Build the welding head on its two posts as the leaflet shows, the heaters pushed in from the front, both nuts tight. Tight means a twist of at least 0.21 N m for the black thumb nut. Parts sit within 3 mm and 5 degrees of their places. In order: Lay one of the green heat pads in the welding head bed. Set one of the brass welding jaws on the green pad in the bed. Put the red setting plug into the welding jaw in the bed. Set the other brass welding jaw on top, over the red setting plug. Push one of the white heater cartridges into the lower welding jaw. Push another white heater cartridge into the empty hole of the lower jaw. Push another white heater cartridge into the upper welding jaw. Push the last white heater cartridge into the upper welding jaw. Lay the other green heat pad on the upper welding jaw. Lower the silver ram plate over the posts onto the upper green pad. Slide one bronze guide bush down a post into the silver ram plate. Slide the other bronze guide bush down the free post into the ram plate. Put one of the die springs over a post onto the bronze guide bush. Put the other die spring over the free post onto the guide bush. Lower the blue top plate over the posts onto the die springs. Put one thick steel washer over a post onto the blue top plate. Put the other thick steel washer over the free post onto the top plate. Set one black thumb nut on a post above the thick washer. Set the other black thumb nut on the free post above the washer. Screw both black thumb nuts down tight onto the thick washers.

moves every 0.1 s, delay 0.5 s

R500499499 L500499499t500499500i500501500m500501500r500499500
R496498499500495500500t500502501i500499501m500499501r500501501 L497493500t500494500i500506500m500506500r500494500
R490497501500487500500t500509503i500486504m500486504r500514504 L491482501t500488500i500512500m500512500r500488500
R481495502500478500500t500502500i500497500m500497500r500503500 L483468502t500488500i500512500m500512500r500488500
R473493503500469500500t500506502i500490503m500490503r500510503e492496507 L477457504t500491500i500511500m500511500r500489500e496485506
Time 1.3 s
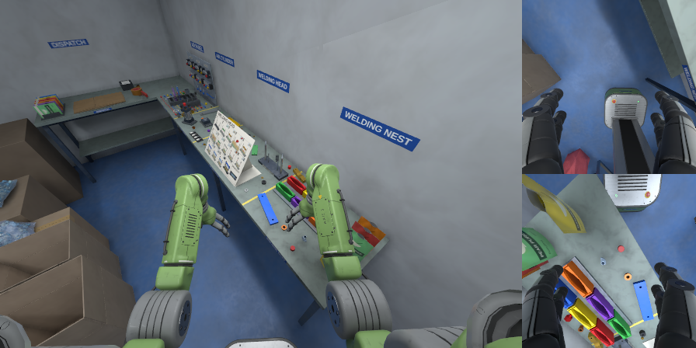C545 R544662344500600500400500496126t518426647i518574647m482574647r482426647e548617268 L449670340500600500600500504126t518574647i518426647m482426647r482574647e450622264 E498544

R469492504500463500500t500516502i500475503m500475503r500525503 L474452505t500494500i500511500m500511500r500489500
R467492505500461500500t500500499i500500499m500500499r500500499 L475452506t500495500i500511500m500511500r500489500
R467490505501460501500t500507501i500488501m500488501r500512501e493494506 L479459504t500495500i500511500m500511500r500489500e493463510
R467491504500460501500t500489496i500517495m500517495r500483495e494500504 L485471502t500494500i500511500m500511500r500489500e495475507
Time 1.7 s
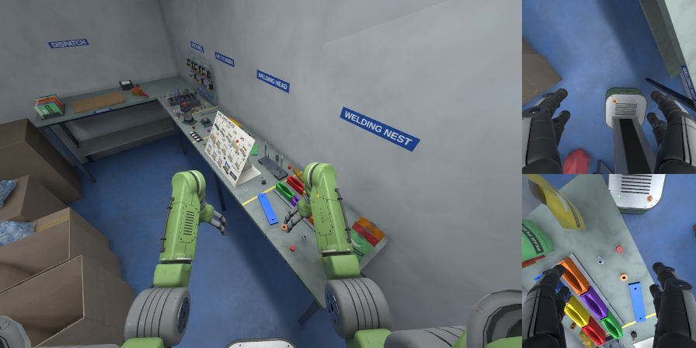C545 R542661344500600500401500484121t518431648i518568649m482568649r482432649e547616269 L446665341500600500600500504115t518565647i518435647m482435647r482565647e449620265 E498544

R468491504500459500500i500513496m500513496e493501507 L492483500t500493500i500511500m500511500r500489500e497488506
R468492505500460500500t500492497 L497494499t500492500i500511500m500511500r500489500
R467491505500460500500t500497499 Lt500491500i500512500m500512500r500488500
R467491505500460500500 Lt500491500i500512500m500512500r500488500
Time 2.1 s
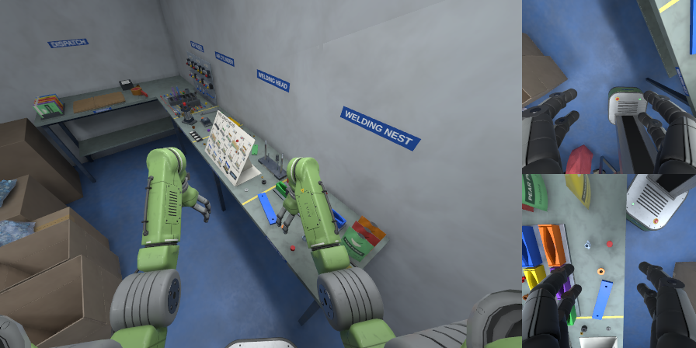C545 R529658346501600500423500436101t518438649i518555651m482555651r482445651e544613272 L436646343500600500600500504093t518557647i518448647m482448647r482552647e446609270 E498544

R467491504500460501500 L501500499t500491500i500511500m500511500r500489500
R468491504500460501500r500499500 Lt500490500i500505500m500505500r500495500
R468491504500460501500 Lt500488500i500504500m500504500r500496500
R468491505501460501500 Lt500492500
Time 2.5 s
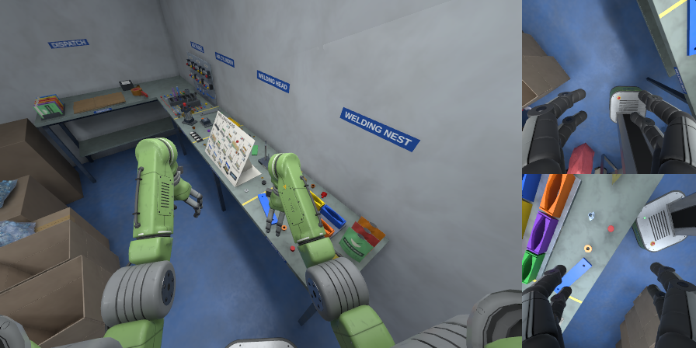C545 R513655349500600500478500402123t518430646i518569647m482569647r482431647e537610277 L433641344500600500600500504069t518547647i518462647m482462647r482538647e445604272 E498544

R469491504501461501500 Lt500492498i500516496m500516496r500484496
R472492504501464500500 Lt500497500i500501500m500501500r500499500
R478493503500472500500e487493510 Lt500493499i500507498m500507498r500493498
R485495501500481501500e491498508 Lt500499500i500493501m500493501r500507501
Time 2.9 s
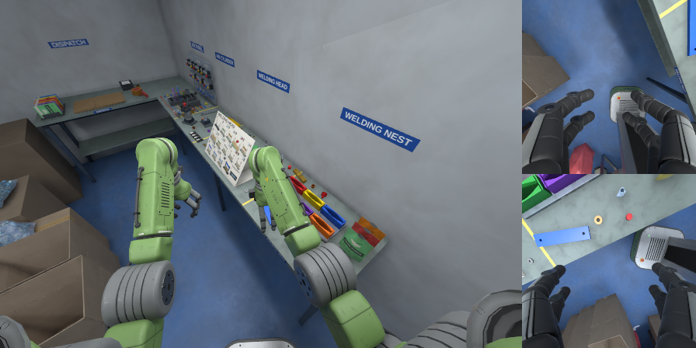C545 R501652350500600499528499404124t518430646i518570646m482570646r482430647e532606281 L433641344500600500600500504050t518537647i518471647m482471647r482529647e445604272 E498544

R492497500500489501500
Li500495501m500495501r500505501
Lt500501501
hold
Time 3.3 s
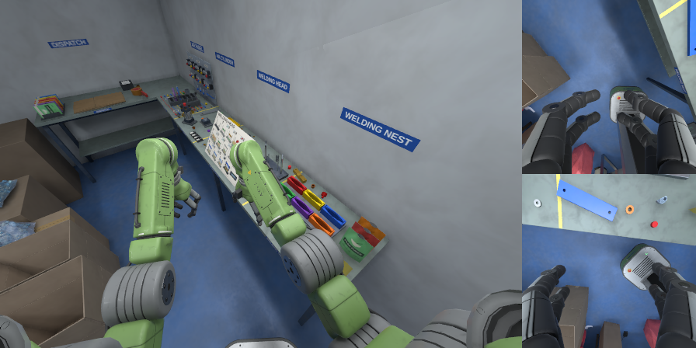C545 R489649353501600500574499432124t518430646i518570646m482570646r482430647e526600285 L433641344500600500600500504034t518528646i518478646m482478646r482522646e445604271 E498544

hold
R501500499
hold
R502500498 L501498498
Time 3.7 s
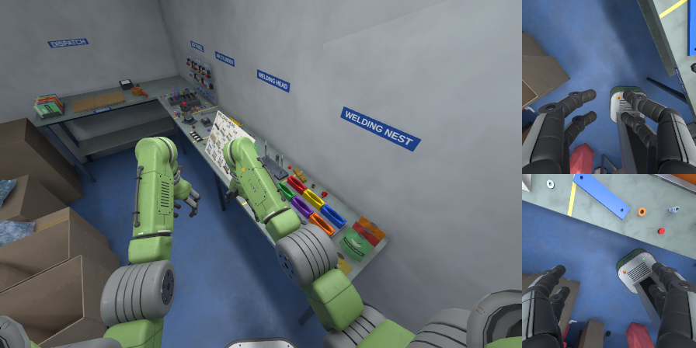C545 R485647353500600499582500443124t518430646i518570646m482570646r482430647e523598287 L433640344500600500600500504038t518527646i518473646m482473646r482527646e445603271 E498544

R502499498
hold
hold
hold
R501499499 L501498499
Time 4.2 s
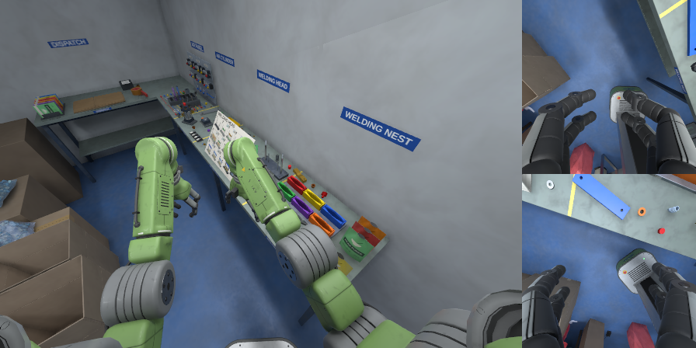C545 R485648353500600500582500443124t518430646i518570646m482570646r482430647e523598287 L433640344500600500600500504038t518527647i518473646m482473646r482527646e445603272 E498544

R501494499e500495501 L501494499e500496501
R501485499e500487501 L501485498e500488501
R501477499e499480501 L501477498e500480502
R501474498e499477501 L501474498e500477502
R501476498e499477501 L501476499e500478502
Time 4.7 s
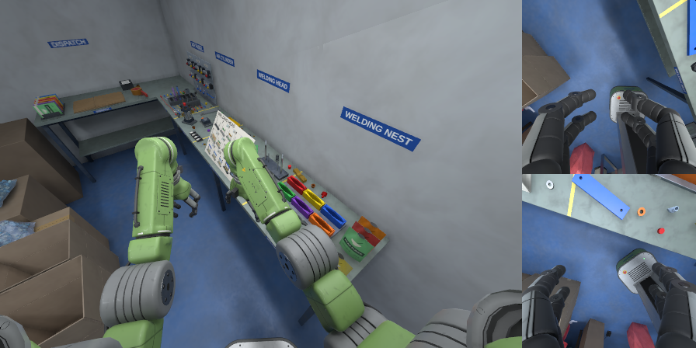C545 R486648353500600500582500443124t518430646i518570646m482570646r482430647e523598287 L433640343500600500600500504038t518527647i518473646m482473646r482527646e445603271 E498544

R501478498e500478501 L501478499e500478502
R501482499e500480501 L501482499e500481501
R501489499e500487501 L501489499e500488501
hold
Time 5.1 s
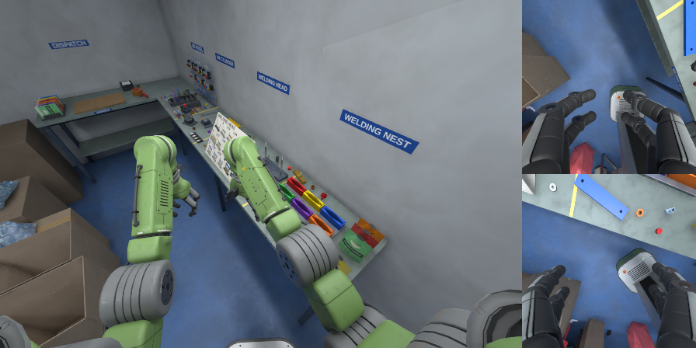C545 R486646353500600500582500443124t518430646i518570646m482570646r482430647e523598287 L433639343500600500600500504038t518527647i518473646m482473646r482527646e445602271 E498544

hold
hold
hold
hold
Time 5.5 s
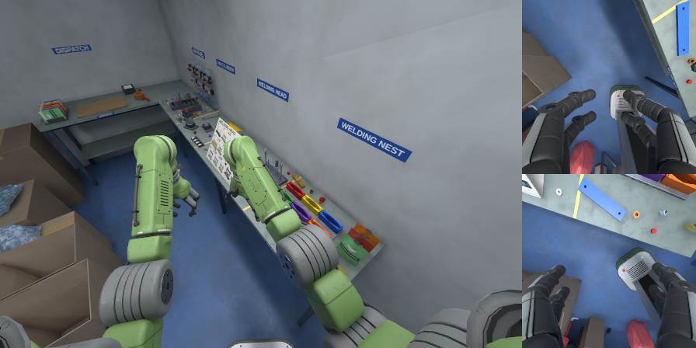C545 R486647353500600500582500443124t518430646i518570646m482570646r482430647e523598287 L433639343500600500600500504038t518527647i518473646m482473646r482527646e445602271 E498544

B501501499
B503504497
B506508494
B509513492
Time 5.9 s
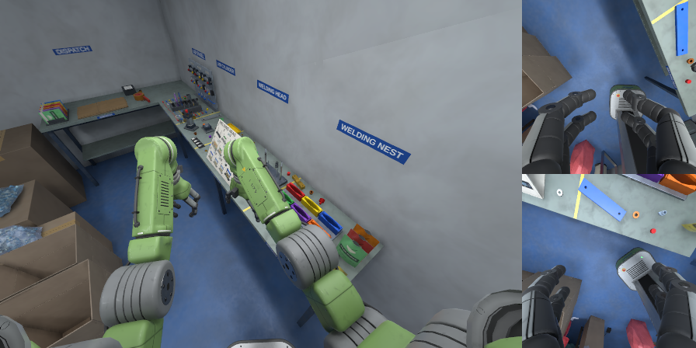C545 R486647353500600500582500443124t518430646i518570646m482570646r482430647e523598287 L433639343500600500600500504038t518527647i518473646m482473646r482527646e445603271 E498544

B512517489
B515521486
R498500500 B518525483
B520528481
B523532479
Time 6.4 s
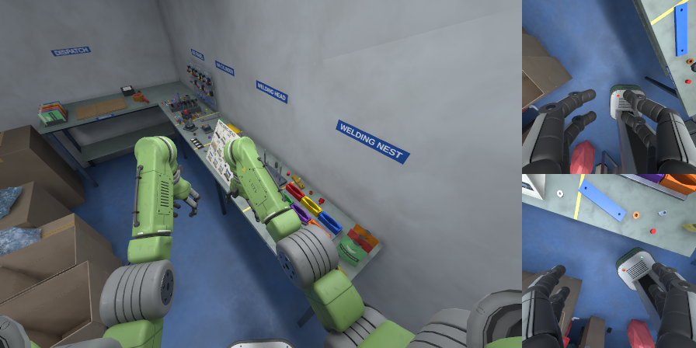C544 R485647353500600500582500443124t518430646i518570646m482570646r482430647e522598288 L433639344500600500600500504038t518527647i518473646m482473646r482527646e443603273 E498544

B526535477
B529539474
B531541471
B533544469
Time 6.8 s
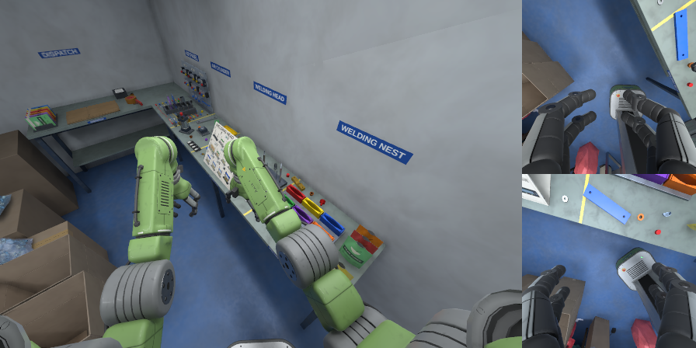C544 R485647353500600500582500443124t518430646i518570646m482570646r482430647e523598287 L433639344500600500600500504038t518527647i518473646m482473646r482527646e445603272 E498544

B535547468
B537550467
B539552465
B541554463
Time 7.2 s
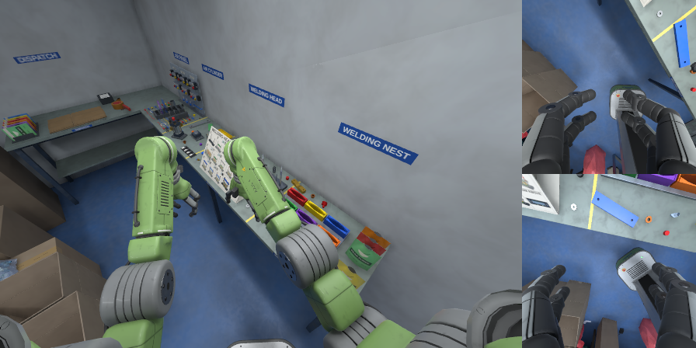C544 R485647353500600500582500443124t518430646i518570646m482570646r482430647e521598289 L433639344500600500600500504038t518527647i518473646m482473646r482527646e443603274 E498544

B542556461
B544558460
B545559459
B546561459
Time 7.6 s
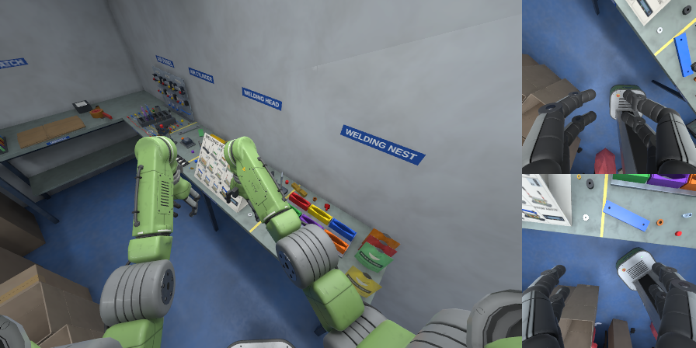C544 R485647353500600500582500443124t518430646i518570646m482570646r482430647e523598287 L433639344500600500600500504038t518527647i518473646m482473646r482527646e445603272 E498544

B546561458
B547562458
B548562457
L502499499 B548563457
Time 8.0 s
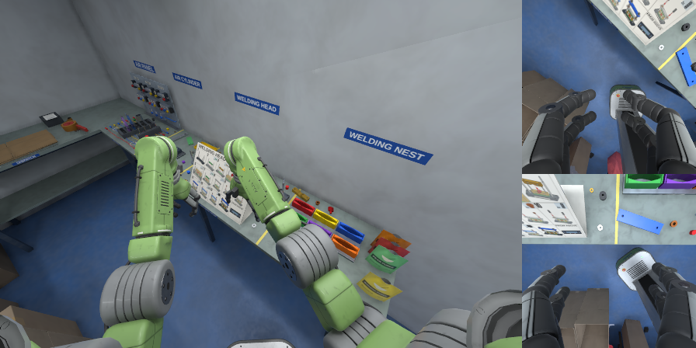C544 R485647353500600500582500443124t518430646i518570646m482570646r482430647e523598287 L433639344500600500600500504038t518527647i518473646m482473646r482527646e445603272 E498544

B548562456
B548562457
B547562458
B546562458
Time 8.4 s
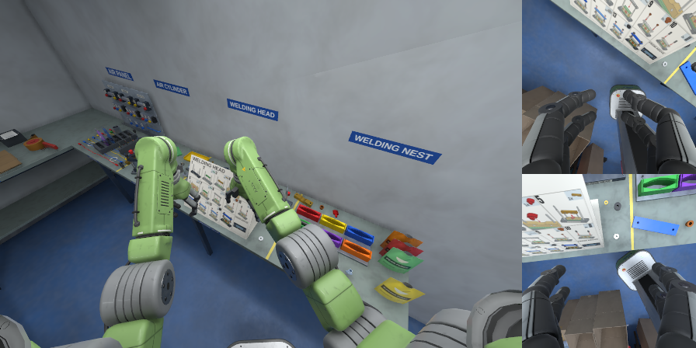C544 R486647353500600500582500443124t518430646i518570646m482570646r482430647e523598287 L433639344500600500600500504038t518527647i518473646m482473646r482527646e445603272 E498544

B545559459
B545558460
B543557461
B542556462
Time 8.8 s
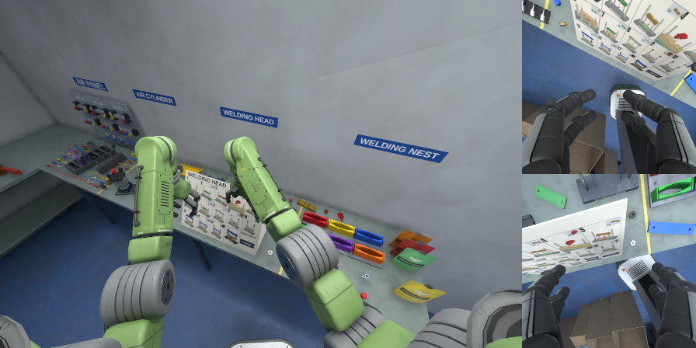C545 R486647353500600500582500443124t518430646i518570646m482570646r482430647e524598287 L433639344500600500600500504038t518527647i518473646m482473646r482527646e446603272 E498544

B540553463
B538550465
B536548467
B534546469
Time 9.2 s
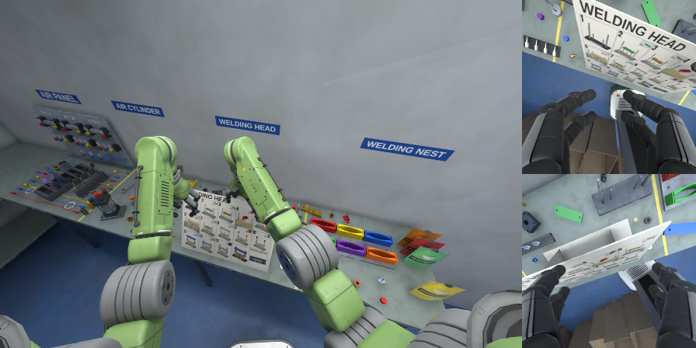C545 R486647353500600500582500443124t518430646i518570646m482570646r482430647e524598287 L434639343500600500600500504038t518527647i518473646m482473646r482527646e446603272 E498544

B532543471
B529539473
B526536476
B524533478
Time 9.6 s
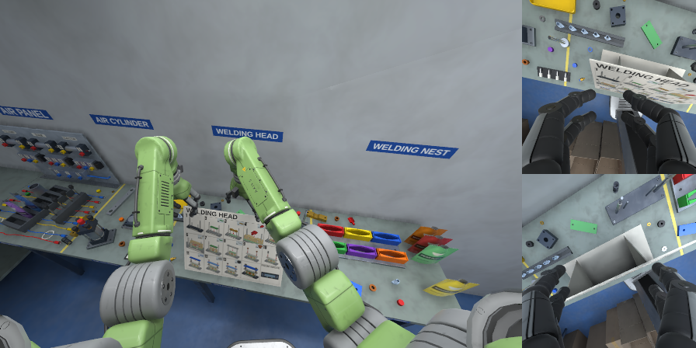C545 R486647353500600499582500443124t518430646i518570646m482570646r482430647e522598288 L434640343500600500600500504038t518527647i518473646m482473646r482527646e444603273 E498544

B522530480
B519526482
B516522485
B513518488
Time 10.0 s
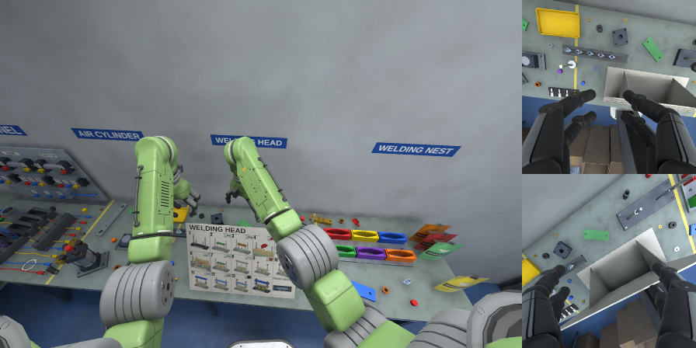C545 R486647353500600500582500443124t518430646i518570646m482570646r482430647e524598286 L434639343500600500600500504038t518527647i518473646m482473646r482527646e446603271 E498544

B510514490
B507510493
B504506496
hold
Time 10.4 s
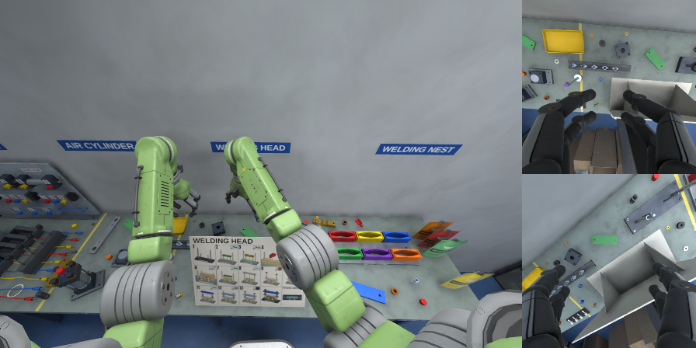C545 R486647353500600499582500443124t518430646i518570646m482570646r482430647e523598287 L434639343500600500600500504038t518527647i518473646m482473646r482527646e445603272 E498544

hold
hold
E502510
E505530
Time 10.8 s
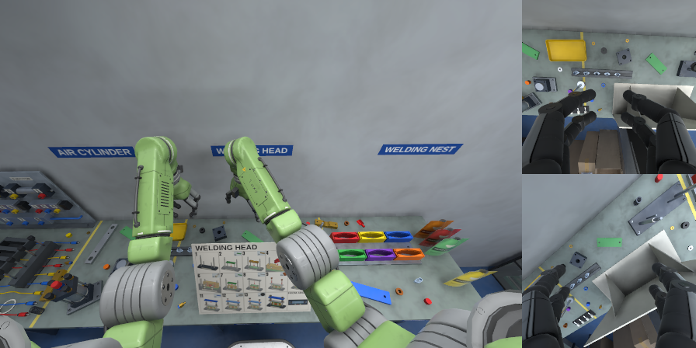C545 R486647353500600499582500443124t518430646i518570646m482570646r482430647e524598286 L434639343500600500600500504038t518527647i518473646m482473646r482527646e446602271 E498544

E509547
E509549
hold
hold
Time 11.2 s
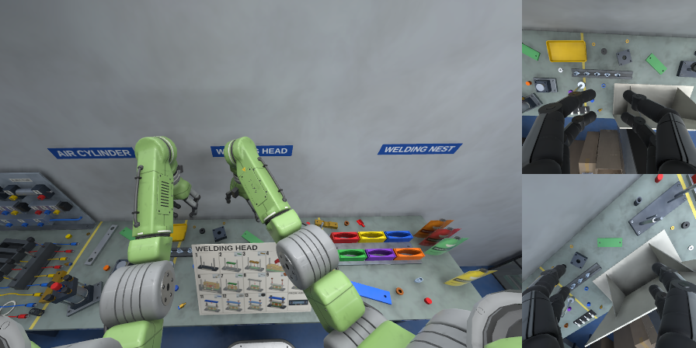C545 R486647353500600500582500443124t518430646i518570646m482570646r482430647e523598287 L433639343500600500600500504038t518527647i518473646m482473646r482527646e445603271 E498544

hold
hold
hold
hold
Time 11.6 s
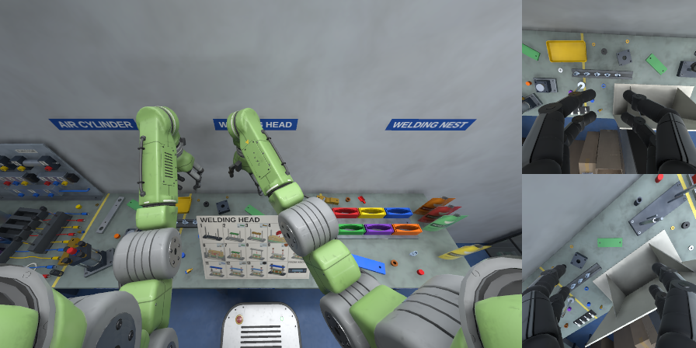C553 R489644355500600500580500440124t518430646i518570646m482570646r482430647e525595288 L436636347500600500600500501038t518527647i518473646m482473646r482527646e446599274 E499553

hold
R502511499
R503524500
R505539501
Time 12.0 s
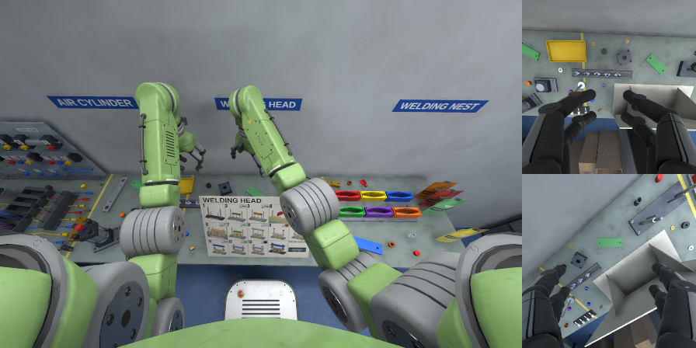C556 R490643356500600500580500440124t518430646i518570646m482570646r482430647e525594288 L438635348500600500600500500038t518527647i518473646m482473646r482527646e447598276 E500556

R505548502
R506557502500501500500
R506560503
R506560503501501501500
R506559503
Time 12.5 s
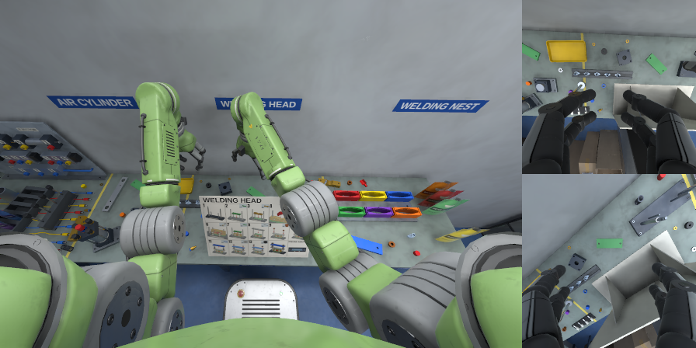C556 R491649356500600499580500440124t518430646i518570646m482570646r482430647e526596288 L438635348500600500600500500038t518527647i518473646m482473646r482527646e447598276 E500556

R506554502
R505546502502501500500
R503534501
R501523500
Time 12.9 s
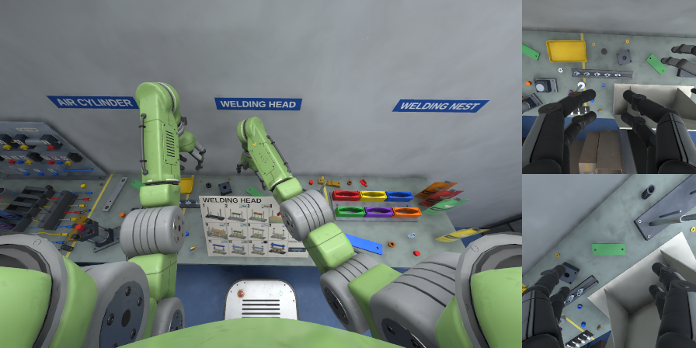C556 R493676358500600499579499439124t518430646i518570646m482570646r482430647e527610289 L438635348500600500600500500038t518527647i518473646m482473646r482527646e447598276 E500556

R500512499
hold
R501499499
hold
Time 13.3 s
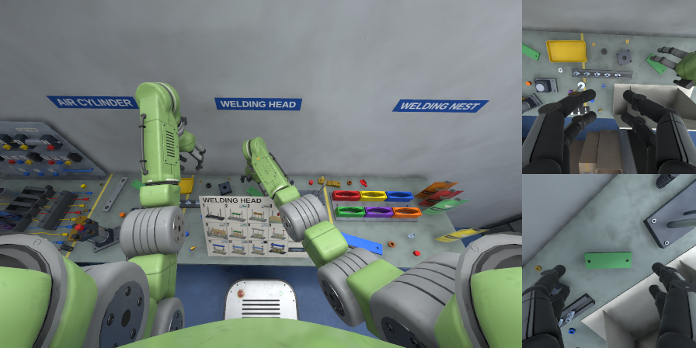C556 R495696359500600499578499438124t518430646i518570646m482570646r482430647e527617290 L438635348500600500600500500038t518527647i518473646m482473646r482527646e447598276 E500556

hold
hold
hold
R500498500
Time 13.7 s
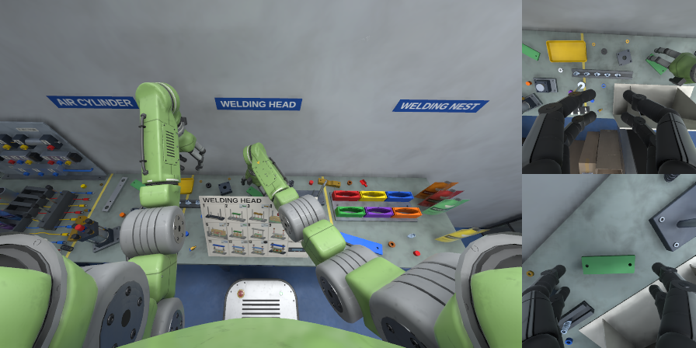C556 R495699359500600500578500438124t518430646i518570646m482570646r482430647e527618291 L438635348500600500600500500038t518527647i518473646m482473646r482527646e447598276 E500556

hold
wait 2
Rt500496500i500504500m500504500r500496500
hold
hold
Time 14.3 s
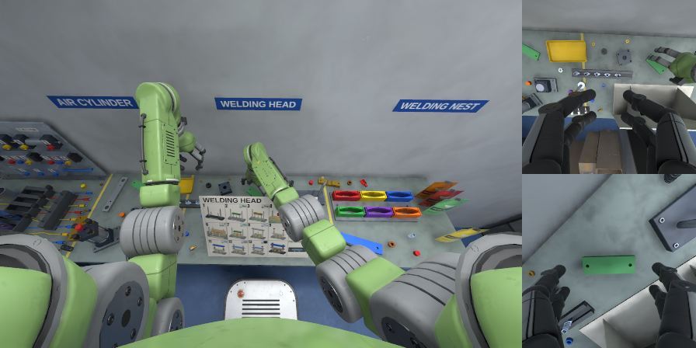C556 R495699359500600500578500438124t518430646i518570646m482570646r482430647e527618291 L438635348500600500600500500038t518527647i518473646m482473646r482527646e447598276 E500556

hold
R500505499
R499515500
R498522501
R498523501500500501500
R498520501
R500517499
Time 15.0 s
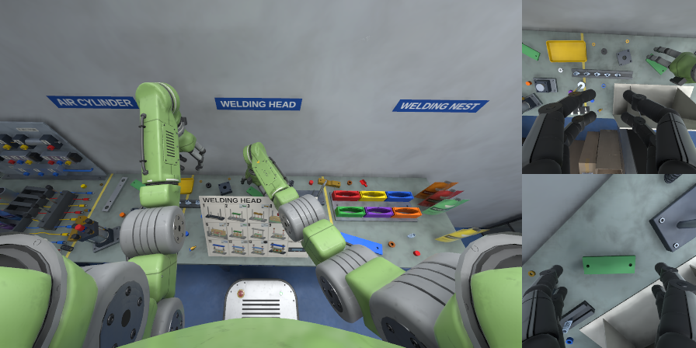C556 R495699359500600500578500438126t518426646i518574646m482574646r482426647e527617291 L438635348500600500600500500038t518527647i518473646m482473646r482527646e447598276 E500556

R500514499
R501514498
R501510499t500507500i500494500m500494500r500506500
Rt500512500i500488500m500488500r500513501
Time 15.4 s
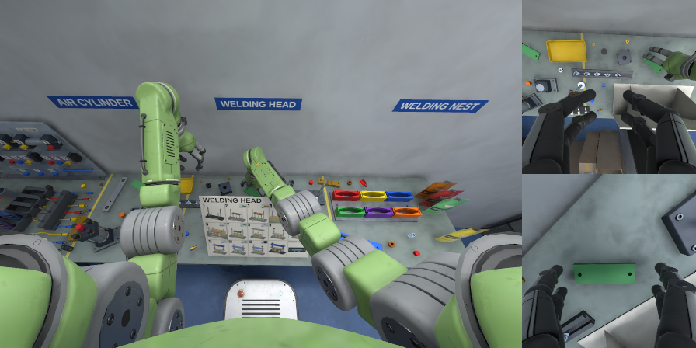C556 R494709360500600499578500438126t518426646i518574646m482574646r482426647e525618295 L438635348500600500600500500038t518527647i518473646m482473646r482527646e447598276 E500556

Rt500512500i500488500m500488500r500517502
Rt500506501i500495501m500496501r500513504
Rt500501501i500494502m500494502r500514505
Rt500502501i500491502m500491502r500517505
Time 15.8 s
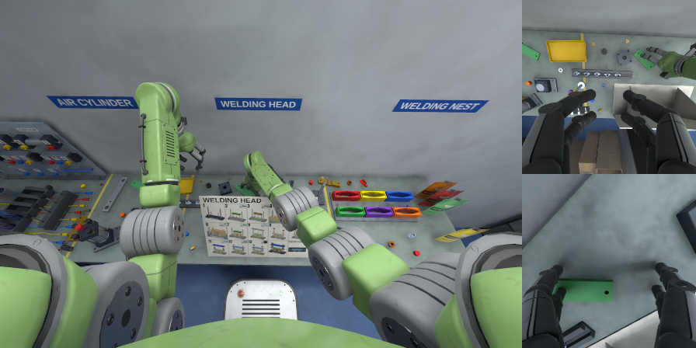C556 R493713361498600501579502438126t518426646i518574646m482574646r482423645e523617297 L438635348500600500600500500038t518527647i518473646m482473646r482527646e447598276 E500556

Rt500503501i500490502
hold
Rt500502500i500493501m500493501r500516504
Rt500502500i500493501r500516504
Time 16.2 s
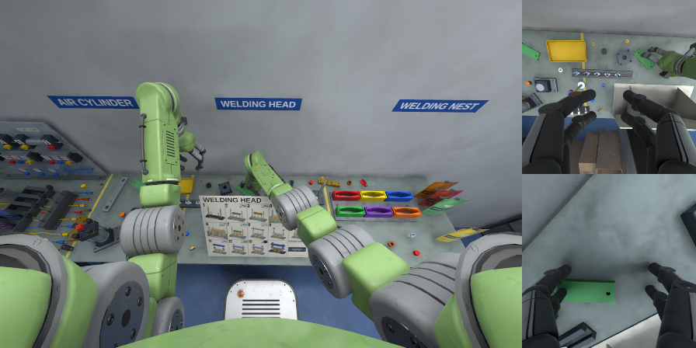C556 R493714362497600501578503438111t518438647i518565646m482564647r482427644e524617298 L438635349500600500600500500038t518527647i518473646m482473646r482527646e447598277 E500556

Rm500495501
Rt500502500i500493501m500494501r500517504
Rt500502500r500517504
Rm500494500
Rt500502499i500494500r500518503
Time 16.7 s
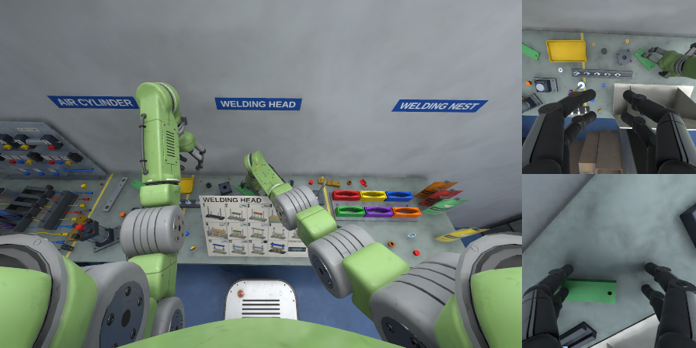C556 R493713362498600501578503438100t518442648i518558648m482557648r482429645e524617298 L438635349500600500600500500038t518527647i518473646m482473646r482527646e447598277 E500556

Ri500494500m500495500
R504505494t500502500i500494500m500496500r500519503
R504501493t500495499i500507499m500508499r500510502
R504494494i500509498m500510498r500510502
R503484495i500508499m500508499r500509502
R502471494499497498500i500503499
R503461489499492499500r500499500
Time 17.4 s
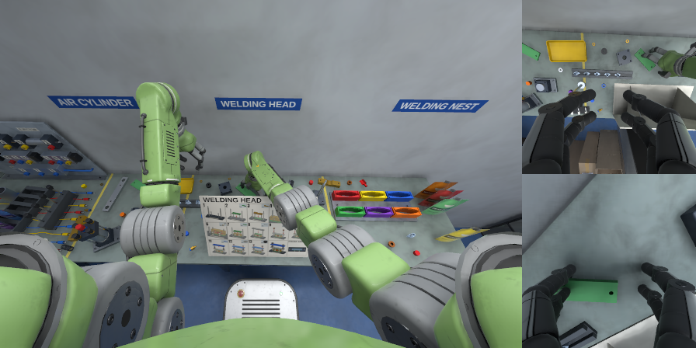C556 R493713362497600502578503438093t518445647i518554648m482553648r482433645e524617298 L438635349500600500600500500038t518527647i518473646m482473646r482527646e447598277 E500556

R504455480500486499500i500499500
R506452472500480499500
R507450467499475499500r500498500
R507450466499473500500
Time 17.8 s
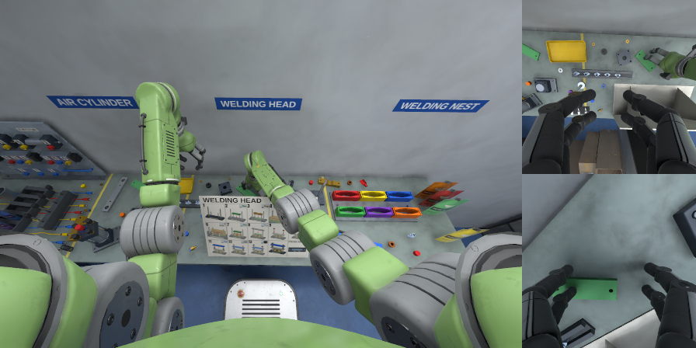C556 R493710360498600500578501438103t518441647i518560646m482560647r482442647e525618295 L438635348500600500600500500038t518527647i518473646m482473646r482527646e447598276 E500556

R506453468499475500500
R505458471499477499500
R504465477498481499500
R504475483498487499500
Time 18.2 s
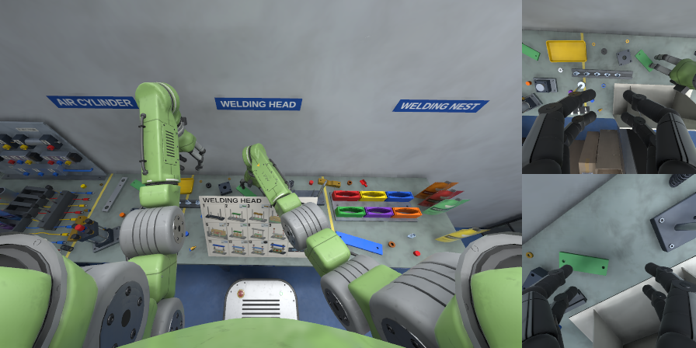C556 R495693354499600501588501453103t518440646i518560646m482560647r482442647e529619284 L438635348500600500600500500038t518527647i518473646m482473646r482527646e447598276 E500556

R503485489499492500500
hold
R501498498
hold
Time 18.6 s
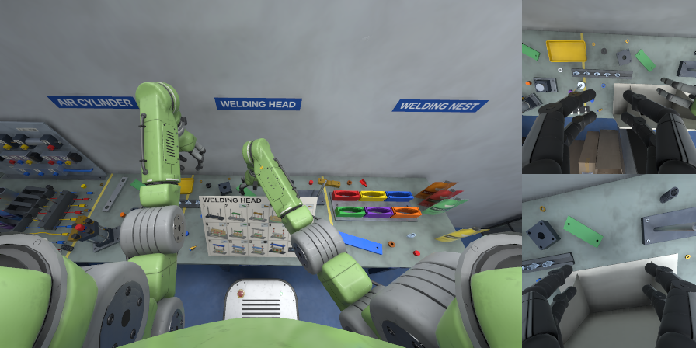C556 R497674341499600501599501487103t518440646i518559646m482560647r482441647e533615272 L438635348500600500600500500038t518527647i518473646m482473646r482527646e447598276 E500556

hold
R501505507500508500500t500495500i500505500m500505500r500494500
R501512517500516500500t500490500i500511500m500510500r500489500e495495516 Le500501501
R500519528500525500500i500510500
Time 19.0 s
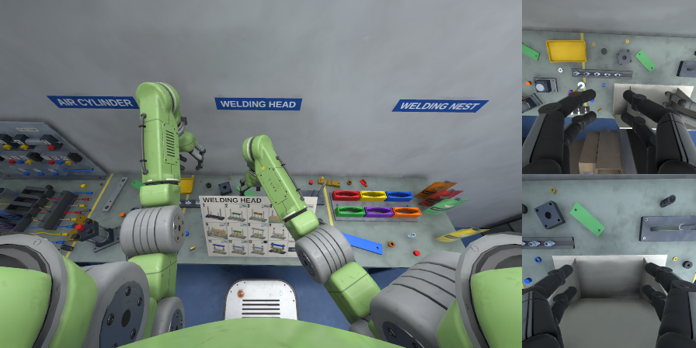C556 R498667337499600500600501501103t518440646i518559646m482560647r482441647e535612269 L438635349500600500600500500038t518527647i518473646m482473646r482527646e447598276 E500556

R500523534500532500500
R500525536500534500500t500498500
R501523534501532500500
R501517526502524500500
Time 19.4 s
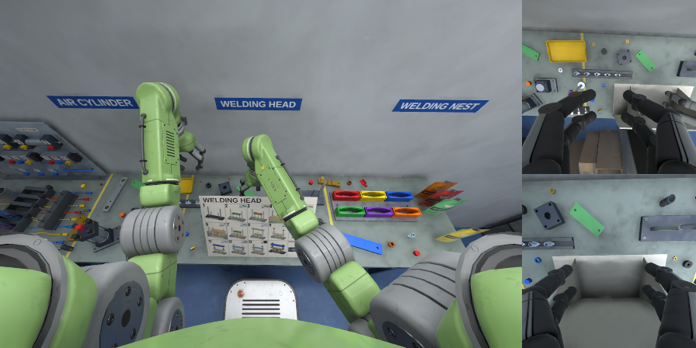C556 R498668338500600500600500497105t518440646i518560646m482561647r482440647e534613270 L438635348500600500600500500038t518527647i518473646m482473646r482527646e447598276 E500556

R501511516502517500500
R501505507501509501500
hold
R501500499501500500500
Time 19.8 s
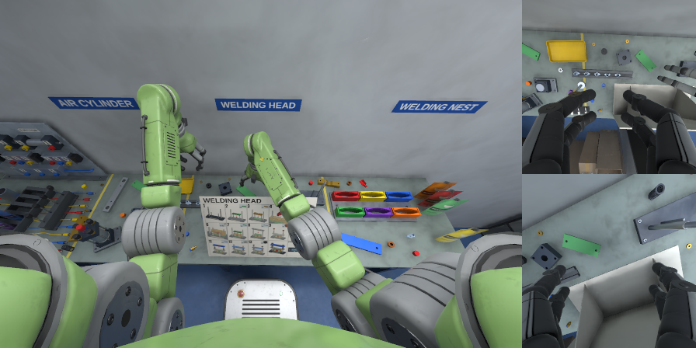C556 R498678351500600498590499457124t518430646i518570646m482570647r482430647e531613282 L438636348500600500600500500038t518527647i518473646m482473646r482527646e447599276 E500556

hold
B500501500
B502509499
B504522498
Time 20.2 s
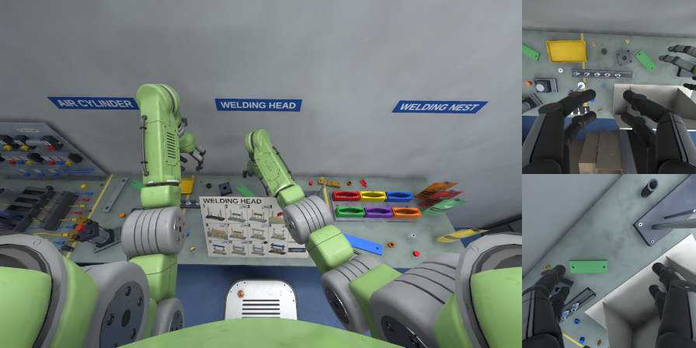C556 R498683359500600499576500435125t518430646i518570646m482570647r482430647e529614288 L438636348500600500600500500038t518527647i518473646m482473646r482527646e447599276 E500556

B505535497
B506540496
B506536497
B504524498
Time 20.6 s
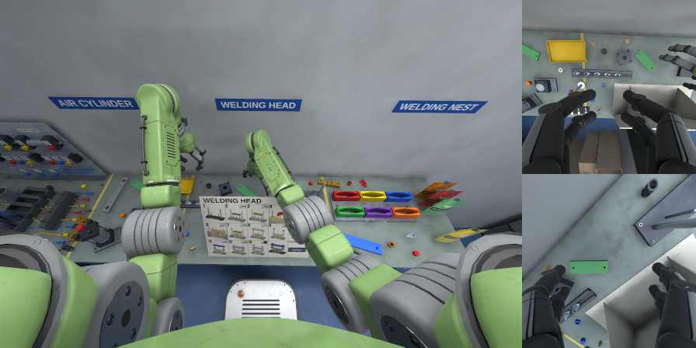C556 R498683359500600500576500435125t518430646i518570646m482570647r482430647e529614288 L438636348500600500600500500038t518527647i518473646m482473646r482527646e447599276 E500556

R505499499
hold
hold
hold
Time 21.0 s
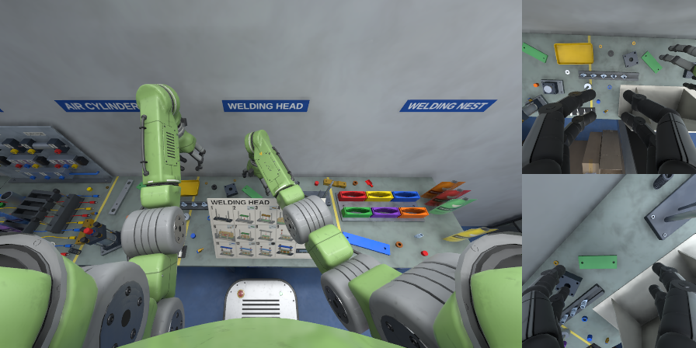C556 R496683359499600500576500435125t518430646i518570646m482570647r482430647e526614289 L436636348500600500600500500038t518527647i518473646m482473646r482527646e444599276 E500556

hold
hold
hold
hold
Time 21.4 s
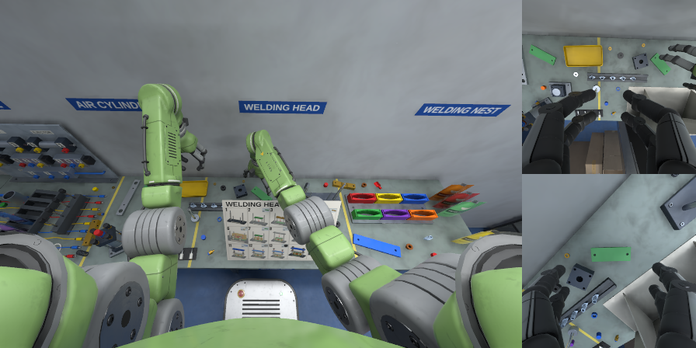C556 R501684359501600500576499435125t518430646i518570646m482570647r482430647e533614287 L440636348501600500600499500038t518527647i518473646m482473646r482527646e451599275 E500556

hold
hold
R504507499 L504498498
R502515500
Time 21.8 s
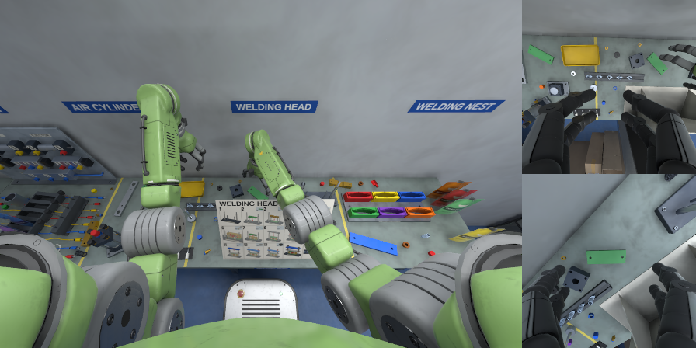C556 R497683359500600500576500435125t518430646i518570646m482570647r482430647e527614289 L437635348500600500600500500038t518527647i518473646m482473646r482527646e445599276 E500556

R500520500
R500520500
R501521500
R502521499
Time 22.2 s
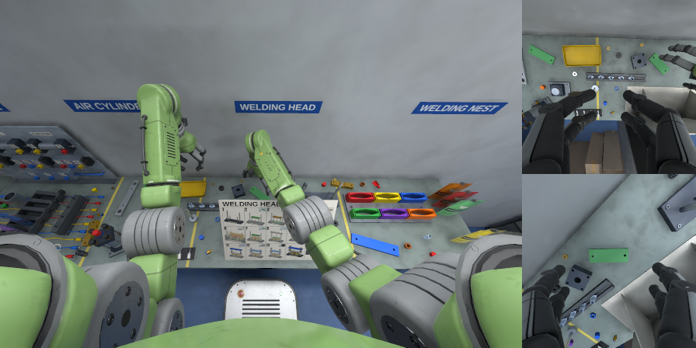C556 R498684359500600500576500435125t518430646i518570646m482570647r482430647e529614288 L438636348500600500600500500038t518527647i518473646m482473646r482527646e447599276 E500556

R503518499
R503514499
R501507500
R500502499
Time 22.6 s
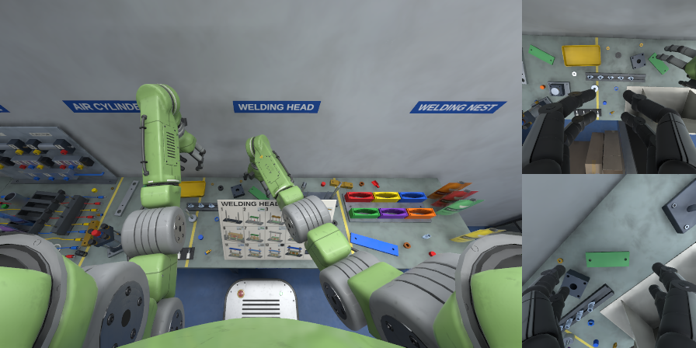C556 R498691359500600500576500435125t518430646i518570646m482570647r482430647e529616289 L438636348500600500600500500038t518527647i518473646m482473646r482527646e447599276 E500556

hold
hold
hold
hold
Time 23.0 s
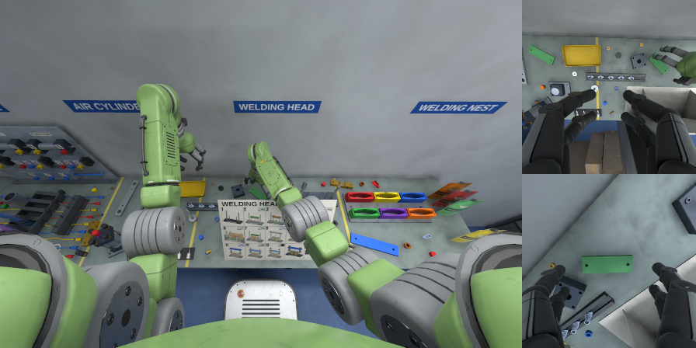C556 R499699360500600500576500435125t518430646i518570646m482570647r482430647e528618291 L438636348500600500600500500038t518527647i518473646m482473646r482527646e447599276 E500556

Rt500497500i500504500m500504500r500497500
hold
Rt500497500i500503500
Rr500499500
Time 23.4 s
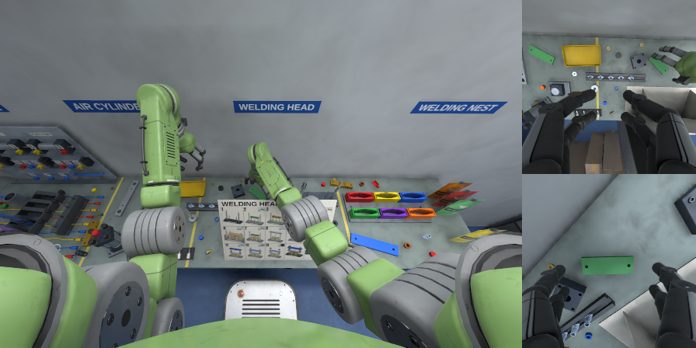C556 R498700360500600500576500435125t518430646i518570646m482570647r482430647e528618291 L438636348500600500600500500038t518527647i518473646m482473646r482527646e447599276 E500556

R500505500
R497515501
R496521502501501501500
R496523502
R497521501
R498517500
R500515499
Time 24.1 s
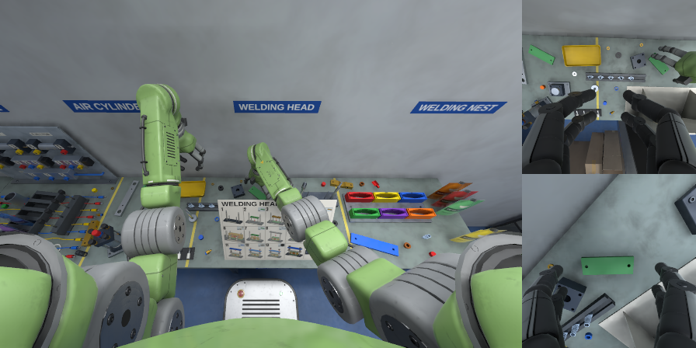C556 R498700360500600500576500435126t518426646i518574646m482574647r482426647e528618291 L438636348500600500600500500038t518527647i518473646m482473646r482527646e447599276 E500556

R501513499
R501509499t500507500i500494500m500494500r500506500
R501504499t500512500i500488500m500489500r500511500
Rt500513500i500486500m500487500r500512500
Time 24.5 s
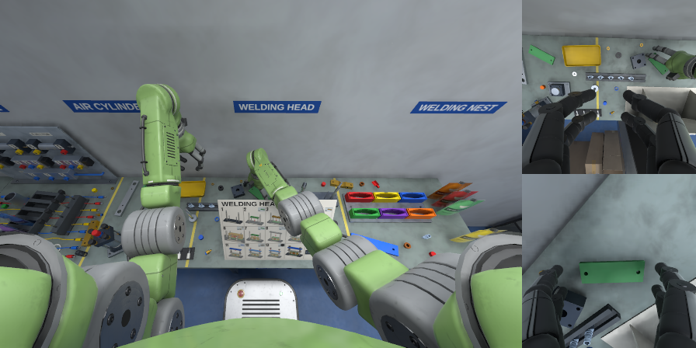C556 R496711361499600500575501434126t518426646i518574646m482574647r482426647e526618295 L438636348500600500600500500038t518527647i518473646m482473646r482527646e447599276 E500556

Rt500506501i500495502m500495502r500503501
Rt500503502i500492503m500491503r500506502
Rt500504502i500489503m500489503r500509502
R504503496
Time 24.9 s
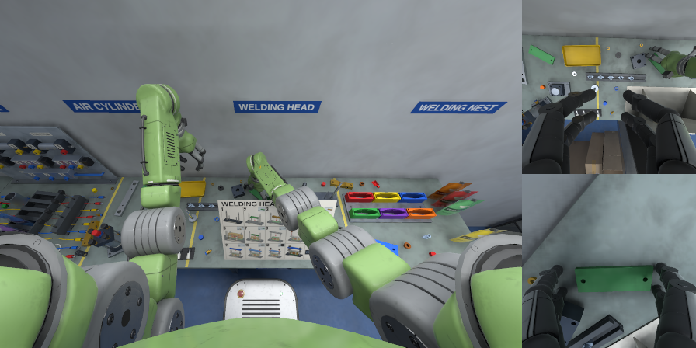C556 R496715361499600500575501434126t518429646i518573646m482574646r482428647e525618298 L438636348500600500600500500038t518527647i518473646m482473646r482527646e447599276 E500556

R507504495
R510504495t500504500
R511504495i500494501m500494501
R510504495t500503501i500497501m500497501r500503501
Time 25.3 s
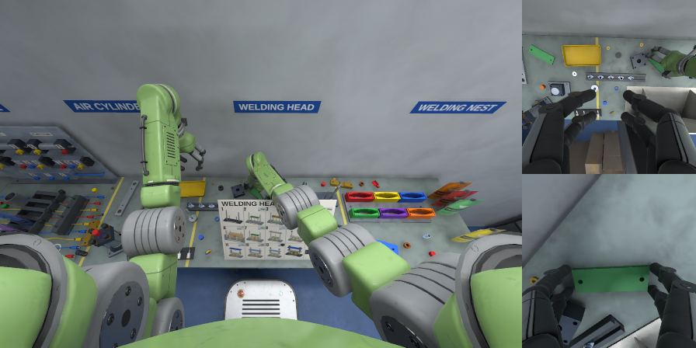C556 R496715362500600501575501434113t518438647i518566647m482567647r482435647e524617299 L438636349500600500600500500038t518527647i518473646m482473646r482527646e447599276 E500556

Rt500500501i500501500m500501500r500501500
R504504496t500499500r500499500
Rt500499500i500502500m500502500r500499500
Rt500498500i500502500m500502500r500498500
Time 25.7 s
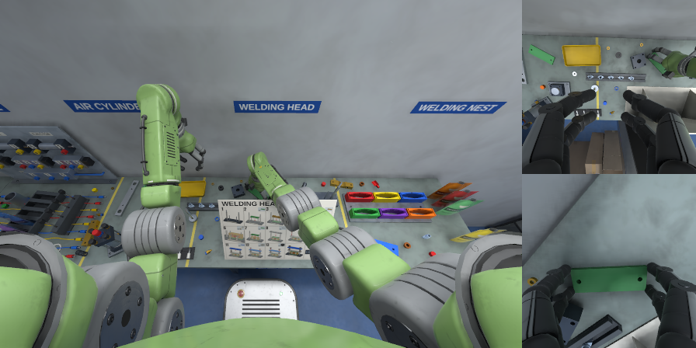C556 R498715361500600500575500434108t518437648i518562647m482563647r482438647e526618297 L438636349500600500600500500038t518527647i518473646m482473646r482527646e447599276 E500556

hold
Ri500502500m500502500
hold
hold
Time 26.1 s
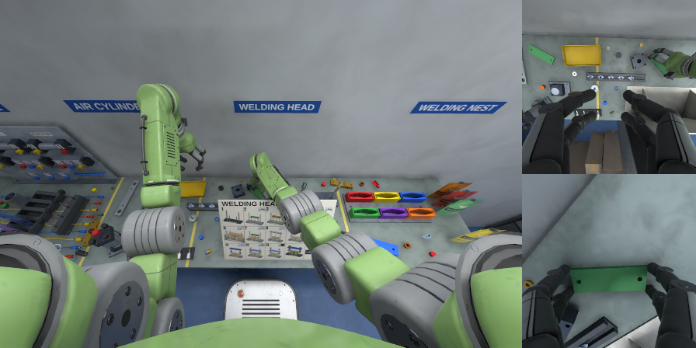C556 R499715361500600500575500434111t518436647i518563647m482564647r482437647e527620296 L438636348500600500600500500038t518527647i518473646m482473646r482527646e447599276 E500556

Ri500502500
Rt500505499i500496500m500496500r500503500
Rt500504499
Rt500504499
R502503497t500498500i500499500m500495500r500504500
Rt500499500i500498500m500497500r500502500
Rt500503501i500492502m500493502r500506501
Rt500507501i500488502m500490502r500509502
hold
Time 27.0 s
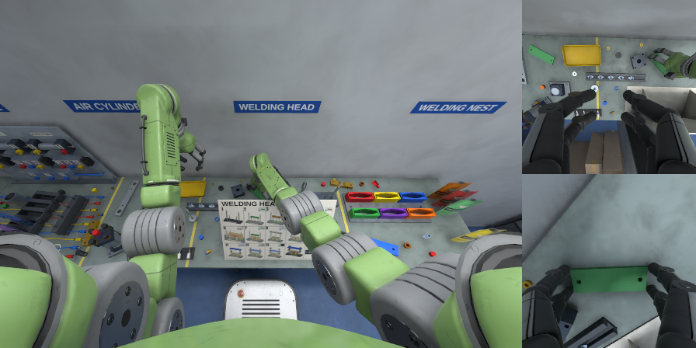C556 R499715361500600500575500434110t518437647i518564646m482566646r482436647e527620296 L438636348500600500600500500038t518527647i518473646m482473646r482527646e447599276 E500556

R501501497t500506501i500488502m500489502r500509502
R501497498
R501489498
R501476499m500492502
R502464494500495500500i500490502
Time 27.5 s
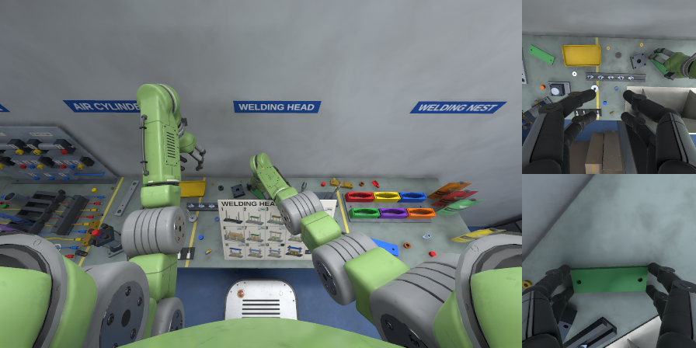C556 R500715361500600500575500434109t518438647i518563646m482564646r482438647e527620296 L438636348500600500600500500038t518527647i518473646m482473646r482527646e447599276 E500556

R502453488500487500500
R503445481500477500500
R504440477500470500500
R504441475499467500500
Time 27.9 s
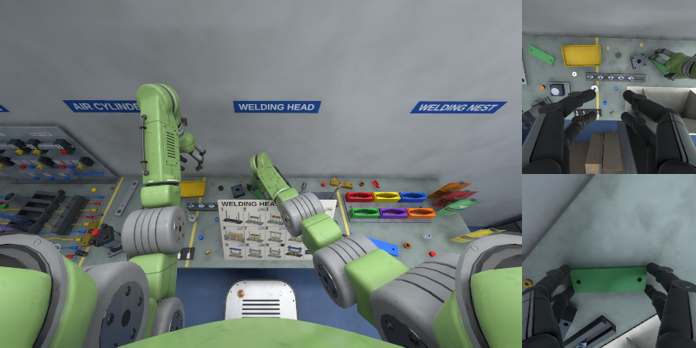C556 R500713360499600500575501434108t518437647i518561647m482562647r482438647e528620294 L438636348500600500600500500038t518527647i518473646m482473646r482527646e447599276 E500556

R504443475499468499500
R503453479499473499500
R502466485499480499500
R502480491498488499500
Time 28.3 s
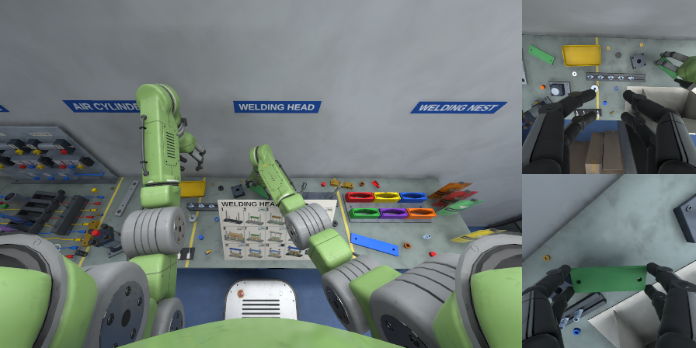C556 R500695356499600501586501448108t518438647i518561647m482562647r482438647e531620285 L438636348500600500600500500038t518527647i518473646m482473646r482527646e447599276 E500556

Re500488500
R501498498499498500500
hold
hold
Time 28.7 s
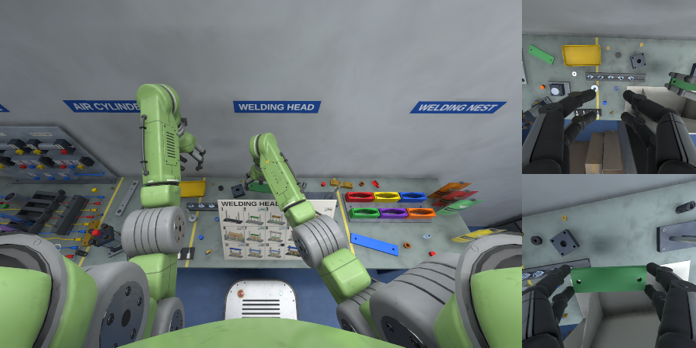C556 R502671346499600501600501492108t518438647i518561647m482562647r482438647e534614275 L438636348500600500600500500038t518527647i518473646m482473646r482527646e447599276 E500556

B500498500
B499490500
B497478500
B496465500
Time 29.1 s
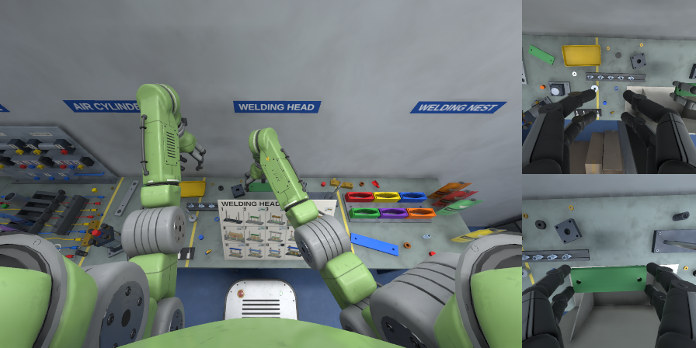C556 R502668345499600500600501500108t518438647i518561647m482562647r482438647e535611274 L438636348500600500600500500038t518527647i518473646m482473646r482527646e447599276 E500556

B495454500
B493446500
B492441500
B492438500
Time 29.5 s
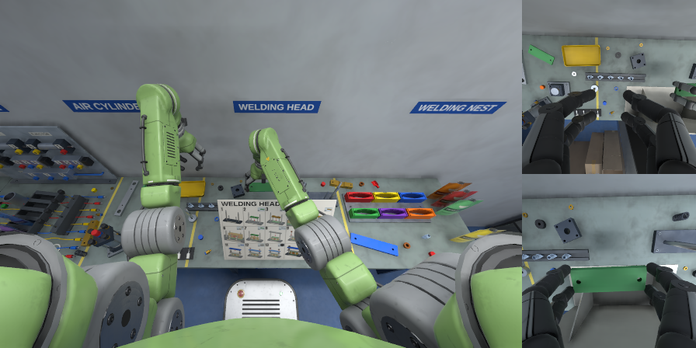C556 R503668345500600500600500500108t518438647i518561647m482562647r482438647e536611274 L438636348500600500600500500038t518527647i518473646m482473646r482527646e448599276 E500556

B493436500
B493438501
B493443500
B493450500
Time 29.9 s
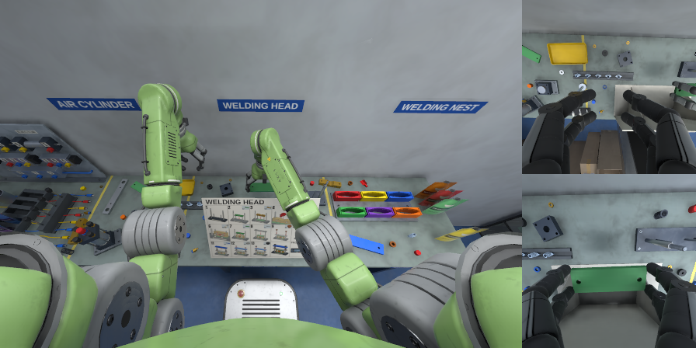C556 R503668344499600500600501500108t518438647i518561647m482562647r482438647e539611273 L439636348500600500600500500038t518527647i518473646m482473646r482527646e451599275 E500556

B495458500
B496469500
B498480500
hold
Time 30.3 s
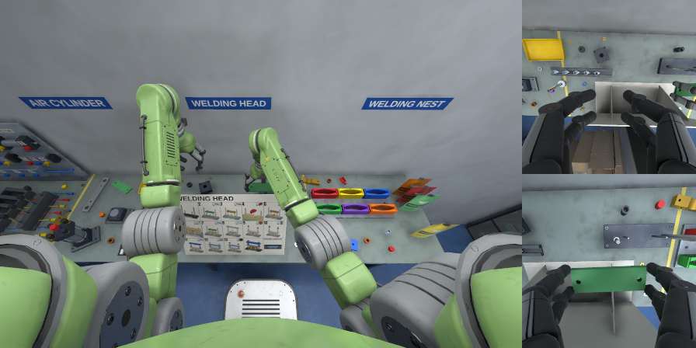C556 R502668345499600500600501500108t518438647i518561647m482562647r482438647e537611274 L437636349500600500600500500038t518527647i518473646m482473646r482527646e449599276 E500556

hold
hold
hold
hold
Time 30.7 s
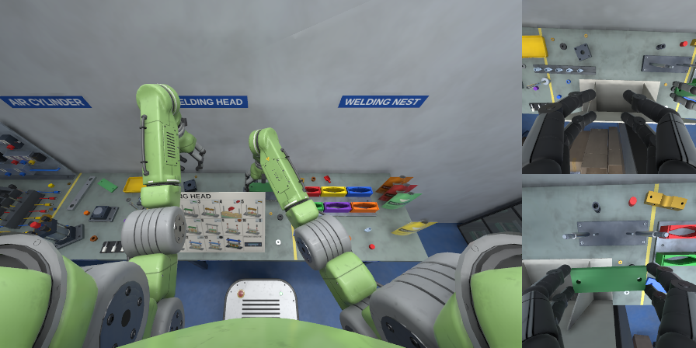C556 R501668345499600500600501500108t518438647i518561647m482562647r482438647e532611275 L437635349499600500600501500038t518527647i518473646m482473646r482527646e444599276 E500556

hold
hold
hold
hold
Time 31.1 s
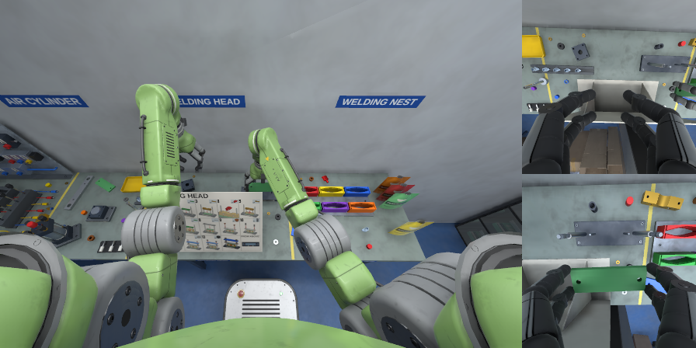C556 R502668345500600500600500500108t518438647i518561647m482562647r482438647e535611274 L438636348500600500600500500038t518527647i518473646m482473646r482527646e448599276 E500556

Rt500507501i500491501m500493501r500509501
hold
R501498505
R502496515
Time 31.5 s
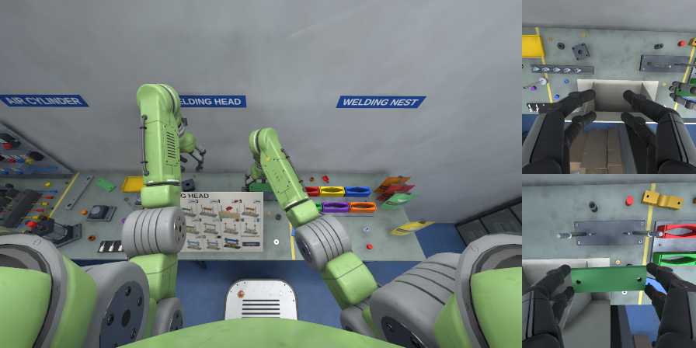C556 R502668345499600500600501500108t518438647i518561647m482562647r482438647e534611275 L437636348500600500600500500038t518527647i518473646m482473646r482527646e446599276 E500556

R502495526499501499500
R501493535
R500497532
R500503521500501500500
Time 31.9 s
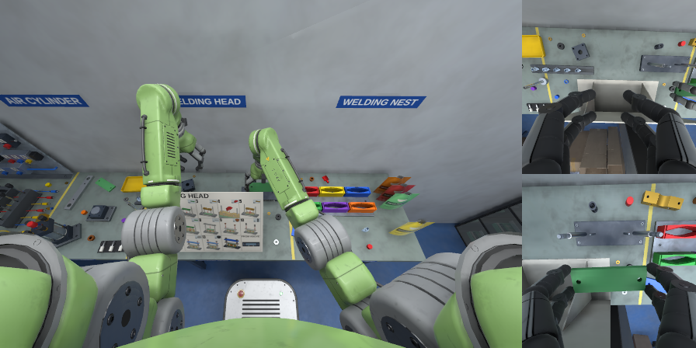C556 R502668345499600500600501500108t518438647i518562647m482562647r482438647e535611274 L438636348500600500600500500038t518527647i518473646m482473646r482527646e447599276 E500556

R501506509
R501502501501500500500
hold
hold
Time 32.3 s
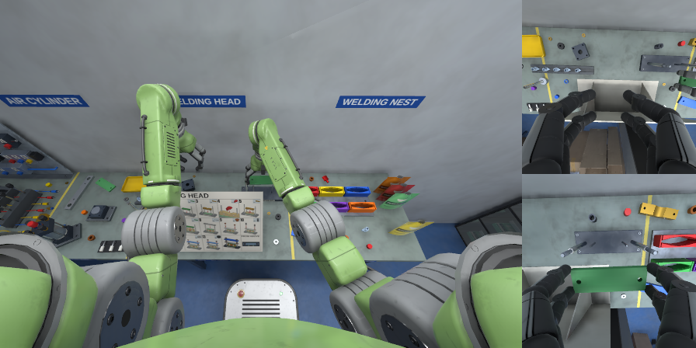C556 R502666355501600498600499499108t518438647i518562647m482563647r482439647e531608285 L437636349500600500600500500038t518527647i518473646m482473646r482527646e446599276 E500556

R501499499
hold
hold
R501504499
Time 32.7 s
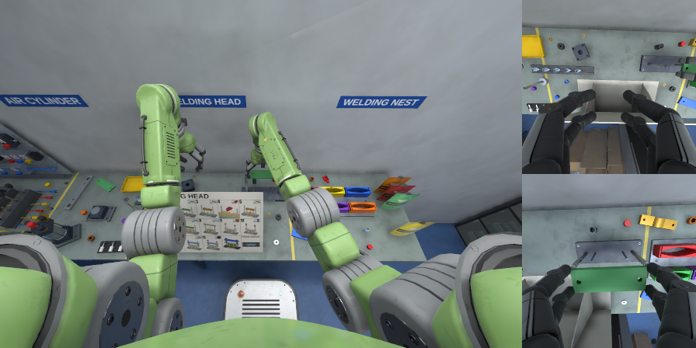C556 R502668360501600498600499499108t518438647i518562647m482563647r482439647e531606289 L438636348500600500600500500038t518527647i518473646m482473646r482527646e447599275 E500556

R501510500500501501500
R502520499
R501530499
R501536499
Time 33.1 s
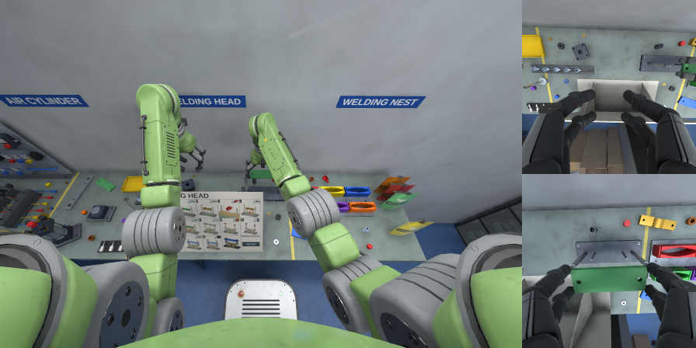C556 R502668361501600498600499499108t518438647i518562647m482563647r482439647e530606290 L438636348500600500600500500038t518527647i518473646m482473646r482527646e447599276 E500556

R501536499
R501531499
R501522499
R500513499
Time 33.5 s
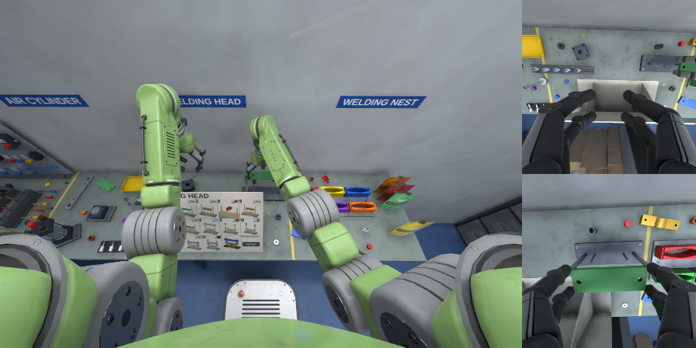C556 R502672361500600498600500498108t518438647i518562647m482563647r482439647e531608290 L438636348500600500600500500038t518527647i518473646m482473646r482527646e447599276 E500556

R500508498
R501506498
R501505499
R501503499
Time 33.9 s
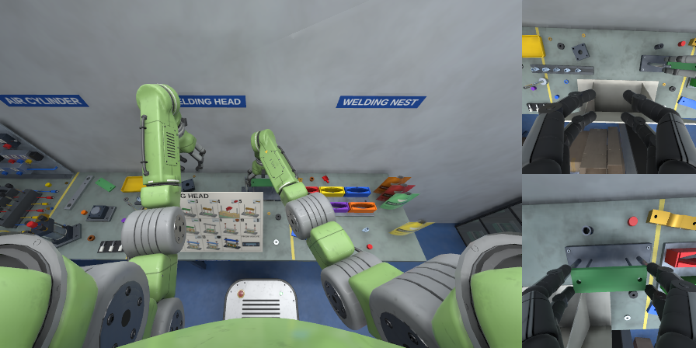C556 R503687361500600498600500498108t518438647i518562647m482563647r482439647e530614291 L438636348500600500600500500038t518527647i518473646m482473646r482527646e447599276 E500556

hold
R501500499
hold
hold
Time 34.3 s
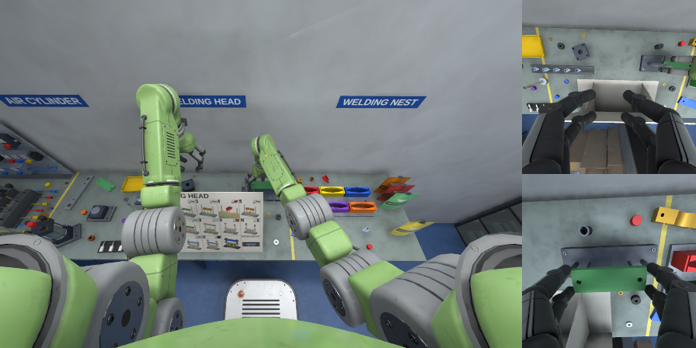C556 R502692361500600498600500498108t518438647i518562647m482563647r482439647e530615291 L438636348500600500600500500038t518527647i518473646m482473646r482527646e447599276 E500556

hold
R501509499
R500519499
R500525499
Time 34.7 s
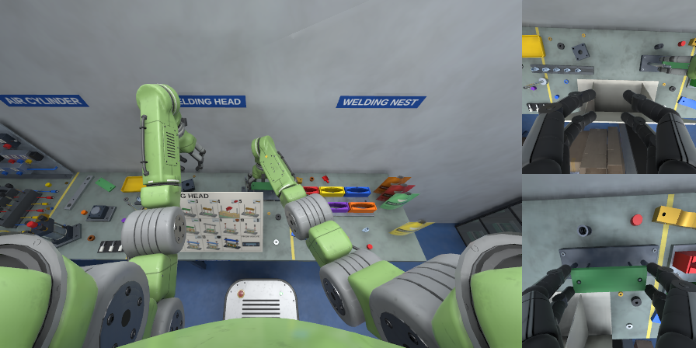C556 R503693361500600498600500498108t518438647i518562647m482563647r482439647e530616291 L438636348500600500600500500038t518527647i518473646m482473646r482527646e447599276 E500556

R500524499501500500500
R501523499
R501521499
R501515499
R501509499t500505501i500492501m500494501r500506501
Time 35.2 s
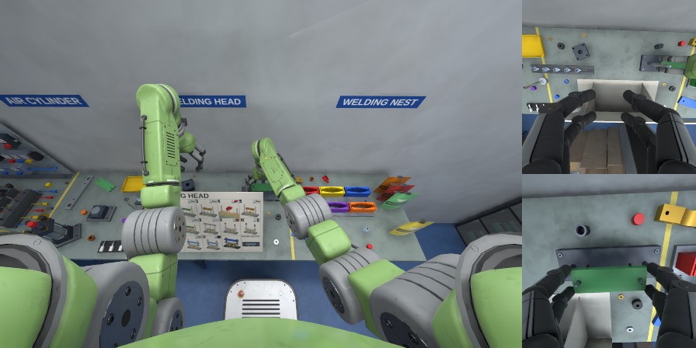C556 R503697361500600498600500498108t518438647i518562647m482563647r482439647e530617292 L438636348500600500600500500038t518527647i518473646m482473646r482527646e447599276 E500556

Rt500502500i500497500m500498500r500502500
Rt500499500i500501500m500501500r500499500
Rt500498500i500501500m500501500r500499500
Rt500498500i500502500m500502500r500498500
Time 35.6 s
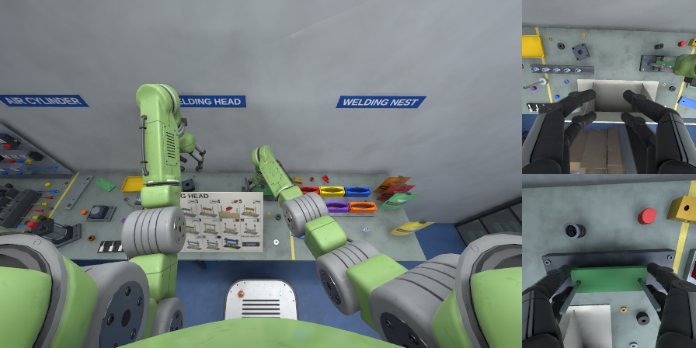C556 R502708361500600498600500498108t518438647i518562647m482563647r482439647e529619294 L438636348500600500600500500038t518527647i518473646m482473646r482527646e447599276 E500556

Rt500498500i500502500m500502500r500498500
Rt500496500i500505500m500504500r500496500
Rt500496500m500503500r500496500
hold
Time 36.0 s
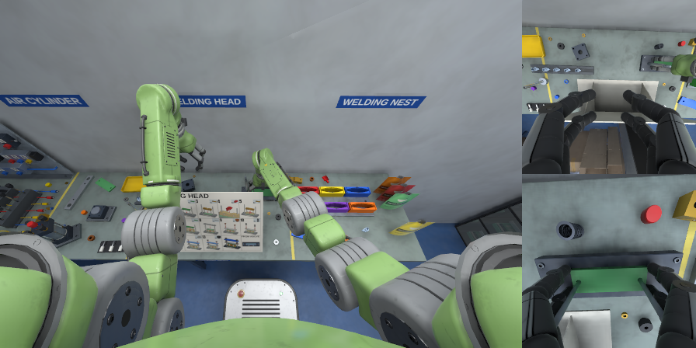C556 R503710361500600499600500498110t518437647i518563646m482564647r482437647e529619294 L438636348500600500600500500038t518527647i518473646m482473646r482527646e447599276 E500556

hold
R501498499r500499500 L501499499500499500500
R501488499 L503501499501492500500
R501475499 L505503499501484500500
R501464498 L507505499502474500500
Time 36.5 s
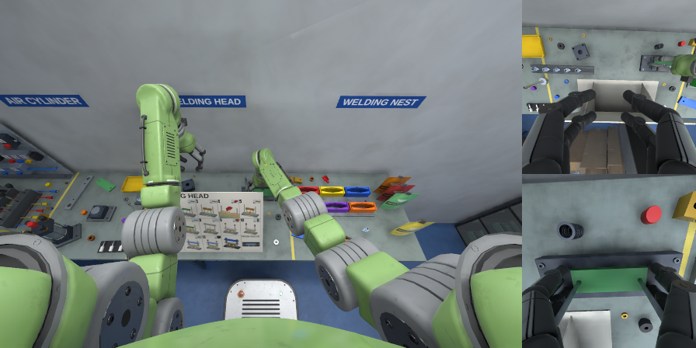C556 R503710361500600499600500498121t518431647i518569646m482568647r482432647e529619294 L438636348500600500600500500038t518527647i518473646m482473646r482527646e447599276 E500556

R501459498 L508507499502466500500
R501456498 L509508500502462499500
R500455499e500491500 L510509500502461499500e503512499
R500455499 L510508501503460499500e503509497
R503456499t500503500i500496501m500497500r500503500e499490502 L510509500503459498500e503509496
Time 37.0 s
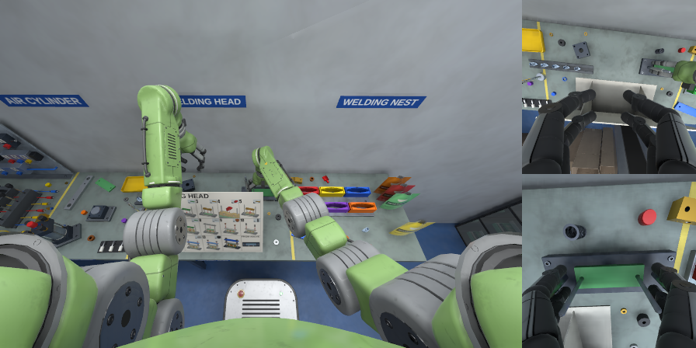C556 R503705361500600499600500498122t518431647i518569646m482568647r482431647e530619292 L438637348500600501599500511038t518527647i518473646m482473646r482527646e447601276 E500556

R517463495t500508500i500490501m500491500r500509500e500495502 L510508500503459497500e503507496
R533473491t500512500i500487500m500488500r500512500 L510509500503460497500e503507496
R549481488i500489500m500488500r500512500 L510508500503460497500
R558488485t500507500i500489500m500488500r500512500 L510508500502460497500
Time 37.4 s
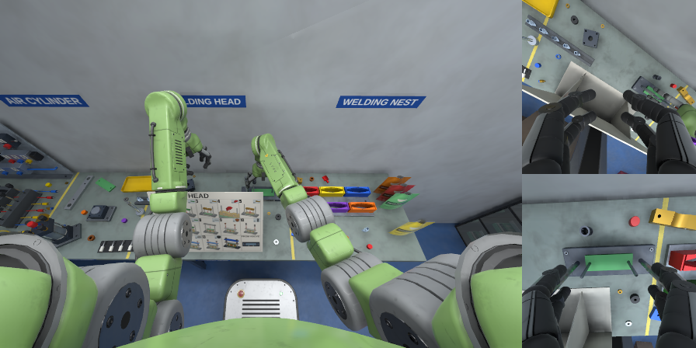C556 R502687361500600499600500498122t518431647i518569646m482568647r482431647e531616290 L442640349500600503581498559038t518527647i518473646m482473646r482527646e448607276 E500556

R562491484t500504500i500488500m500488500r500512500 L510508500502460497500
R562491485500500499500t500505500i500488500m500488500r500512500 L510508501503460496500
R561492485t500506500i500489500m500488500r500512500 L509509501503460495500
R561492485t500508500i500488500m500488500r500512500 L509509501503459495500
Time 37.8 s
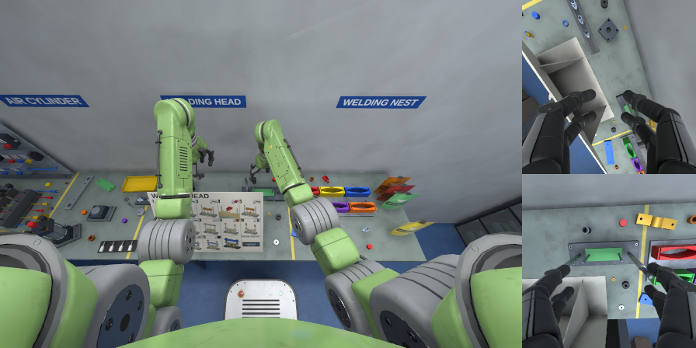C556 R509673359500600499600500498106t518439647i518561647m482561647r482439647e534614286 L446644350500600507535493593038t518527647i518473646m482473646r482527646e450611273 E500556

R557492486t500509500i500488500m500488500r500512500 L509509500502460495500
R550493487500500500500t500509500i500488500m500488500r500512500 L509509500502460494500
R538495490t500509500i500488500m500488500r500512500 L509509500502460494500
R525497493t500510500i500488500m500488500r500512500e507489496 L509509501503460494500
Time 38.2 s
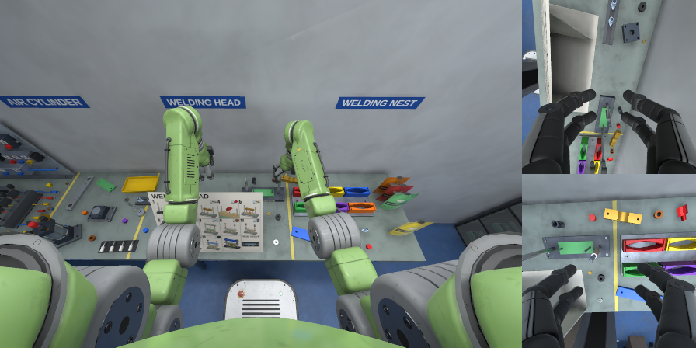C556 R535668353499600500600501498082t518447647i518545647m482545647r482454647e546615276 L450649351500599512471489595038t518527647i518473646m482473646r482527646e450620273 E500556

R513498496t500512500i500488500m500489500r500512500 L508509501503460493500
Rt500512500i500494500m500495500r500505500 L508509500503460493500
Rt500513500i500495500m500495500r500505500 L508508500502461492500
Rt500507500m500498500r500502500 L509508500502461492500
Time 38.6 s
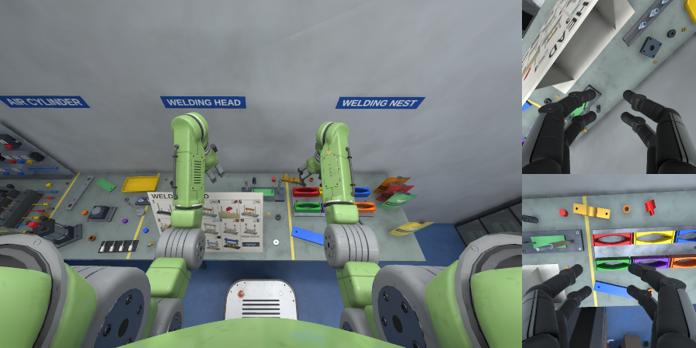C556 R555665349499600500600501498061t518457647i518534647m482533647r482466647e551614272 L453653351500599514428490569038t518527647i518473646m482473646r482527646e451625273 E500556

Rt500504499i500491498m500492498r500508498 L509509501502460492500
Rt500503500i500499500m500499500r500501500 L509509500503460492500
Rt500503499i500498499m500498499r500502499 L509508500503461491500
Rt500506498i500495498m500495498r500505498 L508508500503461490500
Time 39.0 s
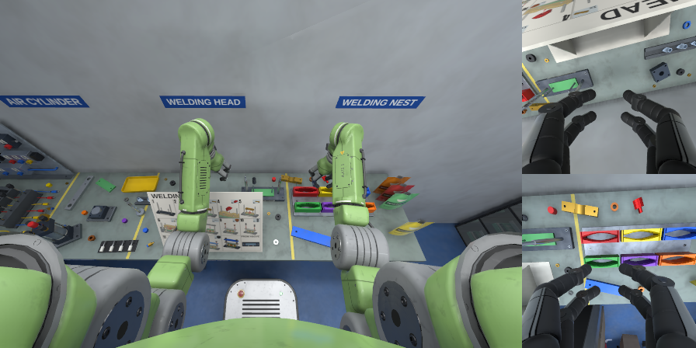C556 R562664347499600500600501498035t518470647i518521647m482521647r482479647e553611271 L456656352500598518402496518038t518527647i518473646m482473646r482527646e453632273 E500556

Rt500501500i500501500m500501500r500499500 L508509500503461490500
Rt500501501i500503501m500503501r500497501 L509509500503461490500
L508508501502464490500
L507507501502468491500
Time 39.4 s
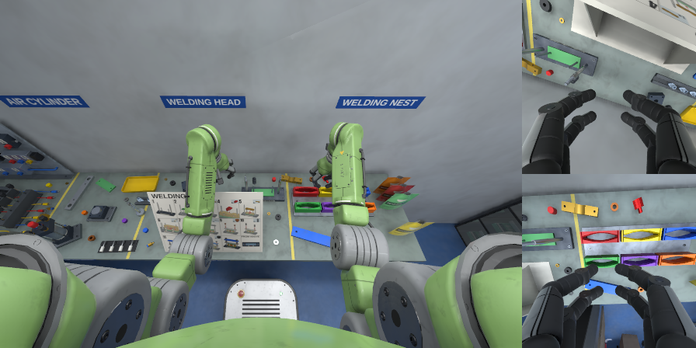C556 R562664347500600500600500498022t518478647i518516646m482516646r482484646e553611271 L461661353500598522411509456038t518527647i518473646m482473646r482527646e454638272 E500556

L505505500502476494500
L504503499501484496500
L501501499501492497500
Le500494498
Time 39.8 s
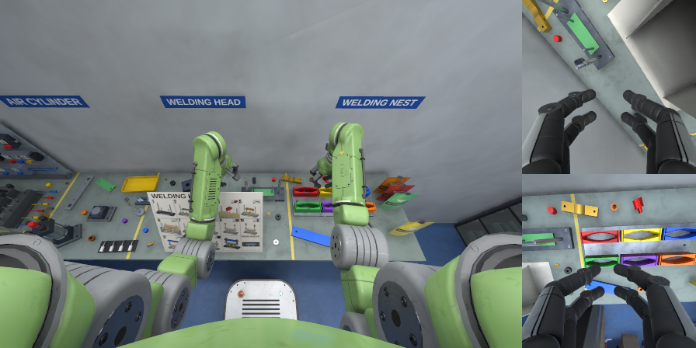C556 R562664347500600500600500498019t518481646i518516646m482516646r482484646e553611271 L464664354500597525443521420038t518527647i518473646m482473646r482527646e455640270 E500556

L499499498500500500500
hold
hold
B500499500
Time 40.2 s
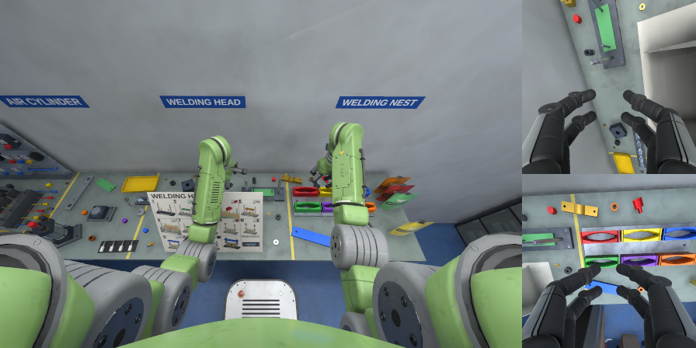C556 R562664347500600500600500498021t518481647i518518647m482519646r482481646e553611271 L467667354500596527477526406038t518527647i518473646m482473646r482527646e455642269 E500556

B500494500
B500485500
B500474500
B500463500
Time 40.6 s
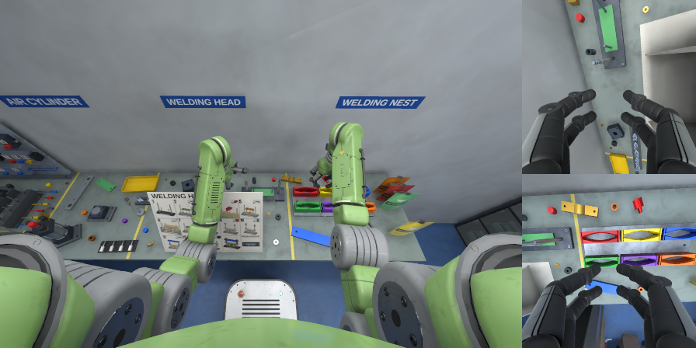C556 R562664347500600500600500498021t518481647i518518647m482519646r482481646e553611271 L467666354500596527480527406038t518527647i518473646m482473646r482527646e455641269 E500556

B500454500
B500447500
B500442500
B500440500
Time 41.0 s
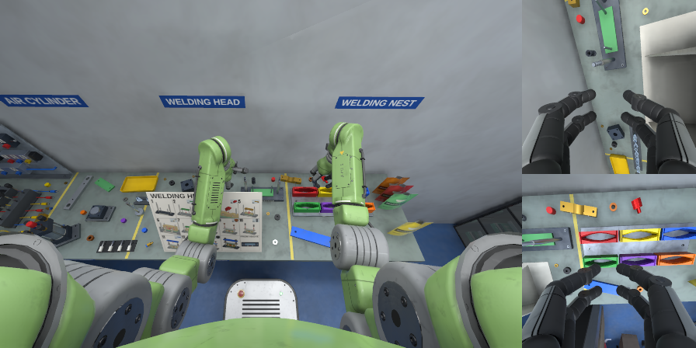C556 R563664347500600500600500498021t518481647i518518647m482519646r482481646e555611271 L467667354501596527480527406038t518527647i518473646m482473646r482527646e457641269 E500556

B500439500
B500441500
B500445500
B500451500
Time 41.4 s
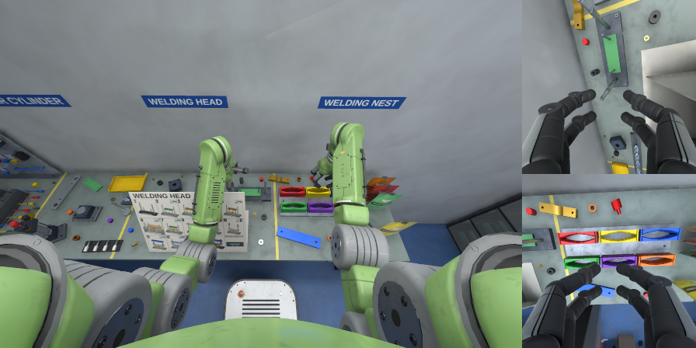C556 R563664347500600500600500498021t518481647i518518647m482519646r482481646e554611271 L467667354500596527480527406038t518527647i518473646m482473646r482527646e456641269 E500556

B500459500
B500468500
B500479500
B500490500
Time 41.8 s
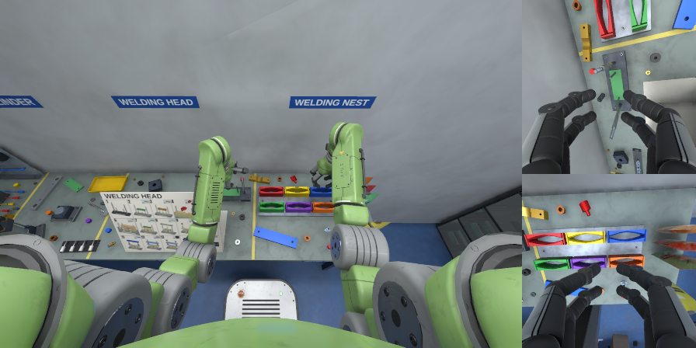C556 R562664347499600500600501498021t518481647i518518647m482519646r482481646e555611271 L466666354500596527480527406038t518527647i518473646m482473646r482527646e458641269 E500556

hold
hold
hold
hold
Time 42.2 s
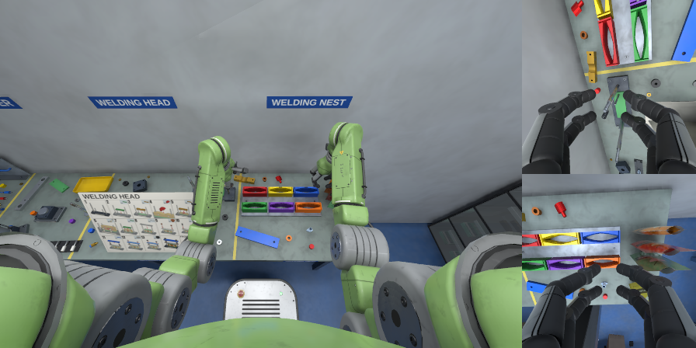C556 R561664347499600500600501498021t518481647i518518647m482519646r482481646e551611271 L465666354500596527480527406038t518527647i518473646m482473646r482527646e453641269 E500556

hold
hold
hold
hold
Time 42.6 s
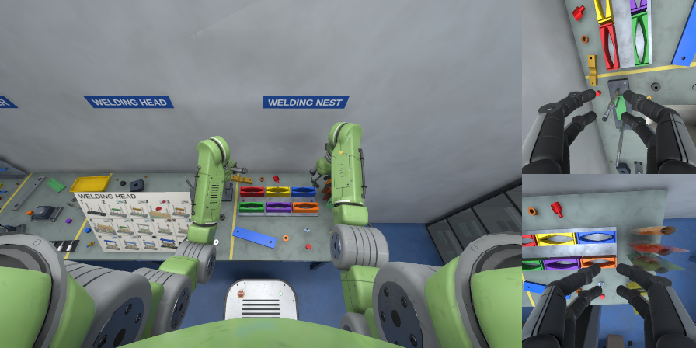C556 R562664347500600500600500498021t518481647i518518647m482519646r482481646e553611271 L466667354500596527480527406038t518527647i518473646m482473646r482527646e455641269 E500556

hold
L498501509
L499503520
L500505533
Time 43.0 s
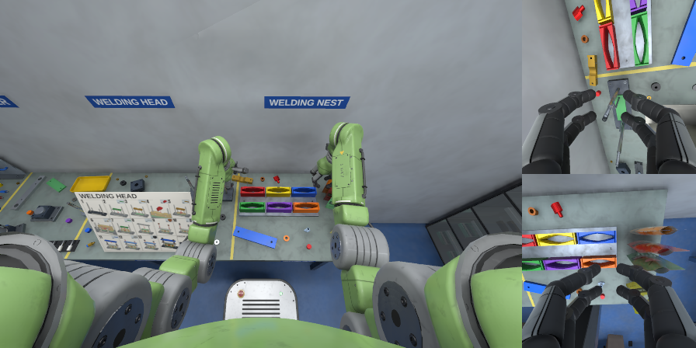C556 R562664347500600500600500498021t518481647i518518647m482519646r482481646e553611271 L467666354500596527480527406038t518527647i518473646m482473646r482527646e455641269 E500556

L500509542
L499514547
L499521546
L498534532
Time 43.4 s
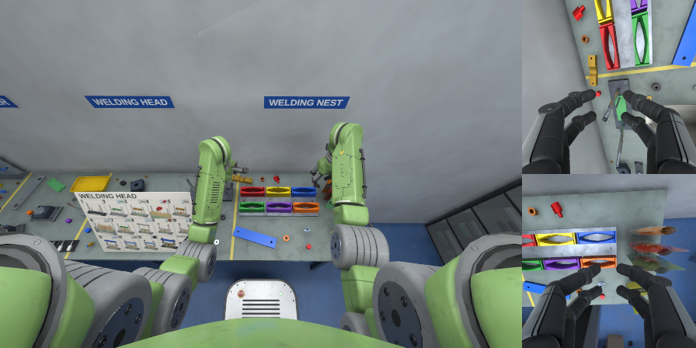C556 R562664347500600500600500498021t518481647i518518647m482519646r482481646e553611271 L467667357500596527480527406038t518527647i518473646m482473646r482527646e456640273 E500556

L499544517
L499546505
L500539500
L500530498
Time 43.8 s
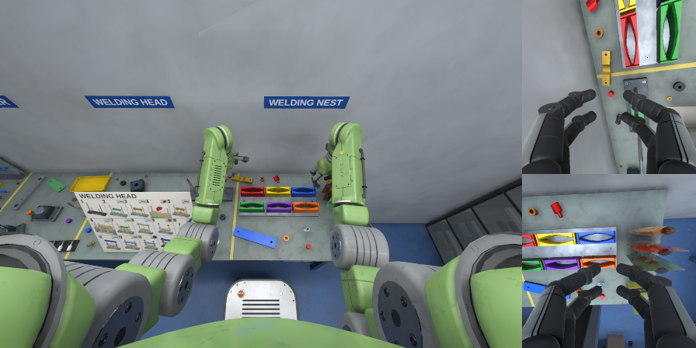C556 R562664347500600500600500498021t518481647i518518647m482519646r482481646e553611271 L466672374500596526480526406038t518527647i518473646m482473646r482527646e456634286 E500556

L500521498
L500511499
hold
hold
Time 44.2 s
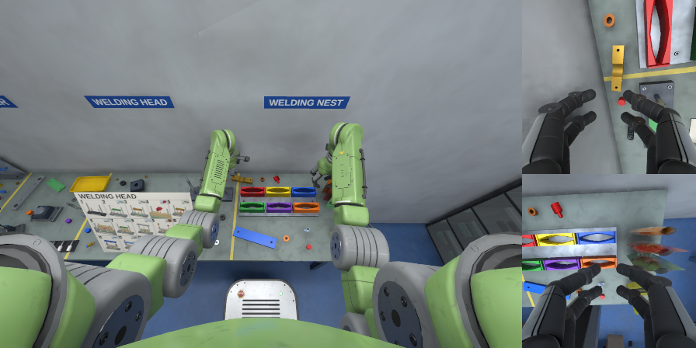C556 R562664347500600500600500498021t518481647i518518647m482519646r482481646e553611270 L466687381500596526480526406038t518527647i518473646m482473646r482527646e457633288 E500556

hold
hold
L500510498
L501520498
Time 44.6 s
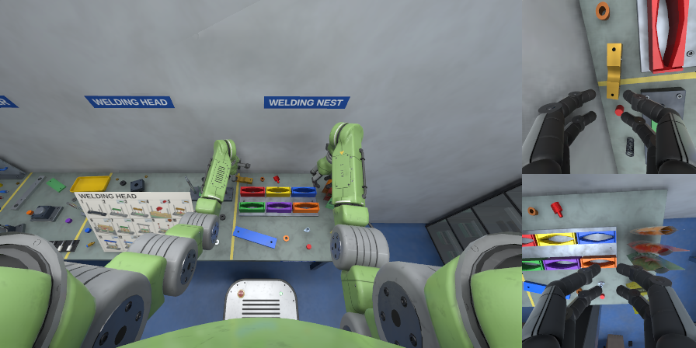C556 R562664347500600500600500498021t518481647i518518647m482519646r482481646e553611270 L466697381500596527480527406038t518527647i518473646m482473646r482527646e456634287 E500556

L501524498
L501522499501499500500
L500519499
L500515499
L500513498
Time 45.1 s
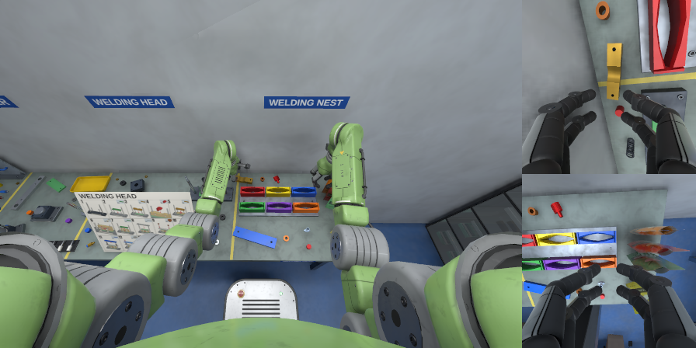C556 R562664347500600500600500498021t518481647i518518647m482519646r482481646e553611271 L466698381500596527480527406038t518527647i518473646m482473646r482527646e456634287 E500556

L500512498t500496499i500502500m500502500r500498500
L500506499t500494499i500505500m500505500r500495500
Lt500494500i500500501m500501500
L499501498t500496500i500499500m500499500r500496500
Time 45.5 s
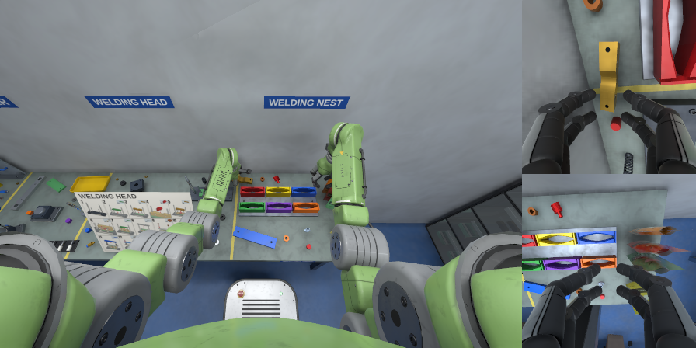C556 R562664347500600500600500498021t518481647i518518647m482519646r482481646e553611270 L467708381500596528481527406038t518527647i518473646m482473646r482527646e457634288 E500556

Lt500496500r500496500
Lt500495500r500496500
Lr500496500
Lt500496500r500496500
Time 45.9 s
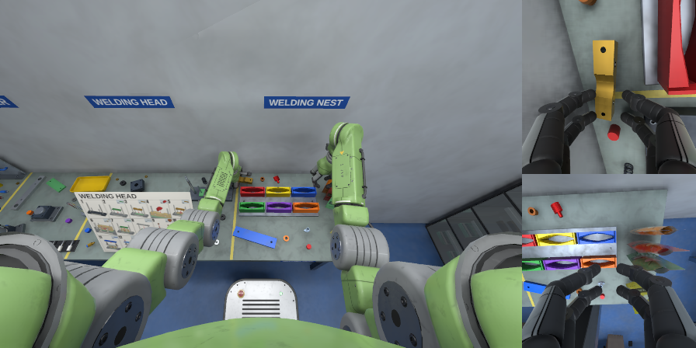C556 R562664347500600500600500498021t518481647i518518647m482519646r482481646e553611270 L467713381500596528481528406035t518524646i518474646m482474646r482525646e457633289 E500556

Lt500495500r500496500
Lr500496500
Lt500496500m500500501r500496500
Lt500495500m500500501r500496500
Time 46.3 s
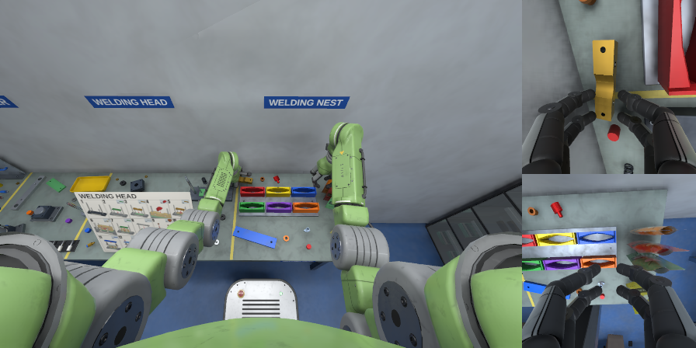C556 R562664347500600500600500498021t518481647i518518647m482519646r482481646e553611271 L467713381500596528481528406030t518518646i518472647m482473646r482520646e457633289 E500556

Lt500500501r500496500
Lt500501500m500501499r500495500
Li500501500r500495500
Lr500495500
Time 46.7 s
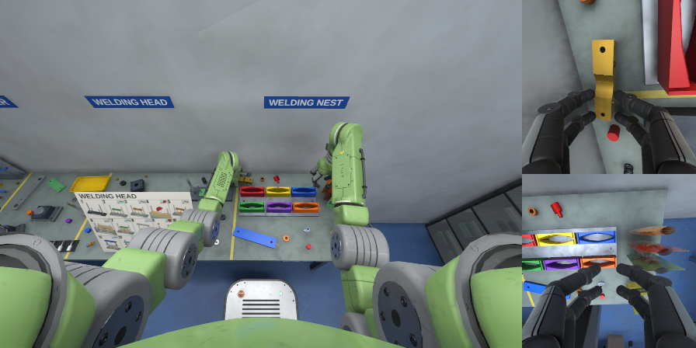C556 R562664347500600500600500498021t518481647i518518647m482519646r482481646e553611271 L467713381500596528481528406025t518513646i518472647m482472646r482515646e457633289 E500556

Lt500488495i500515496m500516496r500487494
Lt500478490i500530489m500531489r500473484
L499497499t500472484i500541481m500542481r500463474
L499487499t500475485i500538482m500538482r500465476
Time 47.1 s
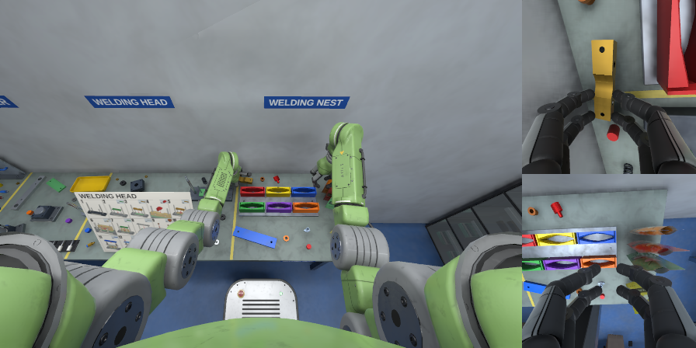C556 R562664347500600500600500498021t518481647i518518647m482519646r482481646e553611271 L467713381500596528481528406025t518512647i518472647m482471647r482511647e457633289 E500556

L499474499r500468478
L501456500i500537481m500538481r500467477
L503448497500503500500
L506454491498516503500
L510470486495529507500
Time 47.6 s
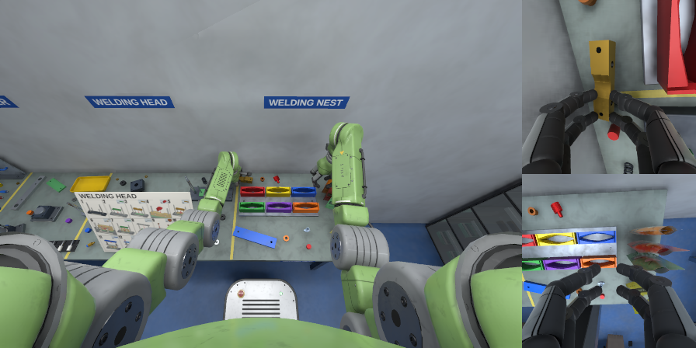C556 R562664347500600500600500498021t518481647i518518647m482519646r482481646e553611271 L467712381500596528481528406015t518506645i518476646m482476646r482507645e457633289 E500556

L512482483493537508500
L513486482492539507500
L514487481493540506500
L514487480493541505500
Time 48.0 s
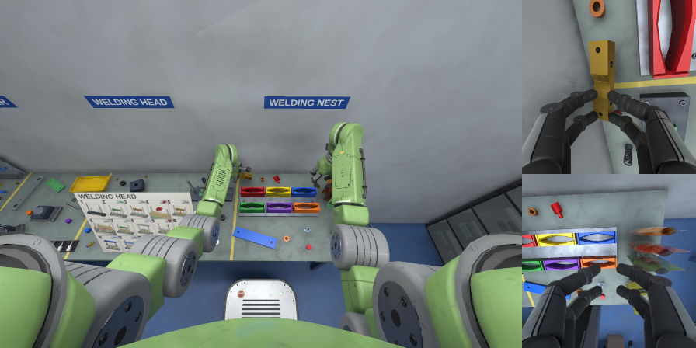C556 R562664347500600500600500498021t518481647i518518647m482519646r482481646e553611270 L467696380500596527477527406013t518505643i518475646m482476646r482507645e457635285 E500556

L514487479493541504500
L514486479493541503500
L514486479493541501500
L514487480493541500500
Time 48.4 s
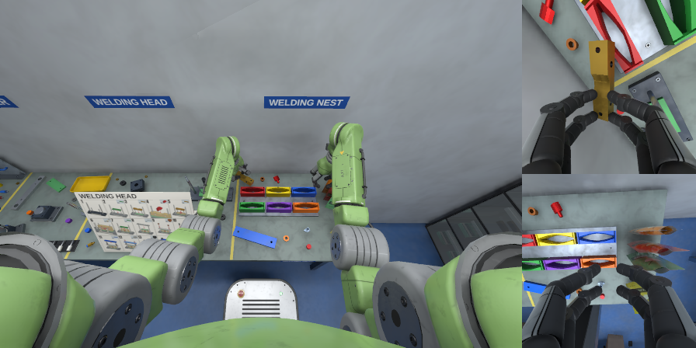C556 R562664347500600500600500498021t518481647i518518647m482519646r482481646e553611270 L471691373501598519436515425013t518504643i518475646m482476646r482506645e458635285 E500556

L514488480493541499500
L514488480493541499500
L514487480494541497500
L514487479494541496500e505496502
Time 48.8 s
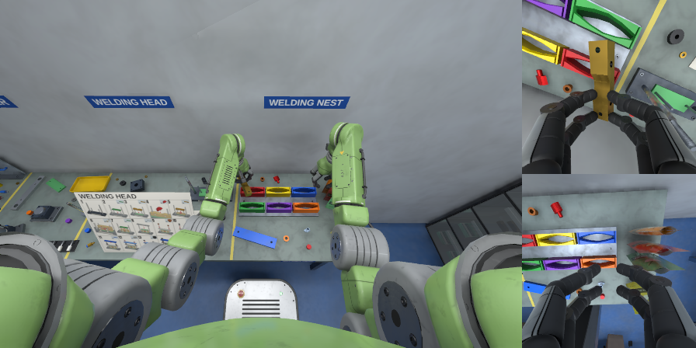C556 R562664347500600500600500498021t518481647i518518647m482519646r482481646e553611270 L477687365502600508404504471013t518504643i518475646m482476646r482506645e460634284 E500556

L513488479493541495500e505496503
L514487480493541494500e506493504
L515487480494541493500
L514488480494540492500
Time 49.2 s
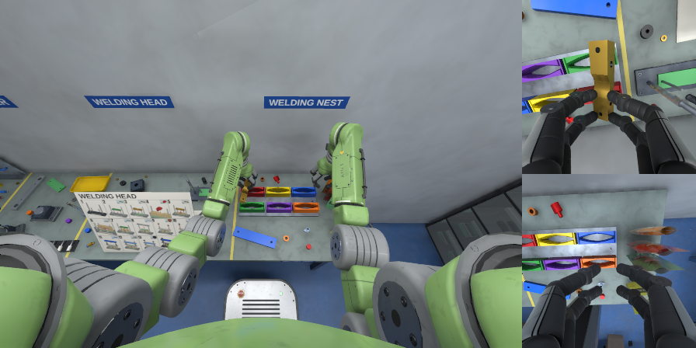C556 R562664347500600500600500498021t518481647i518518647m482519646r482481646e553611270 L482683356503600497404504528013t518504643i518475646m482475646r482506645e462633284 E500556

L513489480494537492500
L511489483495533492500
L508491487496525493500
L505494491497517495500
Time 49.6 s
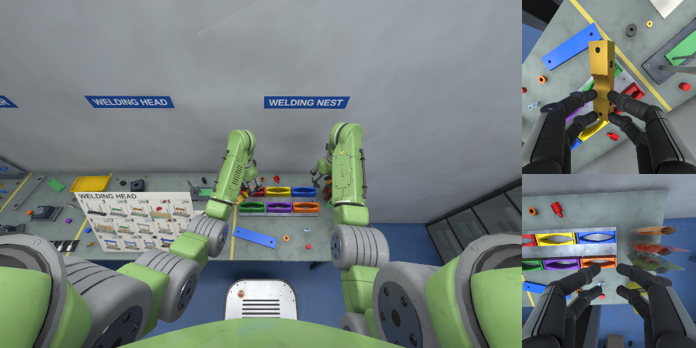C556 R562664347500600500600500498021t518481647i518518647m482519646r482481646e553611270 L488679347505599485442515580013t518504643i518475646m482475646r482506645e464632283 E500556

L502496495
hold
L500498499
hold
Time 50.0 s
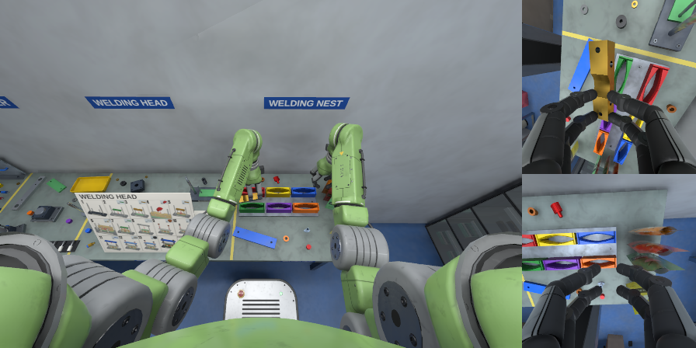C556 R562665347500600500600500498021t518481647i518518647m482519646r482481646e553611270 L493675340505597476485525596013t518504643i518475646m482475646r482506645e465627282 E500556

L499499497500501501500
L494503490499501501500
Re500501502 L489508482498501501500e494500487
L485512476497502501500
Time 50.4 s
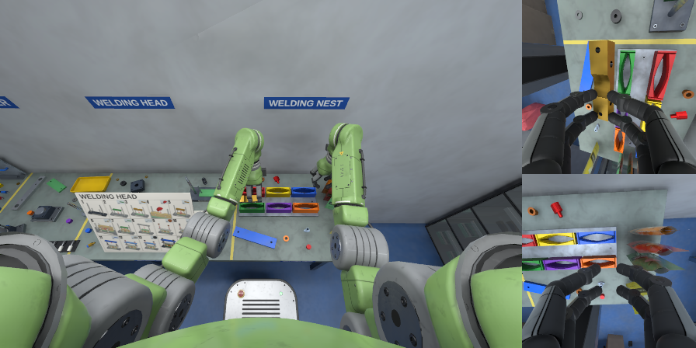C556 R562665347500600500600500498021t518481647i518518647m482519646r482481646e553611270 L494674338506596473501527596013t518504643i518475646m482475646r482506645e465625282 E500556

L483513473497503501500
L482514472496503501500
L482513472496502501500
L483514472496502501500
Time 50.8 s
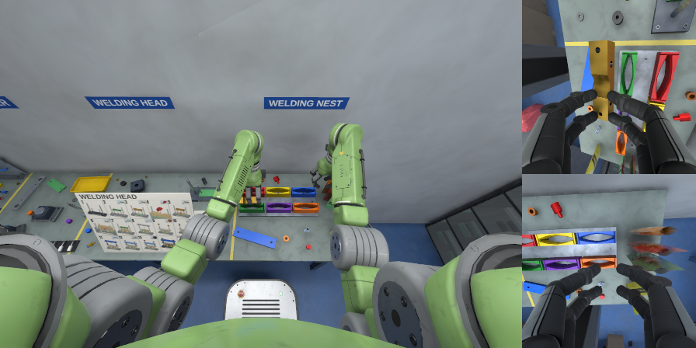C556 R562665347500600500600500498021t518481647i518518647m482519646r482481646e553612270 L493676335505596472501528596013t518504643i518475646m482475646r482506645e465625281 E500556

L483514472497502501500
L483514472497502501500
L483514472496502501500
L483514472496503501500
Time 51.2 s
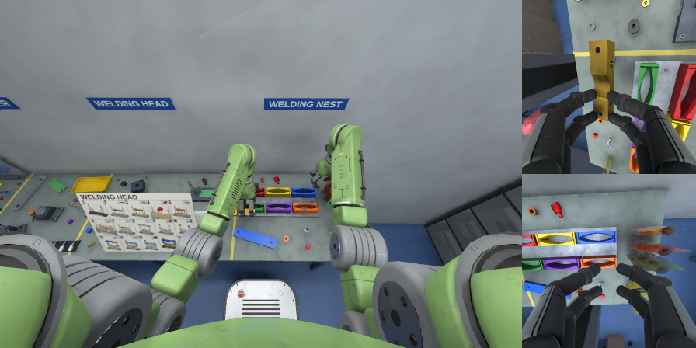C556 R562666347500600500600500498021t518481647i518518647m482519646r482481646e553613271 L485683323503594467505533594013t518504643i518475646m482475646r482506645e460629270 E500556

L483514472497503501500
L483514472497502501500
L483514472496502502500
L485515474496502502500
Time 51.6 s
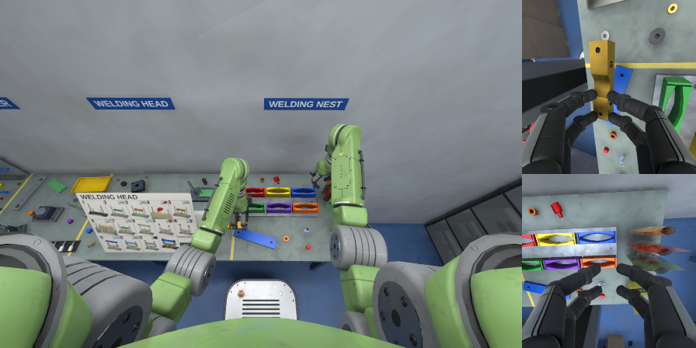C556 R562666347500600500600500498021t518481647i518518647m482519646r482481646e553613271 L479689313502593464507536593013t518504643i518475646m482476646r482506645e457631262 E500556

L486516477497502501500
L491518485
L496517494499501501500
L499510499
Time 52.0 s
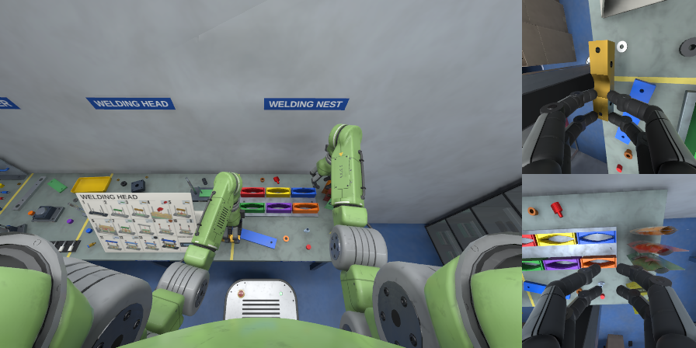C556 R562666347500600500600500498021t518481647i518518647m482519646r482481646e553613271 L472695302500591459510541591013t518504643i518475646m482476646r482506645e454634253 E500556

Le501480504
L501499499
Le501478503
hold
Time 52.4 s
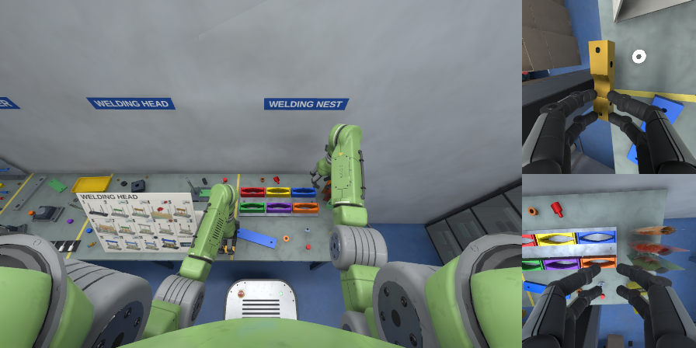C556 R562666347500600500600500498021t518481647i518518647m482519646r482481646e553613271 L467703294499590456512544589013t518504643i518475646m482476646r482506645e452636247 E500556

hold
L500507499
L500516500501500500500
L500520500
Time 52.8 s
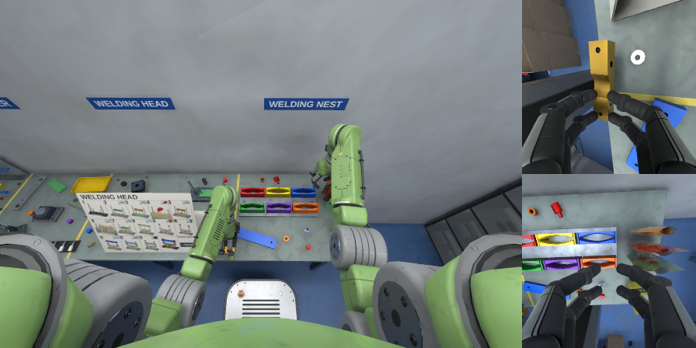C556 R562666347500600500600500498021t518481647i518518647m482519646r482481646e553613271 L467705294498590456512544589013t518504643i518475646m482476646r482506645e452638247 E500556

L500518500
L500512499
L500508499501500499500t500480488i500537481m500538481r500468478
Lt500490493i500529487m500530487r500479486
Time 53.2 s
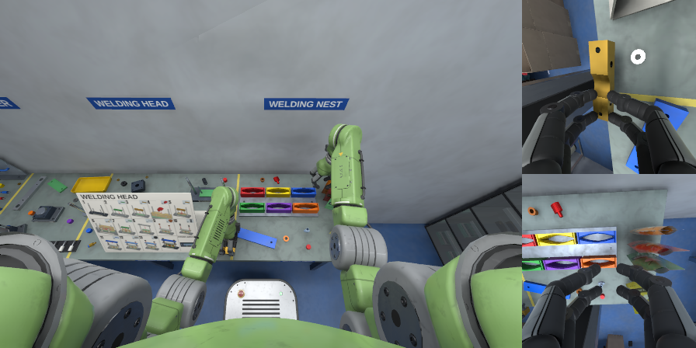C556 R562666347500600500600500498021t518481647i518518647m482519646r482481646e553613271 L467707294498590456512544589013t518504643i518475646m482476646r482506645e452638247 E500556

L500500499500499500500t500508501i500512496m500512496r500502498
Lt500521503i500499500m500499500r500518502
Lt500522503i500496500m500496500r500521502
Lt500519502i500494501m500493501r500521502
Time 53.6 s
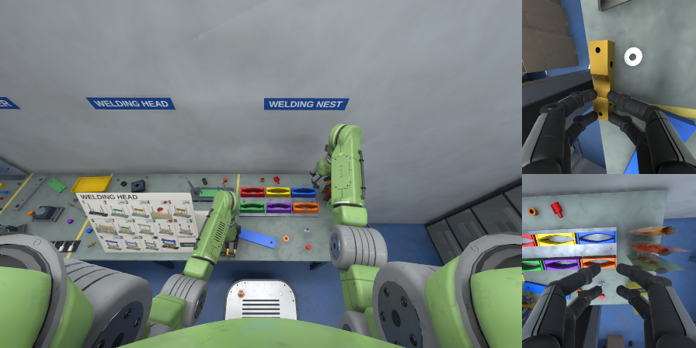C556 R562666347500600500600500498021t518481647i518518647m482519646r482481646e553613271 L468714294499590456512544589013t518504643i518475646m482476646r482506645e452641247 E500556

Lt500508501i500495501r500510501
Lt500507502i500498501m500498501r500502500
L500499499t500506502
L500489499t500507502i500501500m500501500
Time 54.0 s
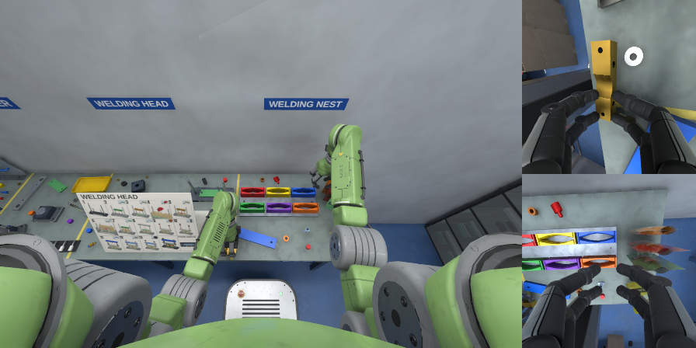C556 R562666347500600500600500498021t518481647i518518647m482519646r482481646e553613271 L468715294499590456512543589023t518517645i518478646m482478646r482515645e452642248 E500556

L500478498501501500500t500504501
L499470495509500500500t500495499i500506498m500506498r500494499
L499468491518499500500t500488497i500512497m500512497r500488497
L499472487526499500500t500498500i500502500m500502500r500498500
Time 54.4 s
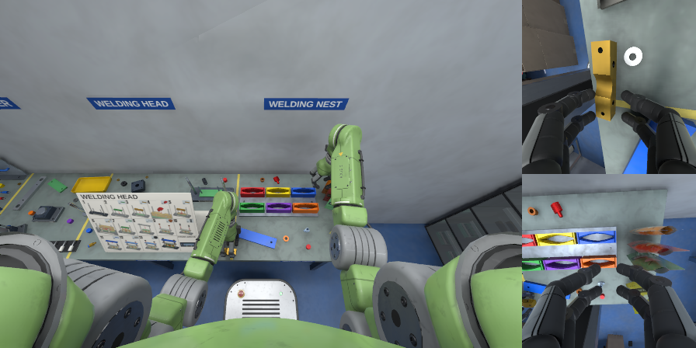C556 R562666347500600500600500498021t518481647i518518647m482519646r482481646e553613271 L468714294499590457512543589036t518524645i518472647m482472647r482527646e452641248 E500556

L500478486529499499500t500502501i500497501m500497501r500503501
L500491489522499499500
L500503495513499499500
L500507499
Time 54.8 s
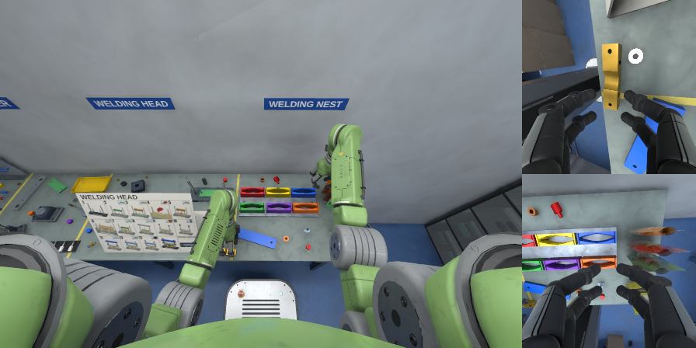C556 R562666347500600500600500498021t518481647i518518647m482519646r482481646e553613270 L468705293499594465511535593036t518527646i518475646m482475646r482525646e451640242 E500556

hold
hold
hold
L501510499
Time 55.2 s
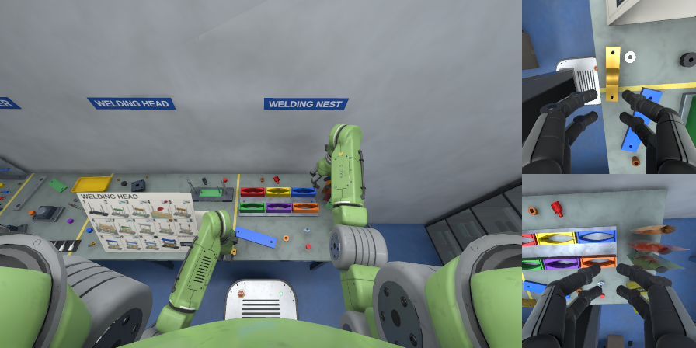C556 R562665348500600500600500498021t518481647i518518647m482519646r482481646e553613272 L468699291500600498510502599035t518526647i518475646m482475646r482525646e444638221 E500556

L501521500
L500525501
L500523501500499500500
L501520501
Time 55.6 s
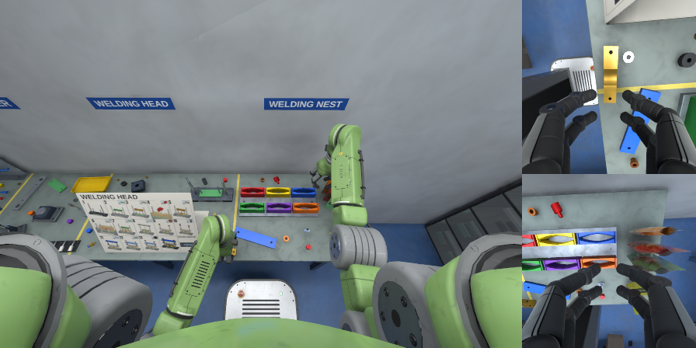C556 R562666347500600500600500498021t518481647i518518647m482519646r482481646e553613271 L468700290500600500510500599036t518526647i518474646m482474646r482526647e443638217 E500556

L500516500
L500514499
L500512498t500497500i500502500m500502500r500497500
L500507498t500494500i500504500m500504500r500495500
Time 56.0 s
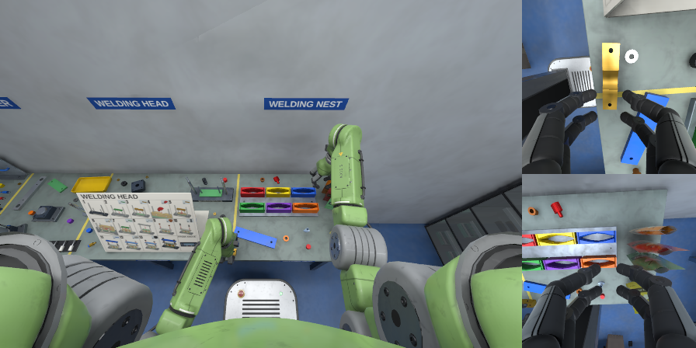C556 R562666348500600500600500498021t518481647i518518647m482519646r482481646e553613272 L468708291500600500510500599036t518526647i518474646m482474646r482526647e443640218 E500556

hold
Lt500494500i500504500m500504500r500495500
Lt500494500i500504500m500504500r500495500
Lt500499500i500504500m500504500r500495500
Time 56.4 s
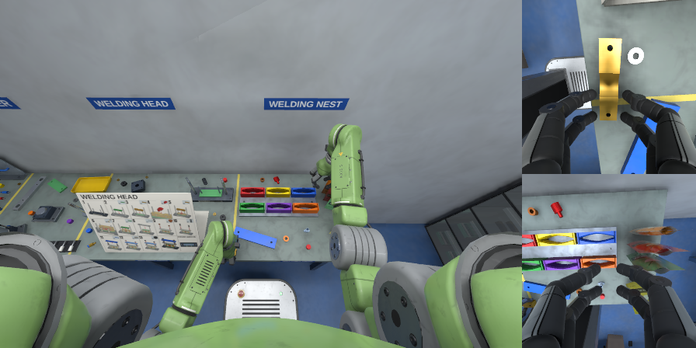C556 R562666347500600500600500498021t518481647i518518647m482519646r482481646e553613271 L468716291500600500509500600035t518526647i518475646m482474646r482525647e443641219 E500556

Li500504500m500501500r500495500
Lt500493497i500508497m500508497r500492497
L500500499t500481493i500522491m500522491r500478490
Lt500472486i500535481m500535481r500465480
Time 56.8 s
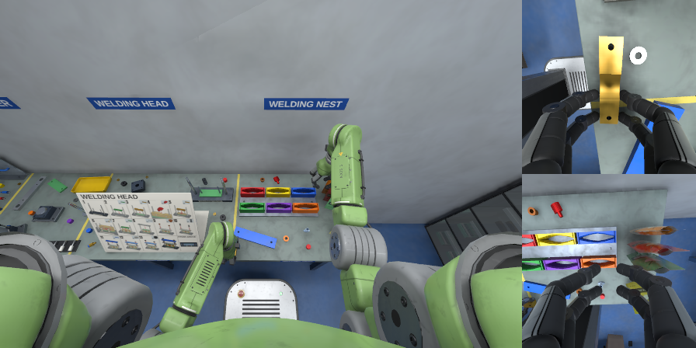C556 R562666347500600500600500498021t518481647i518518647m482519646r482481646e553613271 L468716291500600500509500600026t518520647i518479646m482479646r482521647e443641219 E500556

L500498500t500471485i500537479m500538479r500463478
L500487499r500464479
L500473499
L500459500502500500500i500538479
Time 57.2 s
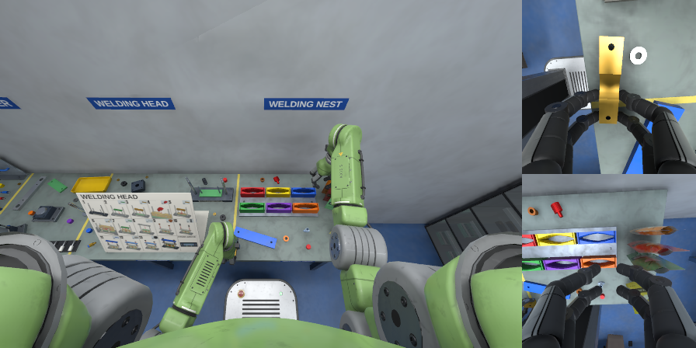C556 R562666347500600500600500498021t518481647i518518647m482519646r482481646e553613271 L468716291500600500509500600022t518519647i518481646m482480646r482518647e443641219 E500556

L500448499504500501500
L500440499506500501500
L500436499506500501500
L500434499507500500500
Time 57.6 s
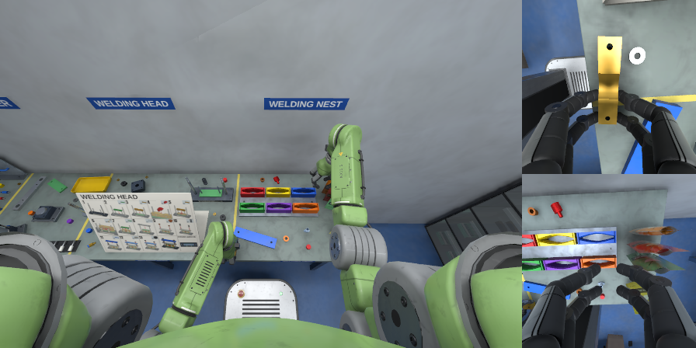C556 R562666347500600500600500498021t518481647i518518647m482519646r482481646e553613271 L468714291500600500509500600019t518516646i518481646m482481646r482516645e443641218 E500556

L501434499507500500500
L500433498507500501500
L500434499507500501500
L500435501508500501500
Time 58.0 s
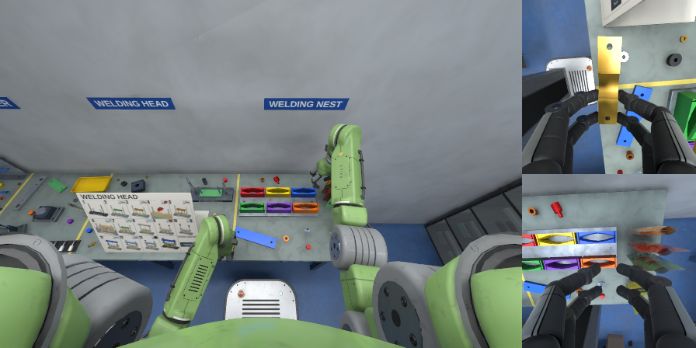C556 R562666347500600500600500498021t518481647i518518647m482519646r482481646e553613271 L468689291500600507509493599019t518516646i518481646m482481646r482516645e441636215 E500556

L498438507508500501500
L492450525505499500500
L486466543503498500500
L483483555
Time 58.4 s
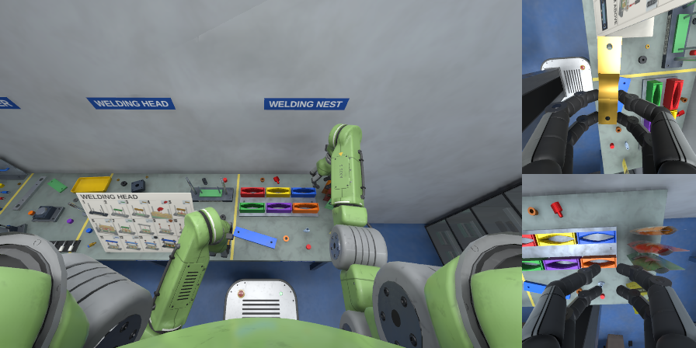C556 R562666347500600500600500498021t518481647i518518647m482519646r482481646e553613271 L468662291500598518509482598019t518516646i518481646m482481646r482516645e439629214 E500556

L481493560501498500500
L480499562
L480499562501498500500
L480498561
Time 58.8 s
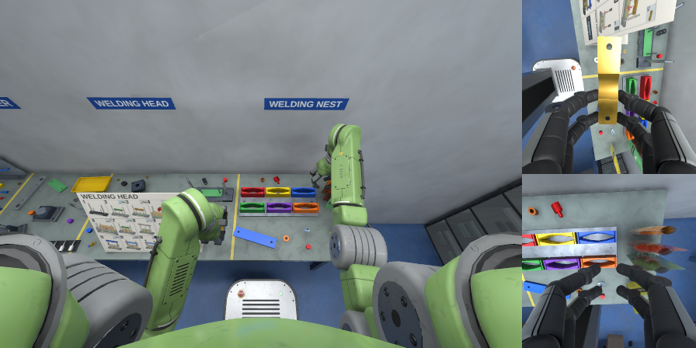C556 R562665348500600500600500498021t518481647i518518647m482519646r482481646e553613272 L466643298501597525508475597019t518516646i518481646m482481646r482516645e442623219 E500556

L480497560502498501500
L480498560502498500500
L480500560502497500500
L482512556500498500500
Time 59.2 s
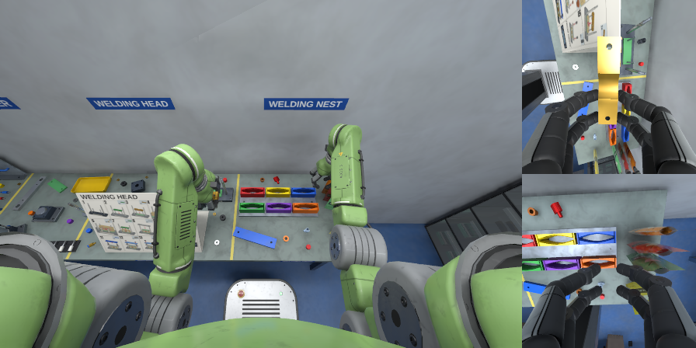C556 R562666347500600500600500498021t518481647i518518647m482519646r482481646e553613271 L457641326501597524505476597019t518516646i518481646m482481646r482516645e451620245 E500556

L485526548497498501500
L491543531494499501500
L496555514493500501500
L500562502492500501500
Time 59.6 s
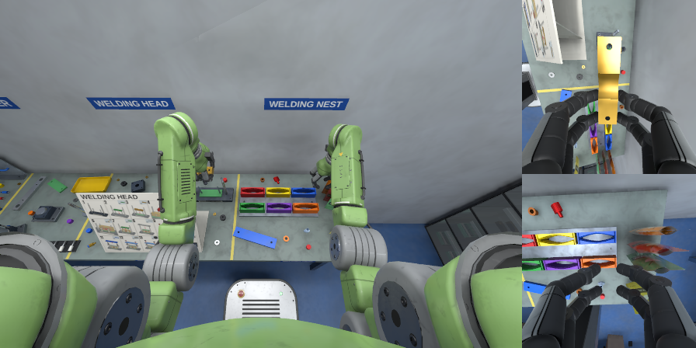C556 R562666347500600500600500498021t518481647i518518647m482519646r482481646e553613271 L450641348501597525503475597019t518516646i518481646m482481646r482516645e451619262 E500556

L501562499492500501500
L501560499492500500500
L501555500492500500500t500473486i500538477r500465480
L501543500495499501500
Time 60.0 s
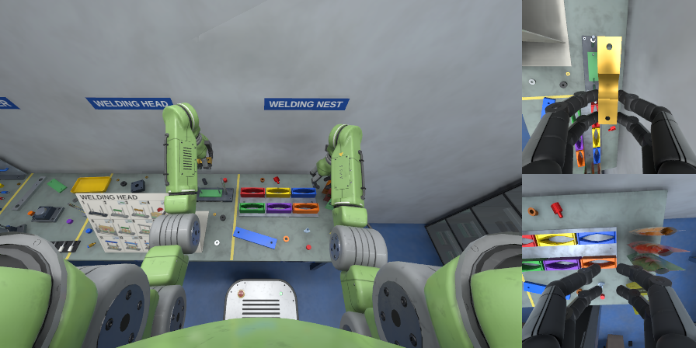C556 R562666347500600500600500498021t518481647i518518647m482519646r482481646e553613270 L445654364501599517501483599019t518516646i518481646m482481646r482516645e449618280 E500556

L501529500498500501500
L501514499
L501503498
hold
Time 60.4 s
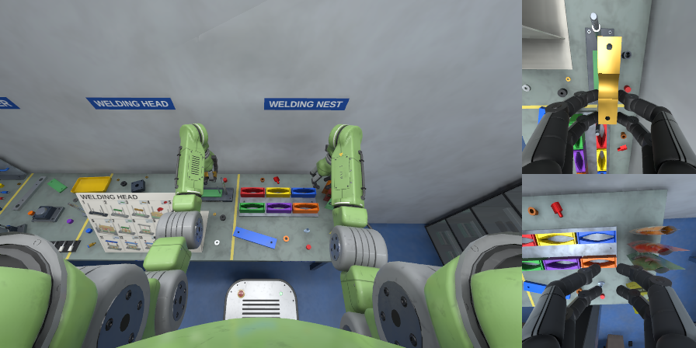C556 R562665347500600500600500498021t518481647i518518647m482519646r482481646e553613270 L444683365501600503501497600019t518516646i518481646m482481646r482516645e448625286 E500556

hold
hold
hold
hold
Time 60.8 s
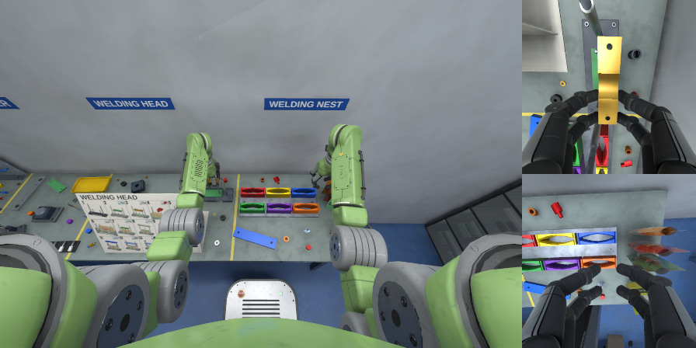C556 R562666347500600500600500498021t518481647i518518647m482519646r482481646e553613270 L444691365501600500501500600019t519516646i518481646m482481646r482516645e448626287 E500556

Re500505502 L500498495499499502500e501507499
L501498490499499503500e502509495
L502498487e502507492
L501496490500500502500e502502494
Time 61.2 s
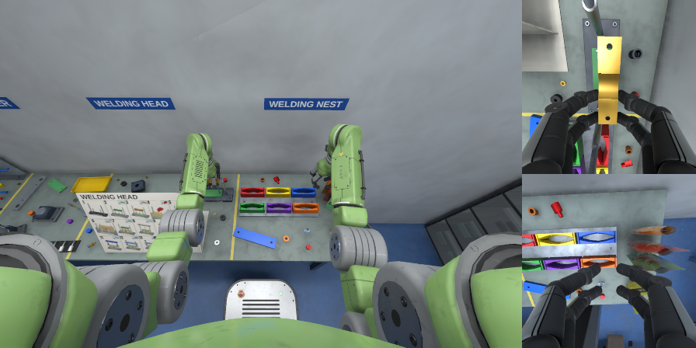C556 R562666347500600500600500498021t518481647i518518647m482519646r482481646e553613270 L444691365500600501501499600019t519516646i518481646m482481646r482516645e448626287 E500556

L500499492e501501497
L500500497e501500501
L501501499e501499502
L501502499500500501500e501500503
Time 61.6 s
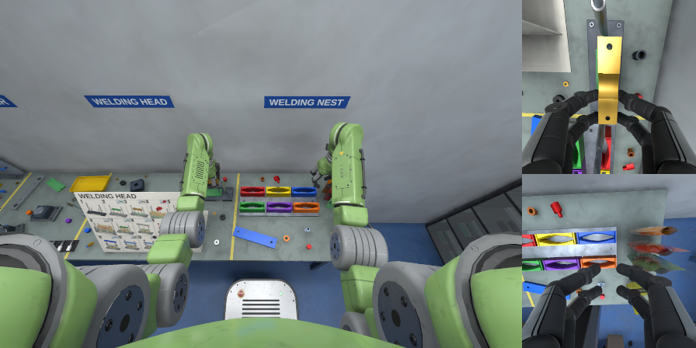C556 R562664347500600500600500498021t518481647i518518647m482519646r482481646e553612270 L445690362498600500500500600019t519516646i518481646m482481646r482516645e449627285 E500556

L500502499e500500502
L500502498e500500502
L500502498e500500502
L499503498e500500502
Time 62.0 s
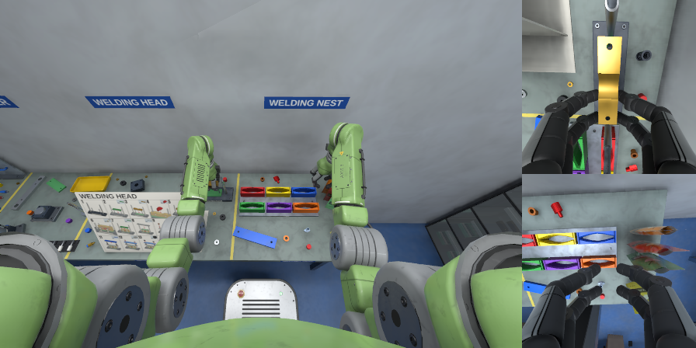C556 R562664347500600500600500498021t518481647i518518647m482519646r482481646e553612271 L445691361497600500500500600019t519516646i518481646m482481646r482516645e449628283 E500556

L499501499
hold
hold
hold
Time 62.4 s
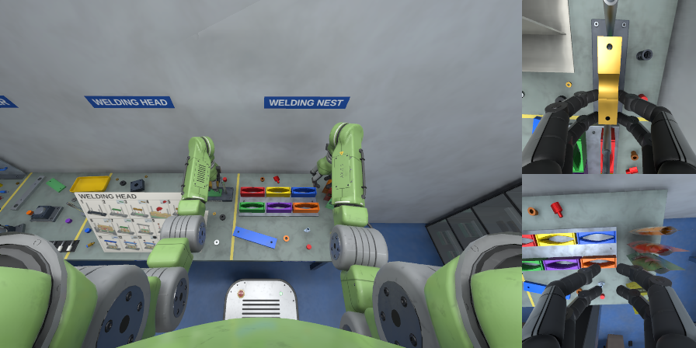C556 R562664347500600500600500498021t518481647i518518647m482519646r482481646e553612270 L445692361497600500500500600019t519516646i518481646m482481646r482516645e449628283 E500556

L499507499
L499516499
L499522498
L499522499
L499521499
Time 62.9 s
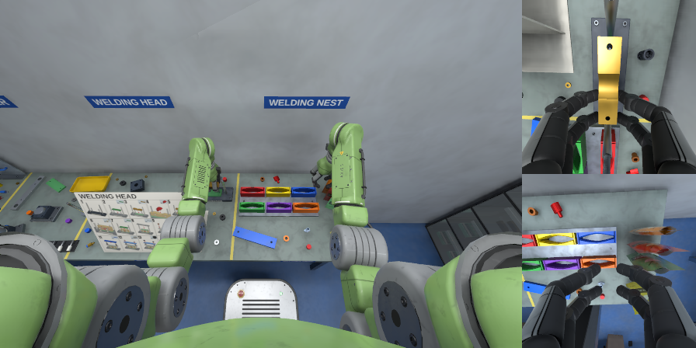C556 R562664347500600500600500498021t518481647i518518647m482519646r482481646e553612270 L445693360497600499500501600019t518516646i518481646m482481646r482516645e449628283 E500556

L499518499
L499512498
L499508499501500500500t500480490i500531484m500530486r500473487
L499503499t500493498i500511497m500511497r500490497
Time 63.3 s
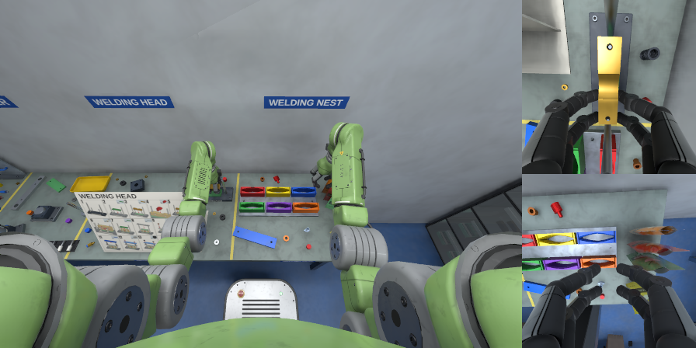C556 R562664347500600500600500498021t518481647i518518647m482519646r482481646e553612271 L445699361497600499500501600019t518516646i518481646m482481646r482516645e449630284 E500556

Lt500501500i500499500m500500501r500501500
Lt500501500i500499500m500499500
Lt500501500i500498500m500498500r500501500
Lt500501499m500498499r500501499
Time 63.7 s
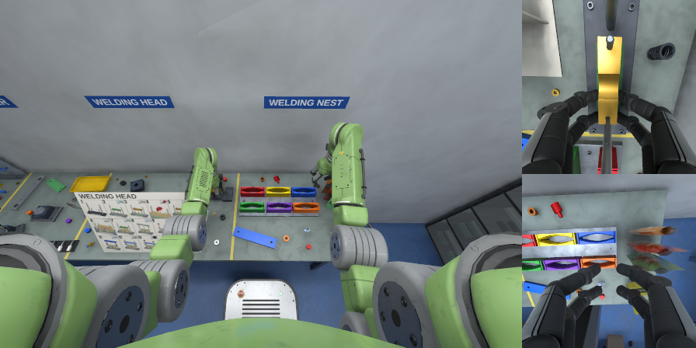C556 R562664347500600500600500498021t518481647i518518647m482519646r482481646e553612270 L445707360497600499500501600019t518516646i518481646m482481646r482516645e449631284 E500556

Lt500506500i500495500m500495500r500506500
Lt500507500i500494500m500494500r500507500
Li500495500
Li500499500m500499500
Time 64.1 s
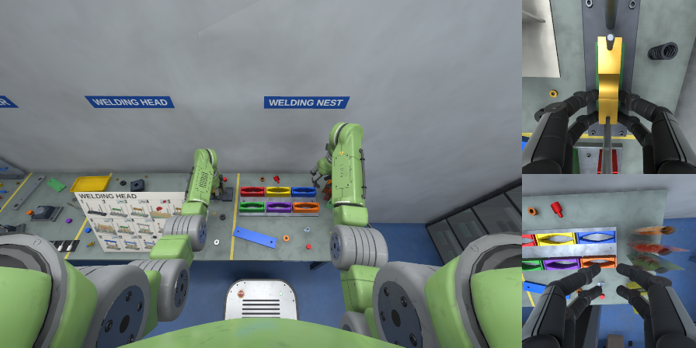C556 R562664347500600500600500498021t518481647i518518647m482519646r482481646e553612271 L444708361497600500500500600025t518519647i518478646m482478646r482519646e449631285 E500556

R500499499500501500500 L500497499
R501499500501508500500 L500488499i500501500
R502498501502516500500 L500476499
R504498503503526501500 L500464499
R504497504503534502500 L500458497
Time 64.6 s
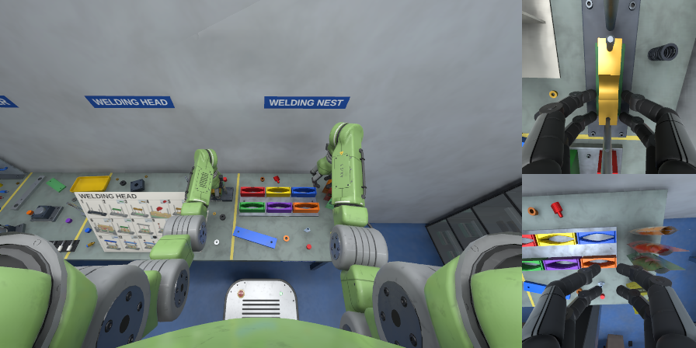C556 R562664347500600500600500498021t518481647i518518647m482519646r482481646e553612271 L445708361497600500500500600036t518525647i518473647m482473646r482525646e449631284 E500556

R505497504504539502500 L500452492
R505496505504540502500 L500449486
R505496505504540503500 L500445480
R505496505504540504500 L500443477
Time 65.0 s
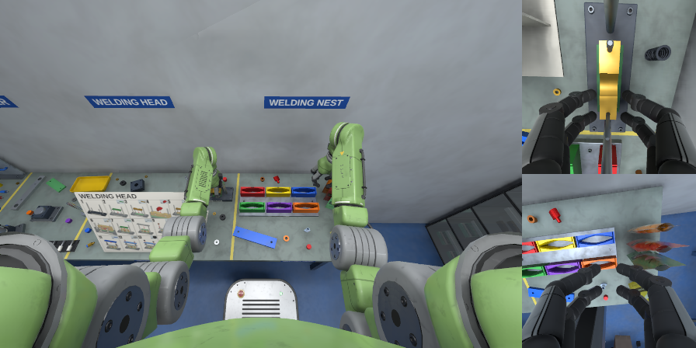C556 R563664348500600502598501483021t518481647i518518647m482519646r482481646e554614270 L445701361497600500500500600036t518526647i518474647m482474646r482526646e449630283 E500556

R505497505503540504500 L500447478
R505497505503540504500 L500453480
R505497505504540505500 L500464485
R505497505504540506500 L500476490
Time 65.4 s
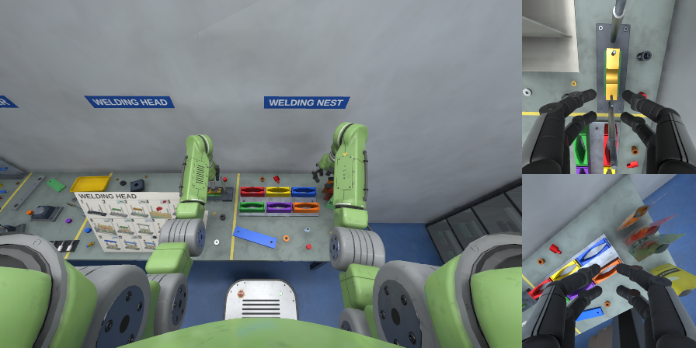C556 R564663350499600507579505439021t518481647i518518647m482519646r482481646e554617271 L445684358497600501500499600036t518526647i518474647m482474646r482526646e449628280 E500556

R505497506504540507500 L500488494e499486499
R505497506503540507500 L499496497
R505497505503540508500
R505497505503539509500
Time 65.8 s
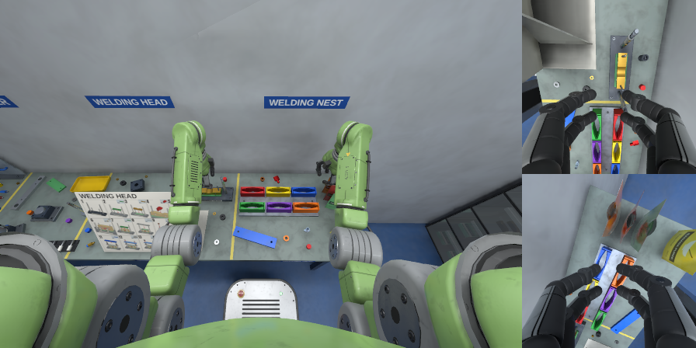C556 R567662353499599513526513404021t518481647i518518647m482519646r482481646e555621272 L445661349497600501500499600036t518526647i518474647m482474646r482526646e449620274 E500556

R505497504503539509500 L500499499
R505496505503539509500
R504497504503537509500
R504497504503532509500
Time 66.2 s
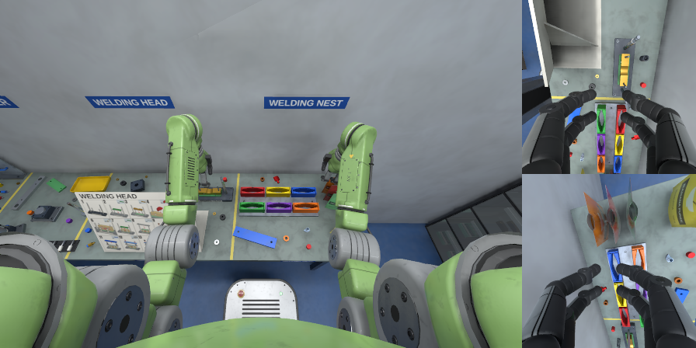C556 R569661356498598518475517405021t518481647i518518647m482519646r482481646e556624272 L445657347497600500500500600036t518526647i518474647m482474646r482526646e449617273 E500556

R503498503502524507500
R502498501501516505500
R500499500501508502500
hold
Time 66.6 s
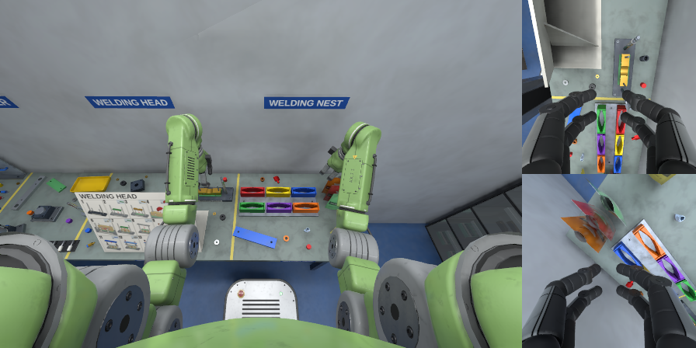C556 R571660358497597524427514434021t518481647i518518647m482519646r482481646e557626273 L444657347497600500500500600036t518526647i518474647m482474646r482526646e449617273 E500556

hold
hold
hold
hold
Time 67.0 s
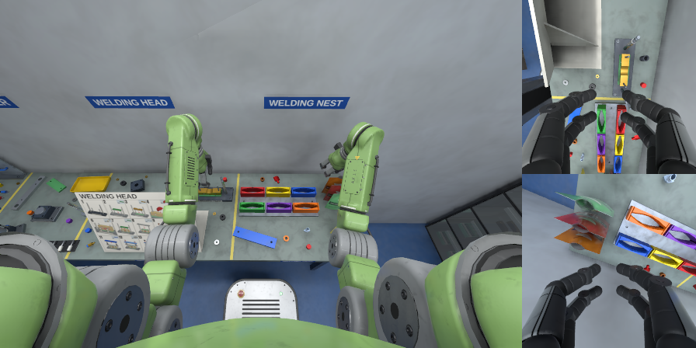C556 R572659360497596528407507465021t518481647i518518647m482519646r482481646e557628273 L444657347497600500500500600036t518526647i518474647m482474646r482526646e449617273 E500556

R500499498
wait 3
B500503500
B501511500
B503523500
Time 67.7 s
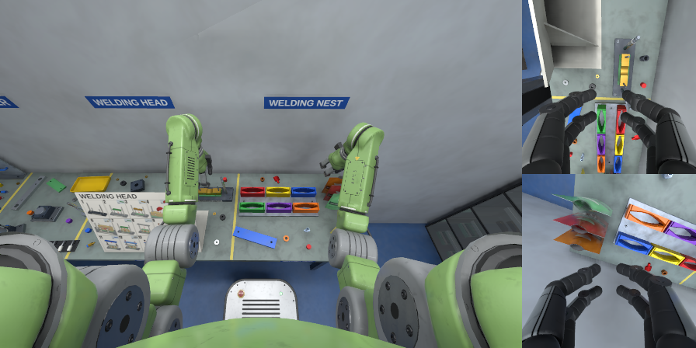C556 R572659360497596528406507467021t518481647i518518647m482519646r482481646e557628273 L444657347497600500500500600036t518526647i518474647m482474646r482526646e449617273 E500556

B504535500
B505545500
B506553500
B507559500
B507561500
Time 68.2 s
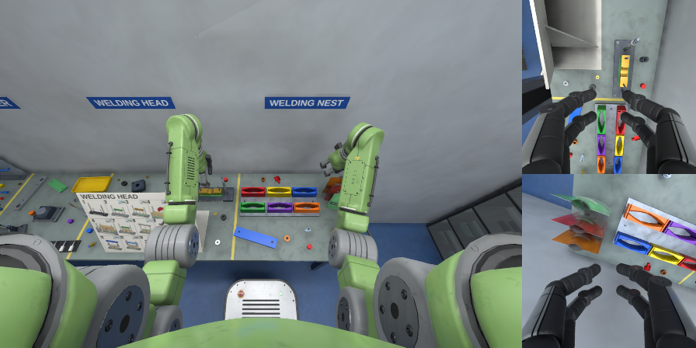C556 R571659360497596528406506467021t518481647i518518647m482519646r482481646e556628273 L444656347496600500500500600036t518526647i518474647m482474646r482526646e448617273 E500556

B507560500
B506557500
B506551500
B505544500
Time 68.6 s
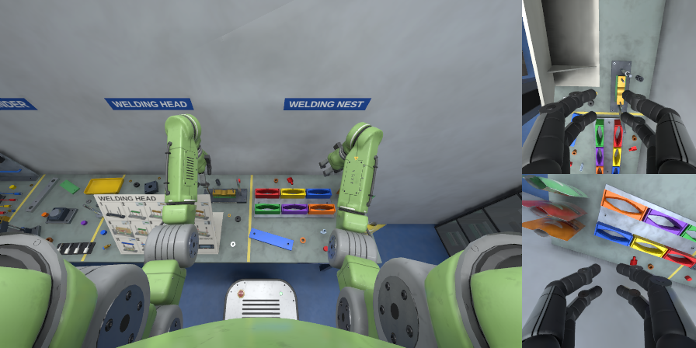C556 R571659360497596528406507467021t518481647i518518647m482519646r482481646e559628273 L444657347497600500500500600036t518526647i518474647m482474646r482526646e452617273 E500556

B504534500
B502522500
B501510500
hold
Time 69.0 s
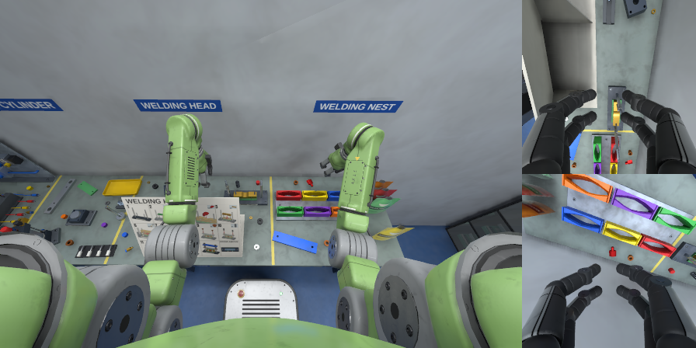C556 R572659360497596528406507467021t518481647i518518647m482519646r482481646e561628272 L445657347497600500500500600036t518526647i518474647m482474646r482526646e453617272 E500556

hold
hold
hold
hold
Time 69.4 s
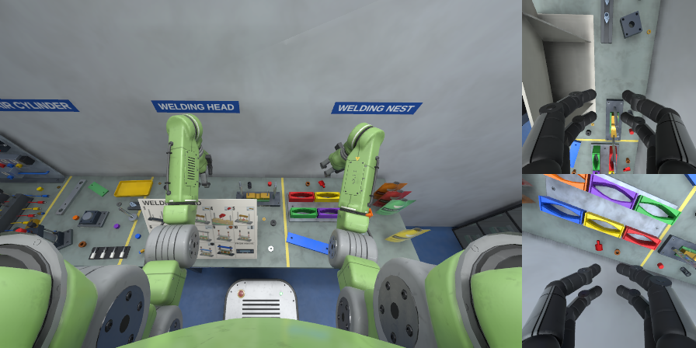C556 R573659360498596528406508467021t518481647i518518647m482519646r482481646e560628272 L446657347498600500500500600036t518526647i518474647m482474646r482526646e453616273 E500556

hold
R498502499e500503501 L498503499e500504501
R501510499e500510501 L501509499e500510501
R502519498e500518501 L502517498e500518501
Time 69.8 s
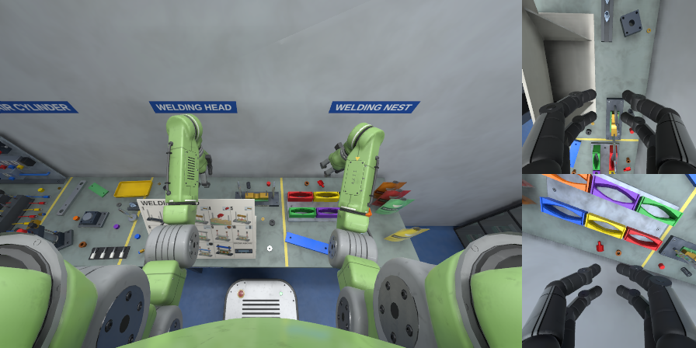C556 R571659360497596528406507467021t518481647i518518647m482519646r482481646e556628273 L444656347497600500500500600036t518526647i518474647m482474646r482526646e448617273 E500556

R501524499e500523500 L501524499e500524501
R500527499e500525500 L500528499e500526501
R499526499e500525500 L499527499e500526501
R499524499e500524501 L499524499e500524501
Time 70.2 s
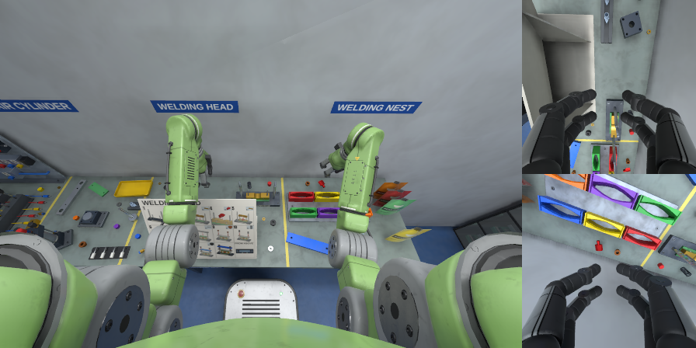C556 R572659360497596528406507467021t518481647i518518647m482519646r482481646e558628273 L445657347497600500500500600036t518526647i518474647m482474646r482526646e450616273 E500556

R499521499e500523501 L499522499e500523501
R500520499e500522501 L500521499e500522501
R500521499e500522501 L500521499e500522501
R500519499e500521502 L500518499e500521502
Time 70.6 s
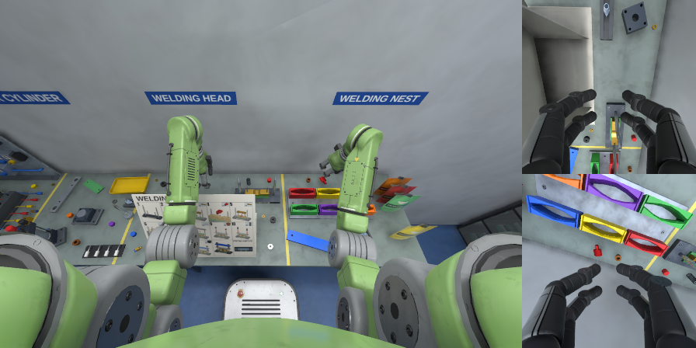C556 R572661360497596528406507467021t518481647i518518647m482519646r482481646e557628273 L444658347497600500500500600036t518526647i518474647m482474646r482526646e449616273 E500556

R500512499e501517503 L500512499e500516502
R500504499
hold
hold
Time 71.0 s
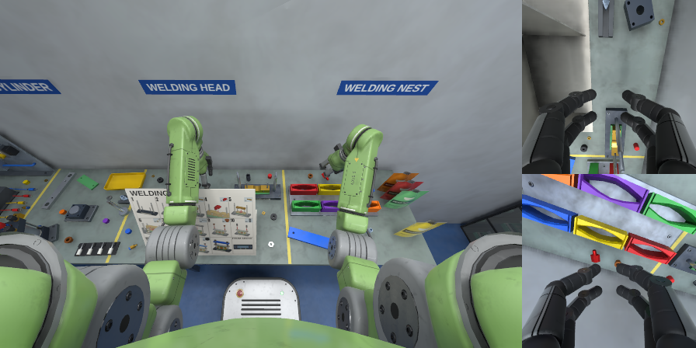C556 R572661360497596528406507467021t518481647i518518647m482519646r482481646e557628272 L445658347497600500500500600036t518526647i518474647m482474646r482526646e450616273 E500556

hold
hold
R504505507
R508510515
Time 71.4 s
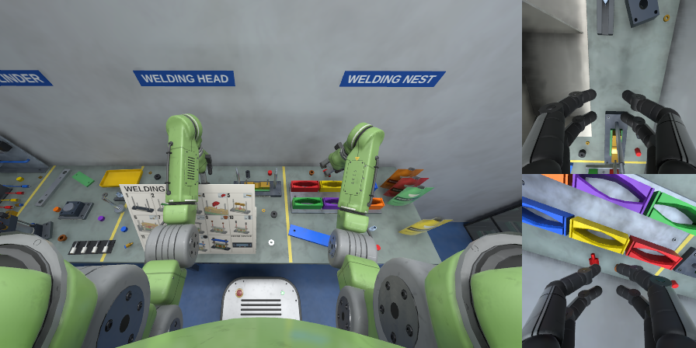C556 R572659360497596528406507467021t518481647i518518647m482519646r482481646e557629273 L444657347497600500500500600036t518526647i518474647m482474646r482526646e449617273 E500556

R513516524
R516519530
R516520531
R514519526501500500500
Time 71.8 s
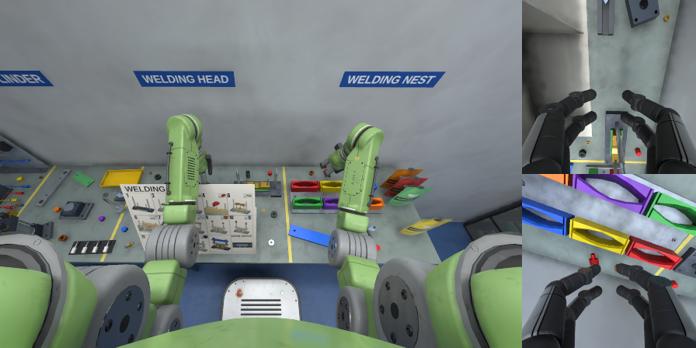C556 R572660360497596528406507467021t518481647i518518647m482519646r482481646e557629273 L444657347497600500500500600036t518526647i518474647m482474646r482526646e449617273 E500556

R508517515
R503515505
R501509500
hold
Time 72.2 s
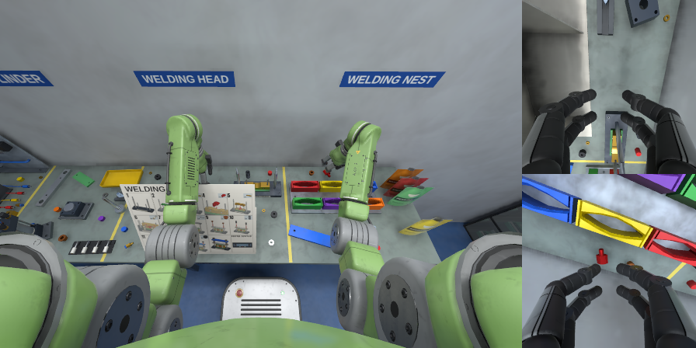C556 R578667371497596527406507467021t518481647i518518647m482519646r482481646e560628280 L445657347497600500500500600036t518526647i518474647m482474646r482526646e449617273 E500556

hold
R499500499
hold
hold
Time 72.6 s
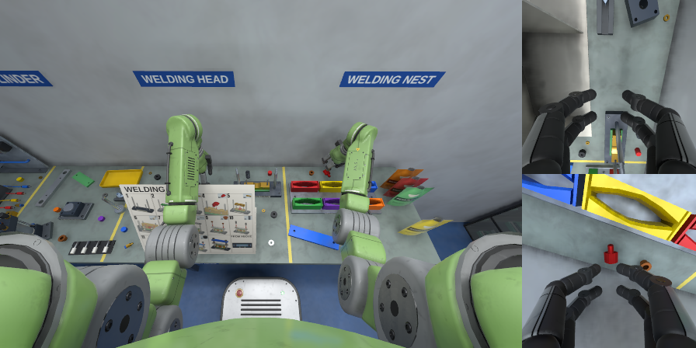C556 R581674377497596528406506467021t518481647i518518647m482519646r482481647e562626286 L444657347497600500500500600036t518526647i518474647m482474646r482526646e449617273 E500556

R500510499
R499520499
R499524498
R499521499
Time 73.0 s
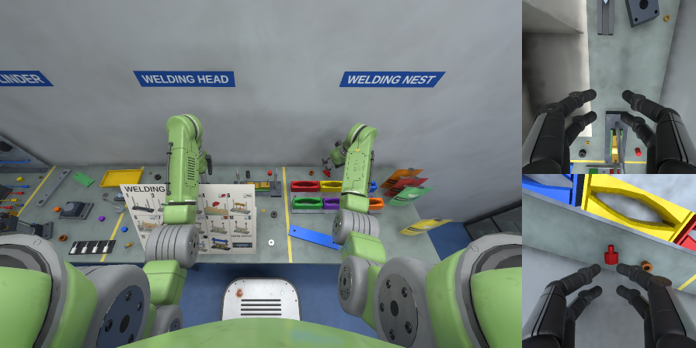C556 R581674377497596528406507467021t518481647i518518647m482519646r482481647e562627286 L444657347497600500500500600036t518526647i518474647m482474646r482526646e449617273 E500556

R500518498
R500513499
R500510499
R500508499t500504500i500497500m500497500r500503500
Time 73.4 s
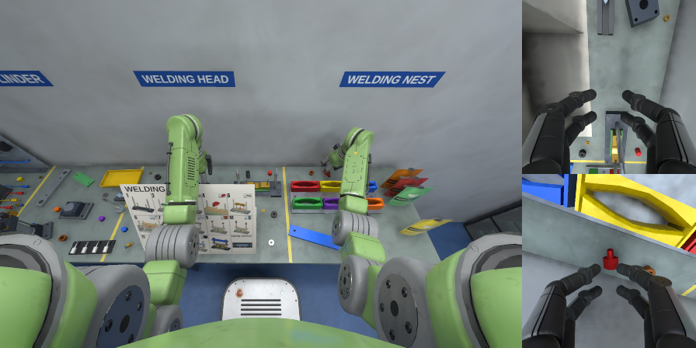C556 R581680377497596528406507467021t518481647i518518647m482519646r482481646e562628286 L445657347497600500500500600036t518526647i518474647m482474646r482526646e449617273 E500556

R499505499t500506500i500495500m500495500r500505500
R500501499t500506500
Rt500506500i500495500m500495500r500505500
Rt500506500i500495500m500495500r500505500
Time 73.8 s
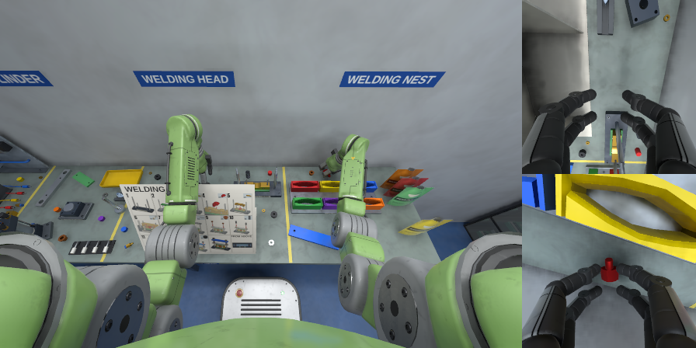C556 R581687377497596528406507467021t518481647i518518647m482519646r482481646e562630285 L444657347497600500500500600036t518526647i518474647m482474646r482526646e449617273 E500556

Rt500506499m500495500r500505500
Rt500501499i500501500m500495500r500505500
Rt500500499m500499500r500505500
Rr500505500
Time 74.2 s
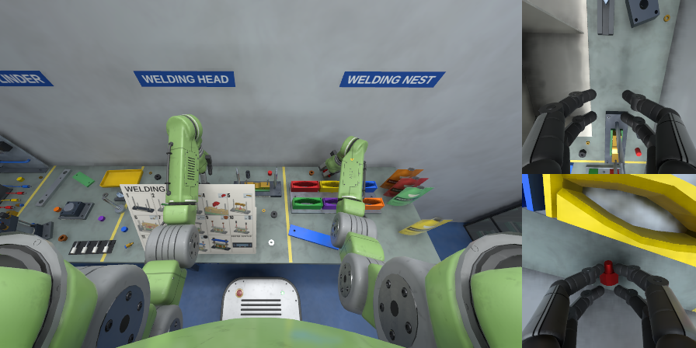C556 R581689377497596528406507467011t518487647i518514646m482514647r482485647e562630285 L445657347497600500500500600036t518526647i518474647m482474646r482526646e450617273 E500556

Rt500503499i500497499m500497499r500502499
R500501499500498500500t500505498i500494498m500494497r500504497
R500501498500492500500m500494498
R499501498500485500500
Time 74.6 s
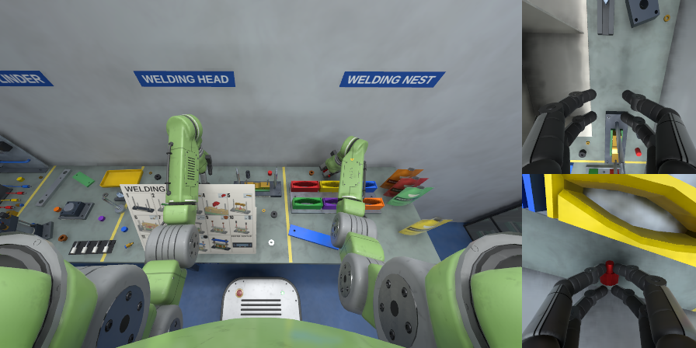C556 R581688377497596528406507467009t518489647i518514647m482510647r482491647e562630285 L445657347497600500500500600036t518526647i518474647m482474646r482526646e449617273 E500556

R499501498500478500500m500498500
R498501497500474500500
R499501497499472500500
R499501497499472500500
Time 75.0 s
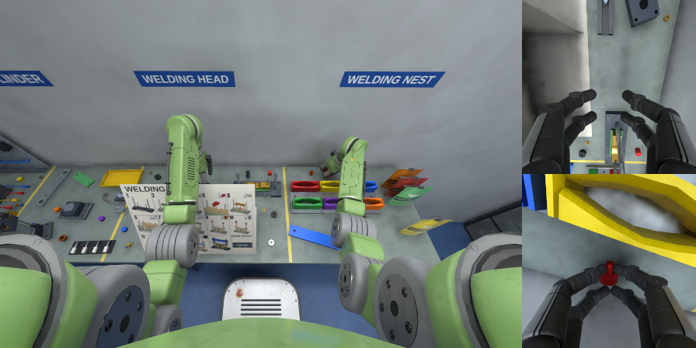C556 R581689377496596528407507465008t519490647i518514646m482508646r482494646e562630285 L445657347497600500500500600036t518526647i518474647m482474646r482526646e450617273 E500556

R499501496500472500500
R498501496500471500500
R499501496500471500500
R500501496500472500500
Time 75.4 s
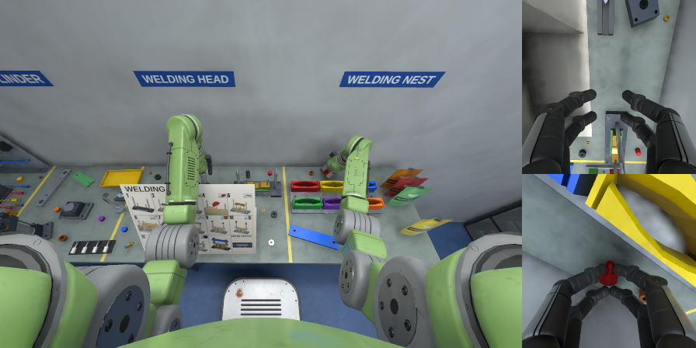C556 R580689377488596526422507438007t519490646i518513646m482507646r482493645e564628286 L445657347497600500500500600036t518526647i518474647m482474646r482526646e449617273 E500556

R500501495500472500500
R500501495500473500500i500494498r500502500
R500501496500479500500
R500501497499485501500t500503499i500495499m500499500
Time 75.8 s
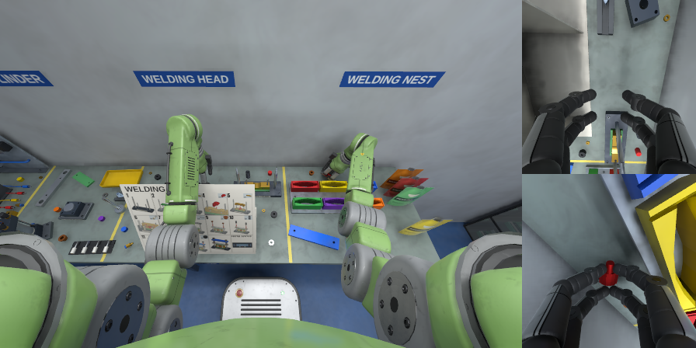C556 R579689376479596519453507412007t519490646i518513646m482507646r482493645e567625290 L445657347497600500500500600036t518526647i518474647m482474646r482526646e449617273 E500556

R499501498499492501500t500501500i500498500r500501500
R499501498500497500500t500499500i500501500m500501500r500500499
Rt500499500i500502500m500502500r500498499
Rt500498500i500503500m500503500
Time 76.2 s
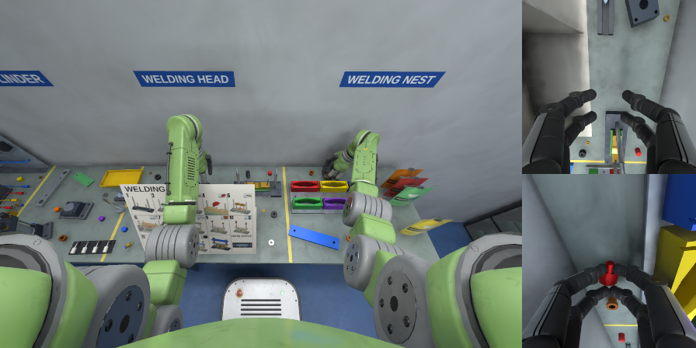C556 R580689374473596509492507401007t519490646i518513646m482507646r482493646e570619296 L445657347497600500500500600036t518526647i518474647m482474646r482526646e449617273 E500556

Rt500498500i500504500m500503500r500497500
Rt500495499i500506500m500505500r500495500
Rt500495500i500507501r500495500
Ri500507501r500495500
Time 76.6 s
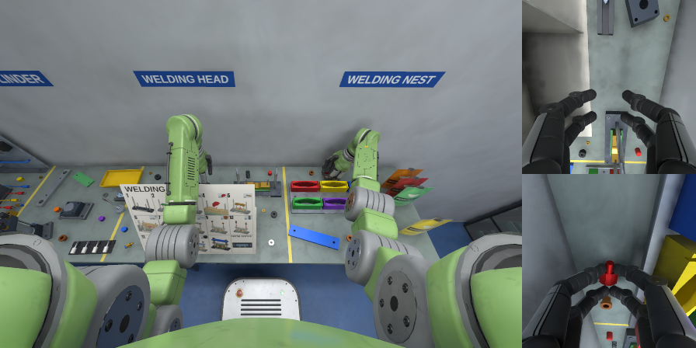C556 R579689374472596507499507400008t519489647i518513646m482507646r482492646e571618298 L444657347497600500500500600036t518526647i518474647m482474646r482526646e449617273 E500556

Rt500498500i500507502m500501500
R500497498i500507502
R500487499i500507502
R500475500501498500500t500496500i500510501m500506500r500495500
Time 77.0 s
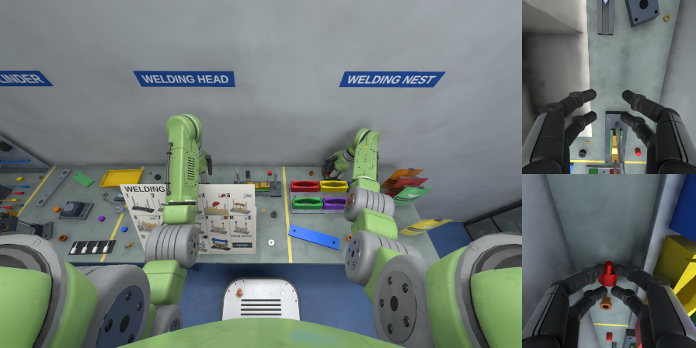C556 R579689374472596507499507400014t519486646i518515645m482511646r482489645e570618297 L444657347497600500500500600036t518526647i518474647m482474646r482526646e449617273 E500556

R499471500505491497500t500491500i500509500m500513501r500489501
R499475500509482495500t500486501i500512500m500518501r500484501
R499483500513473492500i500508500m500515501r500486501
R499487501516467489500t499491500i500503500
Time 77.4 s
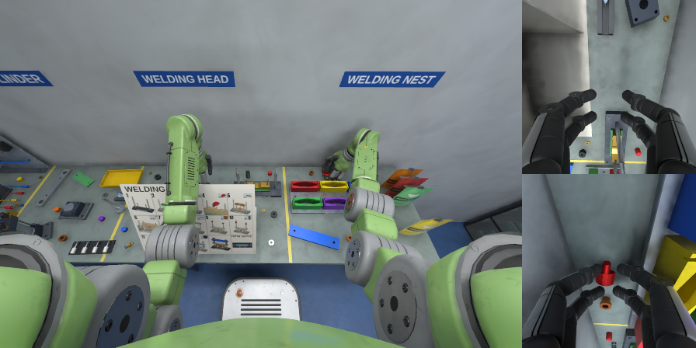C556 R580688373472596506499506400022t519483646i518521646m482513646r482485645e570618297 L444657347497600500500500600036t518526647i518474647m482474646r482526646e449617273 E500556

R499489502517464487500t499493500
R499490503516464486500t499494500m500502500
R499491502514464485500t500497500i500499500
R499491501513465483500t500501500
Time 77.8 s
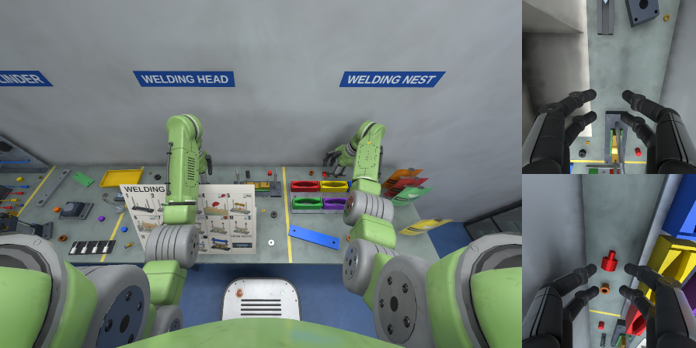C556 R580678374476596512522517404044t519473647i518533647m482528647r482472646e568619293 L444657347497600500500500600036t518526647i518474647m482474646r482526646e449617273 E500556

R499491500513465482500
R499491500512466482500
R500492501511467482500
R500495501509470482500
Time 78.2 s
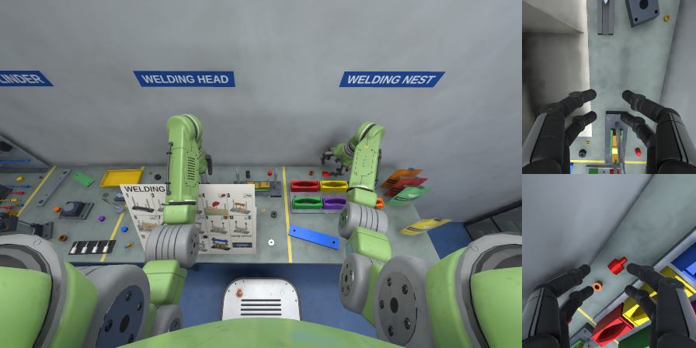C556 R580674375485596523564528429052t518466647i518533647m482532647r482468647e566622288 L444657347497600500500500600036t518526647i518474647m482474646r482526646e449617273 E500556

R499502501506479486500
R499508500503488492500
R500508499
hold
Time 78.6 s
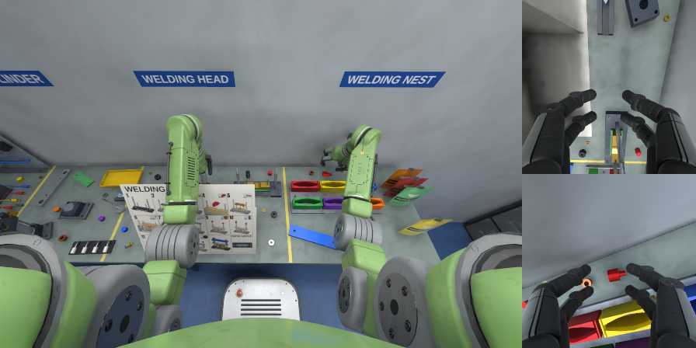C556 R580670376495593535595515474050t518467647i518533647m482532647r482468647e562625282 L444657347497600500500500600036t518526647i518474647m482474646r482526646e449617273 E500556

hold
R500499499501500500500
hold
hold
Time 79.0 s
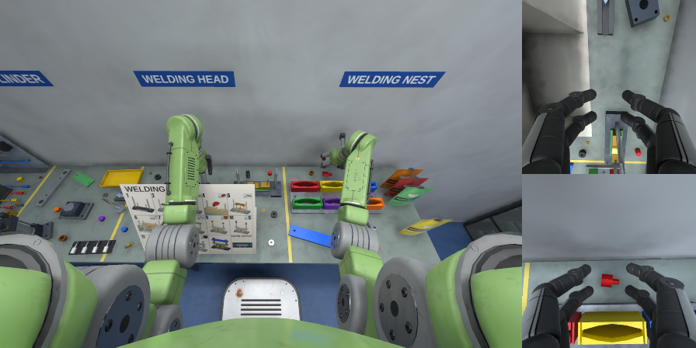C556 R580672377500591541600500501050t518467647i518533647m482532647r482468647e560628278 L445657347497600500500500600036t518526647i518474647m482474646r482526646e449617273 E500556

R501505501500507502500
R501512503500513503500
R501517502500511502500
R501517501500506501500
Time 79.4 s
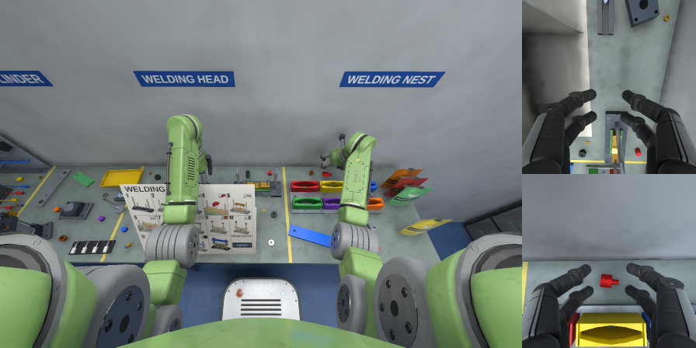C556 R580672377500591542600500501050t518467647i518533647m482532647r482468647e560628277 L444657347497600500500500600036t518526647i518474647m482474646r482526646e449617273 E500556

R500517499
R499514499
R499514499
R500513499
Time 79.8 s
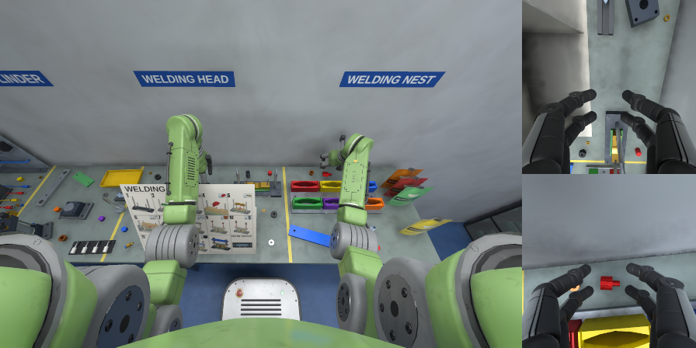C556 R581676378502591542599502490050t518467647i518533647m482532647r482468647e560629278 L444657347497600500500500600036t518526647i518474647m482474646r482526646e449617273 E500556

R500513499
R500511499
R500507499
hold
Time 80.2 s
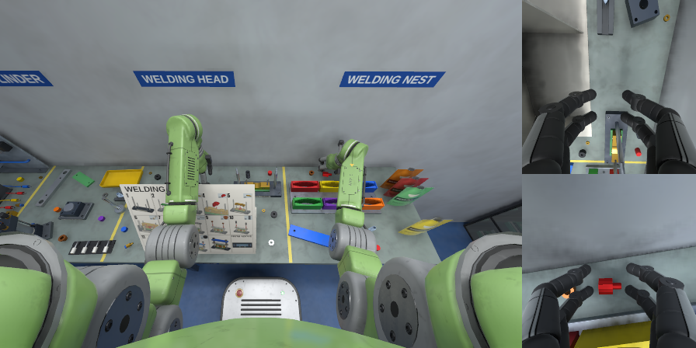C556 R581683378503591542599503487050t518467647i518533647m482532647r482468647e559631277 L444657347497600500500500600036t518526647i518474647m482474646r482526646e449617273 E500556

hold
Rt500503500i500497500m500498500r500503500
Rt500505500i500495500m500495500r500505500
Rt500505500i500495500
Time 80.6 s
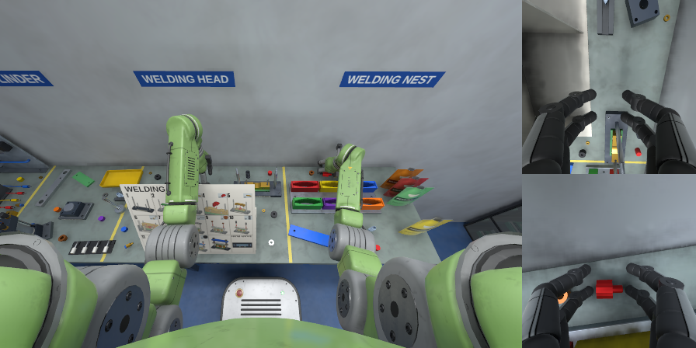C556 R581688378503591542599503487050t518467647i518533647m482532646r482468647e559632277 L444657347497600500500500600036t518526647i518474647m482474646r482526646e449617273 E500556

Rt500505500i500495500r500505500
Rt500504500i500495500m500495500r500504500
hold
Rt500502499i500497499m500498500r500503499
Rt500505499i500494498m500493499r500508498
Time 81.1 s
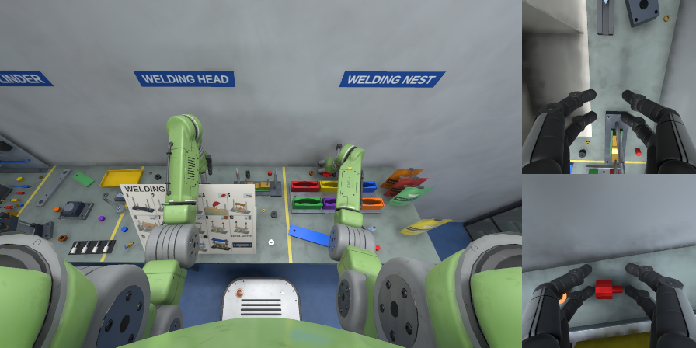C556 R581688379503591542599503487046t518469647i518531647m482531646r482470647e559632278 L445657347497600500500500600036t518526647i518474647m482474646r482526646e449617273 E500556

Rt500507497i500490496m500488497r500512496
R499499499t500506498i500491497r500512497
R499496499t500497501i500504501m500495500r500501500
R499492499i500508503m500495500
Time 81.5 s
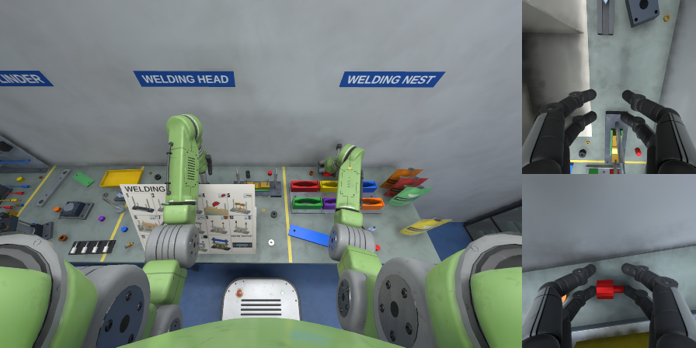C556 R581688379503591542599503487035t518475647i518525647m482529646r482473647e559632278 L445657347497600500500500600036t518526647i518474647m482474646r482526646e449617273 E500556

R500489499i500508503m500494501r500501501
R500489498m500493500
R500491499m500493499r500504500
R500494499m500493499r500505499
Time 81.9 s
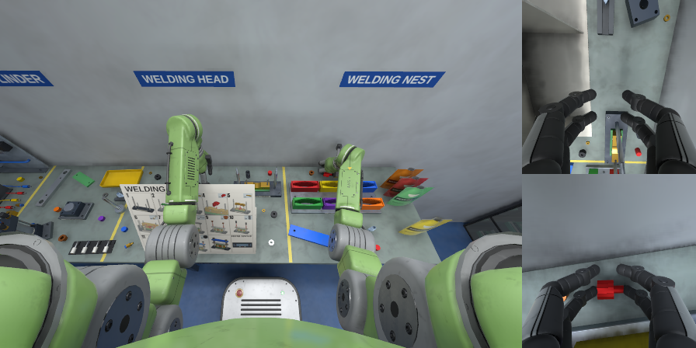C556 R581688378503591542599503487019t518481644i518516643m482529646r482475646e559632277 L444657347497600500500500600036t518526647i518474647m482474646r482526646e449617273 E500556

Rr500506499
Rm500493498r500507498
Rr500508498
R499497499 L498498499
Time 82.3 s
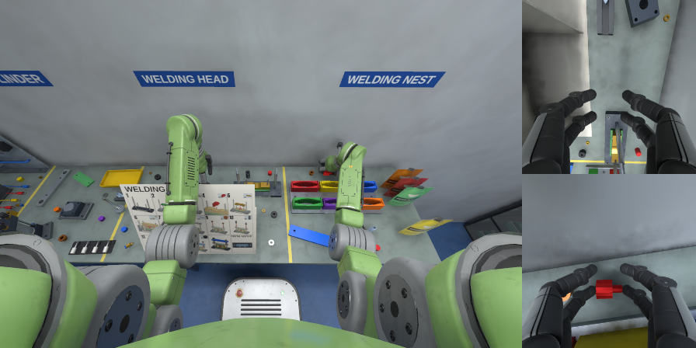C556 R581685378503591542599503487032t518476647i518524647m482527648r482472648e559631277 L445657347497600500500500600036t518526647i518474647m482474646r482526646e449617273 E500556

R499486499m500493498r500509498 L490493500
R500472499m500492498e500498502 L480486501500500499500e493485504
R500455499r500510497e501500503 L467477502e488477507
R500442500 L458471503500500499500
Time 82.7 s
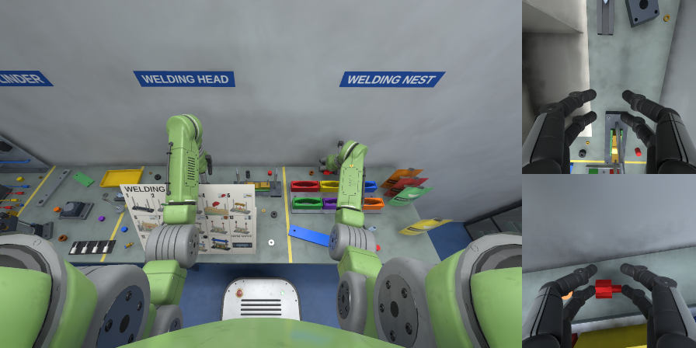C556 R581683378503591542599503487032t518476647i518524647m482526648r482472648e559631277 L444657347497600500500500600036t518526647i518474647m482474646r482526646e449617273 E500556

R499435500m500491497r500511497 L456470504500500499500
R498433499r500511497 L459472504500500499500
R490436496499503501500m500490497r500511497 L468478502500500499500
R479442493498508501500 L479484501
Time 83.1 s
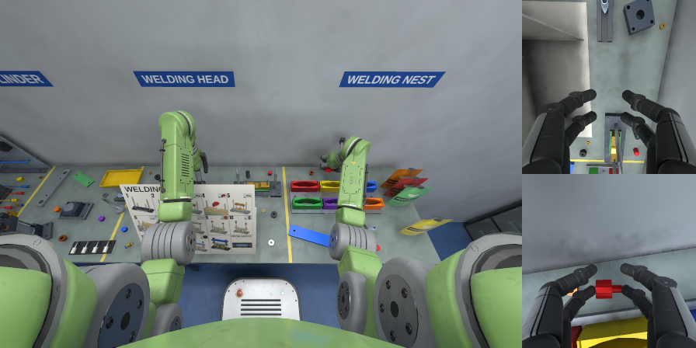C556 R581673378503591542599503487032t518476647i518524647m482526647r482472647e559631278 L437652348498600500500500600036t518526647i518474647m482474646r482526646e447612274 E500556

R460461487495519502500m500489497r500512497 L490492500
R444480483494529503500 L496497499501500500500
R436494480494533503500m500488497
R434498479495534502500r500513497
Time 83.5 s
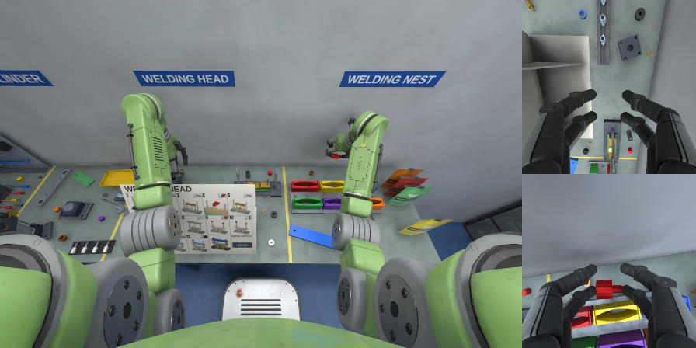C556 R580650378503591542599503486032t518476647i518524647m482527647r482473647e561625282 L422641349500600500500500600036t518526647i518474647m482474646r482526646e442604278 E500556

R434499479496533500500m500487497 L501499499
R434500479497533499500
R434500480498533499500m500487496r500514496
R435500480499533498500m500486496
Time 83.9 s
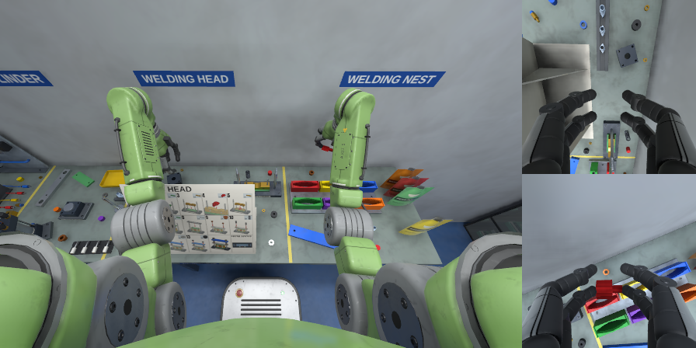C556 R563636372512593535590505458032t518476647i518524647m482527647r482473647e554618285 L418639350500600500500500600036t518526647i518474647m482474646r482526646e439600279 E500556

R436499479500532497500r500515496
R437501479501532496500
R442511480503530495500m500485496
R451525483503526495500r500516496
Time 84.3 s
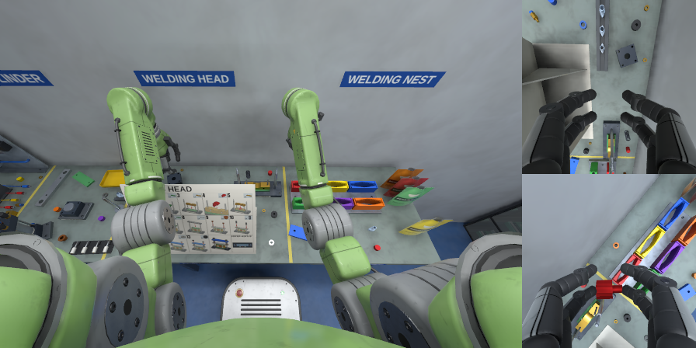C556 R536636364525594522561502421032t518476647i518524647m482527647r482473647e540615284 L418639350500600500500500600036t518526647i518474647m482474646r482526646e439601279 E500556

R470540489502516497500
R489548495m500484496
R500543498r500517496
R503529498m500483495
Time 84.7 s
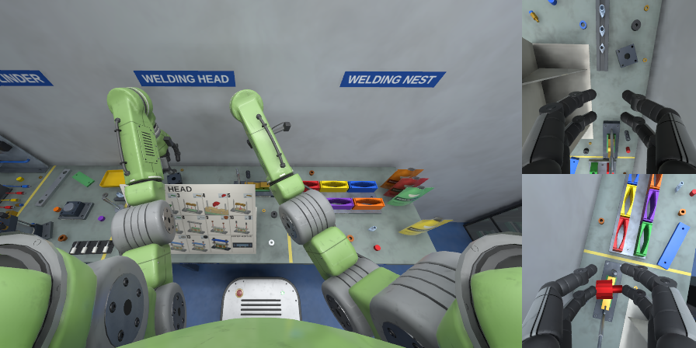C556 R510637355537592508519501402032t518476647i518524647m482527647r482474647e526602286 L418639350500600500500500600036t518526647i518474647m482474646r482526646e440601279 E500556

R502513499r500517495
R501505498
R501500499500500500500m500482495r500518495
hold
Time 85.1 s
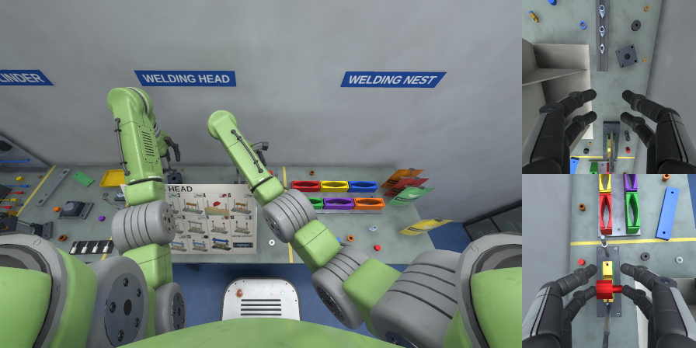C556 R499655351543590502500503400032t518476647i518524647m482527647r482474647e517609287 L419639350500600500500500600036t518526647i518474647m482474646r482526646e440601279 E500556

Rm500481495r500518494
hold
Rm500481494
Rm500480494r500519494
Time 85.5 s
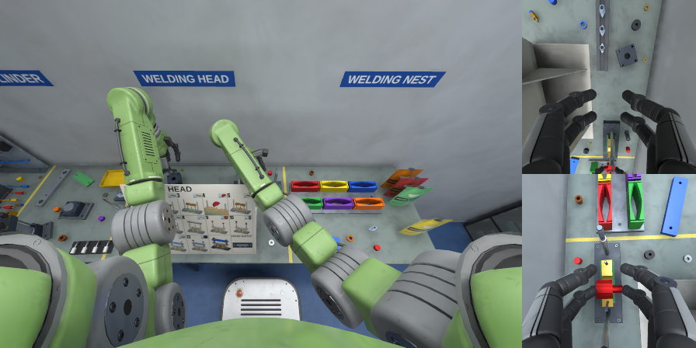C556 R499659352542591503500503400032t518476647i518524647m482527647r482474647e517612287 L418639350500600500500500600036t518526647i518474647m482474646r482526646e439601279 E500556

R502498498 L502499499
Rm500479494
R502499499
Rm500479493
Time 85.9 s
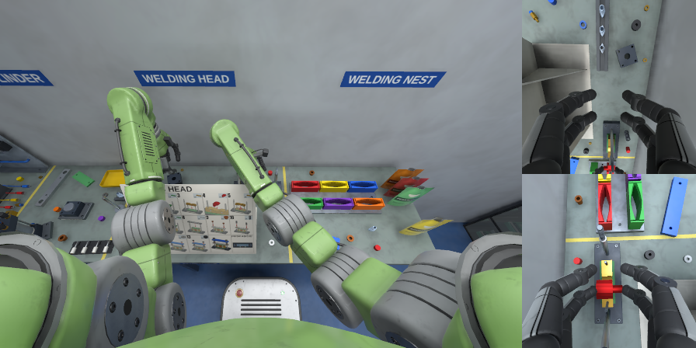C556 R499659352542591502500503400032t518476647i518524647m482527647r482474647e517612287 L418639350500600500500500600036t518526647i518474647m482474646r482526646e440601279 E500556

Rm500478493r500520493
Lt500499500i500501500
Lt500498500i500503500m500502500r500498500
Rm500477493 Lt500499500i500501500m500500501r500500501
Lt500498500i500503500m500503500r500497500
Rm500477492r500521493 Lt500500501i500500501m500501500r500499500
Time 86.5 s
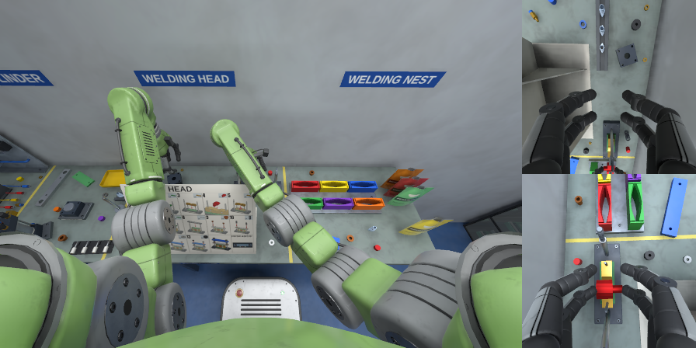C556 R500659352542591502500503400032t518476647i518524647m482527647r482474647e517612287 L419639350500600500500500600036t518526647i518474647m482474646r482526646e440601279 E500556

Rm500477492 Lt500500501i500499500r500499500
Lt500501500i500499500
Rm500476492
R501496499r500522492 L501496498t500500499
R501490499e500491501 L501489498e500490501
R502482498e500483501 L501481499e500482502
R502475498m500475491r500523492e500477501 L501474499e500476502
R501472498e500474501 L502472498e500474502
R501473499e499474502 L502473498e500475502
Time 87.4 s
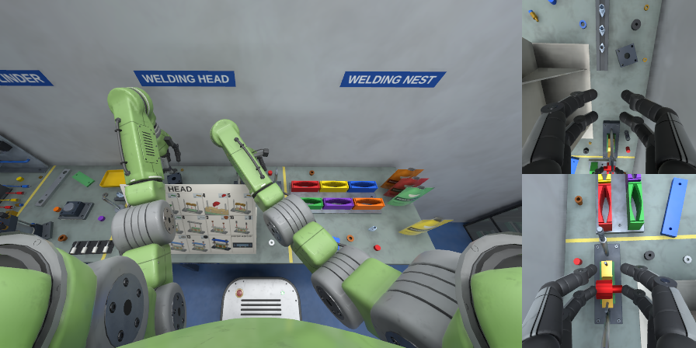C556 R500659352542591502500503400032t518476647i518524647m482526647r482474647e517612287 L419639350500600500500500600033t518525647i518475647m482476646r482524647e440601279 E500556

R501476499e499476502 L501476499e500477502
R501477499m500474491e500478502 L501478499e500478502
R501477499r500524492e500478501 L501478499e500478502
R501477499m500474490r500524491e500478501 L501477499e500478502
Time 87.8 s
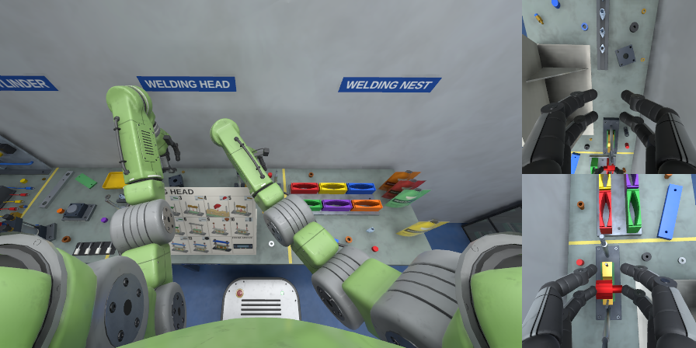C556 R500658351542591502500503400032t518476647i518524647m482526647r482474647e517610287 L419637350500600500500500600033t518524646i518475647m482476646r482524647e440598279 E500556

R501480499e500480501 L501479499e500480502
R501487498e500485501 L501486498e500486501
Rm500473490r500525491e500494501
Re500498501 Le500499502
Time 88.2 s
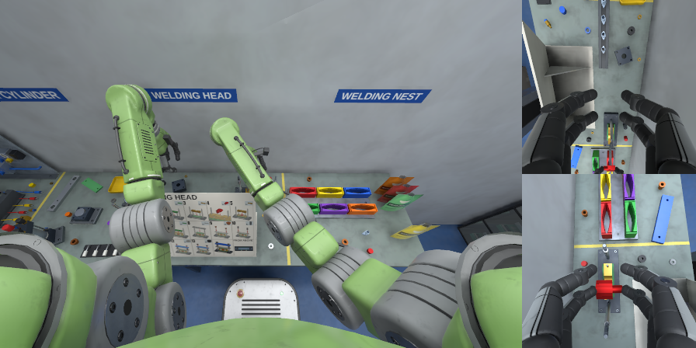C556 R500657352542591502500503400032t518476647i518524647m482526647r482474647e517611287 L419637350500600500500500600033t518524646i518475647m482476646r482524647e440599279 E500556

hold
R501498500r500526491
hold
Rm500473490r500526490
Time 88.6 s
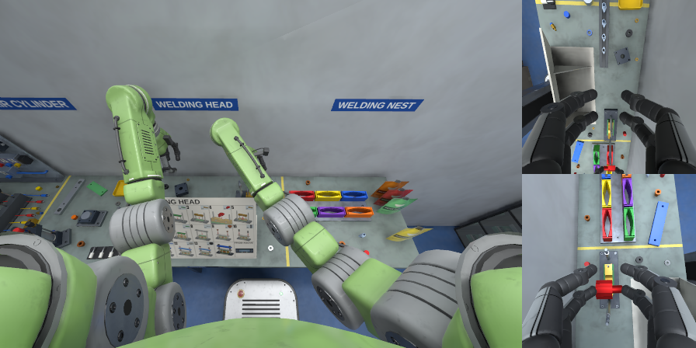C556 R500658352542591502500503400032t518476647i518524647m482526647r482474647e517611287 L419638350500600500500500600033t518524646i518475647m482476646r482524647e440600279 E500556

Rr500527490
R501507498m500472490
R501518498
R501525499e500510501
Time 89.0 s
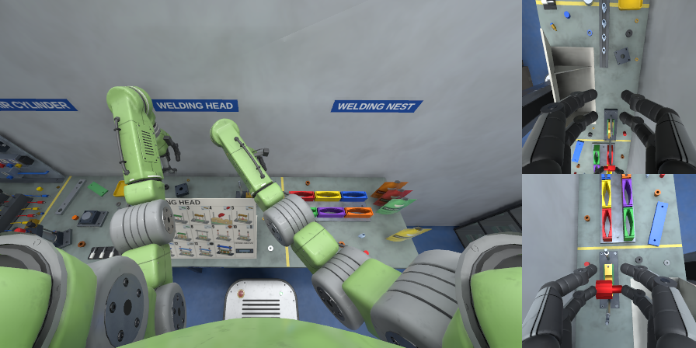C556 R500658352542591502500503400032t518476647i518524647m482526647r482474647e517611287 L419638350500600500500500600033t518524646i518475647m482476646r482524647e440600279 E500556

R501527499m500472489r500528490
R501527499
R501528499500500500500
R501527499m500471489r500528489
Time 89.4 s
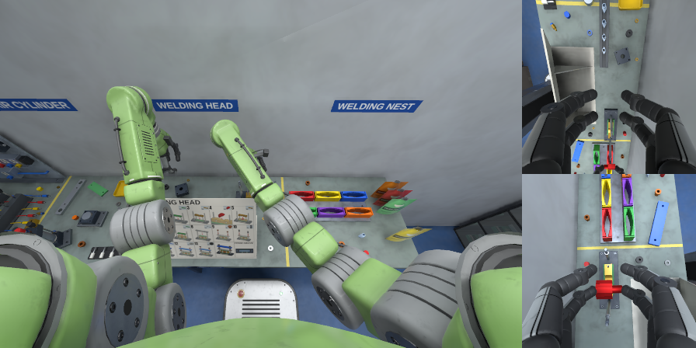C556 R500660352542591502500503400032t518476647i518524647m482526647r482474647e517612287 L419638350500600500500500600033t518524646i518475647m482476646r482524647e440600279 E500556

R501527498r500529489
R501527498500500501500
R501527499
R501528499
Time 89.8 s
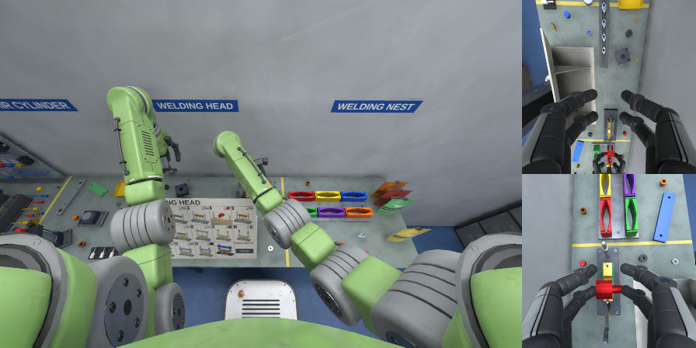C556 R499674352543590502500502400032t518476647i518524647m482526647r482474647e517618287 L419638350500600500500500600033t518524646i518475647m482476646r482524647e440600279 E500556

R501527499m500470489r500530489
R501525499500500500500
R501521499r500530488
R501513499500500501500
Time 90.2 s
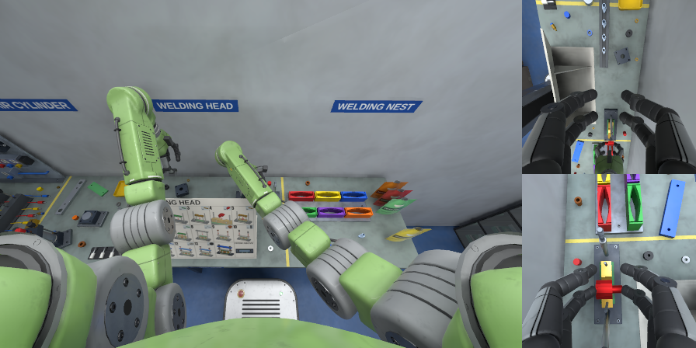C556 R499684352543590501499502400032t518476647i518524647m482526647r482474647e517621287 L419638350500600500500500600033t518524646i518475647m482476646r482524647e440600279 E500556

R501505498m500470488r500531488
hold
hold
Rm500469488
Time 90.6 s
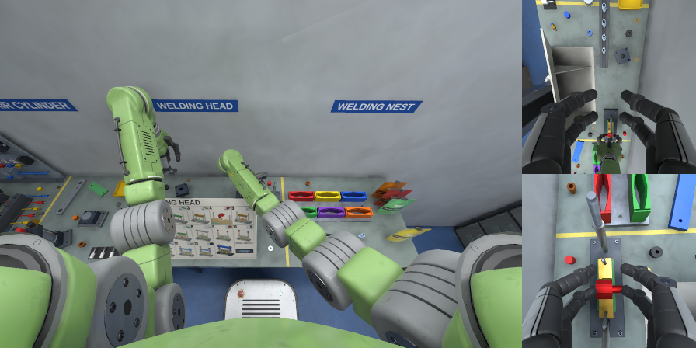C556 R499695352543590501499501400032t518476647i518524647m482526647r482474647e516622289 L419638350500600500500500600033t518524646i518475647m482476646r482524647e440600279 E500556

hold
Rr500532487
R501500499
R501502499
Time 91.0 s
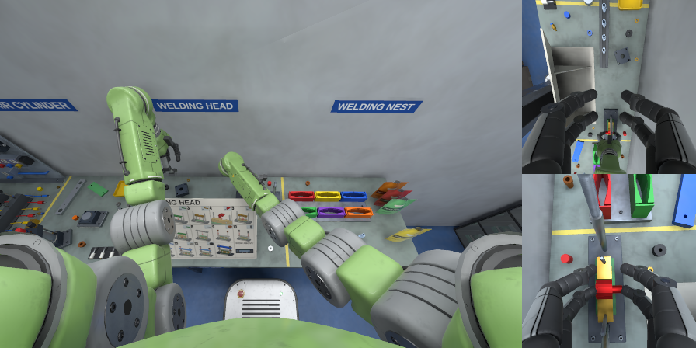C556 R499698351543590501499501400032t518476647i518524647m482526647r482474647e516622289 L419638350500600500500500600033t518524646i518475647m482476646r482524647e440600279 E500556

R501504498500500499500
R501504498m500468487r500533487
R501504498
R501504498t500498500i500502500m500470488r500531487
Rt500492500i500508500m500475490r500526489
R501500499501500500500t500487500i500513500m500482492r500519492
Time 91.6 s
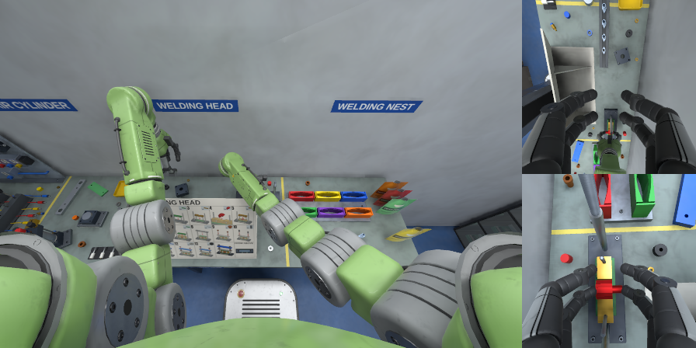C556 R499699352543590501499501400032t518476647i518524647m482526647r482474647e516622290 L419638350500600500500500600033t518524646i518475647m482476646r482524647e440600279 E500556

Rt500485500i500515500m500488494r500513494
Rm500490495r500510495
Rm500493496r500507496
Rm500495498r500504498
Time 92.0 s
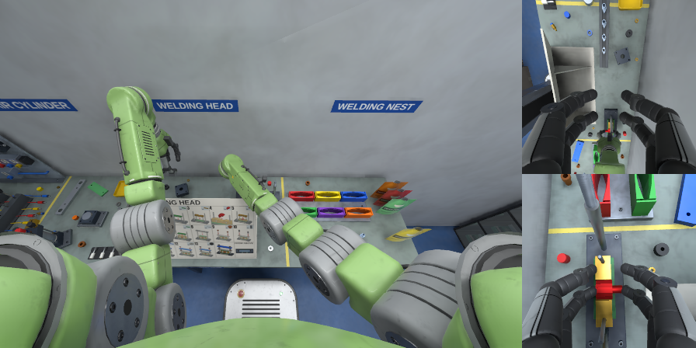C556 R499701351544590500499501400034t518475647i518525647m482526647r482474647e515621290 L419638350500600500500500600033t518524646i518475647m482476646r482524647e440600279 E500556

Rm500498499r500502499
Rm500501500r500499500
Rm500503501r500497501
Rm500505501r500494501
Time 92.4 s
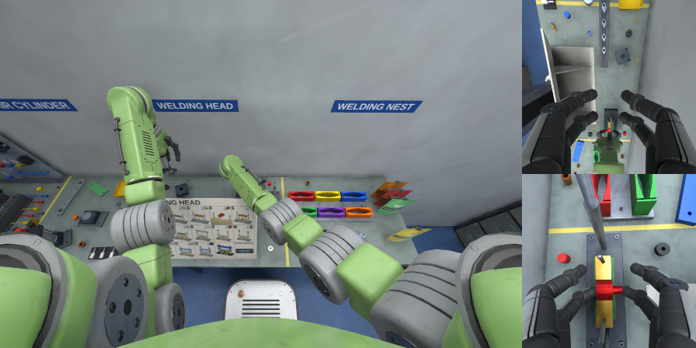C556 R499701351544590501499502400064t518460647i518540647m482527645r482474645e515622290 L419638350500600500500500600033t518524646i518475647m482476646r482524647e440600279 E500556

Rm500508502r500492502
Rm500510502r500489502
Rm500509501r500491501
hold
Rr500497500
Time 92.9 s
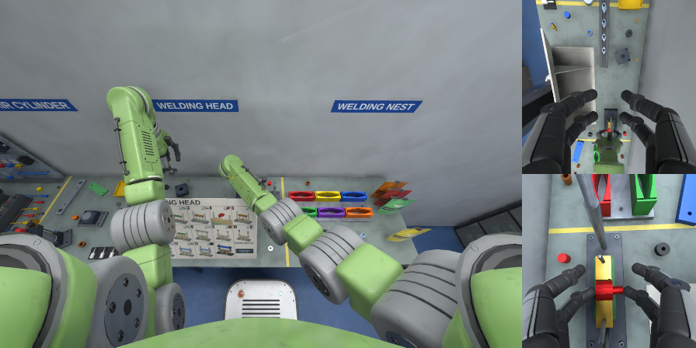C556 R499701351544590501499502400066t518459647i518541647m482529645r482471645e515622290 L419638350500600500500500600033t518524646i518475647m482476646r482524647e440600279 E500556

hold
Rm500501500
hold
hold
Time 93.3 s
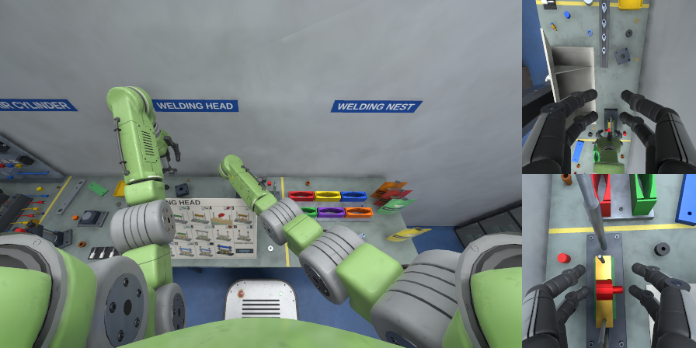C556 R499701351544590501499502400066t518459647i518541647m482539647r482461647e515622290 L419638350500600500500500600033t518524646i518475647m482476646r482524647e440600279 E500556

R501487499 L493507500500507500500
R502474499t500497500i500503500m500503500r500497500 L484515500500515500500
R505464499t500492500i500509500m500508500r500492500 L473525501500524500500
R512461499499501501500t500487500i500514500m500513500r500486500 L466531501501530501500
R529464501499501505500t500483500i500517500m500517500r500483500 L461536501501534501500
R547471502499500509500t500483500i500518500m500519500r500481500 L459537502501536501500
R560477502499500511500t500481500i500519500m500519500r500481500 L459537502501537500500
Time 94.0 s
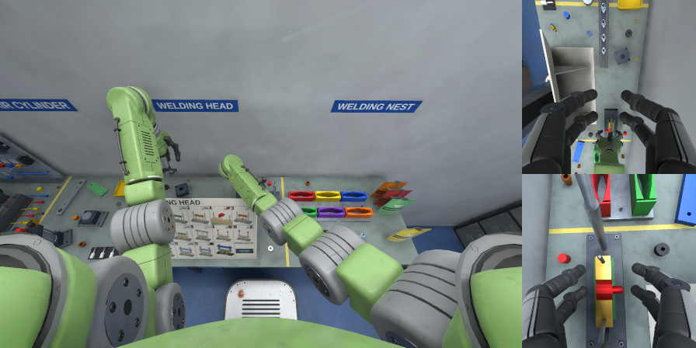C556 R499699351544590501499502400066t518459647i518541647m482541646r482459647e515622290 L418639350500600500504500600033t518524646i518475647m482476646r482524647e439600279 E500556

R563478503500500512500i500515500m500515500r500485500 L459537502501538501500
R563478504500500512500 L459538502501537501500
R562478504499501511500t500496500 L459537502501536501500
R562478504499501511500t500498500 L461535502501534501500
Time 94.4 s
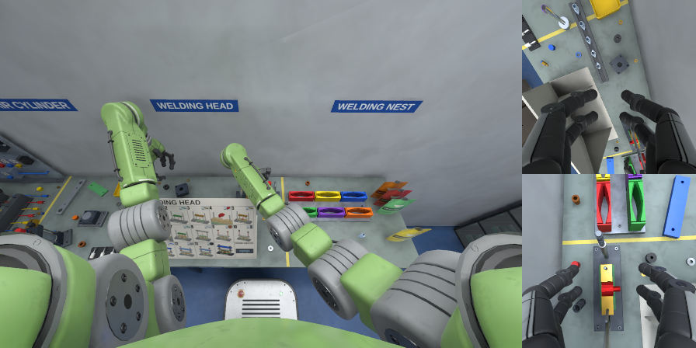C556 R507683352539592501499502400097t518443647i518556647m482556647r482444647e526625284 L402654351500600500548500588033t518525646i518475647m482476646r482524647e433606282 E500556

R560479503499500511500 L465531502502531501500
R556480503499500510500 L474523501502524501500
R551482502500500509500 L483514500501516501500
R539486501500500507500 L492506500501508501500
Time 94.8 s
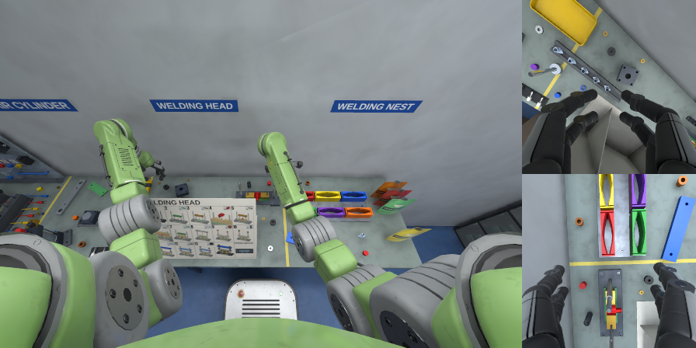C556 R528675354523597501499502400126t518428647i518573647m482573647r482426647e537628280 L387668352501600499582500557033t518525646i518475647m482476646r482524647e425607285 E500556

R527491500500500505500
R513495500
hold
R500499499
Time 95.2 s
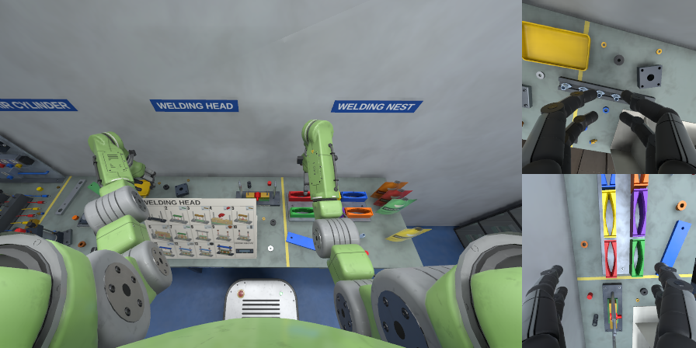C556 R552667355507600500499500400126t518426647i518574647m482574647r482426647e550625281 L373681353501600500599499517033t518524646i518475647m482476646r482524647e416606290 E500556

hold
hold
hold
hold
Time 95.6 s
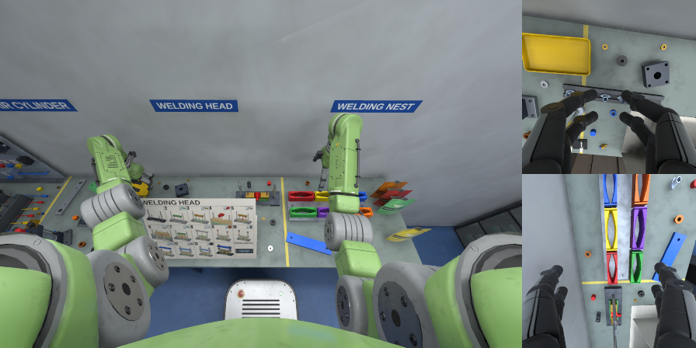C556 R563663356499600500499500400126t518426647i518574647m482574647r482426647e555622282 L370683353500600500600500510033t518525646i518475647m482476646r482524647e414606291 E500556

R501501499
hold
hold
R500499498
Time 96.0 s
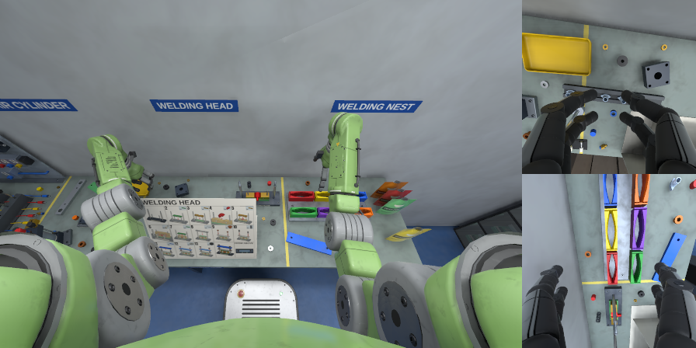C556 R564663356500600500499500400126t518426647i518574647m482574647r482426647e555622282 L370683353500600500600500510033t518525646i518475647m482476646r482524647e415606291 E500556

hold
hold
hold
hold
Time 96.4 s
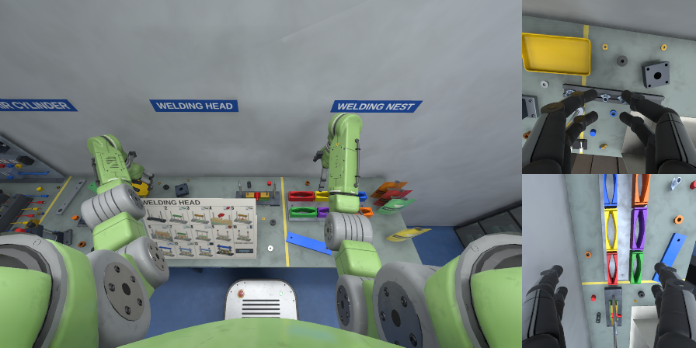C556 R563663356500600500499500400126t518426647i518574647m482574647r482426647e555622283 L370683353500600500599500510033t518525646i518475647m482476646r482524647e414606291 E500556

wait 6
R501499499t500506500i500495500m500495500r500506500
Rt500512500i500489500m500489500r500511500
R501498499i500489500m500489500r500511500
Rt500509499i500490499m500490499r500510499
Rt500506499i500490499m500490499r500510499
Rt500506500i500490500m500489500r500510500
Rt500506500i500489500m500488500r500511500
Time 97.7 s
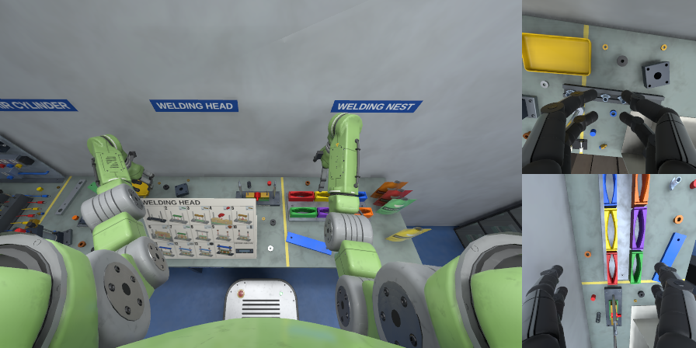C556 R563663356500600500499500400126t518427647i518573647m482573647r482427647e555622282 L370683353500600500599500510033t518525646i518475647m482476646r482524647e415606291 E500556

Rt500507500i500488500m500487499r500512499
Rt500507500i500489497m500488495r500511496
Rt500508500i500489491m500488489r500512490
Rt500508500i500488485m500487485r500513485
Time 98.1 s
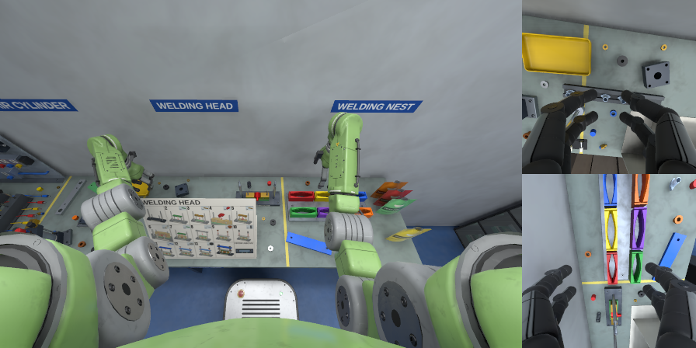C556 R563663356500600500499500400100t518441646i518557647m482557646r482443647e555622282 L370683353500600500599500510033t518525646i518475647m482476646r482524647e415606291 E500556

Rt500509497i500489487m500489489r500512488
Rt500509493i500489492m500489494r500511493
Rt500509489i500489497m500490498r500510498
Rt500512487i500490499m500494499r500506499
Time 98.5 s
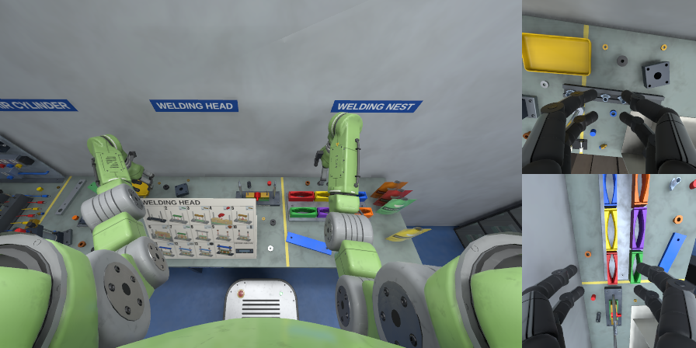C556 R563663356500600500499500400081t518448646i518545646m482544645r482455646e555622282 L370683353500600500599500510033t518525646i518475647m482476646r482524647e415606291 E500556

Rt500510490i500494499m500494499r500506499
Rt500509495i500495500m500496500r500505500
Rt500506499i500497500r500504500
Rt500505500
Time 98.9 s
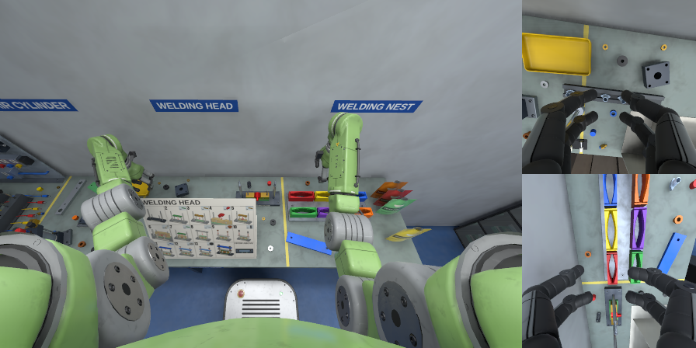C556 R563663356500600500499500400056t518459644i518531632m482529631r482470632e555622282 L370683353500600500599500510033t518525646i518475647m482476646r482524647e415606291 E500556

Rt500507500
Rt500503499i500497499m500498499r500503499
Rt500504498i500494497m500494497r500506497
Rt500500499i500499500m500499500r500501500
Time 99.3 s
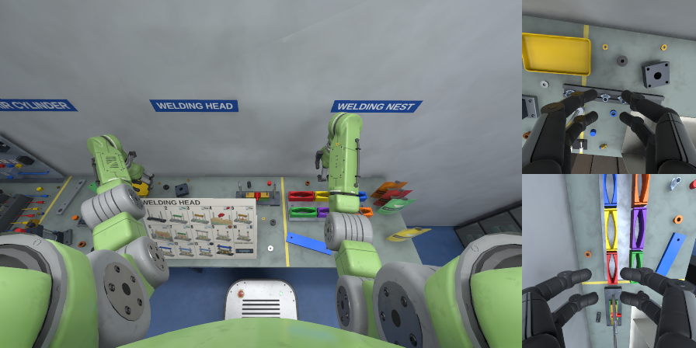C556 R563663356500600500499500400033t518473631i518521631m482521631r482479631e555622282 L370683353500600500599500510033t518525646i518475647m482476646r482524647e415606291 E500556

Rt500502501i500502501m500501501r500498501
Rt500501501
hold
Ri500501500m500501500r500499500
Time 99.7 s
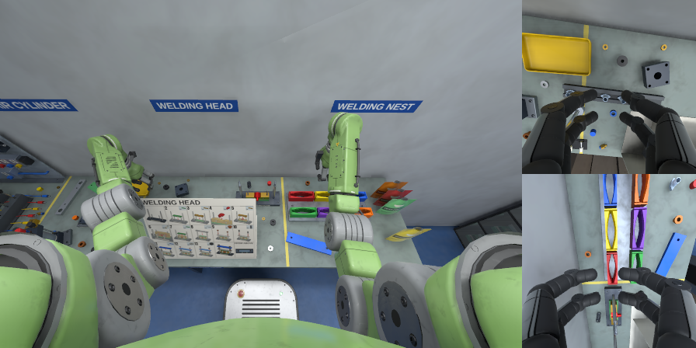C556 R563663356500600500499500400025t518479631i518519631m482520631r482481631e555622282 L370683353500600500599500510033t518525646i518475647m482476646r482524647e415606291 E500556

R501494500
R501484502
R501476503
R501477503e500478507 Le500500502
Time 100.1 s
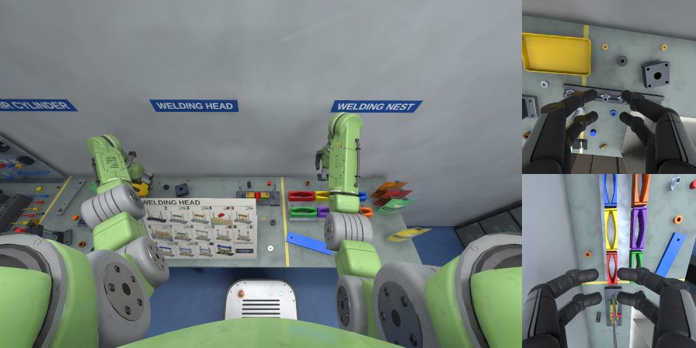C556 R563663356500600500499500400023t518481631i518519631m482519631r482481631e555622282 L370683353500600500599500510033t518525646i518475647m482476646r482524647e415606291 E500556

R501483502
hold
hold
R501499499
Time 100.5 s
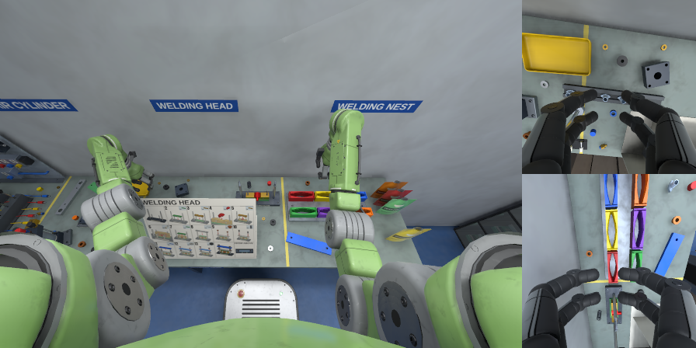C556 R563659357500600500499500400023t518481630i518519631m482519631r482481631e555620283 L370683353500600500599500510033t518525646i518475647m482476646r482524647e414606291 E500556

hold
hold
B499505500
B498511500
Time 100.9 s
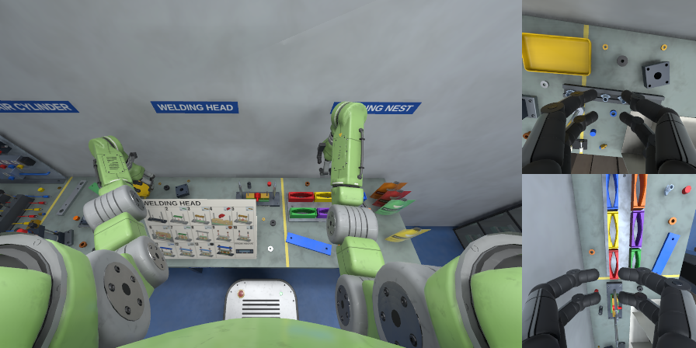C556 R563654358500600500499500400023t518481630i518519631m482519631r482481631e555615285 L370684354500600500599500510033t518525646i518475647m482476646r482524647e415608291 E500556

B498518500
B497523500
B497529500
B496535500
B495540500
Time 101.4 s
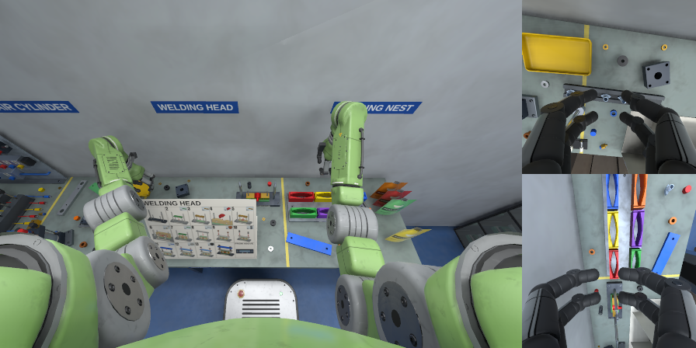C556 R563655358500600500499500400023t518481630i518519631m482519631r482481631e555615285 L369684353500600500599500510033t518525646i518475647m482476646r482524647e414608291 E500556

B494545500
R499499498 B494548500
B494552500
B493556500
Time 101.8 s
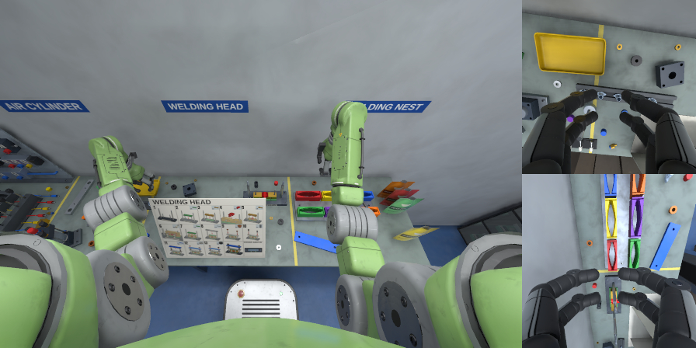C556 R563655358500600500499500400023t518481630i518519631m482519631r482481631e556615285 L370684353500600500599500510033t518525646i518475647m482476646r482524647e416608291 E500556

B492559500
B492562500
B492563500
B492565500
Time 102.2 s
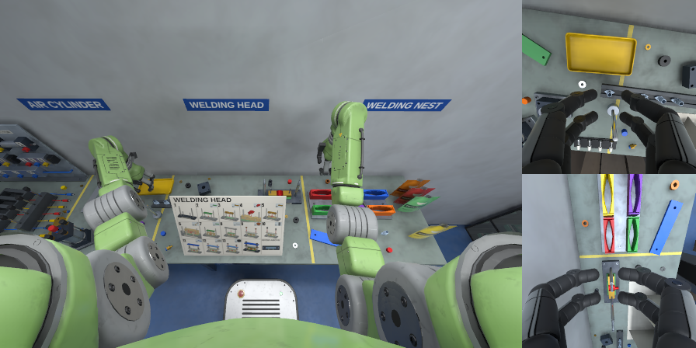C556 R563655358500600500499500400023t518481630i518519631m482519631r482481631e557615285 L370684353500600500599500510033t518525646i518475647m482476646r482524647e417608291 E500556

B492565500
B492566500
B492565500
B492565500
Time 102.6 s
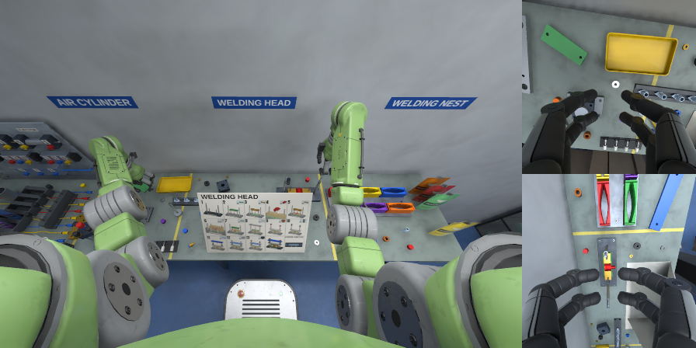C556 R563655358500600500499500400023t518481630i518519631m482519631r482481631e555615285 L370684353500600500599500510033t518525646i518475647m482476646r482524647e414608291 E500556

B492562500
B492561500
B493558500
B494555500
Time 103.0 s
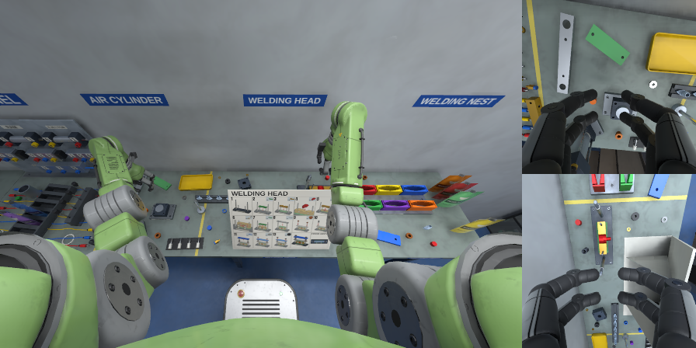C556 R563654358500600500499500400023t518481630i518519631m482519631r482481631e559615285 L370684353500600500599500510033t518525646i518475647m482476646r482524647e418608292 E500556

B494551500
B494547500
B495542500
B495538500
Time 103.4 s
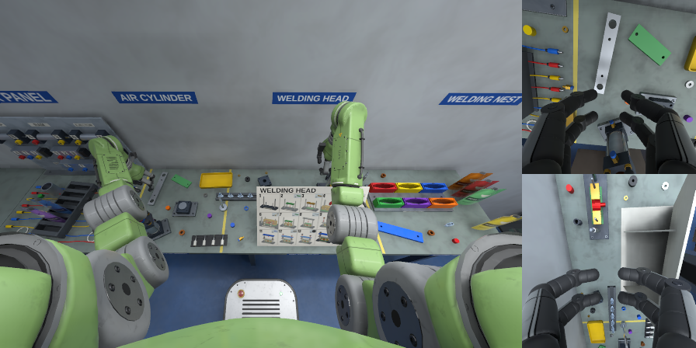C556 R564654358500600500499500400023t518481630i518519631m482519631r482481631e559615285 L370684353500600500599500510033t518525646i518475647m482476646r482524647e418608291 E500556

B496532500
B496526500
B497521500
B498515499
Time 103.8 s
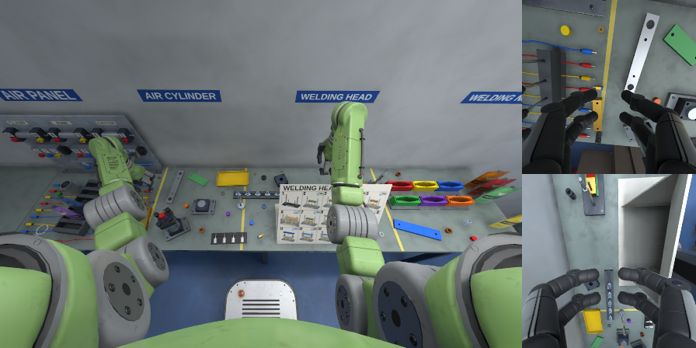C556 R564654358500600500499500400023t518481630i518519631m482519631r482481631e556615285 L371685354500600500599500510033t518525646i518475647m482476646r482524647e416608291 E500556

B499509499
hold
hold
hold
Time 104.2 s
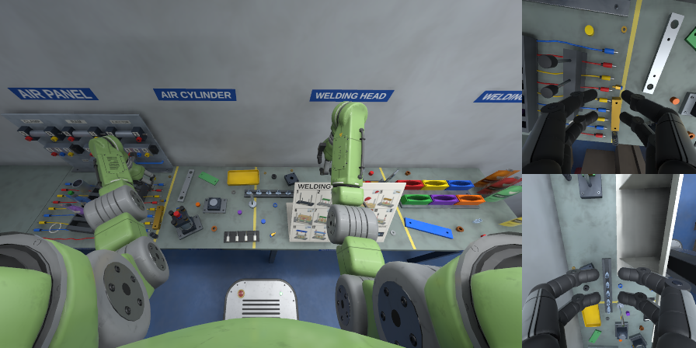C556 R564654358500600500499500400023t518481630i518519631m482519631r482481631e558615285 L371685354500600500599500510033t518525646i518475647m482476646r482524647e417608291 E500556

hold
hold
hold
hold
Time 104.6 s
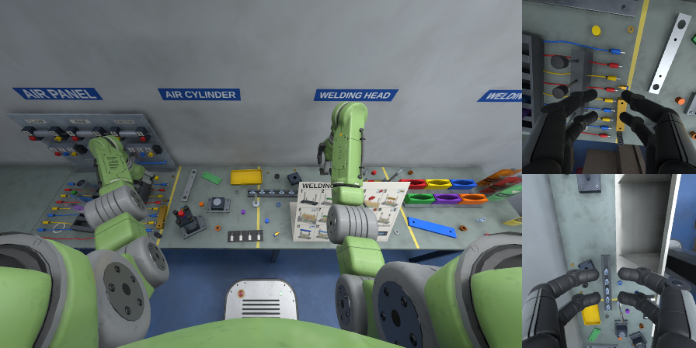C556 R564655358500600500499500400023t518481630i518519631m482519631r482481631e556615285 L370684354500600500599500510033t518525646i518475647m482476646r482524647e415608291 E500556

hold
hold
L506501490
L510504480
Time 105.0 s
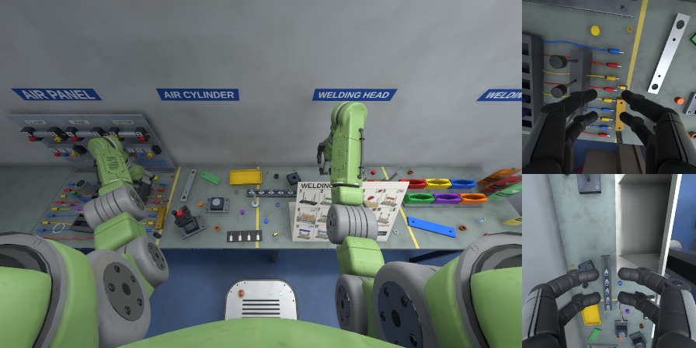C556 R563655358500600500499500400023t518481630i518519631m482519631r482481631e555615285 L370684353500600500599500510033t518525646i518475647m482476646r482524647e414608291 E500556

L514508469
L517510462
L520513456
L521514454
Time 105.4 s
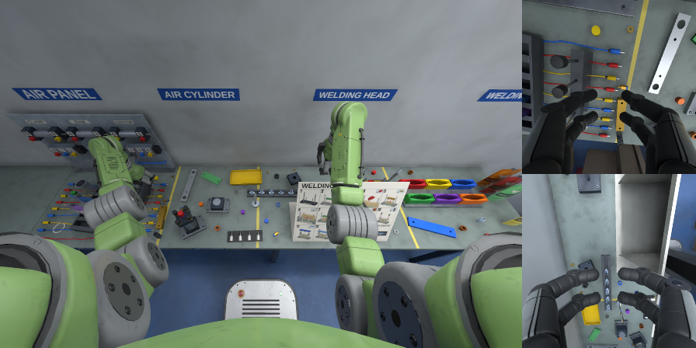C556 R563654358500600500499500400023t518481630i518519631m482519631r482481631e555615285 L370684353500600501599500510033t518525646i518475647m482476646r482524647e415608291 E500556

L519513458499500500500
L516513466
L510514480
L505515491
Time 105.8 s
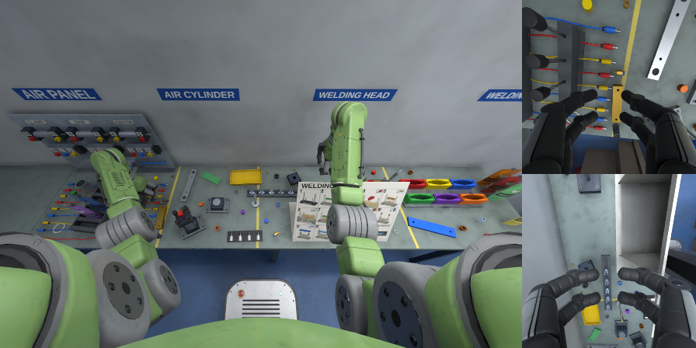C556 R563654358500600500499500400023t518481630i518519631m482519631r482481631e555615285 L377689338500600501600500510033t518525646i518475647m482476646r482524647e424617276 E500556

L501510497
hold
hold
hold
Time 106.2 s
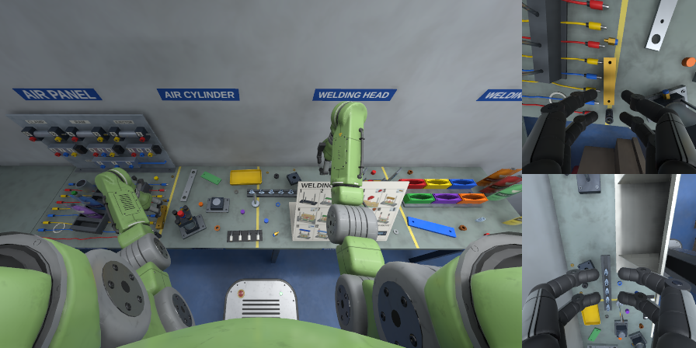C556 R563655358500600500499500400023t518481630i518519631m482519631r482481631e555615285 L383694325499600501600500510033t518525646i518475647m482476646r482524647e431622266 E500556

hold
hold
L499499500
hold
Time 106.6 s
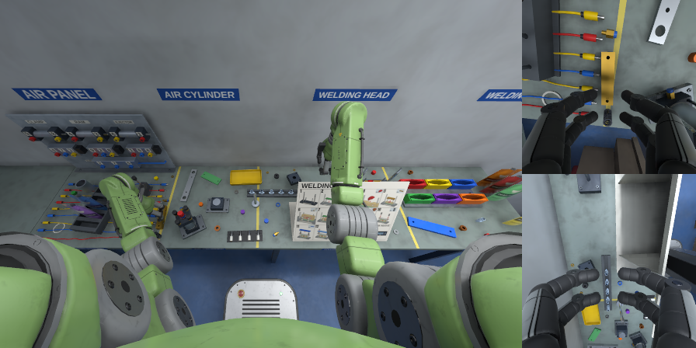C556 R563655358500600500499500400023t518481630i518519631m482519631r482481631e555615285 L383698324500600500600500510033t518525646i518475647m482476646r482524647e432623264 E500556

L499500499
hold
hold
hold
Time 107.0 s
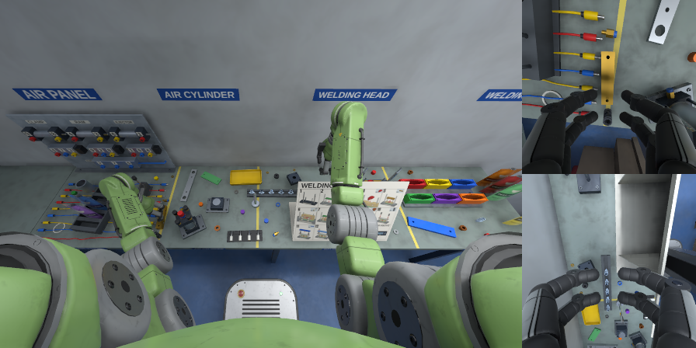C556 R563654358500600500499500400023t518481630i518519631m482519631r482481631e555615285 L383697324500600500599500510033t518525646i518475647m482476646r482524647e432623264 E500556

L501509499
L500520499
L500525499
L499523499
L500519499
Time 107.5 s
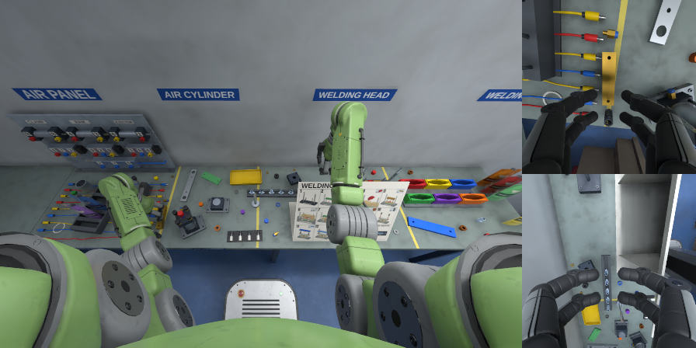C556 R563655358500600500499500400023t518481630i518519631m482519631r482481631e555615285 L383698324500600500599500510033t518525646i518475647m482476646r482524647e431623264 E500556

L501516498
L501513499
L501512499t500498500i500503500m500502500r500497500
L500507499t500496500i500505500m500504500r500495500
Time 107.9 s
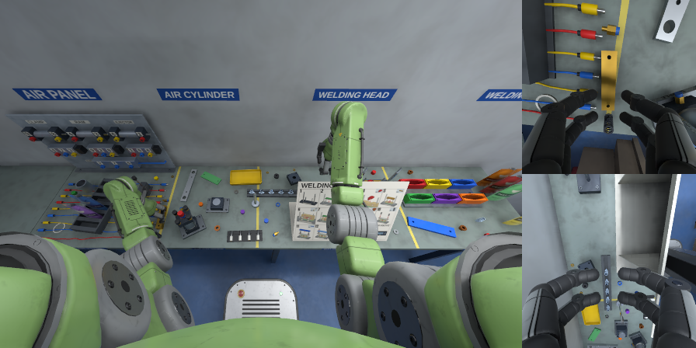C556 R563655358500600500499500400023t518481630i518519631m482519631r482481631e555615285 L383706324500600500600500510033t518525646i518475647m482476646r482524647e430626266 E500556

Lt500496500i500505500
Lt500496500i500505500m500504500r500495500
L501499499t500496500i500505500m500504500r500495500
Lt500496500i500501500m500505500r500499500
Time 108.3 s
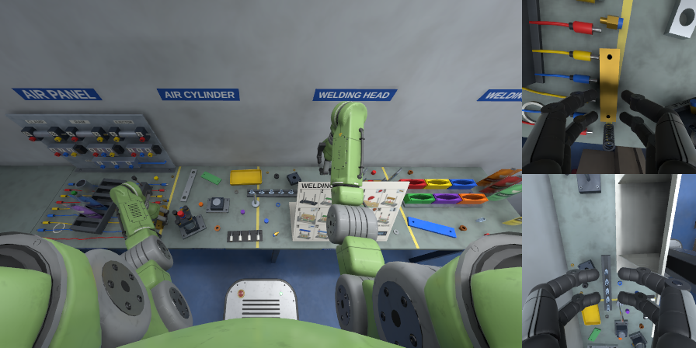C556 R563654358500600500499500400023t518481630i518519631m482519631r482481631e555615285 L383713324500600500599500510033t518524646i518475647m482476646r482524647e430628267 E500556

Lt500496498i500508497m500507498r500492497
Lt500485494i500524490m500522491r500477490
Lt500476488i500537480m500535481r500464481
Lt500474487i500539477m500538478r500462478
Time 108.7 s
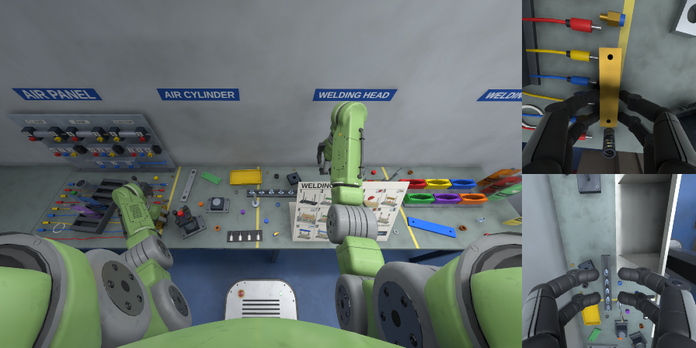C556 R563655358500600500499500400023t518481630i518519631m482519631r482481631e555615285 L383714324500600500599500510024t518520647i518480647m482480647r482520647e430628267 E500556

R501497498501500500500 L501496499i500538478
R501486498507500500500 L500485499
R499474496513501500500e499501482 L500472500e501498499
R491465487517506502500 L500457500m500536479
R481464477517513504500 L501445498
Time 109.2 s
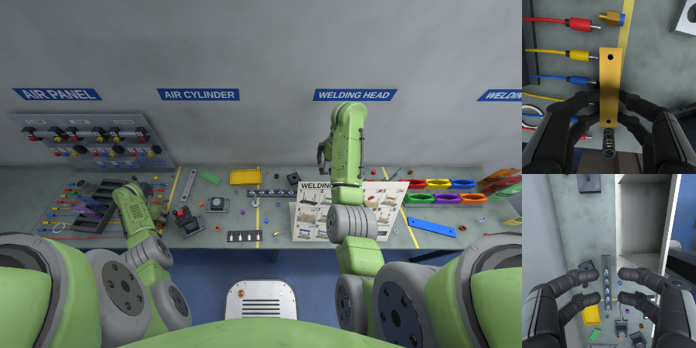C556 R563655358500600500499500400023t518481630i518519631m482519631r482481631e555615285 L383714324500600500599500510020t518518646i518482646m482482646r482518646e430628267 E500556

R467476466510521507500 L500436498
R457490459502527510500 L502434501
R451499457497530512500 L512438508
R451501457495531512500 L525446517
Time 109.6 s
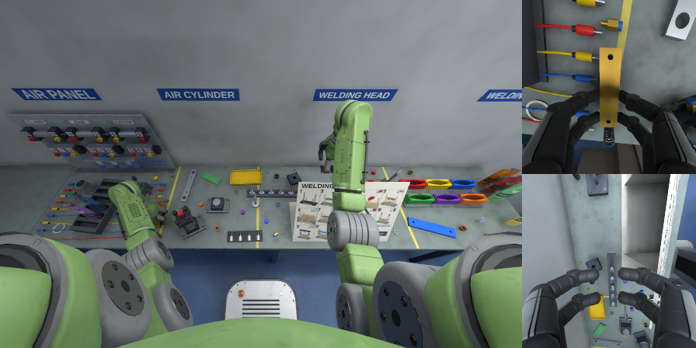C556 R562646357499599516495516401023t518481630i518519631m482519631r482480631e554617277 L383705323500600500600500510020t518518646i518482646m482482646r482517646e431627264 E500556

R451502456495531512500 L539462526
R451502455495531512500 L550476532
R451501454494531512500 L556486533
R451500454493531511500 L557488534
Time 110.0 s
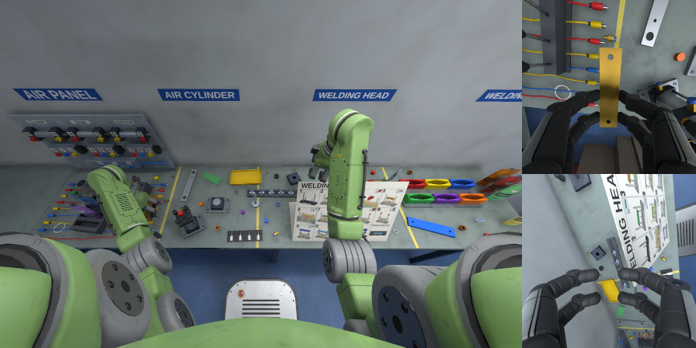C556 R548639345496597525465523409023t518481630i518519631m482519631r482480631e551621267 L384683324499600500599500510019t518518646i518482646m482482646r482517646e432622264 E500556

R450501454493531511500 L556490534
R451503455493531511500 L555490534
R454512458492530511500 L552491531e513488521
R460524463491527509500e506508489 L547491528e512487520
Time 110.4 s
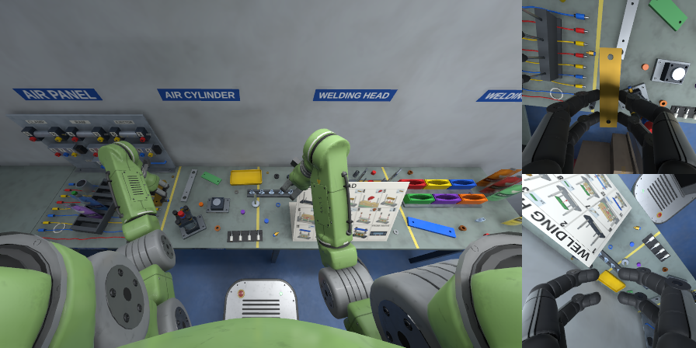C556 R527640326491597523426509433023t518481630i518519631m482519631r482480631e548624252 L400670335500600499600501510019t518518646i518482646m482482646r482517646e436616267 E500556

R473542476490517506500e508509489 L536493521
R487557487490507503500 L524494514
R496567494490501502500 L512497506
R499567498491500501500 L504495502
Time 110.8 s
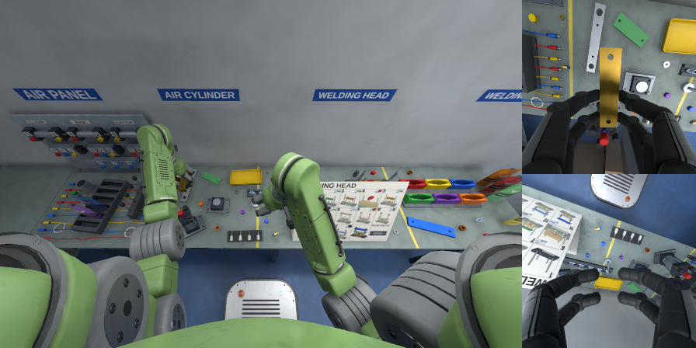C556 R507640308486597520405493471023t518481630i518519631m482519631r482480631e549623243 L423667350499600499600501510019t518518646i518482646m482482646r482517646e442615275 E500556

R500567500491500501500
R500566500491500500500
R501562499492500500500 L500498499
R501554499494500500500
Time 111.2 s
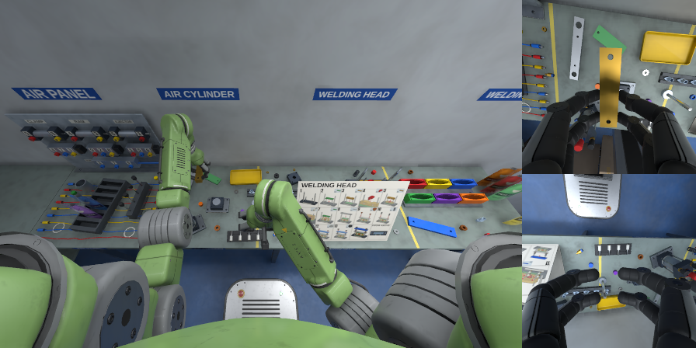C556 R497658300484598510401485493023t518481630i518519631m482519631r482480631e551627239 L436664358499600499599501510019t518518646i518482646m482482646r482517646e446611281 E500556

R501541499
R501528499499500501500
R501515498
R501505498500500500500
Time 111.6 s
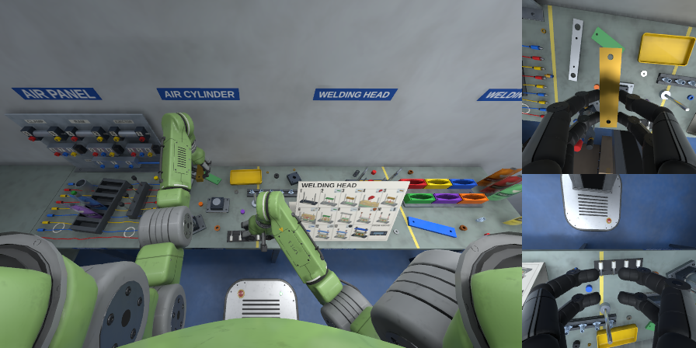C556 R497685300484599497401484495023t518481630i518519631m482519631r482480631e551637239 L436664358500600500600500510019t518518646i518482646m482482646r482517646e446611282 E500556

hold
hold
hold
hold
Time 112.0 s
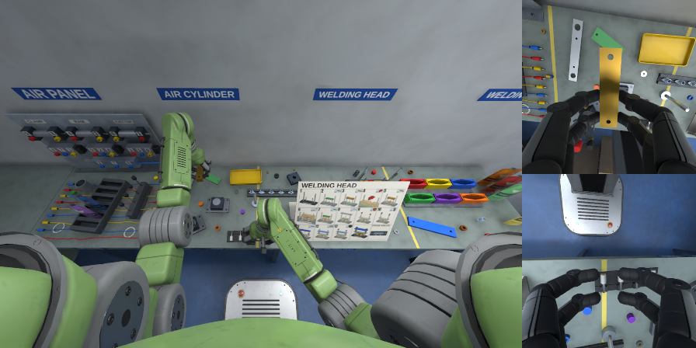C556 R497701299483598492402483496023t518481630i518519631m482519631r482480631e551641240 L436664358500600500600500510019t518518646i518482646m482482646r482517646e446611282 E500556

R500500499
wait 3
R501510500
R501520501
R501524501500501501500
R501522500
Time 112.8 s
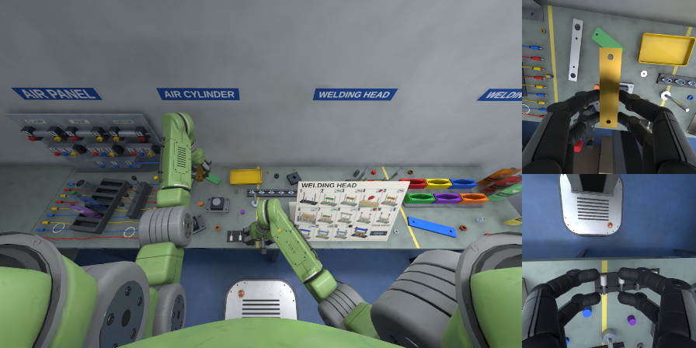C556 R497701299483598492402483496023t518481630i518519631m482519631r482480631e550641240 L436664358500600500600500510019t518518646i518482646m482482646r482517646e446611282 E500556

R501519499
R501516499
R501514499
R501512499t500503500i500497500m500497500r500503500
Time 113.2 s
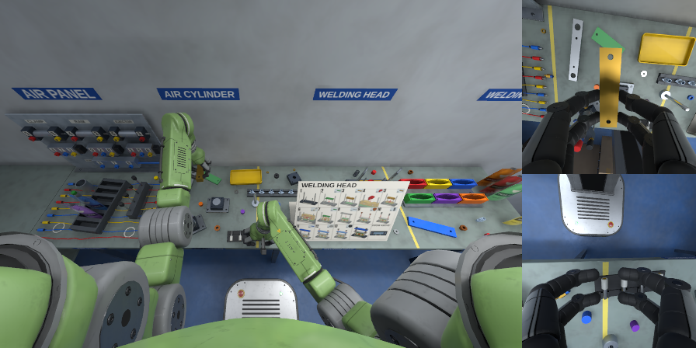C556 R497707300483598492402483496023t518481630i518519631m482519631r482480631e550642240 L436664358500600500600500510019t518518646i518482646m482482646r482517646e446611282 E500556

R501507499t500505500i500495500m500495500r500505500
Ri500495500m500495500r500505500
R500500499t500504500i500495500m500495500r500505500
Rt500503500i500495500m500495500r500505500
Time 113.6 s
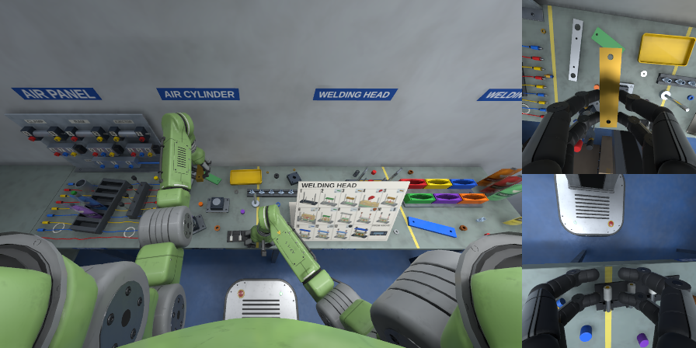C556 R497715300483598492402482497023t518481630i518519631m482519631r482480631e550643241 L436664358500600500600500510019t518518646i518482646m482482646r482517646e446611282 E500556

Ri500495500m500495500r500505500
Rt500503500i500495500m500495500r500505500
Rt500503500i500495500m500500499r500500499
Rt500504500i500495500r500499499
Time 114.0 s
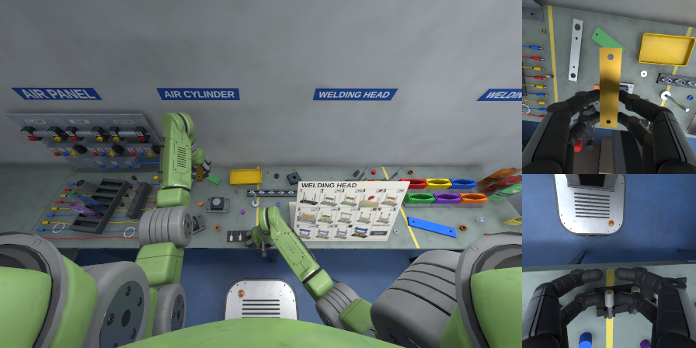C556 R497718300483598492402482497014t518485630i518515631m482515631r482485631e550644241 L436664358500600500600500510019t518518646i518482646m482482646r482517646e446611282 E500556

Rt500504500i500495500
Rt500504500
Rt500504500
Rt500500499i500498498m500499499r500501499
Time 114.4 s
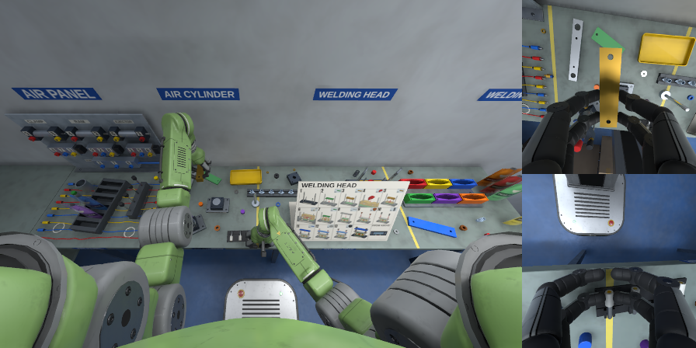C556 R497717300483598493402482497004t518489631i518509631m482512632r482488631e550644241 L436664358500600500600500510019t518518646i518482646m482482646r482517646e446611282 E500556

Rt500501498i500496497m500497498r500503498
Rm500497499
Ri500496498m500496499r500504499
R501499499
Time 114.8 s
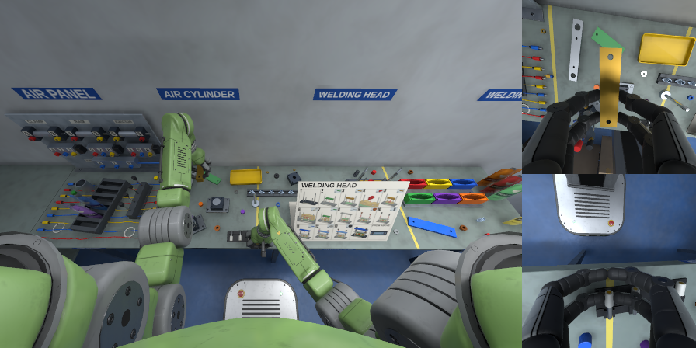C556 R497718300483598492402482497000t518492631i518506632m482513630r482487631e550644241 L436664358500600500600500510019t518518646i518482646m482482646r482517646e446611282 E500556

R501497499m500497499
R501493499
R500484499
R500473499
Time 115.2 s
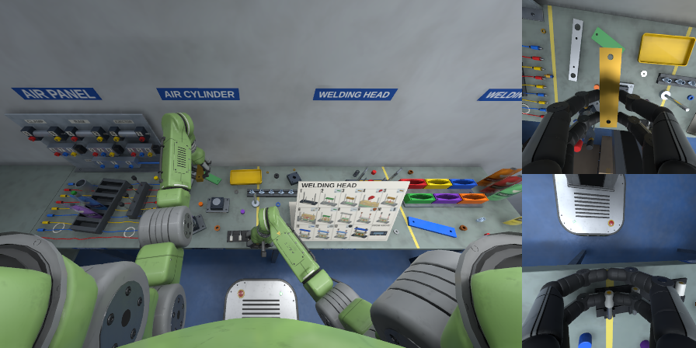C556 R497718300483598492402482497000t518492630i518505630m482512630r482487630e550644241 L436664358500600500600500510019t518518646i518482646m482482646r482517646e446611282 E500556

R500460499502500500500
R501451499503500500500
R501443498505500500500
R500439498506500500500
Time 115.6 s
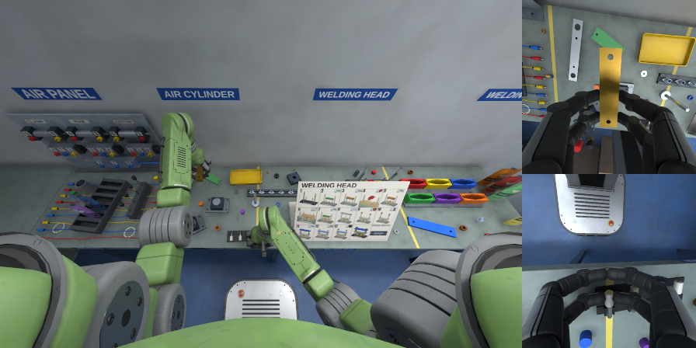C556 R497716300483598492402482497000t518492630i518505630m482512630r482488630e550644241 L436664358500600500600500510019t518518646i518482646m482482646r482517646e446611282 E500556

R500436498507499500500
R500436498507499500500
R500435498507500499500t500501499
R500436499506500499500i500497498
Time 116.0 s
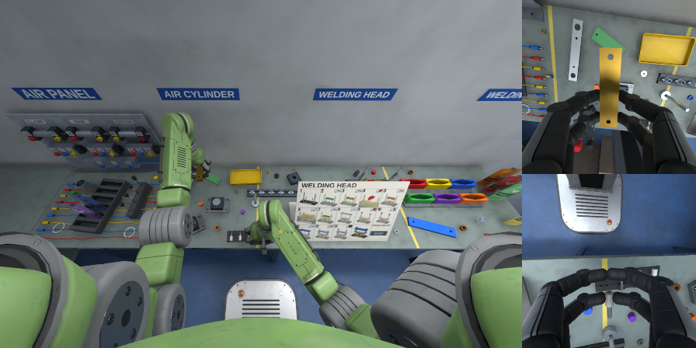C556 R497699300482598496402482496000t518492630i518505630m482512630r482488630e551642239 L436664358500600500600500510019t518518646i518482646m482482646r482517646e446611282 E500556

R501435500507500500500
R505438502507500500500
R517448512506500498500
R530461525505501497500
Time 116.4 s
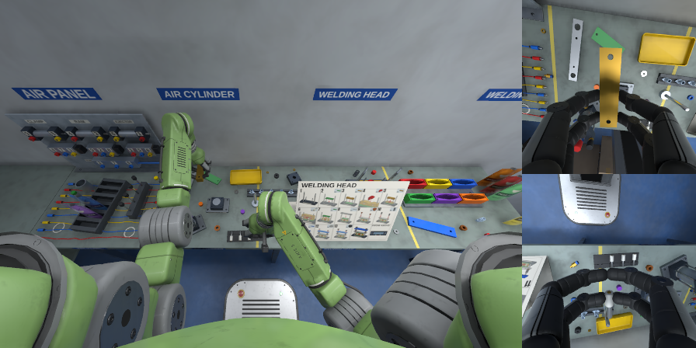C556 R497672300482598506402482494000t518492630i518505630m482512630r482488630e552637238 L436664358500600500600500510019t518518646i518482646m482482646r482517646e446611282 E500556

R541479535503501497500e497477505 Le500501500
R546492539502501496500
R548499541502501496500i500498499
R549501541503501496500
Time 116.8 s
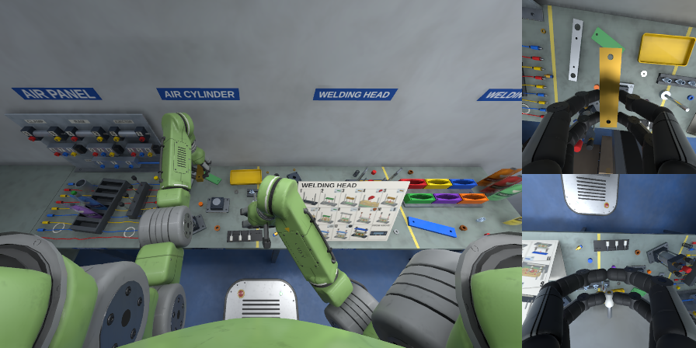C556 R498646301482597516402483492000t518492630i518504630m482512630r482488630e551628240 L436664358500600500600500510019t518518646i518482646m482482646r482517646e446611282 E500556

R549500541503501496500 Lt500474487i500538478r500463480
R549500541503501495500
R549499541502501495500
R549500541502501496500
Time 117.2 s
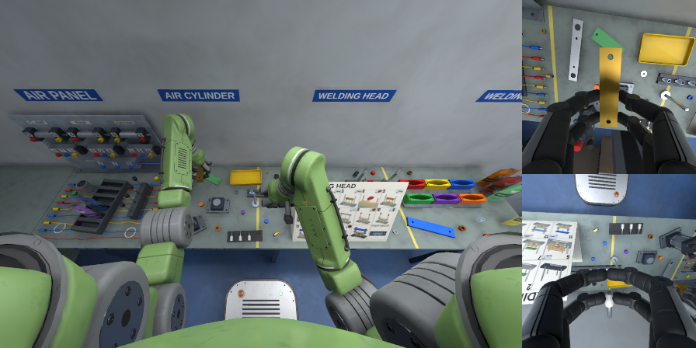C556 R515640316487597519401488493000t518492630i518504630m482512630r482488630e549619242 L436665358500600500599500510019t518518646i518482646m482482646r482517646e446612282 E500556

R549501541503501496500
R548504541502501496500
R541518536497501496500
R532535528492501497500
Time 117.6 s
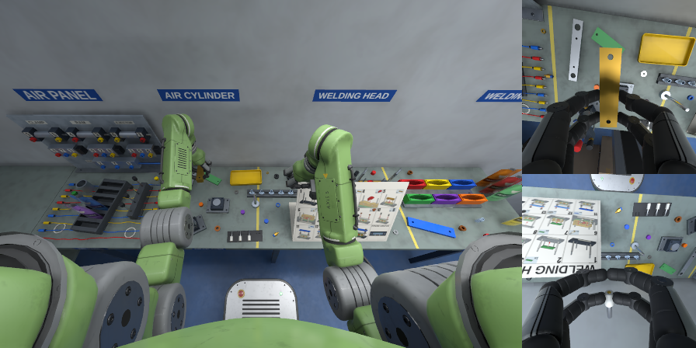C556 R535640334492597522400493494000t518492630i518505630m482512630r482488630e548618251 L436665358500600500600500510019t518518646i518482646m482482646r482517646e446612282 E500556

R518547517488501498500
R507548507487501499500
R500539501489500499500
R499527499492500499500
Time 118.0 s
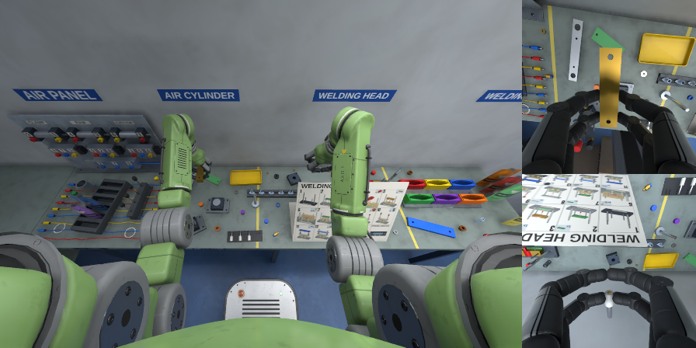C556 R557643352498598521400499495000t518492630i518505630m482512630r482488630e552615270 L436665358500600500600500510019t518518646i518482646m482482646r482517646e446612282 E500556

R499513498
R500504498
hold
hold
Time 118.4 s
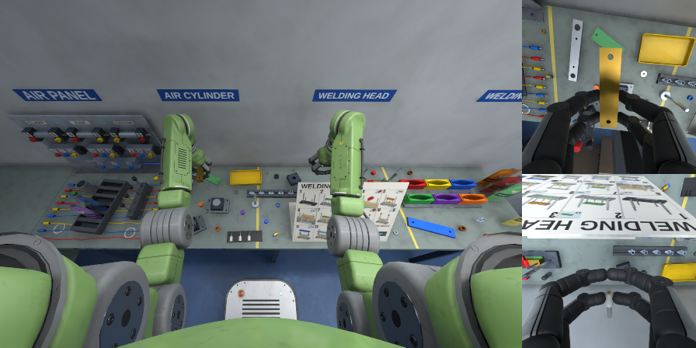C556 R561662356499600503400499496000t518492630i518505630m482512630r482488630e554617279 L436665357500600500600500510019t518518646i518482646m482482646r482517646e446612281 E500556

Rt500501500 L511498500501492500500
L523499502501484500500
R500499499 L536499503500476500500
Rt500501499 L544499504500470500500
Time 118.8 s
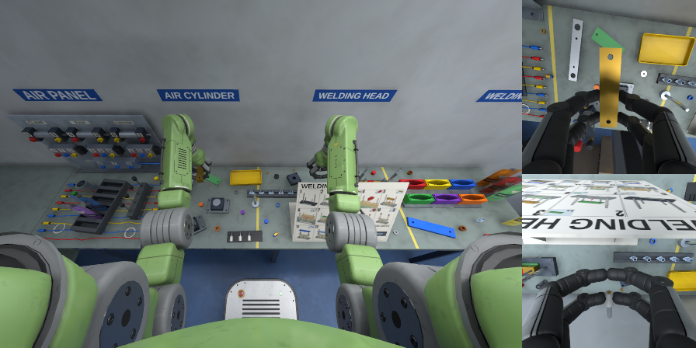C556 R562665356500600500400500496000t518492630i518505630m482512630r482488630e554617281 L436665358500600500600500510019t518518646i518482646m482482646r482517646e446612281 E500556

L550499505501466501500
L551500505501464501500
L552499505501464500500
L551500504501464500500
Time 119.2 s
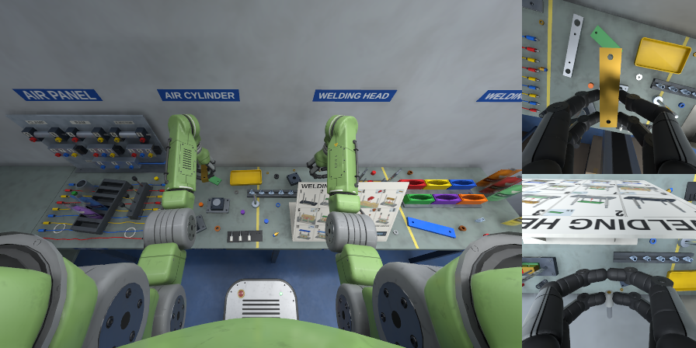C556 R562665357500600500400500496000t518491630i518505630m482512630r482488630e554617281 L442666358500600500597500525019t518518646i518482646m482482646r482517646e448613281 E500556

L551500505501463500500
L551499505501464500500
L548499505501466500500
Re500493501 L543499504500470501500e512500508
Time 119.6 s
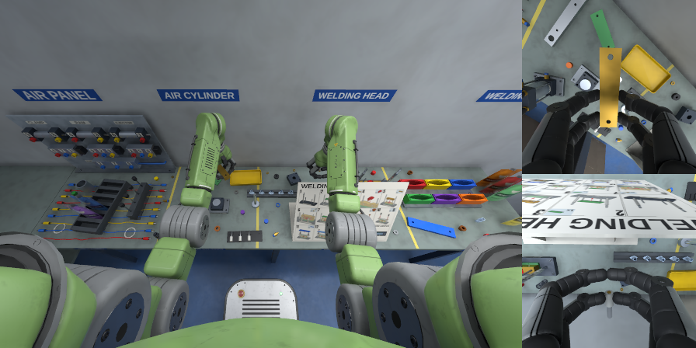C556 R561665357500600500400500496000t518491630i518505630m482512630r482488630e554617281 L465666361499600500569501572019t518518646i518482646m482482646r482517646e456616285 E500556

Re500494501 L532499502500476500500e516494511
L521498501501484500500
L510498499501492500500
hold
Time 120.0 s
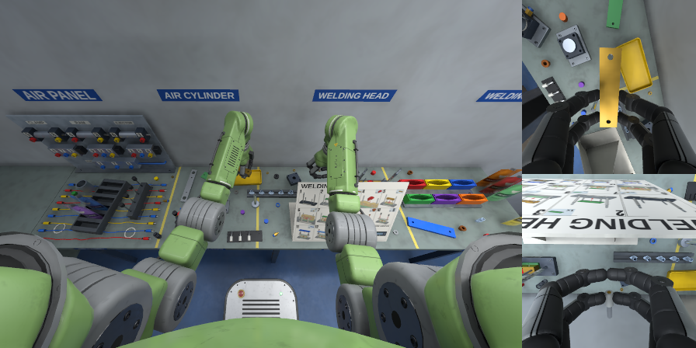C556 R561665357500600500400500496000t518491630i518505630m482512630r482488630e554617280 L486667364499600499526501597019t518518646i518482646m482482646r482518646e466617290 E500556

hold
L498498499500500500500
hold
B500499500
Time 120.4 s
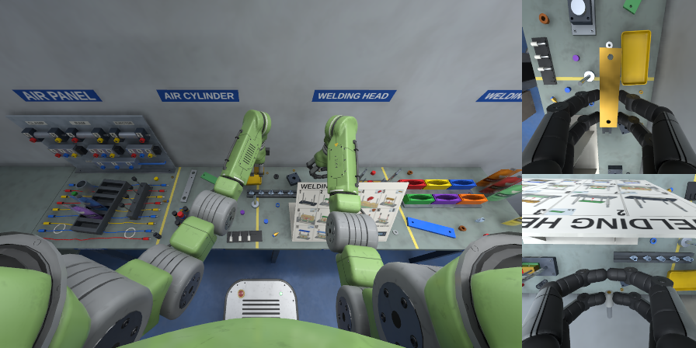C556 R561665356500600500400500496000t518491630i518505630m482512630r482488630e553616280 L496668365498600499501501600019t518518646i518482646m482482646r482517646e470615293 E500556

B501492500
B502480500
L502497499500500501500 B503466500
B503455500
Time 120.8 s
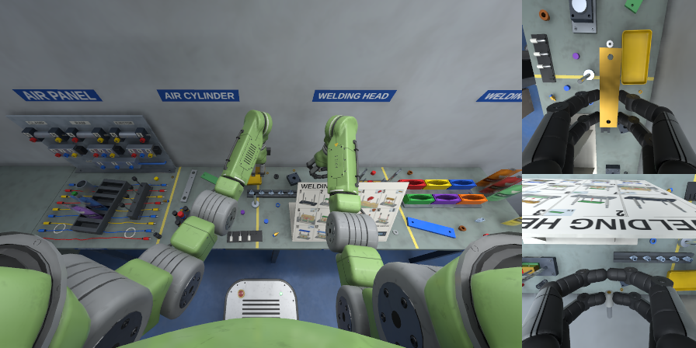C556 R561665356500600500400500496000t518491630i518505630m482512630r482488630e554616280 L497668365499600499500501600019t518518646i518482646m482482646r482517646e471616293 E500556

B503451500
B503453500
B503460500
B503472500
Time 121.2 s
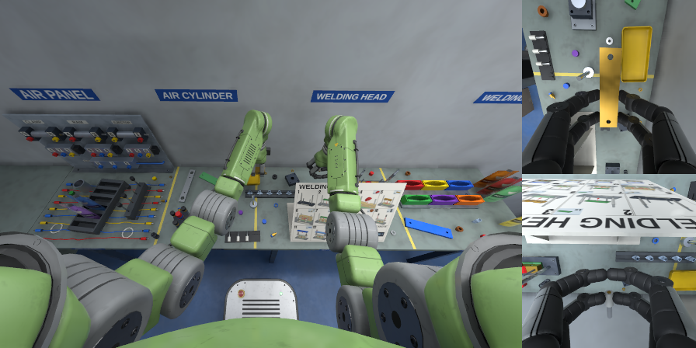C556 R563665357501600500400501496000t518491630i518505630m482512630r482488630e555616280 L498668365499600499500501600019t518518646i518482646m482482646r482517646e472616293 E500556

B501488500
L490498498
B500501500
hold
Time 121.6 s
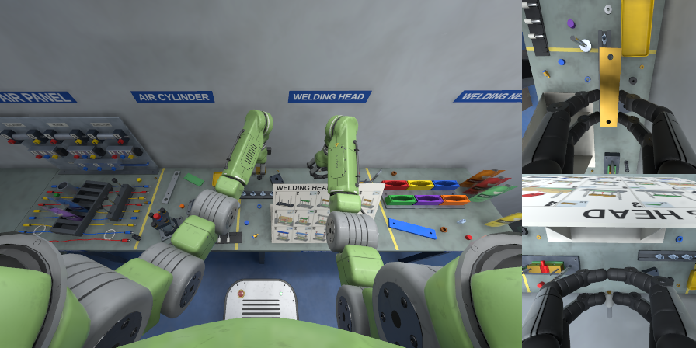C556 R560666356499600500400499496000t518491630i518505630m482512630r482488630e550616280 L495668365497600499500501600019t518518646i518482646m482482646r482517646e467615293 E500556

B500498500
Rt500502500 B500497499
B500495500
Ri500497499 B501495500
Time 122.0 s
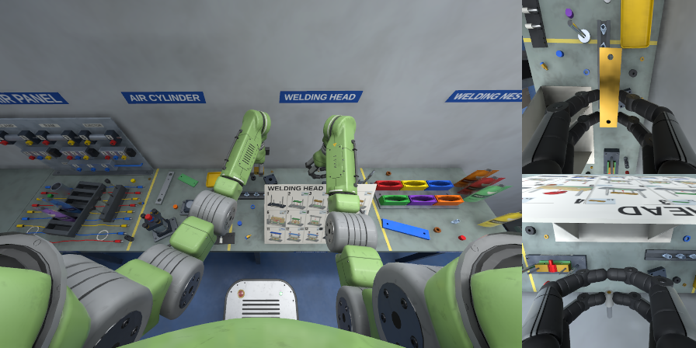C556 R560665356500600500400500496000t518491630i518505630m482512630r482488630e552616280 L495668365498600499500501600019t518518646i518482646m482482646r482517646e469616293 E500556

Rt500502499 B501495500
Ri500497498 B500495500
B500494500
B500493500
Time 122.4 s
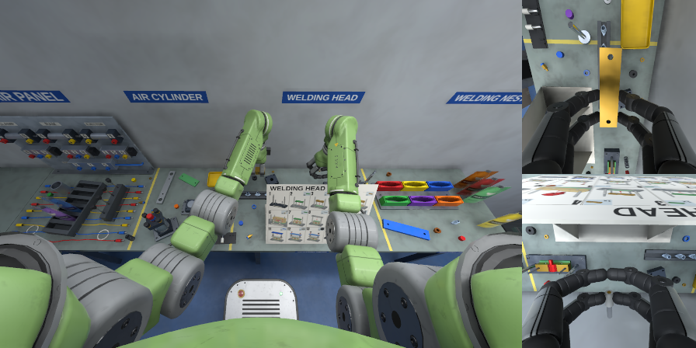C556 R561665357500600500400500496000t518492630i518505630m482512630r482488630e553616280 L496668365498600499500501600019t518518646i518482646m482482646r482517646e470615293 E500556

Rt500501499 B501493500
B501493500
B501492500
B500491500
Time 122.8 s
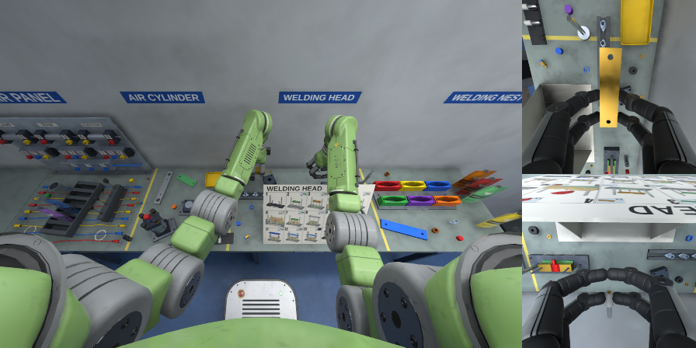C556 R561665356500600500400500496000t518492630i518505631m482512630r482488630e553616280 L496668365498600499500501600019t518518646i518482646m482482646r482517646e470615293 E500556

B500491500
B501491500
B501490500
B501490500
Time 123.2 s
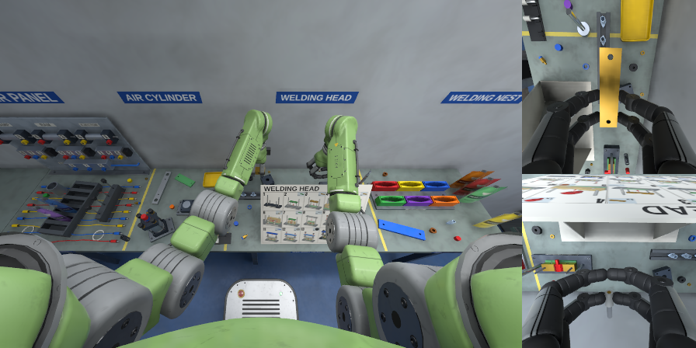C556 R561665357500600500400500496000t518492630i518504630m482512630r482488630e553616280 L496668365498600499500501600019t518518646i518482646m482482646r482517646e470615293 E500556

B501490500
B501489500
B501489500
B501489500
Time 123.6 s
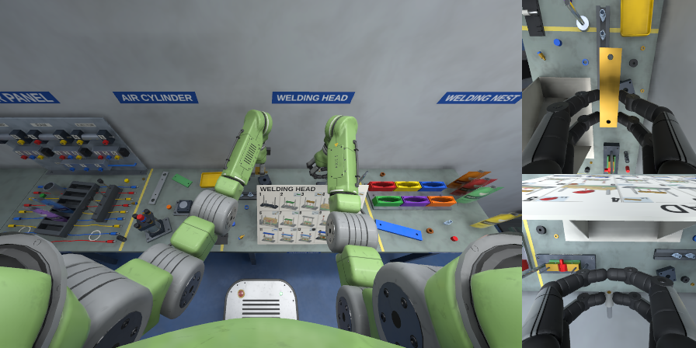C556 R561665356500600500400500496000t518492630i518504630m482512630r482488630e553616280 L496668365498600499500501600019t518518646i518482646m482482646r482517646e470615293 E500556

Ri500498499 B501489500
B501488500
B501488500
Ri500498498 B501489500
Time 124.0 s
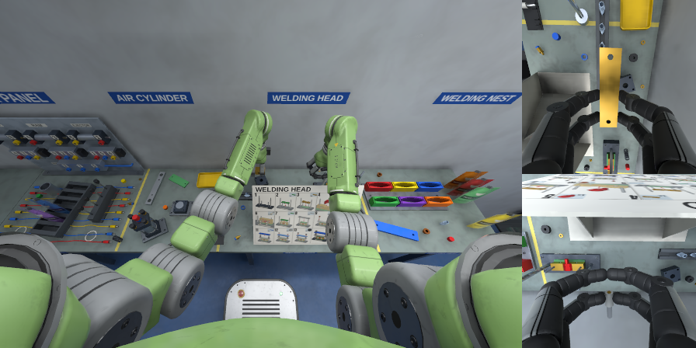C556 R561665356500600500400500496000t518492630i518504630m482512630r482488630e554616280 L496668365498600499500501600019t518518646i518482646m482482646r482517646e471615293 E500556

B500489500
B500489500
B501488500
Ri500498499 B501489500
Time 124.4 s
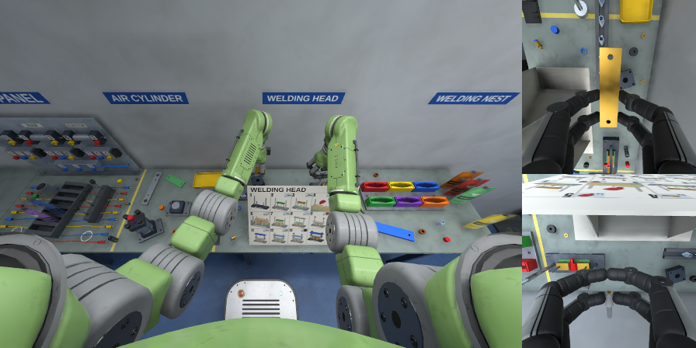C556 R561665356500600500400500496000t518492630i518505630m482512630r482488630e554616280 L496668365498600499500501600019t518518646i518482646m482482646r482517646e471615293 E500556

B501489500
B501489500
B501489500
B501489500
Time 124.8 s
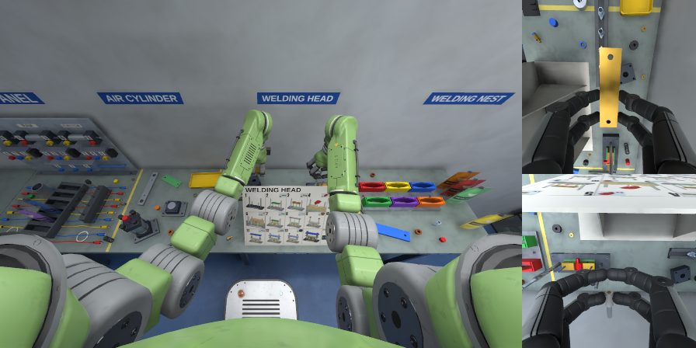C556 R561665356500600500400500496000t518492630i518505630m482512630r482488630e554616280 L496668365498600499500501600019t518518646i518482646m482482646r482517646e471615293 E500556

B501490500
B501490500
B500491500
B500491500
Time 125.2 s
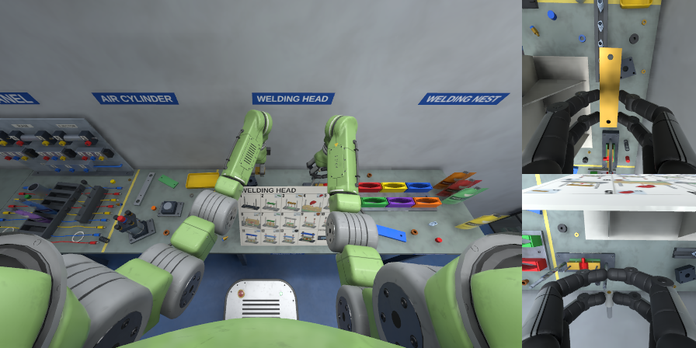C556 R561665356500600500400500496000t518492630i518505630m482512630r482488630e553616280 L496668365498600499500501600019t518518646i518482646m482482646r482517646e470615293 E500556

B501491500
B501492500
B501492500
B500493500
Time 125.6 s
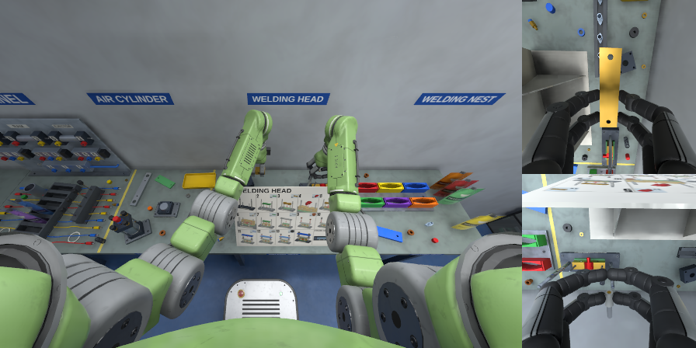C556 R561665356500600500400500496000t518492630i518505630m482512630r482488630e553616280 L496668365498600499500501600019t518518646i518482646m482482646r482517646e470615293 E500556

B501493500
B501494500
B501495500
B500495500
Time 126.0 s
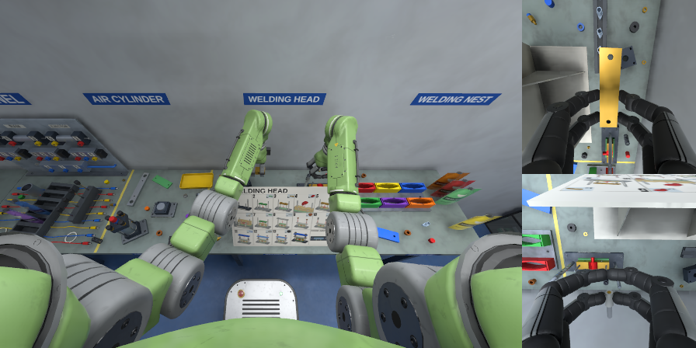C556 R561665357500600500400500496000t518492630i518505630m482512630r482488630e553616280 L496668365498600499500501600019t518518646i518482646m482482646r482517646e470615293 E500556

Ri500497499 B500496500
B500496500
B500497500
hold
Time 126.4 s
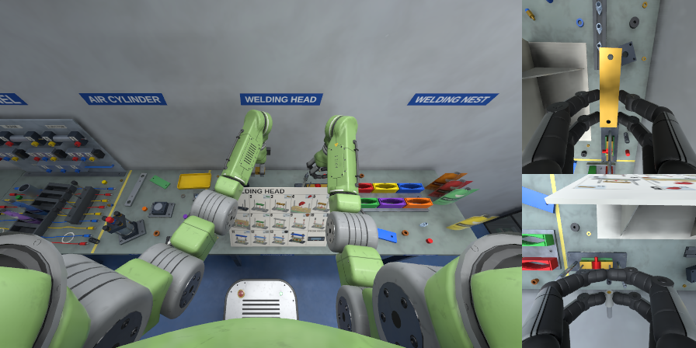C556 R561665356500600500400500496000t518492630i518505630m482512630r482488630e553616280 L496668365498600499500501600019t518518646i518482646m482482646r482517646e470615293 E500556

B500498500
hold
B500498500
B501491500
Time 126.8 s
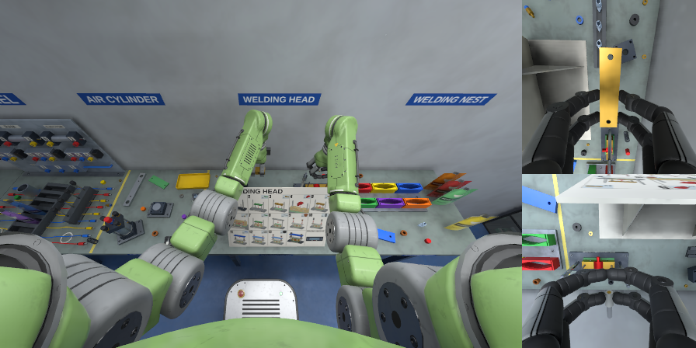C556 R561665356500600500400500496000t518492630i518505630m482512630r482488630e553616280 L496668365498600499500501600019t518518646i518482646m482482646r482517646e470615293 E500556

B502478500
B503464500
Ri500498498 B503455500
B504451499
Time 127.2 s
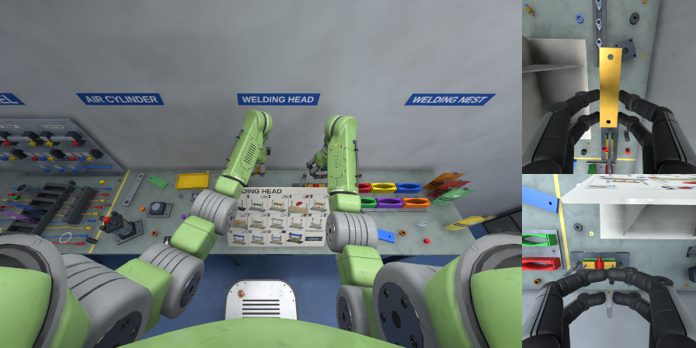C556 R561665356500600500400500496000t518492630i518505630m482512630r482488630e553616280 L496668365498600499500501600019t518518646i518482646m482482646r482517646e470615293 E500556

B504453499
B503462500
B502475500
hold
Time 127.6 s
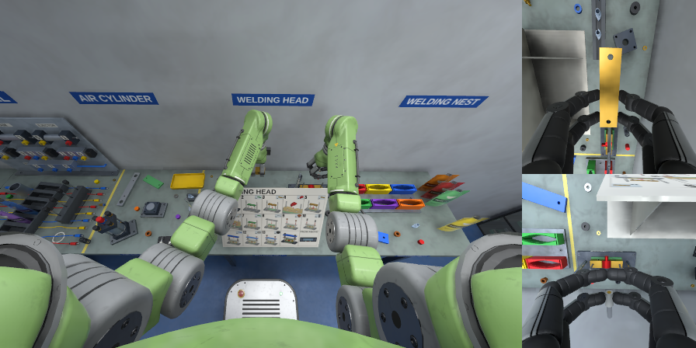C556 R563665357501600500400501496000t518492630i518505630m482512630r482488630e555616280 L498668365499600499500501600019t518518646i518482646m482482646r482517646e472615293 E500556

B500499500
hold
B500499500
B500498500
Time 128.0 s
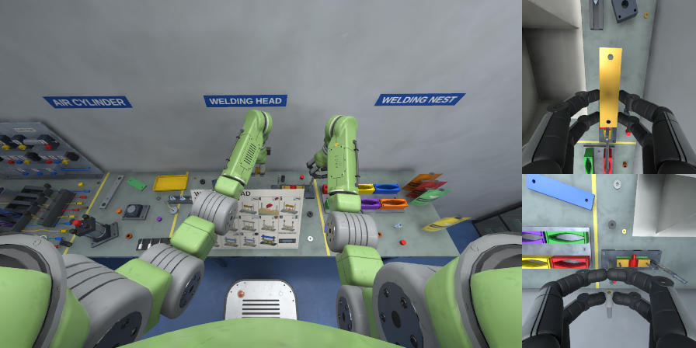C556 R559666356499600500400499496000t518492630i518505630m482512630r482488630e549616280 L494668365497600499500501600019t518518646i518482646m482482646r482517646e466615293 E500556

B500496500
B500495500
B501495500
B501495500
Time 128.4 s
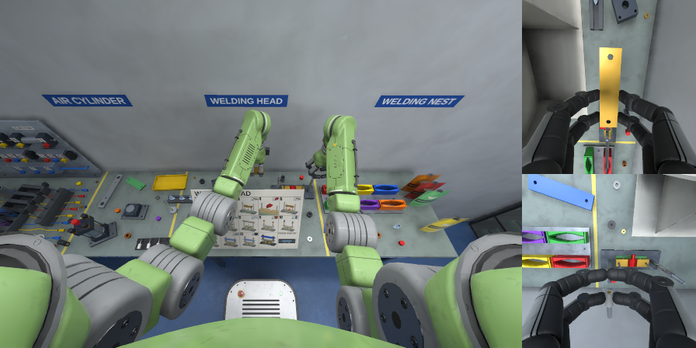C556 R561665356500600500400500496000t518492630i518505630m482512630r482488630e555616280 L496668365499600499500501600019t518518646i518482646m482482646r482517646e472616293 E500556

B500495500
B500494500
B500494500
B501493500
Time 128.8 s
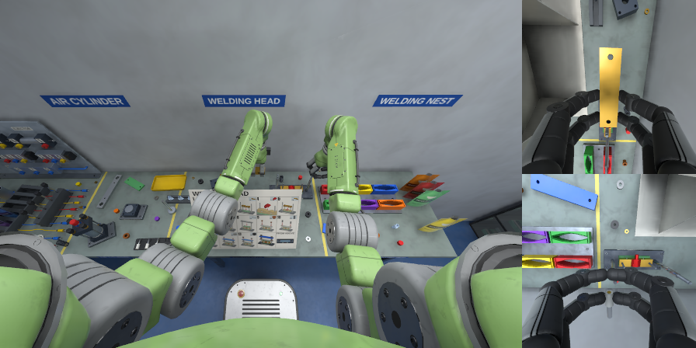C556 R561666356500600500400500496000t518492630i518505630m482512630r482488630e552616280 L496668365498600499500501600019t518518646i518482646m482482646r482517646e469615293 E500556

B501492500
B501491500
B500491500
B501491500
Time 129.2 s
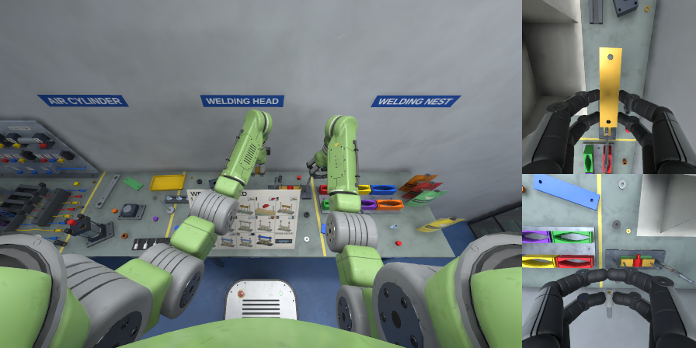C556 R562665356500600500400500496000t518492630i518505630m482512630r482488630e554616280 L497668365498600499500501600019t518518646i518482646m482482646r482517646e471615293 E500556

B501491500
B501490500
B500490500
B501490500
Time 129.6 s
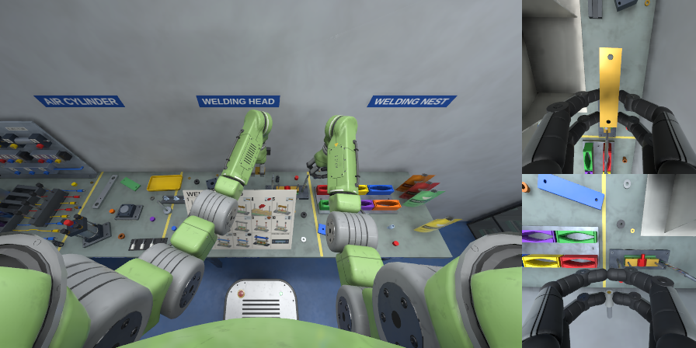C556 R561665356500600500400500496000t518492630i518505630m482512630r482488630e553616280 L496668365498600499500501600019t518518646i518482646m482482646r482517646e470615293 E500556

B501490500
B501489500
B501488500
B501488500
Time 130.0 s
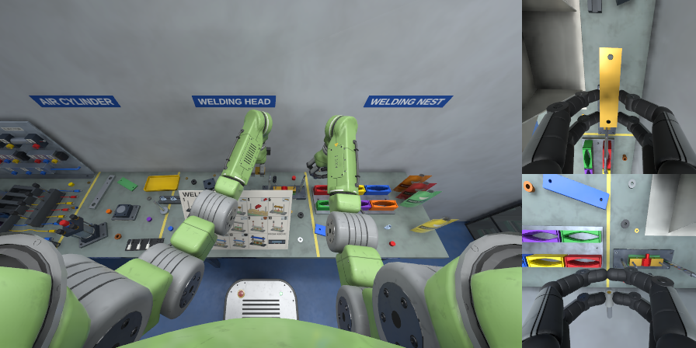C556 R561665356500600500400500496000t518492630i518505630m482512630r482488630e553616280 L496668365498600499500501600019t518518646i518482646m482482646r482517646e470615293 E500556

B501489500
B501489500
B501489500
B501488500
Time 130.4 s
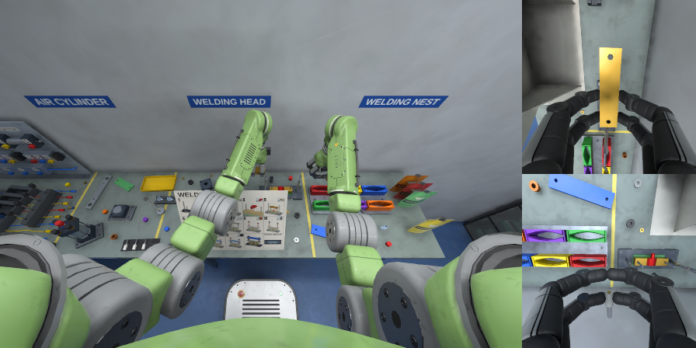C556 R561665356500600500400500496000t518492630i518505630m482512630r482488630e553616280 L496668365498600499500501600019t518518646i518482646m482482646r482517646e470615293 E500556

B500488500
B501488500
B501489500
B501489500
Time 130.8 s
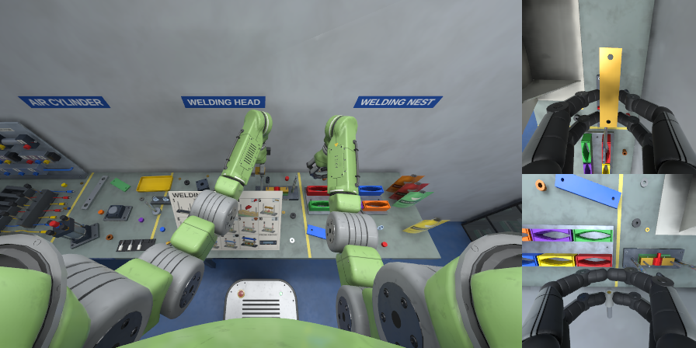C556 R561665356500600500400500496000t518492630i518505630m482512630r482488630e553616280 L496668365498600499500501600019t518518646i518482646m482482646r482517646e470615293 E500556

B500489500
B501489500
B501490500
B501490500
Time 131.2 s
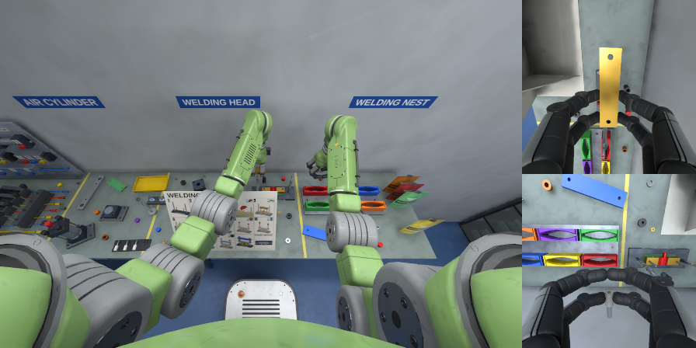C556 R561665356500600500400500496000t518492630i518505630m482512630r482488630e553616280 L496668365498600499500501600019t518518646i518482646m482482646r482517646e470615293 E500556

Ri500497499 B501491500
B501491500
B501491500
B500491500
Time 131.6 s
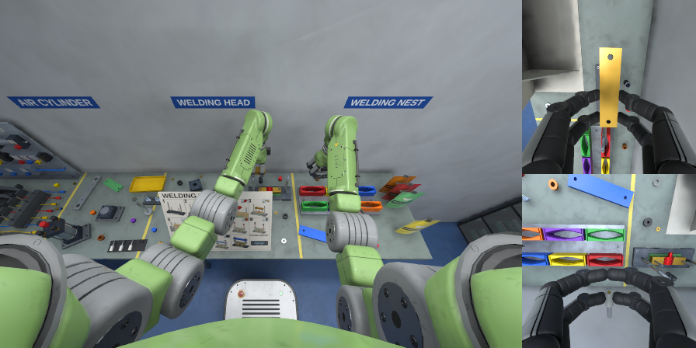C556 R561665356500600500400500496000t518492630i518505630m482512630r482488630e553616280 L496668365498600499500501600019t518518646i518482646m482482646r482517646e470615293 E500556

B500492500
B500492500
B501493500
B501493500
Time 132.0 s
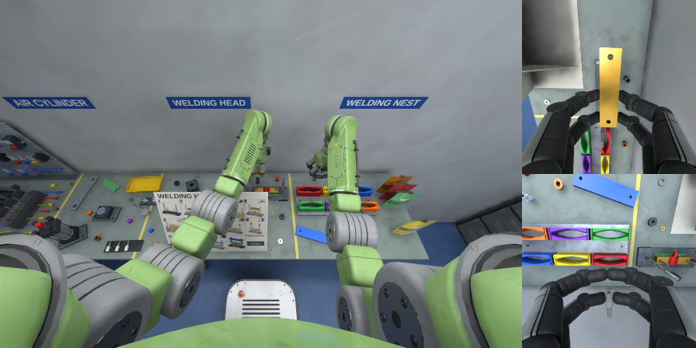C556 R561665356500600500400500496000t518492630i518505630m482512630r482488630e553616280 L496668365498600499500501600019t518518646i518482646m482482646r482517646e470615293 E500556

B501494500
B500495500
B500496500
B500496500
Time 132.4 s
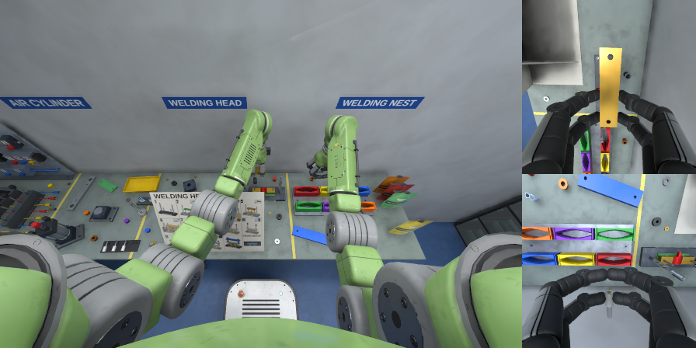C556 R561665356500600500400500496000t518492630i518505630m482512630r482488630e553616280 L496668365498600499500501600019t518518646i518482646m482482646r482517646e470615293 E500556

B501496500
B500497500
B500498500
B500498500
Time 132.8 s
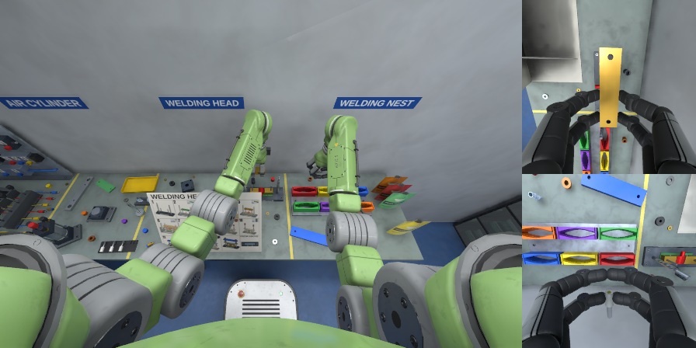C556 R561666356500600500400500496000t518492630i518504630m482512630r482488630e553616280 L496668365498600499500501600019t518518646i518482646m482482646r482517646e470615293 E500556

Lt500474486i500538477m500536480r500464480
hold
B500499500
Ri500498499 B500497500
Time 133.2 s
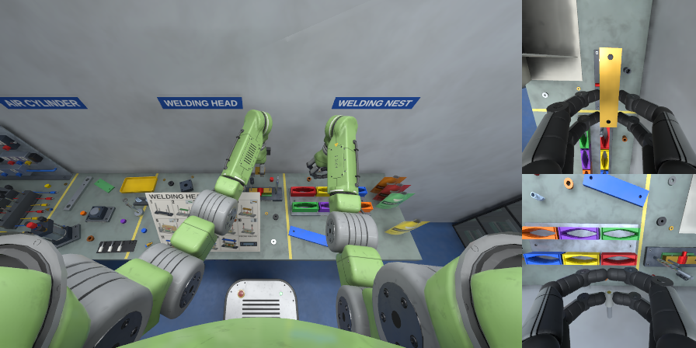C556 R561665356500600500400500496000t518492630i518504630m482512630r482488630e553616280 L496668365498600499500501600019t518518646i518482646m482482646r482517646e470615293 E500556

B500494500
B501492500
B501491500
Ri500498498 B501490500
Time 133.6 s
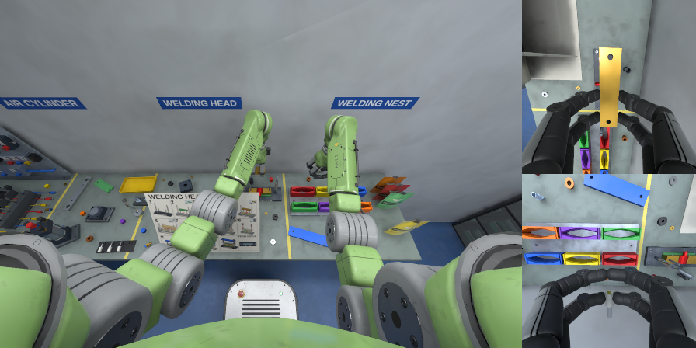C556 R561665356500600500400500496000t518492630i518504630m482512630r482488630e553616280 L496668365498600499500501600019t518517646i518482646m482482646r482517646e470615293 E500556

B501490500
B501490500
B501491500
Ri500498499 B500492500
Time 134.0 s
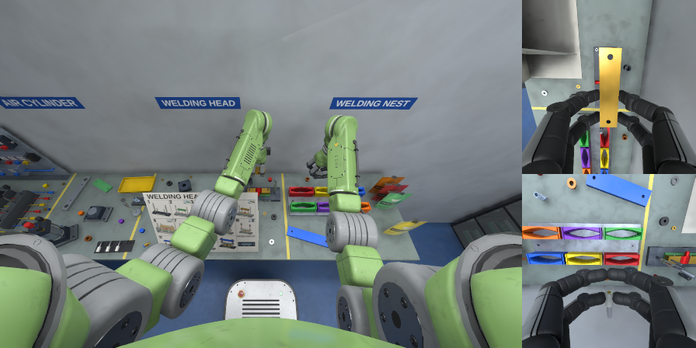C556 R561665357500600500400500496000t518492630i518505630m482512630r482488630e554616280 L497668365498600499500501600019t518517646i518482646m482482646r482517646e471615293 E500556

B500493500
B500495500
hold
hold
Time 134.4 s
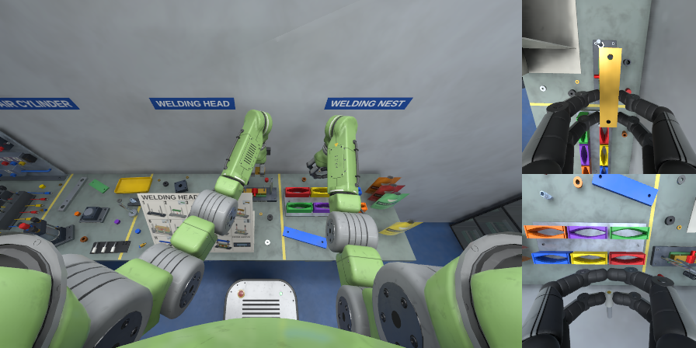C556 R561665356500600500400500496000t518492630i518505630m482512630r482488630e553616280 L496668365498600499500501600019t518517646i518482646m482482646r482517646e470615293 E500556

hold
hold
hold
hold
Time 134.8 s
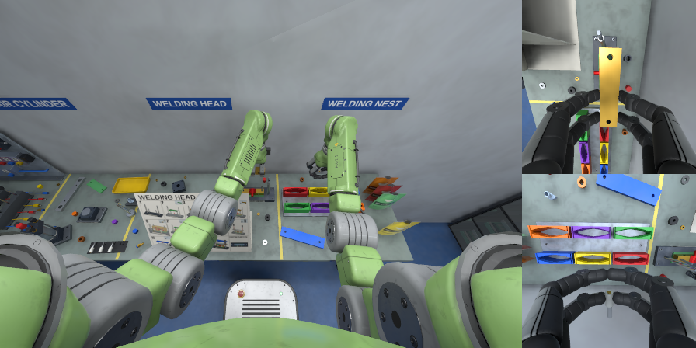C556 R561665356500600500400500496000t518492630i518505630m482512630r482488630e553616280 L496668365498600499500501600019t518517646i518482646m482482646r482517646e470615293 E500556

Re500504503 L500499498e500506503
L499508498e500508502
L498519499
L498523500
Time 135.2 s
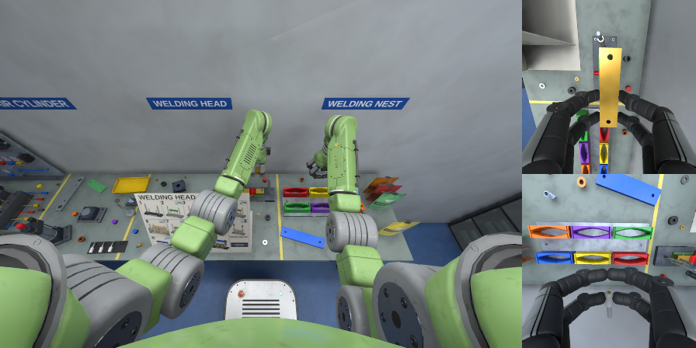C556 R561665356500600500400500496000t518492630i518505630m482512630r482488630e554616280 L496668365498600499500501600019t518517646i518482646m482482646r482517646e471615293 E500556

L498527499
L498526499
L498526498
L499523498
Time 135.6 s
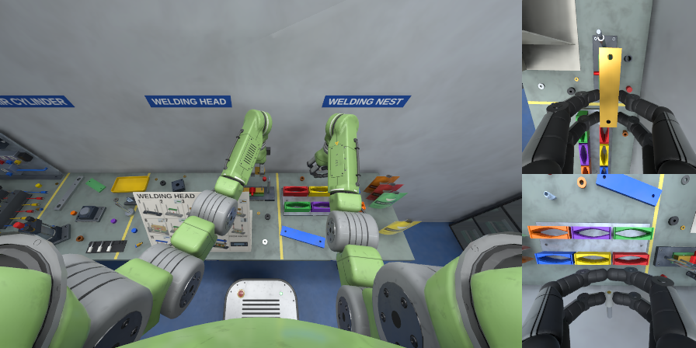C556 R561663356500600500400500496000t518492630i518505630m482512630r482488630e553615280 L496669365498600499500501600019t518517646i518482646m482482646r482517646e470616293 E500556

Ri500497499 L499519498
L499510499
hold
hold
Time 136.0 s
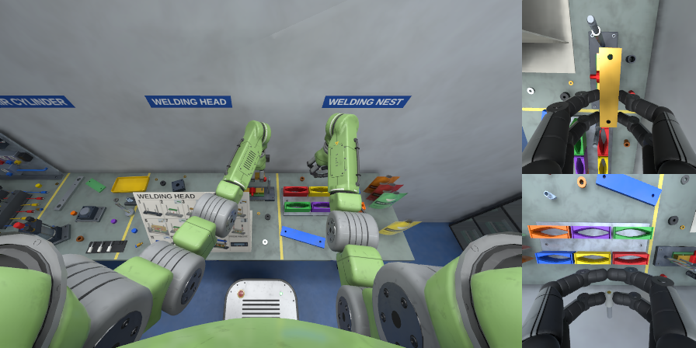C556 R561663356500600500400500496000t518492630i518505630m482512630r482488630e554615280 L496682365498600499500501600019t518517646i518482646m482482646r482517646e470620293 E500556

hold
hold
hold
L498498498
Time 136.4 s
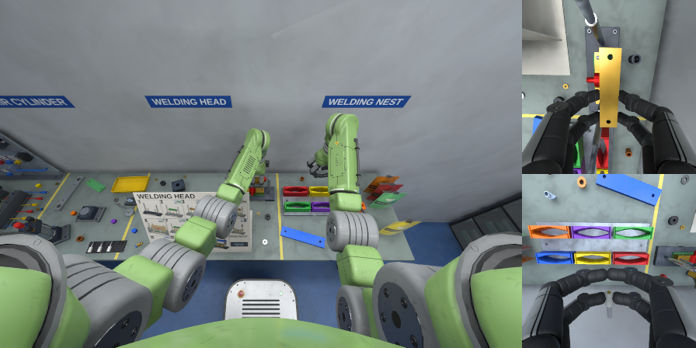C556 R561663356500600500400500496000t518492630i518505630m482512630r482488630e553615280 L496688365498600499500501600019t518517646i518482646m482482646r482517646e470622293 E500556

hold
hold
L499497499
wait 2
L500498494500500500500
L501498490
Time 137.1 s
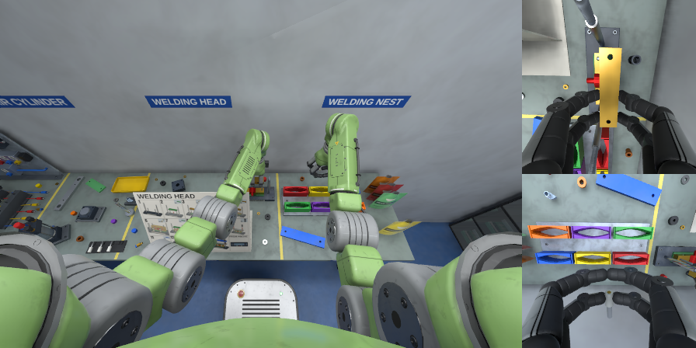C556 R561663356500600500400500496000t518492630i518505630m482512630r482488630e553615280 L495688365498600499500501600019t518517646i518482646m482482646r482517646e470622292 E500556

L501498488500500499500
L501498489
L500499492
L500499497
L499501499
L499502499
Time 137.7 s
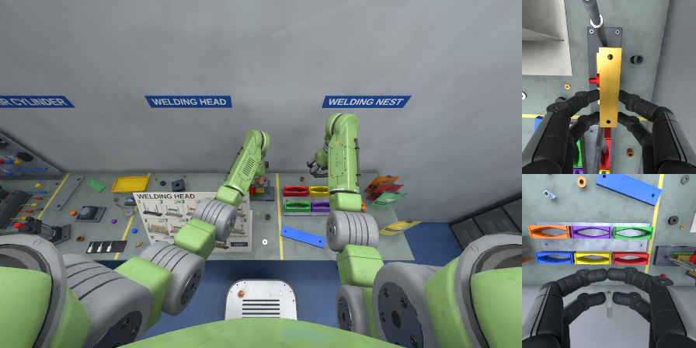C556 R561664356500600500400500496000t518492630i518505630m482512630r482488630e553615280 L495688363499600499500501600019t518517646i518482646m482482646r482517646e469623291 E500556

L499502499
Ri500498499 L500502499
L499502498
L499502498
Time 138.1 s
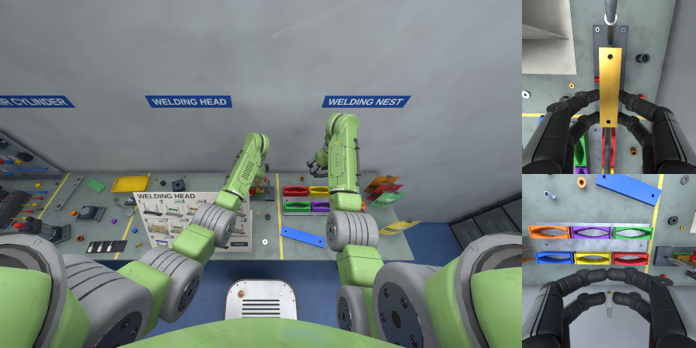C556 R561663357500600500400500496000t518492630i518505630m482512630r482488630e554615281 L496688361500600499500501600019t518517646i518482646m482482646r482517646e469625289 E500556

Ri500498498
L500499499
hold
Rt500501499
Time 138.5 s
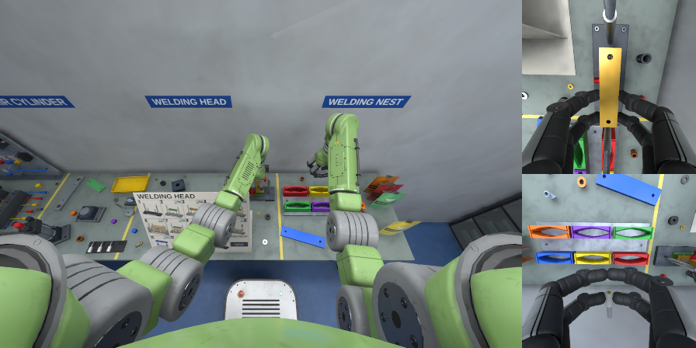C556 R561663356500600500400500496000t518492630i518505630m482512630r482488630e553615280 L496690361499600499500501600019t518517645i518482646m482482646r482517646e469625288 E500556

Ri500498499 L499499499
L499506499
L499514499
L499517499
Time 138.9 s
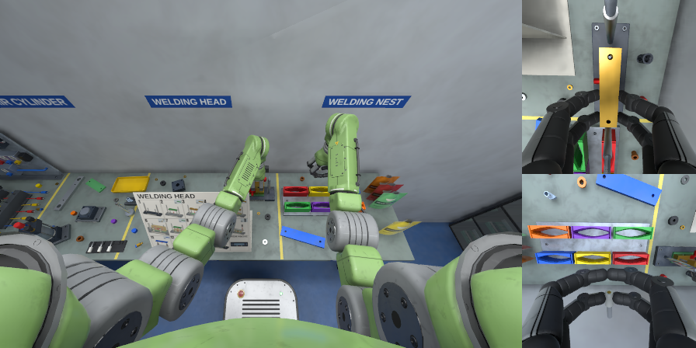C556 R561663357500600500400500496000t518492630i518505630m482512630r482488630e553615280 L496691361500600499500501600019t518517645i518482646m482482646r482517646e469625288 E500556

L500515499
L500511499
L500507499500500500500t500480491i500531484m500529486r500472487
Lt500493498i500511496m500510497r500490497
Lt500501500i500499500m500499500r500501500
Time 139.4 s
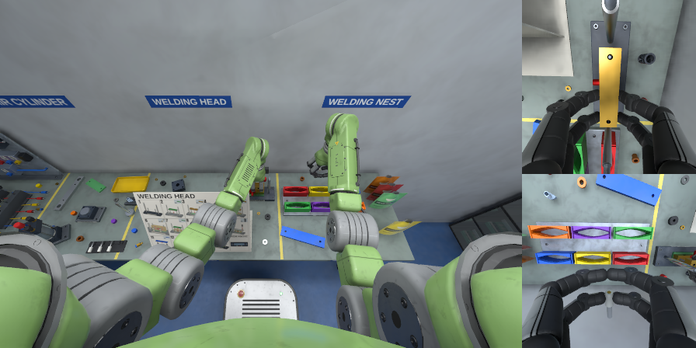C556 R561663357500600500400500496000t518492630i518505630m482512630r482488630e553615281 L496695361499600499500501600019t518517645i518482646m482482646r482518646e469626289 E500556

L499499498t500501500r500501500
Lt500502500i500499500m500499500r500502500
Lt500502500i500499500m500499500r500502500
Lt500505500i500495500m500496500r500506500
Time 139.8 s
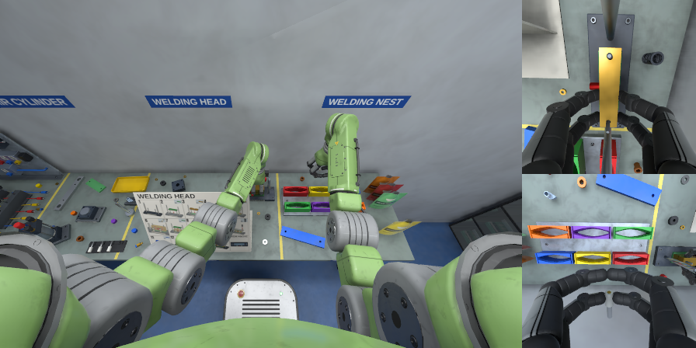C556 R561663357500600500400500496000t518492630i518505630m482512630r482488630e554615281 L496701361500600499500501600020t518517645i518482646m482482646r482518646e469626290 E500556

Lt500506500i500494500m500494500r500506500
Lt500504500i500495500m500495500
Li500498500r500502500
R497499498 L499497499
R488500496500500501500 L499486499
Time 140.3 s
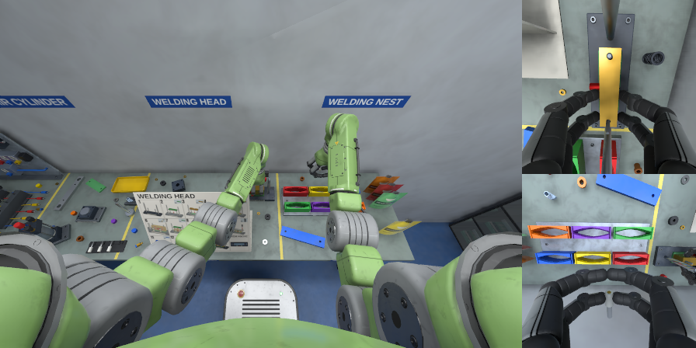C556 R561663357500600500400500496000t518492630i518505630m482512630r482488630e553615281 L496701361499600499500501600027t518522646i518478647m482479646r482521646e469626290 E500556

R477502494500500502500 L497474499t500504501i500497500m500497500r500503500
R462503490500501503500i500497499 L485467498t500509501i500491500m500491500r500509500
R452504487500501503500 L470465497t500514500i500486500m500486500r500514500
R444505485499501504500 L454467495t500517500i500483500m500483500r500518500
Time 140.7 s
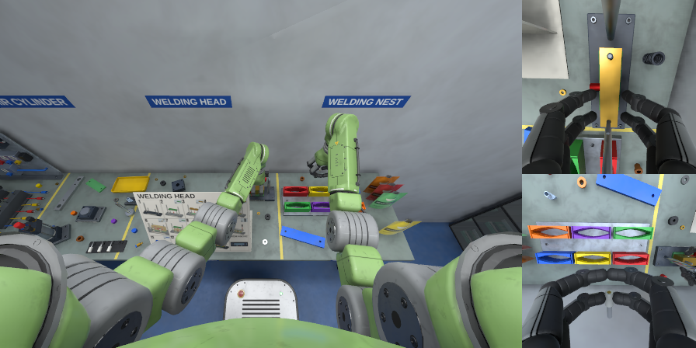C556 R561663357500600500400500496000t518492630i518505630m482512630r482488630e553615281 L496701361499600499500501600036t518526646i518474647m482474646r482526646e469626290 E500556

R441506485499501505500 L444471495500500500500t500518500i500481500m500481500r500519500
R440507485499501505500 L439473495t500518500i500481500m500481500r500519500
R441507485499501505500 L439473495500500500500t500518500i500481500m500481500r500519500
R442506485500501505500 L440473495t500518500i500481500m500481500r500519500
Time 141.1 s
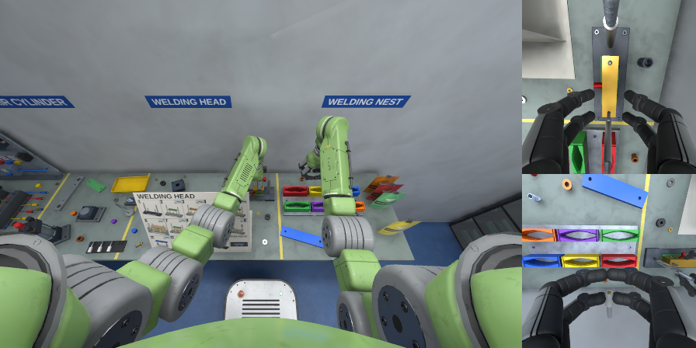C556 R550665354497600500400497497000t518492630i518505630m482512630r482488630e550617278 L492690360499600499500501600046t518531647i518469647m482469647r482530647e467626288 E500556

R443508486500500505500 L441474495t500516500i500481499m500481499r500519499
R447518486500500505500 L444474495
R455530488499501505500e490513496 L449477495t500507500m500493500
R472544492e495514496 L462483496r500502500
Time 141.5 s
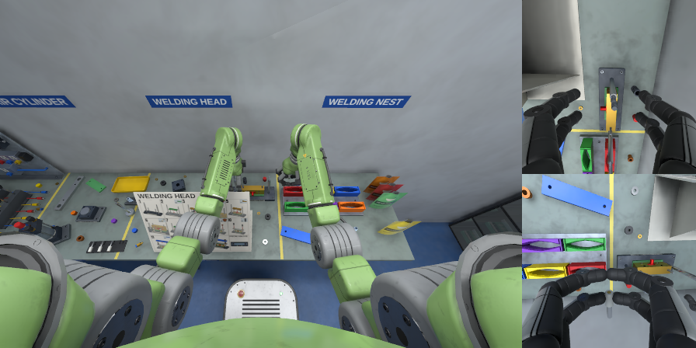C556 R526668348491600499400491498000t518491630i518504630m482512630r482488630e545621275 L470678359500600500500500600089t518553647i518448647m482448647r482552647e459626284 E500556

R488554496 L475489497
R498556499 L488494498
R502552500
R502542500
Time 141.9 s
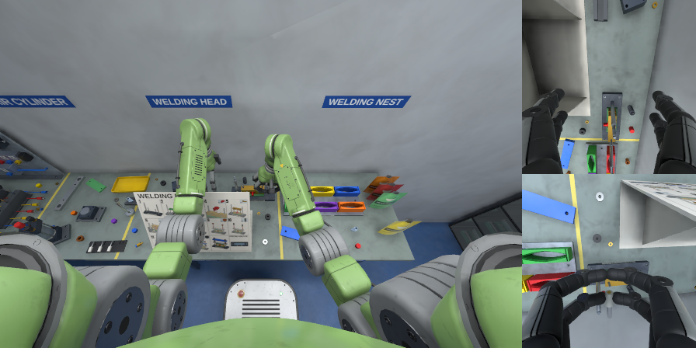C556 R503674343485599498401485499000t518491630i518504630m482512630r482488630e539625273 L447667357501600500500500600126t518571647i518427646m482427646r482573646e450623282 E500556

R502533499501500501500
R502524500
R502519499
R501511500
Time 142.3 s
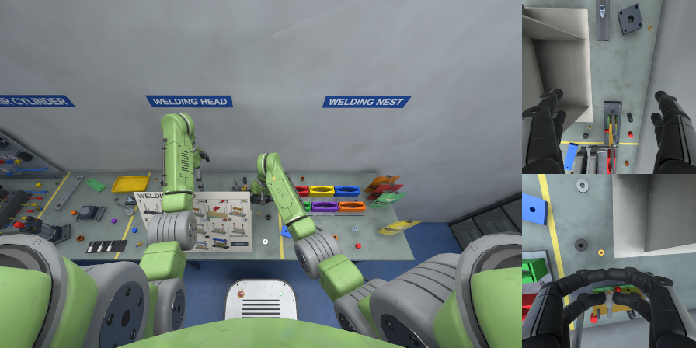C556 R497695341484599497401484500000t518491630i518504630m482512630r482488630e537631271 L437663356500600500500500600126t518574647i518426646m482426647r482574646e446619282 E500556

Ri500498499
hold
hold
hold
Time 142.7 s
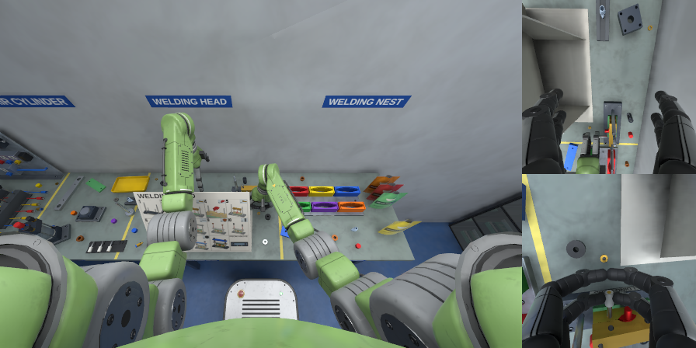C556 R497709341483598497401483500000t518491630i518504630m482512630r482488630e537635272 L437663356500600499500501600126t518574647i518426646m482426647r482574646e446619282 E500556

hold
hold
R501499499 L501500499
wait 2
L501499499
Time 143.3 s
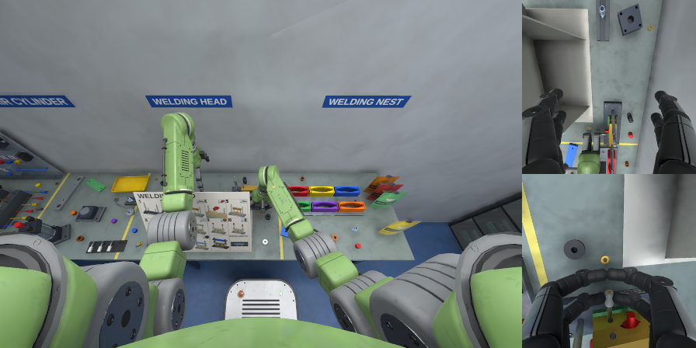C556 R497710341483598498401483500000t518491630i518504630m482512630r482488630e537635272 L437663356500600499500501600126t518574647i518426646m482426647r482574646e446619282 E500556

hold
L501499499
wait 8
Lt500494500i500506501m500506500r500494501
L501498499t500489500i500512501m500512500r500488501
Lt500489499i500512500r500488500
Lt500491499i500510499m500510499r500490499
Lt500494499i500510499m500510499r500490499
Lt500494500i500511500m500511500r500489500
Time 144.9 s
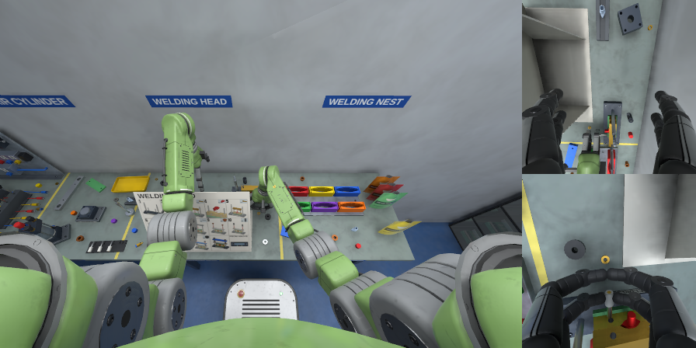C556 R497710341483598498401483500000t518491630i518504630m482512630r482488630e537635272 L437664357500600499500501600126t518573647i518427646m482427647r482573647e446619282 E500556

Lt500494500i500512500m500512500r500488500
Lt500494500i500512498m500512499r500488499
Lt500493500i500512494m500512495r500488494
Lt500492500i500513488m500512489r500488489
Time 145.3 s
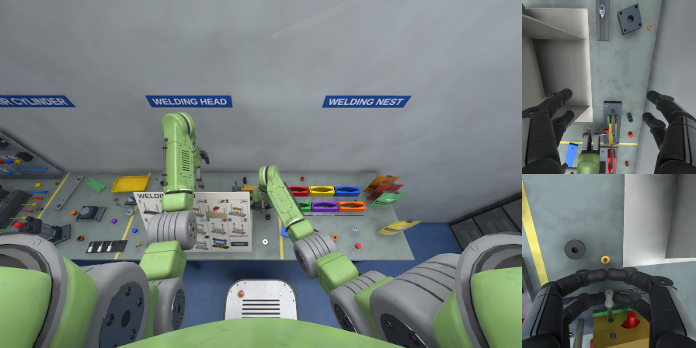C556 R497710341483598498401483500000t518491630i518504630m482512630r482488630e537635272 L437663357500600499500501600105t518561647i518440647m482440647r482560647e446619282 E500556

Lt500491500i500513486m500513485r500487485
Lt500491496i500511489m500511488r500489489
Lt500491492i500510495m500511494r500489494
Lt500491488i500510498m500510498r500490498
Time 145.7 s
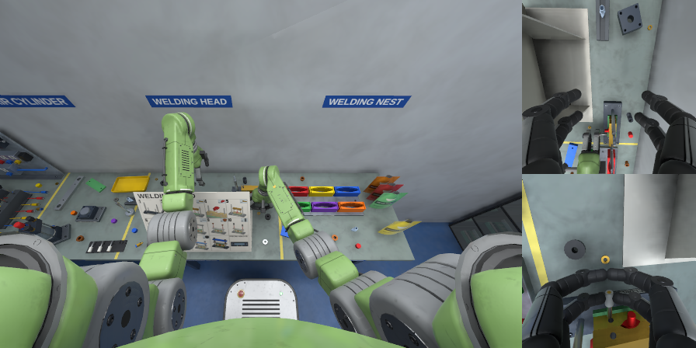C556 R497710341483598498401483500000t518491630i518504630m482512630r482488630e537635272 L437663357500600499500501600083t518554646i518454646m482454646r482546646e446619282 E500556

Lt500488488i500505500m500505500r500494500
Lt500489492i500505500m500505500r500495500
Lt500491495i500504500m500504500r500496500
Lt500492498
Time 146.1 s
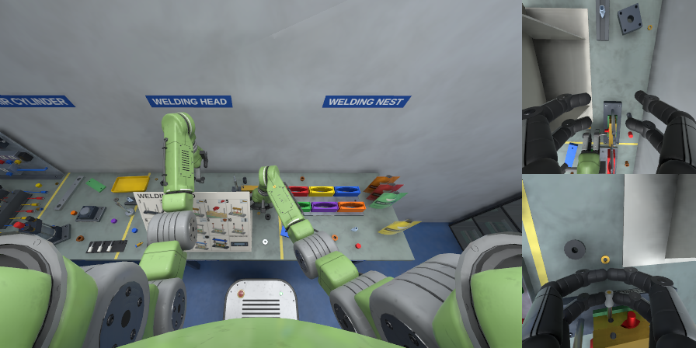C556 R497710341483598498401483500000t518491630i518504630m482512630r482488630e537635272 L437663357500600499500501600054t518541643i518471631m482471631r482529631e446619282 E500556

Lt500493500
Lt500495500
Lt500496500m500501500
Lt500499498i500504498m500505498r500496498
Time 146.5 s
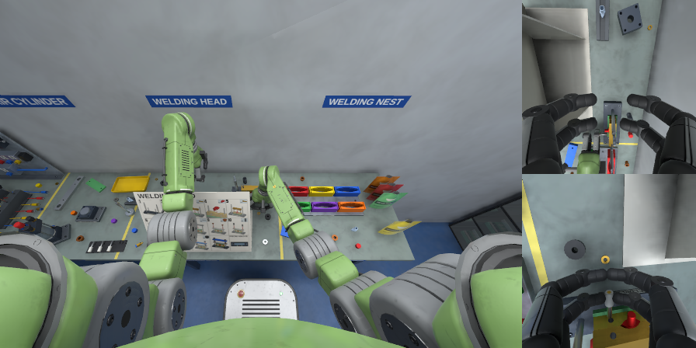C556 R497710341483598498401483500000t518491630i518504630m482512630r482488630e537635272 L437663357500600499500501600036t518529632i518477631m482477631r482523631e446619282 E500556

Lt500499500i500501500m500501500r500499500
hold
Li500498501m500498501
Lr500501500
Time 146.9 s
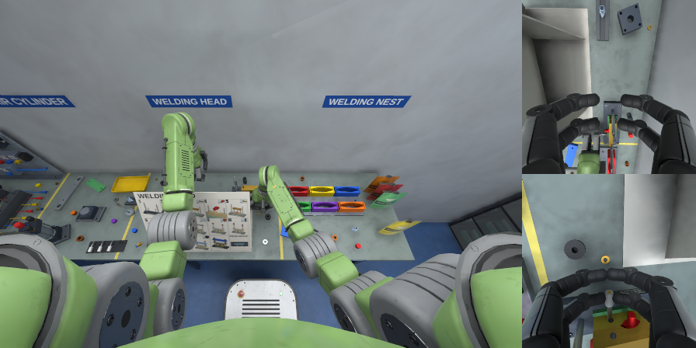C556 R497710341483598498401483500000t518491630i518504630m482512630r482488630e537635272 L437663357500600499500501600025t518521631i518480631m482480631r482520631e446619282 E500556

Lr500501500
R500499500
R499500502501500500500
R499500503
R500500503501500501500
R500499503
R501499502
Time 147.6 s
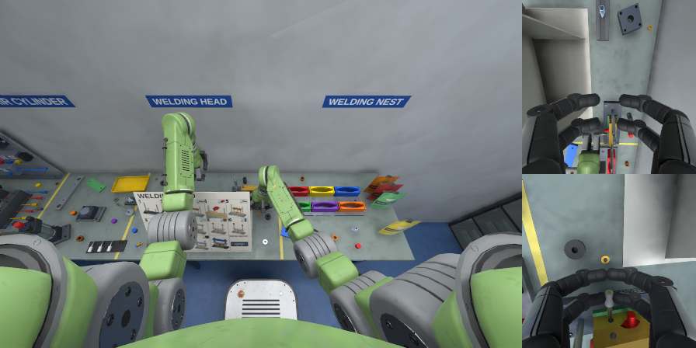C556 R497710341483598498401483500000t518491630i518504630m482512630r482488630e537635272 L437663357500600499500501600023t518520631i518481631m482481631r482519630e446619282 E500556

R501498502
R501499502
hold
hold
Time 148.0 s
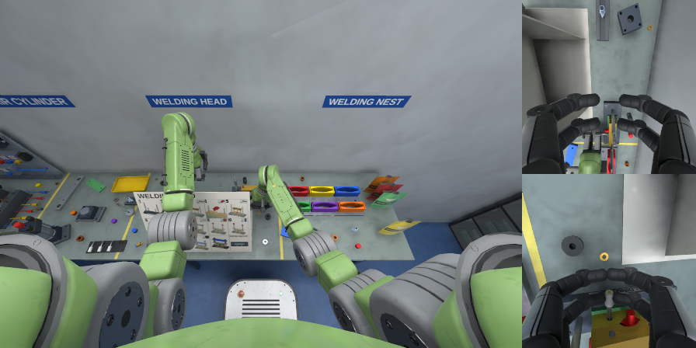C556 R497711343482598499402482500000t518491630i518504630m482512630r482488630e537635273 L437663357500600499500501600023t518520631i518480631m482481631r482519630e446619282 E500556

hold
R500499502
R500499505t500501500i500499499
Rt500498500i500502499m500499499r500501499
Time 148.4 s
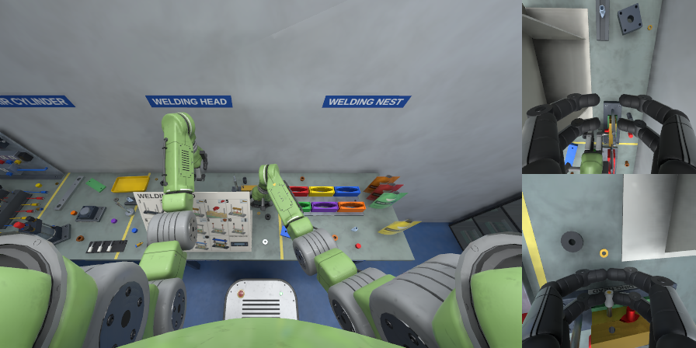C556 R497710344482598499402482500000t518491630i518504630m482512630r482488630e537634274 L437663357500600499500501600023t518520631i518480631m482481631r482519630e446619282 E500556

R501499501t500493500i500509500m500503500r500498500
Rt500491501i500513500m500505500r500496500
Ri500512501r500496500
hold
Ri500503500
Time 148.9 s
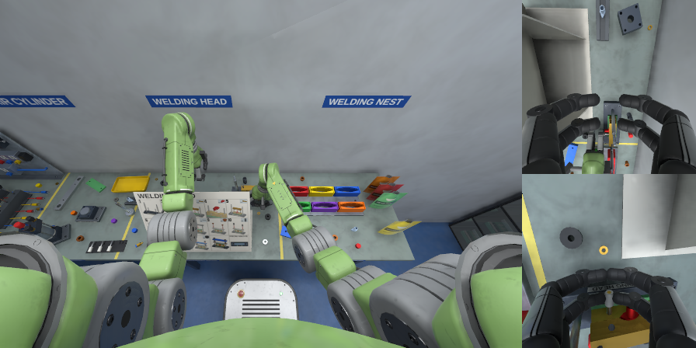C556 R497710346482598499402482500000t518491630i518505630m482512630r482488630e536634275 L437663357500600499500501600023t518520631i518480631m482481631r482519630e446619282 E500556

hold
R500500498
R500500493t500501499i500499500
R501500488
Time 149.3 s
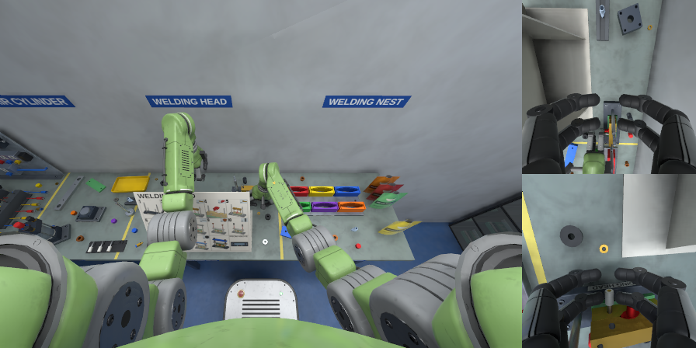C556 R497710346482598499402482500019t518482631i518517631m482516630r482484630e536634276 L437663357500600499500501600023t518520631i518480631m482481631r482519630e446619282 E500556

R504502488
R507505492499500500500t500503500i500498500m500498500r500503500
R506504496t500505500i500495500m500495500r500505500
hold
Rt500504500i500495500m500495500r500505500
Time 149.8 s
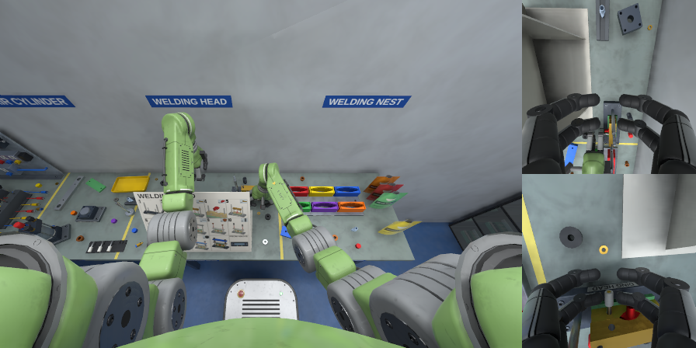C556 R497710345482598499402482500020t518482631i518518630m482517630r482483631e536634275 L437663357500600499500501600023t518520631i518480631m482481631r482519630e446619282 E500556

Rt501503500i500495500m500495500r500505500
Rt501503500i500495500m500495500r500505500
Rt500503500i500495500m500495500r500505500
Rt500504500i500495500m500495500r500505500
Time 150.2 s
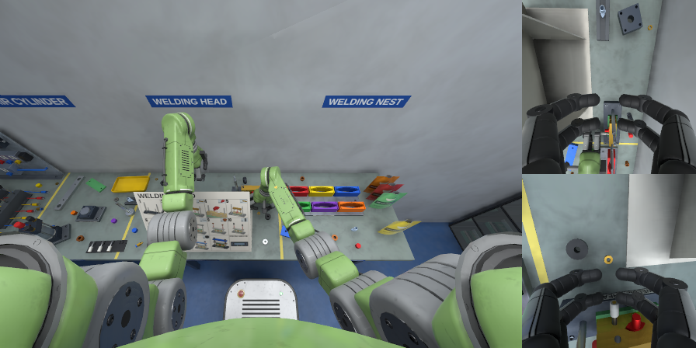C556 R499712342482598498402482500015t518485630i518516630m482515630r482485631e538635272 L437663357500600499500501600023t518520631i518480631m482481631r482519630e446619283 E500556

Rt500504500i500496500m500496500
Rt500504500i500497500
Rt500500499i500498499m500497498r500503498
R500499503t500502498i500496497m500495497r500505497
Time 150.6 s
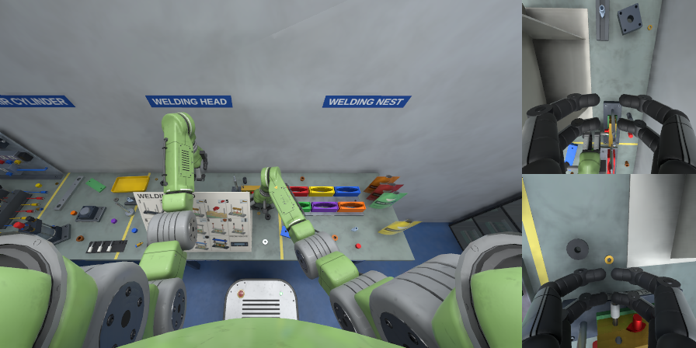C556 R499712342482598498402482500003t519490630i518509630m482509630r482491631e538635272 L437663357500600499500501600023t518520631i518480631m482481631r482519630e446619282 E500556

R500499506
R501498508i500496498
R501498508t500502499r500505498
R501498508
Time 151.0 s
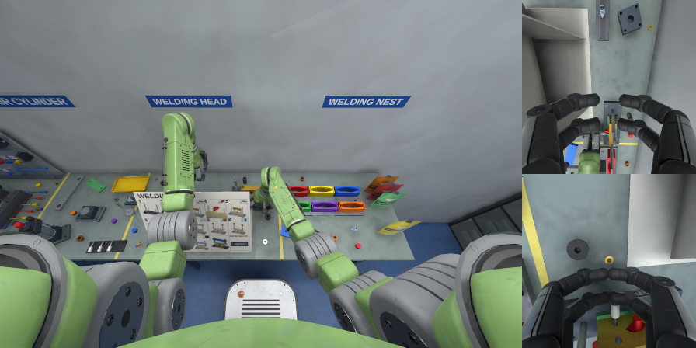C556 R499712342482598498402482500000t519493631i518506631m482507631r482493632e538635272 L437663357500600499500501600023t518520631i518480631m482481631r482519630e446619282 E500556

R501498508m500496498
R501499505r500504497
R501498502
R501495497m500497498
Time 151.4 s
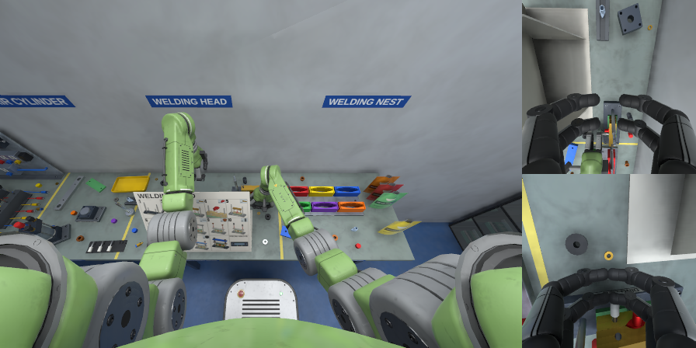C556 R499712344482598498402482500000t519493630i518506630m482506631r482494631e537634274 L437663357500600499500501600023t518520631i518480631m482481631r482519630e446619282 E500556

R502492493
R502489493t500501499r500503498
R503485494
R503477495i500497498m500497498
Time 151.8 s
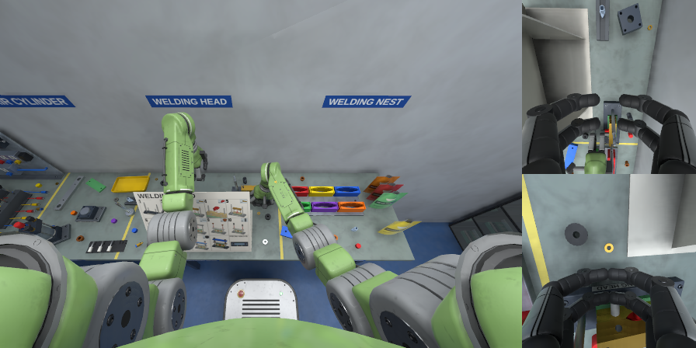C556 R499712347482598498402482500000t519493630i518505630m482506631r482494631e536633277 L437663357500600499500501600023t518520631i518480631m482481631r482519630e446619282 E500556

R505472493
R514474479497499500500t500498500i500502499m500502499r500498499
R526479463493498499500t500492500i500510500m500510500r500490500
R534483452491498499500t500488501i500514500m500514500r500485500
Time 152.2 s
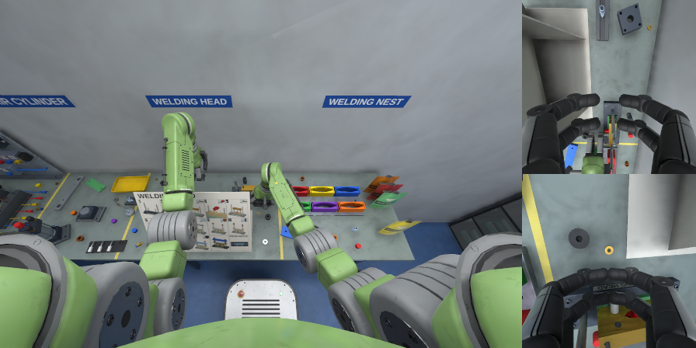C556 R499709345482598498402482500000t519493630i518505630m482506631r482494631e537634274 L437663357500600499500501600023t518520631i518480631m482481631r482519630e446619282 E500556

R536485448491498499500i500513501m500513501
R537486446490497500500t500494500r500492500
R537486446490497500500m500503500r500497500
R537486447490497499500i500501500
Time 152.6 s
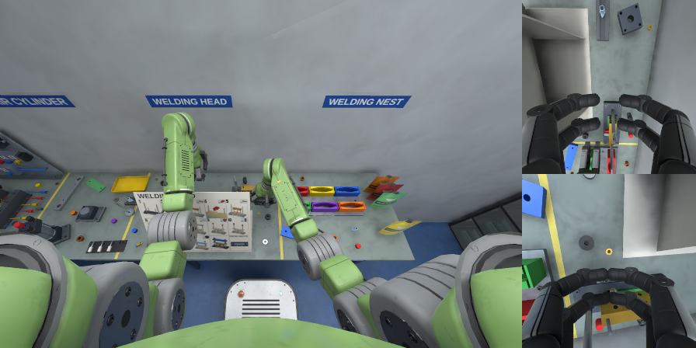C556 R502699341482598497402482499000t519492630i518505630m482507630r482494631e540634270 L438663357500600499500501600023t518520631i518480631m482481631r482519630e446619282 E500556

R536486447490498499500r500501500
R534487450490498499500m500499500
R530489455491498499500t500501500
R523491465493498499500
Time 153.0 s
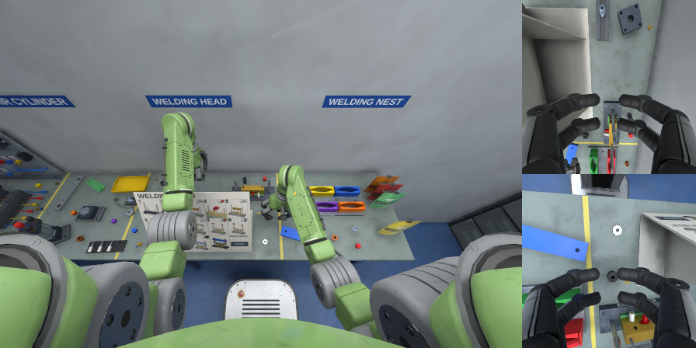C556 R516692320483597485402482498022t519481631i518519630m482520631r482480631e546634255 L437663357500600499500501600023t518520631i518480631m482481631r482519630e446619282 E500556

R516494476494498500500
R509498487e499488497
Re500493500
hold
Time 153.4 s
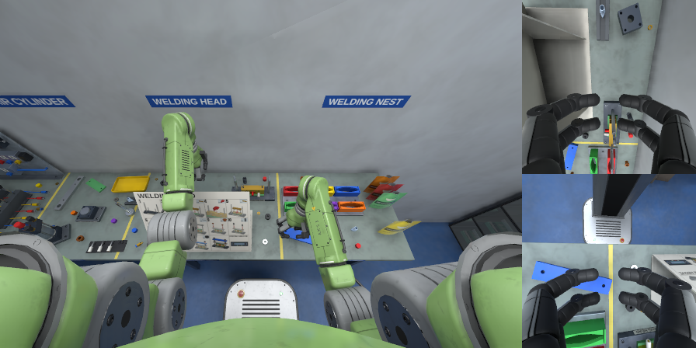C556 R531686299483595473402482498024t519480630i518520630m482521630r482480630e550629239 L437663357500600499500501600023t518520631i518480631m482481631r482519630e446619283 E500556

hold
R503511502t500497500i500503500m500503500r500497500 L501487499501500500500
R506524505t500491500i500508500m500508500r500492500 L501477498
R513534512501498500500 L501474499
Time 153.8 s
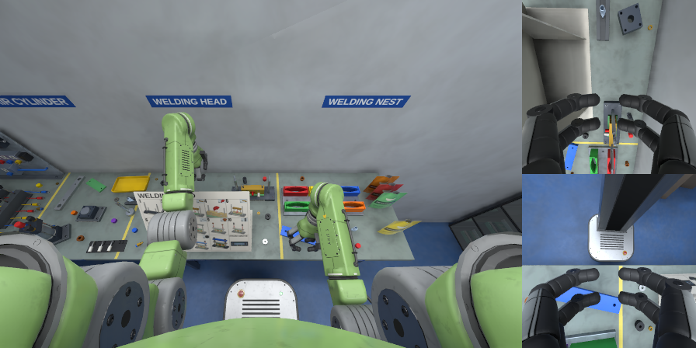C556 R538684289484593466402482497023t519481630i518520630m482520630r482480630e550623233 L437664357500600499500501600023t518520631i518480631m482481631r482519630e446620283 E500556

R520532520502494501500 L501479499
R528510530505485504500 L501487500
R535485537507477506500
R538469540508473506500
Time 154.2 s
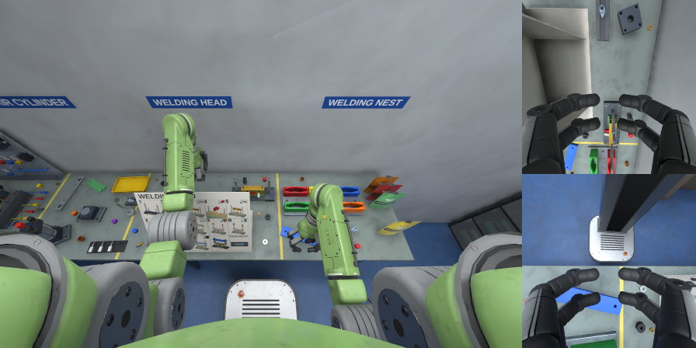C556 R539687289484592465402482497026t519479630i518521630m482521631r482479630e550626234 L438661357500600500500500600023t518520631i518480631m482481631r482519630e446618283 E500556

R537465539507472505500
R537464538506473505500
R537464538506473505500
R537465539506473504500
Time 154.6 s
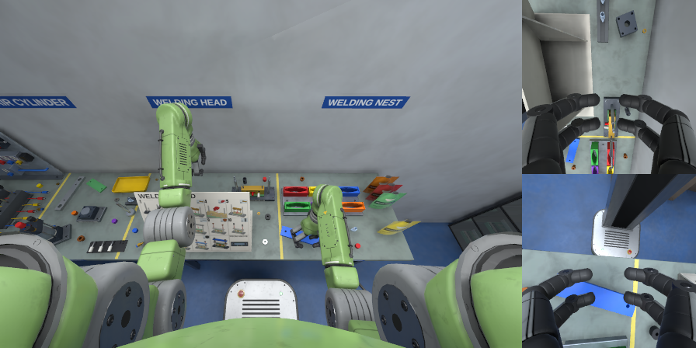C556 R546696297485593466403480487040t519472630i518527631m482527631r482472631e550629242 L438654357500600500500500600023t518520631i518480631m482481631r482519630e446614284 E500556

R536465539506472504500
R537465539505472504500
R537464539505473504500
R536465538505473503500
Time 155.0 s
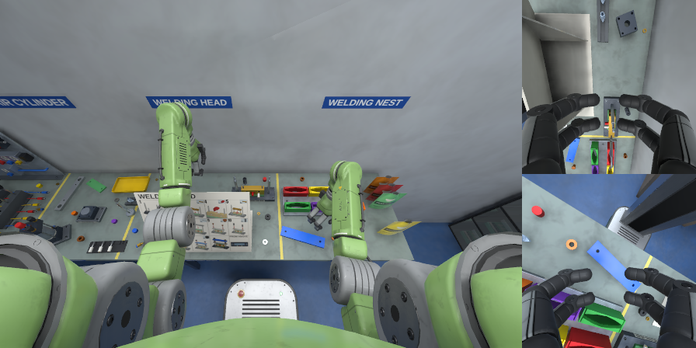C556 R562683314489595470418474449040t519472630i518528631m482528631r482472631e553620257 L438654357500600500500500600023t518520631i518480631m482481631r482519630e446614283 E500556

R536465538505473503500e519478538
R534467535504474503500e519481536
R530470532503477502500e518483533
R523476524503482501500
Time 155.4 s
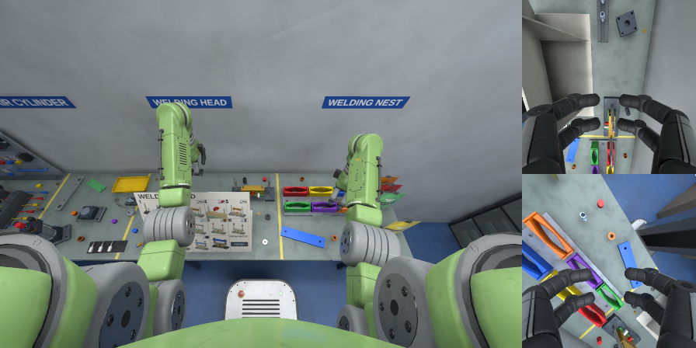C556 R578669331493596474446474420040t519472630i518528631m482528631r482472631e559608273 L438654357500600500500500600023t518520631i518480631m482481631r482519630e446614283 E500556

R515484515502488501500
R507491507502494500500
hold
hold
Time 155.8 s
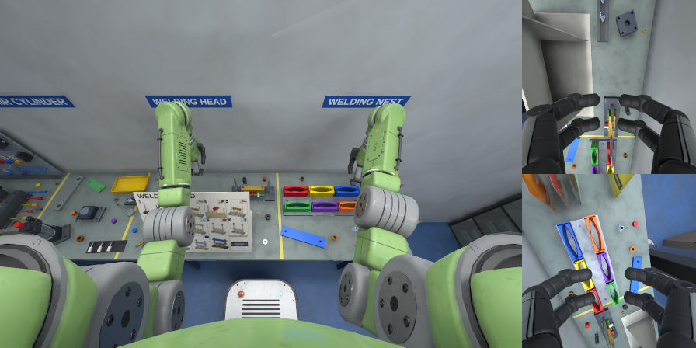C556 R593654347497597477481477405040t519472630i518528631m482528631r482472631e567597288 L438653357500600500500500600023t518520631i518480631m482481631r482519630e446614283 E500556

hold
R499499499500500500500
hold
hold
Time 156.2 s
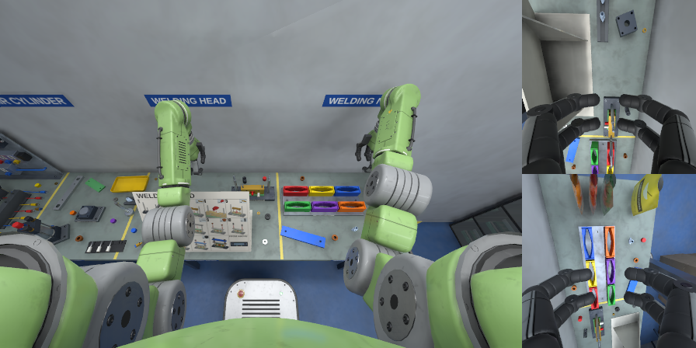C556 R600646354500598479500479402040t519472630i518528631m482528631r482472631e571590295 L438652356500600500500500600023t518520631i518480631m482481631r482519630e446613283 E500556

L499500499
hold
L499499499
hold
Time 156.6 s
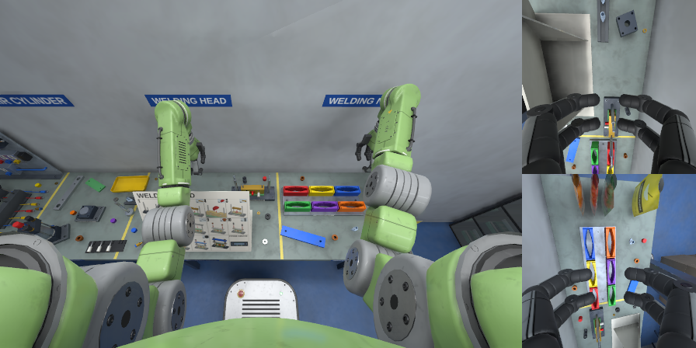C556 R600646355500598480500480402040t519472630i518528631m482528631r482472631e571591295 L438652357500600500500500600023t518520631i518480631m482481631r482519630e446613283 E500556

hold
hold
hold
Re500505502 Le500496500
hold
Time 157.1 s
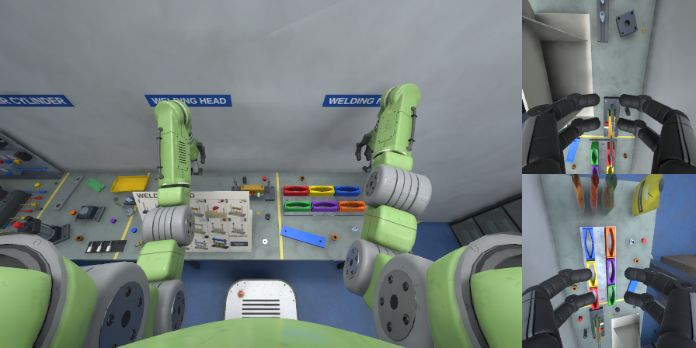C556 R600646354500598479500479402040t519472630i518528631m482528631r482472631e571591295 L438652357500600500500500600023t518520631i518480631m482481631r482519630e446613283 E500556

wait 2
B500501500
B500505500
L499499499 B499511500
B499518500
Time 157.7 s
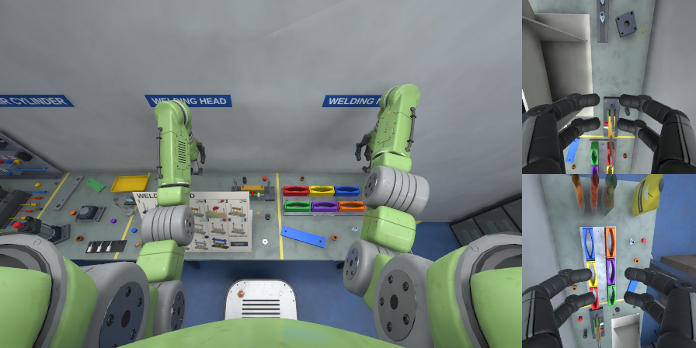C556 R600647354500598479500479402040t519472630i518528631m482528631r482472631e571592295 L438653357500600500500500600023t518520631i518480631m482481631r482519630e446612283 E500556

B498525500
B498531500
B498536500
R498498498 B498542500
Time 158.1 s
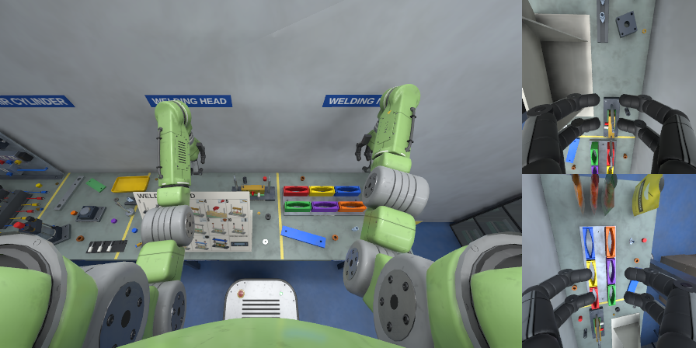C556 R599647354500598479500479402040t519472630i518528631m482528631r482472631e571592295 L437653357500600500500500600023t518520631i518480631m482481631r482519630e445612283 E500556

B497547500
B496552500
B496555500
B496559500
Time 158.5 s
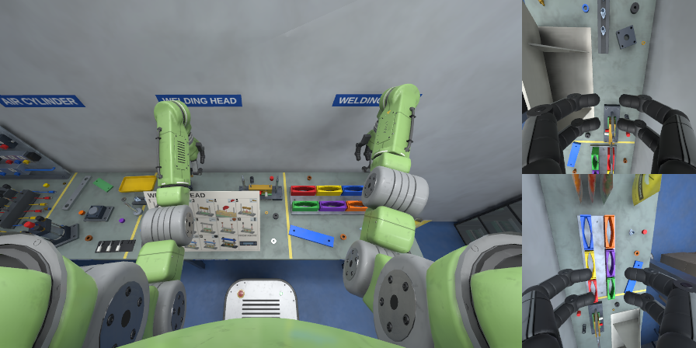C556 R599647355500598479500479402040t519472630i518528631m482528631r482472631e571592295 L437653357500600500500500600023t518520631i518480631m482481631r482519630e445612283 E500556

B496563501
B496566501
B496568500
B496570500
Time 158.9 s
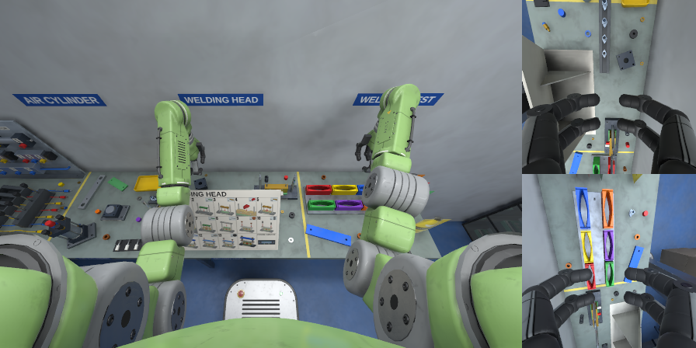C556 R599647354500598479500479402040t519472630i518528631m482528631r482472631e573592295 L437653357500600500500500600023t518520631i518480631m482481631r482519630e448612283 E500556

B495571500
B495571500
B495571500
B496571500
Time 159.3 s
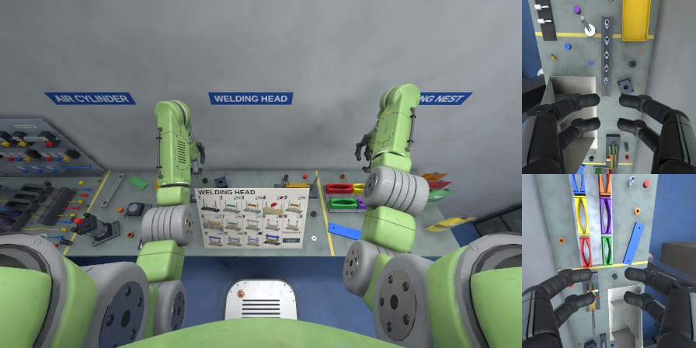C556 R600647354500598479500479402040t519472630i518528631m482528631r482472631e571592295 L437653357500600500500500600023t518520631i518480631m482481631r482519630e446612283 E500556

B496569500
B496567500
B496564500
B496562500
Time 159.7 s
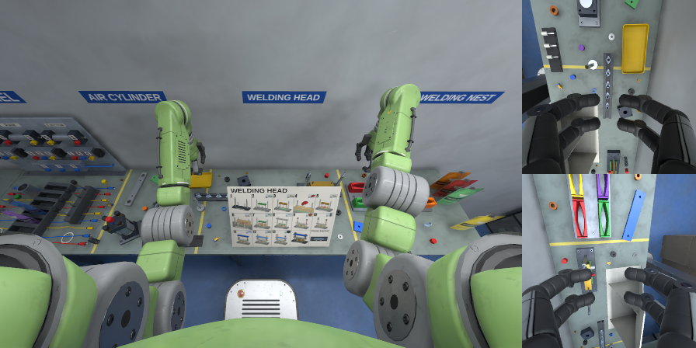C556 R600647354500598479500479402040t519472630i518528631m482528631r482472631e575592295 L437653357500600500500500600023t518520631i518480631m482481631r482519630e450612283 E500556

B496558500
B496554501
B497549501
B497544500
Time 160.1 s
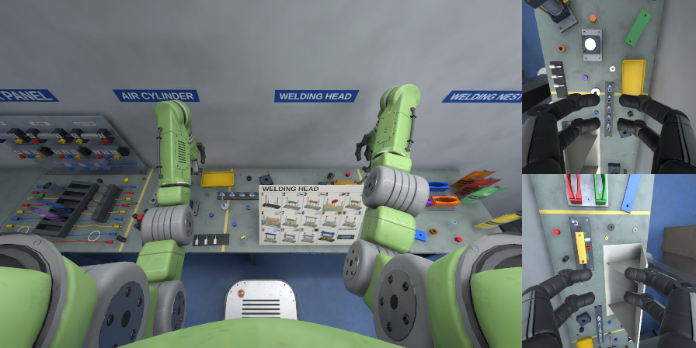C556 R600646354500598479500479402040t519472630i518528631m482528631r482472631e576592296 L438653357500600500500500600023t518520631i518480631m482481631r482519630e450612283 E500556

L502499499 B498539500
B498534500
B498527500
B498521500
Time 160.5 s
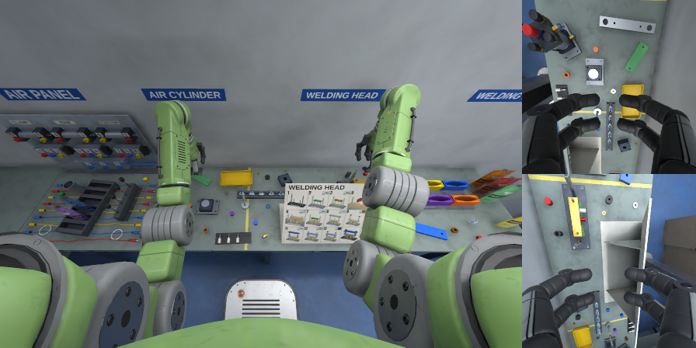C556 R600646354500598479500479402040t519472630i518528631m482528631r482472631e575592296 L438653357500600500500500600023t518520631i518480631m482481631r482519630e449612283 E500556

B499515500
B500508500
hold
hold
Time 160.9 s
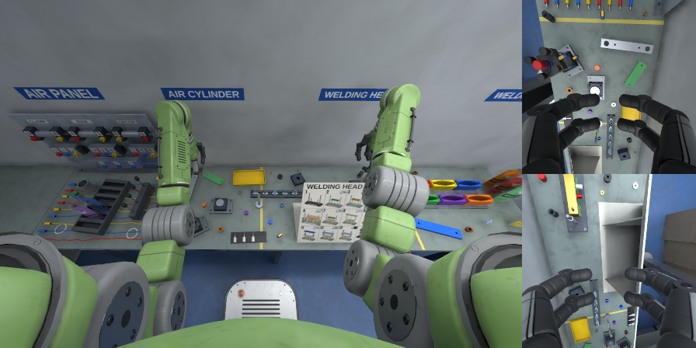C556 R600646354500598479500479402040t519472630i518528631m482528631r482472631e573592295 L438653357500600500500500600023t518520631i518480631m482481631r482519630e447612283 E500556

hold
hold
hold
hold
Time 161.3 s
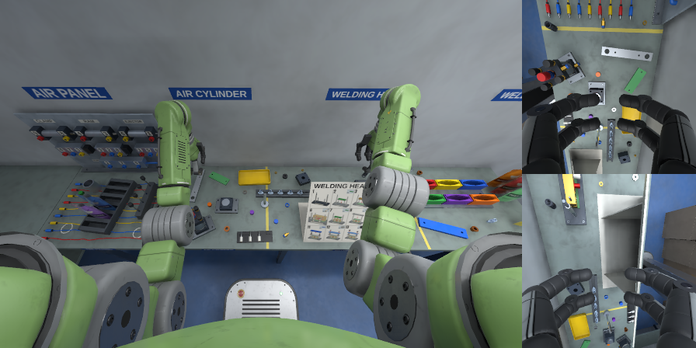C556 R600646355500598479500479402040t519472630i518528631m482528631r482472631e573592296 L438653357500600500500500600023t518520631i518480631m482481631r482519630e447612283 E500556

hold
hold
hold
hold
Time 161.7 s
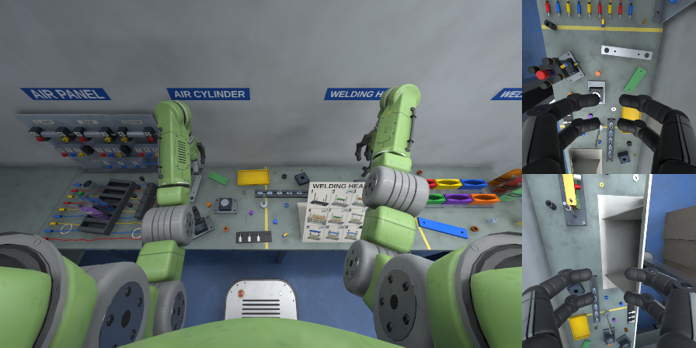C556 R600647354500598479500479402040t519472630i518528631m482528631r482472631e571592295 L437653357500600500500500600023t518520631i518480631m482481631r482519630e445612283 E500556

R499499489
R497499479
R496500470
R495499467
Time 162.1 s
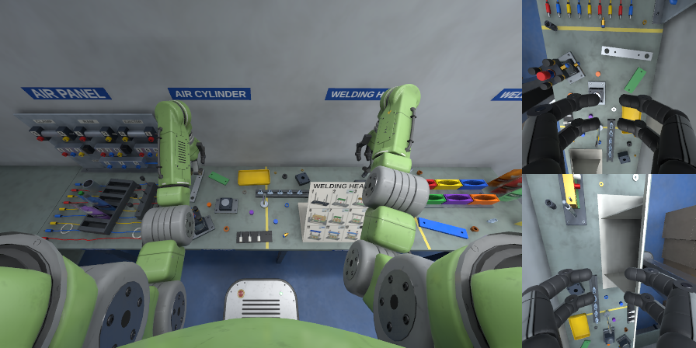C556 R600647354500598479500479402040t519472630i518528631m482528631r482472631e572592295 L438653357500600500500500600023t518520631i518480631m482481631r482519630e446612283 E500556

R496499472
R497500480e496505488
R499501490e499504496
Re500502501
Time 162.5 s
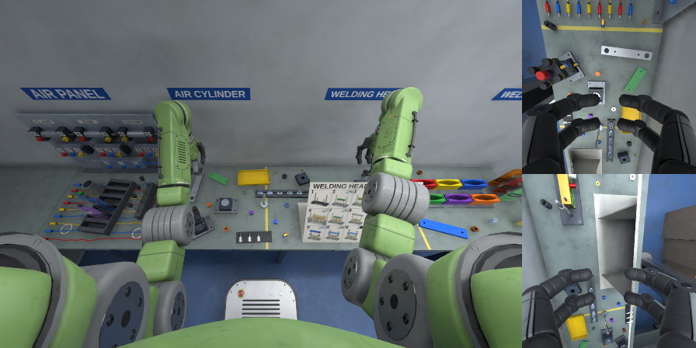C556 R599647348500598480500480402040t519472630i518528631m482528631r482472631e569594289 L437653357500600500500500600023t518520631i518480631m482481631r482519630e446612282 E500556

hold
hold
hold
hold
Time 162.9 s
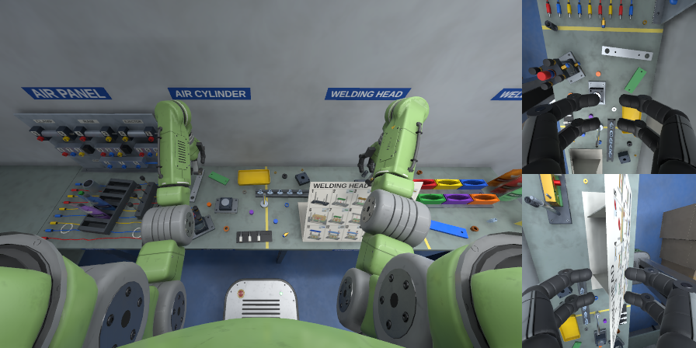C556 R598646340500598480500480402040t519472630i518528631m482528631r482472631e568595283 L438652357500600500500500600023t518520631i518480631m482481631r482519630e446612284 E500556

R498498497
hold
hold
hold
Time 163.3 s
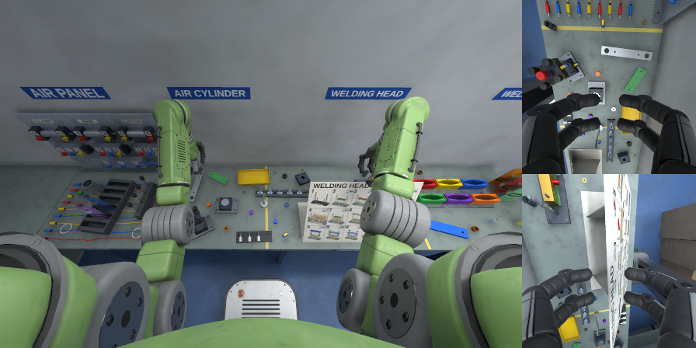C556 R598646339500598479500479402040t519472630i518528631m482528631r482472631e567595282 L438652357500600500500500600023t518520631i518480631m482481631r482519630e446612283 E500556

R499506497
R499513496
R500516495
R500516496500499500500
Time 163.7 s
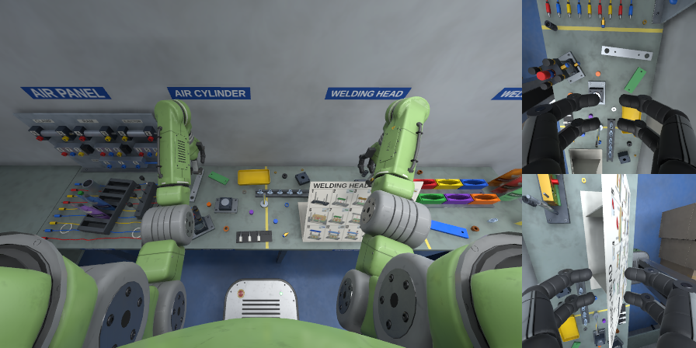C556 R598646339500598480500480402040t519472630i518528631m482528631r482472631e567595282 L438652357500600500500500600023t518520631i518480631m482481631r482519630e446612283 E500556

R500515496
R499513496t500505500i500497500m500497500r500503500
R499508497t500507500i500495500m500495500r500505500
hold
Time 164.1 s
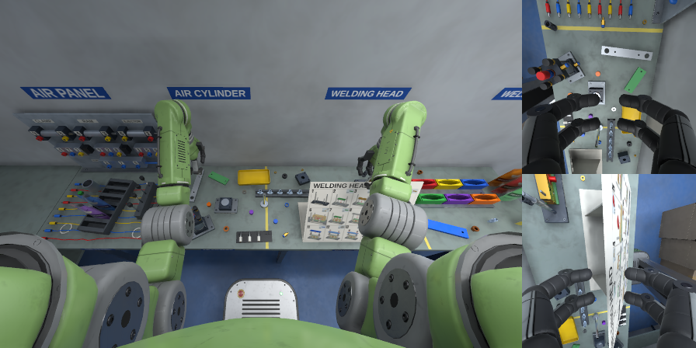C556 R598650338500598479500479402040t519472630i518528631m482528631r482472631e567597281 L438652357500600500500500600023t518520631i518480631m482481631r482519630e446612283 E500556

Ri500495500m500495500r500505500
Ri500495500m500495500r500505500
Rt500501500i500495500m500495500r500505500
R500499499t500502500i500495500m500495500r500505500
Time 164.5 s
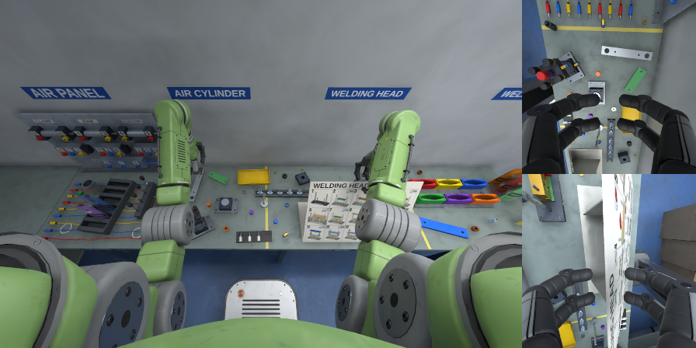C556 R598656337500598479501479402037t519474630i518527631m482527631r482473631e567602280 L438652357500600500500500600023t518520631i518480631m482481631r482519630e446612283 E500556

Rt500503500i500495500m500495500r500505500
Rt500503500i500495500m500495500r500505500
Rt500504500i500495500m500495500r500505500
Rt500504500i500495500m500495500r500505500
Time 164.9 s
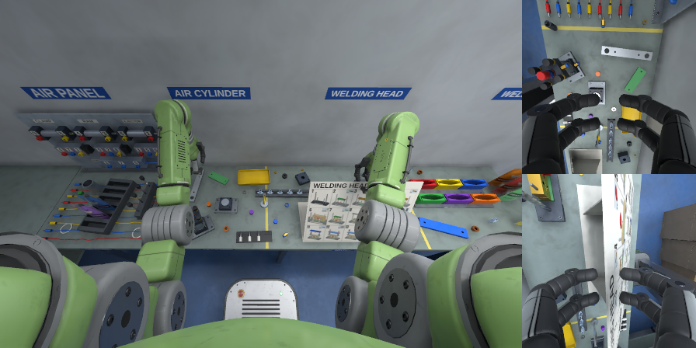C556 R598656337500598479501479402025t519479630i518520631m482520630r482480630e567602280 L438652357500600500500500600023t518520631i518480631m482481631r482519630e446612283 E500556

Rt500504500i500495500m500495500r500505500
Rt500504500i500495500m500495500r500505500
Rt500504500i500495500m500495500r500505500
Rt500504500i500499500m500498500r500505500
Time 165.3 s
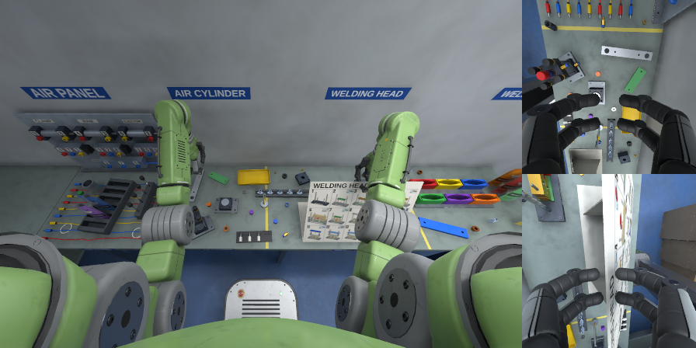C556 R598656337500598479501479402018t519482630i518515631m482515631r482485630e567602280 L438652357500600500500500600023t518520631i518480631m482481631r482519630e446612283 E500556

Rt500504500i500501500m500501500r500501500
Rt500504500r500500499
Rt500505500
R499499498t500505500
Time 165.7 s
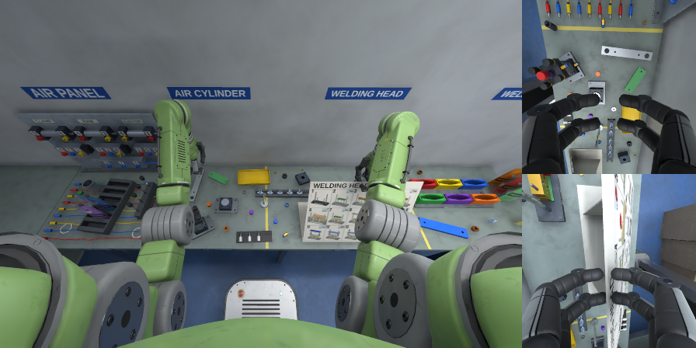C556 R598656337500598479501479402007t519487631i518509631m482509631r482491631e567602280 L438652357500600500500500600023t518520631i518480631m482481631r482519630e446612283 E500556

R496499496t500500499i500498499m500498499r500502499
R493499493t500501498i500494497m500494497r500505498
R490499492t500503496i500491495m500491495r500508496
R490499492m500491495
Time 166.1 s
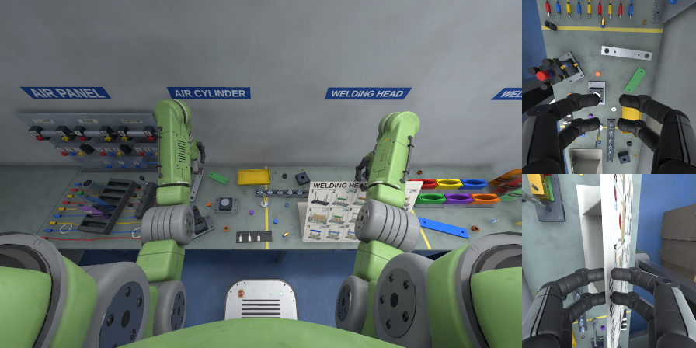C556 R598656337500598479501479402003t519491631i518510631m482510631r482491631e567602280 L438652357500600500500500600023t518520631i518480631m482481631r482519630e446612283 E500556

R490499493t500505497m500492496r500508496
R490500493
R490500493
R491499493t500504498i500495498m500494497r500506497
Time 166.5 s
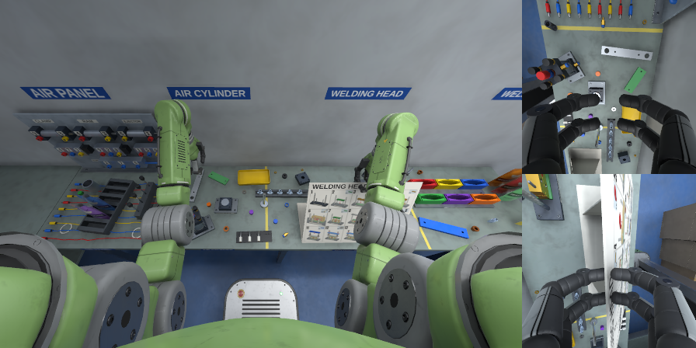C556 R595656336500598479501479402001t519492630i518509630m482509630r482492630e565603278 L437652357500600500500500600023t518520631i518480631m482481631r482519630e446612283 E500556

Rt500501499i500498499m500498499r500502499
Rt500499500i500501500m500501500r500499500
R499499499t500498500
Rt500498500i500502500m500502500r500498500
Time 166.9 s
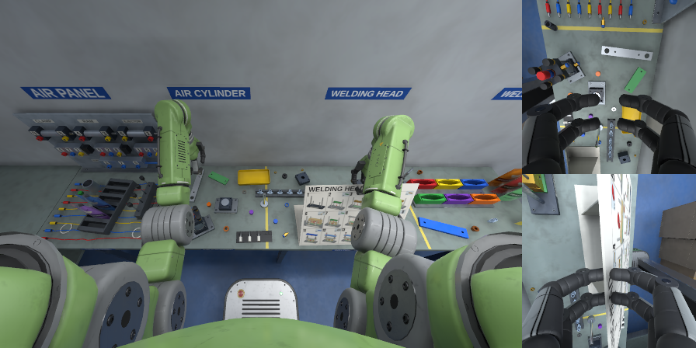C556 R592656333500598479501479402001t519492630i518509630m482509630r482492630e564603275 L438652357500600500500500600023t518520631i518480631m482481631r482519630e446612283 E500556

Rt500497500i500503500m500503500r500497500
Rt500494500i500506500m500506500r500494500
Rt500489500i500511500m500511500r500488500
Rt500487500i500514500m500514500r500486500
Rt500490500m500511500
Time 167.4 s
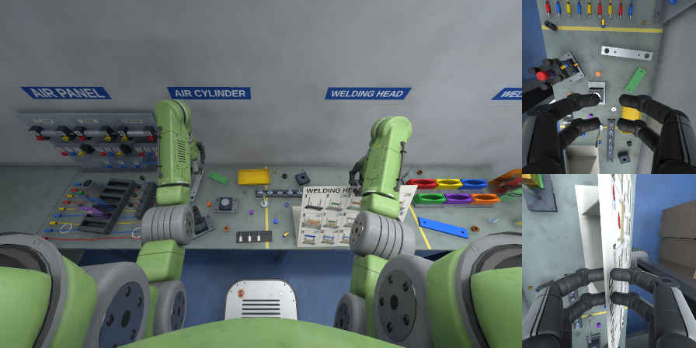C556 R590656332500598479501479402003t519490631i518509630m482510630r482491630e562603274 L438652357500600500500500600023t518520631i518480631m482481631r482519630e446612283 E500556

Rr500493500
hold
hold
hold
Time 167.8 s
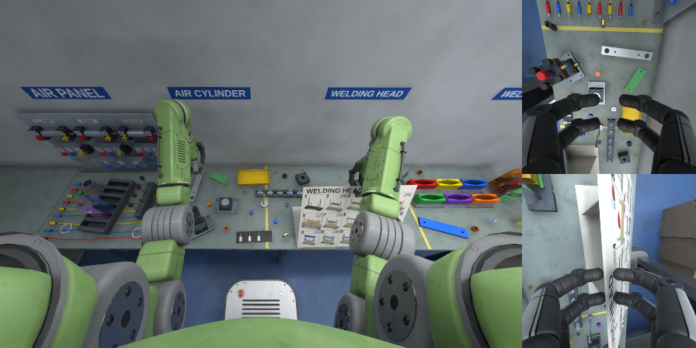C556 R590656332500598479501479402015t519484631i518515630m482515630r482486630e562603274 L438652357500600500500500600023t518520631i518480631m482481631r482519630e446612283 E500556

R500498499
R500491501
R500483502
R500480503
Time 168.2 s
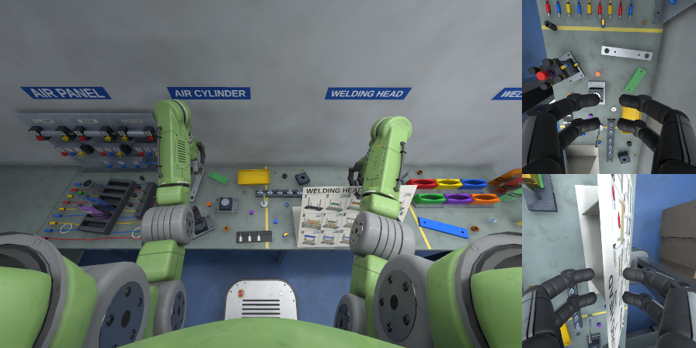C556 R590656332500598479501479402036t519474631i518526630m482526630r482474631e562603274 L438652357500600500500500600023t518520631i518480631m482481631r482519630e446612283 E500556

R497483503t500505500i500498500m500497500r500503500
R488487504t500506500i500495500m500495500r500505500
R477492506
R467495508i500495500m500495500r500505500
R462497509500501500500t500499499i500498499m500498499r500502499
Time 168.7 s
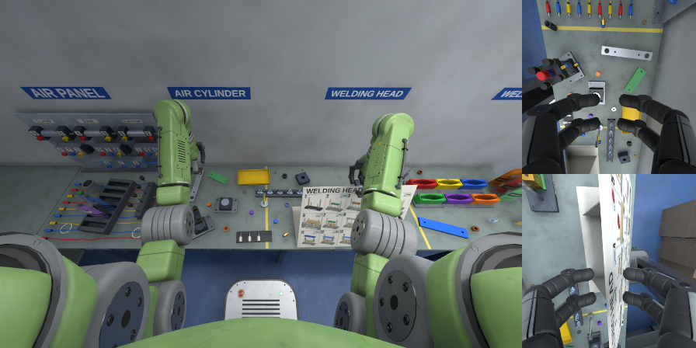C556 R590651333500598479501479402036t519474631i518526630m482526630r482474631e563599275 L438652357500600500500500600023t518520631i518480631m482481631r482519630e446612283 E500556

R461499509500507500500t500501498i500496498m500495498r500505498
R461501509501513499500t500498500i500500501m500500501r500501500
R461502508501516499500t500501500i500497500m500497500r500503500
R461502508501516499500t500501501i500500501m500501501r500499501
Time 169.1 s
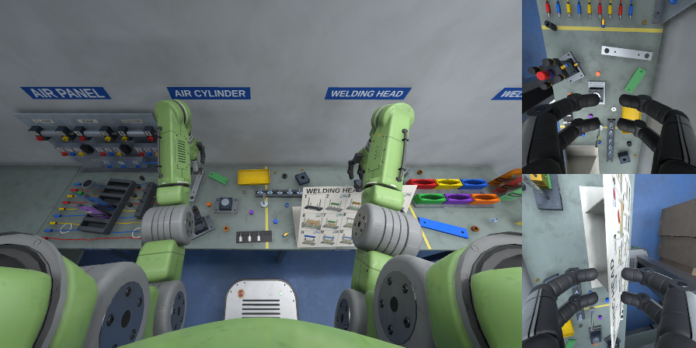C556 R586647335500598479501479402027t519479631i518522630m482522630r482478631e561597276 L437652357500600500500500600023t518520631i518480631m482481631r482519630e446612283 E500556

R462502508502517499500t500502500i500498499m500497499r500502500
R462503508502517499500t500501501i500501501m500501501r500498501
R462503508501517500500
R461502508501516500500m500502501
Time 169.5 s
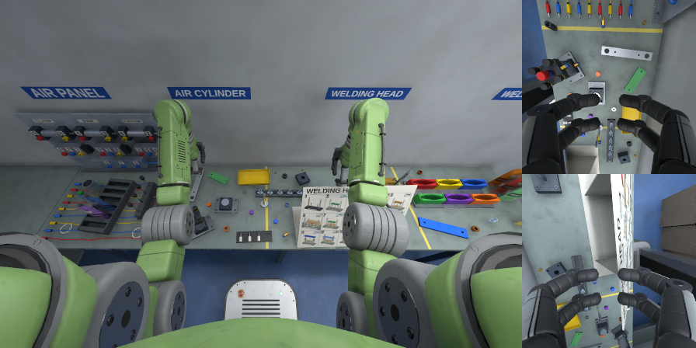C556 R568647340499598480489480403024t519479630i518519630m482519630r482482630e555599277 L438652357500600500500500600023t518520631i518480631m482481631r482519630e446612283 E500556

R462502508501516500500m500501500r500499500
R462502508501517500500
R461503507501517500500e488503508
R462505505501518500500e488504506 Le500498501
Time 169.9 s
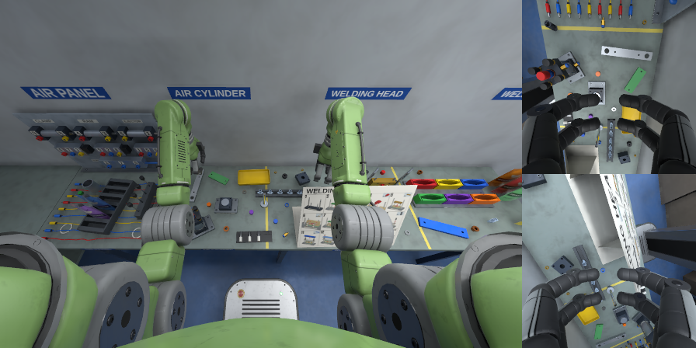C556 R552648344497598482465482408022t519481630i518519630m482518630r482482630e551602280 L438652357500600500500500600023t518520631i518480631m482481631r482519630e446612283 E500556

R466511497500521500500e490511498 Le500497501
R471516487500524500500
R477521478500525500500e496521479
R481523474500525500500
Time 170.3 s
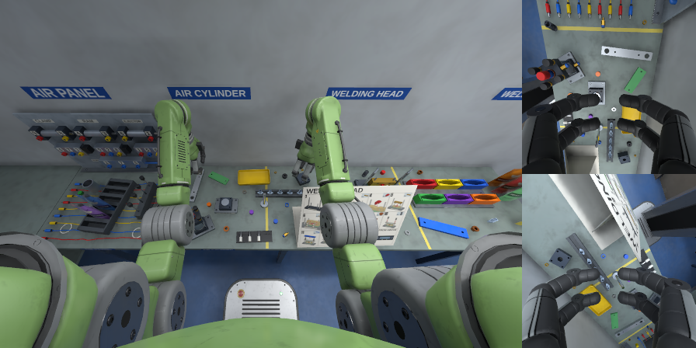C556 R538650347494598484447483417022t519481631i518519631m482519631r482480631e547604282 L438652357500600500500500600023t518520631i518480631m482481631r482519630e446612283 E500556

R483524473500525500500
R484525473499525500500
R484525474498524501500
R483525473498523501500
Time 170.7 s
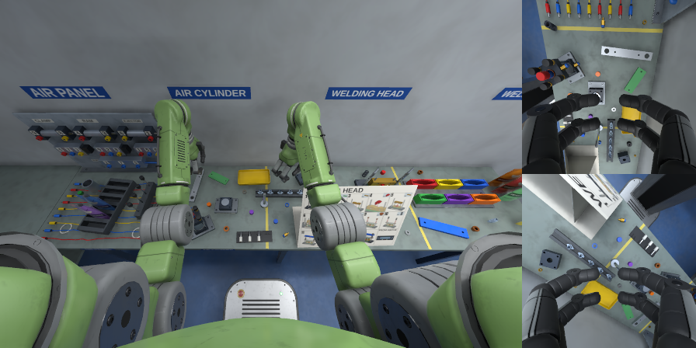C556 R522655346490599487422484439023t519481631i518519631m482519631r482480631e542611278 L438652357500600500500500600023t518520631i518480631m482481631r482519630e446611282 E500556

R484525472498520501500
R485524471499515501500
R487523470499508501500
R488523469500503500500
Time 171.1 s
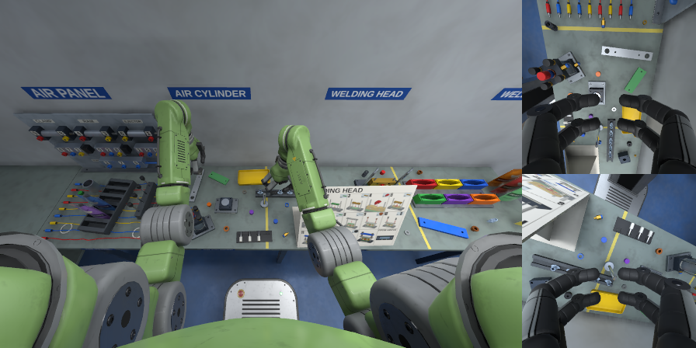C556 R515664337487599490407484466023t519481631i518519631m482519631r482480631e542620270 L438652357500600500500500600023t518520631i518480631m482481631r482519630e446611283 E500556

R489523469
R489523469
R489523469
R489523469
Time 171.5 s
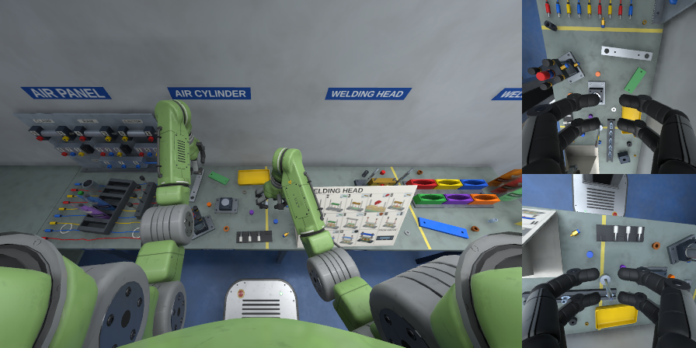C556 R508675325483598492402483494023t519481631i518519631m482519631r482480631e544630259 L438652357500600500500500600023t518520631i518480631m482481631r482519630e446611283 E500556

R489523469
R489523471
R493522479
R497519489
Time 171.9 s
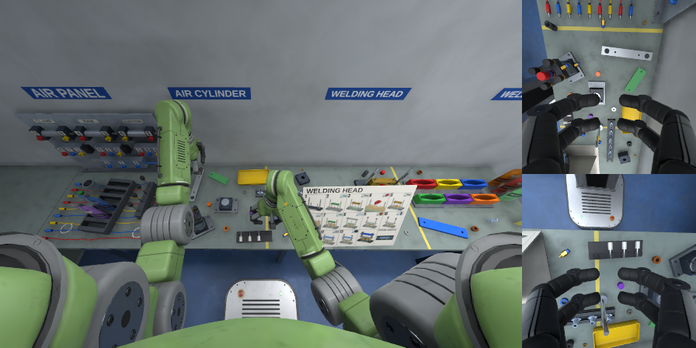C556 R503684313483598493402483497023t519481631i518519631m482519631r482480631e546636249 L438652357500600500500500600023t518520631i518480631m482481631r482519630e446611283 E500556

R499512496
hold
hold
hold
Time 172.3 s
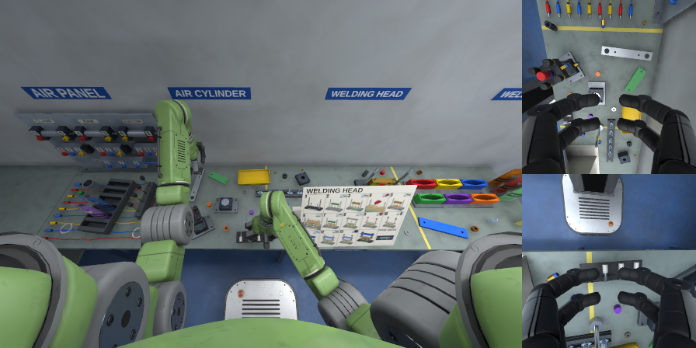C556 R499694301483598493401483496023t519481631i518519631m482519631r482480631e550639240 L438652357500600500500500600023t518520631i518480631m482481631r482519630e446611283 E500556

hold
hold
R501500500
R502500501
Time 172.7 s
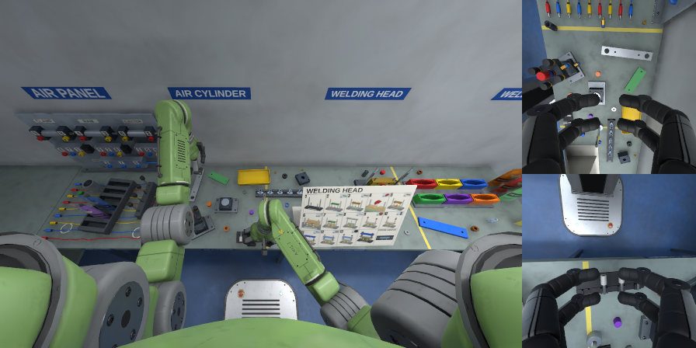C556 R497700298483598493402483497023t519481631i518519631m482519631r482480631e551640239 L438652357500600500500500600023t518520631i518480631m482481631r482519630e446611283 E500556

hold
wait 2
R500510498
R500521498
R500525499
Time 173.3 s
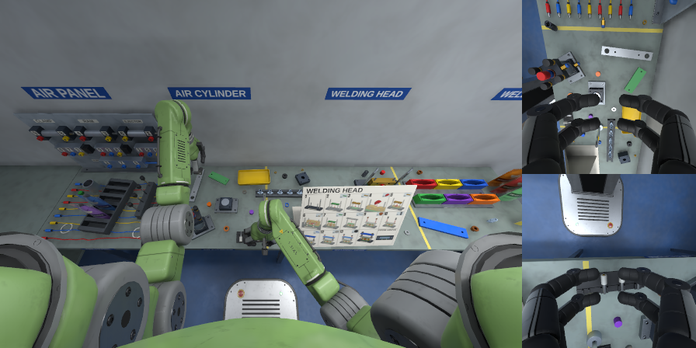C556 R498700299483598493402483496023t519481631i518519631m482519631r482480631e551640239 L438652357500600500500500600023t518520631i518480631m482481631r482519630e446611283 E500556

R500523499
R500518499
R500516498
R500514499
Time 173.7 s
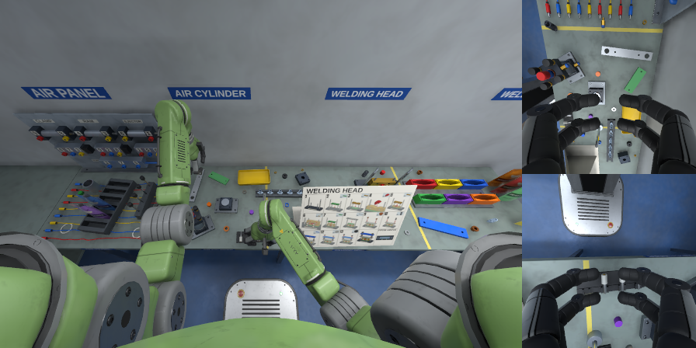C556 R498703298483598493402483496023t519481631i518519631m482519631r482480631e551641239 L438652357500600500500500600023t518520631i518480631m482481631r482519630e446611283 E500556

R501512499t500503500i500497500m500497500r500503500
R501507499t500505500i500495500m500495500r500505500
Rt500505500i500495500m500495500
Rt500504500i500495500m500495500r500505500
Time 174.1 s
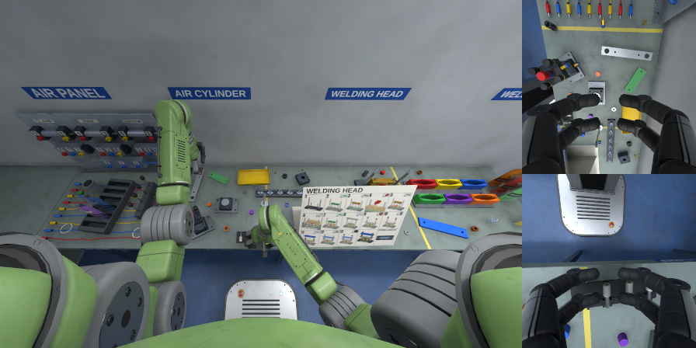C556 R498711298483598492402483497023t519481631i518519631m482519631r482480631e551642239 L438652357500600500500500600023t518520631i518480631m482481631r482519630e446611283 E500556

Rt500503500i500495500m500495500r500505500
Rt500503500i500495500m500495500r500505500
Rt500503500i500495500m500495500r500505500
Rt500504500i500495500m500500499r500499500
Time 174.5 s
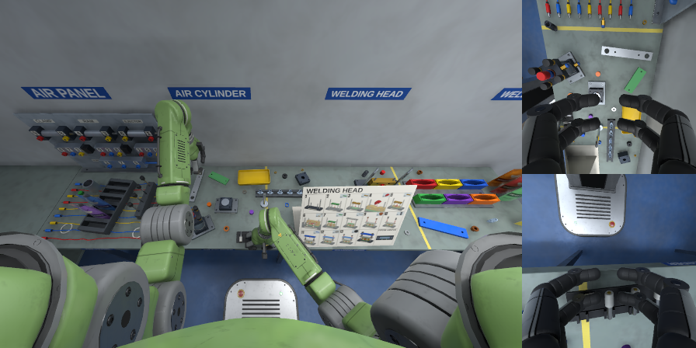C556 R498716299483598493402483496016t519484631i518516631m482516631r482483630e551643240 L438652357500600500500500600023t518520631i518480631m482481631r482519630e446611283 E500556

Rt500504499i500495499
Rt500504499i500495499
Rt500504500i500497500
Rt500504500
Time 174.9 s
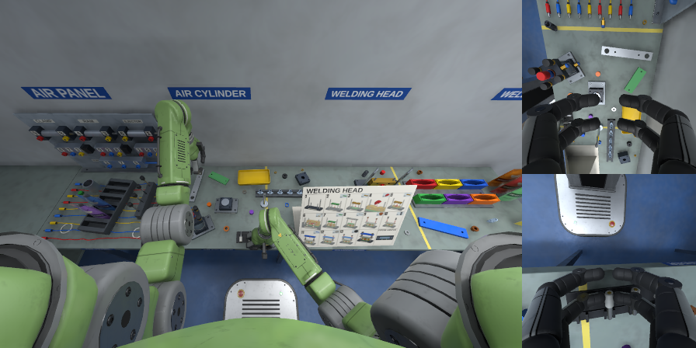C556 R498716298483598493402483496008t519488631i518512631m482512631r482487631e551643239 L438652357500600500500500600023t518520631i518480631m482481631r482519630e446611283 E500556

Rt500500498i500497498m500497498r500504498
Rt500500498m500497499
Rt500501498i500495497m500495499r500505498
Rm500496499r500504499
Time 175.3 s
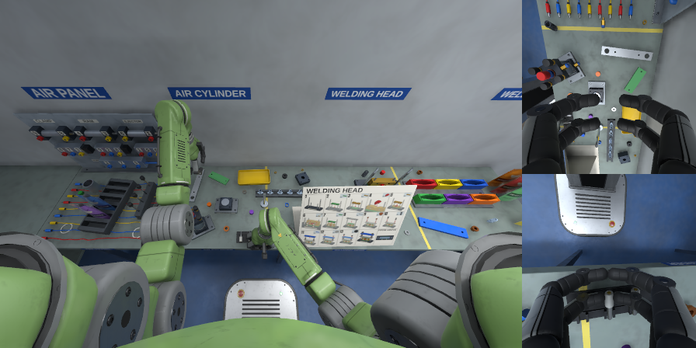C556 R498716298483598493402483496000t519492631i518506631m482513631r482486631e551643239 L438652357500600500500500600023t518520631i518480631m482481631r482519630e446611283 E500556

hold
R500497499
R500493499 L502500497500499500500
R500484499 L507504489500492499500
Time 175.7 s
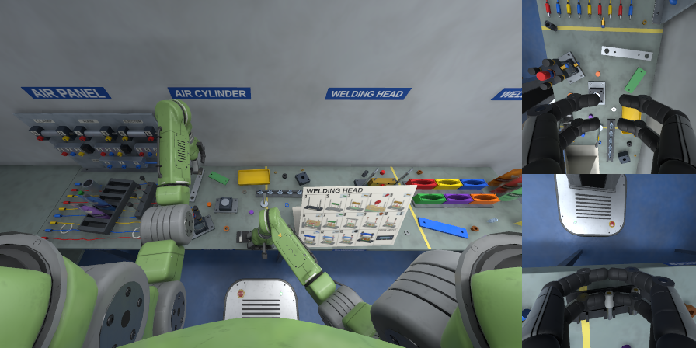C556 R498716298483598493402483496000t519492630i518506630m482512630r482487630e551643239 L438652357500600500500500600023t518520631i518480631m482481631r482519630e446611283 E500556

R501473499 L514510478499484498500
R500461499501500501500e501496499 L523516465499475498500e508513468
R500451499503500500500e503490496 L530520456498467497500
R500443498505500500500e501493499 L533523450497463496500e508518455
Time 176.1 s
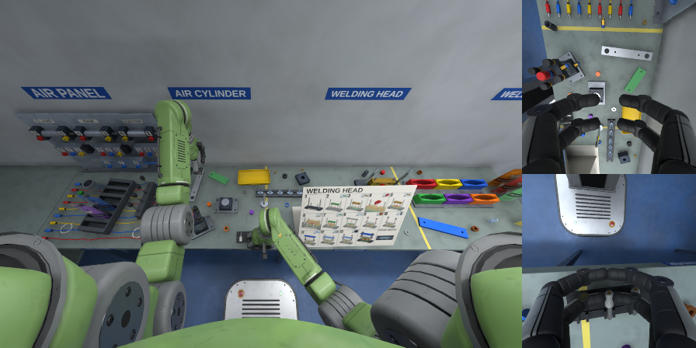C556 R498716298483598493402483496000t519492630i518505630m482512630r482488631e551643239 L438652357500600500500500600023t518520631i518480631m482481631r482519630e446611283 E500556

R500438498506500500500i500497498 L534525449496461496500
R500436499507500500500e500496500 L535527448495460496500e505522454
R500435500507500500500 L535526449494460496500e503520455
R500436499507500499500t500501499 L535527449493461497500
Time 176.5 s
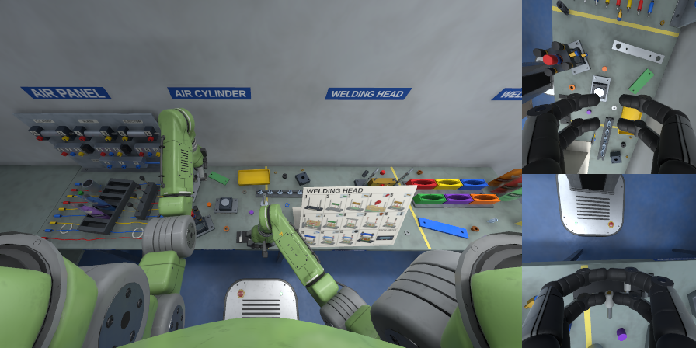C556 R498705298482598493402482496000t519492630i518505630m482512630r482488631e552642238 L443656349502600499479501598023t518520631i518480631m482481631r482519630e448615275 E500556

R500435499507500499500 L534526449493461497500
R501436500507500500500i500498498 L532524451493463497500
R505438503507500500500i500498499 L529521456493467497500
R517449514506500498500 L523517467494475498500
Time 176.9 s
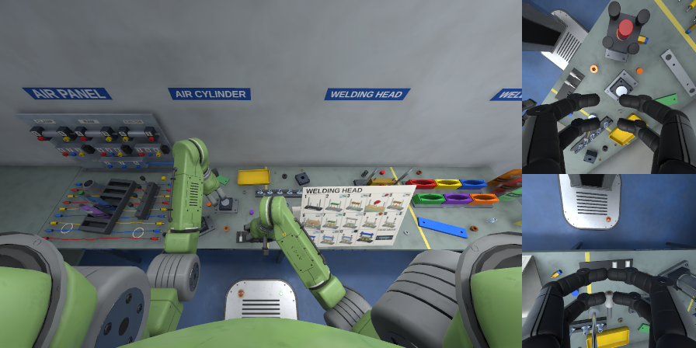C556 R498681299482598502402482495000t519492630i518505630m482512630r482488631e553639237 L457667329508600498431507572023t518520631i518480631m482481631r482519630e451625256 E500556

R530463527504501497500 L516512477496483498500
R541481538503501496500 L508506489498491499500
R546493543503501496500e496485509 Le499502497
R548499544502501496500
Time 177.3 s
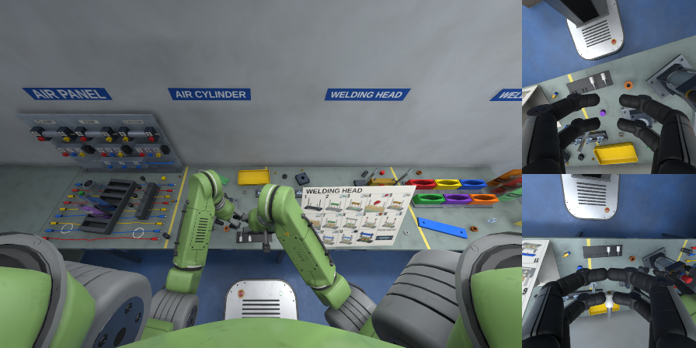C556 R498651299482597514402483493000t519492630i518505630m482512630r482488631e551628240 L473679306514599495403515519023t518520631i518480631m482481631r482519630e449635234 E500556

R548501543502501496500
R548501543502501496500
R548500543503501495500
R548500543503501495500
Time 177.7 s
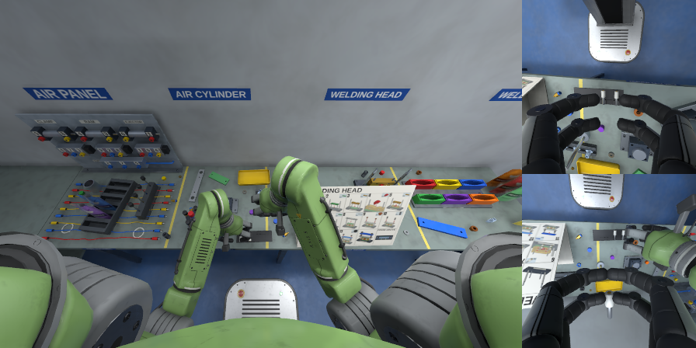C556 R509638309485597519401486493000t519492630i518505630m482512630r482488631e550620242 L478683298517598494401517497023t518520631i518480631m482481631r482519630e448637230 E500556

R548500543503501496500
R548501543503502496500
R547504543502502496500
R541519538497501496500e510495535 Le500501500
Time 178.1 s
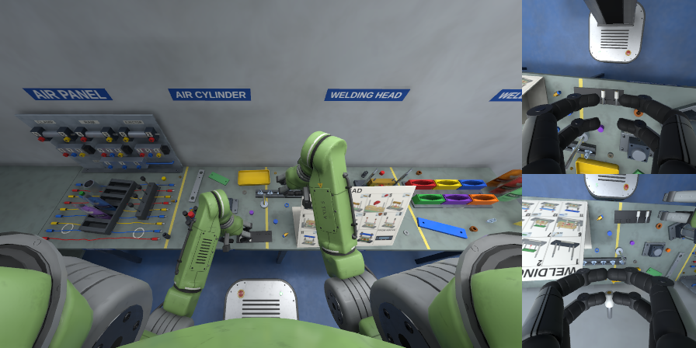C556 R531638329490597521401491494000t519492630i518505630m482512630r482488631e548617252 L478683298517598494401517497023t518520631i518480631m482481631r482519630e448638229 E500556

R533535530491500497500
R519546518487500498500
R507548508487500498500
R500540501489500499500
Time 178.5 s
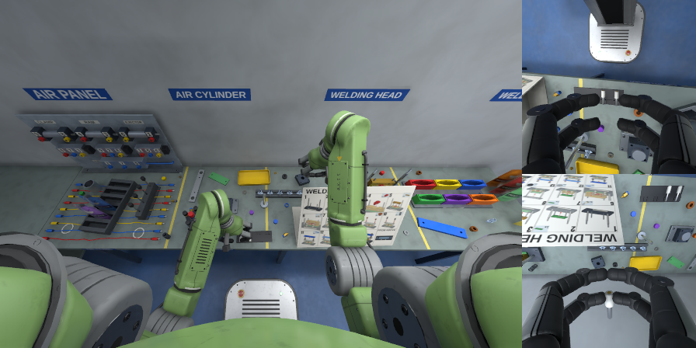C556 R551639347496597524400497496000t519492630i518505630m482512630r482488631e551615267 L478683298517598494401517497023t518520631i518480631m482481631r482519630e448638229 E500556

R498528499493500499500
R499513499497500500500
R499504499
hold
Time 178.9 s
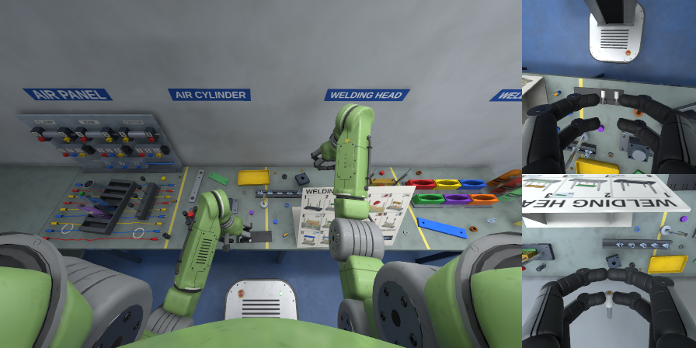C556 R562651357499599512400499496000t519492630i518505630m482512630r482488631e554614277 L478684298517598494401517497023t518520631i518480631m482481631r482519630e447638229 E500556

hold
hold
hold
hold
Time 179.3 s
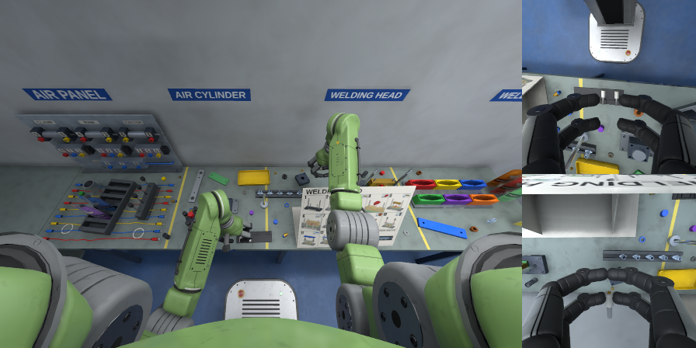C556 R562664357500600500400500496000t519492630i518505630m482512630r482488631e554615282 L478683298517598494401517497023t518520631i518480631m482481631r482519630e448638229 E500556

R499499499
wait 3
L500508499
L500517499
L500522499
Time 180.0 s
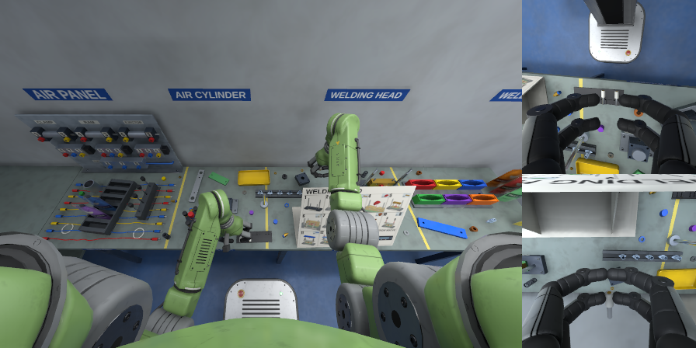C556 R562664357499600500400499496000t519492630i518505630m482512630r482488631e554615282 L478683298517598494401517497023t518520631i518480631m482481631r482519630e448638229 E500556

L499523499
L499523499
L499523499
L500520499
L500516499
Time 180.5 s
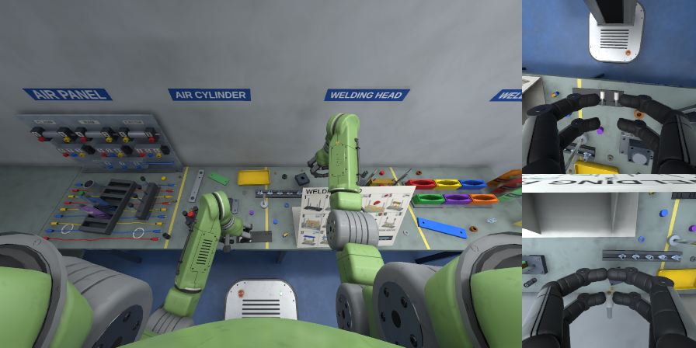C556 R562664357499600500400499496000t519492630i518505630m482512630r482488631e554615282 L478687298517598493401517497023t518520631i518480631m482481631r482519630e447639229 E500556

L500509499
hold
hold
hold
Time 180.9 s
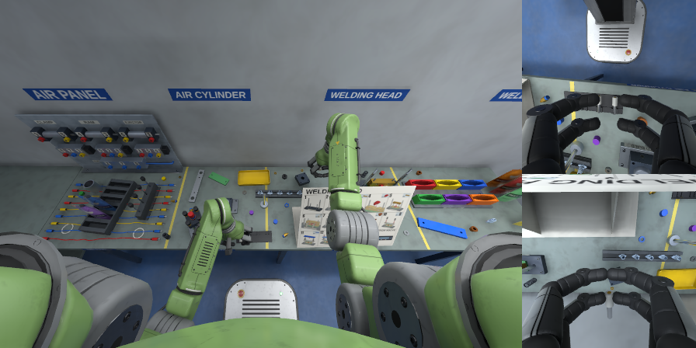C556 R562664357499600500400499496000t519492630i518505630m482512630r482488631e554615282 L478697298517598493401517497023t518520631i518480631m482481631r482519630e447641228 E500556

L499510499500500499500
L499520499
L499524499
Rt500502499 L500522499
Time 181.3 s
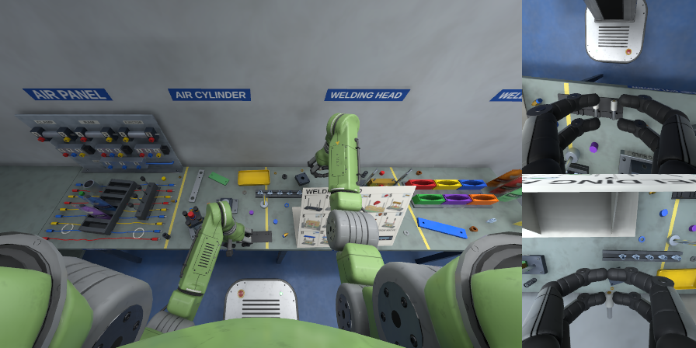C556 R562664357499600500400499496000t519492630i518505630m482512630r482488631e554615282 L478701298517598493401517497023t518520631i518480631m482481631r482519630e447642227 E500556

L500519499
L499516499
L499514499
L500513499t500497500i500503500m500503500r500497500
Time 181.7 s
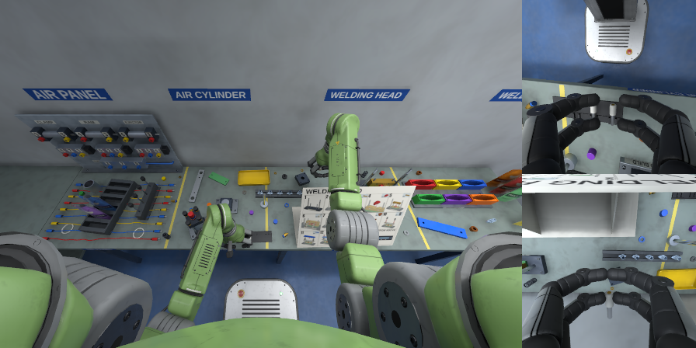C556 R562664357499600500400499496000t519492630i518505630m482512630r482488631e554615282 L478707298518598493402518497023t518520631i518480631m482481631r482519630e447643227 E500556

L500507499t500494500i500505500m500505500r500495500
Lm500505500
Lt500496500i500505500m500505500r500495500
L500500499t500497500i500505500m500505500r500495500
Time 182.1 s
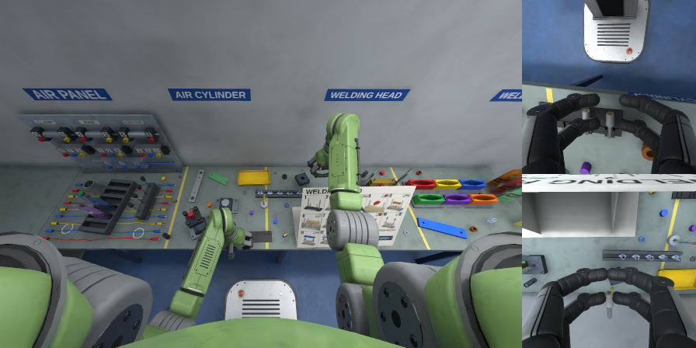C556 R562664357499600500400499496000t519492630i518505630m482512630r482488631e554615282 L478715298518598493402518497023t518520631i518480631m482481631r482519630e447644228 E500556

Li500505500m500505500r500495500
Lt500497500i500505500m500502500r500498500
Lt500496500i500505500m500500499r500501500
Lt500496500i500505500m500500499
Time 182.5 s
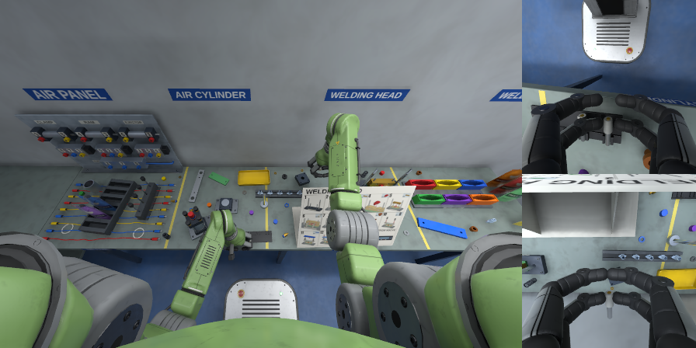C556 R562664357499600500400499496000t519492630i518505630m482512630r482488631e554615282 L478717298518598493402518497014t518514631i518485631m482485631r482515630e447644228 E500556

Rt500501499 Lt500496500i500505500
Lt500496500
Lt500496500
Lt500499498i500503497m500503498r500497498
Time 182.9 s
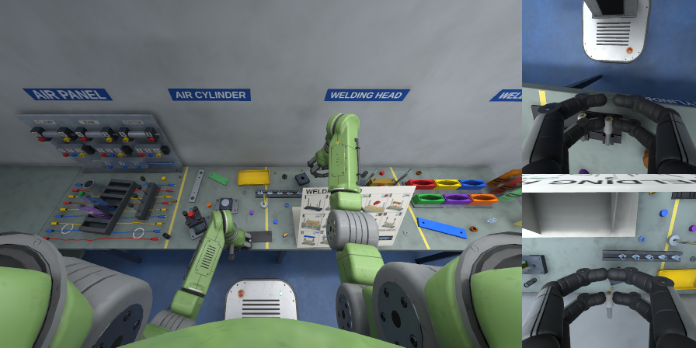C556 R562664357499600500400499496000t519492630i518505630m482512630r482488631e554615282 L478717298518598494402518497006t518511631i518490631m482488631r482512631e447644228 E500556

Li500503497
Lt500499498i500505498m500505499r500495499
Lm500504499
Li500504499r500496499
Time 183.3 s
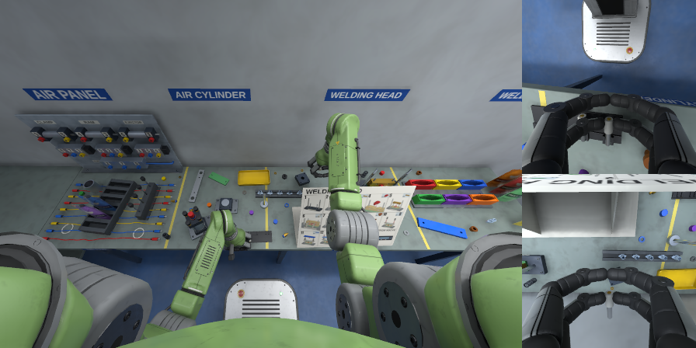C556 R562664357499600500400499496000t519492630i518505630m482512630r482488631e554615282 L478717298518598493402518497000t518507631i518494631m482487631r482513631e447644228 E500556

L500497499
R498499499 L500493499i500503498
R488500497500501501500 L500485500
R476500495500501502500 L500476500
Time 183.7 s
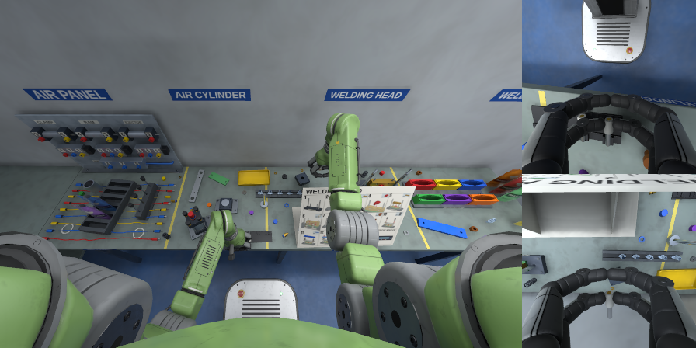C556 R562664357499600500400499496000t519492630i518505630m482512630r482488631e554615282 L478717298518598493402518497000t518508630i518495630m482488630r482512630e447644228 E500556

R461501492499501503500 L499465499
R449502490499501504500 L499456499
R442502489499501505500 L498448501i500502498
R439502488499501506500 L495445504
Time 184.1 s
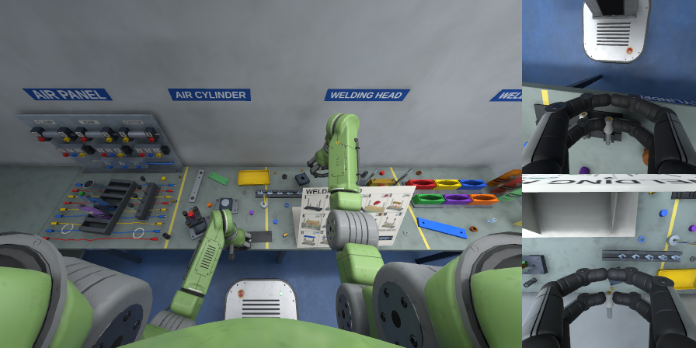C556 R560664357499600500400499496000t519492630i518505630m482512630r482488631e553616281 L478714298518598494402518497000t518508631i518495631m482488631r482512631e447644228 E500556

R439502489499501506500 L486450514500500502500
R440502489499501506500t500502499 L476457525501500504500
R444501490499501505500 L467468534501500505500
R450502491499501505500 L463476539501500505500t500499498
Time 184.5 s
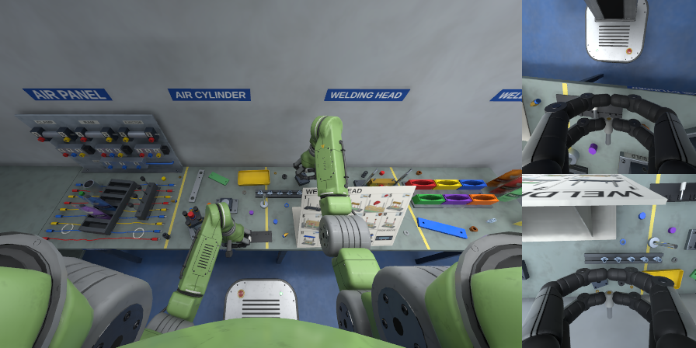C556 R544665354495600499400495498000t519492630i518505630m482512630r482488631e550617280 L478700298518598494402518497000t518508631i518495631m482488631r482512631e447642227 E500556

R462501493499501504500 L460480540502500505500
R476500495500501503500 L460480540502500505500t500499499
R488500496 L460480539502500506500
L462480538502500506500
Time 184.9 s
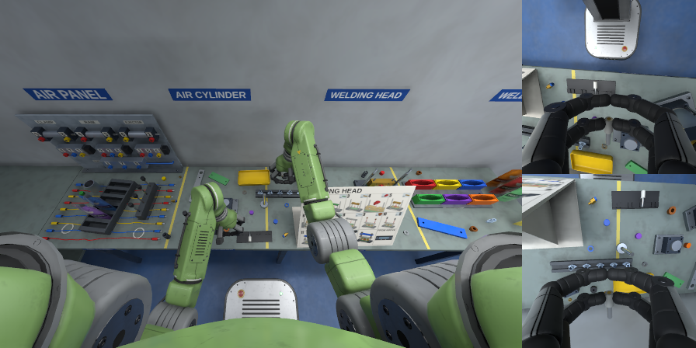C556 R516666350487599498401487499000t519492630i518505630m482512630r482488631e541621278 L469679307514599495401514497000t518508631i518495630m482488631r482512631e450637236 E500556

L465481536502500506500
R501499499 L470483531502500505500
L477487523502500504500
L484491515
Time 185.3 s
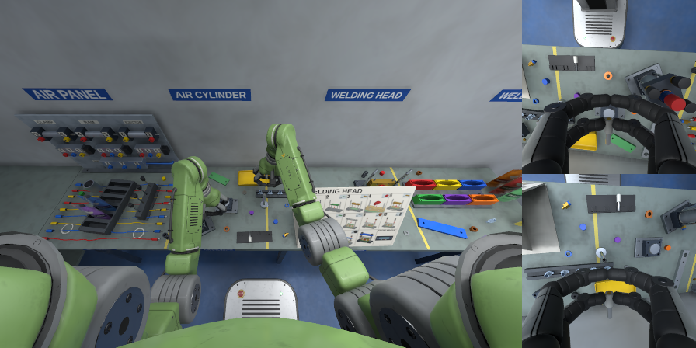C556 R505666347483599497401483501000t519492630i518505630m482512630r482488631e538622278 L454672322509600497400509497000t518508630i518495630m482488631r482512631e451633248 E500556

L492495507
hold
hold
hold
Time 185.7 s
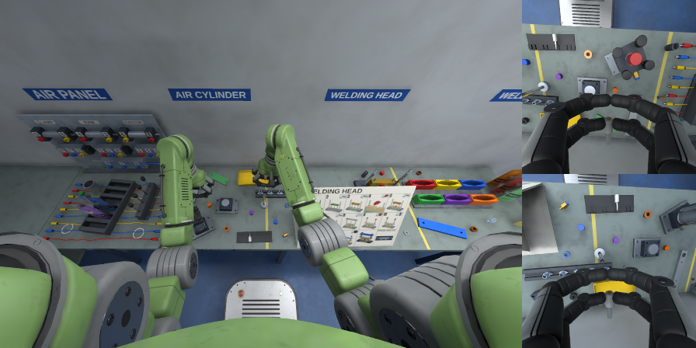C556 R504666347483598497401483501000t519492630i518505630m482512630r482488631e538623277 L440665336502600499400502497000t518508630i518495630m482488631r482512631e448627263 E500556

Rt500501499
hold
hold
R501499499 L501499499
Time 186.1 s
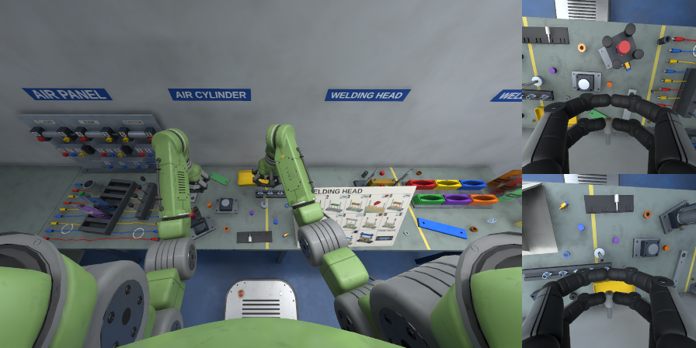C556 R504666347483598497401483501000t519492630i518505630m482512630r482488631e538623277 L437664339501600500400501497000t518508630i518495630m482488631r482512631e447625267 E500556

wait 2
L501499499
hold
B500499500
B501494500
B501487500
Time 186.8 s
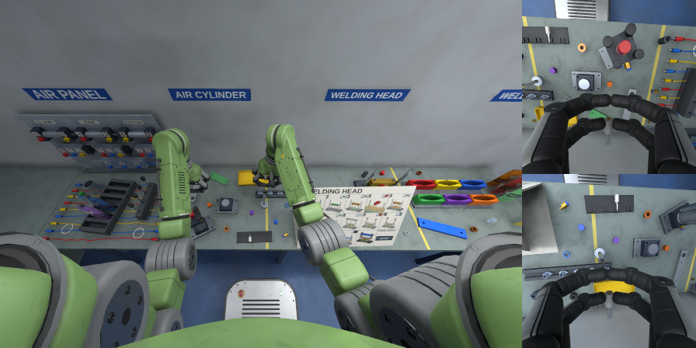C556 R504666347483598497401483501000t519492630i518505630m482512630r482488631e538623277 L437664339501600500400501497000t518508630i518495630m482488631r482512631e447625267 E500556

B502480500
B503474500
B504467500
B505461500
B505456500
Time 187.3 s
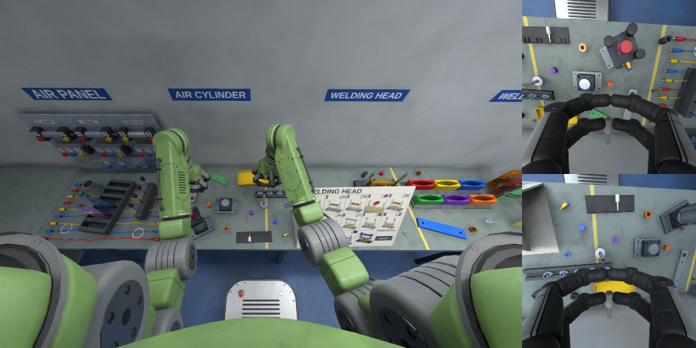C556 R505666347483599497401483501000t519492630i518505630m482512630r482488631e539623277 L438664339501600500400501497000t518508630i518495630m482488631r482512631e448625267 E500556

B506451500
B506446500
B507442500
B507438499
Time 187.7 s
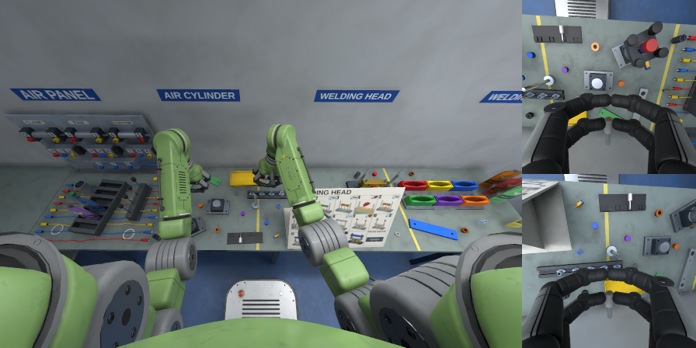C556 R505666347483598497401483501000t519492630i518505630m482512630r482488631e537623277 L438664339501600500400501497000t518508630i518495630m482488631r482512631e446625267 E500556

L502499499 B507434499
B507432500
B508430500
Rt500502499 B508430500
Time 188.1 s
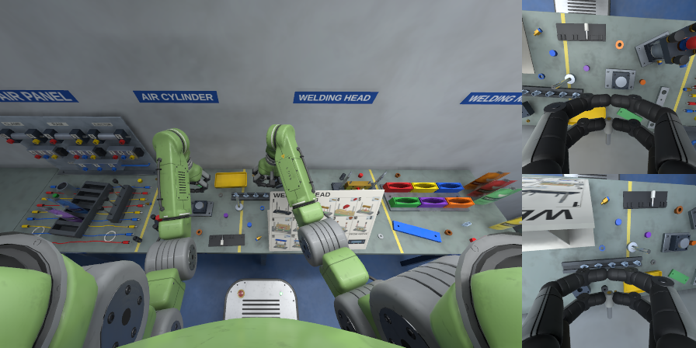C556 R505666347483599497401483501000t519492630i518505630m482512630r482488631e536623277 L438664339501600500400501497000t518508630i518495630m482488631r482512631e445625267 E500556

B508429499
B508429500
B508429500
B508431500
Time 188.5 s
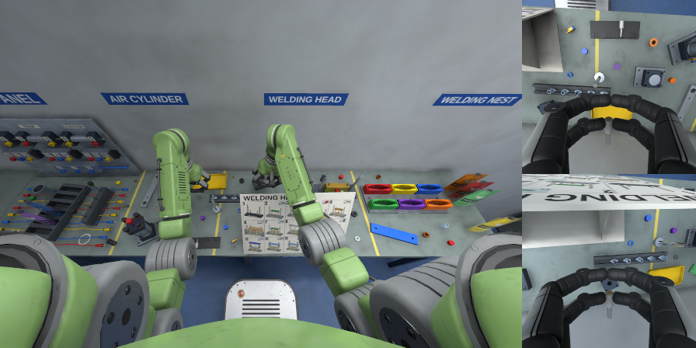C556 R505666347483598497401483501000t519492630i518505630m482512630r482488631e535623277 L437664339501600500400501497000t518508630i518495630m482488631r482512631e444625266 E500556

B508433499
B508436500
B507439500
B506443500
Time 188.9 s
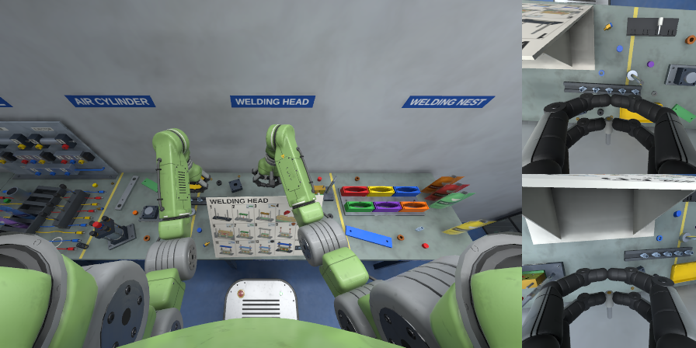C556 R504666347483598497401483501000t519492630i518505630m482512630r482488631e538623277 L437664339501600500400501497000t518508630i518495630m482488631r482512631e447625267 E500556

B506447499
B505452500
B505458500
B504464500
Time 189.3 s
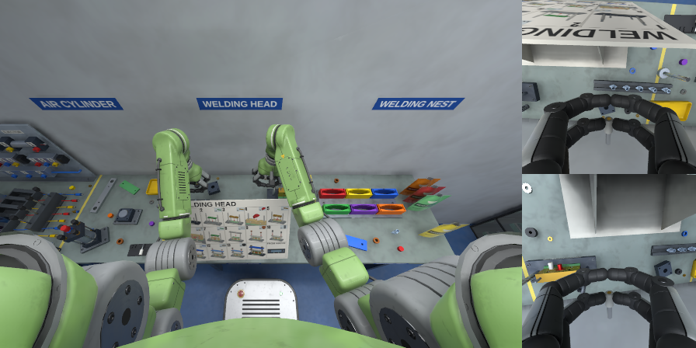C556 R504666347483598497402483501000t519492630i518505630m482512630r482488631e534623277 L437664339501600500400501497000t518508630i518495630m482488631r482512631e443625266 E500556

B504469500
B503476500
B502483500
B501489500
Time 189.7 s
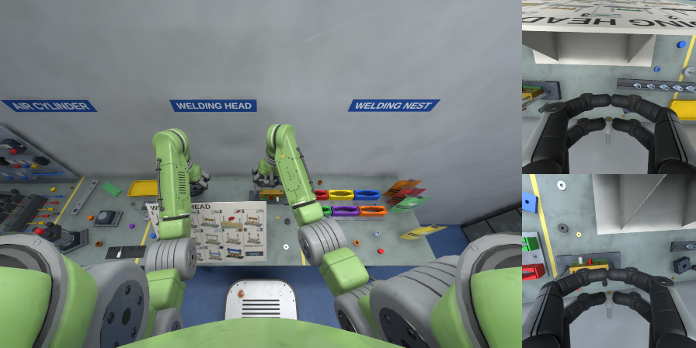C556 R504666347483598497402483501000t519492630i518505630m482512630r482488631e535623277 L437664339500600500400500497000t518508630i518495630m482488631r482512631e444625266 E500556

hold
hold
hold
hold
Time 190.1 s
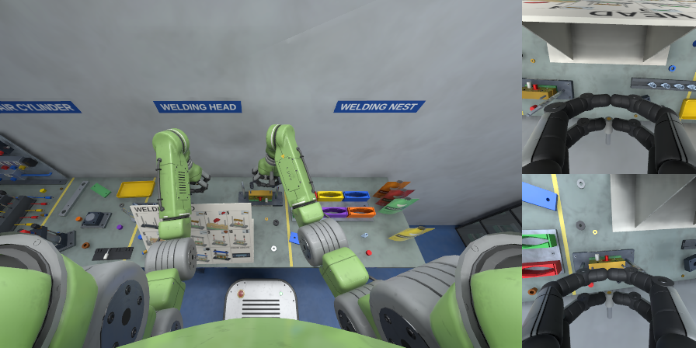C556 R504666347483598497402483501000t519492630i518505630m482512630r482488631e536623277 L437664339500600500400500497000t518508630i518495630m482488631r482512631e445625266 E500556

hold
hold
hold
hold
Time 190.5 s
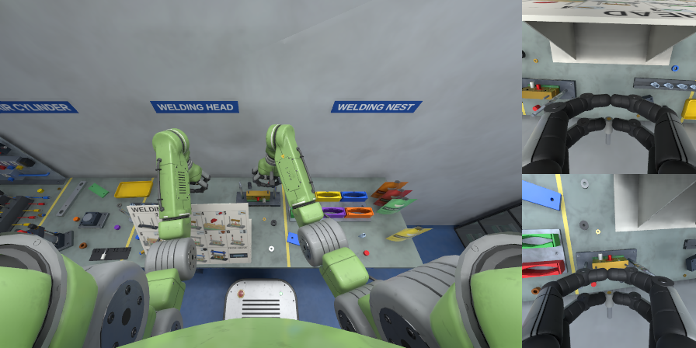C556 R504666347483598497402483501000t519492630i518505630m482512630r482488631e538623277 L437664339501600500400501497000t518508630i518495630m482488631r482512631e447625267 E500556

hold
hold
R496509495
R492520492
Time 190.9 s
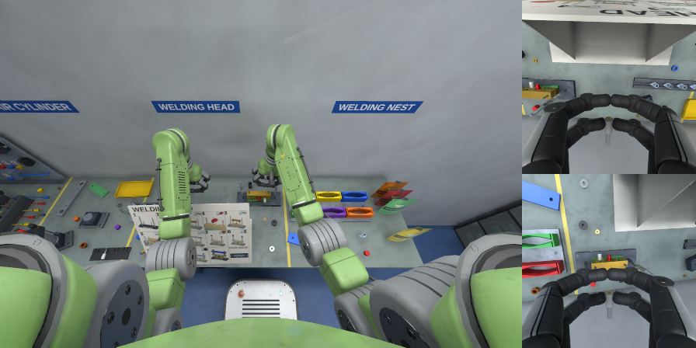C556 R504666347483598497401483501000t519492630i518505630m482512630r482488631e538623277 L437664339501600500400501497000t518508630i518495630m482488631r482512631e447625267 E500556

R488533487
R485542484
R482548481t500501499
R481550481
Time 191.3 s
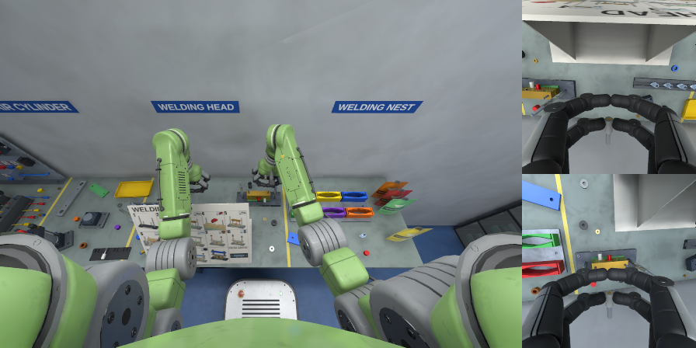C556 R504666347483598497401483501000t519492630i518505630m482512630r482488631e538623277 L437664339501600500400501497000t518508630i518495630m482488631r482512631e447625267 E500556

R481548481
R483544483501499501500
R489536489
R495529494
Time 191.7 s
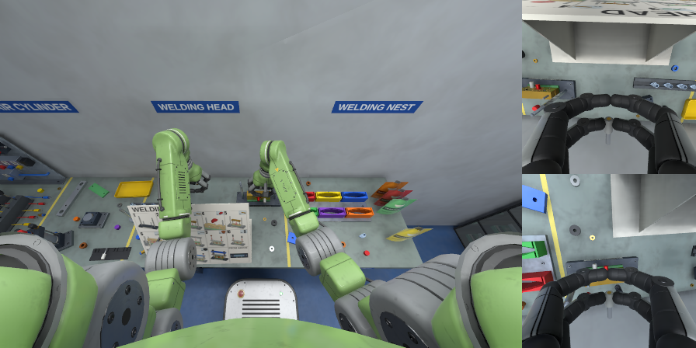C556 R499681342483599497401483501000t519492630i518505630m482512630r482488631e537629273 L437664339501600500400501497000t518508630i518495630m482488631r482512631e447625267 E500556

R498522497
R500518498
R501510499
hold
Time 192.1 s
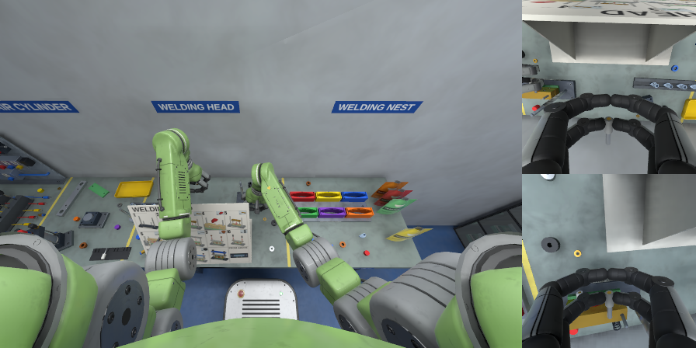C556 R491701335483599497401483500000t519492630i518505630m482512630r482488631e536635268 L437664339501600500400501497000t518508630i518495630m482488631r482512631e447625267 E500556

hold
hold
R500499501
R499499503
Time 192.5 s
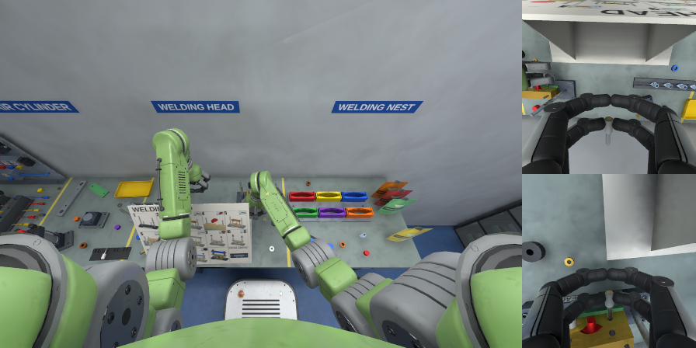C556 R490710334483598497402483500000t519492630i518505630m482512630r482488631e536637268 L437664339501600500400501497000t518508630i518495630m482488631r482512631e447625267 E500556

R499499504
R500499503
R500499502
R501499501
R501499501
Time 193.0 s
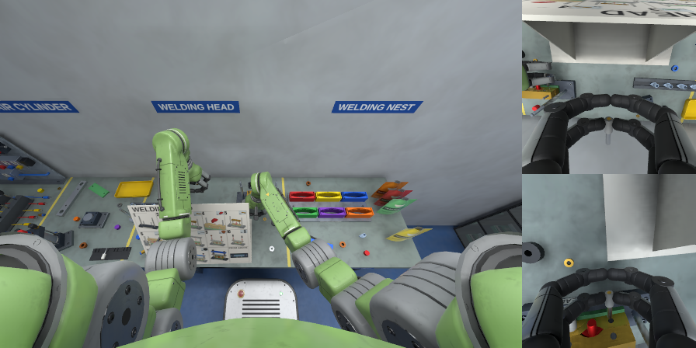C556 R490710334483598497402483500000t519492630i518505630m482512630r482488631e536637268 L437664339501600500400501497000t518508630i518495630m482488631r482512631e447625267 E500556

R501500502
hold
R500499500
hold
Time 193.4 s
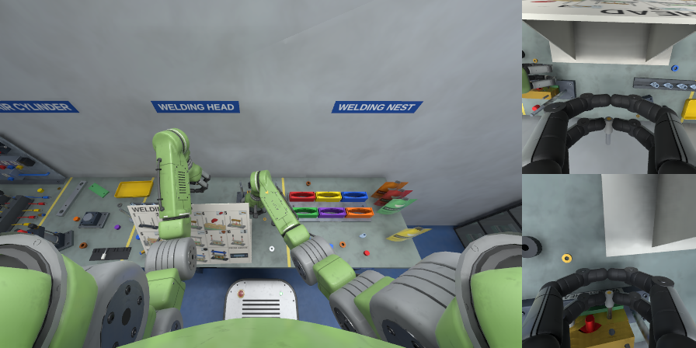C556 R490710336483598497402483500000t519492630i518505630m482512630r482488631e535637270 L437664339501600500400501497000t518508630i518495630m482488631r482512631e447625267 E500556

hold
hold
R501499503
R501499507
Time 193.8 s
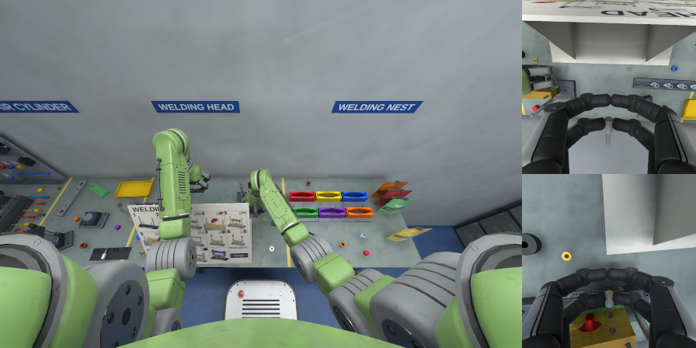C556 R490710337483598497402483500000t519492630i518505630m482512630r482488631e535636270 L437664339501600500400501497000t518508630i518495630m482488631r482512631e447625267 E500556

Rt500499500i500501499m500498499r500502499
Rt500494500i500508500m500502499r500498499
Rt500491501i500512501m500505500r500496500
Ri500511501m500505500r500495500
hold
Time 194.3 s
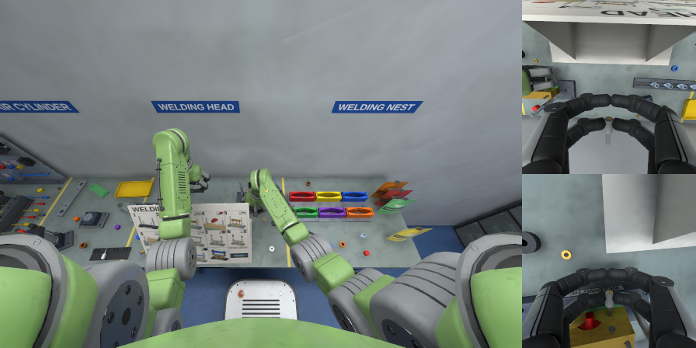C556 R490710338483598497402482500000t519492630i518505630m482512630r482488631e535636271 L437664339501600500400501497000t518508630i518495630m482488631r482512631e447625267 E500556

Rr500498500
Ri500501500
hold
R500500494
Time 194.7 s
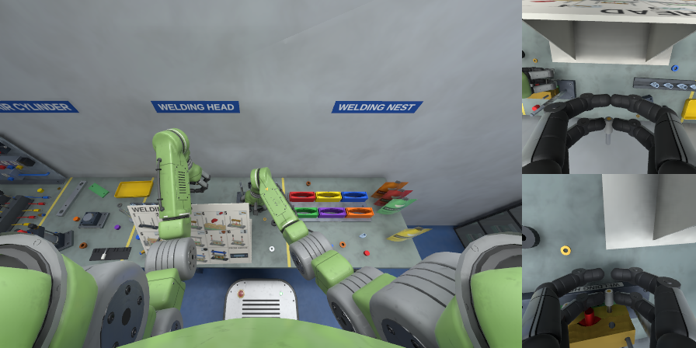C556 R490710339483598497402483500011t519485630i518513630m482514630r482485630e534636272 L437664339501600500400501497000t518508630i518495630m482488631r482512631e447625267 E500556

R499500489501501500500
R496502488502501500500
R493503492503500500500t500503500i500497500m500497500r500503500
R495503495502500500500t500506500i500495500m500495500r500505500
Ri500495500
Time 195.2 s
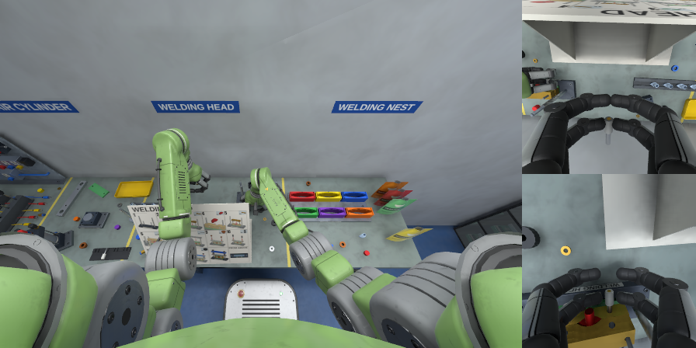C556 R490710339483598497402483500019t519483631i518517631m482517631r482483631e534636272 L437664339501600500400501497000t518508630i518495630m482488631r482512631e447625267 E500556

Rt500504500i500495500m500495500r500505500
Rt500503500i500495500m500495500r500505500
Rt500503500i500495500m500495500r500505500
Rt500503500i500495500m500495500r500505500
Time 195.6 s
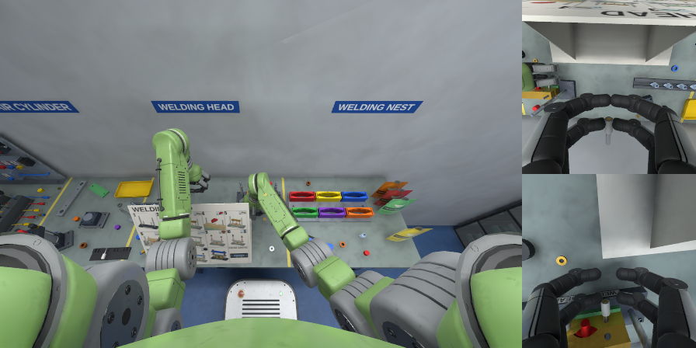C556 R488711335483599500401483500016t519484631i518516631m482516631r482484631e535637268 L437664339501600500400501497000t518508630i518495630m482488631r482512631e447625267 E500556

Rt500504500i500495500m500495500r500505500
R501499500t500504500i500496500m500496500r500504500
R501499503t500500499i500499499m500499499r500501499
R501499506t500502498i500496497m500496497r500505497
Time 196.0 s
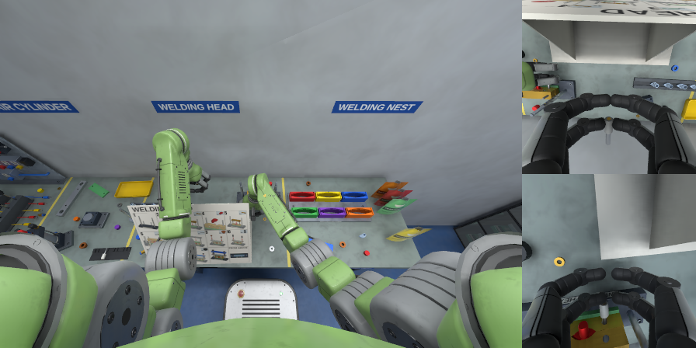C556 R487712335483598500402483500005t519489631i518510631m482510631r482490631e535637268 L437664339501600500400501497000t518508630i518495630m482488631r482512631e447625267 E500556

R500499507i500495497m500495497
R501499506r500505498
R501498507
R501498506
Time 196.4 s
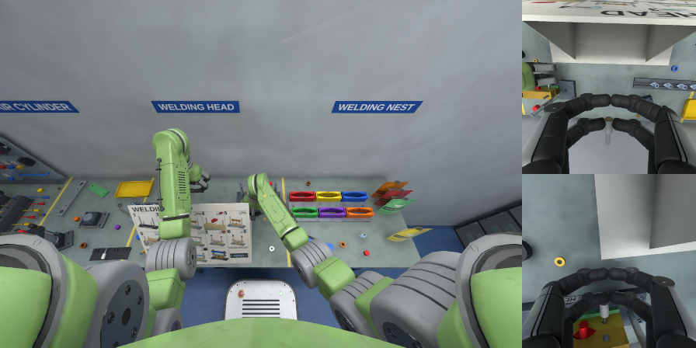C556 R487711335483598500402483500000t519493631i518506632m482507631r482493632e535637268 L437664340501600500400501497000t518508630i518495630m482488631r482512631e447625267 E500556

R501499504
R501498501
R501495497m500496498r500503498
R501492493i500497498
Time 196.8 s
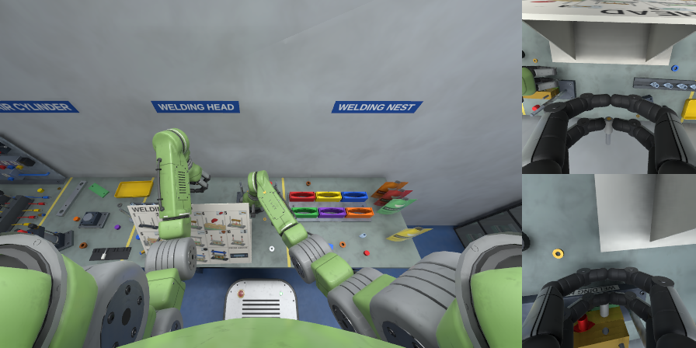C556 R487711338483598500402483500000t519493630i518505630m482506631r482494631e534637270 L437664339501600500400501497000t518508630i518495630m482488631r482512631e447625267 E500556

R502489492m500497498
R503485494
R504478497
R507472499t500501499i500498499r500503498
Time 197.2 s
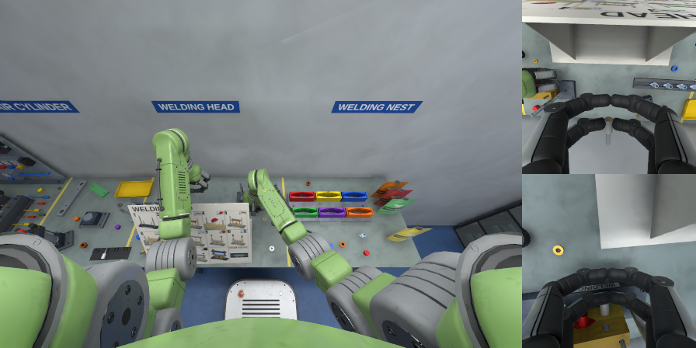C556 R488710339483598500402483500000t519493630i518505630m482506631r482494631e534636272 L437664340501600500400501497000t518508630i518495630m482488631r482512631e447625267 E500556

R523470500500500499500t500498499i500502499m500501499r500498499
R540469501500500497500t500492500i500510500m500509500r500491500
R553470501499500496500t500488501i500514500m500514500r500486500
R558471501499500496500i500513501
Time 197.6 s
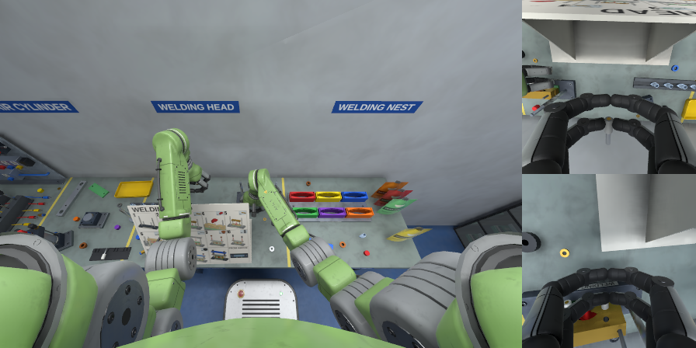C556 R488704337482598501402482500000t519493630i518505630m482506631r482494631e535636268 L437664339501600500400501497000t518508630i518495630m482488631r482512631e447625267 E500556

R560472502499500495500t500494500
R560473502500500495500
R560472502500500495500i500501500r500499500
R560472501499500495500
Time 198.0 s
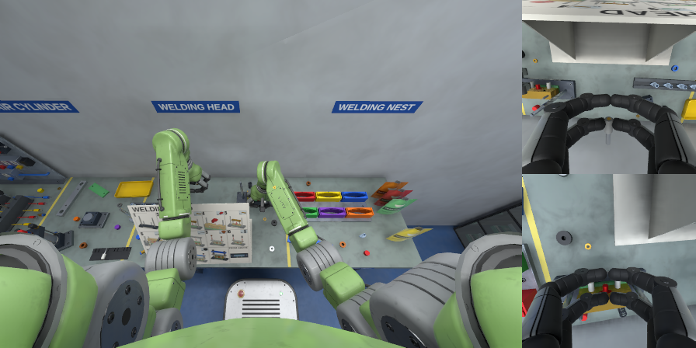C556 R500693338485599501401485500005t519488630i518510630m482510630r482490630e539635266 L437664339501600500400501497000t518508630i518495630m482488631r482512631e447625267 E500556

R560472502499500495500t500501500m500499500r500501500
R559473502499500495500
R556475501500500495500
R550477501500500495500
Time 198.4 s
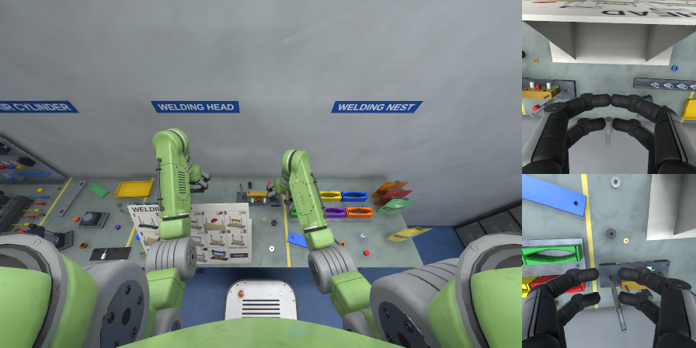C556 R524682339490599501401490500024t519480630i518520631m482520630r482480631e545633263 L437664339501600500400501497000t518508630i518495630m482488631r482512631e447625267 E500556

R539482500
R526488500499500497500
R513494500e503489502 Le500501501
hold
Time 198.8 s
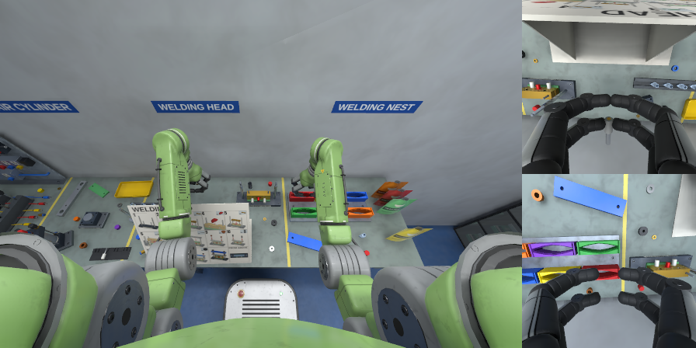C556 R548670340495600501400495500023t519481630i518520631m482520630r482480631e549627264 L437664340501600500400501497000t518508630i518495630m482488631r482512631e447625267 E500556

R500499499
hold
hold
L513501498500500501500
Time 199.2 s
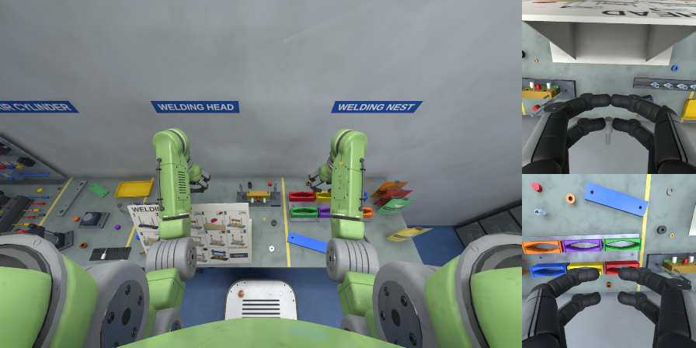C556 R562664340499600500400499500023t519481630i518520631m482519630r482481631e553623266 L437664340501600500400501497000t518508630i518495630m482488631r482512631e447625267 E500556

L528503496500500502500
L544504495499501503500
L555505494499501504500
L563506494499500505500
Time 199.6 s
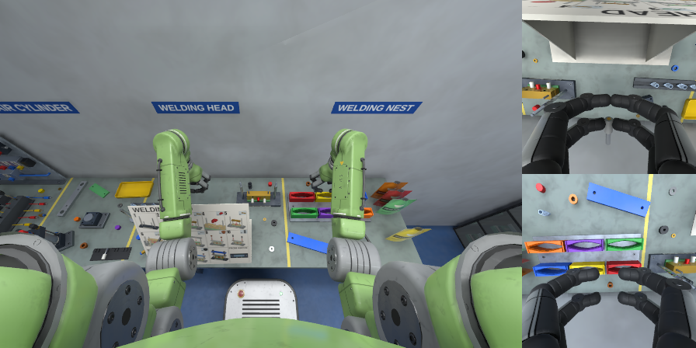C556 R563664340500600500400500500023t519481630i518520631m482519630r482481631e553621266 L437664340501600500400501497000t518508630i518495630m482488631r482512631e447626267 E500556

L565507494499500505500
L565506494499501504500
L566507493499501504500
L566508493499501504500
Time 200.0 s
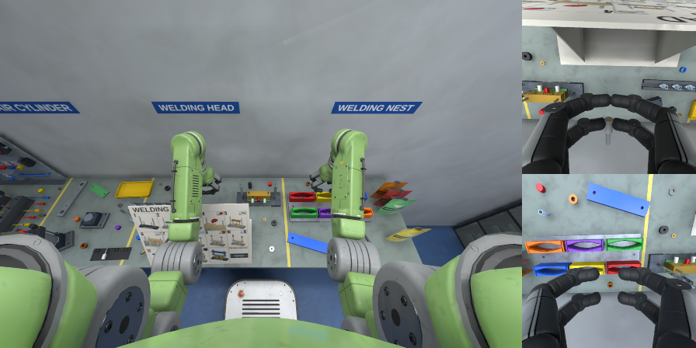C556 R563664340500600500400500500023t519481630i518520631m482519630r482481631e553621266 L453666338496600499400496498000t518508630i518495630m482488631r482512631e452628266 E500556

L563511494499501504500
L553524495500501503500
L541540495500500502500
L522552497
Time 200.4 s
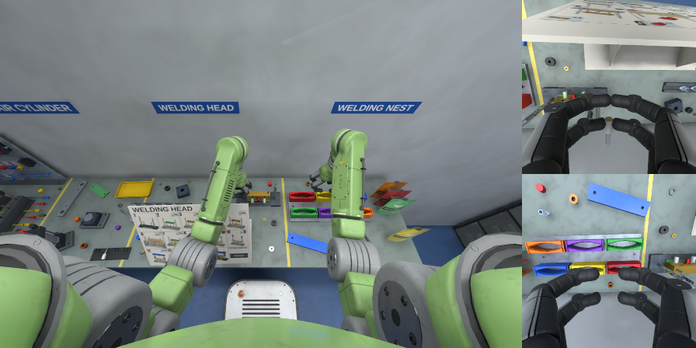C556 R563664340500600500400500500023t519481630i518520631m482519630r482481631e553621266 L480669336488599497401488499000t518508630i518495630m482488631r482512631e461629268 E500556

L507555499
L499549499i500502499
L498538499
L498528499
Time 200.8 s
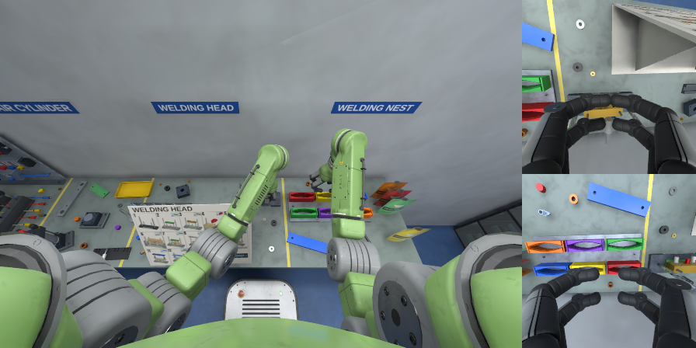C556 R563664340500600500400500500023t519481630i518520631m482519630r482481631e553621266 L500677334482598497402482500000t518508630i518495630m482488631r482512631e470630272 E500556

L498522500
L498512500
L499504500
hold
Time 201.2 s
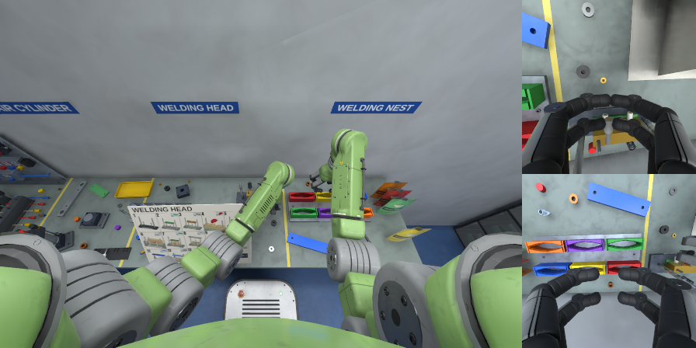C556 R563664340500600500400500500023t519481630i518520631m482519630r482481631e553621266 L505698333482598496402482500000t518508630i518495630m482488631r482512631e472636272 E500556

hold
hold
hold
L499499499
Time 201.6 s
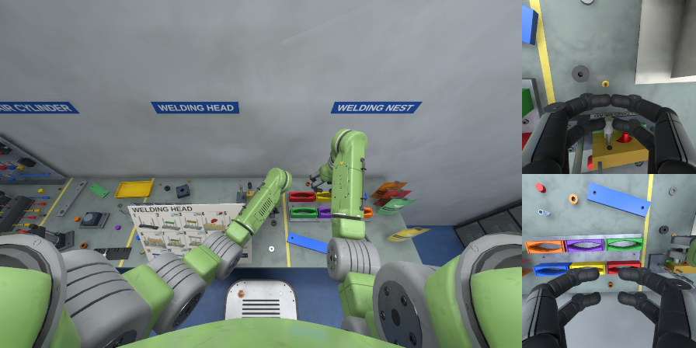C556 R563664340500600500400500500023t519481630i518520631m482519630r482481631e553621266 L505705334483598496402482500000t518508630i518495630m482488631r482512631e472638272 E500556

L498499499
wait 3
L499499500
L498500502
L498500503
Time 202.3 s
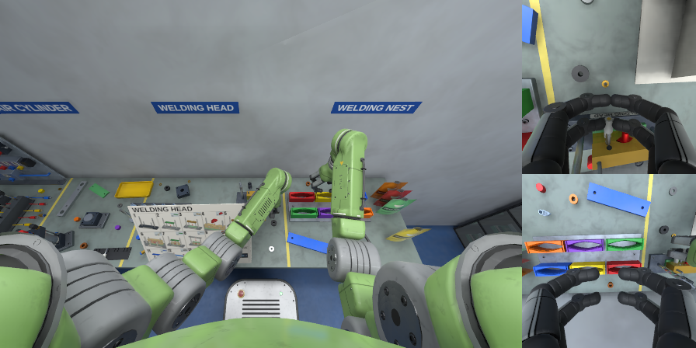C556 R563664340500600500400500500023t519481630i518520631m482519630r482481631e553621266 L504706334483598496401483500000t518508630i518495630m482488631r482512631e472638272 E500556

L499500502
L499499502501500500500
L499499502
L499499502
L499499502
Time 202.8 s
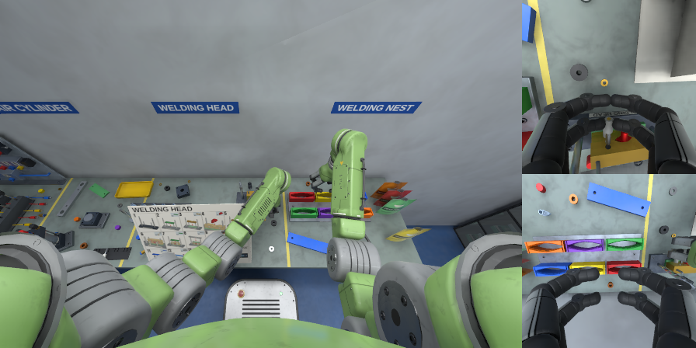C556 R563664340500600500400500500023t519481630i518520631m482519630r482481631e553621266 L504706335483598496401483500000t518508630i518495630m482488631r482512631e472638273 E500556

L499499502
L500499502
hold
hold
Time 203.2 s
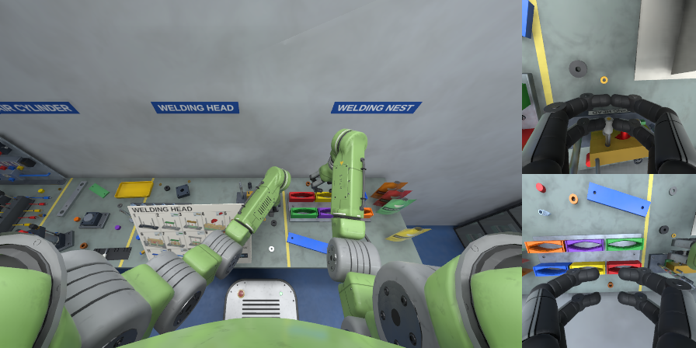C556 R563664340500600500400500500023t519481630i518520631m482519630r482481631e553621266 L504706336483598497402483499000t518508630i518495630m482488631r482512631e472637273 E500556

hold
L499499503
L499499506
L499499508
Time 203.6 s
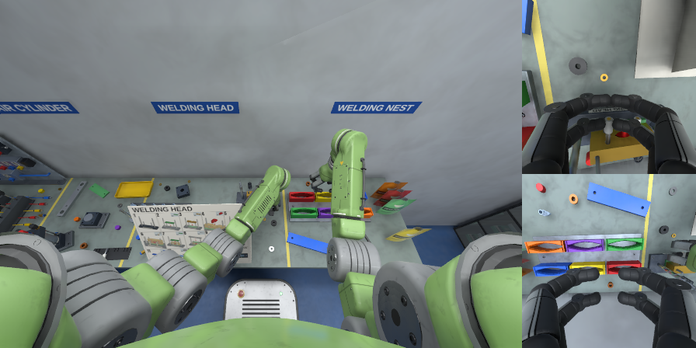C556 R563664340500600500400500500023t519481630i518520631m482519630r482481631e553621266 L504706337483598497402483499000t518508630i518495630m482488631r482512631e472637274 E500556

L499500508
L499500508
L499499507
Lt500501500i500498500m500502499r500498499
L499499501t500506500i500492500m500498499r500502499
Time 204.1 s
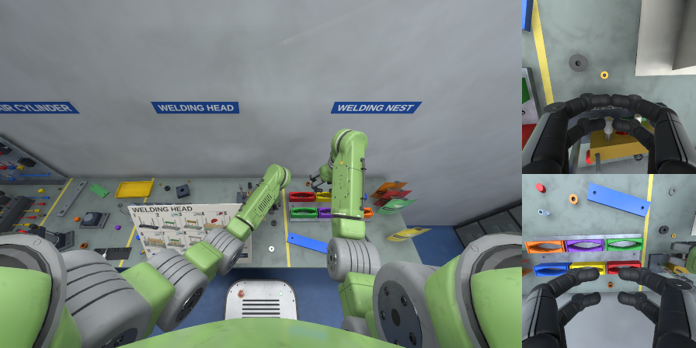C556 R563664340500600500400500500023t519481630i518520631m482519630r482481631e553621266 L504706339483598497402483499000t518508630i518495630m482488631r482512631e473636276 E500556

Lt500509501i500488501m500496500r500504500
Lm500495500r500504500
hold
Lm500498500
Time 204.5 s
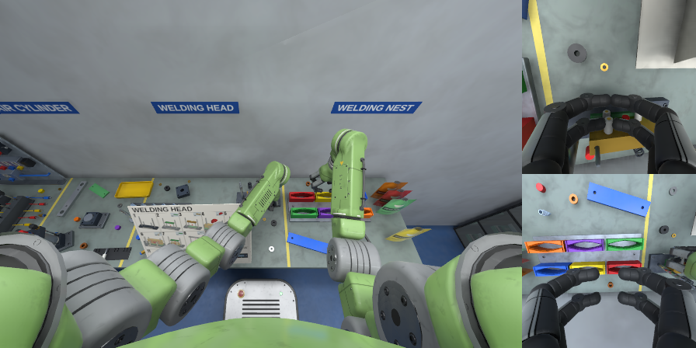C556 R563664340500600500400500500023t519481630i518520631m482519630r482481631e553621266 L504706342483598497402483499000t518508630i518495630m482488631r482512631e474634278 E500556

hold
L500498498i500500499
L501493496t500499499
L502487495
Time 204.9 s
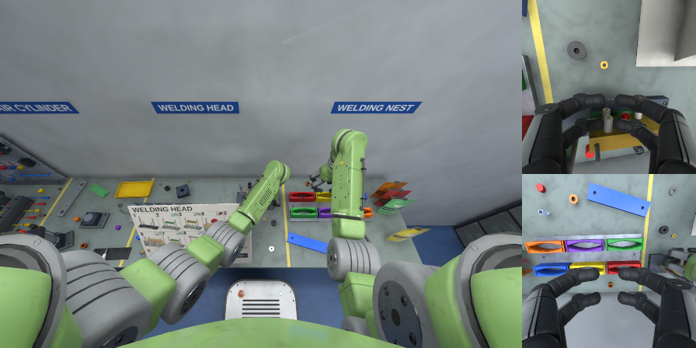C556 R563664340500600500400500500023t519481630i518520631m482519630r482481631e553621266 L504706343483598497402483499014t518516631i518485631m482485630r482515630e474634279 E500556

L502485494
R497499497 L501484495
R490500491 L500478497
R481502483499499500500 L499469498t500503500i500497500m500497500r500503500
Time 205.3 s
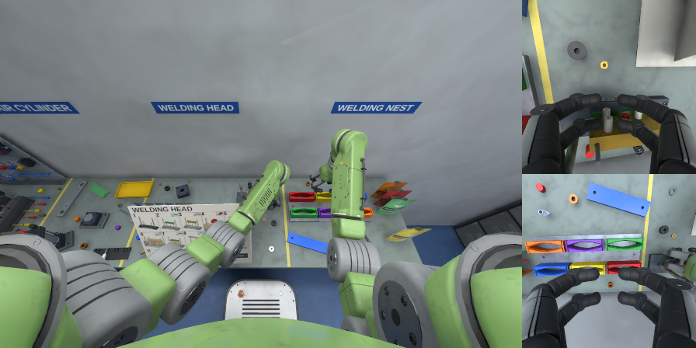C556 R563664340500600500400500500023t519481630i518520631m482519630r482481631e553621266 L504705342483598497402483499018t518517631i518483631m482483630r482516631e474634279 E500556

R469504473498499500500 L499456499t500509500i500492500m500491500r500509500
R460506465497499500500 L496446499t500514501i500486500m500486500r500514500
R454506460497500500500 L481446500500500499500t500513501i500487500m500487500r500513500
R452507459497500500500 L463454501500500498500t500508501
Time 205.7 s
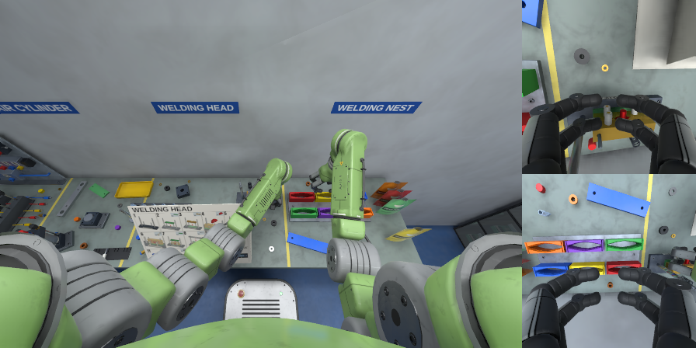C556 R562664340500600500400500500023t519481630i518520631m482519630r482481631e553621266 L505699340483598497401483500017t518516630i518483630m482483630r482516631e474635277 E500556

R451507458497499500500 L446471501500500497500
R451508458496499500500 L436485502500500496500
R451508458496499501500 L430492502500500496500t500500499
R451508459496499501500 L430493503500500496500
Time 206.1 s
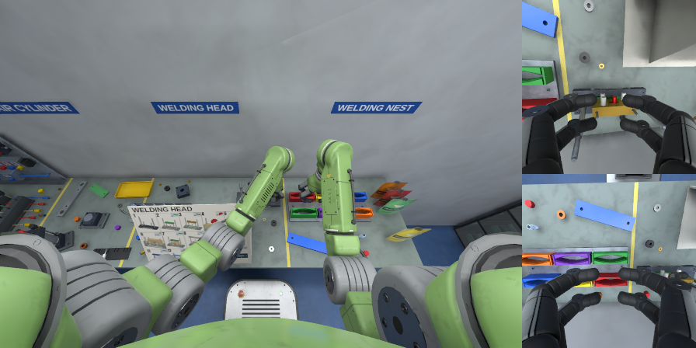C556 R549666328500600498400500499023t519481630i518520631m482519630r482481631e549623256 L504680340483599498401483500036t518527631i518474630m482474631r482526631e474632277 E500556

R452508458496499501500 L431493502500500496500
R453507459496500501500 L433493502500500496500
R456506461497500501500 L436493502501500497500
R461506465497500501500 L443494501501500497500
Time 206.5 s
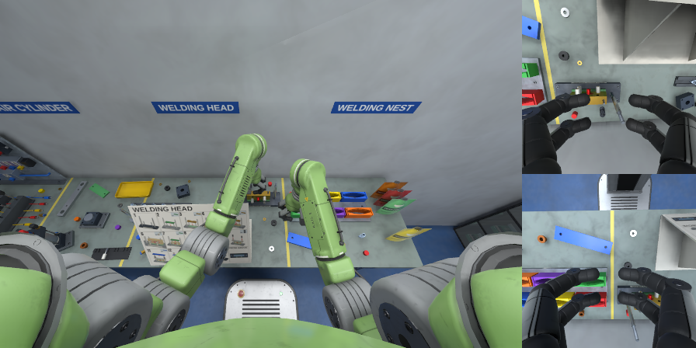C556 R527670309501600493400501498023t519481630i518520631m482519630r482481631e549626243 L479669342490600499400490500048t518532631i518468630m482468631r482532631e462630273 E500556

R470505474 L456495501
R479503482498500501500 L470496501500499499500
R489501491 L485497500
L496499499500500500500
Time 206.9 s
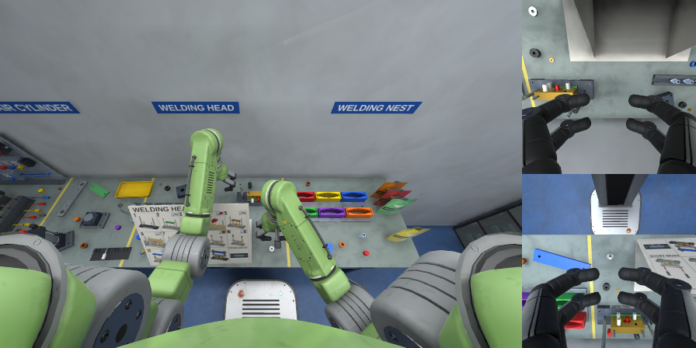C556 R508673293501599489400501497023t519481630i518520631m482519630r482481631e551629239 L451666343497600500400497500048t518532631i518468630m482468631r482532631e452629271 E500556

hold
L502499499
hold
hold
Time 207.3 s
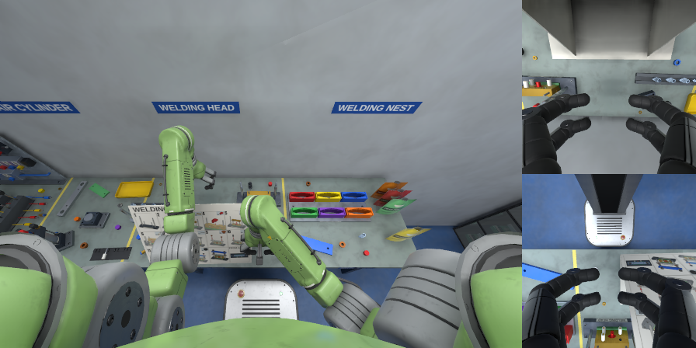C556 R499674285501599487400501497023t519481630i518520631m482519630r482481631e551631240 L438664344500600500400500499048t518532631i518468630m482468631r482532631e447628272 E500556

hold
L501499499
L502499499
hold
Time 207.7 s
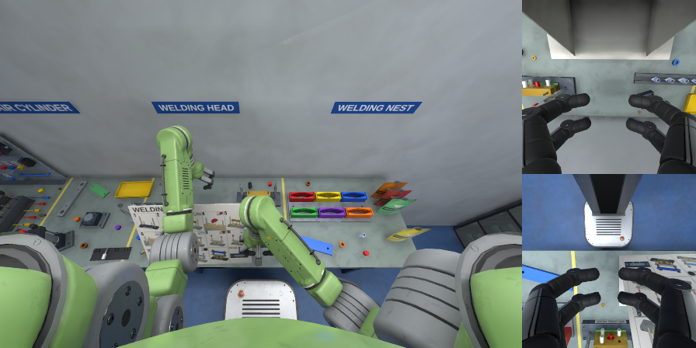C556 R499674285500599487400500497023t519481630i518520631m482519630r482481631e551632240 L438664344500600500400500499048t518532631i518468630m482468631r482532631e447628272 E500556

hold
hold
B500501500
B500505500
B500511500
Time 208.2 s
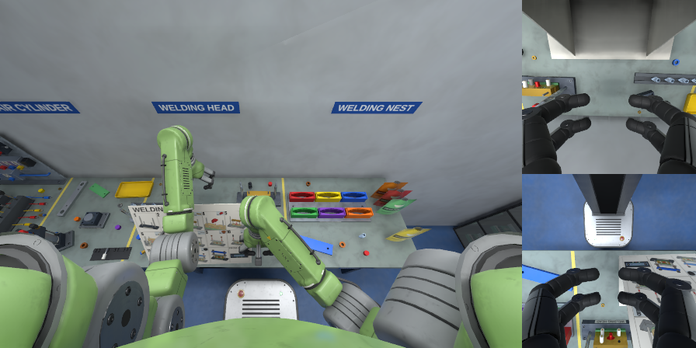C556 R499674285500599486400500497023t519481630i518520631m482519630r482481631e551632240 L438664344500600500400500499048t518532631i518468630m482468631r482532631e447628272 E500556

B500517500
B499522500
B499528500
B499533500
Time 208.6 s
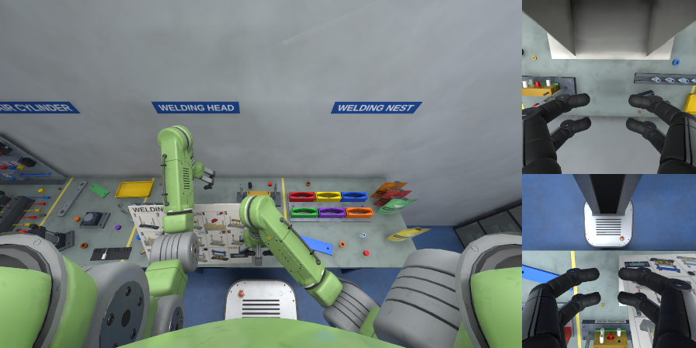C556 R498674285500599486400500497023t519481630i518520631m482519630r482481631e550632240 L438664344500600500400500499048t518532631i518468630m482468631r482532631e447628272 E500556

B499538500
B499542500
B499547500
B499551499
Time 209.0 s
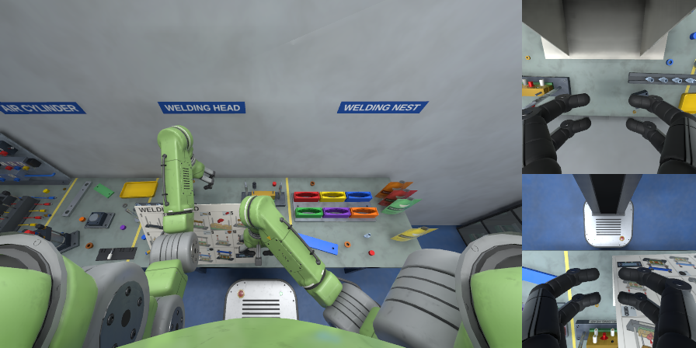C556 R498674285500599486400500497023t519481630i518520631m482519630r482481631e551632240 L438664343499600500400499499048t518532631i518468630m482468631r482532631e448628271 E500556

B499555499
L498500499 B499558500
B498561500
B498563500
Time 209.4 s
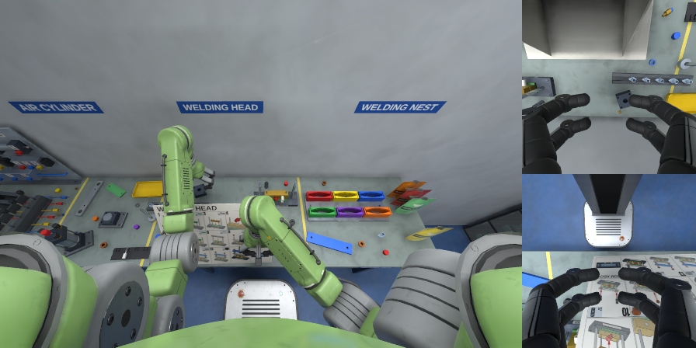C556 R498674285500599487400500497023t519481630i518520631m482519630r482481631e553632240 L438664344499600500400499499048t518532631i518468630m482468631r482532631e449628272 E500556

B498565500
B498567500
B498568500
B499568500
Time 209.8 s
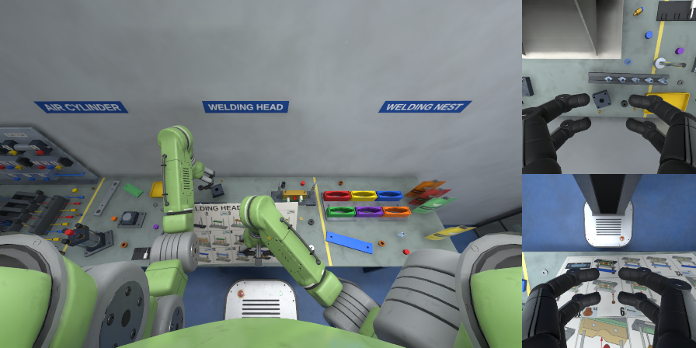C556 R498674285500599486400500497023t519481630i518520631m482519630r482481631e554632240 L438664344500600500400500499048t518532631i518468630m482468631r482532631e450628272 E500556

B499567500
B498568499
B498566499
B498565500
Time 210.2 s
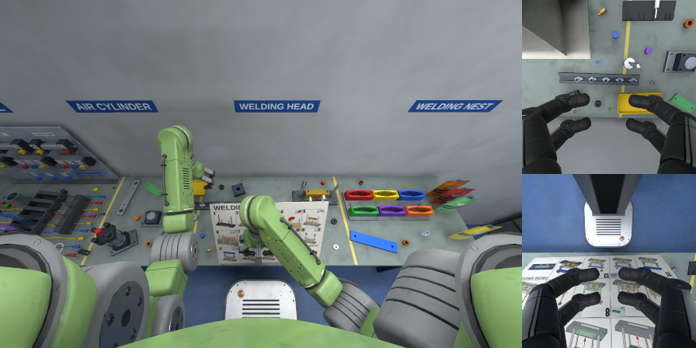C556 R498674285500599487400500497023t519481630i518520631m482519630r482481631e554632240 L438664344500600500400500499048t518532631i518468630m482468631r482532631e450628272 E500556

B499563500
B499561500
B499557500
B498554500
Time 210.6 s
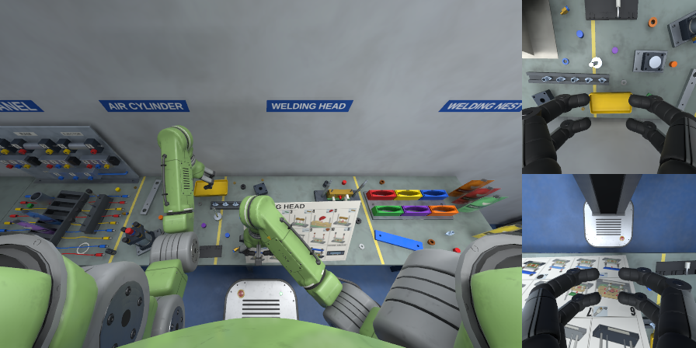C556 R499674285500599486400500497023t519481630i518520631m482519630r482481631e554632240 L438665344500600500400500499048t518532631i518468630m482468631r482532631e451628271 E500556

B498550500
B499547500
B499542500
B499536500
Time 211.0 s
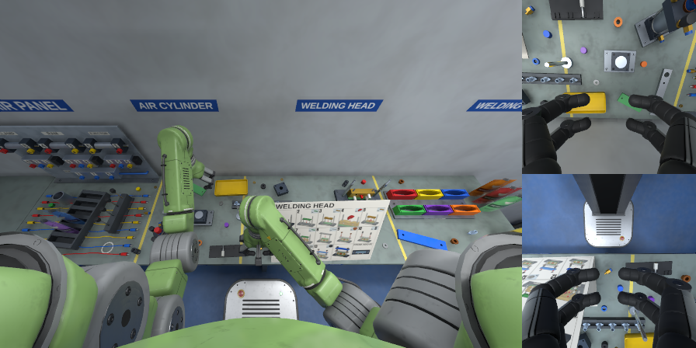C556 R499674285501599487400500497023t519481630i518520631m482519630r482481631e554632240 L438665344500600500400500499048t518532631i518468630m482468631r482532631e451628272 E500556

B499532500
B500527500
B500521499
B500515500
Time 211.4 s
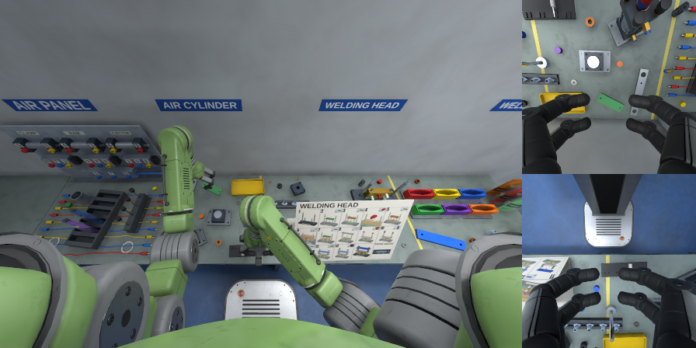C556 R499674285500599487400500497023t519481630i518520631m482519630r482481631e554632240 L438665344500600500400500499048t518532631i518468630m482468631r482532631e450628272 E500556

B499510500
hold
hold
hold
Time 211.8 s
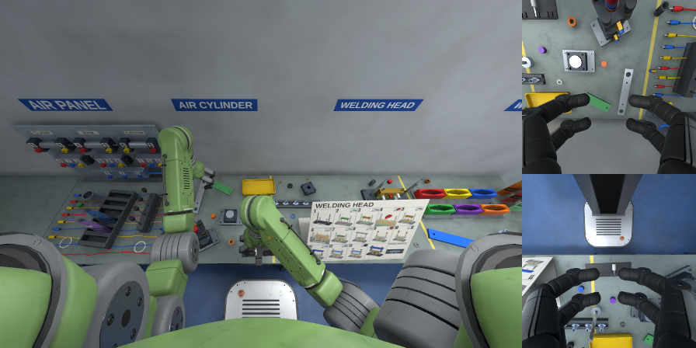C556 R499674285501599487400500497023t519481630i518520631m482519630r482481631e553632240 L439665344500600500400500499048t518532631i518468630m482468631r482532631e449628272 E500556

hold
hold
hold
hold
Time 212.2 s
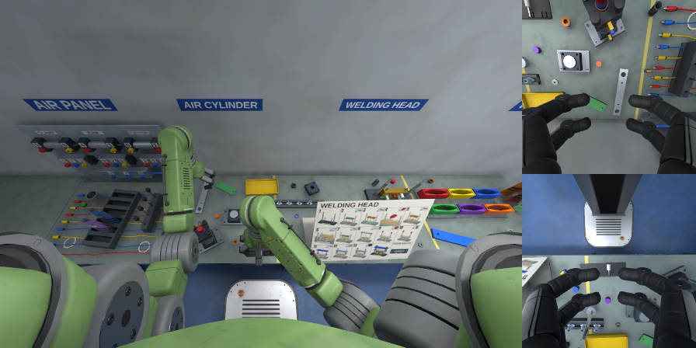C556 R499674285501599486400500497023t519481630i518520631m482519630r482481631e552632240 L439665344500600500400500499048t518532631i518468630m482468631r482532631e448628272 E500556

hold
hold
hold
R501510499
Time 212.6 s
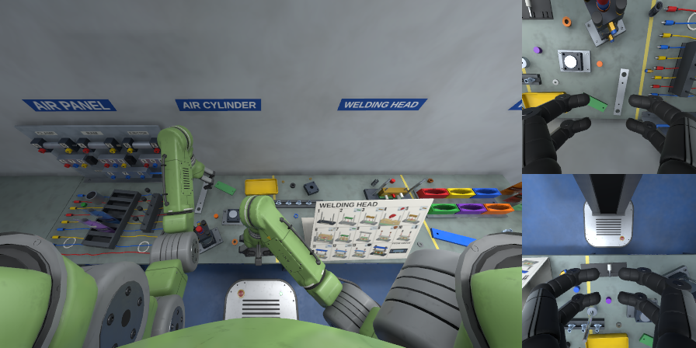C556 R498674285500599486400500497023t519481630i518520631m482519630r482481631e550632240 L438664344500600500400500499048t518532631i518468630m482468631r482532631e447628272 E500556

R501521499e502508498
R501527499
R501527498
R501527498
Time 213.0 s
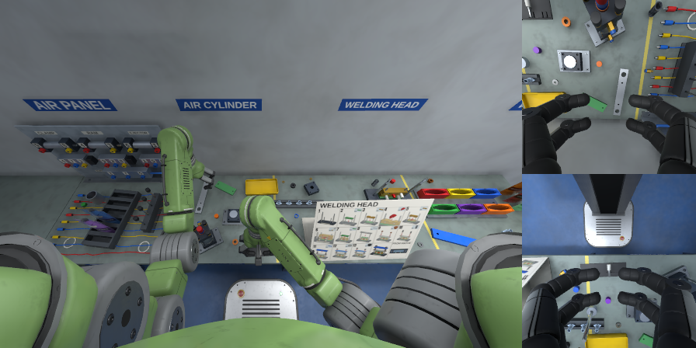C556 R499674285500599487400500497023t519481630i518520631m482519630r482481631e551632240 L438665344500600500400500499048t518532631i518468630m482468631r482532631e447628272 E500556

R501527498500499500500
R501527499
R501527498
R501525498
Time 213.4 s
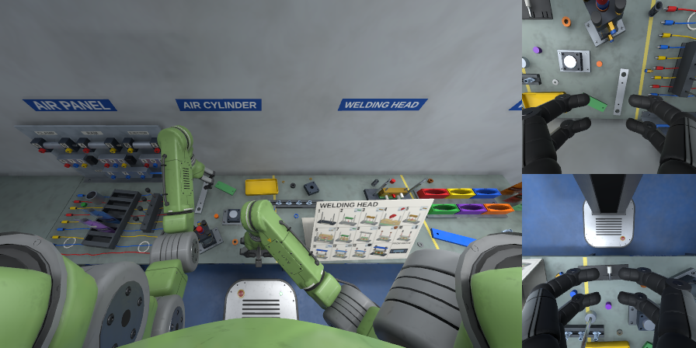C556 R499683285501599486400500497023t519481630i518520631m482519630r482481631e551634239 L438665344500600500400500499048t518532631i518468630m482468631r482532631e447628272 E500556

R500521499
R500512499
hold
hold
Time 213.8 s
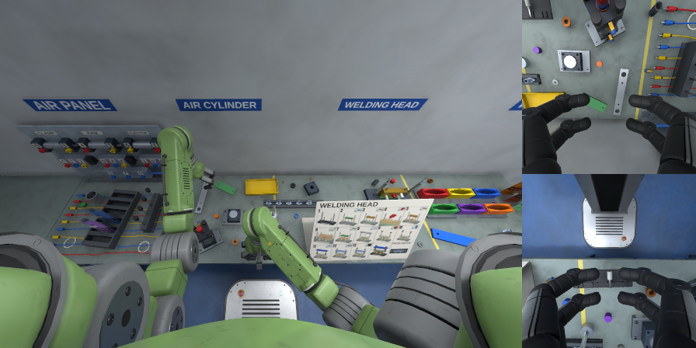C556 R499696284501599486400501496023t519481630i518520631m482519630r482481631e552640239 L438665344500600500400500499048t518532631i518468630m482468631r482532631e447628272 E500556

hold
R501510499500499501500
R501521499
R501525499
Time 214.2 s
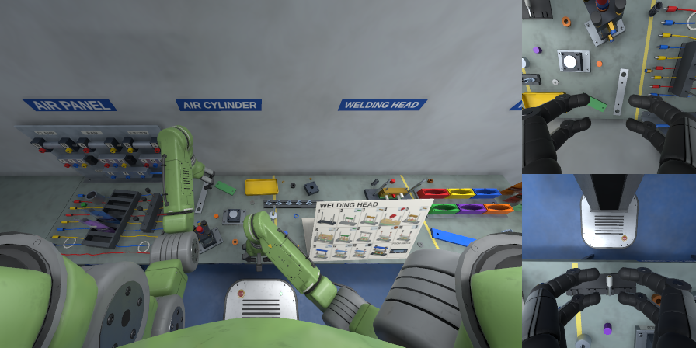C556 R499702284501599486400500496023t519481630i518520631m482519630r482481631e553641238 L438665344500600500400500499048t518532631i518468630m482468631r482532631e447628272 E500556

R500522499
R501519499
R501516499
R501514499
R500512499t500502500i500497500m500497500r500503500
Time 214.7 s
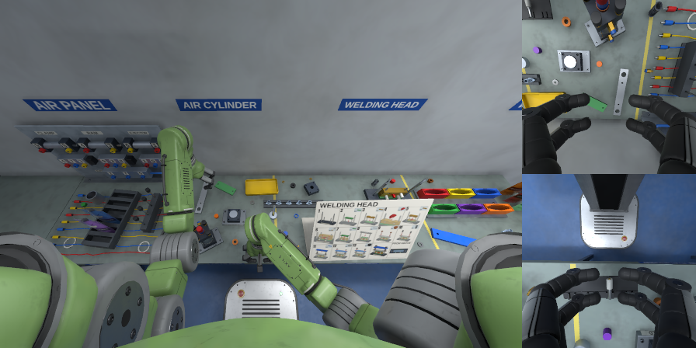C556 R499706284500599486400500496023t519481630i518520631m482519630r482481631e553642238 L438665344500600500400500499048t518532631i518468630m482468631r482532631e447628272 E500556

R500507499t500504500i500495500m500495500r500505500
Ri500495500
Rt500504500i500495500m500495500r500505500
Ri500495500m500495500r500505500
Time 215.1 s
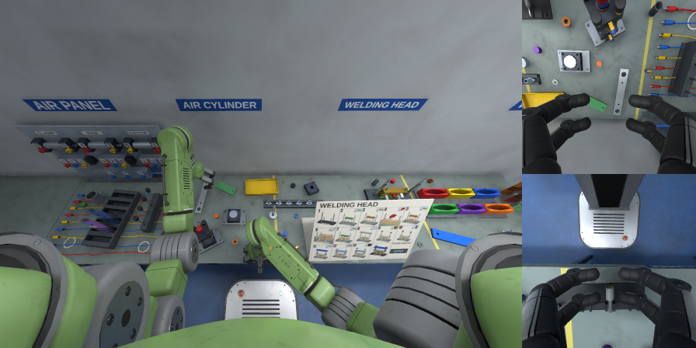C556 R499714284500599486400500496023t519481630i518520631m482519630r482481631e553643238 L438665344500600500400500499048t518532631i518468630m482468631r482532631e447628272 E500556

Rt500503500i500495500m500495500r500505500
Rt500503500i500495500m500498500r500502500
Rt500504500i500495500m500501500r500500499
Rt500504500i500495500
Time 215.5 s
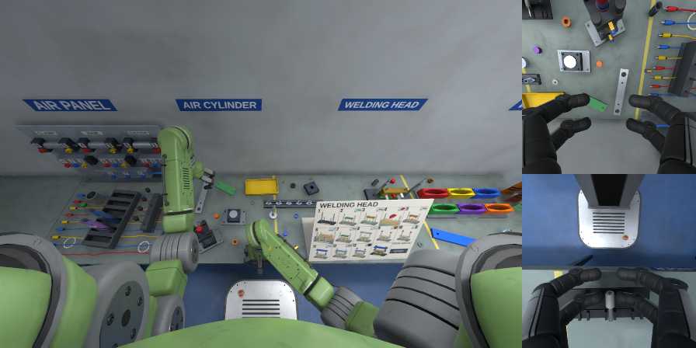C556 R499718284500599486400500496016t519484630i518516631m482516630r482484631e552644238 L438665344500600500400500499048t518532631i518468630m482468631r482532631e447628272 E500556

Rt500504500i500495500
Rt500504500i500496500
Rt500504500
Rt500504500
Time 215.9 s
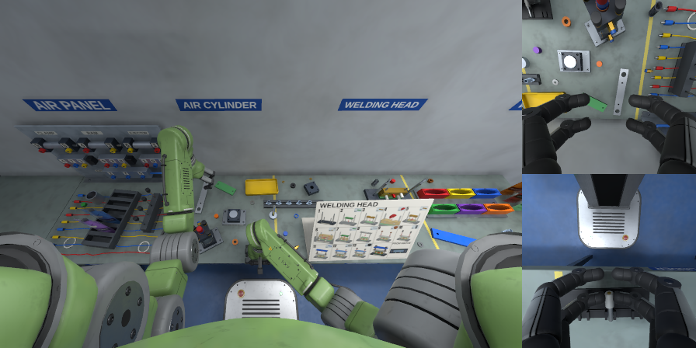C556 R499718284500599486400499496008t519487631i518511631m482512631r482487631e553644238 L438665344500600500400500499048t518532631i518468630m482468631r482532631e447628272 E500556

Rt500501498i500496497m500496498r500503499
hold
Rt500501498i500494497m500495498r500504499
Ri500495498
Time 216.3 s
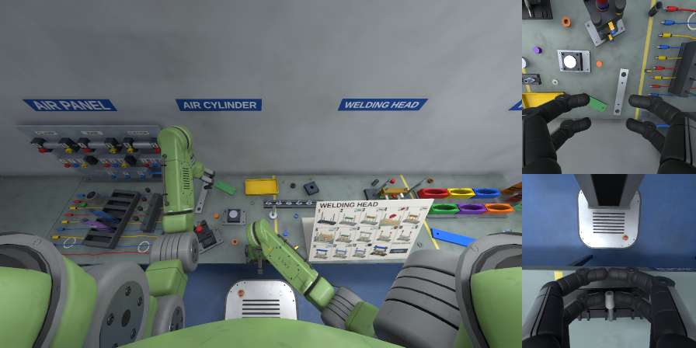C556 R499718284500599486400499496000t519492631i518506631m482514631r482487630e553644238 L438665344500600500400500499048t518532631i518468630m482468631r482532631e447628272 E500556

hold
hold
R500497499
R500493499 L501500499500501500500
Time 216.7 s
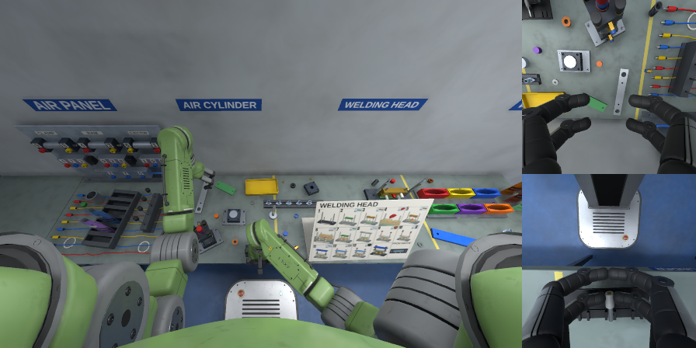C556 R499718284500599486400499496000t519493630i518505631m482513630r482488630e553644238 L438665344500600500400500499048t518532631i518468630m482468631r482532631e447628272 E500556

R500484500i500497498 L503504502500507500500
R501475501e500499500 L506509505500516500500e501499503
R505469506t500502499e500498499 L509514509500525500500
R510468512e498496501 L512518512500532500500
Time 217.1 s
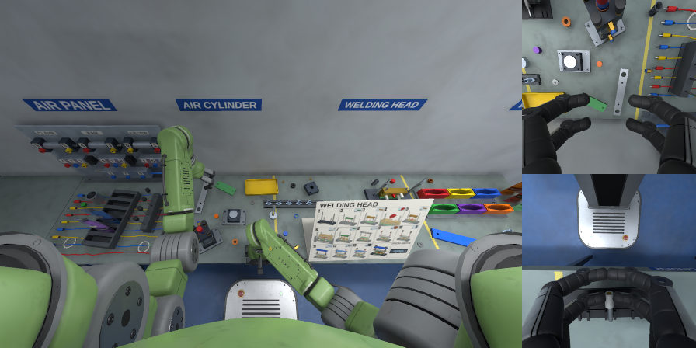C556 R499718284500599486400499496000t519492631i518504631m482512630r482488631e553644238 L438665344500600500400500499048t518532631i518468630m482468631r482532631e447628272 E500556

R514471519t500501499e495494504 L513521515501536500500
R517474523 L514523515501538500500
R518475525 L514523515501539500500
R519476526 L514522515500539500500
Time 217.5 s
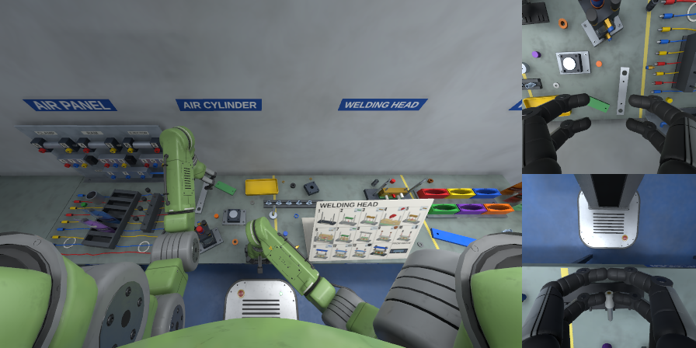C556 R499712284500599486400499495000t519492631i518505631m482512630r482488631e553643238 L439666345500600500401500510048t518532631i518468630m482468631r482532631e448628272 E500556

R519476526 L514522515501539499500
R519477526501500499500 L514522515501539499500
R520479527502499499500i500498498 L514523515501539500500
R520481528503499500500 L514522515501539500500
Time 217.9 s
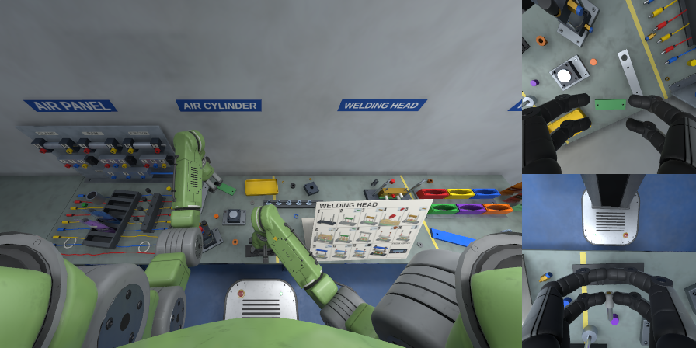C556 R505699293499599486400499496000t519492630i518504631m482512630r482488631e551641240 L445677352500600499422500562048t518532631i518468630m482468631r482532631e449629277 E500556

R521483529503500500500 L514523515501539500500
R522484529504500499500 L513522515501539499500
R523485529504500499500 L512521514501537499500
R523485529504500500500 L511519512501532500500
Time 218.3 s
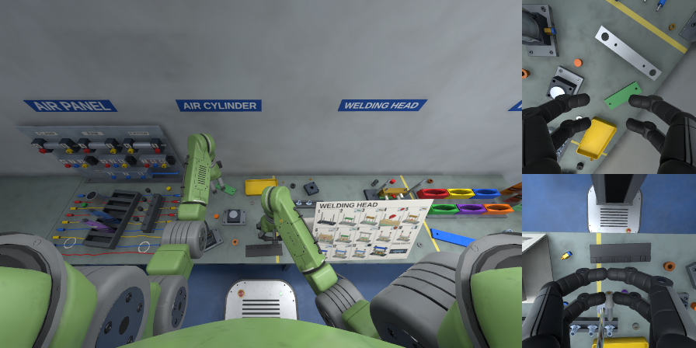C556 R513689304500599487400499496000t519492630i518504631m482512630r482488631e548638245 L450687358500600499467501594048t518532631i518468630m482468631r482532631e451629283 E500556

R526487527504500500500 L507519507501521500500
R528488526504500500500 L504517502501510500500
R529489524503500499500 L501511499
R528488524503500499500
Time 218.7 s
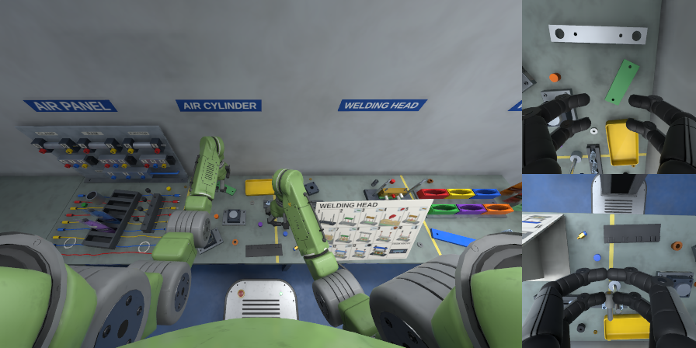C556 R521683315500600490400499495000t519492630i518505630m482512630r482488631e547636250 L455695364500600499515501599048t518532631i518468630m482468631r482532631e453627288 E500556

R529488523504500500500
R530488522504500500500e506491515 Le500501501
R531487517
R530486512
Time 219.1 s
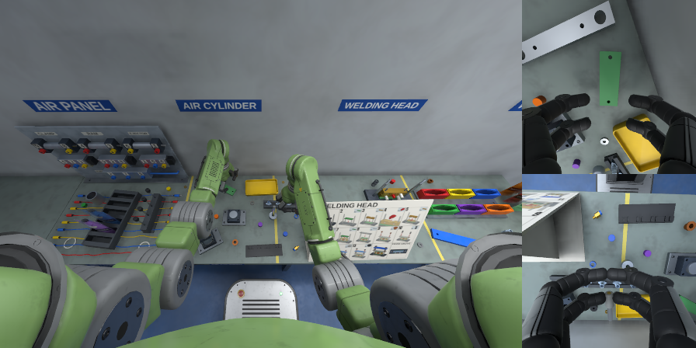C556 R531678327499600495400499495000t519492630i518505630m482512630r482488631e547634256 L459704368500600499546501589048t518532631i518468630m482468631r482532631e454625292 E500556

R530486508
R530486507
R526487505
R521489504
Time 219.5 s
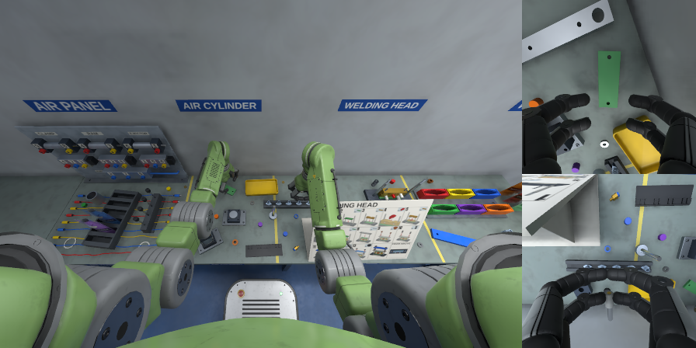C556 R544673337499600500400499495000t519492630i518505630m482512630r482488631e548631263 L459705368500600500547500589048t518532631i518468630m482468631r482532631e454626292 E500556

R512494502
hold
hold
hold
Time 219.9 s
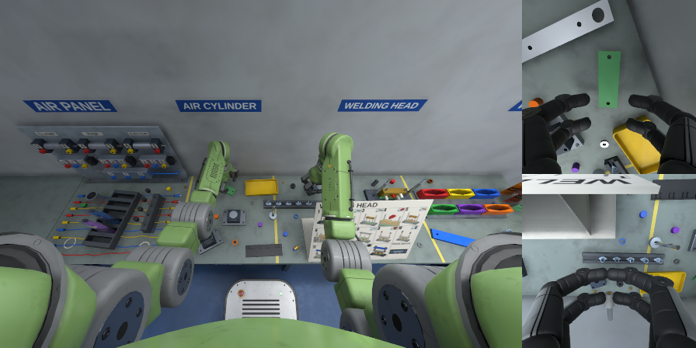C556 R558667342499600500400499495000t519492630i518505630m482512630r482488631e552626268 L459705368500600500546500589048t518532631i518468630m482468631r482532631e454626292 E500556

hold
hold
R499499498
L499499499
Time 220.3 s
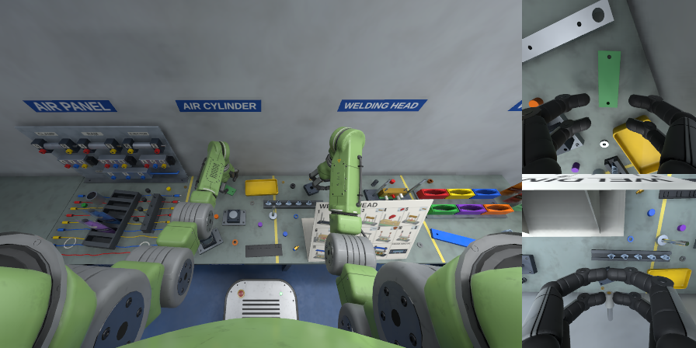C556 R562665343499600500400499495000t519492630i518505630m482512630r482488631e553625270 L458705368500600500546500589048t518532631i518468630m482468631r482532631e454626292 E500556

hold
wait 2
L500510498e500506502
L500520498
L500525498
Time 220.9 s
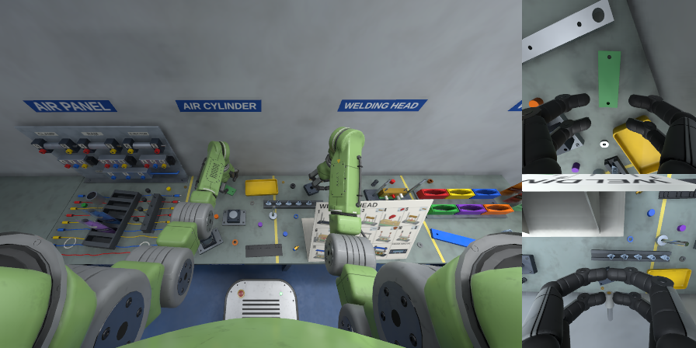C556 R562665343499600500400499495000t519492630i518505630m482512630r482488631e553625269 L458705368500600500546500589048t518532631i518468630m482468631r482532631e454626292 E500556

L500521500
R499500499 L500519498
L500516499
L499514499
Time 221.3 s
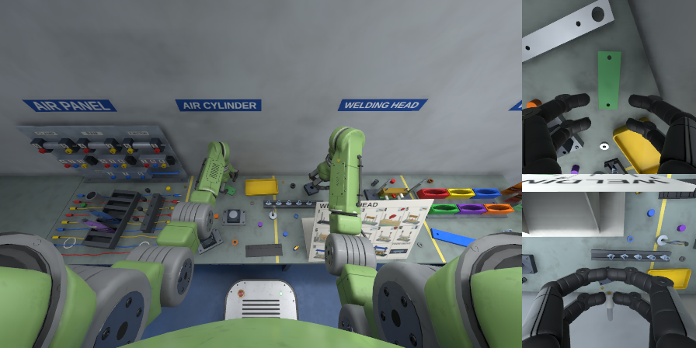C556 R562664343499600500400499495000t519492630i518505630m482512630r482488631e553624270 L458708368500600499546500589048t518532631i518468630m482468631r482532631e454627293 E500556

L499512498
L500507498
hold
L500500498
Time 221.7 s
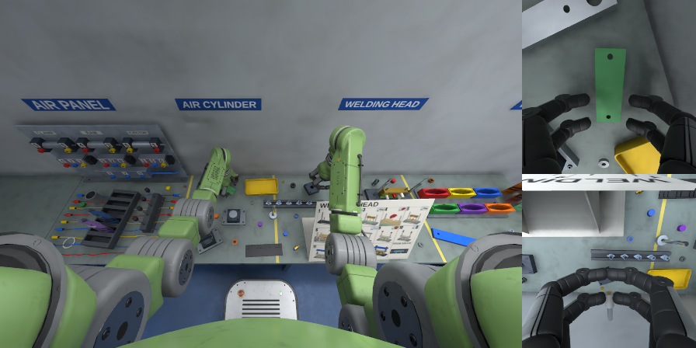C556 R561664343499600500400499495000t519492630i518505630m482512630r482488631e553624269 L458716368500600500546500589048t518532631i518468630m482468631r482532631e454626295 E500556

Lt500498500i500503500m500503500r500498500
Lt500496500i500505500m500505500r500495500
Lt500496500
Lt500495500i500505500m500505500r500495500
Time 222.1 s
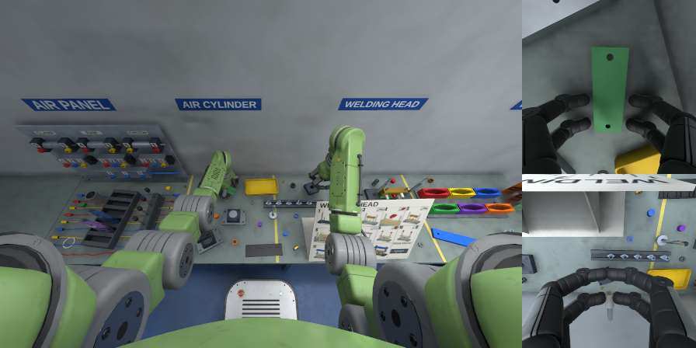C556 R561664343499600500400499495000t519492630i518505630m482512630r482488631e553624270 L458719368500600500546500589048t518532631i518468630m482468630r482531630e454625297 E500556

Rt500501499 Lt500495500i500505500m500505500r500495500
Lr500500501
Lt500500499i500502500m500502500r500498500
Lt500497498i500507497m500507497r500493497
Lt500494497i500512495m500512495r500488495
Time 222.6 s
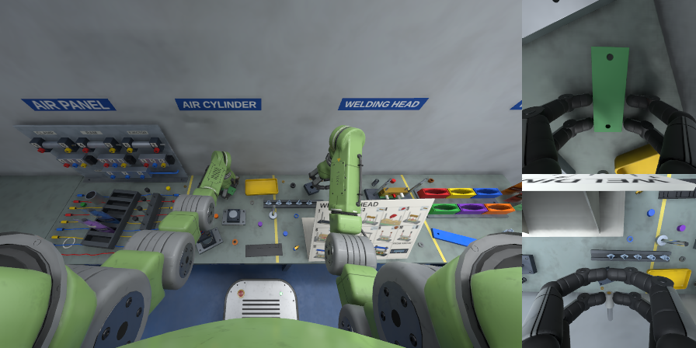C556 R561664343499600500400499495000t519492630i518505630m482512630r482488631e553624270 L458719368500600500546500589041t518528630i518472630m482472630r482527630e454625297 E500556

Lt500493497i500512495m500512495r500487495
L500498499
L500490499
L500479498
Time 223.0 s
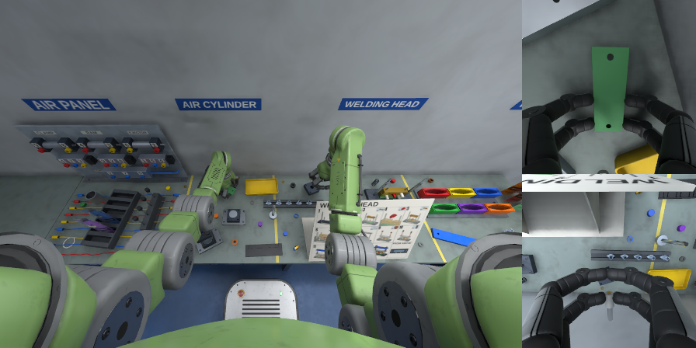C556 R561664343499600500400499495000t519492630i518505630m482512630r482488631e553624270 L458719368500600500546500589037t518527630i518474630m482474630r482526630e454625297 E500556

L499467498
L500460496
L500453494
L500450492
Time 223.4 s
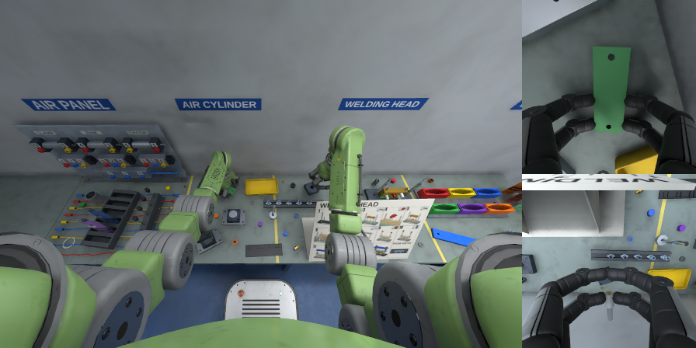C556 R561664343499600500400499495000t519492630i518505630m482512630r482488631e553624269 L458719368500600500546500589035t518526630i518475630m482475630r482525630e454625297 E500556

L500452493
L500459493
L500470495
L499479496
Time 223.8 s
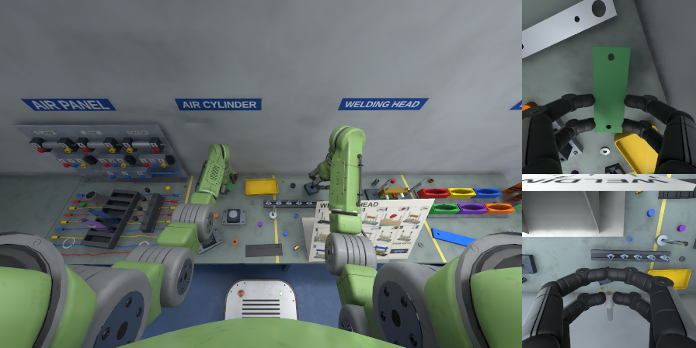C556 R562664343499600500400499495000t519492630i518505630m482512630r482488631e553624269 L458706367500600500546500589035t518526630i518475630m482475630r482525630e454627291 E500556

L499489498
hold
L500499499
hold
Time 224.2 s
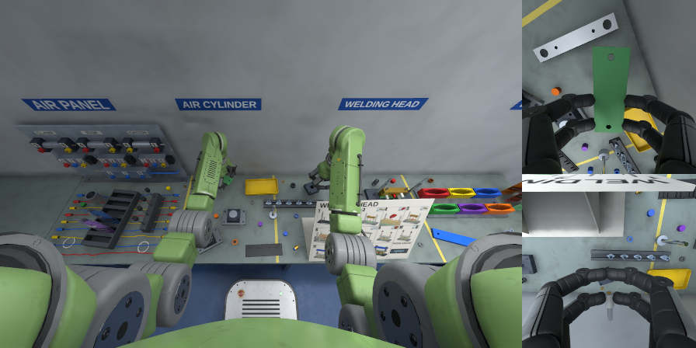C556 R561664343499600500400499495000t519492630i518505630m482512630r482488631e553624270 L458688364500600501546499589035t518526630i518475630m482475630r482525630e454627287 E500556

R498499498
R489499497500501500500
R477500497499501500500
R463501496498501500500e490496500 Le500500502
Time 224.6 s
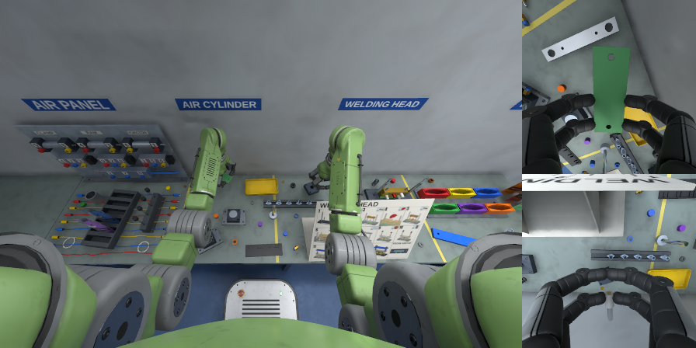C556 R562664343499600500400499495000t519492630i518505630m482512630r482488631e553624270 L458684364500600500546500589035t518526630i518475630m482475630r482525630e454625286 E500556

R453501495498501500500e487493500 Le500501502
R446501495498502500500e485493501 Le500502502
R442502494497502500500e484497505
R441501494497502500500
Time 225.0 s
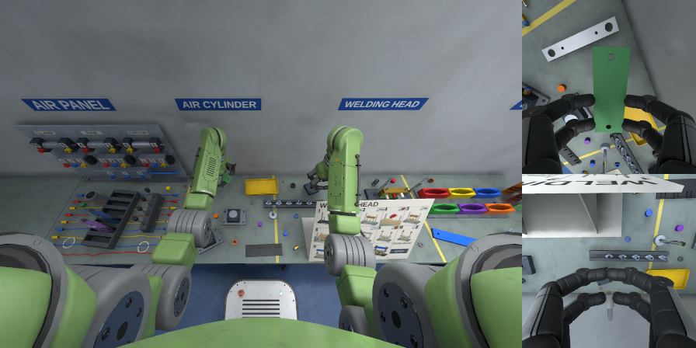C556 R559664343499600500400499496000t519492630i518505630m482512630r482488631e552624269 L458684364500600500546500589035t518526630i518475630m482475630r482525630e453625286 E500556

R441501494497502501500
R441501494498502501500
R442502494498502501500e488503507 Le500495501
R447501494498502501500
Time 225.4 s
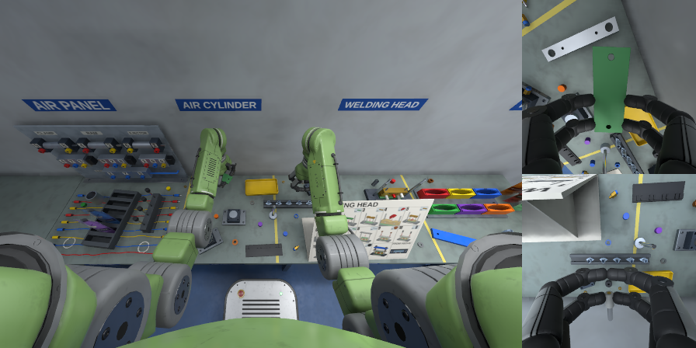C556 R536665341500600496400500498000t519492630i518505630m482512630r482488631e546622269 L458684364500600500546500589035t518526630i518475630m482475630r482525630e454627287 E500556

R454500495498501501500
R466500496498501501500
R477500498
R489500498
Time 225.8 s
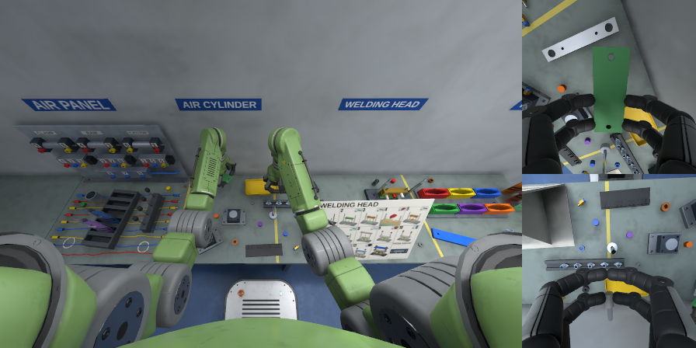C556 R514666339500600493400501501000t519492630i518505630m482512630r482488631e540622272 L458684364500600500546500589035t518526630i518475630m482475630r482525630e454626286 E500556

R497499499
hold
R502499499500500500500
hold
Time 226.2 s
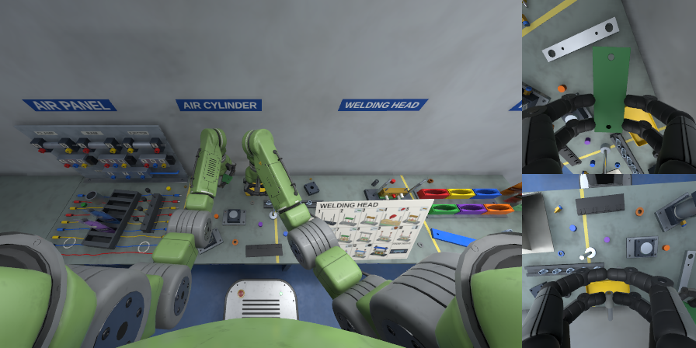C556 R497667337500599490400500503000t519492630i518505630m482512630r482488631e532622276 L459685364500600500546500589035t518526630i518475630m482475630r482525630e454626286 E500556

hold
hold
hold
R501499499
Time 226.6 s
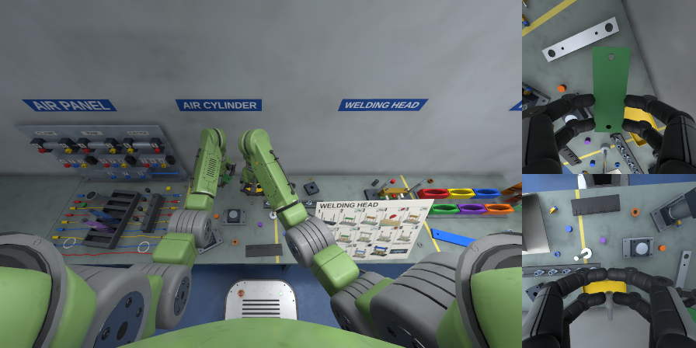C556 R495667337499599490400500503000t519492630i518505630m482512630r482488631e530622277 L458685364500600500546500589035t518526630i518475630m482475630r482525630e454626286 E500556

R502499499
hold
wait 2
B500496500
B500487500
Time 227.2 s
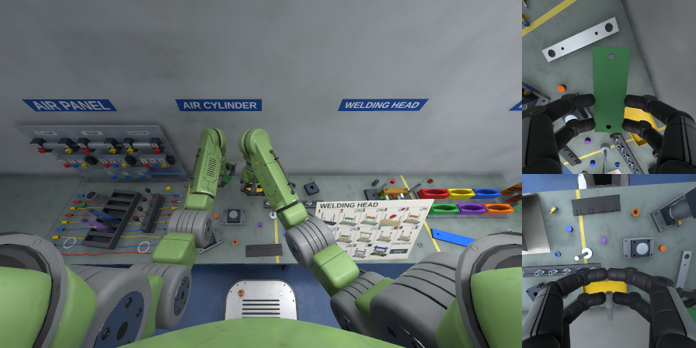C556 R495667337500599489400500503000t519492630i518505630m482512630r482488631e531622277 L458685364500600500546500589035t518526630i518475630m482475630r482525630e454626286 E500556

B500479500
B500478500
hold
B500496500
B500500500
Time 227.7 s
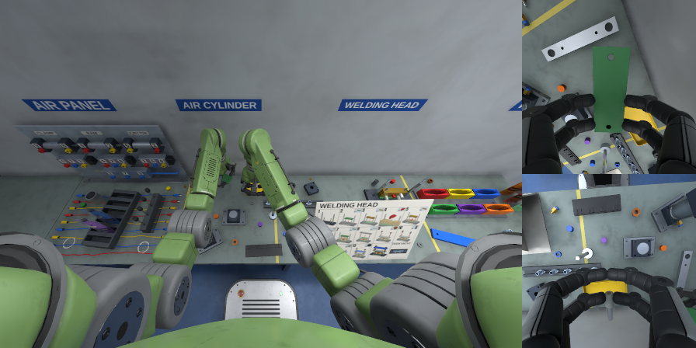C556 R496667337500599489400500503000t519492630i518505630m482512630r482488631e531622277 L459685364500600500546500589035t518526630i518475630m482475630r482525630e454626286 E500556

B500499501
B500499501
B500498500
B500496499
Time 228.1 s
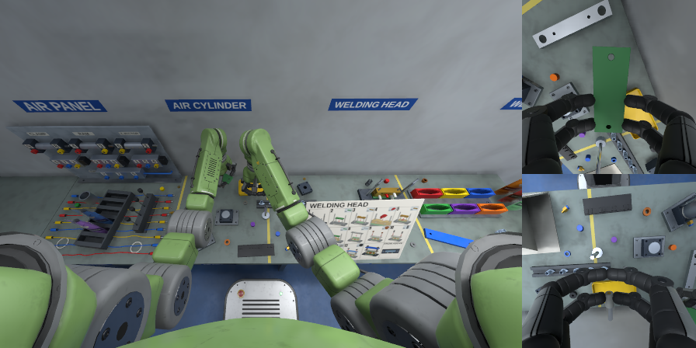C556 R494667337499599489400499503000t519492630i518505630m482512630r482488631e527622277 L457684364499600500546500589035t518526630i518475630m482475630r482525630e451626286 E500556

B500495499
B500494500
B500494500
B500494501
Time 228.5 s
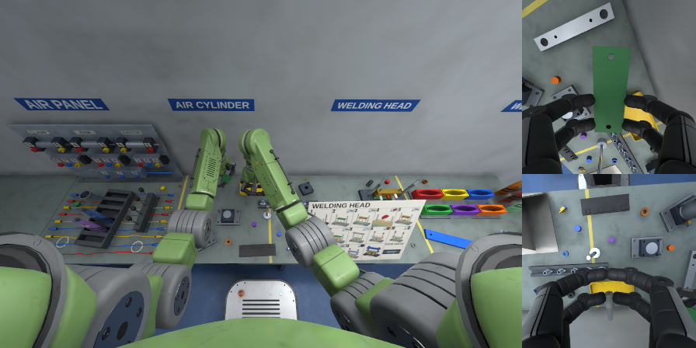C556 R496667337500599489400501503000t519492630i518505630m482512630r482488631e533622277 L459685364501600500546500589035t518526630i518475630m482475630r482525630e456626286 E500556

B500494500
B500493500
B500493500
B500492500
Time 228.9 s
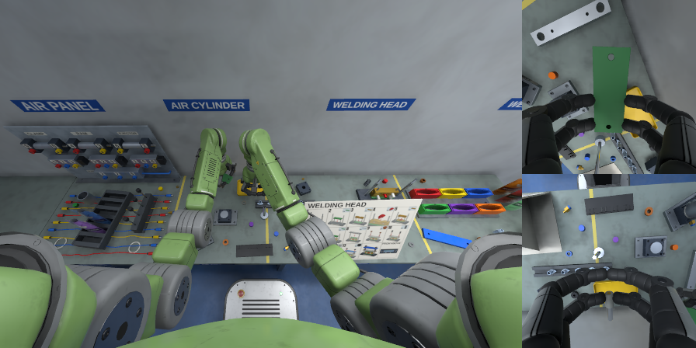C556 R495667337499599489400500503000t519492630i518505630m482512630r482488631e529622277 L458684364500600500546500589035t518526630i518475630m482475630r482525630e453626286 E500556

B500491500
B500491500
B500491500
B500490500
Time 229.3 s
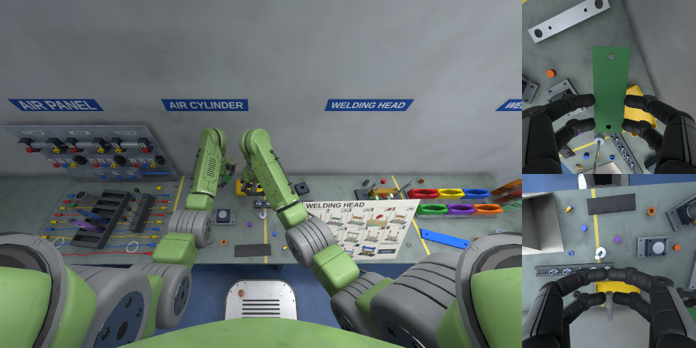C556 R496667337500599489400500503000t519492630i518505630m482512630r482488631e531622277 L459685364500600500546500589035t518526630i518475630m482475630r482525630e454626286 E500556

B500490500
B500490500
B500489500
B500489500
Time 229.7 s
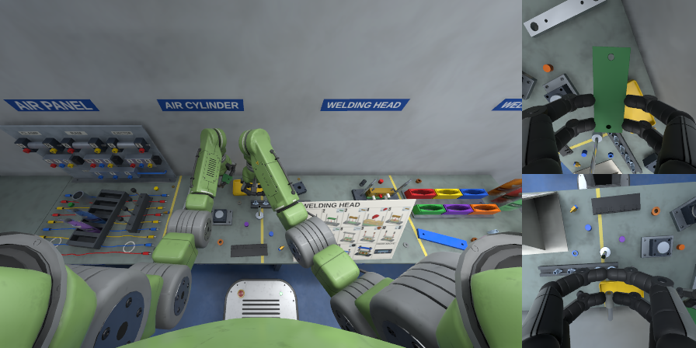C556 R495667337500599489400500503000t519492630i518505630m482512630r482488631e530622277 L458685364500600500546500589035t518526630i518475630m482475630r482525630e453626286 E500556

B500489500
B500489500
B500488501
B500488501
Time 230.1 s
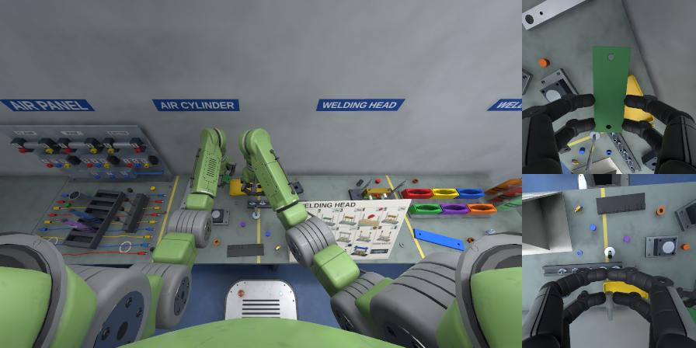C556 R495667337500599489400500503000t519492630i518505630m482512630r482488631e530622277 L459685364500600500546500589035t518526630i518475630m482475630r482525630e453626286 E500556

B500488500
B500489500
B500489500
B500489500
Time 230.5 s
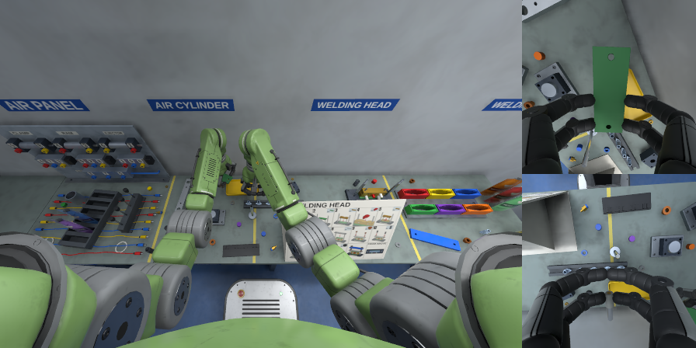C556 R495667337500599489400500503000t519492630i518505630m482512630r482488631e530622277 L458685364500600500546500589035t518526630i518475630m482475630r482525630e453626286 E500556

B500488500
B500489500
B500489500
B500489500
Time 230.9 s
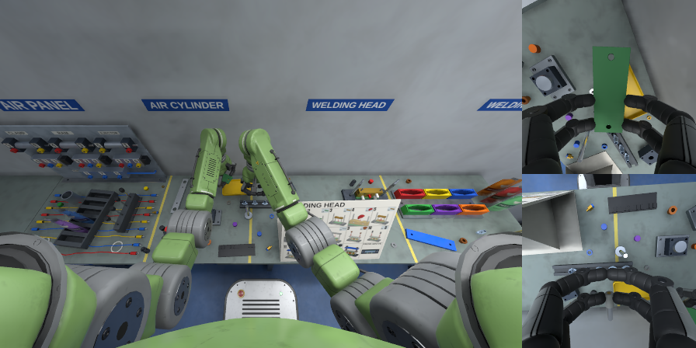C556 R495667337500599489400500503000t519492630i518505630m482512630r482488631e530622277 L458685364500600500546500589035t518526630i518475630m482475630r482525630e454626286 E500556

B500489500
B500490500
B500491500
B500491500
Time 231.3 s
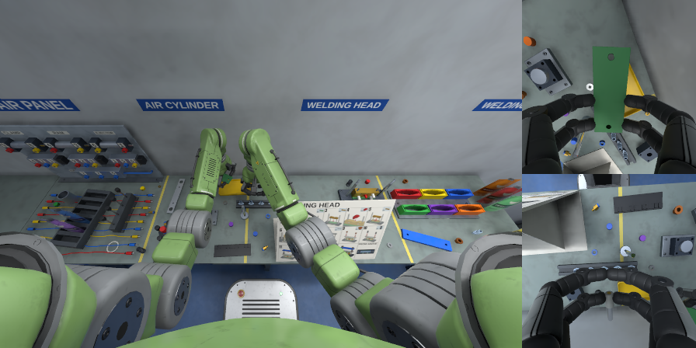C556 R495667337500599489400500503000t519492630i518505630m482512630r482488631e531622277 L458685364500600500546500589035t518526630i518475630m482475630r482525630e454626286 E500556

B500491500
B500491500
B500492500
B500492500
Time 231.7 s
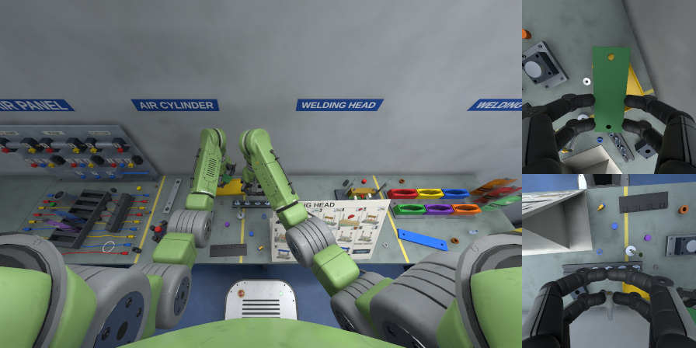C556 R495667337500599489400500503000t519492630i518505630m482512630r482488631e530622277 L458685364500600500546500589035t518526630i518475630m482475630r482525630e453626286 E500556

B500493500
B500493500
B500494500
B500494500
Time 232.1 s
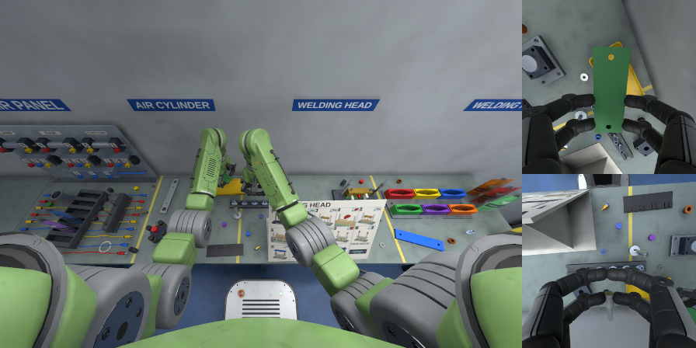C556 R495667337500599489400500503000t519492630i518505630m482512630r482488631e530622277 L458685364500600500546500589035t518526630i518475630m482475630r482525630e454626286 E500556

B500495500
B500496500
B500497500
B500497500
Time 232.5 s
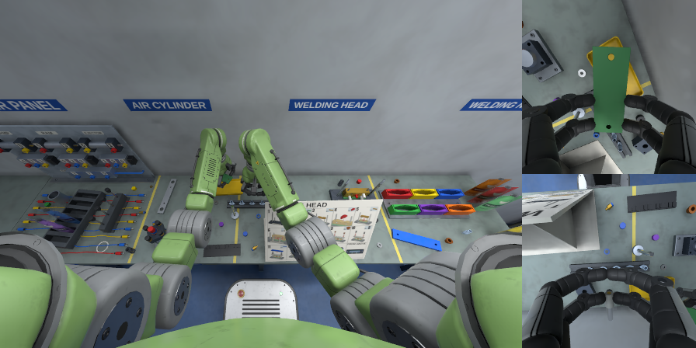C556 R495667337500599489400500503000t519492630i518505630m482512630r482488631e530622277 L458685364500600500546500589035t518526630i518475630m482475630r482525630e453626286 E500556

hold
B500498500
hold
B500498500
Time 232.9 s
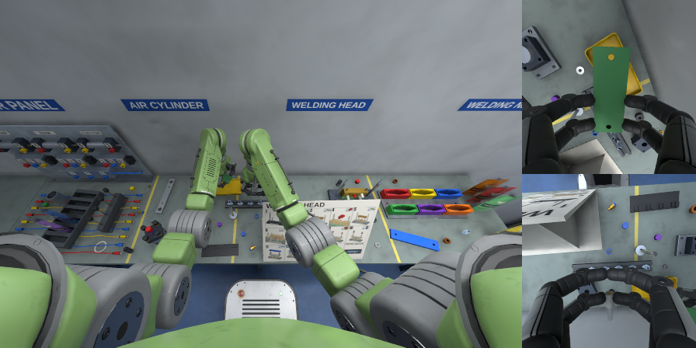C556 R495667337500599489400500503000t519492630i518505630m482512630r482488631e530622277 L458685364500600500546500589035t518526630i518475630m482475630r482525630e453626286 E500556

B500495500
B500487500
B500478501
B500469501
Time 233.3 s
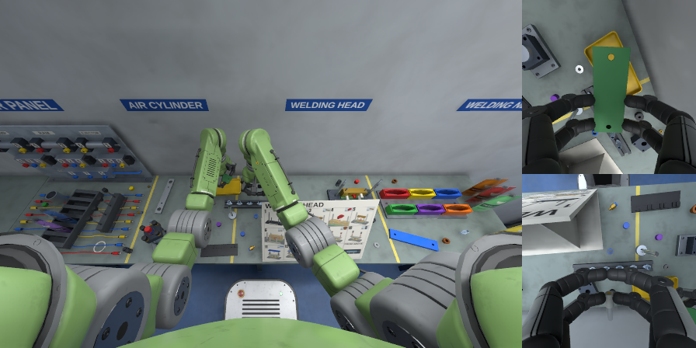C556 R495667337500599489400500503000t519492630i518505630m482512630r482488631e531622277 L459685364500600500546500589035t518526630i518475630m482475630r482525630e454626286 E500556

B500462500
B500455500
Ri500497499 B500449500
B500443501
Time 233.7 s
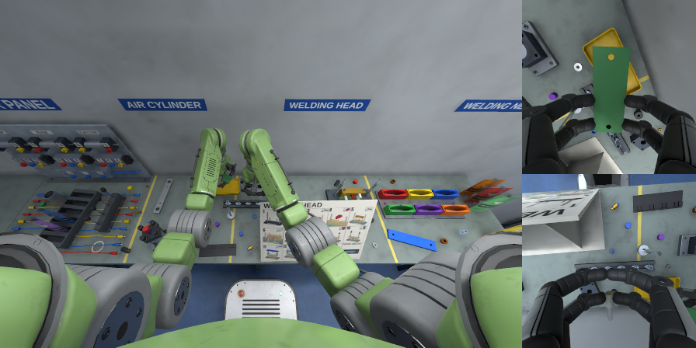C556 R497667337500599489400501503000t519492630i518505630m482512630r482488631e533622277 L460685364501600500546500589035t518526630i518475630m482475630r482525630e456626286 E500556

B500438500
B501435501
B501433500
B500432501
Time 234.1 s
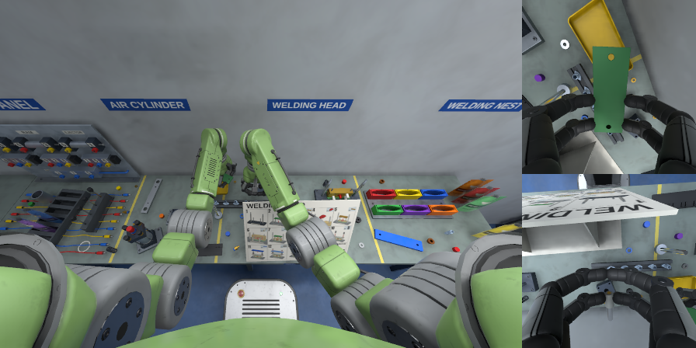C556 R496667337500599489400500503000t519492630i518505630m482512630r482488631e529622277 L459685364500600500546500589035t518526630i518475630m482475630r482525630e452626286 E500556

B500431500
B500432500
B500434500
B500437501
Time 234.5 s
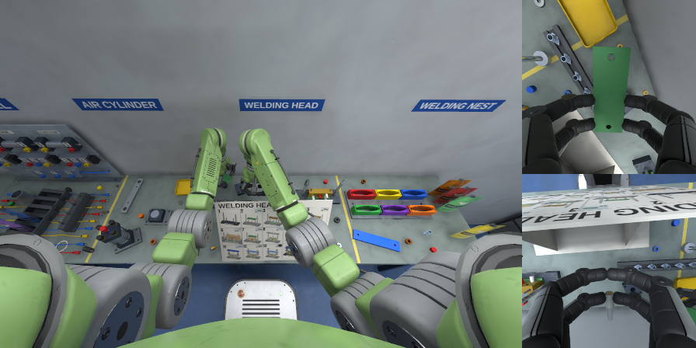C556 R496667337500599490400500503000t519491630i518504630m482512630r482488631e531622277 L459685364500600500546500589035t518526630i518475630m482475630r482525630e454626286 E500556

B500441501
B500446501
B500452500
B500458500
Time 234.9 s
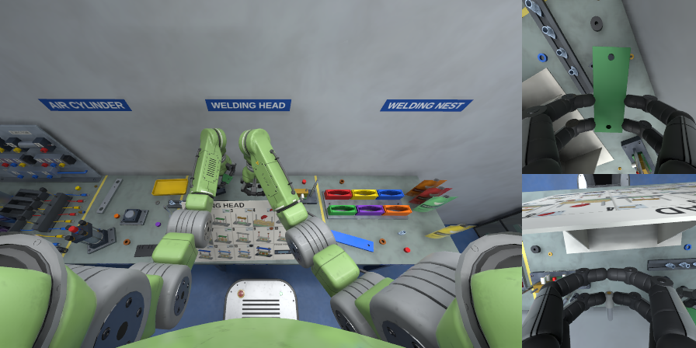C556 R495667337500599489400500503000t519491630i518504630m482512630r482488631e530622277 L458685364500600500546500589035t518526630i518475630m482475630r482525630e453626286 E500556

Ri500498498 B500466500
B500474500
B500482500
Ri500498499 B500491500
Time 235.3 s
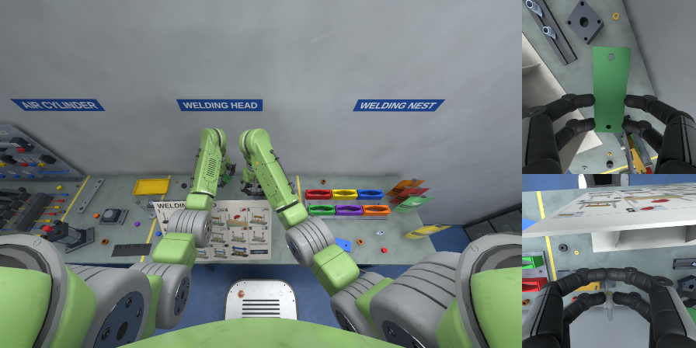C556 R495667337499599489400500503000t519491630i518504630m482512630r482488631e527622277 L458685364500600500546500589035t518526630i518475630m482475630r482525630e450626286 E500556

hold
hold
B500500500
hold
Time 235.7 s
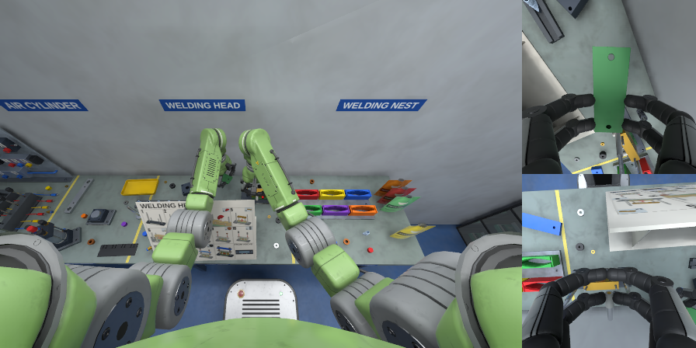C556 R495667337499599489400500503000t519492630i518504630m482512630r482488631e528622277 L458684364500600500546500589035t518526630i518475630m482475630r482525630e451626286 E500556

hold
R507511502
R509524505
R509539508
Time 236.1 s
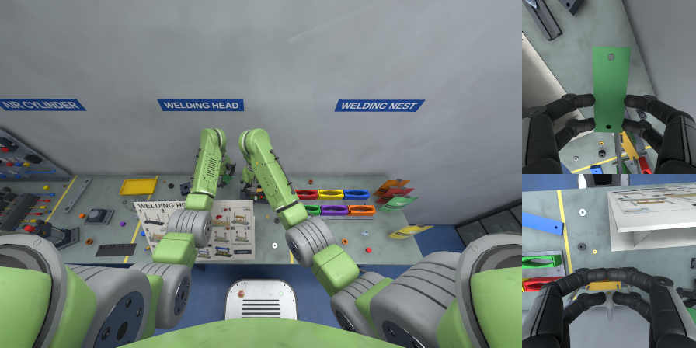C556 R495667337500599489400500503000t519492630i518505630m482512630r482488631e531622277 L458685364500600500546500589035t518526630i518475630m482475630r482525630e454626286 E500556

R507548508
R497552500
R487549491
R486542488
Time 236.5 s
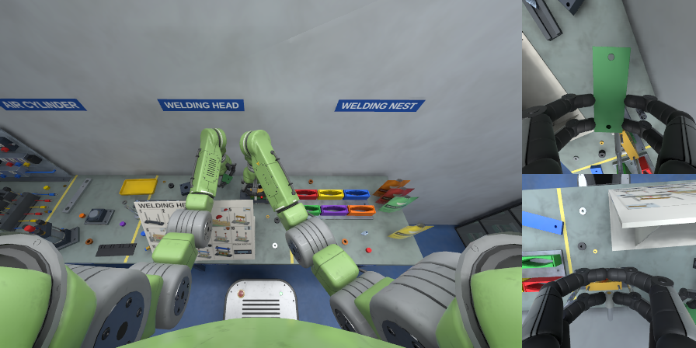C556 R496670338500599489400500503000t519492630i518505630m482512630r482488631e531623277 L458685364500600500546500589035t518526630i518475630m482475630r482525630e454626286 E500556

R490533491
R495526495
R498520498
R500511499
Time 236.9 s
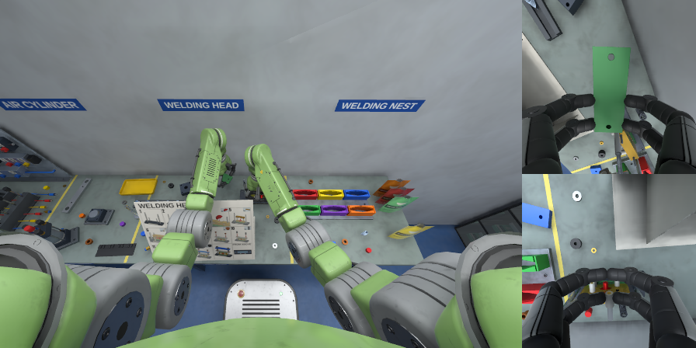C556 R497690340500599489400500503000t519492630i518505630m482512630r482488631e532630278 L458685363500600500546500589035t518526630i518475630m482475630r482525630e454626286 E500556

R501503499
hold
Lt500494499r500488495
R500499499
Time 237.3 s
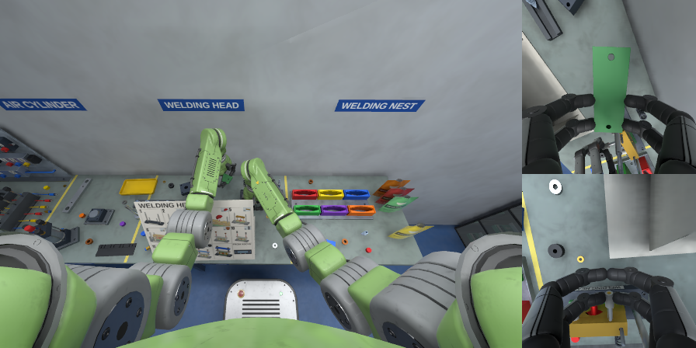C556 R493704337500599489400500503000t519492630i518505630m482512630r482488631e530634277 L459685364500600500546500589035t518526630i518475630m482475630r482525630e454626286 E500556

hold
hold
R501500501
R502500503501500500500
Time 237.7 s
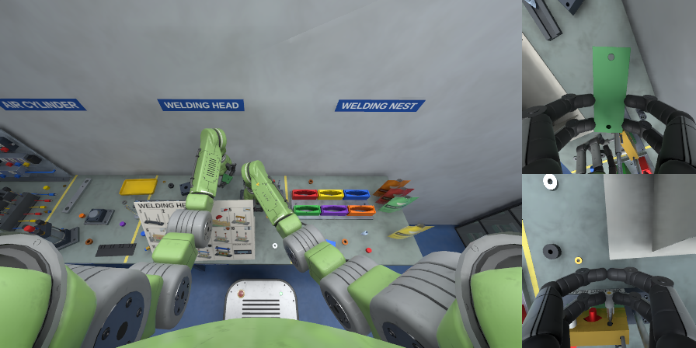C556 R493706337500599489400500503000t519492630i518505630m482512630r482488631e530634276 L458685363500600500546500589035t518526630i518475630m482475630r482525630e454626286 E500556

R502499504
R501499502
R500499501
R501500501
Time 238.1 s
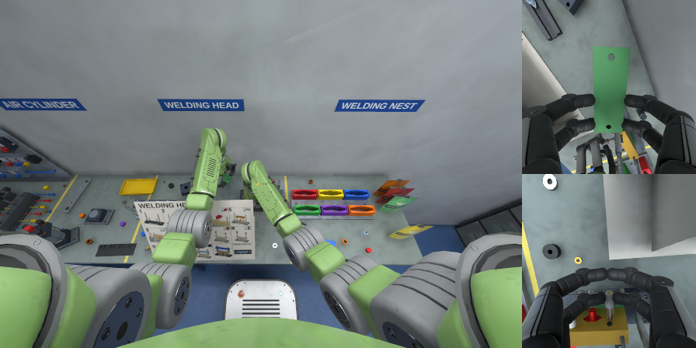C556 R493706338500599489400500503000t519492630i518505630m482512630r482488631e530634276 L458685364500600500546500589035t518526631i518475630m482475630r482525630e454626286 E500556

R501499502i500497498
R501499502
hold
Ri500497499
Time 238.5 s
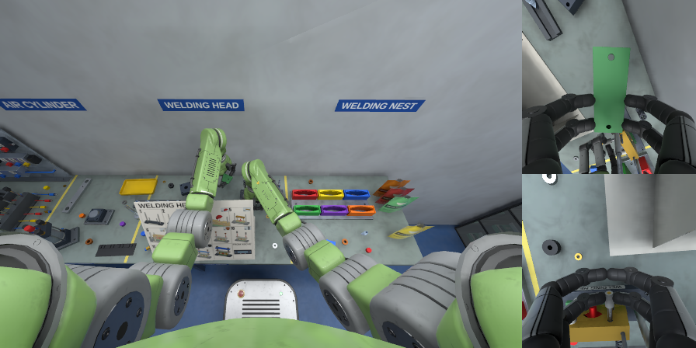C556 R494706339500600490400500503000t519492630i518505630m482512630r482488631e530634277 L458685364500600500546500589035t518526631i518475630m482475630r482525630e454626286 E500556

R500499499
hold
R500499500
R501499502
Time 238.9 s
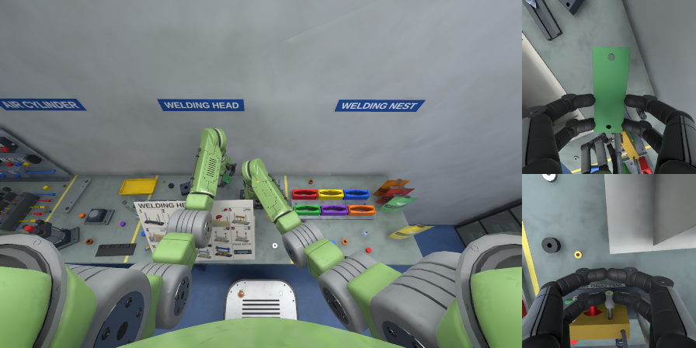C556 R494706340500600490400500503000t519492630i518504630m482512630r482488631e530634278 L458685364500600500546500589035t518526631i518475630m482475630r482525630e454626286 E500556

R501499505
R501499507
R501499508
R501500508
R501499507
R500499504t500499500i500502499m500498499r500502499
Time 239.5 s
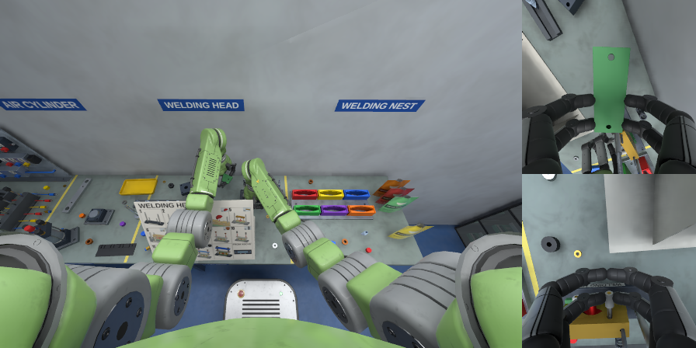C556 R494706341500600490400500503000t519491630i518504630m482512630r482488631e530633279 L458685364500600500546500589035t518526631i518475630m482475630r482525630e454626286 E500556

Rt500494500i500508500m500502500r500498499
Rt500491501i500513500m500504500r500496500
R501499499m500505500r500496500 Lt500494497
hold
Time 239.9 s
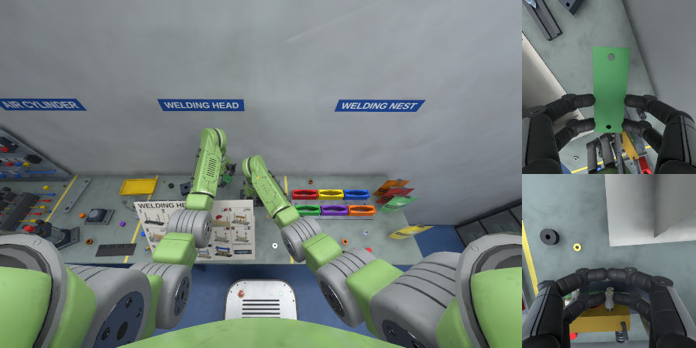C556 R494706344500600490400500503000t519491630i518504630m482512630r482488631e529631282 L458685364500600500546500589035t518526631i518475630m482475630r482525630e454626286 E500556

Rm500502500
Rt500500499
R500498498t499501499i500499500
R500492496i500499500
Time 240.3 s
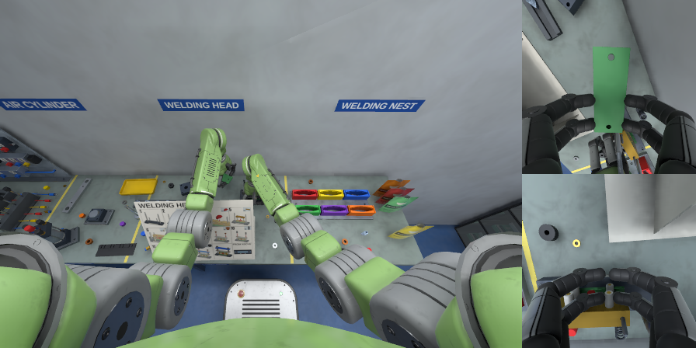C556 R494706346500600490400500503012t519485631i518512630m482514630r482485630e528631283 L458685364500600500546500589035t518526631i518475630m482475630r482525630e454626286 E500556

R500486495t500501500
R501484495
R501485495
R501481496
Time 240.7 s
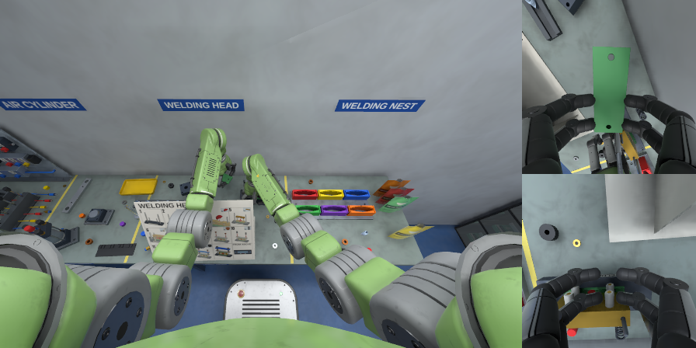C556 R494706345500600490400500503019t519482631i518517630m482517630r482483631e528631283 L458685363500600500546500589035t518526630i518475630m482475630r482525630e454626286 E500556

R504475498t500497500i500503500m500503500r500497500
R519473499501500500500t500491500i500509500m500509500r500491500
R536473500t500486501i500514500m500514500r500486500
R549475499502500500500t500484505i500518506m500517506r500483506
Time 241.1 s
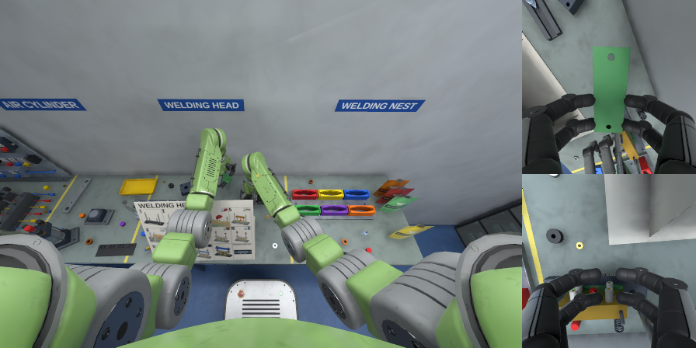C556 R494701344500600491400500503017t519483630i518516630m482517630r482483631e529631281 L458685363500600500546500589035t518526630i518475630m482475630r482525630e454626286 E500556

R555476500t500485511i500519514m500516513r500483513
R558478499502500499500t500483515i500519515m500519515r500481515
R557478500502500499500t500484511i500515510m500515510r500485510
R557478500502500499500t500483505i500517504m500519504r500482504
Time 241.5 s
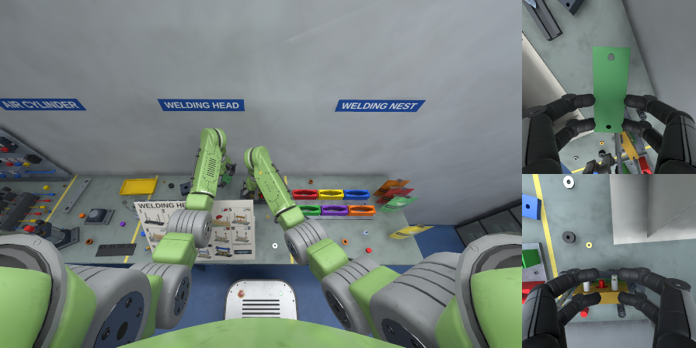C556 R499691343499600492400500503027t519478630i518521630m482521631r482479631e531631279 L459685363500600500546500589035t518526630i518475630m482475630r482525630e454626286 E500556

R557477500502500499500t500483501i500518501m500519501r500482501
R557477500t500480500i500520500m500520500r500480500e517487497 Le500500501
R556478500501500499500t500481500i500518500m500517500r500482500
R552480499502500499500t500486500m500511500
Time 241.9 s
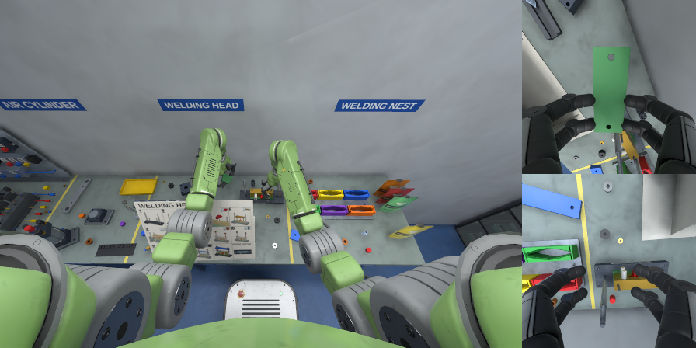C556 R523680344499600496400499503076t519455645i518546645m482546645r482454645e542632273 L458685364500600500546500589035t518526630i518475630m482475630r482525630e454626286 E500556

R545483499502500499500
R534486499t499499499
R523490499t499501500
R511495499
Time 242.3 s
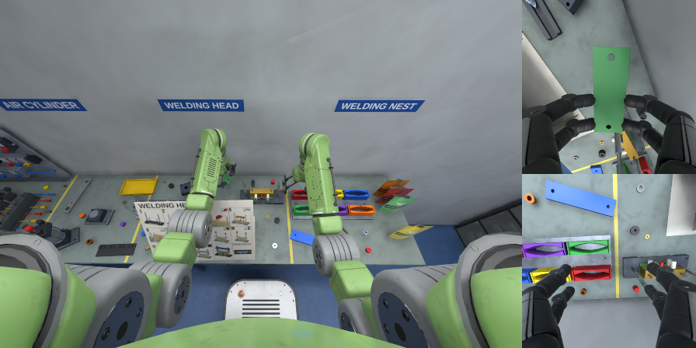C556 R546671345499600498400499503121t519432647i518569647m482569646r482431647e549628271 L458685364500600500546500589035t518526630i518475630m482475630r482525630e454627286 E500556

hold
hold
hold
hold
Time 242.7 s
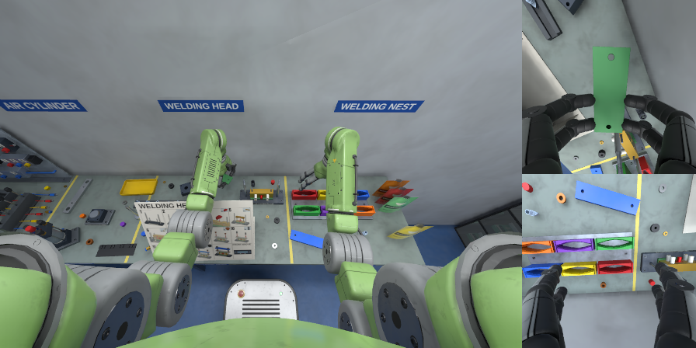C556 R560666345499600500400499503126t519425647i518574647m482574646r482426647e552626271 L458685364500600500546500589035t518526630i518475630m482475630r482525630e453627286 E500556

R500499499501500500500
R499499499
hold
hold
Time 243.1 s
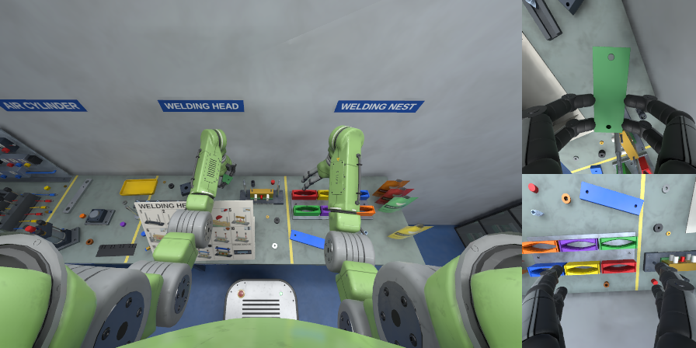C556 R562665345500600500400500503126t518426647i518574647m482574647r482426647e553625271 L458685364500600500546500589035t518526630i518475630m482475630r482525630e454627286 E500556

hold
hold
hold
hold
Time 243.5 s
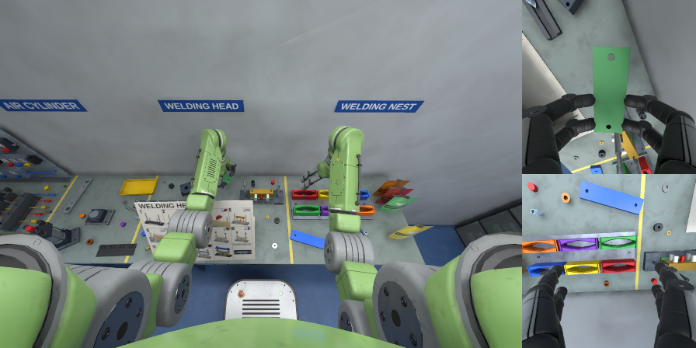C556 R562665345500600501400500502126t518426647i518574647m482574647r482426647e553625271 L458685364500600500546500589035t518526630i518475630m482475630r482525630e454627286 E500556

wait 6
Rt500506500i500494500m500494500r500506500
Rt500511500i500488500m500489500r500511500
R500498499t500512500i500489500m500488500r500512500
Rt500510500i500489500m500489500r500511500
Rt500507500i500489500m500489500r500511500
Rt500505500i500489500m500489500r500511500
Rt500505500i500489500m500489500r500511500
Rt500506500i500489500m500489500r500511500
Rt500507500i500489500m500489500r500511500
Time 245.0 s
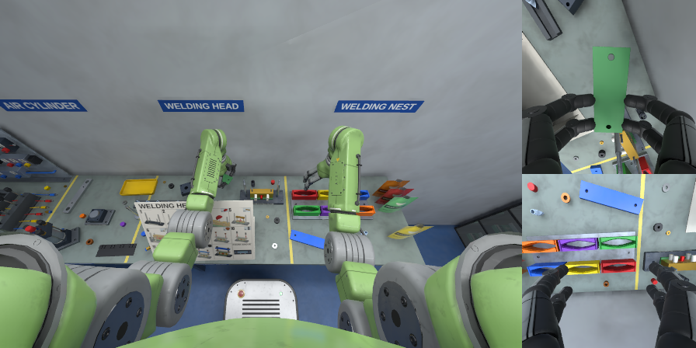C556 R562665345500600501400500503112t518436647i518564647m482564647r482436647e553625271 L458685364500600500546500589035t518526630i518475630m482475630r482525630e454627286 E500556

Rt500508500i500489500m500489500r500511500
Rt500509500i500489500m500488500r500512500
Rt500509500i500488500m500488500r500512500
Rt500509500i500488500m500488500r500512500
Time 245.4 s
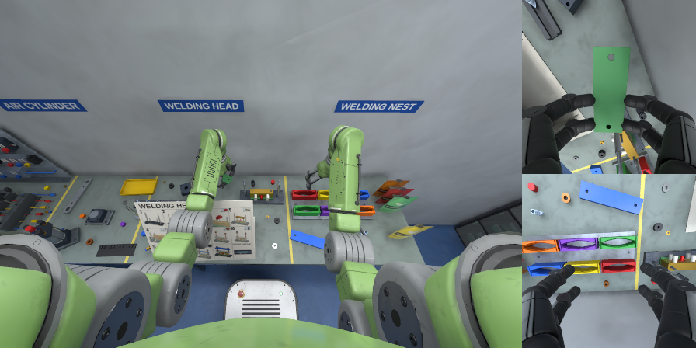C556 R562665345500600501400500503090t518445647i518550647m482550647r482450647e553625271 L458685364500600500546500589035t518526630i518475630m482475630r482525630e454627286 E500556

Rt500509500i500494500m500495500r500505500
Rt500512500i500494500m500494500r500506500
Rt500512500
Rt500502499i500494499m500494499r500506499
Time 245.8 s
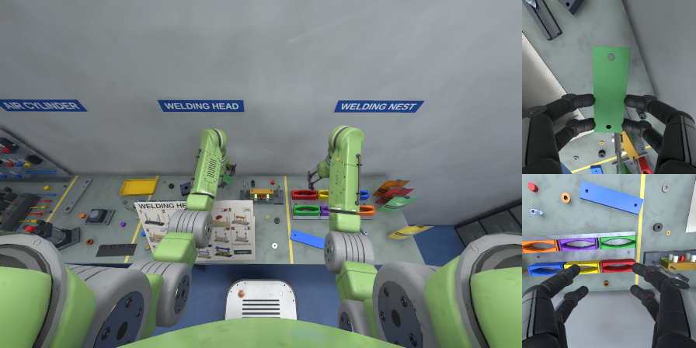C556 R562665345500600501400500503070t518453647i518539647m482539647r482461647e553625271 L458685364500600500546500589035t518526630i518475630m482475630r482525630e454627286 E500556

Rt500502499i500493498m500493498r500507498
Rt500502499i500498499m500499499r500501499
Rt500507499i500496499m500496499r500504499
hold
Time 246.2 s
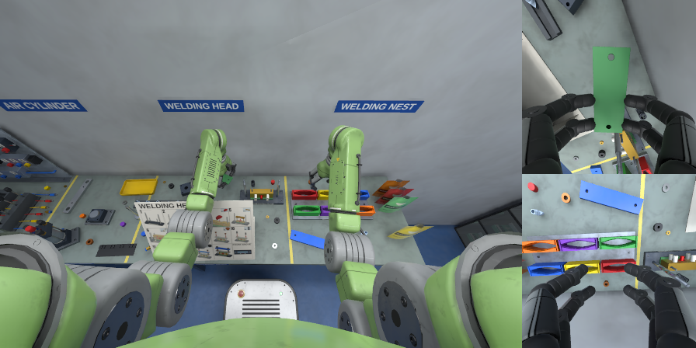C556 R562665345500600501400500503049t518465647i518529647m482529647r482471647e553625271 L458685364500600500546500589035t518526630i518475630m482475630r482525630e454627286 E500556

hold
Rt500499501i500504501m500504501r500496501 Lt500493496
hold
hold
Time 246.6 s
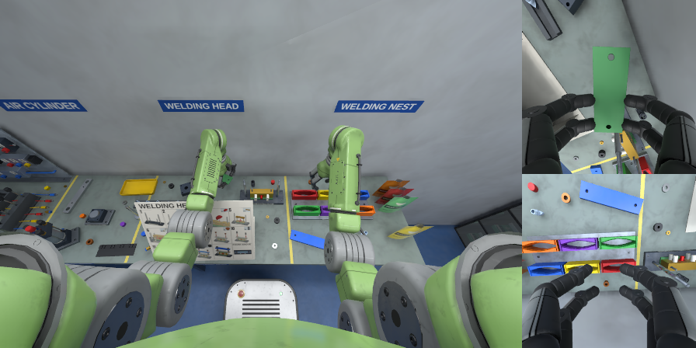C556 R562665345500600501400500503036t518471646i518523646m482523646r482477646e553625271 L458685364500600500546500589035t518526630i518475630m482475630r482525630e454627286 E500556

L500486499
L503474499500499500500
L518468499500495500500
L535472499500490500500
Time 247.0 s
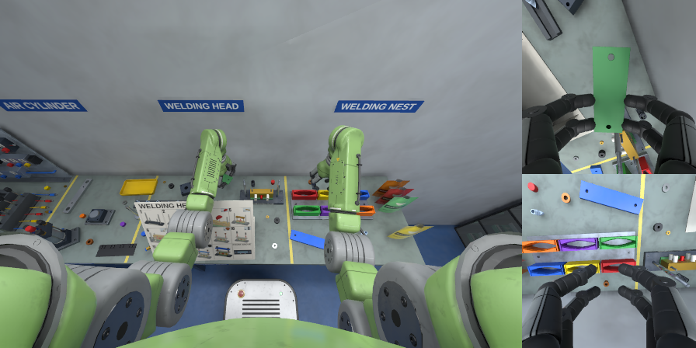C556 R562665345500600501400500503032t518475646i518523646m482522646r482478646e553625271 L458685364500600500546500589035t518526630i518475630m482475630r482525630e454627286 E500556

L552481499500486501500
L562492499500483501500
L566499499500481500500
R500500499 L565501500500481499500
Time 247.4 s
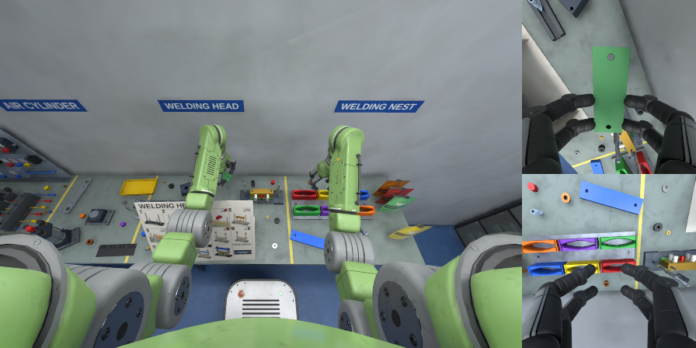C556 R562665345500600501400500503036t518474647i518526646m482526646r482475646e553625271 L461678363500600500544500590035t518526629i518475630m482475630r482525629e455625287 E500556

L560510499500482499500
L553522498500484500500
L533538498500490500500
L514547499
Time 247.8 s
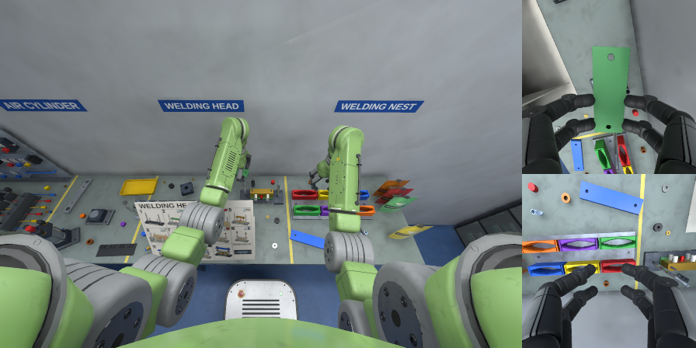C556 R562665345500600501400500503036t518474647i518526646m482526646r482474646e553625271 L485673364499600500522500598035t518526629i518475630m482475630r482525629e465622290 E500556

L501544499
L498531499
L497517499
L498505499501500499500
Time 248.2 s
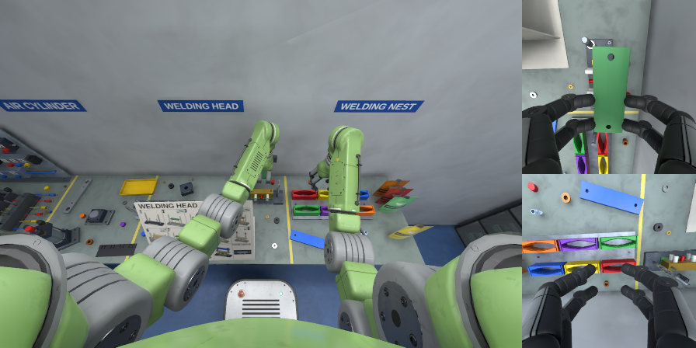C556 R562665345500600501400500503036t518474647i518526646m482526646r482474646e553625271 L506682364498600499501501600035t518526629i518475630m482475630r482525629e475620294 E500556

hold
L499499498
hold
hold
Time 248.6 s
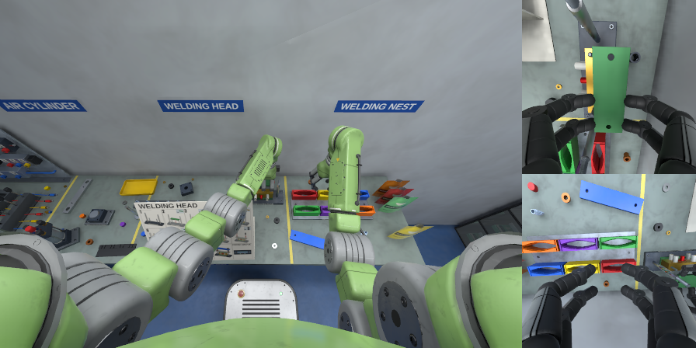C556 R562665345500600501400500503036t518474647i518526646m482526646r482474646e553625270 L507696364499600499500501600035t518526629i518475630m482475630r482525629e476622294 E500556

hold
hold
L498499499
hold
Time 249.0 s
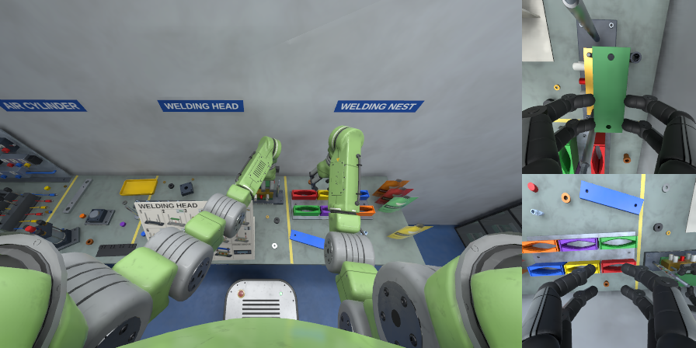C556 R562665345500600501400500503036t518474647i518526646m482526646r482474646e553625271 L507696364499600499500501600035t518526629i518475630m482475630r482525629e475622294 E500556

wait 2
L499499492e498513493
L498499485t500494498m500511496e496519486
L498500481e495517484
L499498485e496508488
L499501489e498504493
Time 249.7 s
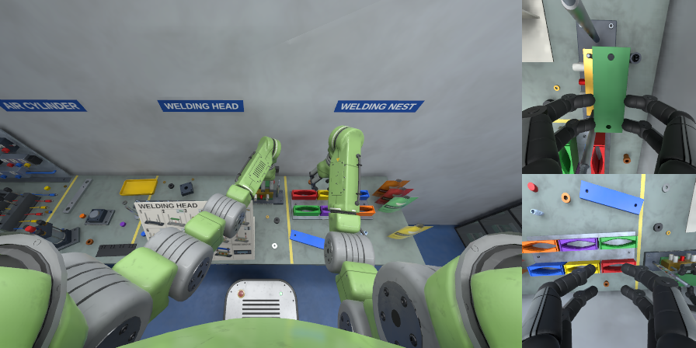C556 R562665345500600501400500503036t518474647i518526646m482526646r482474646e553625271 L507696364499600499500501600035t518526629i518475630m482475630r482525629e475622294 E500556

L499501495e499500499
L499501500e500498502
L499503500e500499502
L499504499e500500501
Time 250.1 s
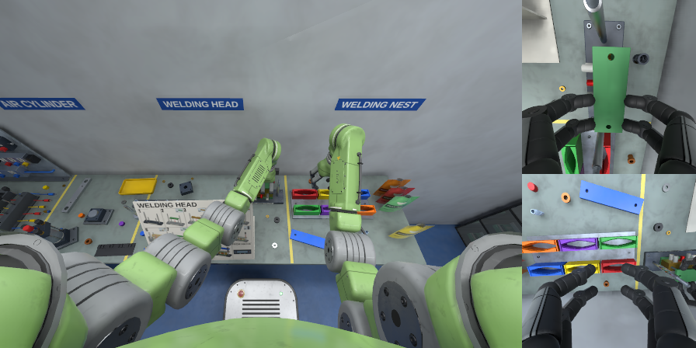C556 R562663345500600501400500503036t518474647i518526647m482526646r482474646e553624271 L507694359500600500500500600035t518526630i518475630m482475630r482525629e474627289 E500556

L499504498e500500501
L499503499e500499501
L499503499e500499502
Le500499501
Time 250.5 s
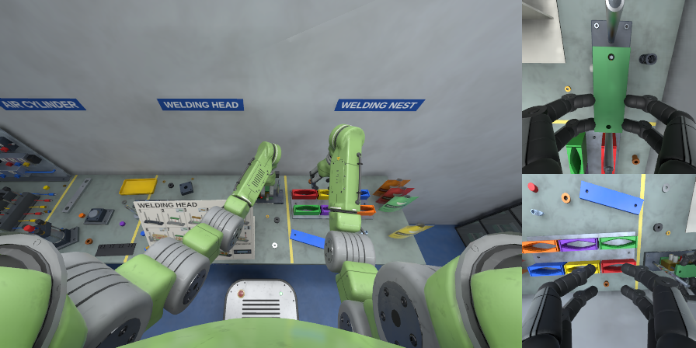C556 R562664345500600501400500503036t518474647i518526646m482526646r482474646e553624271 L506695357499600500500500600035t518526630i518475630m482475630r482525629e473628288 E500556

hold
hold
L499504499
L500509499
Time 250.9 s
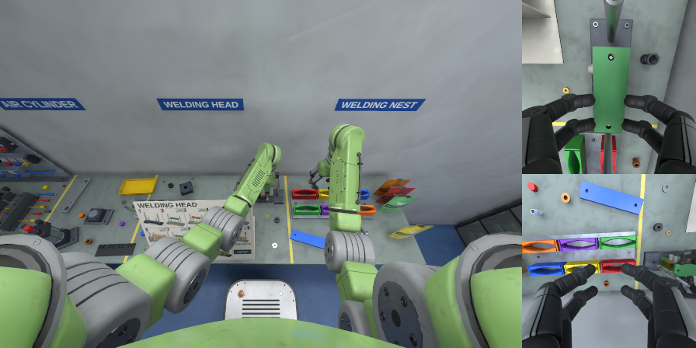C556 R562664345500600501400500503036t518474647i518526646m482526646r482474646e553624271 L506697357499600500500500600035t518526630i518475630m482475630r482525629e473628287 E500556

L499509499
L499506499501500499500t500495498i500508497m500508497r500491497
Lt500498499i500503499m500503499r500497499
Lt500501500i500499500m500499500r500501500
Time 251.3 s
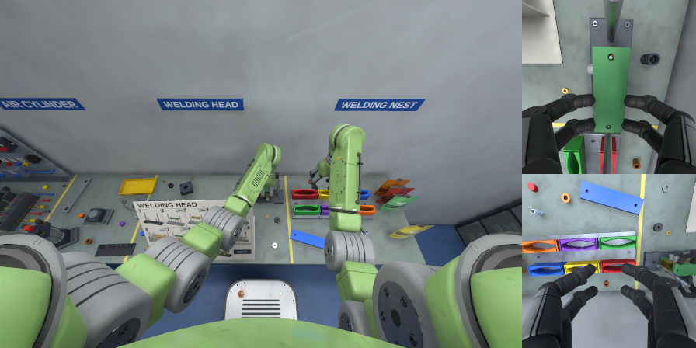C556 R562664345500600501400500503036t518474647i518526646m482526646r482474646e553624271 L506698357499600500500500600035t518526630i518475630m482475630r482525629e473628288 E500556

Lt500502500i500499500m500499500r500501500
Lt500502500i500498500m500498500r500502500
Lt500502500i500498500m500498500r500502500
Lt500504500i500496500m500496500r500504500
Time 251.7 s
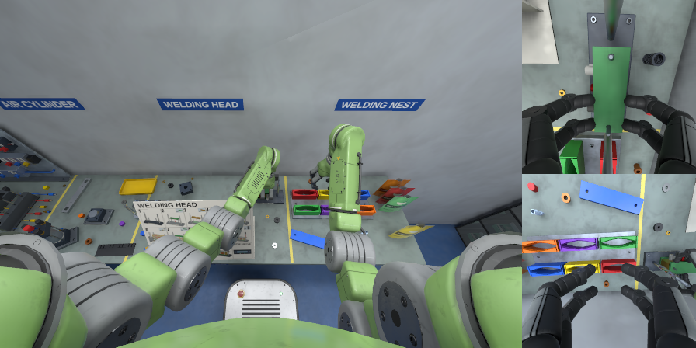C556 R562664345500600501400500503036t518474647i518526647m482526646r482474646e553624271 L506702357500600500500500600035t518526630i518475630m482475630r482525630e473628288 E500556

Li500496500
hold
Lt500501501r500502501
L499498499i500499501m500499501
L499487499
L497476498500499500500t500502503i500497505m500496505r500503504
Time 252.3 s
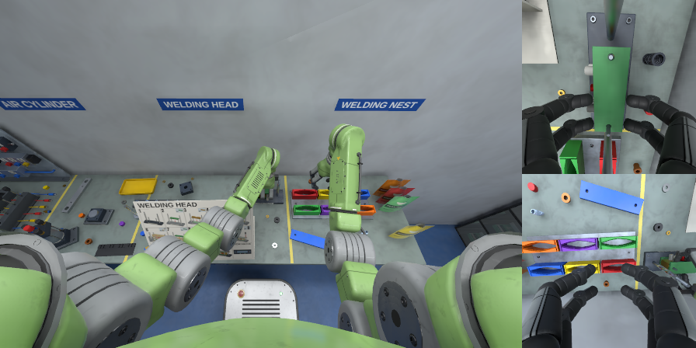C556 R562664345500600501400500503036t518474647i518526646m482526646r482474646e553624271 L506701357500600500500500600042t518529630i518471630m482471630r482529630e473629288 E500556

L488468497500493500500t500505508i500492511m500492511r500508511
L474467495500484500500t500512515i500487515m500487515r500512515
L458471493500475500500t500518513i500483512m500484512r500517512
L445476492499468500500t500520508i500483506m500483506r500517506
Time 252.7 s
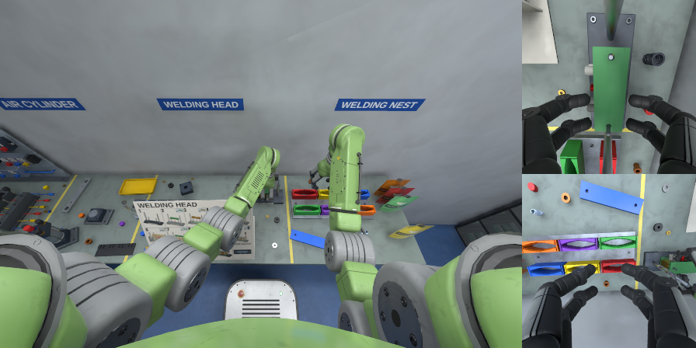C556 R562664345500600501400500503036t518474647i518526646m482526646r482474646e553624271 L506700357500600500500500600048t518532631i518468631m482468631r482532631e473629287 E500556

L439479491499464500500t500519502i500483502m500482502r500518502
L438479491499463501500t500518500i500482500m500482500r500518500
L439480491499463501500t500515500i500481500m500481500r500518500
L439480491499463501500
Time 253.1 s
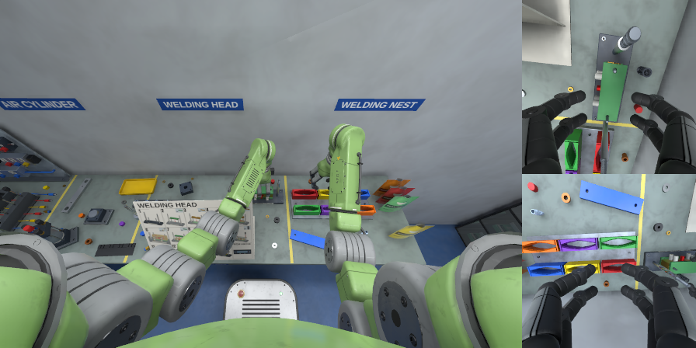C556 R562664345500600501400500503036t518474647i518526646m482526646r482474646e553624271 L499688356500600501485499599067t518540642i518457643m482457643r482542643e470630285 E500556

L439480491499463501500t500506500r500507500
L440479491500464501500t500504499i500499500m500499500
L444481492500466501500
L450483493499470500500
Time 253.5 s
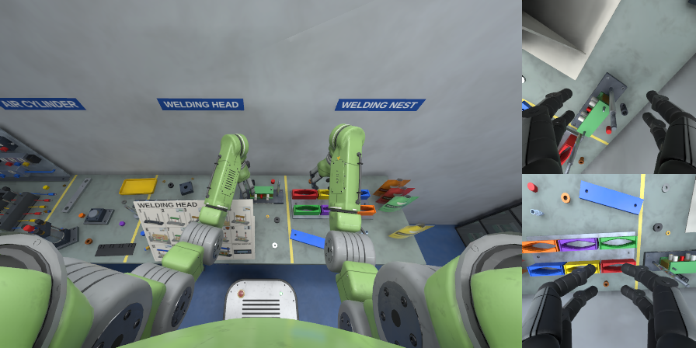C556 R562664345500600501400500503036t518474647i518526646m482526646r482474646e553624271 L475679353500600501439500579113t518565647i518436647m482436647r482564647e460633279 E500556

L462487494499477500500
L474491496499484501500
L487496497500492501500
Le499485497
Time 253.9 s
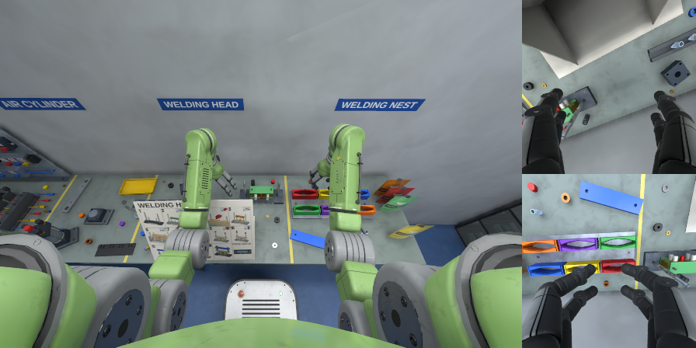C556 R562664345500600501400500503036t518474647i518526647m482526646r482474646e553624271 L451671349500600501408500539126t518573647i518426647m482426647r482574647e452633276 E500556

hold
Le500485498
L500499499
hold
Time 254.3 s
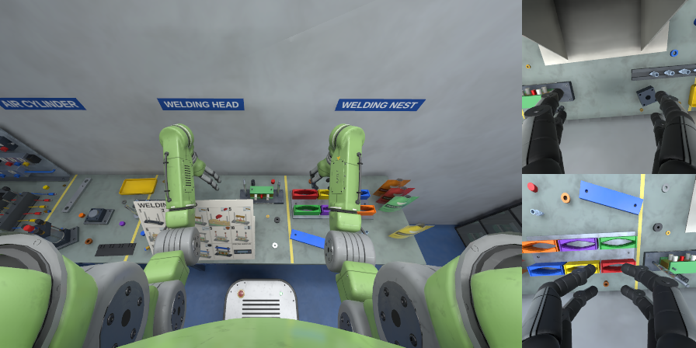C556 R562664345500600501400500503036t518474647i518526646m482526646r482474646e554624271 L437666348500600500400500510126t518574646i518426647m482426647r482574647e447631276 E500556

hold
L501499499
Le501485498
Le500485498
Le500485498
Le500485498
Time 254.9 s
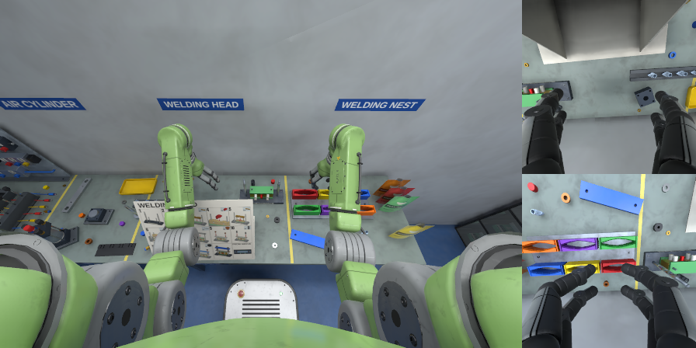C556 R562664345500600501400500503036t518474647i518526647m482526646r482474646e553624271 L436666348500600501400500509126t518574646i518426647m482426647r482574647e446631275 E500556

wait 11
Lt500493500i500506500m500506500r500494500
Lt500488500i500511500m500511500r500488500
L500498499t500487500i500511499m500511499
Lt500490500i500510499m500510499r500490499
Lt500494500i500511499m500511499r500490499
Lt500496500i500512500m500512500r500489500
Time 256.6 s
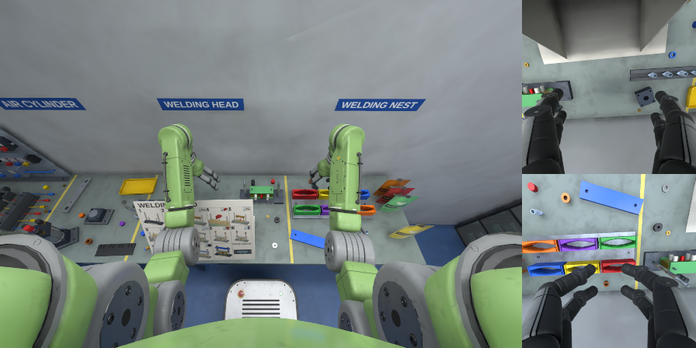C556 R562664345500600501400500503036t518474647i518526646m482526646r482474646e553624271 L437666348500600501400500509126t518574646i518426647m482426647r482574647e446631275 E500556

Lt500496500i500513500m500513500r500488500
Lt500494500i500513500m500513500r500488500
Lt500493500i500513500m500513500r500488500
Lt500492500i500512500m500512500r500488500
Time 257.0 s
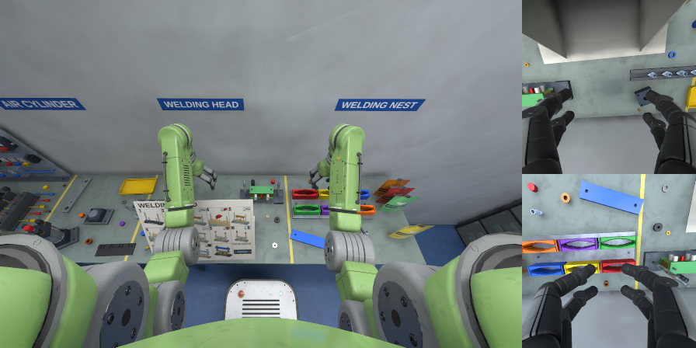C556 R562664345500600501400500503036t518474647i518526646m482526646r482474646e553624271 L437666348500600501400500509101t518558647i518441646m482442646r482559647e446630275 E500556

Lt500491500i500512500m500512500r500488500
Lt500491500i500512500m500512500r500488500
Lt500491500i500505500m500505500r500490500
Lt500490500i500505500m500505500r500495500
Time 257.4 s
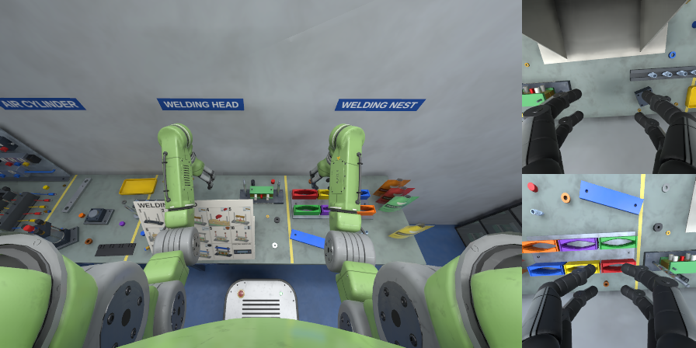C556 R562664345500600501400500503036t518474647i518526646m482526646r482474646e553624271 L437666348500600501400500509080t518552647i518457646m482457646r482545647e446630275 E500556

Lt500488500r500496500
Lt500499500i500502500m500502500
Lt500496499i500509498m500509498r500491498
Lt500497500i500501500m500501500r500499500
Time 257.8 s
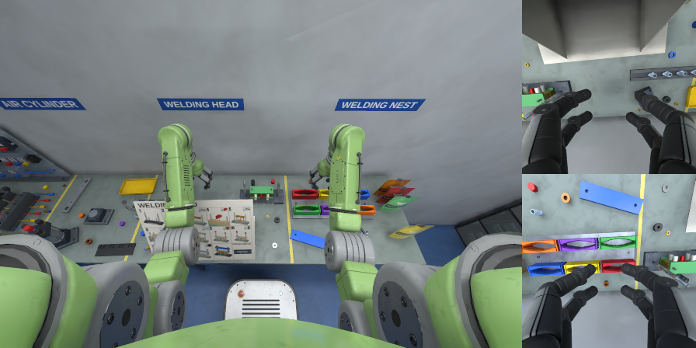C556 R562664345500600501400500503036t518474647i518526647m482526646r482474646e553624271 L437666348500600501400500509058t518543647i518468646m482468646r482533647e446630275 E500556

Lr500501500
Lt500496500
hold
hold
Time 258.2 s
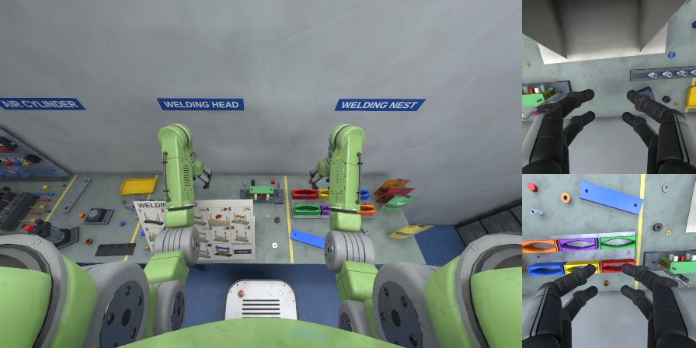C556 R562664345500600501400500503036t518474647i518526646m482526646r482474646e553624271 L437666348500600501400500509047t518534647i518471646m482471646r482528647e446630275 E500556

Lt500499500 B500501500
B500504500
B500510500
B500516500
B500522500
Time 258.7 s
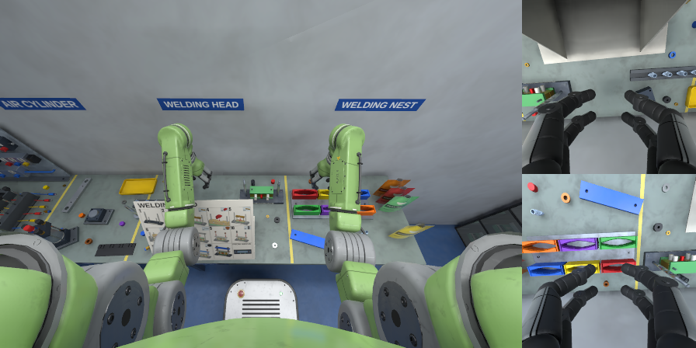C556 R562664345500600501400500503036t518474647i518526646m482526646r482474646e553624271 L437666348500600501400500509040t518529646i518473646m482473646r482527646e446630275 E500556

B501527501
B501532501
B501536500
B501541500
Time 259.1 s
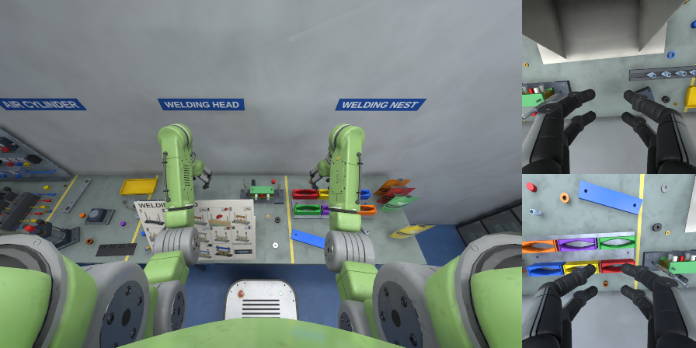C556 R561664345499600501400499503036t518474647i518526647m482526646r482474646e552624271 L436666348499600501400499509040t518528646i518472646m482473646r482528646e445630275 E500556

B501545500
B501550501
B500553501
B501557501
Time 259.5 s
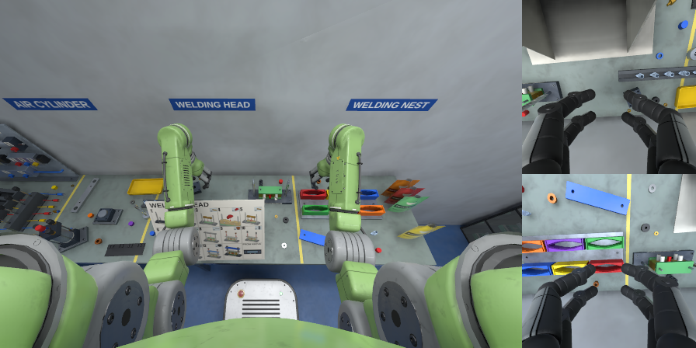C556 R561664345500600501400500502036t518474647i518526646m482526646r482474646e553624271 L436666348500600501400500509040t518528646i518472646m482473646r482528646e446631276 E500556

B501560500
B501563500
B501565501
B501567501
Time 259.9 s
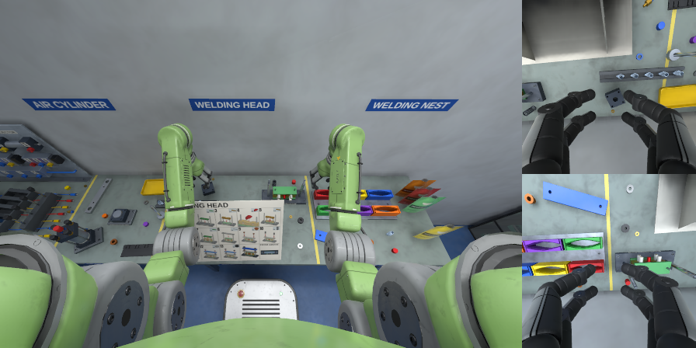C556 R561664345500600501400499503036t518474647i518526646m482526646r482474646e552624271 L436666348500600501400500509040t518528646i518472646m482473646r482528646e445630275 E500556

B501568501
B501570500
B502570500
B501571501
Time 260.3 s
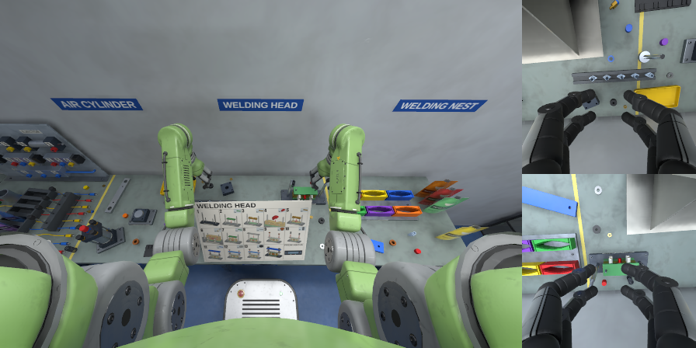C556 R562664345500600501400500503036t518474647i518526647m482526646r482474646e553624271 L436666348500600501400500509040t518528646i518472646m482473646r482528646e446630275 E500556

B501570501
B501570501
B502569500
B501567501
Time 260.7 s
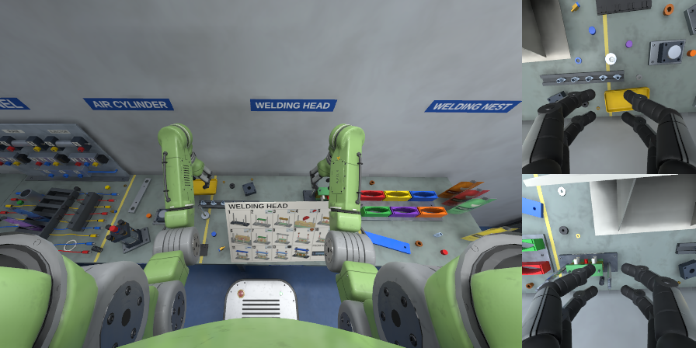C556 R562664345500600501400500503036t518474647i518526647m482526646r482474646e553624271 L437666348500600501400500509040t518528646i518472646m482473646r482528646e446630275 E500556

B501565501
B501562501
B501560500
B501556500
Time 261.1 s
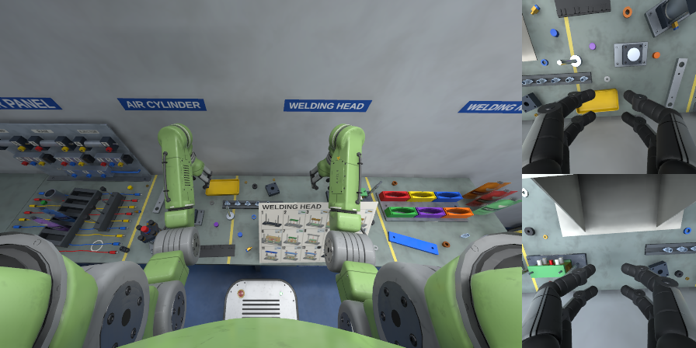C556 R562664345500600501400500503036t518474647i518526647m482526646r482474646e553624271 L437666348500600501400500509040t518528646i518472646m482473646r482528646e446630275 E500556

B501553500
B501549501
B501545501
B501540500
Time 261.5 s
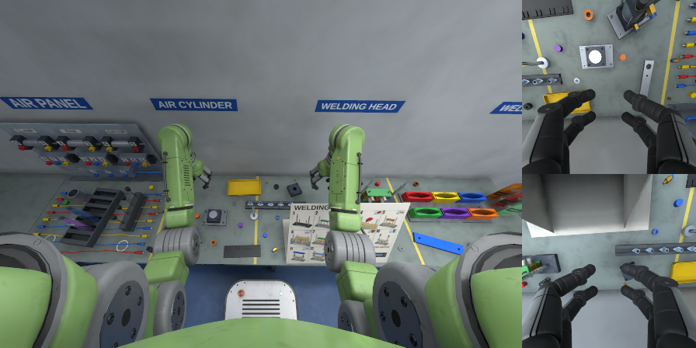C556 R562664345500600501400500503036t518474647i518526646m482526646r482474646e554624271 L437666348500600501400500509040t518528646i518472646m482473646r482528646e447630275 E500556

B500536500
B500531500
L502499498 B500526501
B501520500
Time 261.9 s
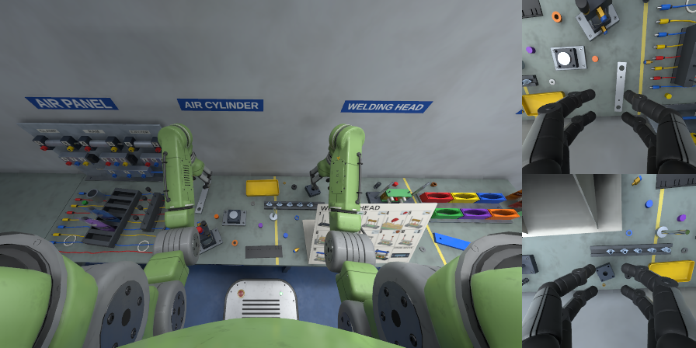C556 R562664345500600501400500503036t518474647i518526647m482526646r482474646e552624271 L437666348500600501400500509040t518528646i518472646m482473646r482528646e445630275 E500556

B500516500
B500510500
hold
hold
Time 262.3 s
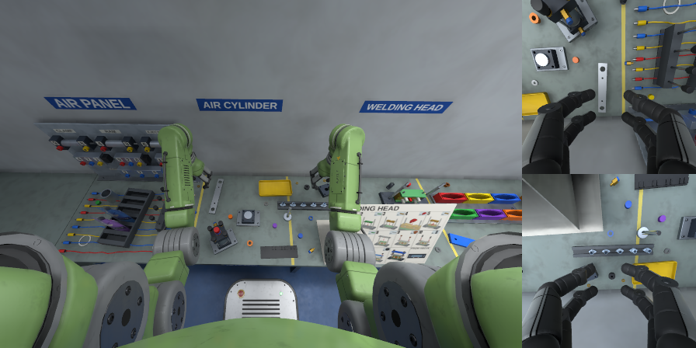C556 R562664345500600501400500503036t518474647i518526646m482526646r482474646e553624271 L437666348500600501400500509040t518528646i518472646m482473646r482528646e446630275 E500556

hold
hold
hold
hold
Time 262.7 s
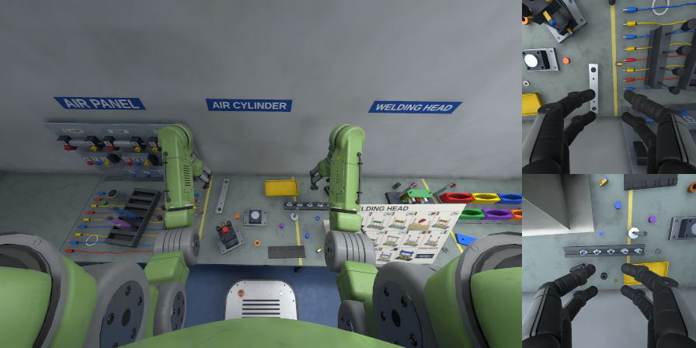C556 R562664345500600501400500503036t518474647i518526647m482526646r482474646e554624271 L437666347500600501400500509040t518528646i518472646m482473646r482528646e447631275 E500556

hold
L504508504
L510517509e503505507
L517528516
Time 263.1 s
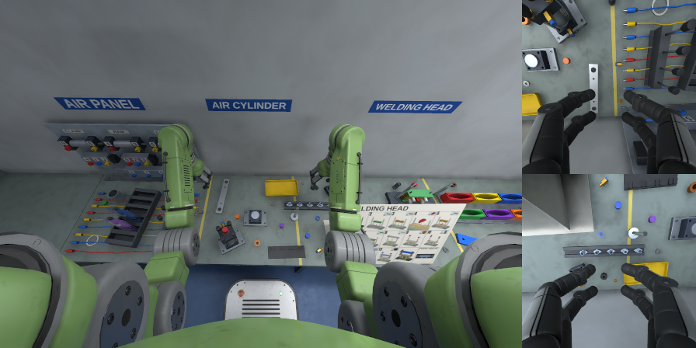C556 R562664345500600501400500503036t518474647i518526647m482526646r482474646e553624271 L436666348500600501400500509040t518528646i518472646m482473646r482528646e446631275 E500556

L521535521
L523541524500501500500
L524543524
L522539522
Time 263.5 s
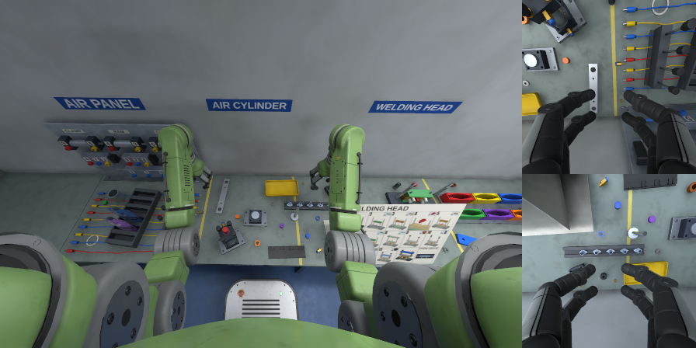C556 R562664345500600501400500503036t518474647i518526647m482526646r482474646e554624271 L438669349500600500400500509040t518528646i518472646m482473646r482528646e447632277 E500556

L518533518
L511526510
L505520503
L501511500
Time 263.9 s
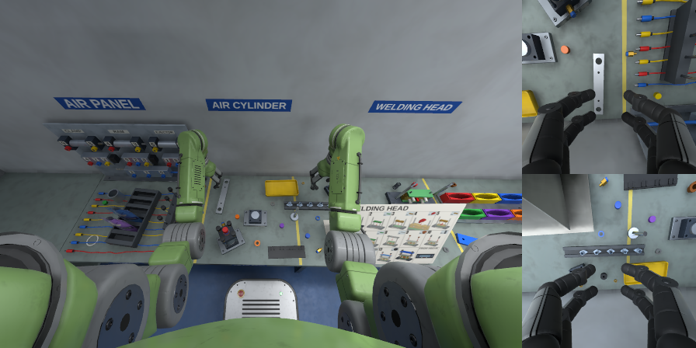C556 R562664345500600501400500503036t518474647i518526647m482526646r482474646e553624271 L445681357500600499400500510040t518528646i518472646m482473646r482528646e449634281 E500556

hold
hold
hold
L500510499
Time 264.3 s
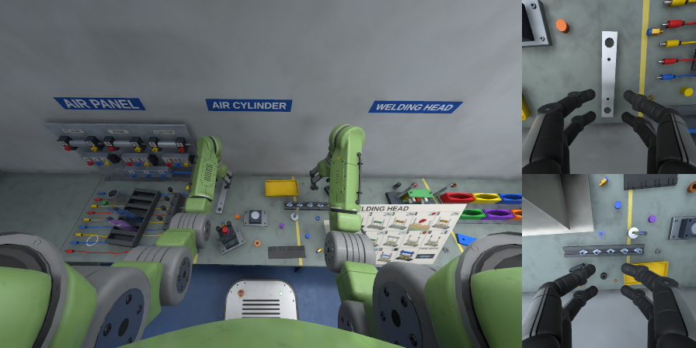C556 R562664345500600501400500503036t518474647i518526647m482526646r482474646e553624271 L452696364500600499401500510040t518528646i518472646m482473646r482528646e451633287 E500556

L499520499
L499525498
L499522499501501500500
L500519499
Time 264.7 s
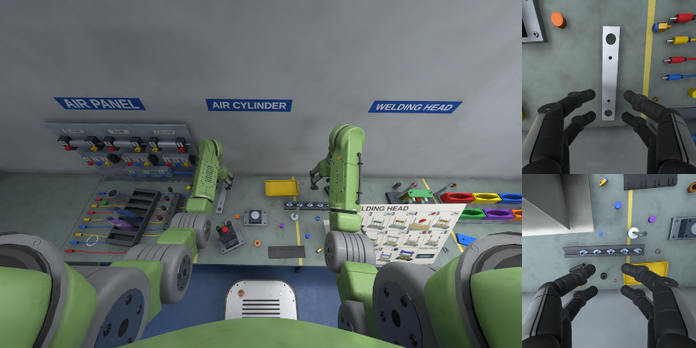C556 R562664345500600501400500503036t518474647i518526647m482526646r482474646e553624271 L453699365500600500401500510040t518528646i518472646m482473646r482528646e452633287 E500556

L500515500
L500513498
L500512498t500498500i500502500m500502500r500498500
L500507499t500495500i500505500m500505500r500495500
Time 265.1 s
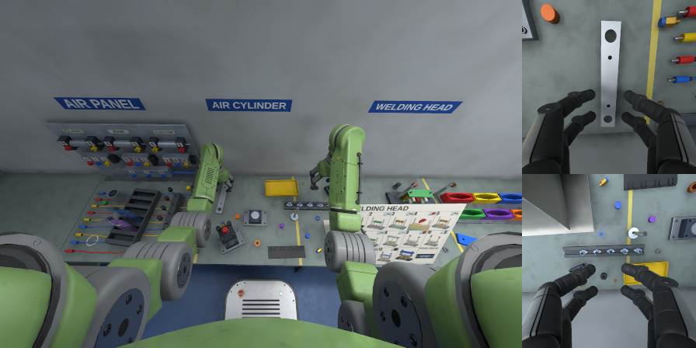C556 R562664345500600501400500503036t518474647i518526647m482526646r482474646e553624271 L452707364500600500401500510040t518528646i518472646m482473646r482528646e451633288 E500556

hold
Lt500495500i500504500m500504500r500496500
Lt500495500i500504500m500504500r500496500
Lt500495500i500504500m500504500r500496500
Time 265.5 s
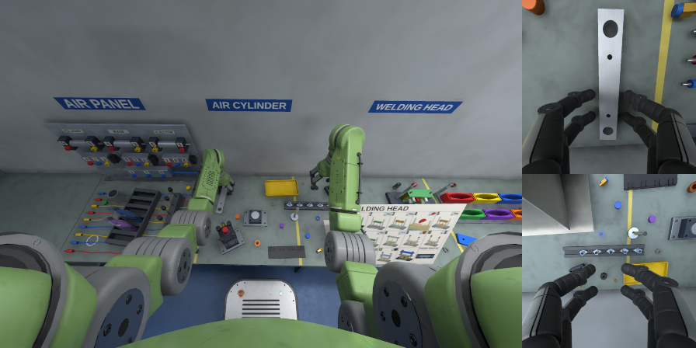C556 R562664345500600501400500503036t518474647i518526647m482526646r482474646e553624271 L452713365500600500401500511040t518528646i518472646m482473646r482528646e451633289 E500556

Lt500501500i500504500m500504500r500496500
Lt500495498i500507498m500507498r500494498
Lt500484494i500522492m500522492r500479492
Lt500474488i500534482m500534482r500465482
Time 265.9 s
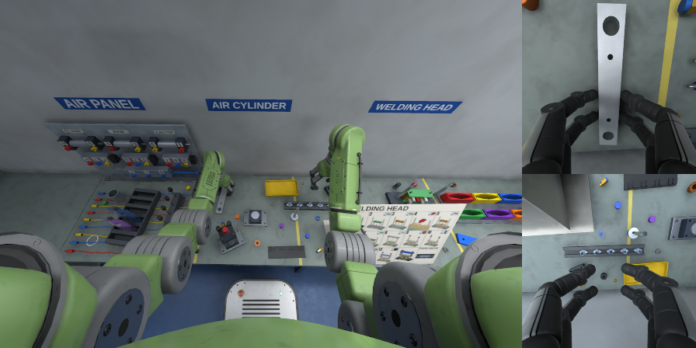C556 R562664345500600501400500503036t518474647i518526647m482526646r482474646e553624271 L452715365500600500401500511029t518522647i518477646m482477646r482523646e451632290 E500556

R498500498 L499498499t500472486i500538479m500538479r500462479
R490504493 L499487499i500537480r500463480
R479508486 L500474499m500537480
R467514478 L500461498t500474487
R458518472 L500452497
R452522468 L500447496
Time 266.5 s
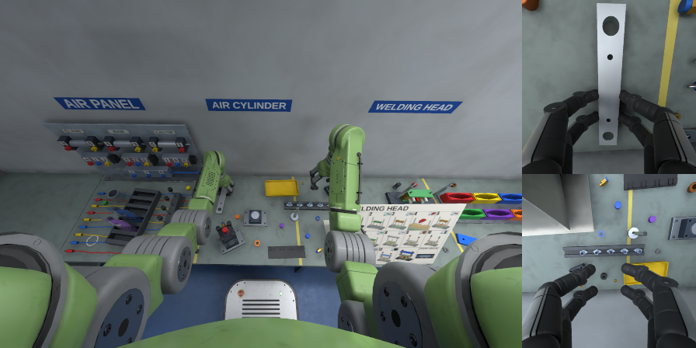C556 R562664345500600501400500503036t518474647i518526647m482526646r482474646e553624271 L452715365500600500401500511024t518520646i518480646m482480646r482520646e451632289 E500556

R450523468 L500450496
R450524469 L500461497
R450523469499499501500 L500473499
R449523468 L500486499
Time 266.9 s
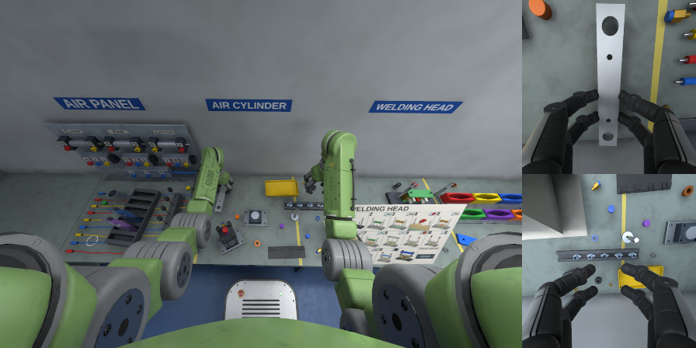C556 R554667340500600501400500503036t518474647i518526647m482526646r482474646e551627265 L452706364500600501401500511023t518519646i518480646m482480646r482519646e451634286 E500556

R449523468
R449523468
R450523468 L500498499
R454521471
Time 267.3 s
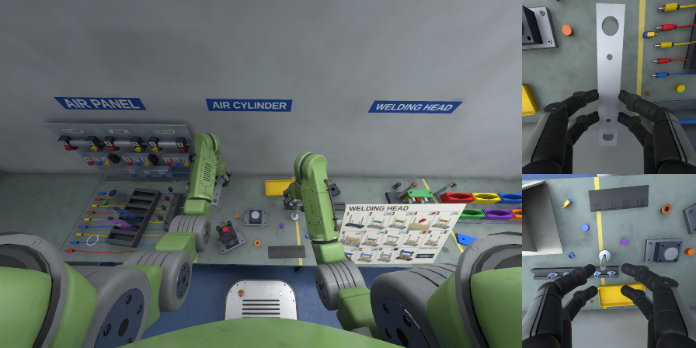C556 R534677328501600501400501503036t518474647i518526647m482526646r482474646e547635254 L452687363500600501401500511023t519519646i518480646m482480646r482519646e452633286 E500556

R460519475500499501500
R474518484
R487518492
R497511498
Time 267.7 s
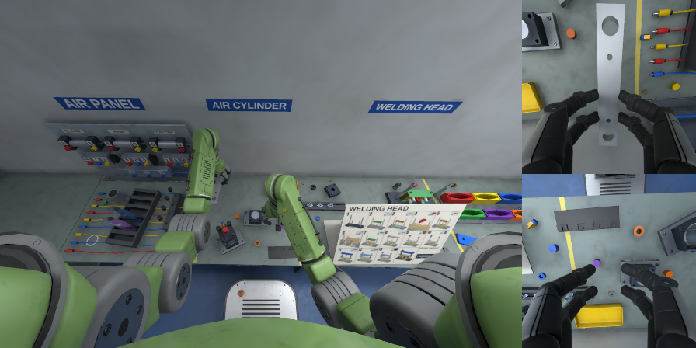C556 R513686314501600500400501502036t518474647i518526647m482526646r482474646e547640247 L452684363500600500401500511023t519519646i518480646m482480646r482519646e452632286 E500556

R500504499
hold
hold
hold
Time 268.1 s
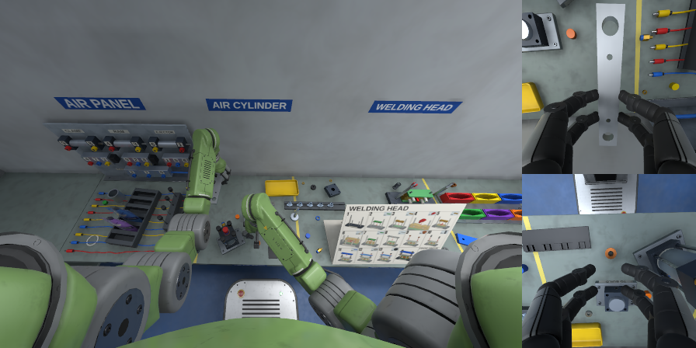C556 R497695304501600500400501501036t518474647i518526647m482526646r482474646e546642246 L452684363500600500401500511023t519519646i518480646m482480646r482519646e452632286 E500556

hold
hold
R502499500
hold
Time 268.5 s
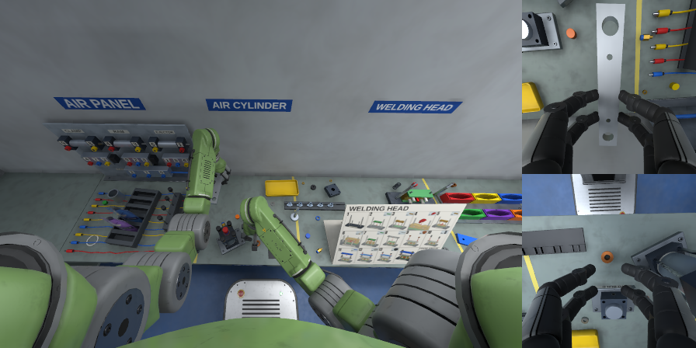C556 R496698304500600500400500501036t518474647i518526647m482526646r482474646e546643245 L452684363500600500401500511023t519519646i518480646m482480646r482519646e452632286 E500556

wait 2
R501511498
R501521498
R501525498500501500500
R501523499
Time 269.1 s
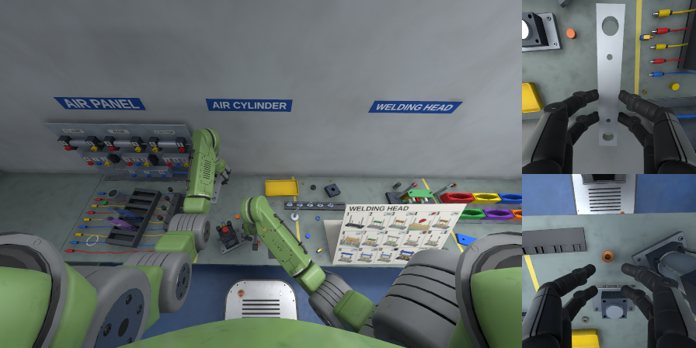C556 R496698304500600500400500501036t518474647i518526647m482526646r482474646e546643245 L452684363500600500401500511023t519519646i518480646m482480646r482519646e452632286 E500556

R501520499
R501516499
R500513499
R501512498t500503500i500497500m500498500r500502500
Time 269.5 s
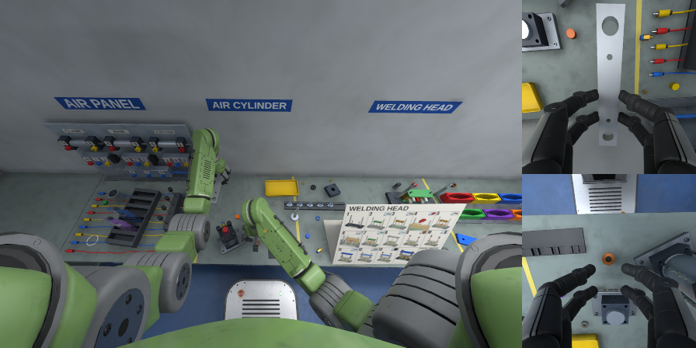C556 R496702304500600500400500501036t518474647i518526647m482526646r482474646e546644245 L452684363500600500401500511023t519519646i518480646m482480646r482519646e452632286 E500556

R500507499t500505500i500495500m500495500r500505500
R501502499t500505500
Rt500505500i500495500m500496500r500505500
Rt500505500i500495500m500496500r500505500
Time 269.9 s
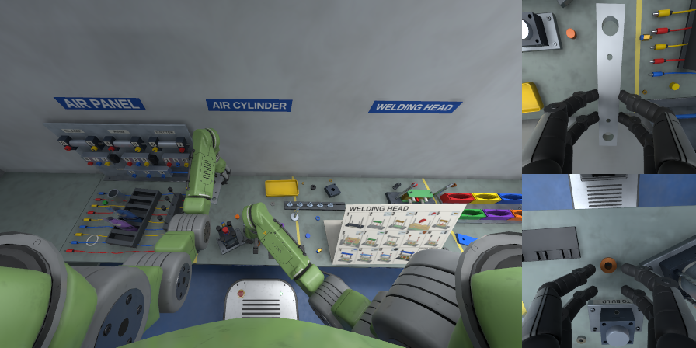C556 R496712304500600500400500502036t518474647i518526647m482526646r482474646e546645245 L452684363500600500401500511023t519519646i518480646m482480646r482519646e452632286 E500556

Rt500505500i500495500m500496500r500505500
R500500499t501500500i500499500m500496500r500505500
Rm500496500r500505500
Rt500499499i500500499m500496500r500505500
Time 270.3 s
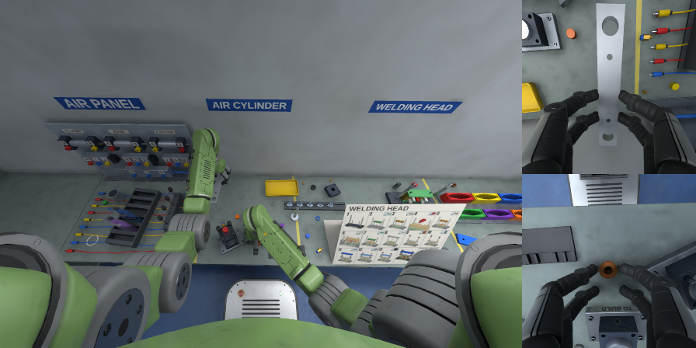C556 R496714304500600500400500502028t518478647i518522647m482522646r482478646e546645245 L452684363500600500401500511023t519519646i518480646m482480646r482519646e452632286 E500556

Rm500496500r500505500
Rm500496500r500505500
Rm500496500r500505500
Rm500495500r500505500
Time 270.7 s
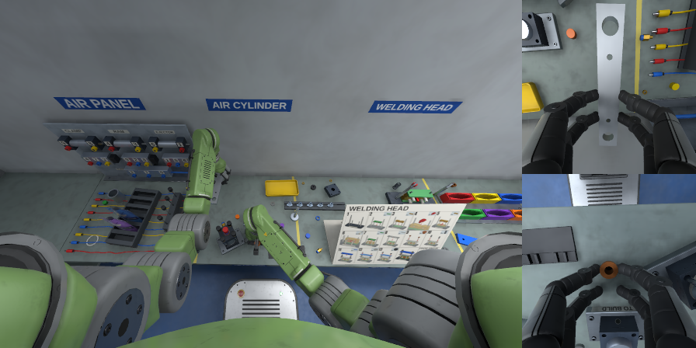C556 R496714304500600500400500502023t519480647i518520647m482517646r482484646e546645245 L452684363500600500401500511023t519519646i518480646m482480646r482519646e452632286 E500556

Rm500495500r500505500
Rm500495500r500505500
Rm500495500
Ri500499500m500499499r500502499
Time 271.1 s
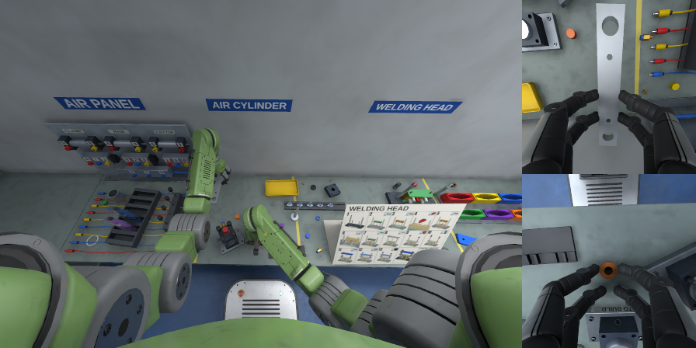C556 R496714304500600500400500502025t518480646i518520646m482514646r482489647e546645245 L452684363500600500401500511023t519519646i518480646m482480646r482519646e452632286 E500556

Rt500507498i500489497m500490495r500511495
Rt500514495i500480493m500481490r500520489
Rt500517493i500475489m500476486r500524485
R500497499i500477490m500477487r500523486
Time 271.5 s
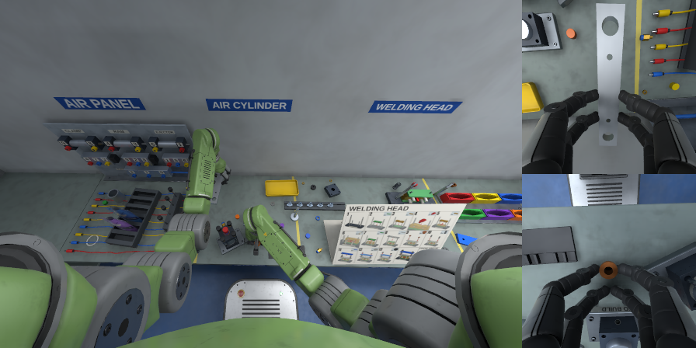C556 R496714304500600500400500502025t518480646i518520646m482509647r482494647e546645245 L452684363500600500401500511023t519519646i518480646m482480646r482519646e452632286 E500556

R500486499t500517493m500477487
R501473500
R502459500t500516494
R505451502
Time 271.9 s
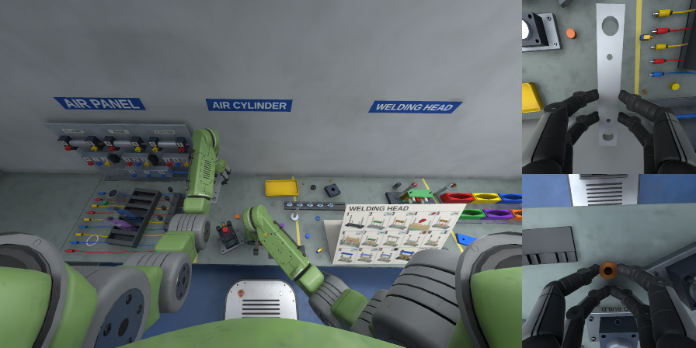C556 R496714304500600500400500502020t518482646i518517646m482507646r482496646e546645245 L452684363500600500401500511023t519519646i518480646m482480646r482519646e452632286 E500556

R520453512
R537462524
R548470531
R553475533
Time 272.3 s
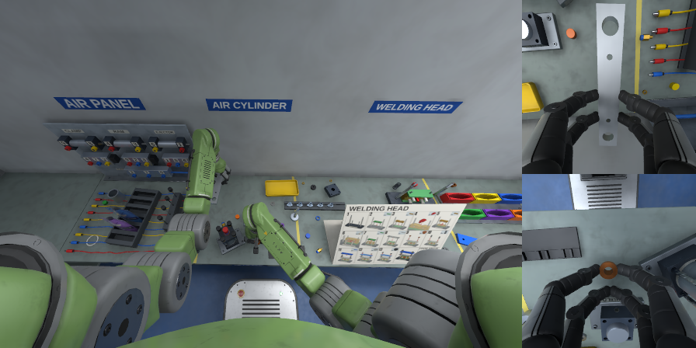C556 R497707304500600500400500502019t518482646i518517646m482507646r482496646e547645245 L452684363500600500401500511023t519519646i518480646m482480646r482519646e452632286 E500556

R554477534
R554476534e500484521 Le500500501
R553476534
R554476534
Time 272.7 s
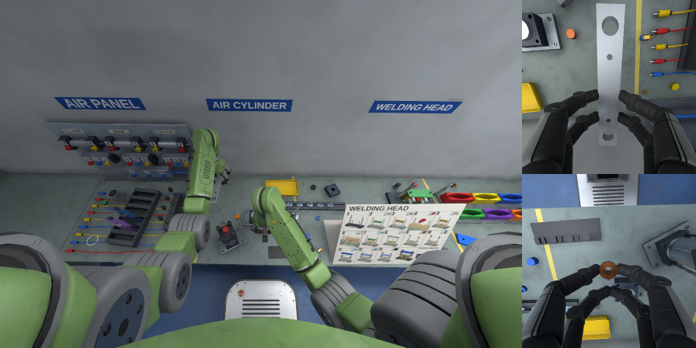C556 R507689311499600500400499502019t518482646i518517646m482507646r482496646e547642246 L452684363500600500401500511023t519519646i518480646m482480646r482519646e452632286 E500556

R554476534
R553476534 Lt500475488i500538479
R550477531
R545479528
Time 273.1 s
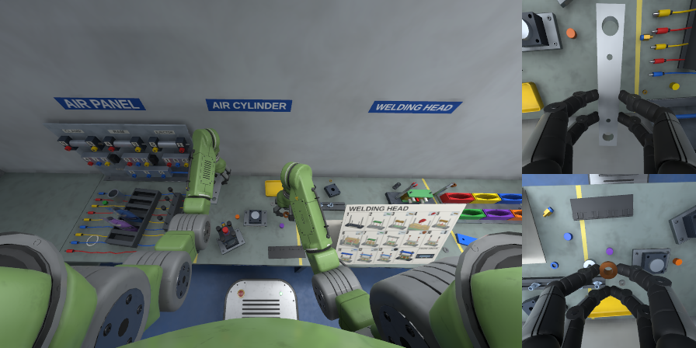C556 R528680325499600500400499502019t518482646i518517646m482507646r482496646e547638251 L452684363500600501401500511023t519519646i518480646m482480646r482519646e451633286 E500556

R535484521
R523488514
R511494506
hold
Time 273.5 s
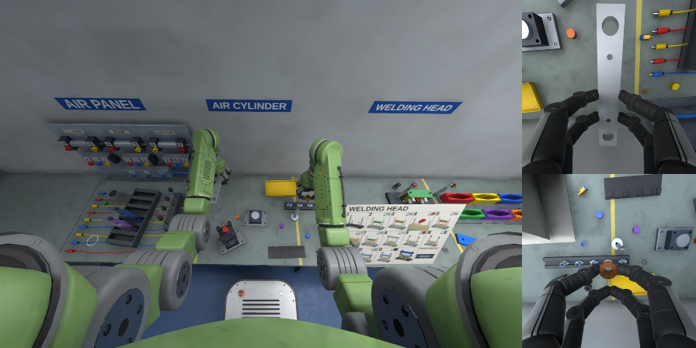C556 R552669341499600500400499502019t518482646i518517646m482507646r482496646e550629267 L452684363500600500401500511023t519519646i518480646m482480646r482519646e451633286 E500556

hold
hold
hold
hold
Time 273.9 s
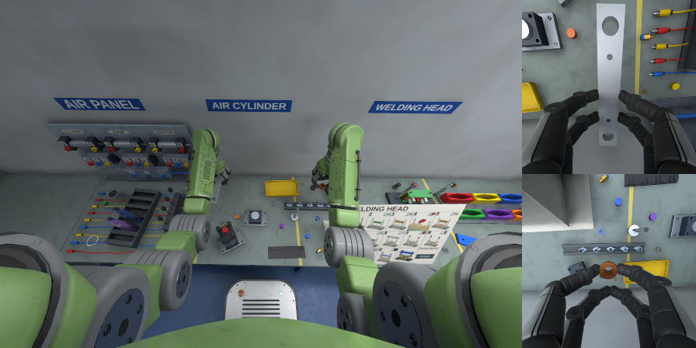C556 R562665347499600500400499502019t518482646i518517646m482507646r482496646e553625273 L452684363500600500401500511023t519519646i518480646m482480646r482519646e451633286 E500556

hold
R499499498
R499499498
hold
hold
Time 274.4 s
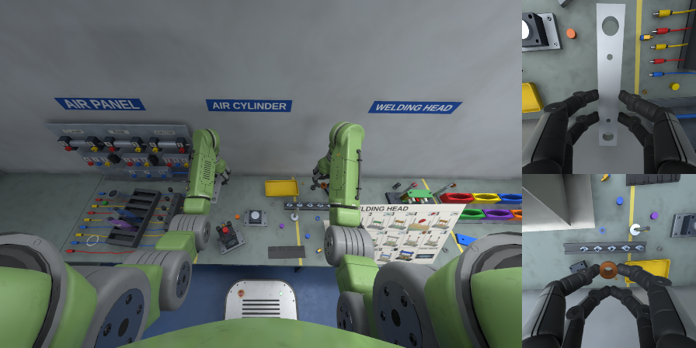C556 R563665348500600500400500502019t518482646i518517646m482507646r482496646e554625274 L452684363500600500401500511023t519519646i518480646m482480646r482519646e451633286 E500556

L510494499500491500500
L521489500500482500500
L532484501500472500500
L540481501500465499500
L545478501501461499500
L545477501500460499500
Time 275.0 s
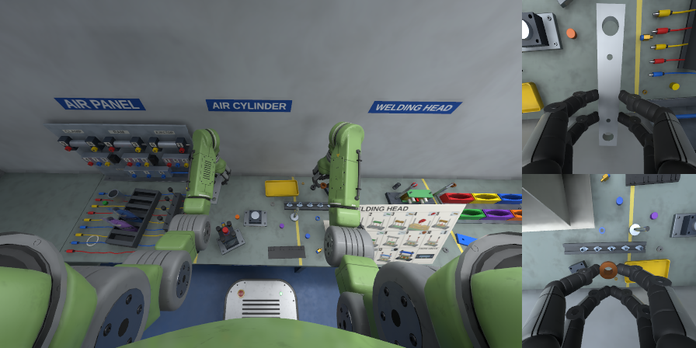C556 R563664348500600500400500502019t518482646i518517646m482507646r482496646e554625274 L452684363500600500401500511023t519519646i518480646m482480646r482519646e451633286 E500556

L545477501500460499500
L545478501500460499500
L545478501500459499500
L545477501500459499500
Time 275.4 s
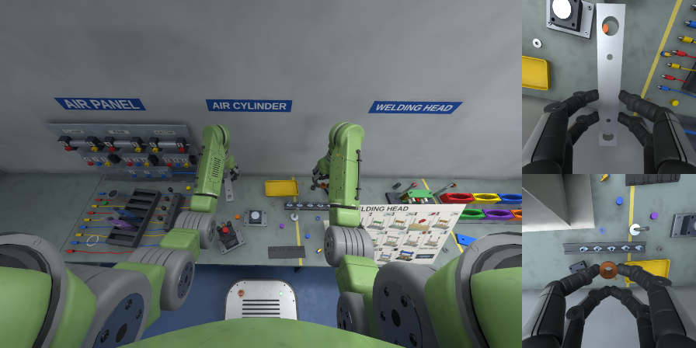C556 R563665348500600500400500502019t518482646i518517646m482507646r482496646e554625274 L464679364500600501403500474023t519519646i518480646m482480646r482519646e456631288 E500556

L543478501500461499500
L539480501500465499500
L530485500500473499500
L519489499500482499500
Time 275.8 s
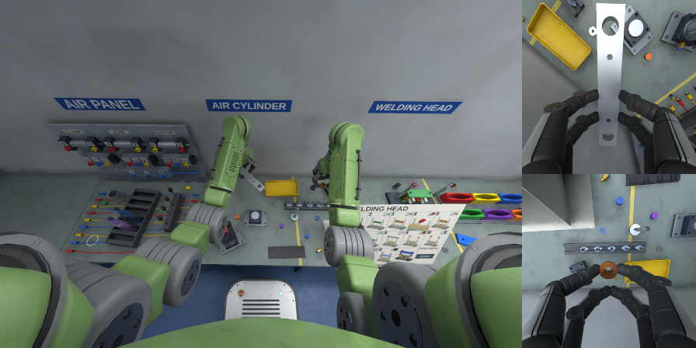C556 R563665348500600500400500502019t518482646i518517646m482507646r482496646e554625274 L483670364500600501433501426023t519519646i518480646m482480646r482519646e464628291 E500556

L508494499500491499500
L501497499
hold
L498498499501500500500
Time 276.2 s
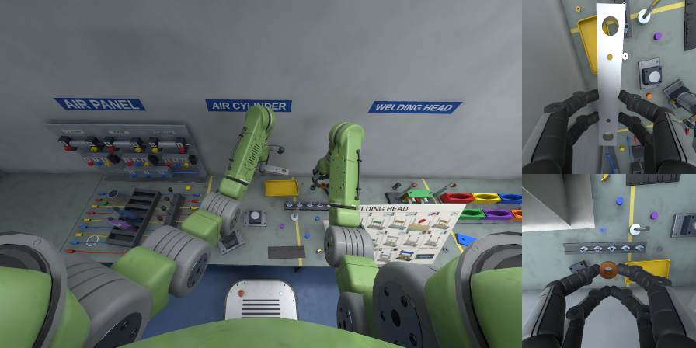C556 R563665348500600500400500502019t518482646i518517646m482507646r482496646e553625274 L501662365500600501482501402023t519519646i518480646m482480646r482519646e473622296 E500556

hold
hold
hold
B500497500
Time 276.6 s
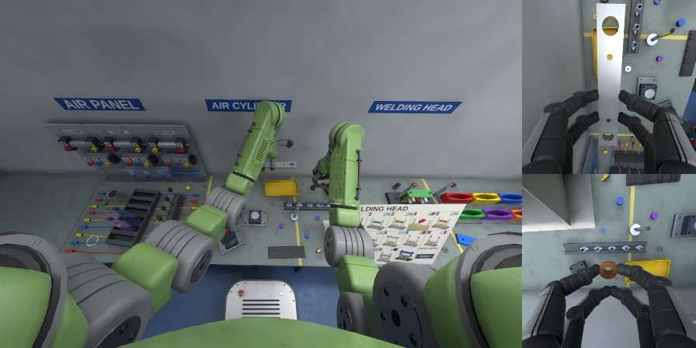C556 R563665348500600500400500502019t518482646i518517646m482507646r482496646e553625274 L507659366500600501499501400023t519519646i518480646m482480646r482519646e476619297 E500556

L499499498 B500493500
B499487500
B499482500
B499477500
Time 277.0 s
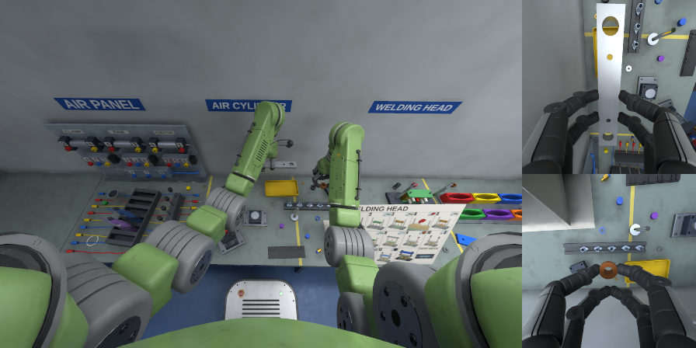C556 R563665348500600500400500502019t518482646i518517646m482507646r482496646e553625274 L507659366500600502499502400023t519519646i518480646m482480646r482519646e476619297 E500556

B499472499
B499468499
B499463500
B499459500
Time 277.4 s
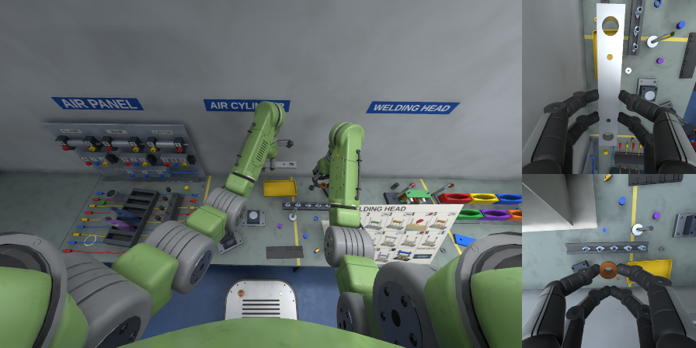C556 R563664348500600500400500502019t518482646i518517646m482507646r482496646e554625274 L507659366500600502499502400023t519519646i518480646m482480646r482519646e477620297 E500556

B498454500
B498451499
B498448499
B498444499
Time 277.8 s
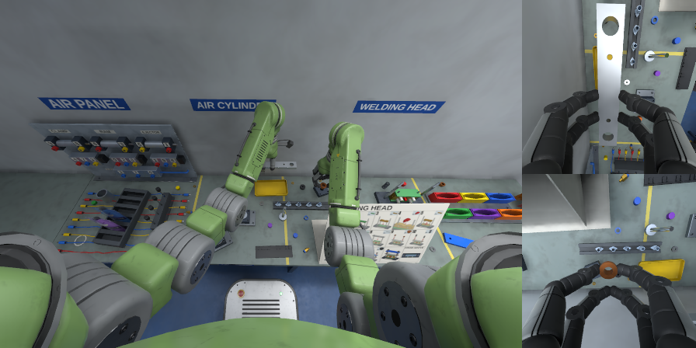C556 R563664348500600500400500502019t518482646i518517646m482507646r482496646e554625274 L507659366500600502499502400023t519519646i518480646m482480646r482519646e477620297 E500556

B498441500
B498439500
B498438499
B497436499
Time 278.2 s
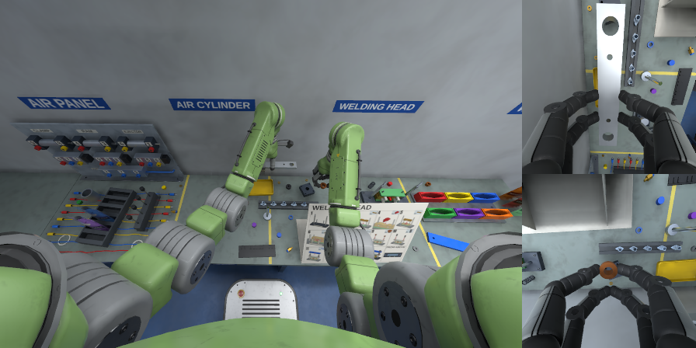C556 R563664348500600500400500502019t518482646i518517646m482507646r482496646e551625274 L507659366500600502499502400023t519519646i518480646m482480646r482519646e474620297 E500556

B497434499
B497433499
B498434499
B498434499
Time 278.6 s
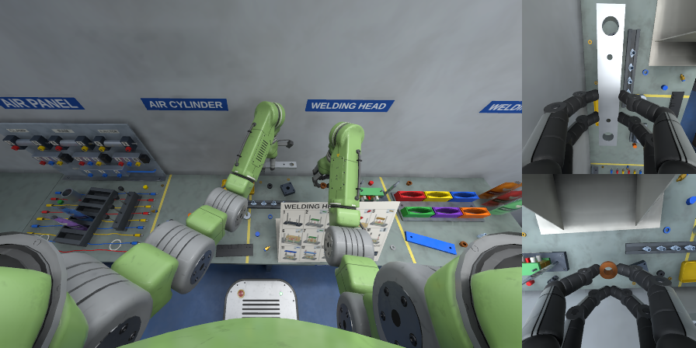C556 R563665348500600500400500502019t518482646i518517646m482507646r482496646e554625274 L507659366500600502499502400023t519519646i518480646m482480646r482519646e476620297 E500556

B498434500
B497435500
B497436499
B498438499
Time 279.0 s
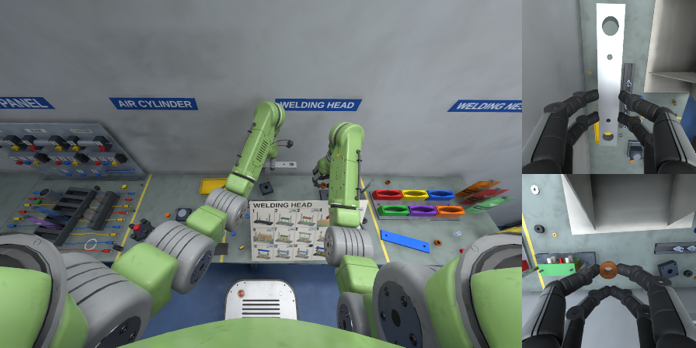C556 R563665348500600500400500502019t518482646i518517646m482507646r482496646e550625274 L507659366500600502499502400023t519519646i518480646m482480646r482519646e473620297 E500556

B498440499
B498442500
B498446500
B498449500
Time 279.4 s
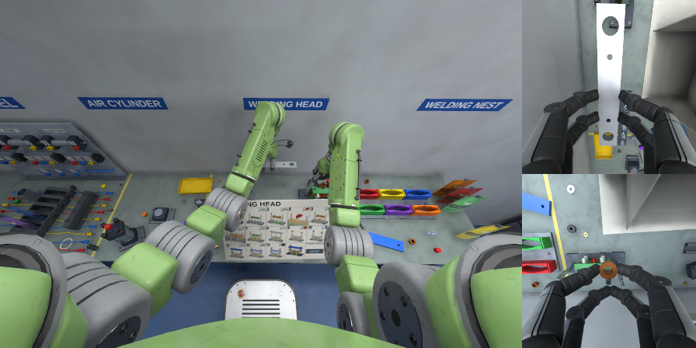C556 R562665348500600500400500502019t518482646i518517646m482507646r482496646e550625274 L507660366500600501499501400023t519519646i518480646m482480646r482519646e473620297 E500556

B498452499
B498456499
B499460499
B499465500
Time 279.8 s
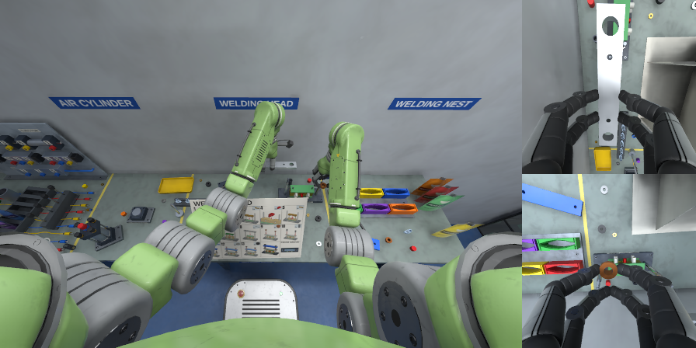C556 R562665348500600500400500502019t518482646i518517646m482507646r482496646e553625274 L506659366500600502499502400023t519519646i518480646m482480646r482519646e475620297 E500556

B499469500
B499475500
B499480500
B499485500
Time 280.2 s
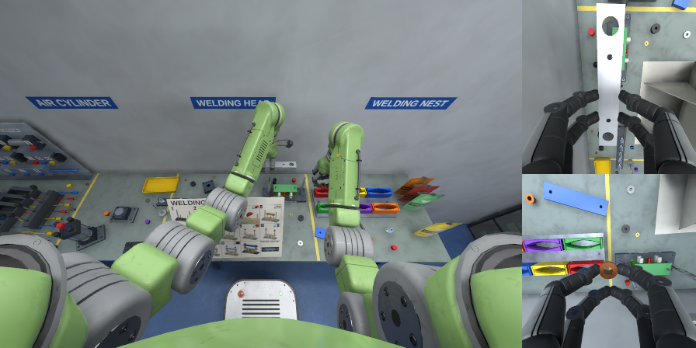C556 R562665348500600500400500502019t518482646i518517646m482507646r482496646e551625274 L506659366500600502499502400023t519519646i518480646m482480646r482519646e473620297 E500556

B499489500
hold
hold
hold
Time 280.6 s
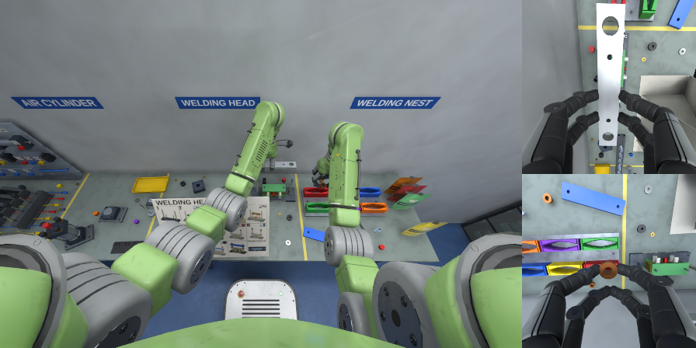C556 R562665348500600500400500502019t518482646i518517646m482507646r482496646e551625274 L506659366500600502499502400023t519519646i518480646m482480646r482519646e474620297 E500556

hold
hold
hold
L500506498
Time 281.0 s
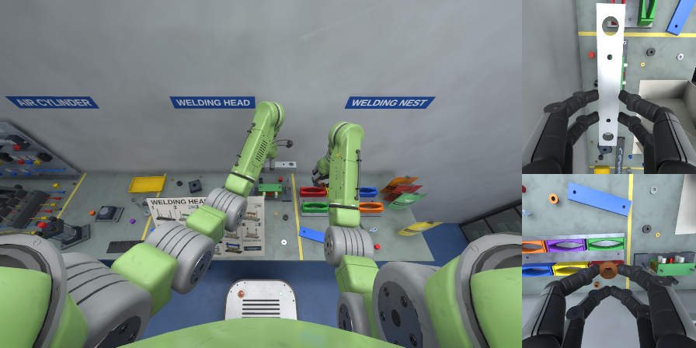C556 R562665348500600500400500502019t518482646i518517646m482507646r482496646e552625274 L506659366500600502499502400023t519519646i518480646m482480646r482519646e475620297 E500556

L499514498
L498519498
L498519499500500499500
L498517499
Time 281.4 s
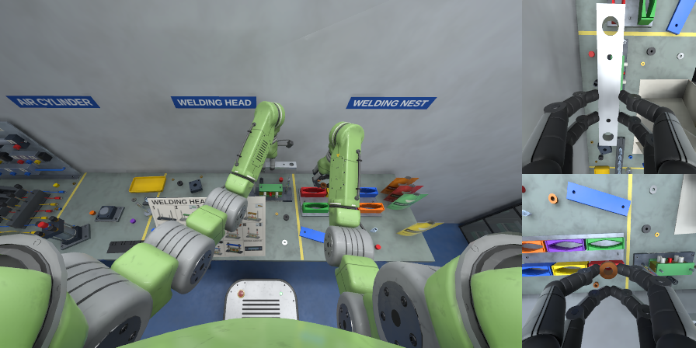C556 R563665348500600500400500502019t518482646i518517646m482507646r482496646e554625274 L507659366500600502499502400023t519519646i518480646m482480646r482519646e476620297 E500556

L499514499
L499507498
hold
hold
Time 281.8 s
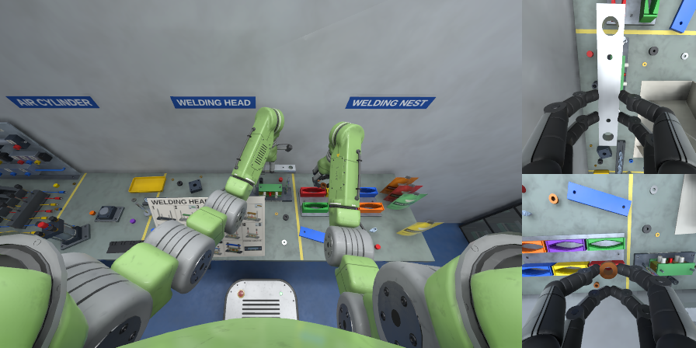C556 R563665348500600500400500502019t518482646i518517646m482507646r482496646e553625274 L506667366500600501499501400023t519519646i518480646m482480646r482519646e475622296 E500556

hold
hold
hold
Lt500475489i500538478m500538479r500464481
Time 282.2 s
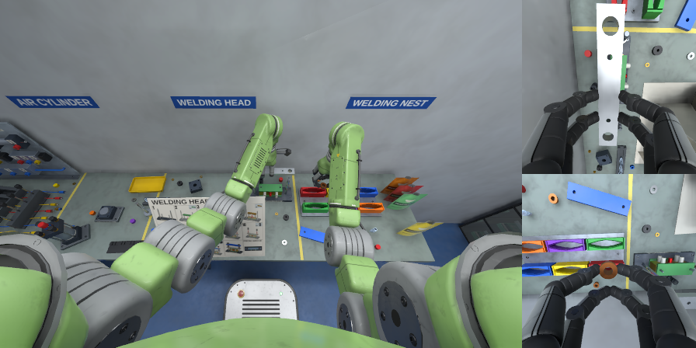C556 R563665348500600500400500502019t518482646i518517646m482507646r482496646e553625274 L506671365500600501499501400023t519519646i518480646m482480646r482519646e475623295 E500556

L498499499
hold
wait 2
L499498491
L499500484499500500500
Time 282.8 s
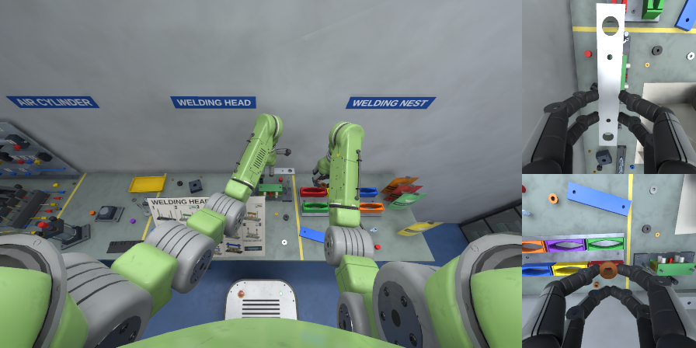C556 R563665348500600500400500502019t518482646i518517646m482507646r482496646e553625274 L506671366501600501499501400023t519519646i518480646m482480646r482519646e475623295 E500556

L498507484
Rt500517493i500478491 L498513490
L499520494
L499523497
L499522499
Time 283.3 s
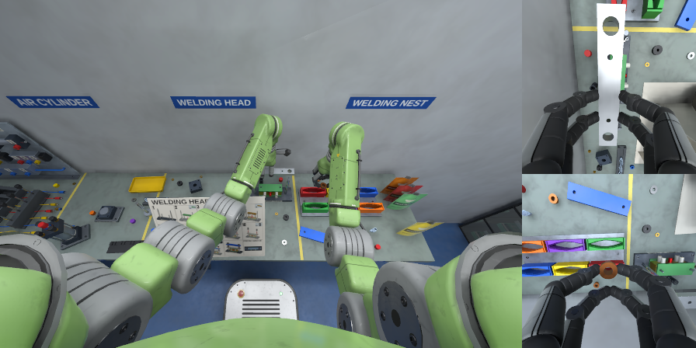C556 R563665348500600500400500502019t518482646i518517646m482507646r482496646e553625274 L506671364501600501499501400023t519519646i518480646m482480646r482519646e474625293 E500556

L499518500500499499500
L499519499
L499522498
L499518498
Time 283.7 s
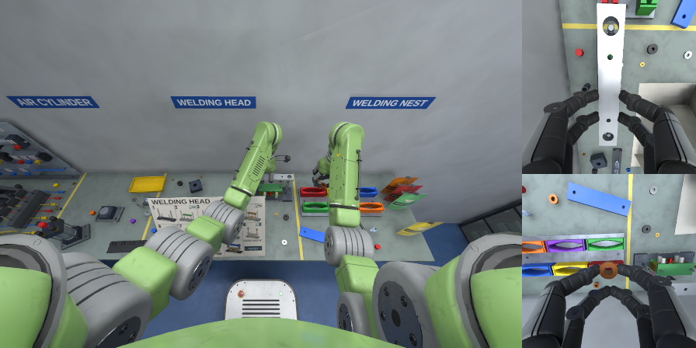C556 R563665348500600500400500502019t518482646i518518646m482507646r482496646e553625274 L506678360500600500499500400023t519519646i518480646m482480646r482520646e474628291 E500556

L499511499
L499506499
L499505499
L500504499
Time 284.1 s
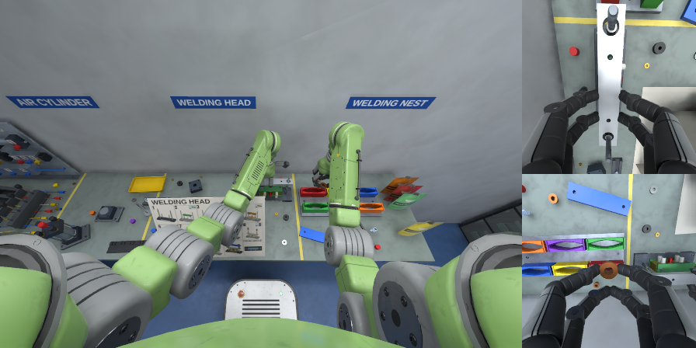C556 R563665348500600500400500502019t518482646i518518646m482507646r482496646e553625274 L506686360501600500500500400023t519519646i518480645m482480646r482520646e473628290 E500556

L500503499
L499501498
hold
hold
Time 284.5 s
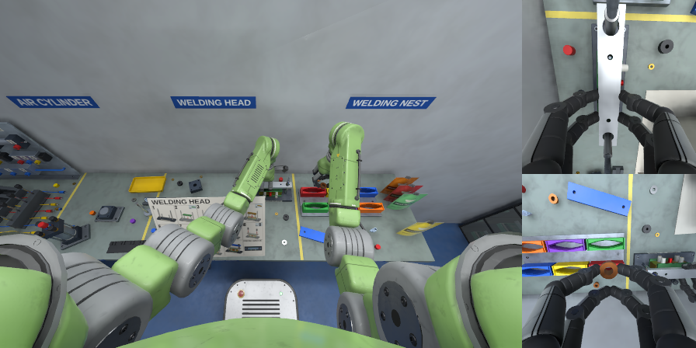C556 R563665348500600500400500502019t518482646i518518646m482507646r482496646e553625274 L506692360501600500500500400023t519519646i518480645m482480646r482520646e473629290 E500556

hold
L499501499
L499503499
L499504499
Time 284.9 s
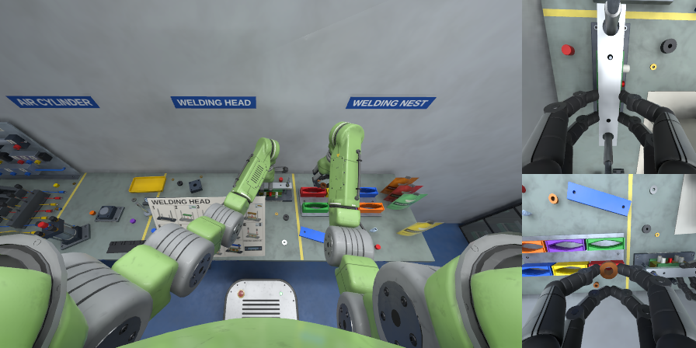C556 R563665348500600500400500502019t518482646i518518646m482507646r482496646e554625274 L506694360501600500500500400023t518519646i518480645m482480646r482520646e473629290 E500556

L499503499500501500500t500480492i500529486m500529486r500472487
Lt500493498i500511497m500511497r500490497
L500499499t500501500i500499500m500500501r500501500
Lt500501500i500499500m500499500
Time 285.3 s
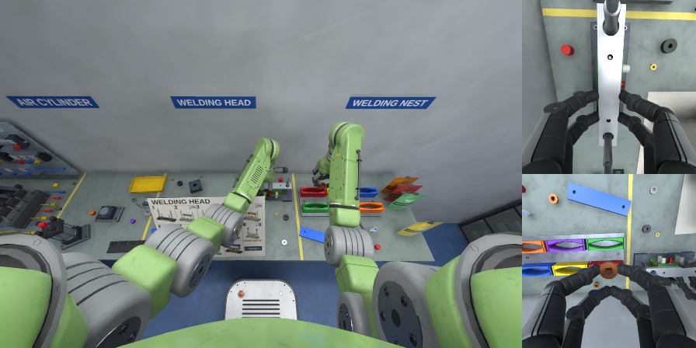C556 R563665348500600500400500502019t518482646i518518646m482507646r482496646e553625274 L506694360501600500500500400023t518519646i518480645m482480646r482520646e473629290 E500556

Lt500501500i500498500m500498500r500501500
Lt500502500i500498500m500498500r500501500
Lt500505500i500495500m500495500r500505500
Lt500506500i500495500m500494500r500506500
Lm500495500
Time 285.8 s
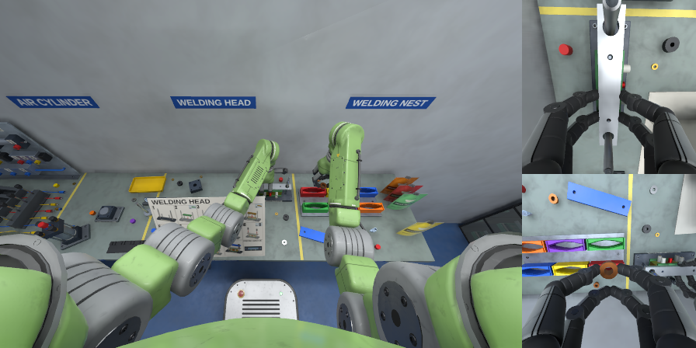C556 R563665348500600500400500502019t518482646i518518646m482507646r482496646e553625274 L506696360501600500499500400026t518521647i518479646m482480646r482521646e473629290 E500556

Lt500502500r500502500
R497499499 L499497498t500497500i500502500m500503500r500497500
R488500498500502500500 L499486498t500496499i500505499m500505499r500495499
R476501498500505500500 L499472499t500487496i500518495m500518495r500482495
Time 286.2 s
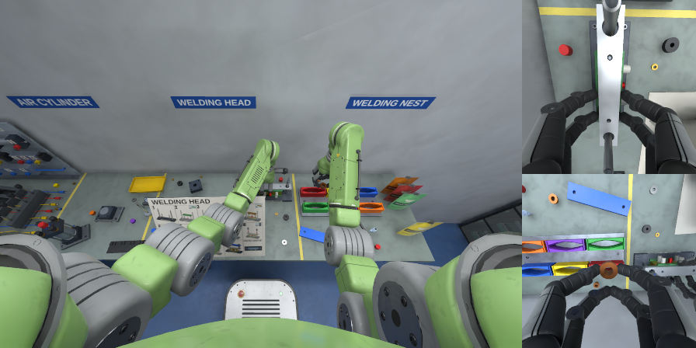C556 R563665348500600500400500502019t518482646i518518646m482507646r482496646e553625274 L506696360501600500499500400036t518526647i518474646m482475646r482526646e473629290 E500556

R461502497501508499500 L497455499t500499500i500501500m500501500r500499500
R450503497501510499500e484503497 L492447498t500492498i500511497m500511497r500489497e500496503
R443504496501512500500e483502499 L474452495t500505502i500493503m500493503r500507503e499497504
R441504497501513500500 L454466491e481507496
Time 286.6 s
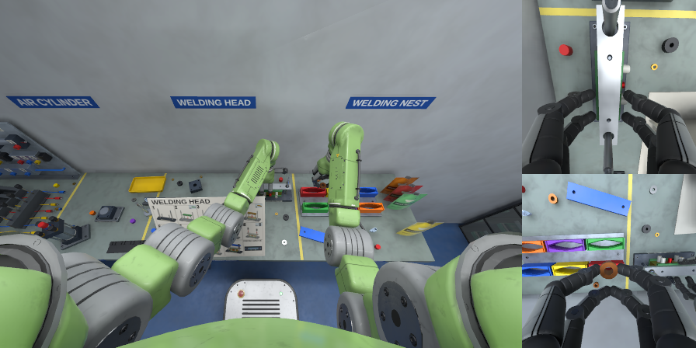C556 R562665348500600500400500502019t518482646i518518646m482507646r482496646e553625274 L506695360501600500499500400038t518527647i518473646m482473646r482527646e473629290 E500556

R439504497501513500500 L440479488e474511491
R438504497501513500500 L434488487
R439503497501513500500 L433492488
R441504497501513500500 L433494488499500502500
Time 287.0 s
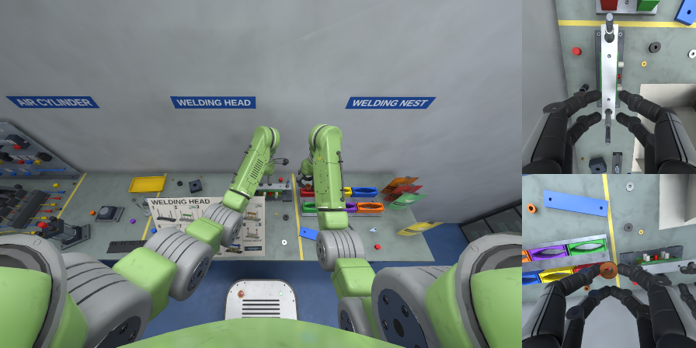C556 R542667347501600501401501516019t518482646i518518646m482507646r482496646e547627273 L502675360501600500499500400020t518519645i518483644m482483644r482517644e471629290 E500556

R446503497501512501500 L434493487
R453503497501510501500 L434493486
R465502497501507501500 L438493487
R477501498501505501500 L445494489
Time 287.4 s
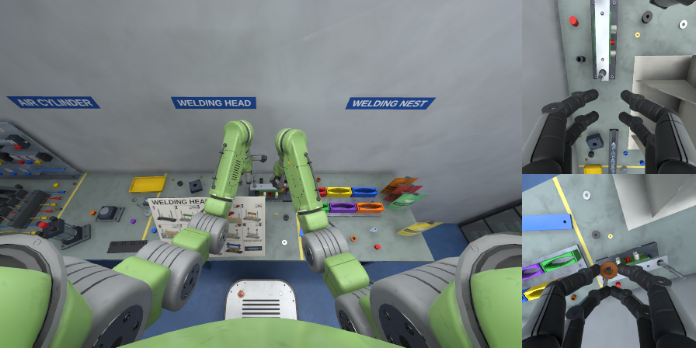C556 R520669346502600502405501532019t518482646i518518646m482507646r482496646e541629274 L480669356502600501499501400031t518524646i518477647m482477647r482523647e463633286 E500556

R490500499 L459495491
R498499499 L473497494
L487498496
R502499499 L496498498
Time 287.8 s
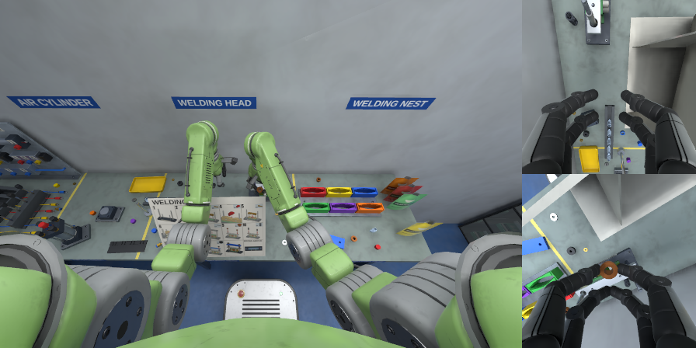C556 R499670345503600502412501547019t518482646i518518646m482507646r482496646e532629277 L453666351501600500499500400032t518524646i518477647m482477647r482524647e453632279 E500556

Le501483494
Le502483494
Le502484494
Le502484494
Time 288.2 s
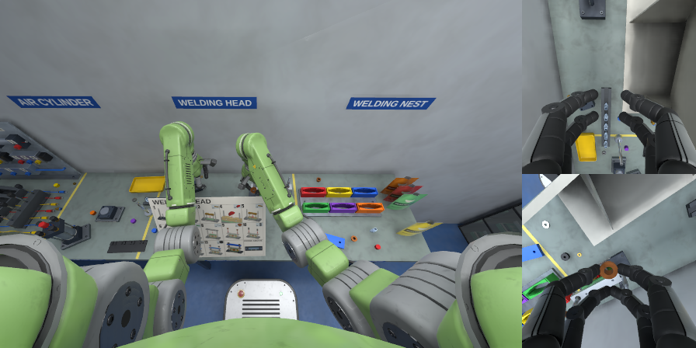C556 R495671345502600503413501550019t518482646i518518646m482507646r482496646e529629278 L438665348500600500499500400032t518524646i518477647m482477647r482524647e447630276 E500556

L502499499
L503499499
hold
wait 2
R501497508
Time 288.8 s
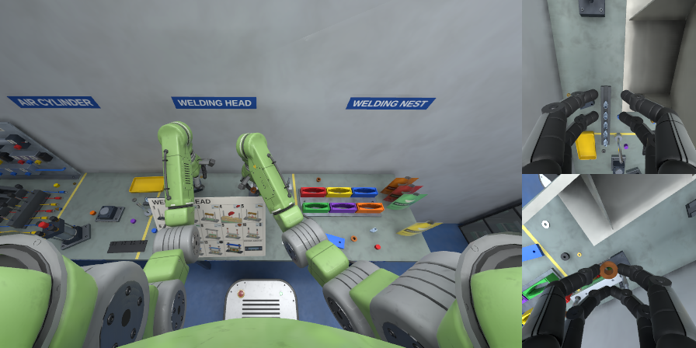C556 R495671345502600503413500550019t518482646i518518646m482507646r482496646e529629278 L437665348500600500499500400032t518524646i518477647m482477647r482524647e447630276 E500556

R501494518
R501491529
R501491535
R501493535500501500500
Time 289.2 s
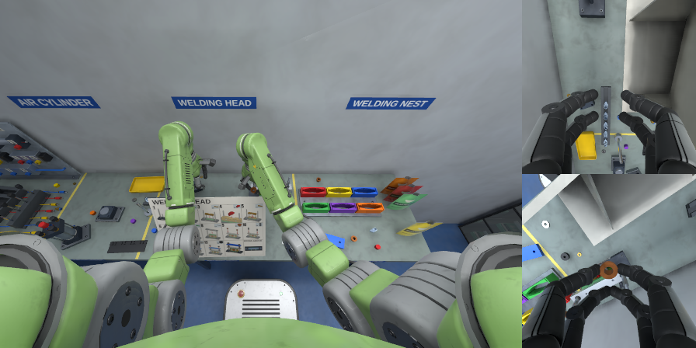C556 R495671345502600503413500550019t518482646i518518646m482507646r482496646e529629278 L438665348500600500499500400032t518524646i518477647m482477647r482524647e447630276 E500556

R501498528
R502505515
R501510504 L501499498
R501508498
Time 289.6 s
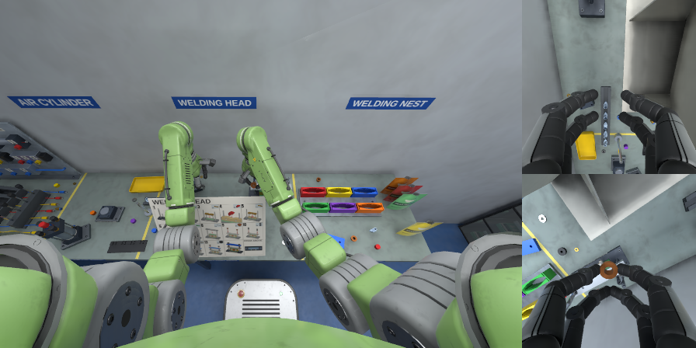C556 R495668355502600503413501550019t518482646i518518646m482507646r482496646e527624288 L438665348500600500499500400032t518524646i518477647m482477647r482524647e447630277 E500556

hold
hold
hold
R501501499501499501500
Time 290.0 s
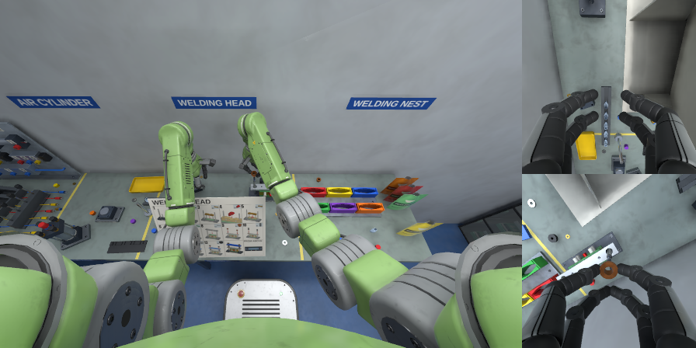C556 R495668364503600502414501550019t518482646i518518646m482507646r482496646e525620293 L438665348500600500499500400032t518524646i518477647m482477647r482524647e447630276 E500556

R502502498501499502500
R502503498
R501503499
R501507499
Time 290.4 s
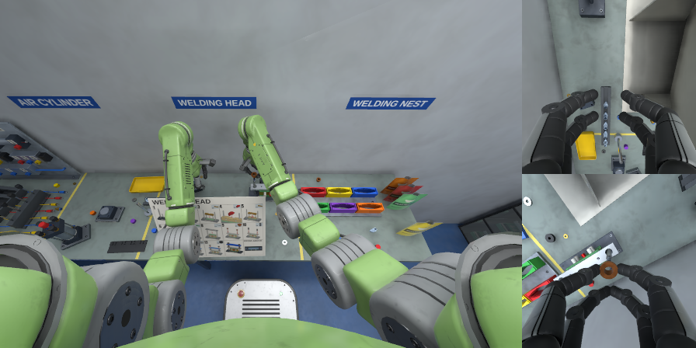C556 R495671364502600503414501550019t518482646i518518646m482507646r482496646e525621293 L438665348500600500499500400032t518524646i518477647m482477647r482524647e447630276 E500556

R501512499
R501518499
R501521499
R501521498
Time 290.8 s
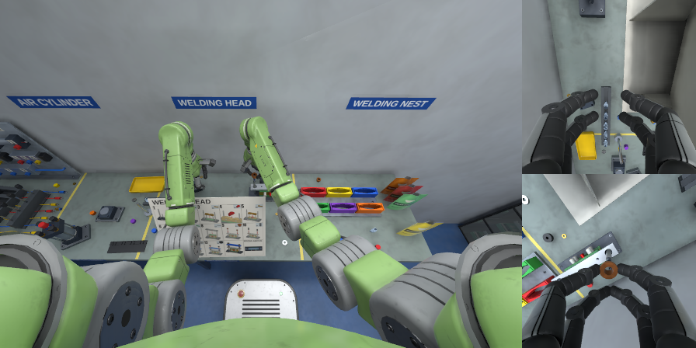C556 R495672364501600503413499550019t518482646i518518646m482507646r482496646e526622292 L438665348500600500499500400032t518524646i518477647m482477647r482524647e447630276 E500556

R501519498
R501521498
R501524498
R501522499t500516494i500476490
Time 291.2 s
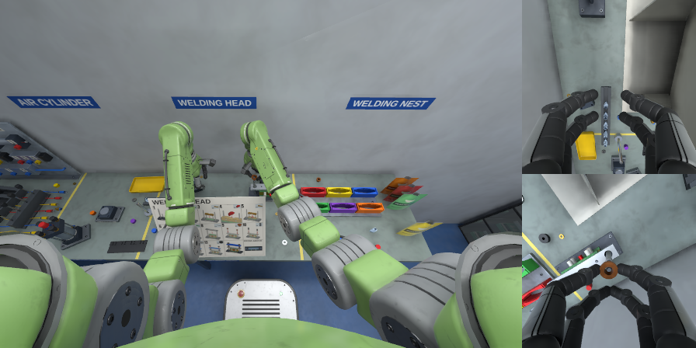C556 R495677364501600503413499550019t518482646i518518646m482507646r482496646e526623292 L438665348500600500499500400032t518524646i518477647m482477647r482524647e447630276 E500556

R501517499t500512495i500482493m500482491r500518491
R501508499t500504498i500494498m500494497r500506497
Rt500499500i500501500m500501500r500499500
Rt500499500m500501500r500499500
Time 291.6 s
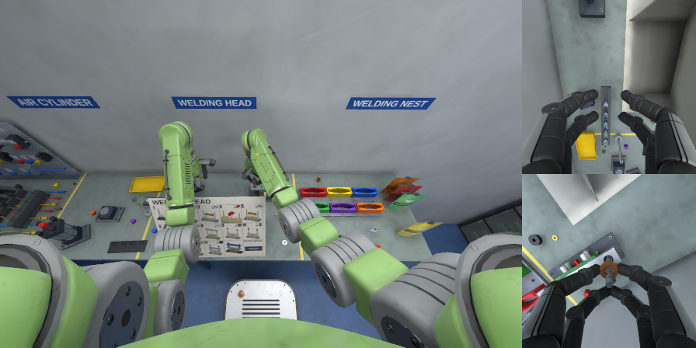C556 R495687364501600503413499550019t518483646i518518646m482507646r482496646e527625291 L438665348500600500499500400032t518524646i518477647m482477647r482524647e447630276 E500556

Rt500498500i500502500m500502500r500498500
R501501499t500498500i500502500m500502500
Rt500494500i500506500m500507500r500493500
Rt500491500i500509500m500514500r500486500
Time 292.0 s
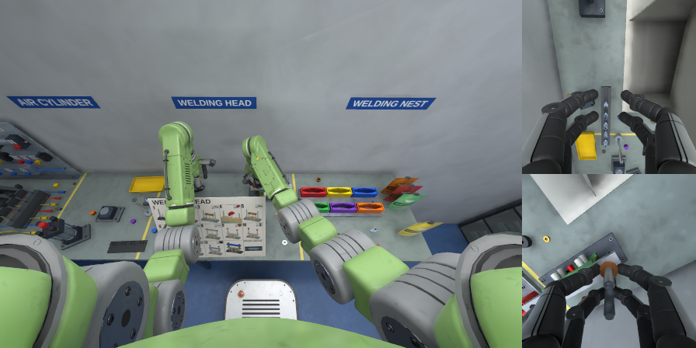C556 R495693364501600503413499550020t518482646i518518646m482507646r482496646e527625292 L438665348500600500499500400032t518524646i518477647m482477647r482524647e447630276 E500556

Rt500489501i500510501r500484501
Rt500490501i500509500r500487500
R501498498i500503500
R501488498t500494501i500497500
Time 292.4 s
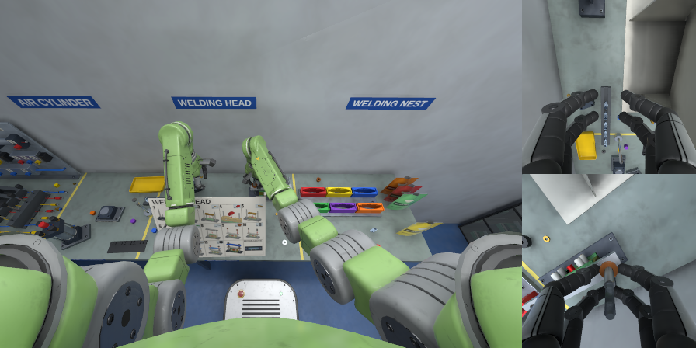C556 R495693364501600503413499550024t518480646i518520646m482509646r482494646e527626292 L438665348500600500499500400032t518524646i518477647m482477647r482524647e447630276 E500556

R501476499t500498501i500494500
R501464499t500504500
R502459498t500503500i500499500m500503500r500498500
R506459495t500505499
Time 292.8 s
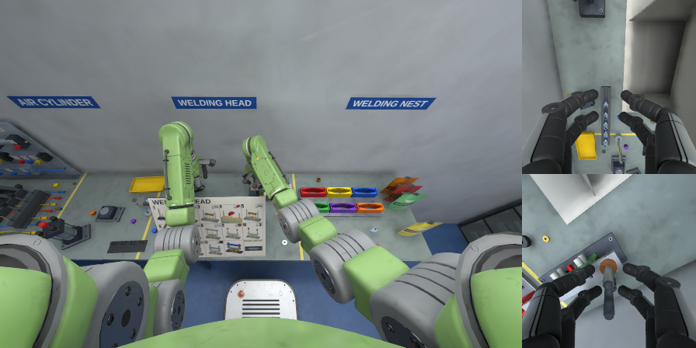C556 R495693364501600503413499550041t518472646i518529646m482522646r482479647e527625292 L438665348500600500499500400032t518524646i518477647m482477647r482524647e447630276 E500556

R513466489t500502500i500498500m500499500r500501500
R528480477t500505499i500492498m500492498r500508498
R541493466499500500500t500500501i500500501m500500501r500499500
R549500459t500502500
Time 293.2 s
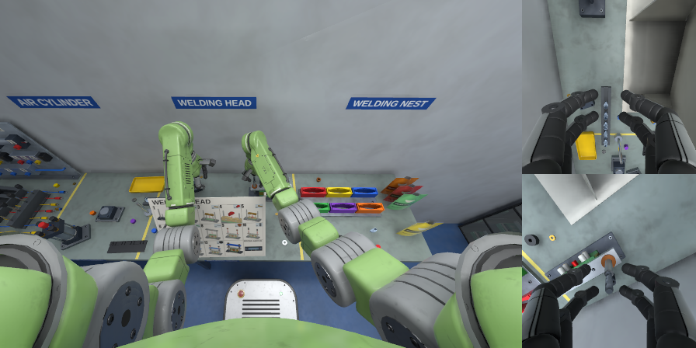C556 R495685364501600504413499550042t518468647i518526646m482523646r482476646e527625291 L438665348500600500499500400032t518524646i518477647m482477647r482524647e447630276 E500556

R550500458i500505501m500505501
R550501458498500499500
R550501458
R549502459498500499500
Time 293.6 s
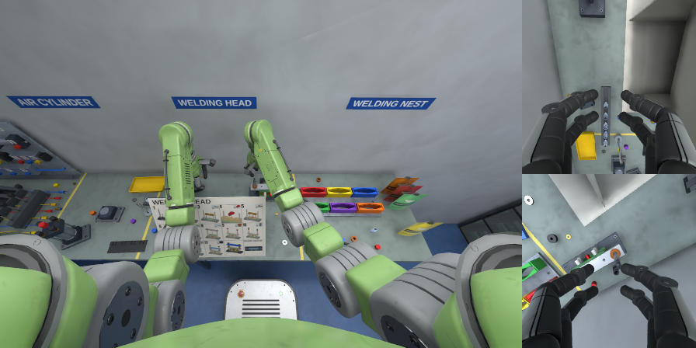C556 R501671360500600504413498550036t518472646i518524646m482523646r482477646e530626287 L438665348500600500499500400032t518524646i518477647m482477647r482524647e447630276 E500556

R549502459
R549501459498500500500
R550501458
R549502458498500499500
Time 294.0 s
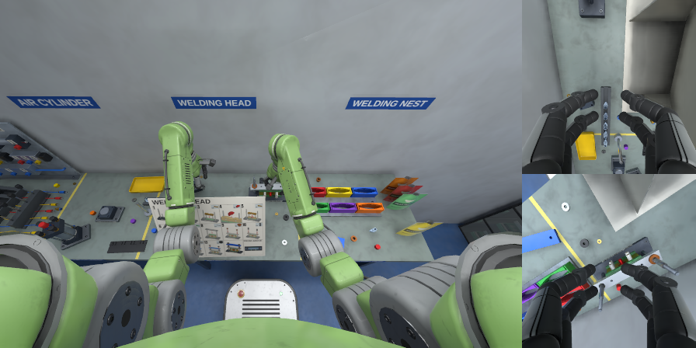C556 R520671343500600504413498549036t518474646i518525647m482525647r482474646e541634271 L438665348500600500499500400032t518524646i518477647m482477647r482524647e446630277 E500556

R547505460
R536517469e498492469 Le500501501
R523529480
R511531490
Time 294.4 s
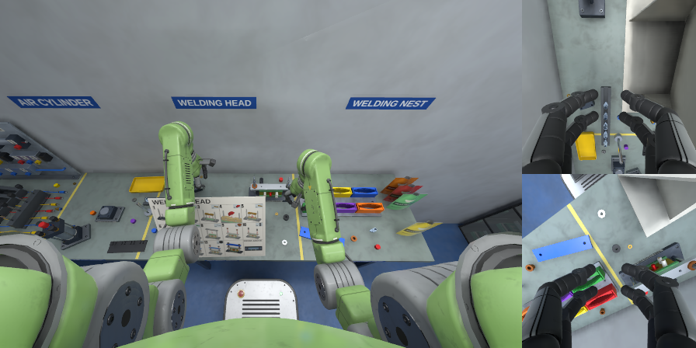C556 R542672325499600502413498549036t518474646i518526647m482526646r482474646e549635249 L438665348500600500499500400032t518524646i518477647m482477647r482524647e446630277 E500556

R504525496
R501513499
R500504499500500500500
hold
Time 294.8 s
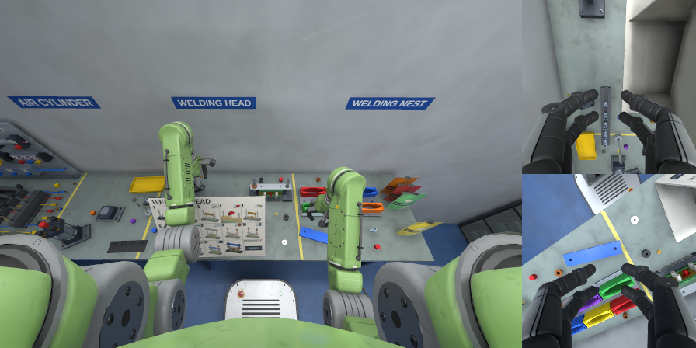C556 R558675312499600501413499549036t518474646i518526647m482526646r482474646e549635238 L437665348500600500499500400032t518524646i518477647m482477647r482524647e446630277 E500556

hold
R513500498
R527500498
R541500497
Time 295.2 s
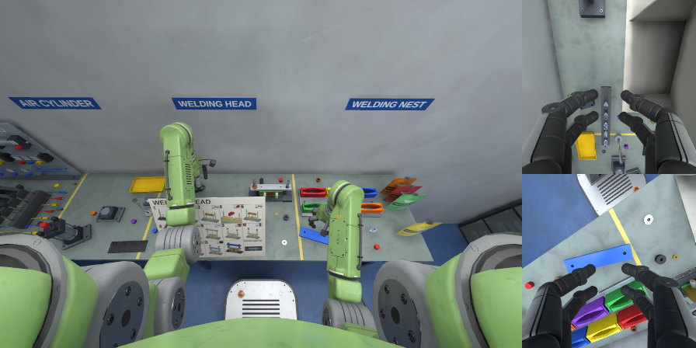C556 R561686309500600500413500550036t518474646i518526647m482526646r482474646e549637234 L438666348500600500499500400032t518524646i518477647m482477647r482524647e446631277 E500556

R550499496
R556499496
R557499496
R558500496
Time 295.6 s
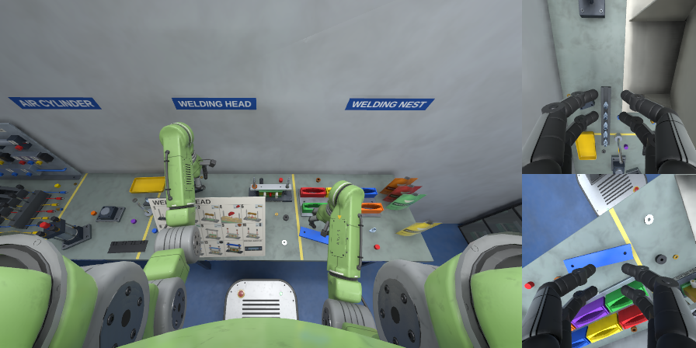C556 R563686310500600500413500549036t518474646i518526647m482526646r482474646e549637235 L438666348500600500499500400032t518524646i518477647m482477647r482524647e446631277 E500556

R557499496
R553499496
R550499496
R548499496
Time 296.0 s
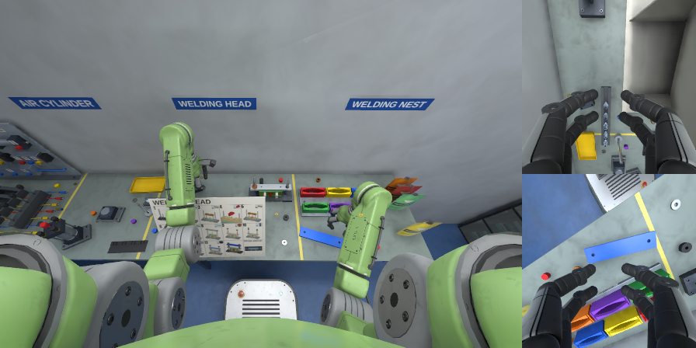C556 R582686308499600500413499549036t518474646i518526647m482526646r482474646e549637240 L438666348500600500499500400032t518524646i518477647m482477647r482524647e446631277 E500556

R546499497
R545499497
R542499497
R534499497
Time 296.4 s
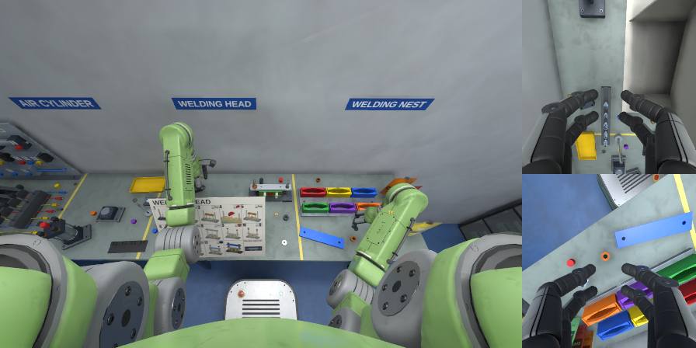C556 R607686307499600500413499550036t518474646i518526647m482526646r482474646e559636251 L438666348500600500499500400032t518524646i518477647m482477647r482524647e446631277 E500556

R525499497
R513499498
hold
hold
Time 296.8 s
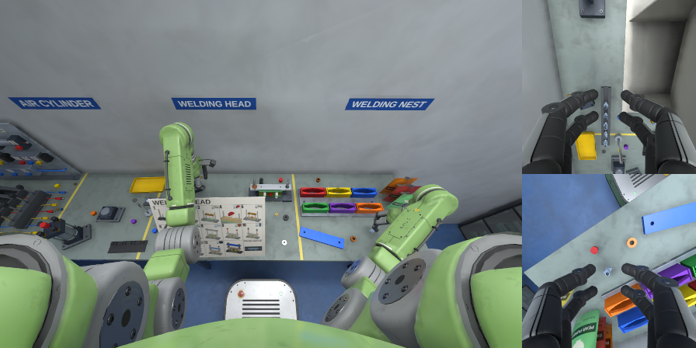C556 R627686306499600500413499549036t518474646i518526647m482526646r482474646e570633257 L437666348500600500499500400032t518524646i518477647m482477647r482524647e446631277 E500556

hold
hold
hold
R498499499
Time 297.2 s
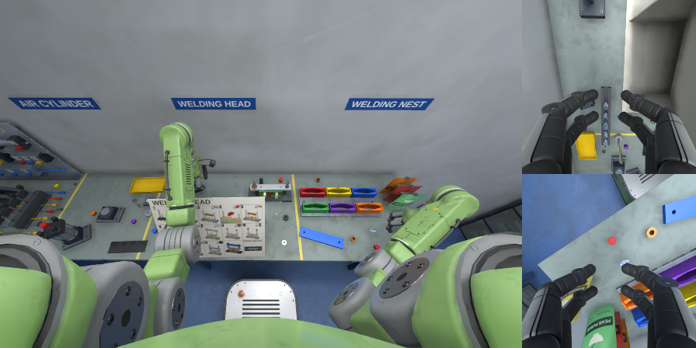C556 R636686305499600500413499549036t518474646i518526647m482526646r482474646e574632259 L437666348500600500499500400032t518524646i518477647m482477647r482524647e446631277 E500556

hold
hold
hold
B500504500
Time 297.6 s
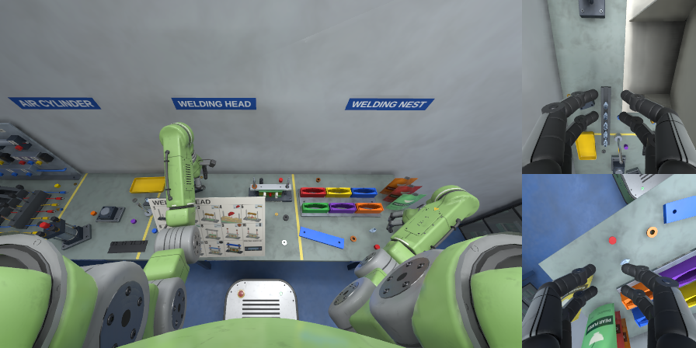C556 R636686305500600500413500549036t518474646i518526647m482526646r482474646e574632259 L437666348500600500499500400032t518524646i518477647m482477647r482524647e446631277 E500556

B502515500
B504531500
B505544500
R492495501 B506551500
B506551500
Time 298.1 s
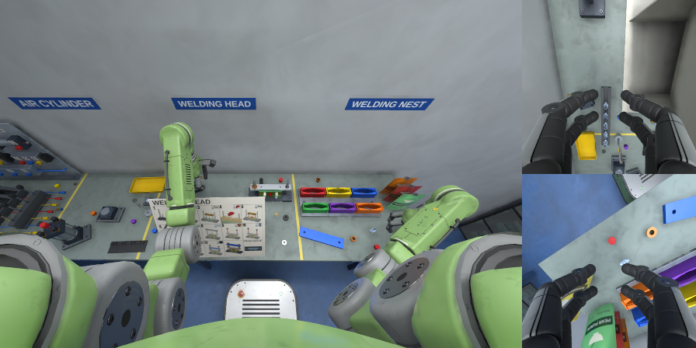C556 R635686305500600500413500549036t518474646i518526647m482526646r482474646e574632259 L437666348500600500499500400032t518524646i518477647m482477647r482524647e446631277 E500556

B506546500
B504533500
B502515500
hold
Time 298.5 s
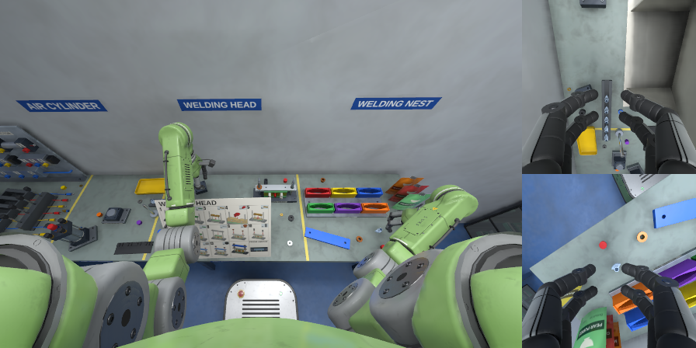C556 R633687306499600500413499549036t518474646i518526647m482526646r482474646e569632260 L435665348499600500499500400032t518524646i518477647m482477647r482524647e442631277 E500556

hold
hold
hold
hold
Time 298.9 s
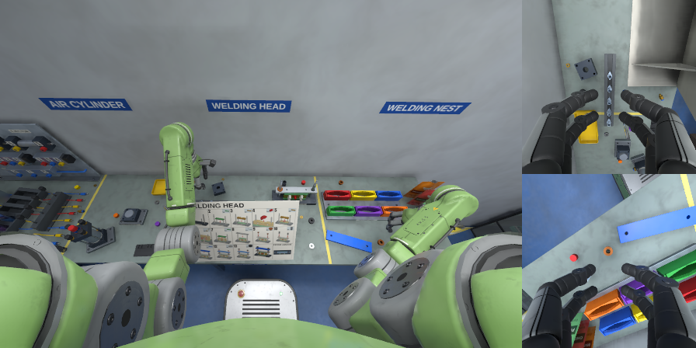C556 R637684305501600500413501550036t518474646i518526647m482526646r482474646e578632259 L439666348501600500499500400032t518524646i518477647m482477647r482524647e450631276 E500556

hold
hold
hold
hold
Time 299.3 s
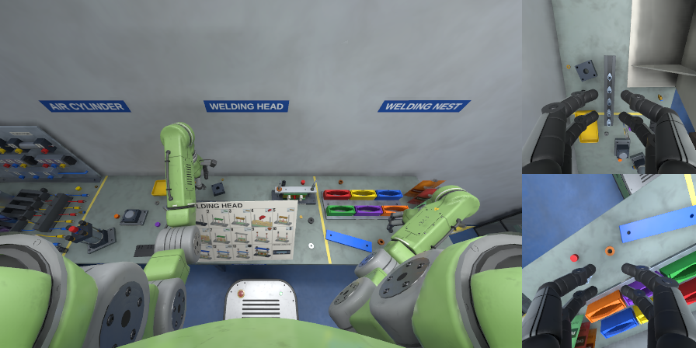C556 R634687306499600500413499549036t518474646i518526647m482526646r482474646e571632260 L436665348499600500499500400032t518524646i518477647m482477647r482524647e443631277 E500556

hold
R501509499
R499518499
R498524499
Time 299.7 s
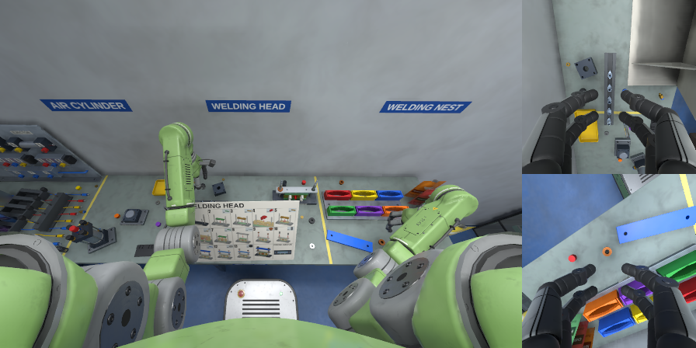C556 R636685306500600500413500549036t518474646i518526647m482526646r482474646e575632259 L438666348500600500499500400032t518524646i518477647m482477647r482524647e447631277 E500556

R500524499
R501522498
R501519498
R500511499
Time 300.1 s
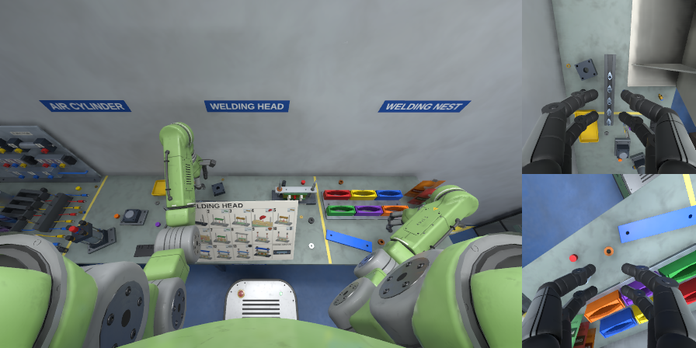C556 R635688306500600500413500549036t518474646i518526647m482526646r482474646e574633260 L437666348500600500499500400032t518524646i518477647m482477647r482524647e446631277 E500556

hold
R499499499
hold
R499500499
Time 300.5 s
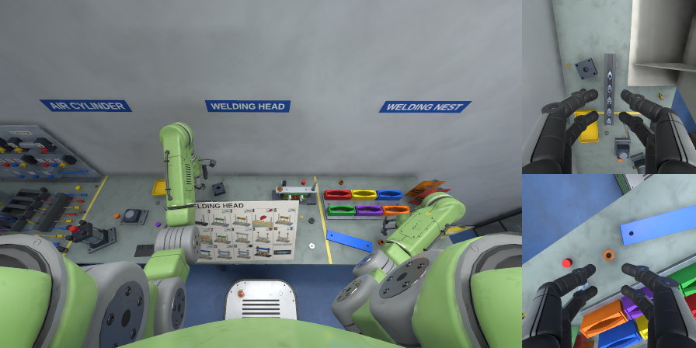C556 R636697305500600500413500549036t518474646i518526647m482526646r482474646e575635259 L438666348500600500499500400032t518524646i518477647m482477647r482524647e446631277 E500556

R499509499500501500500
R499519499
R499523499
R498522499
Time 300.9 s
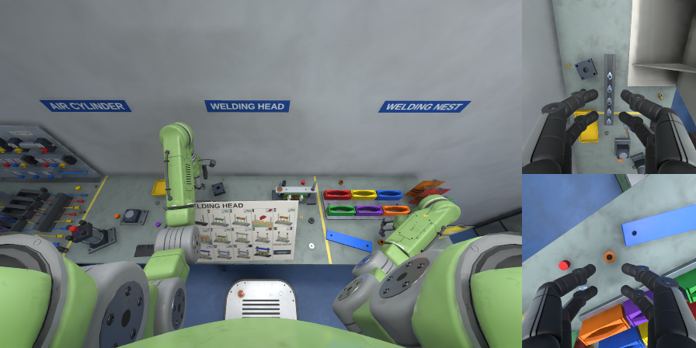C556 R636700305500600500413500549036t518474646i518526647m482526646r482474646e574636259 L437666348500600500499500400032t518524646i518477647m482477647r482524647e446631277 E500556

R498518499
R499515499
R499513499
R499512499
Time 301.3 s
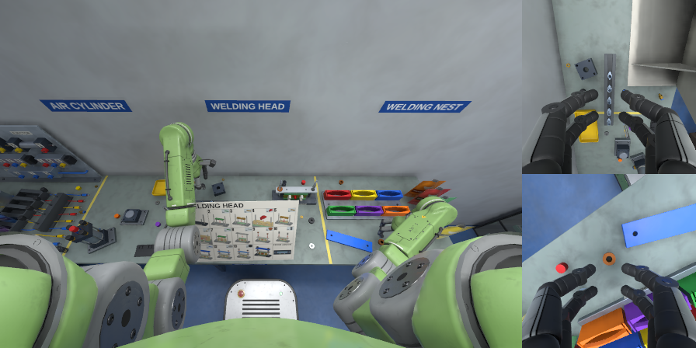C556 R636704305500600500414500550036t518474646i518526647m482526646r482474646e575636259 L437666348500600500499500400032t518524646i518477647m482477647r482524647e446631277 E500556

R500506499
hold
R500499499
Rt500502500i500497500m500498500r500502500
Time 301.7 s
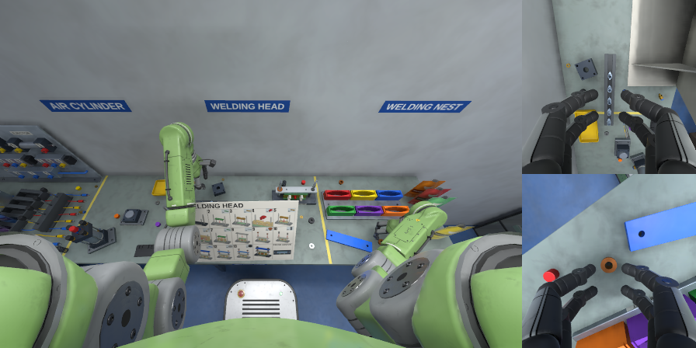C556 R636713305500600500414500550036t518474646i518526647m482526646r482474646e575637260 L437666348500600500499500400032t518524646i518477647m482477647r482524647e446631277 E500556

Rt500504500i500495500m500495500r500504500
Rt500504500
Rt500504500i500495500m500495500r500504500
Rt500504500i500495500m500495500r500504500
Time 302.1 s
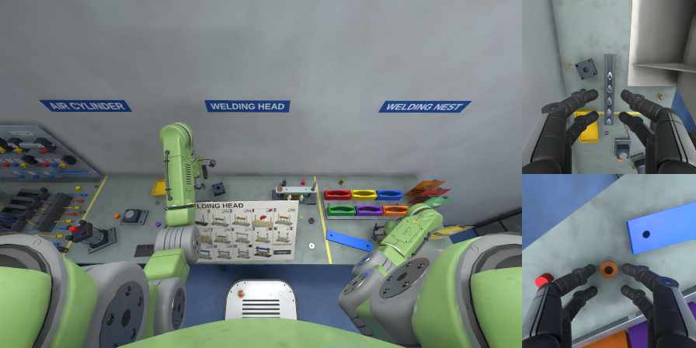C556 R636716305500600500414500550036t518474646i518526647m482526646r482474646e575638260 L437666348500600500499500400032t518524646i518477647m482477647r482524647e446631277 E500556

Rt500504500i500495500m500495500r500504500
Rt500504500i500495500m500495500r500504500
Rt500499500i500500499m500495500r500504500
Rt500499500m500495500r500504500
Ri500500499m500495500r500504500
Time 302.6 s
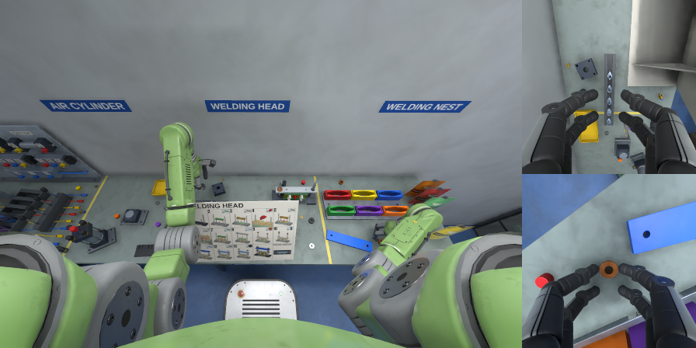C556 R636716305500600500414500550025t518479646i518520647m482520646r482479646e575638260 L437666348500600500499500400032t518524646i518477647m482477647r482524647e446631277 E500556

Rm500495500r500504500
Ri500501500m500495500r500504500
Rm500495500r500504500
Rm500495500r500504500
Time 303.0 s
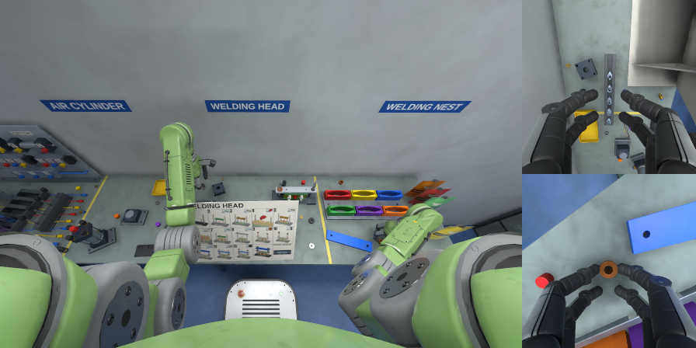C556 R636716305500600500414500550024t518479647i518519646m482514647r482483646e575638260 L437666348500600500499500400032t518524646i518477647m482477647r482524647e446631277 E500556

Rm500495500r500504500
Rr500504500
Rr500505500
Rr500505500
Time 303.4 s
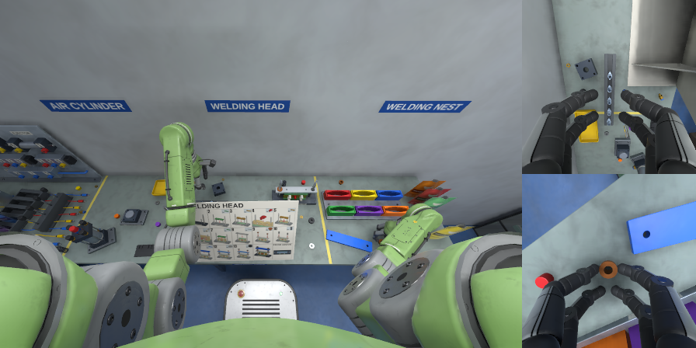C556 R636716305500600500414500550025t518479647i518520646m482509647r482487646e575638260 L437666348500600500499500400032t518524646i518477647m482477647r482524647e446631277 E500556

Rt500504499i500496499m500494497r500505498
Rt500511496i500486495m500484492r500514493
Rt500505500i500496500m500498499r500504499
Rt500504499i500494499m500492497r500509497
Rt500510497i500485495m500483492r500517492
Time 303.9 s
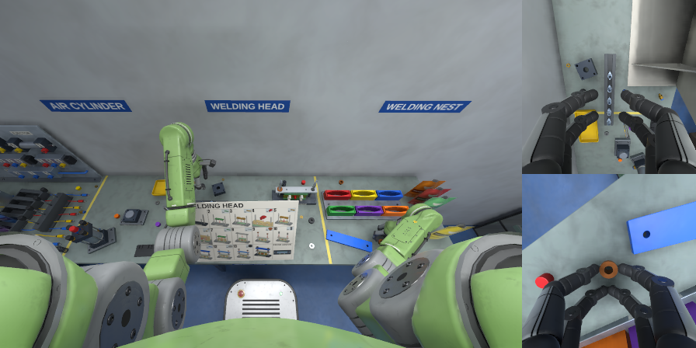C556 R636716305500600500414500550025t518479647i518520646m482505647r482492647e575638260 L437666348500600500499500400032t518524646i518477647m482477647r482524647e446631277 E500556

Rt500516493i500476489m500474485r500526485
R499497499
R499487499t500517493i500476490m500474485r500526486
R499476501
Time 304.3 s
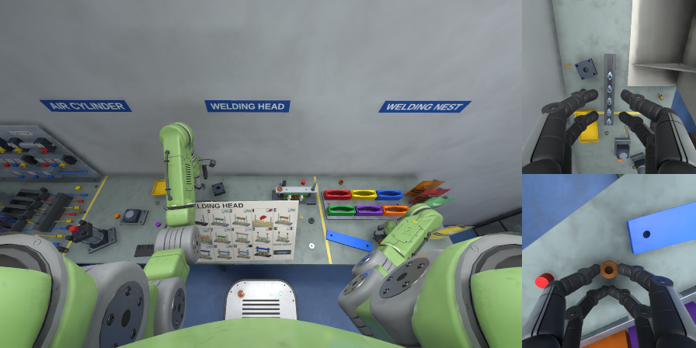C556 R636716305500600500414500550022t518482647i518519646m482505647r482493647e575638260 L437666348500600500499500400032t518524646i518477647m482477647r482524647e446631277 E500556

R497472508
R495474516i500477490r500526485
R492478525
R488483531
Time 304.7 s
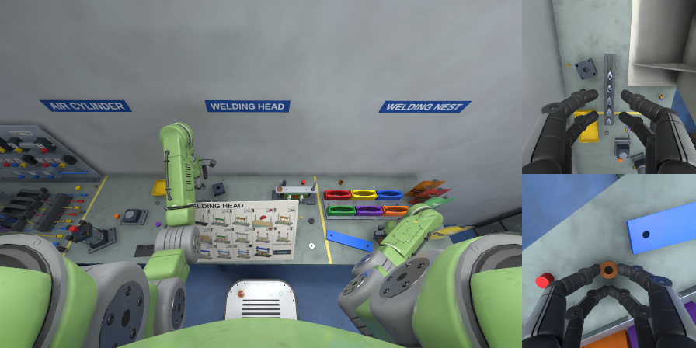C556 R636715305500600500414500550019t518482646i518518645m482504647r482494647e575638260 L437666348500600500499500400032t518524646i518477647m482477647r482524647e446631277 E500556

R482485531
R477484527
R473483522
R470482520
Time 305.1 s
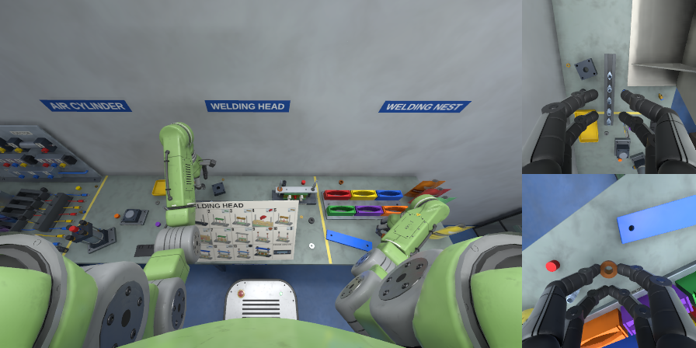C556 R634704312500600500414500550019t518482646i518518646m482504647r482494647e575636262 L437666348500600500499500400032t518524646i518477647m482477647r482524647e446631277 E500556

R469482519
R470482520
R470483519
R470483520
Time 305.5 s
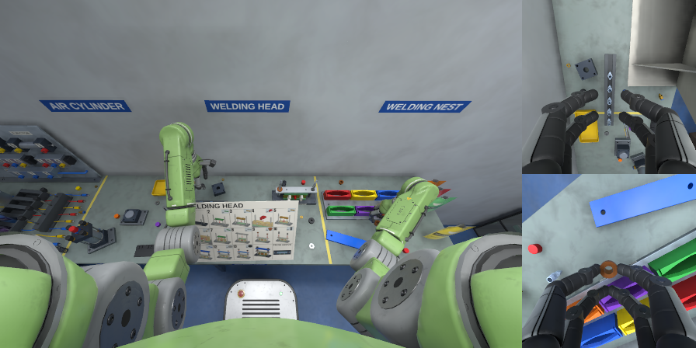C556 R627699322500600500414500550019t518482646i518518646m482504647r482494647e574634265 L437666348500600500499500400032t518524646i518477647m482477647r482524647e446631276 E500556

R471483519
R471483520
R470483519
R470482519
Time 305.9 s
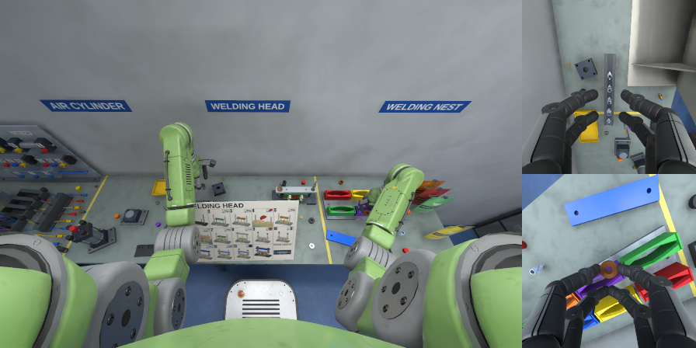C556 R613690332500600500414500550019t518482646i518518646m482504647r482494647e569633269 L438666348500600500499500400032t518524646i518477647m482477647r482524647e446631277 E500556

R471483519
R471483519
R471483520
R471483519
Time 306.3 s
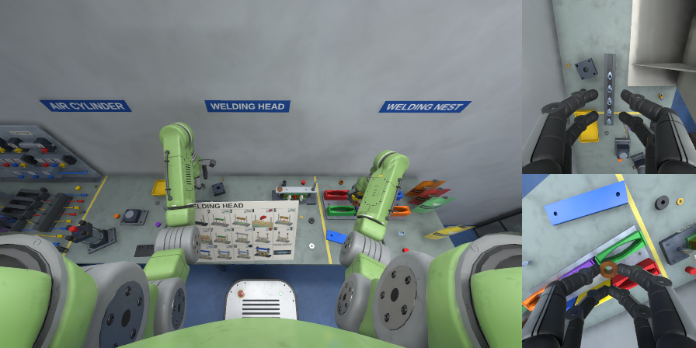C556 R602685339500600500414500550019t518482646i518518646m482504647r482494647e566632271 L437666348500600500499500400032t518524646i518477647m482477647r482524647e446631276 E500556

R470483519
R469483518
R468485517
R468486516
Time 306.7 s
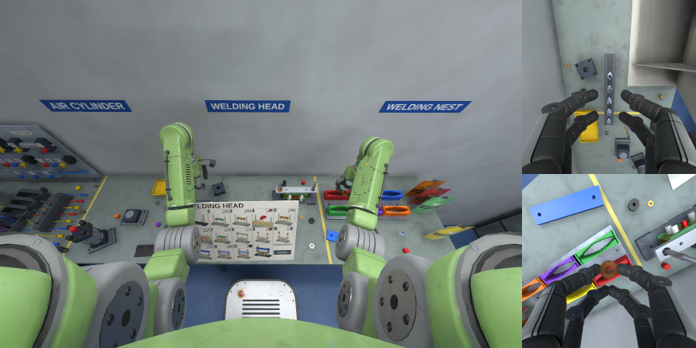C556 R590678348500600500414500550019t518482646i518518646m482504647r482494647e563630276 L438666348500600500499500400032t518524646i518477647m482477647r482524647e446631276 E500556

R467489512
R469493507
R480503502
R492512500
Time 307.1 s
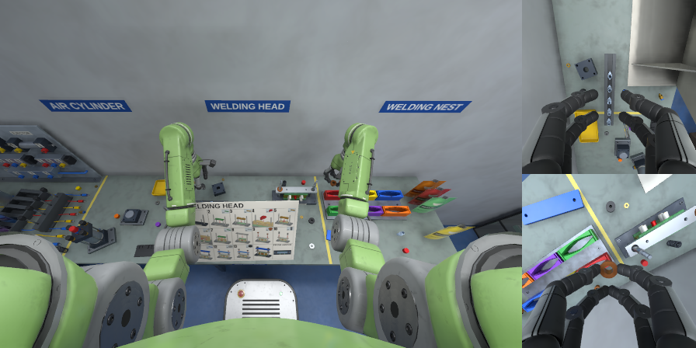C556 R578671356500600500414500550019t518482646i518518646m482504647r482494647e560626282 L438666348500600500499500400032t518524646i518477647m482477647r482524647e446631276 E500556

R499511499
hold
hold
hold
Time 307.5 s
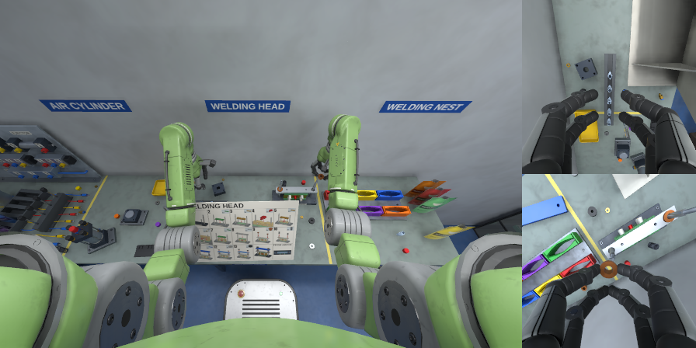C556 R565668361500600500414500550019t518482646i518518646m482504647r482494647e556624286 L438666348500600500499500400032t518524646i518477647m482477647r482524647e446631276 E500556

hold
R499500498500500499500
R499501498499499498500
R500502498
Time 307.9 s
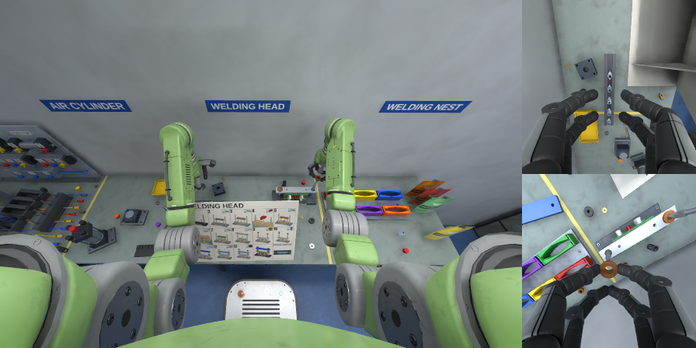C556 R564671361500600500414500550019t518482646i518518646m482504647r482494647e555626286 L438666348500600500499500400032t518524646i518477647m482477647r482524647e446631276 E500556

R500504499500500499500
R500508499
R500511498
R500517498
R500521499
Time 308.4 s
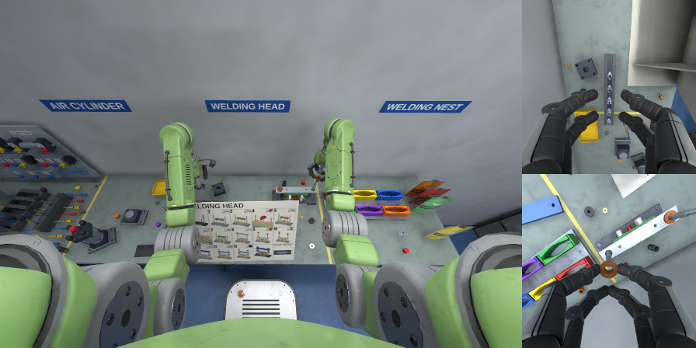C556 R564672361501600500413501550019t518482646i518518646m482504647r482494647e555626286 L438666348500600500499500400032t518524646i518477647m482477647r482524647e446631276 E500556

R500521499
R500519499
R500522499
R500525498
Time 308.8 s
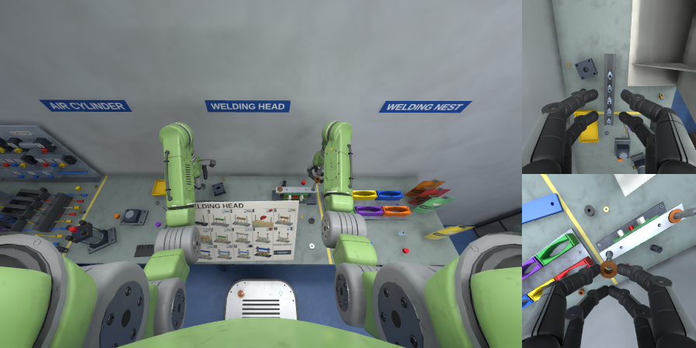C556 R564675360502600499413502550019t518482646i518518646m482504647r482494647e554627285 L438666348500600500499500400032t518524646i518477647m482477647r482524647e446631276 E500556

R500522498
R500516499t500513495i500482494m500480490r500520490
R500508499t500505498i500494498m500493497r500507497
Rt500499500i500501500m500501500r500499500
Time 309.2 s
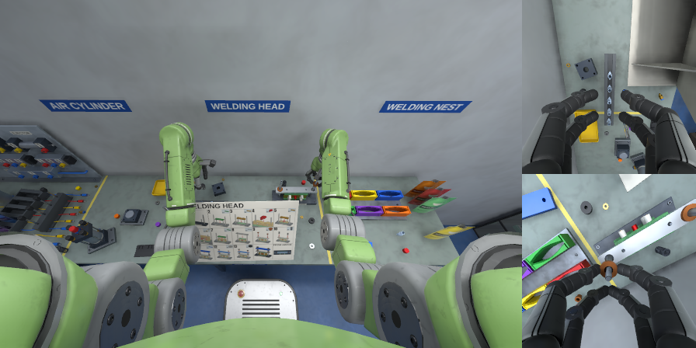C556 R564685361502600499413502550019t518482646i518518646m482504647r482494647e554630284 L438666348500600500499500400032t518524646i518477647m482477647r482524647e446631276 E500556

Rt500498500r500499500
Rt500498500i500501500m500502500r500498500
Rt500498500i500502500
Rt500495500i500506500m500506500r500494500
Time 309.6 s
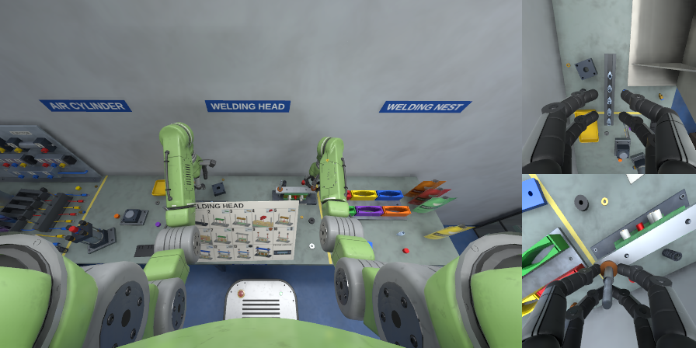C556 R564693360502600499413502550019t518482646i518518646m482504647r482494647e554632284 L438666348500600500499500400032t518524646i518477647m482477647r482524647e446631276 E500556

Rt500492500i500509500m500514499r500486499
Rt500495500i500506500m500517499r500485499
Rt500499500i500502500
R500498498t500503500i500498500
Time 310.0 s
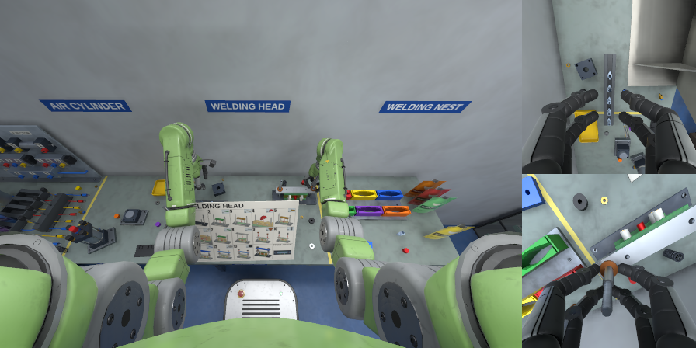C556 R564694361502600500413502550024t518480647i518520646m482506647r482492647e554632284 L438666348500600500499500400032t518524646i518477647m482477647r482524647e446631276 E500556

R500487499i500497500m500503500r500498500
R500474499i500497500
R500463499
R499458499500499500500
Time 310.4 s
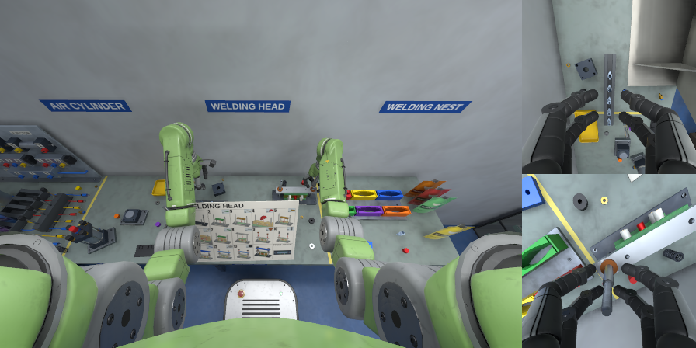C556 R564694361502600500413502550038t518473647i518527646m482517647r482482647e554632284 L438666348500600500499500400032t518524646i518477647m482477647r482524647e446631276 E500556

R492461503500495500500
R482469509501489501500
R466483518503478501500
R452494526504469501500
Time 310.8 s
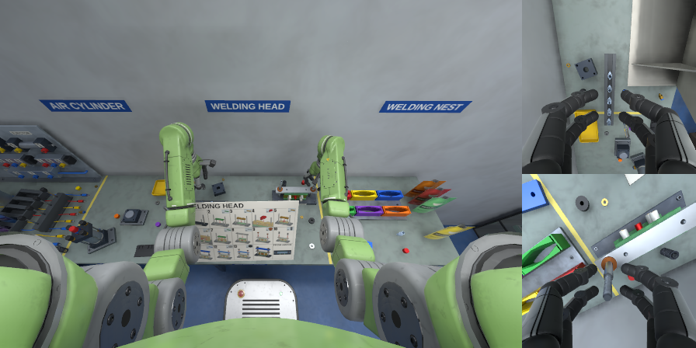C556 R564689360502600500413502550033t518476647i518525646m482524646r482476646e554631284 L438666348500600500499500400032t518524646i518477647m482477647r482524647e446631276 E500556

R444501529505464501500
R445503529506464500500
R452514524506469500500
R462527519505475500500
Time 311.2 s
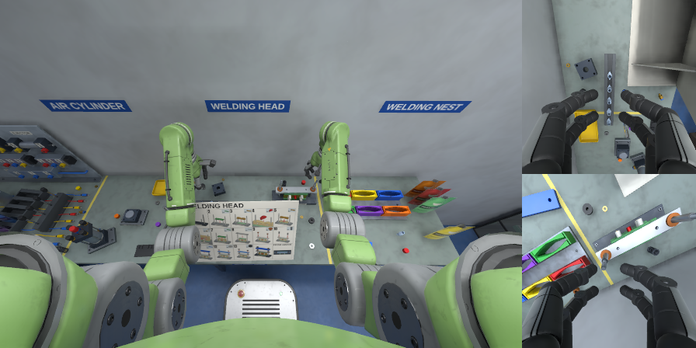C556 R559673363501600502408501540032t518476647i518524646m482524646r482476646e552626288 L438666348500600500499500400032t518524646i518477647m482477647r482524647e446631277 E500556

R478539510504486500500
R492543503
R500538499501499501500
R501527499501500501500
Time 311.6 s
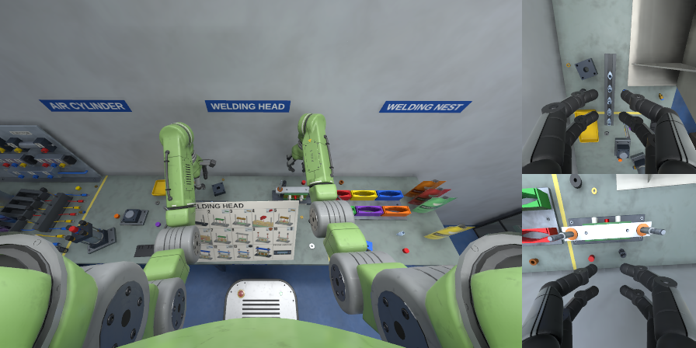C556 R537674375499600508400500491032t518476647i518524646m482524646r482476646e544622294 L438666348500600500499500400032t518524646i518477647m482477647r482524647e447631276 E500556

R501514499
hold
hold
hold
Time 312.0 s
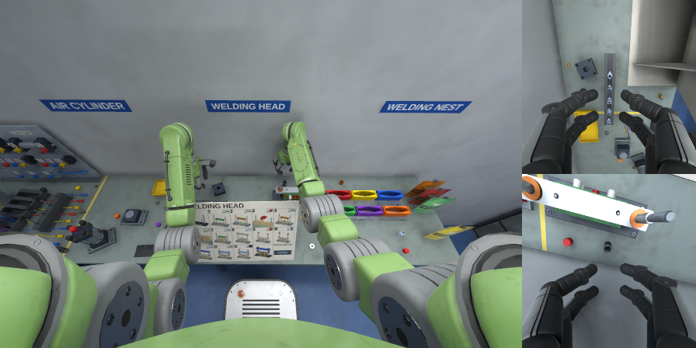C556 R529687380498599511403501474032t518476647i518524646m482524646r482476646e542623296 L438666348500600500499500400032t518524646i518477647m482477647r482524647e447631276 E500556

hold
hold
R502500498
hold
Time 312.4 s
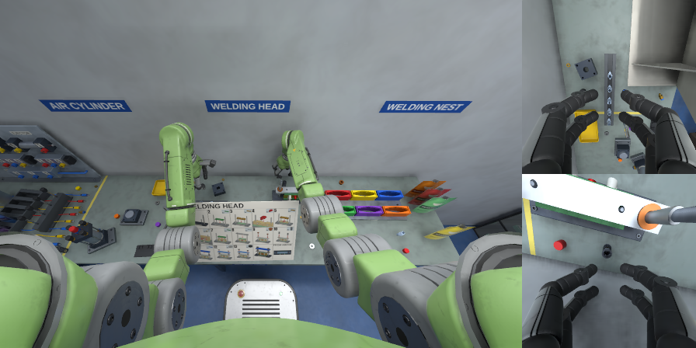C556 R529695380497599512404500474032t518476647i518524646m482524646r482476646e542624296 L438666348500600500499500400032t518524646i518477647m482477647r482524647e446631276 E500556

hold
hold
R501509499
R502520499
R503525498
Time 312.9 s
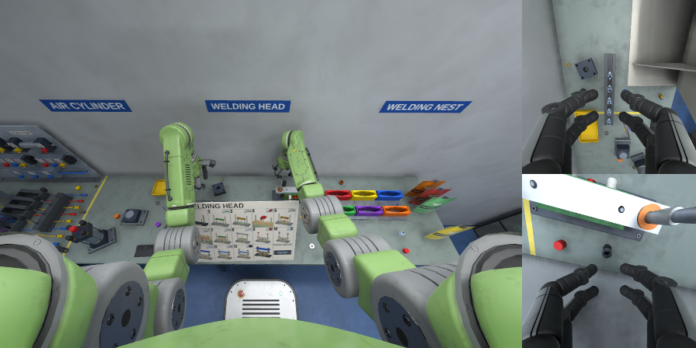C556 R529695380497599512403500474032t518476647i518524646m482524646r482476646e542625296 L438666348500600500499500400032t518524646i518477647m482477647r482524647e447631276 E500556

R502522498
R501518498
R501515499
R501513499
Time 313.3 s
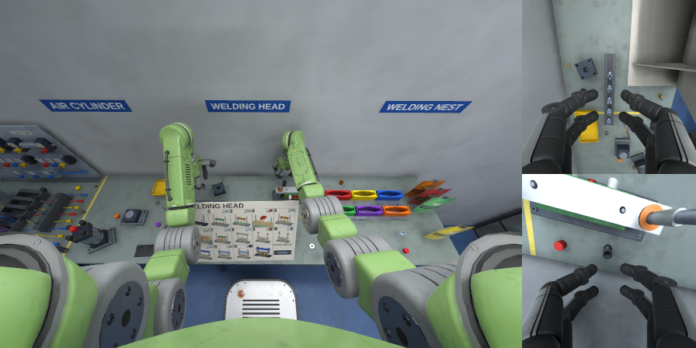C556 R529696380497599512403500474032t518476647i518524646m482524646r482476646e542625296 L438666348500600500499500400032t518524646i518477647m482477647r482524647e447631276 E500556

R500512498t500503500i500498500m500498500r500502500
R500506499t500505500i500496500m500495500r500504500
Rt500505500i500496500r500504500
R501499498t500505500i500496500m500495500r500504500
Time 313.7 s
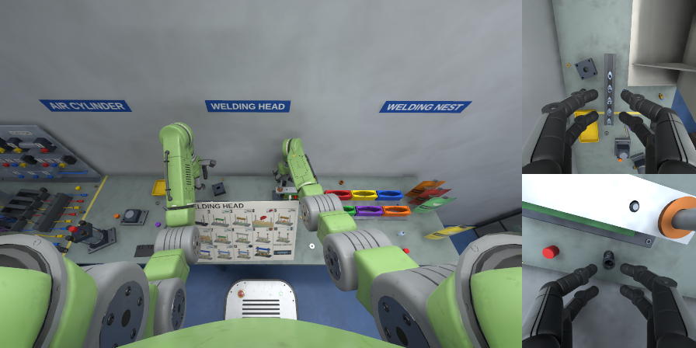C556 R530707379497599511403500474032t518476647i518524646m482524646r482476646e542624298 L438666348500600500499500400032t518524646i518477647m482477647r482524647e447631276 E500556

R501499498500500501500t500505500i500496500m500495500r500504500
Rt500505500i500496500m500495500r500504500
Rt500505500i500496500m500495500r500504500
Rt500501500i500501500m500495500r500504500
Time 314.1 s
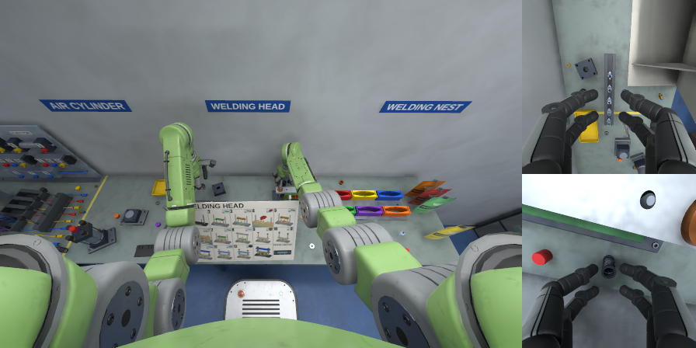C556 R530711379497599512403500474028t518479647i518523646m482523646r482477646e542623299 L438666348500600500499500400032t518524646i518477647m482477647r482524647e447631276 E500556

Rm500495500r500504500
Rt500499499m500495500r500504500
R500499498i500499500m500495500r500504500
Rm500495500r500505500
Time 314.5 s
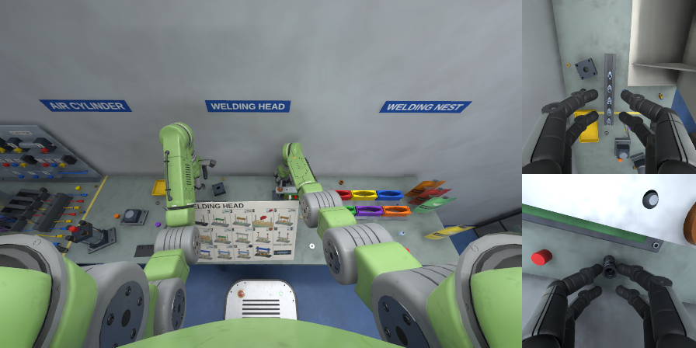C556 R530711379496599512403499474018t518484647i518518646m482517646r482482646e542623299 L438666348500600500499500400032t518524646i518477647m482477647r482524647e447631276 E500556

Ri500499500m500495500
Rm500495500r500505500
Rm500497500r500505500
Rr500505500
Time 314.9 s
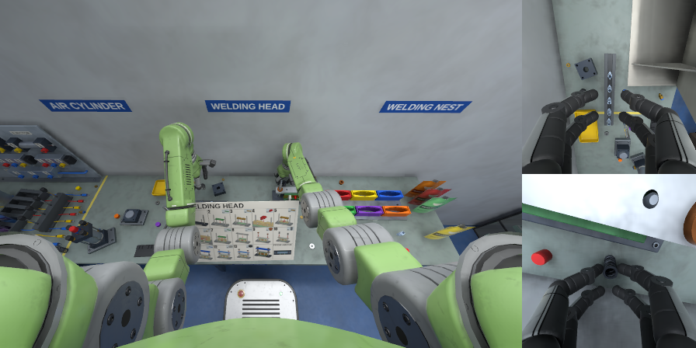C556 R530711379496599512403499474019t518485647i518520647m482511647r482486646e542623299 L438666348500600500499500400032t518524646i518477647m482477647r482524647e447631276 E500556

Rt500503499i500495498m500495497r500504498
Rt500508497i500488496m500488494r500510494
Rt500512495i500482493m500482490r500516491
Rm500483491
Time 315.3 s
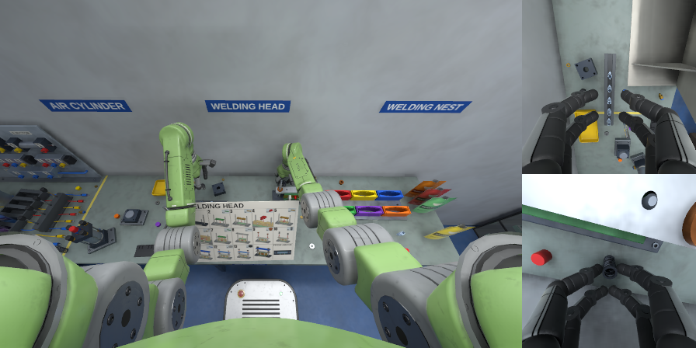C556 R530711379496599512403499474019t518484646i518519647m482506647r482491647e542624299 L438666348500600500499500400032t518524646i518477647m482477647r482524647e447631276 E500556

R500497499t500511496i500484494 L498499499
R500487499 L487500499500502500500
R500475499e500502498 L474502499500504500500e491494502
R500462499 L458504500500507500500
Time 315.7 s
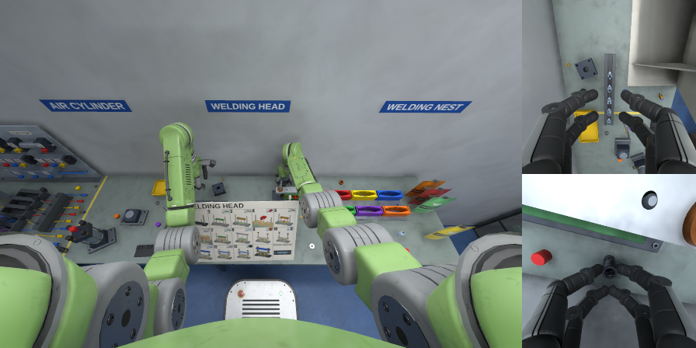C556 R530711379496599512403499474016t518485646i518517646m482505646r482493646e542624299 L438666348500600500499500400032t518524646i518477647m482477647r482524647e447631276 E500556

R500452498e501501497 L445505500500509500500e480489505
R500444497 L437506500501510500500
R500440495 L435506501501511500500
R501444482 L434506501501511501500
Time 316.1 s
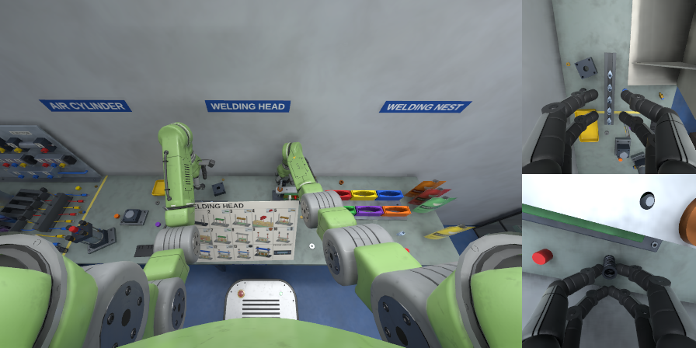C556 R530708379496599512403499474015t518486646i518516646m482504646r482493646e542625297 L434666348500600500497500400032t518524646i518477647m482477647r482524647e445630276 E500556

R501454467 L434506501501511501500
R501469451 L435506500501511501500
R501482442 L435505500500511501500
R501490441 L435505500500511501500
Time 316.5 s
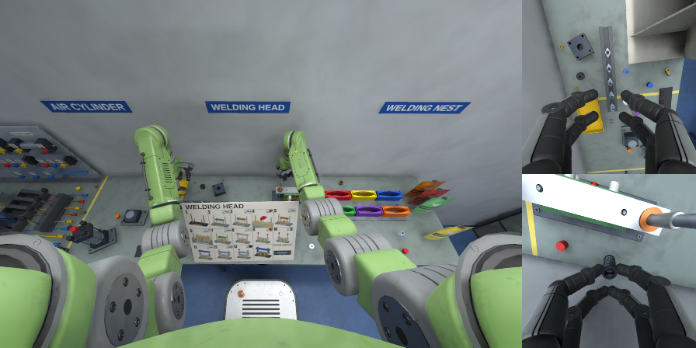C556 R530692379496599512403499474015t518486646i518516646m482504646r482493646e542626295 L415669348501600499486499401032t518524646i518477647m482477647r482524647e438628278 E500556

R500493447e504500457 L435505501501510501500e478487511
R500496461e503495467 L439505501501510501500
R501498473 L444504501501509501500
R501499487 L458502501501507501500
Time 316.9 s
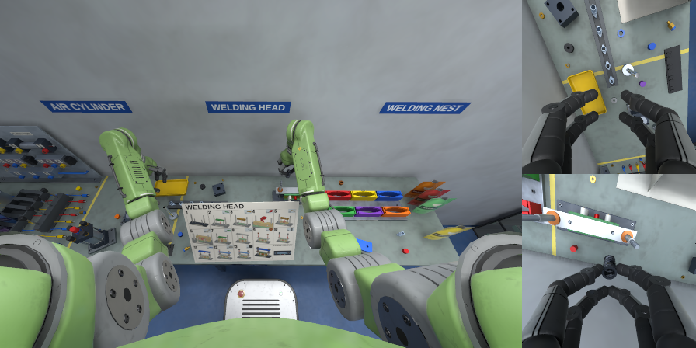C556 R530672364496599513403500474015t518486646i518516646m482504646r482493646e544632279 L384673349501600500469500405032t518524646i518476647m482477647r482524647e422622285 E500556

L473501501501505502500
R502500499 L488500501
Le495488504
L502498498
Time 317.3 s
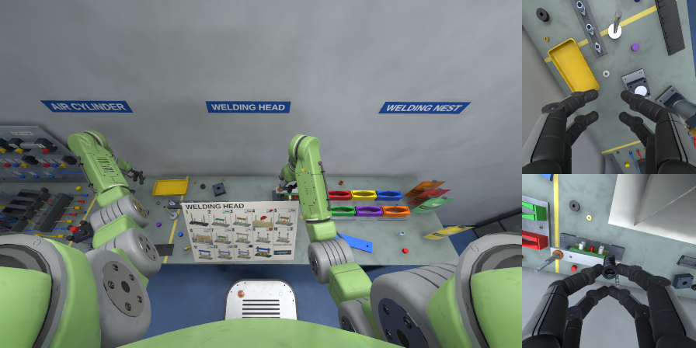C556 R530669347496599513403500474015t518486646i518516646m482504646r482493646e545632267 L361675350501600500457500410032t518524646i518476647m482477647r482524647e410616291 E500556

hold
L501499498500500500500
hold
L501498499
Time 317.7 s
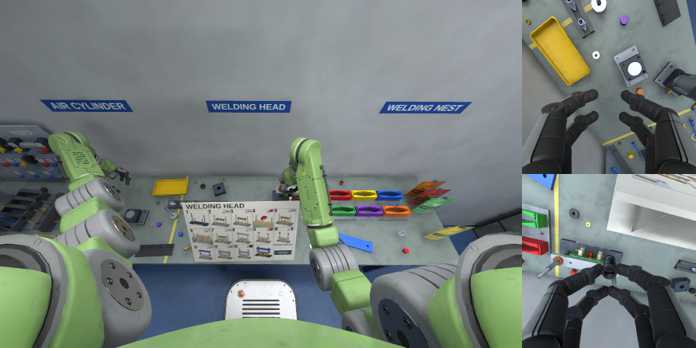C556 R530668344496599512403500474015t518486646i518516646m482504646r482493646e546632264 L348676350500600500450500413032t518524646i518476647m482477647r482524647e401604294 E500556

hold
hold
hold
hold
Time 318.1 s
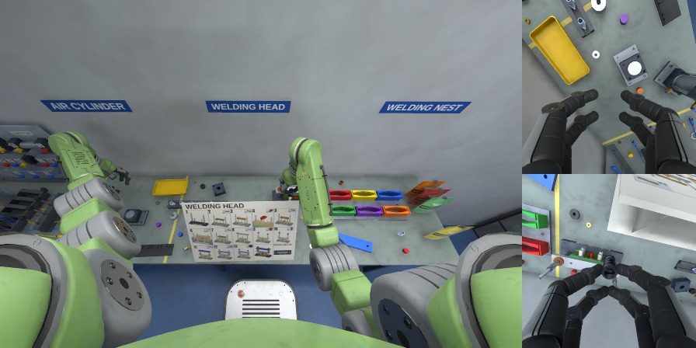C556 R530668343496599512403499474015t518486646i518516646m482504646r482493646e546632265 L347676350500600500450500413032t518524646i518476647m482477647r482524647e400604294 E500556

L502498498
L502498497
hold
hold
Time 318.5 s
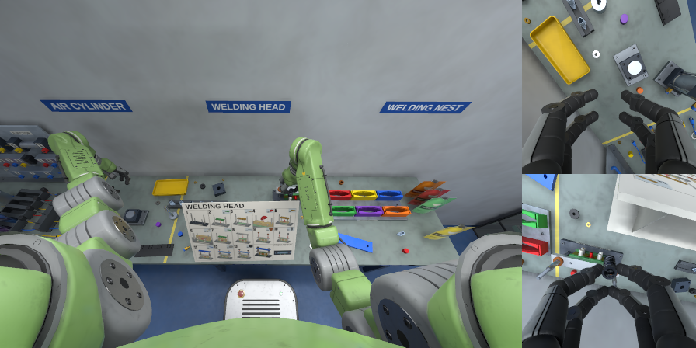C556 R530668343496599512403500474015t518486646i518516646m482504646r482493646e546632264 L348676350500600500450500413032t518524646i518476647m482477647r482524647e400603294 E500556

hold
B500501500
B500505500
B500513500
L500499499 B500524500
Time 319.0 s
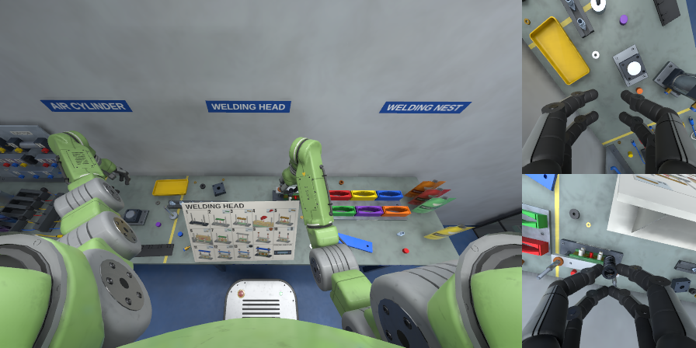C556 R530668343496599512403500474015t518486646i518516646m482504646r482493646e546632264 L348676350500600500450500413032t518524646i518476647m482477647r482524647e401604294 E500556

B500533500
B500541500
B500547501
B500553501
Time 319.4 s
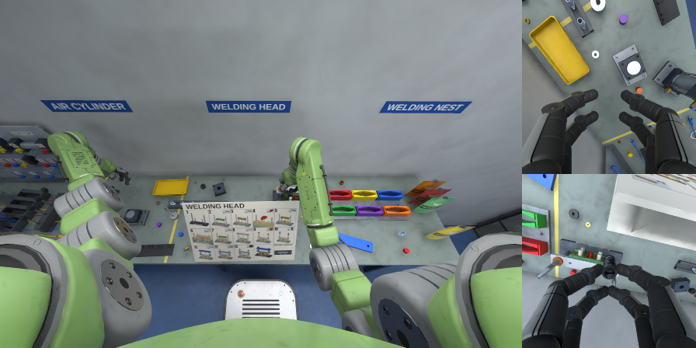C556 R529668343496599512403499474015t518486646i518516646m482504646r482493646e544632264 L347676350500600500450500413032t518524646i518476647m482477647r482524647e399604294 E500556

B500556500
B500557500
B500556500
B500554501
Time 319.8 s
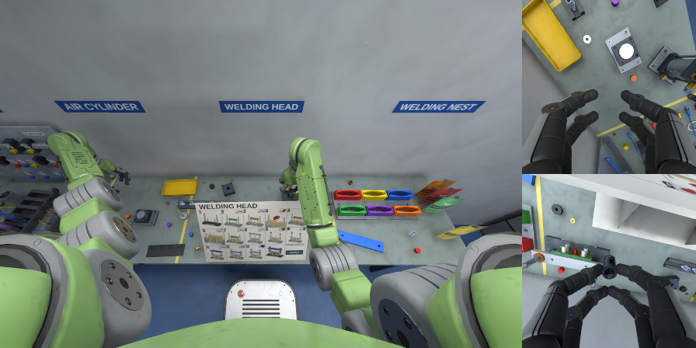C556 R529668343496599512403499474015t518486646i518516646m482504646r482493646e547632264 L347676350500600500450500413032t518524646i518476647m482477647r482524647e402604294 E500556

B501550500
B501544500
Ri500485495m500484492 B500536500
B500528501
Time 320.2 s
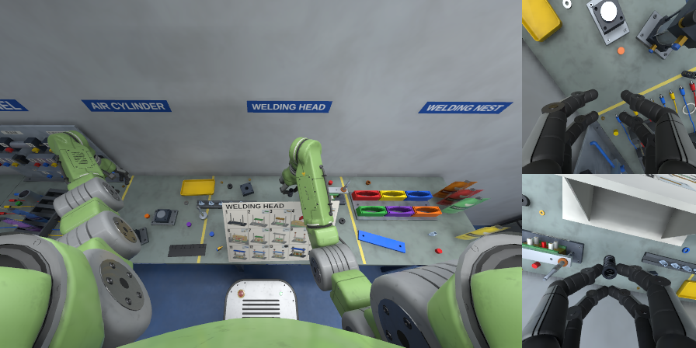C556 R530668343496599512403500474015t518486646i518516646m482504646r482493646e549632264 L348676350500600500450500413032t518524646i518476647m482477647r482524647e404604294 E500556

B500519500
B500509500
hold
hold
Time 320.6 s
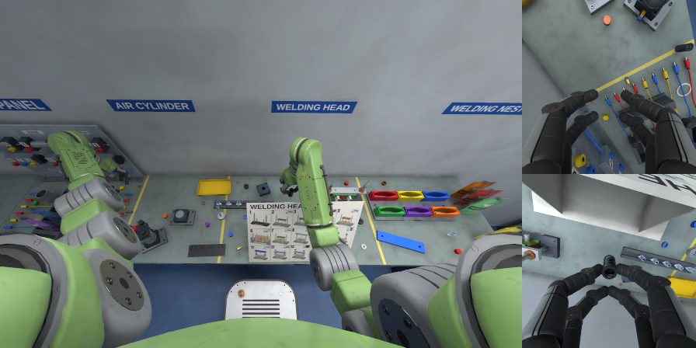C556 R531668344497599512403500474015t518486646i518516646m482504646r482493646e549632264 L349676350500600500450500413032t518524646i518476647m482477647r482524647e404604294 E500556

hold
hold
hold
hold
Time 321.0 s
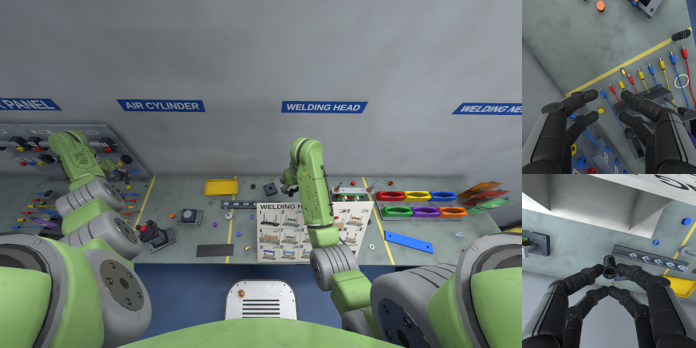C556 R531668343497599512403500474015t518486646i518517646m482504646r482493646e548632264 L349676350500600500450500413032t518524646i518476647m482477647r482524647e403604294 E500556

hold
hold
hold
hold
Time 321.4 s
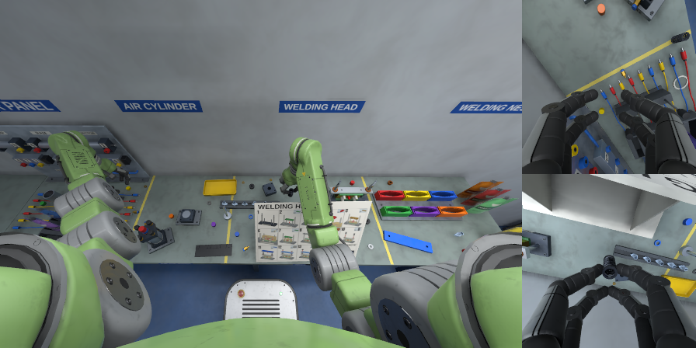C556 R530668343496599512403499474015t518486646i518517646m482504646r482493646e545632264 L347676350500600500450500413032t518524646i518476647m482477647r482524647e400604294 E500556

L502502486
L501506472
L501512456
L501514446
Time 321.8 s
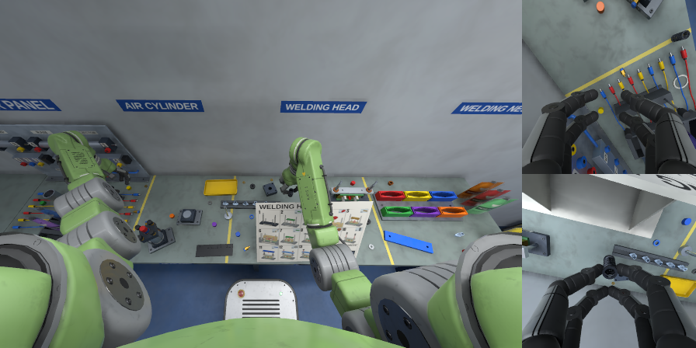C556 R530668343496599512403500474015t518486646i518517646m482504646r482493646e546632264 L348676350500600500450500413032t518524646i518476647m482477647r482524647e401604294 E500556

L503517439
L503517436
L503517436
L502517437
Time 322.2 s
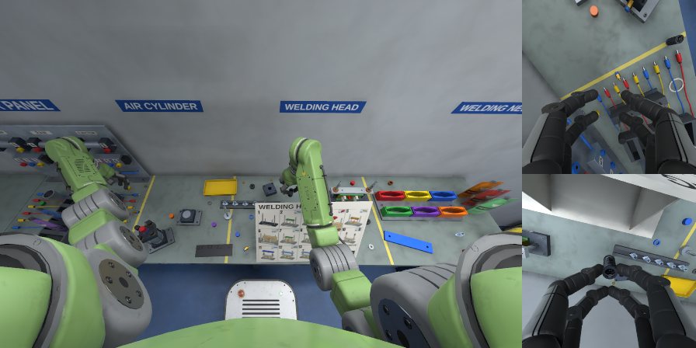C556 R530668343496599512403499474015t518486646i518517646m482504646r482493646e546632264 L348678340500600500450500413032t518524646i518476647m482477647r482524647e404614286 E500556

L501516442
L501515449
L501516467
L501517483
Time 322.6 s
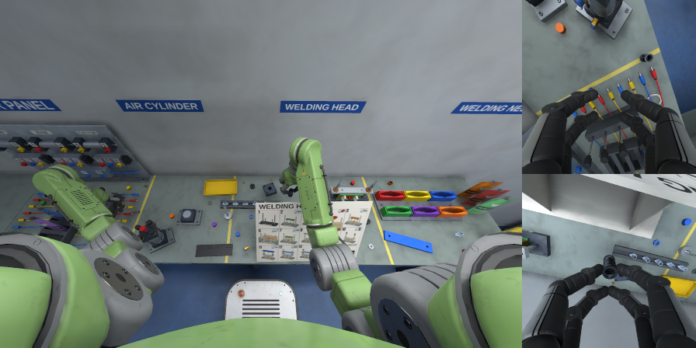C556 R530668344496599512403499474015t518486646i518517646m482504646r482493646e546632265 L348686316500600501450501413032t518524646i518476647m482477647r482524647e411628270 E500556

L501511495
hold
L501499500
hold
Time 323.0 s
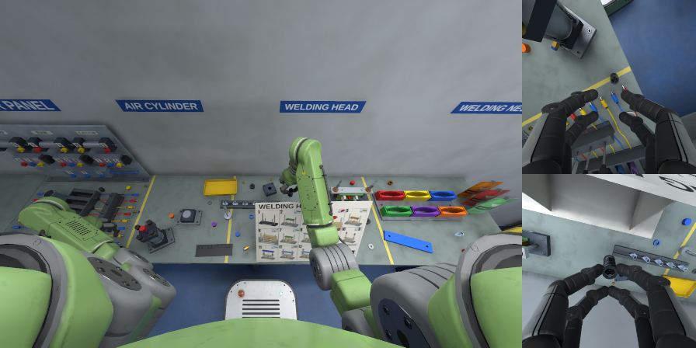C556 R530668344496599512403499474015t518486646i518517646m482504646r482493646e546632265 L348691297500600501450501413032t518524646i518476647m482477647r482524647e416633261 E500556

hold
hold
hold
hold
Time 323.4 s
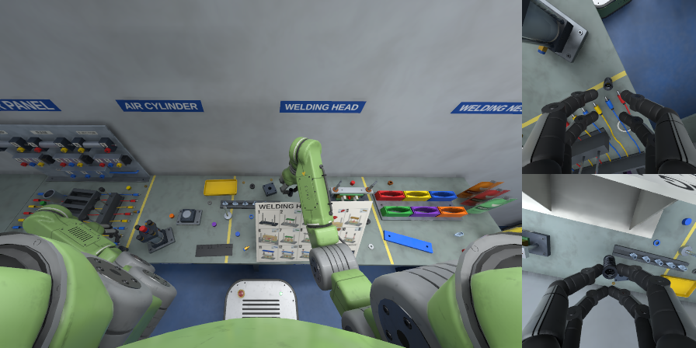C556 R530668344496599512403500474015t518486646i518517646m482504646r482493646e546632265 L348696294500600500450500413032t518524646i518476647m482477647r482524647e417635259 E500556

hold
Re499504502 L500510501e499508501
L499521502
L499525501500501500500
L498521501
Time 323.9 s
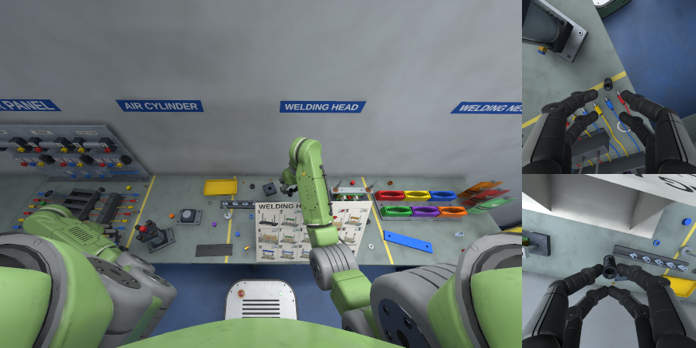C556 R530668344496599512403500474015t518486646i518517646m482504646r482493646e546632265 L349696295500600500450500413032t518524646i518476647m482477647r482524647e417635259 E500556

L501520500
L501516500
L501514499
L501512499
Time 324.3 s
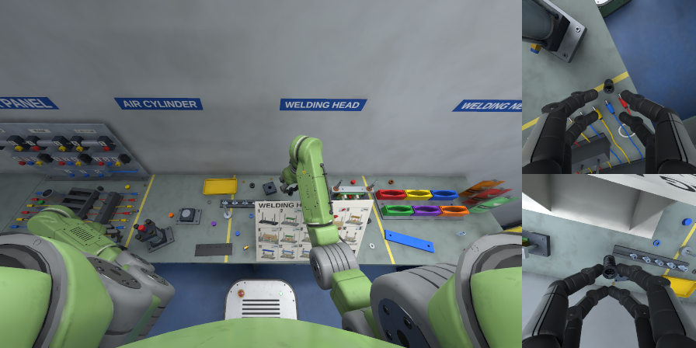C556 R530666344496599512403500474015t518486646i518517646m482504646r482493646e546631265 L348700295500600500450500414032t518524646i518476647m482477647r482524647e416635259 E500556

L501507499
hold
hold
Lt500498500i500503500m500503500r500497500
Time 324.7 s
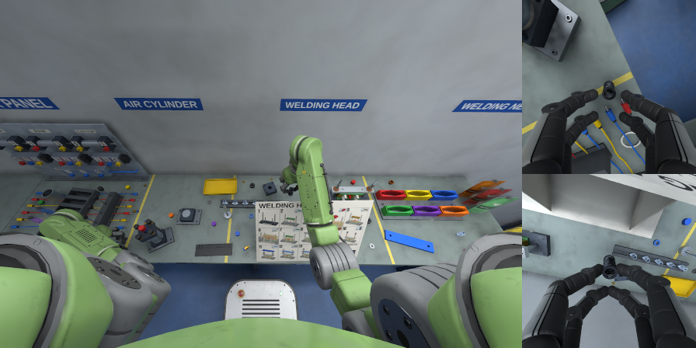C556 R530666344496599512403499474015t518486646i518517646m482504646r482493646e546631265 L348708296500600500449500414032t518524646i518476647m482477647r482524647e416635260 E500556

Lt500496500i500505500m500505500r500495500
Lt500496500i500505500m500505500r500495500
Lt500496500i500505500m500505500r500495500
Lt500496500i500505500m500505500r500495500
Lt500496500i500505500m500505500r500495500
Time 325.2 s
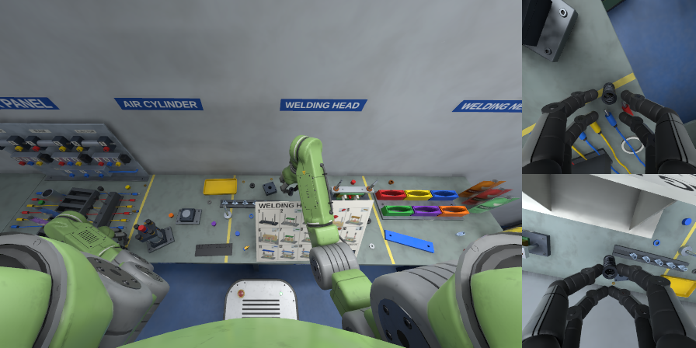C556 R530666344496599512403500474015t518486646i518517646m482504646r482493646e546631265 L348710296500600500449500414032t518524646i518476647m482477647r482524647e415636260 E500556

Lt500496500i500505500m500505500r500495500
Lt500501500i500501500m500505500r500495500
Lm500505500r500495500
Li500500499m500506500r500494500
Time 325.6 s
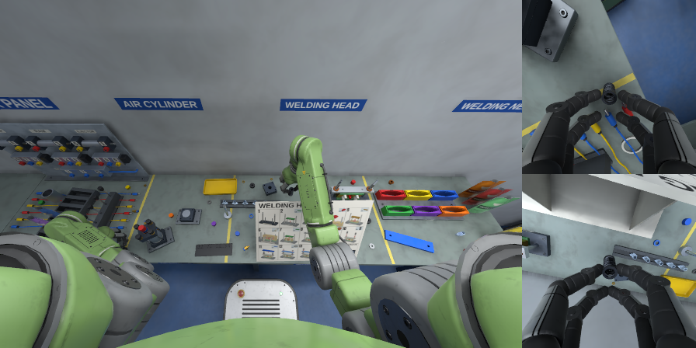C556 R530666344496599512403500474015t518486646i518517646m482504646r482493646e546631265 L348710296500600500449500414021t518519646i518482647m482482647r482518647e415636260 E500556

Lm500506500r500494500
Lm500506500r500494500
Lt500497499i500505498m500504498r500496498
Lt500492498i500512496m500509495r500491495
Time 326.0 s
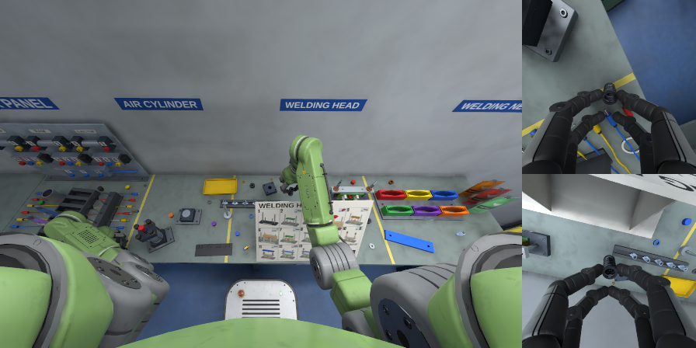C556 R530666344496599512403500474015t518486646i518517646m482504646r482493646e546631265 L348710296500600500449500414018t518518647i518484647m482488647r482513647e415636260 E500556

Lt500488496i500518494m500515492r500485492
Lt500488496i500517494m500515492r500485492
R500499500500499500500 L501497499
R498499506500495500500 L501487499
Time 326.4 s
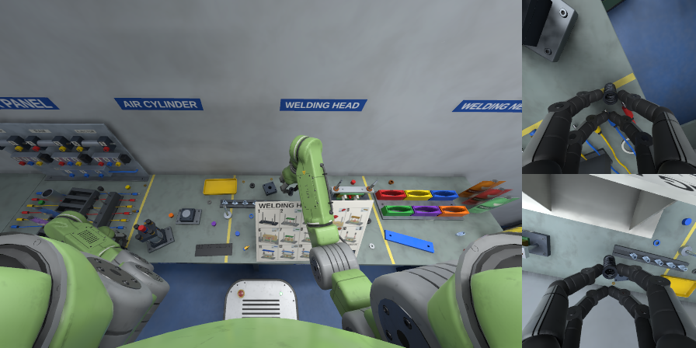C556 R530666344496599512403500474015t518486646i518517646m482504646r482493646e546631265 L348710296500600500449500414019t518519646i518484646m482493647r482507647e415636260 E500556

R495498513501491500500 L501475501i500516493
R493497518501487500500 L504470508
R492497520501485500500 L510472516
R493497518502487500500 L515477524
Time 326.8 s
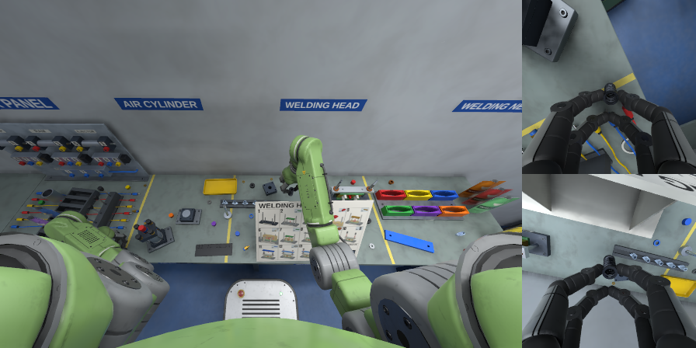C556 R530666344496599512404500474015t518486646i518517646m482504646r482493646e546631265 L348710296500600500449500414015t518517646i518487646m482495646r482506646e415636260 E500556

R496498513502491500500 L518482529
R498499506501495500500 L519484531
L519484532
L519484531
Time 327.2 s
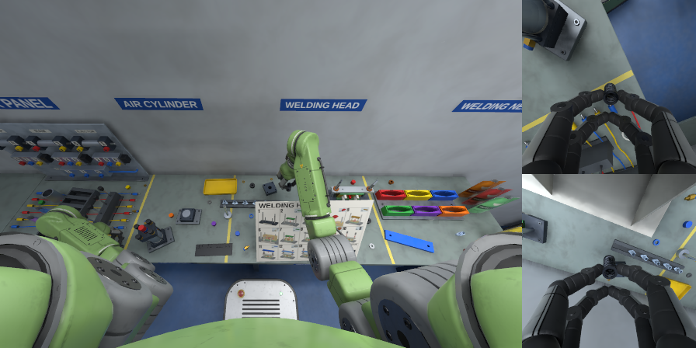C556 R527666350495599511408500460015t518486646i518517646m482504646r482493646e545630270 L349701298500600500449500414015t518517646i518487646m482495646r482506646e416635260 E500556

L520484531
L522485530
L525485528
L529487524
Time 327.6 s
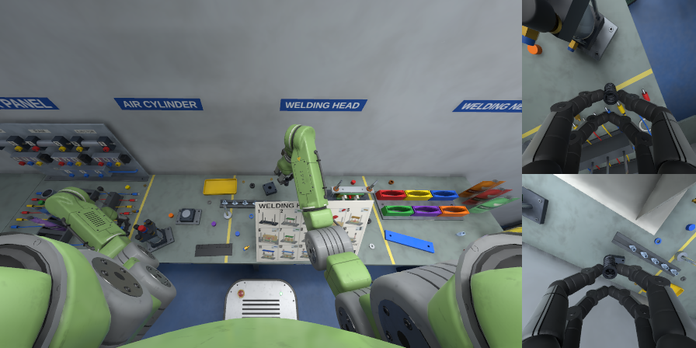C556 R525666355494599512414501450015t518486646i518517646m482504646r482493646e543628275 L357693312499600500449500414015t518517646i518487646m482495646r482506646e419634265 E500556

L533488520
L536490518
L536490517
L536490517
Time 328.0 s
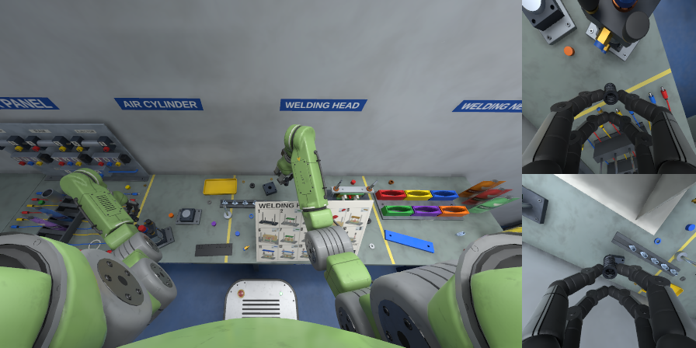C556 R525665355494599512414501450015t518486646i518517646m482504646r482493646e543628275 L364688323500600500449500414015t518517646i518487646m482495646r482506646e420632270 E500556

R501499499 L535489517
L535490517
L536490517
L536490517
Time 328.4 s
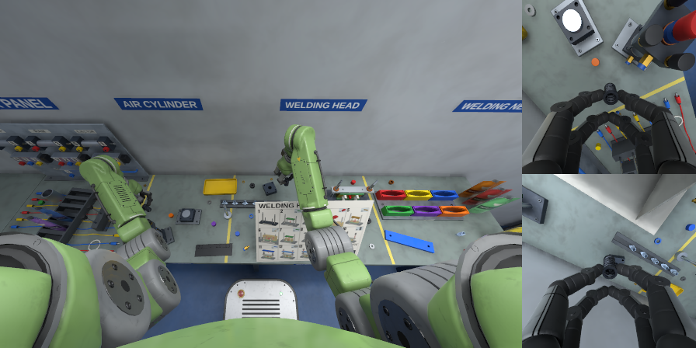C556 R525665354494599512414501450015t518486646i518517646m482504646r482493646e543628275 L378683332499600500449500414015t518517646i518487646m482495646r482506646e425632272 E500556

L536490517
L536490517
L535489517
L535489517
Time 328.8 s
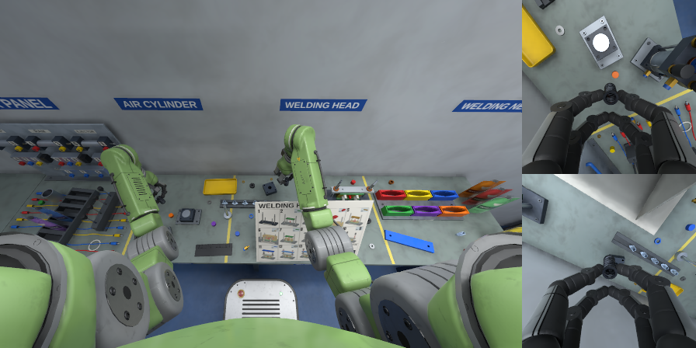C556 R525665354494599512414501450015t518486646i518517646m482504646r482493646e543628275 L392680340499600500449500414015t518517646i518487646m482495646r482506646e430632274 E500556

L536490517
L536491516
L537490515
L537490513
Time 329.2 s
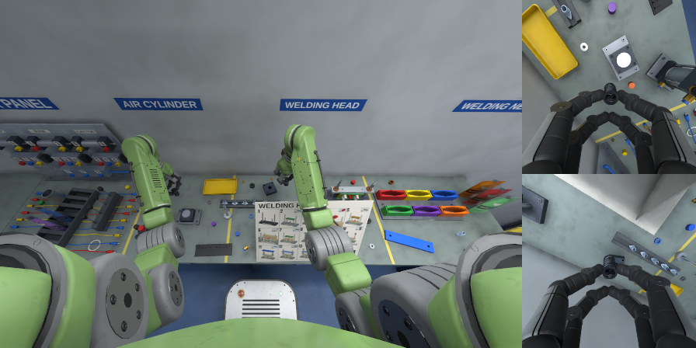C556 R525665354494599512414501450015t518486646i518517646m482504646r482493646e543628275 L408675348499600500449500414015t518517646i518487646m482495646r482506646e436631278 E500556

L538491511
L538491509
L539491509
L539491509
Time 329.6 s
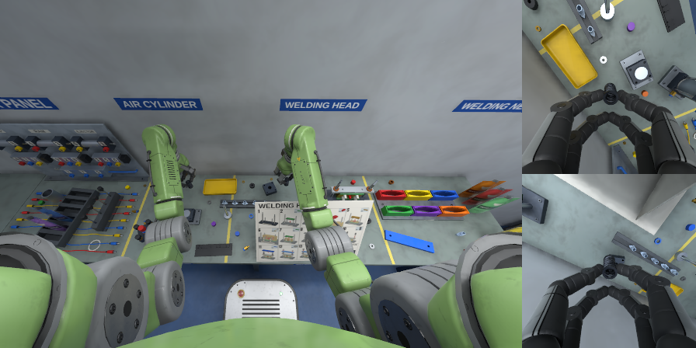C556 R525665354494599512414501450015t518486646i518517646m482504646r482493646e543628275 L423671355499600500449500414015t518517646i518487646m482495646r482506646e441629283 E500556

L539492510
L538492510
L538491509
L539491509
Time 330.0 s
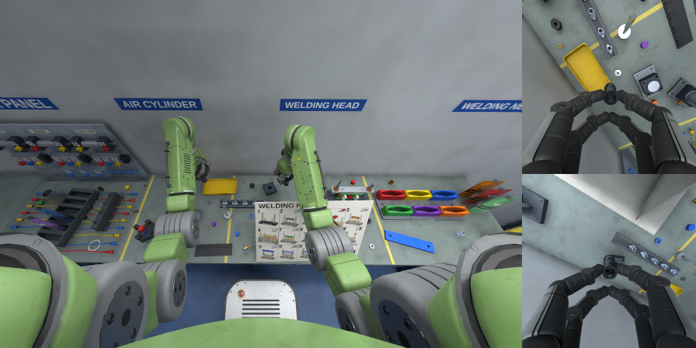C556 R525665354494599512414501450015t518486646i518517646m482504646r482493646e543628275 L437668360500600500449500414015t518517646i518487646m482495646r482506646e445628285 E500556

L539491509
L538491509
L537491509
L535492508
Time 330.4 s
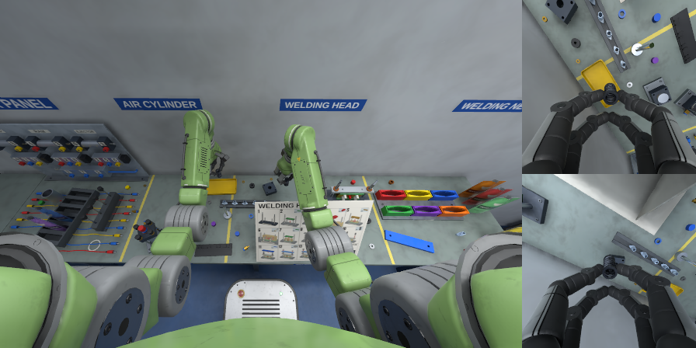C556 R525665354494599512414501450015t518486646i518517646m482504646r482493646e543628275 L455665365500600500449500414015t518517646i518487646m482495646r482506646e453625291 E500556

L533492508
L528493506
L522494504
L512497501
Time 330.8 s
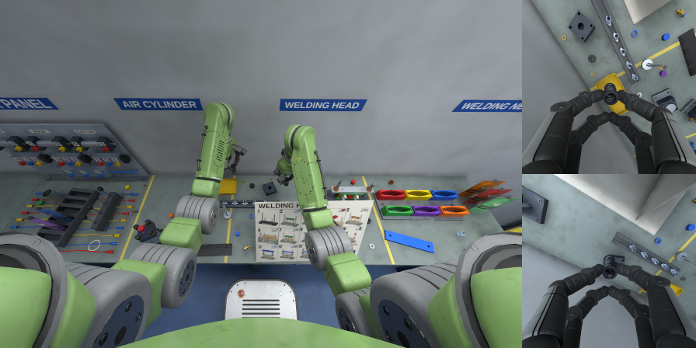C556 R525665354494599512414501450015t518486646i518517646m482504646r482493646e543628275 L469662369499600500449500414015t518517646i518487646m482495646r482506646e458622294 E500556

L504498500
hold
hold
hold
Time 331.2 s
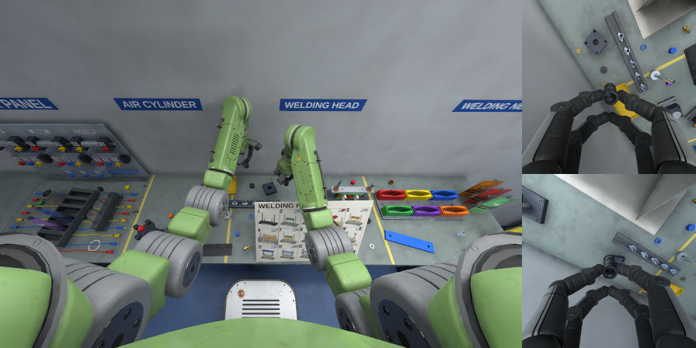C556 R525665354494599512414501450015t518486646i518517646m482504646r482493646e543628274 L482660372499600500449500414015t518517646i518487646m482495646r482506646e464618299 E500556

hold
L499499498
L498500498
hold
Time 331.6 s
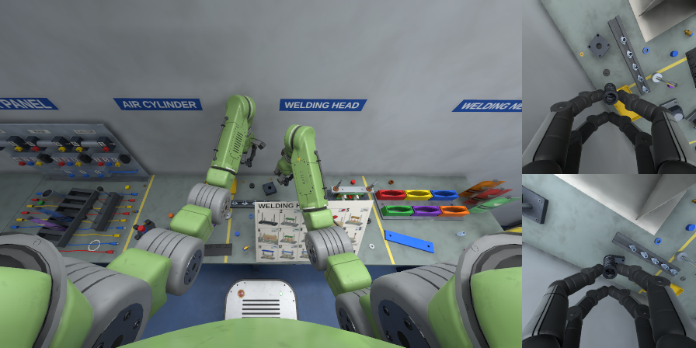C556 R525665354494599512414501450015t518486646i518517646m482504646r482493646e543628274 L484659373500600500449500414015t518517646i518487646m482495646r482506646e466617300 E500556

L499499499
hold
hold
R497495505 L495499487500499501500
R494491511 L490498477499499501500
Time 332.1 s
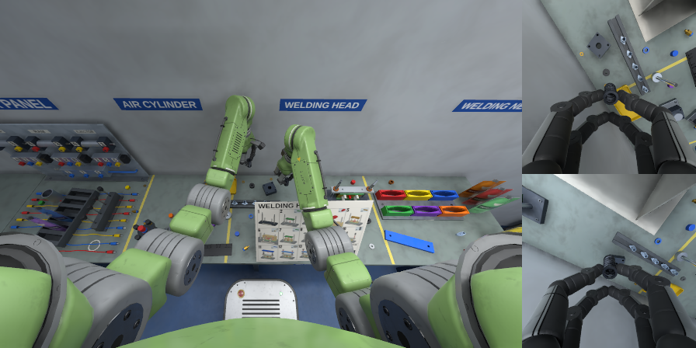C556 R525665354494599512414501450015t518486646i518517646m482504646r482493646e543628274 L483659372500600500449500414015t518517646i518487646m482495646r482506646e466617300 E500556

R490487515 L488499474
R489487517 L490498478499500500500
R491488515 L493499486
R494492511
R497496505
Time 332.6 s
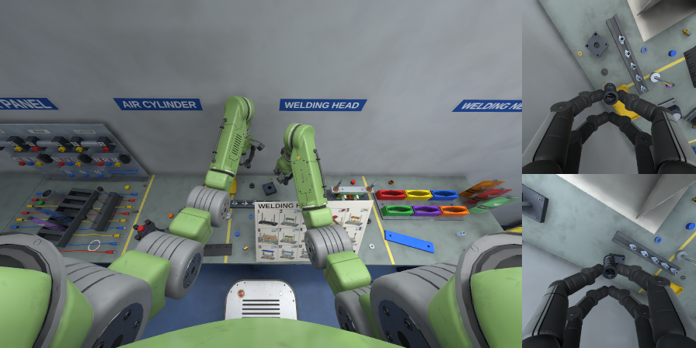C556 R524664356494599512414501450015t518486646i518517646m482504646r482493646e542628275 L482659370499600500450500413015t518517646i518487646m482495646r482506646e465618299 E500556

R499498501
hold
hold
hold
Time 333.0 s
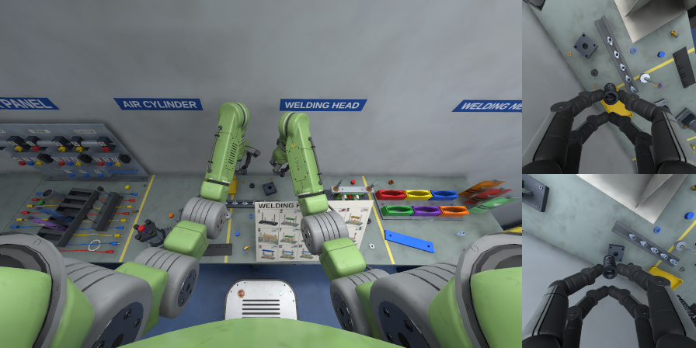C556 R521660363494599512414501450015t518486646i518517646m482504646r482493646e541623283 L479659363499600499450499413015t518517646i518487646m482495646r482506646e463622292 E500556

R500499499
B500498500
B500493500
B499485500
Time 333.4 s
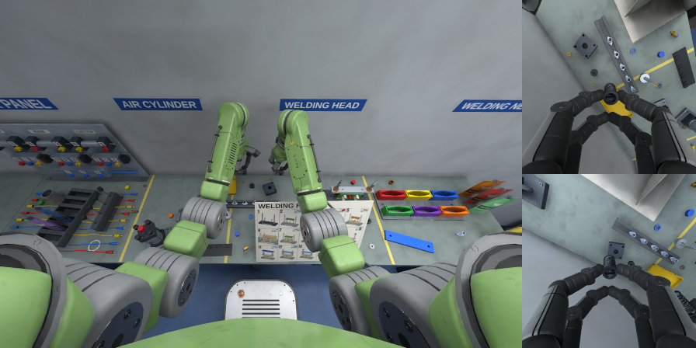C556 R520659363494599512414501450015t518486646i518517646m482504646r482493646e540622284 L479659363499600499450498413015t518517646i518487646m482495646r482506646e463621292 E500556

B499476500
B499467500
B499460500
B498453500
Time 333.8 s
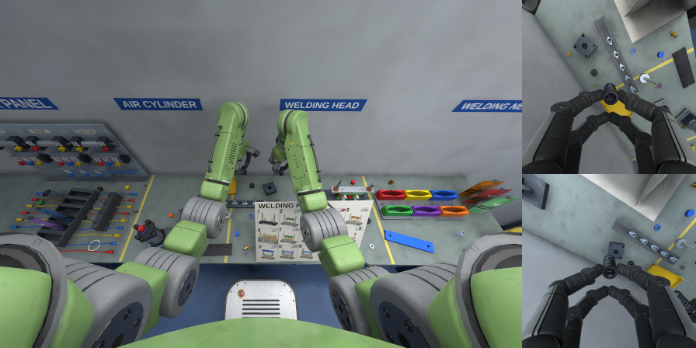C556 R520659364494599512414501450015t518486646i518517646m482504646r482493646e540622284 L479659363499600499450498413015t518517646i518487646m482495646r482506646e463621292 E500556

B498448499
B498443499
B498440500
B498436500
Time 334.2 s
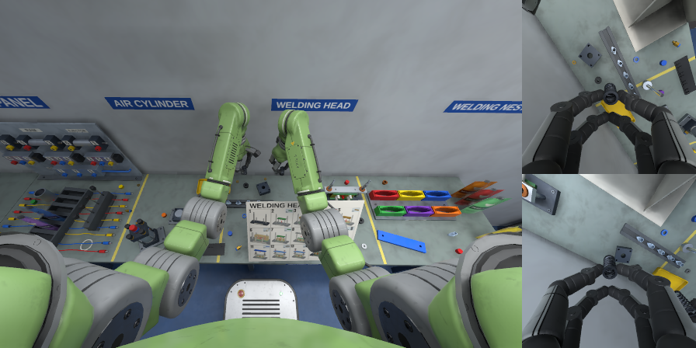C556 R521659364494599512414501450015t518486646i518517646m482504646r482493646e540622284 L480659363499600499450499413015t518517646i518487646m482495646r482506646e463621292 E500556

B498434500
B498433499
B498434500
B498436500
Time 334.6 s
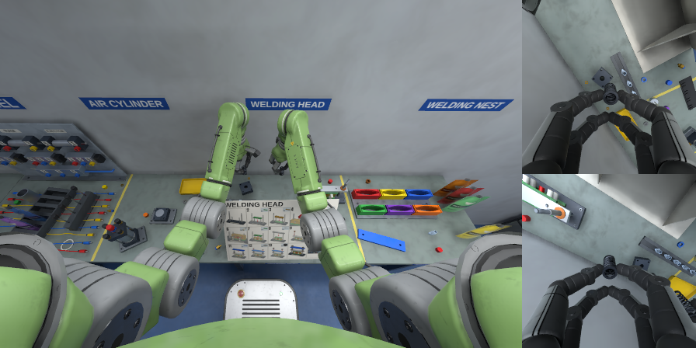C556 R520659364494599512414501450015t518486646i518517646m482504646r482493646e540622284 L479659363499600499450498413015t518517646i518487646m482495646r482506646e463621292 E500556

B498439500
B498443499
B498447500
B498452500
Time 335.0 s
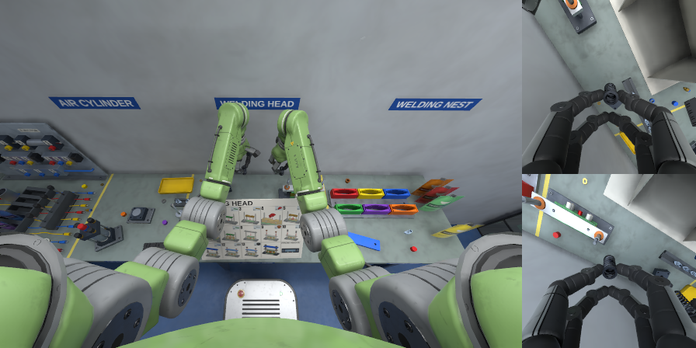C556 R520659364494599512414501450015t518486646i518517646m482504646r482493646e536622285 L479659363499600499450498413015t518517646i518487646m482495646r482506646e459621292 E500556

B498459500
B499467499
B499474500
B500482500
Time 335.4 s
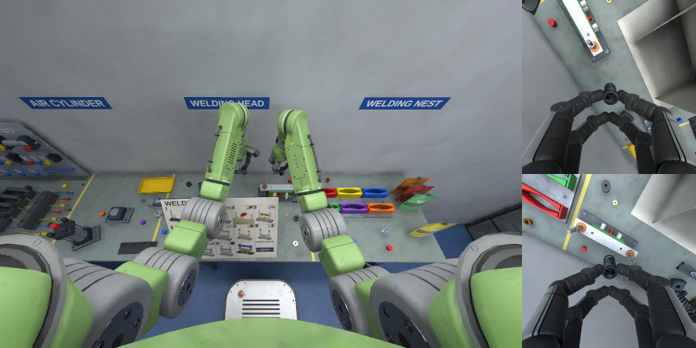C556 R519659364494599512414501450015t518486646i518517646m482504646r482493646e536622285 L478659363499600499450498413015t518517646i518487646m482495646r482506646e459621292 E500556

B500491500
hold
hold
hold
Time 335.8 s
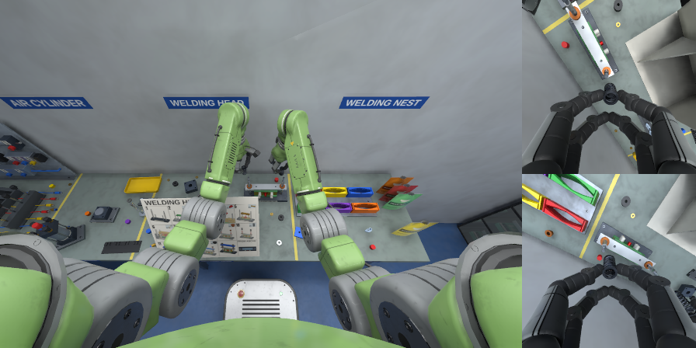C556 R519659364493599512414500450015t518486646i518517646m482504646r482493646e537622285 L478659363499600499450498413015t518517646i518487646m482495646r482506646e460621292 E500556

hold
hold
R502500499 L502500498
R502506499 L502507498
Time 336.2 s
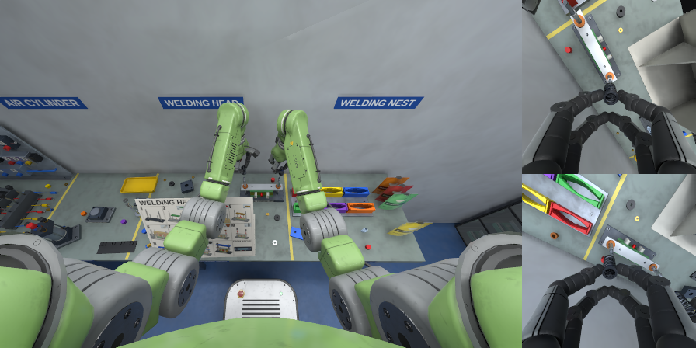C556 R519659364494599512414501450015t518486646i518517646m482504646r482493646e539622284 L478659363499600499450498413015t518517646i518487646m482495646r482506646e462621292 E500556

R500512499 L501514498
R499515498 L500516498e500505499
R499512499 L500513499500500499500
R500507498 L500507498
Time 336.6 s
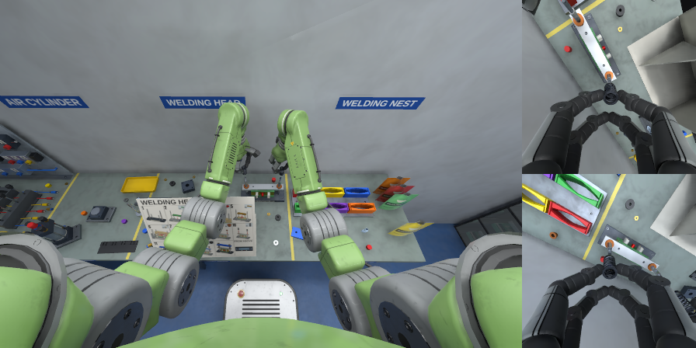C556 R520659364494599512414501450015t518486646i518517646m482504646r482493646e540622284 L479659363499600499450498413015t518517646i518487646m482495646r482506646e463621292 E500556

L500502498
hold
hold
hold
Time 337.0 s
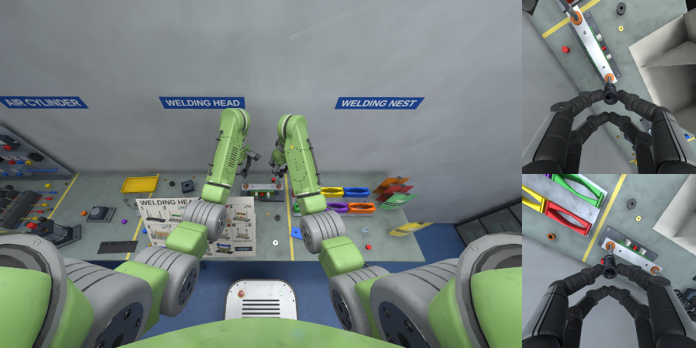C556 R520665363494599512414501450015t518486646i518517646m482504646r482493646e540624284 L479665363499600498450498413015t518517646i518487646m482495646r482506646e463624291 E500556

hold
R499499500500500501500 L498500499
R498500501499500502500 L497501499500500501500
R498500500499500502500 L498501499
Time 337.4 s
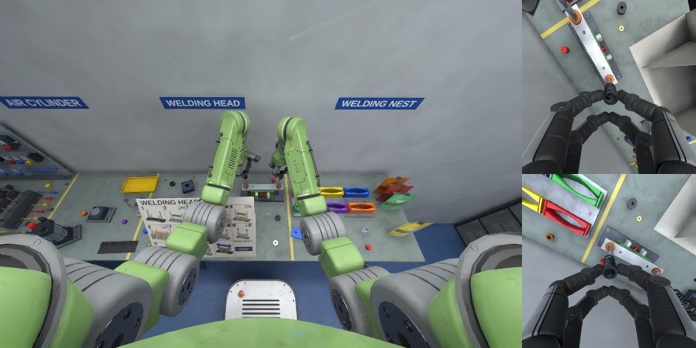C556 R520666363494599512414501450015t518486646i518517646m482504646r482493646e540625283 L479666362500600499450499413015t518517646i518487646m482495646r482506646e463625291 E500556

R499500499 L499501499
R500502498 L500502499
R500505499 L500504499
R500509499 L500507499
R500512499 L500512499
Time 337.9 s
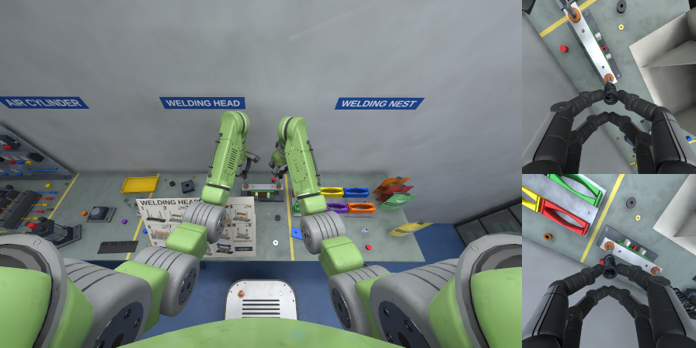C556 R520666364492599511414499450015t518486646i518517646m482504646r482493646e540625284 L479667363499600498450498413015t518517646i518487646m482495646r482506646e463625291 E500556

R500516499 L500517498
R500519499 L500520498501500500500
R500519498 L500518499
R500516498 L500516499
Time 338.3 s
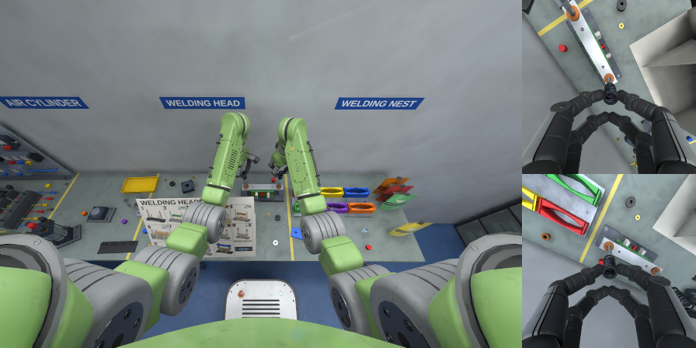C556 R519668364492599511414498450015t518486646i518517646m482504646r482493646e540625284 L479669363499600498450498413015t518517646i518487646m482495646r482506646e462625291 E500556

R500518498 L499518498
R500520499 L499521498
R500519499 L500518499
R500513499t500508497i500488496m500488494r500512495 L500513499t500491497i500512496m500511495r500489495
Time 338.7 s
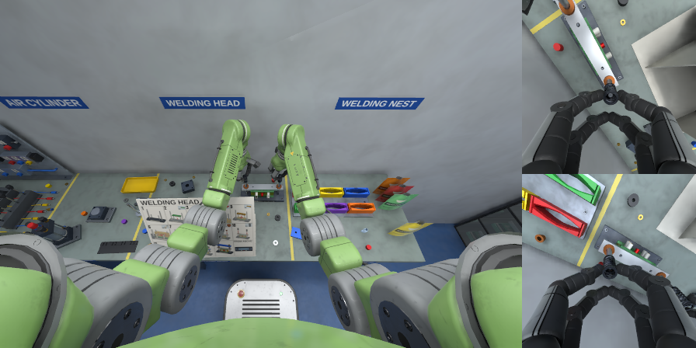C556 R519676364492599511414498450015t518486646i518517646m482504646r482493646e541628282 L479677363499600499450498413015t518517646i518487646m482495646r482506646e462629289 E500556

R500507499t500503499i500496499m500496498r500504498 L500507499t500497499i500504499m500504499r500496499
Rt500499500i500501500m500501500r500499500 Lt500501500i500499500m500499500r500501500
R500500498t500498500i500501500m500501500r500499500 Lt500501500i500499500m500499500r500501500
Rt500498500i500502500m500502500r500498500 Lt500502500i500498500m500498500r500502500
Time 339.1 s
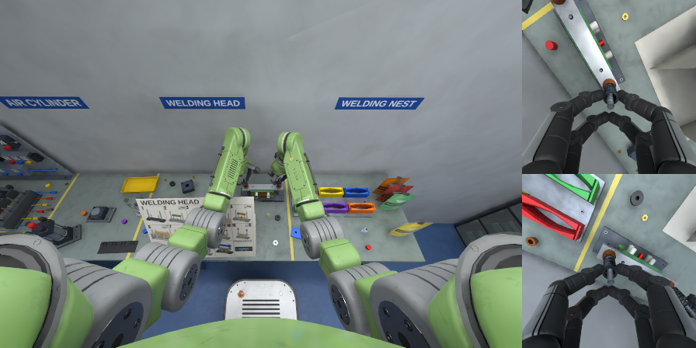C556 R519683364492599511414498450015t518486646i518517646m482504646r482493646e541630282 L478684363499600499450498413015t518517646i518487646m482495646r482506646e462630288 E500556

R500500499t500498500i500502500m500502500r500498500 Lt500503500i500498500m500498500r500502500
Rt500495500i500505500m500507500r500493500 Lt500506500i500494500m500493500r500507500
Rt500493500i500506500m500514500r500488500 Lm500487500r500513500
Rt500495500i500504500m500514500 Lt500503500m500488500
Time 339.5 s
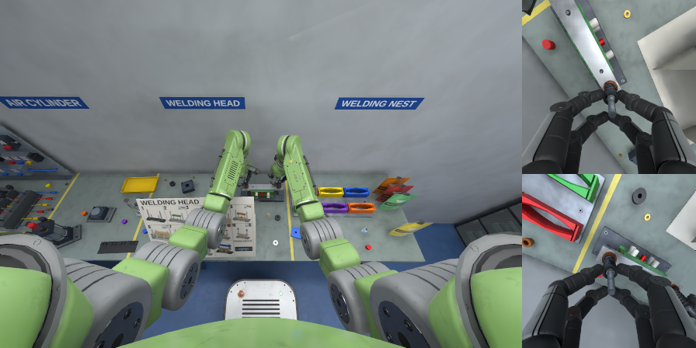C556 R519686364492599511414498450017t518485646i518518647m482505646r482492646e541631282 L479687363499600499450499413017t518518647i518485647m482493646r482507646e462631288 E500556

Rt500498500i500501500 Lt500499500m500491500r500509500
R500497499i500498500r500496500 L500498498t500497500
R500488499 L500491499t500498500
R500477498t500497500i500502500m500504500r500495500 L500482499
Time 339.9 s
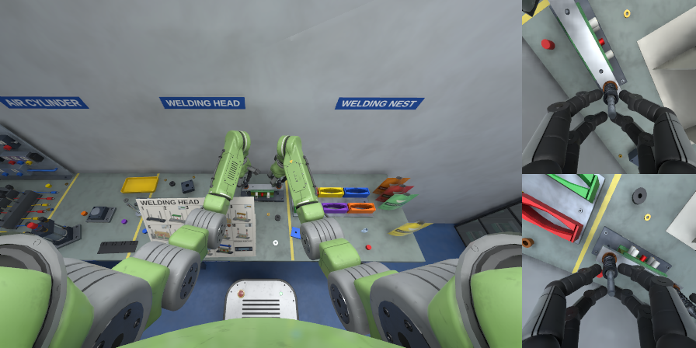C556 R519686364492599511414498450024t518481646i518521647m482509646r482488646e541631281 L478687363499600499450499413025t518523647i518481647m482489646r482511646e462631288 E500556

R503468495500499500500t500491500i500508500m500510500r500490500 L500473499
R507467490500497499500t500488500i500512500m500513500r500487500 L500468499t500503500i500497500m500497500r500503500
R516483476499491498500 L500470499t500508500i500491500m500491500r500509500
R525504462499486497500 L500477498t500513500i500486500m500486500r500514500
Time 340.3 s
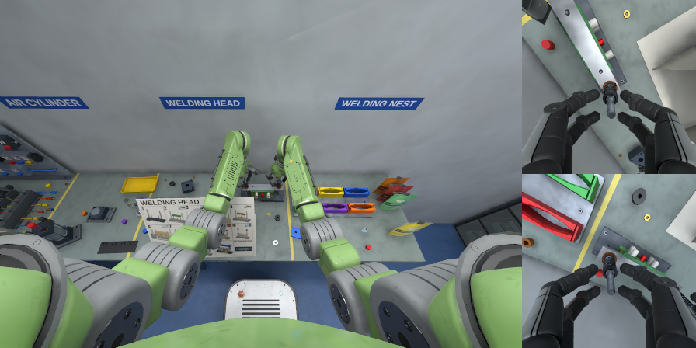C556 R519684364492599511413498450029t518478646i518523647m482521646r482478646e541631281 L479686363499600499450499413028t518522647i518478647m482479646r482521646e462631288 E500556

R532517454498483497500 L500487498t500517500i500482500m500482500r500517500
R533520452498483496500 L500494499t500518500i500481500m500481500r500519500
R533520452498483496500 Lt500518500i500481500m500481500r500519500
R533521452497482496500 Lt500518500i500481500m500481500r500520500
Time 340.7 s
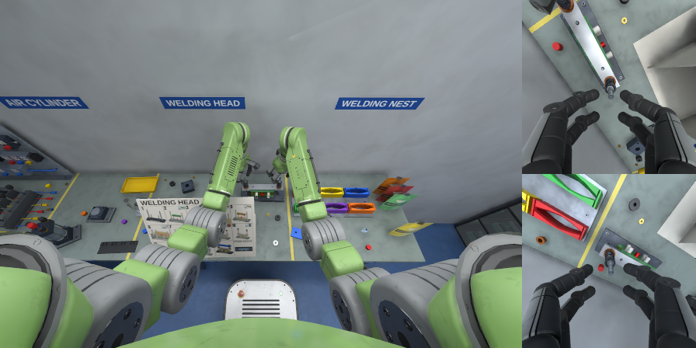C556 R521673361492599512415499447047t518468646i518531647m482531646r482469646e541629281 L479675363499600500450499413030t518524647i518477647m482477646r482523646e462629288 E500556

R533521452497482497500 Lt500518500i500481499m500481500r500519500
R533521452497482497500 Lt500516500i500481499m500481500r500519500
R532520452497483497500 Lt500515500i500482499m500482500r500517500
R531519453498483497500
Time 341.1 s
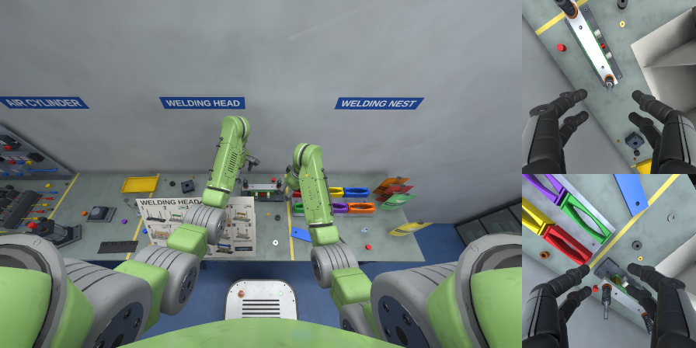C556 R536681341494600508432502427053t518465646i518534647m482535646r482465646e547635261 L478671363499600499450499413075t518546647i518455647m482455647r482545647e462627290 E500556

R528518457498485497500 Lt500507500i500494500
R524517464498487498500 Lt500504499
R515517477498492498500e496504485 Lt500502500
R507517489499496499500e498506494
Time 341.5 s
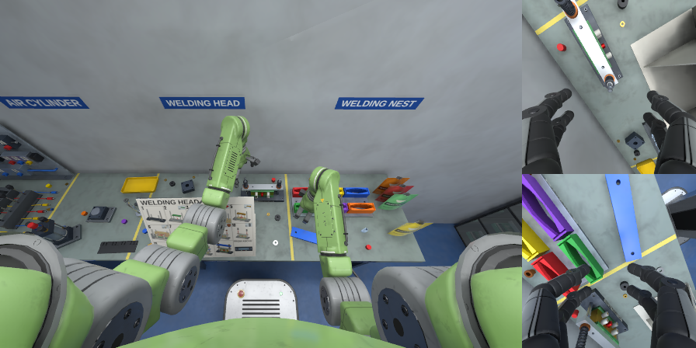C556 R548688323496600504450501413053t518465646i518535647m482535646r482465646e549637247 L478671363499600499450499413114t519565647i518435647m482435647r482565647e462627290 E500556

R501511497e500506499 Le500501501
hold
hold
R500499499 L500499498
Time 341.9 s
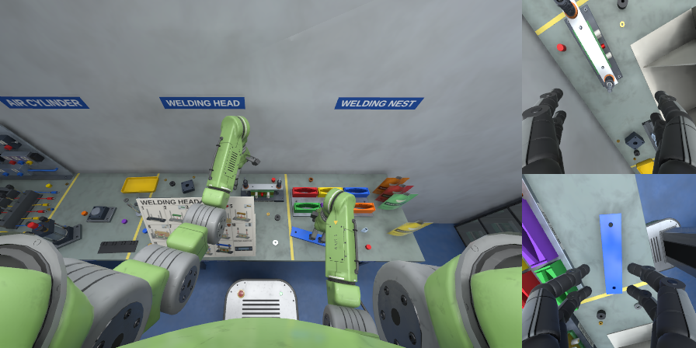C556 R559696308498600501469500405053t518465646i518535647m482535646r482465646e548636232 L478671363499600499450499413126t519574647i518426646m482426647r482574647e462627291 E500556

hold
hold
hold
hold
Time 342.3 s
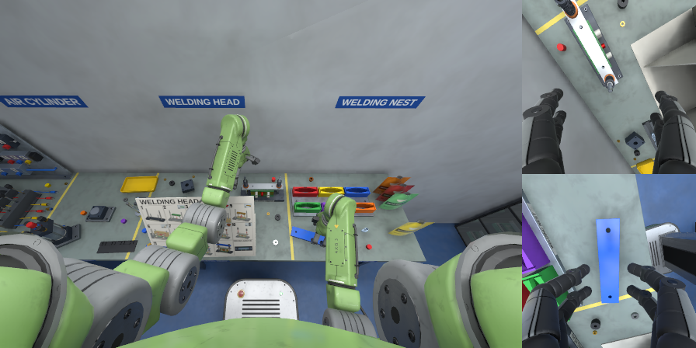C556 R560698306499600500471500404053t518465646i518535647m482535646r482465646e548637230 L478670363499600499450499413126t519574647i518426647m482426647r482574647e462626290 E500556

hold
hold
hold
hold
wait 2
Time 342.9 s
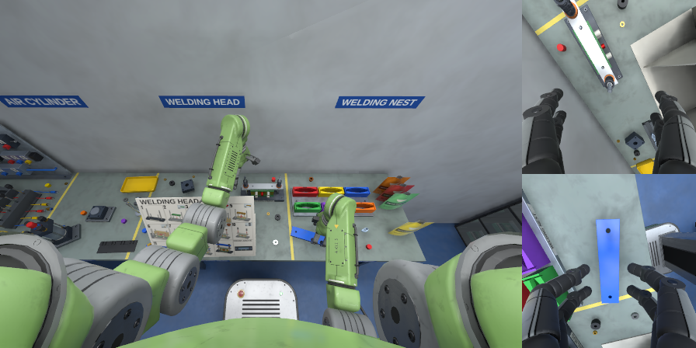C556 R560698306499600500471500404053t518465646i518535647m482535646r482465646e548637230 L478670363499600499450499413126t519574647i518426647m482426647r482574647e462626290 E500556

hold
Lt500494500i500506500m500506500r500495500
L500498499t500488500i500511500m500512500r500489500
Li500512500r500489500
Lt500491499i500511499m500510499r500490499
Lt500494499i500511499m500510499r500490499
Lt500494500i500512500m500511500r500489500
Lt500494500i500513500m500512500r500488500
Lt500493500i500513496m500513498r500487498
Lt500493500i500512493m500512495r500488495
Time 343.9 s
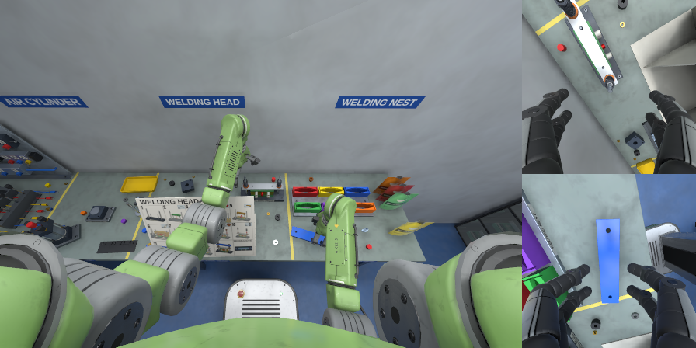C556 R560698306499600500471500404053t518465646i518535647m482535646r482465646e548637230 L479670363499600499450499413112t519564647i518436647m482436647r482564647e462626291 E500556

Lt500492500i500513487m500512489r500488489
Lt500492500i500512488m500513486r500487486
Lt500491496i500511491m500511489r500489489
Lt500491492i500510496m500511494r500490494
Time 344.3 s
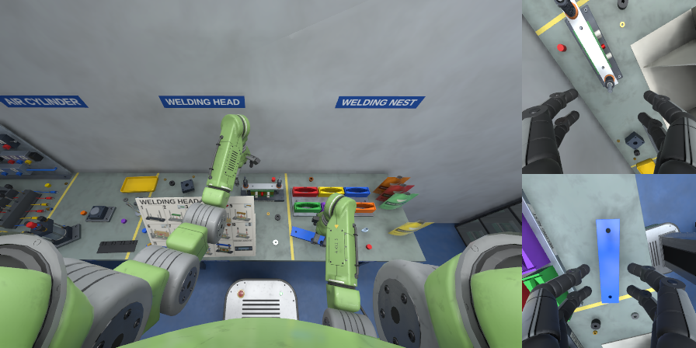C556 R560698306499600500471500404053t518465646i518535647m482535646r482465646e548637230 L479670363499600499450499413088t519555647i518451646m482450647r482550647e462626291 E500556

Lt500490488i500508498m500509498r500491498
Lt500488487m500506499r500494499
Lt500490491m500504499r500495499
Lt500492496
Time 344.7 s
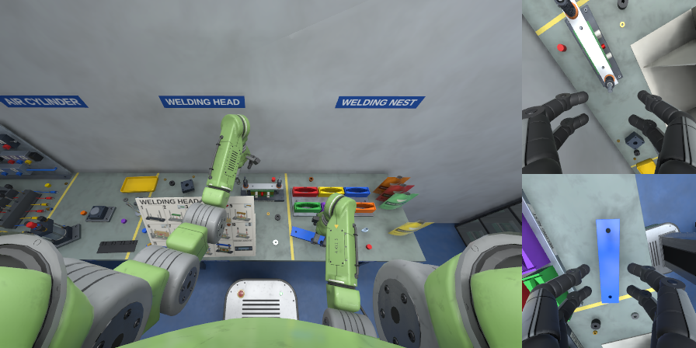C556 R560698306499600500471500404053t518465646i518535647m482535646r482465646e548637230 L479670363499600499450499413065t518547647i518466635m482465637r482535637e462626291 E500556

Lt500494499i500501500
Lt500494500m500501500
R500501499
R500510499
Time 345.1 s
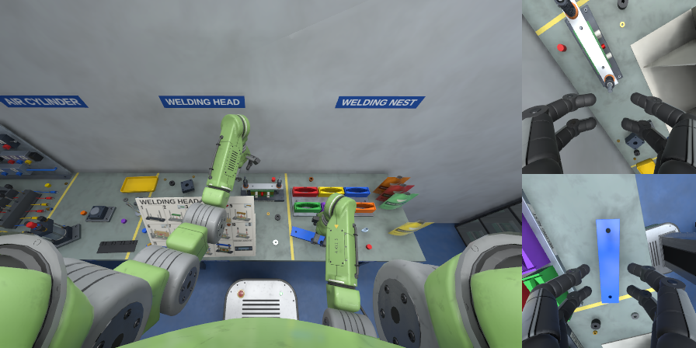C556 R560698306499600500471500404053t518465646i518535647m482535646r482465646e548637230 L479670363499600499450499413042t518534635i518476631m482476631r482524631e462626291 E500556

R499520499500500499500
R499524498
R499522498
R500519499
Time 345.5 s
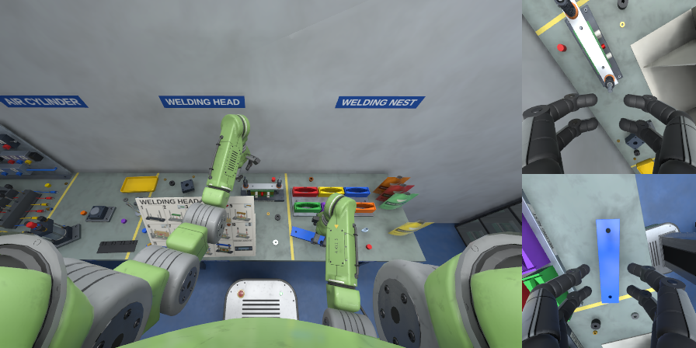C556 R560698306499600500471500404053t518465646i518535647m482535646r482465646e548637230 L479670363499600499450499413031t518525631i518478630m482478630r482522630e462626291 E500556

R500516499
R500514499
R500512499t500502500i500497500m500498500r500502500
R500508499t500505500i500495500m500495500r500505500
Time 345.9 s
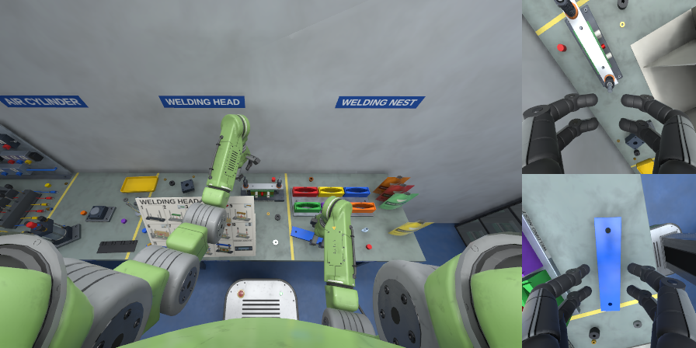C556 R560705306500600500471500404053t518465646i518535647m482535646r482465646e548639230 L479670363499600499450499413029t518522631i518478630m482478630r482522630e462626291 E500556

Ri500495500
Rt500504500i500495500m500495500r500505500
Rt500504500i500495500m500495500r500505500
Rt500504500i500495500m500495500r500505500
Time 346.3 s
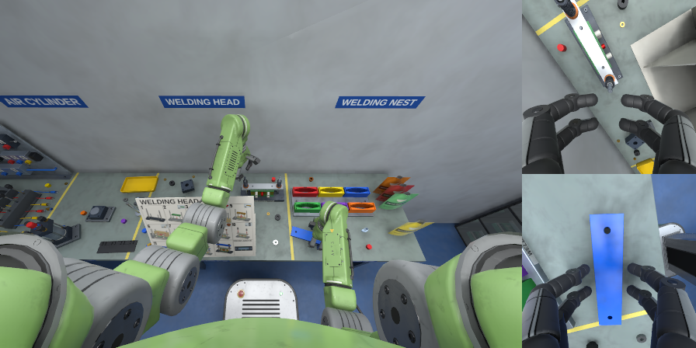C556 R560713306500600500471500404053t518465646i518535647m482535646r482465646e548640230 L479670363499600499450499413029t518522631i518478630m482478630r482522630e462626291 E500556

Rt500499500i500495500m500495500r500505500
Rt500504499i500493498m500494499r500506499
Rt500512497i500482495m500483495r500517495
Rt500521494i500472490m500473490r500528490
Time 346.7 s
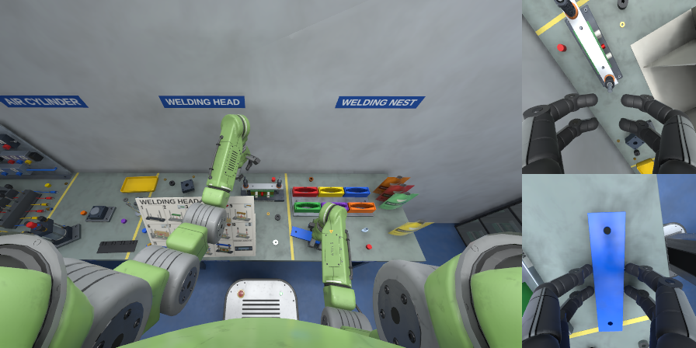C556 R560715306500600500471500404045t518470646i518531647m482530646r482469646e548641231 L479670363499600499450499413029t518522631i518478630m482478630r482522630e462626291 E500556

R499497499t500521493i500471489m500471489r500530489
R499487499i500471489m500471489
R500474500 L497499498
R500460500 L488498494
R499449500 L477496490
R495441504 L463494484500500499500
R488441511500499500500 L452492480
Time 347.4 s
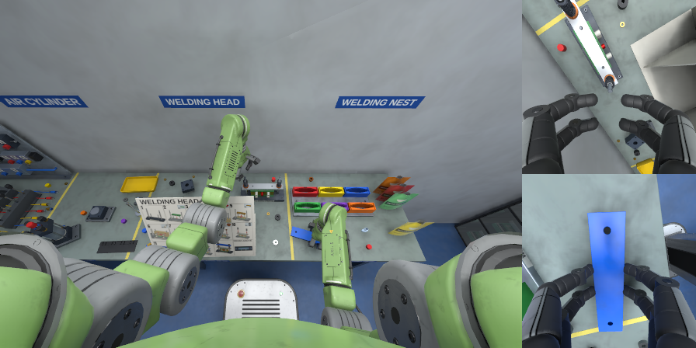C556 R560715306500600500471500404038t518473646i518527646m482527646r482473646e548641230 L479670363499600499450499413029t518522631i518478630m482478630r482522630e462626291 E500556

R476454525499496500500 L446492478
R465469537499494500500 L444492478500500500500
R459480545500494500500 L448492480
R457485547500494500500 L453493482
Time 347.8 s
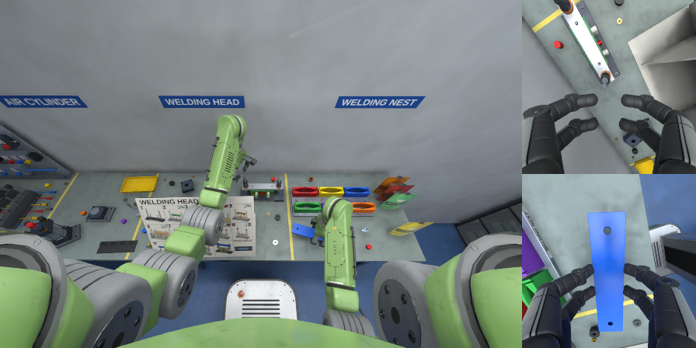C556 R560700306500600500471500404038t518473646i518527646m482527646r482473646e547638229 L474669361499600499450499413029t518522631i518478630m482478630r482522630e460627288 E500556

R457487547500493501500 L465495486
R457486547501493501500 L476497489500500500500
R457486546501494501500 L488497493
R457486546501494501500
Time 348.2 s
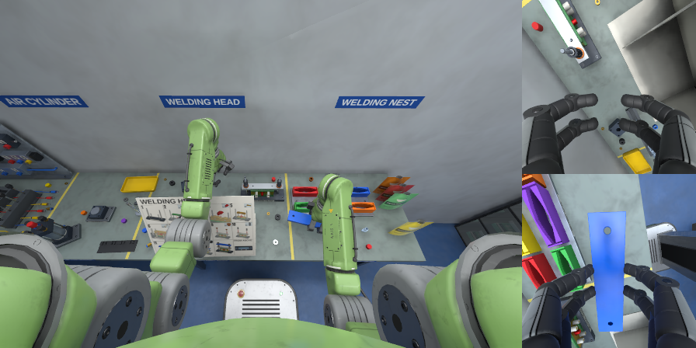C556 R552681316500600500475500403038t518473646i518527646m482527646r482473646e550634240 L453666353500600500450500413029t518522631i518478630m482478630r482522630e452629281 E500556

R458486546501494501500
R458486546501493500500e487490529 Le501482497
R460486544501494500500
R463487541501495500500 L501499499
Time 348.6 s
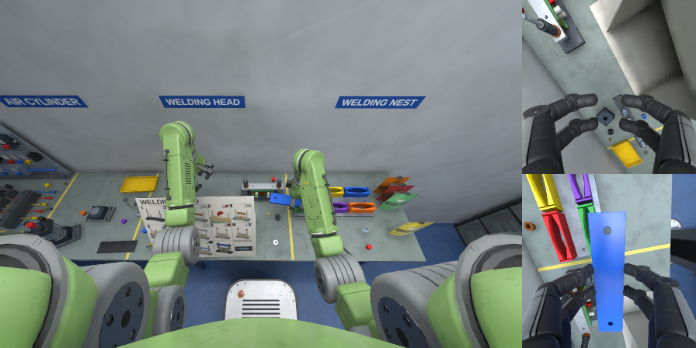C556 R531676337501600499486499401038t518473646i518527646m482527646r482473646e544629266 L437664347501600500450501413029t518522631i518478630m482478630r482522630e446628274 E500556

R473495529501496501500
R485502517
R495504506501499501500
R500501501
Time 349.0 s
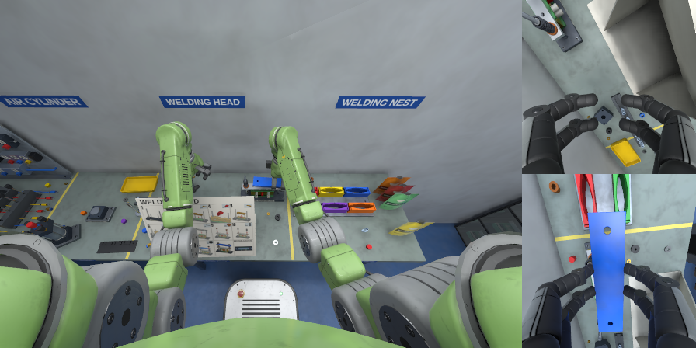C556 R514672356501600500495500400038t518473646i518527646m482527646r482473646e535623286 L437665346500600500450500413029t518522631i518478630m482478630r482522630e447625273 E500556

hold
hold
hold
hold
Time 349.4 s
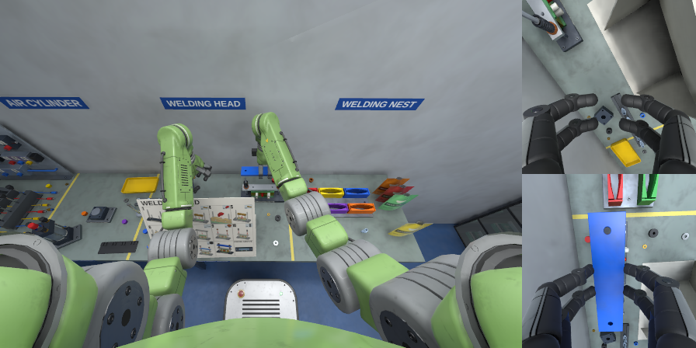C556 R504671366501600499499499400038t518473646i518527646m482527646r482473646e530618294 L437665346500600500450500413029t518522631i518478630m482478630r482522630e447625272 E500556

hold
hold
hold
L502499499
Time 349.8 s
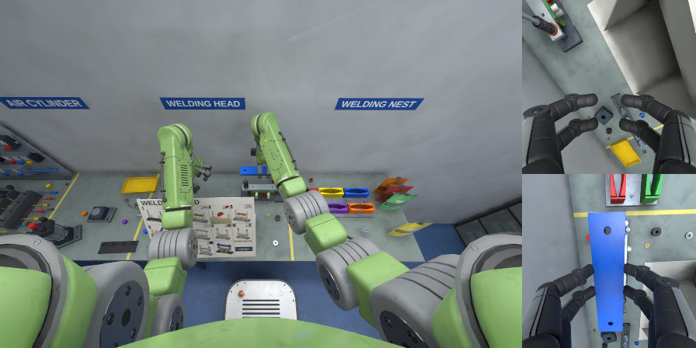C556 R504672367500600500500500400038t518473646i518527646m482527646r482473646e530618295 L437665346500600500450500413029t518522631i518478630m482478630r482522630e447625273 E500556

hold
L501499499
hold
R501498498e500505502
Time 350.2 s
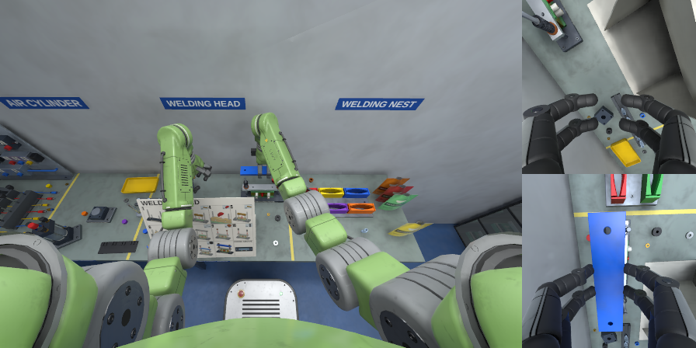C556 R504672367500600500500500400038t518473646i518527646m482527646r482473646e530618295 L437665346500600500450500413029t518522631i518478630m482478630r482522630e447625273 E500556

R501498491e501508497
R501499484e502508489 Le500501502
R501498481
R501499482
R500500489
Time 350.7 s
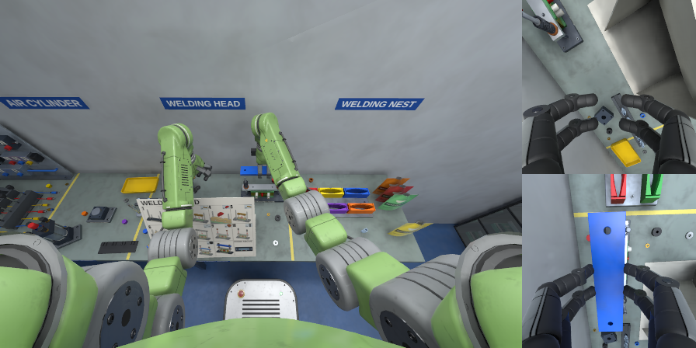C556 R504672367500600500500500400038t518473646i518527646m482527646r482473646e530618295 L437665346500600500450500413029t518522631i518478630m482478630r482522630e447625273 E500556

hold
R500501499
R501502499
R501503499
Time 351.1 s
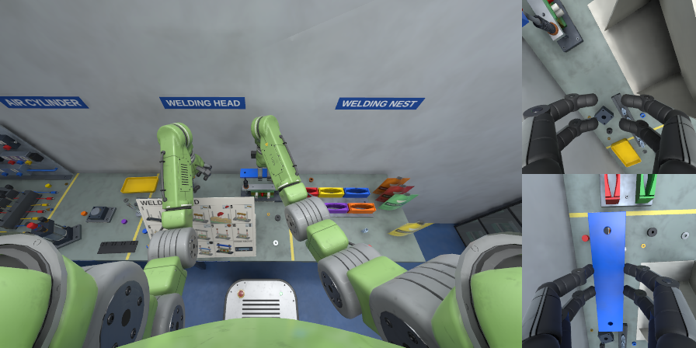C556 R504671362500600500500500400038t518473646i518527646m482527646r482473646e531621290 L437665346500600500450500413029t518522631i518478630m482478630r482522630e447625273 E500556

R501502499
R501502498
R501502498
hold
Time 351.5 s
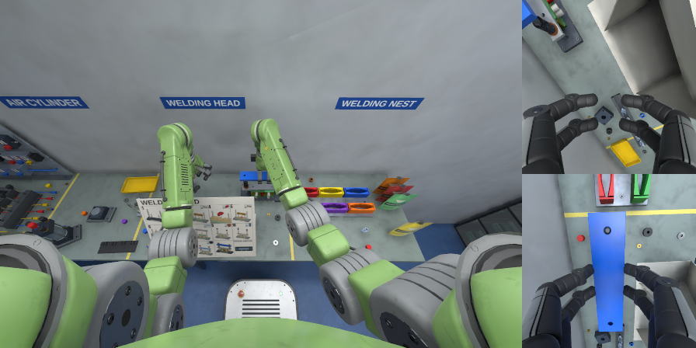C556 R504672360500600500500500400038t518473646i518527646m482527646r482473646e531623289 L437665347500600500450500413029t518522631i518478630m482478630r482522630e447625273 E500556

hold
hold
R500506499
R500512499
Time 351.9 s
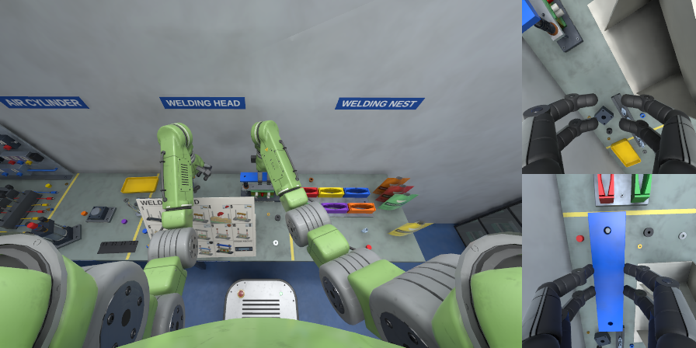C556 R504674360501600500500500400038t518473646i518527646m482527646r482473646e531623289 L437665346500600500450500413029t518522631i518478630m482478630r482522630e447625273 E500556

R501514499
R501510499
R501507498
R501504499t500515496i500477493m500477493r500522493
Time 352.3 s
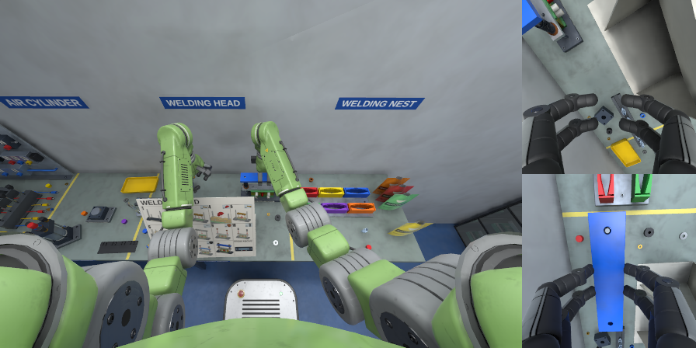C556 R504675360500600500500500400038t518473646i518527646m482527646r482473646e531624288 L437665347500600500450500413029t518522631i518478630m482478630r482522630e447625273 E500556

R501502499t500505498i500492498m500492498r500508498
Rt500499500i500501500m500501500r500499500
R501499498500501500500t500499500i500501500m500501500r500499500
Rt500498500i500502500m500502500r500499500
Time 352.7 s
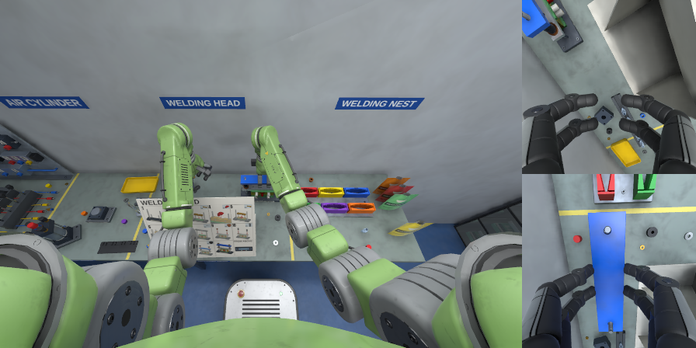C556 R504680360501600500500500400038t518473646i518527646m482527646r482473646e531625288 L437665347500600500450500413029t518522631i518478630m482478630r482522630e447625273 E500556

Rt500498500i500502500m500502500r500498500
Rt500495500i500506500m500505500r500494500
Rm500505500r500494500
hold
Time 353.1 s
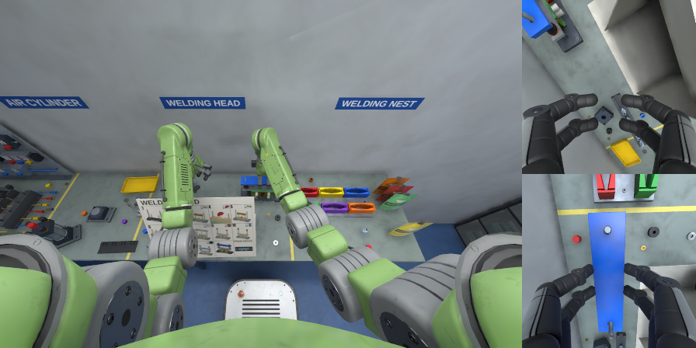C556 R504681360500600500500500400040t518472646i518528647m482528646r482472646e532626288 L437665347500600500450500413029t518522631i518478630m482478630r482522630e447625273 E500556

Rt500498500r500498500
R500498499
R500488499
R501478496t500497500i500503500m500503500r500497500
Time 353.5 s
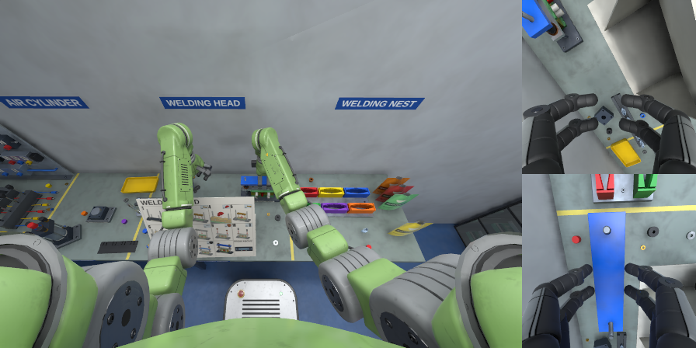C556 R504681360500600500499500400050t518467646i518533647m482533646r482467646e531626288 L437665347500600500450500413029t518522631i518478630m482478630r482522630e447625273 E500556

R503479482t500492500i500508500m500509500r500492500
R505487465t500486500i500514500m500514500r500486500
R507499450500499500500t500483500i500517500m500517500r500483500
R509507443t500482500i500519500m500519500r500481500
R510513439t500482500i500519500m500519500r500481500
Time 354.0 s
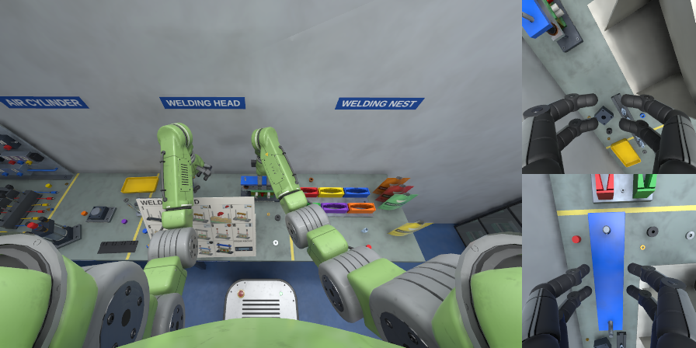C556 R504678360500600500499500400054t518465646i518535647m482535646r482465646e531625288 L437665347500600500450500413029t518522631i518478630m482478630r482522630e447625273 E500556

R509514439t500481500i500519500m500519500r500481500
R509514440t500487501i500516500m500516500r500484500
R508514441
R508513445499499501500t500495500
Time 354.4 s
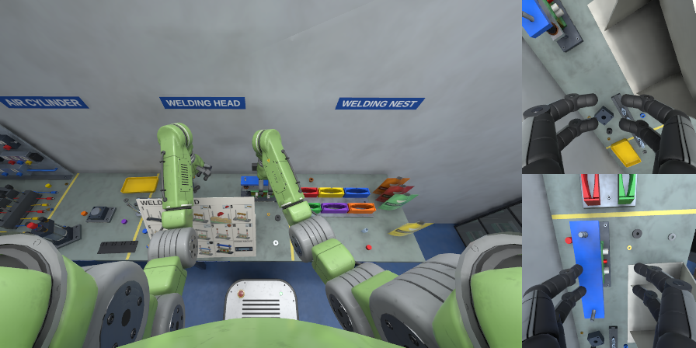C556 R506675345500600501499501400084t518450647i518549647m482549647r482451647e536631272 L437665346500600500450500413029t518522631i518478630m482478630r482522630e447625273 E500556

R507511451t500498499
R506508463499500500500
R504506475
R502504487
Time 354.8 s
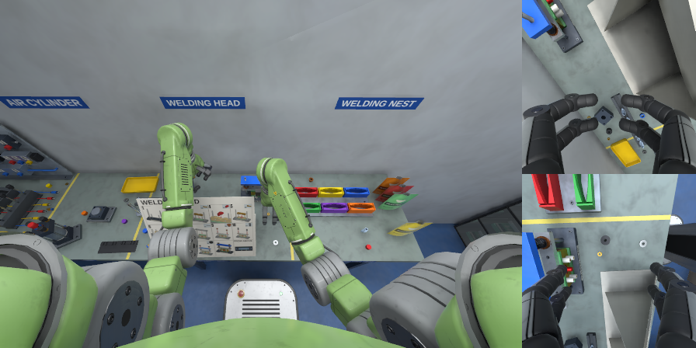C556 R509680321500600501499501400126t518428647i518572647m482572647r482428647e544637251 L437665347500600500450500413029t518522631i518478630m482478630r482522630e447625274 E500556

hold
R500500499
hold
hold
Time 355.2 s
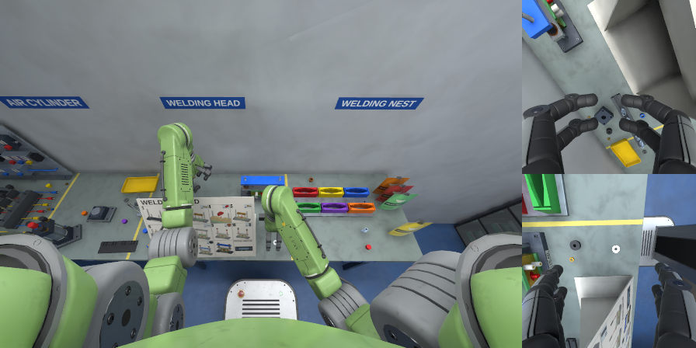C556 R512683305499600501500501400126t518426647i518574647m482574647r482426647e551639240 L437665347500600500450500413029t518522631i518478630m482478630r482522630e447625274 E500556

hold
hold
hold
hold
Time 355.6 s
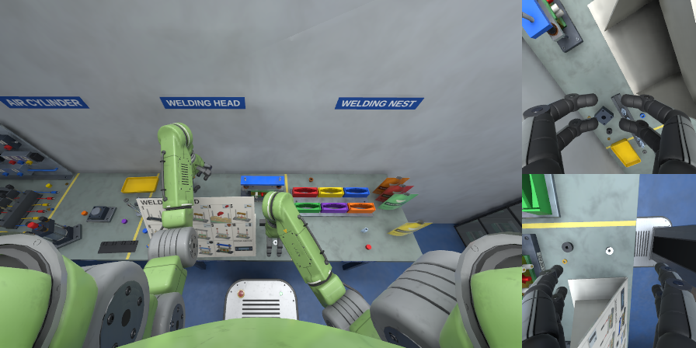C556 R512685301500600500500500400126t518426646i518574647m482574647r482426647e552639237 L437665347500600500450500413029t518522631i518478630m482478630r482522630e447625274 E500556

hold
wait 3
R500499499t500504501i500497500m500497500r500503500
Rt500509501i500491500m500491500r500509500
R500499499t500512500i500488499m500488499r500512499
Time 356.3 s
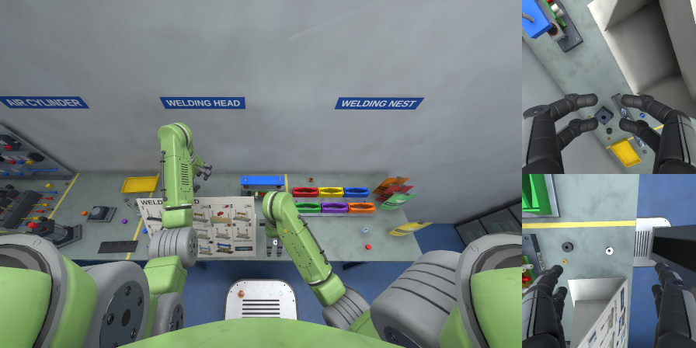C556 R512685301500600500500500400126t518426646i518574647m482574647r482426647e552639237 L437665347500600500450500413029t518522631i518478630m482478630r482522630e447625274 E500556

Rt500510499i500490499m500490499r500510499
Rt500508499i500490499m500490499r500510499
Rt500505500i500489500m500488500r500512500
Rt500505500i500488500m500488500r500513500
Rt500505500i500488500m500487500r500513500
Rt500507500i500488496m500488495r500512495
R501503499t500508500i500488492m500488491r500512490
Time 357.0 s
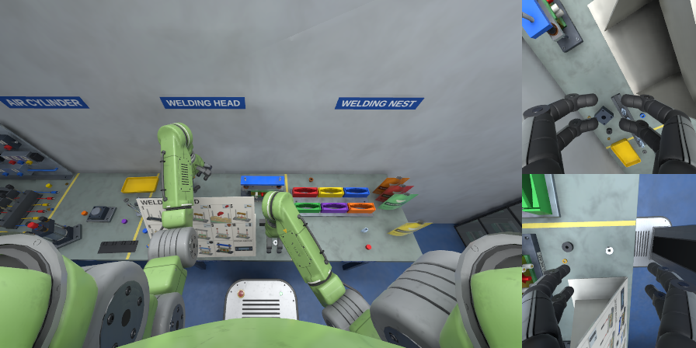C556 R512684301500600500500500400109t518438647i518562647m482562647r482438647e552639238 L437665347500600500450500413029t518522631i518478630m482478630r482522630e447625274 E500556

R501512499t500509500i500487486m500487485r500513485
R500520499t500509497i500488487m500488488r500511488
R500524499t500509493i500489491m500489492r500511493
R500525499t500509490i500491497m500492498r500503498
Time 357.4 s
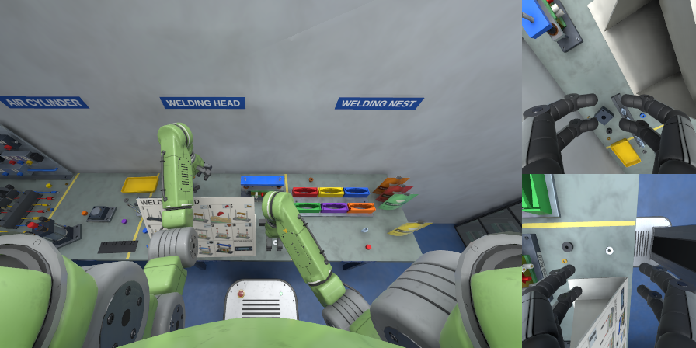C556 R512684301500600500500500400086t518446647i518548647m482547646r482453646e552639238 L437665347500600500450500413029t518522631i518478630m482478630r482522630e447625274 E500556

R501526498t500512486i500497499m500496499r500504499
R501525498t500511490i500497500m500497500r500504500
R500522499t500509494i500498500
R500516499t500507499
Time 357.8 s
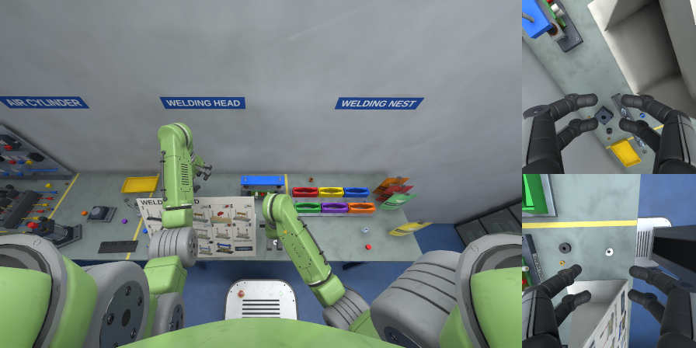C556 R512689301500600500500500400062t518455646i518533634m482532633r482468633e552640237 L437665347500600500450500413029t518522631i518478630m482478630r482522630e447625274 E500556

R500508499t500496504i500496499m500496499r500503499
Rt500501501i500499500m500499500r500501500
Rt500502499
Rt500505497i500501500r500499500
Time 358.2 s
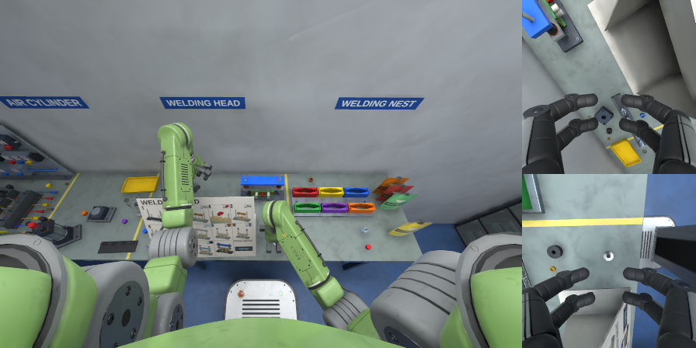C556 R512700301500600500500500400041t518469632i518526631m482525631r482473631e553643236 L437665347500600500450500413029t518522631i518478630m482478630r482522630e447625274 E500556

R501504499m500501500
R500514499500499500500
R500522499
R500523499
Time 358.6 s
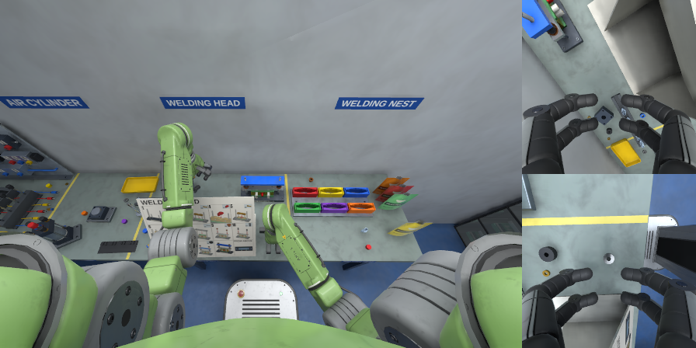C556 R512704301500600500500500400036t518471633i518523630m482523630r482477630e553643236 L437665347500600500450500413029t518522631i518478630m482478630r482522630e447625274 E500556

R501521499
R500518499
R501516498
R500513499
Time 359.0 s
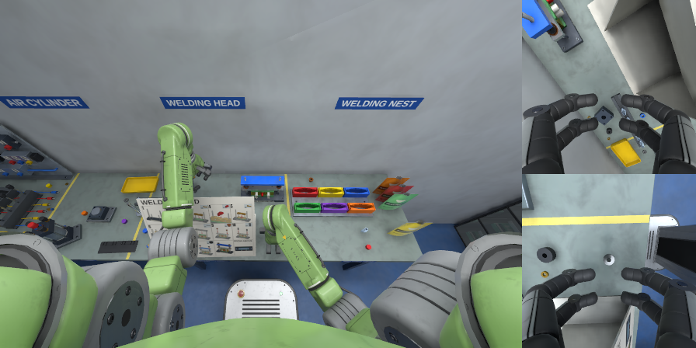C556 R512708301500600500501500400032t518476630i518524631m482524630r482476630e553644236 L437665347500600500450500413029t518522631i518478630m482478630r482522630e447625274 E500556

R500511499t500504500i500496500m500496500r500504500
R500506499t500505500i500495500m500495500r500505500
hold
Rt500503500i500495500m500495500r500505500
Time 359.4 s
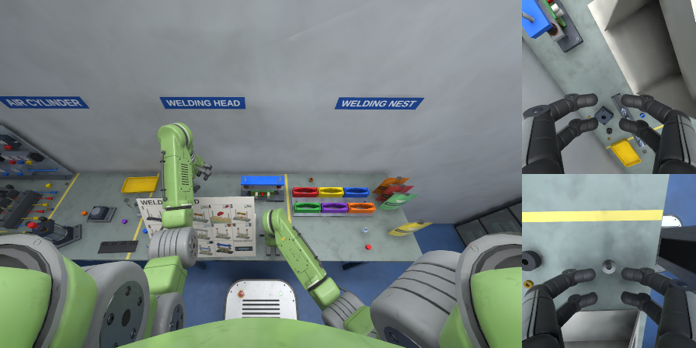C556 R512717301500600500501500400032t518476630i518524631m482524630r482476630e553645236 L437665347500600500450500413029t518522631i518478630m482478630r482522630e447625274 E500556

Rt500502500i500495500m500495500r500505500
Rt500502500m500495500
Rt500503500i500495500m500495500r500505500
Rt500498500i500501500m500495500r500505500
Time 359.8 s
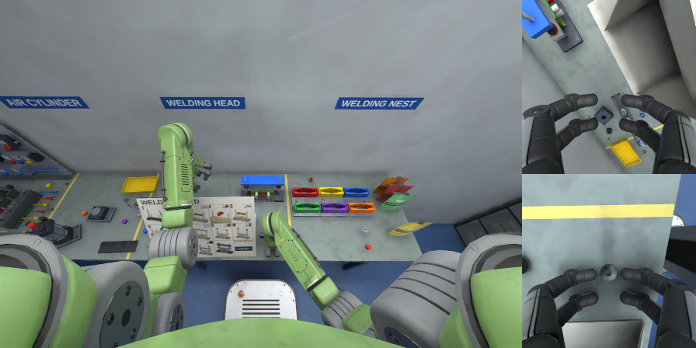C556 R512720301500600500501500400027t518479630i518521630m482521630r482479630e553645237 L437665347500600500450500413029t518522631i518478630m482478630r482522630e447625274 E500556

Rm500495500
Rm500495500r500505500
Rm500495500r500505500
Rm500495500
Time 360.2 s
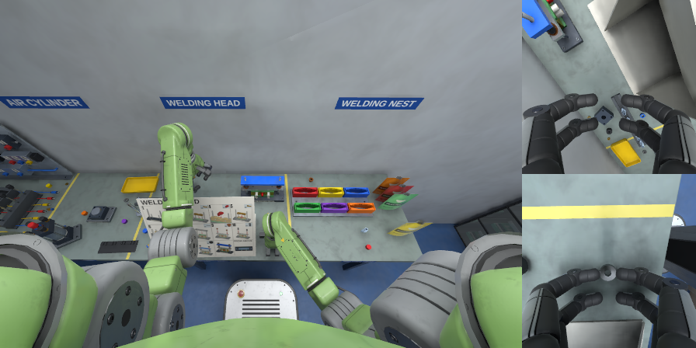C556 R512720301500600500501500400019t518482630i518516630m482516630r482484630e553645237 L437665347500600500450500413029t518522631i518478630m482478630r482522630e447625274 E500556

Rm500495500r500505500
Rt500503500i500499500m500499500r500501500
Rt500506499i500496499m500497498r500503498
Ri500495499m500497498r500504498
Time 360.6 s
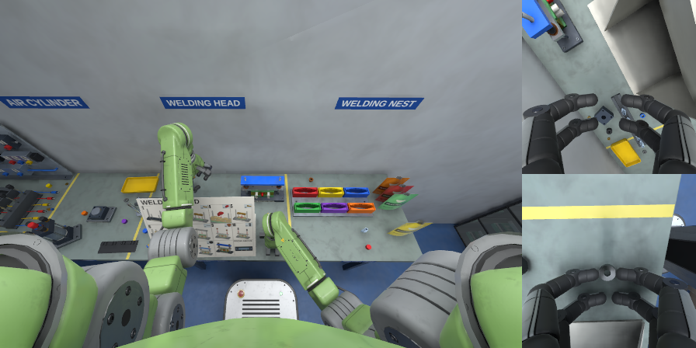C556 R512720301500600500501500400021t518480630i518517630m482510630r482490630e553645237 L437665347500600500450500413029t518522631i518478630m482478630r482522630e447625274 E500556

Rt500505499i500495498m500496498
Rr500504498
R500499499t500503499i500495498
R501496499
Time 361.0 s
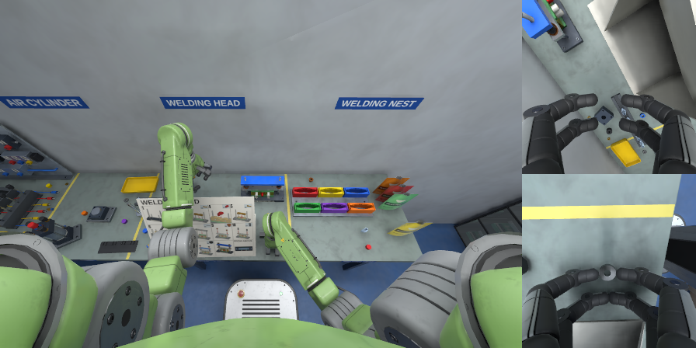C556 R512720301500600500501500400021t518480630i518517630m482506631r482493631e553645237 L437665347500600500450500413029t518522631i518478630m482478630r482522630e447625274 E500556

R501490499 L497500499500503500500
R500481500 L488501499500510500500
R504471503 L477503499500519500500
R513464510 L466505499500527500500
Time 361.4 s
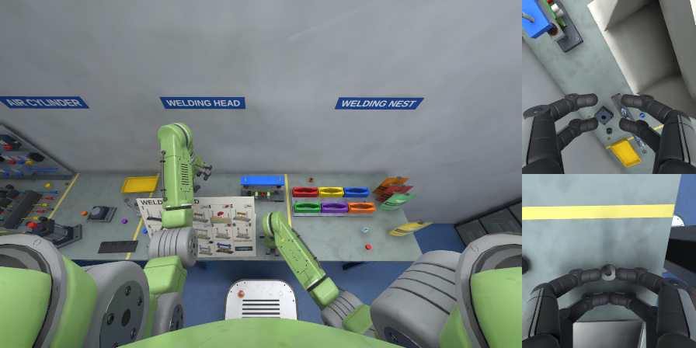C556 R512720301500600500501500400016t518484630i518516630m482506630r482493630e553645237 L437665347500600500450500413029t518522631i518478630m482478630r482522630e447625274 E500556

R524461518 L458507499500533500500
R534461526 L454508499500536500500
R540463531 L453508499500537501500
R543463533 L453508500501538501500
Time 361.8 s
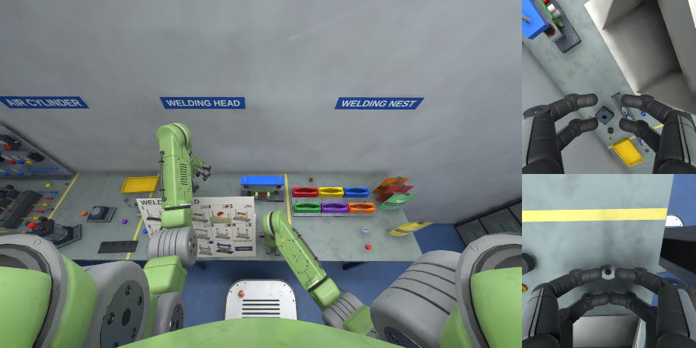C556 R512716301500600500501500400015t518484631i518515630m482506630r482493630e553645236 L435665347500600500445500416029t518522631i518478630m482478630r482522630e446625274 E500556

R543463532 L454508500501538501500
R543462532 L454507499501538501500
R544462532 L455506499500537501500
R544462532 L458506499500535501500
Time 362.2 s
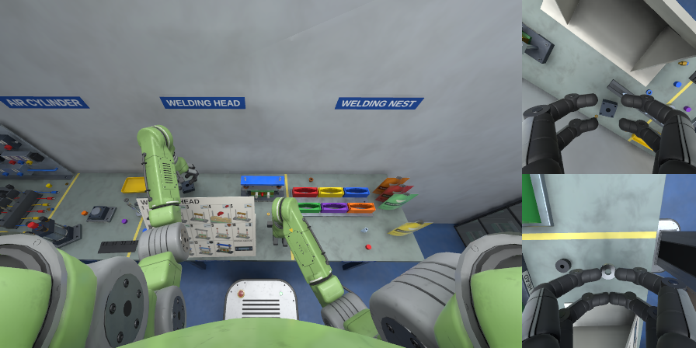C556 R521701308499600500501500400015t518484631i518515630m482506630r482493630e552643237 L419668347501600499414500448029t518522631i518478630m482478630r482522630e441623276 E500556

R542464532 L464506499501530501500
R539466529 L474504499501522500500
R534471524 L484502499500514500500
R526478517 L493500499500506501500
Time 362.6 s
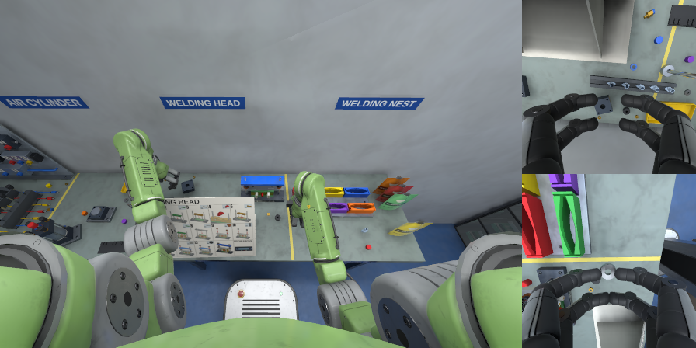C556 R538686321499600500501500400015t518484631i518515630m482506630r482493630e549639246 L399672347500600500400500500029t518522631i518478630m482478630r482522630e433620278 E500556

R517486510
R508493504
Rt500504498m500495498r500505498
hold
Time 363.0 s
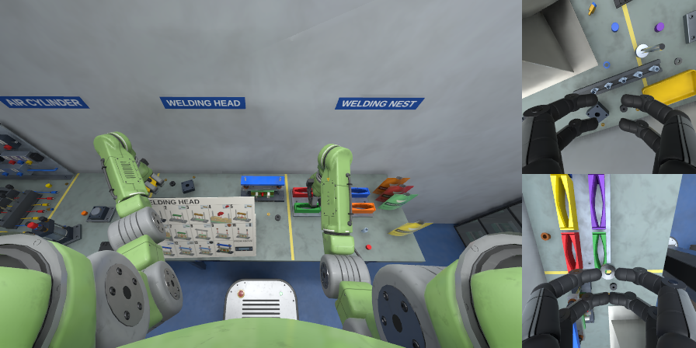C556 R555671334499600500501500400015t518484631i518515630m482506630r482493630e551631261 L384674347501600500409501542029t518522631i518478630m482478630r482522630e425617282 E500556

hold
hold
hold
B501505500
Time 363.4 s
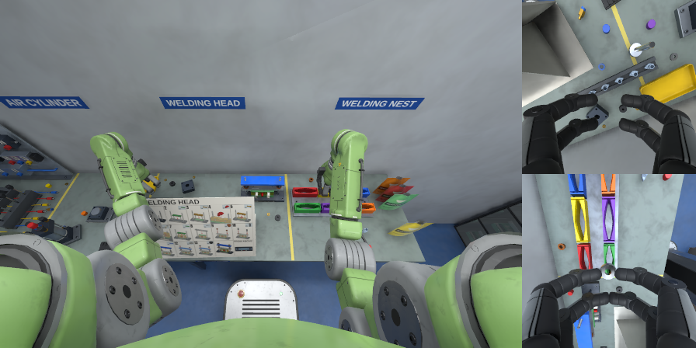C556 R562664340499600500501500400015t518484631i518515630m482506630r482493630e553626267 L382675347500600500412500547029t518522631i518478630m482478630r482522630e424616282 E500556

B502514500
B503526500
B504536500
B506546500
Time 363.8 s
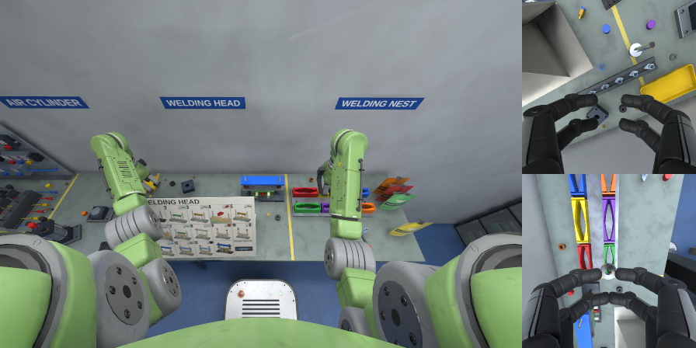C556 R563664340500600500501500400015t518484631i518515630m482506630r482494630e553626267 L382675347500600500411500546029t518522631i518478630m482478630r482522630e424616282 E500556

B507553500
B507557500
B507558501
B507556501
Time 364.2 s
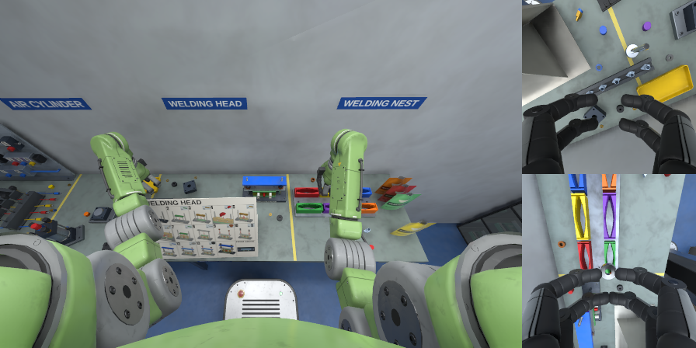C556 R561665340499600500501500400015t518484631i518515630m482506630r482494630e548626268 L381674347499600500411499546029t518522631i518478630m482478630r482522630e419616283 E500556

B506552500
B505545500
B504537500
B504527500
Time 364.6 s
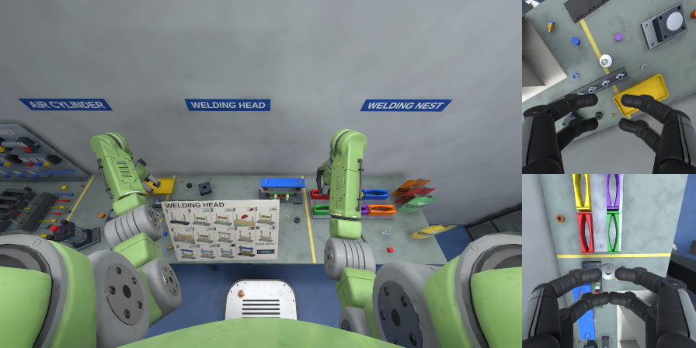C556 R563664340500600500501500400015t518484631i518515630m482506630r482494630e551626267 L382675347500600500411500546029t518522631i518478630m482478630r482522630e422616282 E500556

B502516500
hold
hold
hold
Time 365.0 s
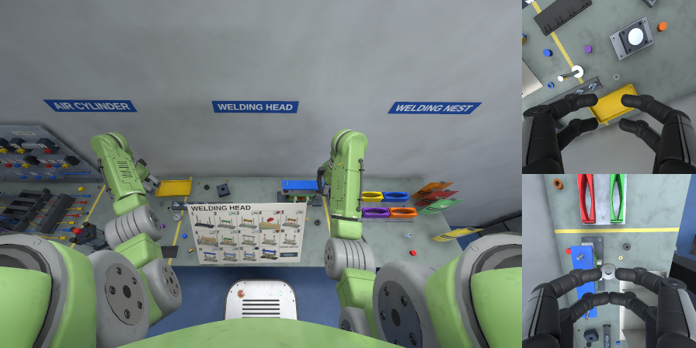C556 R563664340500600500501500400015t518484631i518515630m482506630r482494630e555626267 L383675347500600500411500546029t518522631i518478630m482478630r482522630e426616282 E500556

hold
hold
hold
hold
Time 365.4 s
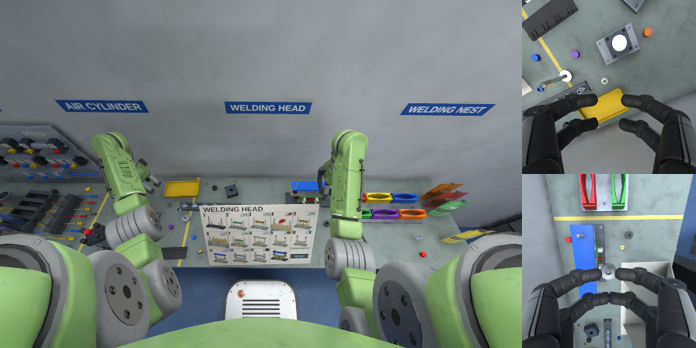C556 R564664340500600500501500400015t518484631i518515630m482506630r482494630e556626267 L384675347500600500411500546029t518522631i518478630m482478630r482522630e427616282 E500556

hold
hold
hold
L502509497
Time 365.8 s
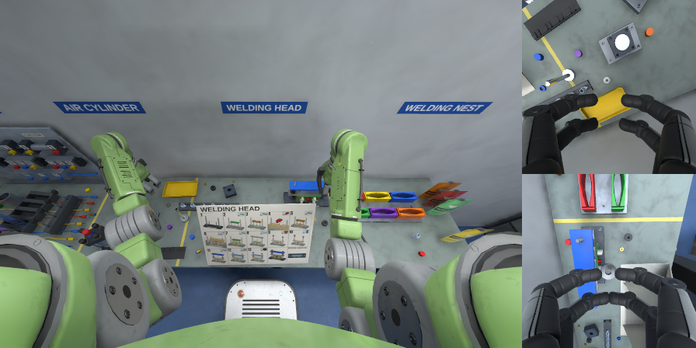C556 R562665340500600500501500400015t518484631i518515630m482506630r482494630e552626267 L382674347499600500411500546029t518522631i518478630m482478630r482522630e423616282 E500556

L502523495
L502537492
L503545491
L503546490
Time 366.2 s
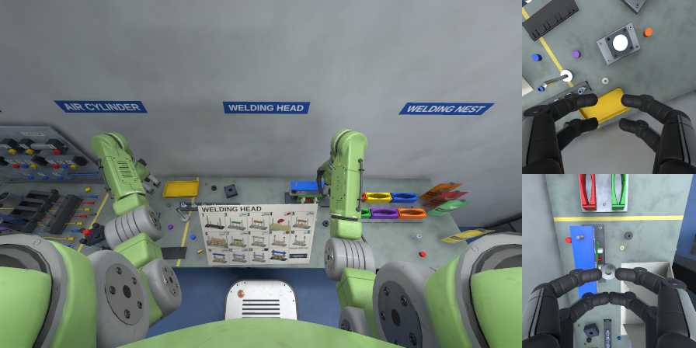C556 R563664340500600500501500400015t518484631i518515630m482506630r482494630e554626267 L382675347500600500411500546029t518522631i518478630m482478630r482522630e425616282 E500556

L503541491501501500500
L502532494
L502522497
L501510499
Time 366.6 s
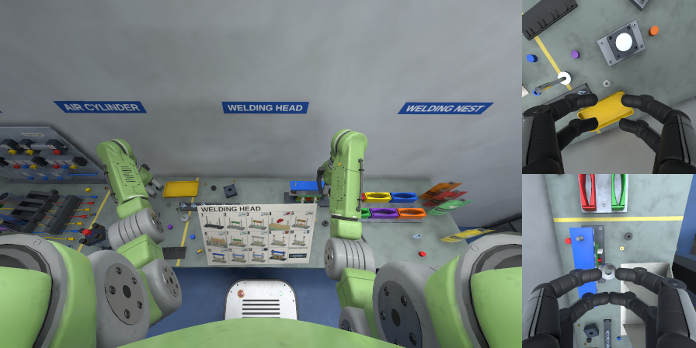C556 R562664340500600500501500400015t518484631i518515630m482506630r482494630e553626267 L382683346500600499411500546029t518522631i518478630m482478630r482522630e425620281 E500556

hold
hold
hold
L500510498
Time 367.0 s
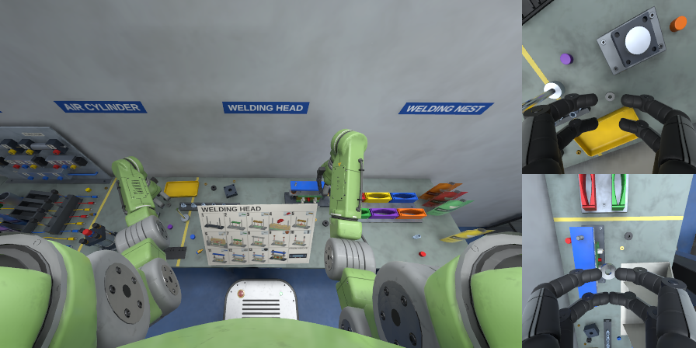C556 R562664340500600500501500400015t518484631i518515630m482506630r482494630e553626267 L384701343500600500412501547029t518522631i518478630m482478630r482522630e426626279 E500556

L499521499
L498526499500499500500
L498522500
L499519499
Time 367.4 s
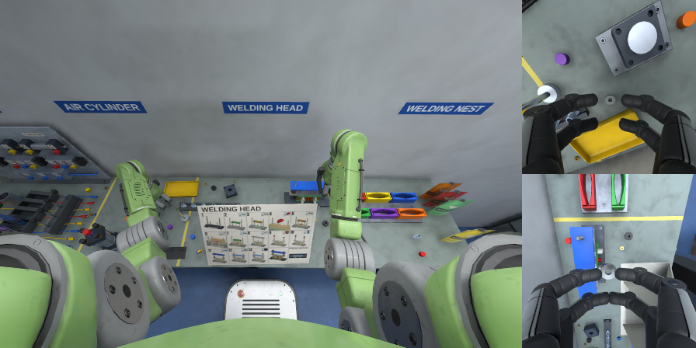C556 R562664340500600500501500400015t518484631i518515630m482506630r482494630e553626267 L384704343500600500412500547029t518522631i518478630m482478630r482522630e426627279 E500556

L500516498501500501500
L501513498
L502512498t500498500i500502500m500502500r500498500
L501506500t500493500i500508500m500508500r500492500
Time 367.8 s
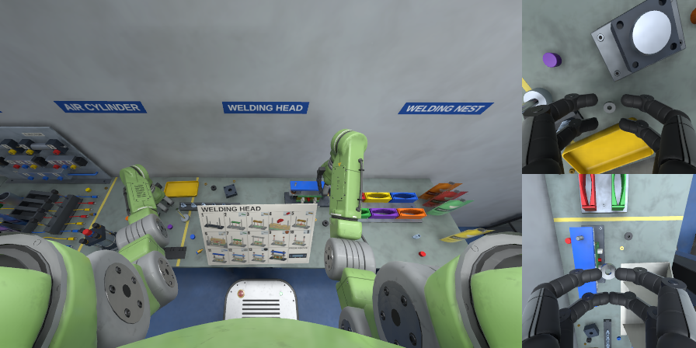C556 R562664340500600500501500400015t518484631i518515630m482506630r482494630e553626267 L383712343500600500411500547029t518522631i518478630m482478630r482522630e424627281 E500556

Lt500498500i500502500m500502500r500498500
Lt500499499i500504499m500504499r500496499
Lt500499498i500503498m500503498r500497498
L500497499t500499499
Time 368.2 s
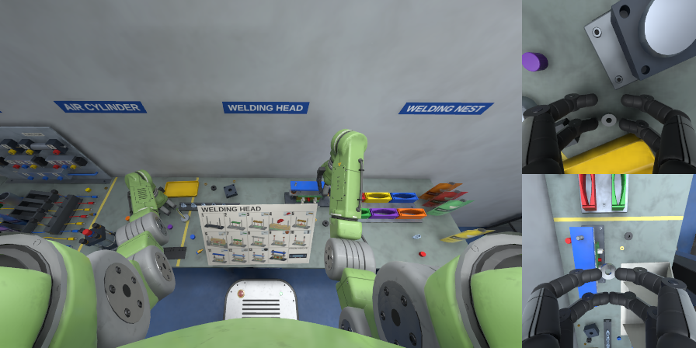C556 R562664340500600500501500400015t518484631i518515630m482506630r482494630e553626267 L383719342500600500411500547029t518522631i518478630m482478630r482522630e423628282 E500556

L500492499t500498500m500503499r500497499
L500482499i500502500m500503499r500497499
L501474499t500498500m500503500r500497500
L501479499i500502501
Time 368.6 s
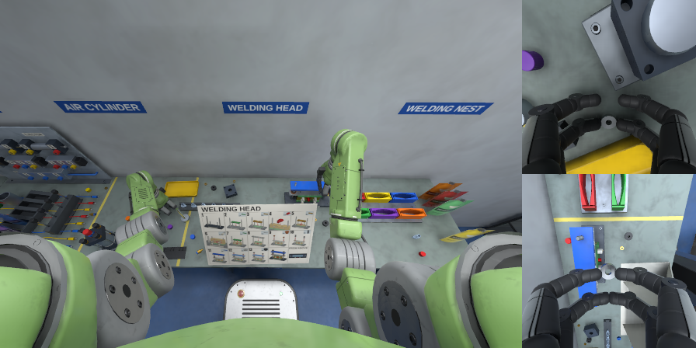C556 R562664340500600500501500400015t518484631i518515630m482506630r482494630e553626267 L383720343499600500411499547020t518519630i518483630m482482630r482518630e423628283 E500556

Li500501500
Li500501500m500503499
hold
hold
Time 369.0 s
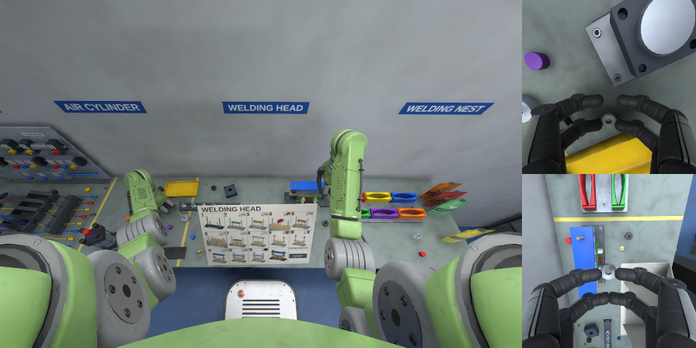C556 R563664340500600500501500400015t518484631i518515630m482506630r482494630e553626267 L383716342499600501412499547015t518517630i518486629m482484629r482516629e424628281 E500556

hold
hold
hold
hold
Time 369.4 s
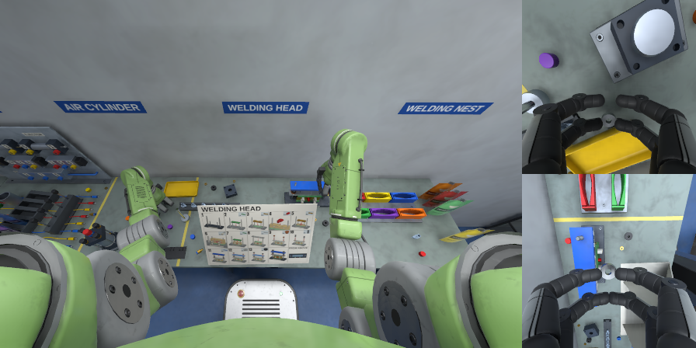C556 R562664340500600500501500400015t518484631i518515630m482506630r482494630e553626267 L383712343499600500412499547013t518516629i518487629m482484630r482516630e424628280 E500556

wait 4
L501485499
L502470499
L508456499
L518451498
L536456497
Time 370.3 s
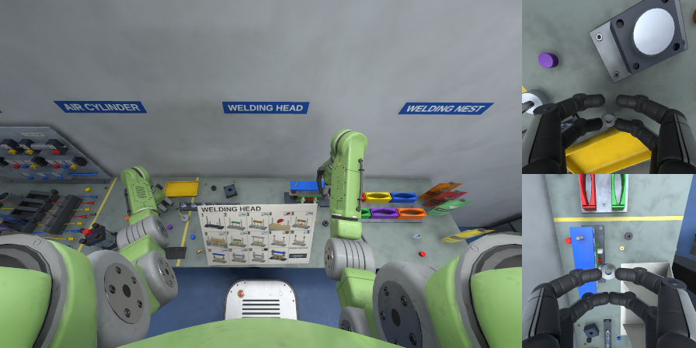C556 R562664340500600500501500400015t518484631i518515630m482506630r482494630e553626267 L383712342499600500412499547013t518516629i518487629m482484630r482516630e424628280 E500556

L552467497
L561475497499501499500
L563476497
L563477497
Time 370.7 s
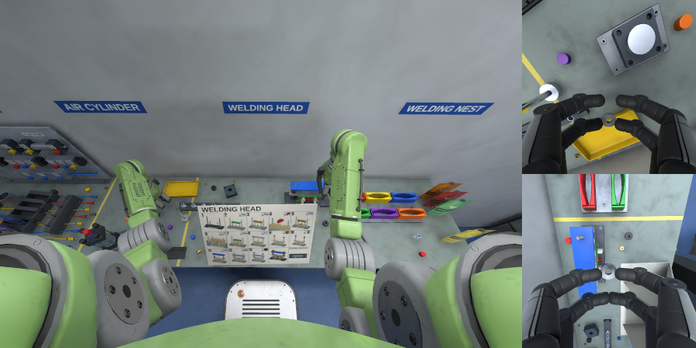C556 R563664340500600500501500400015t518484631i518515630m482506630r482494630e554626267 L385699342499600501411499546013t518516629i518487629m482484630r482516630e427627278 E500556

L563477497
L563477497500501499500
L562477496
L562477496499501499500
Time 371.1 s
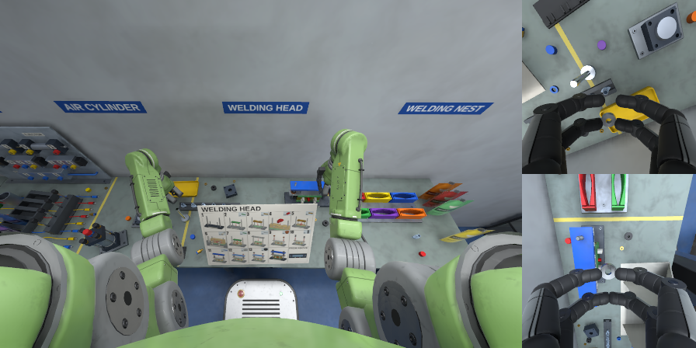C556 R562664340500600500501500400015t518484631i518515630m482506630r482494630e553626267 L405686342499600501412499547013t518516629i518487629m482484630r482516630e436628272 E500556

L563476497
L563476497
L562477497
L563477497
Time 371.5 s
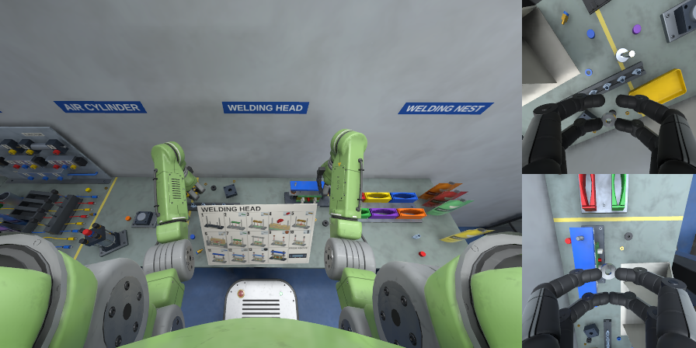C556 R562664340500600500501500400015t518484631i518515630m482506630r482494630e553626267 L434675341499600501412498548013t518516629i518487629m482484630r482516630e447627265 E500556

Re500501501 L562477497500501499500e517484509
L562477496
L561477496
L557478496
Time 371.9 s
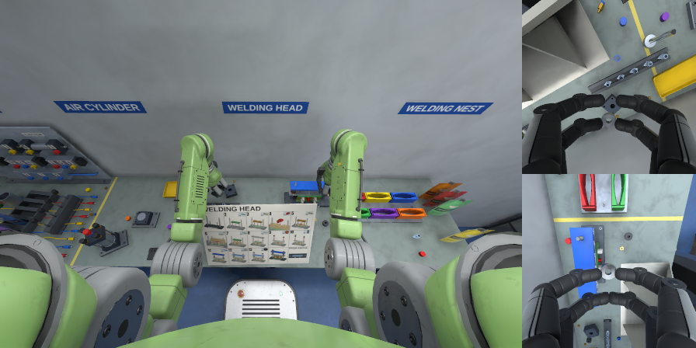C556 R562665340500600500501500400015t518484631i518515630m482506630r482494630e553626267 L456667340499600501412499548013t518516629i518487629m482484630r482516630e451625265 E500556

L551480497500501499500
L539485497
L525490497
L511494498
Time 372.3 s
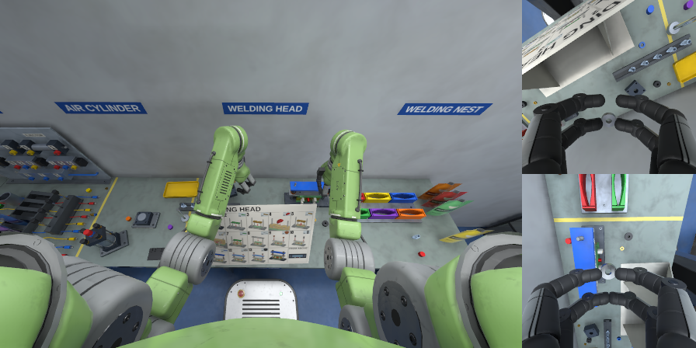C556 R562665340500600500501500400015t518484631i518515630m482506630r482494630e553627267 L482658339499600501413499549013t518516629i518487629m482484630r482516630e459620268 E500556

L503497499
hold
Ri500496499
hold
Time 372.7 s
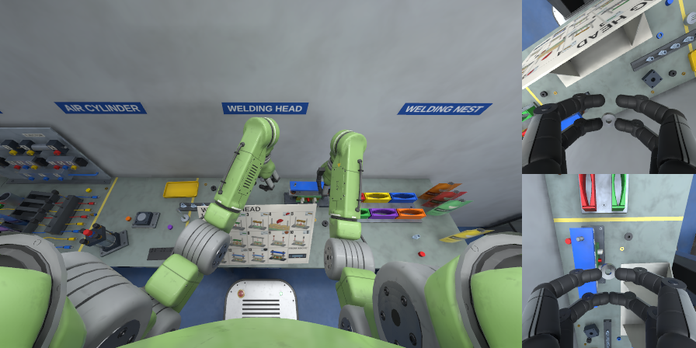C556 R562665340500600500501500400015t518484631i518515630m482506630r482494630e553627267 L502651338499600501413499550013t518516629i518487629m482484630r482516630e468614273 E500556

hold
L499500499
hold
hold
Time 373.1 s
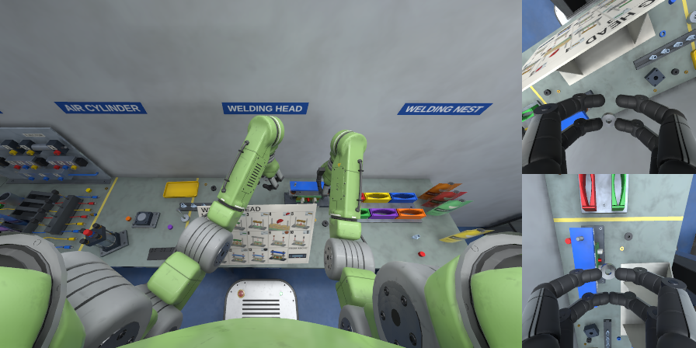C556 R562665340500600500501500400015t518484631i518515630m482506630r482494630e553627267 L503650338500600501413499550013t518516629i518487629m482484630r482516630e469614274 E500556

hold
Ri500494498
hold
hold
hold
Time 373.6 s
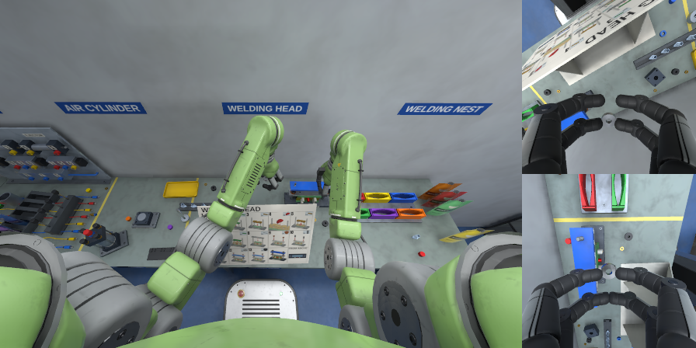C556 R562665340500600500501500400015t518485630i518516631m482506630r482494630e553627267 L503650338500600501413499550013t518516629i518487629m482484630r482516630e468614274 E500556

hold
hold
hold
L491499498
L485499498
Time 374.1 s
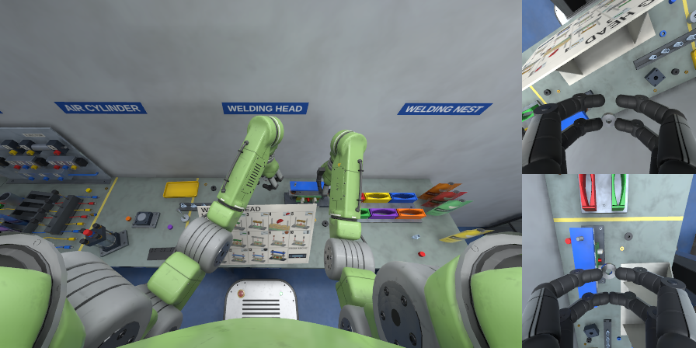C556 R562665340500600500501500400015t518485630i518516632m482506630r482494630e553627267 L503650338500600501413499550013t518516629i518487629m482484630r482516630e468614274 E500556

L488500498
L495499499
L498500499500500501500
hold
L500499499
hold
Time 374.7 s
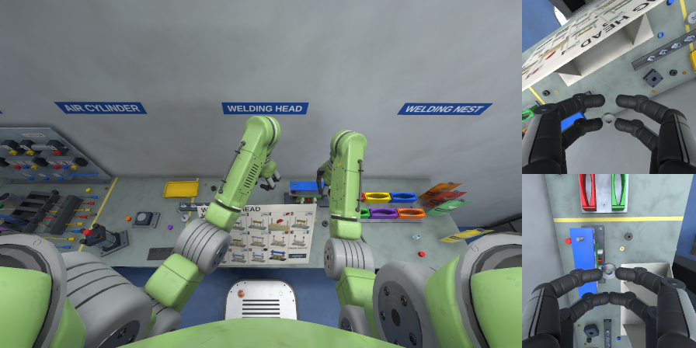C556 R562665340500600500501500400015t518485630i518516632m482506630r482494630e553627267 L499650338500600501413500550013t518516629i518487629m482484630r482516630e466614272 E500556

B500499500
B500492500
Rt500502499i500494496 B500480500
B500466500
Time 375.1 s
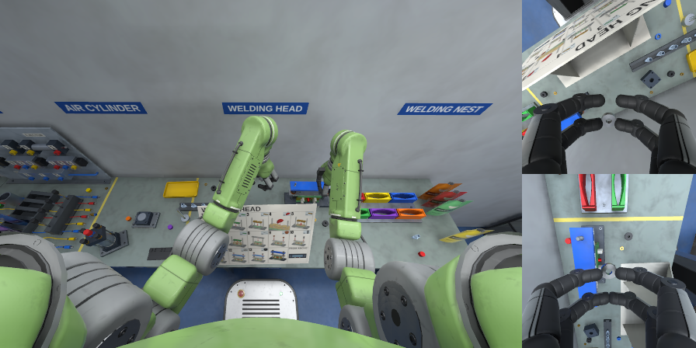C556 R562665340500600500501500400015t518485630i518516632m482506630r482494630e553627267 L499650338499600501413499550013t518516629i518487629m482484630r482516630e467614272 E500556

B499456500
B499449500
B499446500
B499449500
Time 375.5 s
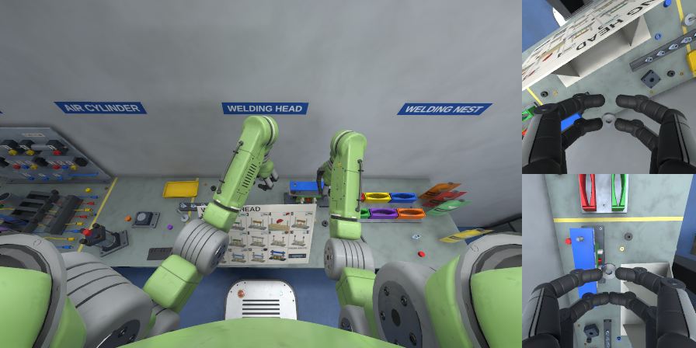C556 R563665340500600500501500400015t518485630i518516632m482506630r482494630e554627267 L499650338499600501413499550013t518516629i518487629m482484630r482516630e468614272 E500556

B499456500
B500467500
B500480500
hold
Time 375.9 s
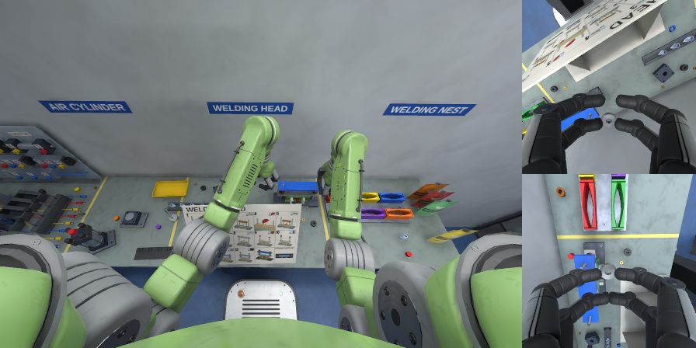C556 R563665340500600500501500400015t518484631i518515631m482506630r482494630e554627267 L500650338499600500413499550013t518516629i518487629m482484630r482516630e468613272 E500556

hold
hold
hold
hold
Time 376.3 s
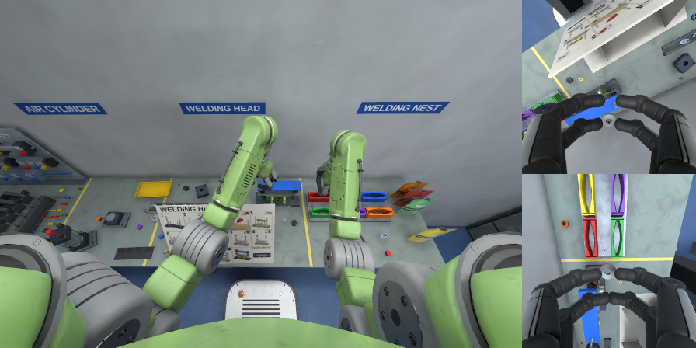C556 R561666340499600500501500400015t518484631i518515630m482506630r482494630e550627268 L497650338498600501413498550013t518516629i518487629m482484630r482516630e463614273 E500556

hold
hold
hold
hold
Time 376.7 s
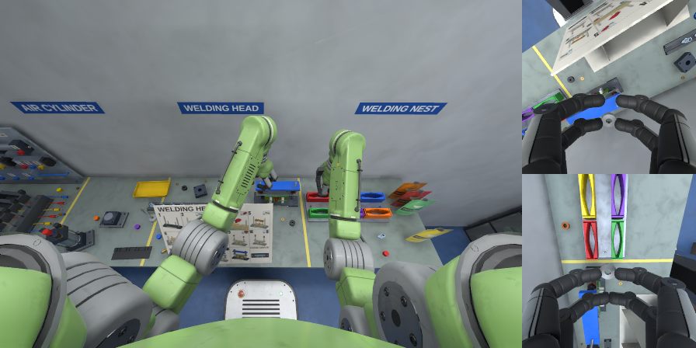C556 R562665340500600500501500400015t518484631i518515630m482506630r482494630e553627267 L498650338499600500413499550013t518516629i518487629m482484630r482516630e467614272 E500556

hold
hold
hold
hold
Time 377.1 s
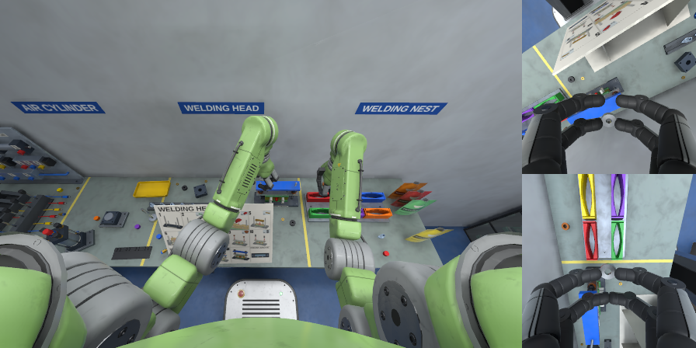C556 R562665340499600500501500400015t518484631i518515630m482506630r482494630e552627267 L498650338499600501413499550013t518516629i518487629m482484630r482516630e466614273 E500556

hold
hold
hold
hold
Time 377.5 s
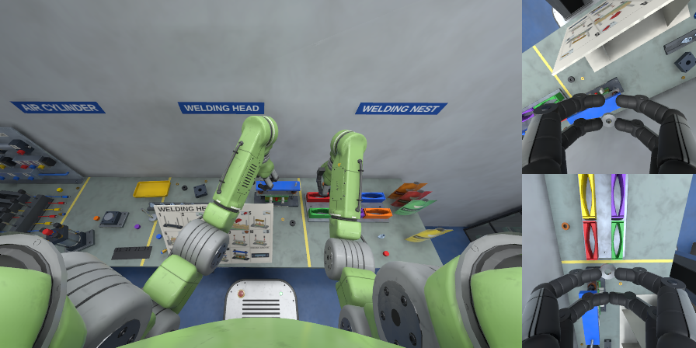C556 R562665340500600500501500400015t518484631i518515630m482506630r482494630e553627267 L499650338499600501413499550013t518516629i518487629m482484630r482516630e467614272 E500556

hold
hold
hold
hold
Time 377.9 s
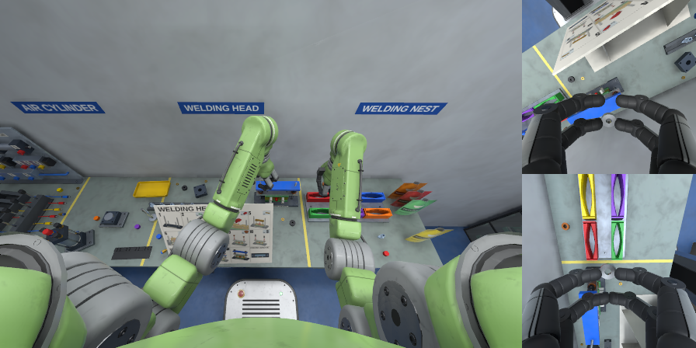C556 R562665340500600500501500400015t518484631i518515630m482506630r482494630e553627267 L499650338499600501413499550013t518516629i518487629m482484630r482516630e466614272 E500556

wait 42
R490501502500495500500 L499509506500507500500
R478503505500490500500e495498504 L499520515500515500500e502506510
R466505509501485500500t500504498i500496498e491497505 L499532524500524500500e503508515
R457506512501481501500e489499508 L498538530500529499500e502504510
R451508513501477501500 L498539529501528499500
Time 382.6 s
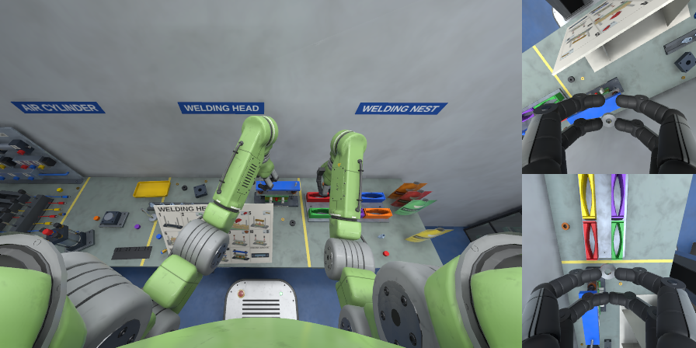C556 R562665340500600500501500400015t518484631i518515630m482506630r482494630e553627267 L499650338499600501413499550013t518516629i518487629m482484630r482516630e467614272 E500556

R450507514501477501500 L499534523501523499500
R457508511501480501500 L499528513501514499500
R467509508501485501500 L499521504
R482512503501491501500 L500511499
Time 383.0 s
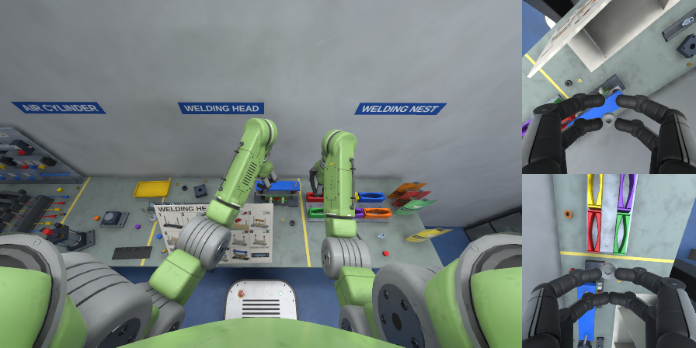C556 R552667343500600500517500401015t518484631i518515631m482506630r482494630e549627270 L499660345499600500428499570013t518516629i518487629m482484630r482516630e468616278 E500556

R493514500 L500503498
R499510498
hold
hold
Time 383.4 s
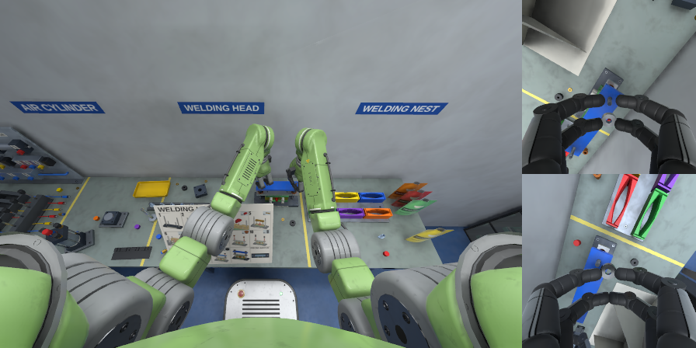C556 R535670348499600500543501410015t518484631i518515631m482506630r482494630e545627273 L498673353499600499449500586013t518516629i518487629m482484630r482516630e469617282 E500556

hold
hold
R500499499
hold
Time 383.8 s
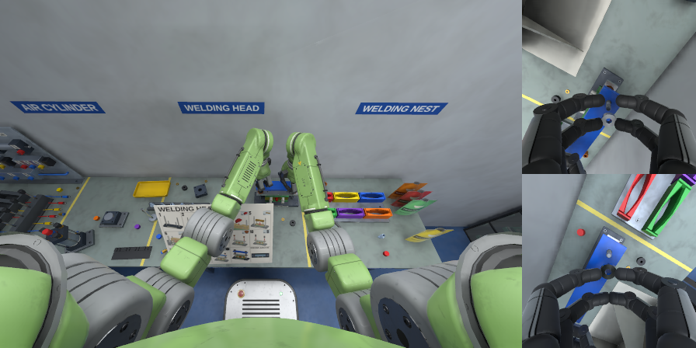C556 R530675349498600501550502414015t518484631i518515631m482506630r482494630e544629274 L498676353500600500450500586013t518516629i518487629m482484630r482516630e468619282 E500556

hold
hold
L500499499
hold
hold
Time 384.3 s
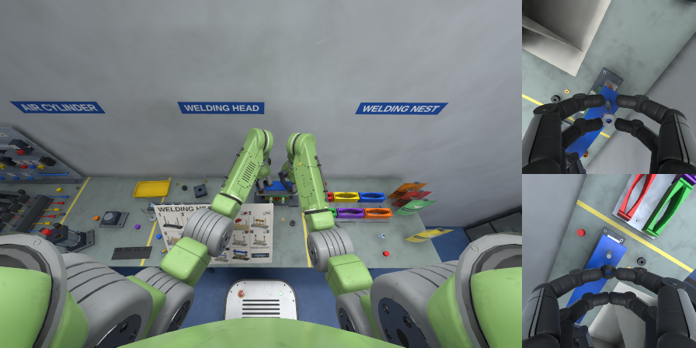C556 R531675349498600501550502414015t518484631i518515631m482506630r482494630e544629274 L498676353500600500450500586013t518516629i518487629m482484630r482516630e468619282 E500556

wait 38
R503500501 L497500497
R507500503 L495500495501500500500
R510500504 L493500494
R509500503499500500500 L494500495
R506500502 L496501496
R502501500 L498501498
R500503499 L499502499
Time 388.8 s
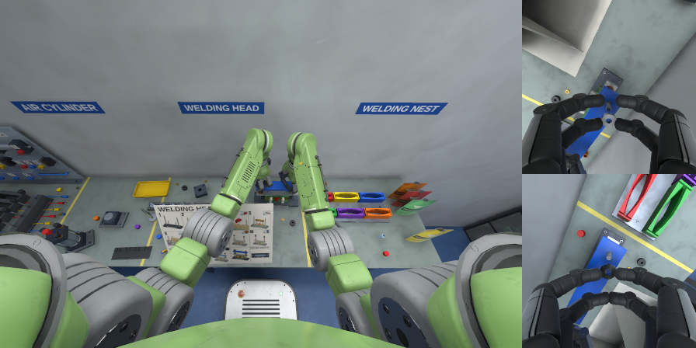C556 R532676350498600501550502414015t518484631i518515631m482506630r482494630e544629274 L498676353500600501450499586013t518516629i518487629m482484630r482516630e468619281 E500556

R499504499 L499504499
R499507499 L500507499
R499510499 L500510499
R500511499e500501500 L500511499e501513501
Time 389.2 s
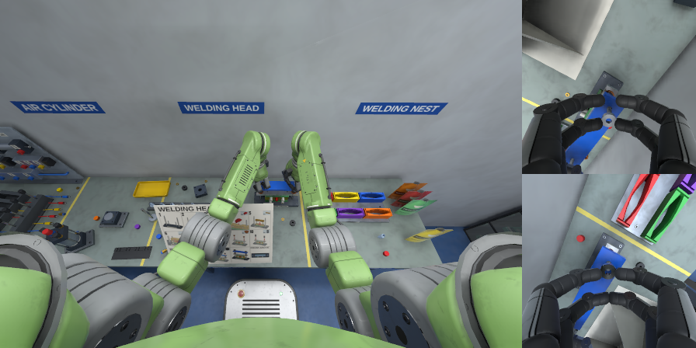C556 R535676351498600500550501414015t518484631i518515631m482506630r482494630e545628276 L496676352500600501450499586013t518516629i518487629m482484630r482516630e467620279 E500556

R500509499t500503498i500496499m500497498r500503498 L500510499
R500506499t500501500i500499500m500499500r500501500 L499506499t500502500i500498500m500501499r500499499
Rt500499500i500501500m500501500r500499500 Lt500505501i500494501m500496500r500503500
Rt500498500m500501500r500499500 Lt500506501i500491501m500494500r500506500
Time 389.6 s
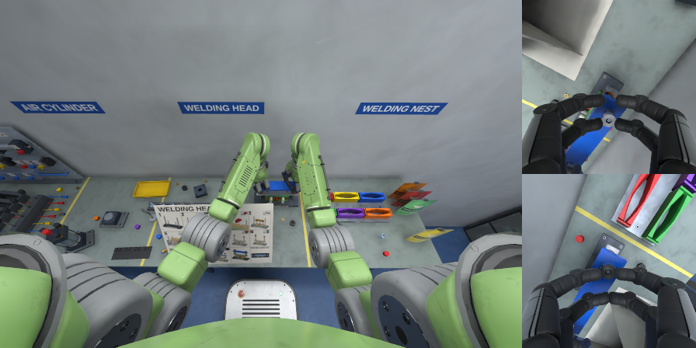C556 R534679351498600500550501414015t518484631i518515631m482506630r482494630e545629276 L496679352500600501450499586013t518516629i518487629m482484630r482516630e467621279 E500556

Rt500497500i500503500m500502500r500498500 Lt500505501i500492502m500493501
Rt500495500i500506500m500509500r500491500 Li500495501
Rt500492501i500510500m500515500r500486500 L500500499r500502500
Rt500495500i500507500r500487500
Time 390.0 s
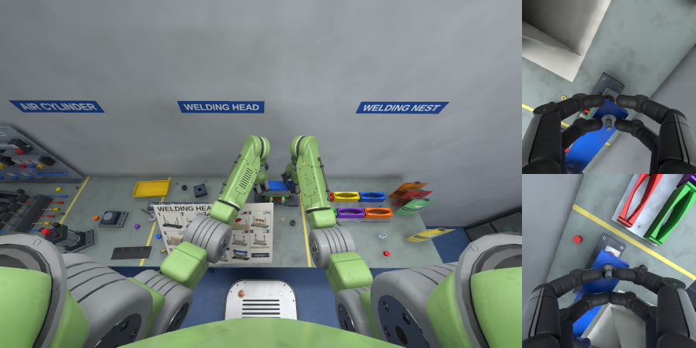C556 R535681351498600500550501414015t518484631i518515631m482506631r482493631e545629275 L496681352500600501450499586016t518517629i518485629m482484630r482516630e467624279 E500556

Rt500499500i500502500
hold
hold
hold
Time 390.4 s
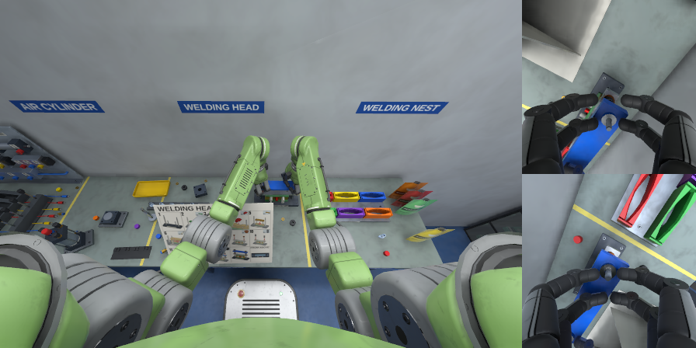C556 R535681351498600500550501414023t518480631i518519631m482511631r482488631e545629275 L496681352500600501450499586028t518522630i518478631m482478631r482522630e467624279 E500556

R499497498 L500497499
R500487498 L500488499
R500476499501499500500t500498500i500502500m500502500r500498500 L497477499t500502500i500498500m500498500r500503500
R501475498501491500500t500492500i500507500m500508500r500492500 L486472498t500508500i500492500m500492500r500508500
R501482496500480500500t500488503i500513505m500513505r500487505 L472473498t500512504i500487505m500487505r500513505
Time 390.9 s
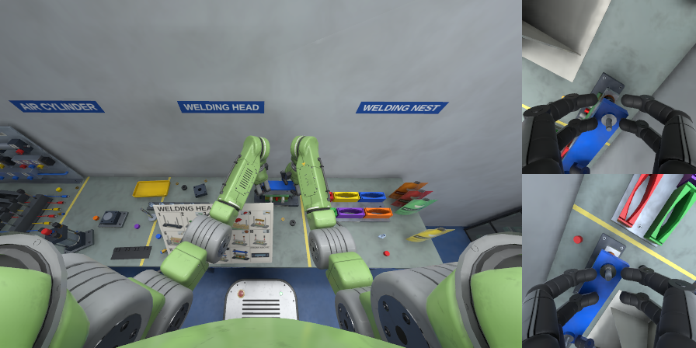C556 R535681351498600500550501414029t518478631i518523631m482522631r482478631e545629275 L496682352500600501450499586029t518522630i518478631m482477631r482522630e467624279 E500556

R502491495500470499500t500487509i500517512m500517512r500483512 L456481498t500514510i500486511m500486511r500513511
R502498495500464499500t500485515i500515514m500515514r500486514 L445489498t500516515i500485514m500485514r500515514
R502502495500461499500t500481512i500517510m500517510r500483510 L439493498t500516512i500482511m500483511r500518511
R502504495501461499500t500480507i500518505m500518505r500482505 L439493498t500517506i500480506m500481506r500520506
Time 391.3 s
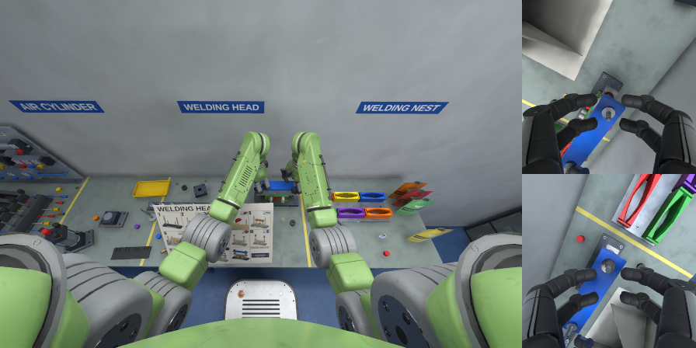C556 R534675351498600501552502414031t518477631i518523631m482523631r482477631e545627275 L495675352500600501450499586030t518523630i518477631m482477631r482523630e466622279 E500556

R503504495501464499500t500480502i500520502m500520502r500480502e501501495 L439493498t500517501i500480502m500480502r500520502
R503503495500469499500t500481500i500520501m500520501r500480501e501502497 L440493497499500501500t500521500i500480501m500480501r500520501
R502502496500477500500t500485500i500518500m500518500r500482500 L445494497t500516501i500482500m500482500r500518500
R501501498500485500500 L453495498
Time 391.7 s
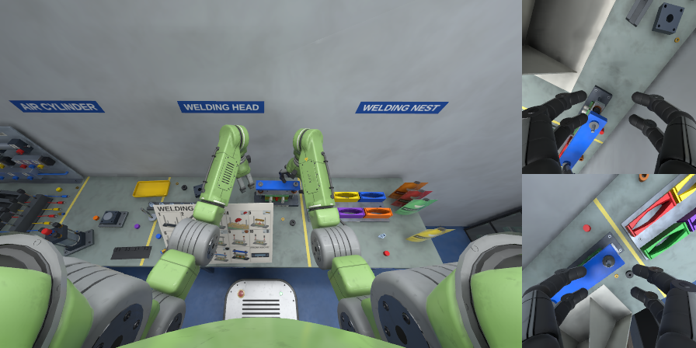C556 R536673350498600500587501451072t518456645i518544644m482544645r482456645e546624274 L473668351501600502450499586072t519544645i518456644m482456644r482543644e458620276 E500556

R501501498500493500500t500493500 L464496498t500507500
Rt500496499 L476496499
R500499499500500500500t500498499 L488498499t500503499
hold
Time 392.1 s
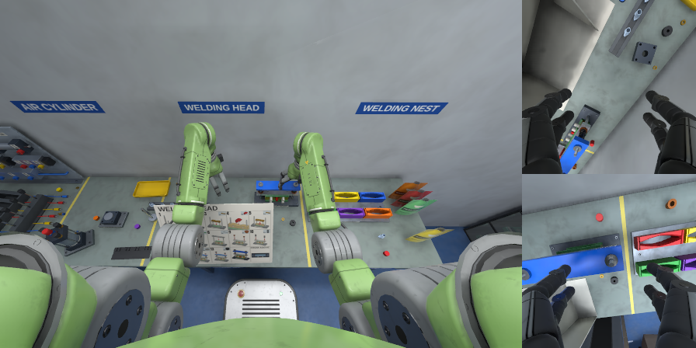C556 R537675348499600500600501493121t518432647i518568647m482568647r482432647e546625272 L449666351501600501450500586120t519568647i518431647m482431647r482568647e450619274 E500556

hold
hold
hold
hold
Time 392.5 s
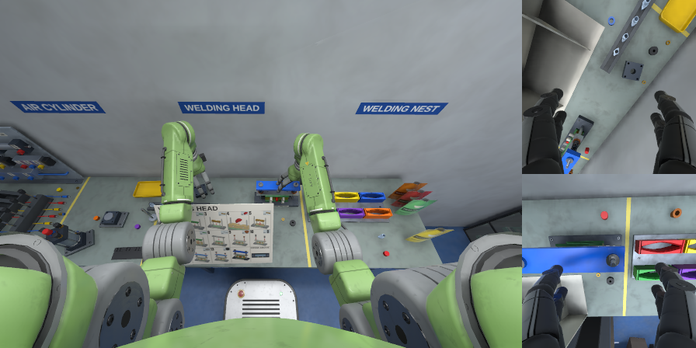C556 R537675348499600500600501500126t518426647i518574646m482574647r482426647e546625272 L438665350500600501450500587126t519574647i518426647m482426647r482574646e447618274 E500556

hold
hold
hold
hold
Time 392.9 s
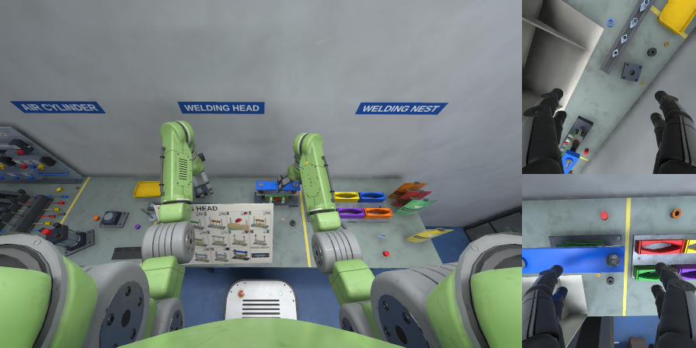C556 R537675348500600500600500500126t518426646i518574646m482574647r482426647e546625272 L438665350500600501450499586126t519574647i518426647m482426647r482574646e447618275 E500556

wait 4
Rt500504500i500497500m500497500r500503500
Rt500509500i500491500m500491500r500509500
Rt500513500i500488500m500488500r500512500
Rt500511500i500488500m500489500r500511500
Rt500508500i500489500m500489500r500511500
Rt500505500i500488500m500489500r500511500
Rt500504500i500488500m500489500r500511500
Rt500505500i500488500m500489500r500511500
Rt500507500i500488500m500489500r500511500
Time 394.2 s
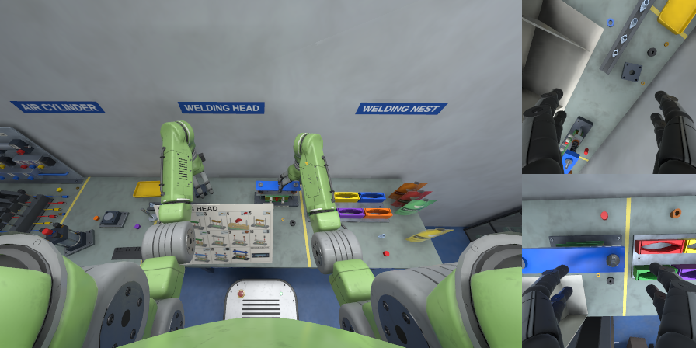C556 R537675348500600500600500500111t518437647i518564647m482564647r482436647e546625272 L438665350500600501450499586126t519574647i518426647m482426647r482574646e447618275 E500556

Rt500508500i500488500m500489500r500511500
Rt500509500i500488500m500488500r500512500
Rt500509500i500488500m500488500r500512500
Rt500509500i500489500m500488500r500512500
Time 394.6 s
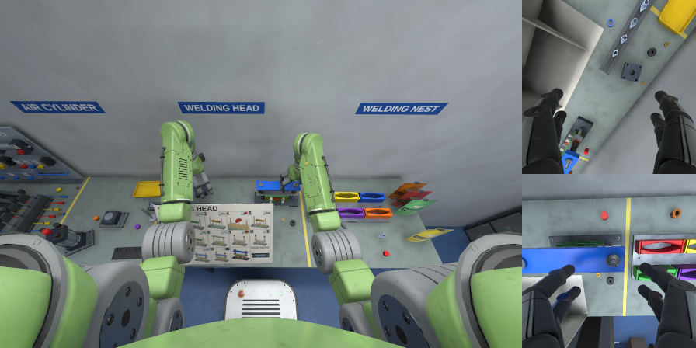C556 R537675348500600500600500500090t518444647i518550647m482551647r482449647e546625272 L438665350500600501450499586126t519574647i518426647m482426647r482574646e447618275 E500556

Rt500509500i500495500m500495500r500505500
Rt500511500i500495500m500494500r500505500
Rt500512500r500504500
Rt500502500i500495499m500494499r500506499 Lt500498500i500501500m500501500r500498500
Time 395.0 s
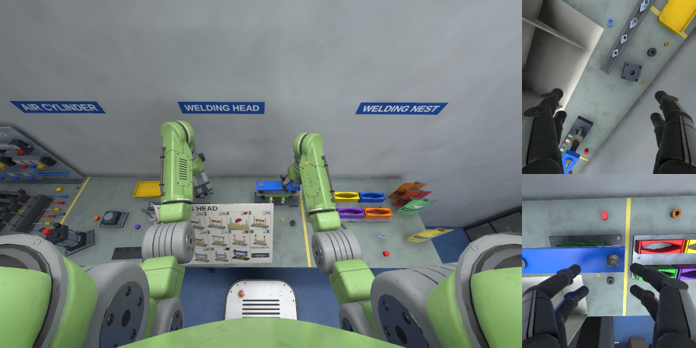C556 R537675348500600500600500500067t518454647i518537647m482538647r482462647e546625272 L438665350500600501450499586126t519574647i518426647m482426647r482574646e447618275 E500556

Rt500501500i500499500m500499500r500501500 Lt500493500i500507500m500507500r500493500
Rt500501500m500499500r500501500 L500498498t500488500i500512500m500512500r500488500
Rt500507499i500495499m500495499r500505499 Lt500489500i500511500m500511500r500488500
Rt500503500i500501500m500501500r500499500 Lt500491500i500511500m500511500r500488500
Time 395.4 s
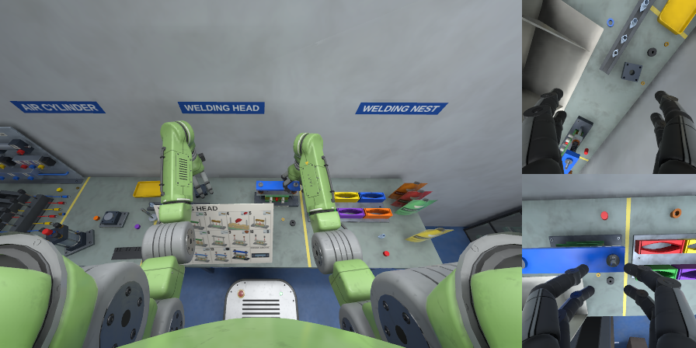C556 R537675348500600500600500500047t518466647i518529647m482530647r482470647e546625272 L438665350500600501450499586126t519574647i518426647m482426647r482574646e447618275 E500556

Rt500502500m500501500r500499500 Lt500494500i500511500m500511500r500488500
Lt500495500i500511500m500511500r500488500
Rt500501500 Lt500495500i500511500m500511500r500488500
Lt500494500i500511500m500511500r500488500
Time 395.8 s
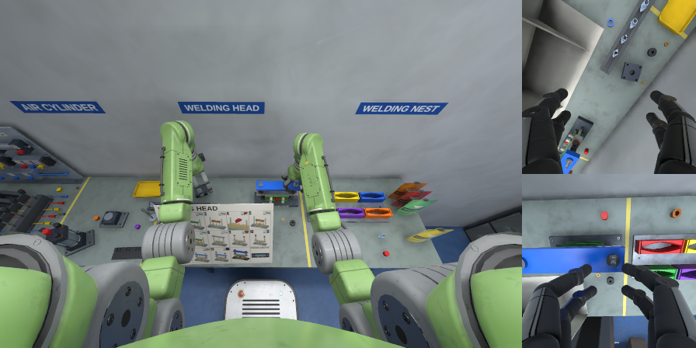C556 R537675348500600500600500500041t518469647i518526647m482527647r482473647e546625272 L438665350500600501450499586114t519565647i518435647m482435647r482565647e447618274 E500556

Lt500492500i500511500m500511500r500488500
Lt500491500i500511500m500511500r500488500
Lt500491500i500512500m500512500r500488500
Lt500491500i500512500m500512500r500488500
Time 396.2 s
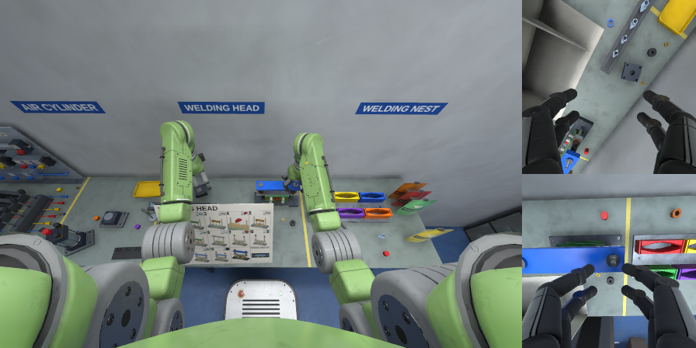C556 R537675348500600500600500500038t518472647i518527646m482526647r482473647e546625272 L438665350500600501450499586093t519556647i518447647m482448647r482551647e447617274 E500556

Lt500491500i500511500m500511500r500495500
Lt500490500i500505500m500506500r500495500
Lt500488500i500505500m500504500
Lt500498499i500504499m500504499r500496499
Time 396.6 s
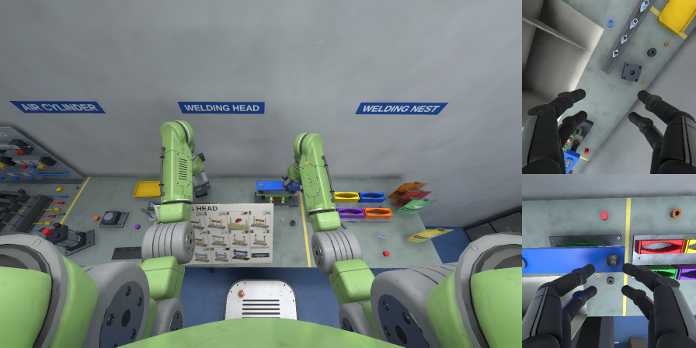C556 R537675348500600500600500500038t518473647i518527646m482527647r482473647e546625272 L438665350500600501450499586071t519547647i518460647m482460647r482537647e447617274 E500556

Lt500496499i500510498m500509498r500491498
Lt500496500i500501500m500501500r500499500
Lt500496500i500502500m500502500r500498500
Lt500500501i500496501m500496501r500504501
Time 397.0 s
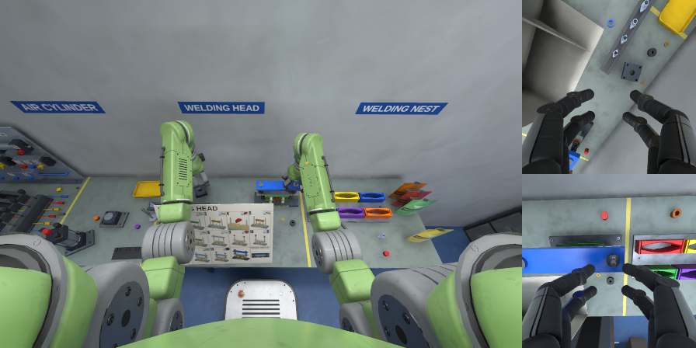C556 R537675348500600500600500500038t518473647i518527646m482527647r482473647e546625272 L438665350500600501450499586049t519536647i518471647m482471647r482529647e447617274 E500556

Lt500498500
Lt500498500
hold
R501501491
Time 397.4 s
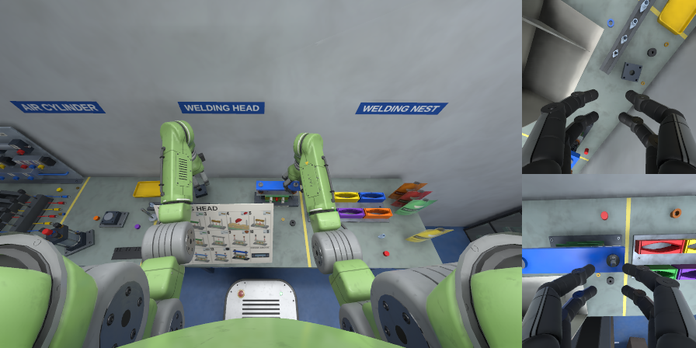C556 R537675348500600500600500500038t518473647i518527646m482527647r482473647e546625272 L438665350500600501450499586037t519529646i518476646m482476646r482524646e447617274 E500556

R501505480
R500511465
R500516453
R501520446500499499500
R501524445
R500531459
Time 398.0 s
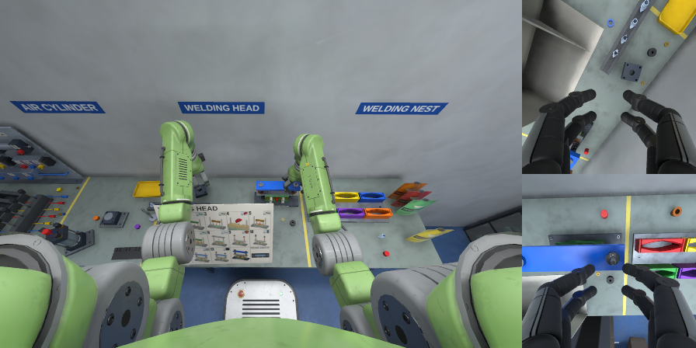C556 R537676346500600500600500500038t518473647i518527646m482527647r482473647e546625271 L438665350500600501450499586038t519527647i518473647m482473647r482527646e447617274 E500556

R500539478
R500537493
R500529499
R500516500
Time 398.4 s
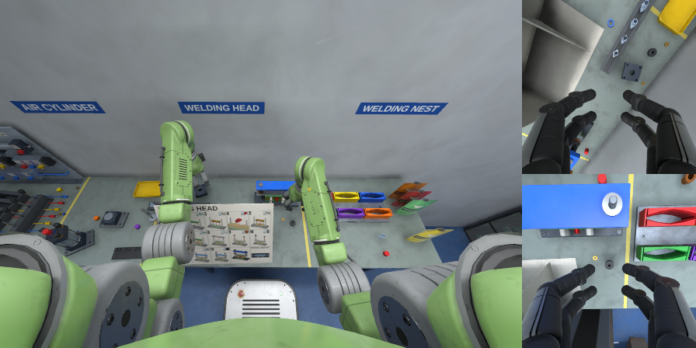C556 R537683327500600501600500500038t518473647i518527646m482527647r482473647e548630254 L438665350500600501450499586038t519527647i518473647m482473647r482527646e447617275 E500556

hold
hold
hold
R501510499
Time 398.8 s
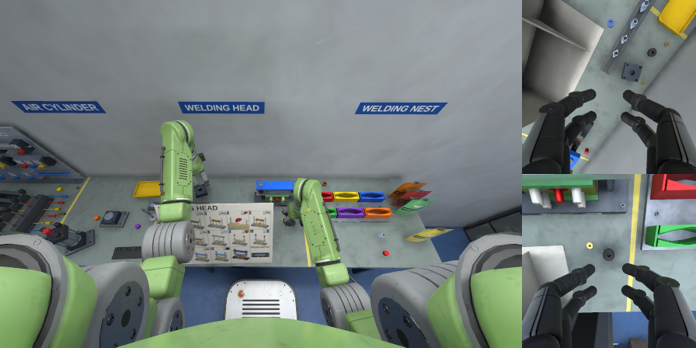C556 R537697319501600500600499500038t518473647i518527646m482527647r482473647e549635243 L438665351500600501450499586038t519527647i518473647m482473647r482527646e447617275 E500556

R501521499501500501500
R501525499
R500522499
R500519499
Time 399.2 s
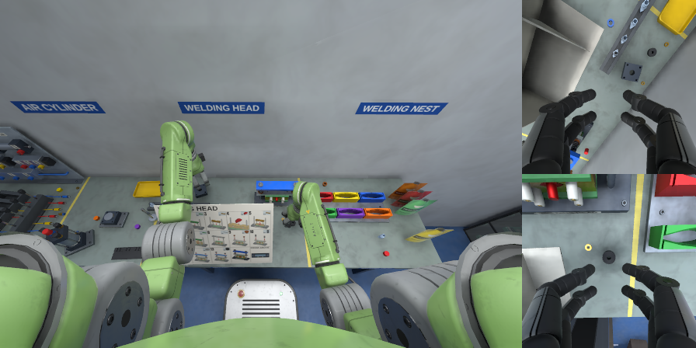C556 R537700319500600500600500500038t518473647i518527646m482527647r482473647e549636242 L438665350500600501450499586038t519527647i518473647m482473647r482527646e447617275 E500556

R500516498 L500499499
R500514499
R500512499t500503500i500497500m500497500r500503500
R501507499t500505500i500495500m500495500r500505500
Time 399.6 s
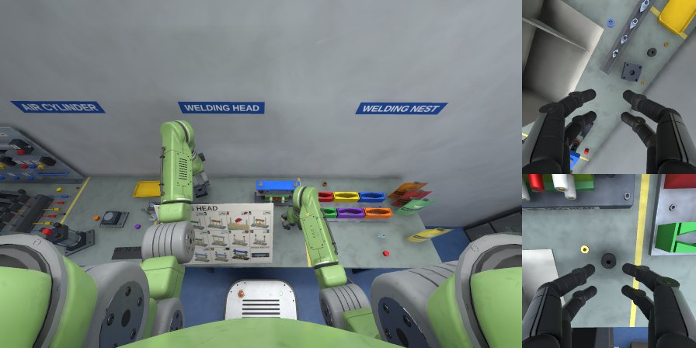C556 R537708319500600500600500500038t518473647i518527646m482527647r482473647e550638242 L438665350500600501450499586038t519527647i518473647m482473647r482527646e447617275 E500556

Rt500505500
R500500499t500505500i500495500m500495500r500505500
Rt500505500i500495500m500495500r500505500
Rt500505500i500495500m500495500r500505500
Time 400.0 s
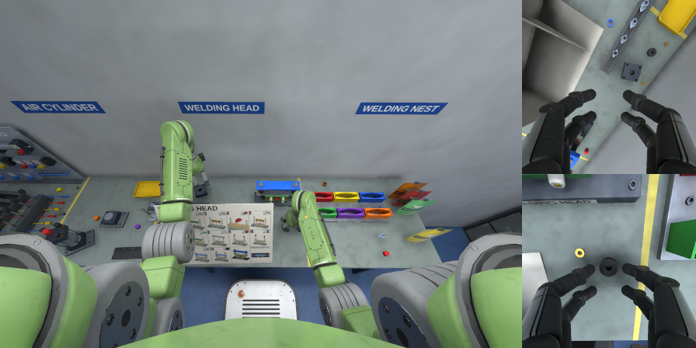C556 R537716319500600500600500500037t518473647i518527647m482526647r482473647e549639243 L438665351500600501450499586038t519527647i518473647m482473647r482527646e447617275 E500556

Rt500499500i500501500m500495500r500505500
Rt500499500i500501500m500495500r500505500
Rm500495500r500505500
Rm500495500r500505500
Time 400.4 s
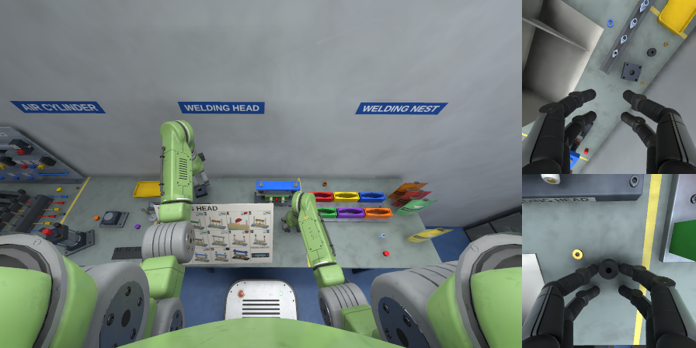C556 R537716318500600501600500500027t518479647i518522647m482521647r482478647e549640243 L438665351500600501450499586038t519527647i518473647m482473647r482527646e447617275 E500556

Ri500499500m500495500r500505500
Rm500495500r500505500
Rm500495500r500505500
Rm500495500r500505500
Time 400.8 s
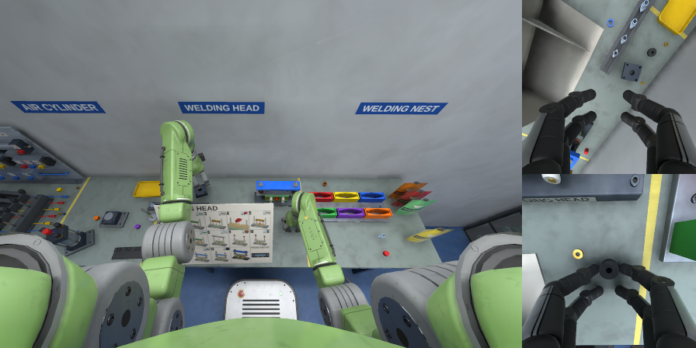C556 R537716319500600501600500500027t518479647i518522647m482516647r482484647e549640243 L438665351500600501450499586038t519527647i518473647m482473647r482527646e447617275 E500556

Rm500495500r500505500
Rt500506498i500492497m500494497r500506497
Rt500515494i500479492m500482490r500518490
Rt500523490i500469485m500472482r500528482
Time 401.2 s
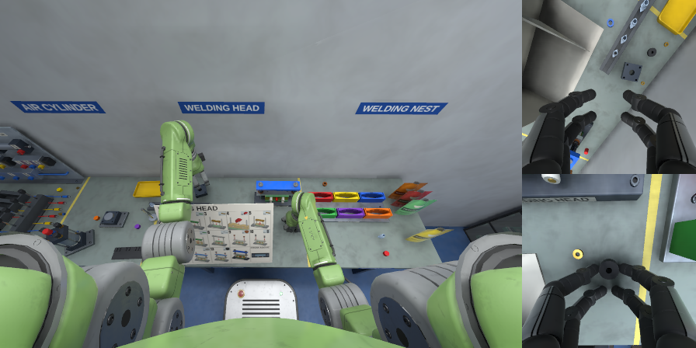C556 R537716319500600501600500500027t518479647i518522647m482510647r482490647e549640243 L438665351500600501450499586038t519527647i518473647m482473647r482527646e447617275 E500556

R500497499t500524489i500467484m500471481r500529481
R500486499t500523490
R500473501t500522490r500528482
R500459507i500468485
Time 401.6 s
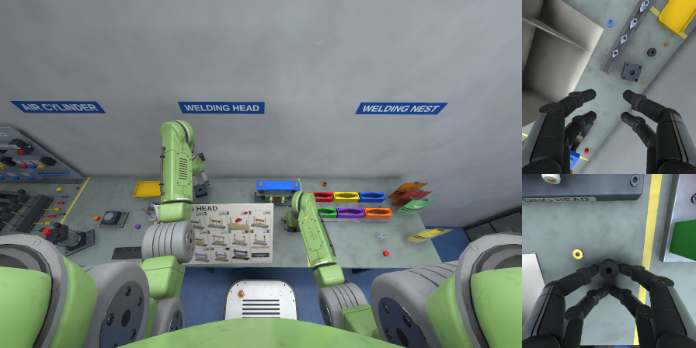C556 R537716318500600501600500500024t518480647i518520646m482506646r482494646e549640243 L438665351500600501450499586038t519527647i518473647m482473647r482527646e447617275 E500556

R500450513
R500443521
R500440525
R500438527
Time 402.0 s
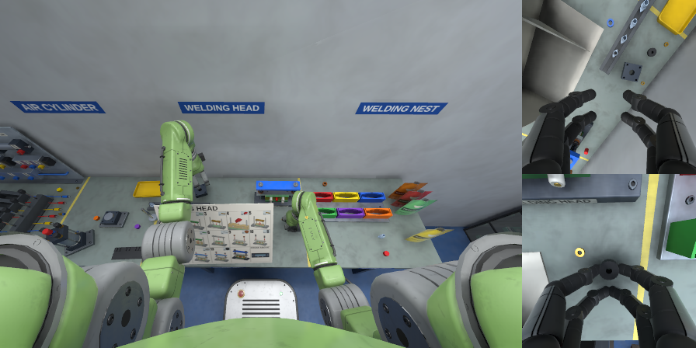C556 R537713318499600501600501500021t518482646i518519646m482505645r482495645e549639242 L438665350500600501450499586038t519527647i518473647m482473647r482527646e447617275 E500556

R501438528
R501442526
R500448522
R500460516
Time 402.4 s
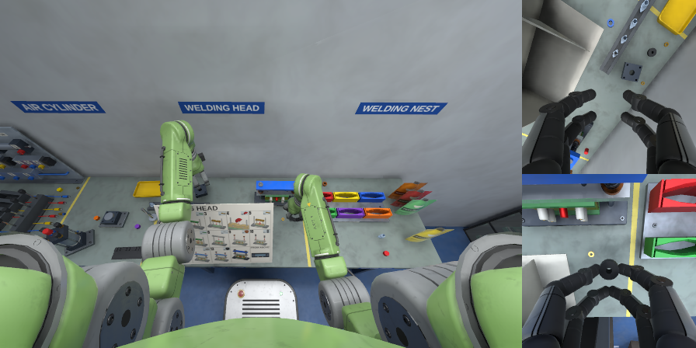C556 R537692325499600501600501501021t518482646i518519646m482505645r482495645e549635247 L438665351500600501450499586038t519527647i518473647m482473647r482527646e447617275 E500556

R500472511
R500486505
hold
hold
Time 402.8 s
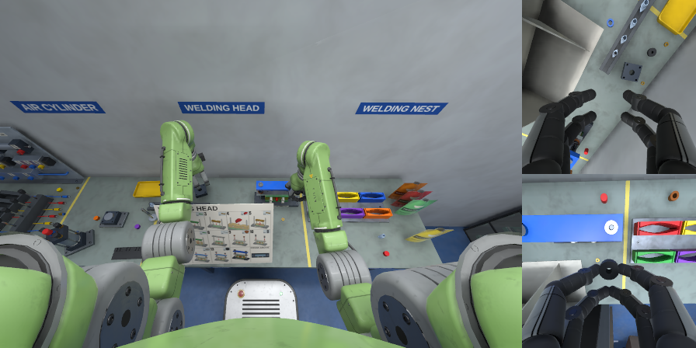C556 R537667336499600501600501500021t518482646i518519646m482505645r482495645e547625260 L438665350500600501450499586038t519527647i518473647m482473647r482527646e447617275 E500556

hold
hold
hold
B500505500
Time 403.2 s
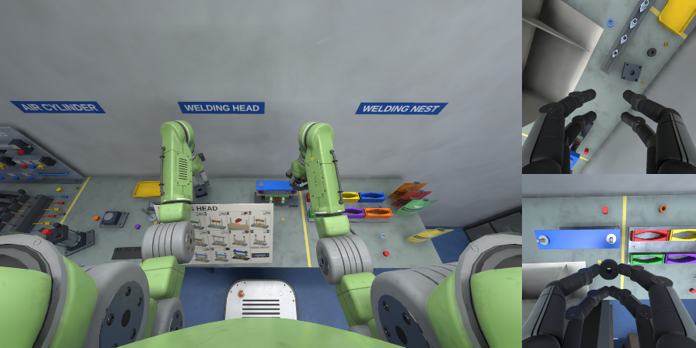C556 R537657340500600501600500500021t518482646i518519646m482505645r482495645e547617267 L438665350500600501450499586038t519527647i518473647m482473647r482527646e447617275 E500556

B500514500
B500525500
B501535500
B501544500
B501551500
B501556500
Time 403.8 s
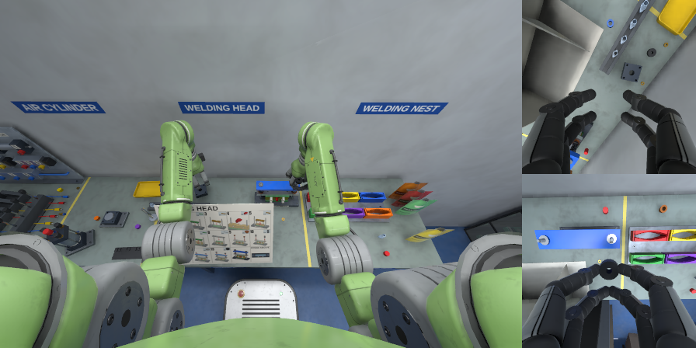C556 R537658340499600501600501500021t518482646i518519646m482505645r482495645e546618267 L437665350500600501450499586038t519527647i518473647m482473647r482527646e446617275 E500556

B501560500
B501562500
B501561500
B501559500
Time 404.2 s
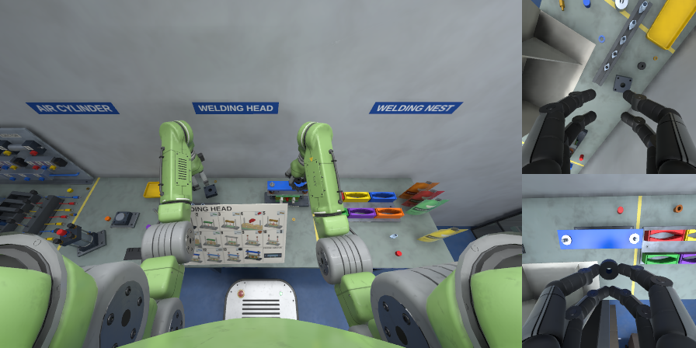C556 R536658340499600501600501501021t518482646i518519646m482505645r482495645e548618267 L436665350500600501450499586038t519527647i518473647m482473647r482527646e448617275 E500556

B500555500
B500550500
B501543500
B501535500
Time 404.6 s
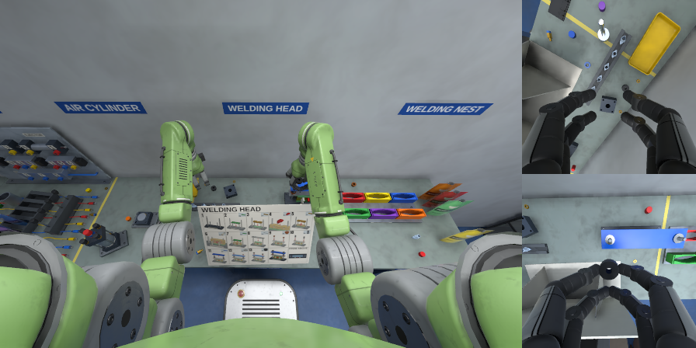C556 R537658340500600501600500500021t518482646i518519646m482505645r482495645e550618266 L438665350500600501450499586038t519527647i518473647m482473647r482527646e450617275 E500556

B500525500
B500514500
hold
hold
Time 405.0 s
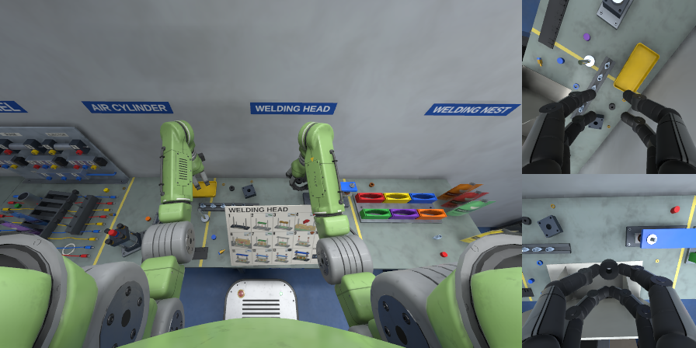C556 R538657340500600501600500500021t518482646i518519646m482505645r482495645e548618267 L438665350500600501450500586038t519527647i518473647m482473647r482527646e448617275 E500556

hold
hold
R498499499
hold
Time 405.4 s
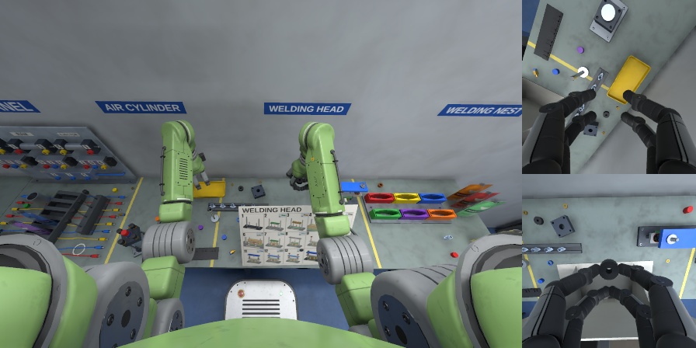C556 R539657340500600501600500500021t518482646i518519646m482505645r482495645e549618266 L439665350500600501450500586038t519527647i518473647m482473647r482527646e449617275 E500556

hold
hold
hold
hold
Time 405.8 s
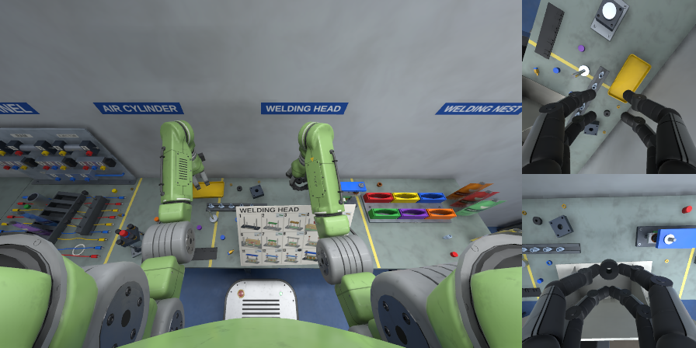C556 R537658340499600501600501500021t518482646i518519646m482505645r482495645e545618267 L437665350500600501450499586038t519527647i518473647m482473647r482527646e446617275 E500556

L509506504501497500500
L518514509501493499500
L528522515502489498500
L535528520503486498500
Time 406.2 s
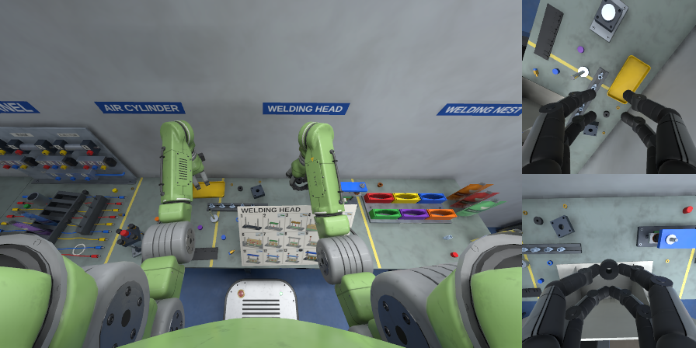C556 R538657340500600501600500500021t518482646i518519646m482505645r482495645e547618267 L438665350500600501450500586038t519527647i518473647m482473647r482527646e447617275 E500556

L541532523503484498500
L544534524503483497500
L545534525504483497500
L544534524504483496500
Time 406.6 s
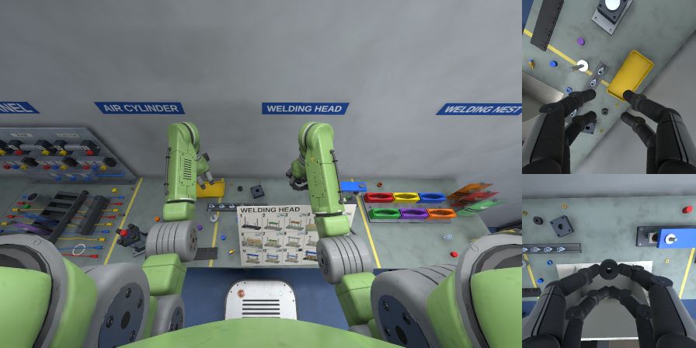C556 R537657341500600501600500500021t518482646i518519646m482505645r482495645e547618267 L444670354501600502442499582038t519527647i518473647m482473647r482527646e449620277 E500556

L539531521504484496500
L533527518503487497500
L521523511503492498500
L510519505502496498500
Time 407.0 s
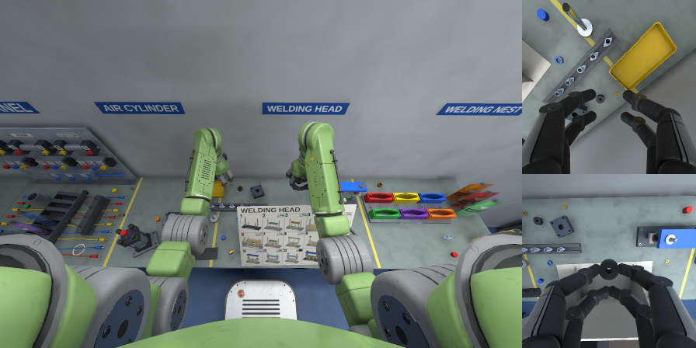C556 R537658340500600501600500500021t518482646i518519646m482505645r482495645e547618266 L459682363503600505427499568038t519527647i518473647m482473647r482527647e452624282 E500556

L502512500
hold
hold
hold
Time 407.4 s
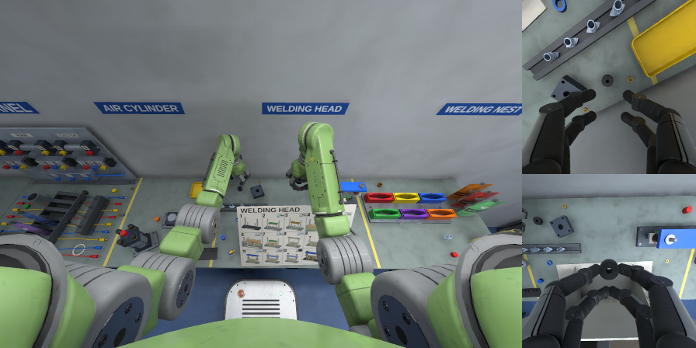C556 R537658340500600501600500500021t518482646i518519646m482505645r482495645e546618266 L474695372505599509414500552038t519527647i518473647m482473647r482527647e458625289 E500556

hold
hold
L499510499
L498520499500500501500
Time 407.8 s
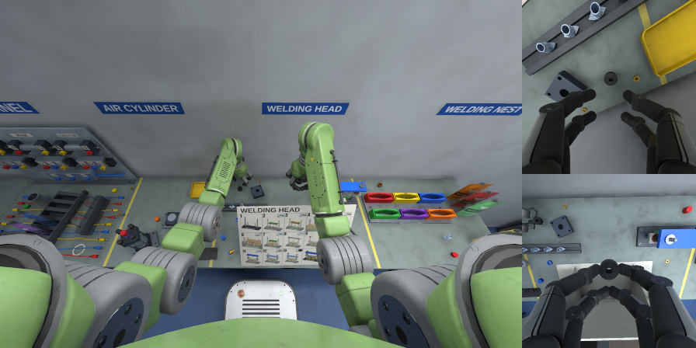C556 R537657340500600501600500500021t518482646i518519646m482505645r482495645e546618266 L476699373506599510413500550038t519527647i518473647m482473647r482527647e459626291 E500556

L498525499
L499522499501500500500
L499519499
L499516499
L500513498
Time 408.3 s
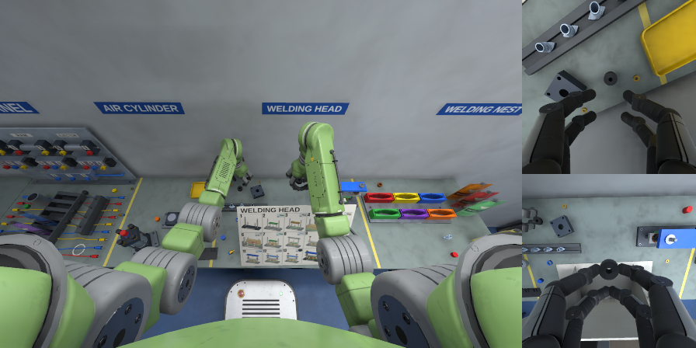C556 R537658340500600501600500500021t518482646i518519646m482505645r482495645e546618266 L475702373506599510413500550038t519527647i518473647m482473647r482527647e459626292 E500556

L500512498t500497500i500503500m500503500r500497500
L500507498t500495500i500505500m500505500r500495500
Lt500495500i500505500m500505500
Lt500495500i500505500m500505500r500495500
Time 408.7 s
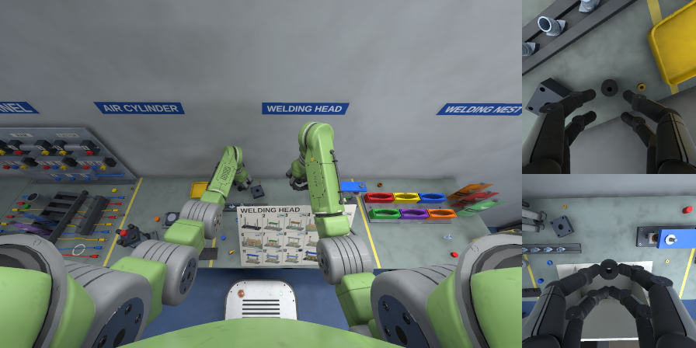C556 R537658340500600501600500500021t518482646i518519646m482505645r482495645e546618266 L475711373506599510413500550038t519527647i518473647m482473647r482527647e459626293 E500556

Lt500495500i500505500m500505500r500495500
Lt500495500i500505500m500505500r500495500
Lt499500500i500501500m500505500r500495500
Lt500501500m500505500r500495500
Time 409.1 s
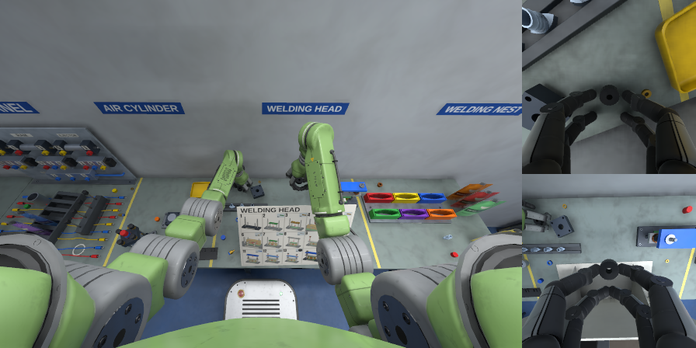C556 R537658340500600501600500500021t518482646i518519646m482505645r482495645e546618266 L475716373506599511413500550034t519525647i518475647m482475647r482525647e460626295 E500556

Lm500505500r500495500
Lm500506500r500495500
Lm500506500r500495500
Lm500506500r500495500
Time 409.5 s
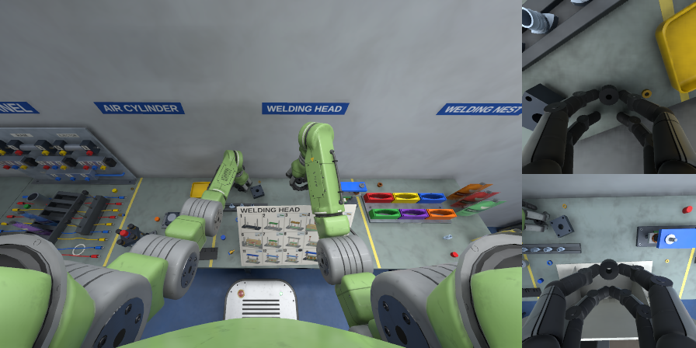C556 R537658340500600501600500500021t518482646i518519646m482505645r482495645e546618266 L475716373506599511413500550025t519520647i518479647m482482647r482518647e460626295 E500556

Lm500506500r500495500
Lm500506500r500495500
Lr500495500
Lt500494498i500508498m500507497r500494497
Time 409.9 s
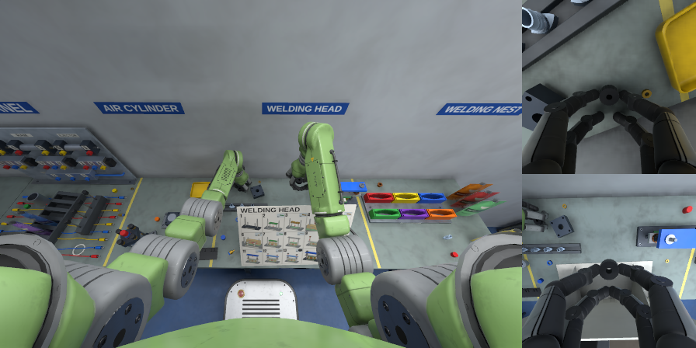C556 R537658340500600501600500500021t518482646i518519646m482505645r482495645e546618266 L475716373506599511413500550027t518521647i518478647m482487647r482513647e460626295 E500556

Lt500485494i500520492m500518489r500483490
Lt500478490i500531485m500528481r500473482
R500499499500499500500 L499497499t500477490i500532484m500529480r500471481
R501500502500493500500 L500488500
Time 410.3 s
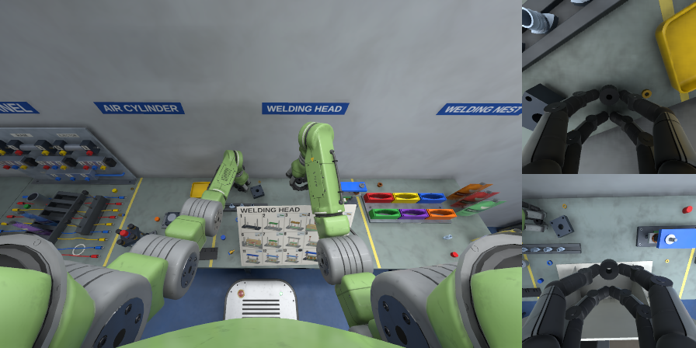C556 R537658340500600501600500500021t518482646i518519646m482505645r482495645e546618266 L475716373506599511413500550027t518521647i518478647m482493647r482508647e460626295 E500556

R503501505500486500500e501492504 L501476499e500500499
R506503508500476500500 L505465494
R508504510501470500500 L510458486
R508504510501469500500 L516455477
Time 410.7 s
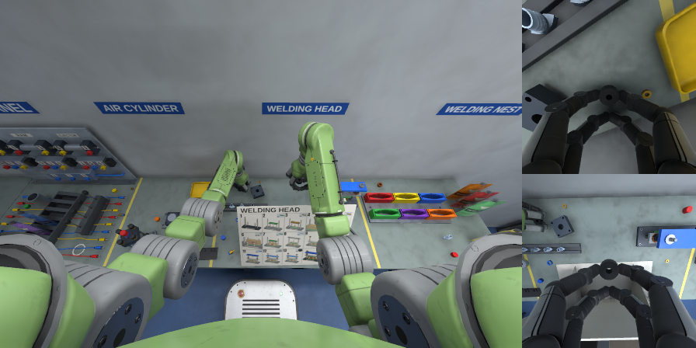C556 R537658340500600501600500500021t518482646i518519646m482505645r482495645e546618266 L475716373506599511413500550022t519519646i518481646m482496646r482506645e460626294 E500556

R507502510501472500500 L521452472
R505502507500479500500 L523452469
R503501504500486500500 L524452468
L524452468
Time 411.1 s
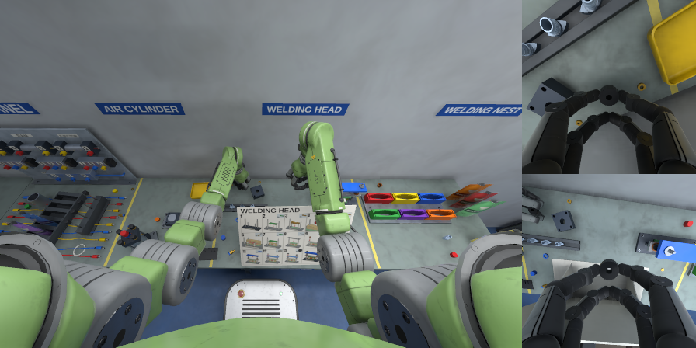C556 R539659342500600500598500520021t518482646i518519646m482505645r482495645e547616268 L476708372506599511413500550021t519518646i518481646m482496645r482506645e459628291 E500556

R500499500501498500500 L523452469
L523451469
L523452469
L522456471
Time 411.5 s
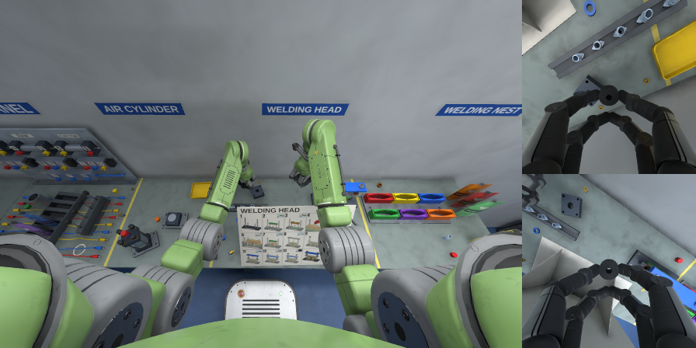C556 R541661347499600500583501556021t518482646i518519646m482505645r482495645e547614271 L483689362506599512413499550021t519518646i518481646m482496645r482506645e461631280 E500556

L519461475
L515471481
L510480487
L505490493
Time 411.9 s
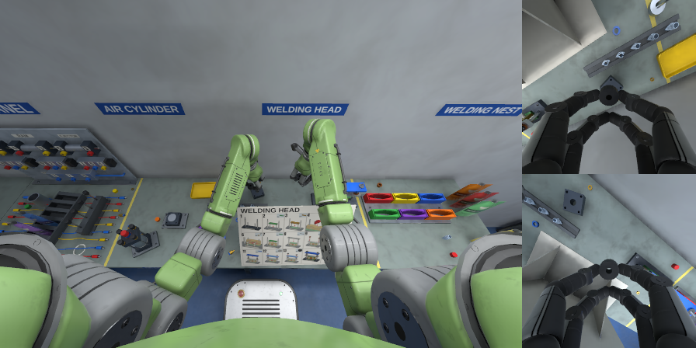C556 R542661348499600500579500561021t518482646i518519646m482505645r482495645e547611271 L493669349506599512413499550021t519518646i518481646m482496645r482506645e463628272 E500556

hold
hold
hold
hold
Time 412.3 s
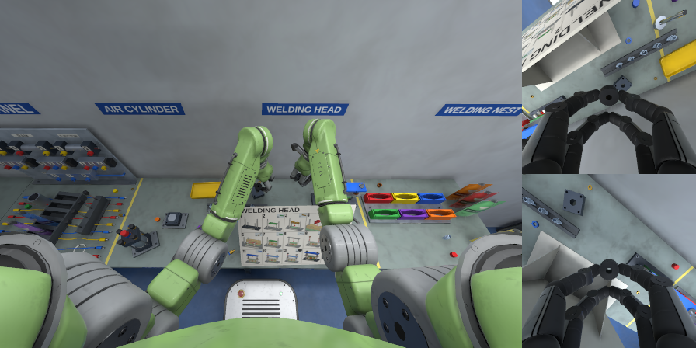C556 R542661348499600500579500561021t518482646i518519646m482505645r482495645e547611272 L500653340506599512413499550021t519518646i518481646m482496645r482506645e465623269 E500556

hold
L488499498
L477499498
L474499498
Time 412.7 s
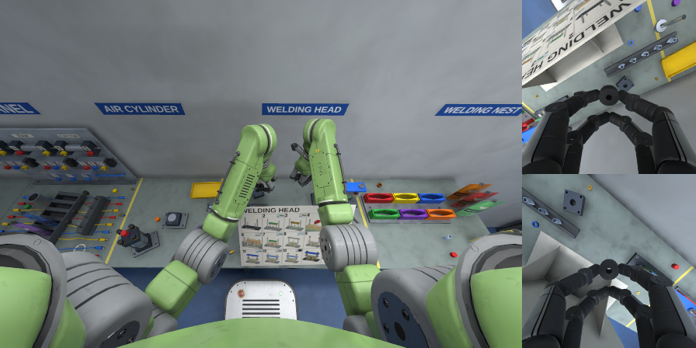C556 R542661348499600500579500561021t518482646i518519646m482505645r482495645e547611272 L502651338506599511413500550021t519518646i518481646m482496645r482506645e466621269 E500556

L478500498
L487500499
hold
L500499499
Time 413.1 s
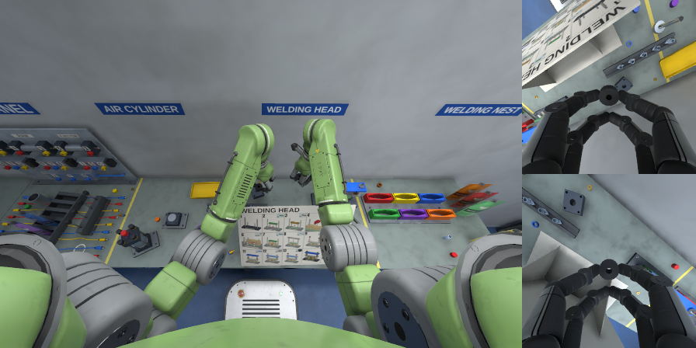C556 R542661348499600500579500561021t518482646i518519646m482505645r482495645e547611271 L497651338506599511413500550021t519518646i518481646m482496645r482506645e463621267 E500556

hold
hold
B500495500
B500487500
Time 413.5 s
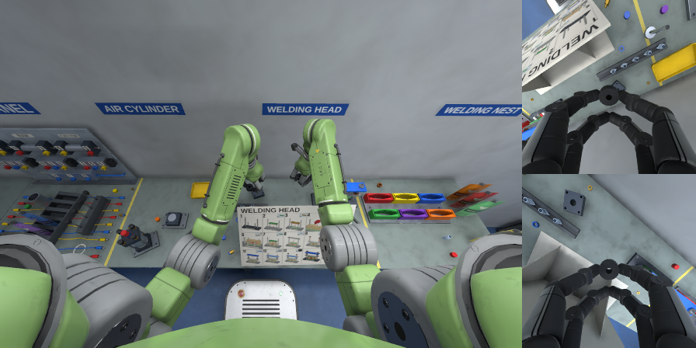C556 R542661348499600501579500561021t518482646i518519646m482505645r482495645e548611272 L492651338506599511413500550021t519518646i518481646m482496645r482506645e461621266 E500556

B500477500
B500469500
B500460501
B500453501
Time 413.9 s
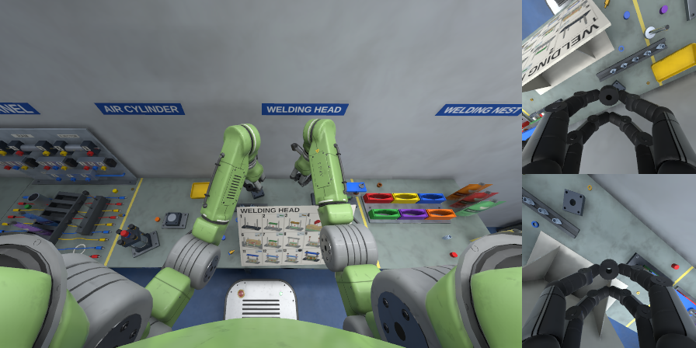C556 R542661348499600500579500561021t518482646i518519646m482505645r482495645e547611271 L492651338506599511413500550021t519518646i518481646m482496645r482506645e461621266 E500556

B500446501
B500442500
B500439500
B500438500
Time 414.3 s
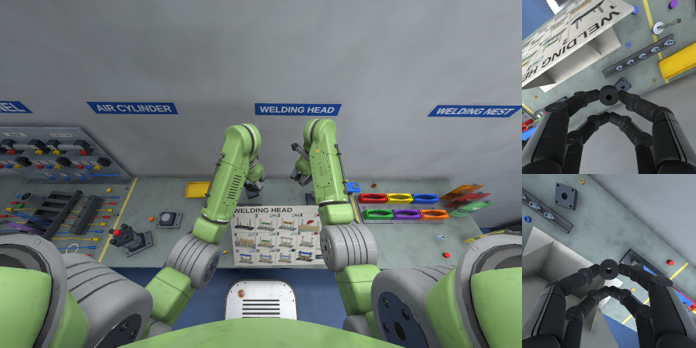C556 R543661348500600501579500561021t518482646i518519646m482505645r482495645e549611272 L493651338506599511413500550021t519518646i518481646m482496645r482506645e463621266 E500556

B500437501
B500438501
B499440500
B499445500
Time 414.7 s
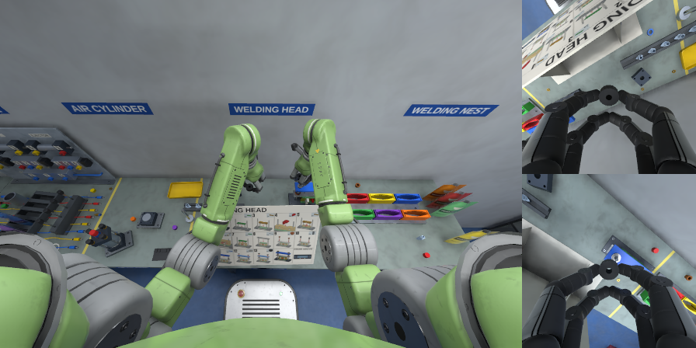C556 R542661348499600500579500561021t518482646i518519646m482505645r482495645e548611272 L492651338506599511413500550021t519518646i518481646m482496645r482506645e461621266 E500556

B500451500
B500457501
R496499499 B500464500
B500473500
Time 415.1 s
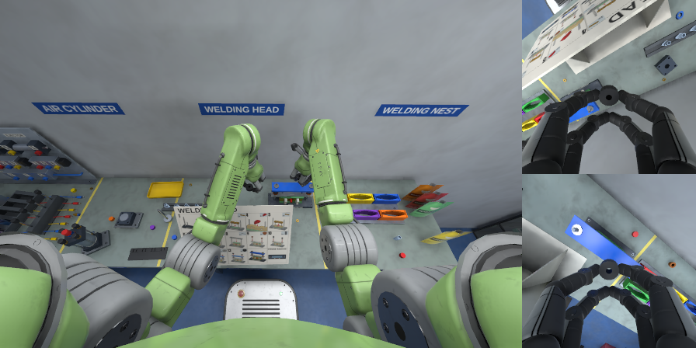C556 R542661348499600500579500561021t518482646i518519646m482505645r482495645e544611272 L491651338506599511413500550021t519518646i518481646m482496645r482506645e458621266 E500556

B500482500
hold
hold
hold
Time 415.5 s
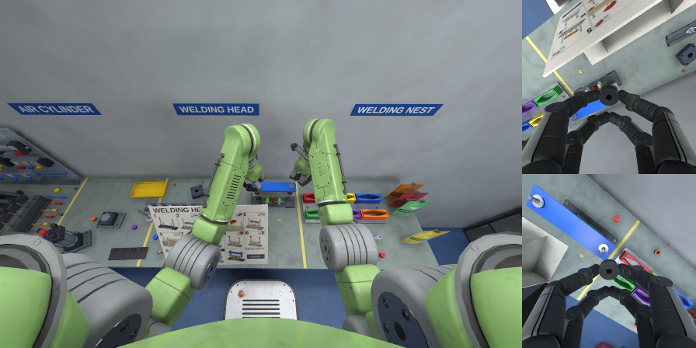C556 R541661348499600501579501561021t518482646i518519646m482505645r482495645e544611272 L491651338505599511413499550021t519518646i518481646m482496645r482506645e458621266 E500556

hold
hold
hold
R495506496 L503507509e502499506
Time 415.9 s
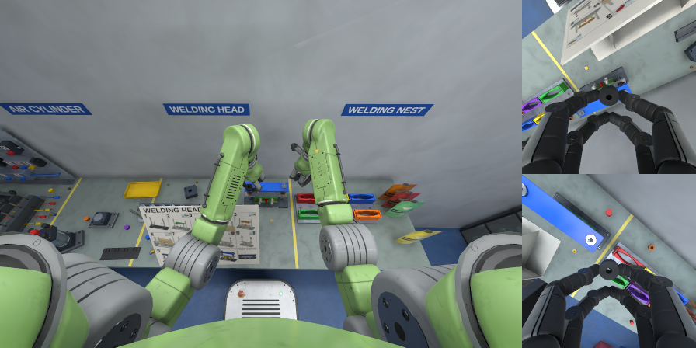C556 R541661348499600500579501561021t518482646i518519646m482505645r482495645e546611271 L491651338505599511413499550021t519518646i518481646m482496645r482506645e459621266 E500556

R485513494 L503515521
R479519493 L502525535
R479520494 L501530544
R485521496 L501531543
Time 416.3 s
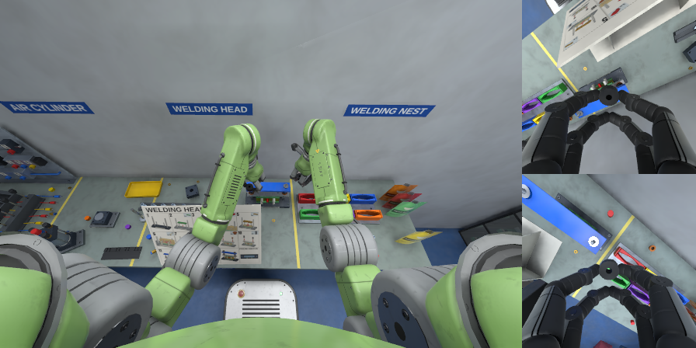C556 R542661348499600500579500561021t518482646i518519646m482505645r482495645e548611271 L492651338506599511413500550021t519518646i518481646m482496645r482506645e462621266 E500556

R494518498 L501529535
R499510498 L501525521
L501520507
L500512499
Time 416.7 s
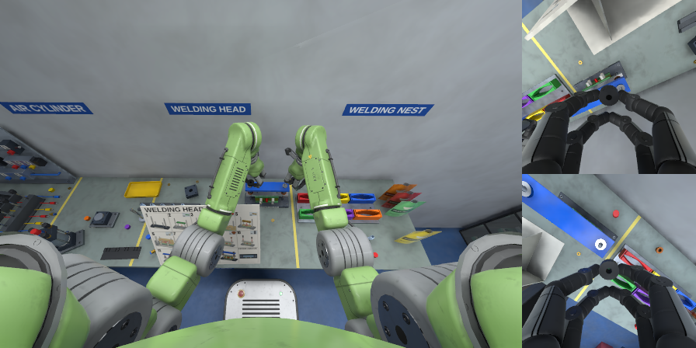C556 R535667346499600500579500561021t518482646i518519646m482505645r482495645e546614271 L492658349505599510413500550021t519518646i518481646m482496645r482506645e463622273 E500556

hold
hold
hold
hold
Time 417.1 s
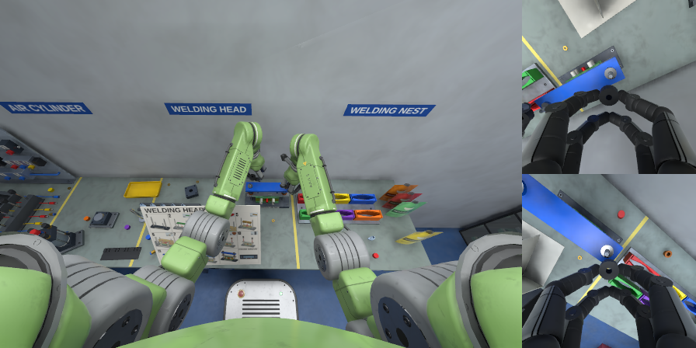C556 R533673345499600500579500561021t518482646i518519646m482505645r482495645e545617268 L493670360506599510413500550021t519518646i518481646m482496645r482506645e465623282 E500556

hold
R497500502500501500500e498505506 L497499495e499507500
R493500505e497505509 L494499491500501500500e497508497
R491499508e496501511 L492500490e496507495
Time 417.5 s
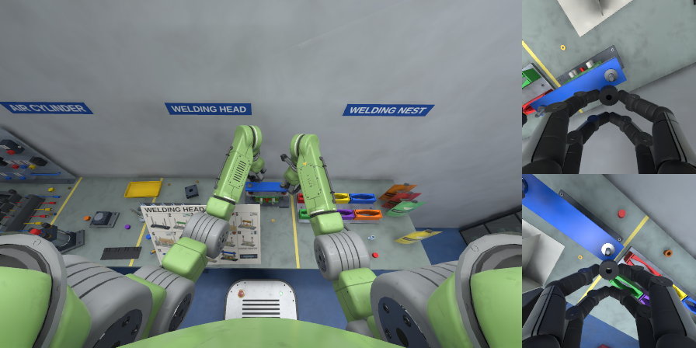C556 R533673345499600501579500561021t518482646i518519646m482505645r482495645e545617269 L493672361506599511413500550021t519518646i518481646m482496645r482506645e465625282 E500556

R492498508 L493499492e496502495
R495501504 L495502493e498502497
R498502501 L498501497e499500500
R500502499 L500502498e500500502
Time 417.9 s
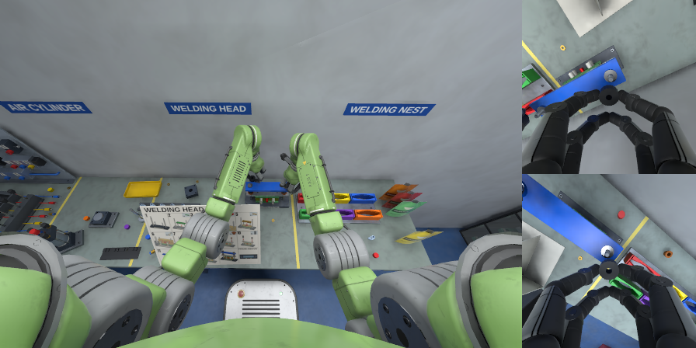C556 R532672346499600500580501560021t518482646i518519646m482505645r482495645e545616269 L492671360506599511413500550021t519518646i518481646m482496645r482506645e465624282 E500556

R501502499 L501503499e500500502
R500504499 L500505499
R500506499 L500506499
R500507499 L499507499
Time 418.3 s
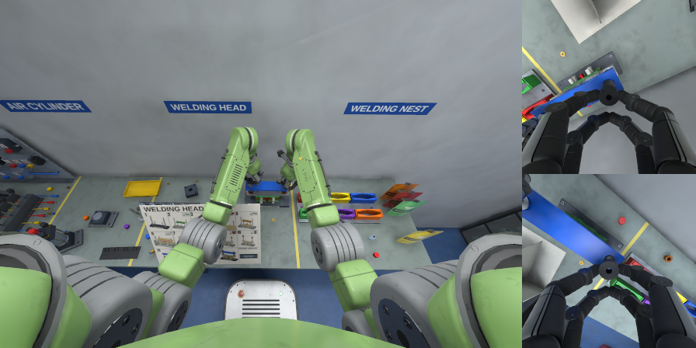C556 R530672349499600500580500560021t518482646i518519646m482505645r482495645e544616273 L490671357506599511414500551021t519518646i518481646m482496645r482506645e463626279 E500556

R500507499 L500506499
R500504499 L500504499
L500501499500500500500
hold
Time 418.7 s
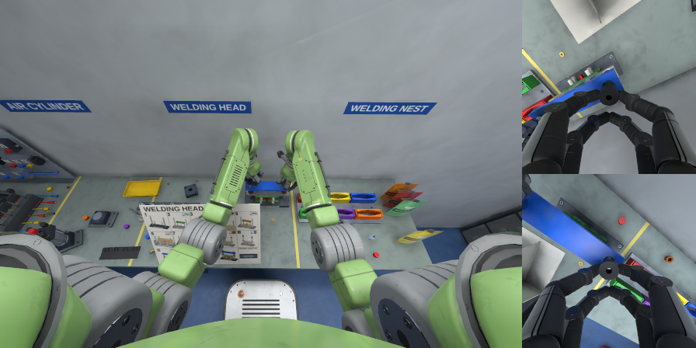C556 R530674349499600500580500560021t518482646i518519646m482505645r482495645e544617273 L490673357506599511414500551021t519518646i518481646m482496645r482506645e463627279 E500556

hold
Rt500512495i500483494m500485492r500515492 Lt500489496i500517494m500515492r500485492
Rt500501500i500500501m500499500r500501500 Lt500501500i500501500m500501500r500499500
Rt500499500i500501500m500501500r500499500 Li500499500m500499500r500501500
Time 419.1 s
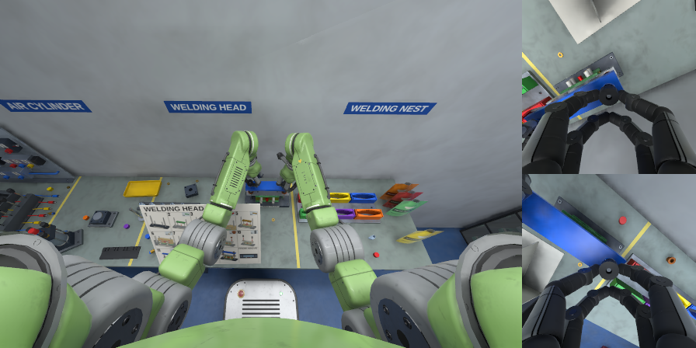C556 R530675349499600501580500560021t518482646i518519646m482505645r482495645e544618273 L490675357506599511414500551021t519518646i518481646m482496645r482506645e463627279 E500556

Rt500499500i500501500m500501500r500499500 Lt500501500i500499500m500499500r500501500
Rt500498499i500502499m500502499r500498499 Lt500501500i500498500m500499500r500502500
Rt500498500i500502500 Lt500502500i500498500m500498500
Rt500494500i500506500m500510500r500490500 Lt500507500i500494500m500490500r500510500
Rt500494500i500505500m500514501r500486501 L500499499m500485500r500513500
Rt500496500i500502500m500513501 Lt500503500i500497500m500486500
Rt500501500i500498500m500509501r500492501 Lt500499500i500501500r500508500
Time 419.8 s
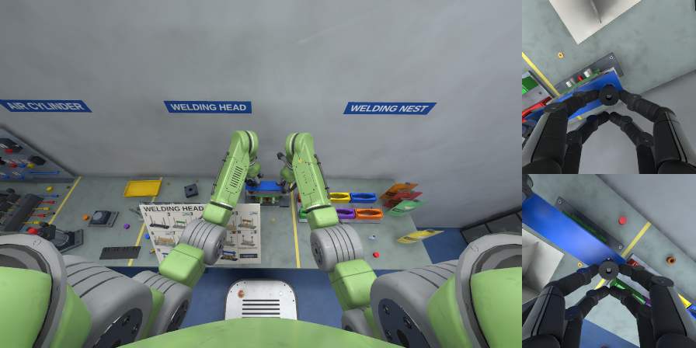C556 R530675349499600501580500560025t518480646i518521646m482507646r482493646e544618273 L490675357506599510414500551025t519520646i518479646m482494646r482508646e463627279 E500556

Rt500503500 L499499499500494500500t500496500i500503500
Rt500503500r500498500 L497499500499482501500i500504500
L496500501498469501500r500501500
Rr500499500 L494500501497457500500m500499500
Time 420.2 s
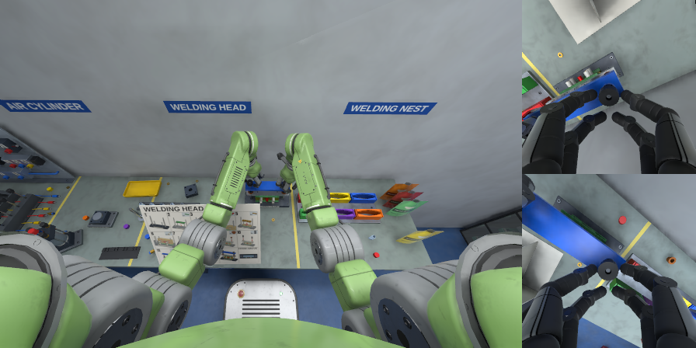C556 R530676349499600500580500560035t518475646i518525646m482514646r482486646e544618272 L490675357506599510414500551035t519525646i518474646m482487646r482515646e463627278 E500556

R500499499500499500500 L493499500498450500500
L492499498498447500500
R500498499500499499500 L492499497498446500500
L492499496498446499500
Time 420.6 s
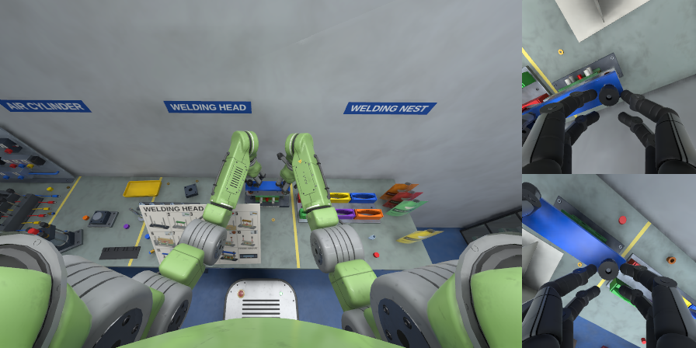C556 R530676349499600500580500560032t518476646i518523646m482523646r482478646e544618273 L490675357504599510409500541032t519523646i518476646m482478646r482522646e463627279 E500556

R500499500500499500500 L494499494498446498500
R500499499 L495500493498447498500
L496499493499447498500
R500499499 L497499492500447498500
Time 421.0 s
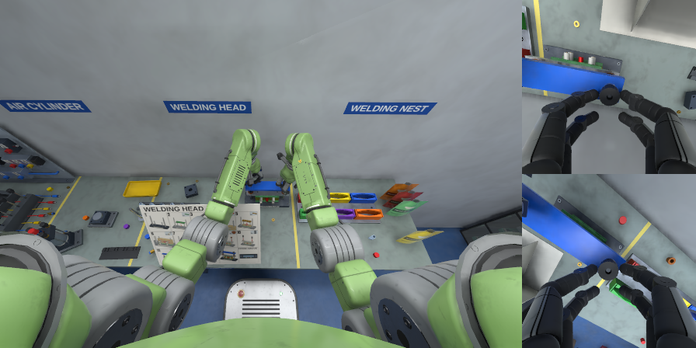C556 R530675349499600500579500561031t518477646i518523646m482523646r482477646e544618272 L486675357498600507406500466029t519522646i518477646m482477646r482523646e464628281 E500556

R500499499500499500500t500504500i500496500m500495500r500504500 L499499491500451498500t500501500i500504500m500504500r500496500
R500498499 L500500492500461498500
R499499499500507499500i500496500r500504500 L500500496500481498500i500504500m500504500
R497499498500520499500t500499500i500496500m500496500r500504500 L499500501500508499500i500504500m500504500r500496500
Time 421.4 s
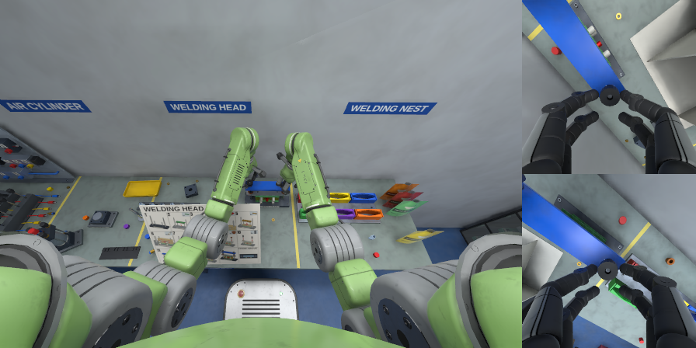C556 R530675349500600500579500562031t518477646i518523646m482523646r482477646e544618273 L484675356497600502448500414029t519523646i518477646m482477646r482523646e464629282 E500556

R495499497500536500500i500496500r500504500 L499499505500533500500i500499500m500504500
R492499497500550500500t500504499i500495498m500495498r500505498 L501500507500550500500i500499500r500497500
R491500498500558500500t500514496i500484494m500484494r500515494 L503500507500559500500t500495498i500508497m500507497r500494498
R491500499500560500500t500520493i500474488m500475488r500524489 L504499507500561500500t500486496i500520493m500517493r500484494
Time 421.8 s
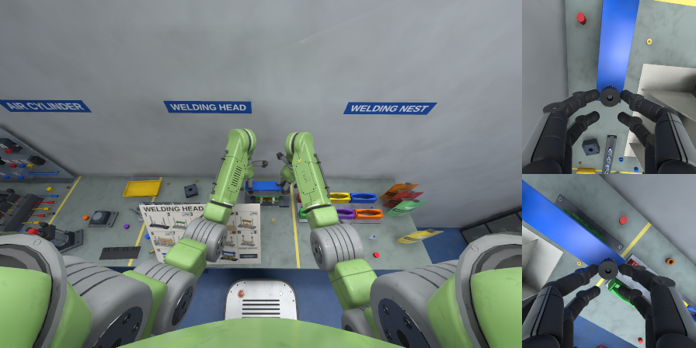C556 R530675349500600500578500563026t518479646i518521646m482520647r482480646e544618273 L484675353499600500514500401028t519523646i518479646m482479646r482521646e463631281 E500556

R491499501500561500500t500520492i500472487m500477488r500522489 L506498506500561500500t500479492i500529486m500526487r500475487
R492499503500562500500t500521491i500470486m500483491r500517491 L507498504500561500500i500528487m500521489r500479489
R493499505501562500500i500471486r500516492 L508499502500561500500t500480492i500529486m500516492r500483491e504488504
R494499506501561500500t500520492i500471487m500484492 L509499500500561500500r500484492e504488503
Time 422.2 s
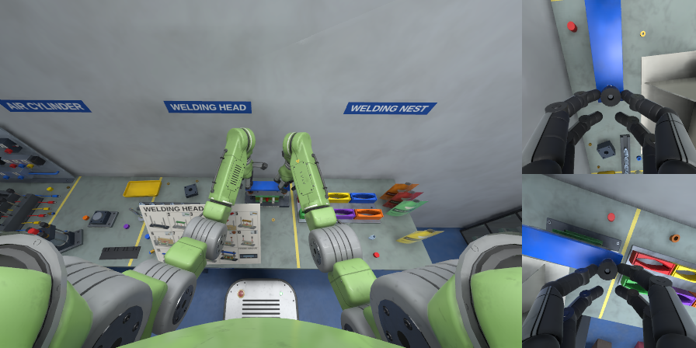C556 R528675348500600500598500520025t518478646i518519647m482516646r482484646e543619273 L484675354500600500478500402028t519524646i518480646m482483646r482517646e463630282 E500556

R496499507500561500500i500472487r500515492 L508498499500562499500e503491502
R498499508500562500500 L508499497500562499500e503494501
R500499508500562500500t500519493i500473488m500486493r500514493 L507499495500561500500e503494499
R502499508500561500500t501518493i500474489r500513494 L506498494500561500500e502494497
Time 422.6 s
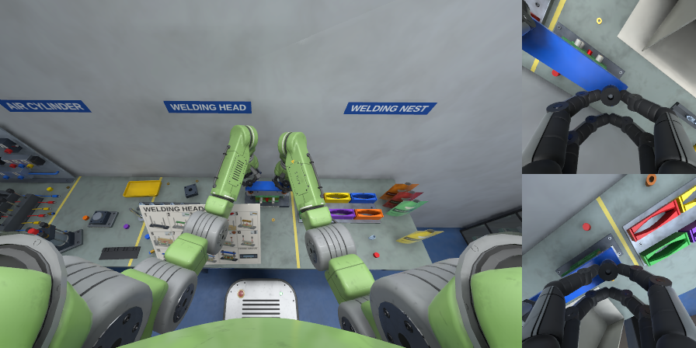C556 R525675349500600499579500438021t518481646i518518646m482505642r482494642e542623274 L486675357500600500411500454021t519520645i518483646m482495641r482506642e464627284 E500556

R504499508500561500500t501517493m500487493 L505499492500562500500e501494495
R506500507500562500500i500475489m500488494r500512494 L503499491501562500500e500495493
R507500505500562499500t500515494i500476490m500490495r500510495 L501499491501561500500e499495493
R508499503500561499500t500514495i500477491r500509496 L499499491500561500500t499482493e498495493
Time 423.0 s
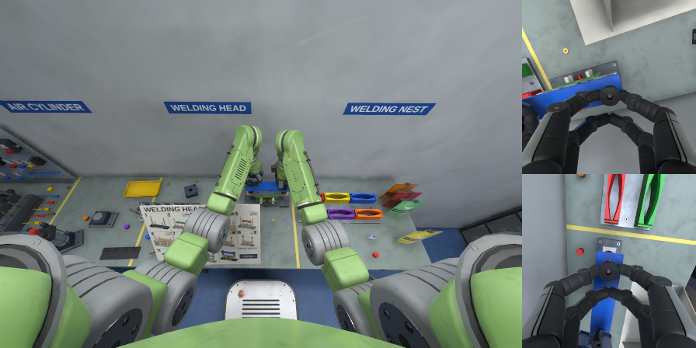C556 R523676352500600500502500400021t518481646i518518646m482505642r482494642e540626278 L490676357500600500408500540021t519519645i518482646m482496642r482506642e465624285 E500556

R509499502500561500500i500478491m500491496 L497499492500562500500e497493493
R510500500500561500500t500514495 L495499492500562500500
R509500498500562500500t500513495i500479492m500492496r500508496 L494499493500562500500
R509500496500561500500i500480492m500493496r500507497 L493499495500562500500i500531485
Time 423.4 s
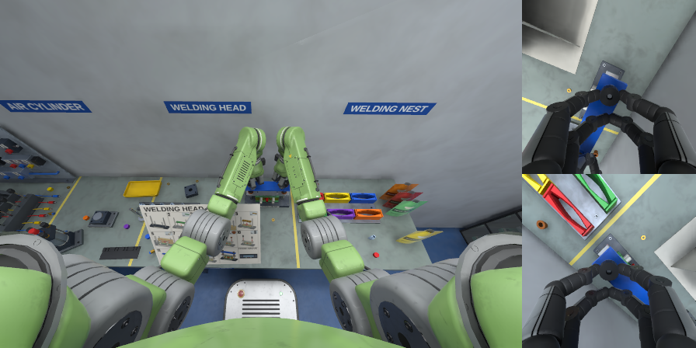C556 R524675356500600500424500434021t519482646i518519646m482505642r482494642e541627282 L493676354500600500472500596021t519519645i518482646m482496642r482506642e466621282 E500556

R508500494500561500500t500512495i500481493m500493497 L492499496500561500500
R507500492500561499500r500506497 L491499498500561500500
R505500491500561499500m500494497 L491499500500562500500
R503500490500562500500m500493497 L491499502500562499500
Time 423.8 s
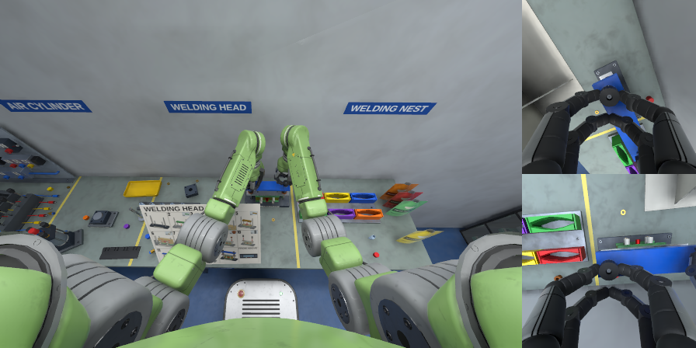C556 R528675357500600500401500516021t519481646i518519647m482505643r482494643e542629283 L492676351500600500556500583021t518519646i518482646m482496642r482506642e465619279 E500556

R502500491500556500500t500506498i500490497m500497499r500503499 L493499503500556499500t500491497i500517494m500508496r500492496
R500500492500545500500t500501500i500499500m500499500r500501500 L495499503501545500500t500499500i500501500m500501500r500499500
R500500494500530500500t500499500i500501500m500501500r500499500 L497499503501530500500t500501500i500499500m500499500r500501500
R501500497500514500500t500499500i500502500m500502500r500498500 L499499501500514500500t500501500i500498500m500498500r500501500
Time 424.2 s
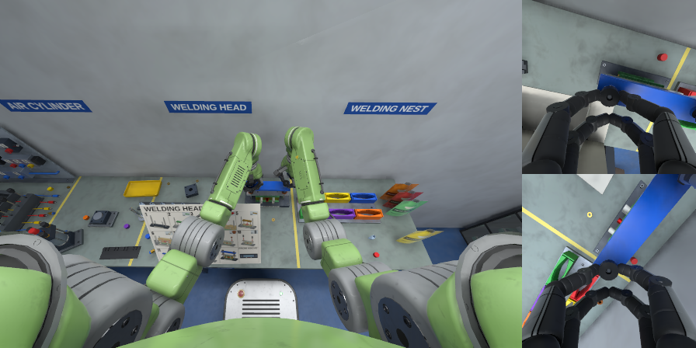C556 R531675355500600500449500586022t519481646i518519647m482506643r482494643e543633282 L489676349500600500599500511021t518519646i518482646m482496642r482506642e464616276 E500556

Rt500498500i500502500m500502500r500498500 Lt500501500i500498500m500498500r500502500
R500499499t500497500i500502500m500503500r500497500 Lt500502500i500498500m500498500r500502500
Rt500497500i500503500m500504500r500497500 Lt500502499i500498500
Ri500502500m500503500 Lm500498500r500502500
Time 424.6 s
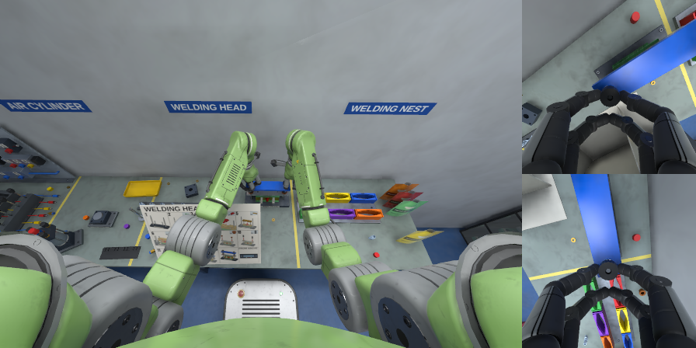C556 R532675351500600500530500595024t519480647i518520647m482506643r482493643e544636278 L485676350500600500574500433023t518521646i518481647m482495642r482507643e462613276 E500556

Rt500500499m500509502r500491502 Lt501500500m500490502r500509502
R499499499t500501500m500510503r500490503 L499500498t500499501i500499500m500488503r500510503
R499499499m500510503r500490503 Lm500488503r500510503
R499499499 Lm500492503r500507503
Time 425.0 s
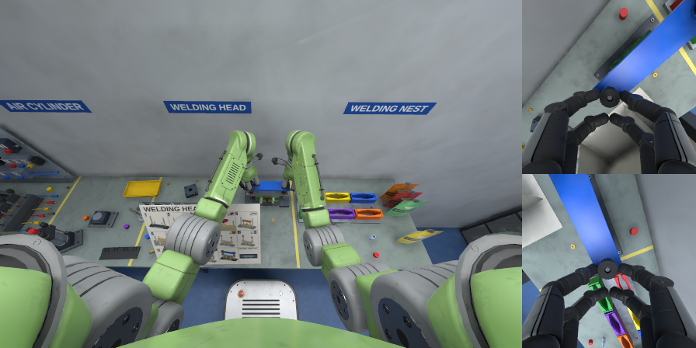C556 R531675351500600500537500593028t519478647i518522647m482508643r482491643e543636278 L485675350500600500569500428027t518522646i518479647m482493642r482509643e462613276 E500556

Rm500504501 L499499499r500504501
hold
R500499499500498500500r500499500 L500499498500498500500
R500499501500487500500r500499500 L501499497500487500500r500501500
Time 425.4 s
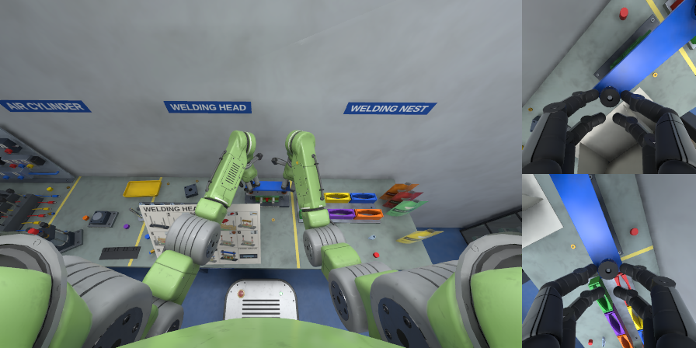C556 R531675351500600500537500593031t519476646i518523647m482516645r482484645e543636278 L485676350500600500569500428030t518523646i518478647m482485644r482515644e462613276 E500556

R501499503500472500500 L503499496500472500500
R501499505500456500500 L506500496500456500500
R500499507500445500500 L508500496500445500500
R497499508500440500500 L509499498500440500500
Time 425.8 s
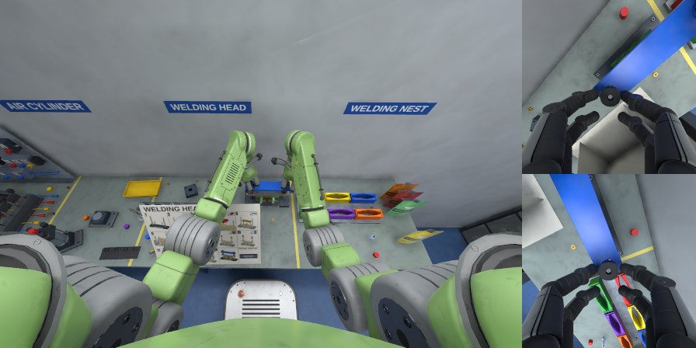C556 R531675351500600500536500593031t519477647i518523647m482522647r482478646e543636278 L485676350500600500570500428029t518523647i518477647m482478647r482522646e462613276 E500556

R495499507500439500500 L509499499500439500500
R494499506500439500500 L509499501500439501500
R493499505500439500500 L508499503500439501500
R492499503500439500500 L507499505500439500500
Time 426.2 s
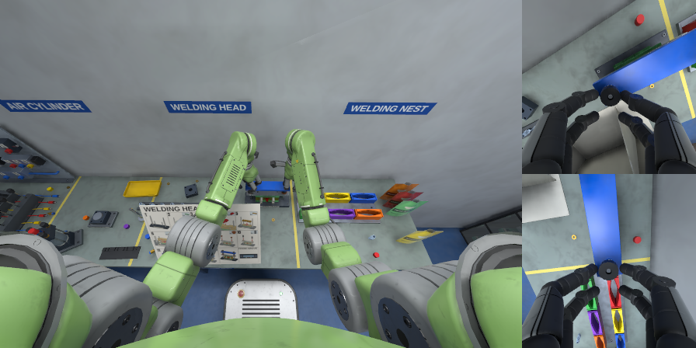C556 R531675352500600500501500600031t519477647i518523647m482522647r482478646e543635279 L486675349500600500591500458030t518523647i518477647m482478647r482523646e462614276 E500556

R491499500500438500500e498497502 L505499506501439500500e504502509
R490499498500439500500 L503499507500439500500
R490499497500439500500 L502499507500438500500
R492499495500439500500 L500499508500438500500
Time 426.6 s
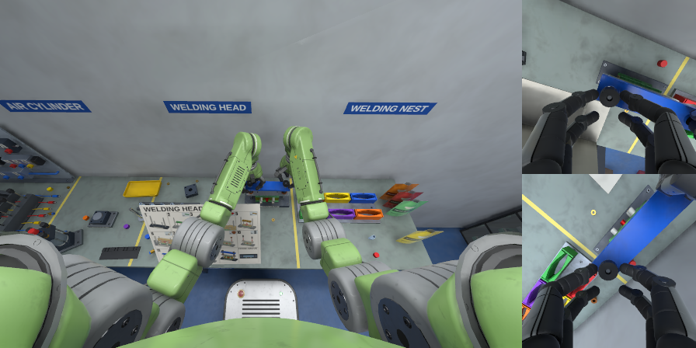C556 R530675356500600500424500565031t519477647i518523647m482522647r482477646e542632282 L490676349500600500591500542030t518523647i518477647m482478647r482523646e464618276 E500556

R493499493500438501500 L498499508501439500500
R494499492500438500500 L495499507500439500500
R495499490500439500500 L494500506500438500500
R498499489500439500500 L493499505500438500500
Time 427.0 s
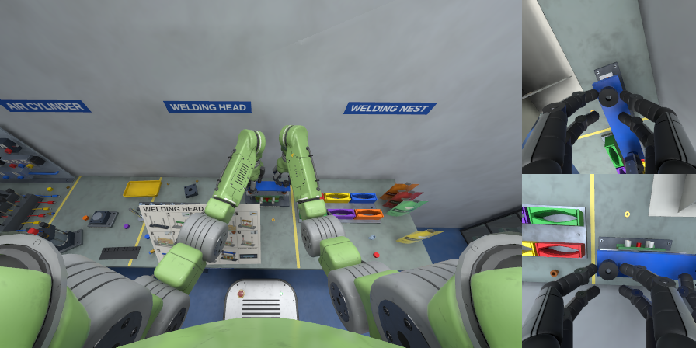C556 R526675357500600500401500483031t519477647i518523647m482522647r482477646e541629283 L492675352500600500527500596030t518523647i518477647m482478647r482523646e465619280 E500556

R500499490500439500500 L492499503500439500500
R502499490500439500500 L491499501500439500500
R503499490500438500500 L490499499500439500500
R505500491500438500500 L490499497500439500500
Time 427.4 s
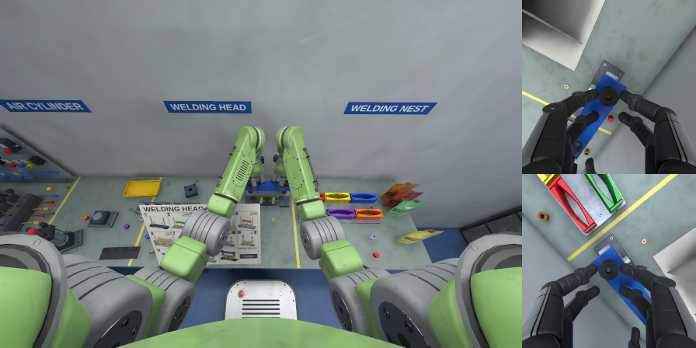C556 R523675355500600500450500413031t519477647i518523647m482522647r482477646e540628281 L491675355500600500443500582030t518523647i518477647m482478647r482523646e466622283 E500556

R507500493500439500500 L491499495500439501500
R509499495500439500500 L493500493500438501500
R509499496500439500500 L494500492500439500500
R509499498500439500500 L495499491500439500500
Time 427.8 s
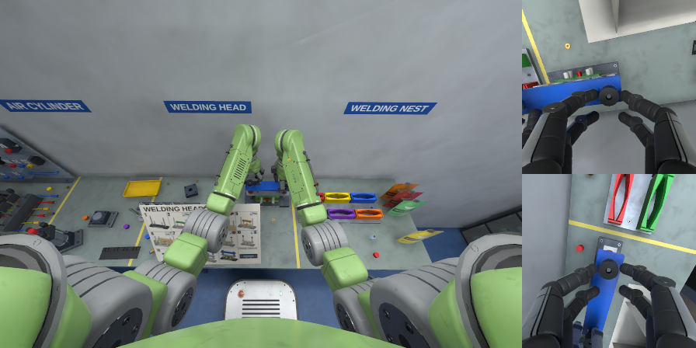C556 R523675351500600500534500406031t519477647i518523647m482522647r482477646e541626277 L488675357500600500400500508030t518523647i518477647m482478647r482523646e465624285 E500556

R509499500500440500500t500503500i500496500m500497500r500502501 L497499490500440500500t500497500i500503500m500503500r500498500
R507499501500449500500t500506500i500494500m500495500r500504500e502482501 L499499491500450500500t500495500i500506500m500505500r500496500e499506497
R505499501500464500500m500495500r500505500 L500500493500464500500t500495500m500505500
R501499500500492500500t500501500i500499500m500495500r500506500 L500499498500492500500t501500500i500501500m500505500r500496501
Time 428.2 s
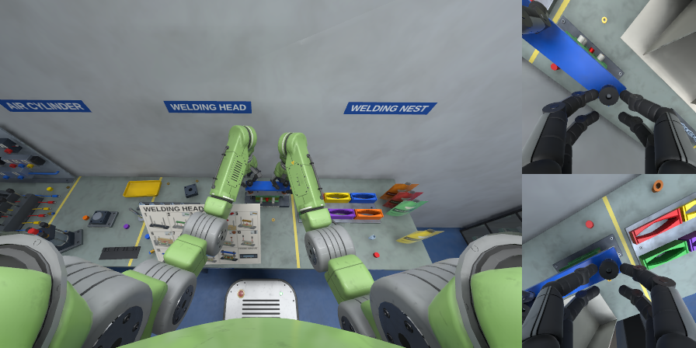C556 R526675348500600500597500477031t519477647i518523647m482522647r482477646e543623273 L484675356500600500439500421030t518523647i518477647m482478647r482523646e463629283 E500556

R497500498500520500500t500507497i500488496m500490497r500510497 L500499502500520500500r500496500
R493500497500542500500t500515493i500477490m500481491r500519491 L500499506500542500500t500491497i500513496m500510497r500491497
R491500497500555500500t500521491i500470486m500476487r500524487 L502500508500555500500t500483493i500524490m500519491r500481491
R491499498500560500500t500519492i500472487m500483491r500517491 L504500507500560500500t500477490i500532485m500526486r500474487
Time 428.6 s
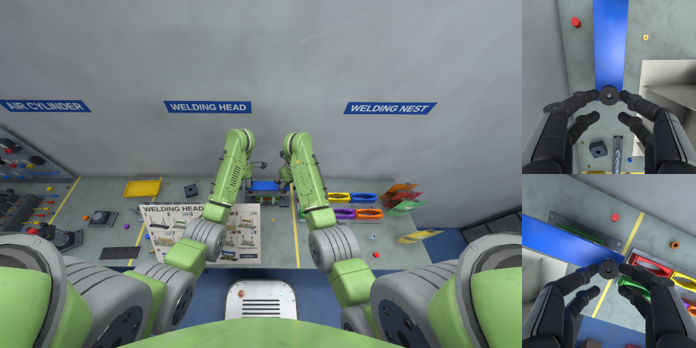C556 R529675349500600500585500552026t519480647i518521647m482520647r482480647e544618273 L483676352500600500511500401025t518521647i518479647m482480647r482521646e462633280 E500556

R491499500500561500500t500520492i500470486m500486493r500514494 L505499506500561500500t500479491i500529486m500519490r500482491
R491499503500562500500 L506499505500562500500t500481492i500527488m500512494r500488495
R492499504500562500500i500470486 L508499503500562500500i500526488m500511494r500490495
R494499505501561500500i500471487 L509499501501561499500t500483493i500526489m500510495r500491496
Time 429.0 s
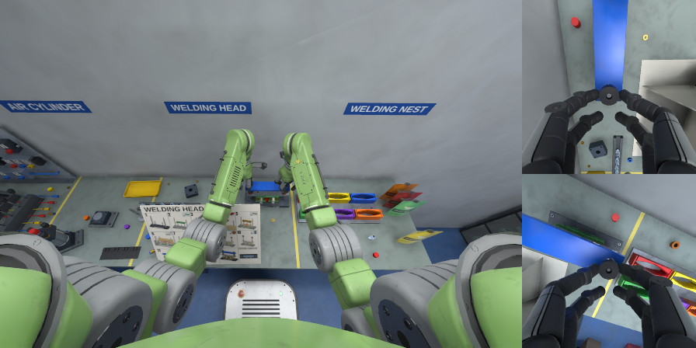C556 R528676348500600500595500531023t519481646i518520647m482510644r482489644e543619273 L483676354500600500488500401025t519520647i518479647m482485646r482516646e463632281 E500556

R495499507500561500500t500519492i500472487m500488494r500512494 L509499499500561499500i500525490m500509496
R497499508500561500500t500518493i500473489m500489495r500511495 L509499497500561500500t500484494i500524490r500492496
R499499508500562499500t500517493i500474489m500490495r500510495 L508499495500562500500m500508496
R501499507500562499500t500516494i500475490m500490496r500509496 L507499493500562500500i500523490r500493497
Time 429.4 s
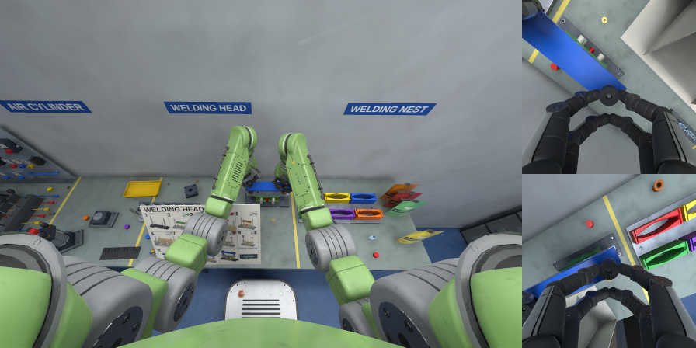C556 R525676349500600500585500447021t519482646i518519646m482505642r482495642e542623274 L485676357500600499417500445021t519518646i518481647m482495642r482506642e464628284 E500556

R503499507500562500500i500476490m500491496r500508496 L506499492500562500500t500485494m500507496
R505499506501561500500t500516494 L504499490500561500500i500522491m500507497r500494497
R506499505500562500500t500515494i500477491m500492496r500507497 L502499489500561500500
R507499503500561500500i500478491r500506497 L499499489500561500500t499486494i500521491m500506497
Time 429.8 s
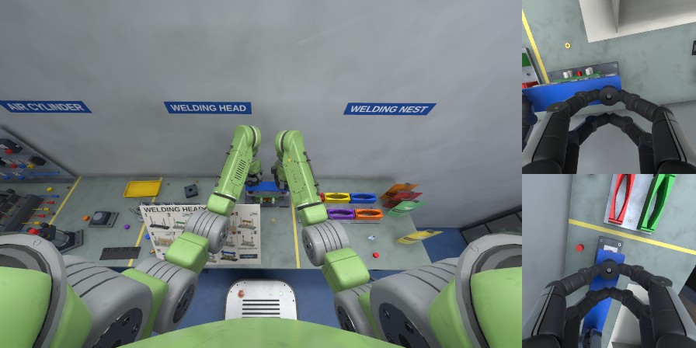C556 R522676352500600500514500401021t518482646i518519647m482506642r482495642e541625277 L489676357500600500404500529021t519518646i518481647m482495642r482506642e465626284 E500556

R508499502500561500500t500514495m500493497 L497499489500561500500
R509499500500561500500i500479492 L495499490500561500500
R509499498500562500500 L494499491500562500500
R508499496500562499500m500494497r500506497 L492499493500562500500t500484494i500522491m500508496r500493497
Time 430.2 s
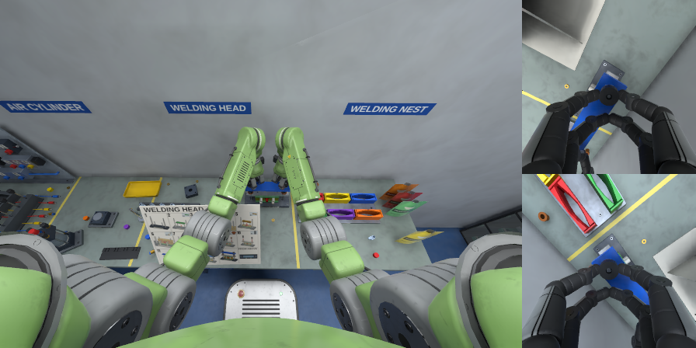C556 R524676355500600500432500426022t518482646i518519647m482506642r482494642e540627281 L492676354500600500462500592022t519518646i518481647m482495642r482507642e466624282 E500556

R507499494500561499500i499480492r500505498 L491499494500561500500
R506499492500561500500 L490499496500561500500t500483493i500523490m500509495r500492496
R505499491500562500500t501513495i499480493m500495498 L490499498500561500500
R503499490500561500500 L490499500500561500500
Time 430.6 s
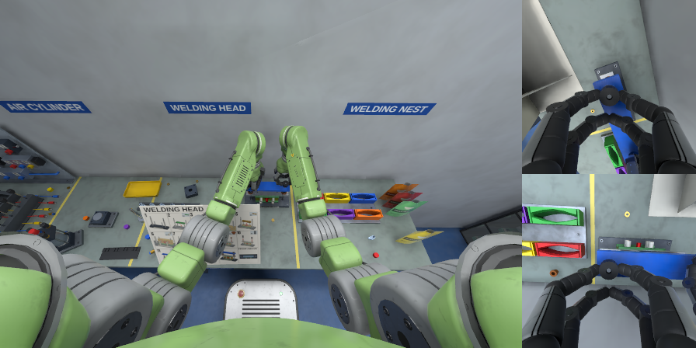C556 R527676357500600500400500505022t518481647i518519647m482506642r482494642e541629283 L492676351500600500546500589022t518519646i518481647m482495642r482507642e465623278 E500556

R501499490500559500500t500510497i499485495m500496499r500503499 L490499502500560500500t500488495i500518493m500506497r500494497
R499499491500551500500t500503499i500495498m500499499r500501499 L492499503500551500500t500496499i500506498m500502499r500498499
R498499493500539500500t499499500i500500499m500500499r500499500 L494499503500538500500t500501500i500499500m500499500r500501500
R499500496500521500500t500499500i500501500m500501500r500499500 L497499501500521500500t500501500m500499500r500501500
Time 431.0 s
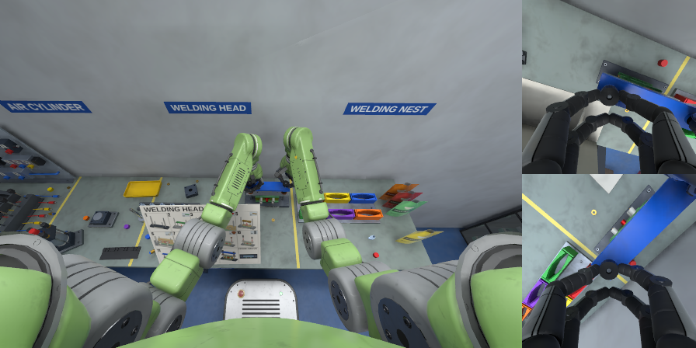C556 R530676355500600500440500580022t518481647i518519647m482506642r482494642e543632281 L489676348500600500598500521022t518519646i518481647m482495642r482507642e463620276 E500556

R500500498500507500500t500498500i500501500m500502500r500498500 L499499499500508500500t500501500i500498500m500498500r500502500
R500499499t500498500i500502500m500503500r500498500e500501501 Lt500501500i500498500m500498500r500502500e500486500
Rt500496500i500504500m500504500r500496500 Lt500503499i500496499m500497500r500503500
R500499499500500500500t500497500m500504501r500496501 Li500498500
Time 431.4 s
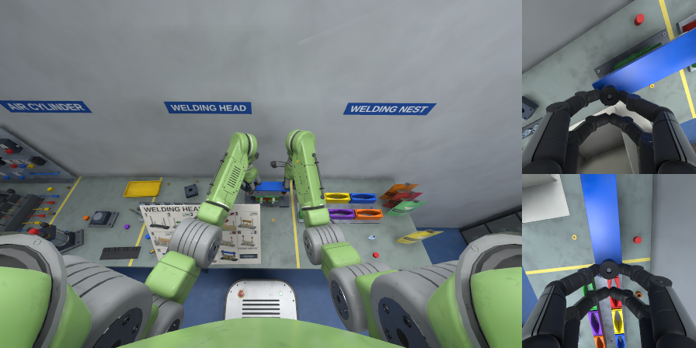C556 R531676352500600500518500598023t518481647i518520647m482506643r482493643e543636279 L485676349500600500582500443022t518520647i518481647m482495642r482507642e462617276 E500556

Rt500499500i500501500m500509503r500491503 L500500499t500501500m500493502r500506502
Ri500499500m500510503r500490503 Lt500499500m500490503r500509503
Rm500509503r500491503 Lm500489503r500509503
Rm500506502r500494502 Lm500492503r500508503
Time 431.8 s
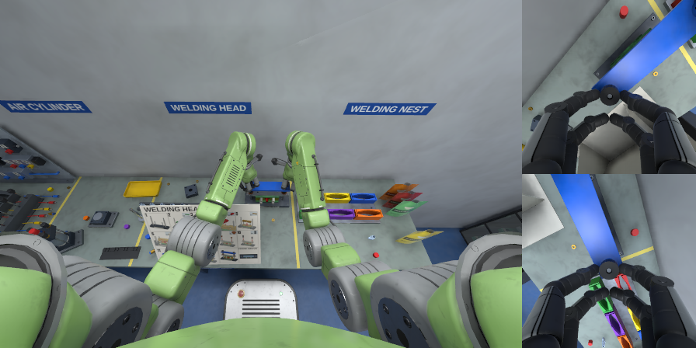C556 R531676351500600500536500593027t518479647i518522647m482508643r482492643e543637278 L485676350500600500569500428027t518522647i518479647m482493642r482509642e462615276 E500556

R501499499m500504501r500496501 L501499500m500495502
Lm500497501r500503501
L500499499
Lr500501500
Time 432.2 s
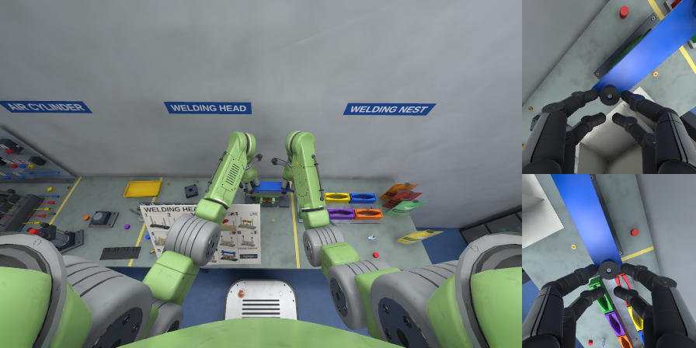C556 R531676351500600500536500593032t518477647i518524647m482518645r482482645e543637278 L485676350500600500569500428030t518523646i518477647m482485644r482516644e462613276 E500556

Lm500499500
R500499500500493500500 L501499498501493500500
R500499502500480500500 L502500497501480500500
R500499505500464500500 L504500496500464500500
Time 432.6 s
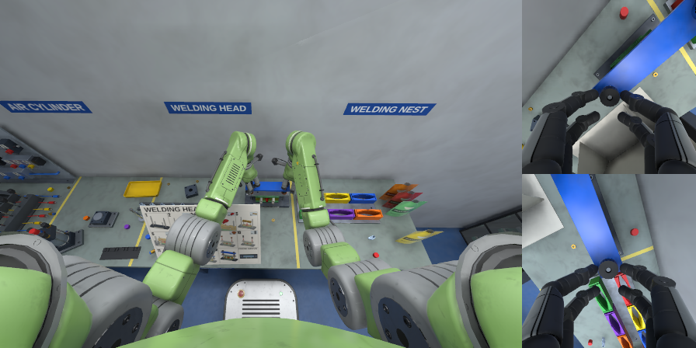C556 R531676351500600500536500593031t518477647i518523647m482522647r482478647e543637278 L485676350500600500570500428030t518523646i518477647m482479646r482522647e462613276 E500556

R500499507500450500500 L507500496500451500500
R499499508500442500500 L509499497500442500500
R497499507501440500500 L509499498500439500500
R494499506501439500500 L509499500500438500500
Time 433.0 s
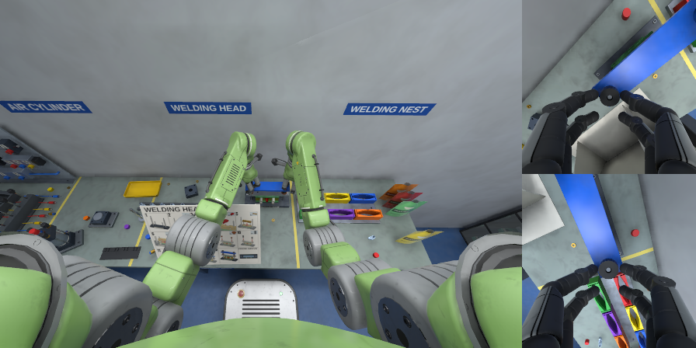C556 R531676351500600500529500596031t518477647i518523647m482523647r482477647e543637278 L485676350500600500575500433030t518523646i518477647m482477646r482523647e462613276 E500556

R493499505500438500500 L508499502500439500500
R492499504500438500500 L507499504500439500500
R491499502500439500500 L506499505500439500500
R491500500500439500500 L504500507500439500500
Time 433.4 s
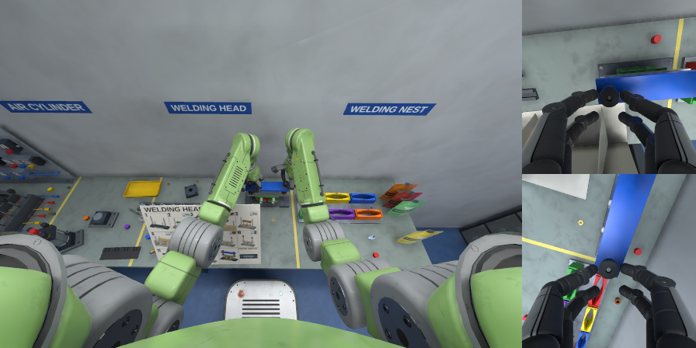C556 R531676354500600499459501591031t518477647i518523647m482523647r482477647e543634281 L488676349500600500600500499030t518523646i518477647m482477646r482523647e463616275 E500556

R491499498500439500500 L503500507500439500500
R491499495500439500500 L501499508501438500500
R492499494500439500500 L499499508501438500500
R493500492500438500500 L496499507500438500500
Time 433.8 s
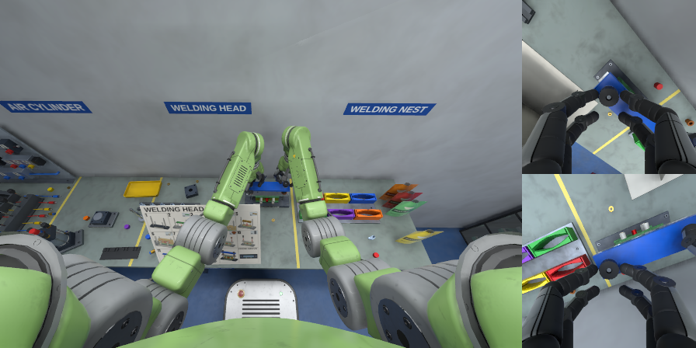C556 R528676357500600500404500526031t518477647i518523647m482523647r482477647e542632283 L491676350500600500565500576030t518523646i518477647m482477646r482523647e465619278 E500556

R494499491500439501500 L494499506500439500500
R496499490500438501500 L493499505500439500500
R499499490500439500500 L493499504500439500500
R501500490500439500500 L492499502500439500500
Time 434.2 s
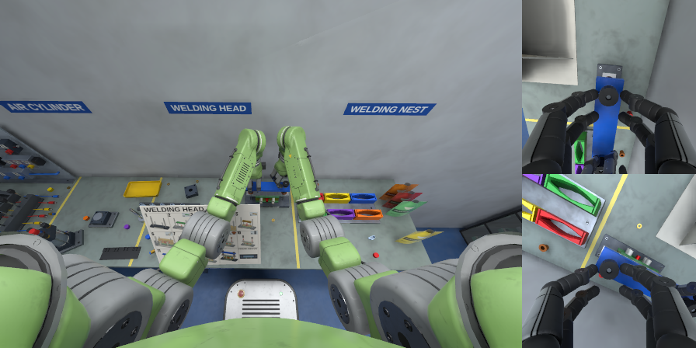C556 R525676356500600500418500443031t518477647i518523647m482523647r482477647e541629282 L492676354500600500482500598030t518523646i518477647m482477646r482523647e466622281 E500556

R503499490500439500500 L490499500500439500500
R505499490500438500500 L490500498500438500500
R506499492500439500500 L491499496500438500500
R507500493500439500500 L492499494500439500500
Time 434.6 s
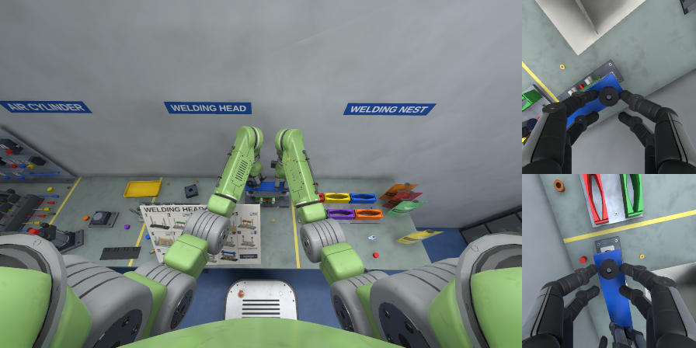C556 R523676353500600500492500400031t518477647i518523647m482523647r482477647e540628279 L490676357500600500413500549030t518523646i518477647m482477646r482523647e466624284 E500556

R509499496500438500500 L493499493500439500500
R509499497500438500500 L495500492500439500500
R509499500500439500500 L496499491500439500500
R508500500500445500500t501506500i500494500m500495500r500505500 L498500490500444500500t500496500i500505500m500505500r500495500
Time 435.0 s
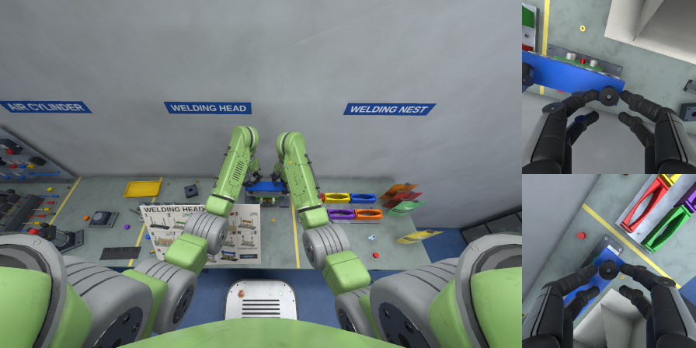C556 R524676349500600500572500430031t518477647i518523647m482523647r482477647e541626275 L486676357501600500407501464030t518523646i518477647m482477646r482523647e464627284 E500556

R506499502500455500500 L499500492500455500500
R503500500500477500500t500506500i500494500m500495500r500505500 Lt500496500i500505500r500495500
R499500498500506500500t500503499i500498499m500499500r500501500 L500499500500506500500t501500500i500501500r500498500
R495500497500532500500t500510496i500487495m500490496r500511496 L500499504500532500500t500492497i500512495m500510496r500490496
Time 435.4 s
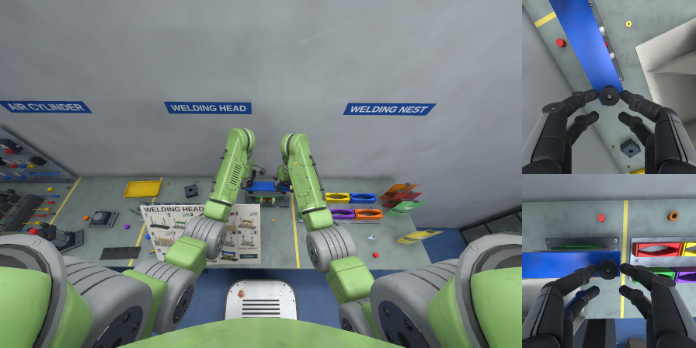C556 R528676348500600500599500511031t518477647i518523647m482523647r482477647e543624273 L484676354501600500468501405030t518523646i518477647m482477646r482523647e463630282 E500556

R493500497500550500500t500517493i500477490m500480491r500520491 L501499507500550500500t500485494i500523490m500520491r500480491
R492499498500559500500t500519492i500472487m500477489r500523489e497498501 L503499508500559500500t500479491i500530485m500526487r500473487e501496506
R491499499500561500500i500473488m500484493r500516492 L505499507500561500500i500529486m500519490r500481490
R491499501500562500500i500474489m500489496r500511496 L506499506500562500500t500479491i500530486m500515493r500485492
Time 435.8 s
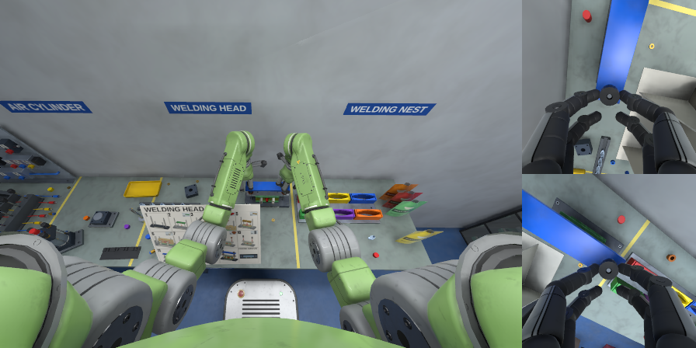C556 R529676349500600500585500553024t519480648i518520648m482518647r482482647e544622273 L484676353500600501512501401025t518520647i518480647m482482646r482518647e462633280 E500556

R492499503501562500500i500475490m500491496r500509496 L508498504500562500500r500485493
R493499505500562500500t500517493i500476490m500492496r500509496 L509499502500562500500
R495499506500561500500t500516494i500478491m500493497r500507497 L509499500500561500500
R496499507500561500500t500515495i500479492m500495498r500506498 L509499498500561500500
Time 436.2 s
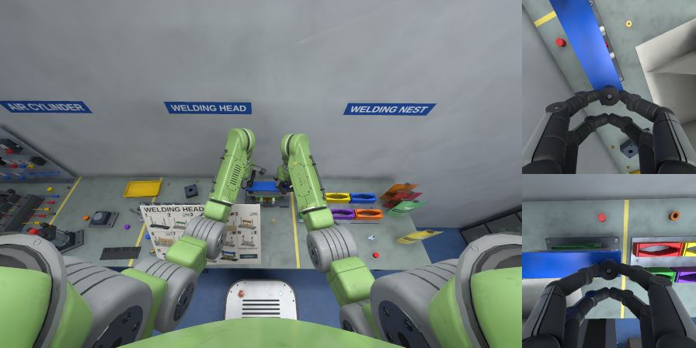C556 R527676348500600500599500489021t518482647i518519646m482506641r482494641e543623273 L484677355501600500448501415021t519519646i518481646m482494641r482505641e463631282 E500556

R498499508500561500500t500514495i500480493r500505498 L509499496500561500500
R500499508500561500500i500481493m500496498r500504498 L508499494500561499500t500481492i500529487m500514493r500486493
R502499508500561500500t500512495i500482493m500497498r500503498 L506499493500561499500
R504499507500562499500t500511496i500483494m500498499r500502499 L505499491500562500500
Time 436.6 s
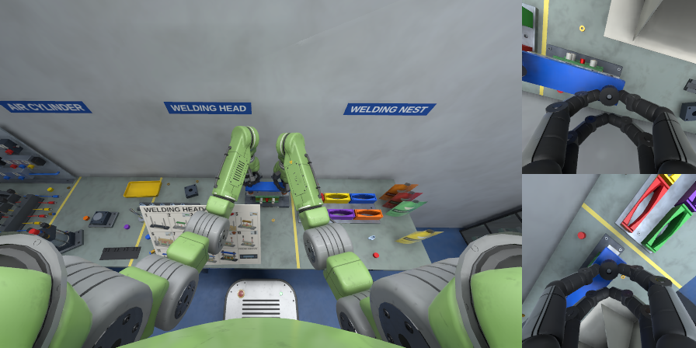C556 R523676350500600500554500416021t518482647i518519647m482506642r482494642e541625275 L487677357500600499401500486021t519518646i518481646m482494642r482505642e464628285 E500556

R506499506500562499500i500484494m500499499r500501499 L503499490500561500500
R507499504500561500500 L501499490500561500500i500528487m500513493r500487493
R508499503501561500500r500502499 L499499489500561500500
R508499501500561500500i500483494m500497499r500503499 L497499490500561500500t500482493i501527488m500513494
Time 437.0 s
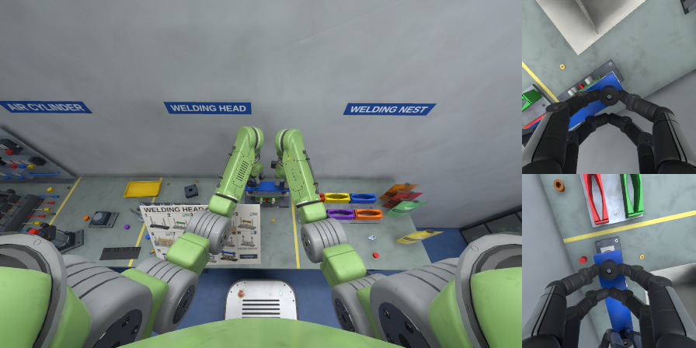C556 R523676354500600500471500404022t518482647i518519647m482506642r482494643e540627279 L491677356500600499426501567021t518518646i518481646m482494642r482505642e466626284 E500556

R509499499500562500500t500512496i500481493m500496499r500504499 L495499491500561500500
R508499497500562500500 L493499492500562500500i501527488r500488494
R508499495500561499500 L492499493500562500500i501527488m500512494
R507499494500561500500i500482494m500497499r500503499 L491499495500562500500
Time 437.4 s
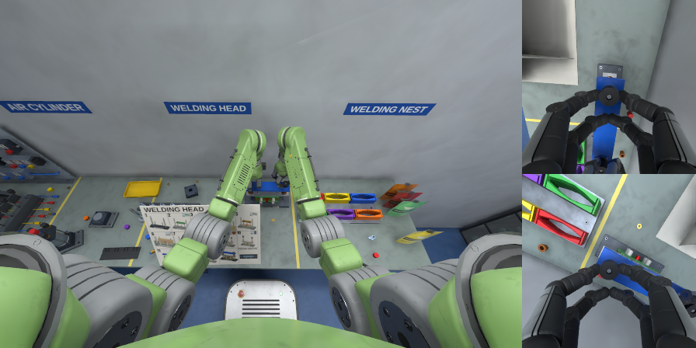C556 R526676357500600500404500472022t518482647i518520647m482507642r482493642e541629282 L492677352500600500515500599021t518519646i518481646m482494642r482505642e466624280 E500556

R506499492500562500500t500511496i500484494m500498499r500502499 L490499497500561500500t500483493i501526489m500511494r500489494
R504499491500561500500i500485495m500499500r500501500 L490499499500561500500
R502500490500561500500t500510496i500486495m500501500r500500499 L490499501500561500500i501525490m500510495r500490495
R500499491500555500500t500505498i500493498m500501500r500500499 L492499503500555500500t500491497i500513496m500505498r500495498
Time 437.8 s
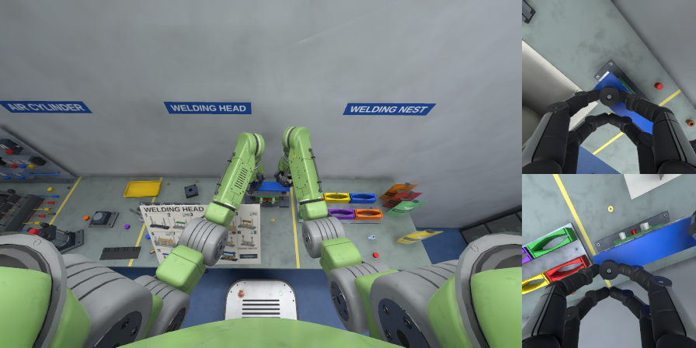C556 R529676356500600500412500547022t518481647i518519647m482507643r482494643e542631282 L491677349499600500580501560021t518519646i518481646m482494642r482505642e464623278 E500556

R499499492500546500500t501500500i500499500m500499500r500501500 L494499503500545500500t500500501i500501500m500500501r500499500
R499499495500530500500t500499500i500501500m500500499r500499500 L496499502500530500500t500501500i500499500m500499500r500501500
R500500497500514500500t500499500i500501500m500501500r500498501 L498499501500514500500t500501500i500499500m500499500r500501500
Rt500498500i500502500m500502500r500497500 Lt500501499i500498499m500498499r500502499
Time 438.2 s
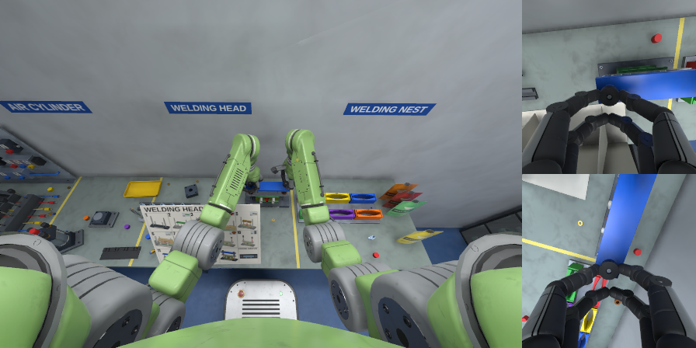C556 R531676353500600500480500598022t518481647i518519647m482507643r482493643e543634280 L487677349500600500597500477021t518519646i518482646m482494642r482505642e463621275 E500556

Rt500498499i500503499m500503500r500497500 Lt500502499i500498499m500497499r500502499
R500499499t500496500i500504500m500510502r500490502 L500500498t500503499i500497499m500497500r500503500
Rt500498500i500502500m500511503r500489503 Li500498500
R500499499500498500500i500500499m500511503r500490503 L500500498500499500500t500501500m500493502r500508502
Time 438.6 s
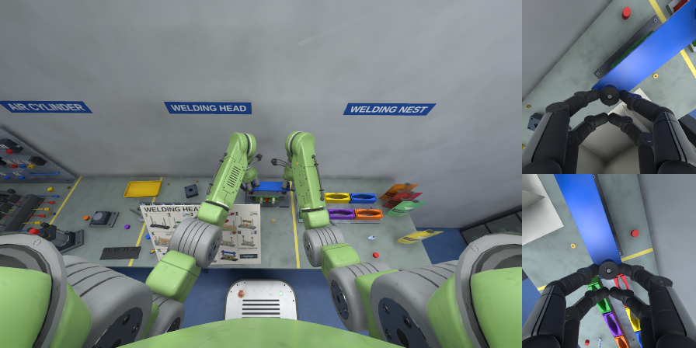C556 R531676351500600500535500593025t518479647i518521647m482508643r482493643e543636278 L485677350500600500570500429025t518521647i518480647m482493643r482507643e462618276 E500556

R500499501500488500500t500501500i500499500m500507502r500493502 L502499498500488500500t500498500m500491503r500510503
R501499503500474500500 L503499496500474500500m500490503r500511503
R500499505500458500500m500502501 L506499496501458500500m500493502
R500500507500446500500 L508500496500446500500m500495501r500505501
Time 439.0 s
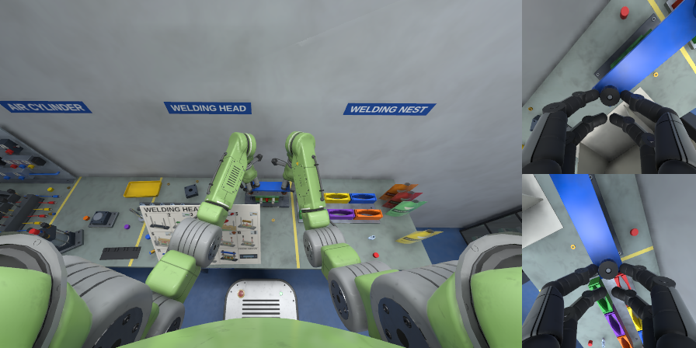C556 R531676351500600500537500593031t518476647i518524647m482513644r482487644e543636278 L485677350500600500570500428030t518524646i518478646m482490642r482509642e462618276 E500556

R497499508500440500500r500499500 L509499497500441500500t500500501m500497501r500503501
R496499508500439500500 L509499499500439500500
R494499506500439500500 L509499501500439500500
R493499505501439500500 L508500503500439500500
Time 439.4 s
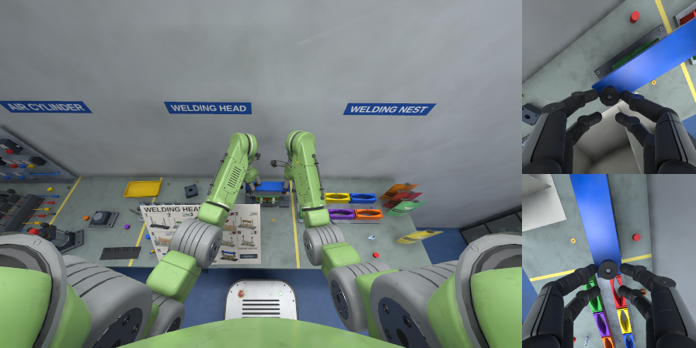C556 R531676352500600500512500599031t518477647i518523647m482522646r482478646e543636278 L486677349500600500585500448030t518523646i518477646m482481645r482519645e462619276 E500556

R492499502501439500500 L506499505501439500500
R491499500500439500500 L505499506500438500500
R490499499500439500500 L504499507500438500500
R490499498500439500500 L502499508500439500500
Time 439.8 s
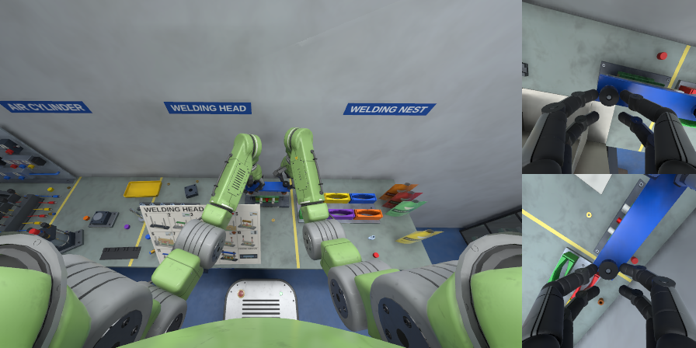C556 R530676356500600499433500575031t518477647i518523647m482523647r482477646e543633281 L489677349500600500596500529030t518523647i518477646m482477646r482523646e463622276 E500556

R492499495500438500500 L500499508500439500500
R493499493500439500500 L498499508500439500500
R494499492500439500500 L496499507500439500500
R495499491500439500500 L494499506500439500500
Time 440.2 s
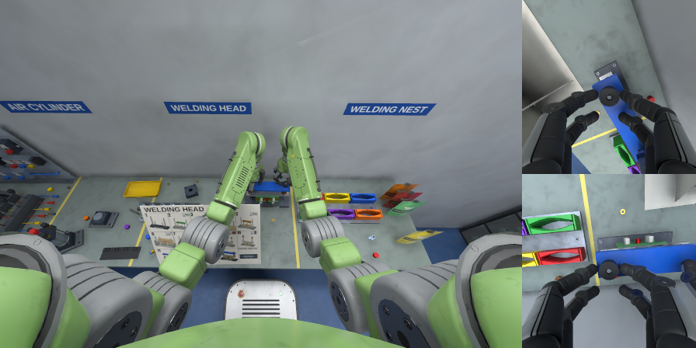C556 R527676357500600500400500496031t518477647i518523647m482523647r482477646e541630283 L492677351500600499538501592030t518522647i518477646m482477646r482523646e465624279 E500556

R497500489500439500500 L492499504500439501500
R499499489500439501500 L492500503500439501500
R502499490500439501500 L491499501501439500500
R504499491500438500500 L491499499501439500500
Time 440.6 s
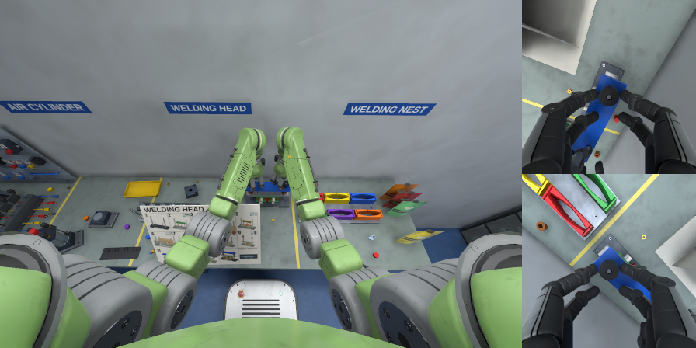C556 R524676355500600500439500421031t518477647i518523647m482523647r482477646e540628281 L492677355500600499453501588030t518522647i518477646m482477646r482523646e466626283 E500556

R505500491500439500500 L491499497500439500500
R506499492500439500500 L491499496500439500500
R508499495500439500500 L492500494500439500500
R509499497500438500500 L493500492500438500500
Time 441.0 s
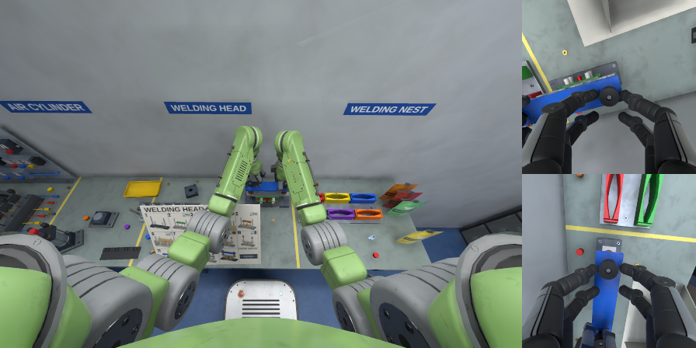C556 R523676351500600500533500406031t518477647i518523647m482523647r482477646e541627277 L488677357500600500400500510030t518522647i518477646m482477646r482523646e465628285 E500556

R509500498500438500500 L495499491500438500500
R509500499500440500500t500504499i500497499m500497500r500502500 L497499490500440500500t500497500i500502500m500502500r500498500
R508499501500449500500t500507499i500494499m500495500r500505500 L499499491500449500500t500494500i500504500m500505500r500495500
R505499502500462500500i500494500m500495500 L500499493500462500500i500504500
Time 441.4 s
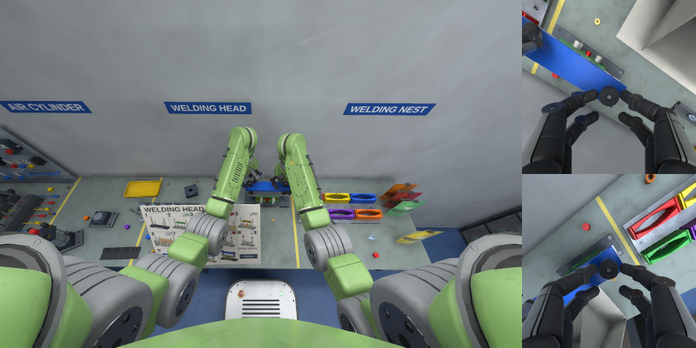C556 R525676348500600500594500465031t518477647i518523647m482523647r482477646e542624274 L485677356501600500429500430030t518522647i518477646m482477646r482523646e463631283 E500556

R501499500500489500500t501500500i500499500m500495500r500505500 L500499497500489500500t500499499i500505500m500505500r500495500
R498499498500516500500t500503499i500496499m500496499r500503499 L500500502500517500500t500495498i500504499m500503499r500497499
R494500497500540500500t500511496i500484494m500486494r500513495 L500500506500540500500t500488495i500516494m500513495r500487495
R492500497500554500500t500519492i500474488m500477488r500523489 L501500508500554500500t500480492i500526488m500523489r500477489
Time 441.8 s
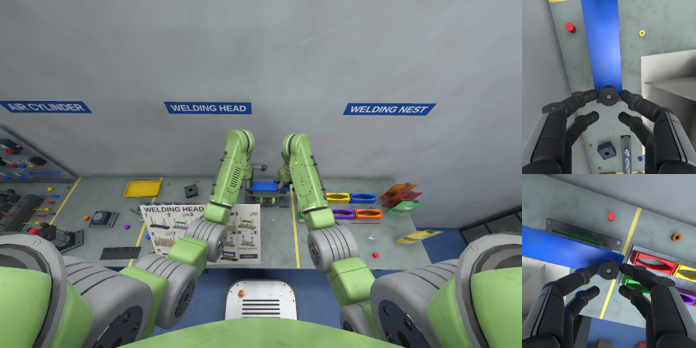C556 R529676349500600500589500545026t518479647i518521647m482521647r482479646e543621273 L484677353500600500504500400026t518520647i518478646m482479646r482521646e462634281 E500556

R491499498501560500500t500522490i500471486m500475487r500525487 L503499508500560500500t500478491i500529487m500524488r500475488
R491499500501561500500i500470486m500483491r500517491 L505499507500561500500t500478491i500529487r500483492
R491499503500562500500i500471487m500485493r500515493 L507499505500562500500t500479491i500528488m500513494r500487494
R492499504500562500500t500521491m500486493 L508498504500562500500t500480492i500526489m500512495r500488495
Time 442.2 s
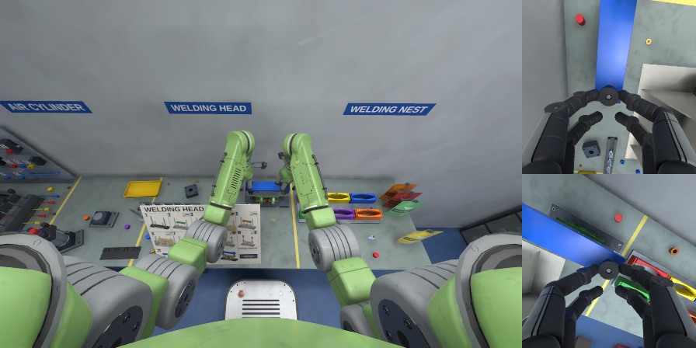C556 R529676349500600499591500542025t519480647i518520647m482516646r482483646e543621273 L484677353500600500500500400024t518519647i518479647m482483646r482517646e462634281 E500556

R494499506500562500500 L509499502500561500500t500481492i500525489m500511495r500490495
R495499507500562500500 L510499500500561499500t500483493i500524490m500509496r500491496
R497499507500561500500t500519492i500473488m500487494r500513493 L510499497500561499500t499484493i500522491m500508496r500493496
R499499508501561500500t500518493m500488495r500512494 L509499495500562499500t499485494i500520492m500506497r500494497
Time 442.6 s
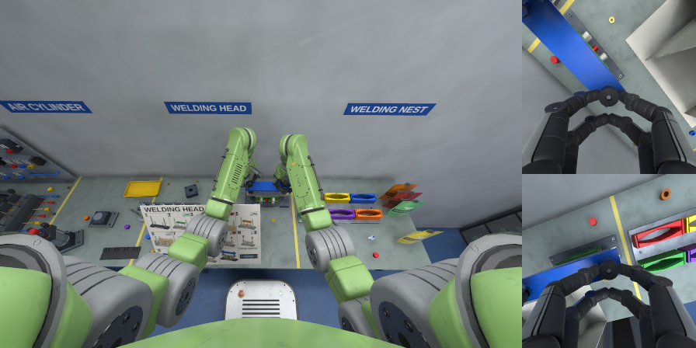C556 R525677348500600500592500460021t518482646i518519646m482505641r482494641e542624273 L485677356500600499425500434021t519518646i518481646m482494641r482505641e464631284 E500556

R501499508501562500500i500474489m500489495 L509499493500562500500i500519493r500495498
R503499507500562500500t500517493r500511494 L507499492500561500500t500486495m500505498
R505499506500561500500i500476490m500490495r500510495 L506499490500561500500
R506499505500561500500t500516494m500491496r500509496 L504499489500561499500e499494493
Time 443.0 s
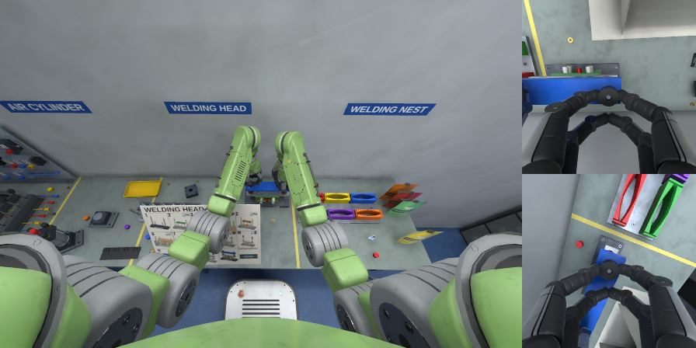C556 R523677351500600500527500404021t518482646i518519646m482505641r482494642e541627277 L489677357500600499401500516021t519518646i518480646m482494642r482505642e465628285 E500556

R507499504500562500500i500477491m500492496 L501499489500561499500i500518494m500504498r500496498e498494493
R508499502500561500500t500515494i500478491r500508496e501502504 L499499489500561500500t500486495i500517494e498494492
R509499500500561500500m500493496 L497499489500561500500t500487495i500516494m500503498r500497498
R509499498500562500500i500480492m500493497r500507497 L495500490500561500500m500503499r500497499
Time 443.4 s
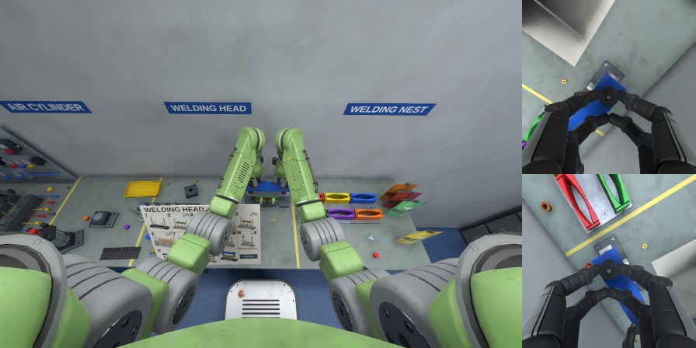C556 R523677355500600500443500418021t518482646i518519646m482505642r482494642e540629280 L492677355500600499450500586022t518518647i518480646m482494642r482506642e466627284 E500556

R508499496500561499500t500514495m500494497 L493500492500561500500i500515494m500502499r500498499
R508499494500562499500 L492499493500562500500i500516494m500503499r500497499
R506499493500562500500 L491499495500561500500
R505499492500562500500i500481493r500506497 L490499497500561500500
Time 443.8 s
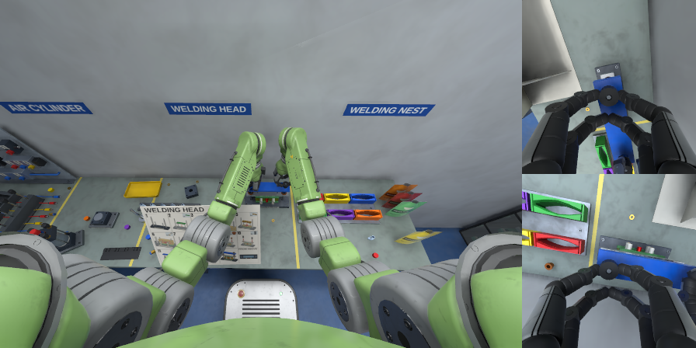C556 R527678357500600500400500503021t518482646i518519646m482505642r482493642e541631282 L492678351500600500545500589022t519518647i518481646m482494642r482506642e465625279 E500556

R503499491500561500500m500494498 L490499499500561500500
R502499490500560500500t501511496i500485495m500496498r500505498 L490499501500561500500t500490497i500513496m500503499r500498499
R500499491500551500500t500504498i500494498m500498499r500502499 L492499502500551500500t500496499i500505499m500501500r500499500
R499499493500539499500t500499500i500500499m500500499r500499500 L494499502500539500500t500501500i500499500m500499500r500501500
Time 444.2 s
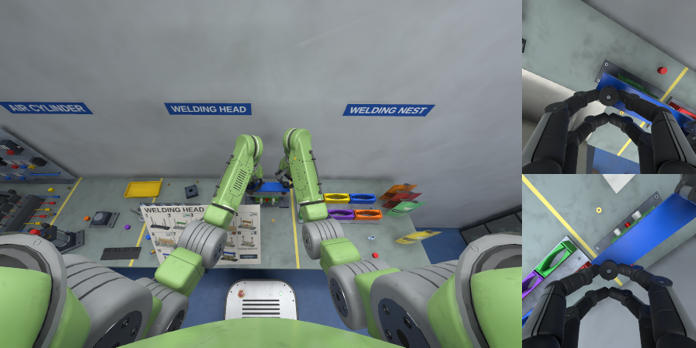C556 R530678355500600500430500572022t518481647i518519646m482505642r482493643e542633282 L490678349500600500594500533022t519518647i518480646m482493642r482506642e464624276 E500556

R499499496500523500500t500499500i500501500m500501500 L497499501500523500500t500501500
R500499498500509500500t500498500i500501500m500502500r500498500 Lt500502500i500498500m500498500r500502500
R500499499500502500500t500498500i500502500m500503500r500498500 L500500499501502500500t500502500i500498500m500497500r500503500
Rt500496500i500504500m500504500r500496500 Lt500504499i500496499m500495500r500504500
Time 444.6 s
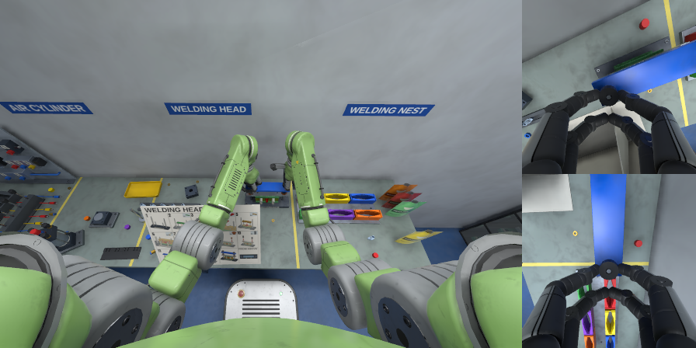C556 R531678352500600500509500600022t518481647i518519646m482505642r482493643e543636279 L486678349500600500587500450022t519518647i518480647m482493642r482507642e462621275 E500556

Ri500503500 Li500497500m500494501r500506501
Rt500499500i500501500m500507502r500493501 Lt500501500i500499500m500491503r500509503
R500500499500496500500m500510503r500492503 L500499499500496500500i500501500m500491503r500510503
R501500501500485500500t500502500m500510503r500491503 L501499497500485500500m500492503r500508503
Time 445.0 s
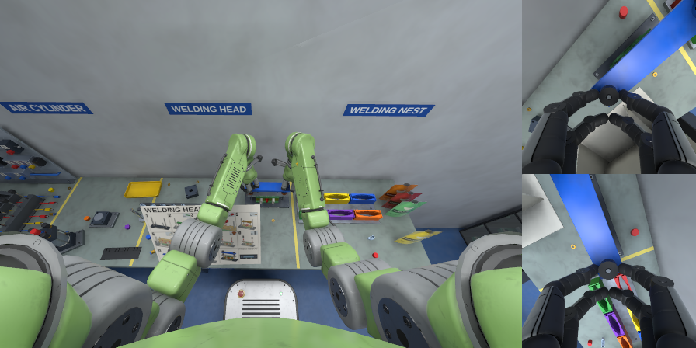C556 R531678351500600500536500593027t518478647i518521646m482507642r482491643e543637278 L485678350500600500569500428027t519521647i518478647m482491643r482508643e462620276 E500556

R501499503500471500500m500508502 L503499496500471500500r500505502
R500499505500457500500r500496501 L506500496500457501500i500501500m500497501r500503501
R499499507500448500500m500503501r500497501 L508499497500448500500r500502500
R498499507500444500500 L508499497500445500500
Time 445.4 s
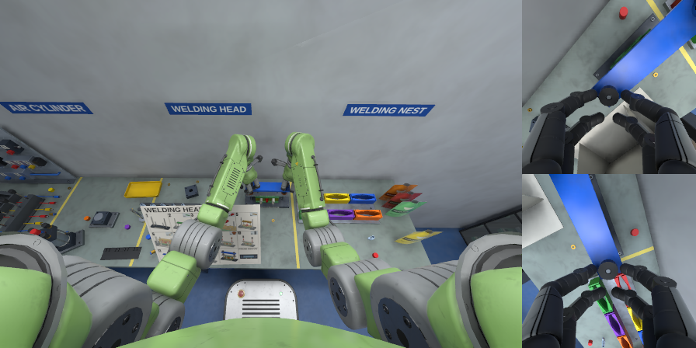C556 R531678351500600500536500593032t518476647i518524646m482512643r482486643e543637278 L485678350500600501570500428032t519524647i518475647m482484644r482515644e462620275 E500556

R496498507501443500500 L508499499500444500500m500499500
R494499505501443500500 L508499501500443500500
R493500504500442500500 L508499502500443500500
R493499503500443500500 L507499504500443500500
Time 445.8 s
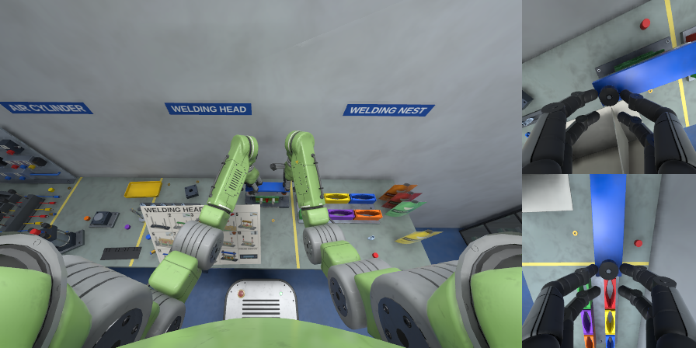C556 R531678353500600499490501599030t518477647i518523646m482521646r482479646e543636279 L487678349499600500595501468030t519523647i518477646m482478647r482522647e462622275 E500556

R492499502500443500500 L506500505500443500500
R491499499500443500500 L504499507500443500500
R491499497500443500500 L502499507500443500500
R492499496500443500500 L500499507501443500500
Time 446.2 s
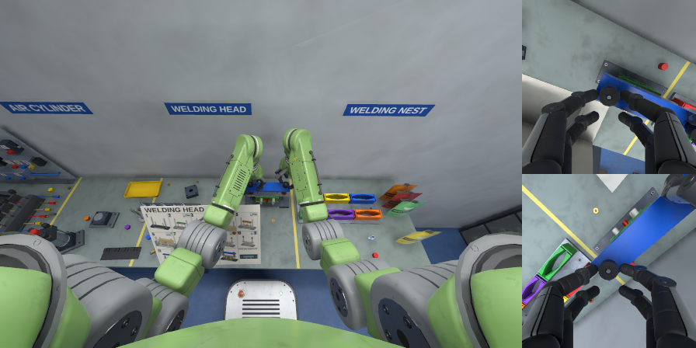C556 R529678356500600500420500561030t518477647i518523646m482522646r482477647e542633281 L490678349499600500589500546030t519523647i518477646m482477647r482523646e464624276 E500556

R492499495500442500500 L499499507501443500500
R493500493500442500500 L497499507500443500500
R495499491500443500500 L496499507500443500500
R497499491500443500500 L494500505500443500500
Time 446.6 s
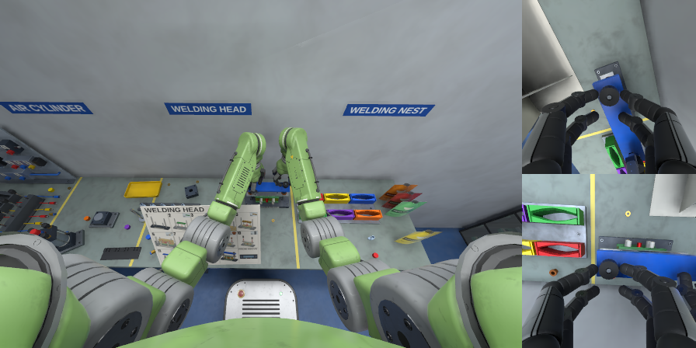C556 R526678357500600500401500483030t518477647i518523646m482522646r482477647e541631283 L492678352500600499527501596030t519523647i518477646m482477647r482523646e465626280 E500556

R498499491500443500500 L493499504500443500500
R499499490500443500500 L492499502500444500500
R501499490500443500500 L492499502501444500500
R503500490500442500500 L491500499501443500500
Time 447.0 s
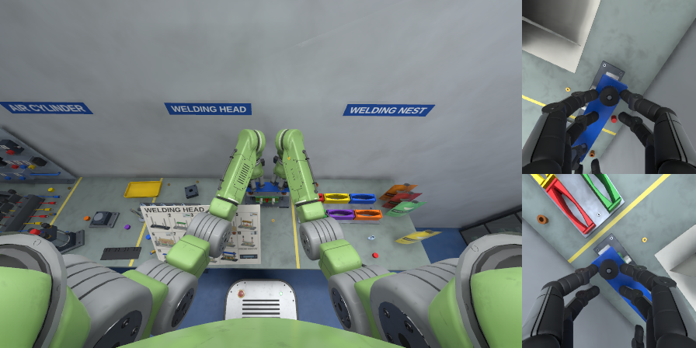C556 R523678355500600500446500416030t518477647i518523646m482522646r482477647e540630281 L492678355500600499449500586030t519523647i518477646m482477647r482523646e466627283 E500556

R505500492500443500500 L491499498500443500500
R507500493500443500500 L492499496500443500500
R507499494500443500500 L493499495500443500500
R508499496500443500500 L493500493500443500500
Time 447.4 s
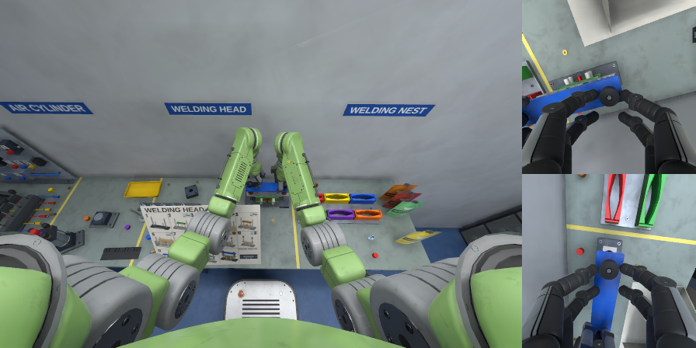C556 R523678351500600500524500403030t518477647i518523646m482522646r482477647e540629278 L489678357500600500402500522030t519523647i518477646m482477647r482523646e465628284 E500556

R509499498500442500500 L495499492500443500500
R509499499500442500500 L496499491500443500500
R508499500500446500500t500505500i500496500m500497500r500504500 L498499491500447500500t500495499i500503500m500504500r500497500
R506499501500455500500t500506500i500495500m500496500r500505500 L499500492500456500500t500494499i500505500m500505500r500496500
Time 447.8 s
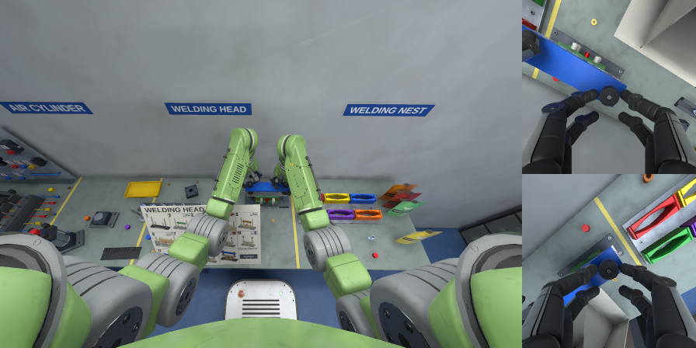C556 R525678349500600500587500451030t518477647i518523646m482522646r482477647e542627274 L486678357500600501417501444030t519523647i518477646m482477647r482523646e464631284 E500556

R503500501500472500500t500506500m500496500r500505500 L500500494500471500500t500494499m500505500r500496500
R500500499500499500500t500500499i500500499m500496500r500505500e500494501 L500499498500493500500t499500500i500499500m500505500r500496500e500502500
R497500498500525500500t500504499i500496499r500503499 L500499502500513500500t500498499i500503499m500502499r500498499
R493500497500546499500t500512496i500485495m500488496r500513495 L500499504500528500500t500490497i500515495m500513495r500488496
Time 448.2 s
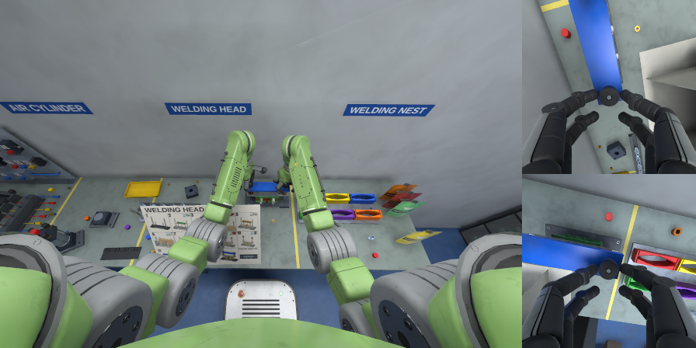C556 R528678348500600500595500531030t518477647i518523646m482522646r482477647e543624273 L484678354500600501484501401030t519523647i518477646m482477647r482523646e463634281 E500556

R491499498500557499500t500520492i500475490m500479490r500522489 L500499505500536500500t500482492i500526489m500522489r500478490
R491499499500560500500t501522490i500471487m500476488r500524488 L501500505500538500500t500478490i500530486m500525487r500475487
R491499501501561500500t501520491i500474489m500486493r500514493 L502499505500539500500t500479491m500517491r500483491
R492499503501562500500t501519492i500475490m500490496r500510496 L502499504500539500500t500479491i500529487r500485493
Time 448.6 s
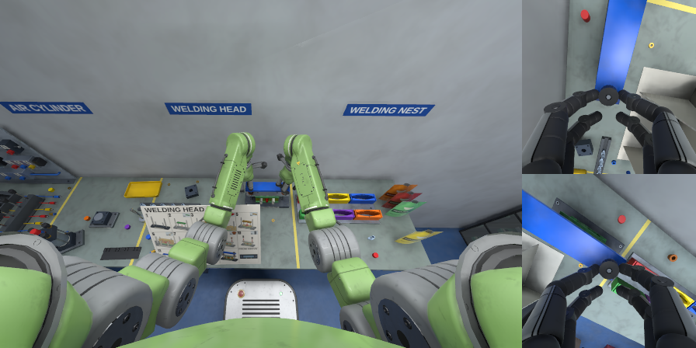C556 R529677349500600500585500553026t518480647i518521647m482518646r482483647e544622273 L484678352500600501513501401026t518520647i518478647m482483647r482518646e462635280 E500556

R493499505500562500500t500517493i500477491m500491497r500508497 L503499504500538500500m500514493
R495499506500562500500t500516494i500478492m500492497r500507497 L504499503500538500500
R496499507500562500500i500480492m500493497r500506497 L505499503501538500500
R498499507500562500500t500515495i500481493m500495498r500505498 L505499502501538500500t499480492i500528488m500513494r500487493
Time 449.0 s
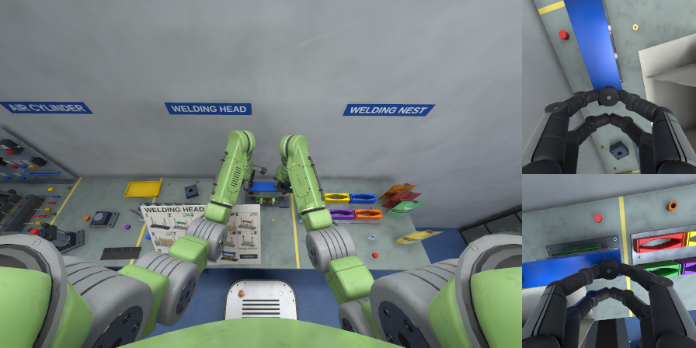C556 R525678348500600500594500466021t518482647i518520646m482506642r482495641e542625274 L484678355500600500458500409021t519518646i518481646m482495641r482506641e463633282 E500556

R500499507500561500500t500514495i500482494m500496498r500504499 L506499501500538500500
R502499507500562500500t500513495i500484495m500497499r500503499 L506499500500539500500t499481492i500527489m500512494r500488494
R504499507500562500500t500512495i500486495m500499499r500501499 L506499500500539500500t500482493i500525490m500511495r500489495
R506499506500562500500t501511496i500487496m500499500r500501500 L506499499500538500500i500524490m500510495r500490495
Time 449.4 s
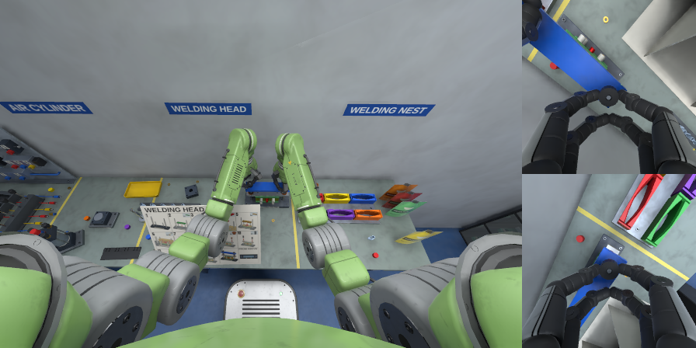C556 R523678351500600500543500410022t518482647i518520646m482507643r482495642e541627276 L485678356500600500420500440021t519518646i518481646m482495641r482506642e464632283 E500556

R507499505500562500500m500501500r500499500 L506499498500538500500t500483493i500523491m500509496r500491496
R508499503500561500500i500487496 L506499497500538500500t500484493
R508499501500561500500i500487496 L506500496500538500500t500484494i500522492m500508497r500492497
R509499499500561500500m500499500 L505499495500538499500t500485494i500521492m500507497
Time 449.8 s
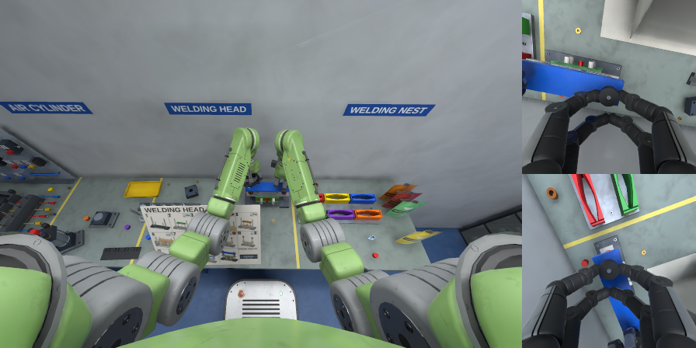C556 R523678354500600500458500409022t518482647i518520647m482507643r482494643e540628279 L487678357500600500400500490021t518518646i518481646m482495642r482506642e465630284 E500556

R509499497500562500500t500511496i500486495r500502499 L505499494500538499500r500493497
R508499495500562500500 L504500494500538500500i500519493m500506497
R507499493500562500500 L503500493500539500500t499486494r500494497
R506499492500561500500 L503500493500539500500t499486495i500518493m500505498
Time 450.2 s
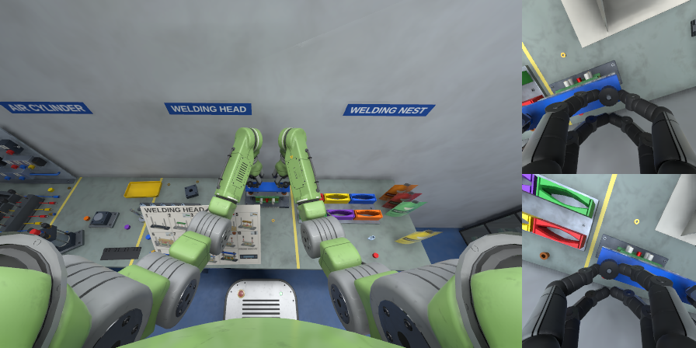C556 R526678357500600500401500485022t519482647i518520647m482508643r482493643e541630282 L490678357500600500413500550022t519518646i518481646m482495642r482506642e466629284 E500556

R504499491500561500500 L502500492500538500500
R502499490500561500500i500487496r500501500 L501499492500538500500
R501499490500559500500t500507497i500491497r500501500 L500500493500536500500t500490497i500512496m500504498r500496498
R500499492500549500500t500502500i500498500m500499500r500501500 L499500494500529500500t500497499i500503499m500501499r500499499
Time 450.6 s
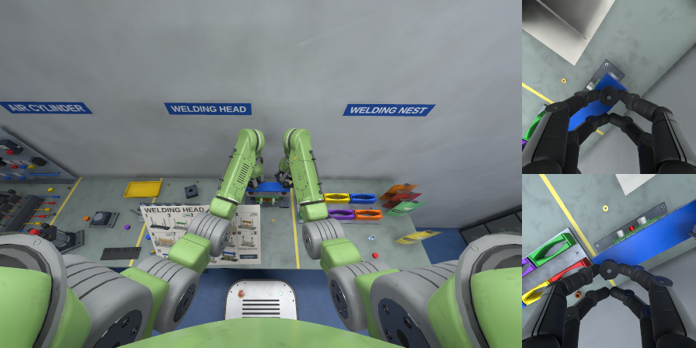C556 R530678355500600500426500567022t518482647i518520647m482508643r482494642e543633281 L492678355500600500452500588022t519518647i518481646m482495642r482507643e466628283 E500556

R499499494500535500500t501499500i500501500m500501500r500499500 L499500495500521500500t500501500i500499500m500499500r500501500
R499499497500519500500t501499500i500501500m500502500r500498500 L499500497500511500500t500501500i500498500m500499500r500501500
Rt501498500i500502500m500503500r500497500e500501502 L500500498500504499500t500501499i500498500m500498500r500502500e500493500
Ri500502500m500503500r500497500 Lt500502499i500497500m500497500r500503500
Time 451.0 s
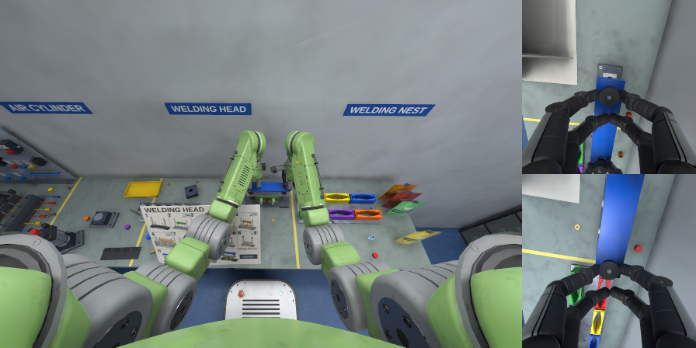C556 R531678352500600501492499600022t518482647i518520647m482508643r482494643e543635279 L492678353500600500499500600022t519519647i518481646m482495642r482507643e466628281 E500556

Rt500496499i500504499m500508501r500491501 L499499499t500504499i500496500m500496500r500504500
Rt500497499i500502500m500510502r500489503 Li500498500
Rt500499499i500500499m500509502r500489503 Lt500501500i500501500m500491502r500508502
Ri500499500m500507502r500492503 Lt500499501i500501500m500490503r500509503
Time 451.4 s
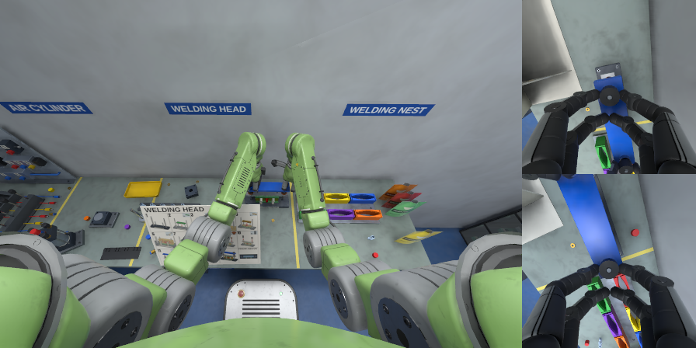C556 R531678351500600501534500594026t518479648i518521647m482509644r482493643e543637278 L492678352500600500524500597026t519521647i518479646m482493643r482508643e466628280 E500556

R500500500500491500500 L500499500500495500500m500490503r500509503
R500500502500478500500r500497501 L500499501500486500500t500499500m500493502r500506502
R500499505500463500500 L500499503500476500500r500504501
R499498507500449500500 L500499504500468500500
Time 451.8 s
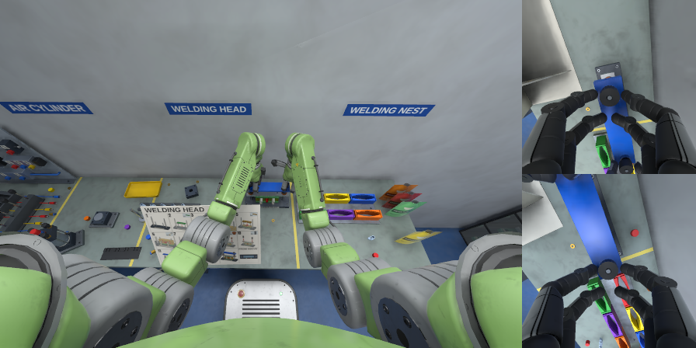C556 R531678351500600500534500594033t518476647i518524647m482517645r482484644e543637277 L492678352501600500524500597033t519525646i518476647m482490643r482512643e465626280 E500556

R498499507500441500500 L499499505500464500500m500498501
R496499507500439500500 L498499505500462500500
R494499506500439500500 L497499504500462500500
R493499505500439500500 L497499504500462500500
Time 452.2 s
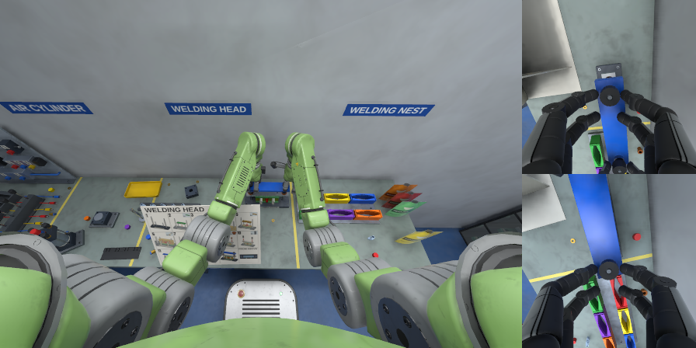C556 R531678352500600500514500599031t518477647i518523646m482522646r482478647e543637278 L492678352500600500511500599030t519523647i518477646m482479646r482521646e465626280 E500556

R492499503500439500500 L496499503500462500500
R491499501500439500500 L496499503500462501500
R490499499501439500500 L495499502500462501500
R491499497501439500500 L495499502500462500500
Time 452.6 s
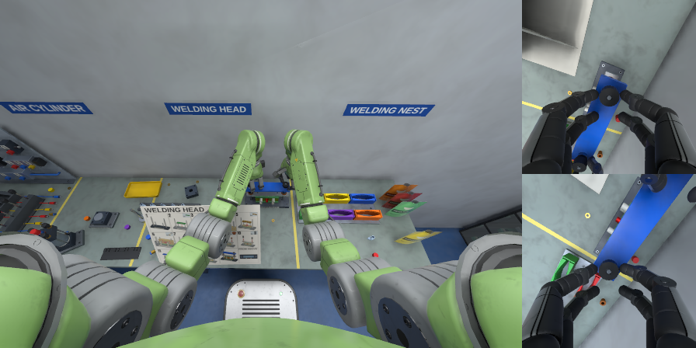C556 R530678355500600500436500577031t518477647i518523646m482522646r482477647e543635281 L492678355501600500460500592030t519523646i518477646m482477647r482523646e466627282 E500556

R492499495500438500500 L494499501500461500500
R492499493500438500500 L494499500500461500500
R493499492500439500500 L494499499500462500500
R495500491500439500500 L494499499500462500500
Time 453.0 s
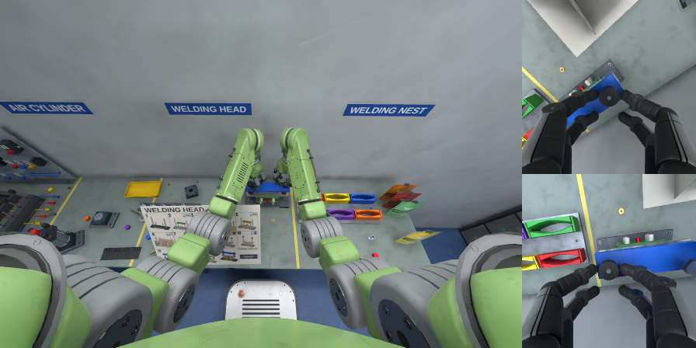C556 R526678357500600500401500490031t518477647i518523646m482522646r482477647e541632282 L490678356500600500415500552030t519523646i518477646m482477647r482523646e466628284 E500556

R497499490500439500500 L494499498500462500500
R499499490500439500500 L494499497500462500500
R501499490500438500500 L495499496500462500500
R503500490500438500500 L495500496500462500500
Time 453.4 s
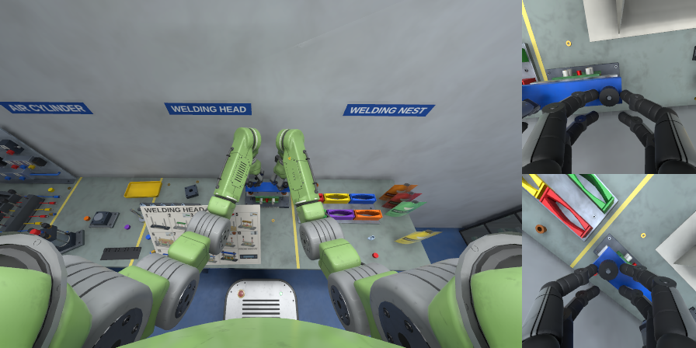C556 R523678355500600500445500417031t518477647i518523646m482522646r482477647e540630281 L488678357500600500400500499030t519523646i518477646m482477647r482523646e465629284 E500556

R505499491500439500500 L495499496500462500500
R507499492500439500500 L496499494500462500500
R508499494500438500500 L497499494500462500500
R509500496500438500500 L497500493500462501500
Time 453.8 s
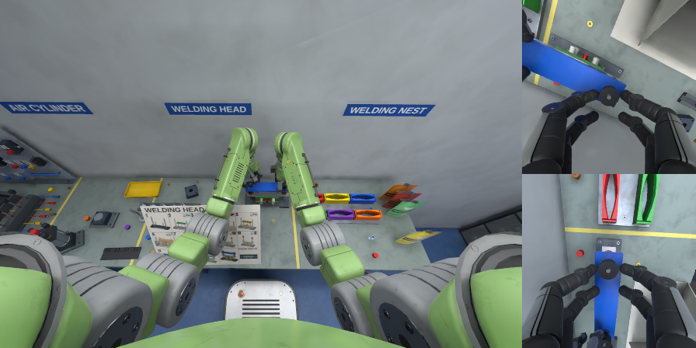C556 R523678351500600500518500402031t518477647i518523646m482522646r482477647e540629278 L486678357500600500412500453030t519523646i518477646m482477647r482523646e464630284 E500556

R509500498500439500500 L498499493500461500500
R509500500500439500500r500501500 L499499493500462500500m500501500
R508499501500446500500t500505500i500495500m500496500r500505500 L499500494500466500500t500496500i500505500m500505500r500495500
R506499501500456500500 L500499495500473500500
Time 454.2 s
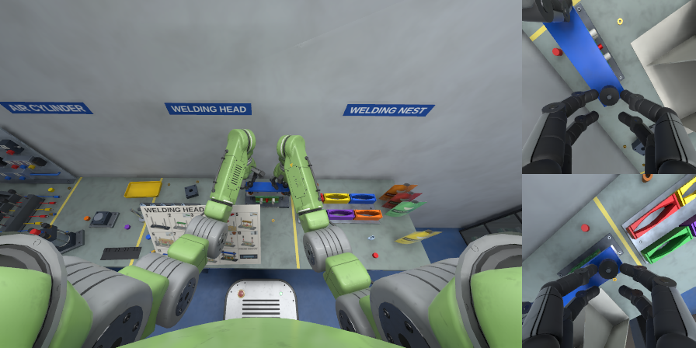C556 R525678348500600500592500461031t518477647i518523646m482522646r482477647e542627274 L484678355501600500455500411030t519523646i518477646m482477647r482523646e463633282 E500556

R504499501500472500500t500505500m500496500r500505500 L501499496500483500500t500496500m500505500
R501499500500487500500t501500500i500501500m500496500r500505500 L500499498500493500500t500501500i500499500m500505500r500495500
R500499499500497500500t500499500m500496500r500505500 L500499499500498500500t500501500m500505500r500495500
Rm500496501r500505500 Lm500505500
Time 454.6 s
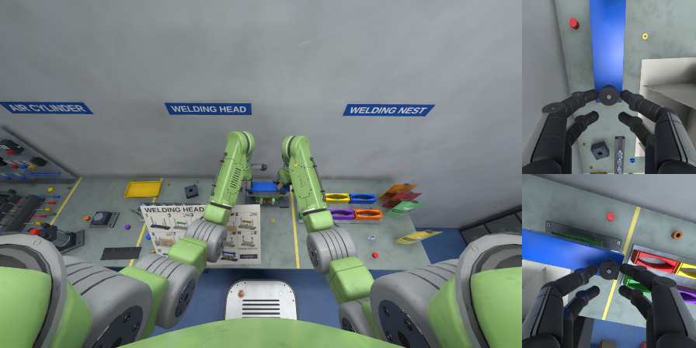C556 R528678348500600500593500536031t518477647i518523646m482522646r482478647e543625273 L483678353500600500501500400030t519523646i518477646m482477647r482523646e462634281 E500556

Ri500499500m500496501r500505500 Lm500505500r500495500
Ri500499500m500495500r500505500 Li500501500m500505500r500495500
Rm500494500r500505500 Lm500506500r500495500
Rm500494500r500505500 Lm500506500r500495500
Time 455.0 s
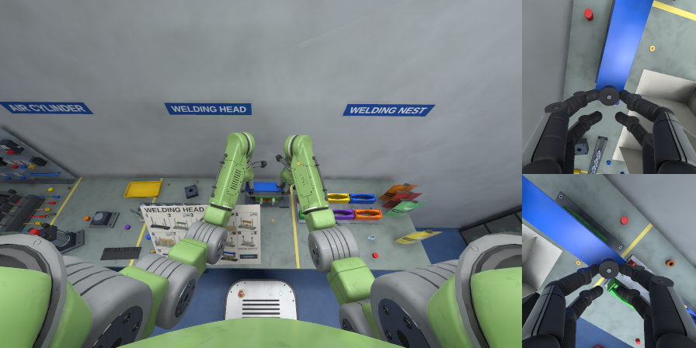C556 R530678349500600500576500565026t519480647i518521647m482518646r482484647e544623273 L484678352500600500522500402026t519521647i518479647m482483647r482517647e462635280 E500556

Rm500494500r500506500 Lm500506500r500495500
Rm500494500 Lr500495500
Rt500509497i500487496m500489495r500511495 Lt500492498i500511497m500510495r500490496
Rt500522491i500470487m500473483r500527483 Lt500480492i500529487m500526483r500474484
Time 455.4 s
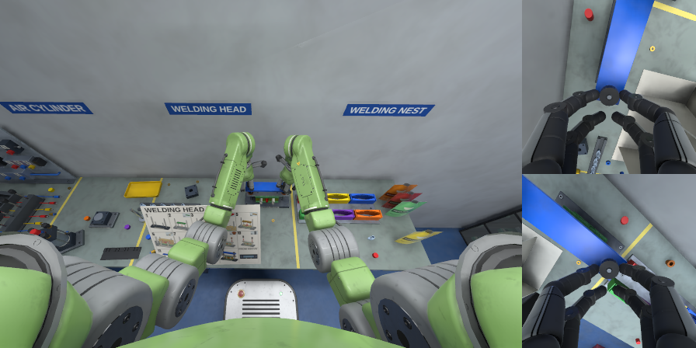C556 R530678349500600500576500565027t518479647i518522647m482512647r482490647e544623273 L484678352500600500522500403027t519521647i518479647m482490647r482511647e462635280 E500556

Rt500532484i500457475m500461469r500539469 Lt500469485i500542476m500539470r500462471
Rt500532483i500456473m500460468r500540468 Lt500469483i500543472m500540468r500460468
R499499498500507500500 L500499499500503500500t500469483i500543473r500461469
R497499498500519500500 L499499500500507500500
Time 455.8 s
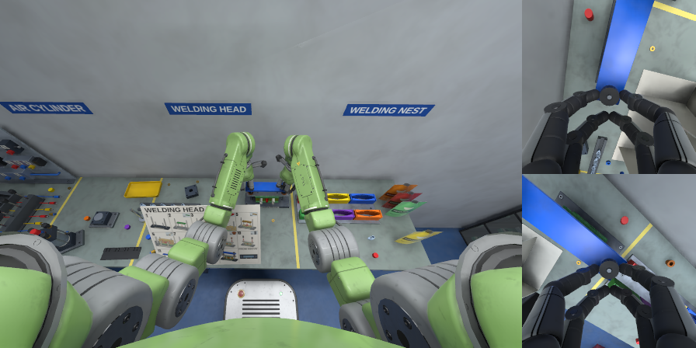C556 R530678349500600500576500565026t518479647i518522647m482507648r482494647e544623273 L484678352500600500522500403026t519521647i518479647m482493647r482507647e462635280 E500556

R495499497500533500500e499496500 L499499501500513500500e500500502
R494499497500544500500 L499499501500517500500
R493499497500551500500 L500499502500519500500
R492499498501554500500 L500499502500520500500
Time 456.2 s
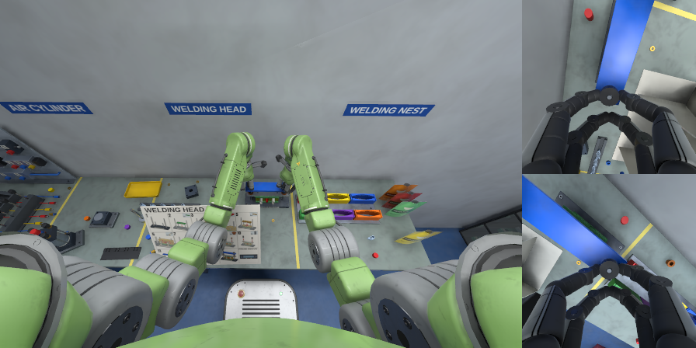C556 R530678349500600500577500564020t518483646i518519646m482505646r482496645e544623273 L484678352500600500522500402020t519518646i518482646m482496645r482505645e462635280 E500556

R492499500501555500500 L500499502500521500500
R492499501500555500500 L500499502501521500500
R494499504500555500500 L501499502500520500500
R496499508500555499500 L501499502500520500500
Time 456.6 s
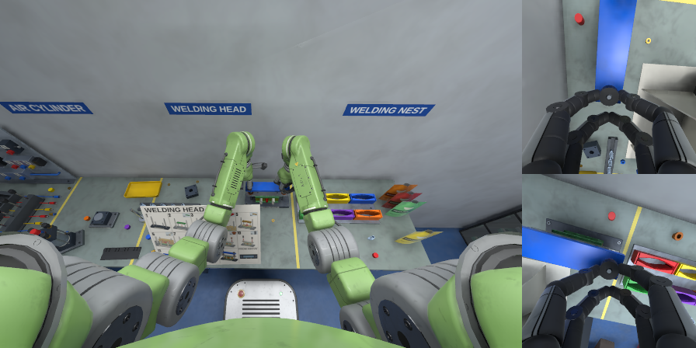C556 R527678348500600499600500510020t517483646i518519646m482505646r482496645e543623273 L483678353500600500499500400020t519518646i518482646m482496645r482505645e463634281 E500556

R500499512501555499500 L501499503500520500500
R504498514501555499500 L502499502500521500500
R507498514501554499500t503525485i500464476 L502499502499521500500
R512497514501554498500 L502499502500520500500t499472485
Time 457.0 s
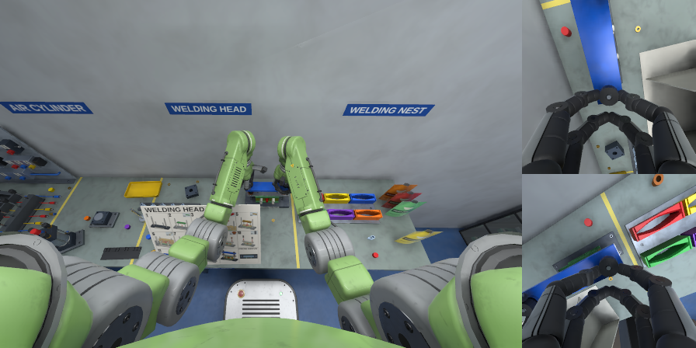C556 R524678348499600499584500446016t516484645i518517646m482505646r482496645e542626274 L484678355500600501473501404020t519517645i518481646m482496645r482505645e463634282 E500556

R515497513501554498500t503519488i500470480m500459468r500541468 L502499502500520501500
R517498512502554498500t503515491i500470480m500458468r500542468 L503499502500521501500
R518498510501551498500 L504499502500525501500
R518498507501546498500t504490508i500509505m500499501r500500501 L505498502500532501500
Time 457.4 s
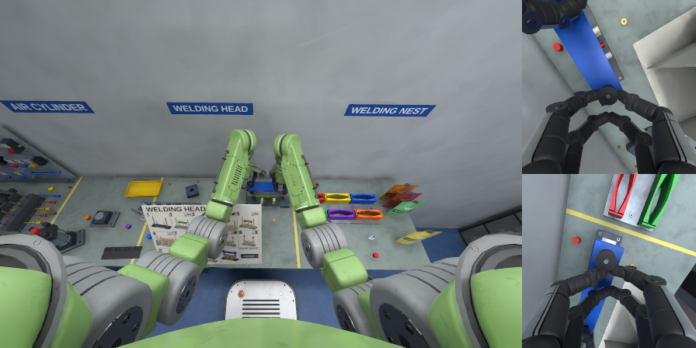C556 R521679350498600498522499402000t516494642i518507642m482505646r482496645e542628277 L486678356501600500446501416020t519516645i518480647m482496645r482505645e465633283 E500556

R518498505501539498500t504491508i500508504 L505498502500535501500
R518499503500533498500t505491507 L506499501500533501500
R516500501500527499500t505494504i500486495m500485493r500515493 L505498500501528501500
R514500500500521499500t505503498i500467484m500469481r500531481 L504498499501522500500i501545471
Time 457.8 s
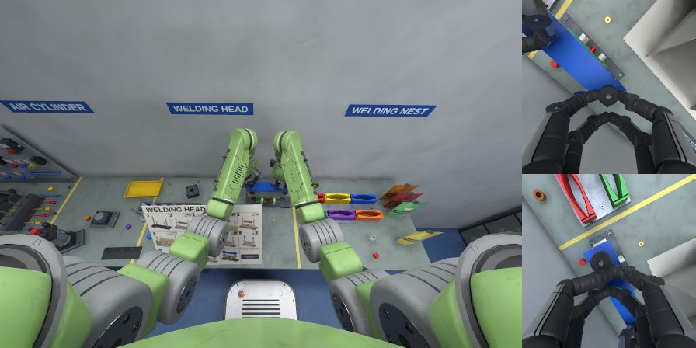C556 R521678354499600500449499414000t514503639i518506642m482505646r482496646e542629280 L487678356501600500424501435020t519517645i518481647m482496645r482505645e466632284 E500556

R512500498500511499500t504511491i500453469m500457466r500543466 L503498499500513500500
Rt504512491i500453468m500457465r500542465
Rr500542466
R502499498500500500500i500454469m500458466r500541467 L502499498
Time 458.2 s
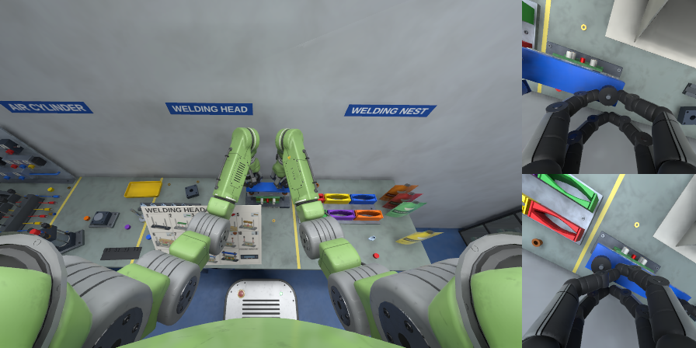C556 R524678356499600500412499453000t514509639i518517647m482507648r482494647e542630281 L488678357501600499403500476020t519517645i518481646m482496645r482505645e466630284 E500556

Rt504511490m500459466r500540466
Rt503511489i500456469m500460466r500539466
Ri500457470m500461466
Rt503511489i500458470r500538467
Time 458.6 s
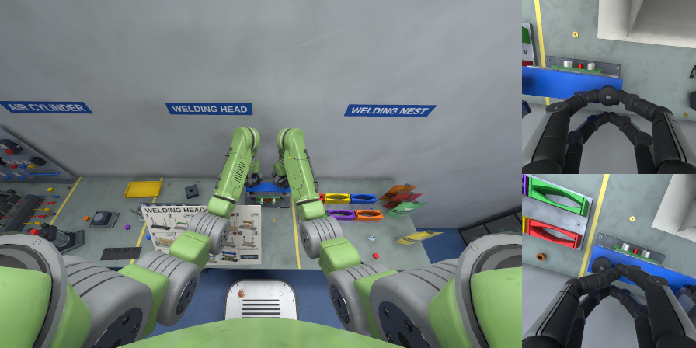C556 R524678356499600500406499467000t515510638i518515647m482505647r482496646e542630281 L489678357501600499400501492020t519517645i518481646m482496645r482505645e466630284 E500556

R505499498t502510491i500461473m500464470r500535470
R505495498t502504495i500469481m500472479r500527479
R505489498t502498499i500478489m500481487r500519487
R506485499t502492502i500488495m500490494r500510494
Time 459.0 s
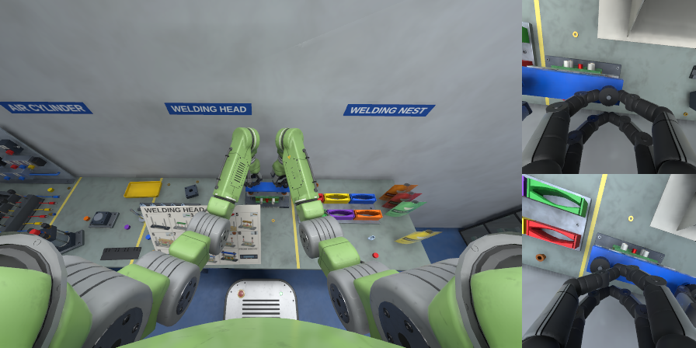C556 R523678356499600500405499468000t516508639i518513647m482505646r482496646e541630282 L488678357501600500400501491020t519517646i518481646m482496645r482505645e465630284 E500556

R503486499t501488505i500501501m500501500r500499500
R500491499t501489505m500501500r500499500
R499496499r500499500
Rt501500501i500497499m500496498r500504498
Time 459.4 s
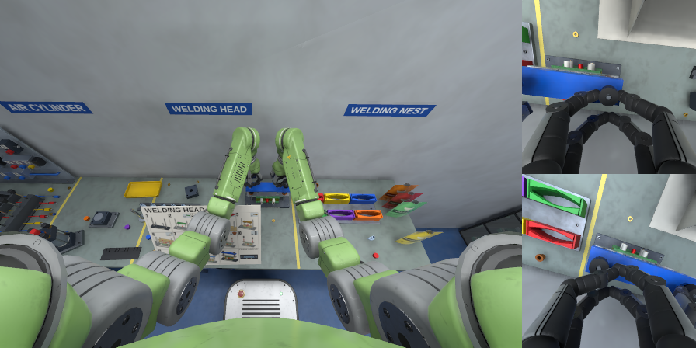C556 R523676356499600500405499468000t516504638i518511646m482505644r482495644e541630282 L488678357501600499400501491020t519517646i518481646m482496645r482505645e465630284 E500556

Rt500515493i500479488m500480487r500520487
Rt500526485i500465475m500467474r500533474
Rt500524485i500467475m500466473r500533473
R501499499t500516490i500475483m500475482r500525482
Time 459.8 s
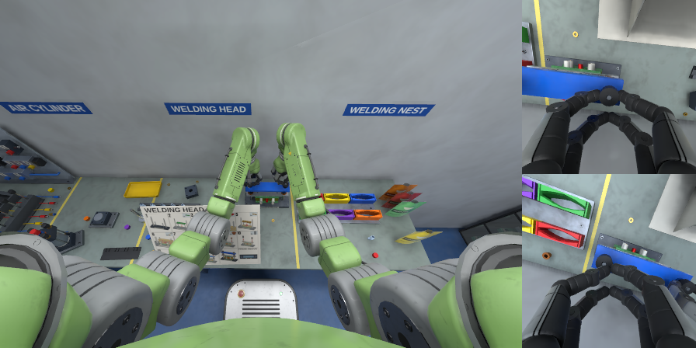C556 R523672356499600500405499467003t518492643i518511647m482507645r482493645e540628283 L488678357500600499400500491020t519518646i518482646m482496645r482505645e465630285 E500556

Rt500508495i500484491m500483490r500517490
Rt500501499i500493497m500492497r500508497
R501499498t500494502i500503502m500501502r500499502
Rt500494502i500505502m500502502r500498502
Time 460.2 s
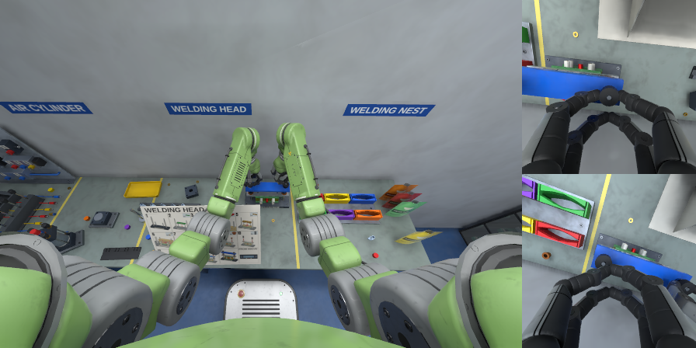C556 R523672356499600500406499467000t518498641i518507644m482505642r482495642e540628283 L488678357500600499400500491020t519518646i518482646m482496645r482505645e465630285 E500556

Rm500501501
Rt500503499i500496498m500494497r500505497
Rt500512495i500484492m500484491r500515491e500504503 Le500506504
R503500499t501505498i500490495m500493495r500507495
R506501498500501499500t501487503i500509501m500512502r500488502
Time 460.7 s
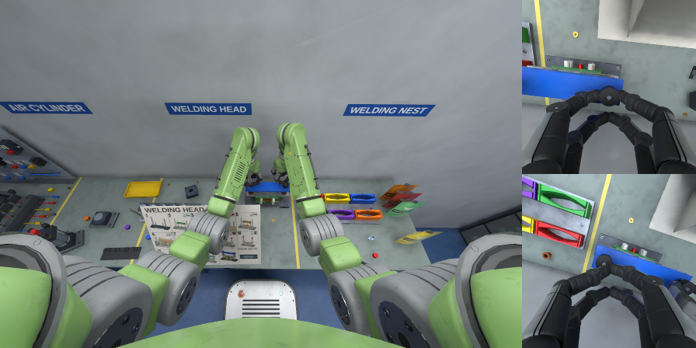C556 R524672356499600500406499467000t518494643i518510646m482507644r482493644e540628283 L488678357500600499400500491020t519518646i518482646m482496645r482505645e465630285 E500556

R506499499t500475504i500521503m500527504r500473504
R503501498t500476503i500522504m500528504r500472504
R501504498t500485501i500516502m500519502r500481502
R500508499t500495500i500507500m500507500r500493500
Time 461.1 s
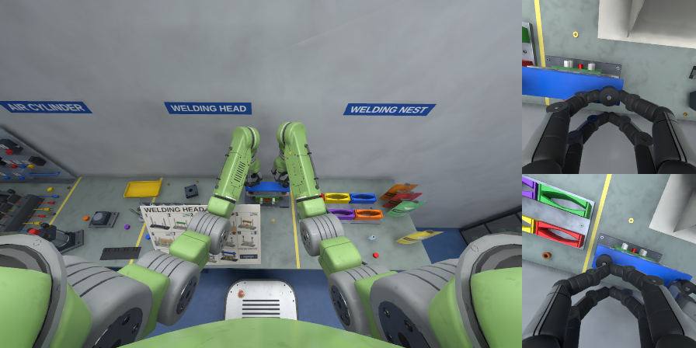C556 R524671356499600500406499467000t518496642i518507644m482505643r482494643e541627283 L488676357501600499400501491020t519518646i518482646m482496645r482505645e465630285 E500556

R500511499t500500501i500502499m500500499r500501500
R500511499m500498500
R500506499i500499500m500498500r500503500
Rt500501500m500498500
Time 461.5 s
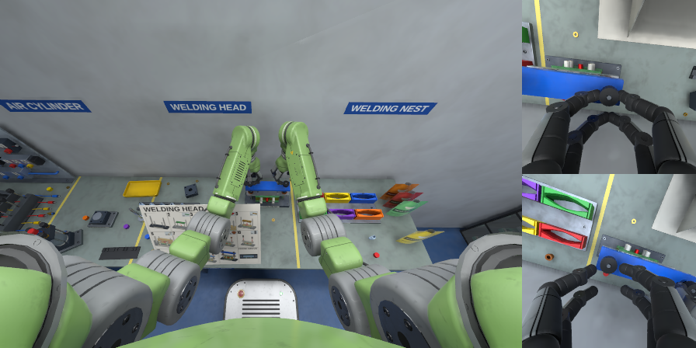C556 R526671356500600500405500468037t518473646i518525647m482529647r482471647e541628283 L488676357500600499400500491020t519518646i518482646m482496645r482505645e465630285 E500556

Rm500498500r500502500
Rt500502500i500498500m500499500r500501500
Rt500505500i500495500m500496500r500504500
Ri500494500m500496500r500504500
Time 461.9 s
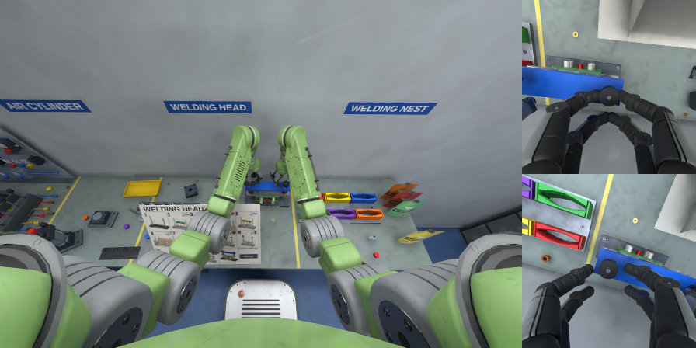C556 R526676356500600500405500468042t518471647i518529647m482531647r482469646e541629282 L488676357501600499400500491020t519518646i518482646m482496645r482505645e465630285 E500556

Rt500505500i500494500m500496500r500504500
Rt500505500i500494500m500496500r500504500
Rt500505500i500494500m500495500r500505500
Rt500505500i500494500m500495500
Rt500499500i500499499m500495500r500505500
Rt500499499m500495500r500505500
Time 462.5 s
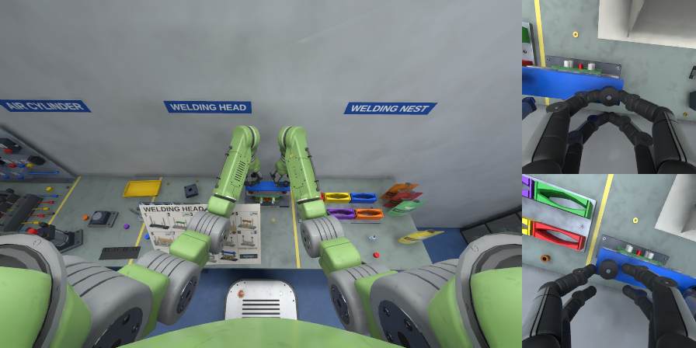C556 R526676356500600500405500468033t518475647i518525647m482527647r482473646e541629282 L488676357501600499400500491020t519518646i518482646m482496645r482505645e465630285 E500556

Rm500495500
Rm500495500r500505500
Rm500495500r500505500
Rm500495500r500505500
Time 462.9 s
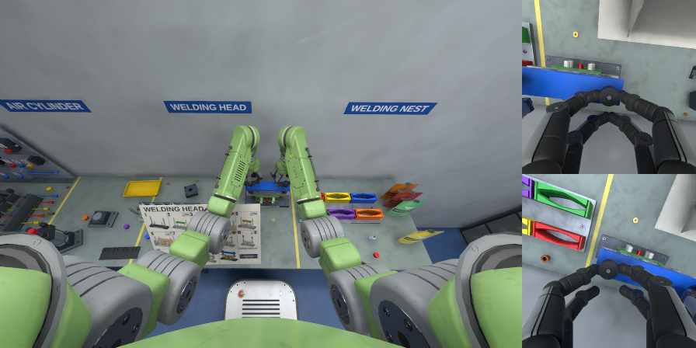C556 R526676356500600500405500468025t518479647i518520648m482522647r482478646e541629282 L488676357501600499400500491020t519518646i518482646m482496645r482505645e465630285 E500556

Rt500499500m500495500r500505500
Rm500495500r500505500
Rm500495500r500505500
Rm500495500r500505500
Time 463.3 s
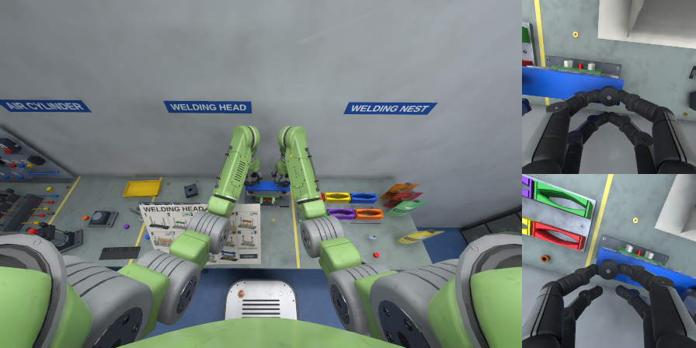C556 R526676356500600500405500468027t518478646i518521647m482517647r482483646e541630282 L488676357501600499400500491020t519518646i518482646m482496645r482505645e465630285 E500556

Rm500495500r500505500
Rm500499499r500501499
Rt500511497i500483494m500485492r500515492
Rt500523491i500467484m500470480r500530481
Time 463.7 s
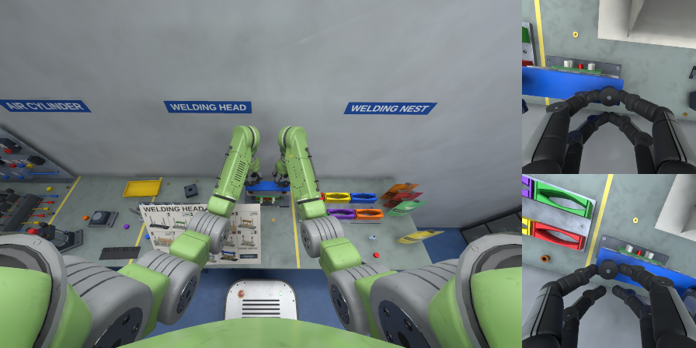C556 R526676356500600500405500468028t518477646i518521647m482511647r482488647e541630282 L488676357501600499400500491020t519518646i518482646m482496645r482505645e465630285 E500556

Rt500531484i500457473m500461469r500539469
Rr500538471
Ri500457473m500461470r500538470
Rt500529485r500538471
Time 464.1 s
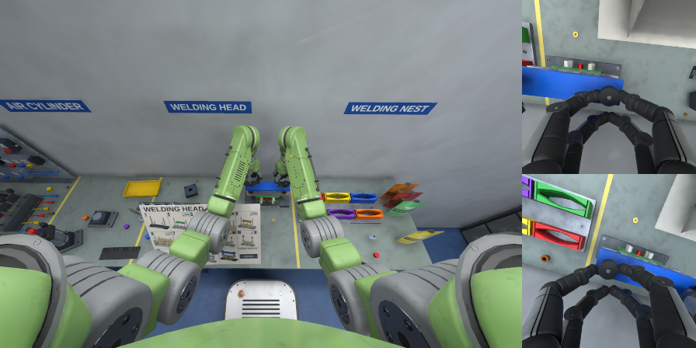C556 R526676356500600500405500468025t518478646i518520646m482506646r482494646e541630282 L488676357501600499400500491020t519518646i518482646m482496645r482505645e465630285 E500556

hold
Rm500462471
R500498499501501500500 L501498498500501500500
R501498500501506500500 L502498499500506500500
R502498500500512500500 L503499499500512500500
R502498501500515500500t500527487i500460476m500463474r500536474 L504498498501515500500
R503498500500515500500t500521491i500467483m500470481r500529481 L504498498501515500500
R502498499501510500500t500522490i500466482m500469480r500530480 L503498498500511500500
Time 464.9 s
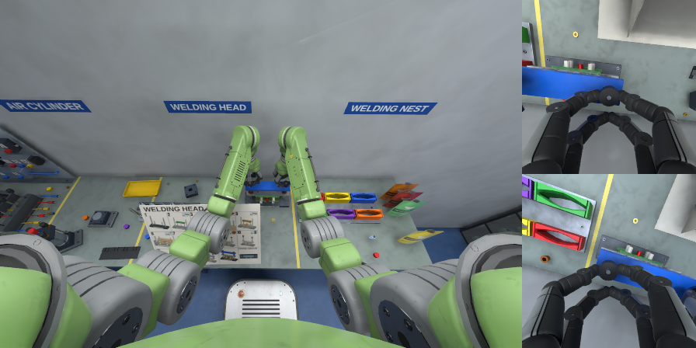C556 R526676356500600500405500468021t518481645i518518646m482504645r482495645e541630282 L488676357500600499400500491020t519518646i518482646m482496645r482505645e465630285 E500556

Rt501525489i500463479m500466476r500534477
R500498499500501500500t501528486i500459475m500462472r500537473
Rt501529485i500458474m500461470r500538471
hold
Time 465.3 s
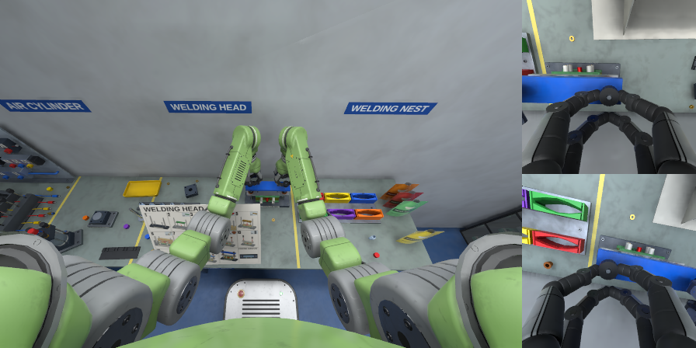C556 R526676357500600500402500481021t518481645i518518646m482505645r482495645e541630282 L489676357500600500400500505020t519518646i518482646m482496645r482505645e465629285 E500556

hold
L502498499500506500500
L503498499501512500500
L503498498501516499500
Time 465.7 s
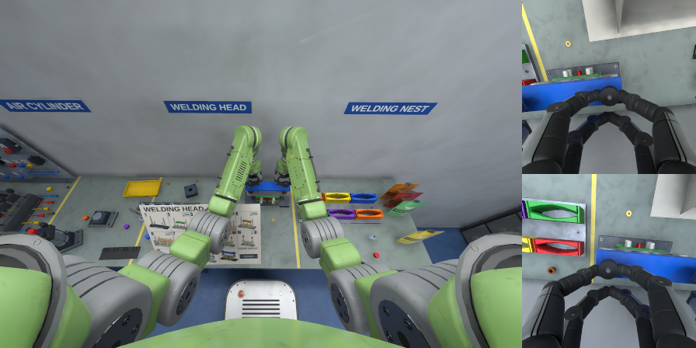C556 R527676357500600501401500490020t518481645i518517646m482505645r482495645e541630282 L489676357500600500401500514020t519518646i518482646m482496645r482505645e466629285 E500556

L503498498500516499500
L502498499500511500500
hold
L501498499
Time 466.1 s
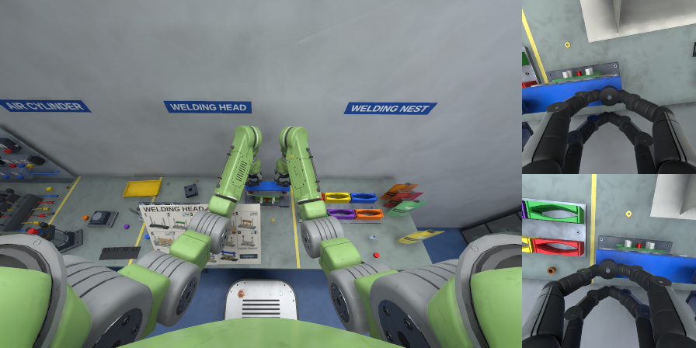C556 R526676357500600501401500490020t518481645i518517646m482504645r482495645e541630282 L489676357500600500402500522020t519518646i518482646m482496645r482505645e466629285 E500556

hold
hold
L502498499500506500500
L502498498500512500500
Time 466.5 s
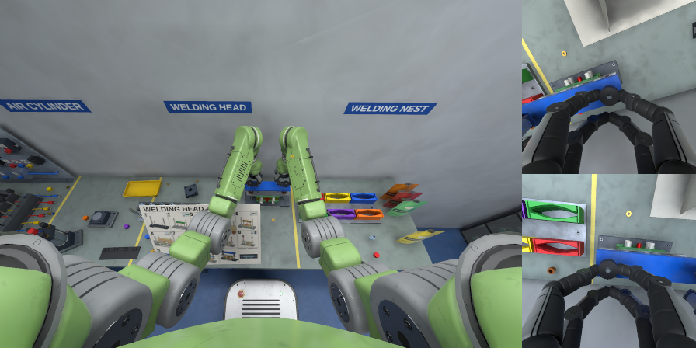C556 R526676357500600501401500490020t518481645i518517646m482504645r482495645e541630282 L490676357500600500407500536020t519518646i518482646m482496645r482505645e466629285 E500556

L503498498500516500500
L503498498500516500500
L502498498500511500500t499470484i501543472
hold
hold
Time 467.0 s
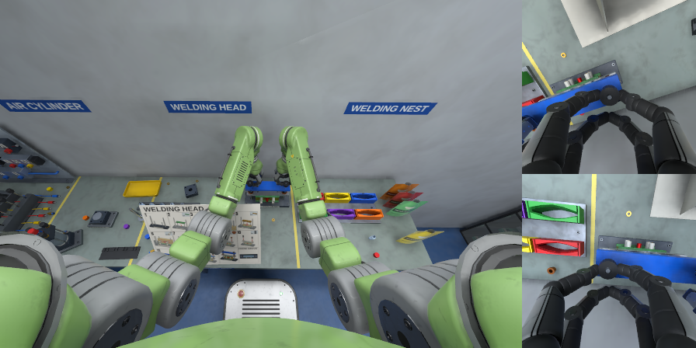C556 R526676357500600501401500490020t518481645i518517646m482504645r482495645e541630282 L490676357500600500410500543020t519518646i518482646m482496645r482505645e466629285 E500556

L501498499501507500500
L502498498501513500500i501543472
L502498498500517500500i501543472
L502498498500516500500i501543472
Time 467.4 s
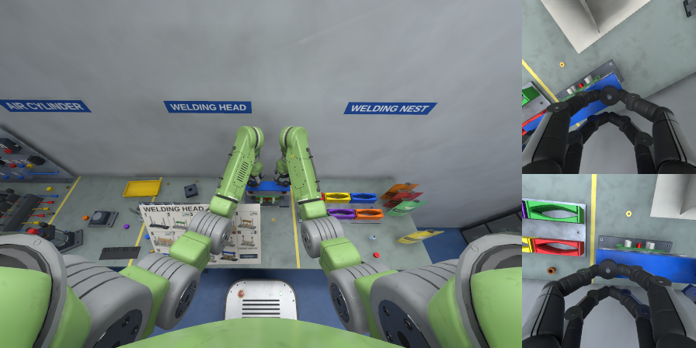C556 R526676357500600501401500490020t518481645i518517646m482504645r482495645e541630282 L491676356500600500417500556020t520518646i518482646m482496645r482505645e466628284 E500556

L501498498500510500500i502543472
Li502543472
Li502543472
Li502543472
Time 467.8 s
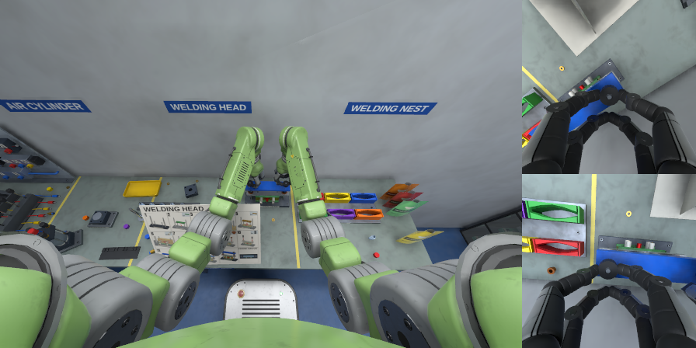C556 R526676357500600501401500490020t518481645i518517646m482504645r482495645e541630282 L491676356500600501423500564020t520518646i518482646m482496645r482505645e466628284 E500556

Li502543472
Li502543472
L501498499i502543472
L501497499500502501500t498470484i502543472
Li502543472
Li503543472
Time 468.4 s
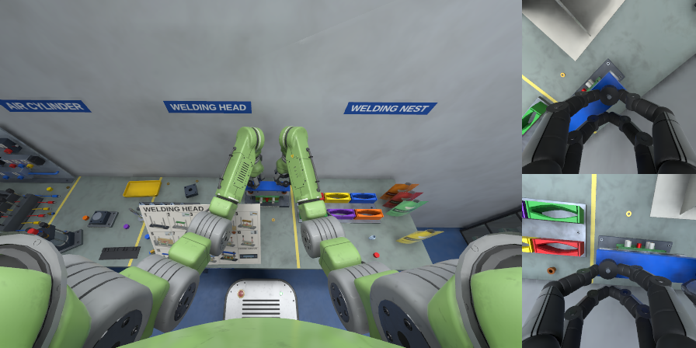C556 R526676357500600501401500490020t518481645i518517646m482504645r482495645e541630282 L491676356500600500431500572020t520518646i518482646m482496645r482505645e466628284 E500556

Li503543472
Li503543472
Rt500515494i499477490m500478488r500522488 Lt499484493i502525489m500523487r500478487
Rt500501500i500499500m500499500r500501500 Lt500501500i500501500m500501500r500499500
Rt500499500i500501500m500501500r500499500 Li500499500m500499500r500501500
R501499499t500499500i500501500m500501500r500499500 Lt500501500i500499500m500499500r500501500
Rt500498499i500501499m500501499r500499499 Lt500501499i500499499m500499499r500501499
Rt500498499i500501499m500502499r500498499 Lt500502499i500498499m500498499r500502499
Rt500492500i500507499m500512500r500488500 Lt499509500i500492500m500487500r500512500
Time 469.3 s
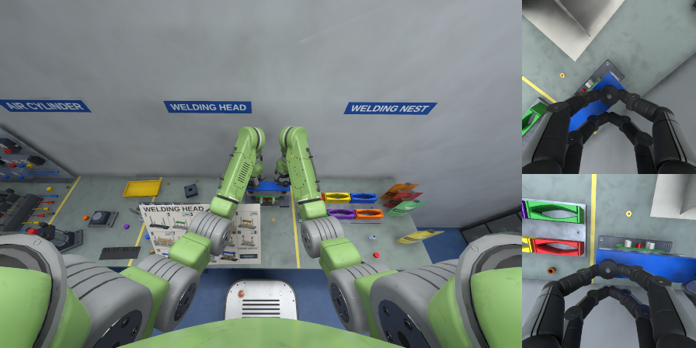C556 R526676357500600501401500490021t518481645i518517646m482504645r482495645e541630282 L492676356500600500431500573021t520518646i518482646m482496646r482505645e466628284 E500556

Rt501493501i500509500m500517501r500483501 Lt499509501i500491500m500482501r500517501
Rt501496501i500507500m500516501 Lt499506501i500494500
Rt501500501i500501501r500490501 Lt499500500i500499500m500490500
R499494499t500496501i500504501m500510501r500490501 L499494499t499503500i500497500m500491500r500509500
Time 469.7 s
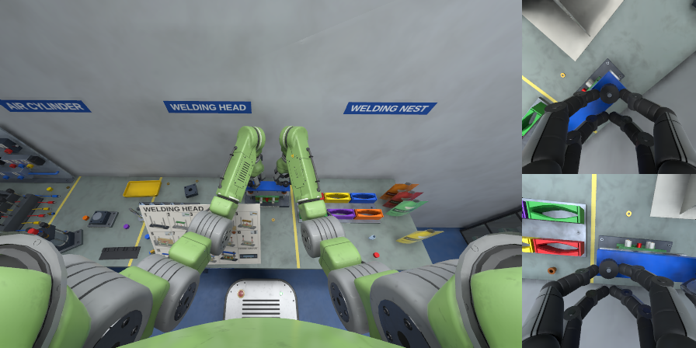C556 R527676357500600501400500490027t518478645i518521646m482507646r482492645e541630283 L492675356500600500432500573026t520522646i518479647m482493646r482508646e466628284 E500556

R499484499t500495500i500505500m500509500r500491500 L500484499t499505500i500495500m500491500r500509500
R500473499t500495500i500505500 L500473499t500504500
R500465498 L500465498
R500461498m500502500r500498500e499477506 L500461499e501491505
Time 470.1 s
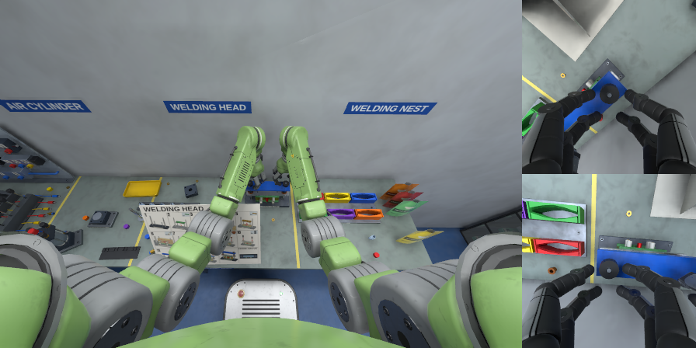C556 R527676357500600501400500490040t518472646i518528646m482521646r482479646e541630282 L492675356500600500432500573042t519530647i518472646m482479647r482521646e466628284 E500556

R499460499 L500461499
R499466499 L500466500500500500500
R499474499 L500474499
R500484499 L499484499
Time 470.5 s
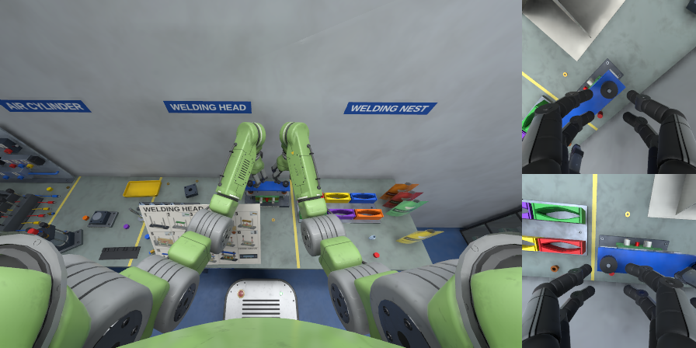C556 R526670357500600501400500490048t519468646i518532646m482531646r482469647e541628283 L492670356500600500432500573049t518533646i518468646m482469647r482531647e467626285 E500556

L499492499
hold
R500499499
Re501491497 L500500498e498484496
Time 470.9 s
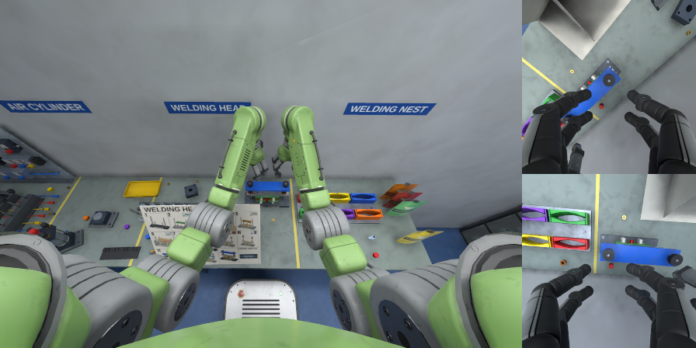C556 R526655357500600501400500490050t519467646i518533646m482533646r482467646e541619285 L492655356500600501432499573050t519533646i518467646m482468647r482533647e468620288 E500556

hold
Re500493497
hold
hold
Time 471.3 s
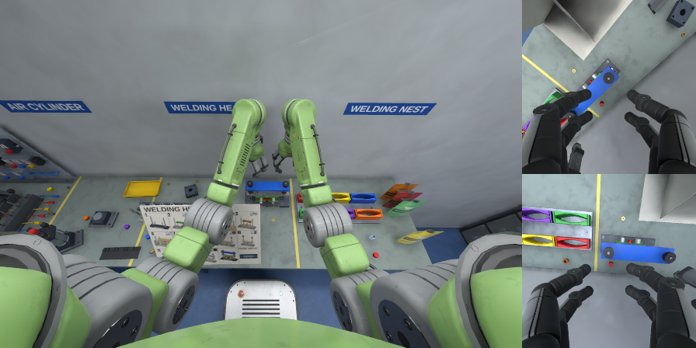C556 R526651357500600501400500490050t519467646i518533646m482533646r482467646e541616286 L492651356500600501432499573050t519533646i518467646m482468647r482533647e468617288 E500556

hold
hold
R499499499 L500500499
R499499499
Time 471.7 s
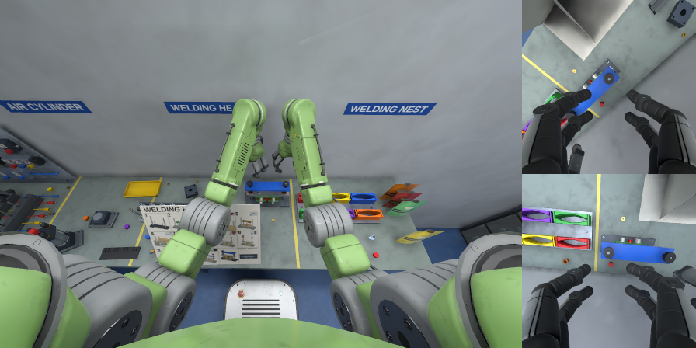C556 R526651357500600501400500490050t519467646i518533646m482533646r482467646e541616286 L492651356500600501432499573050t519533646i518467646m482468647r482533647e467613287 E500556

Re500494498
Re501494498 L499499499
hold
R500501499t500502500i500498500m500497500r500503500
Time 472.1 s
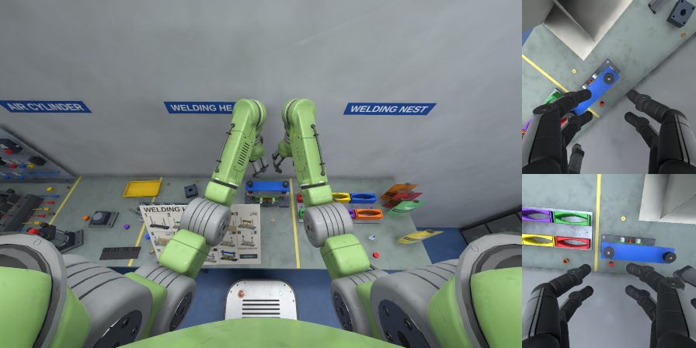C556 R526651357500600500400500490050t519467646i518533646m482533646r482467646e541616285 L492651356500600501432499573050t519533646i518467646m482468647r482533647e467613286 E500556

R500511499500502500500t500505500i500495500m500495500r500505500e501505499
R501522498500504500500e501510497
R501530497500504500500t500501500i500499500m500499500r500501500e501514494
R501532498500505500500t500506499i500490498m500490498r500510498
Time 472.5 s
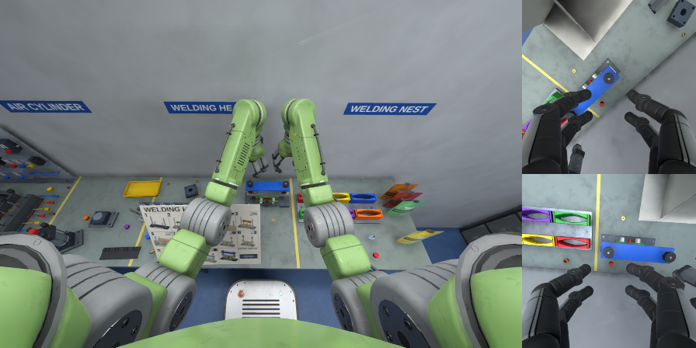C556 R526651357500600501400500490050t519467646i518533646m482533646r482467646e541615285 L492651356500600501432499573050t519533646i518467646m482468647r482533647e467613286 E500556

R501532498500505500500t500502500i500498500m500499500r500502500
R501529498500505500500t500506499i500492499m500492499r500508499
R501523498t500499501i500503501m500503501r500497501
R500517499501501500500
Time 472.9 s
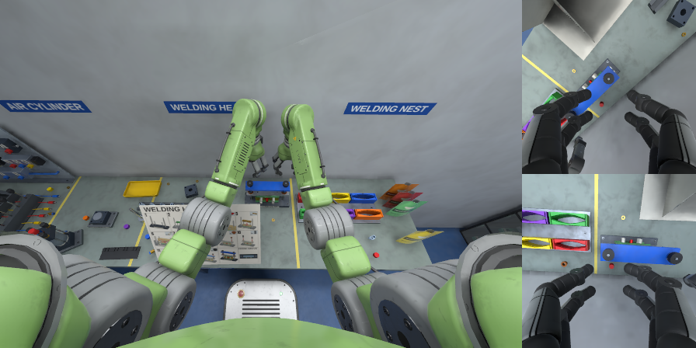C556 R527659357500600500400500494042t519471646i518529646m482528646r482471646e541617284 L492651356500600501432499573050t519533646i518467646m482468647r482533647e467612287 E500556

R500513499
R499512498t500499500
hold
R500502499
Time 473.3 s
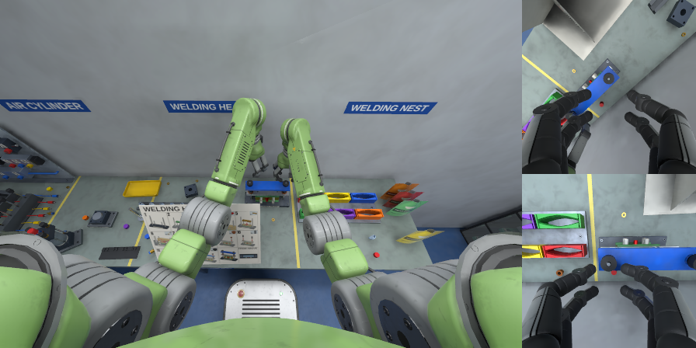C556 R527670357500600499400500500033t519475646i518524646m482524646r482477646e541622283 L492650356500600501432499573050t519533646i518467646m482468647r482533647e467612287 E500556

hold
Rt500505500i500495500m500495500r500505500
hold
Rt500505500r500505500
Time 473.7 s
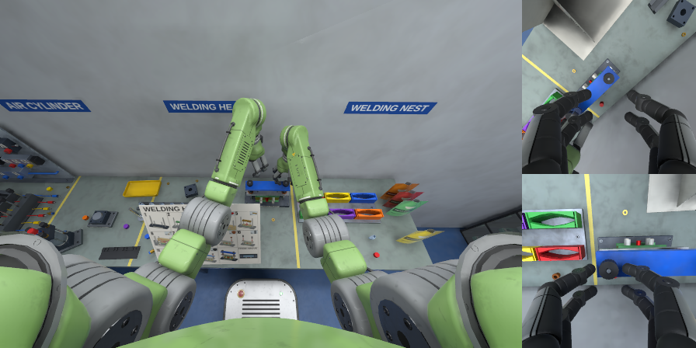C556 R527676357500600500400500501038t519473647i518527646m482527646r482473647e541626282 L492650356500600501432499573050t519533646i518467646m482468647r482533647e467612287 E500556

Rt500505500i500495500m500495500r500505500
Rt500505500i500495500m500495500r500505500
Rt500505500m500495500r500505500
Rt500500499i500501500m500495500r500505500
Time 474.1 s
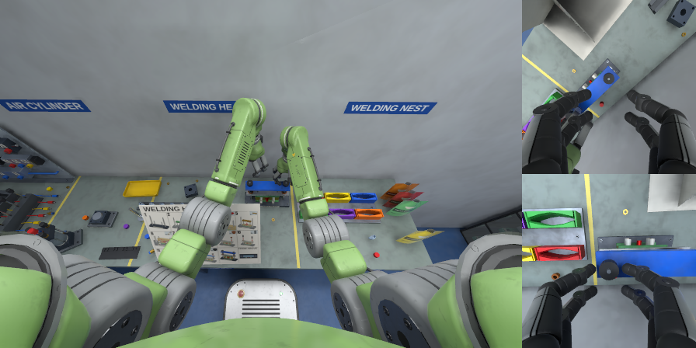C556 R527676357500600500400500501032t519477647i518524646m482524647r482476647e542626281 L492650356500600501432499573050t519533646i518467646m482468647r482533647e467612287 E500556

Rm500495500r500505500
Rm500495500r500505500
Rm500495500r500505500
Rt500499500m500495500r500505500
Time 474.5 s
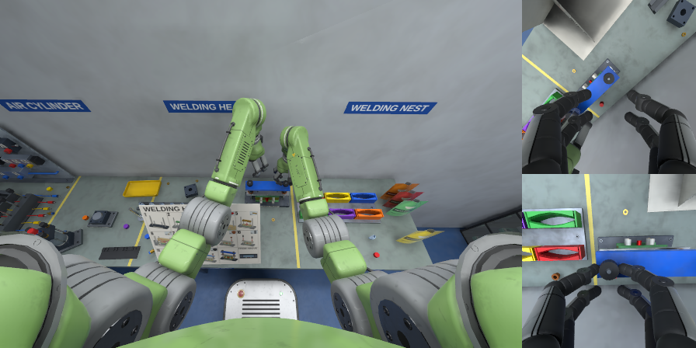C556 R527676357500600500400500501025t519480647i518521647m482519647r482481647e542626281 L492650356500600501432499573050t519533646i518467646m482468647r482533647e467612287 E500556

Rm500495500r500505500
Rm500495500r500505500
Rm500495500r500505500
Ri500499500m500497500r500503500
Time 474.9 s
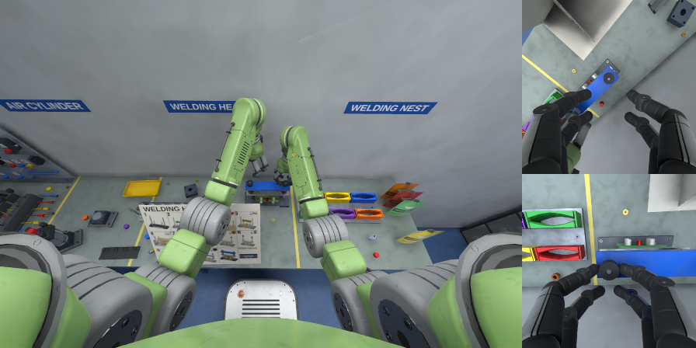C556 R527676357500600500400500501027t519479646i518522647m482514647r482486647e542626281 L492650356500600501432499573050t519533646i518467646m482468647r482533647e467612287 E500556

Rt500512497i500482494m500484492r500516492
Rt500501501i500498500m500497500r500503500
Rt500501499i500497499m500496498r500504498
Rt500513495i500480492m500479489r500521489
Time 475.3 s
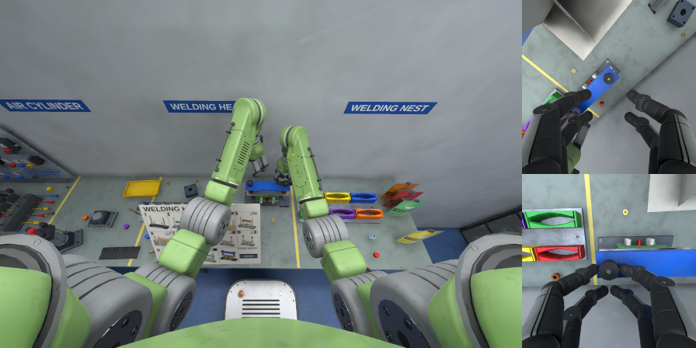C556 R527676357500600500400500501027t519479646i518522647m482508647r482492647e542626281 L492650356500600501432499573050t519533646i518467646m482468647r482533647e467612287 E500556

Rt500525488i500464481m500464475r500536475
Rt500530484i500457474m500459467r500541467
hold
Rt500530484m500459468r500541468
hold
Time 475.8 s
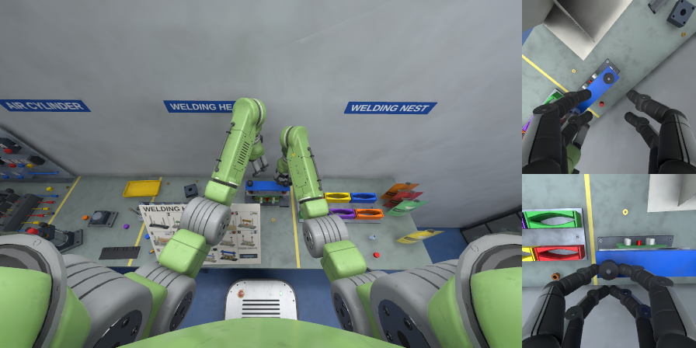C556 R527676357500600500400500501025t519480646i518520646m482506647r482494647e542626282 L492650356500600501432499573050t519533646i518467646m482468647r482533647e467612287 E500556

Ri500458474
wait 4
R500498499
hold
hold
R501498498500506500500
R502498498500513500500
R503498499500520500500
R503497498500525500500
R503497499500523500500
R503497501500518500500
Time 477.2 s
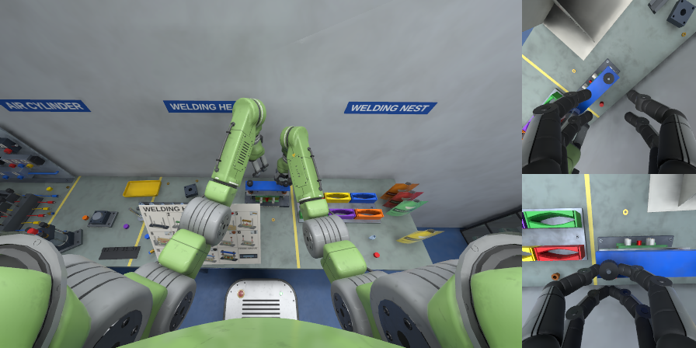C556 R527676357500600500400500501020t518482645i518518646m482505646r482496646e542626281 L492650356500600501432499573050t519533646i518467646m482468647r482533647e467612287 E500556

R502497502500510499500
hold
R501497503501502500500
hold
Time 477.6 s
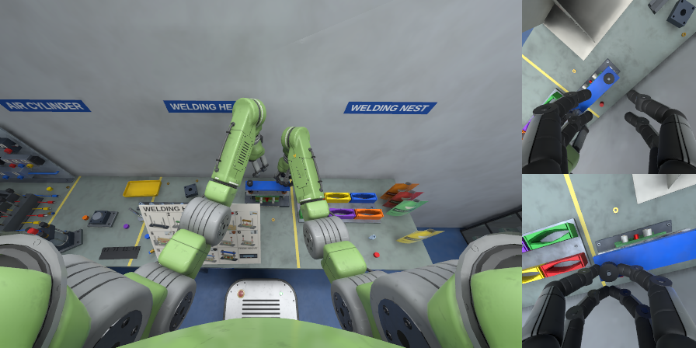C556 R528676356500600500404500530019t518483645i518518646m482505646r482496646e542627281 L492650356500600501432499573050t519533646i518467646m482468647r482533647e467612287 E500556

hold
R500500500500500500500
hold
R500499500
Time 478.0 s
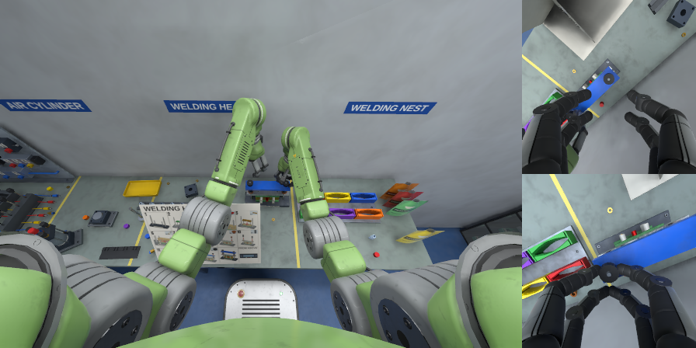C556 R529676356500600499408501540020t518482645i518518646m482505646r482496646e542627282 L492650357500600501432499573050t519533646i518467646m482468647r482533647e467612287 E500556

hold
R500499499500500500500
hold
Rm500460468r500540468
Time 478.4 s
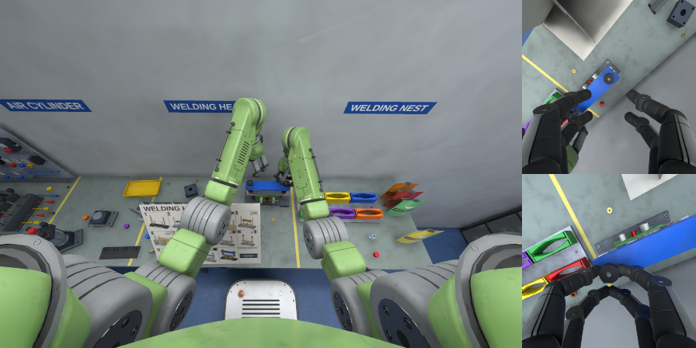C556 R528676356500600500408500540019t518483645i518518646m482505646r482496646e542627282 L492650357500600501432499573050t519533646i518467646m482468647r482533647e467612287 E500556

Rm500461468r500539468
R500499499500500500500t501528485
Rm500462468r500538468
Rm500463468r500537468
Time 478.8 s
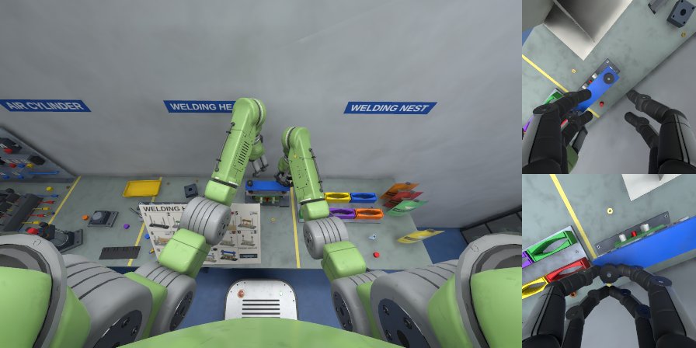C556 R528676355500600499408500539019t518483645i518518646m482505646r482496646e542627281 L492650357500600501432499573050t519533646i518467646m482468647r482533647e467612287 E500556

Rm500464468
Rm500465469r500536469
Rt501516493i500475488m500481486r500519486
Rt500502499i500497499m500503500r500496500
Rt500499500i500501500m500507502r500492502
Rt500499500i500501500m500508502r500492502
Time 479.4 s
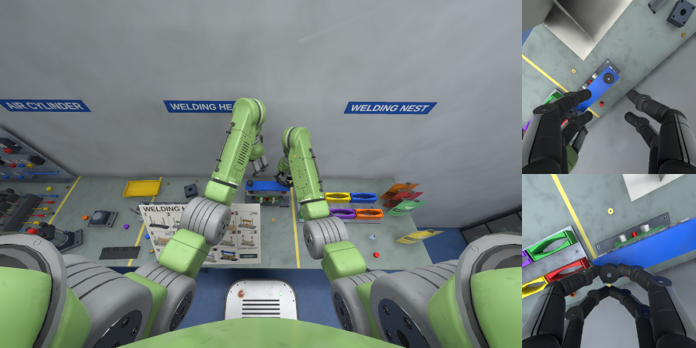C556 R528676355500600499408500538019t518483645i518518646m482505645r482496645e542627281 L492650356500600501432499573050t519533646i518467646m482468647r482533647e467612287 E500556

Rt500498500i500501500m500507501r500493501
Rt500498500i500502500
Rt501491500i500507500m500511501r500489501
Rt501492501i500509500m500514501r500486501
Rt501495501i500506500
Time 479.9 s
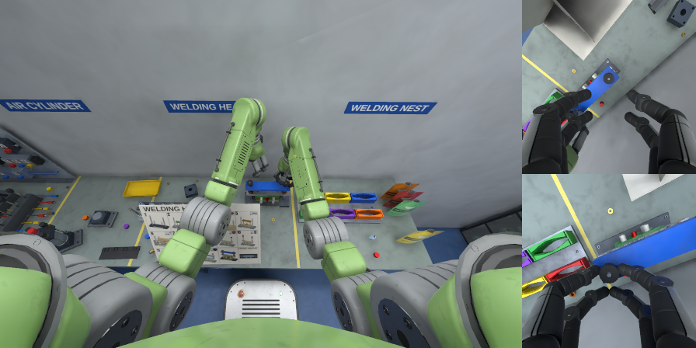C556 R528676355500600499408500538023t517481645i518520646m482509644r482491645e542627281 L492650356500600501432499573050t519533646i518467646m482468647r482533647e467612287 E500556

Rt500500501i500501501m500507501
Rt500503500i500497500r500498500
hold
Rm500499500
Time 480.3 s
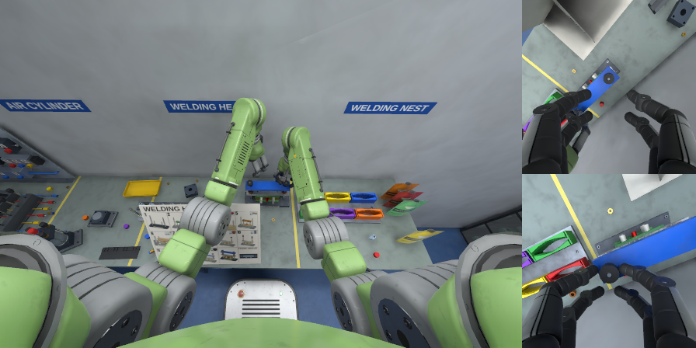C556 R528676355500600499408500539033t518475646i518524646m482517646r482483646e542627281 L492650356500600501432499573050t519533646i518467646m482468647r482533647e467612287 E500556

hold
Rr500501500
hold
Rm500499500r500502500
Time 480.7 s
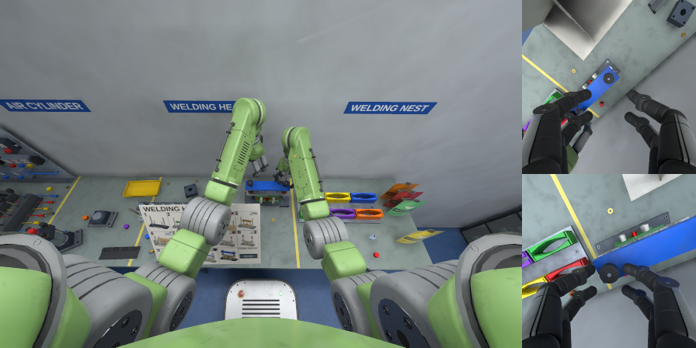C556 R528676355500600499408500539036t518474646i518526647m482527647r482473646e542627281 L492650356500600501432499573050t519533646i518467646m482468647r482533647e467612287 E500556

R500494500501501500500t500494500i500506500m500505500r500495500
R501483502501503500500t500492500i500508500m500507500r500493500
R501472503i500507500
R501465501
R500461499
R500461499
R500465499
R500473499
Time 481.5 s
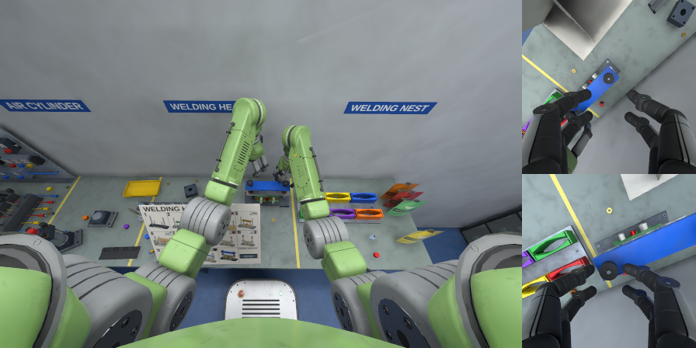C556 R529672356500600500409500541046t518469646i518531647m482531647r482470646e542625282 L492650356500600501432499573050t519533646i518467646m482468647r482533647e467612287 E500556

R500483499500500499500
R500492499
hold
hold
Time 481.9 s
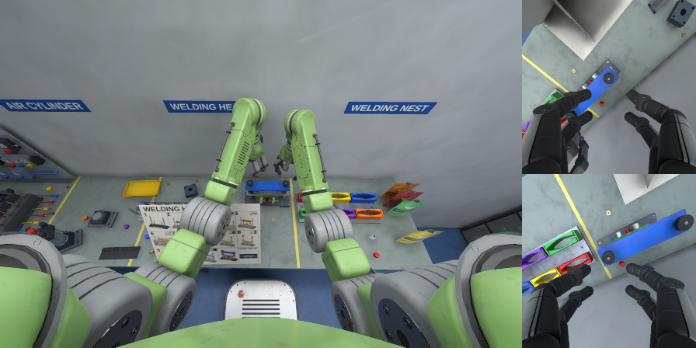C556 R529658356500600500409499541050t518467646i518533646m482533647r482467646e542619284 L492650356500600501432499573050t519533646i518467646m482468647r482533647e467612287 E500556

hold
hold
R499500498
hold
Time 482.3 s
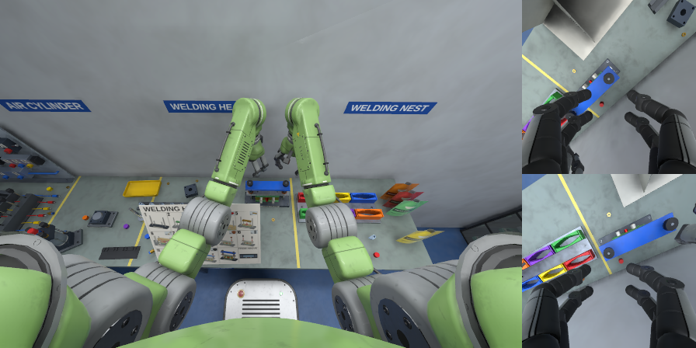C556 R529650357500600500409500541050t518467646i518533646m482533647r482467646e542613285 L492650356500600501432499573050t519533646i518467646m482468647r482533647e467612287 E500556

hold
R500499499
hold
hold
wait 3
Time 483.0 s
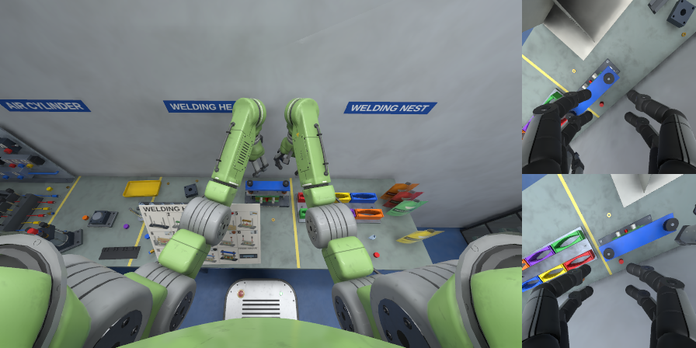C556 R529650356500600500409500541050t518467646i518533646m482533647r482467646e541614284 L492650356500600501432499573050t519533646i518467646m482468647r482533647e467612287 E500556

hold
hold
hold
hold
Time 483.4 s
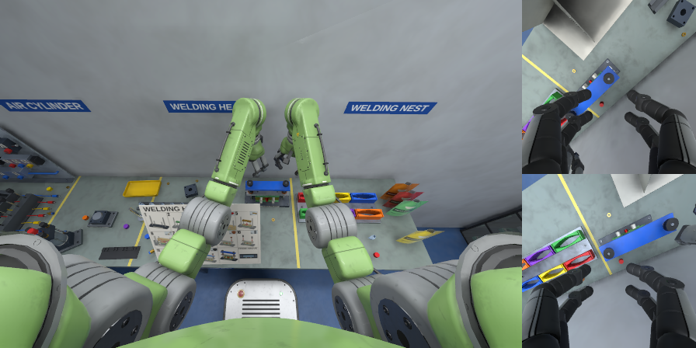C556 R529650356500600500409500541050t518467646i518533646m482533647r482467646e541614284 L492650356500600501432499573050t519533646i518467646m482468647r482533647e467612287 E500556

hold
hold
hold
hold
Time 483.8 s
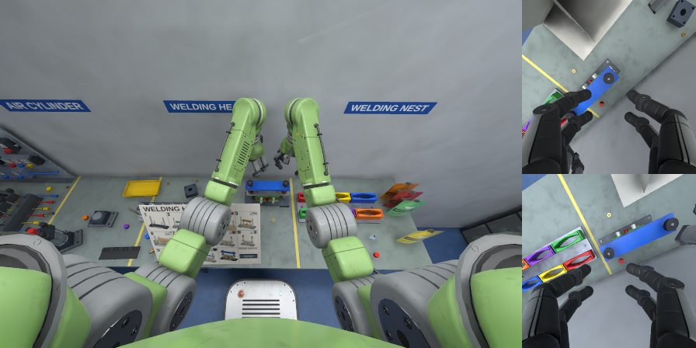C556 R529650356500600500409500541050t518467646i518533646m482533647r482467646e541614284 L492650356500600501432499573050t519533646i518467646m482468647r482533647e467612287 E500556

done
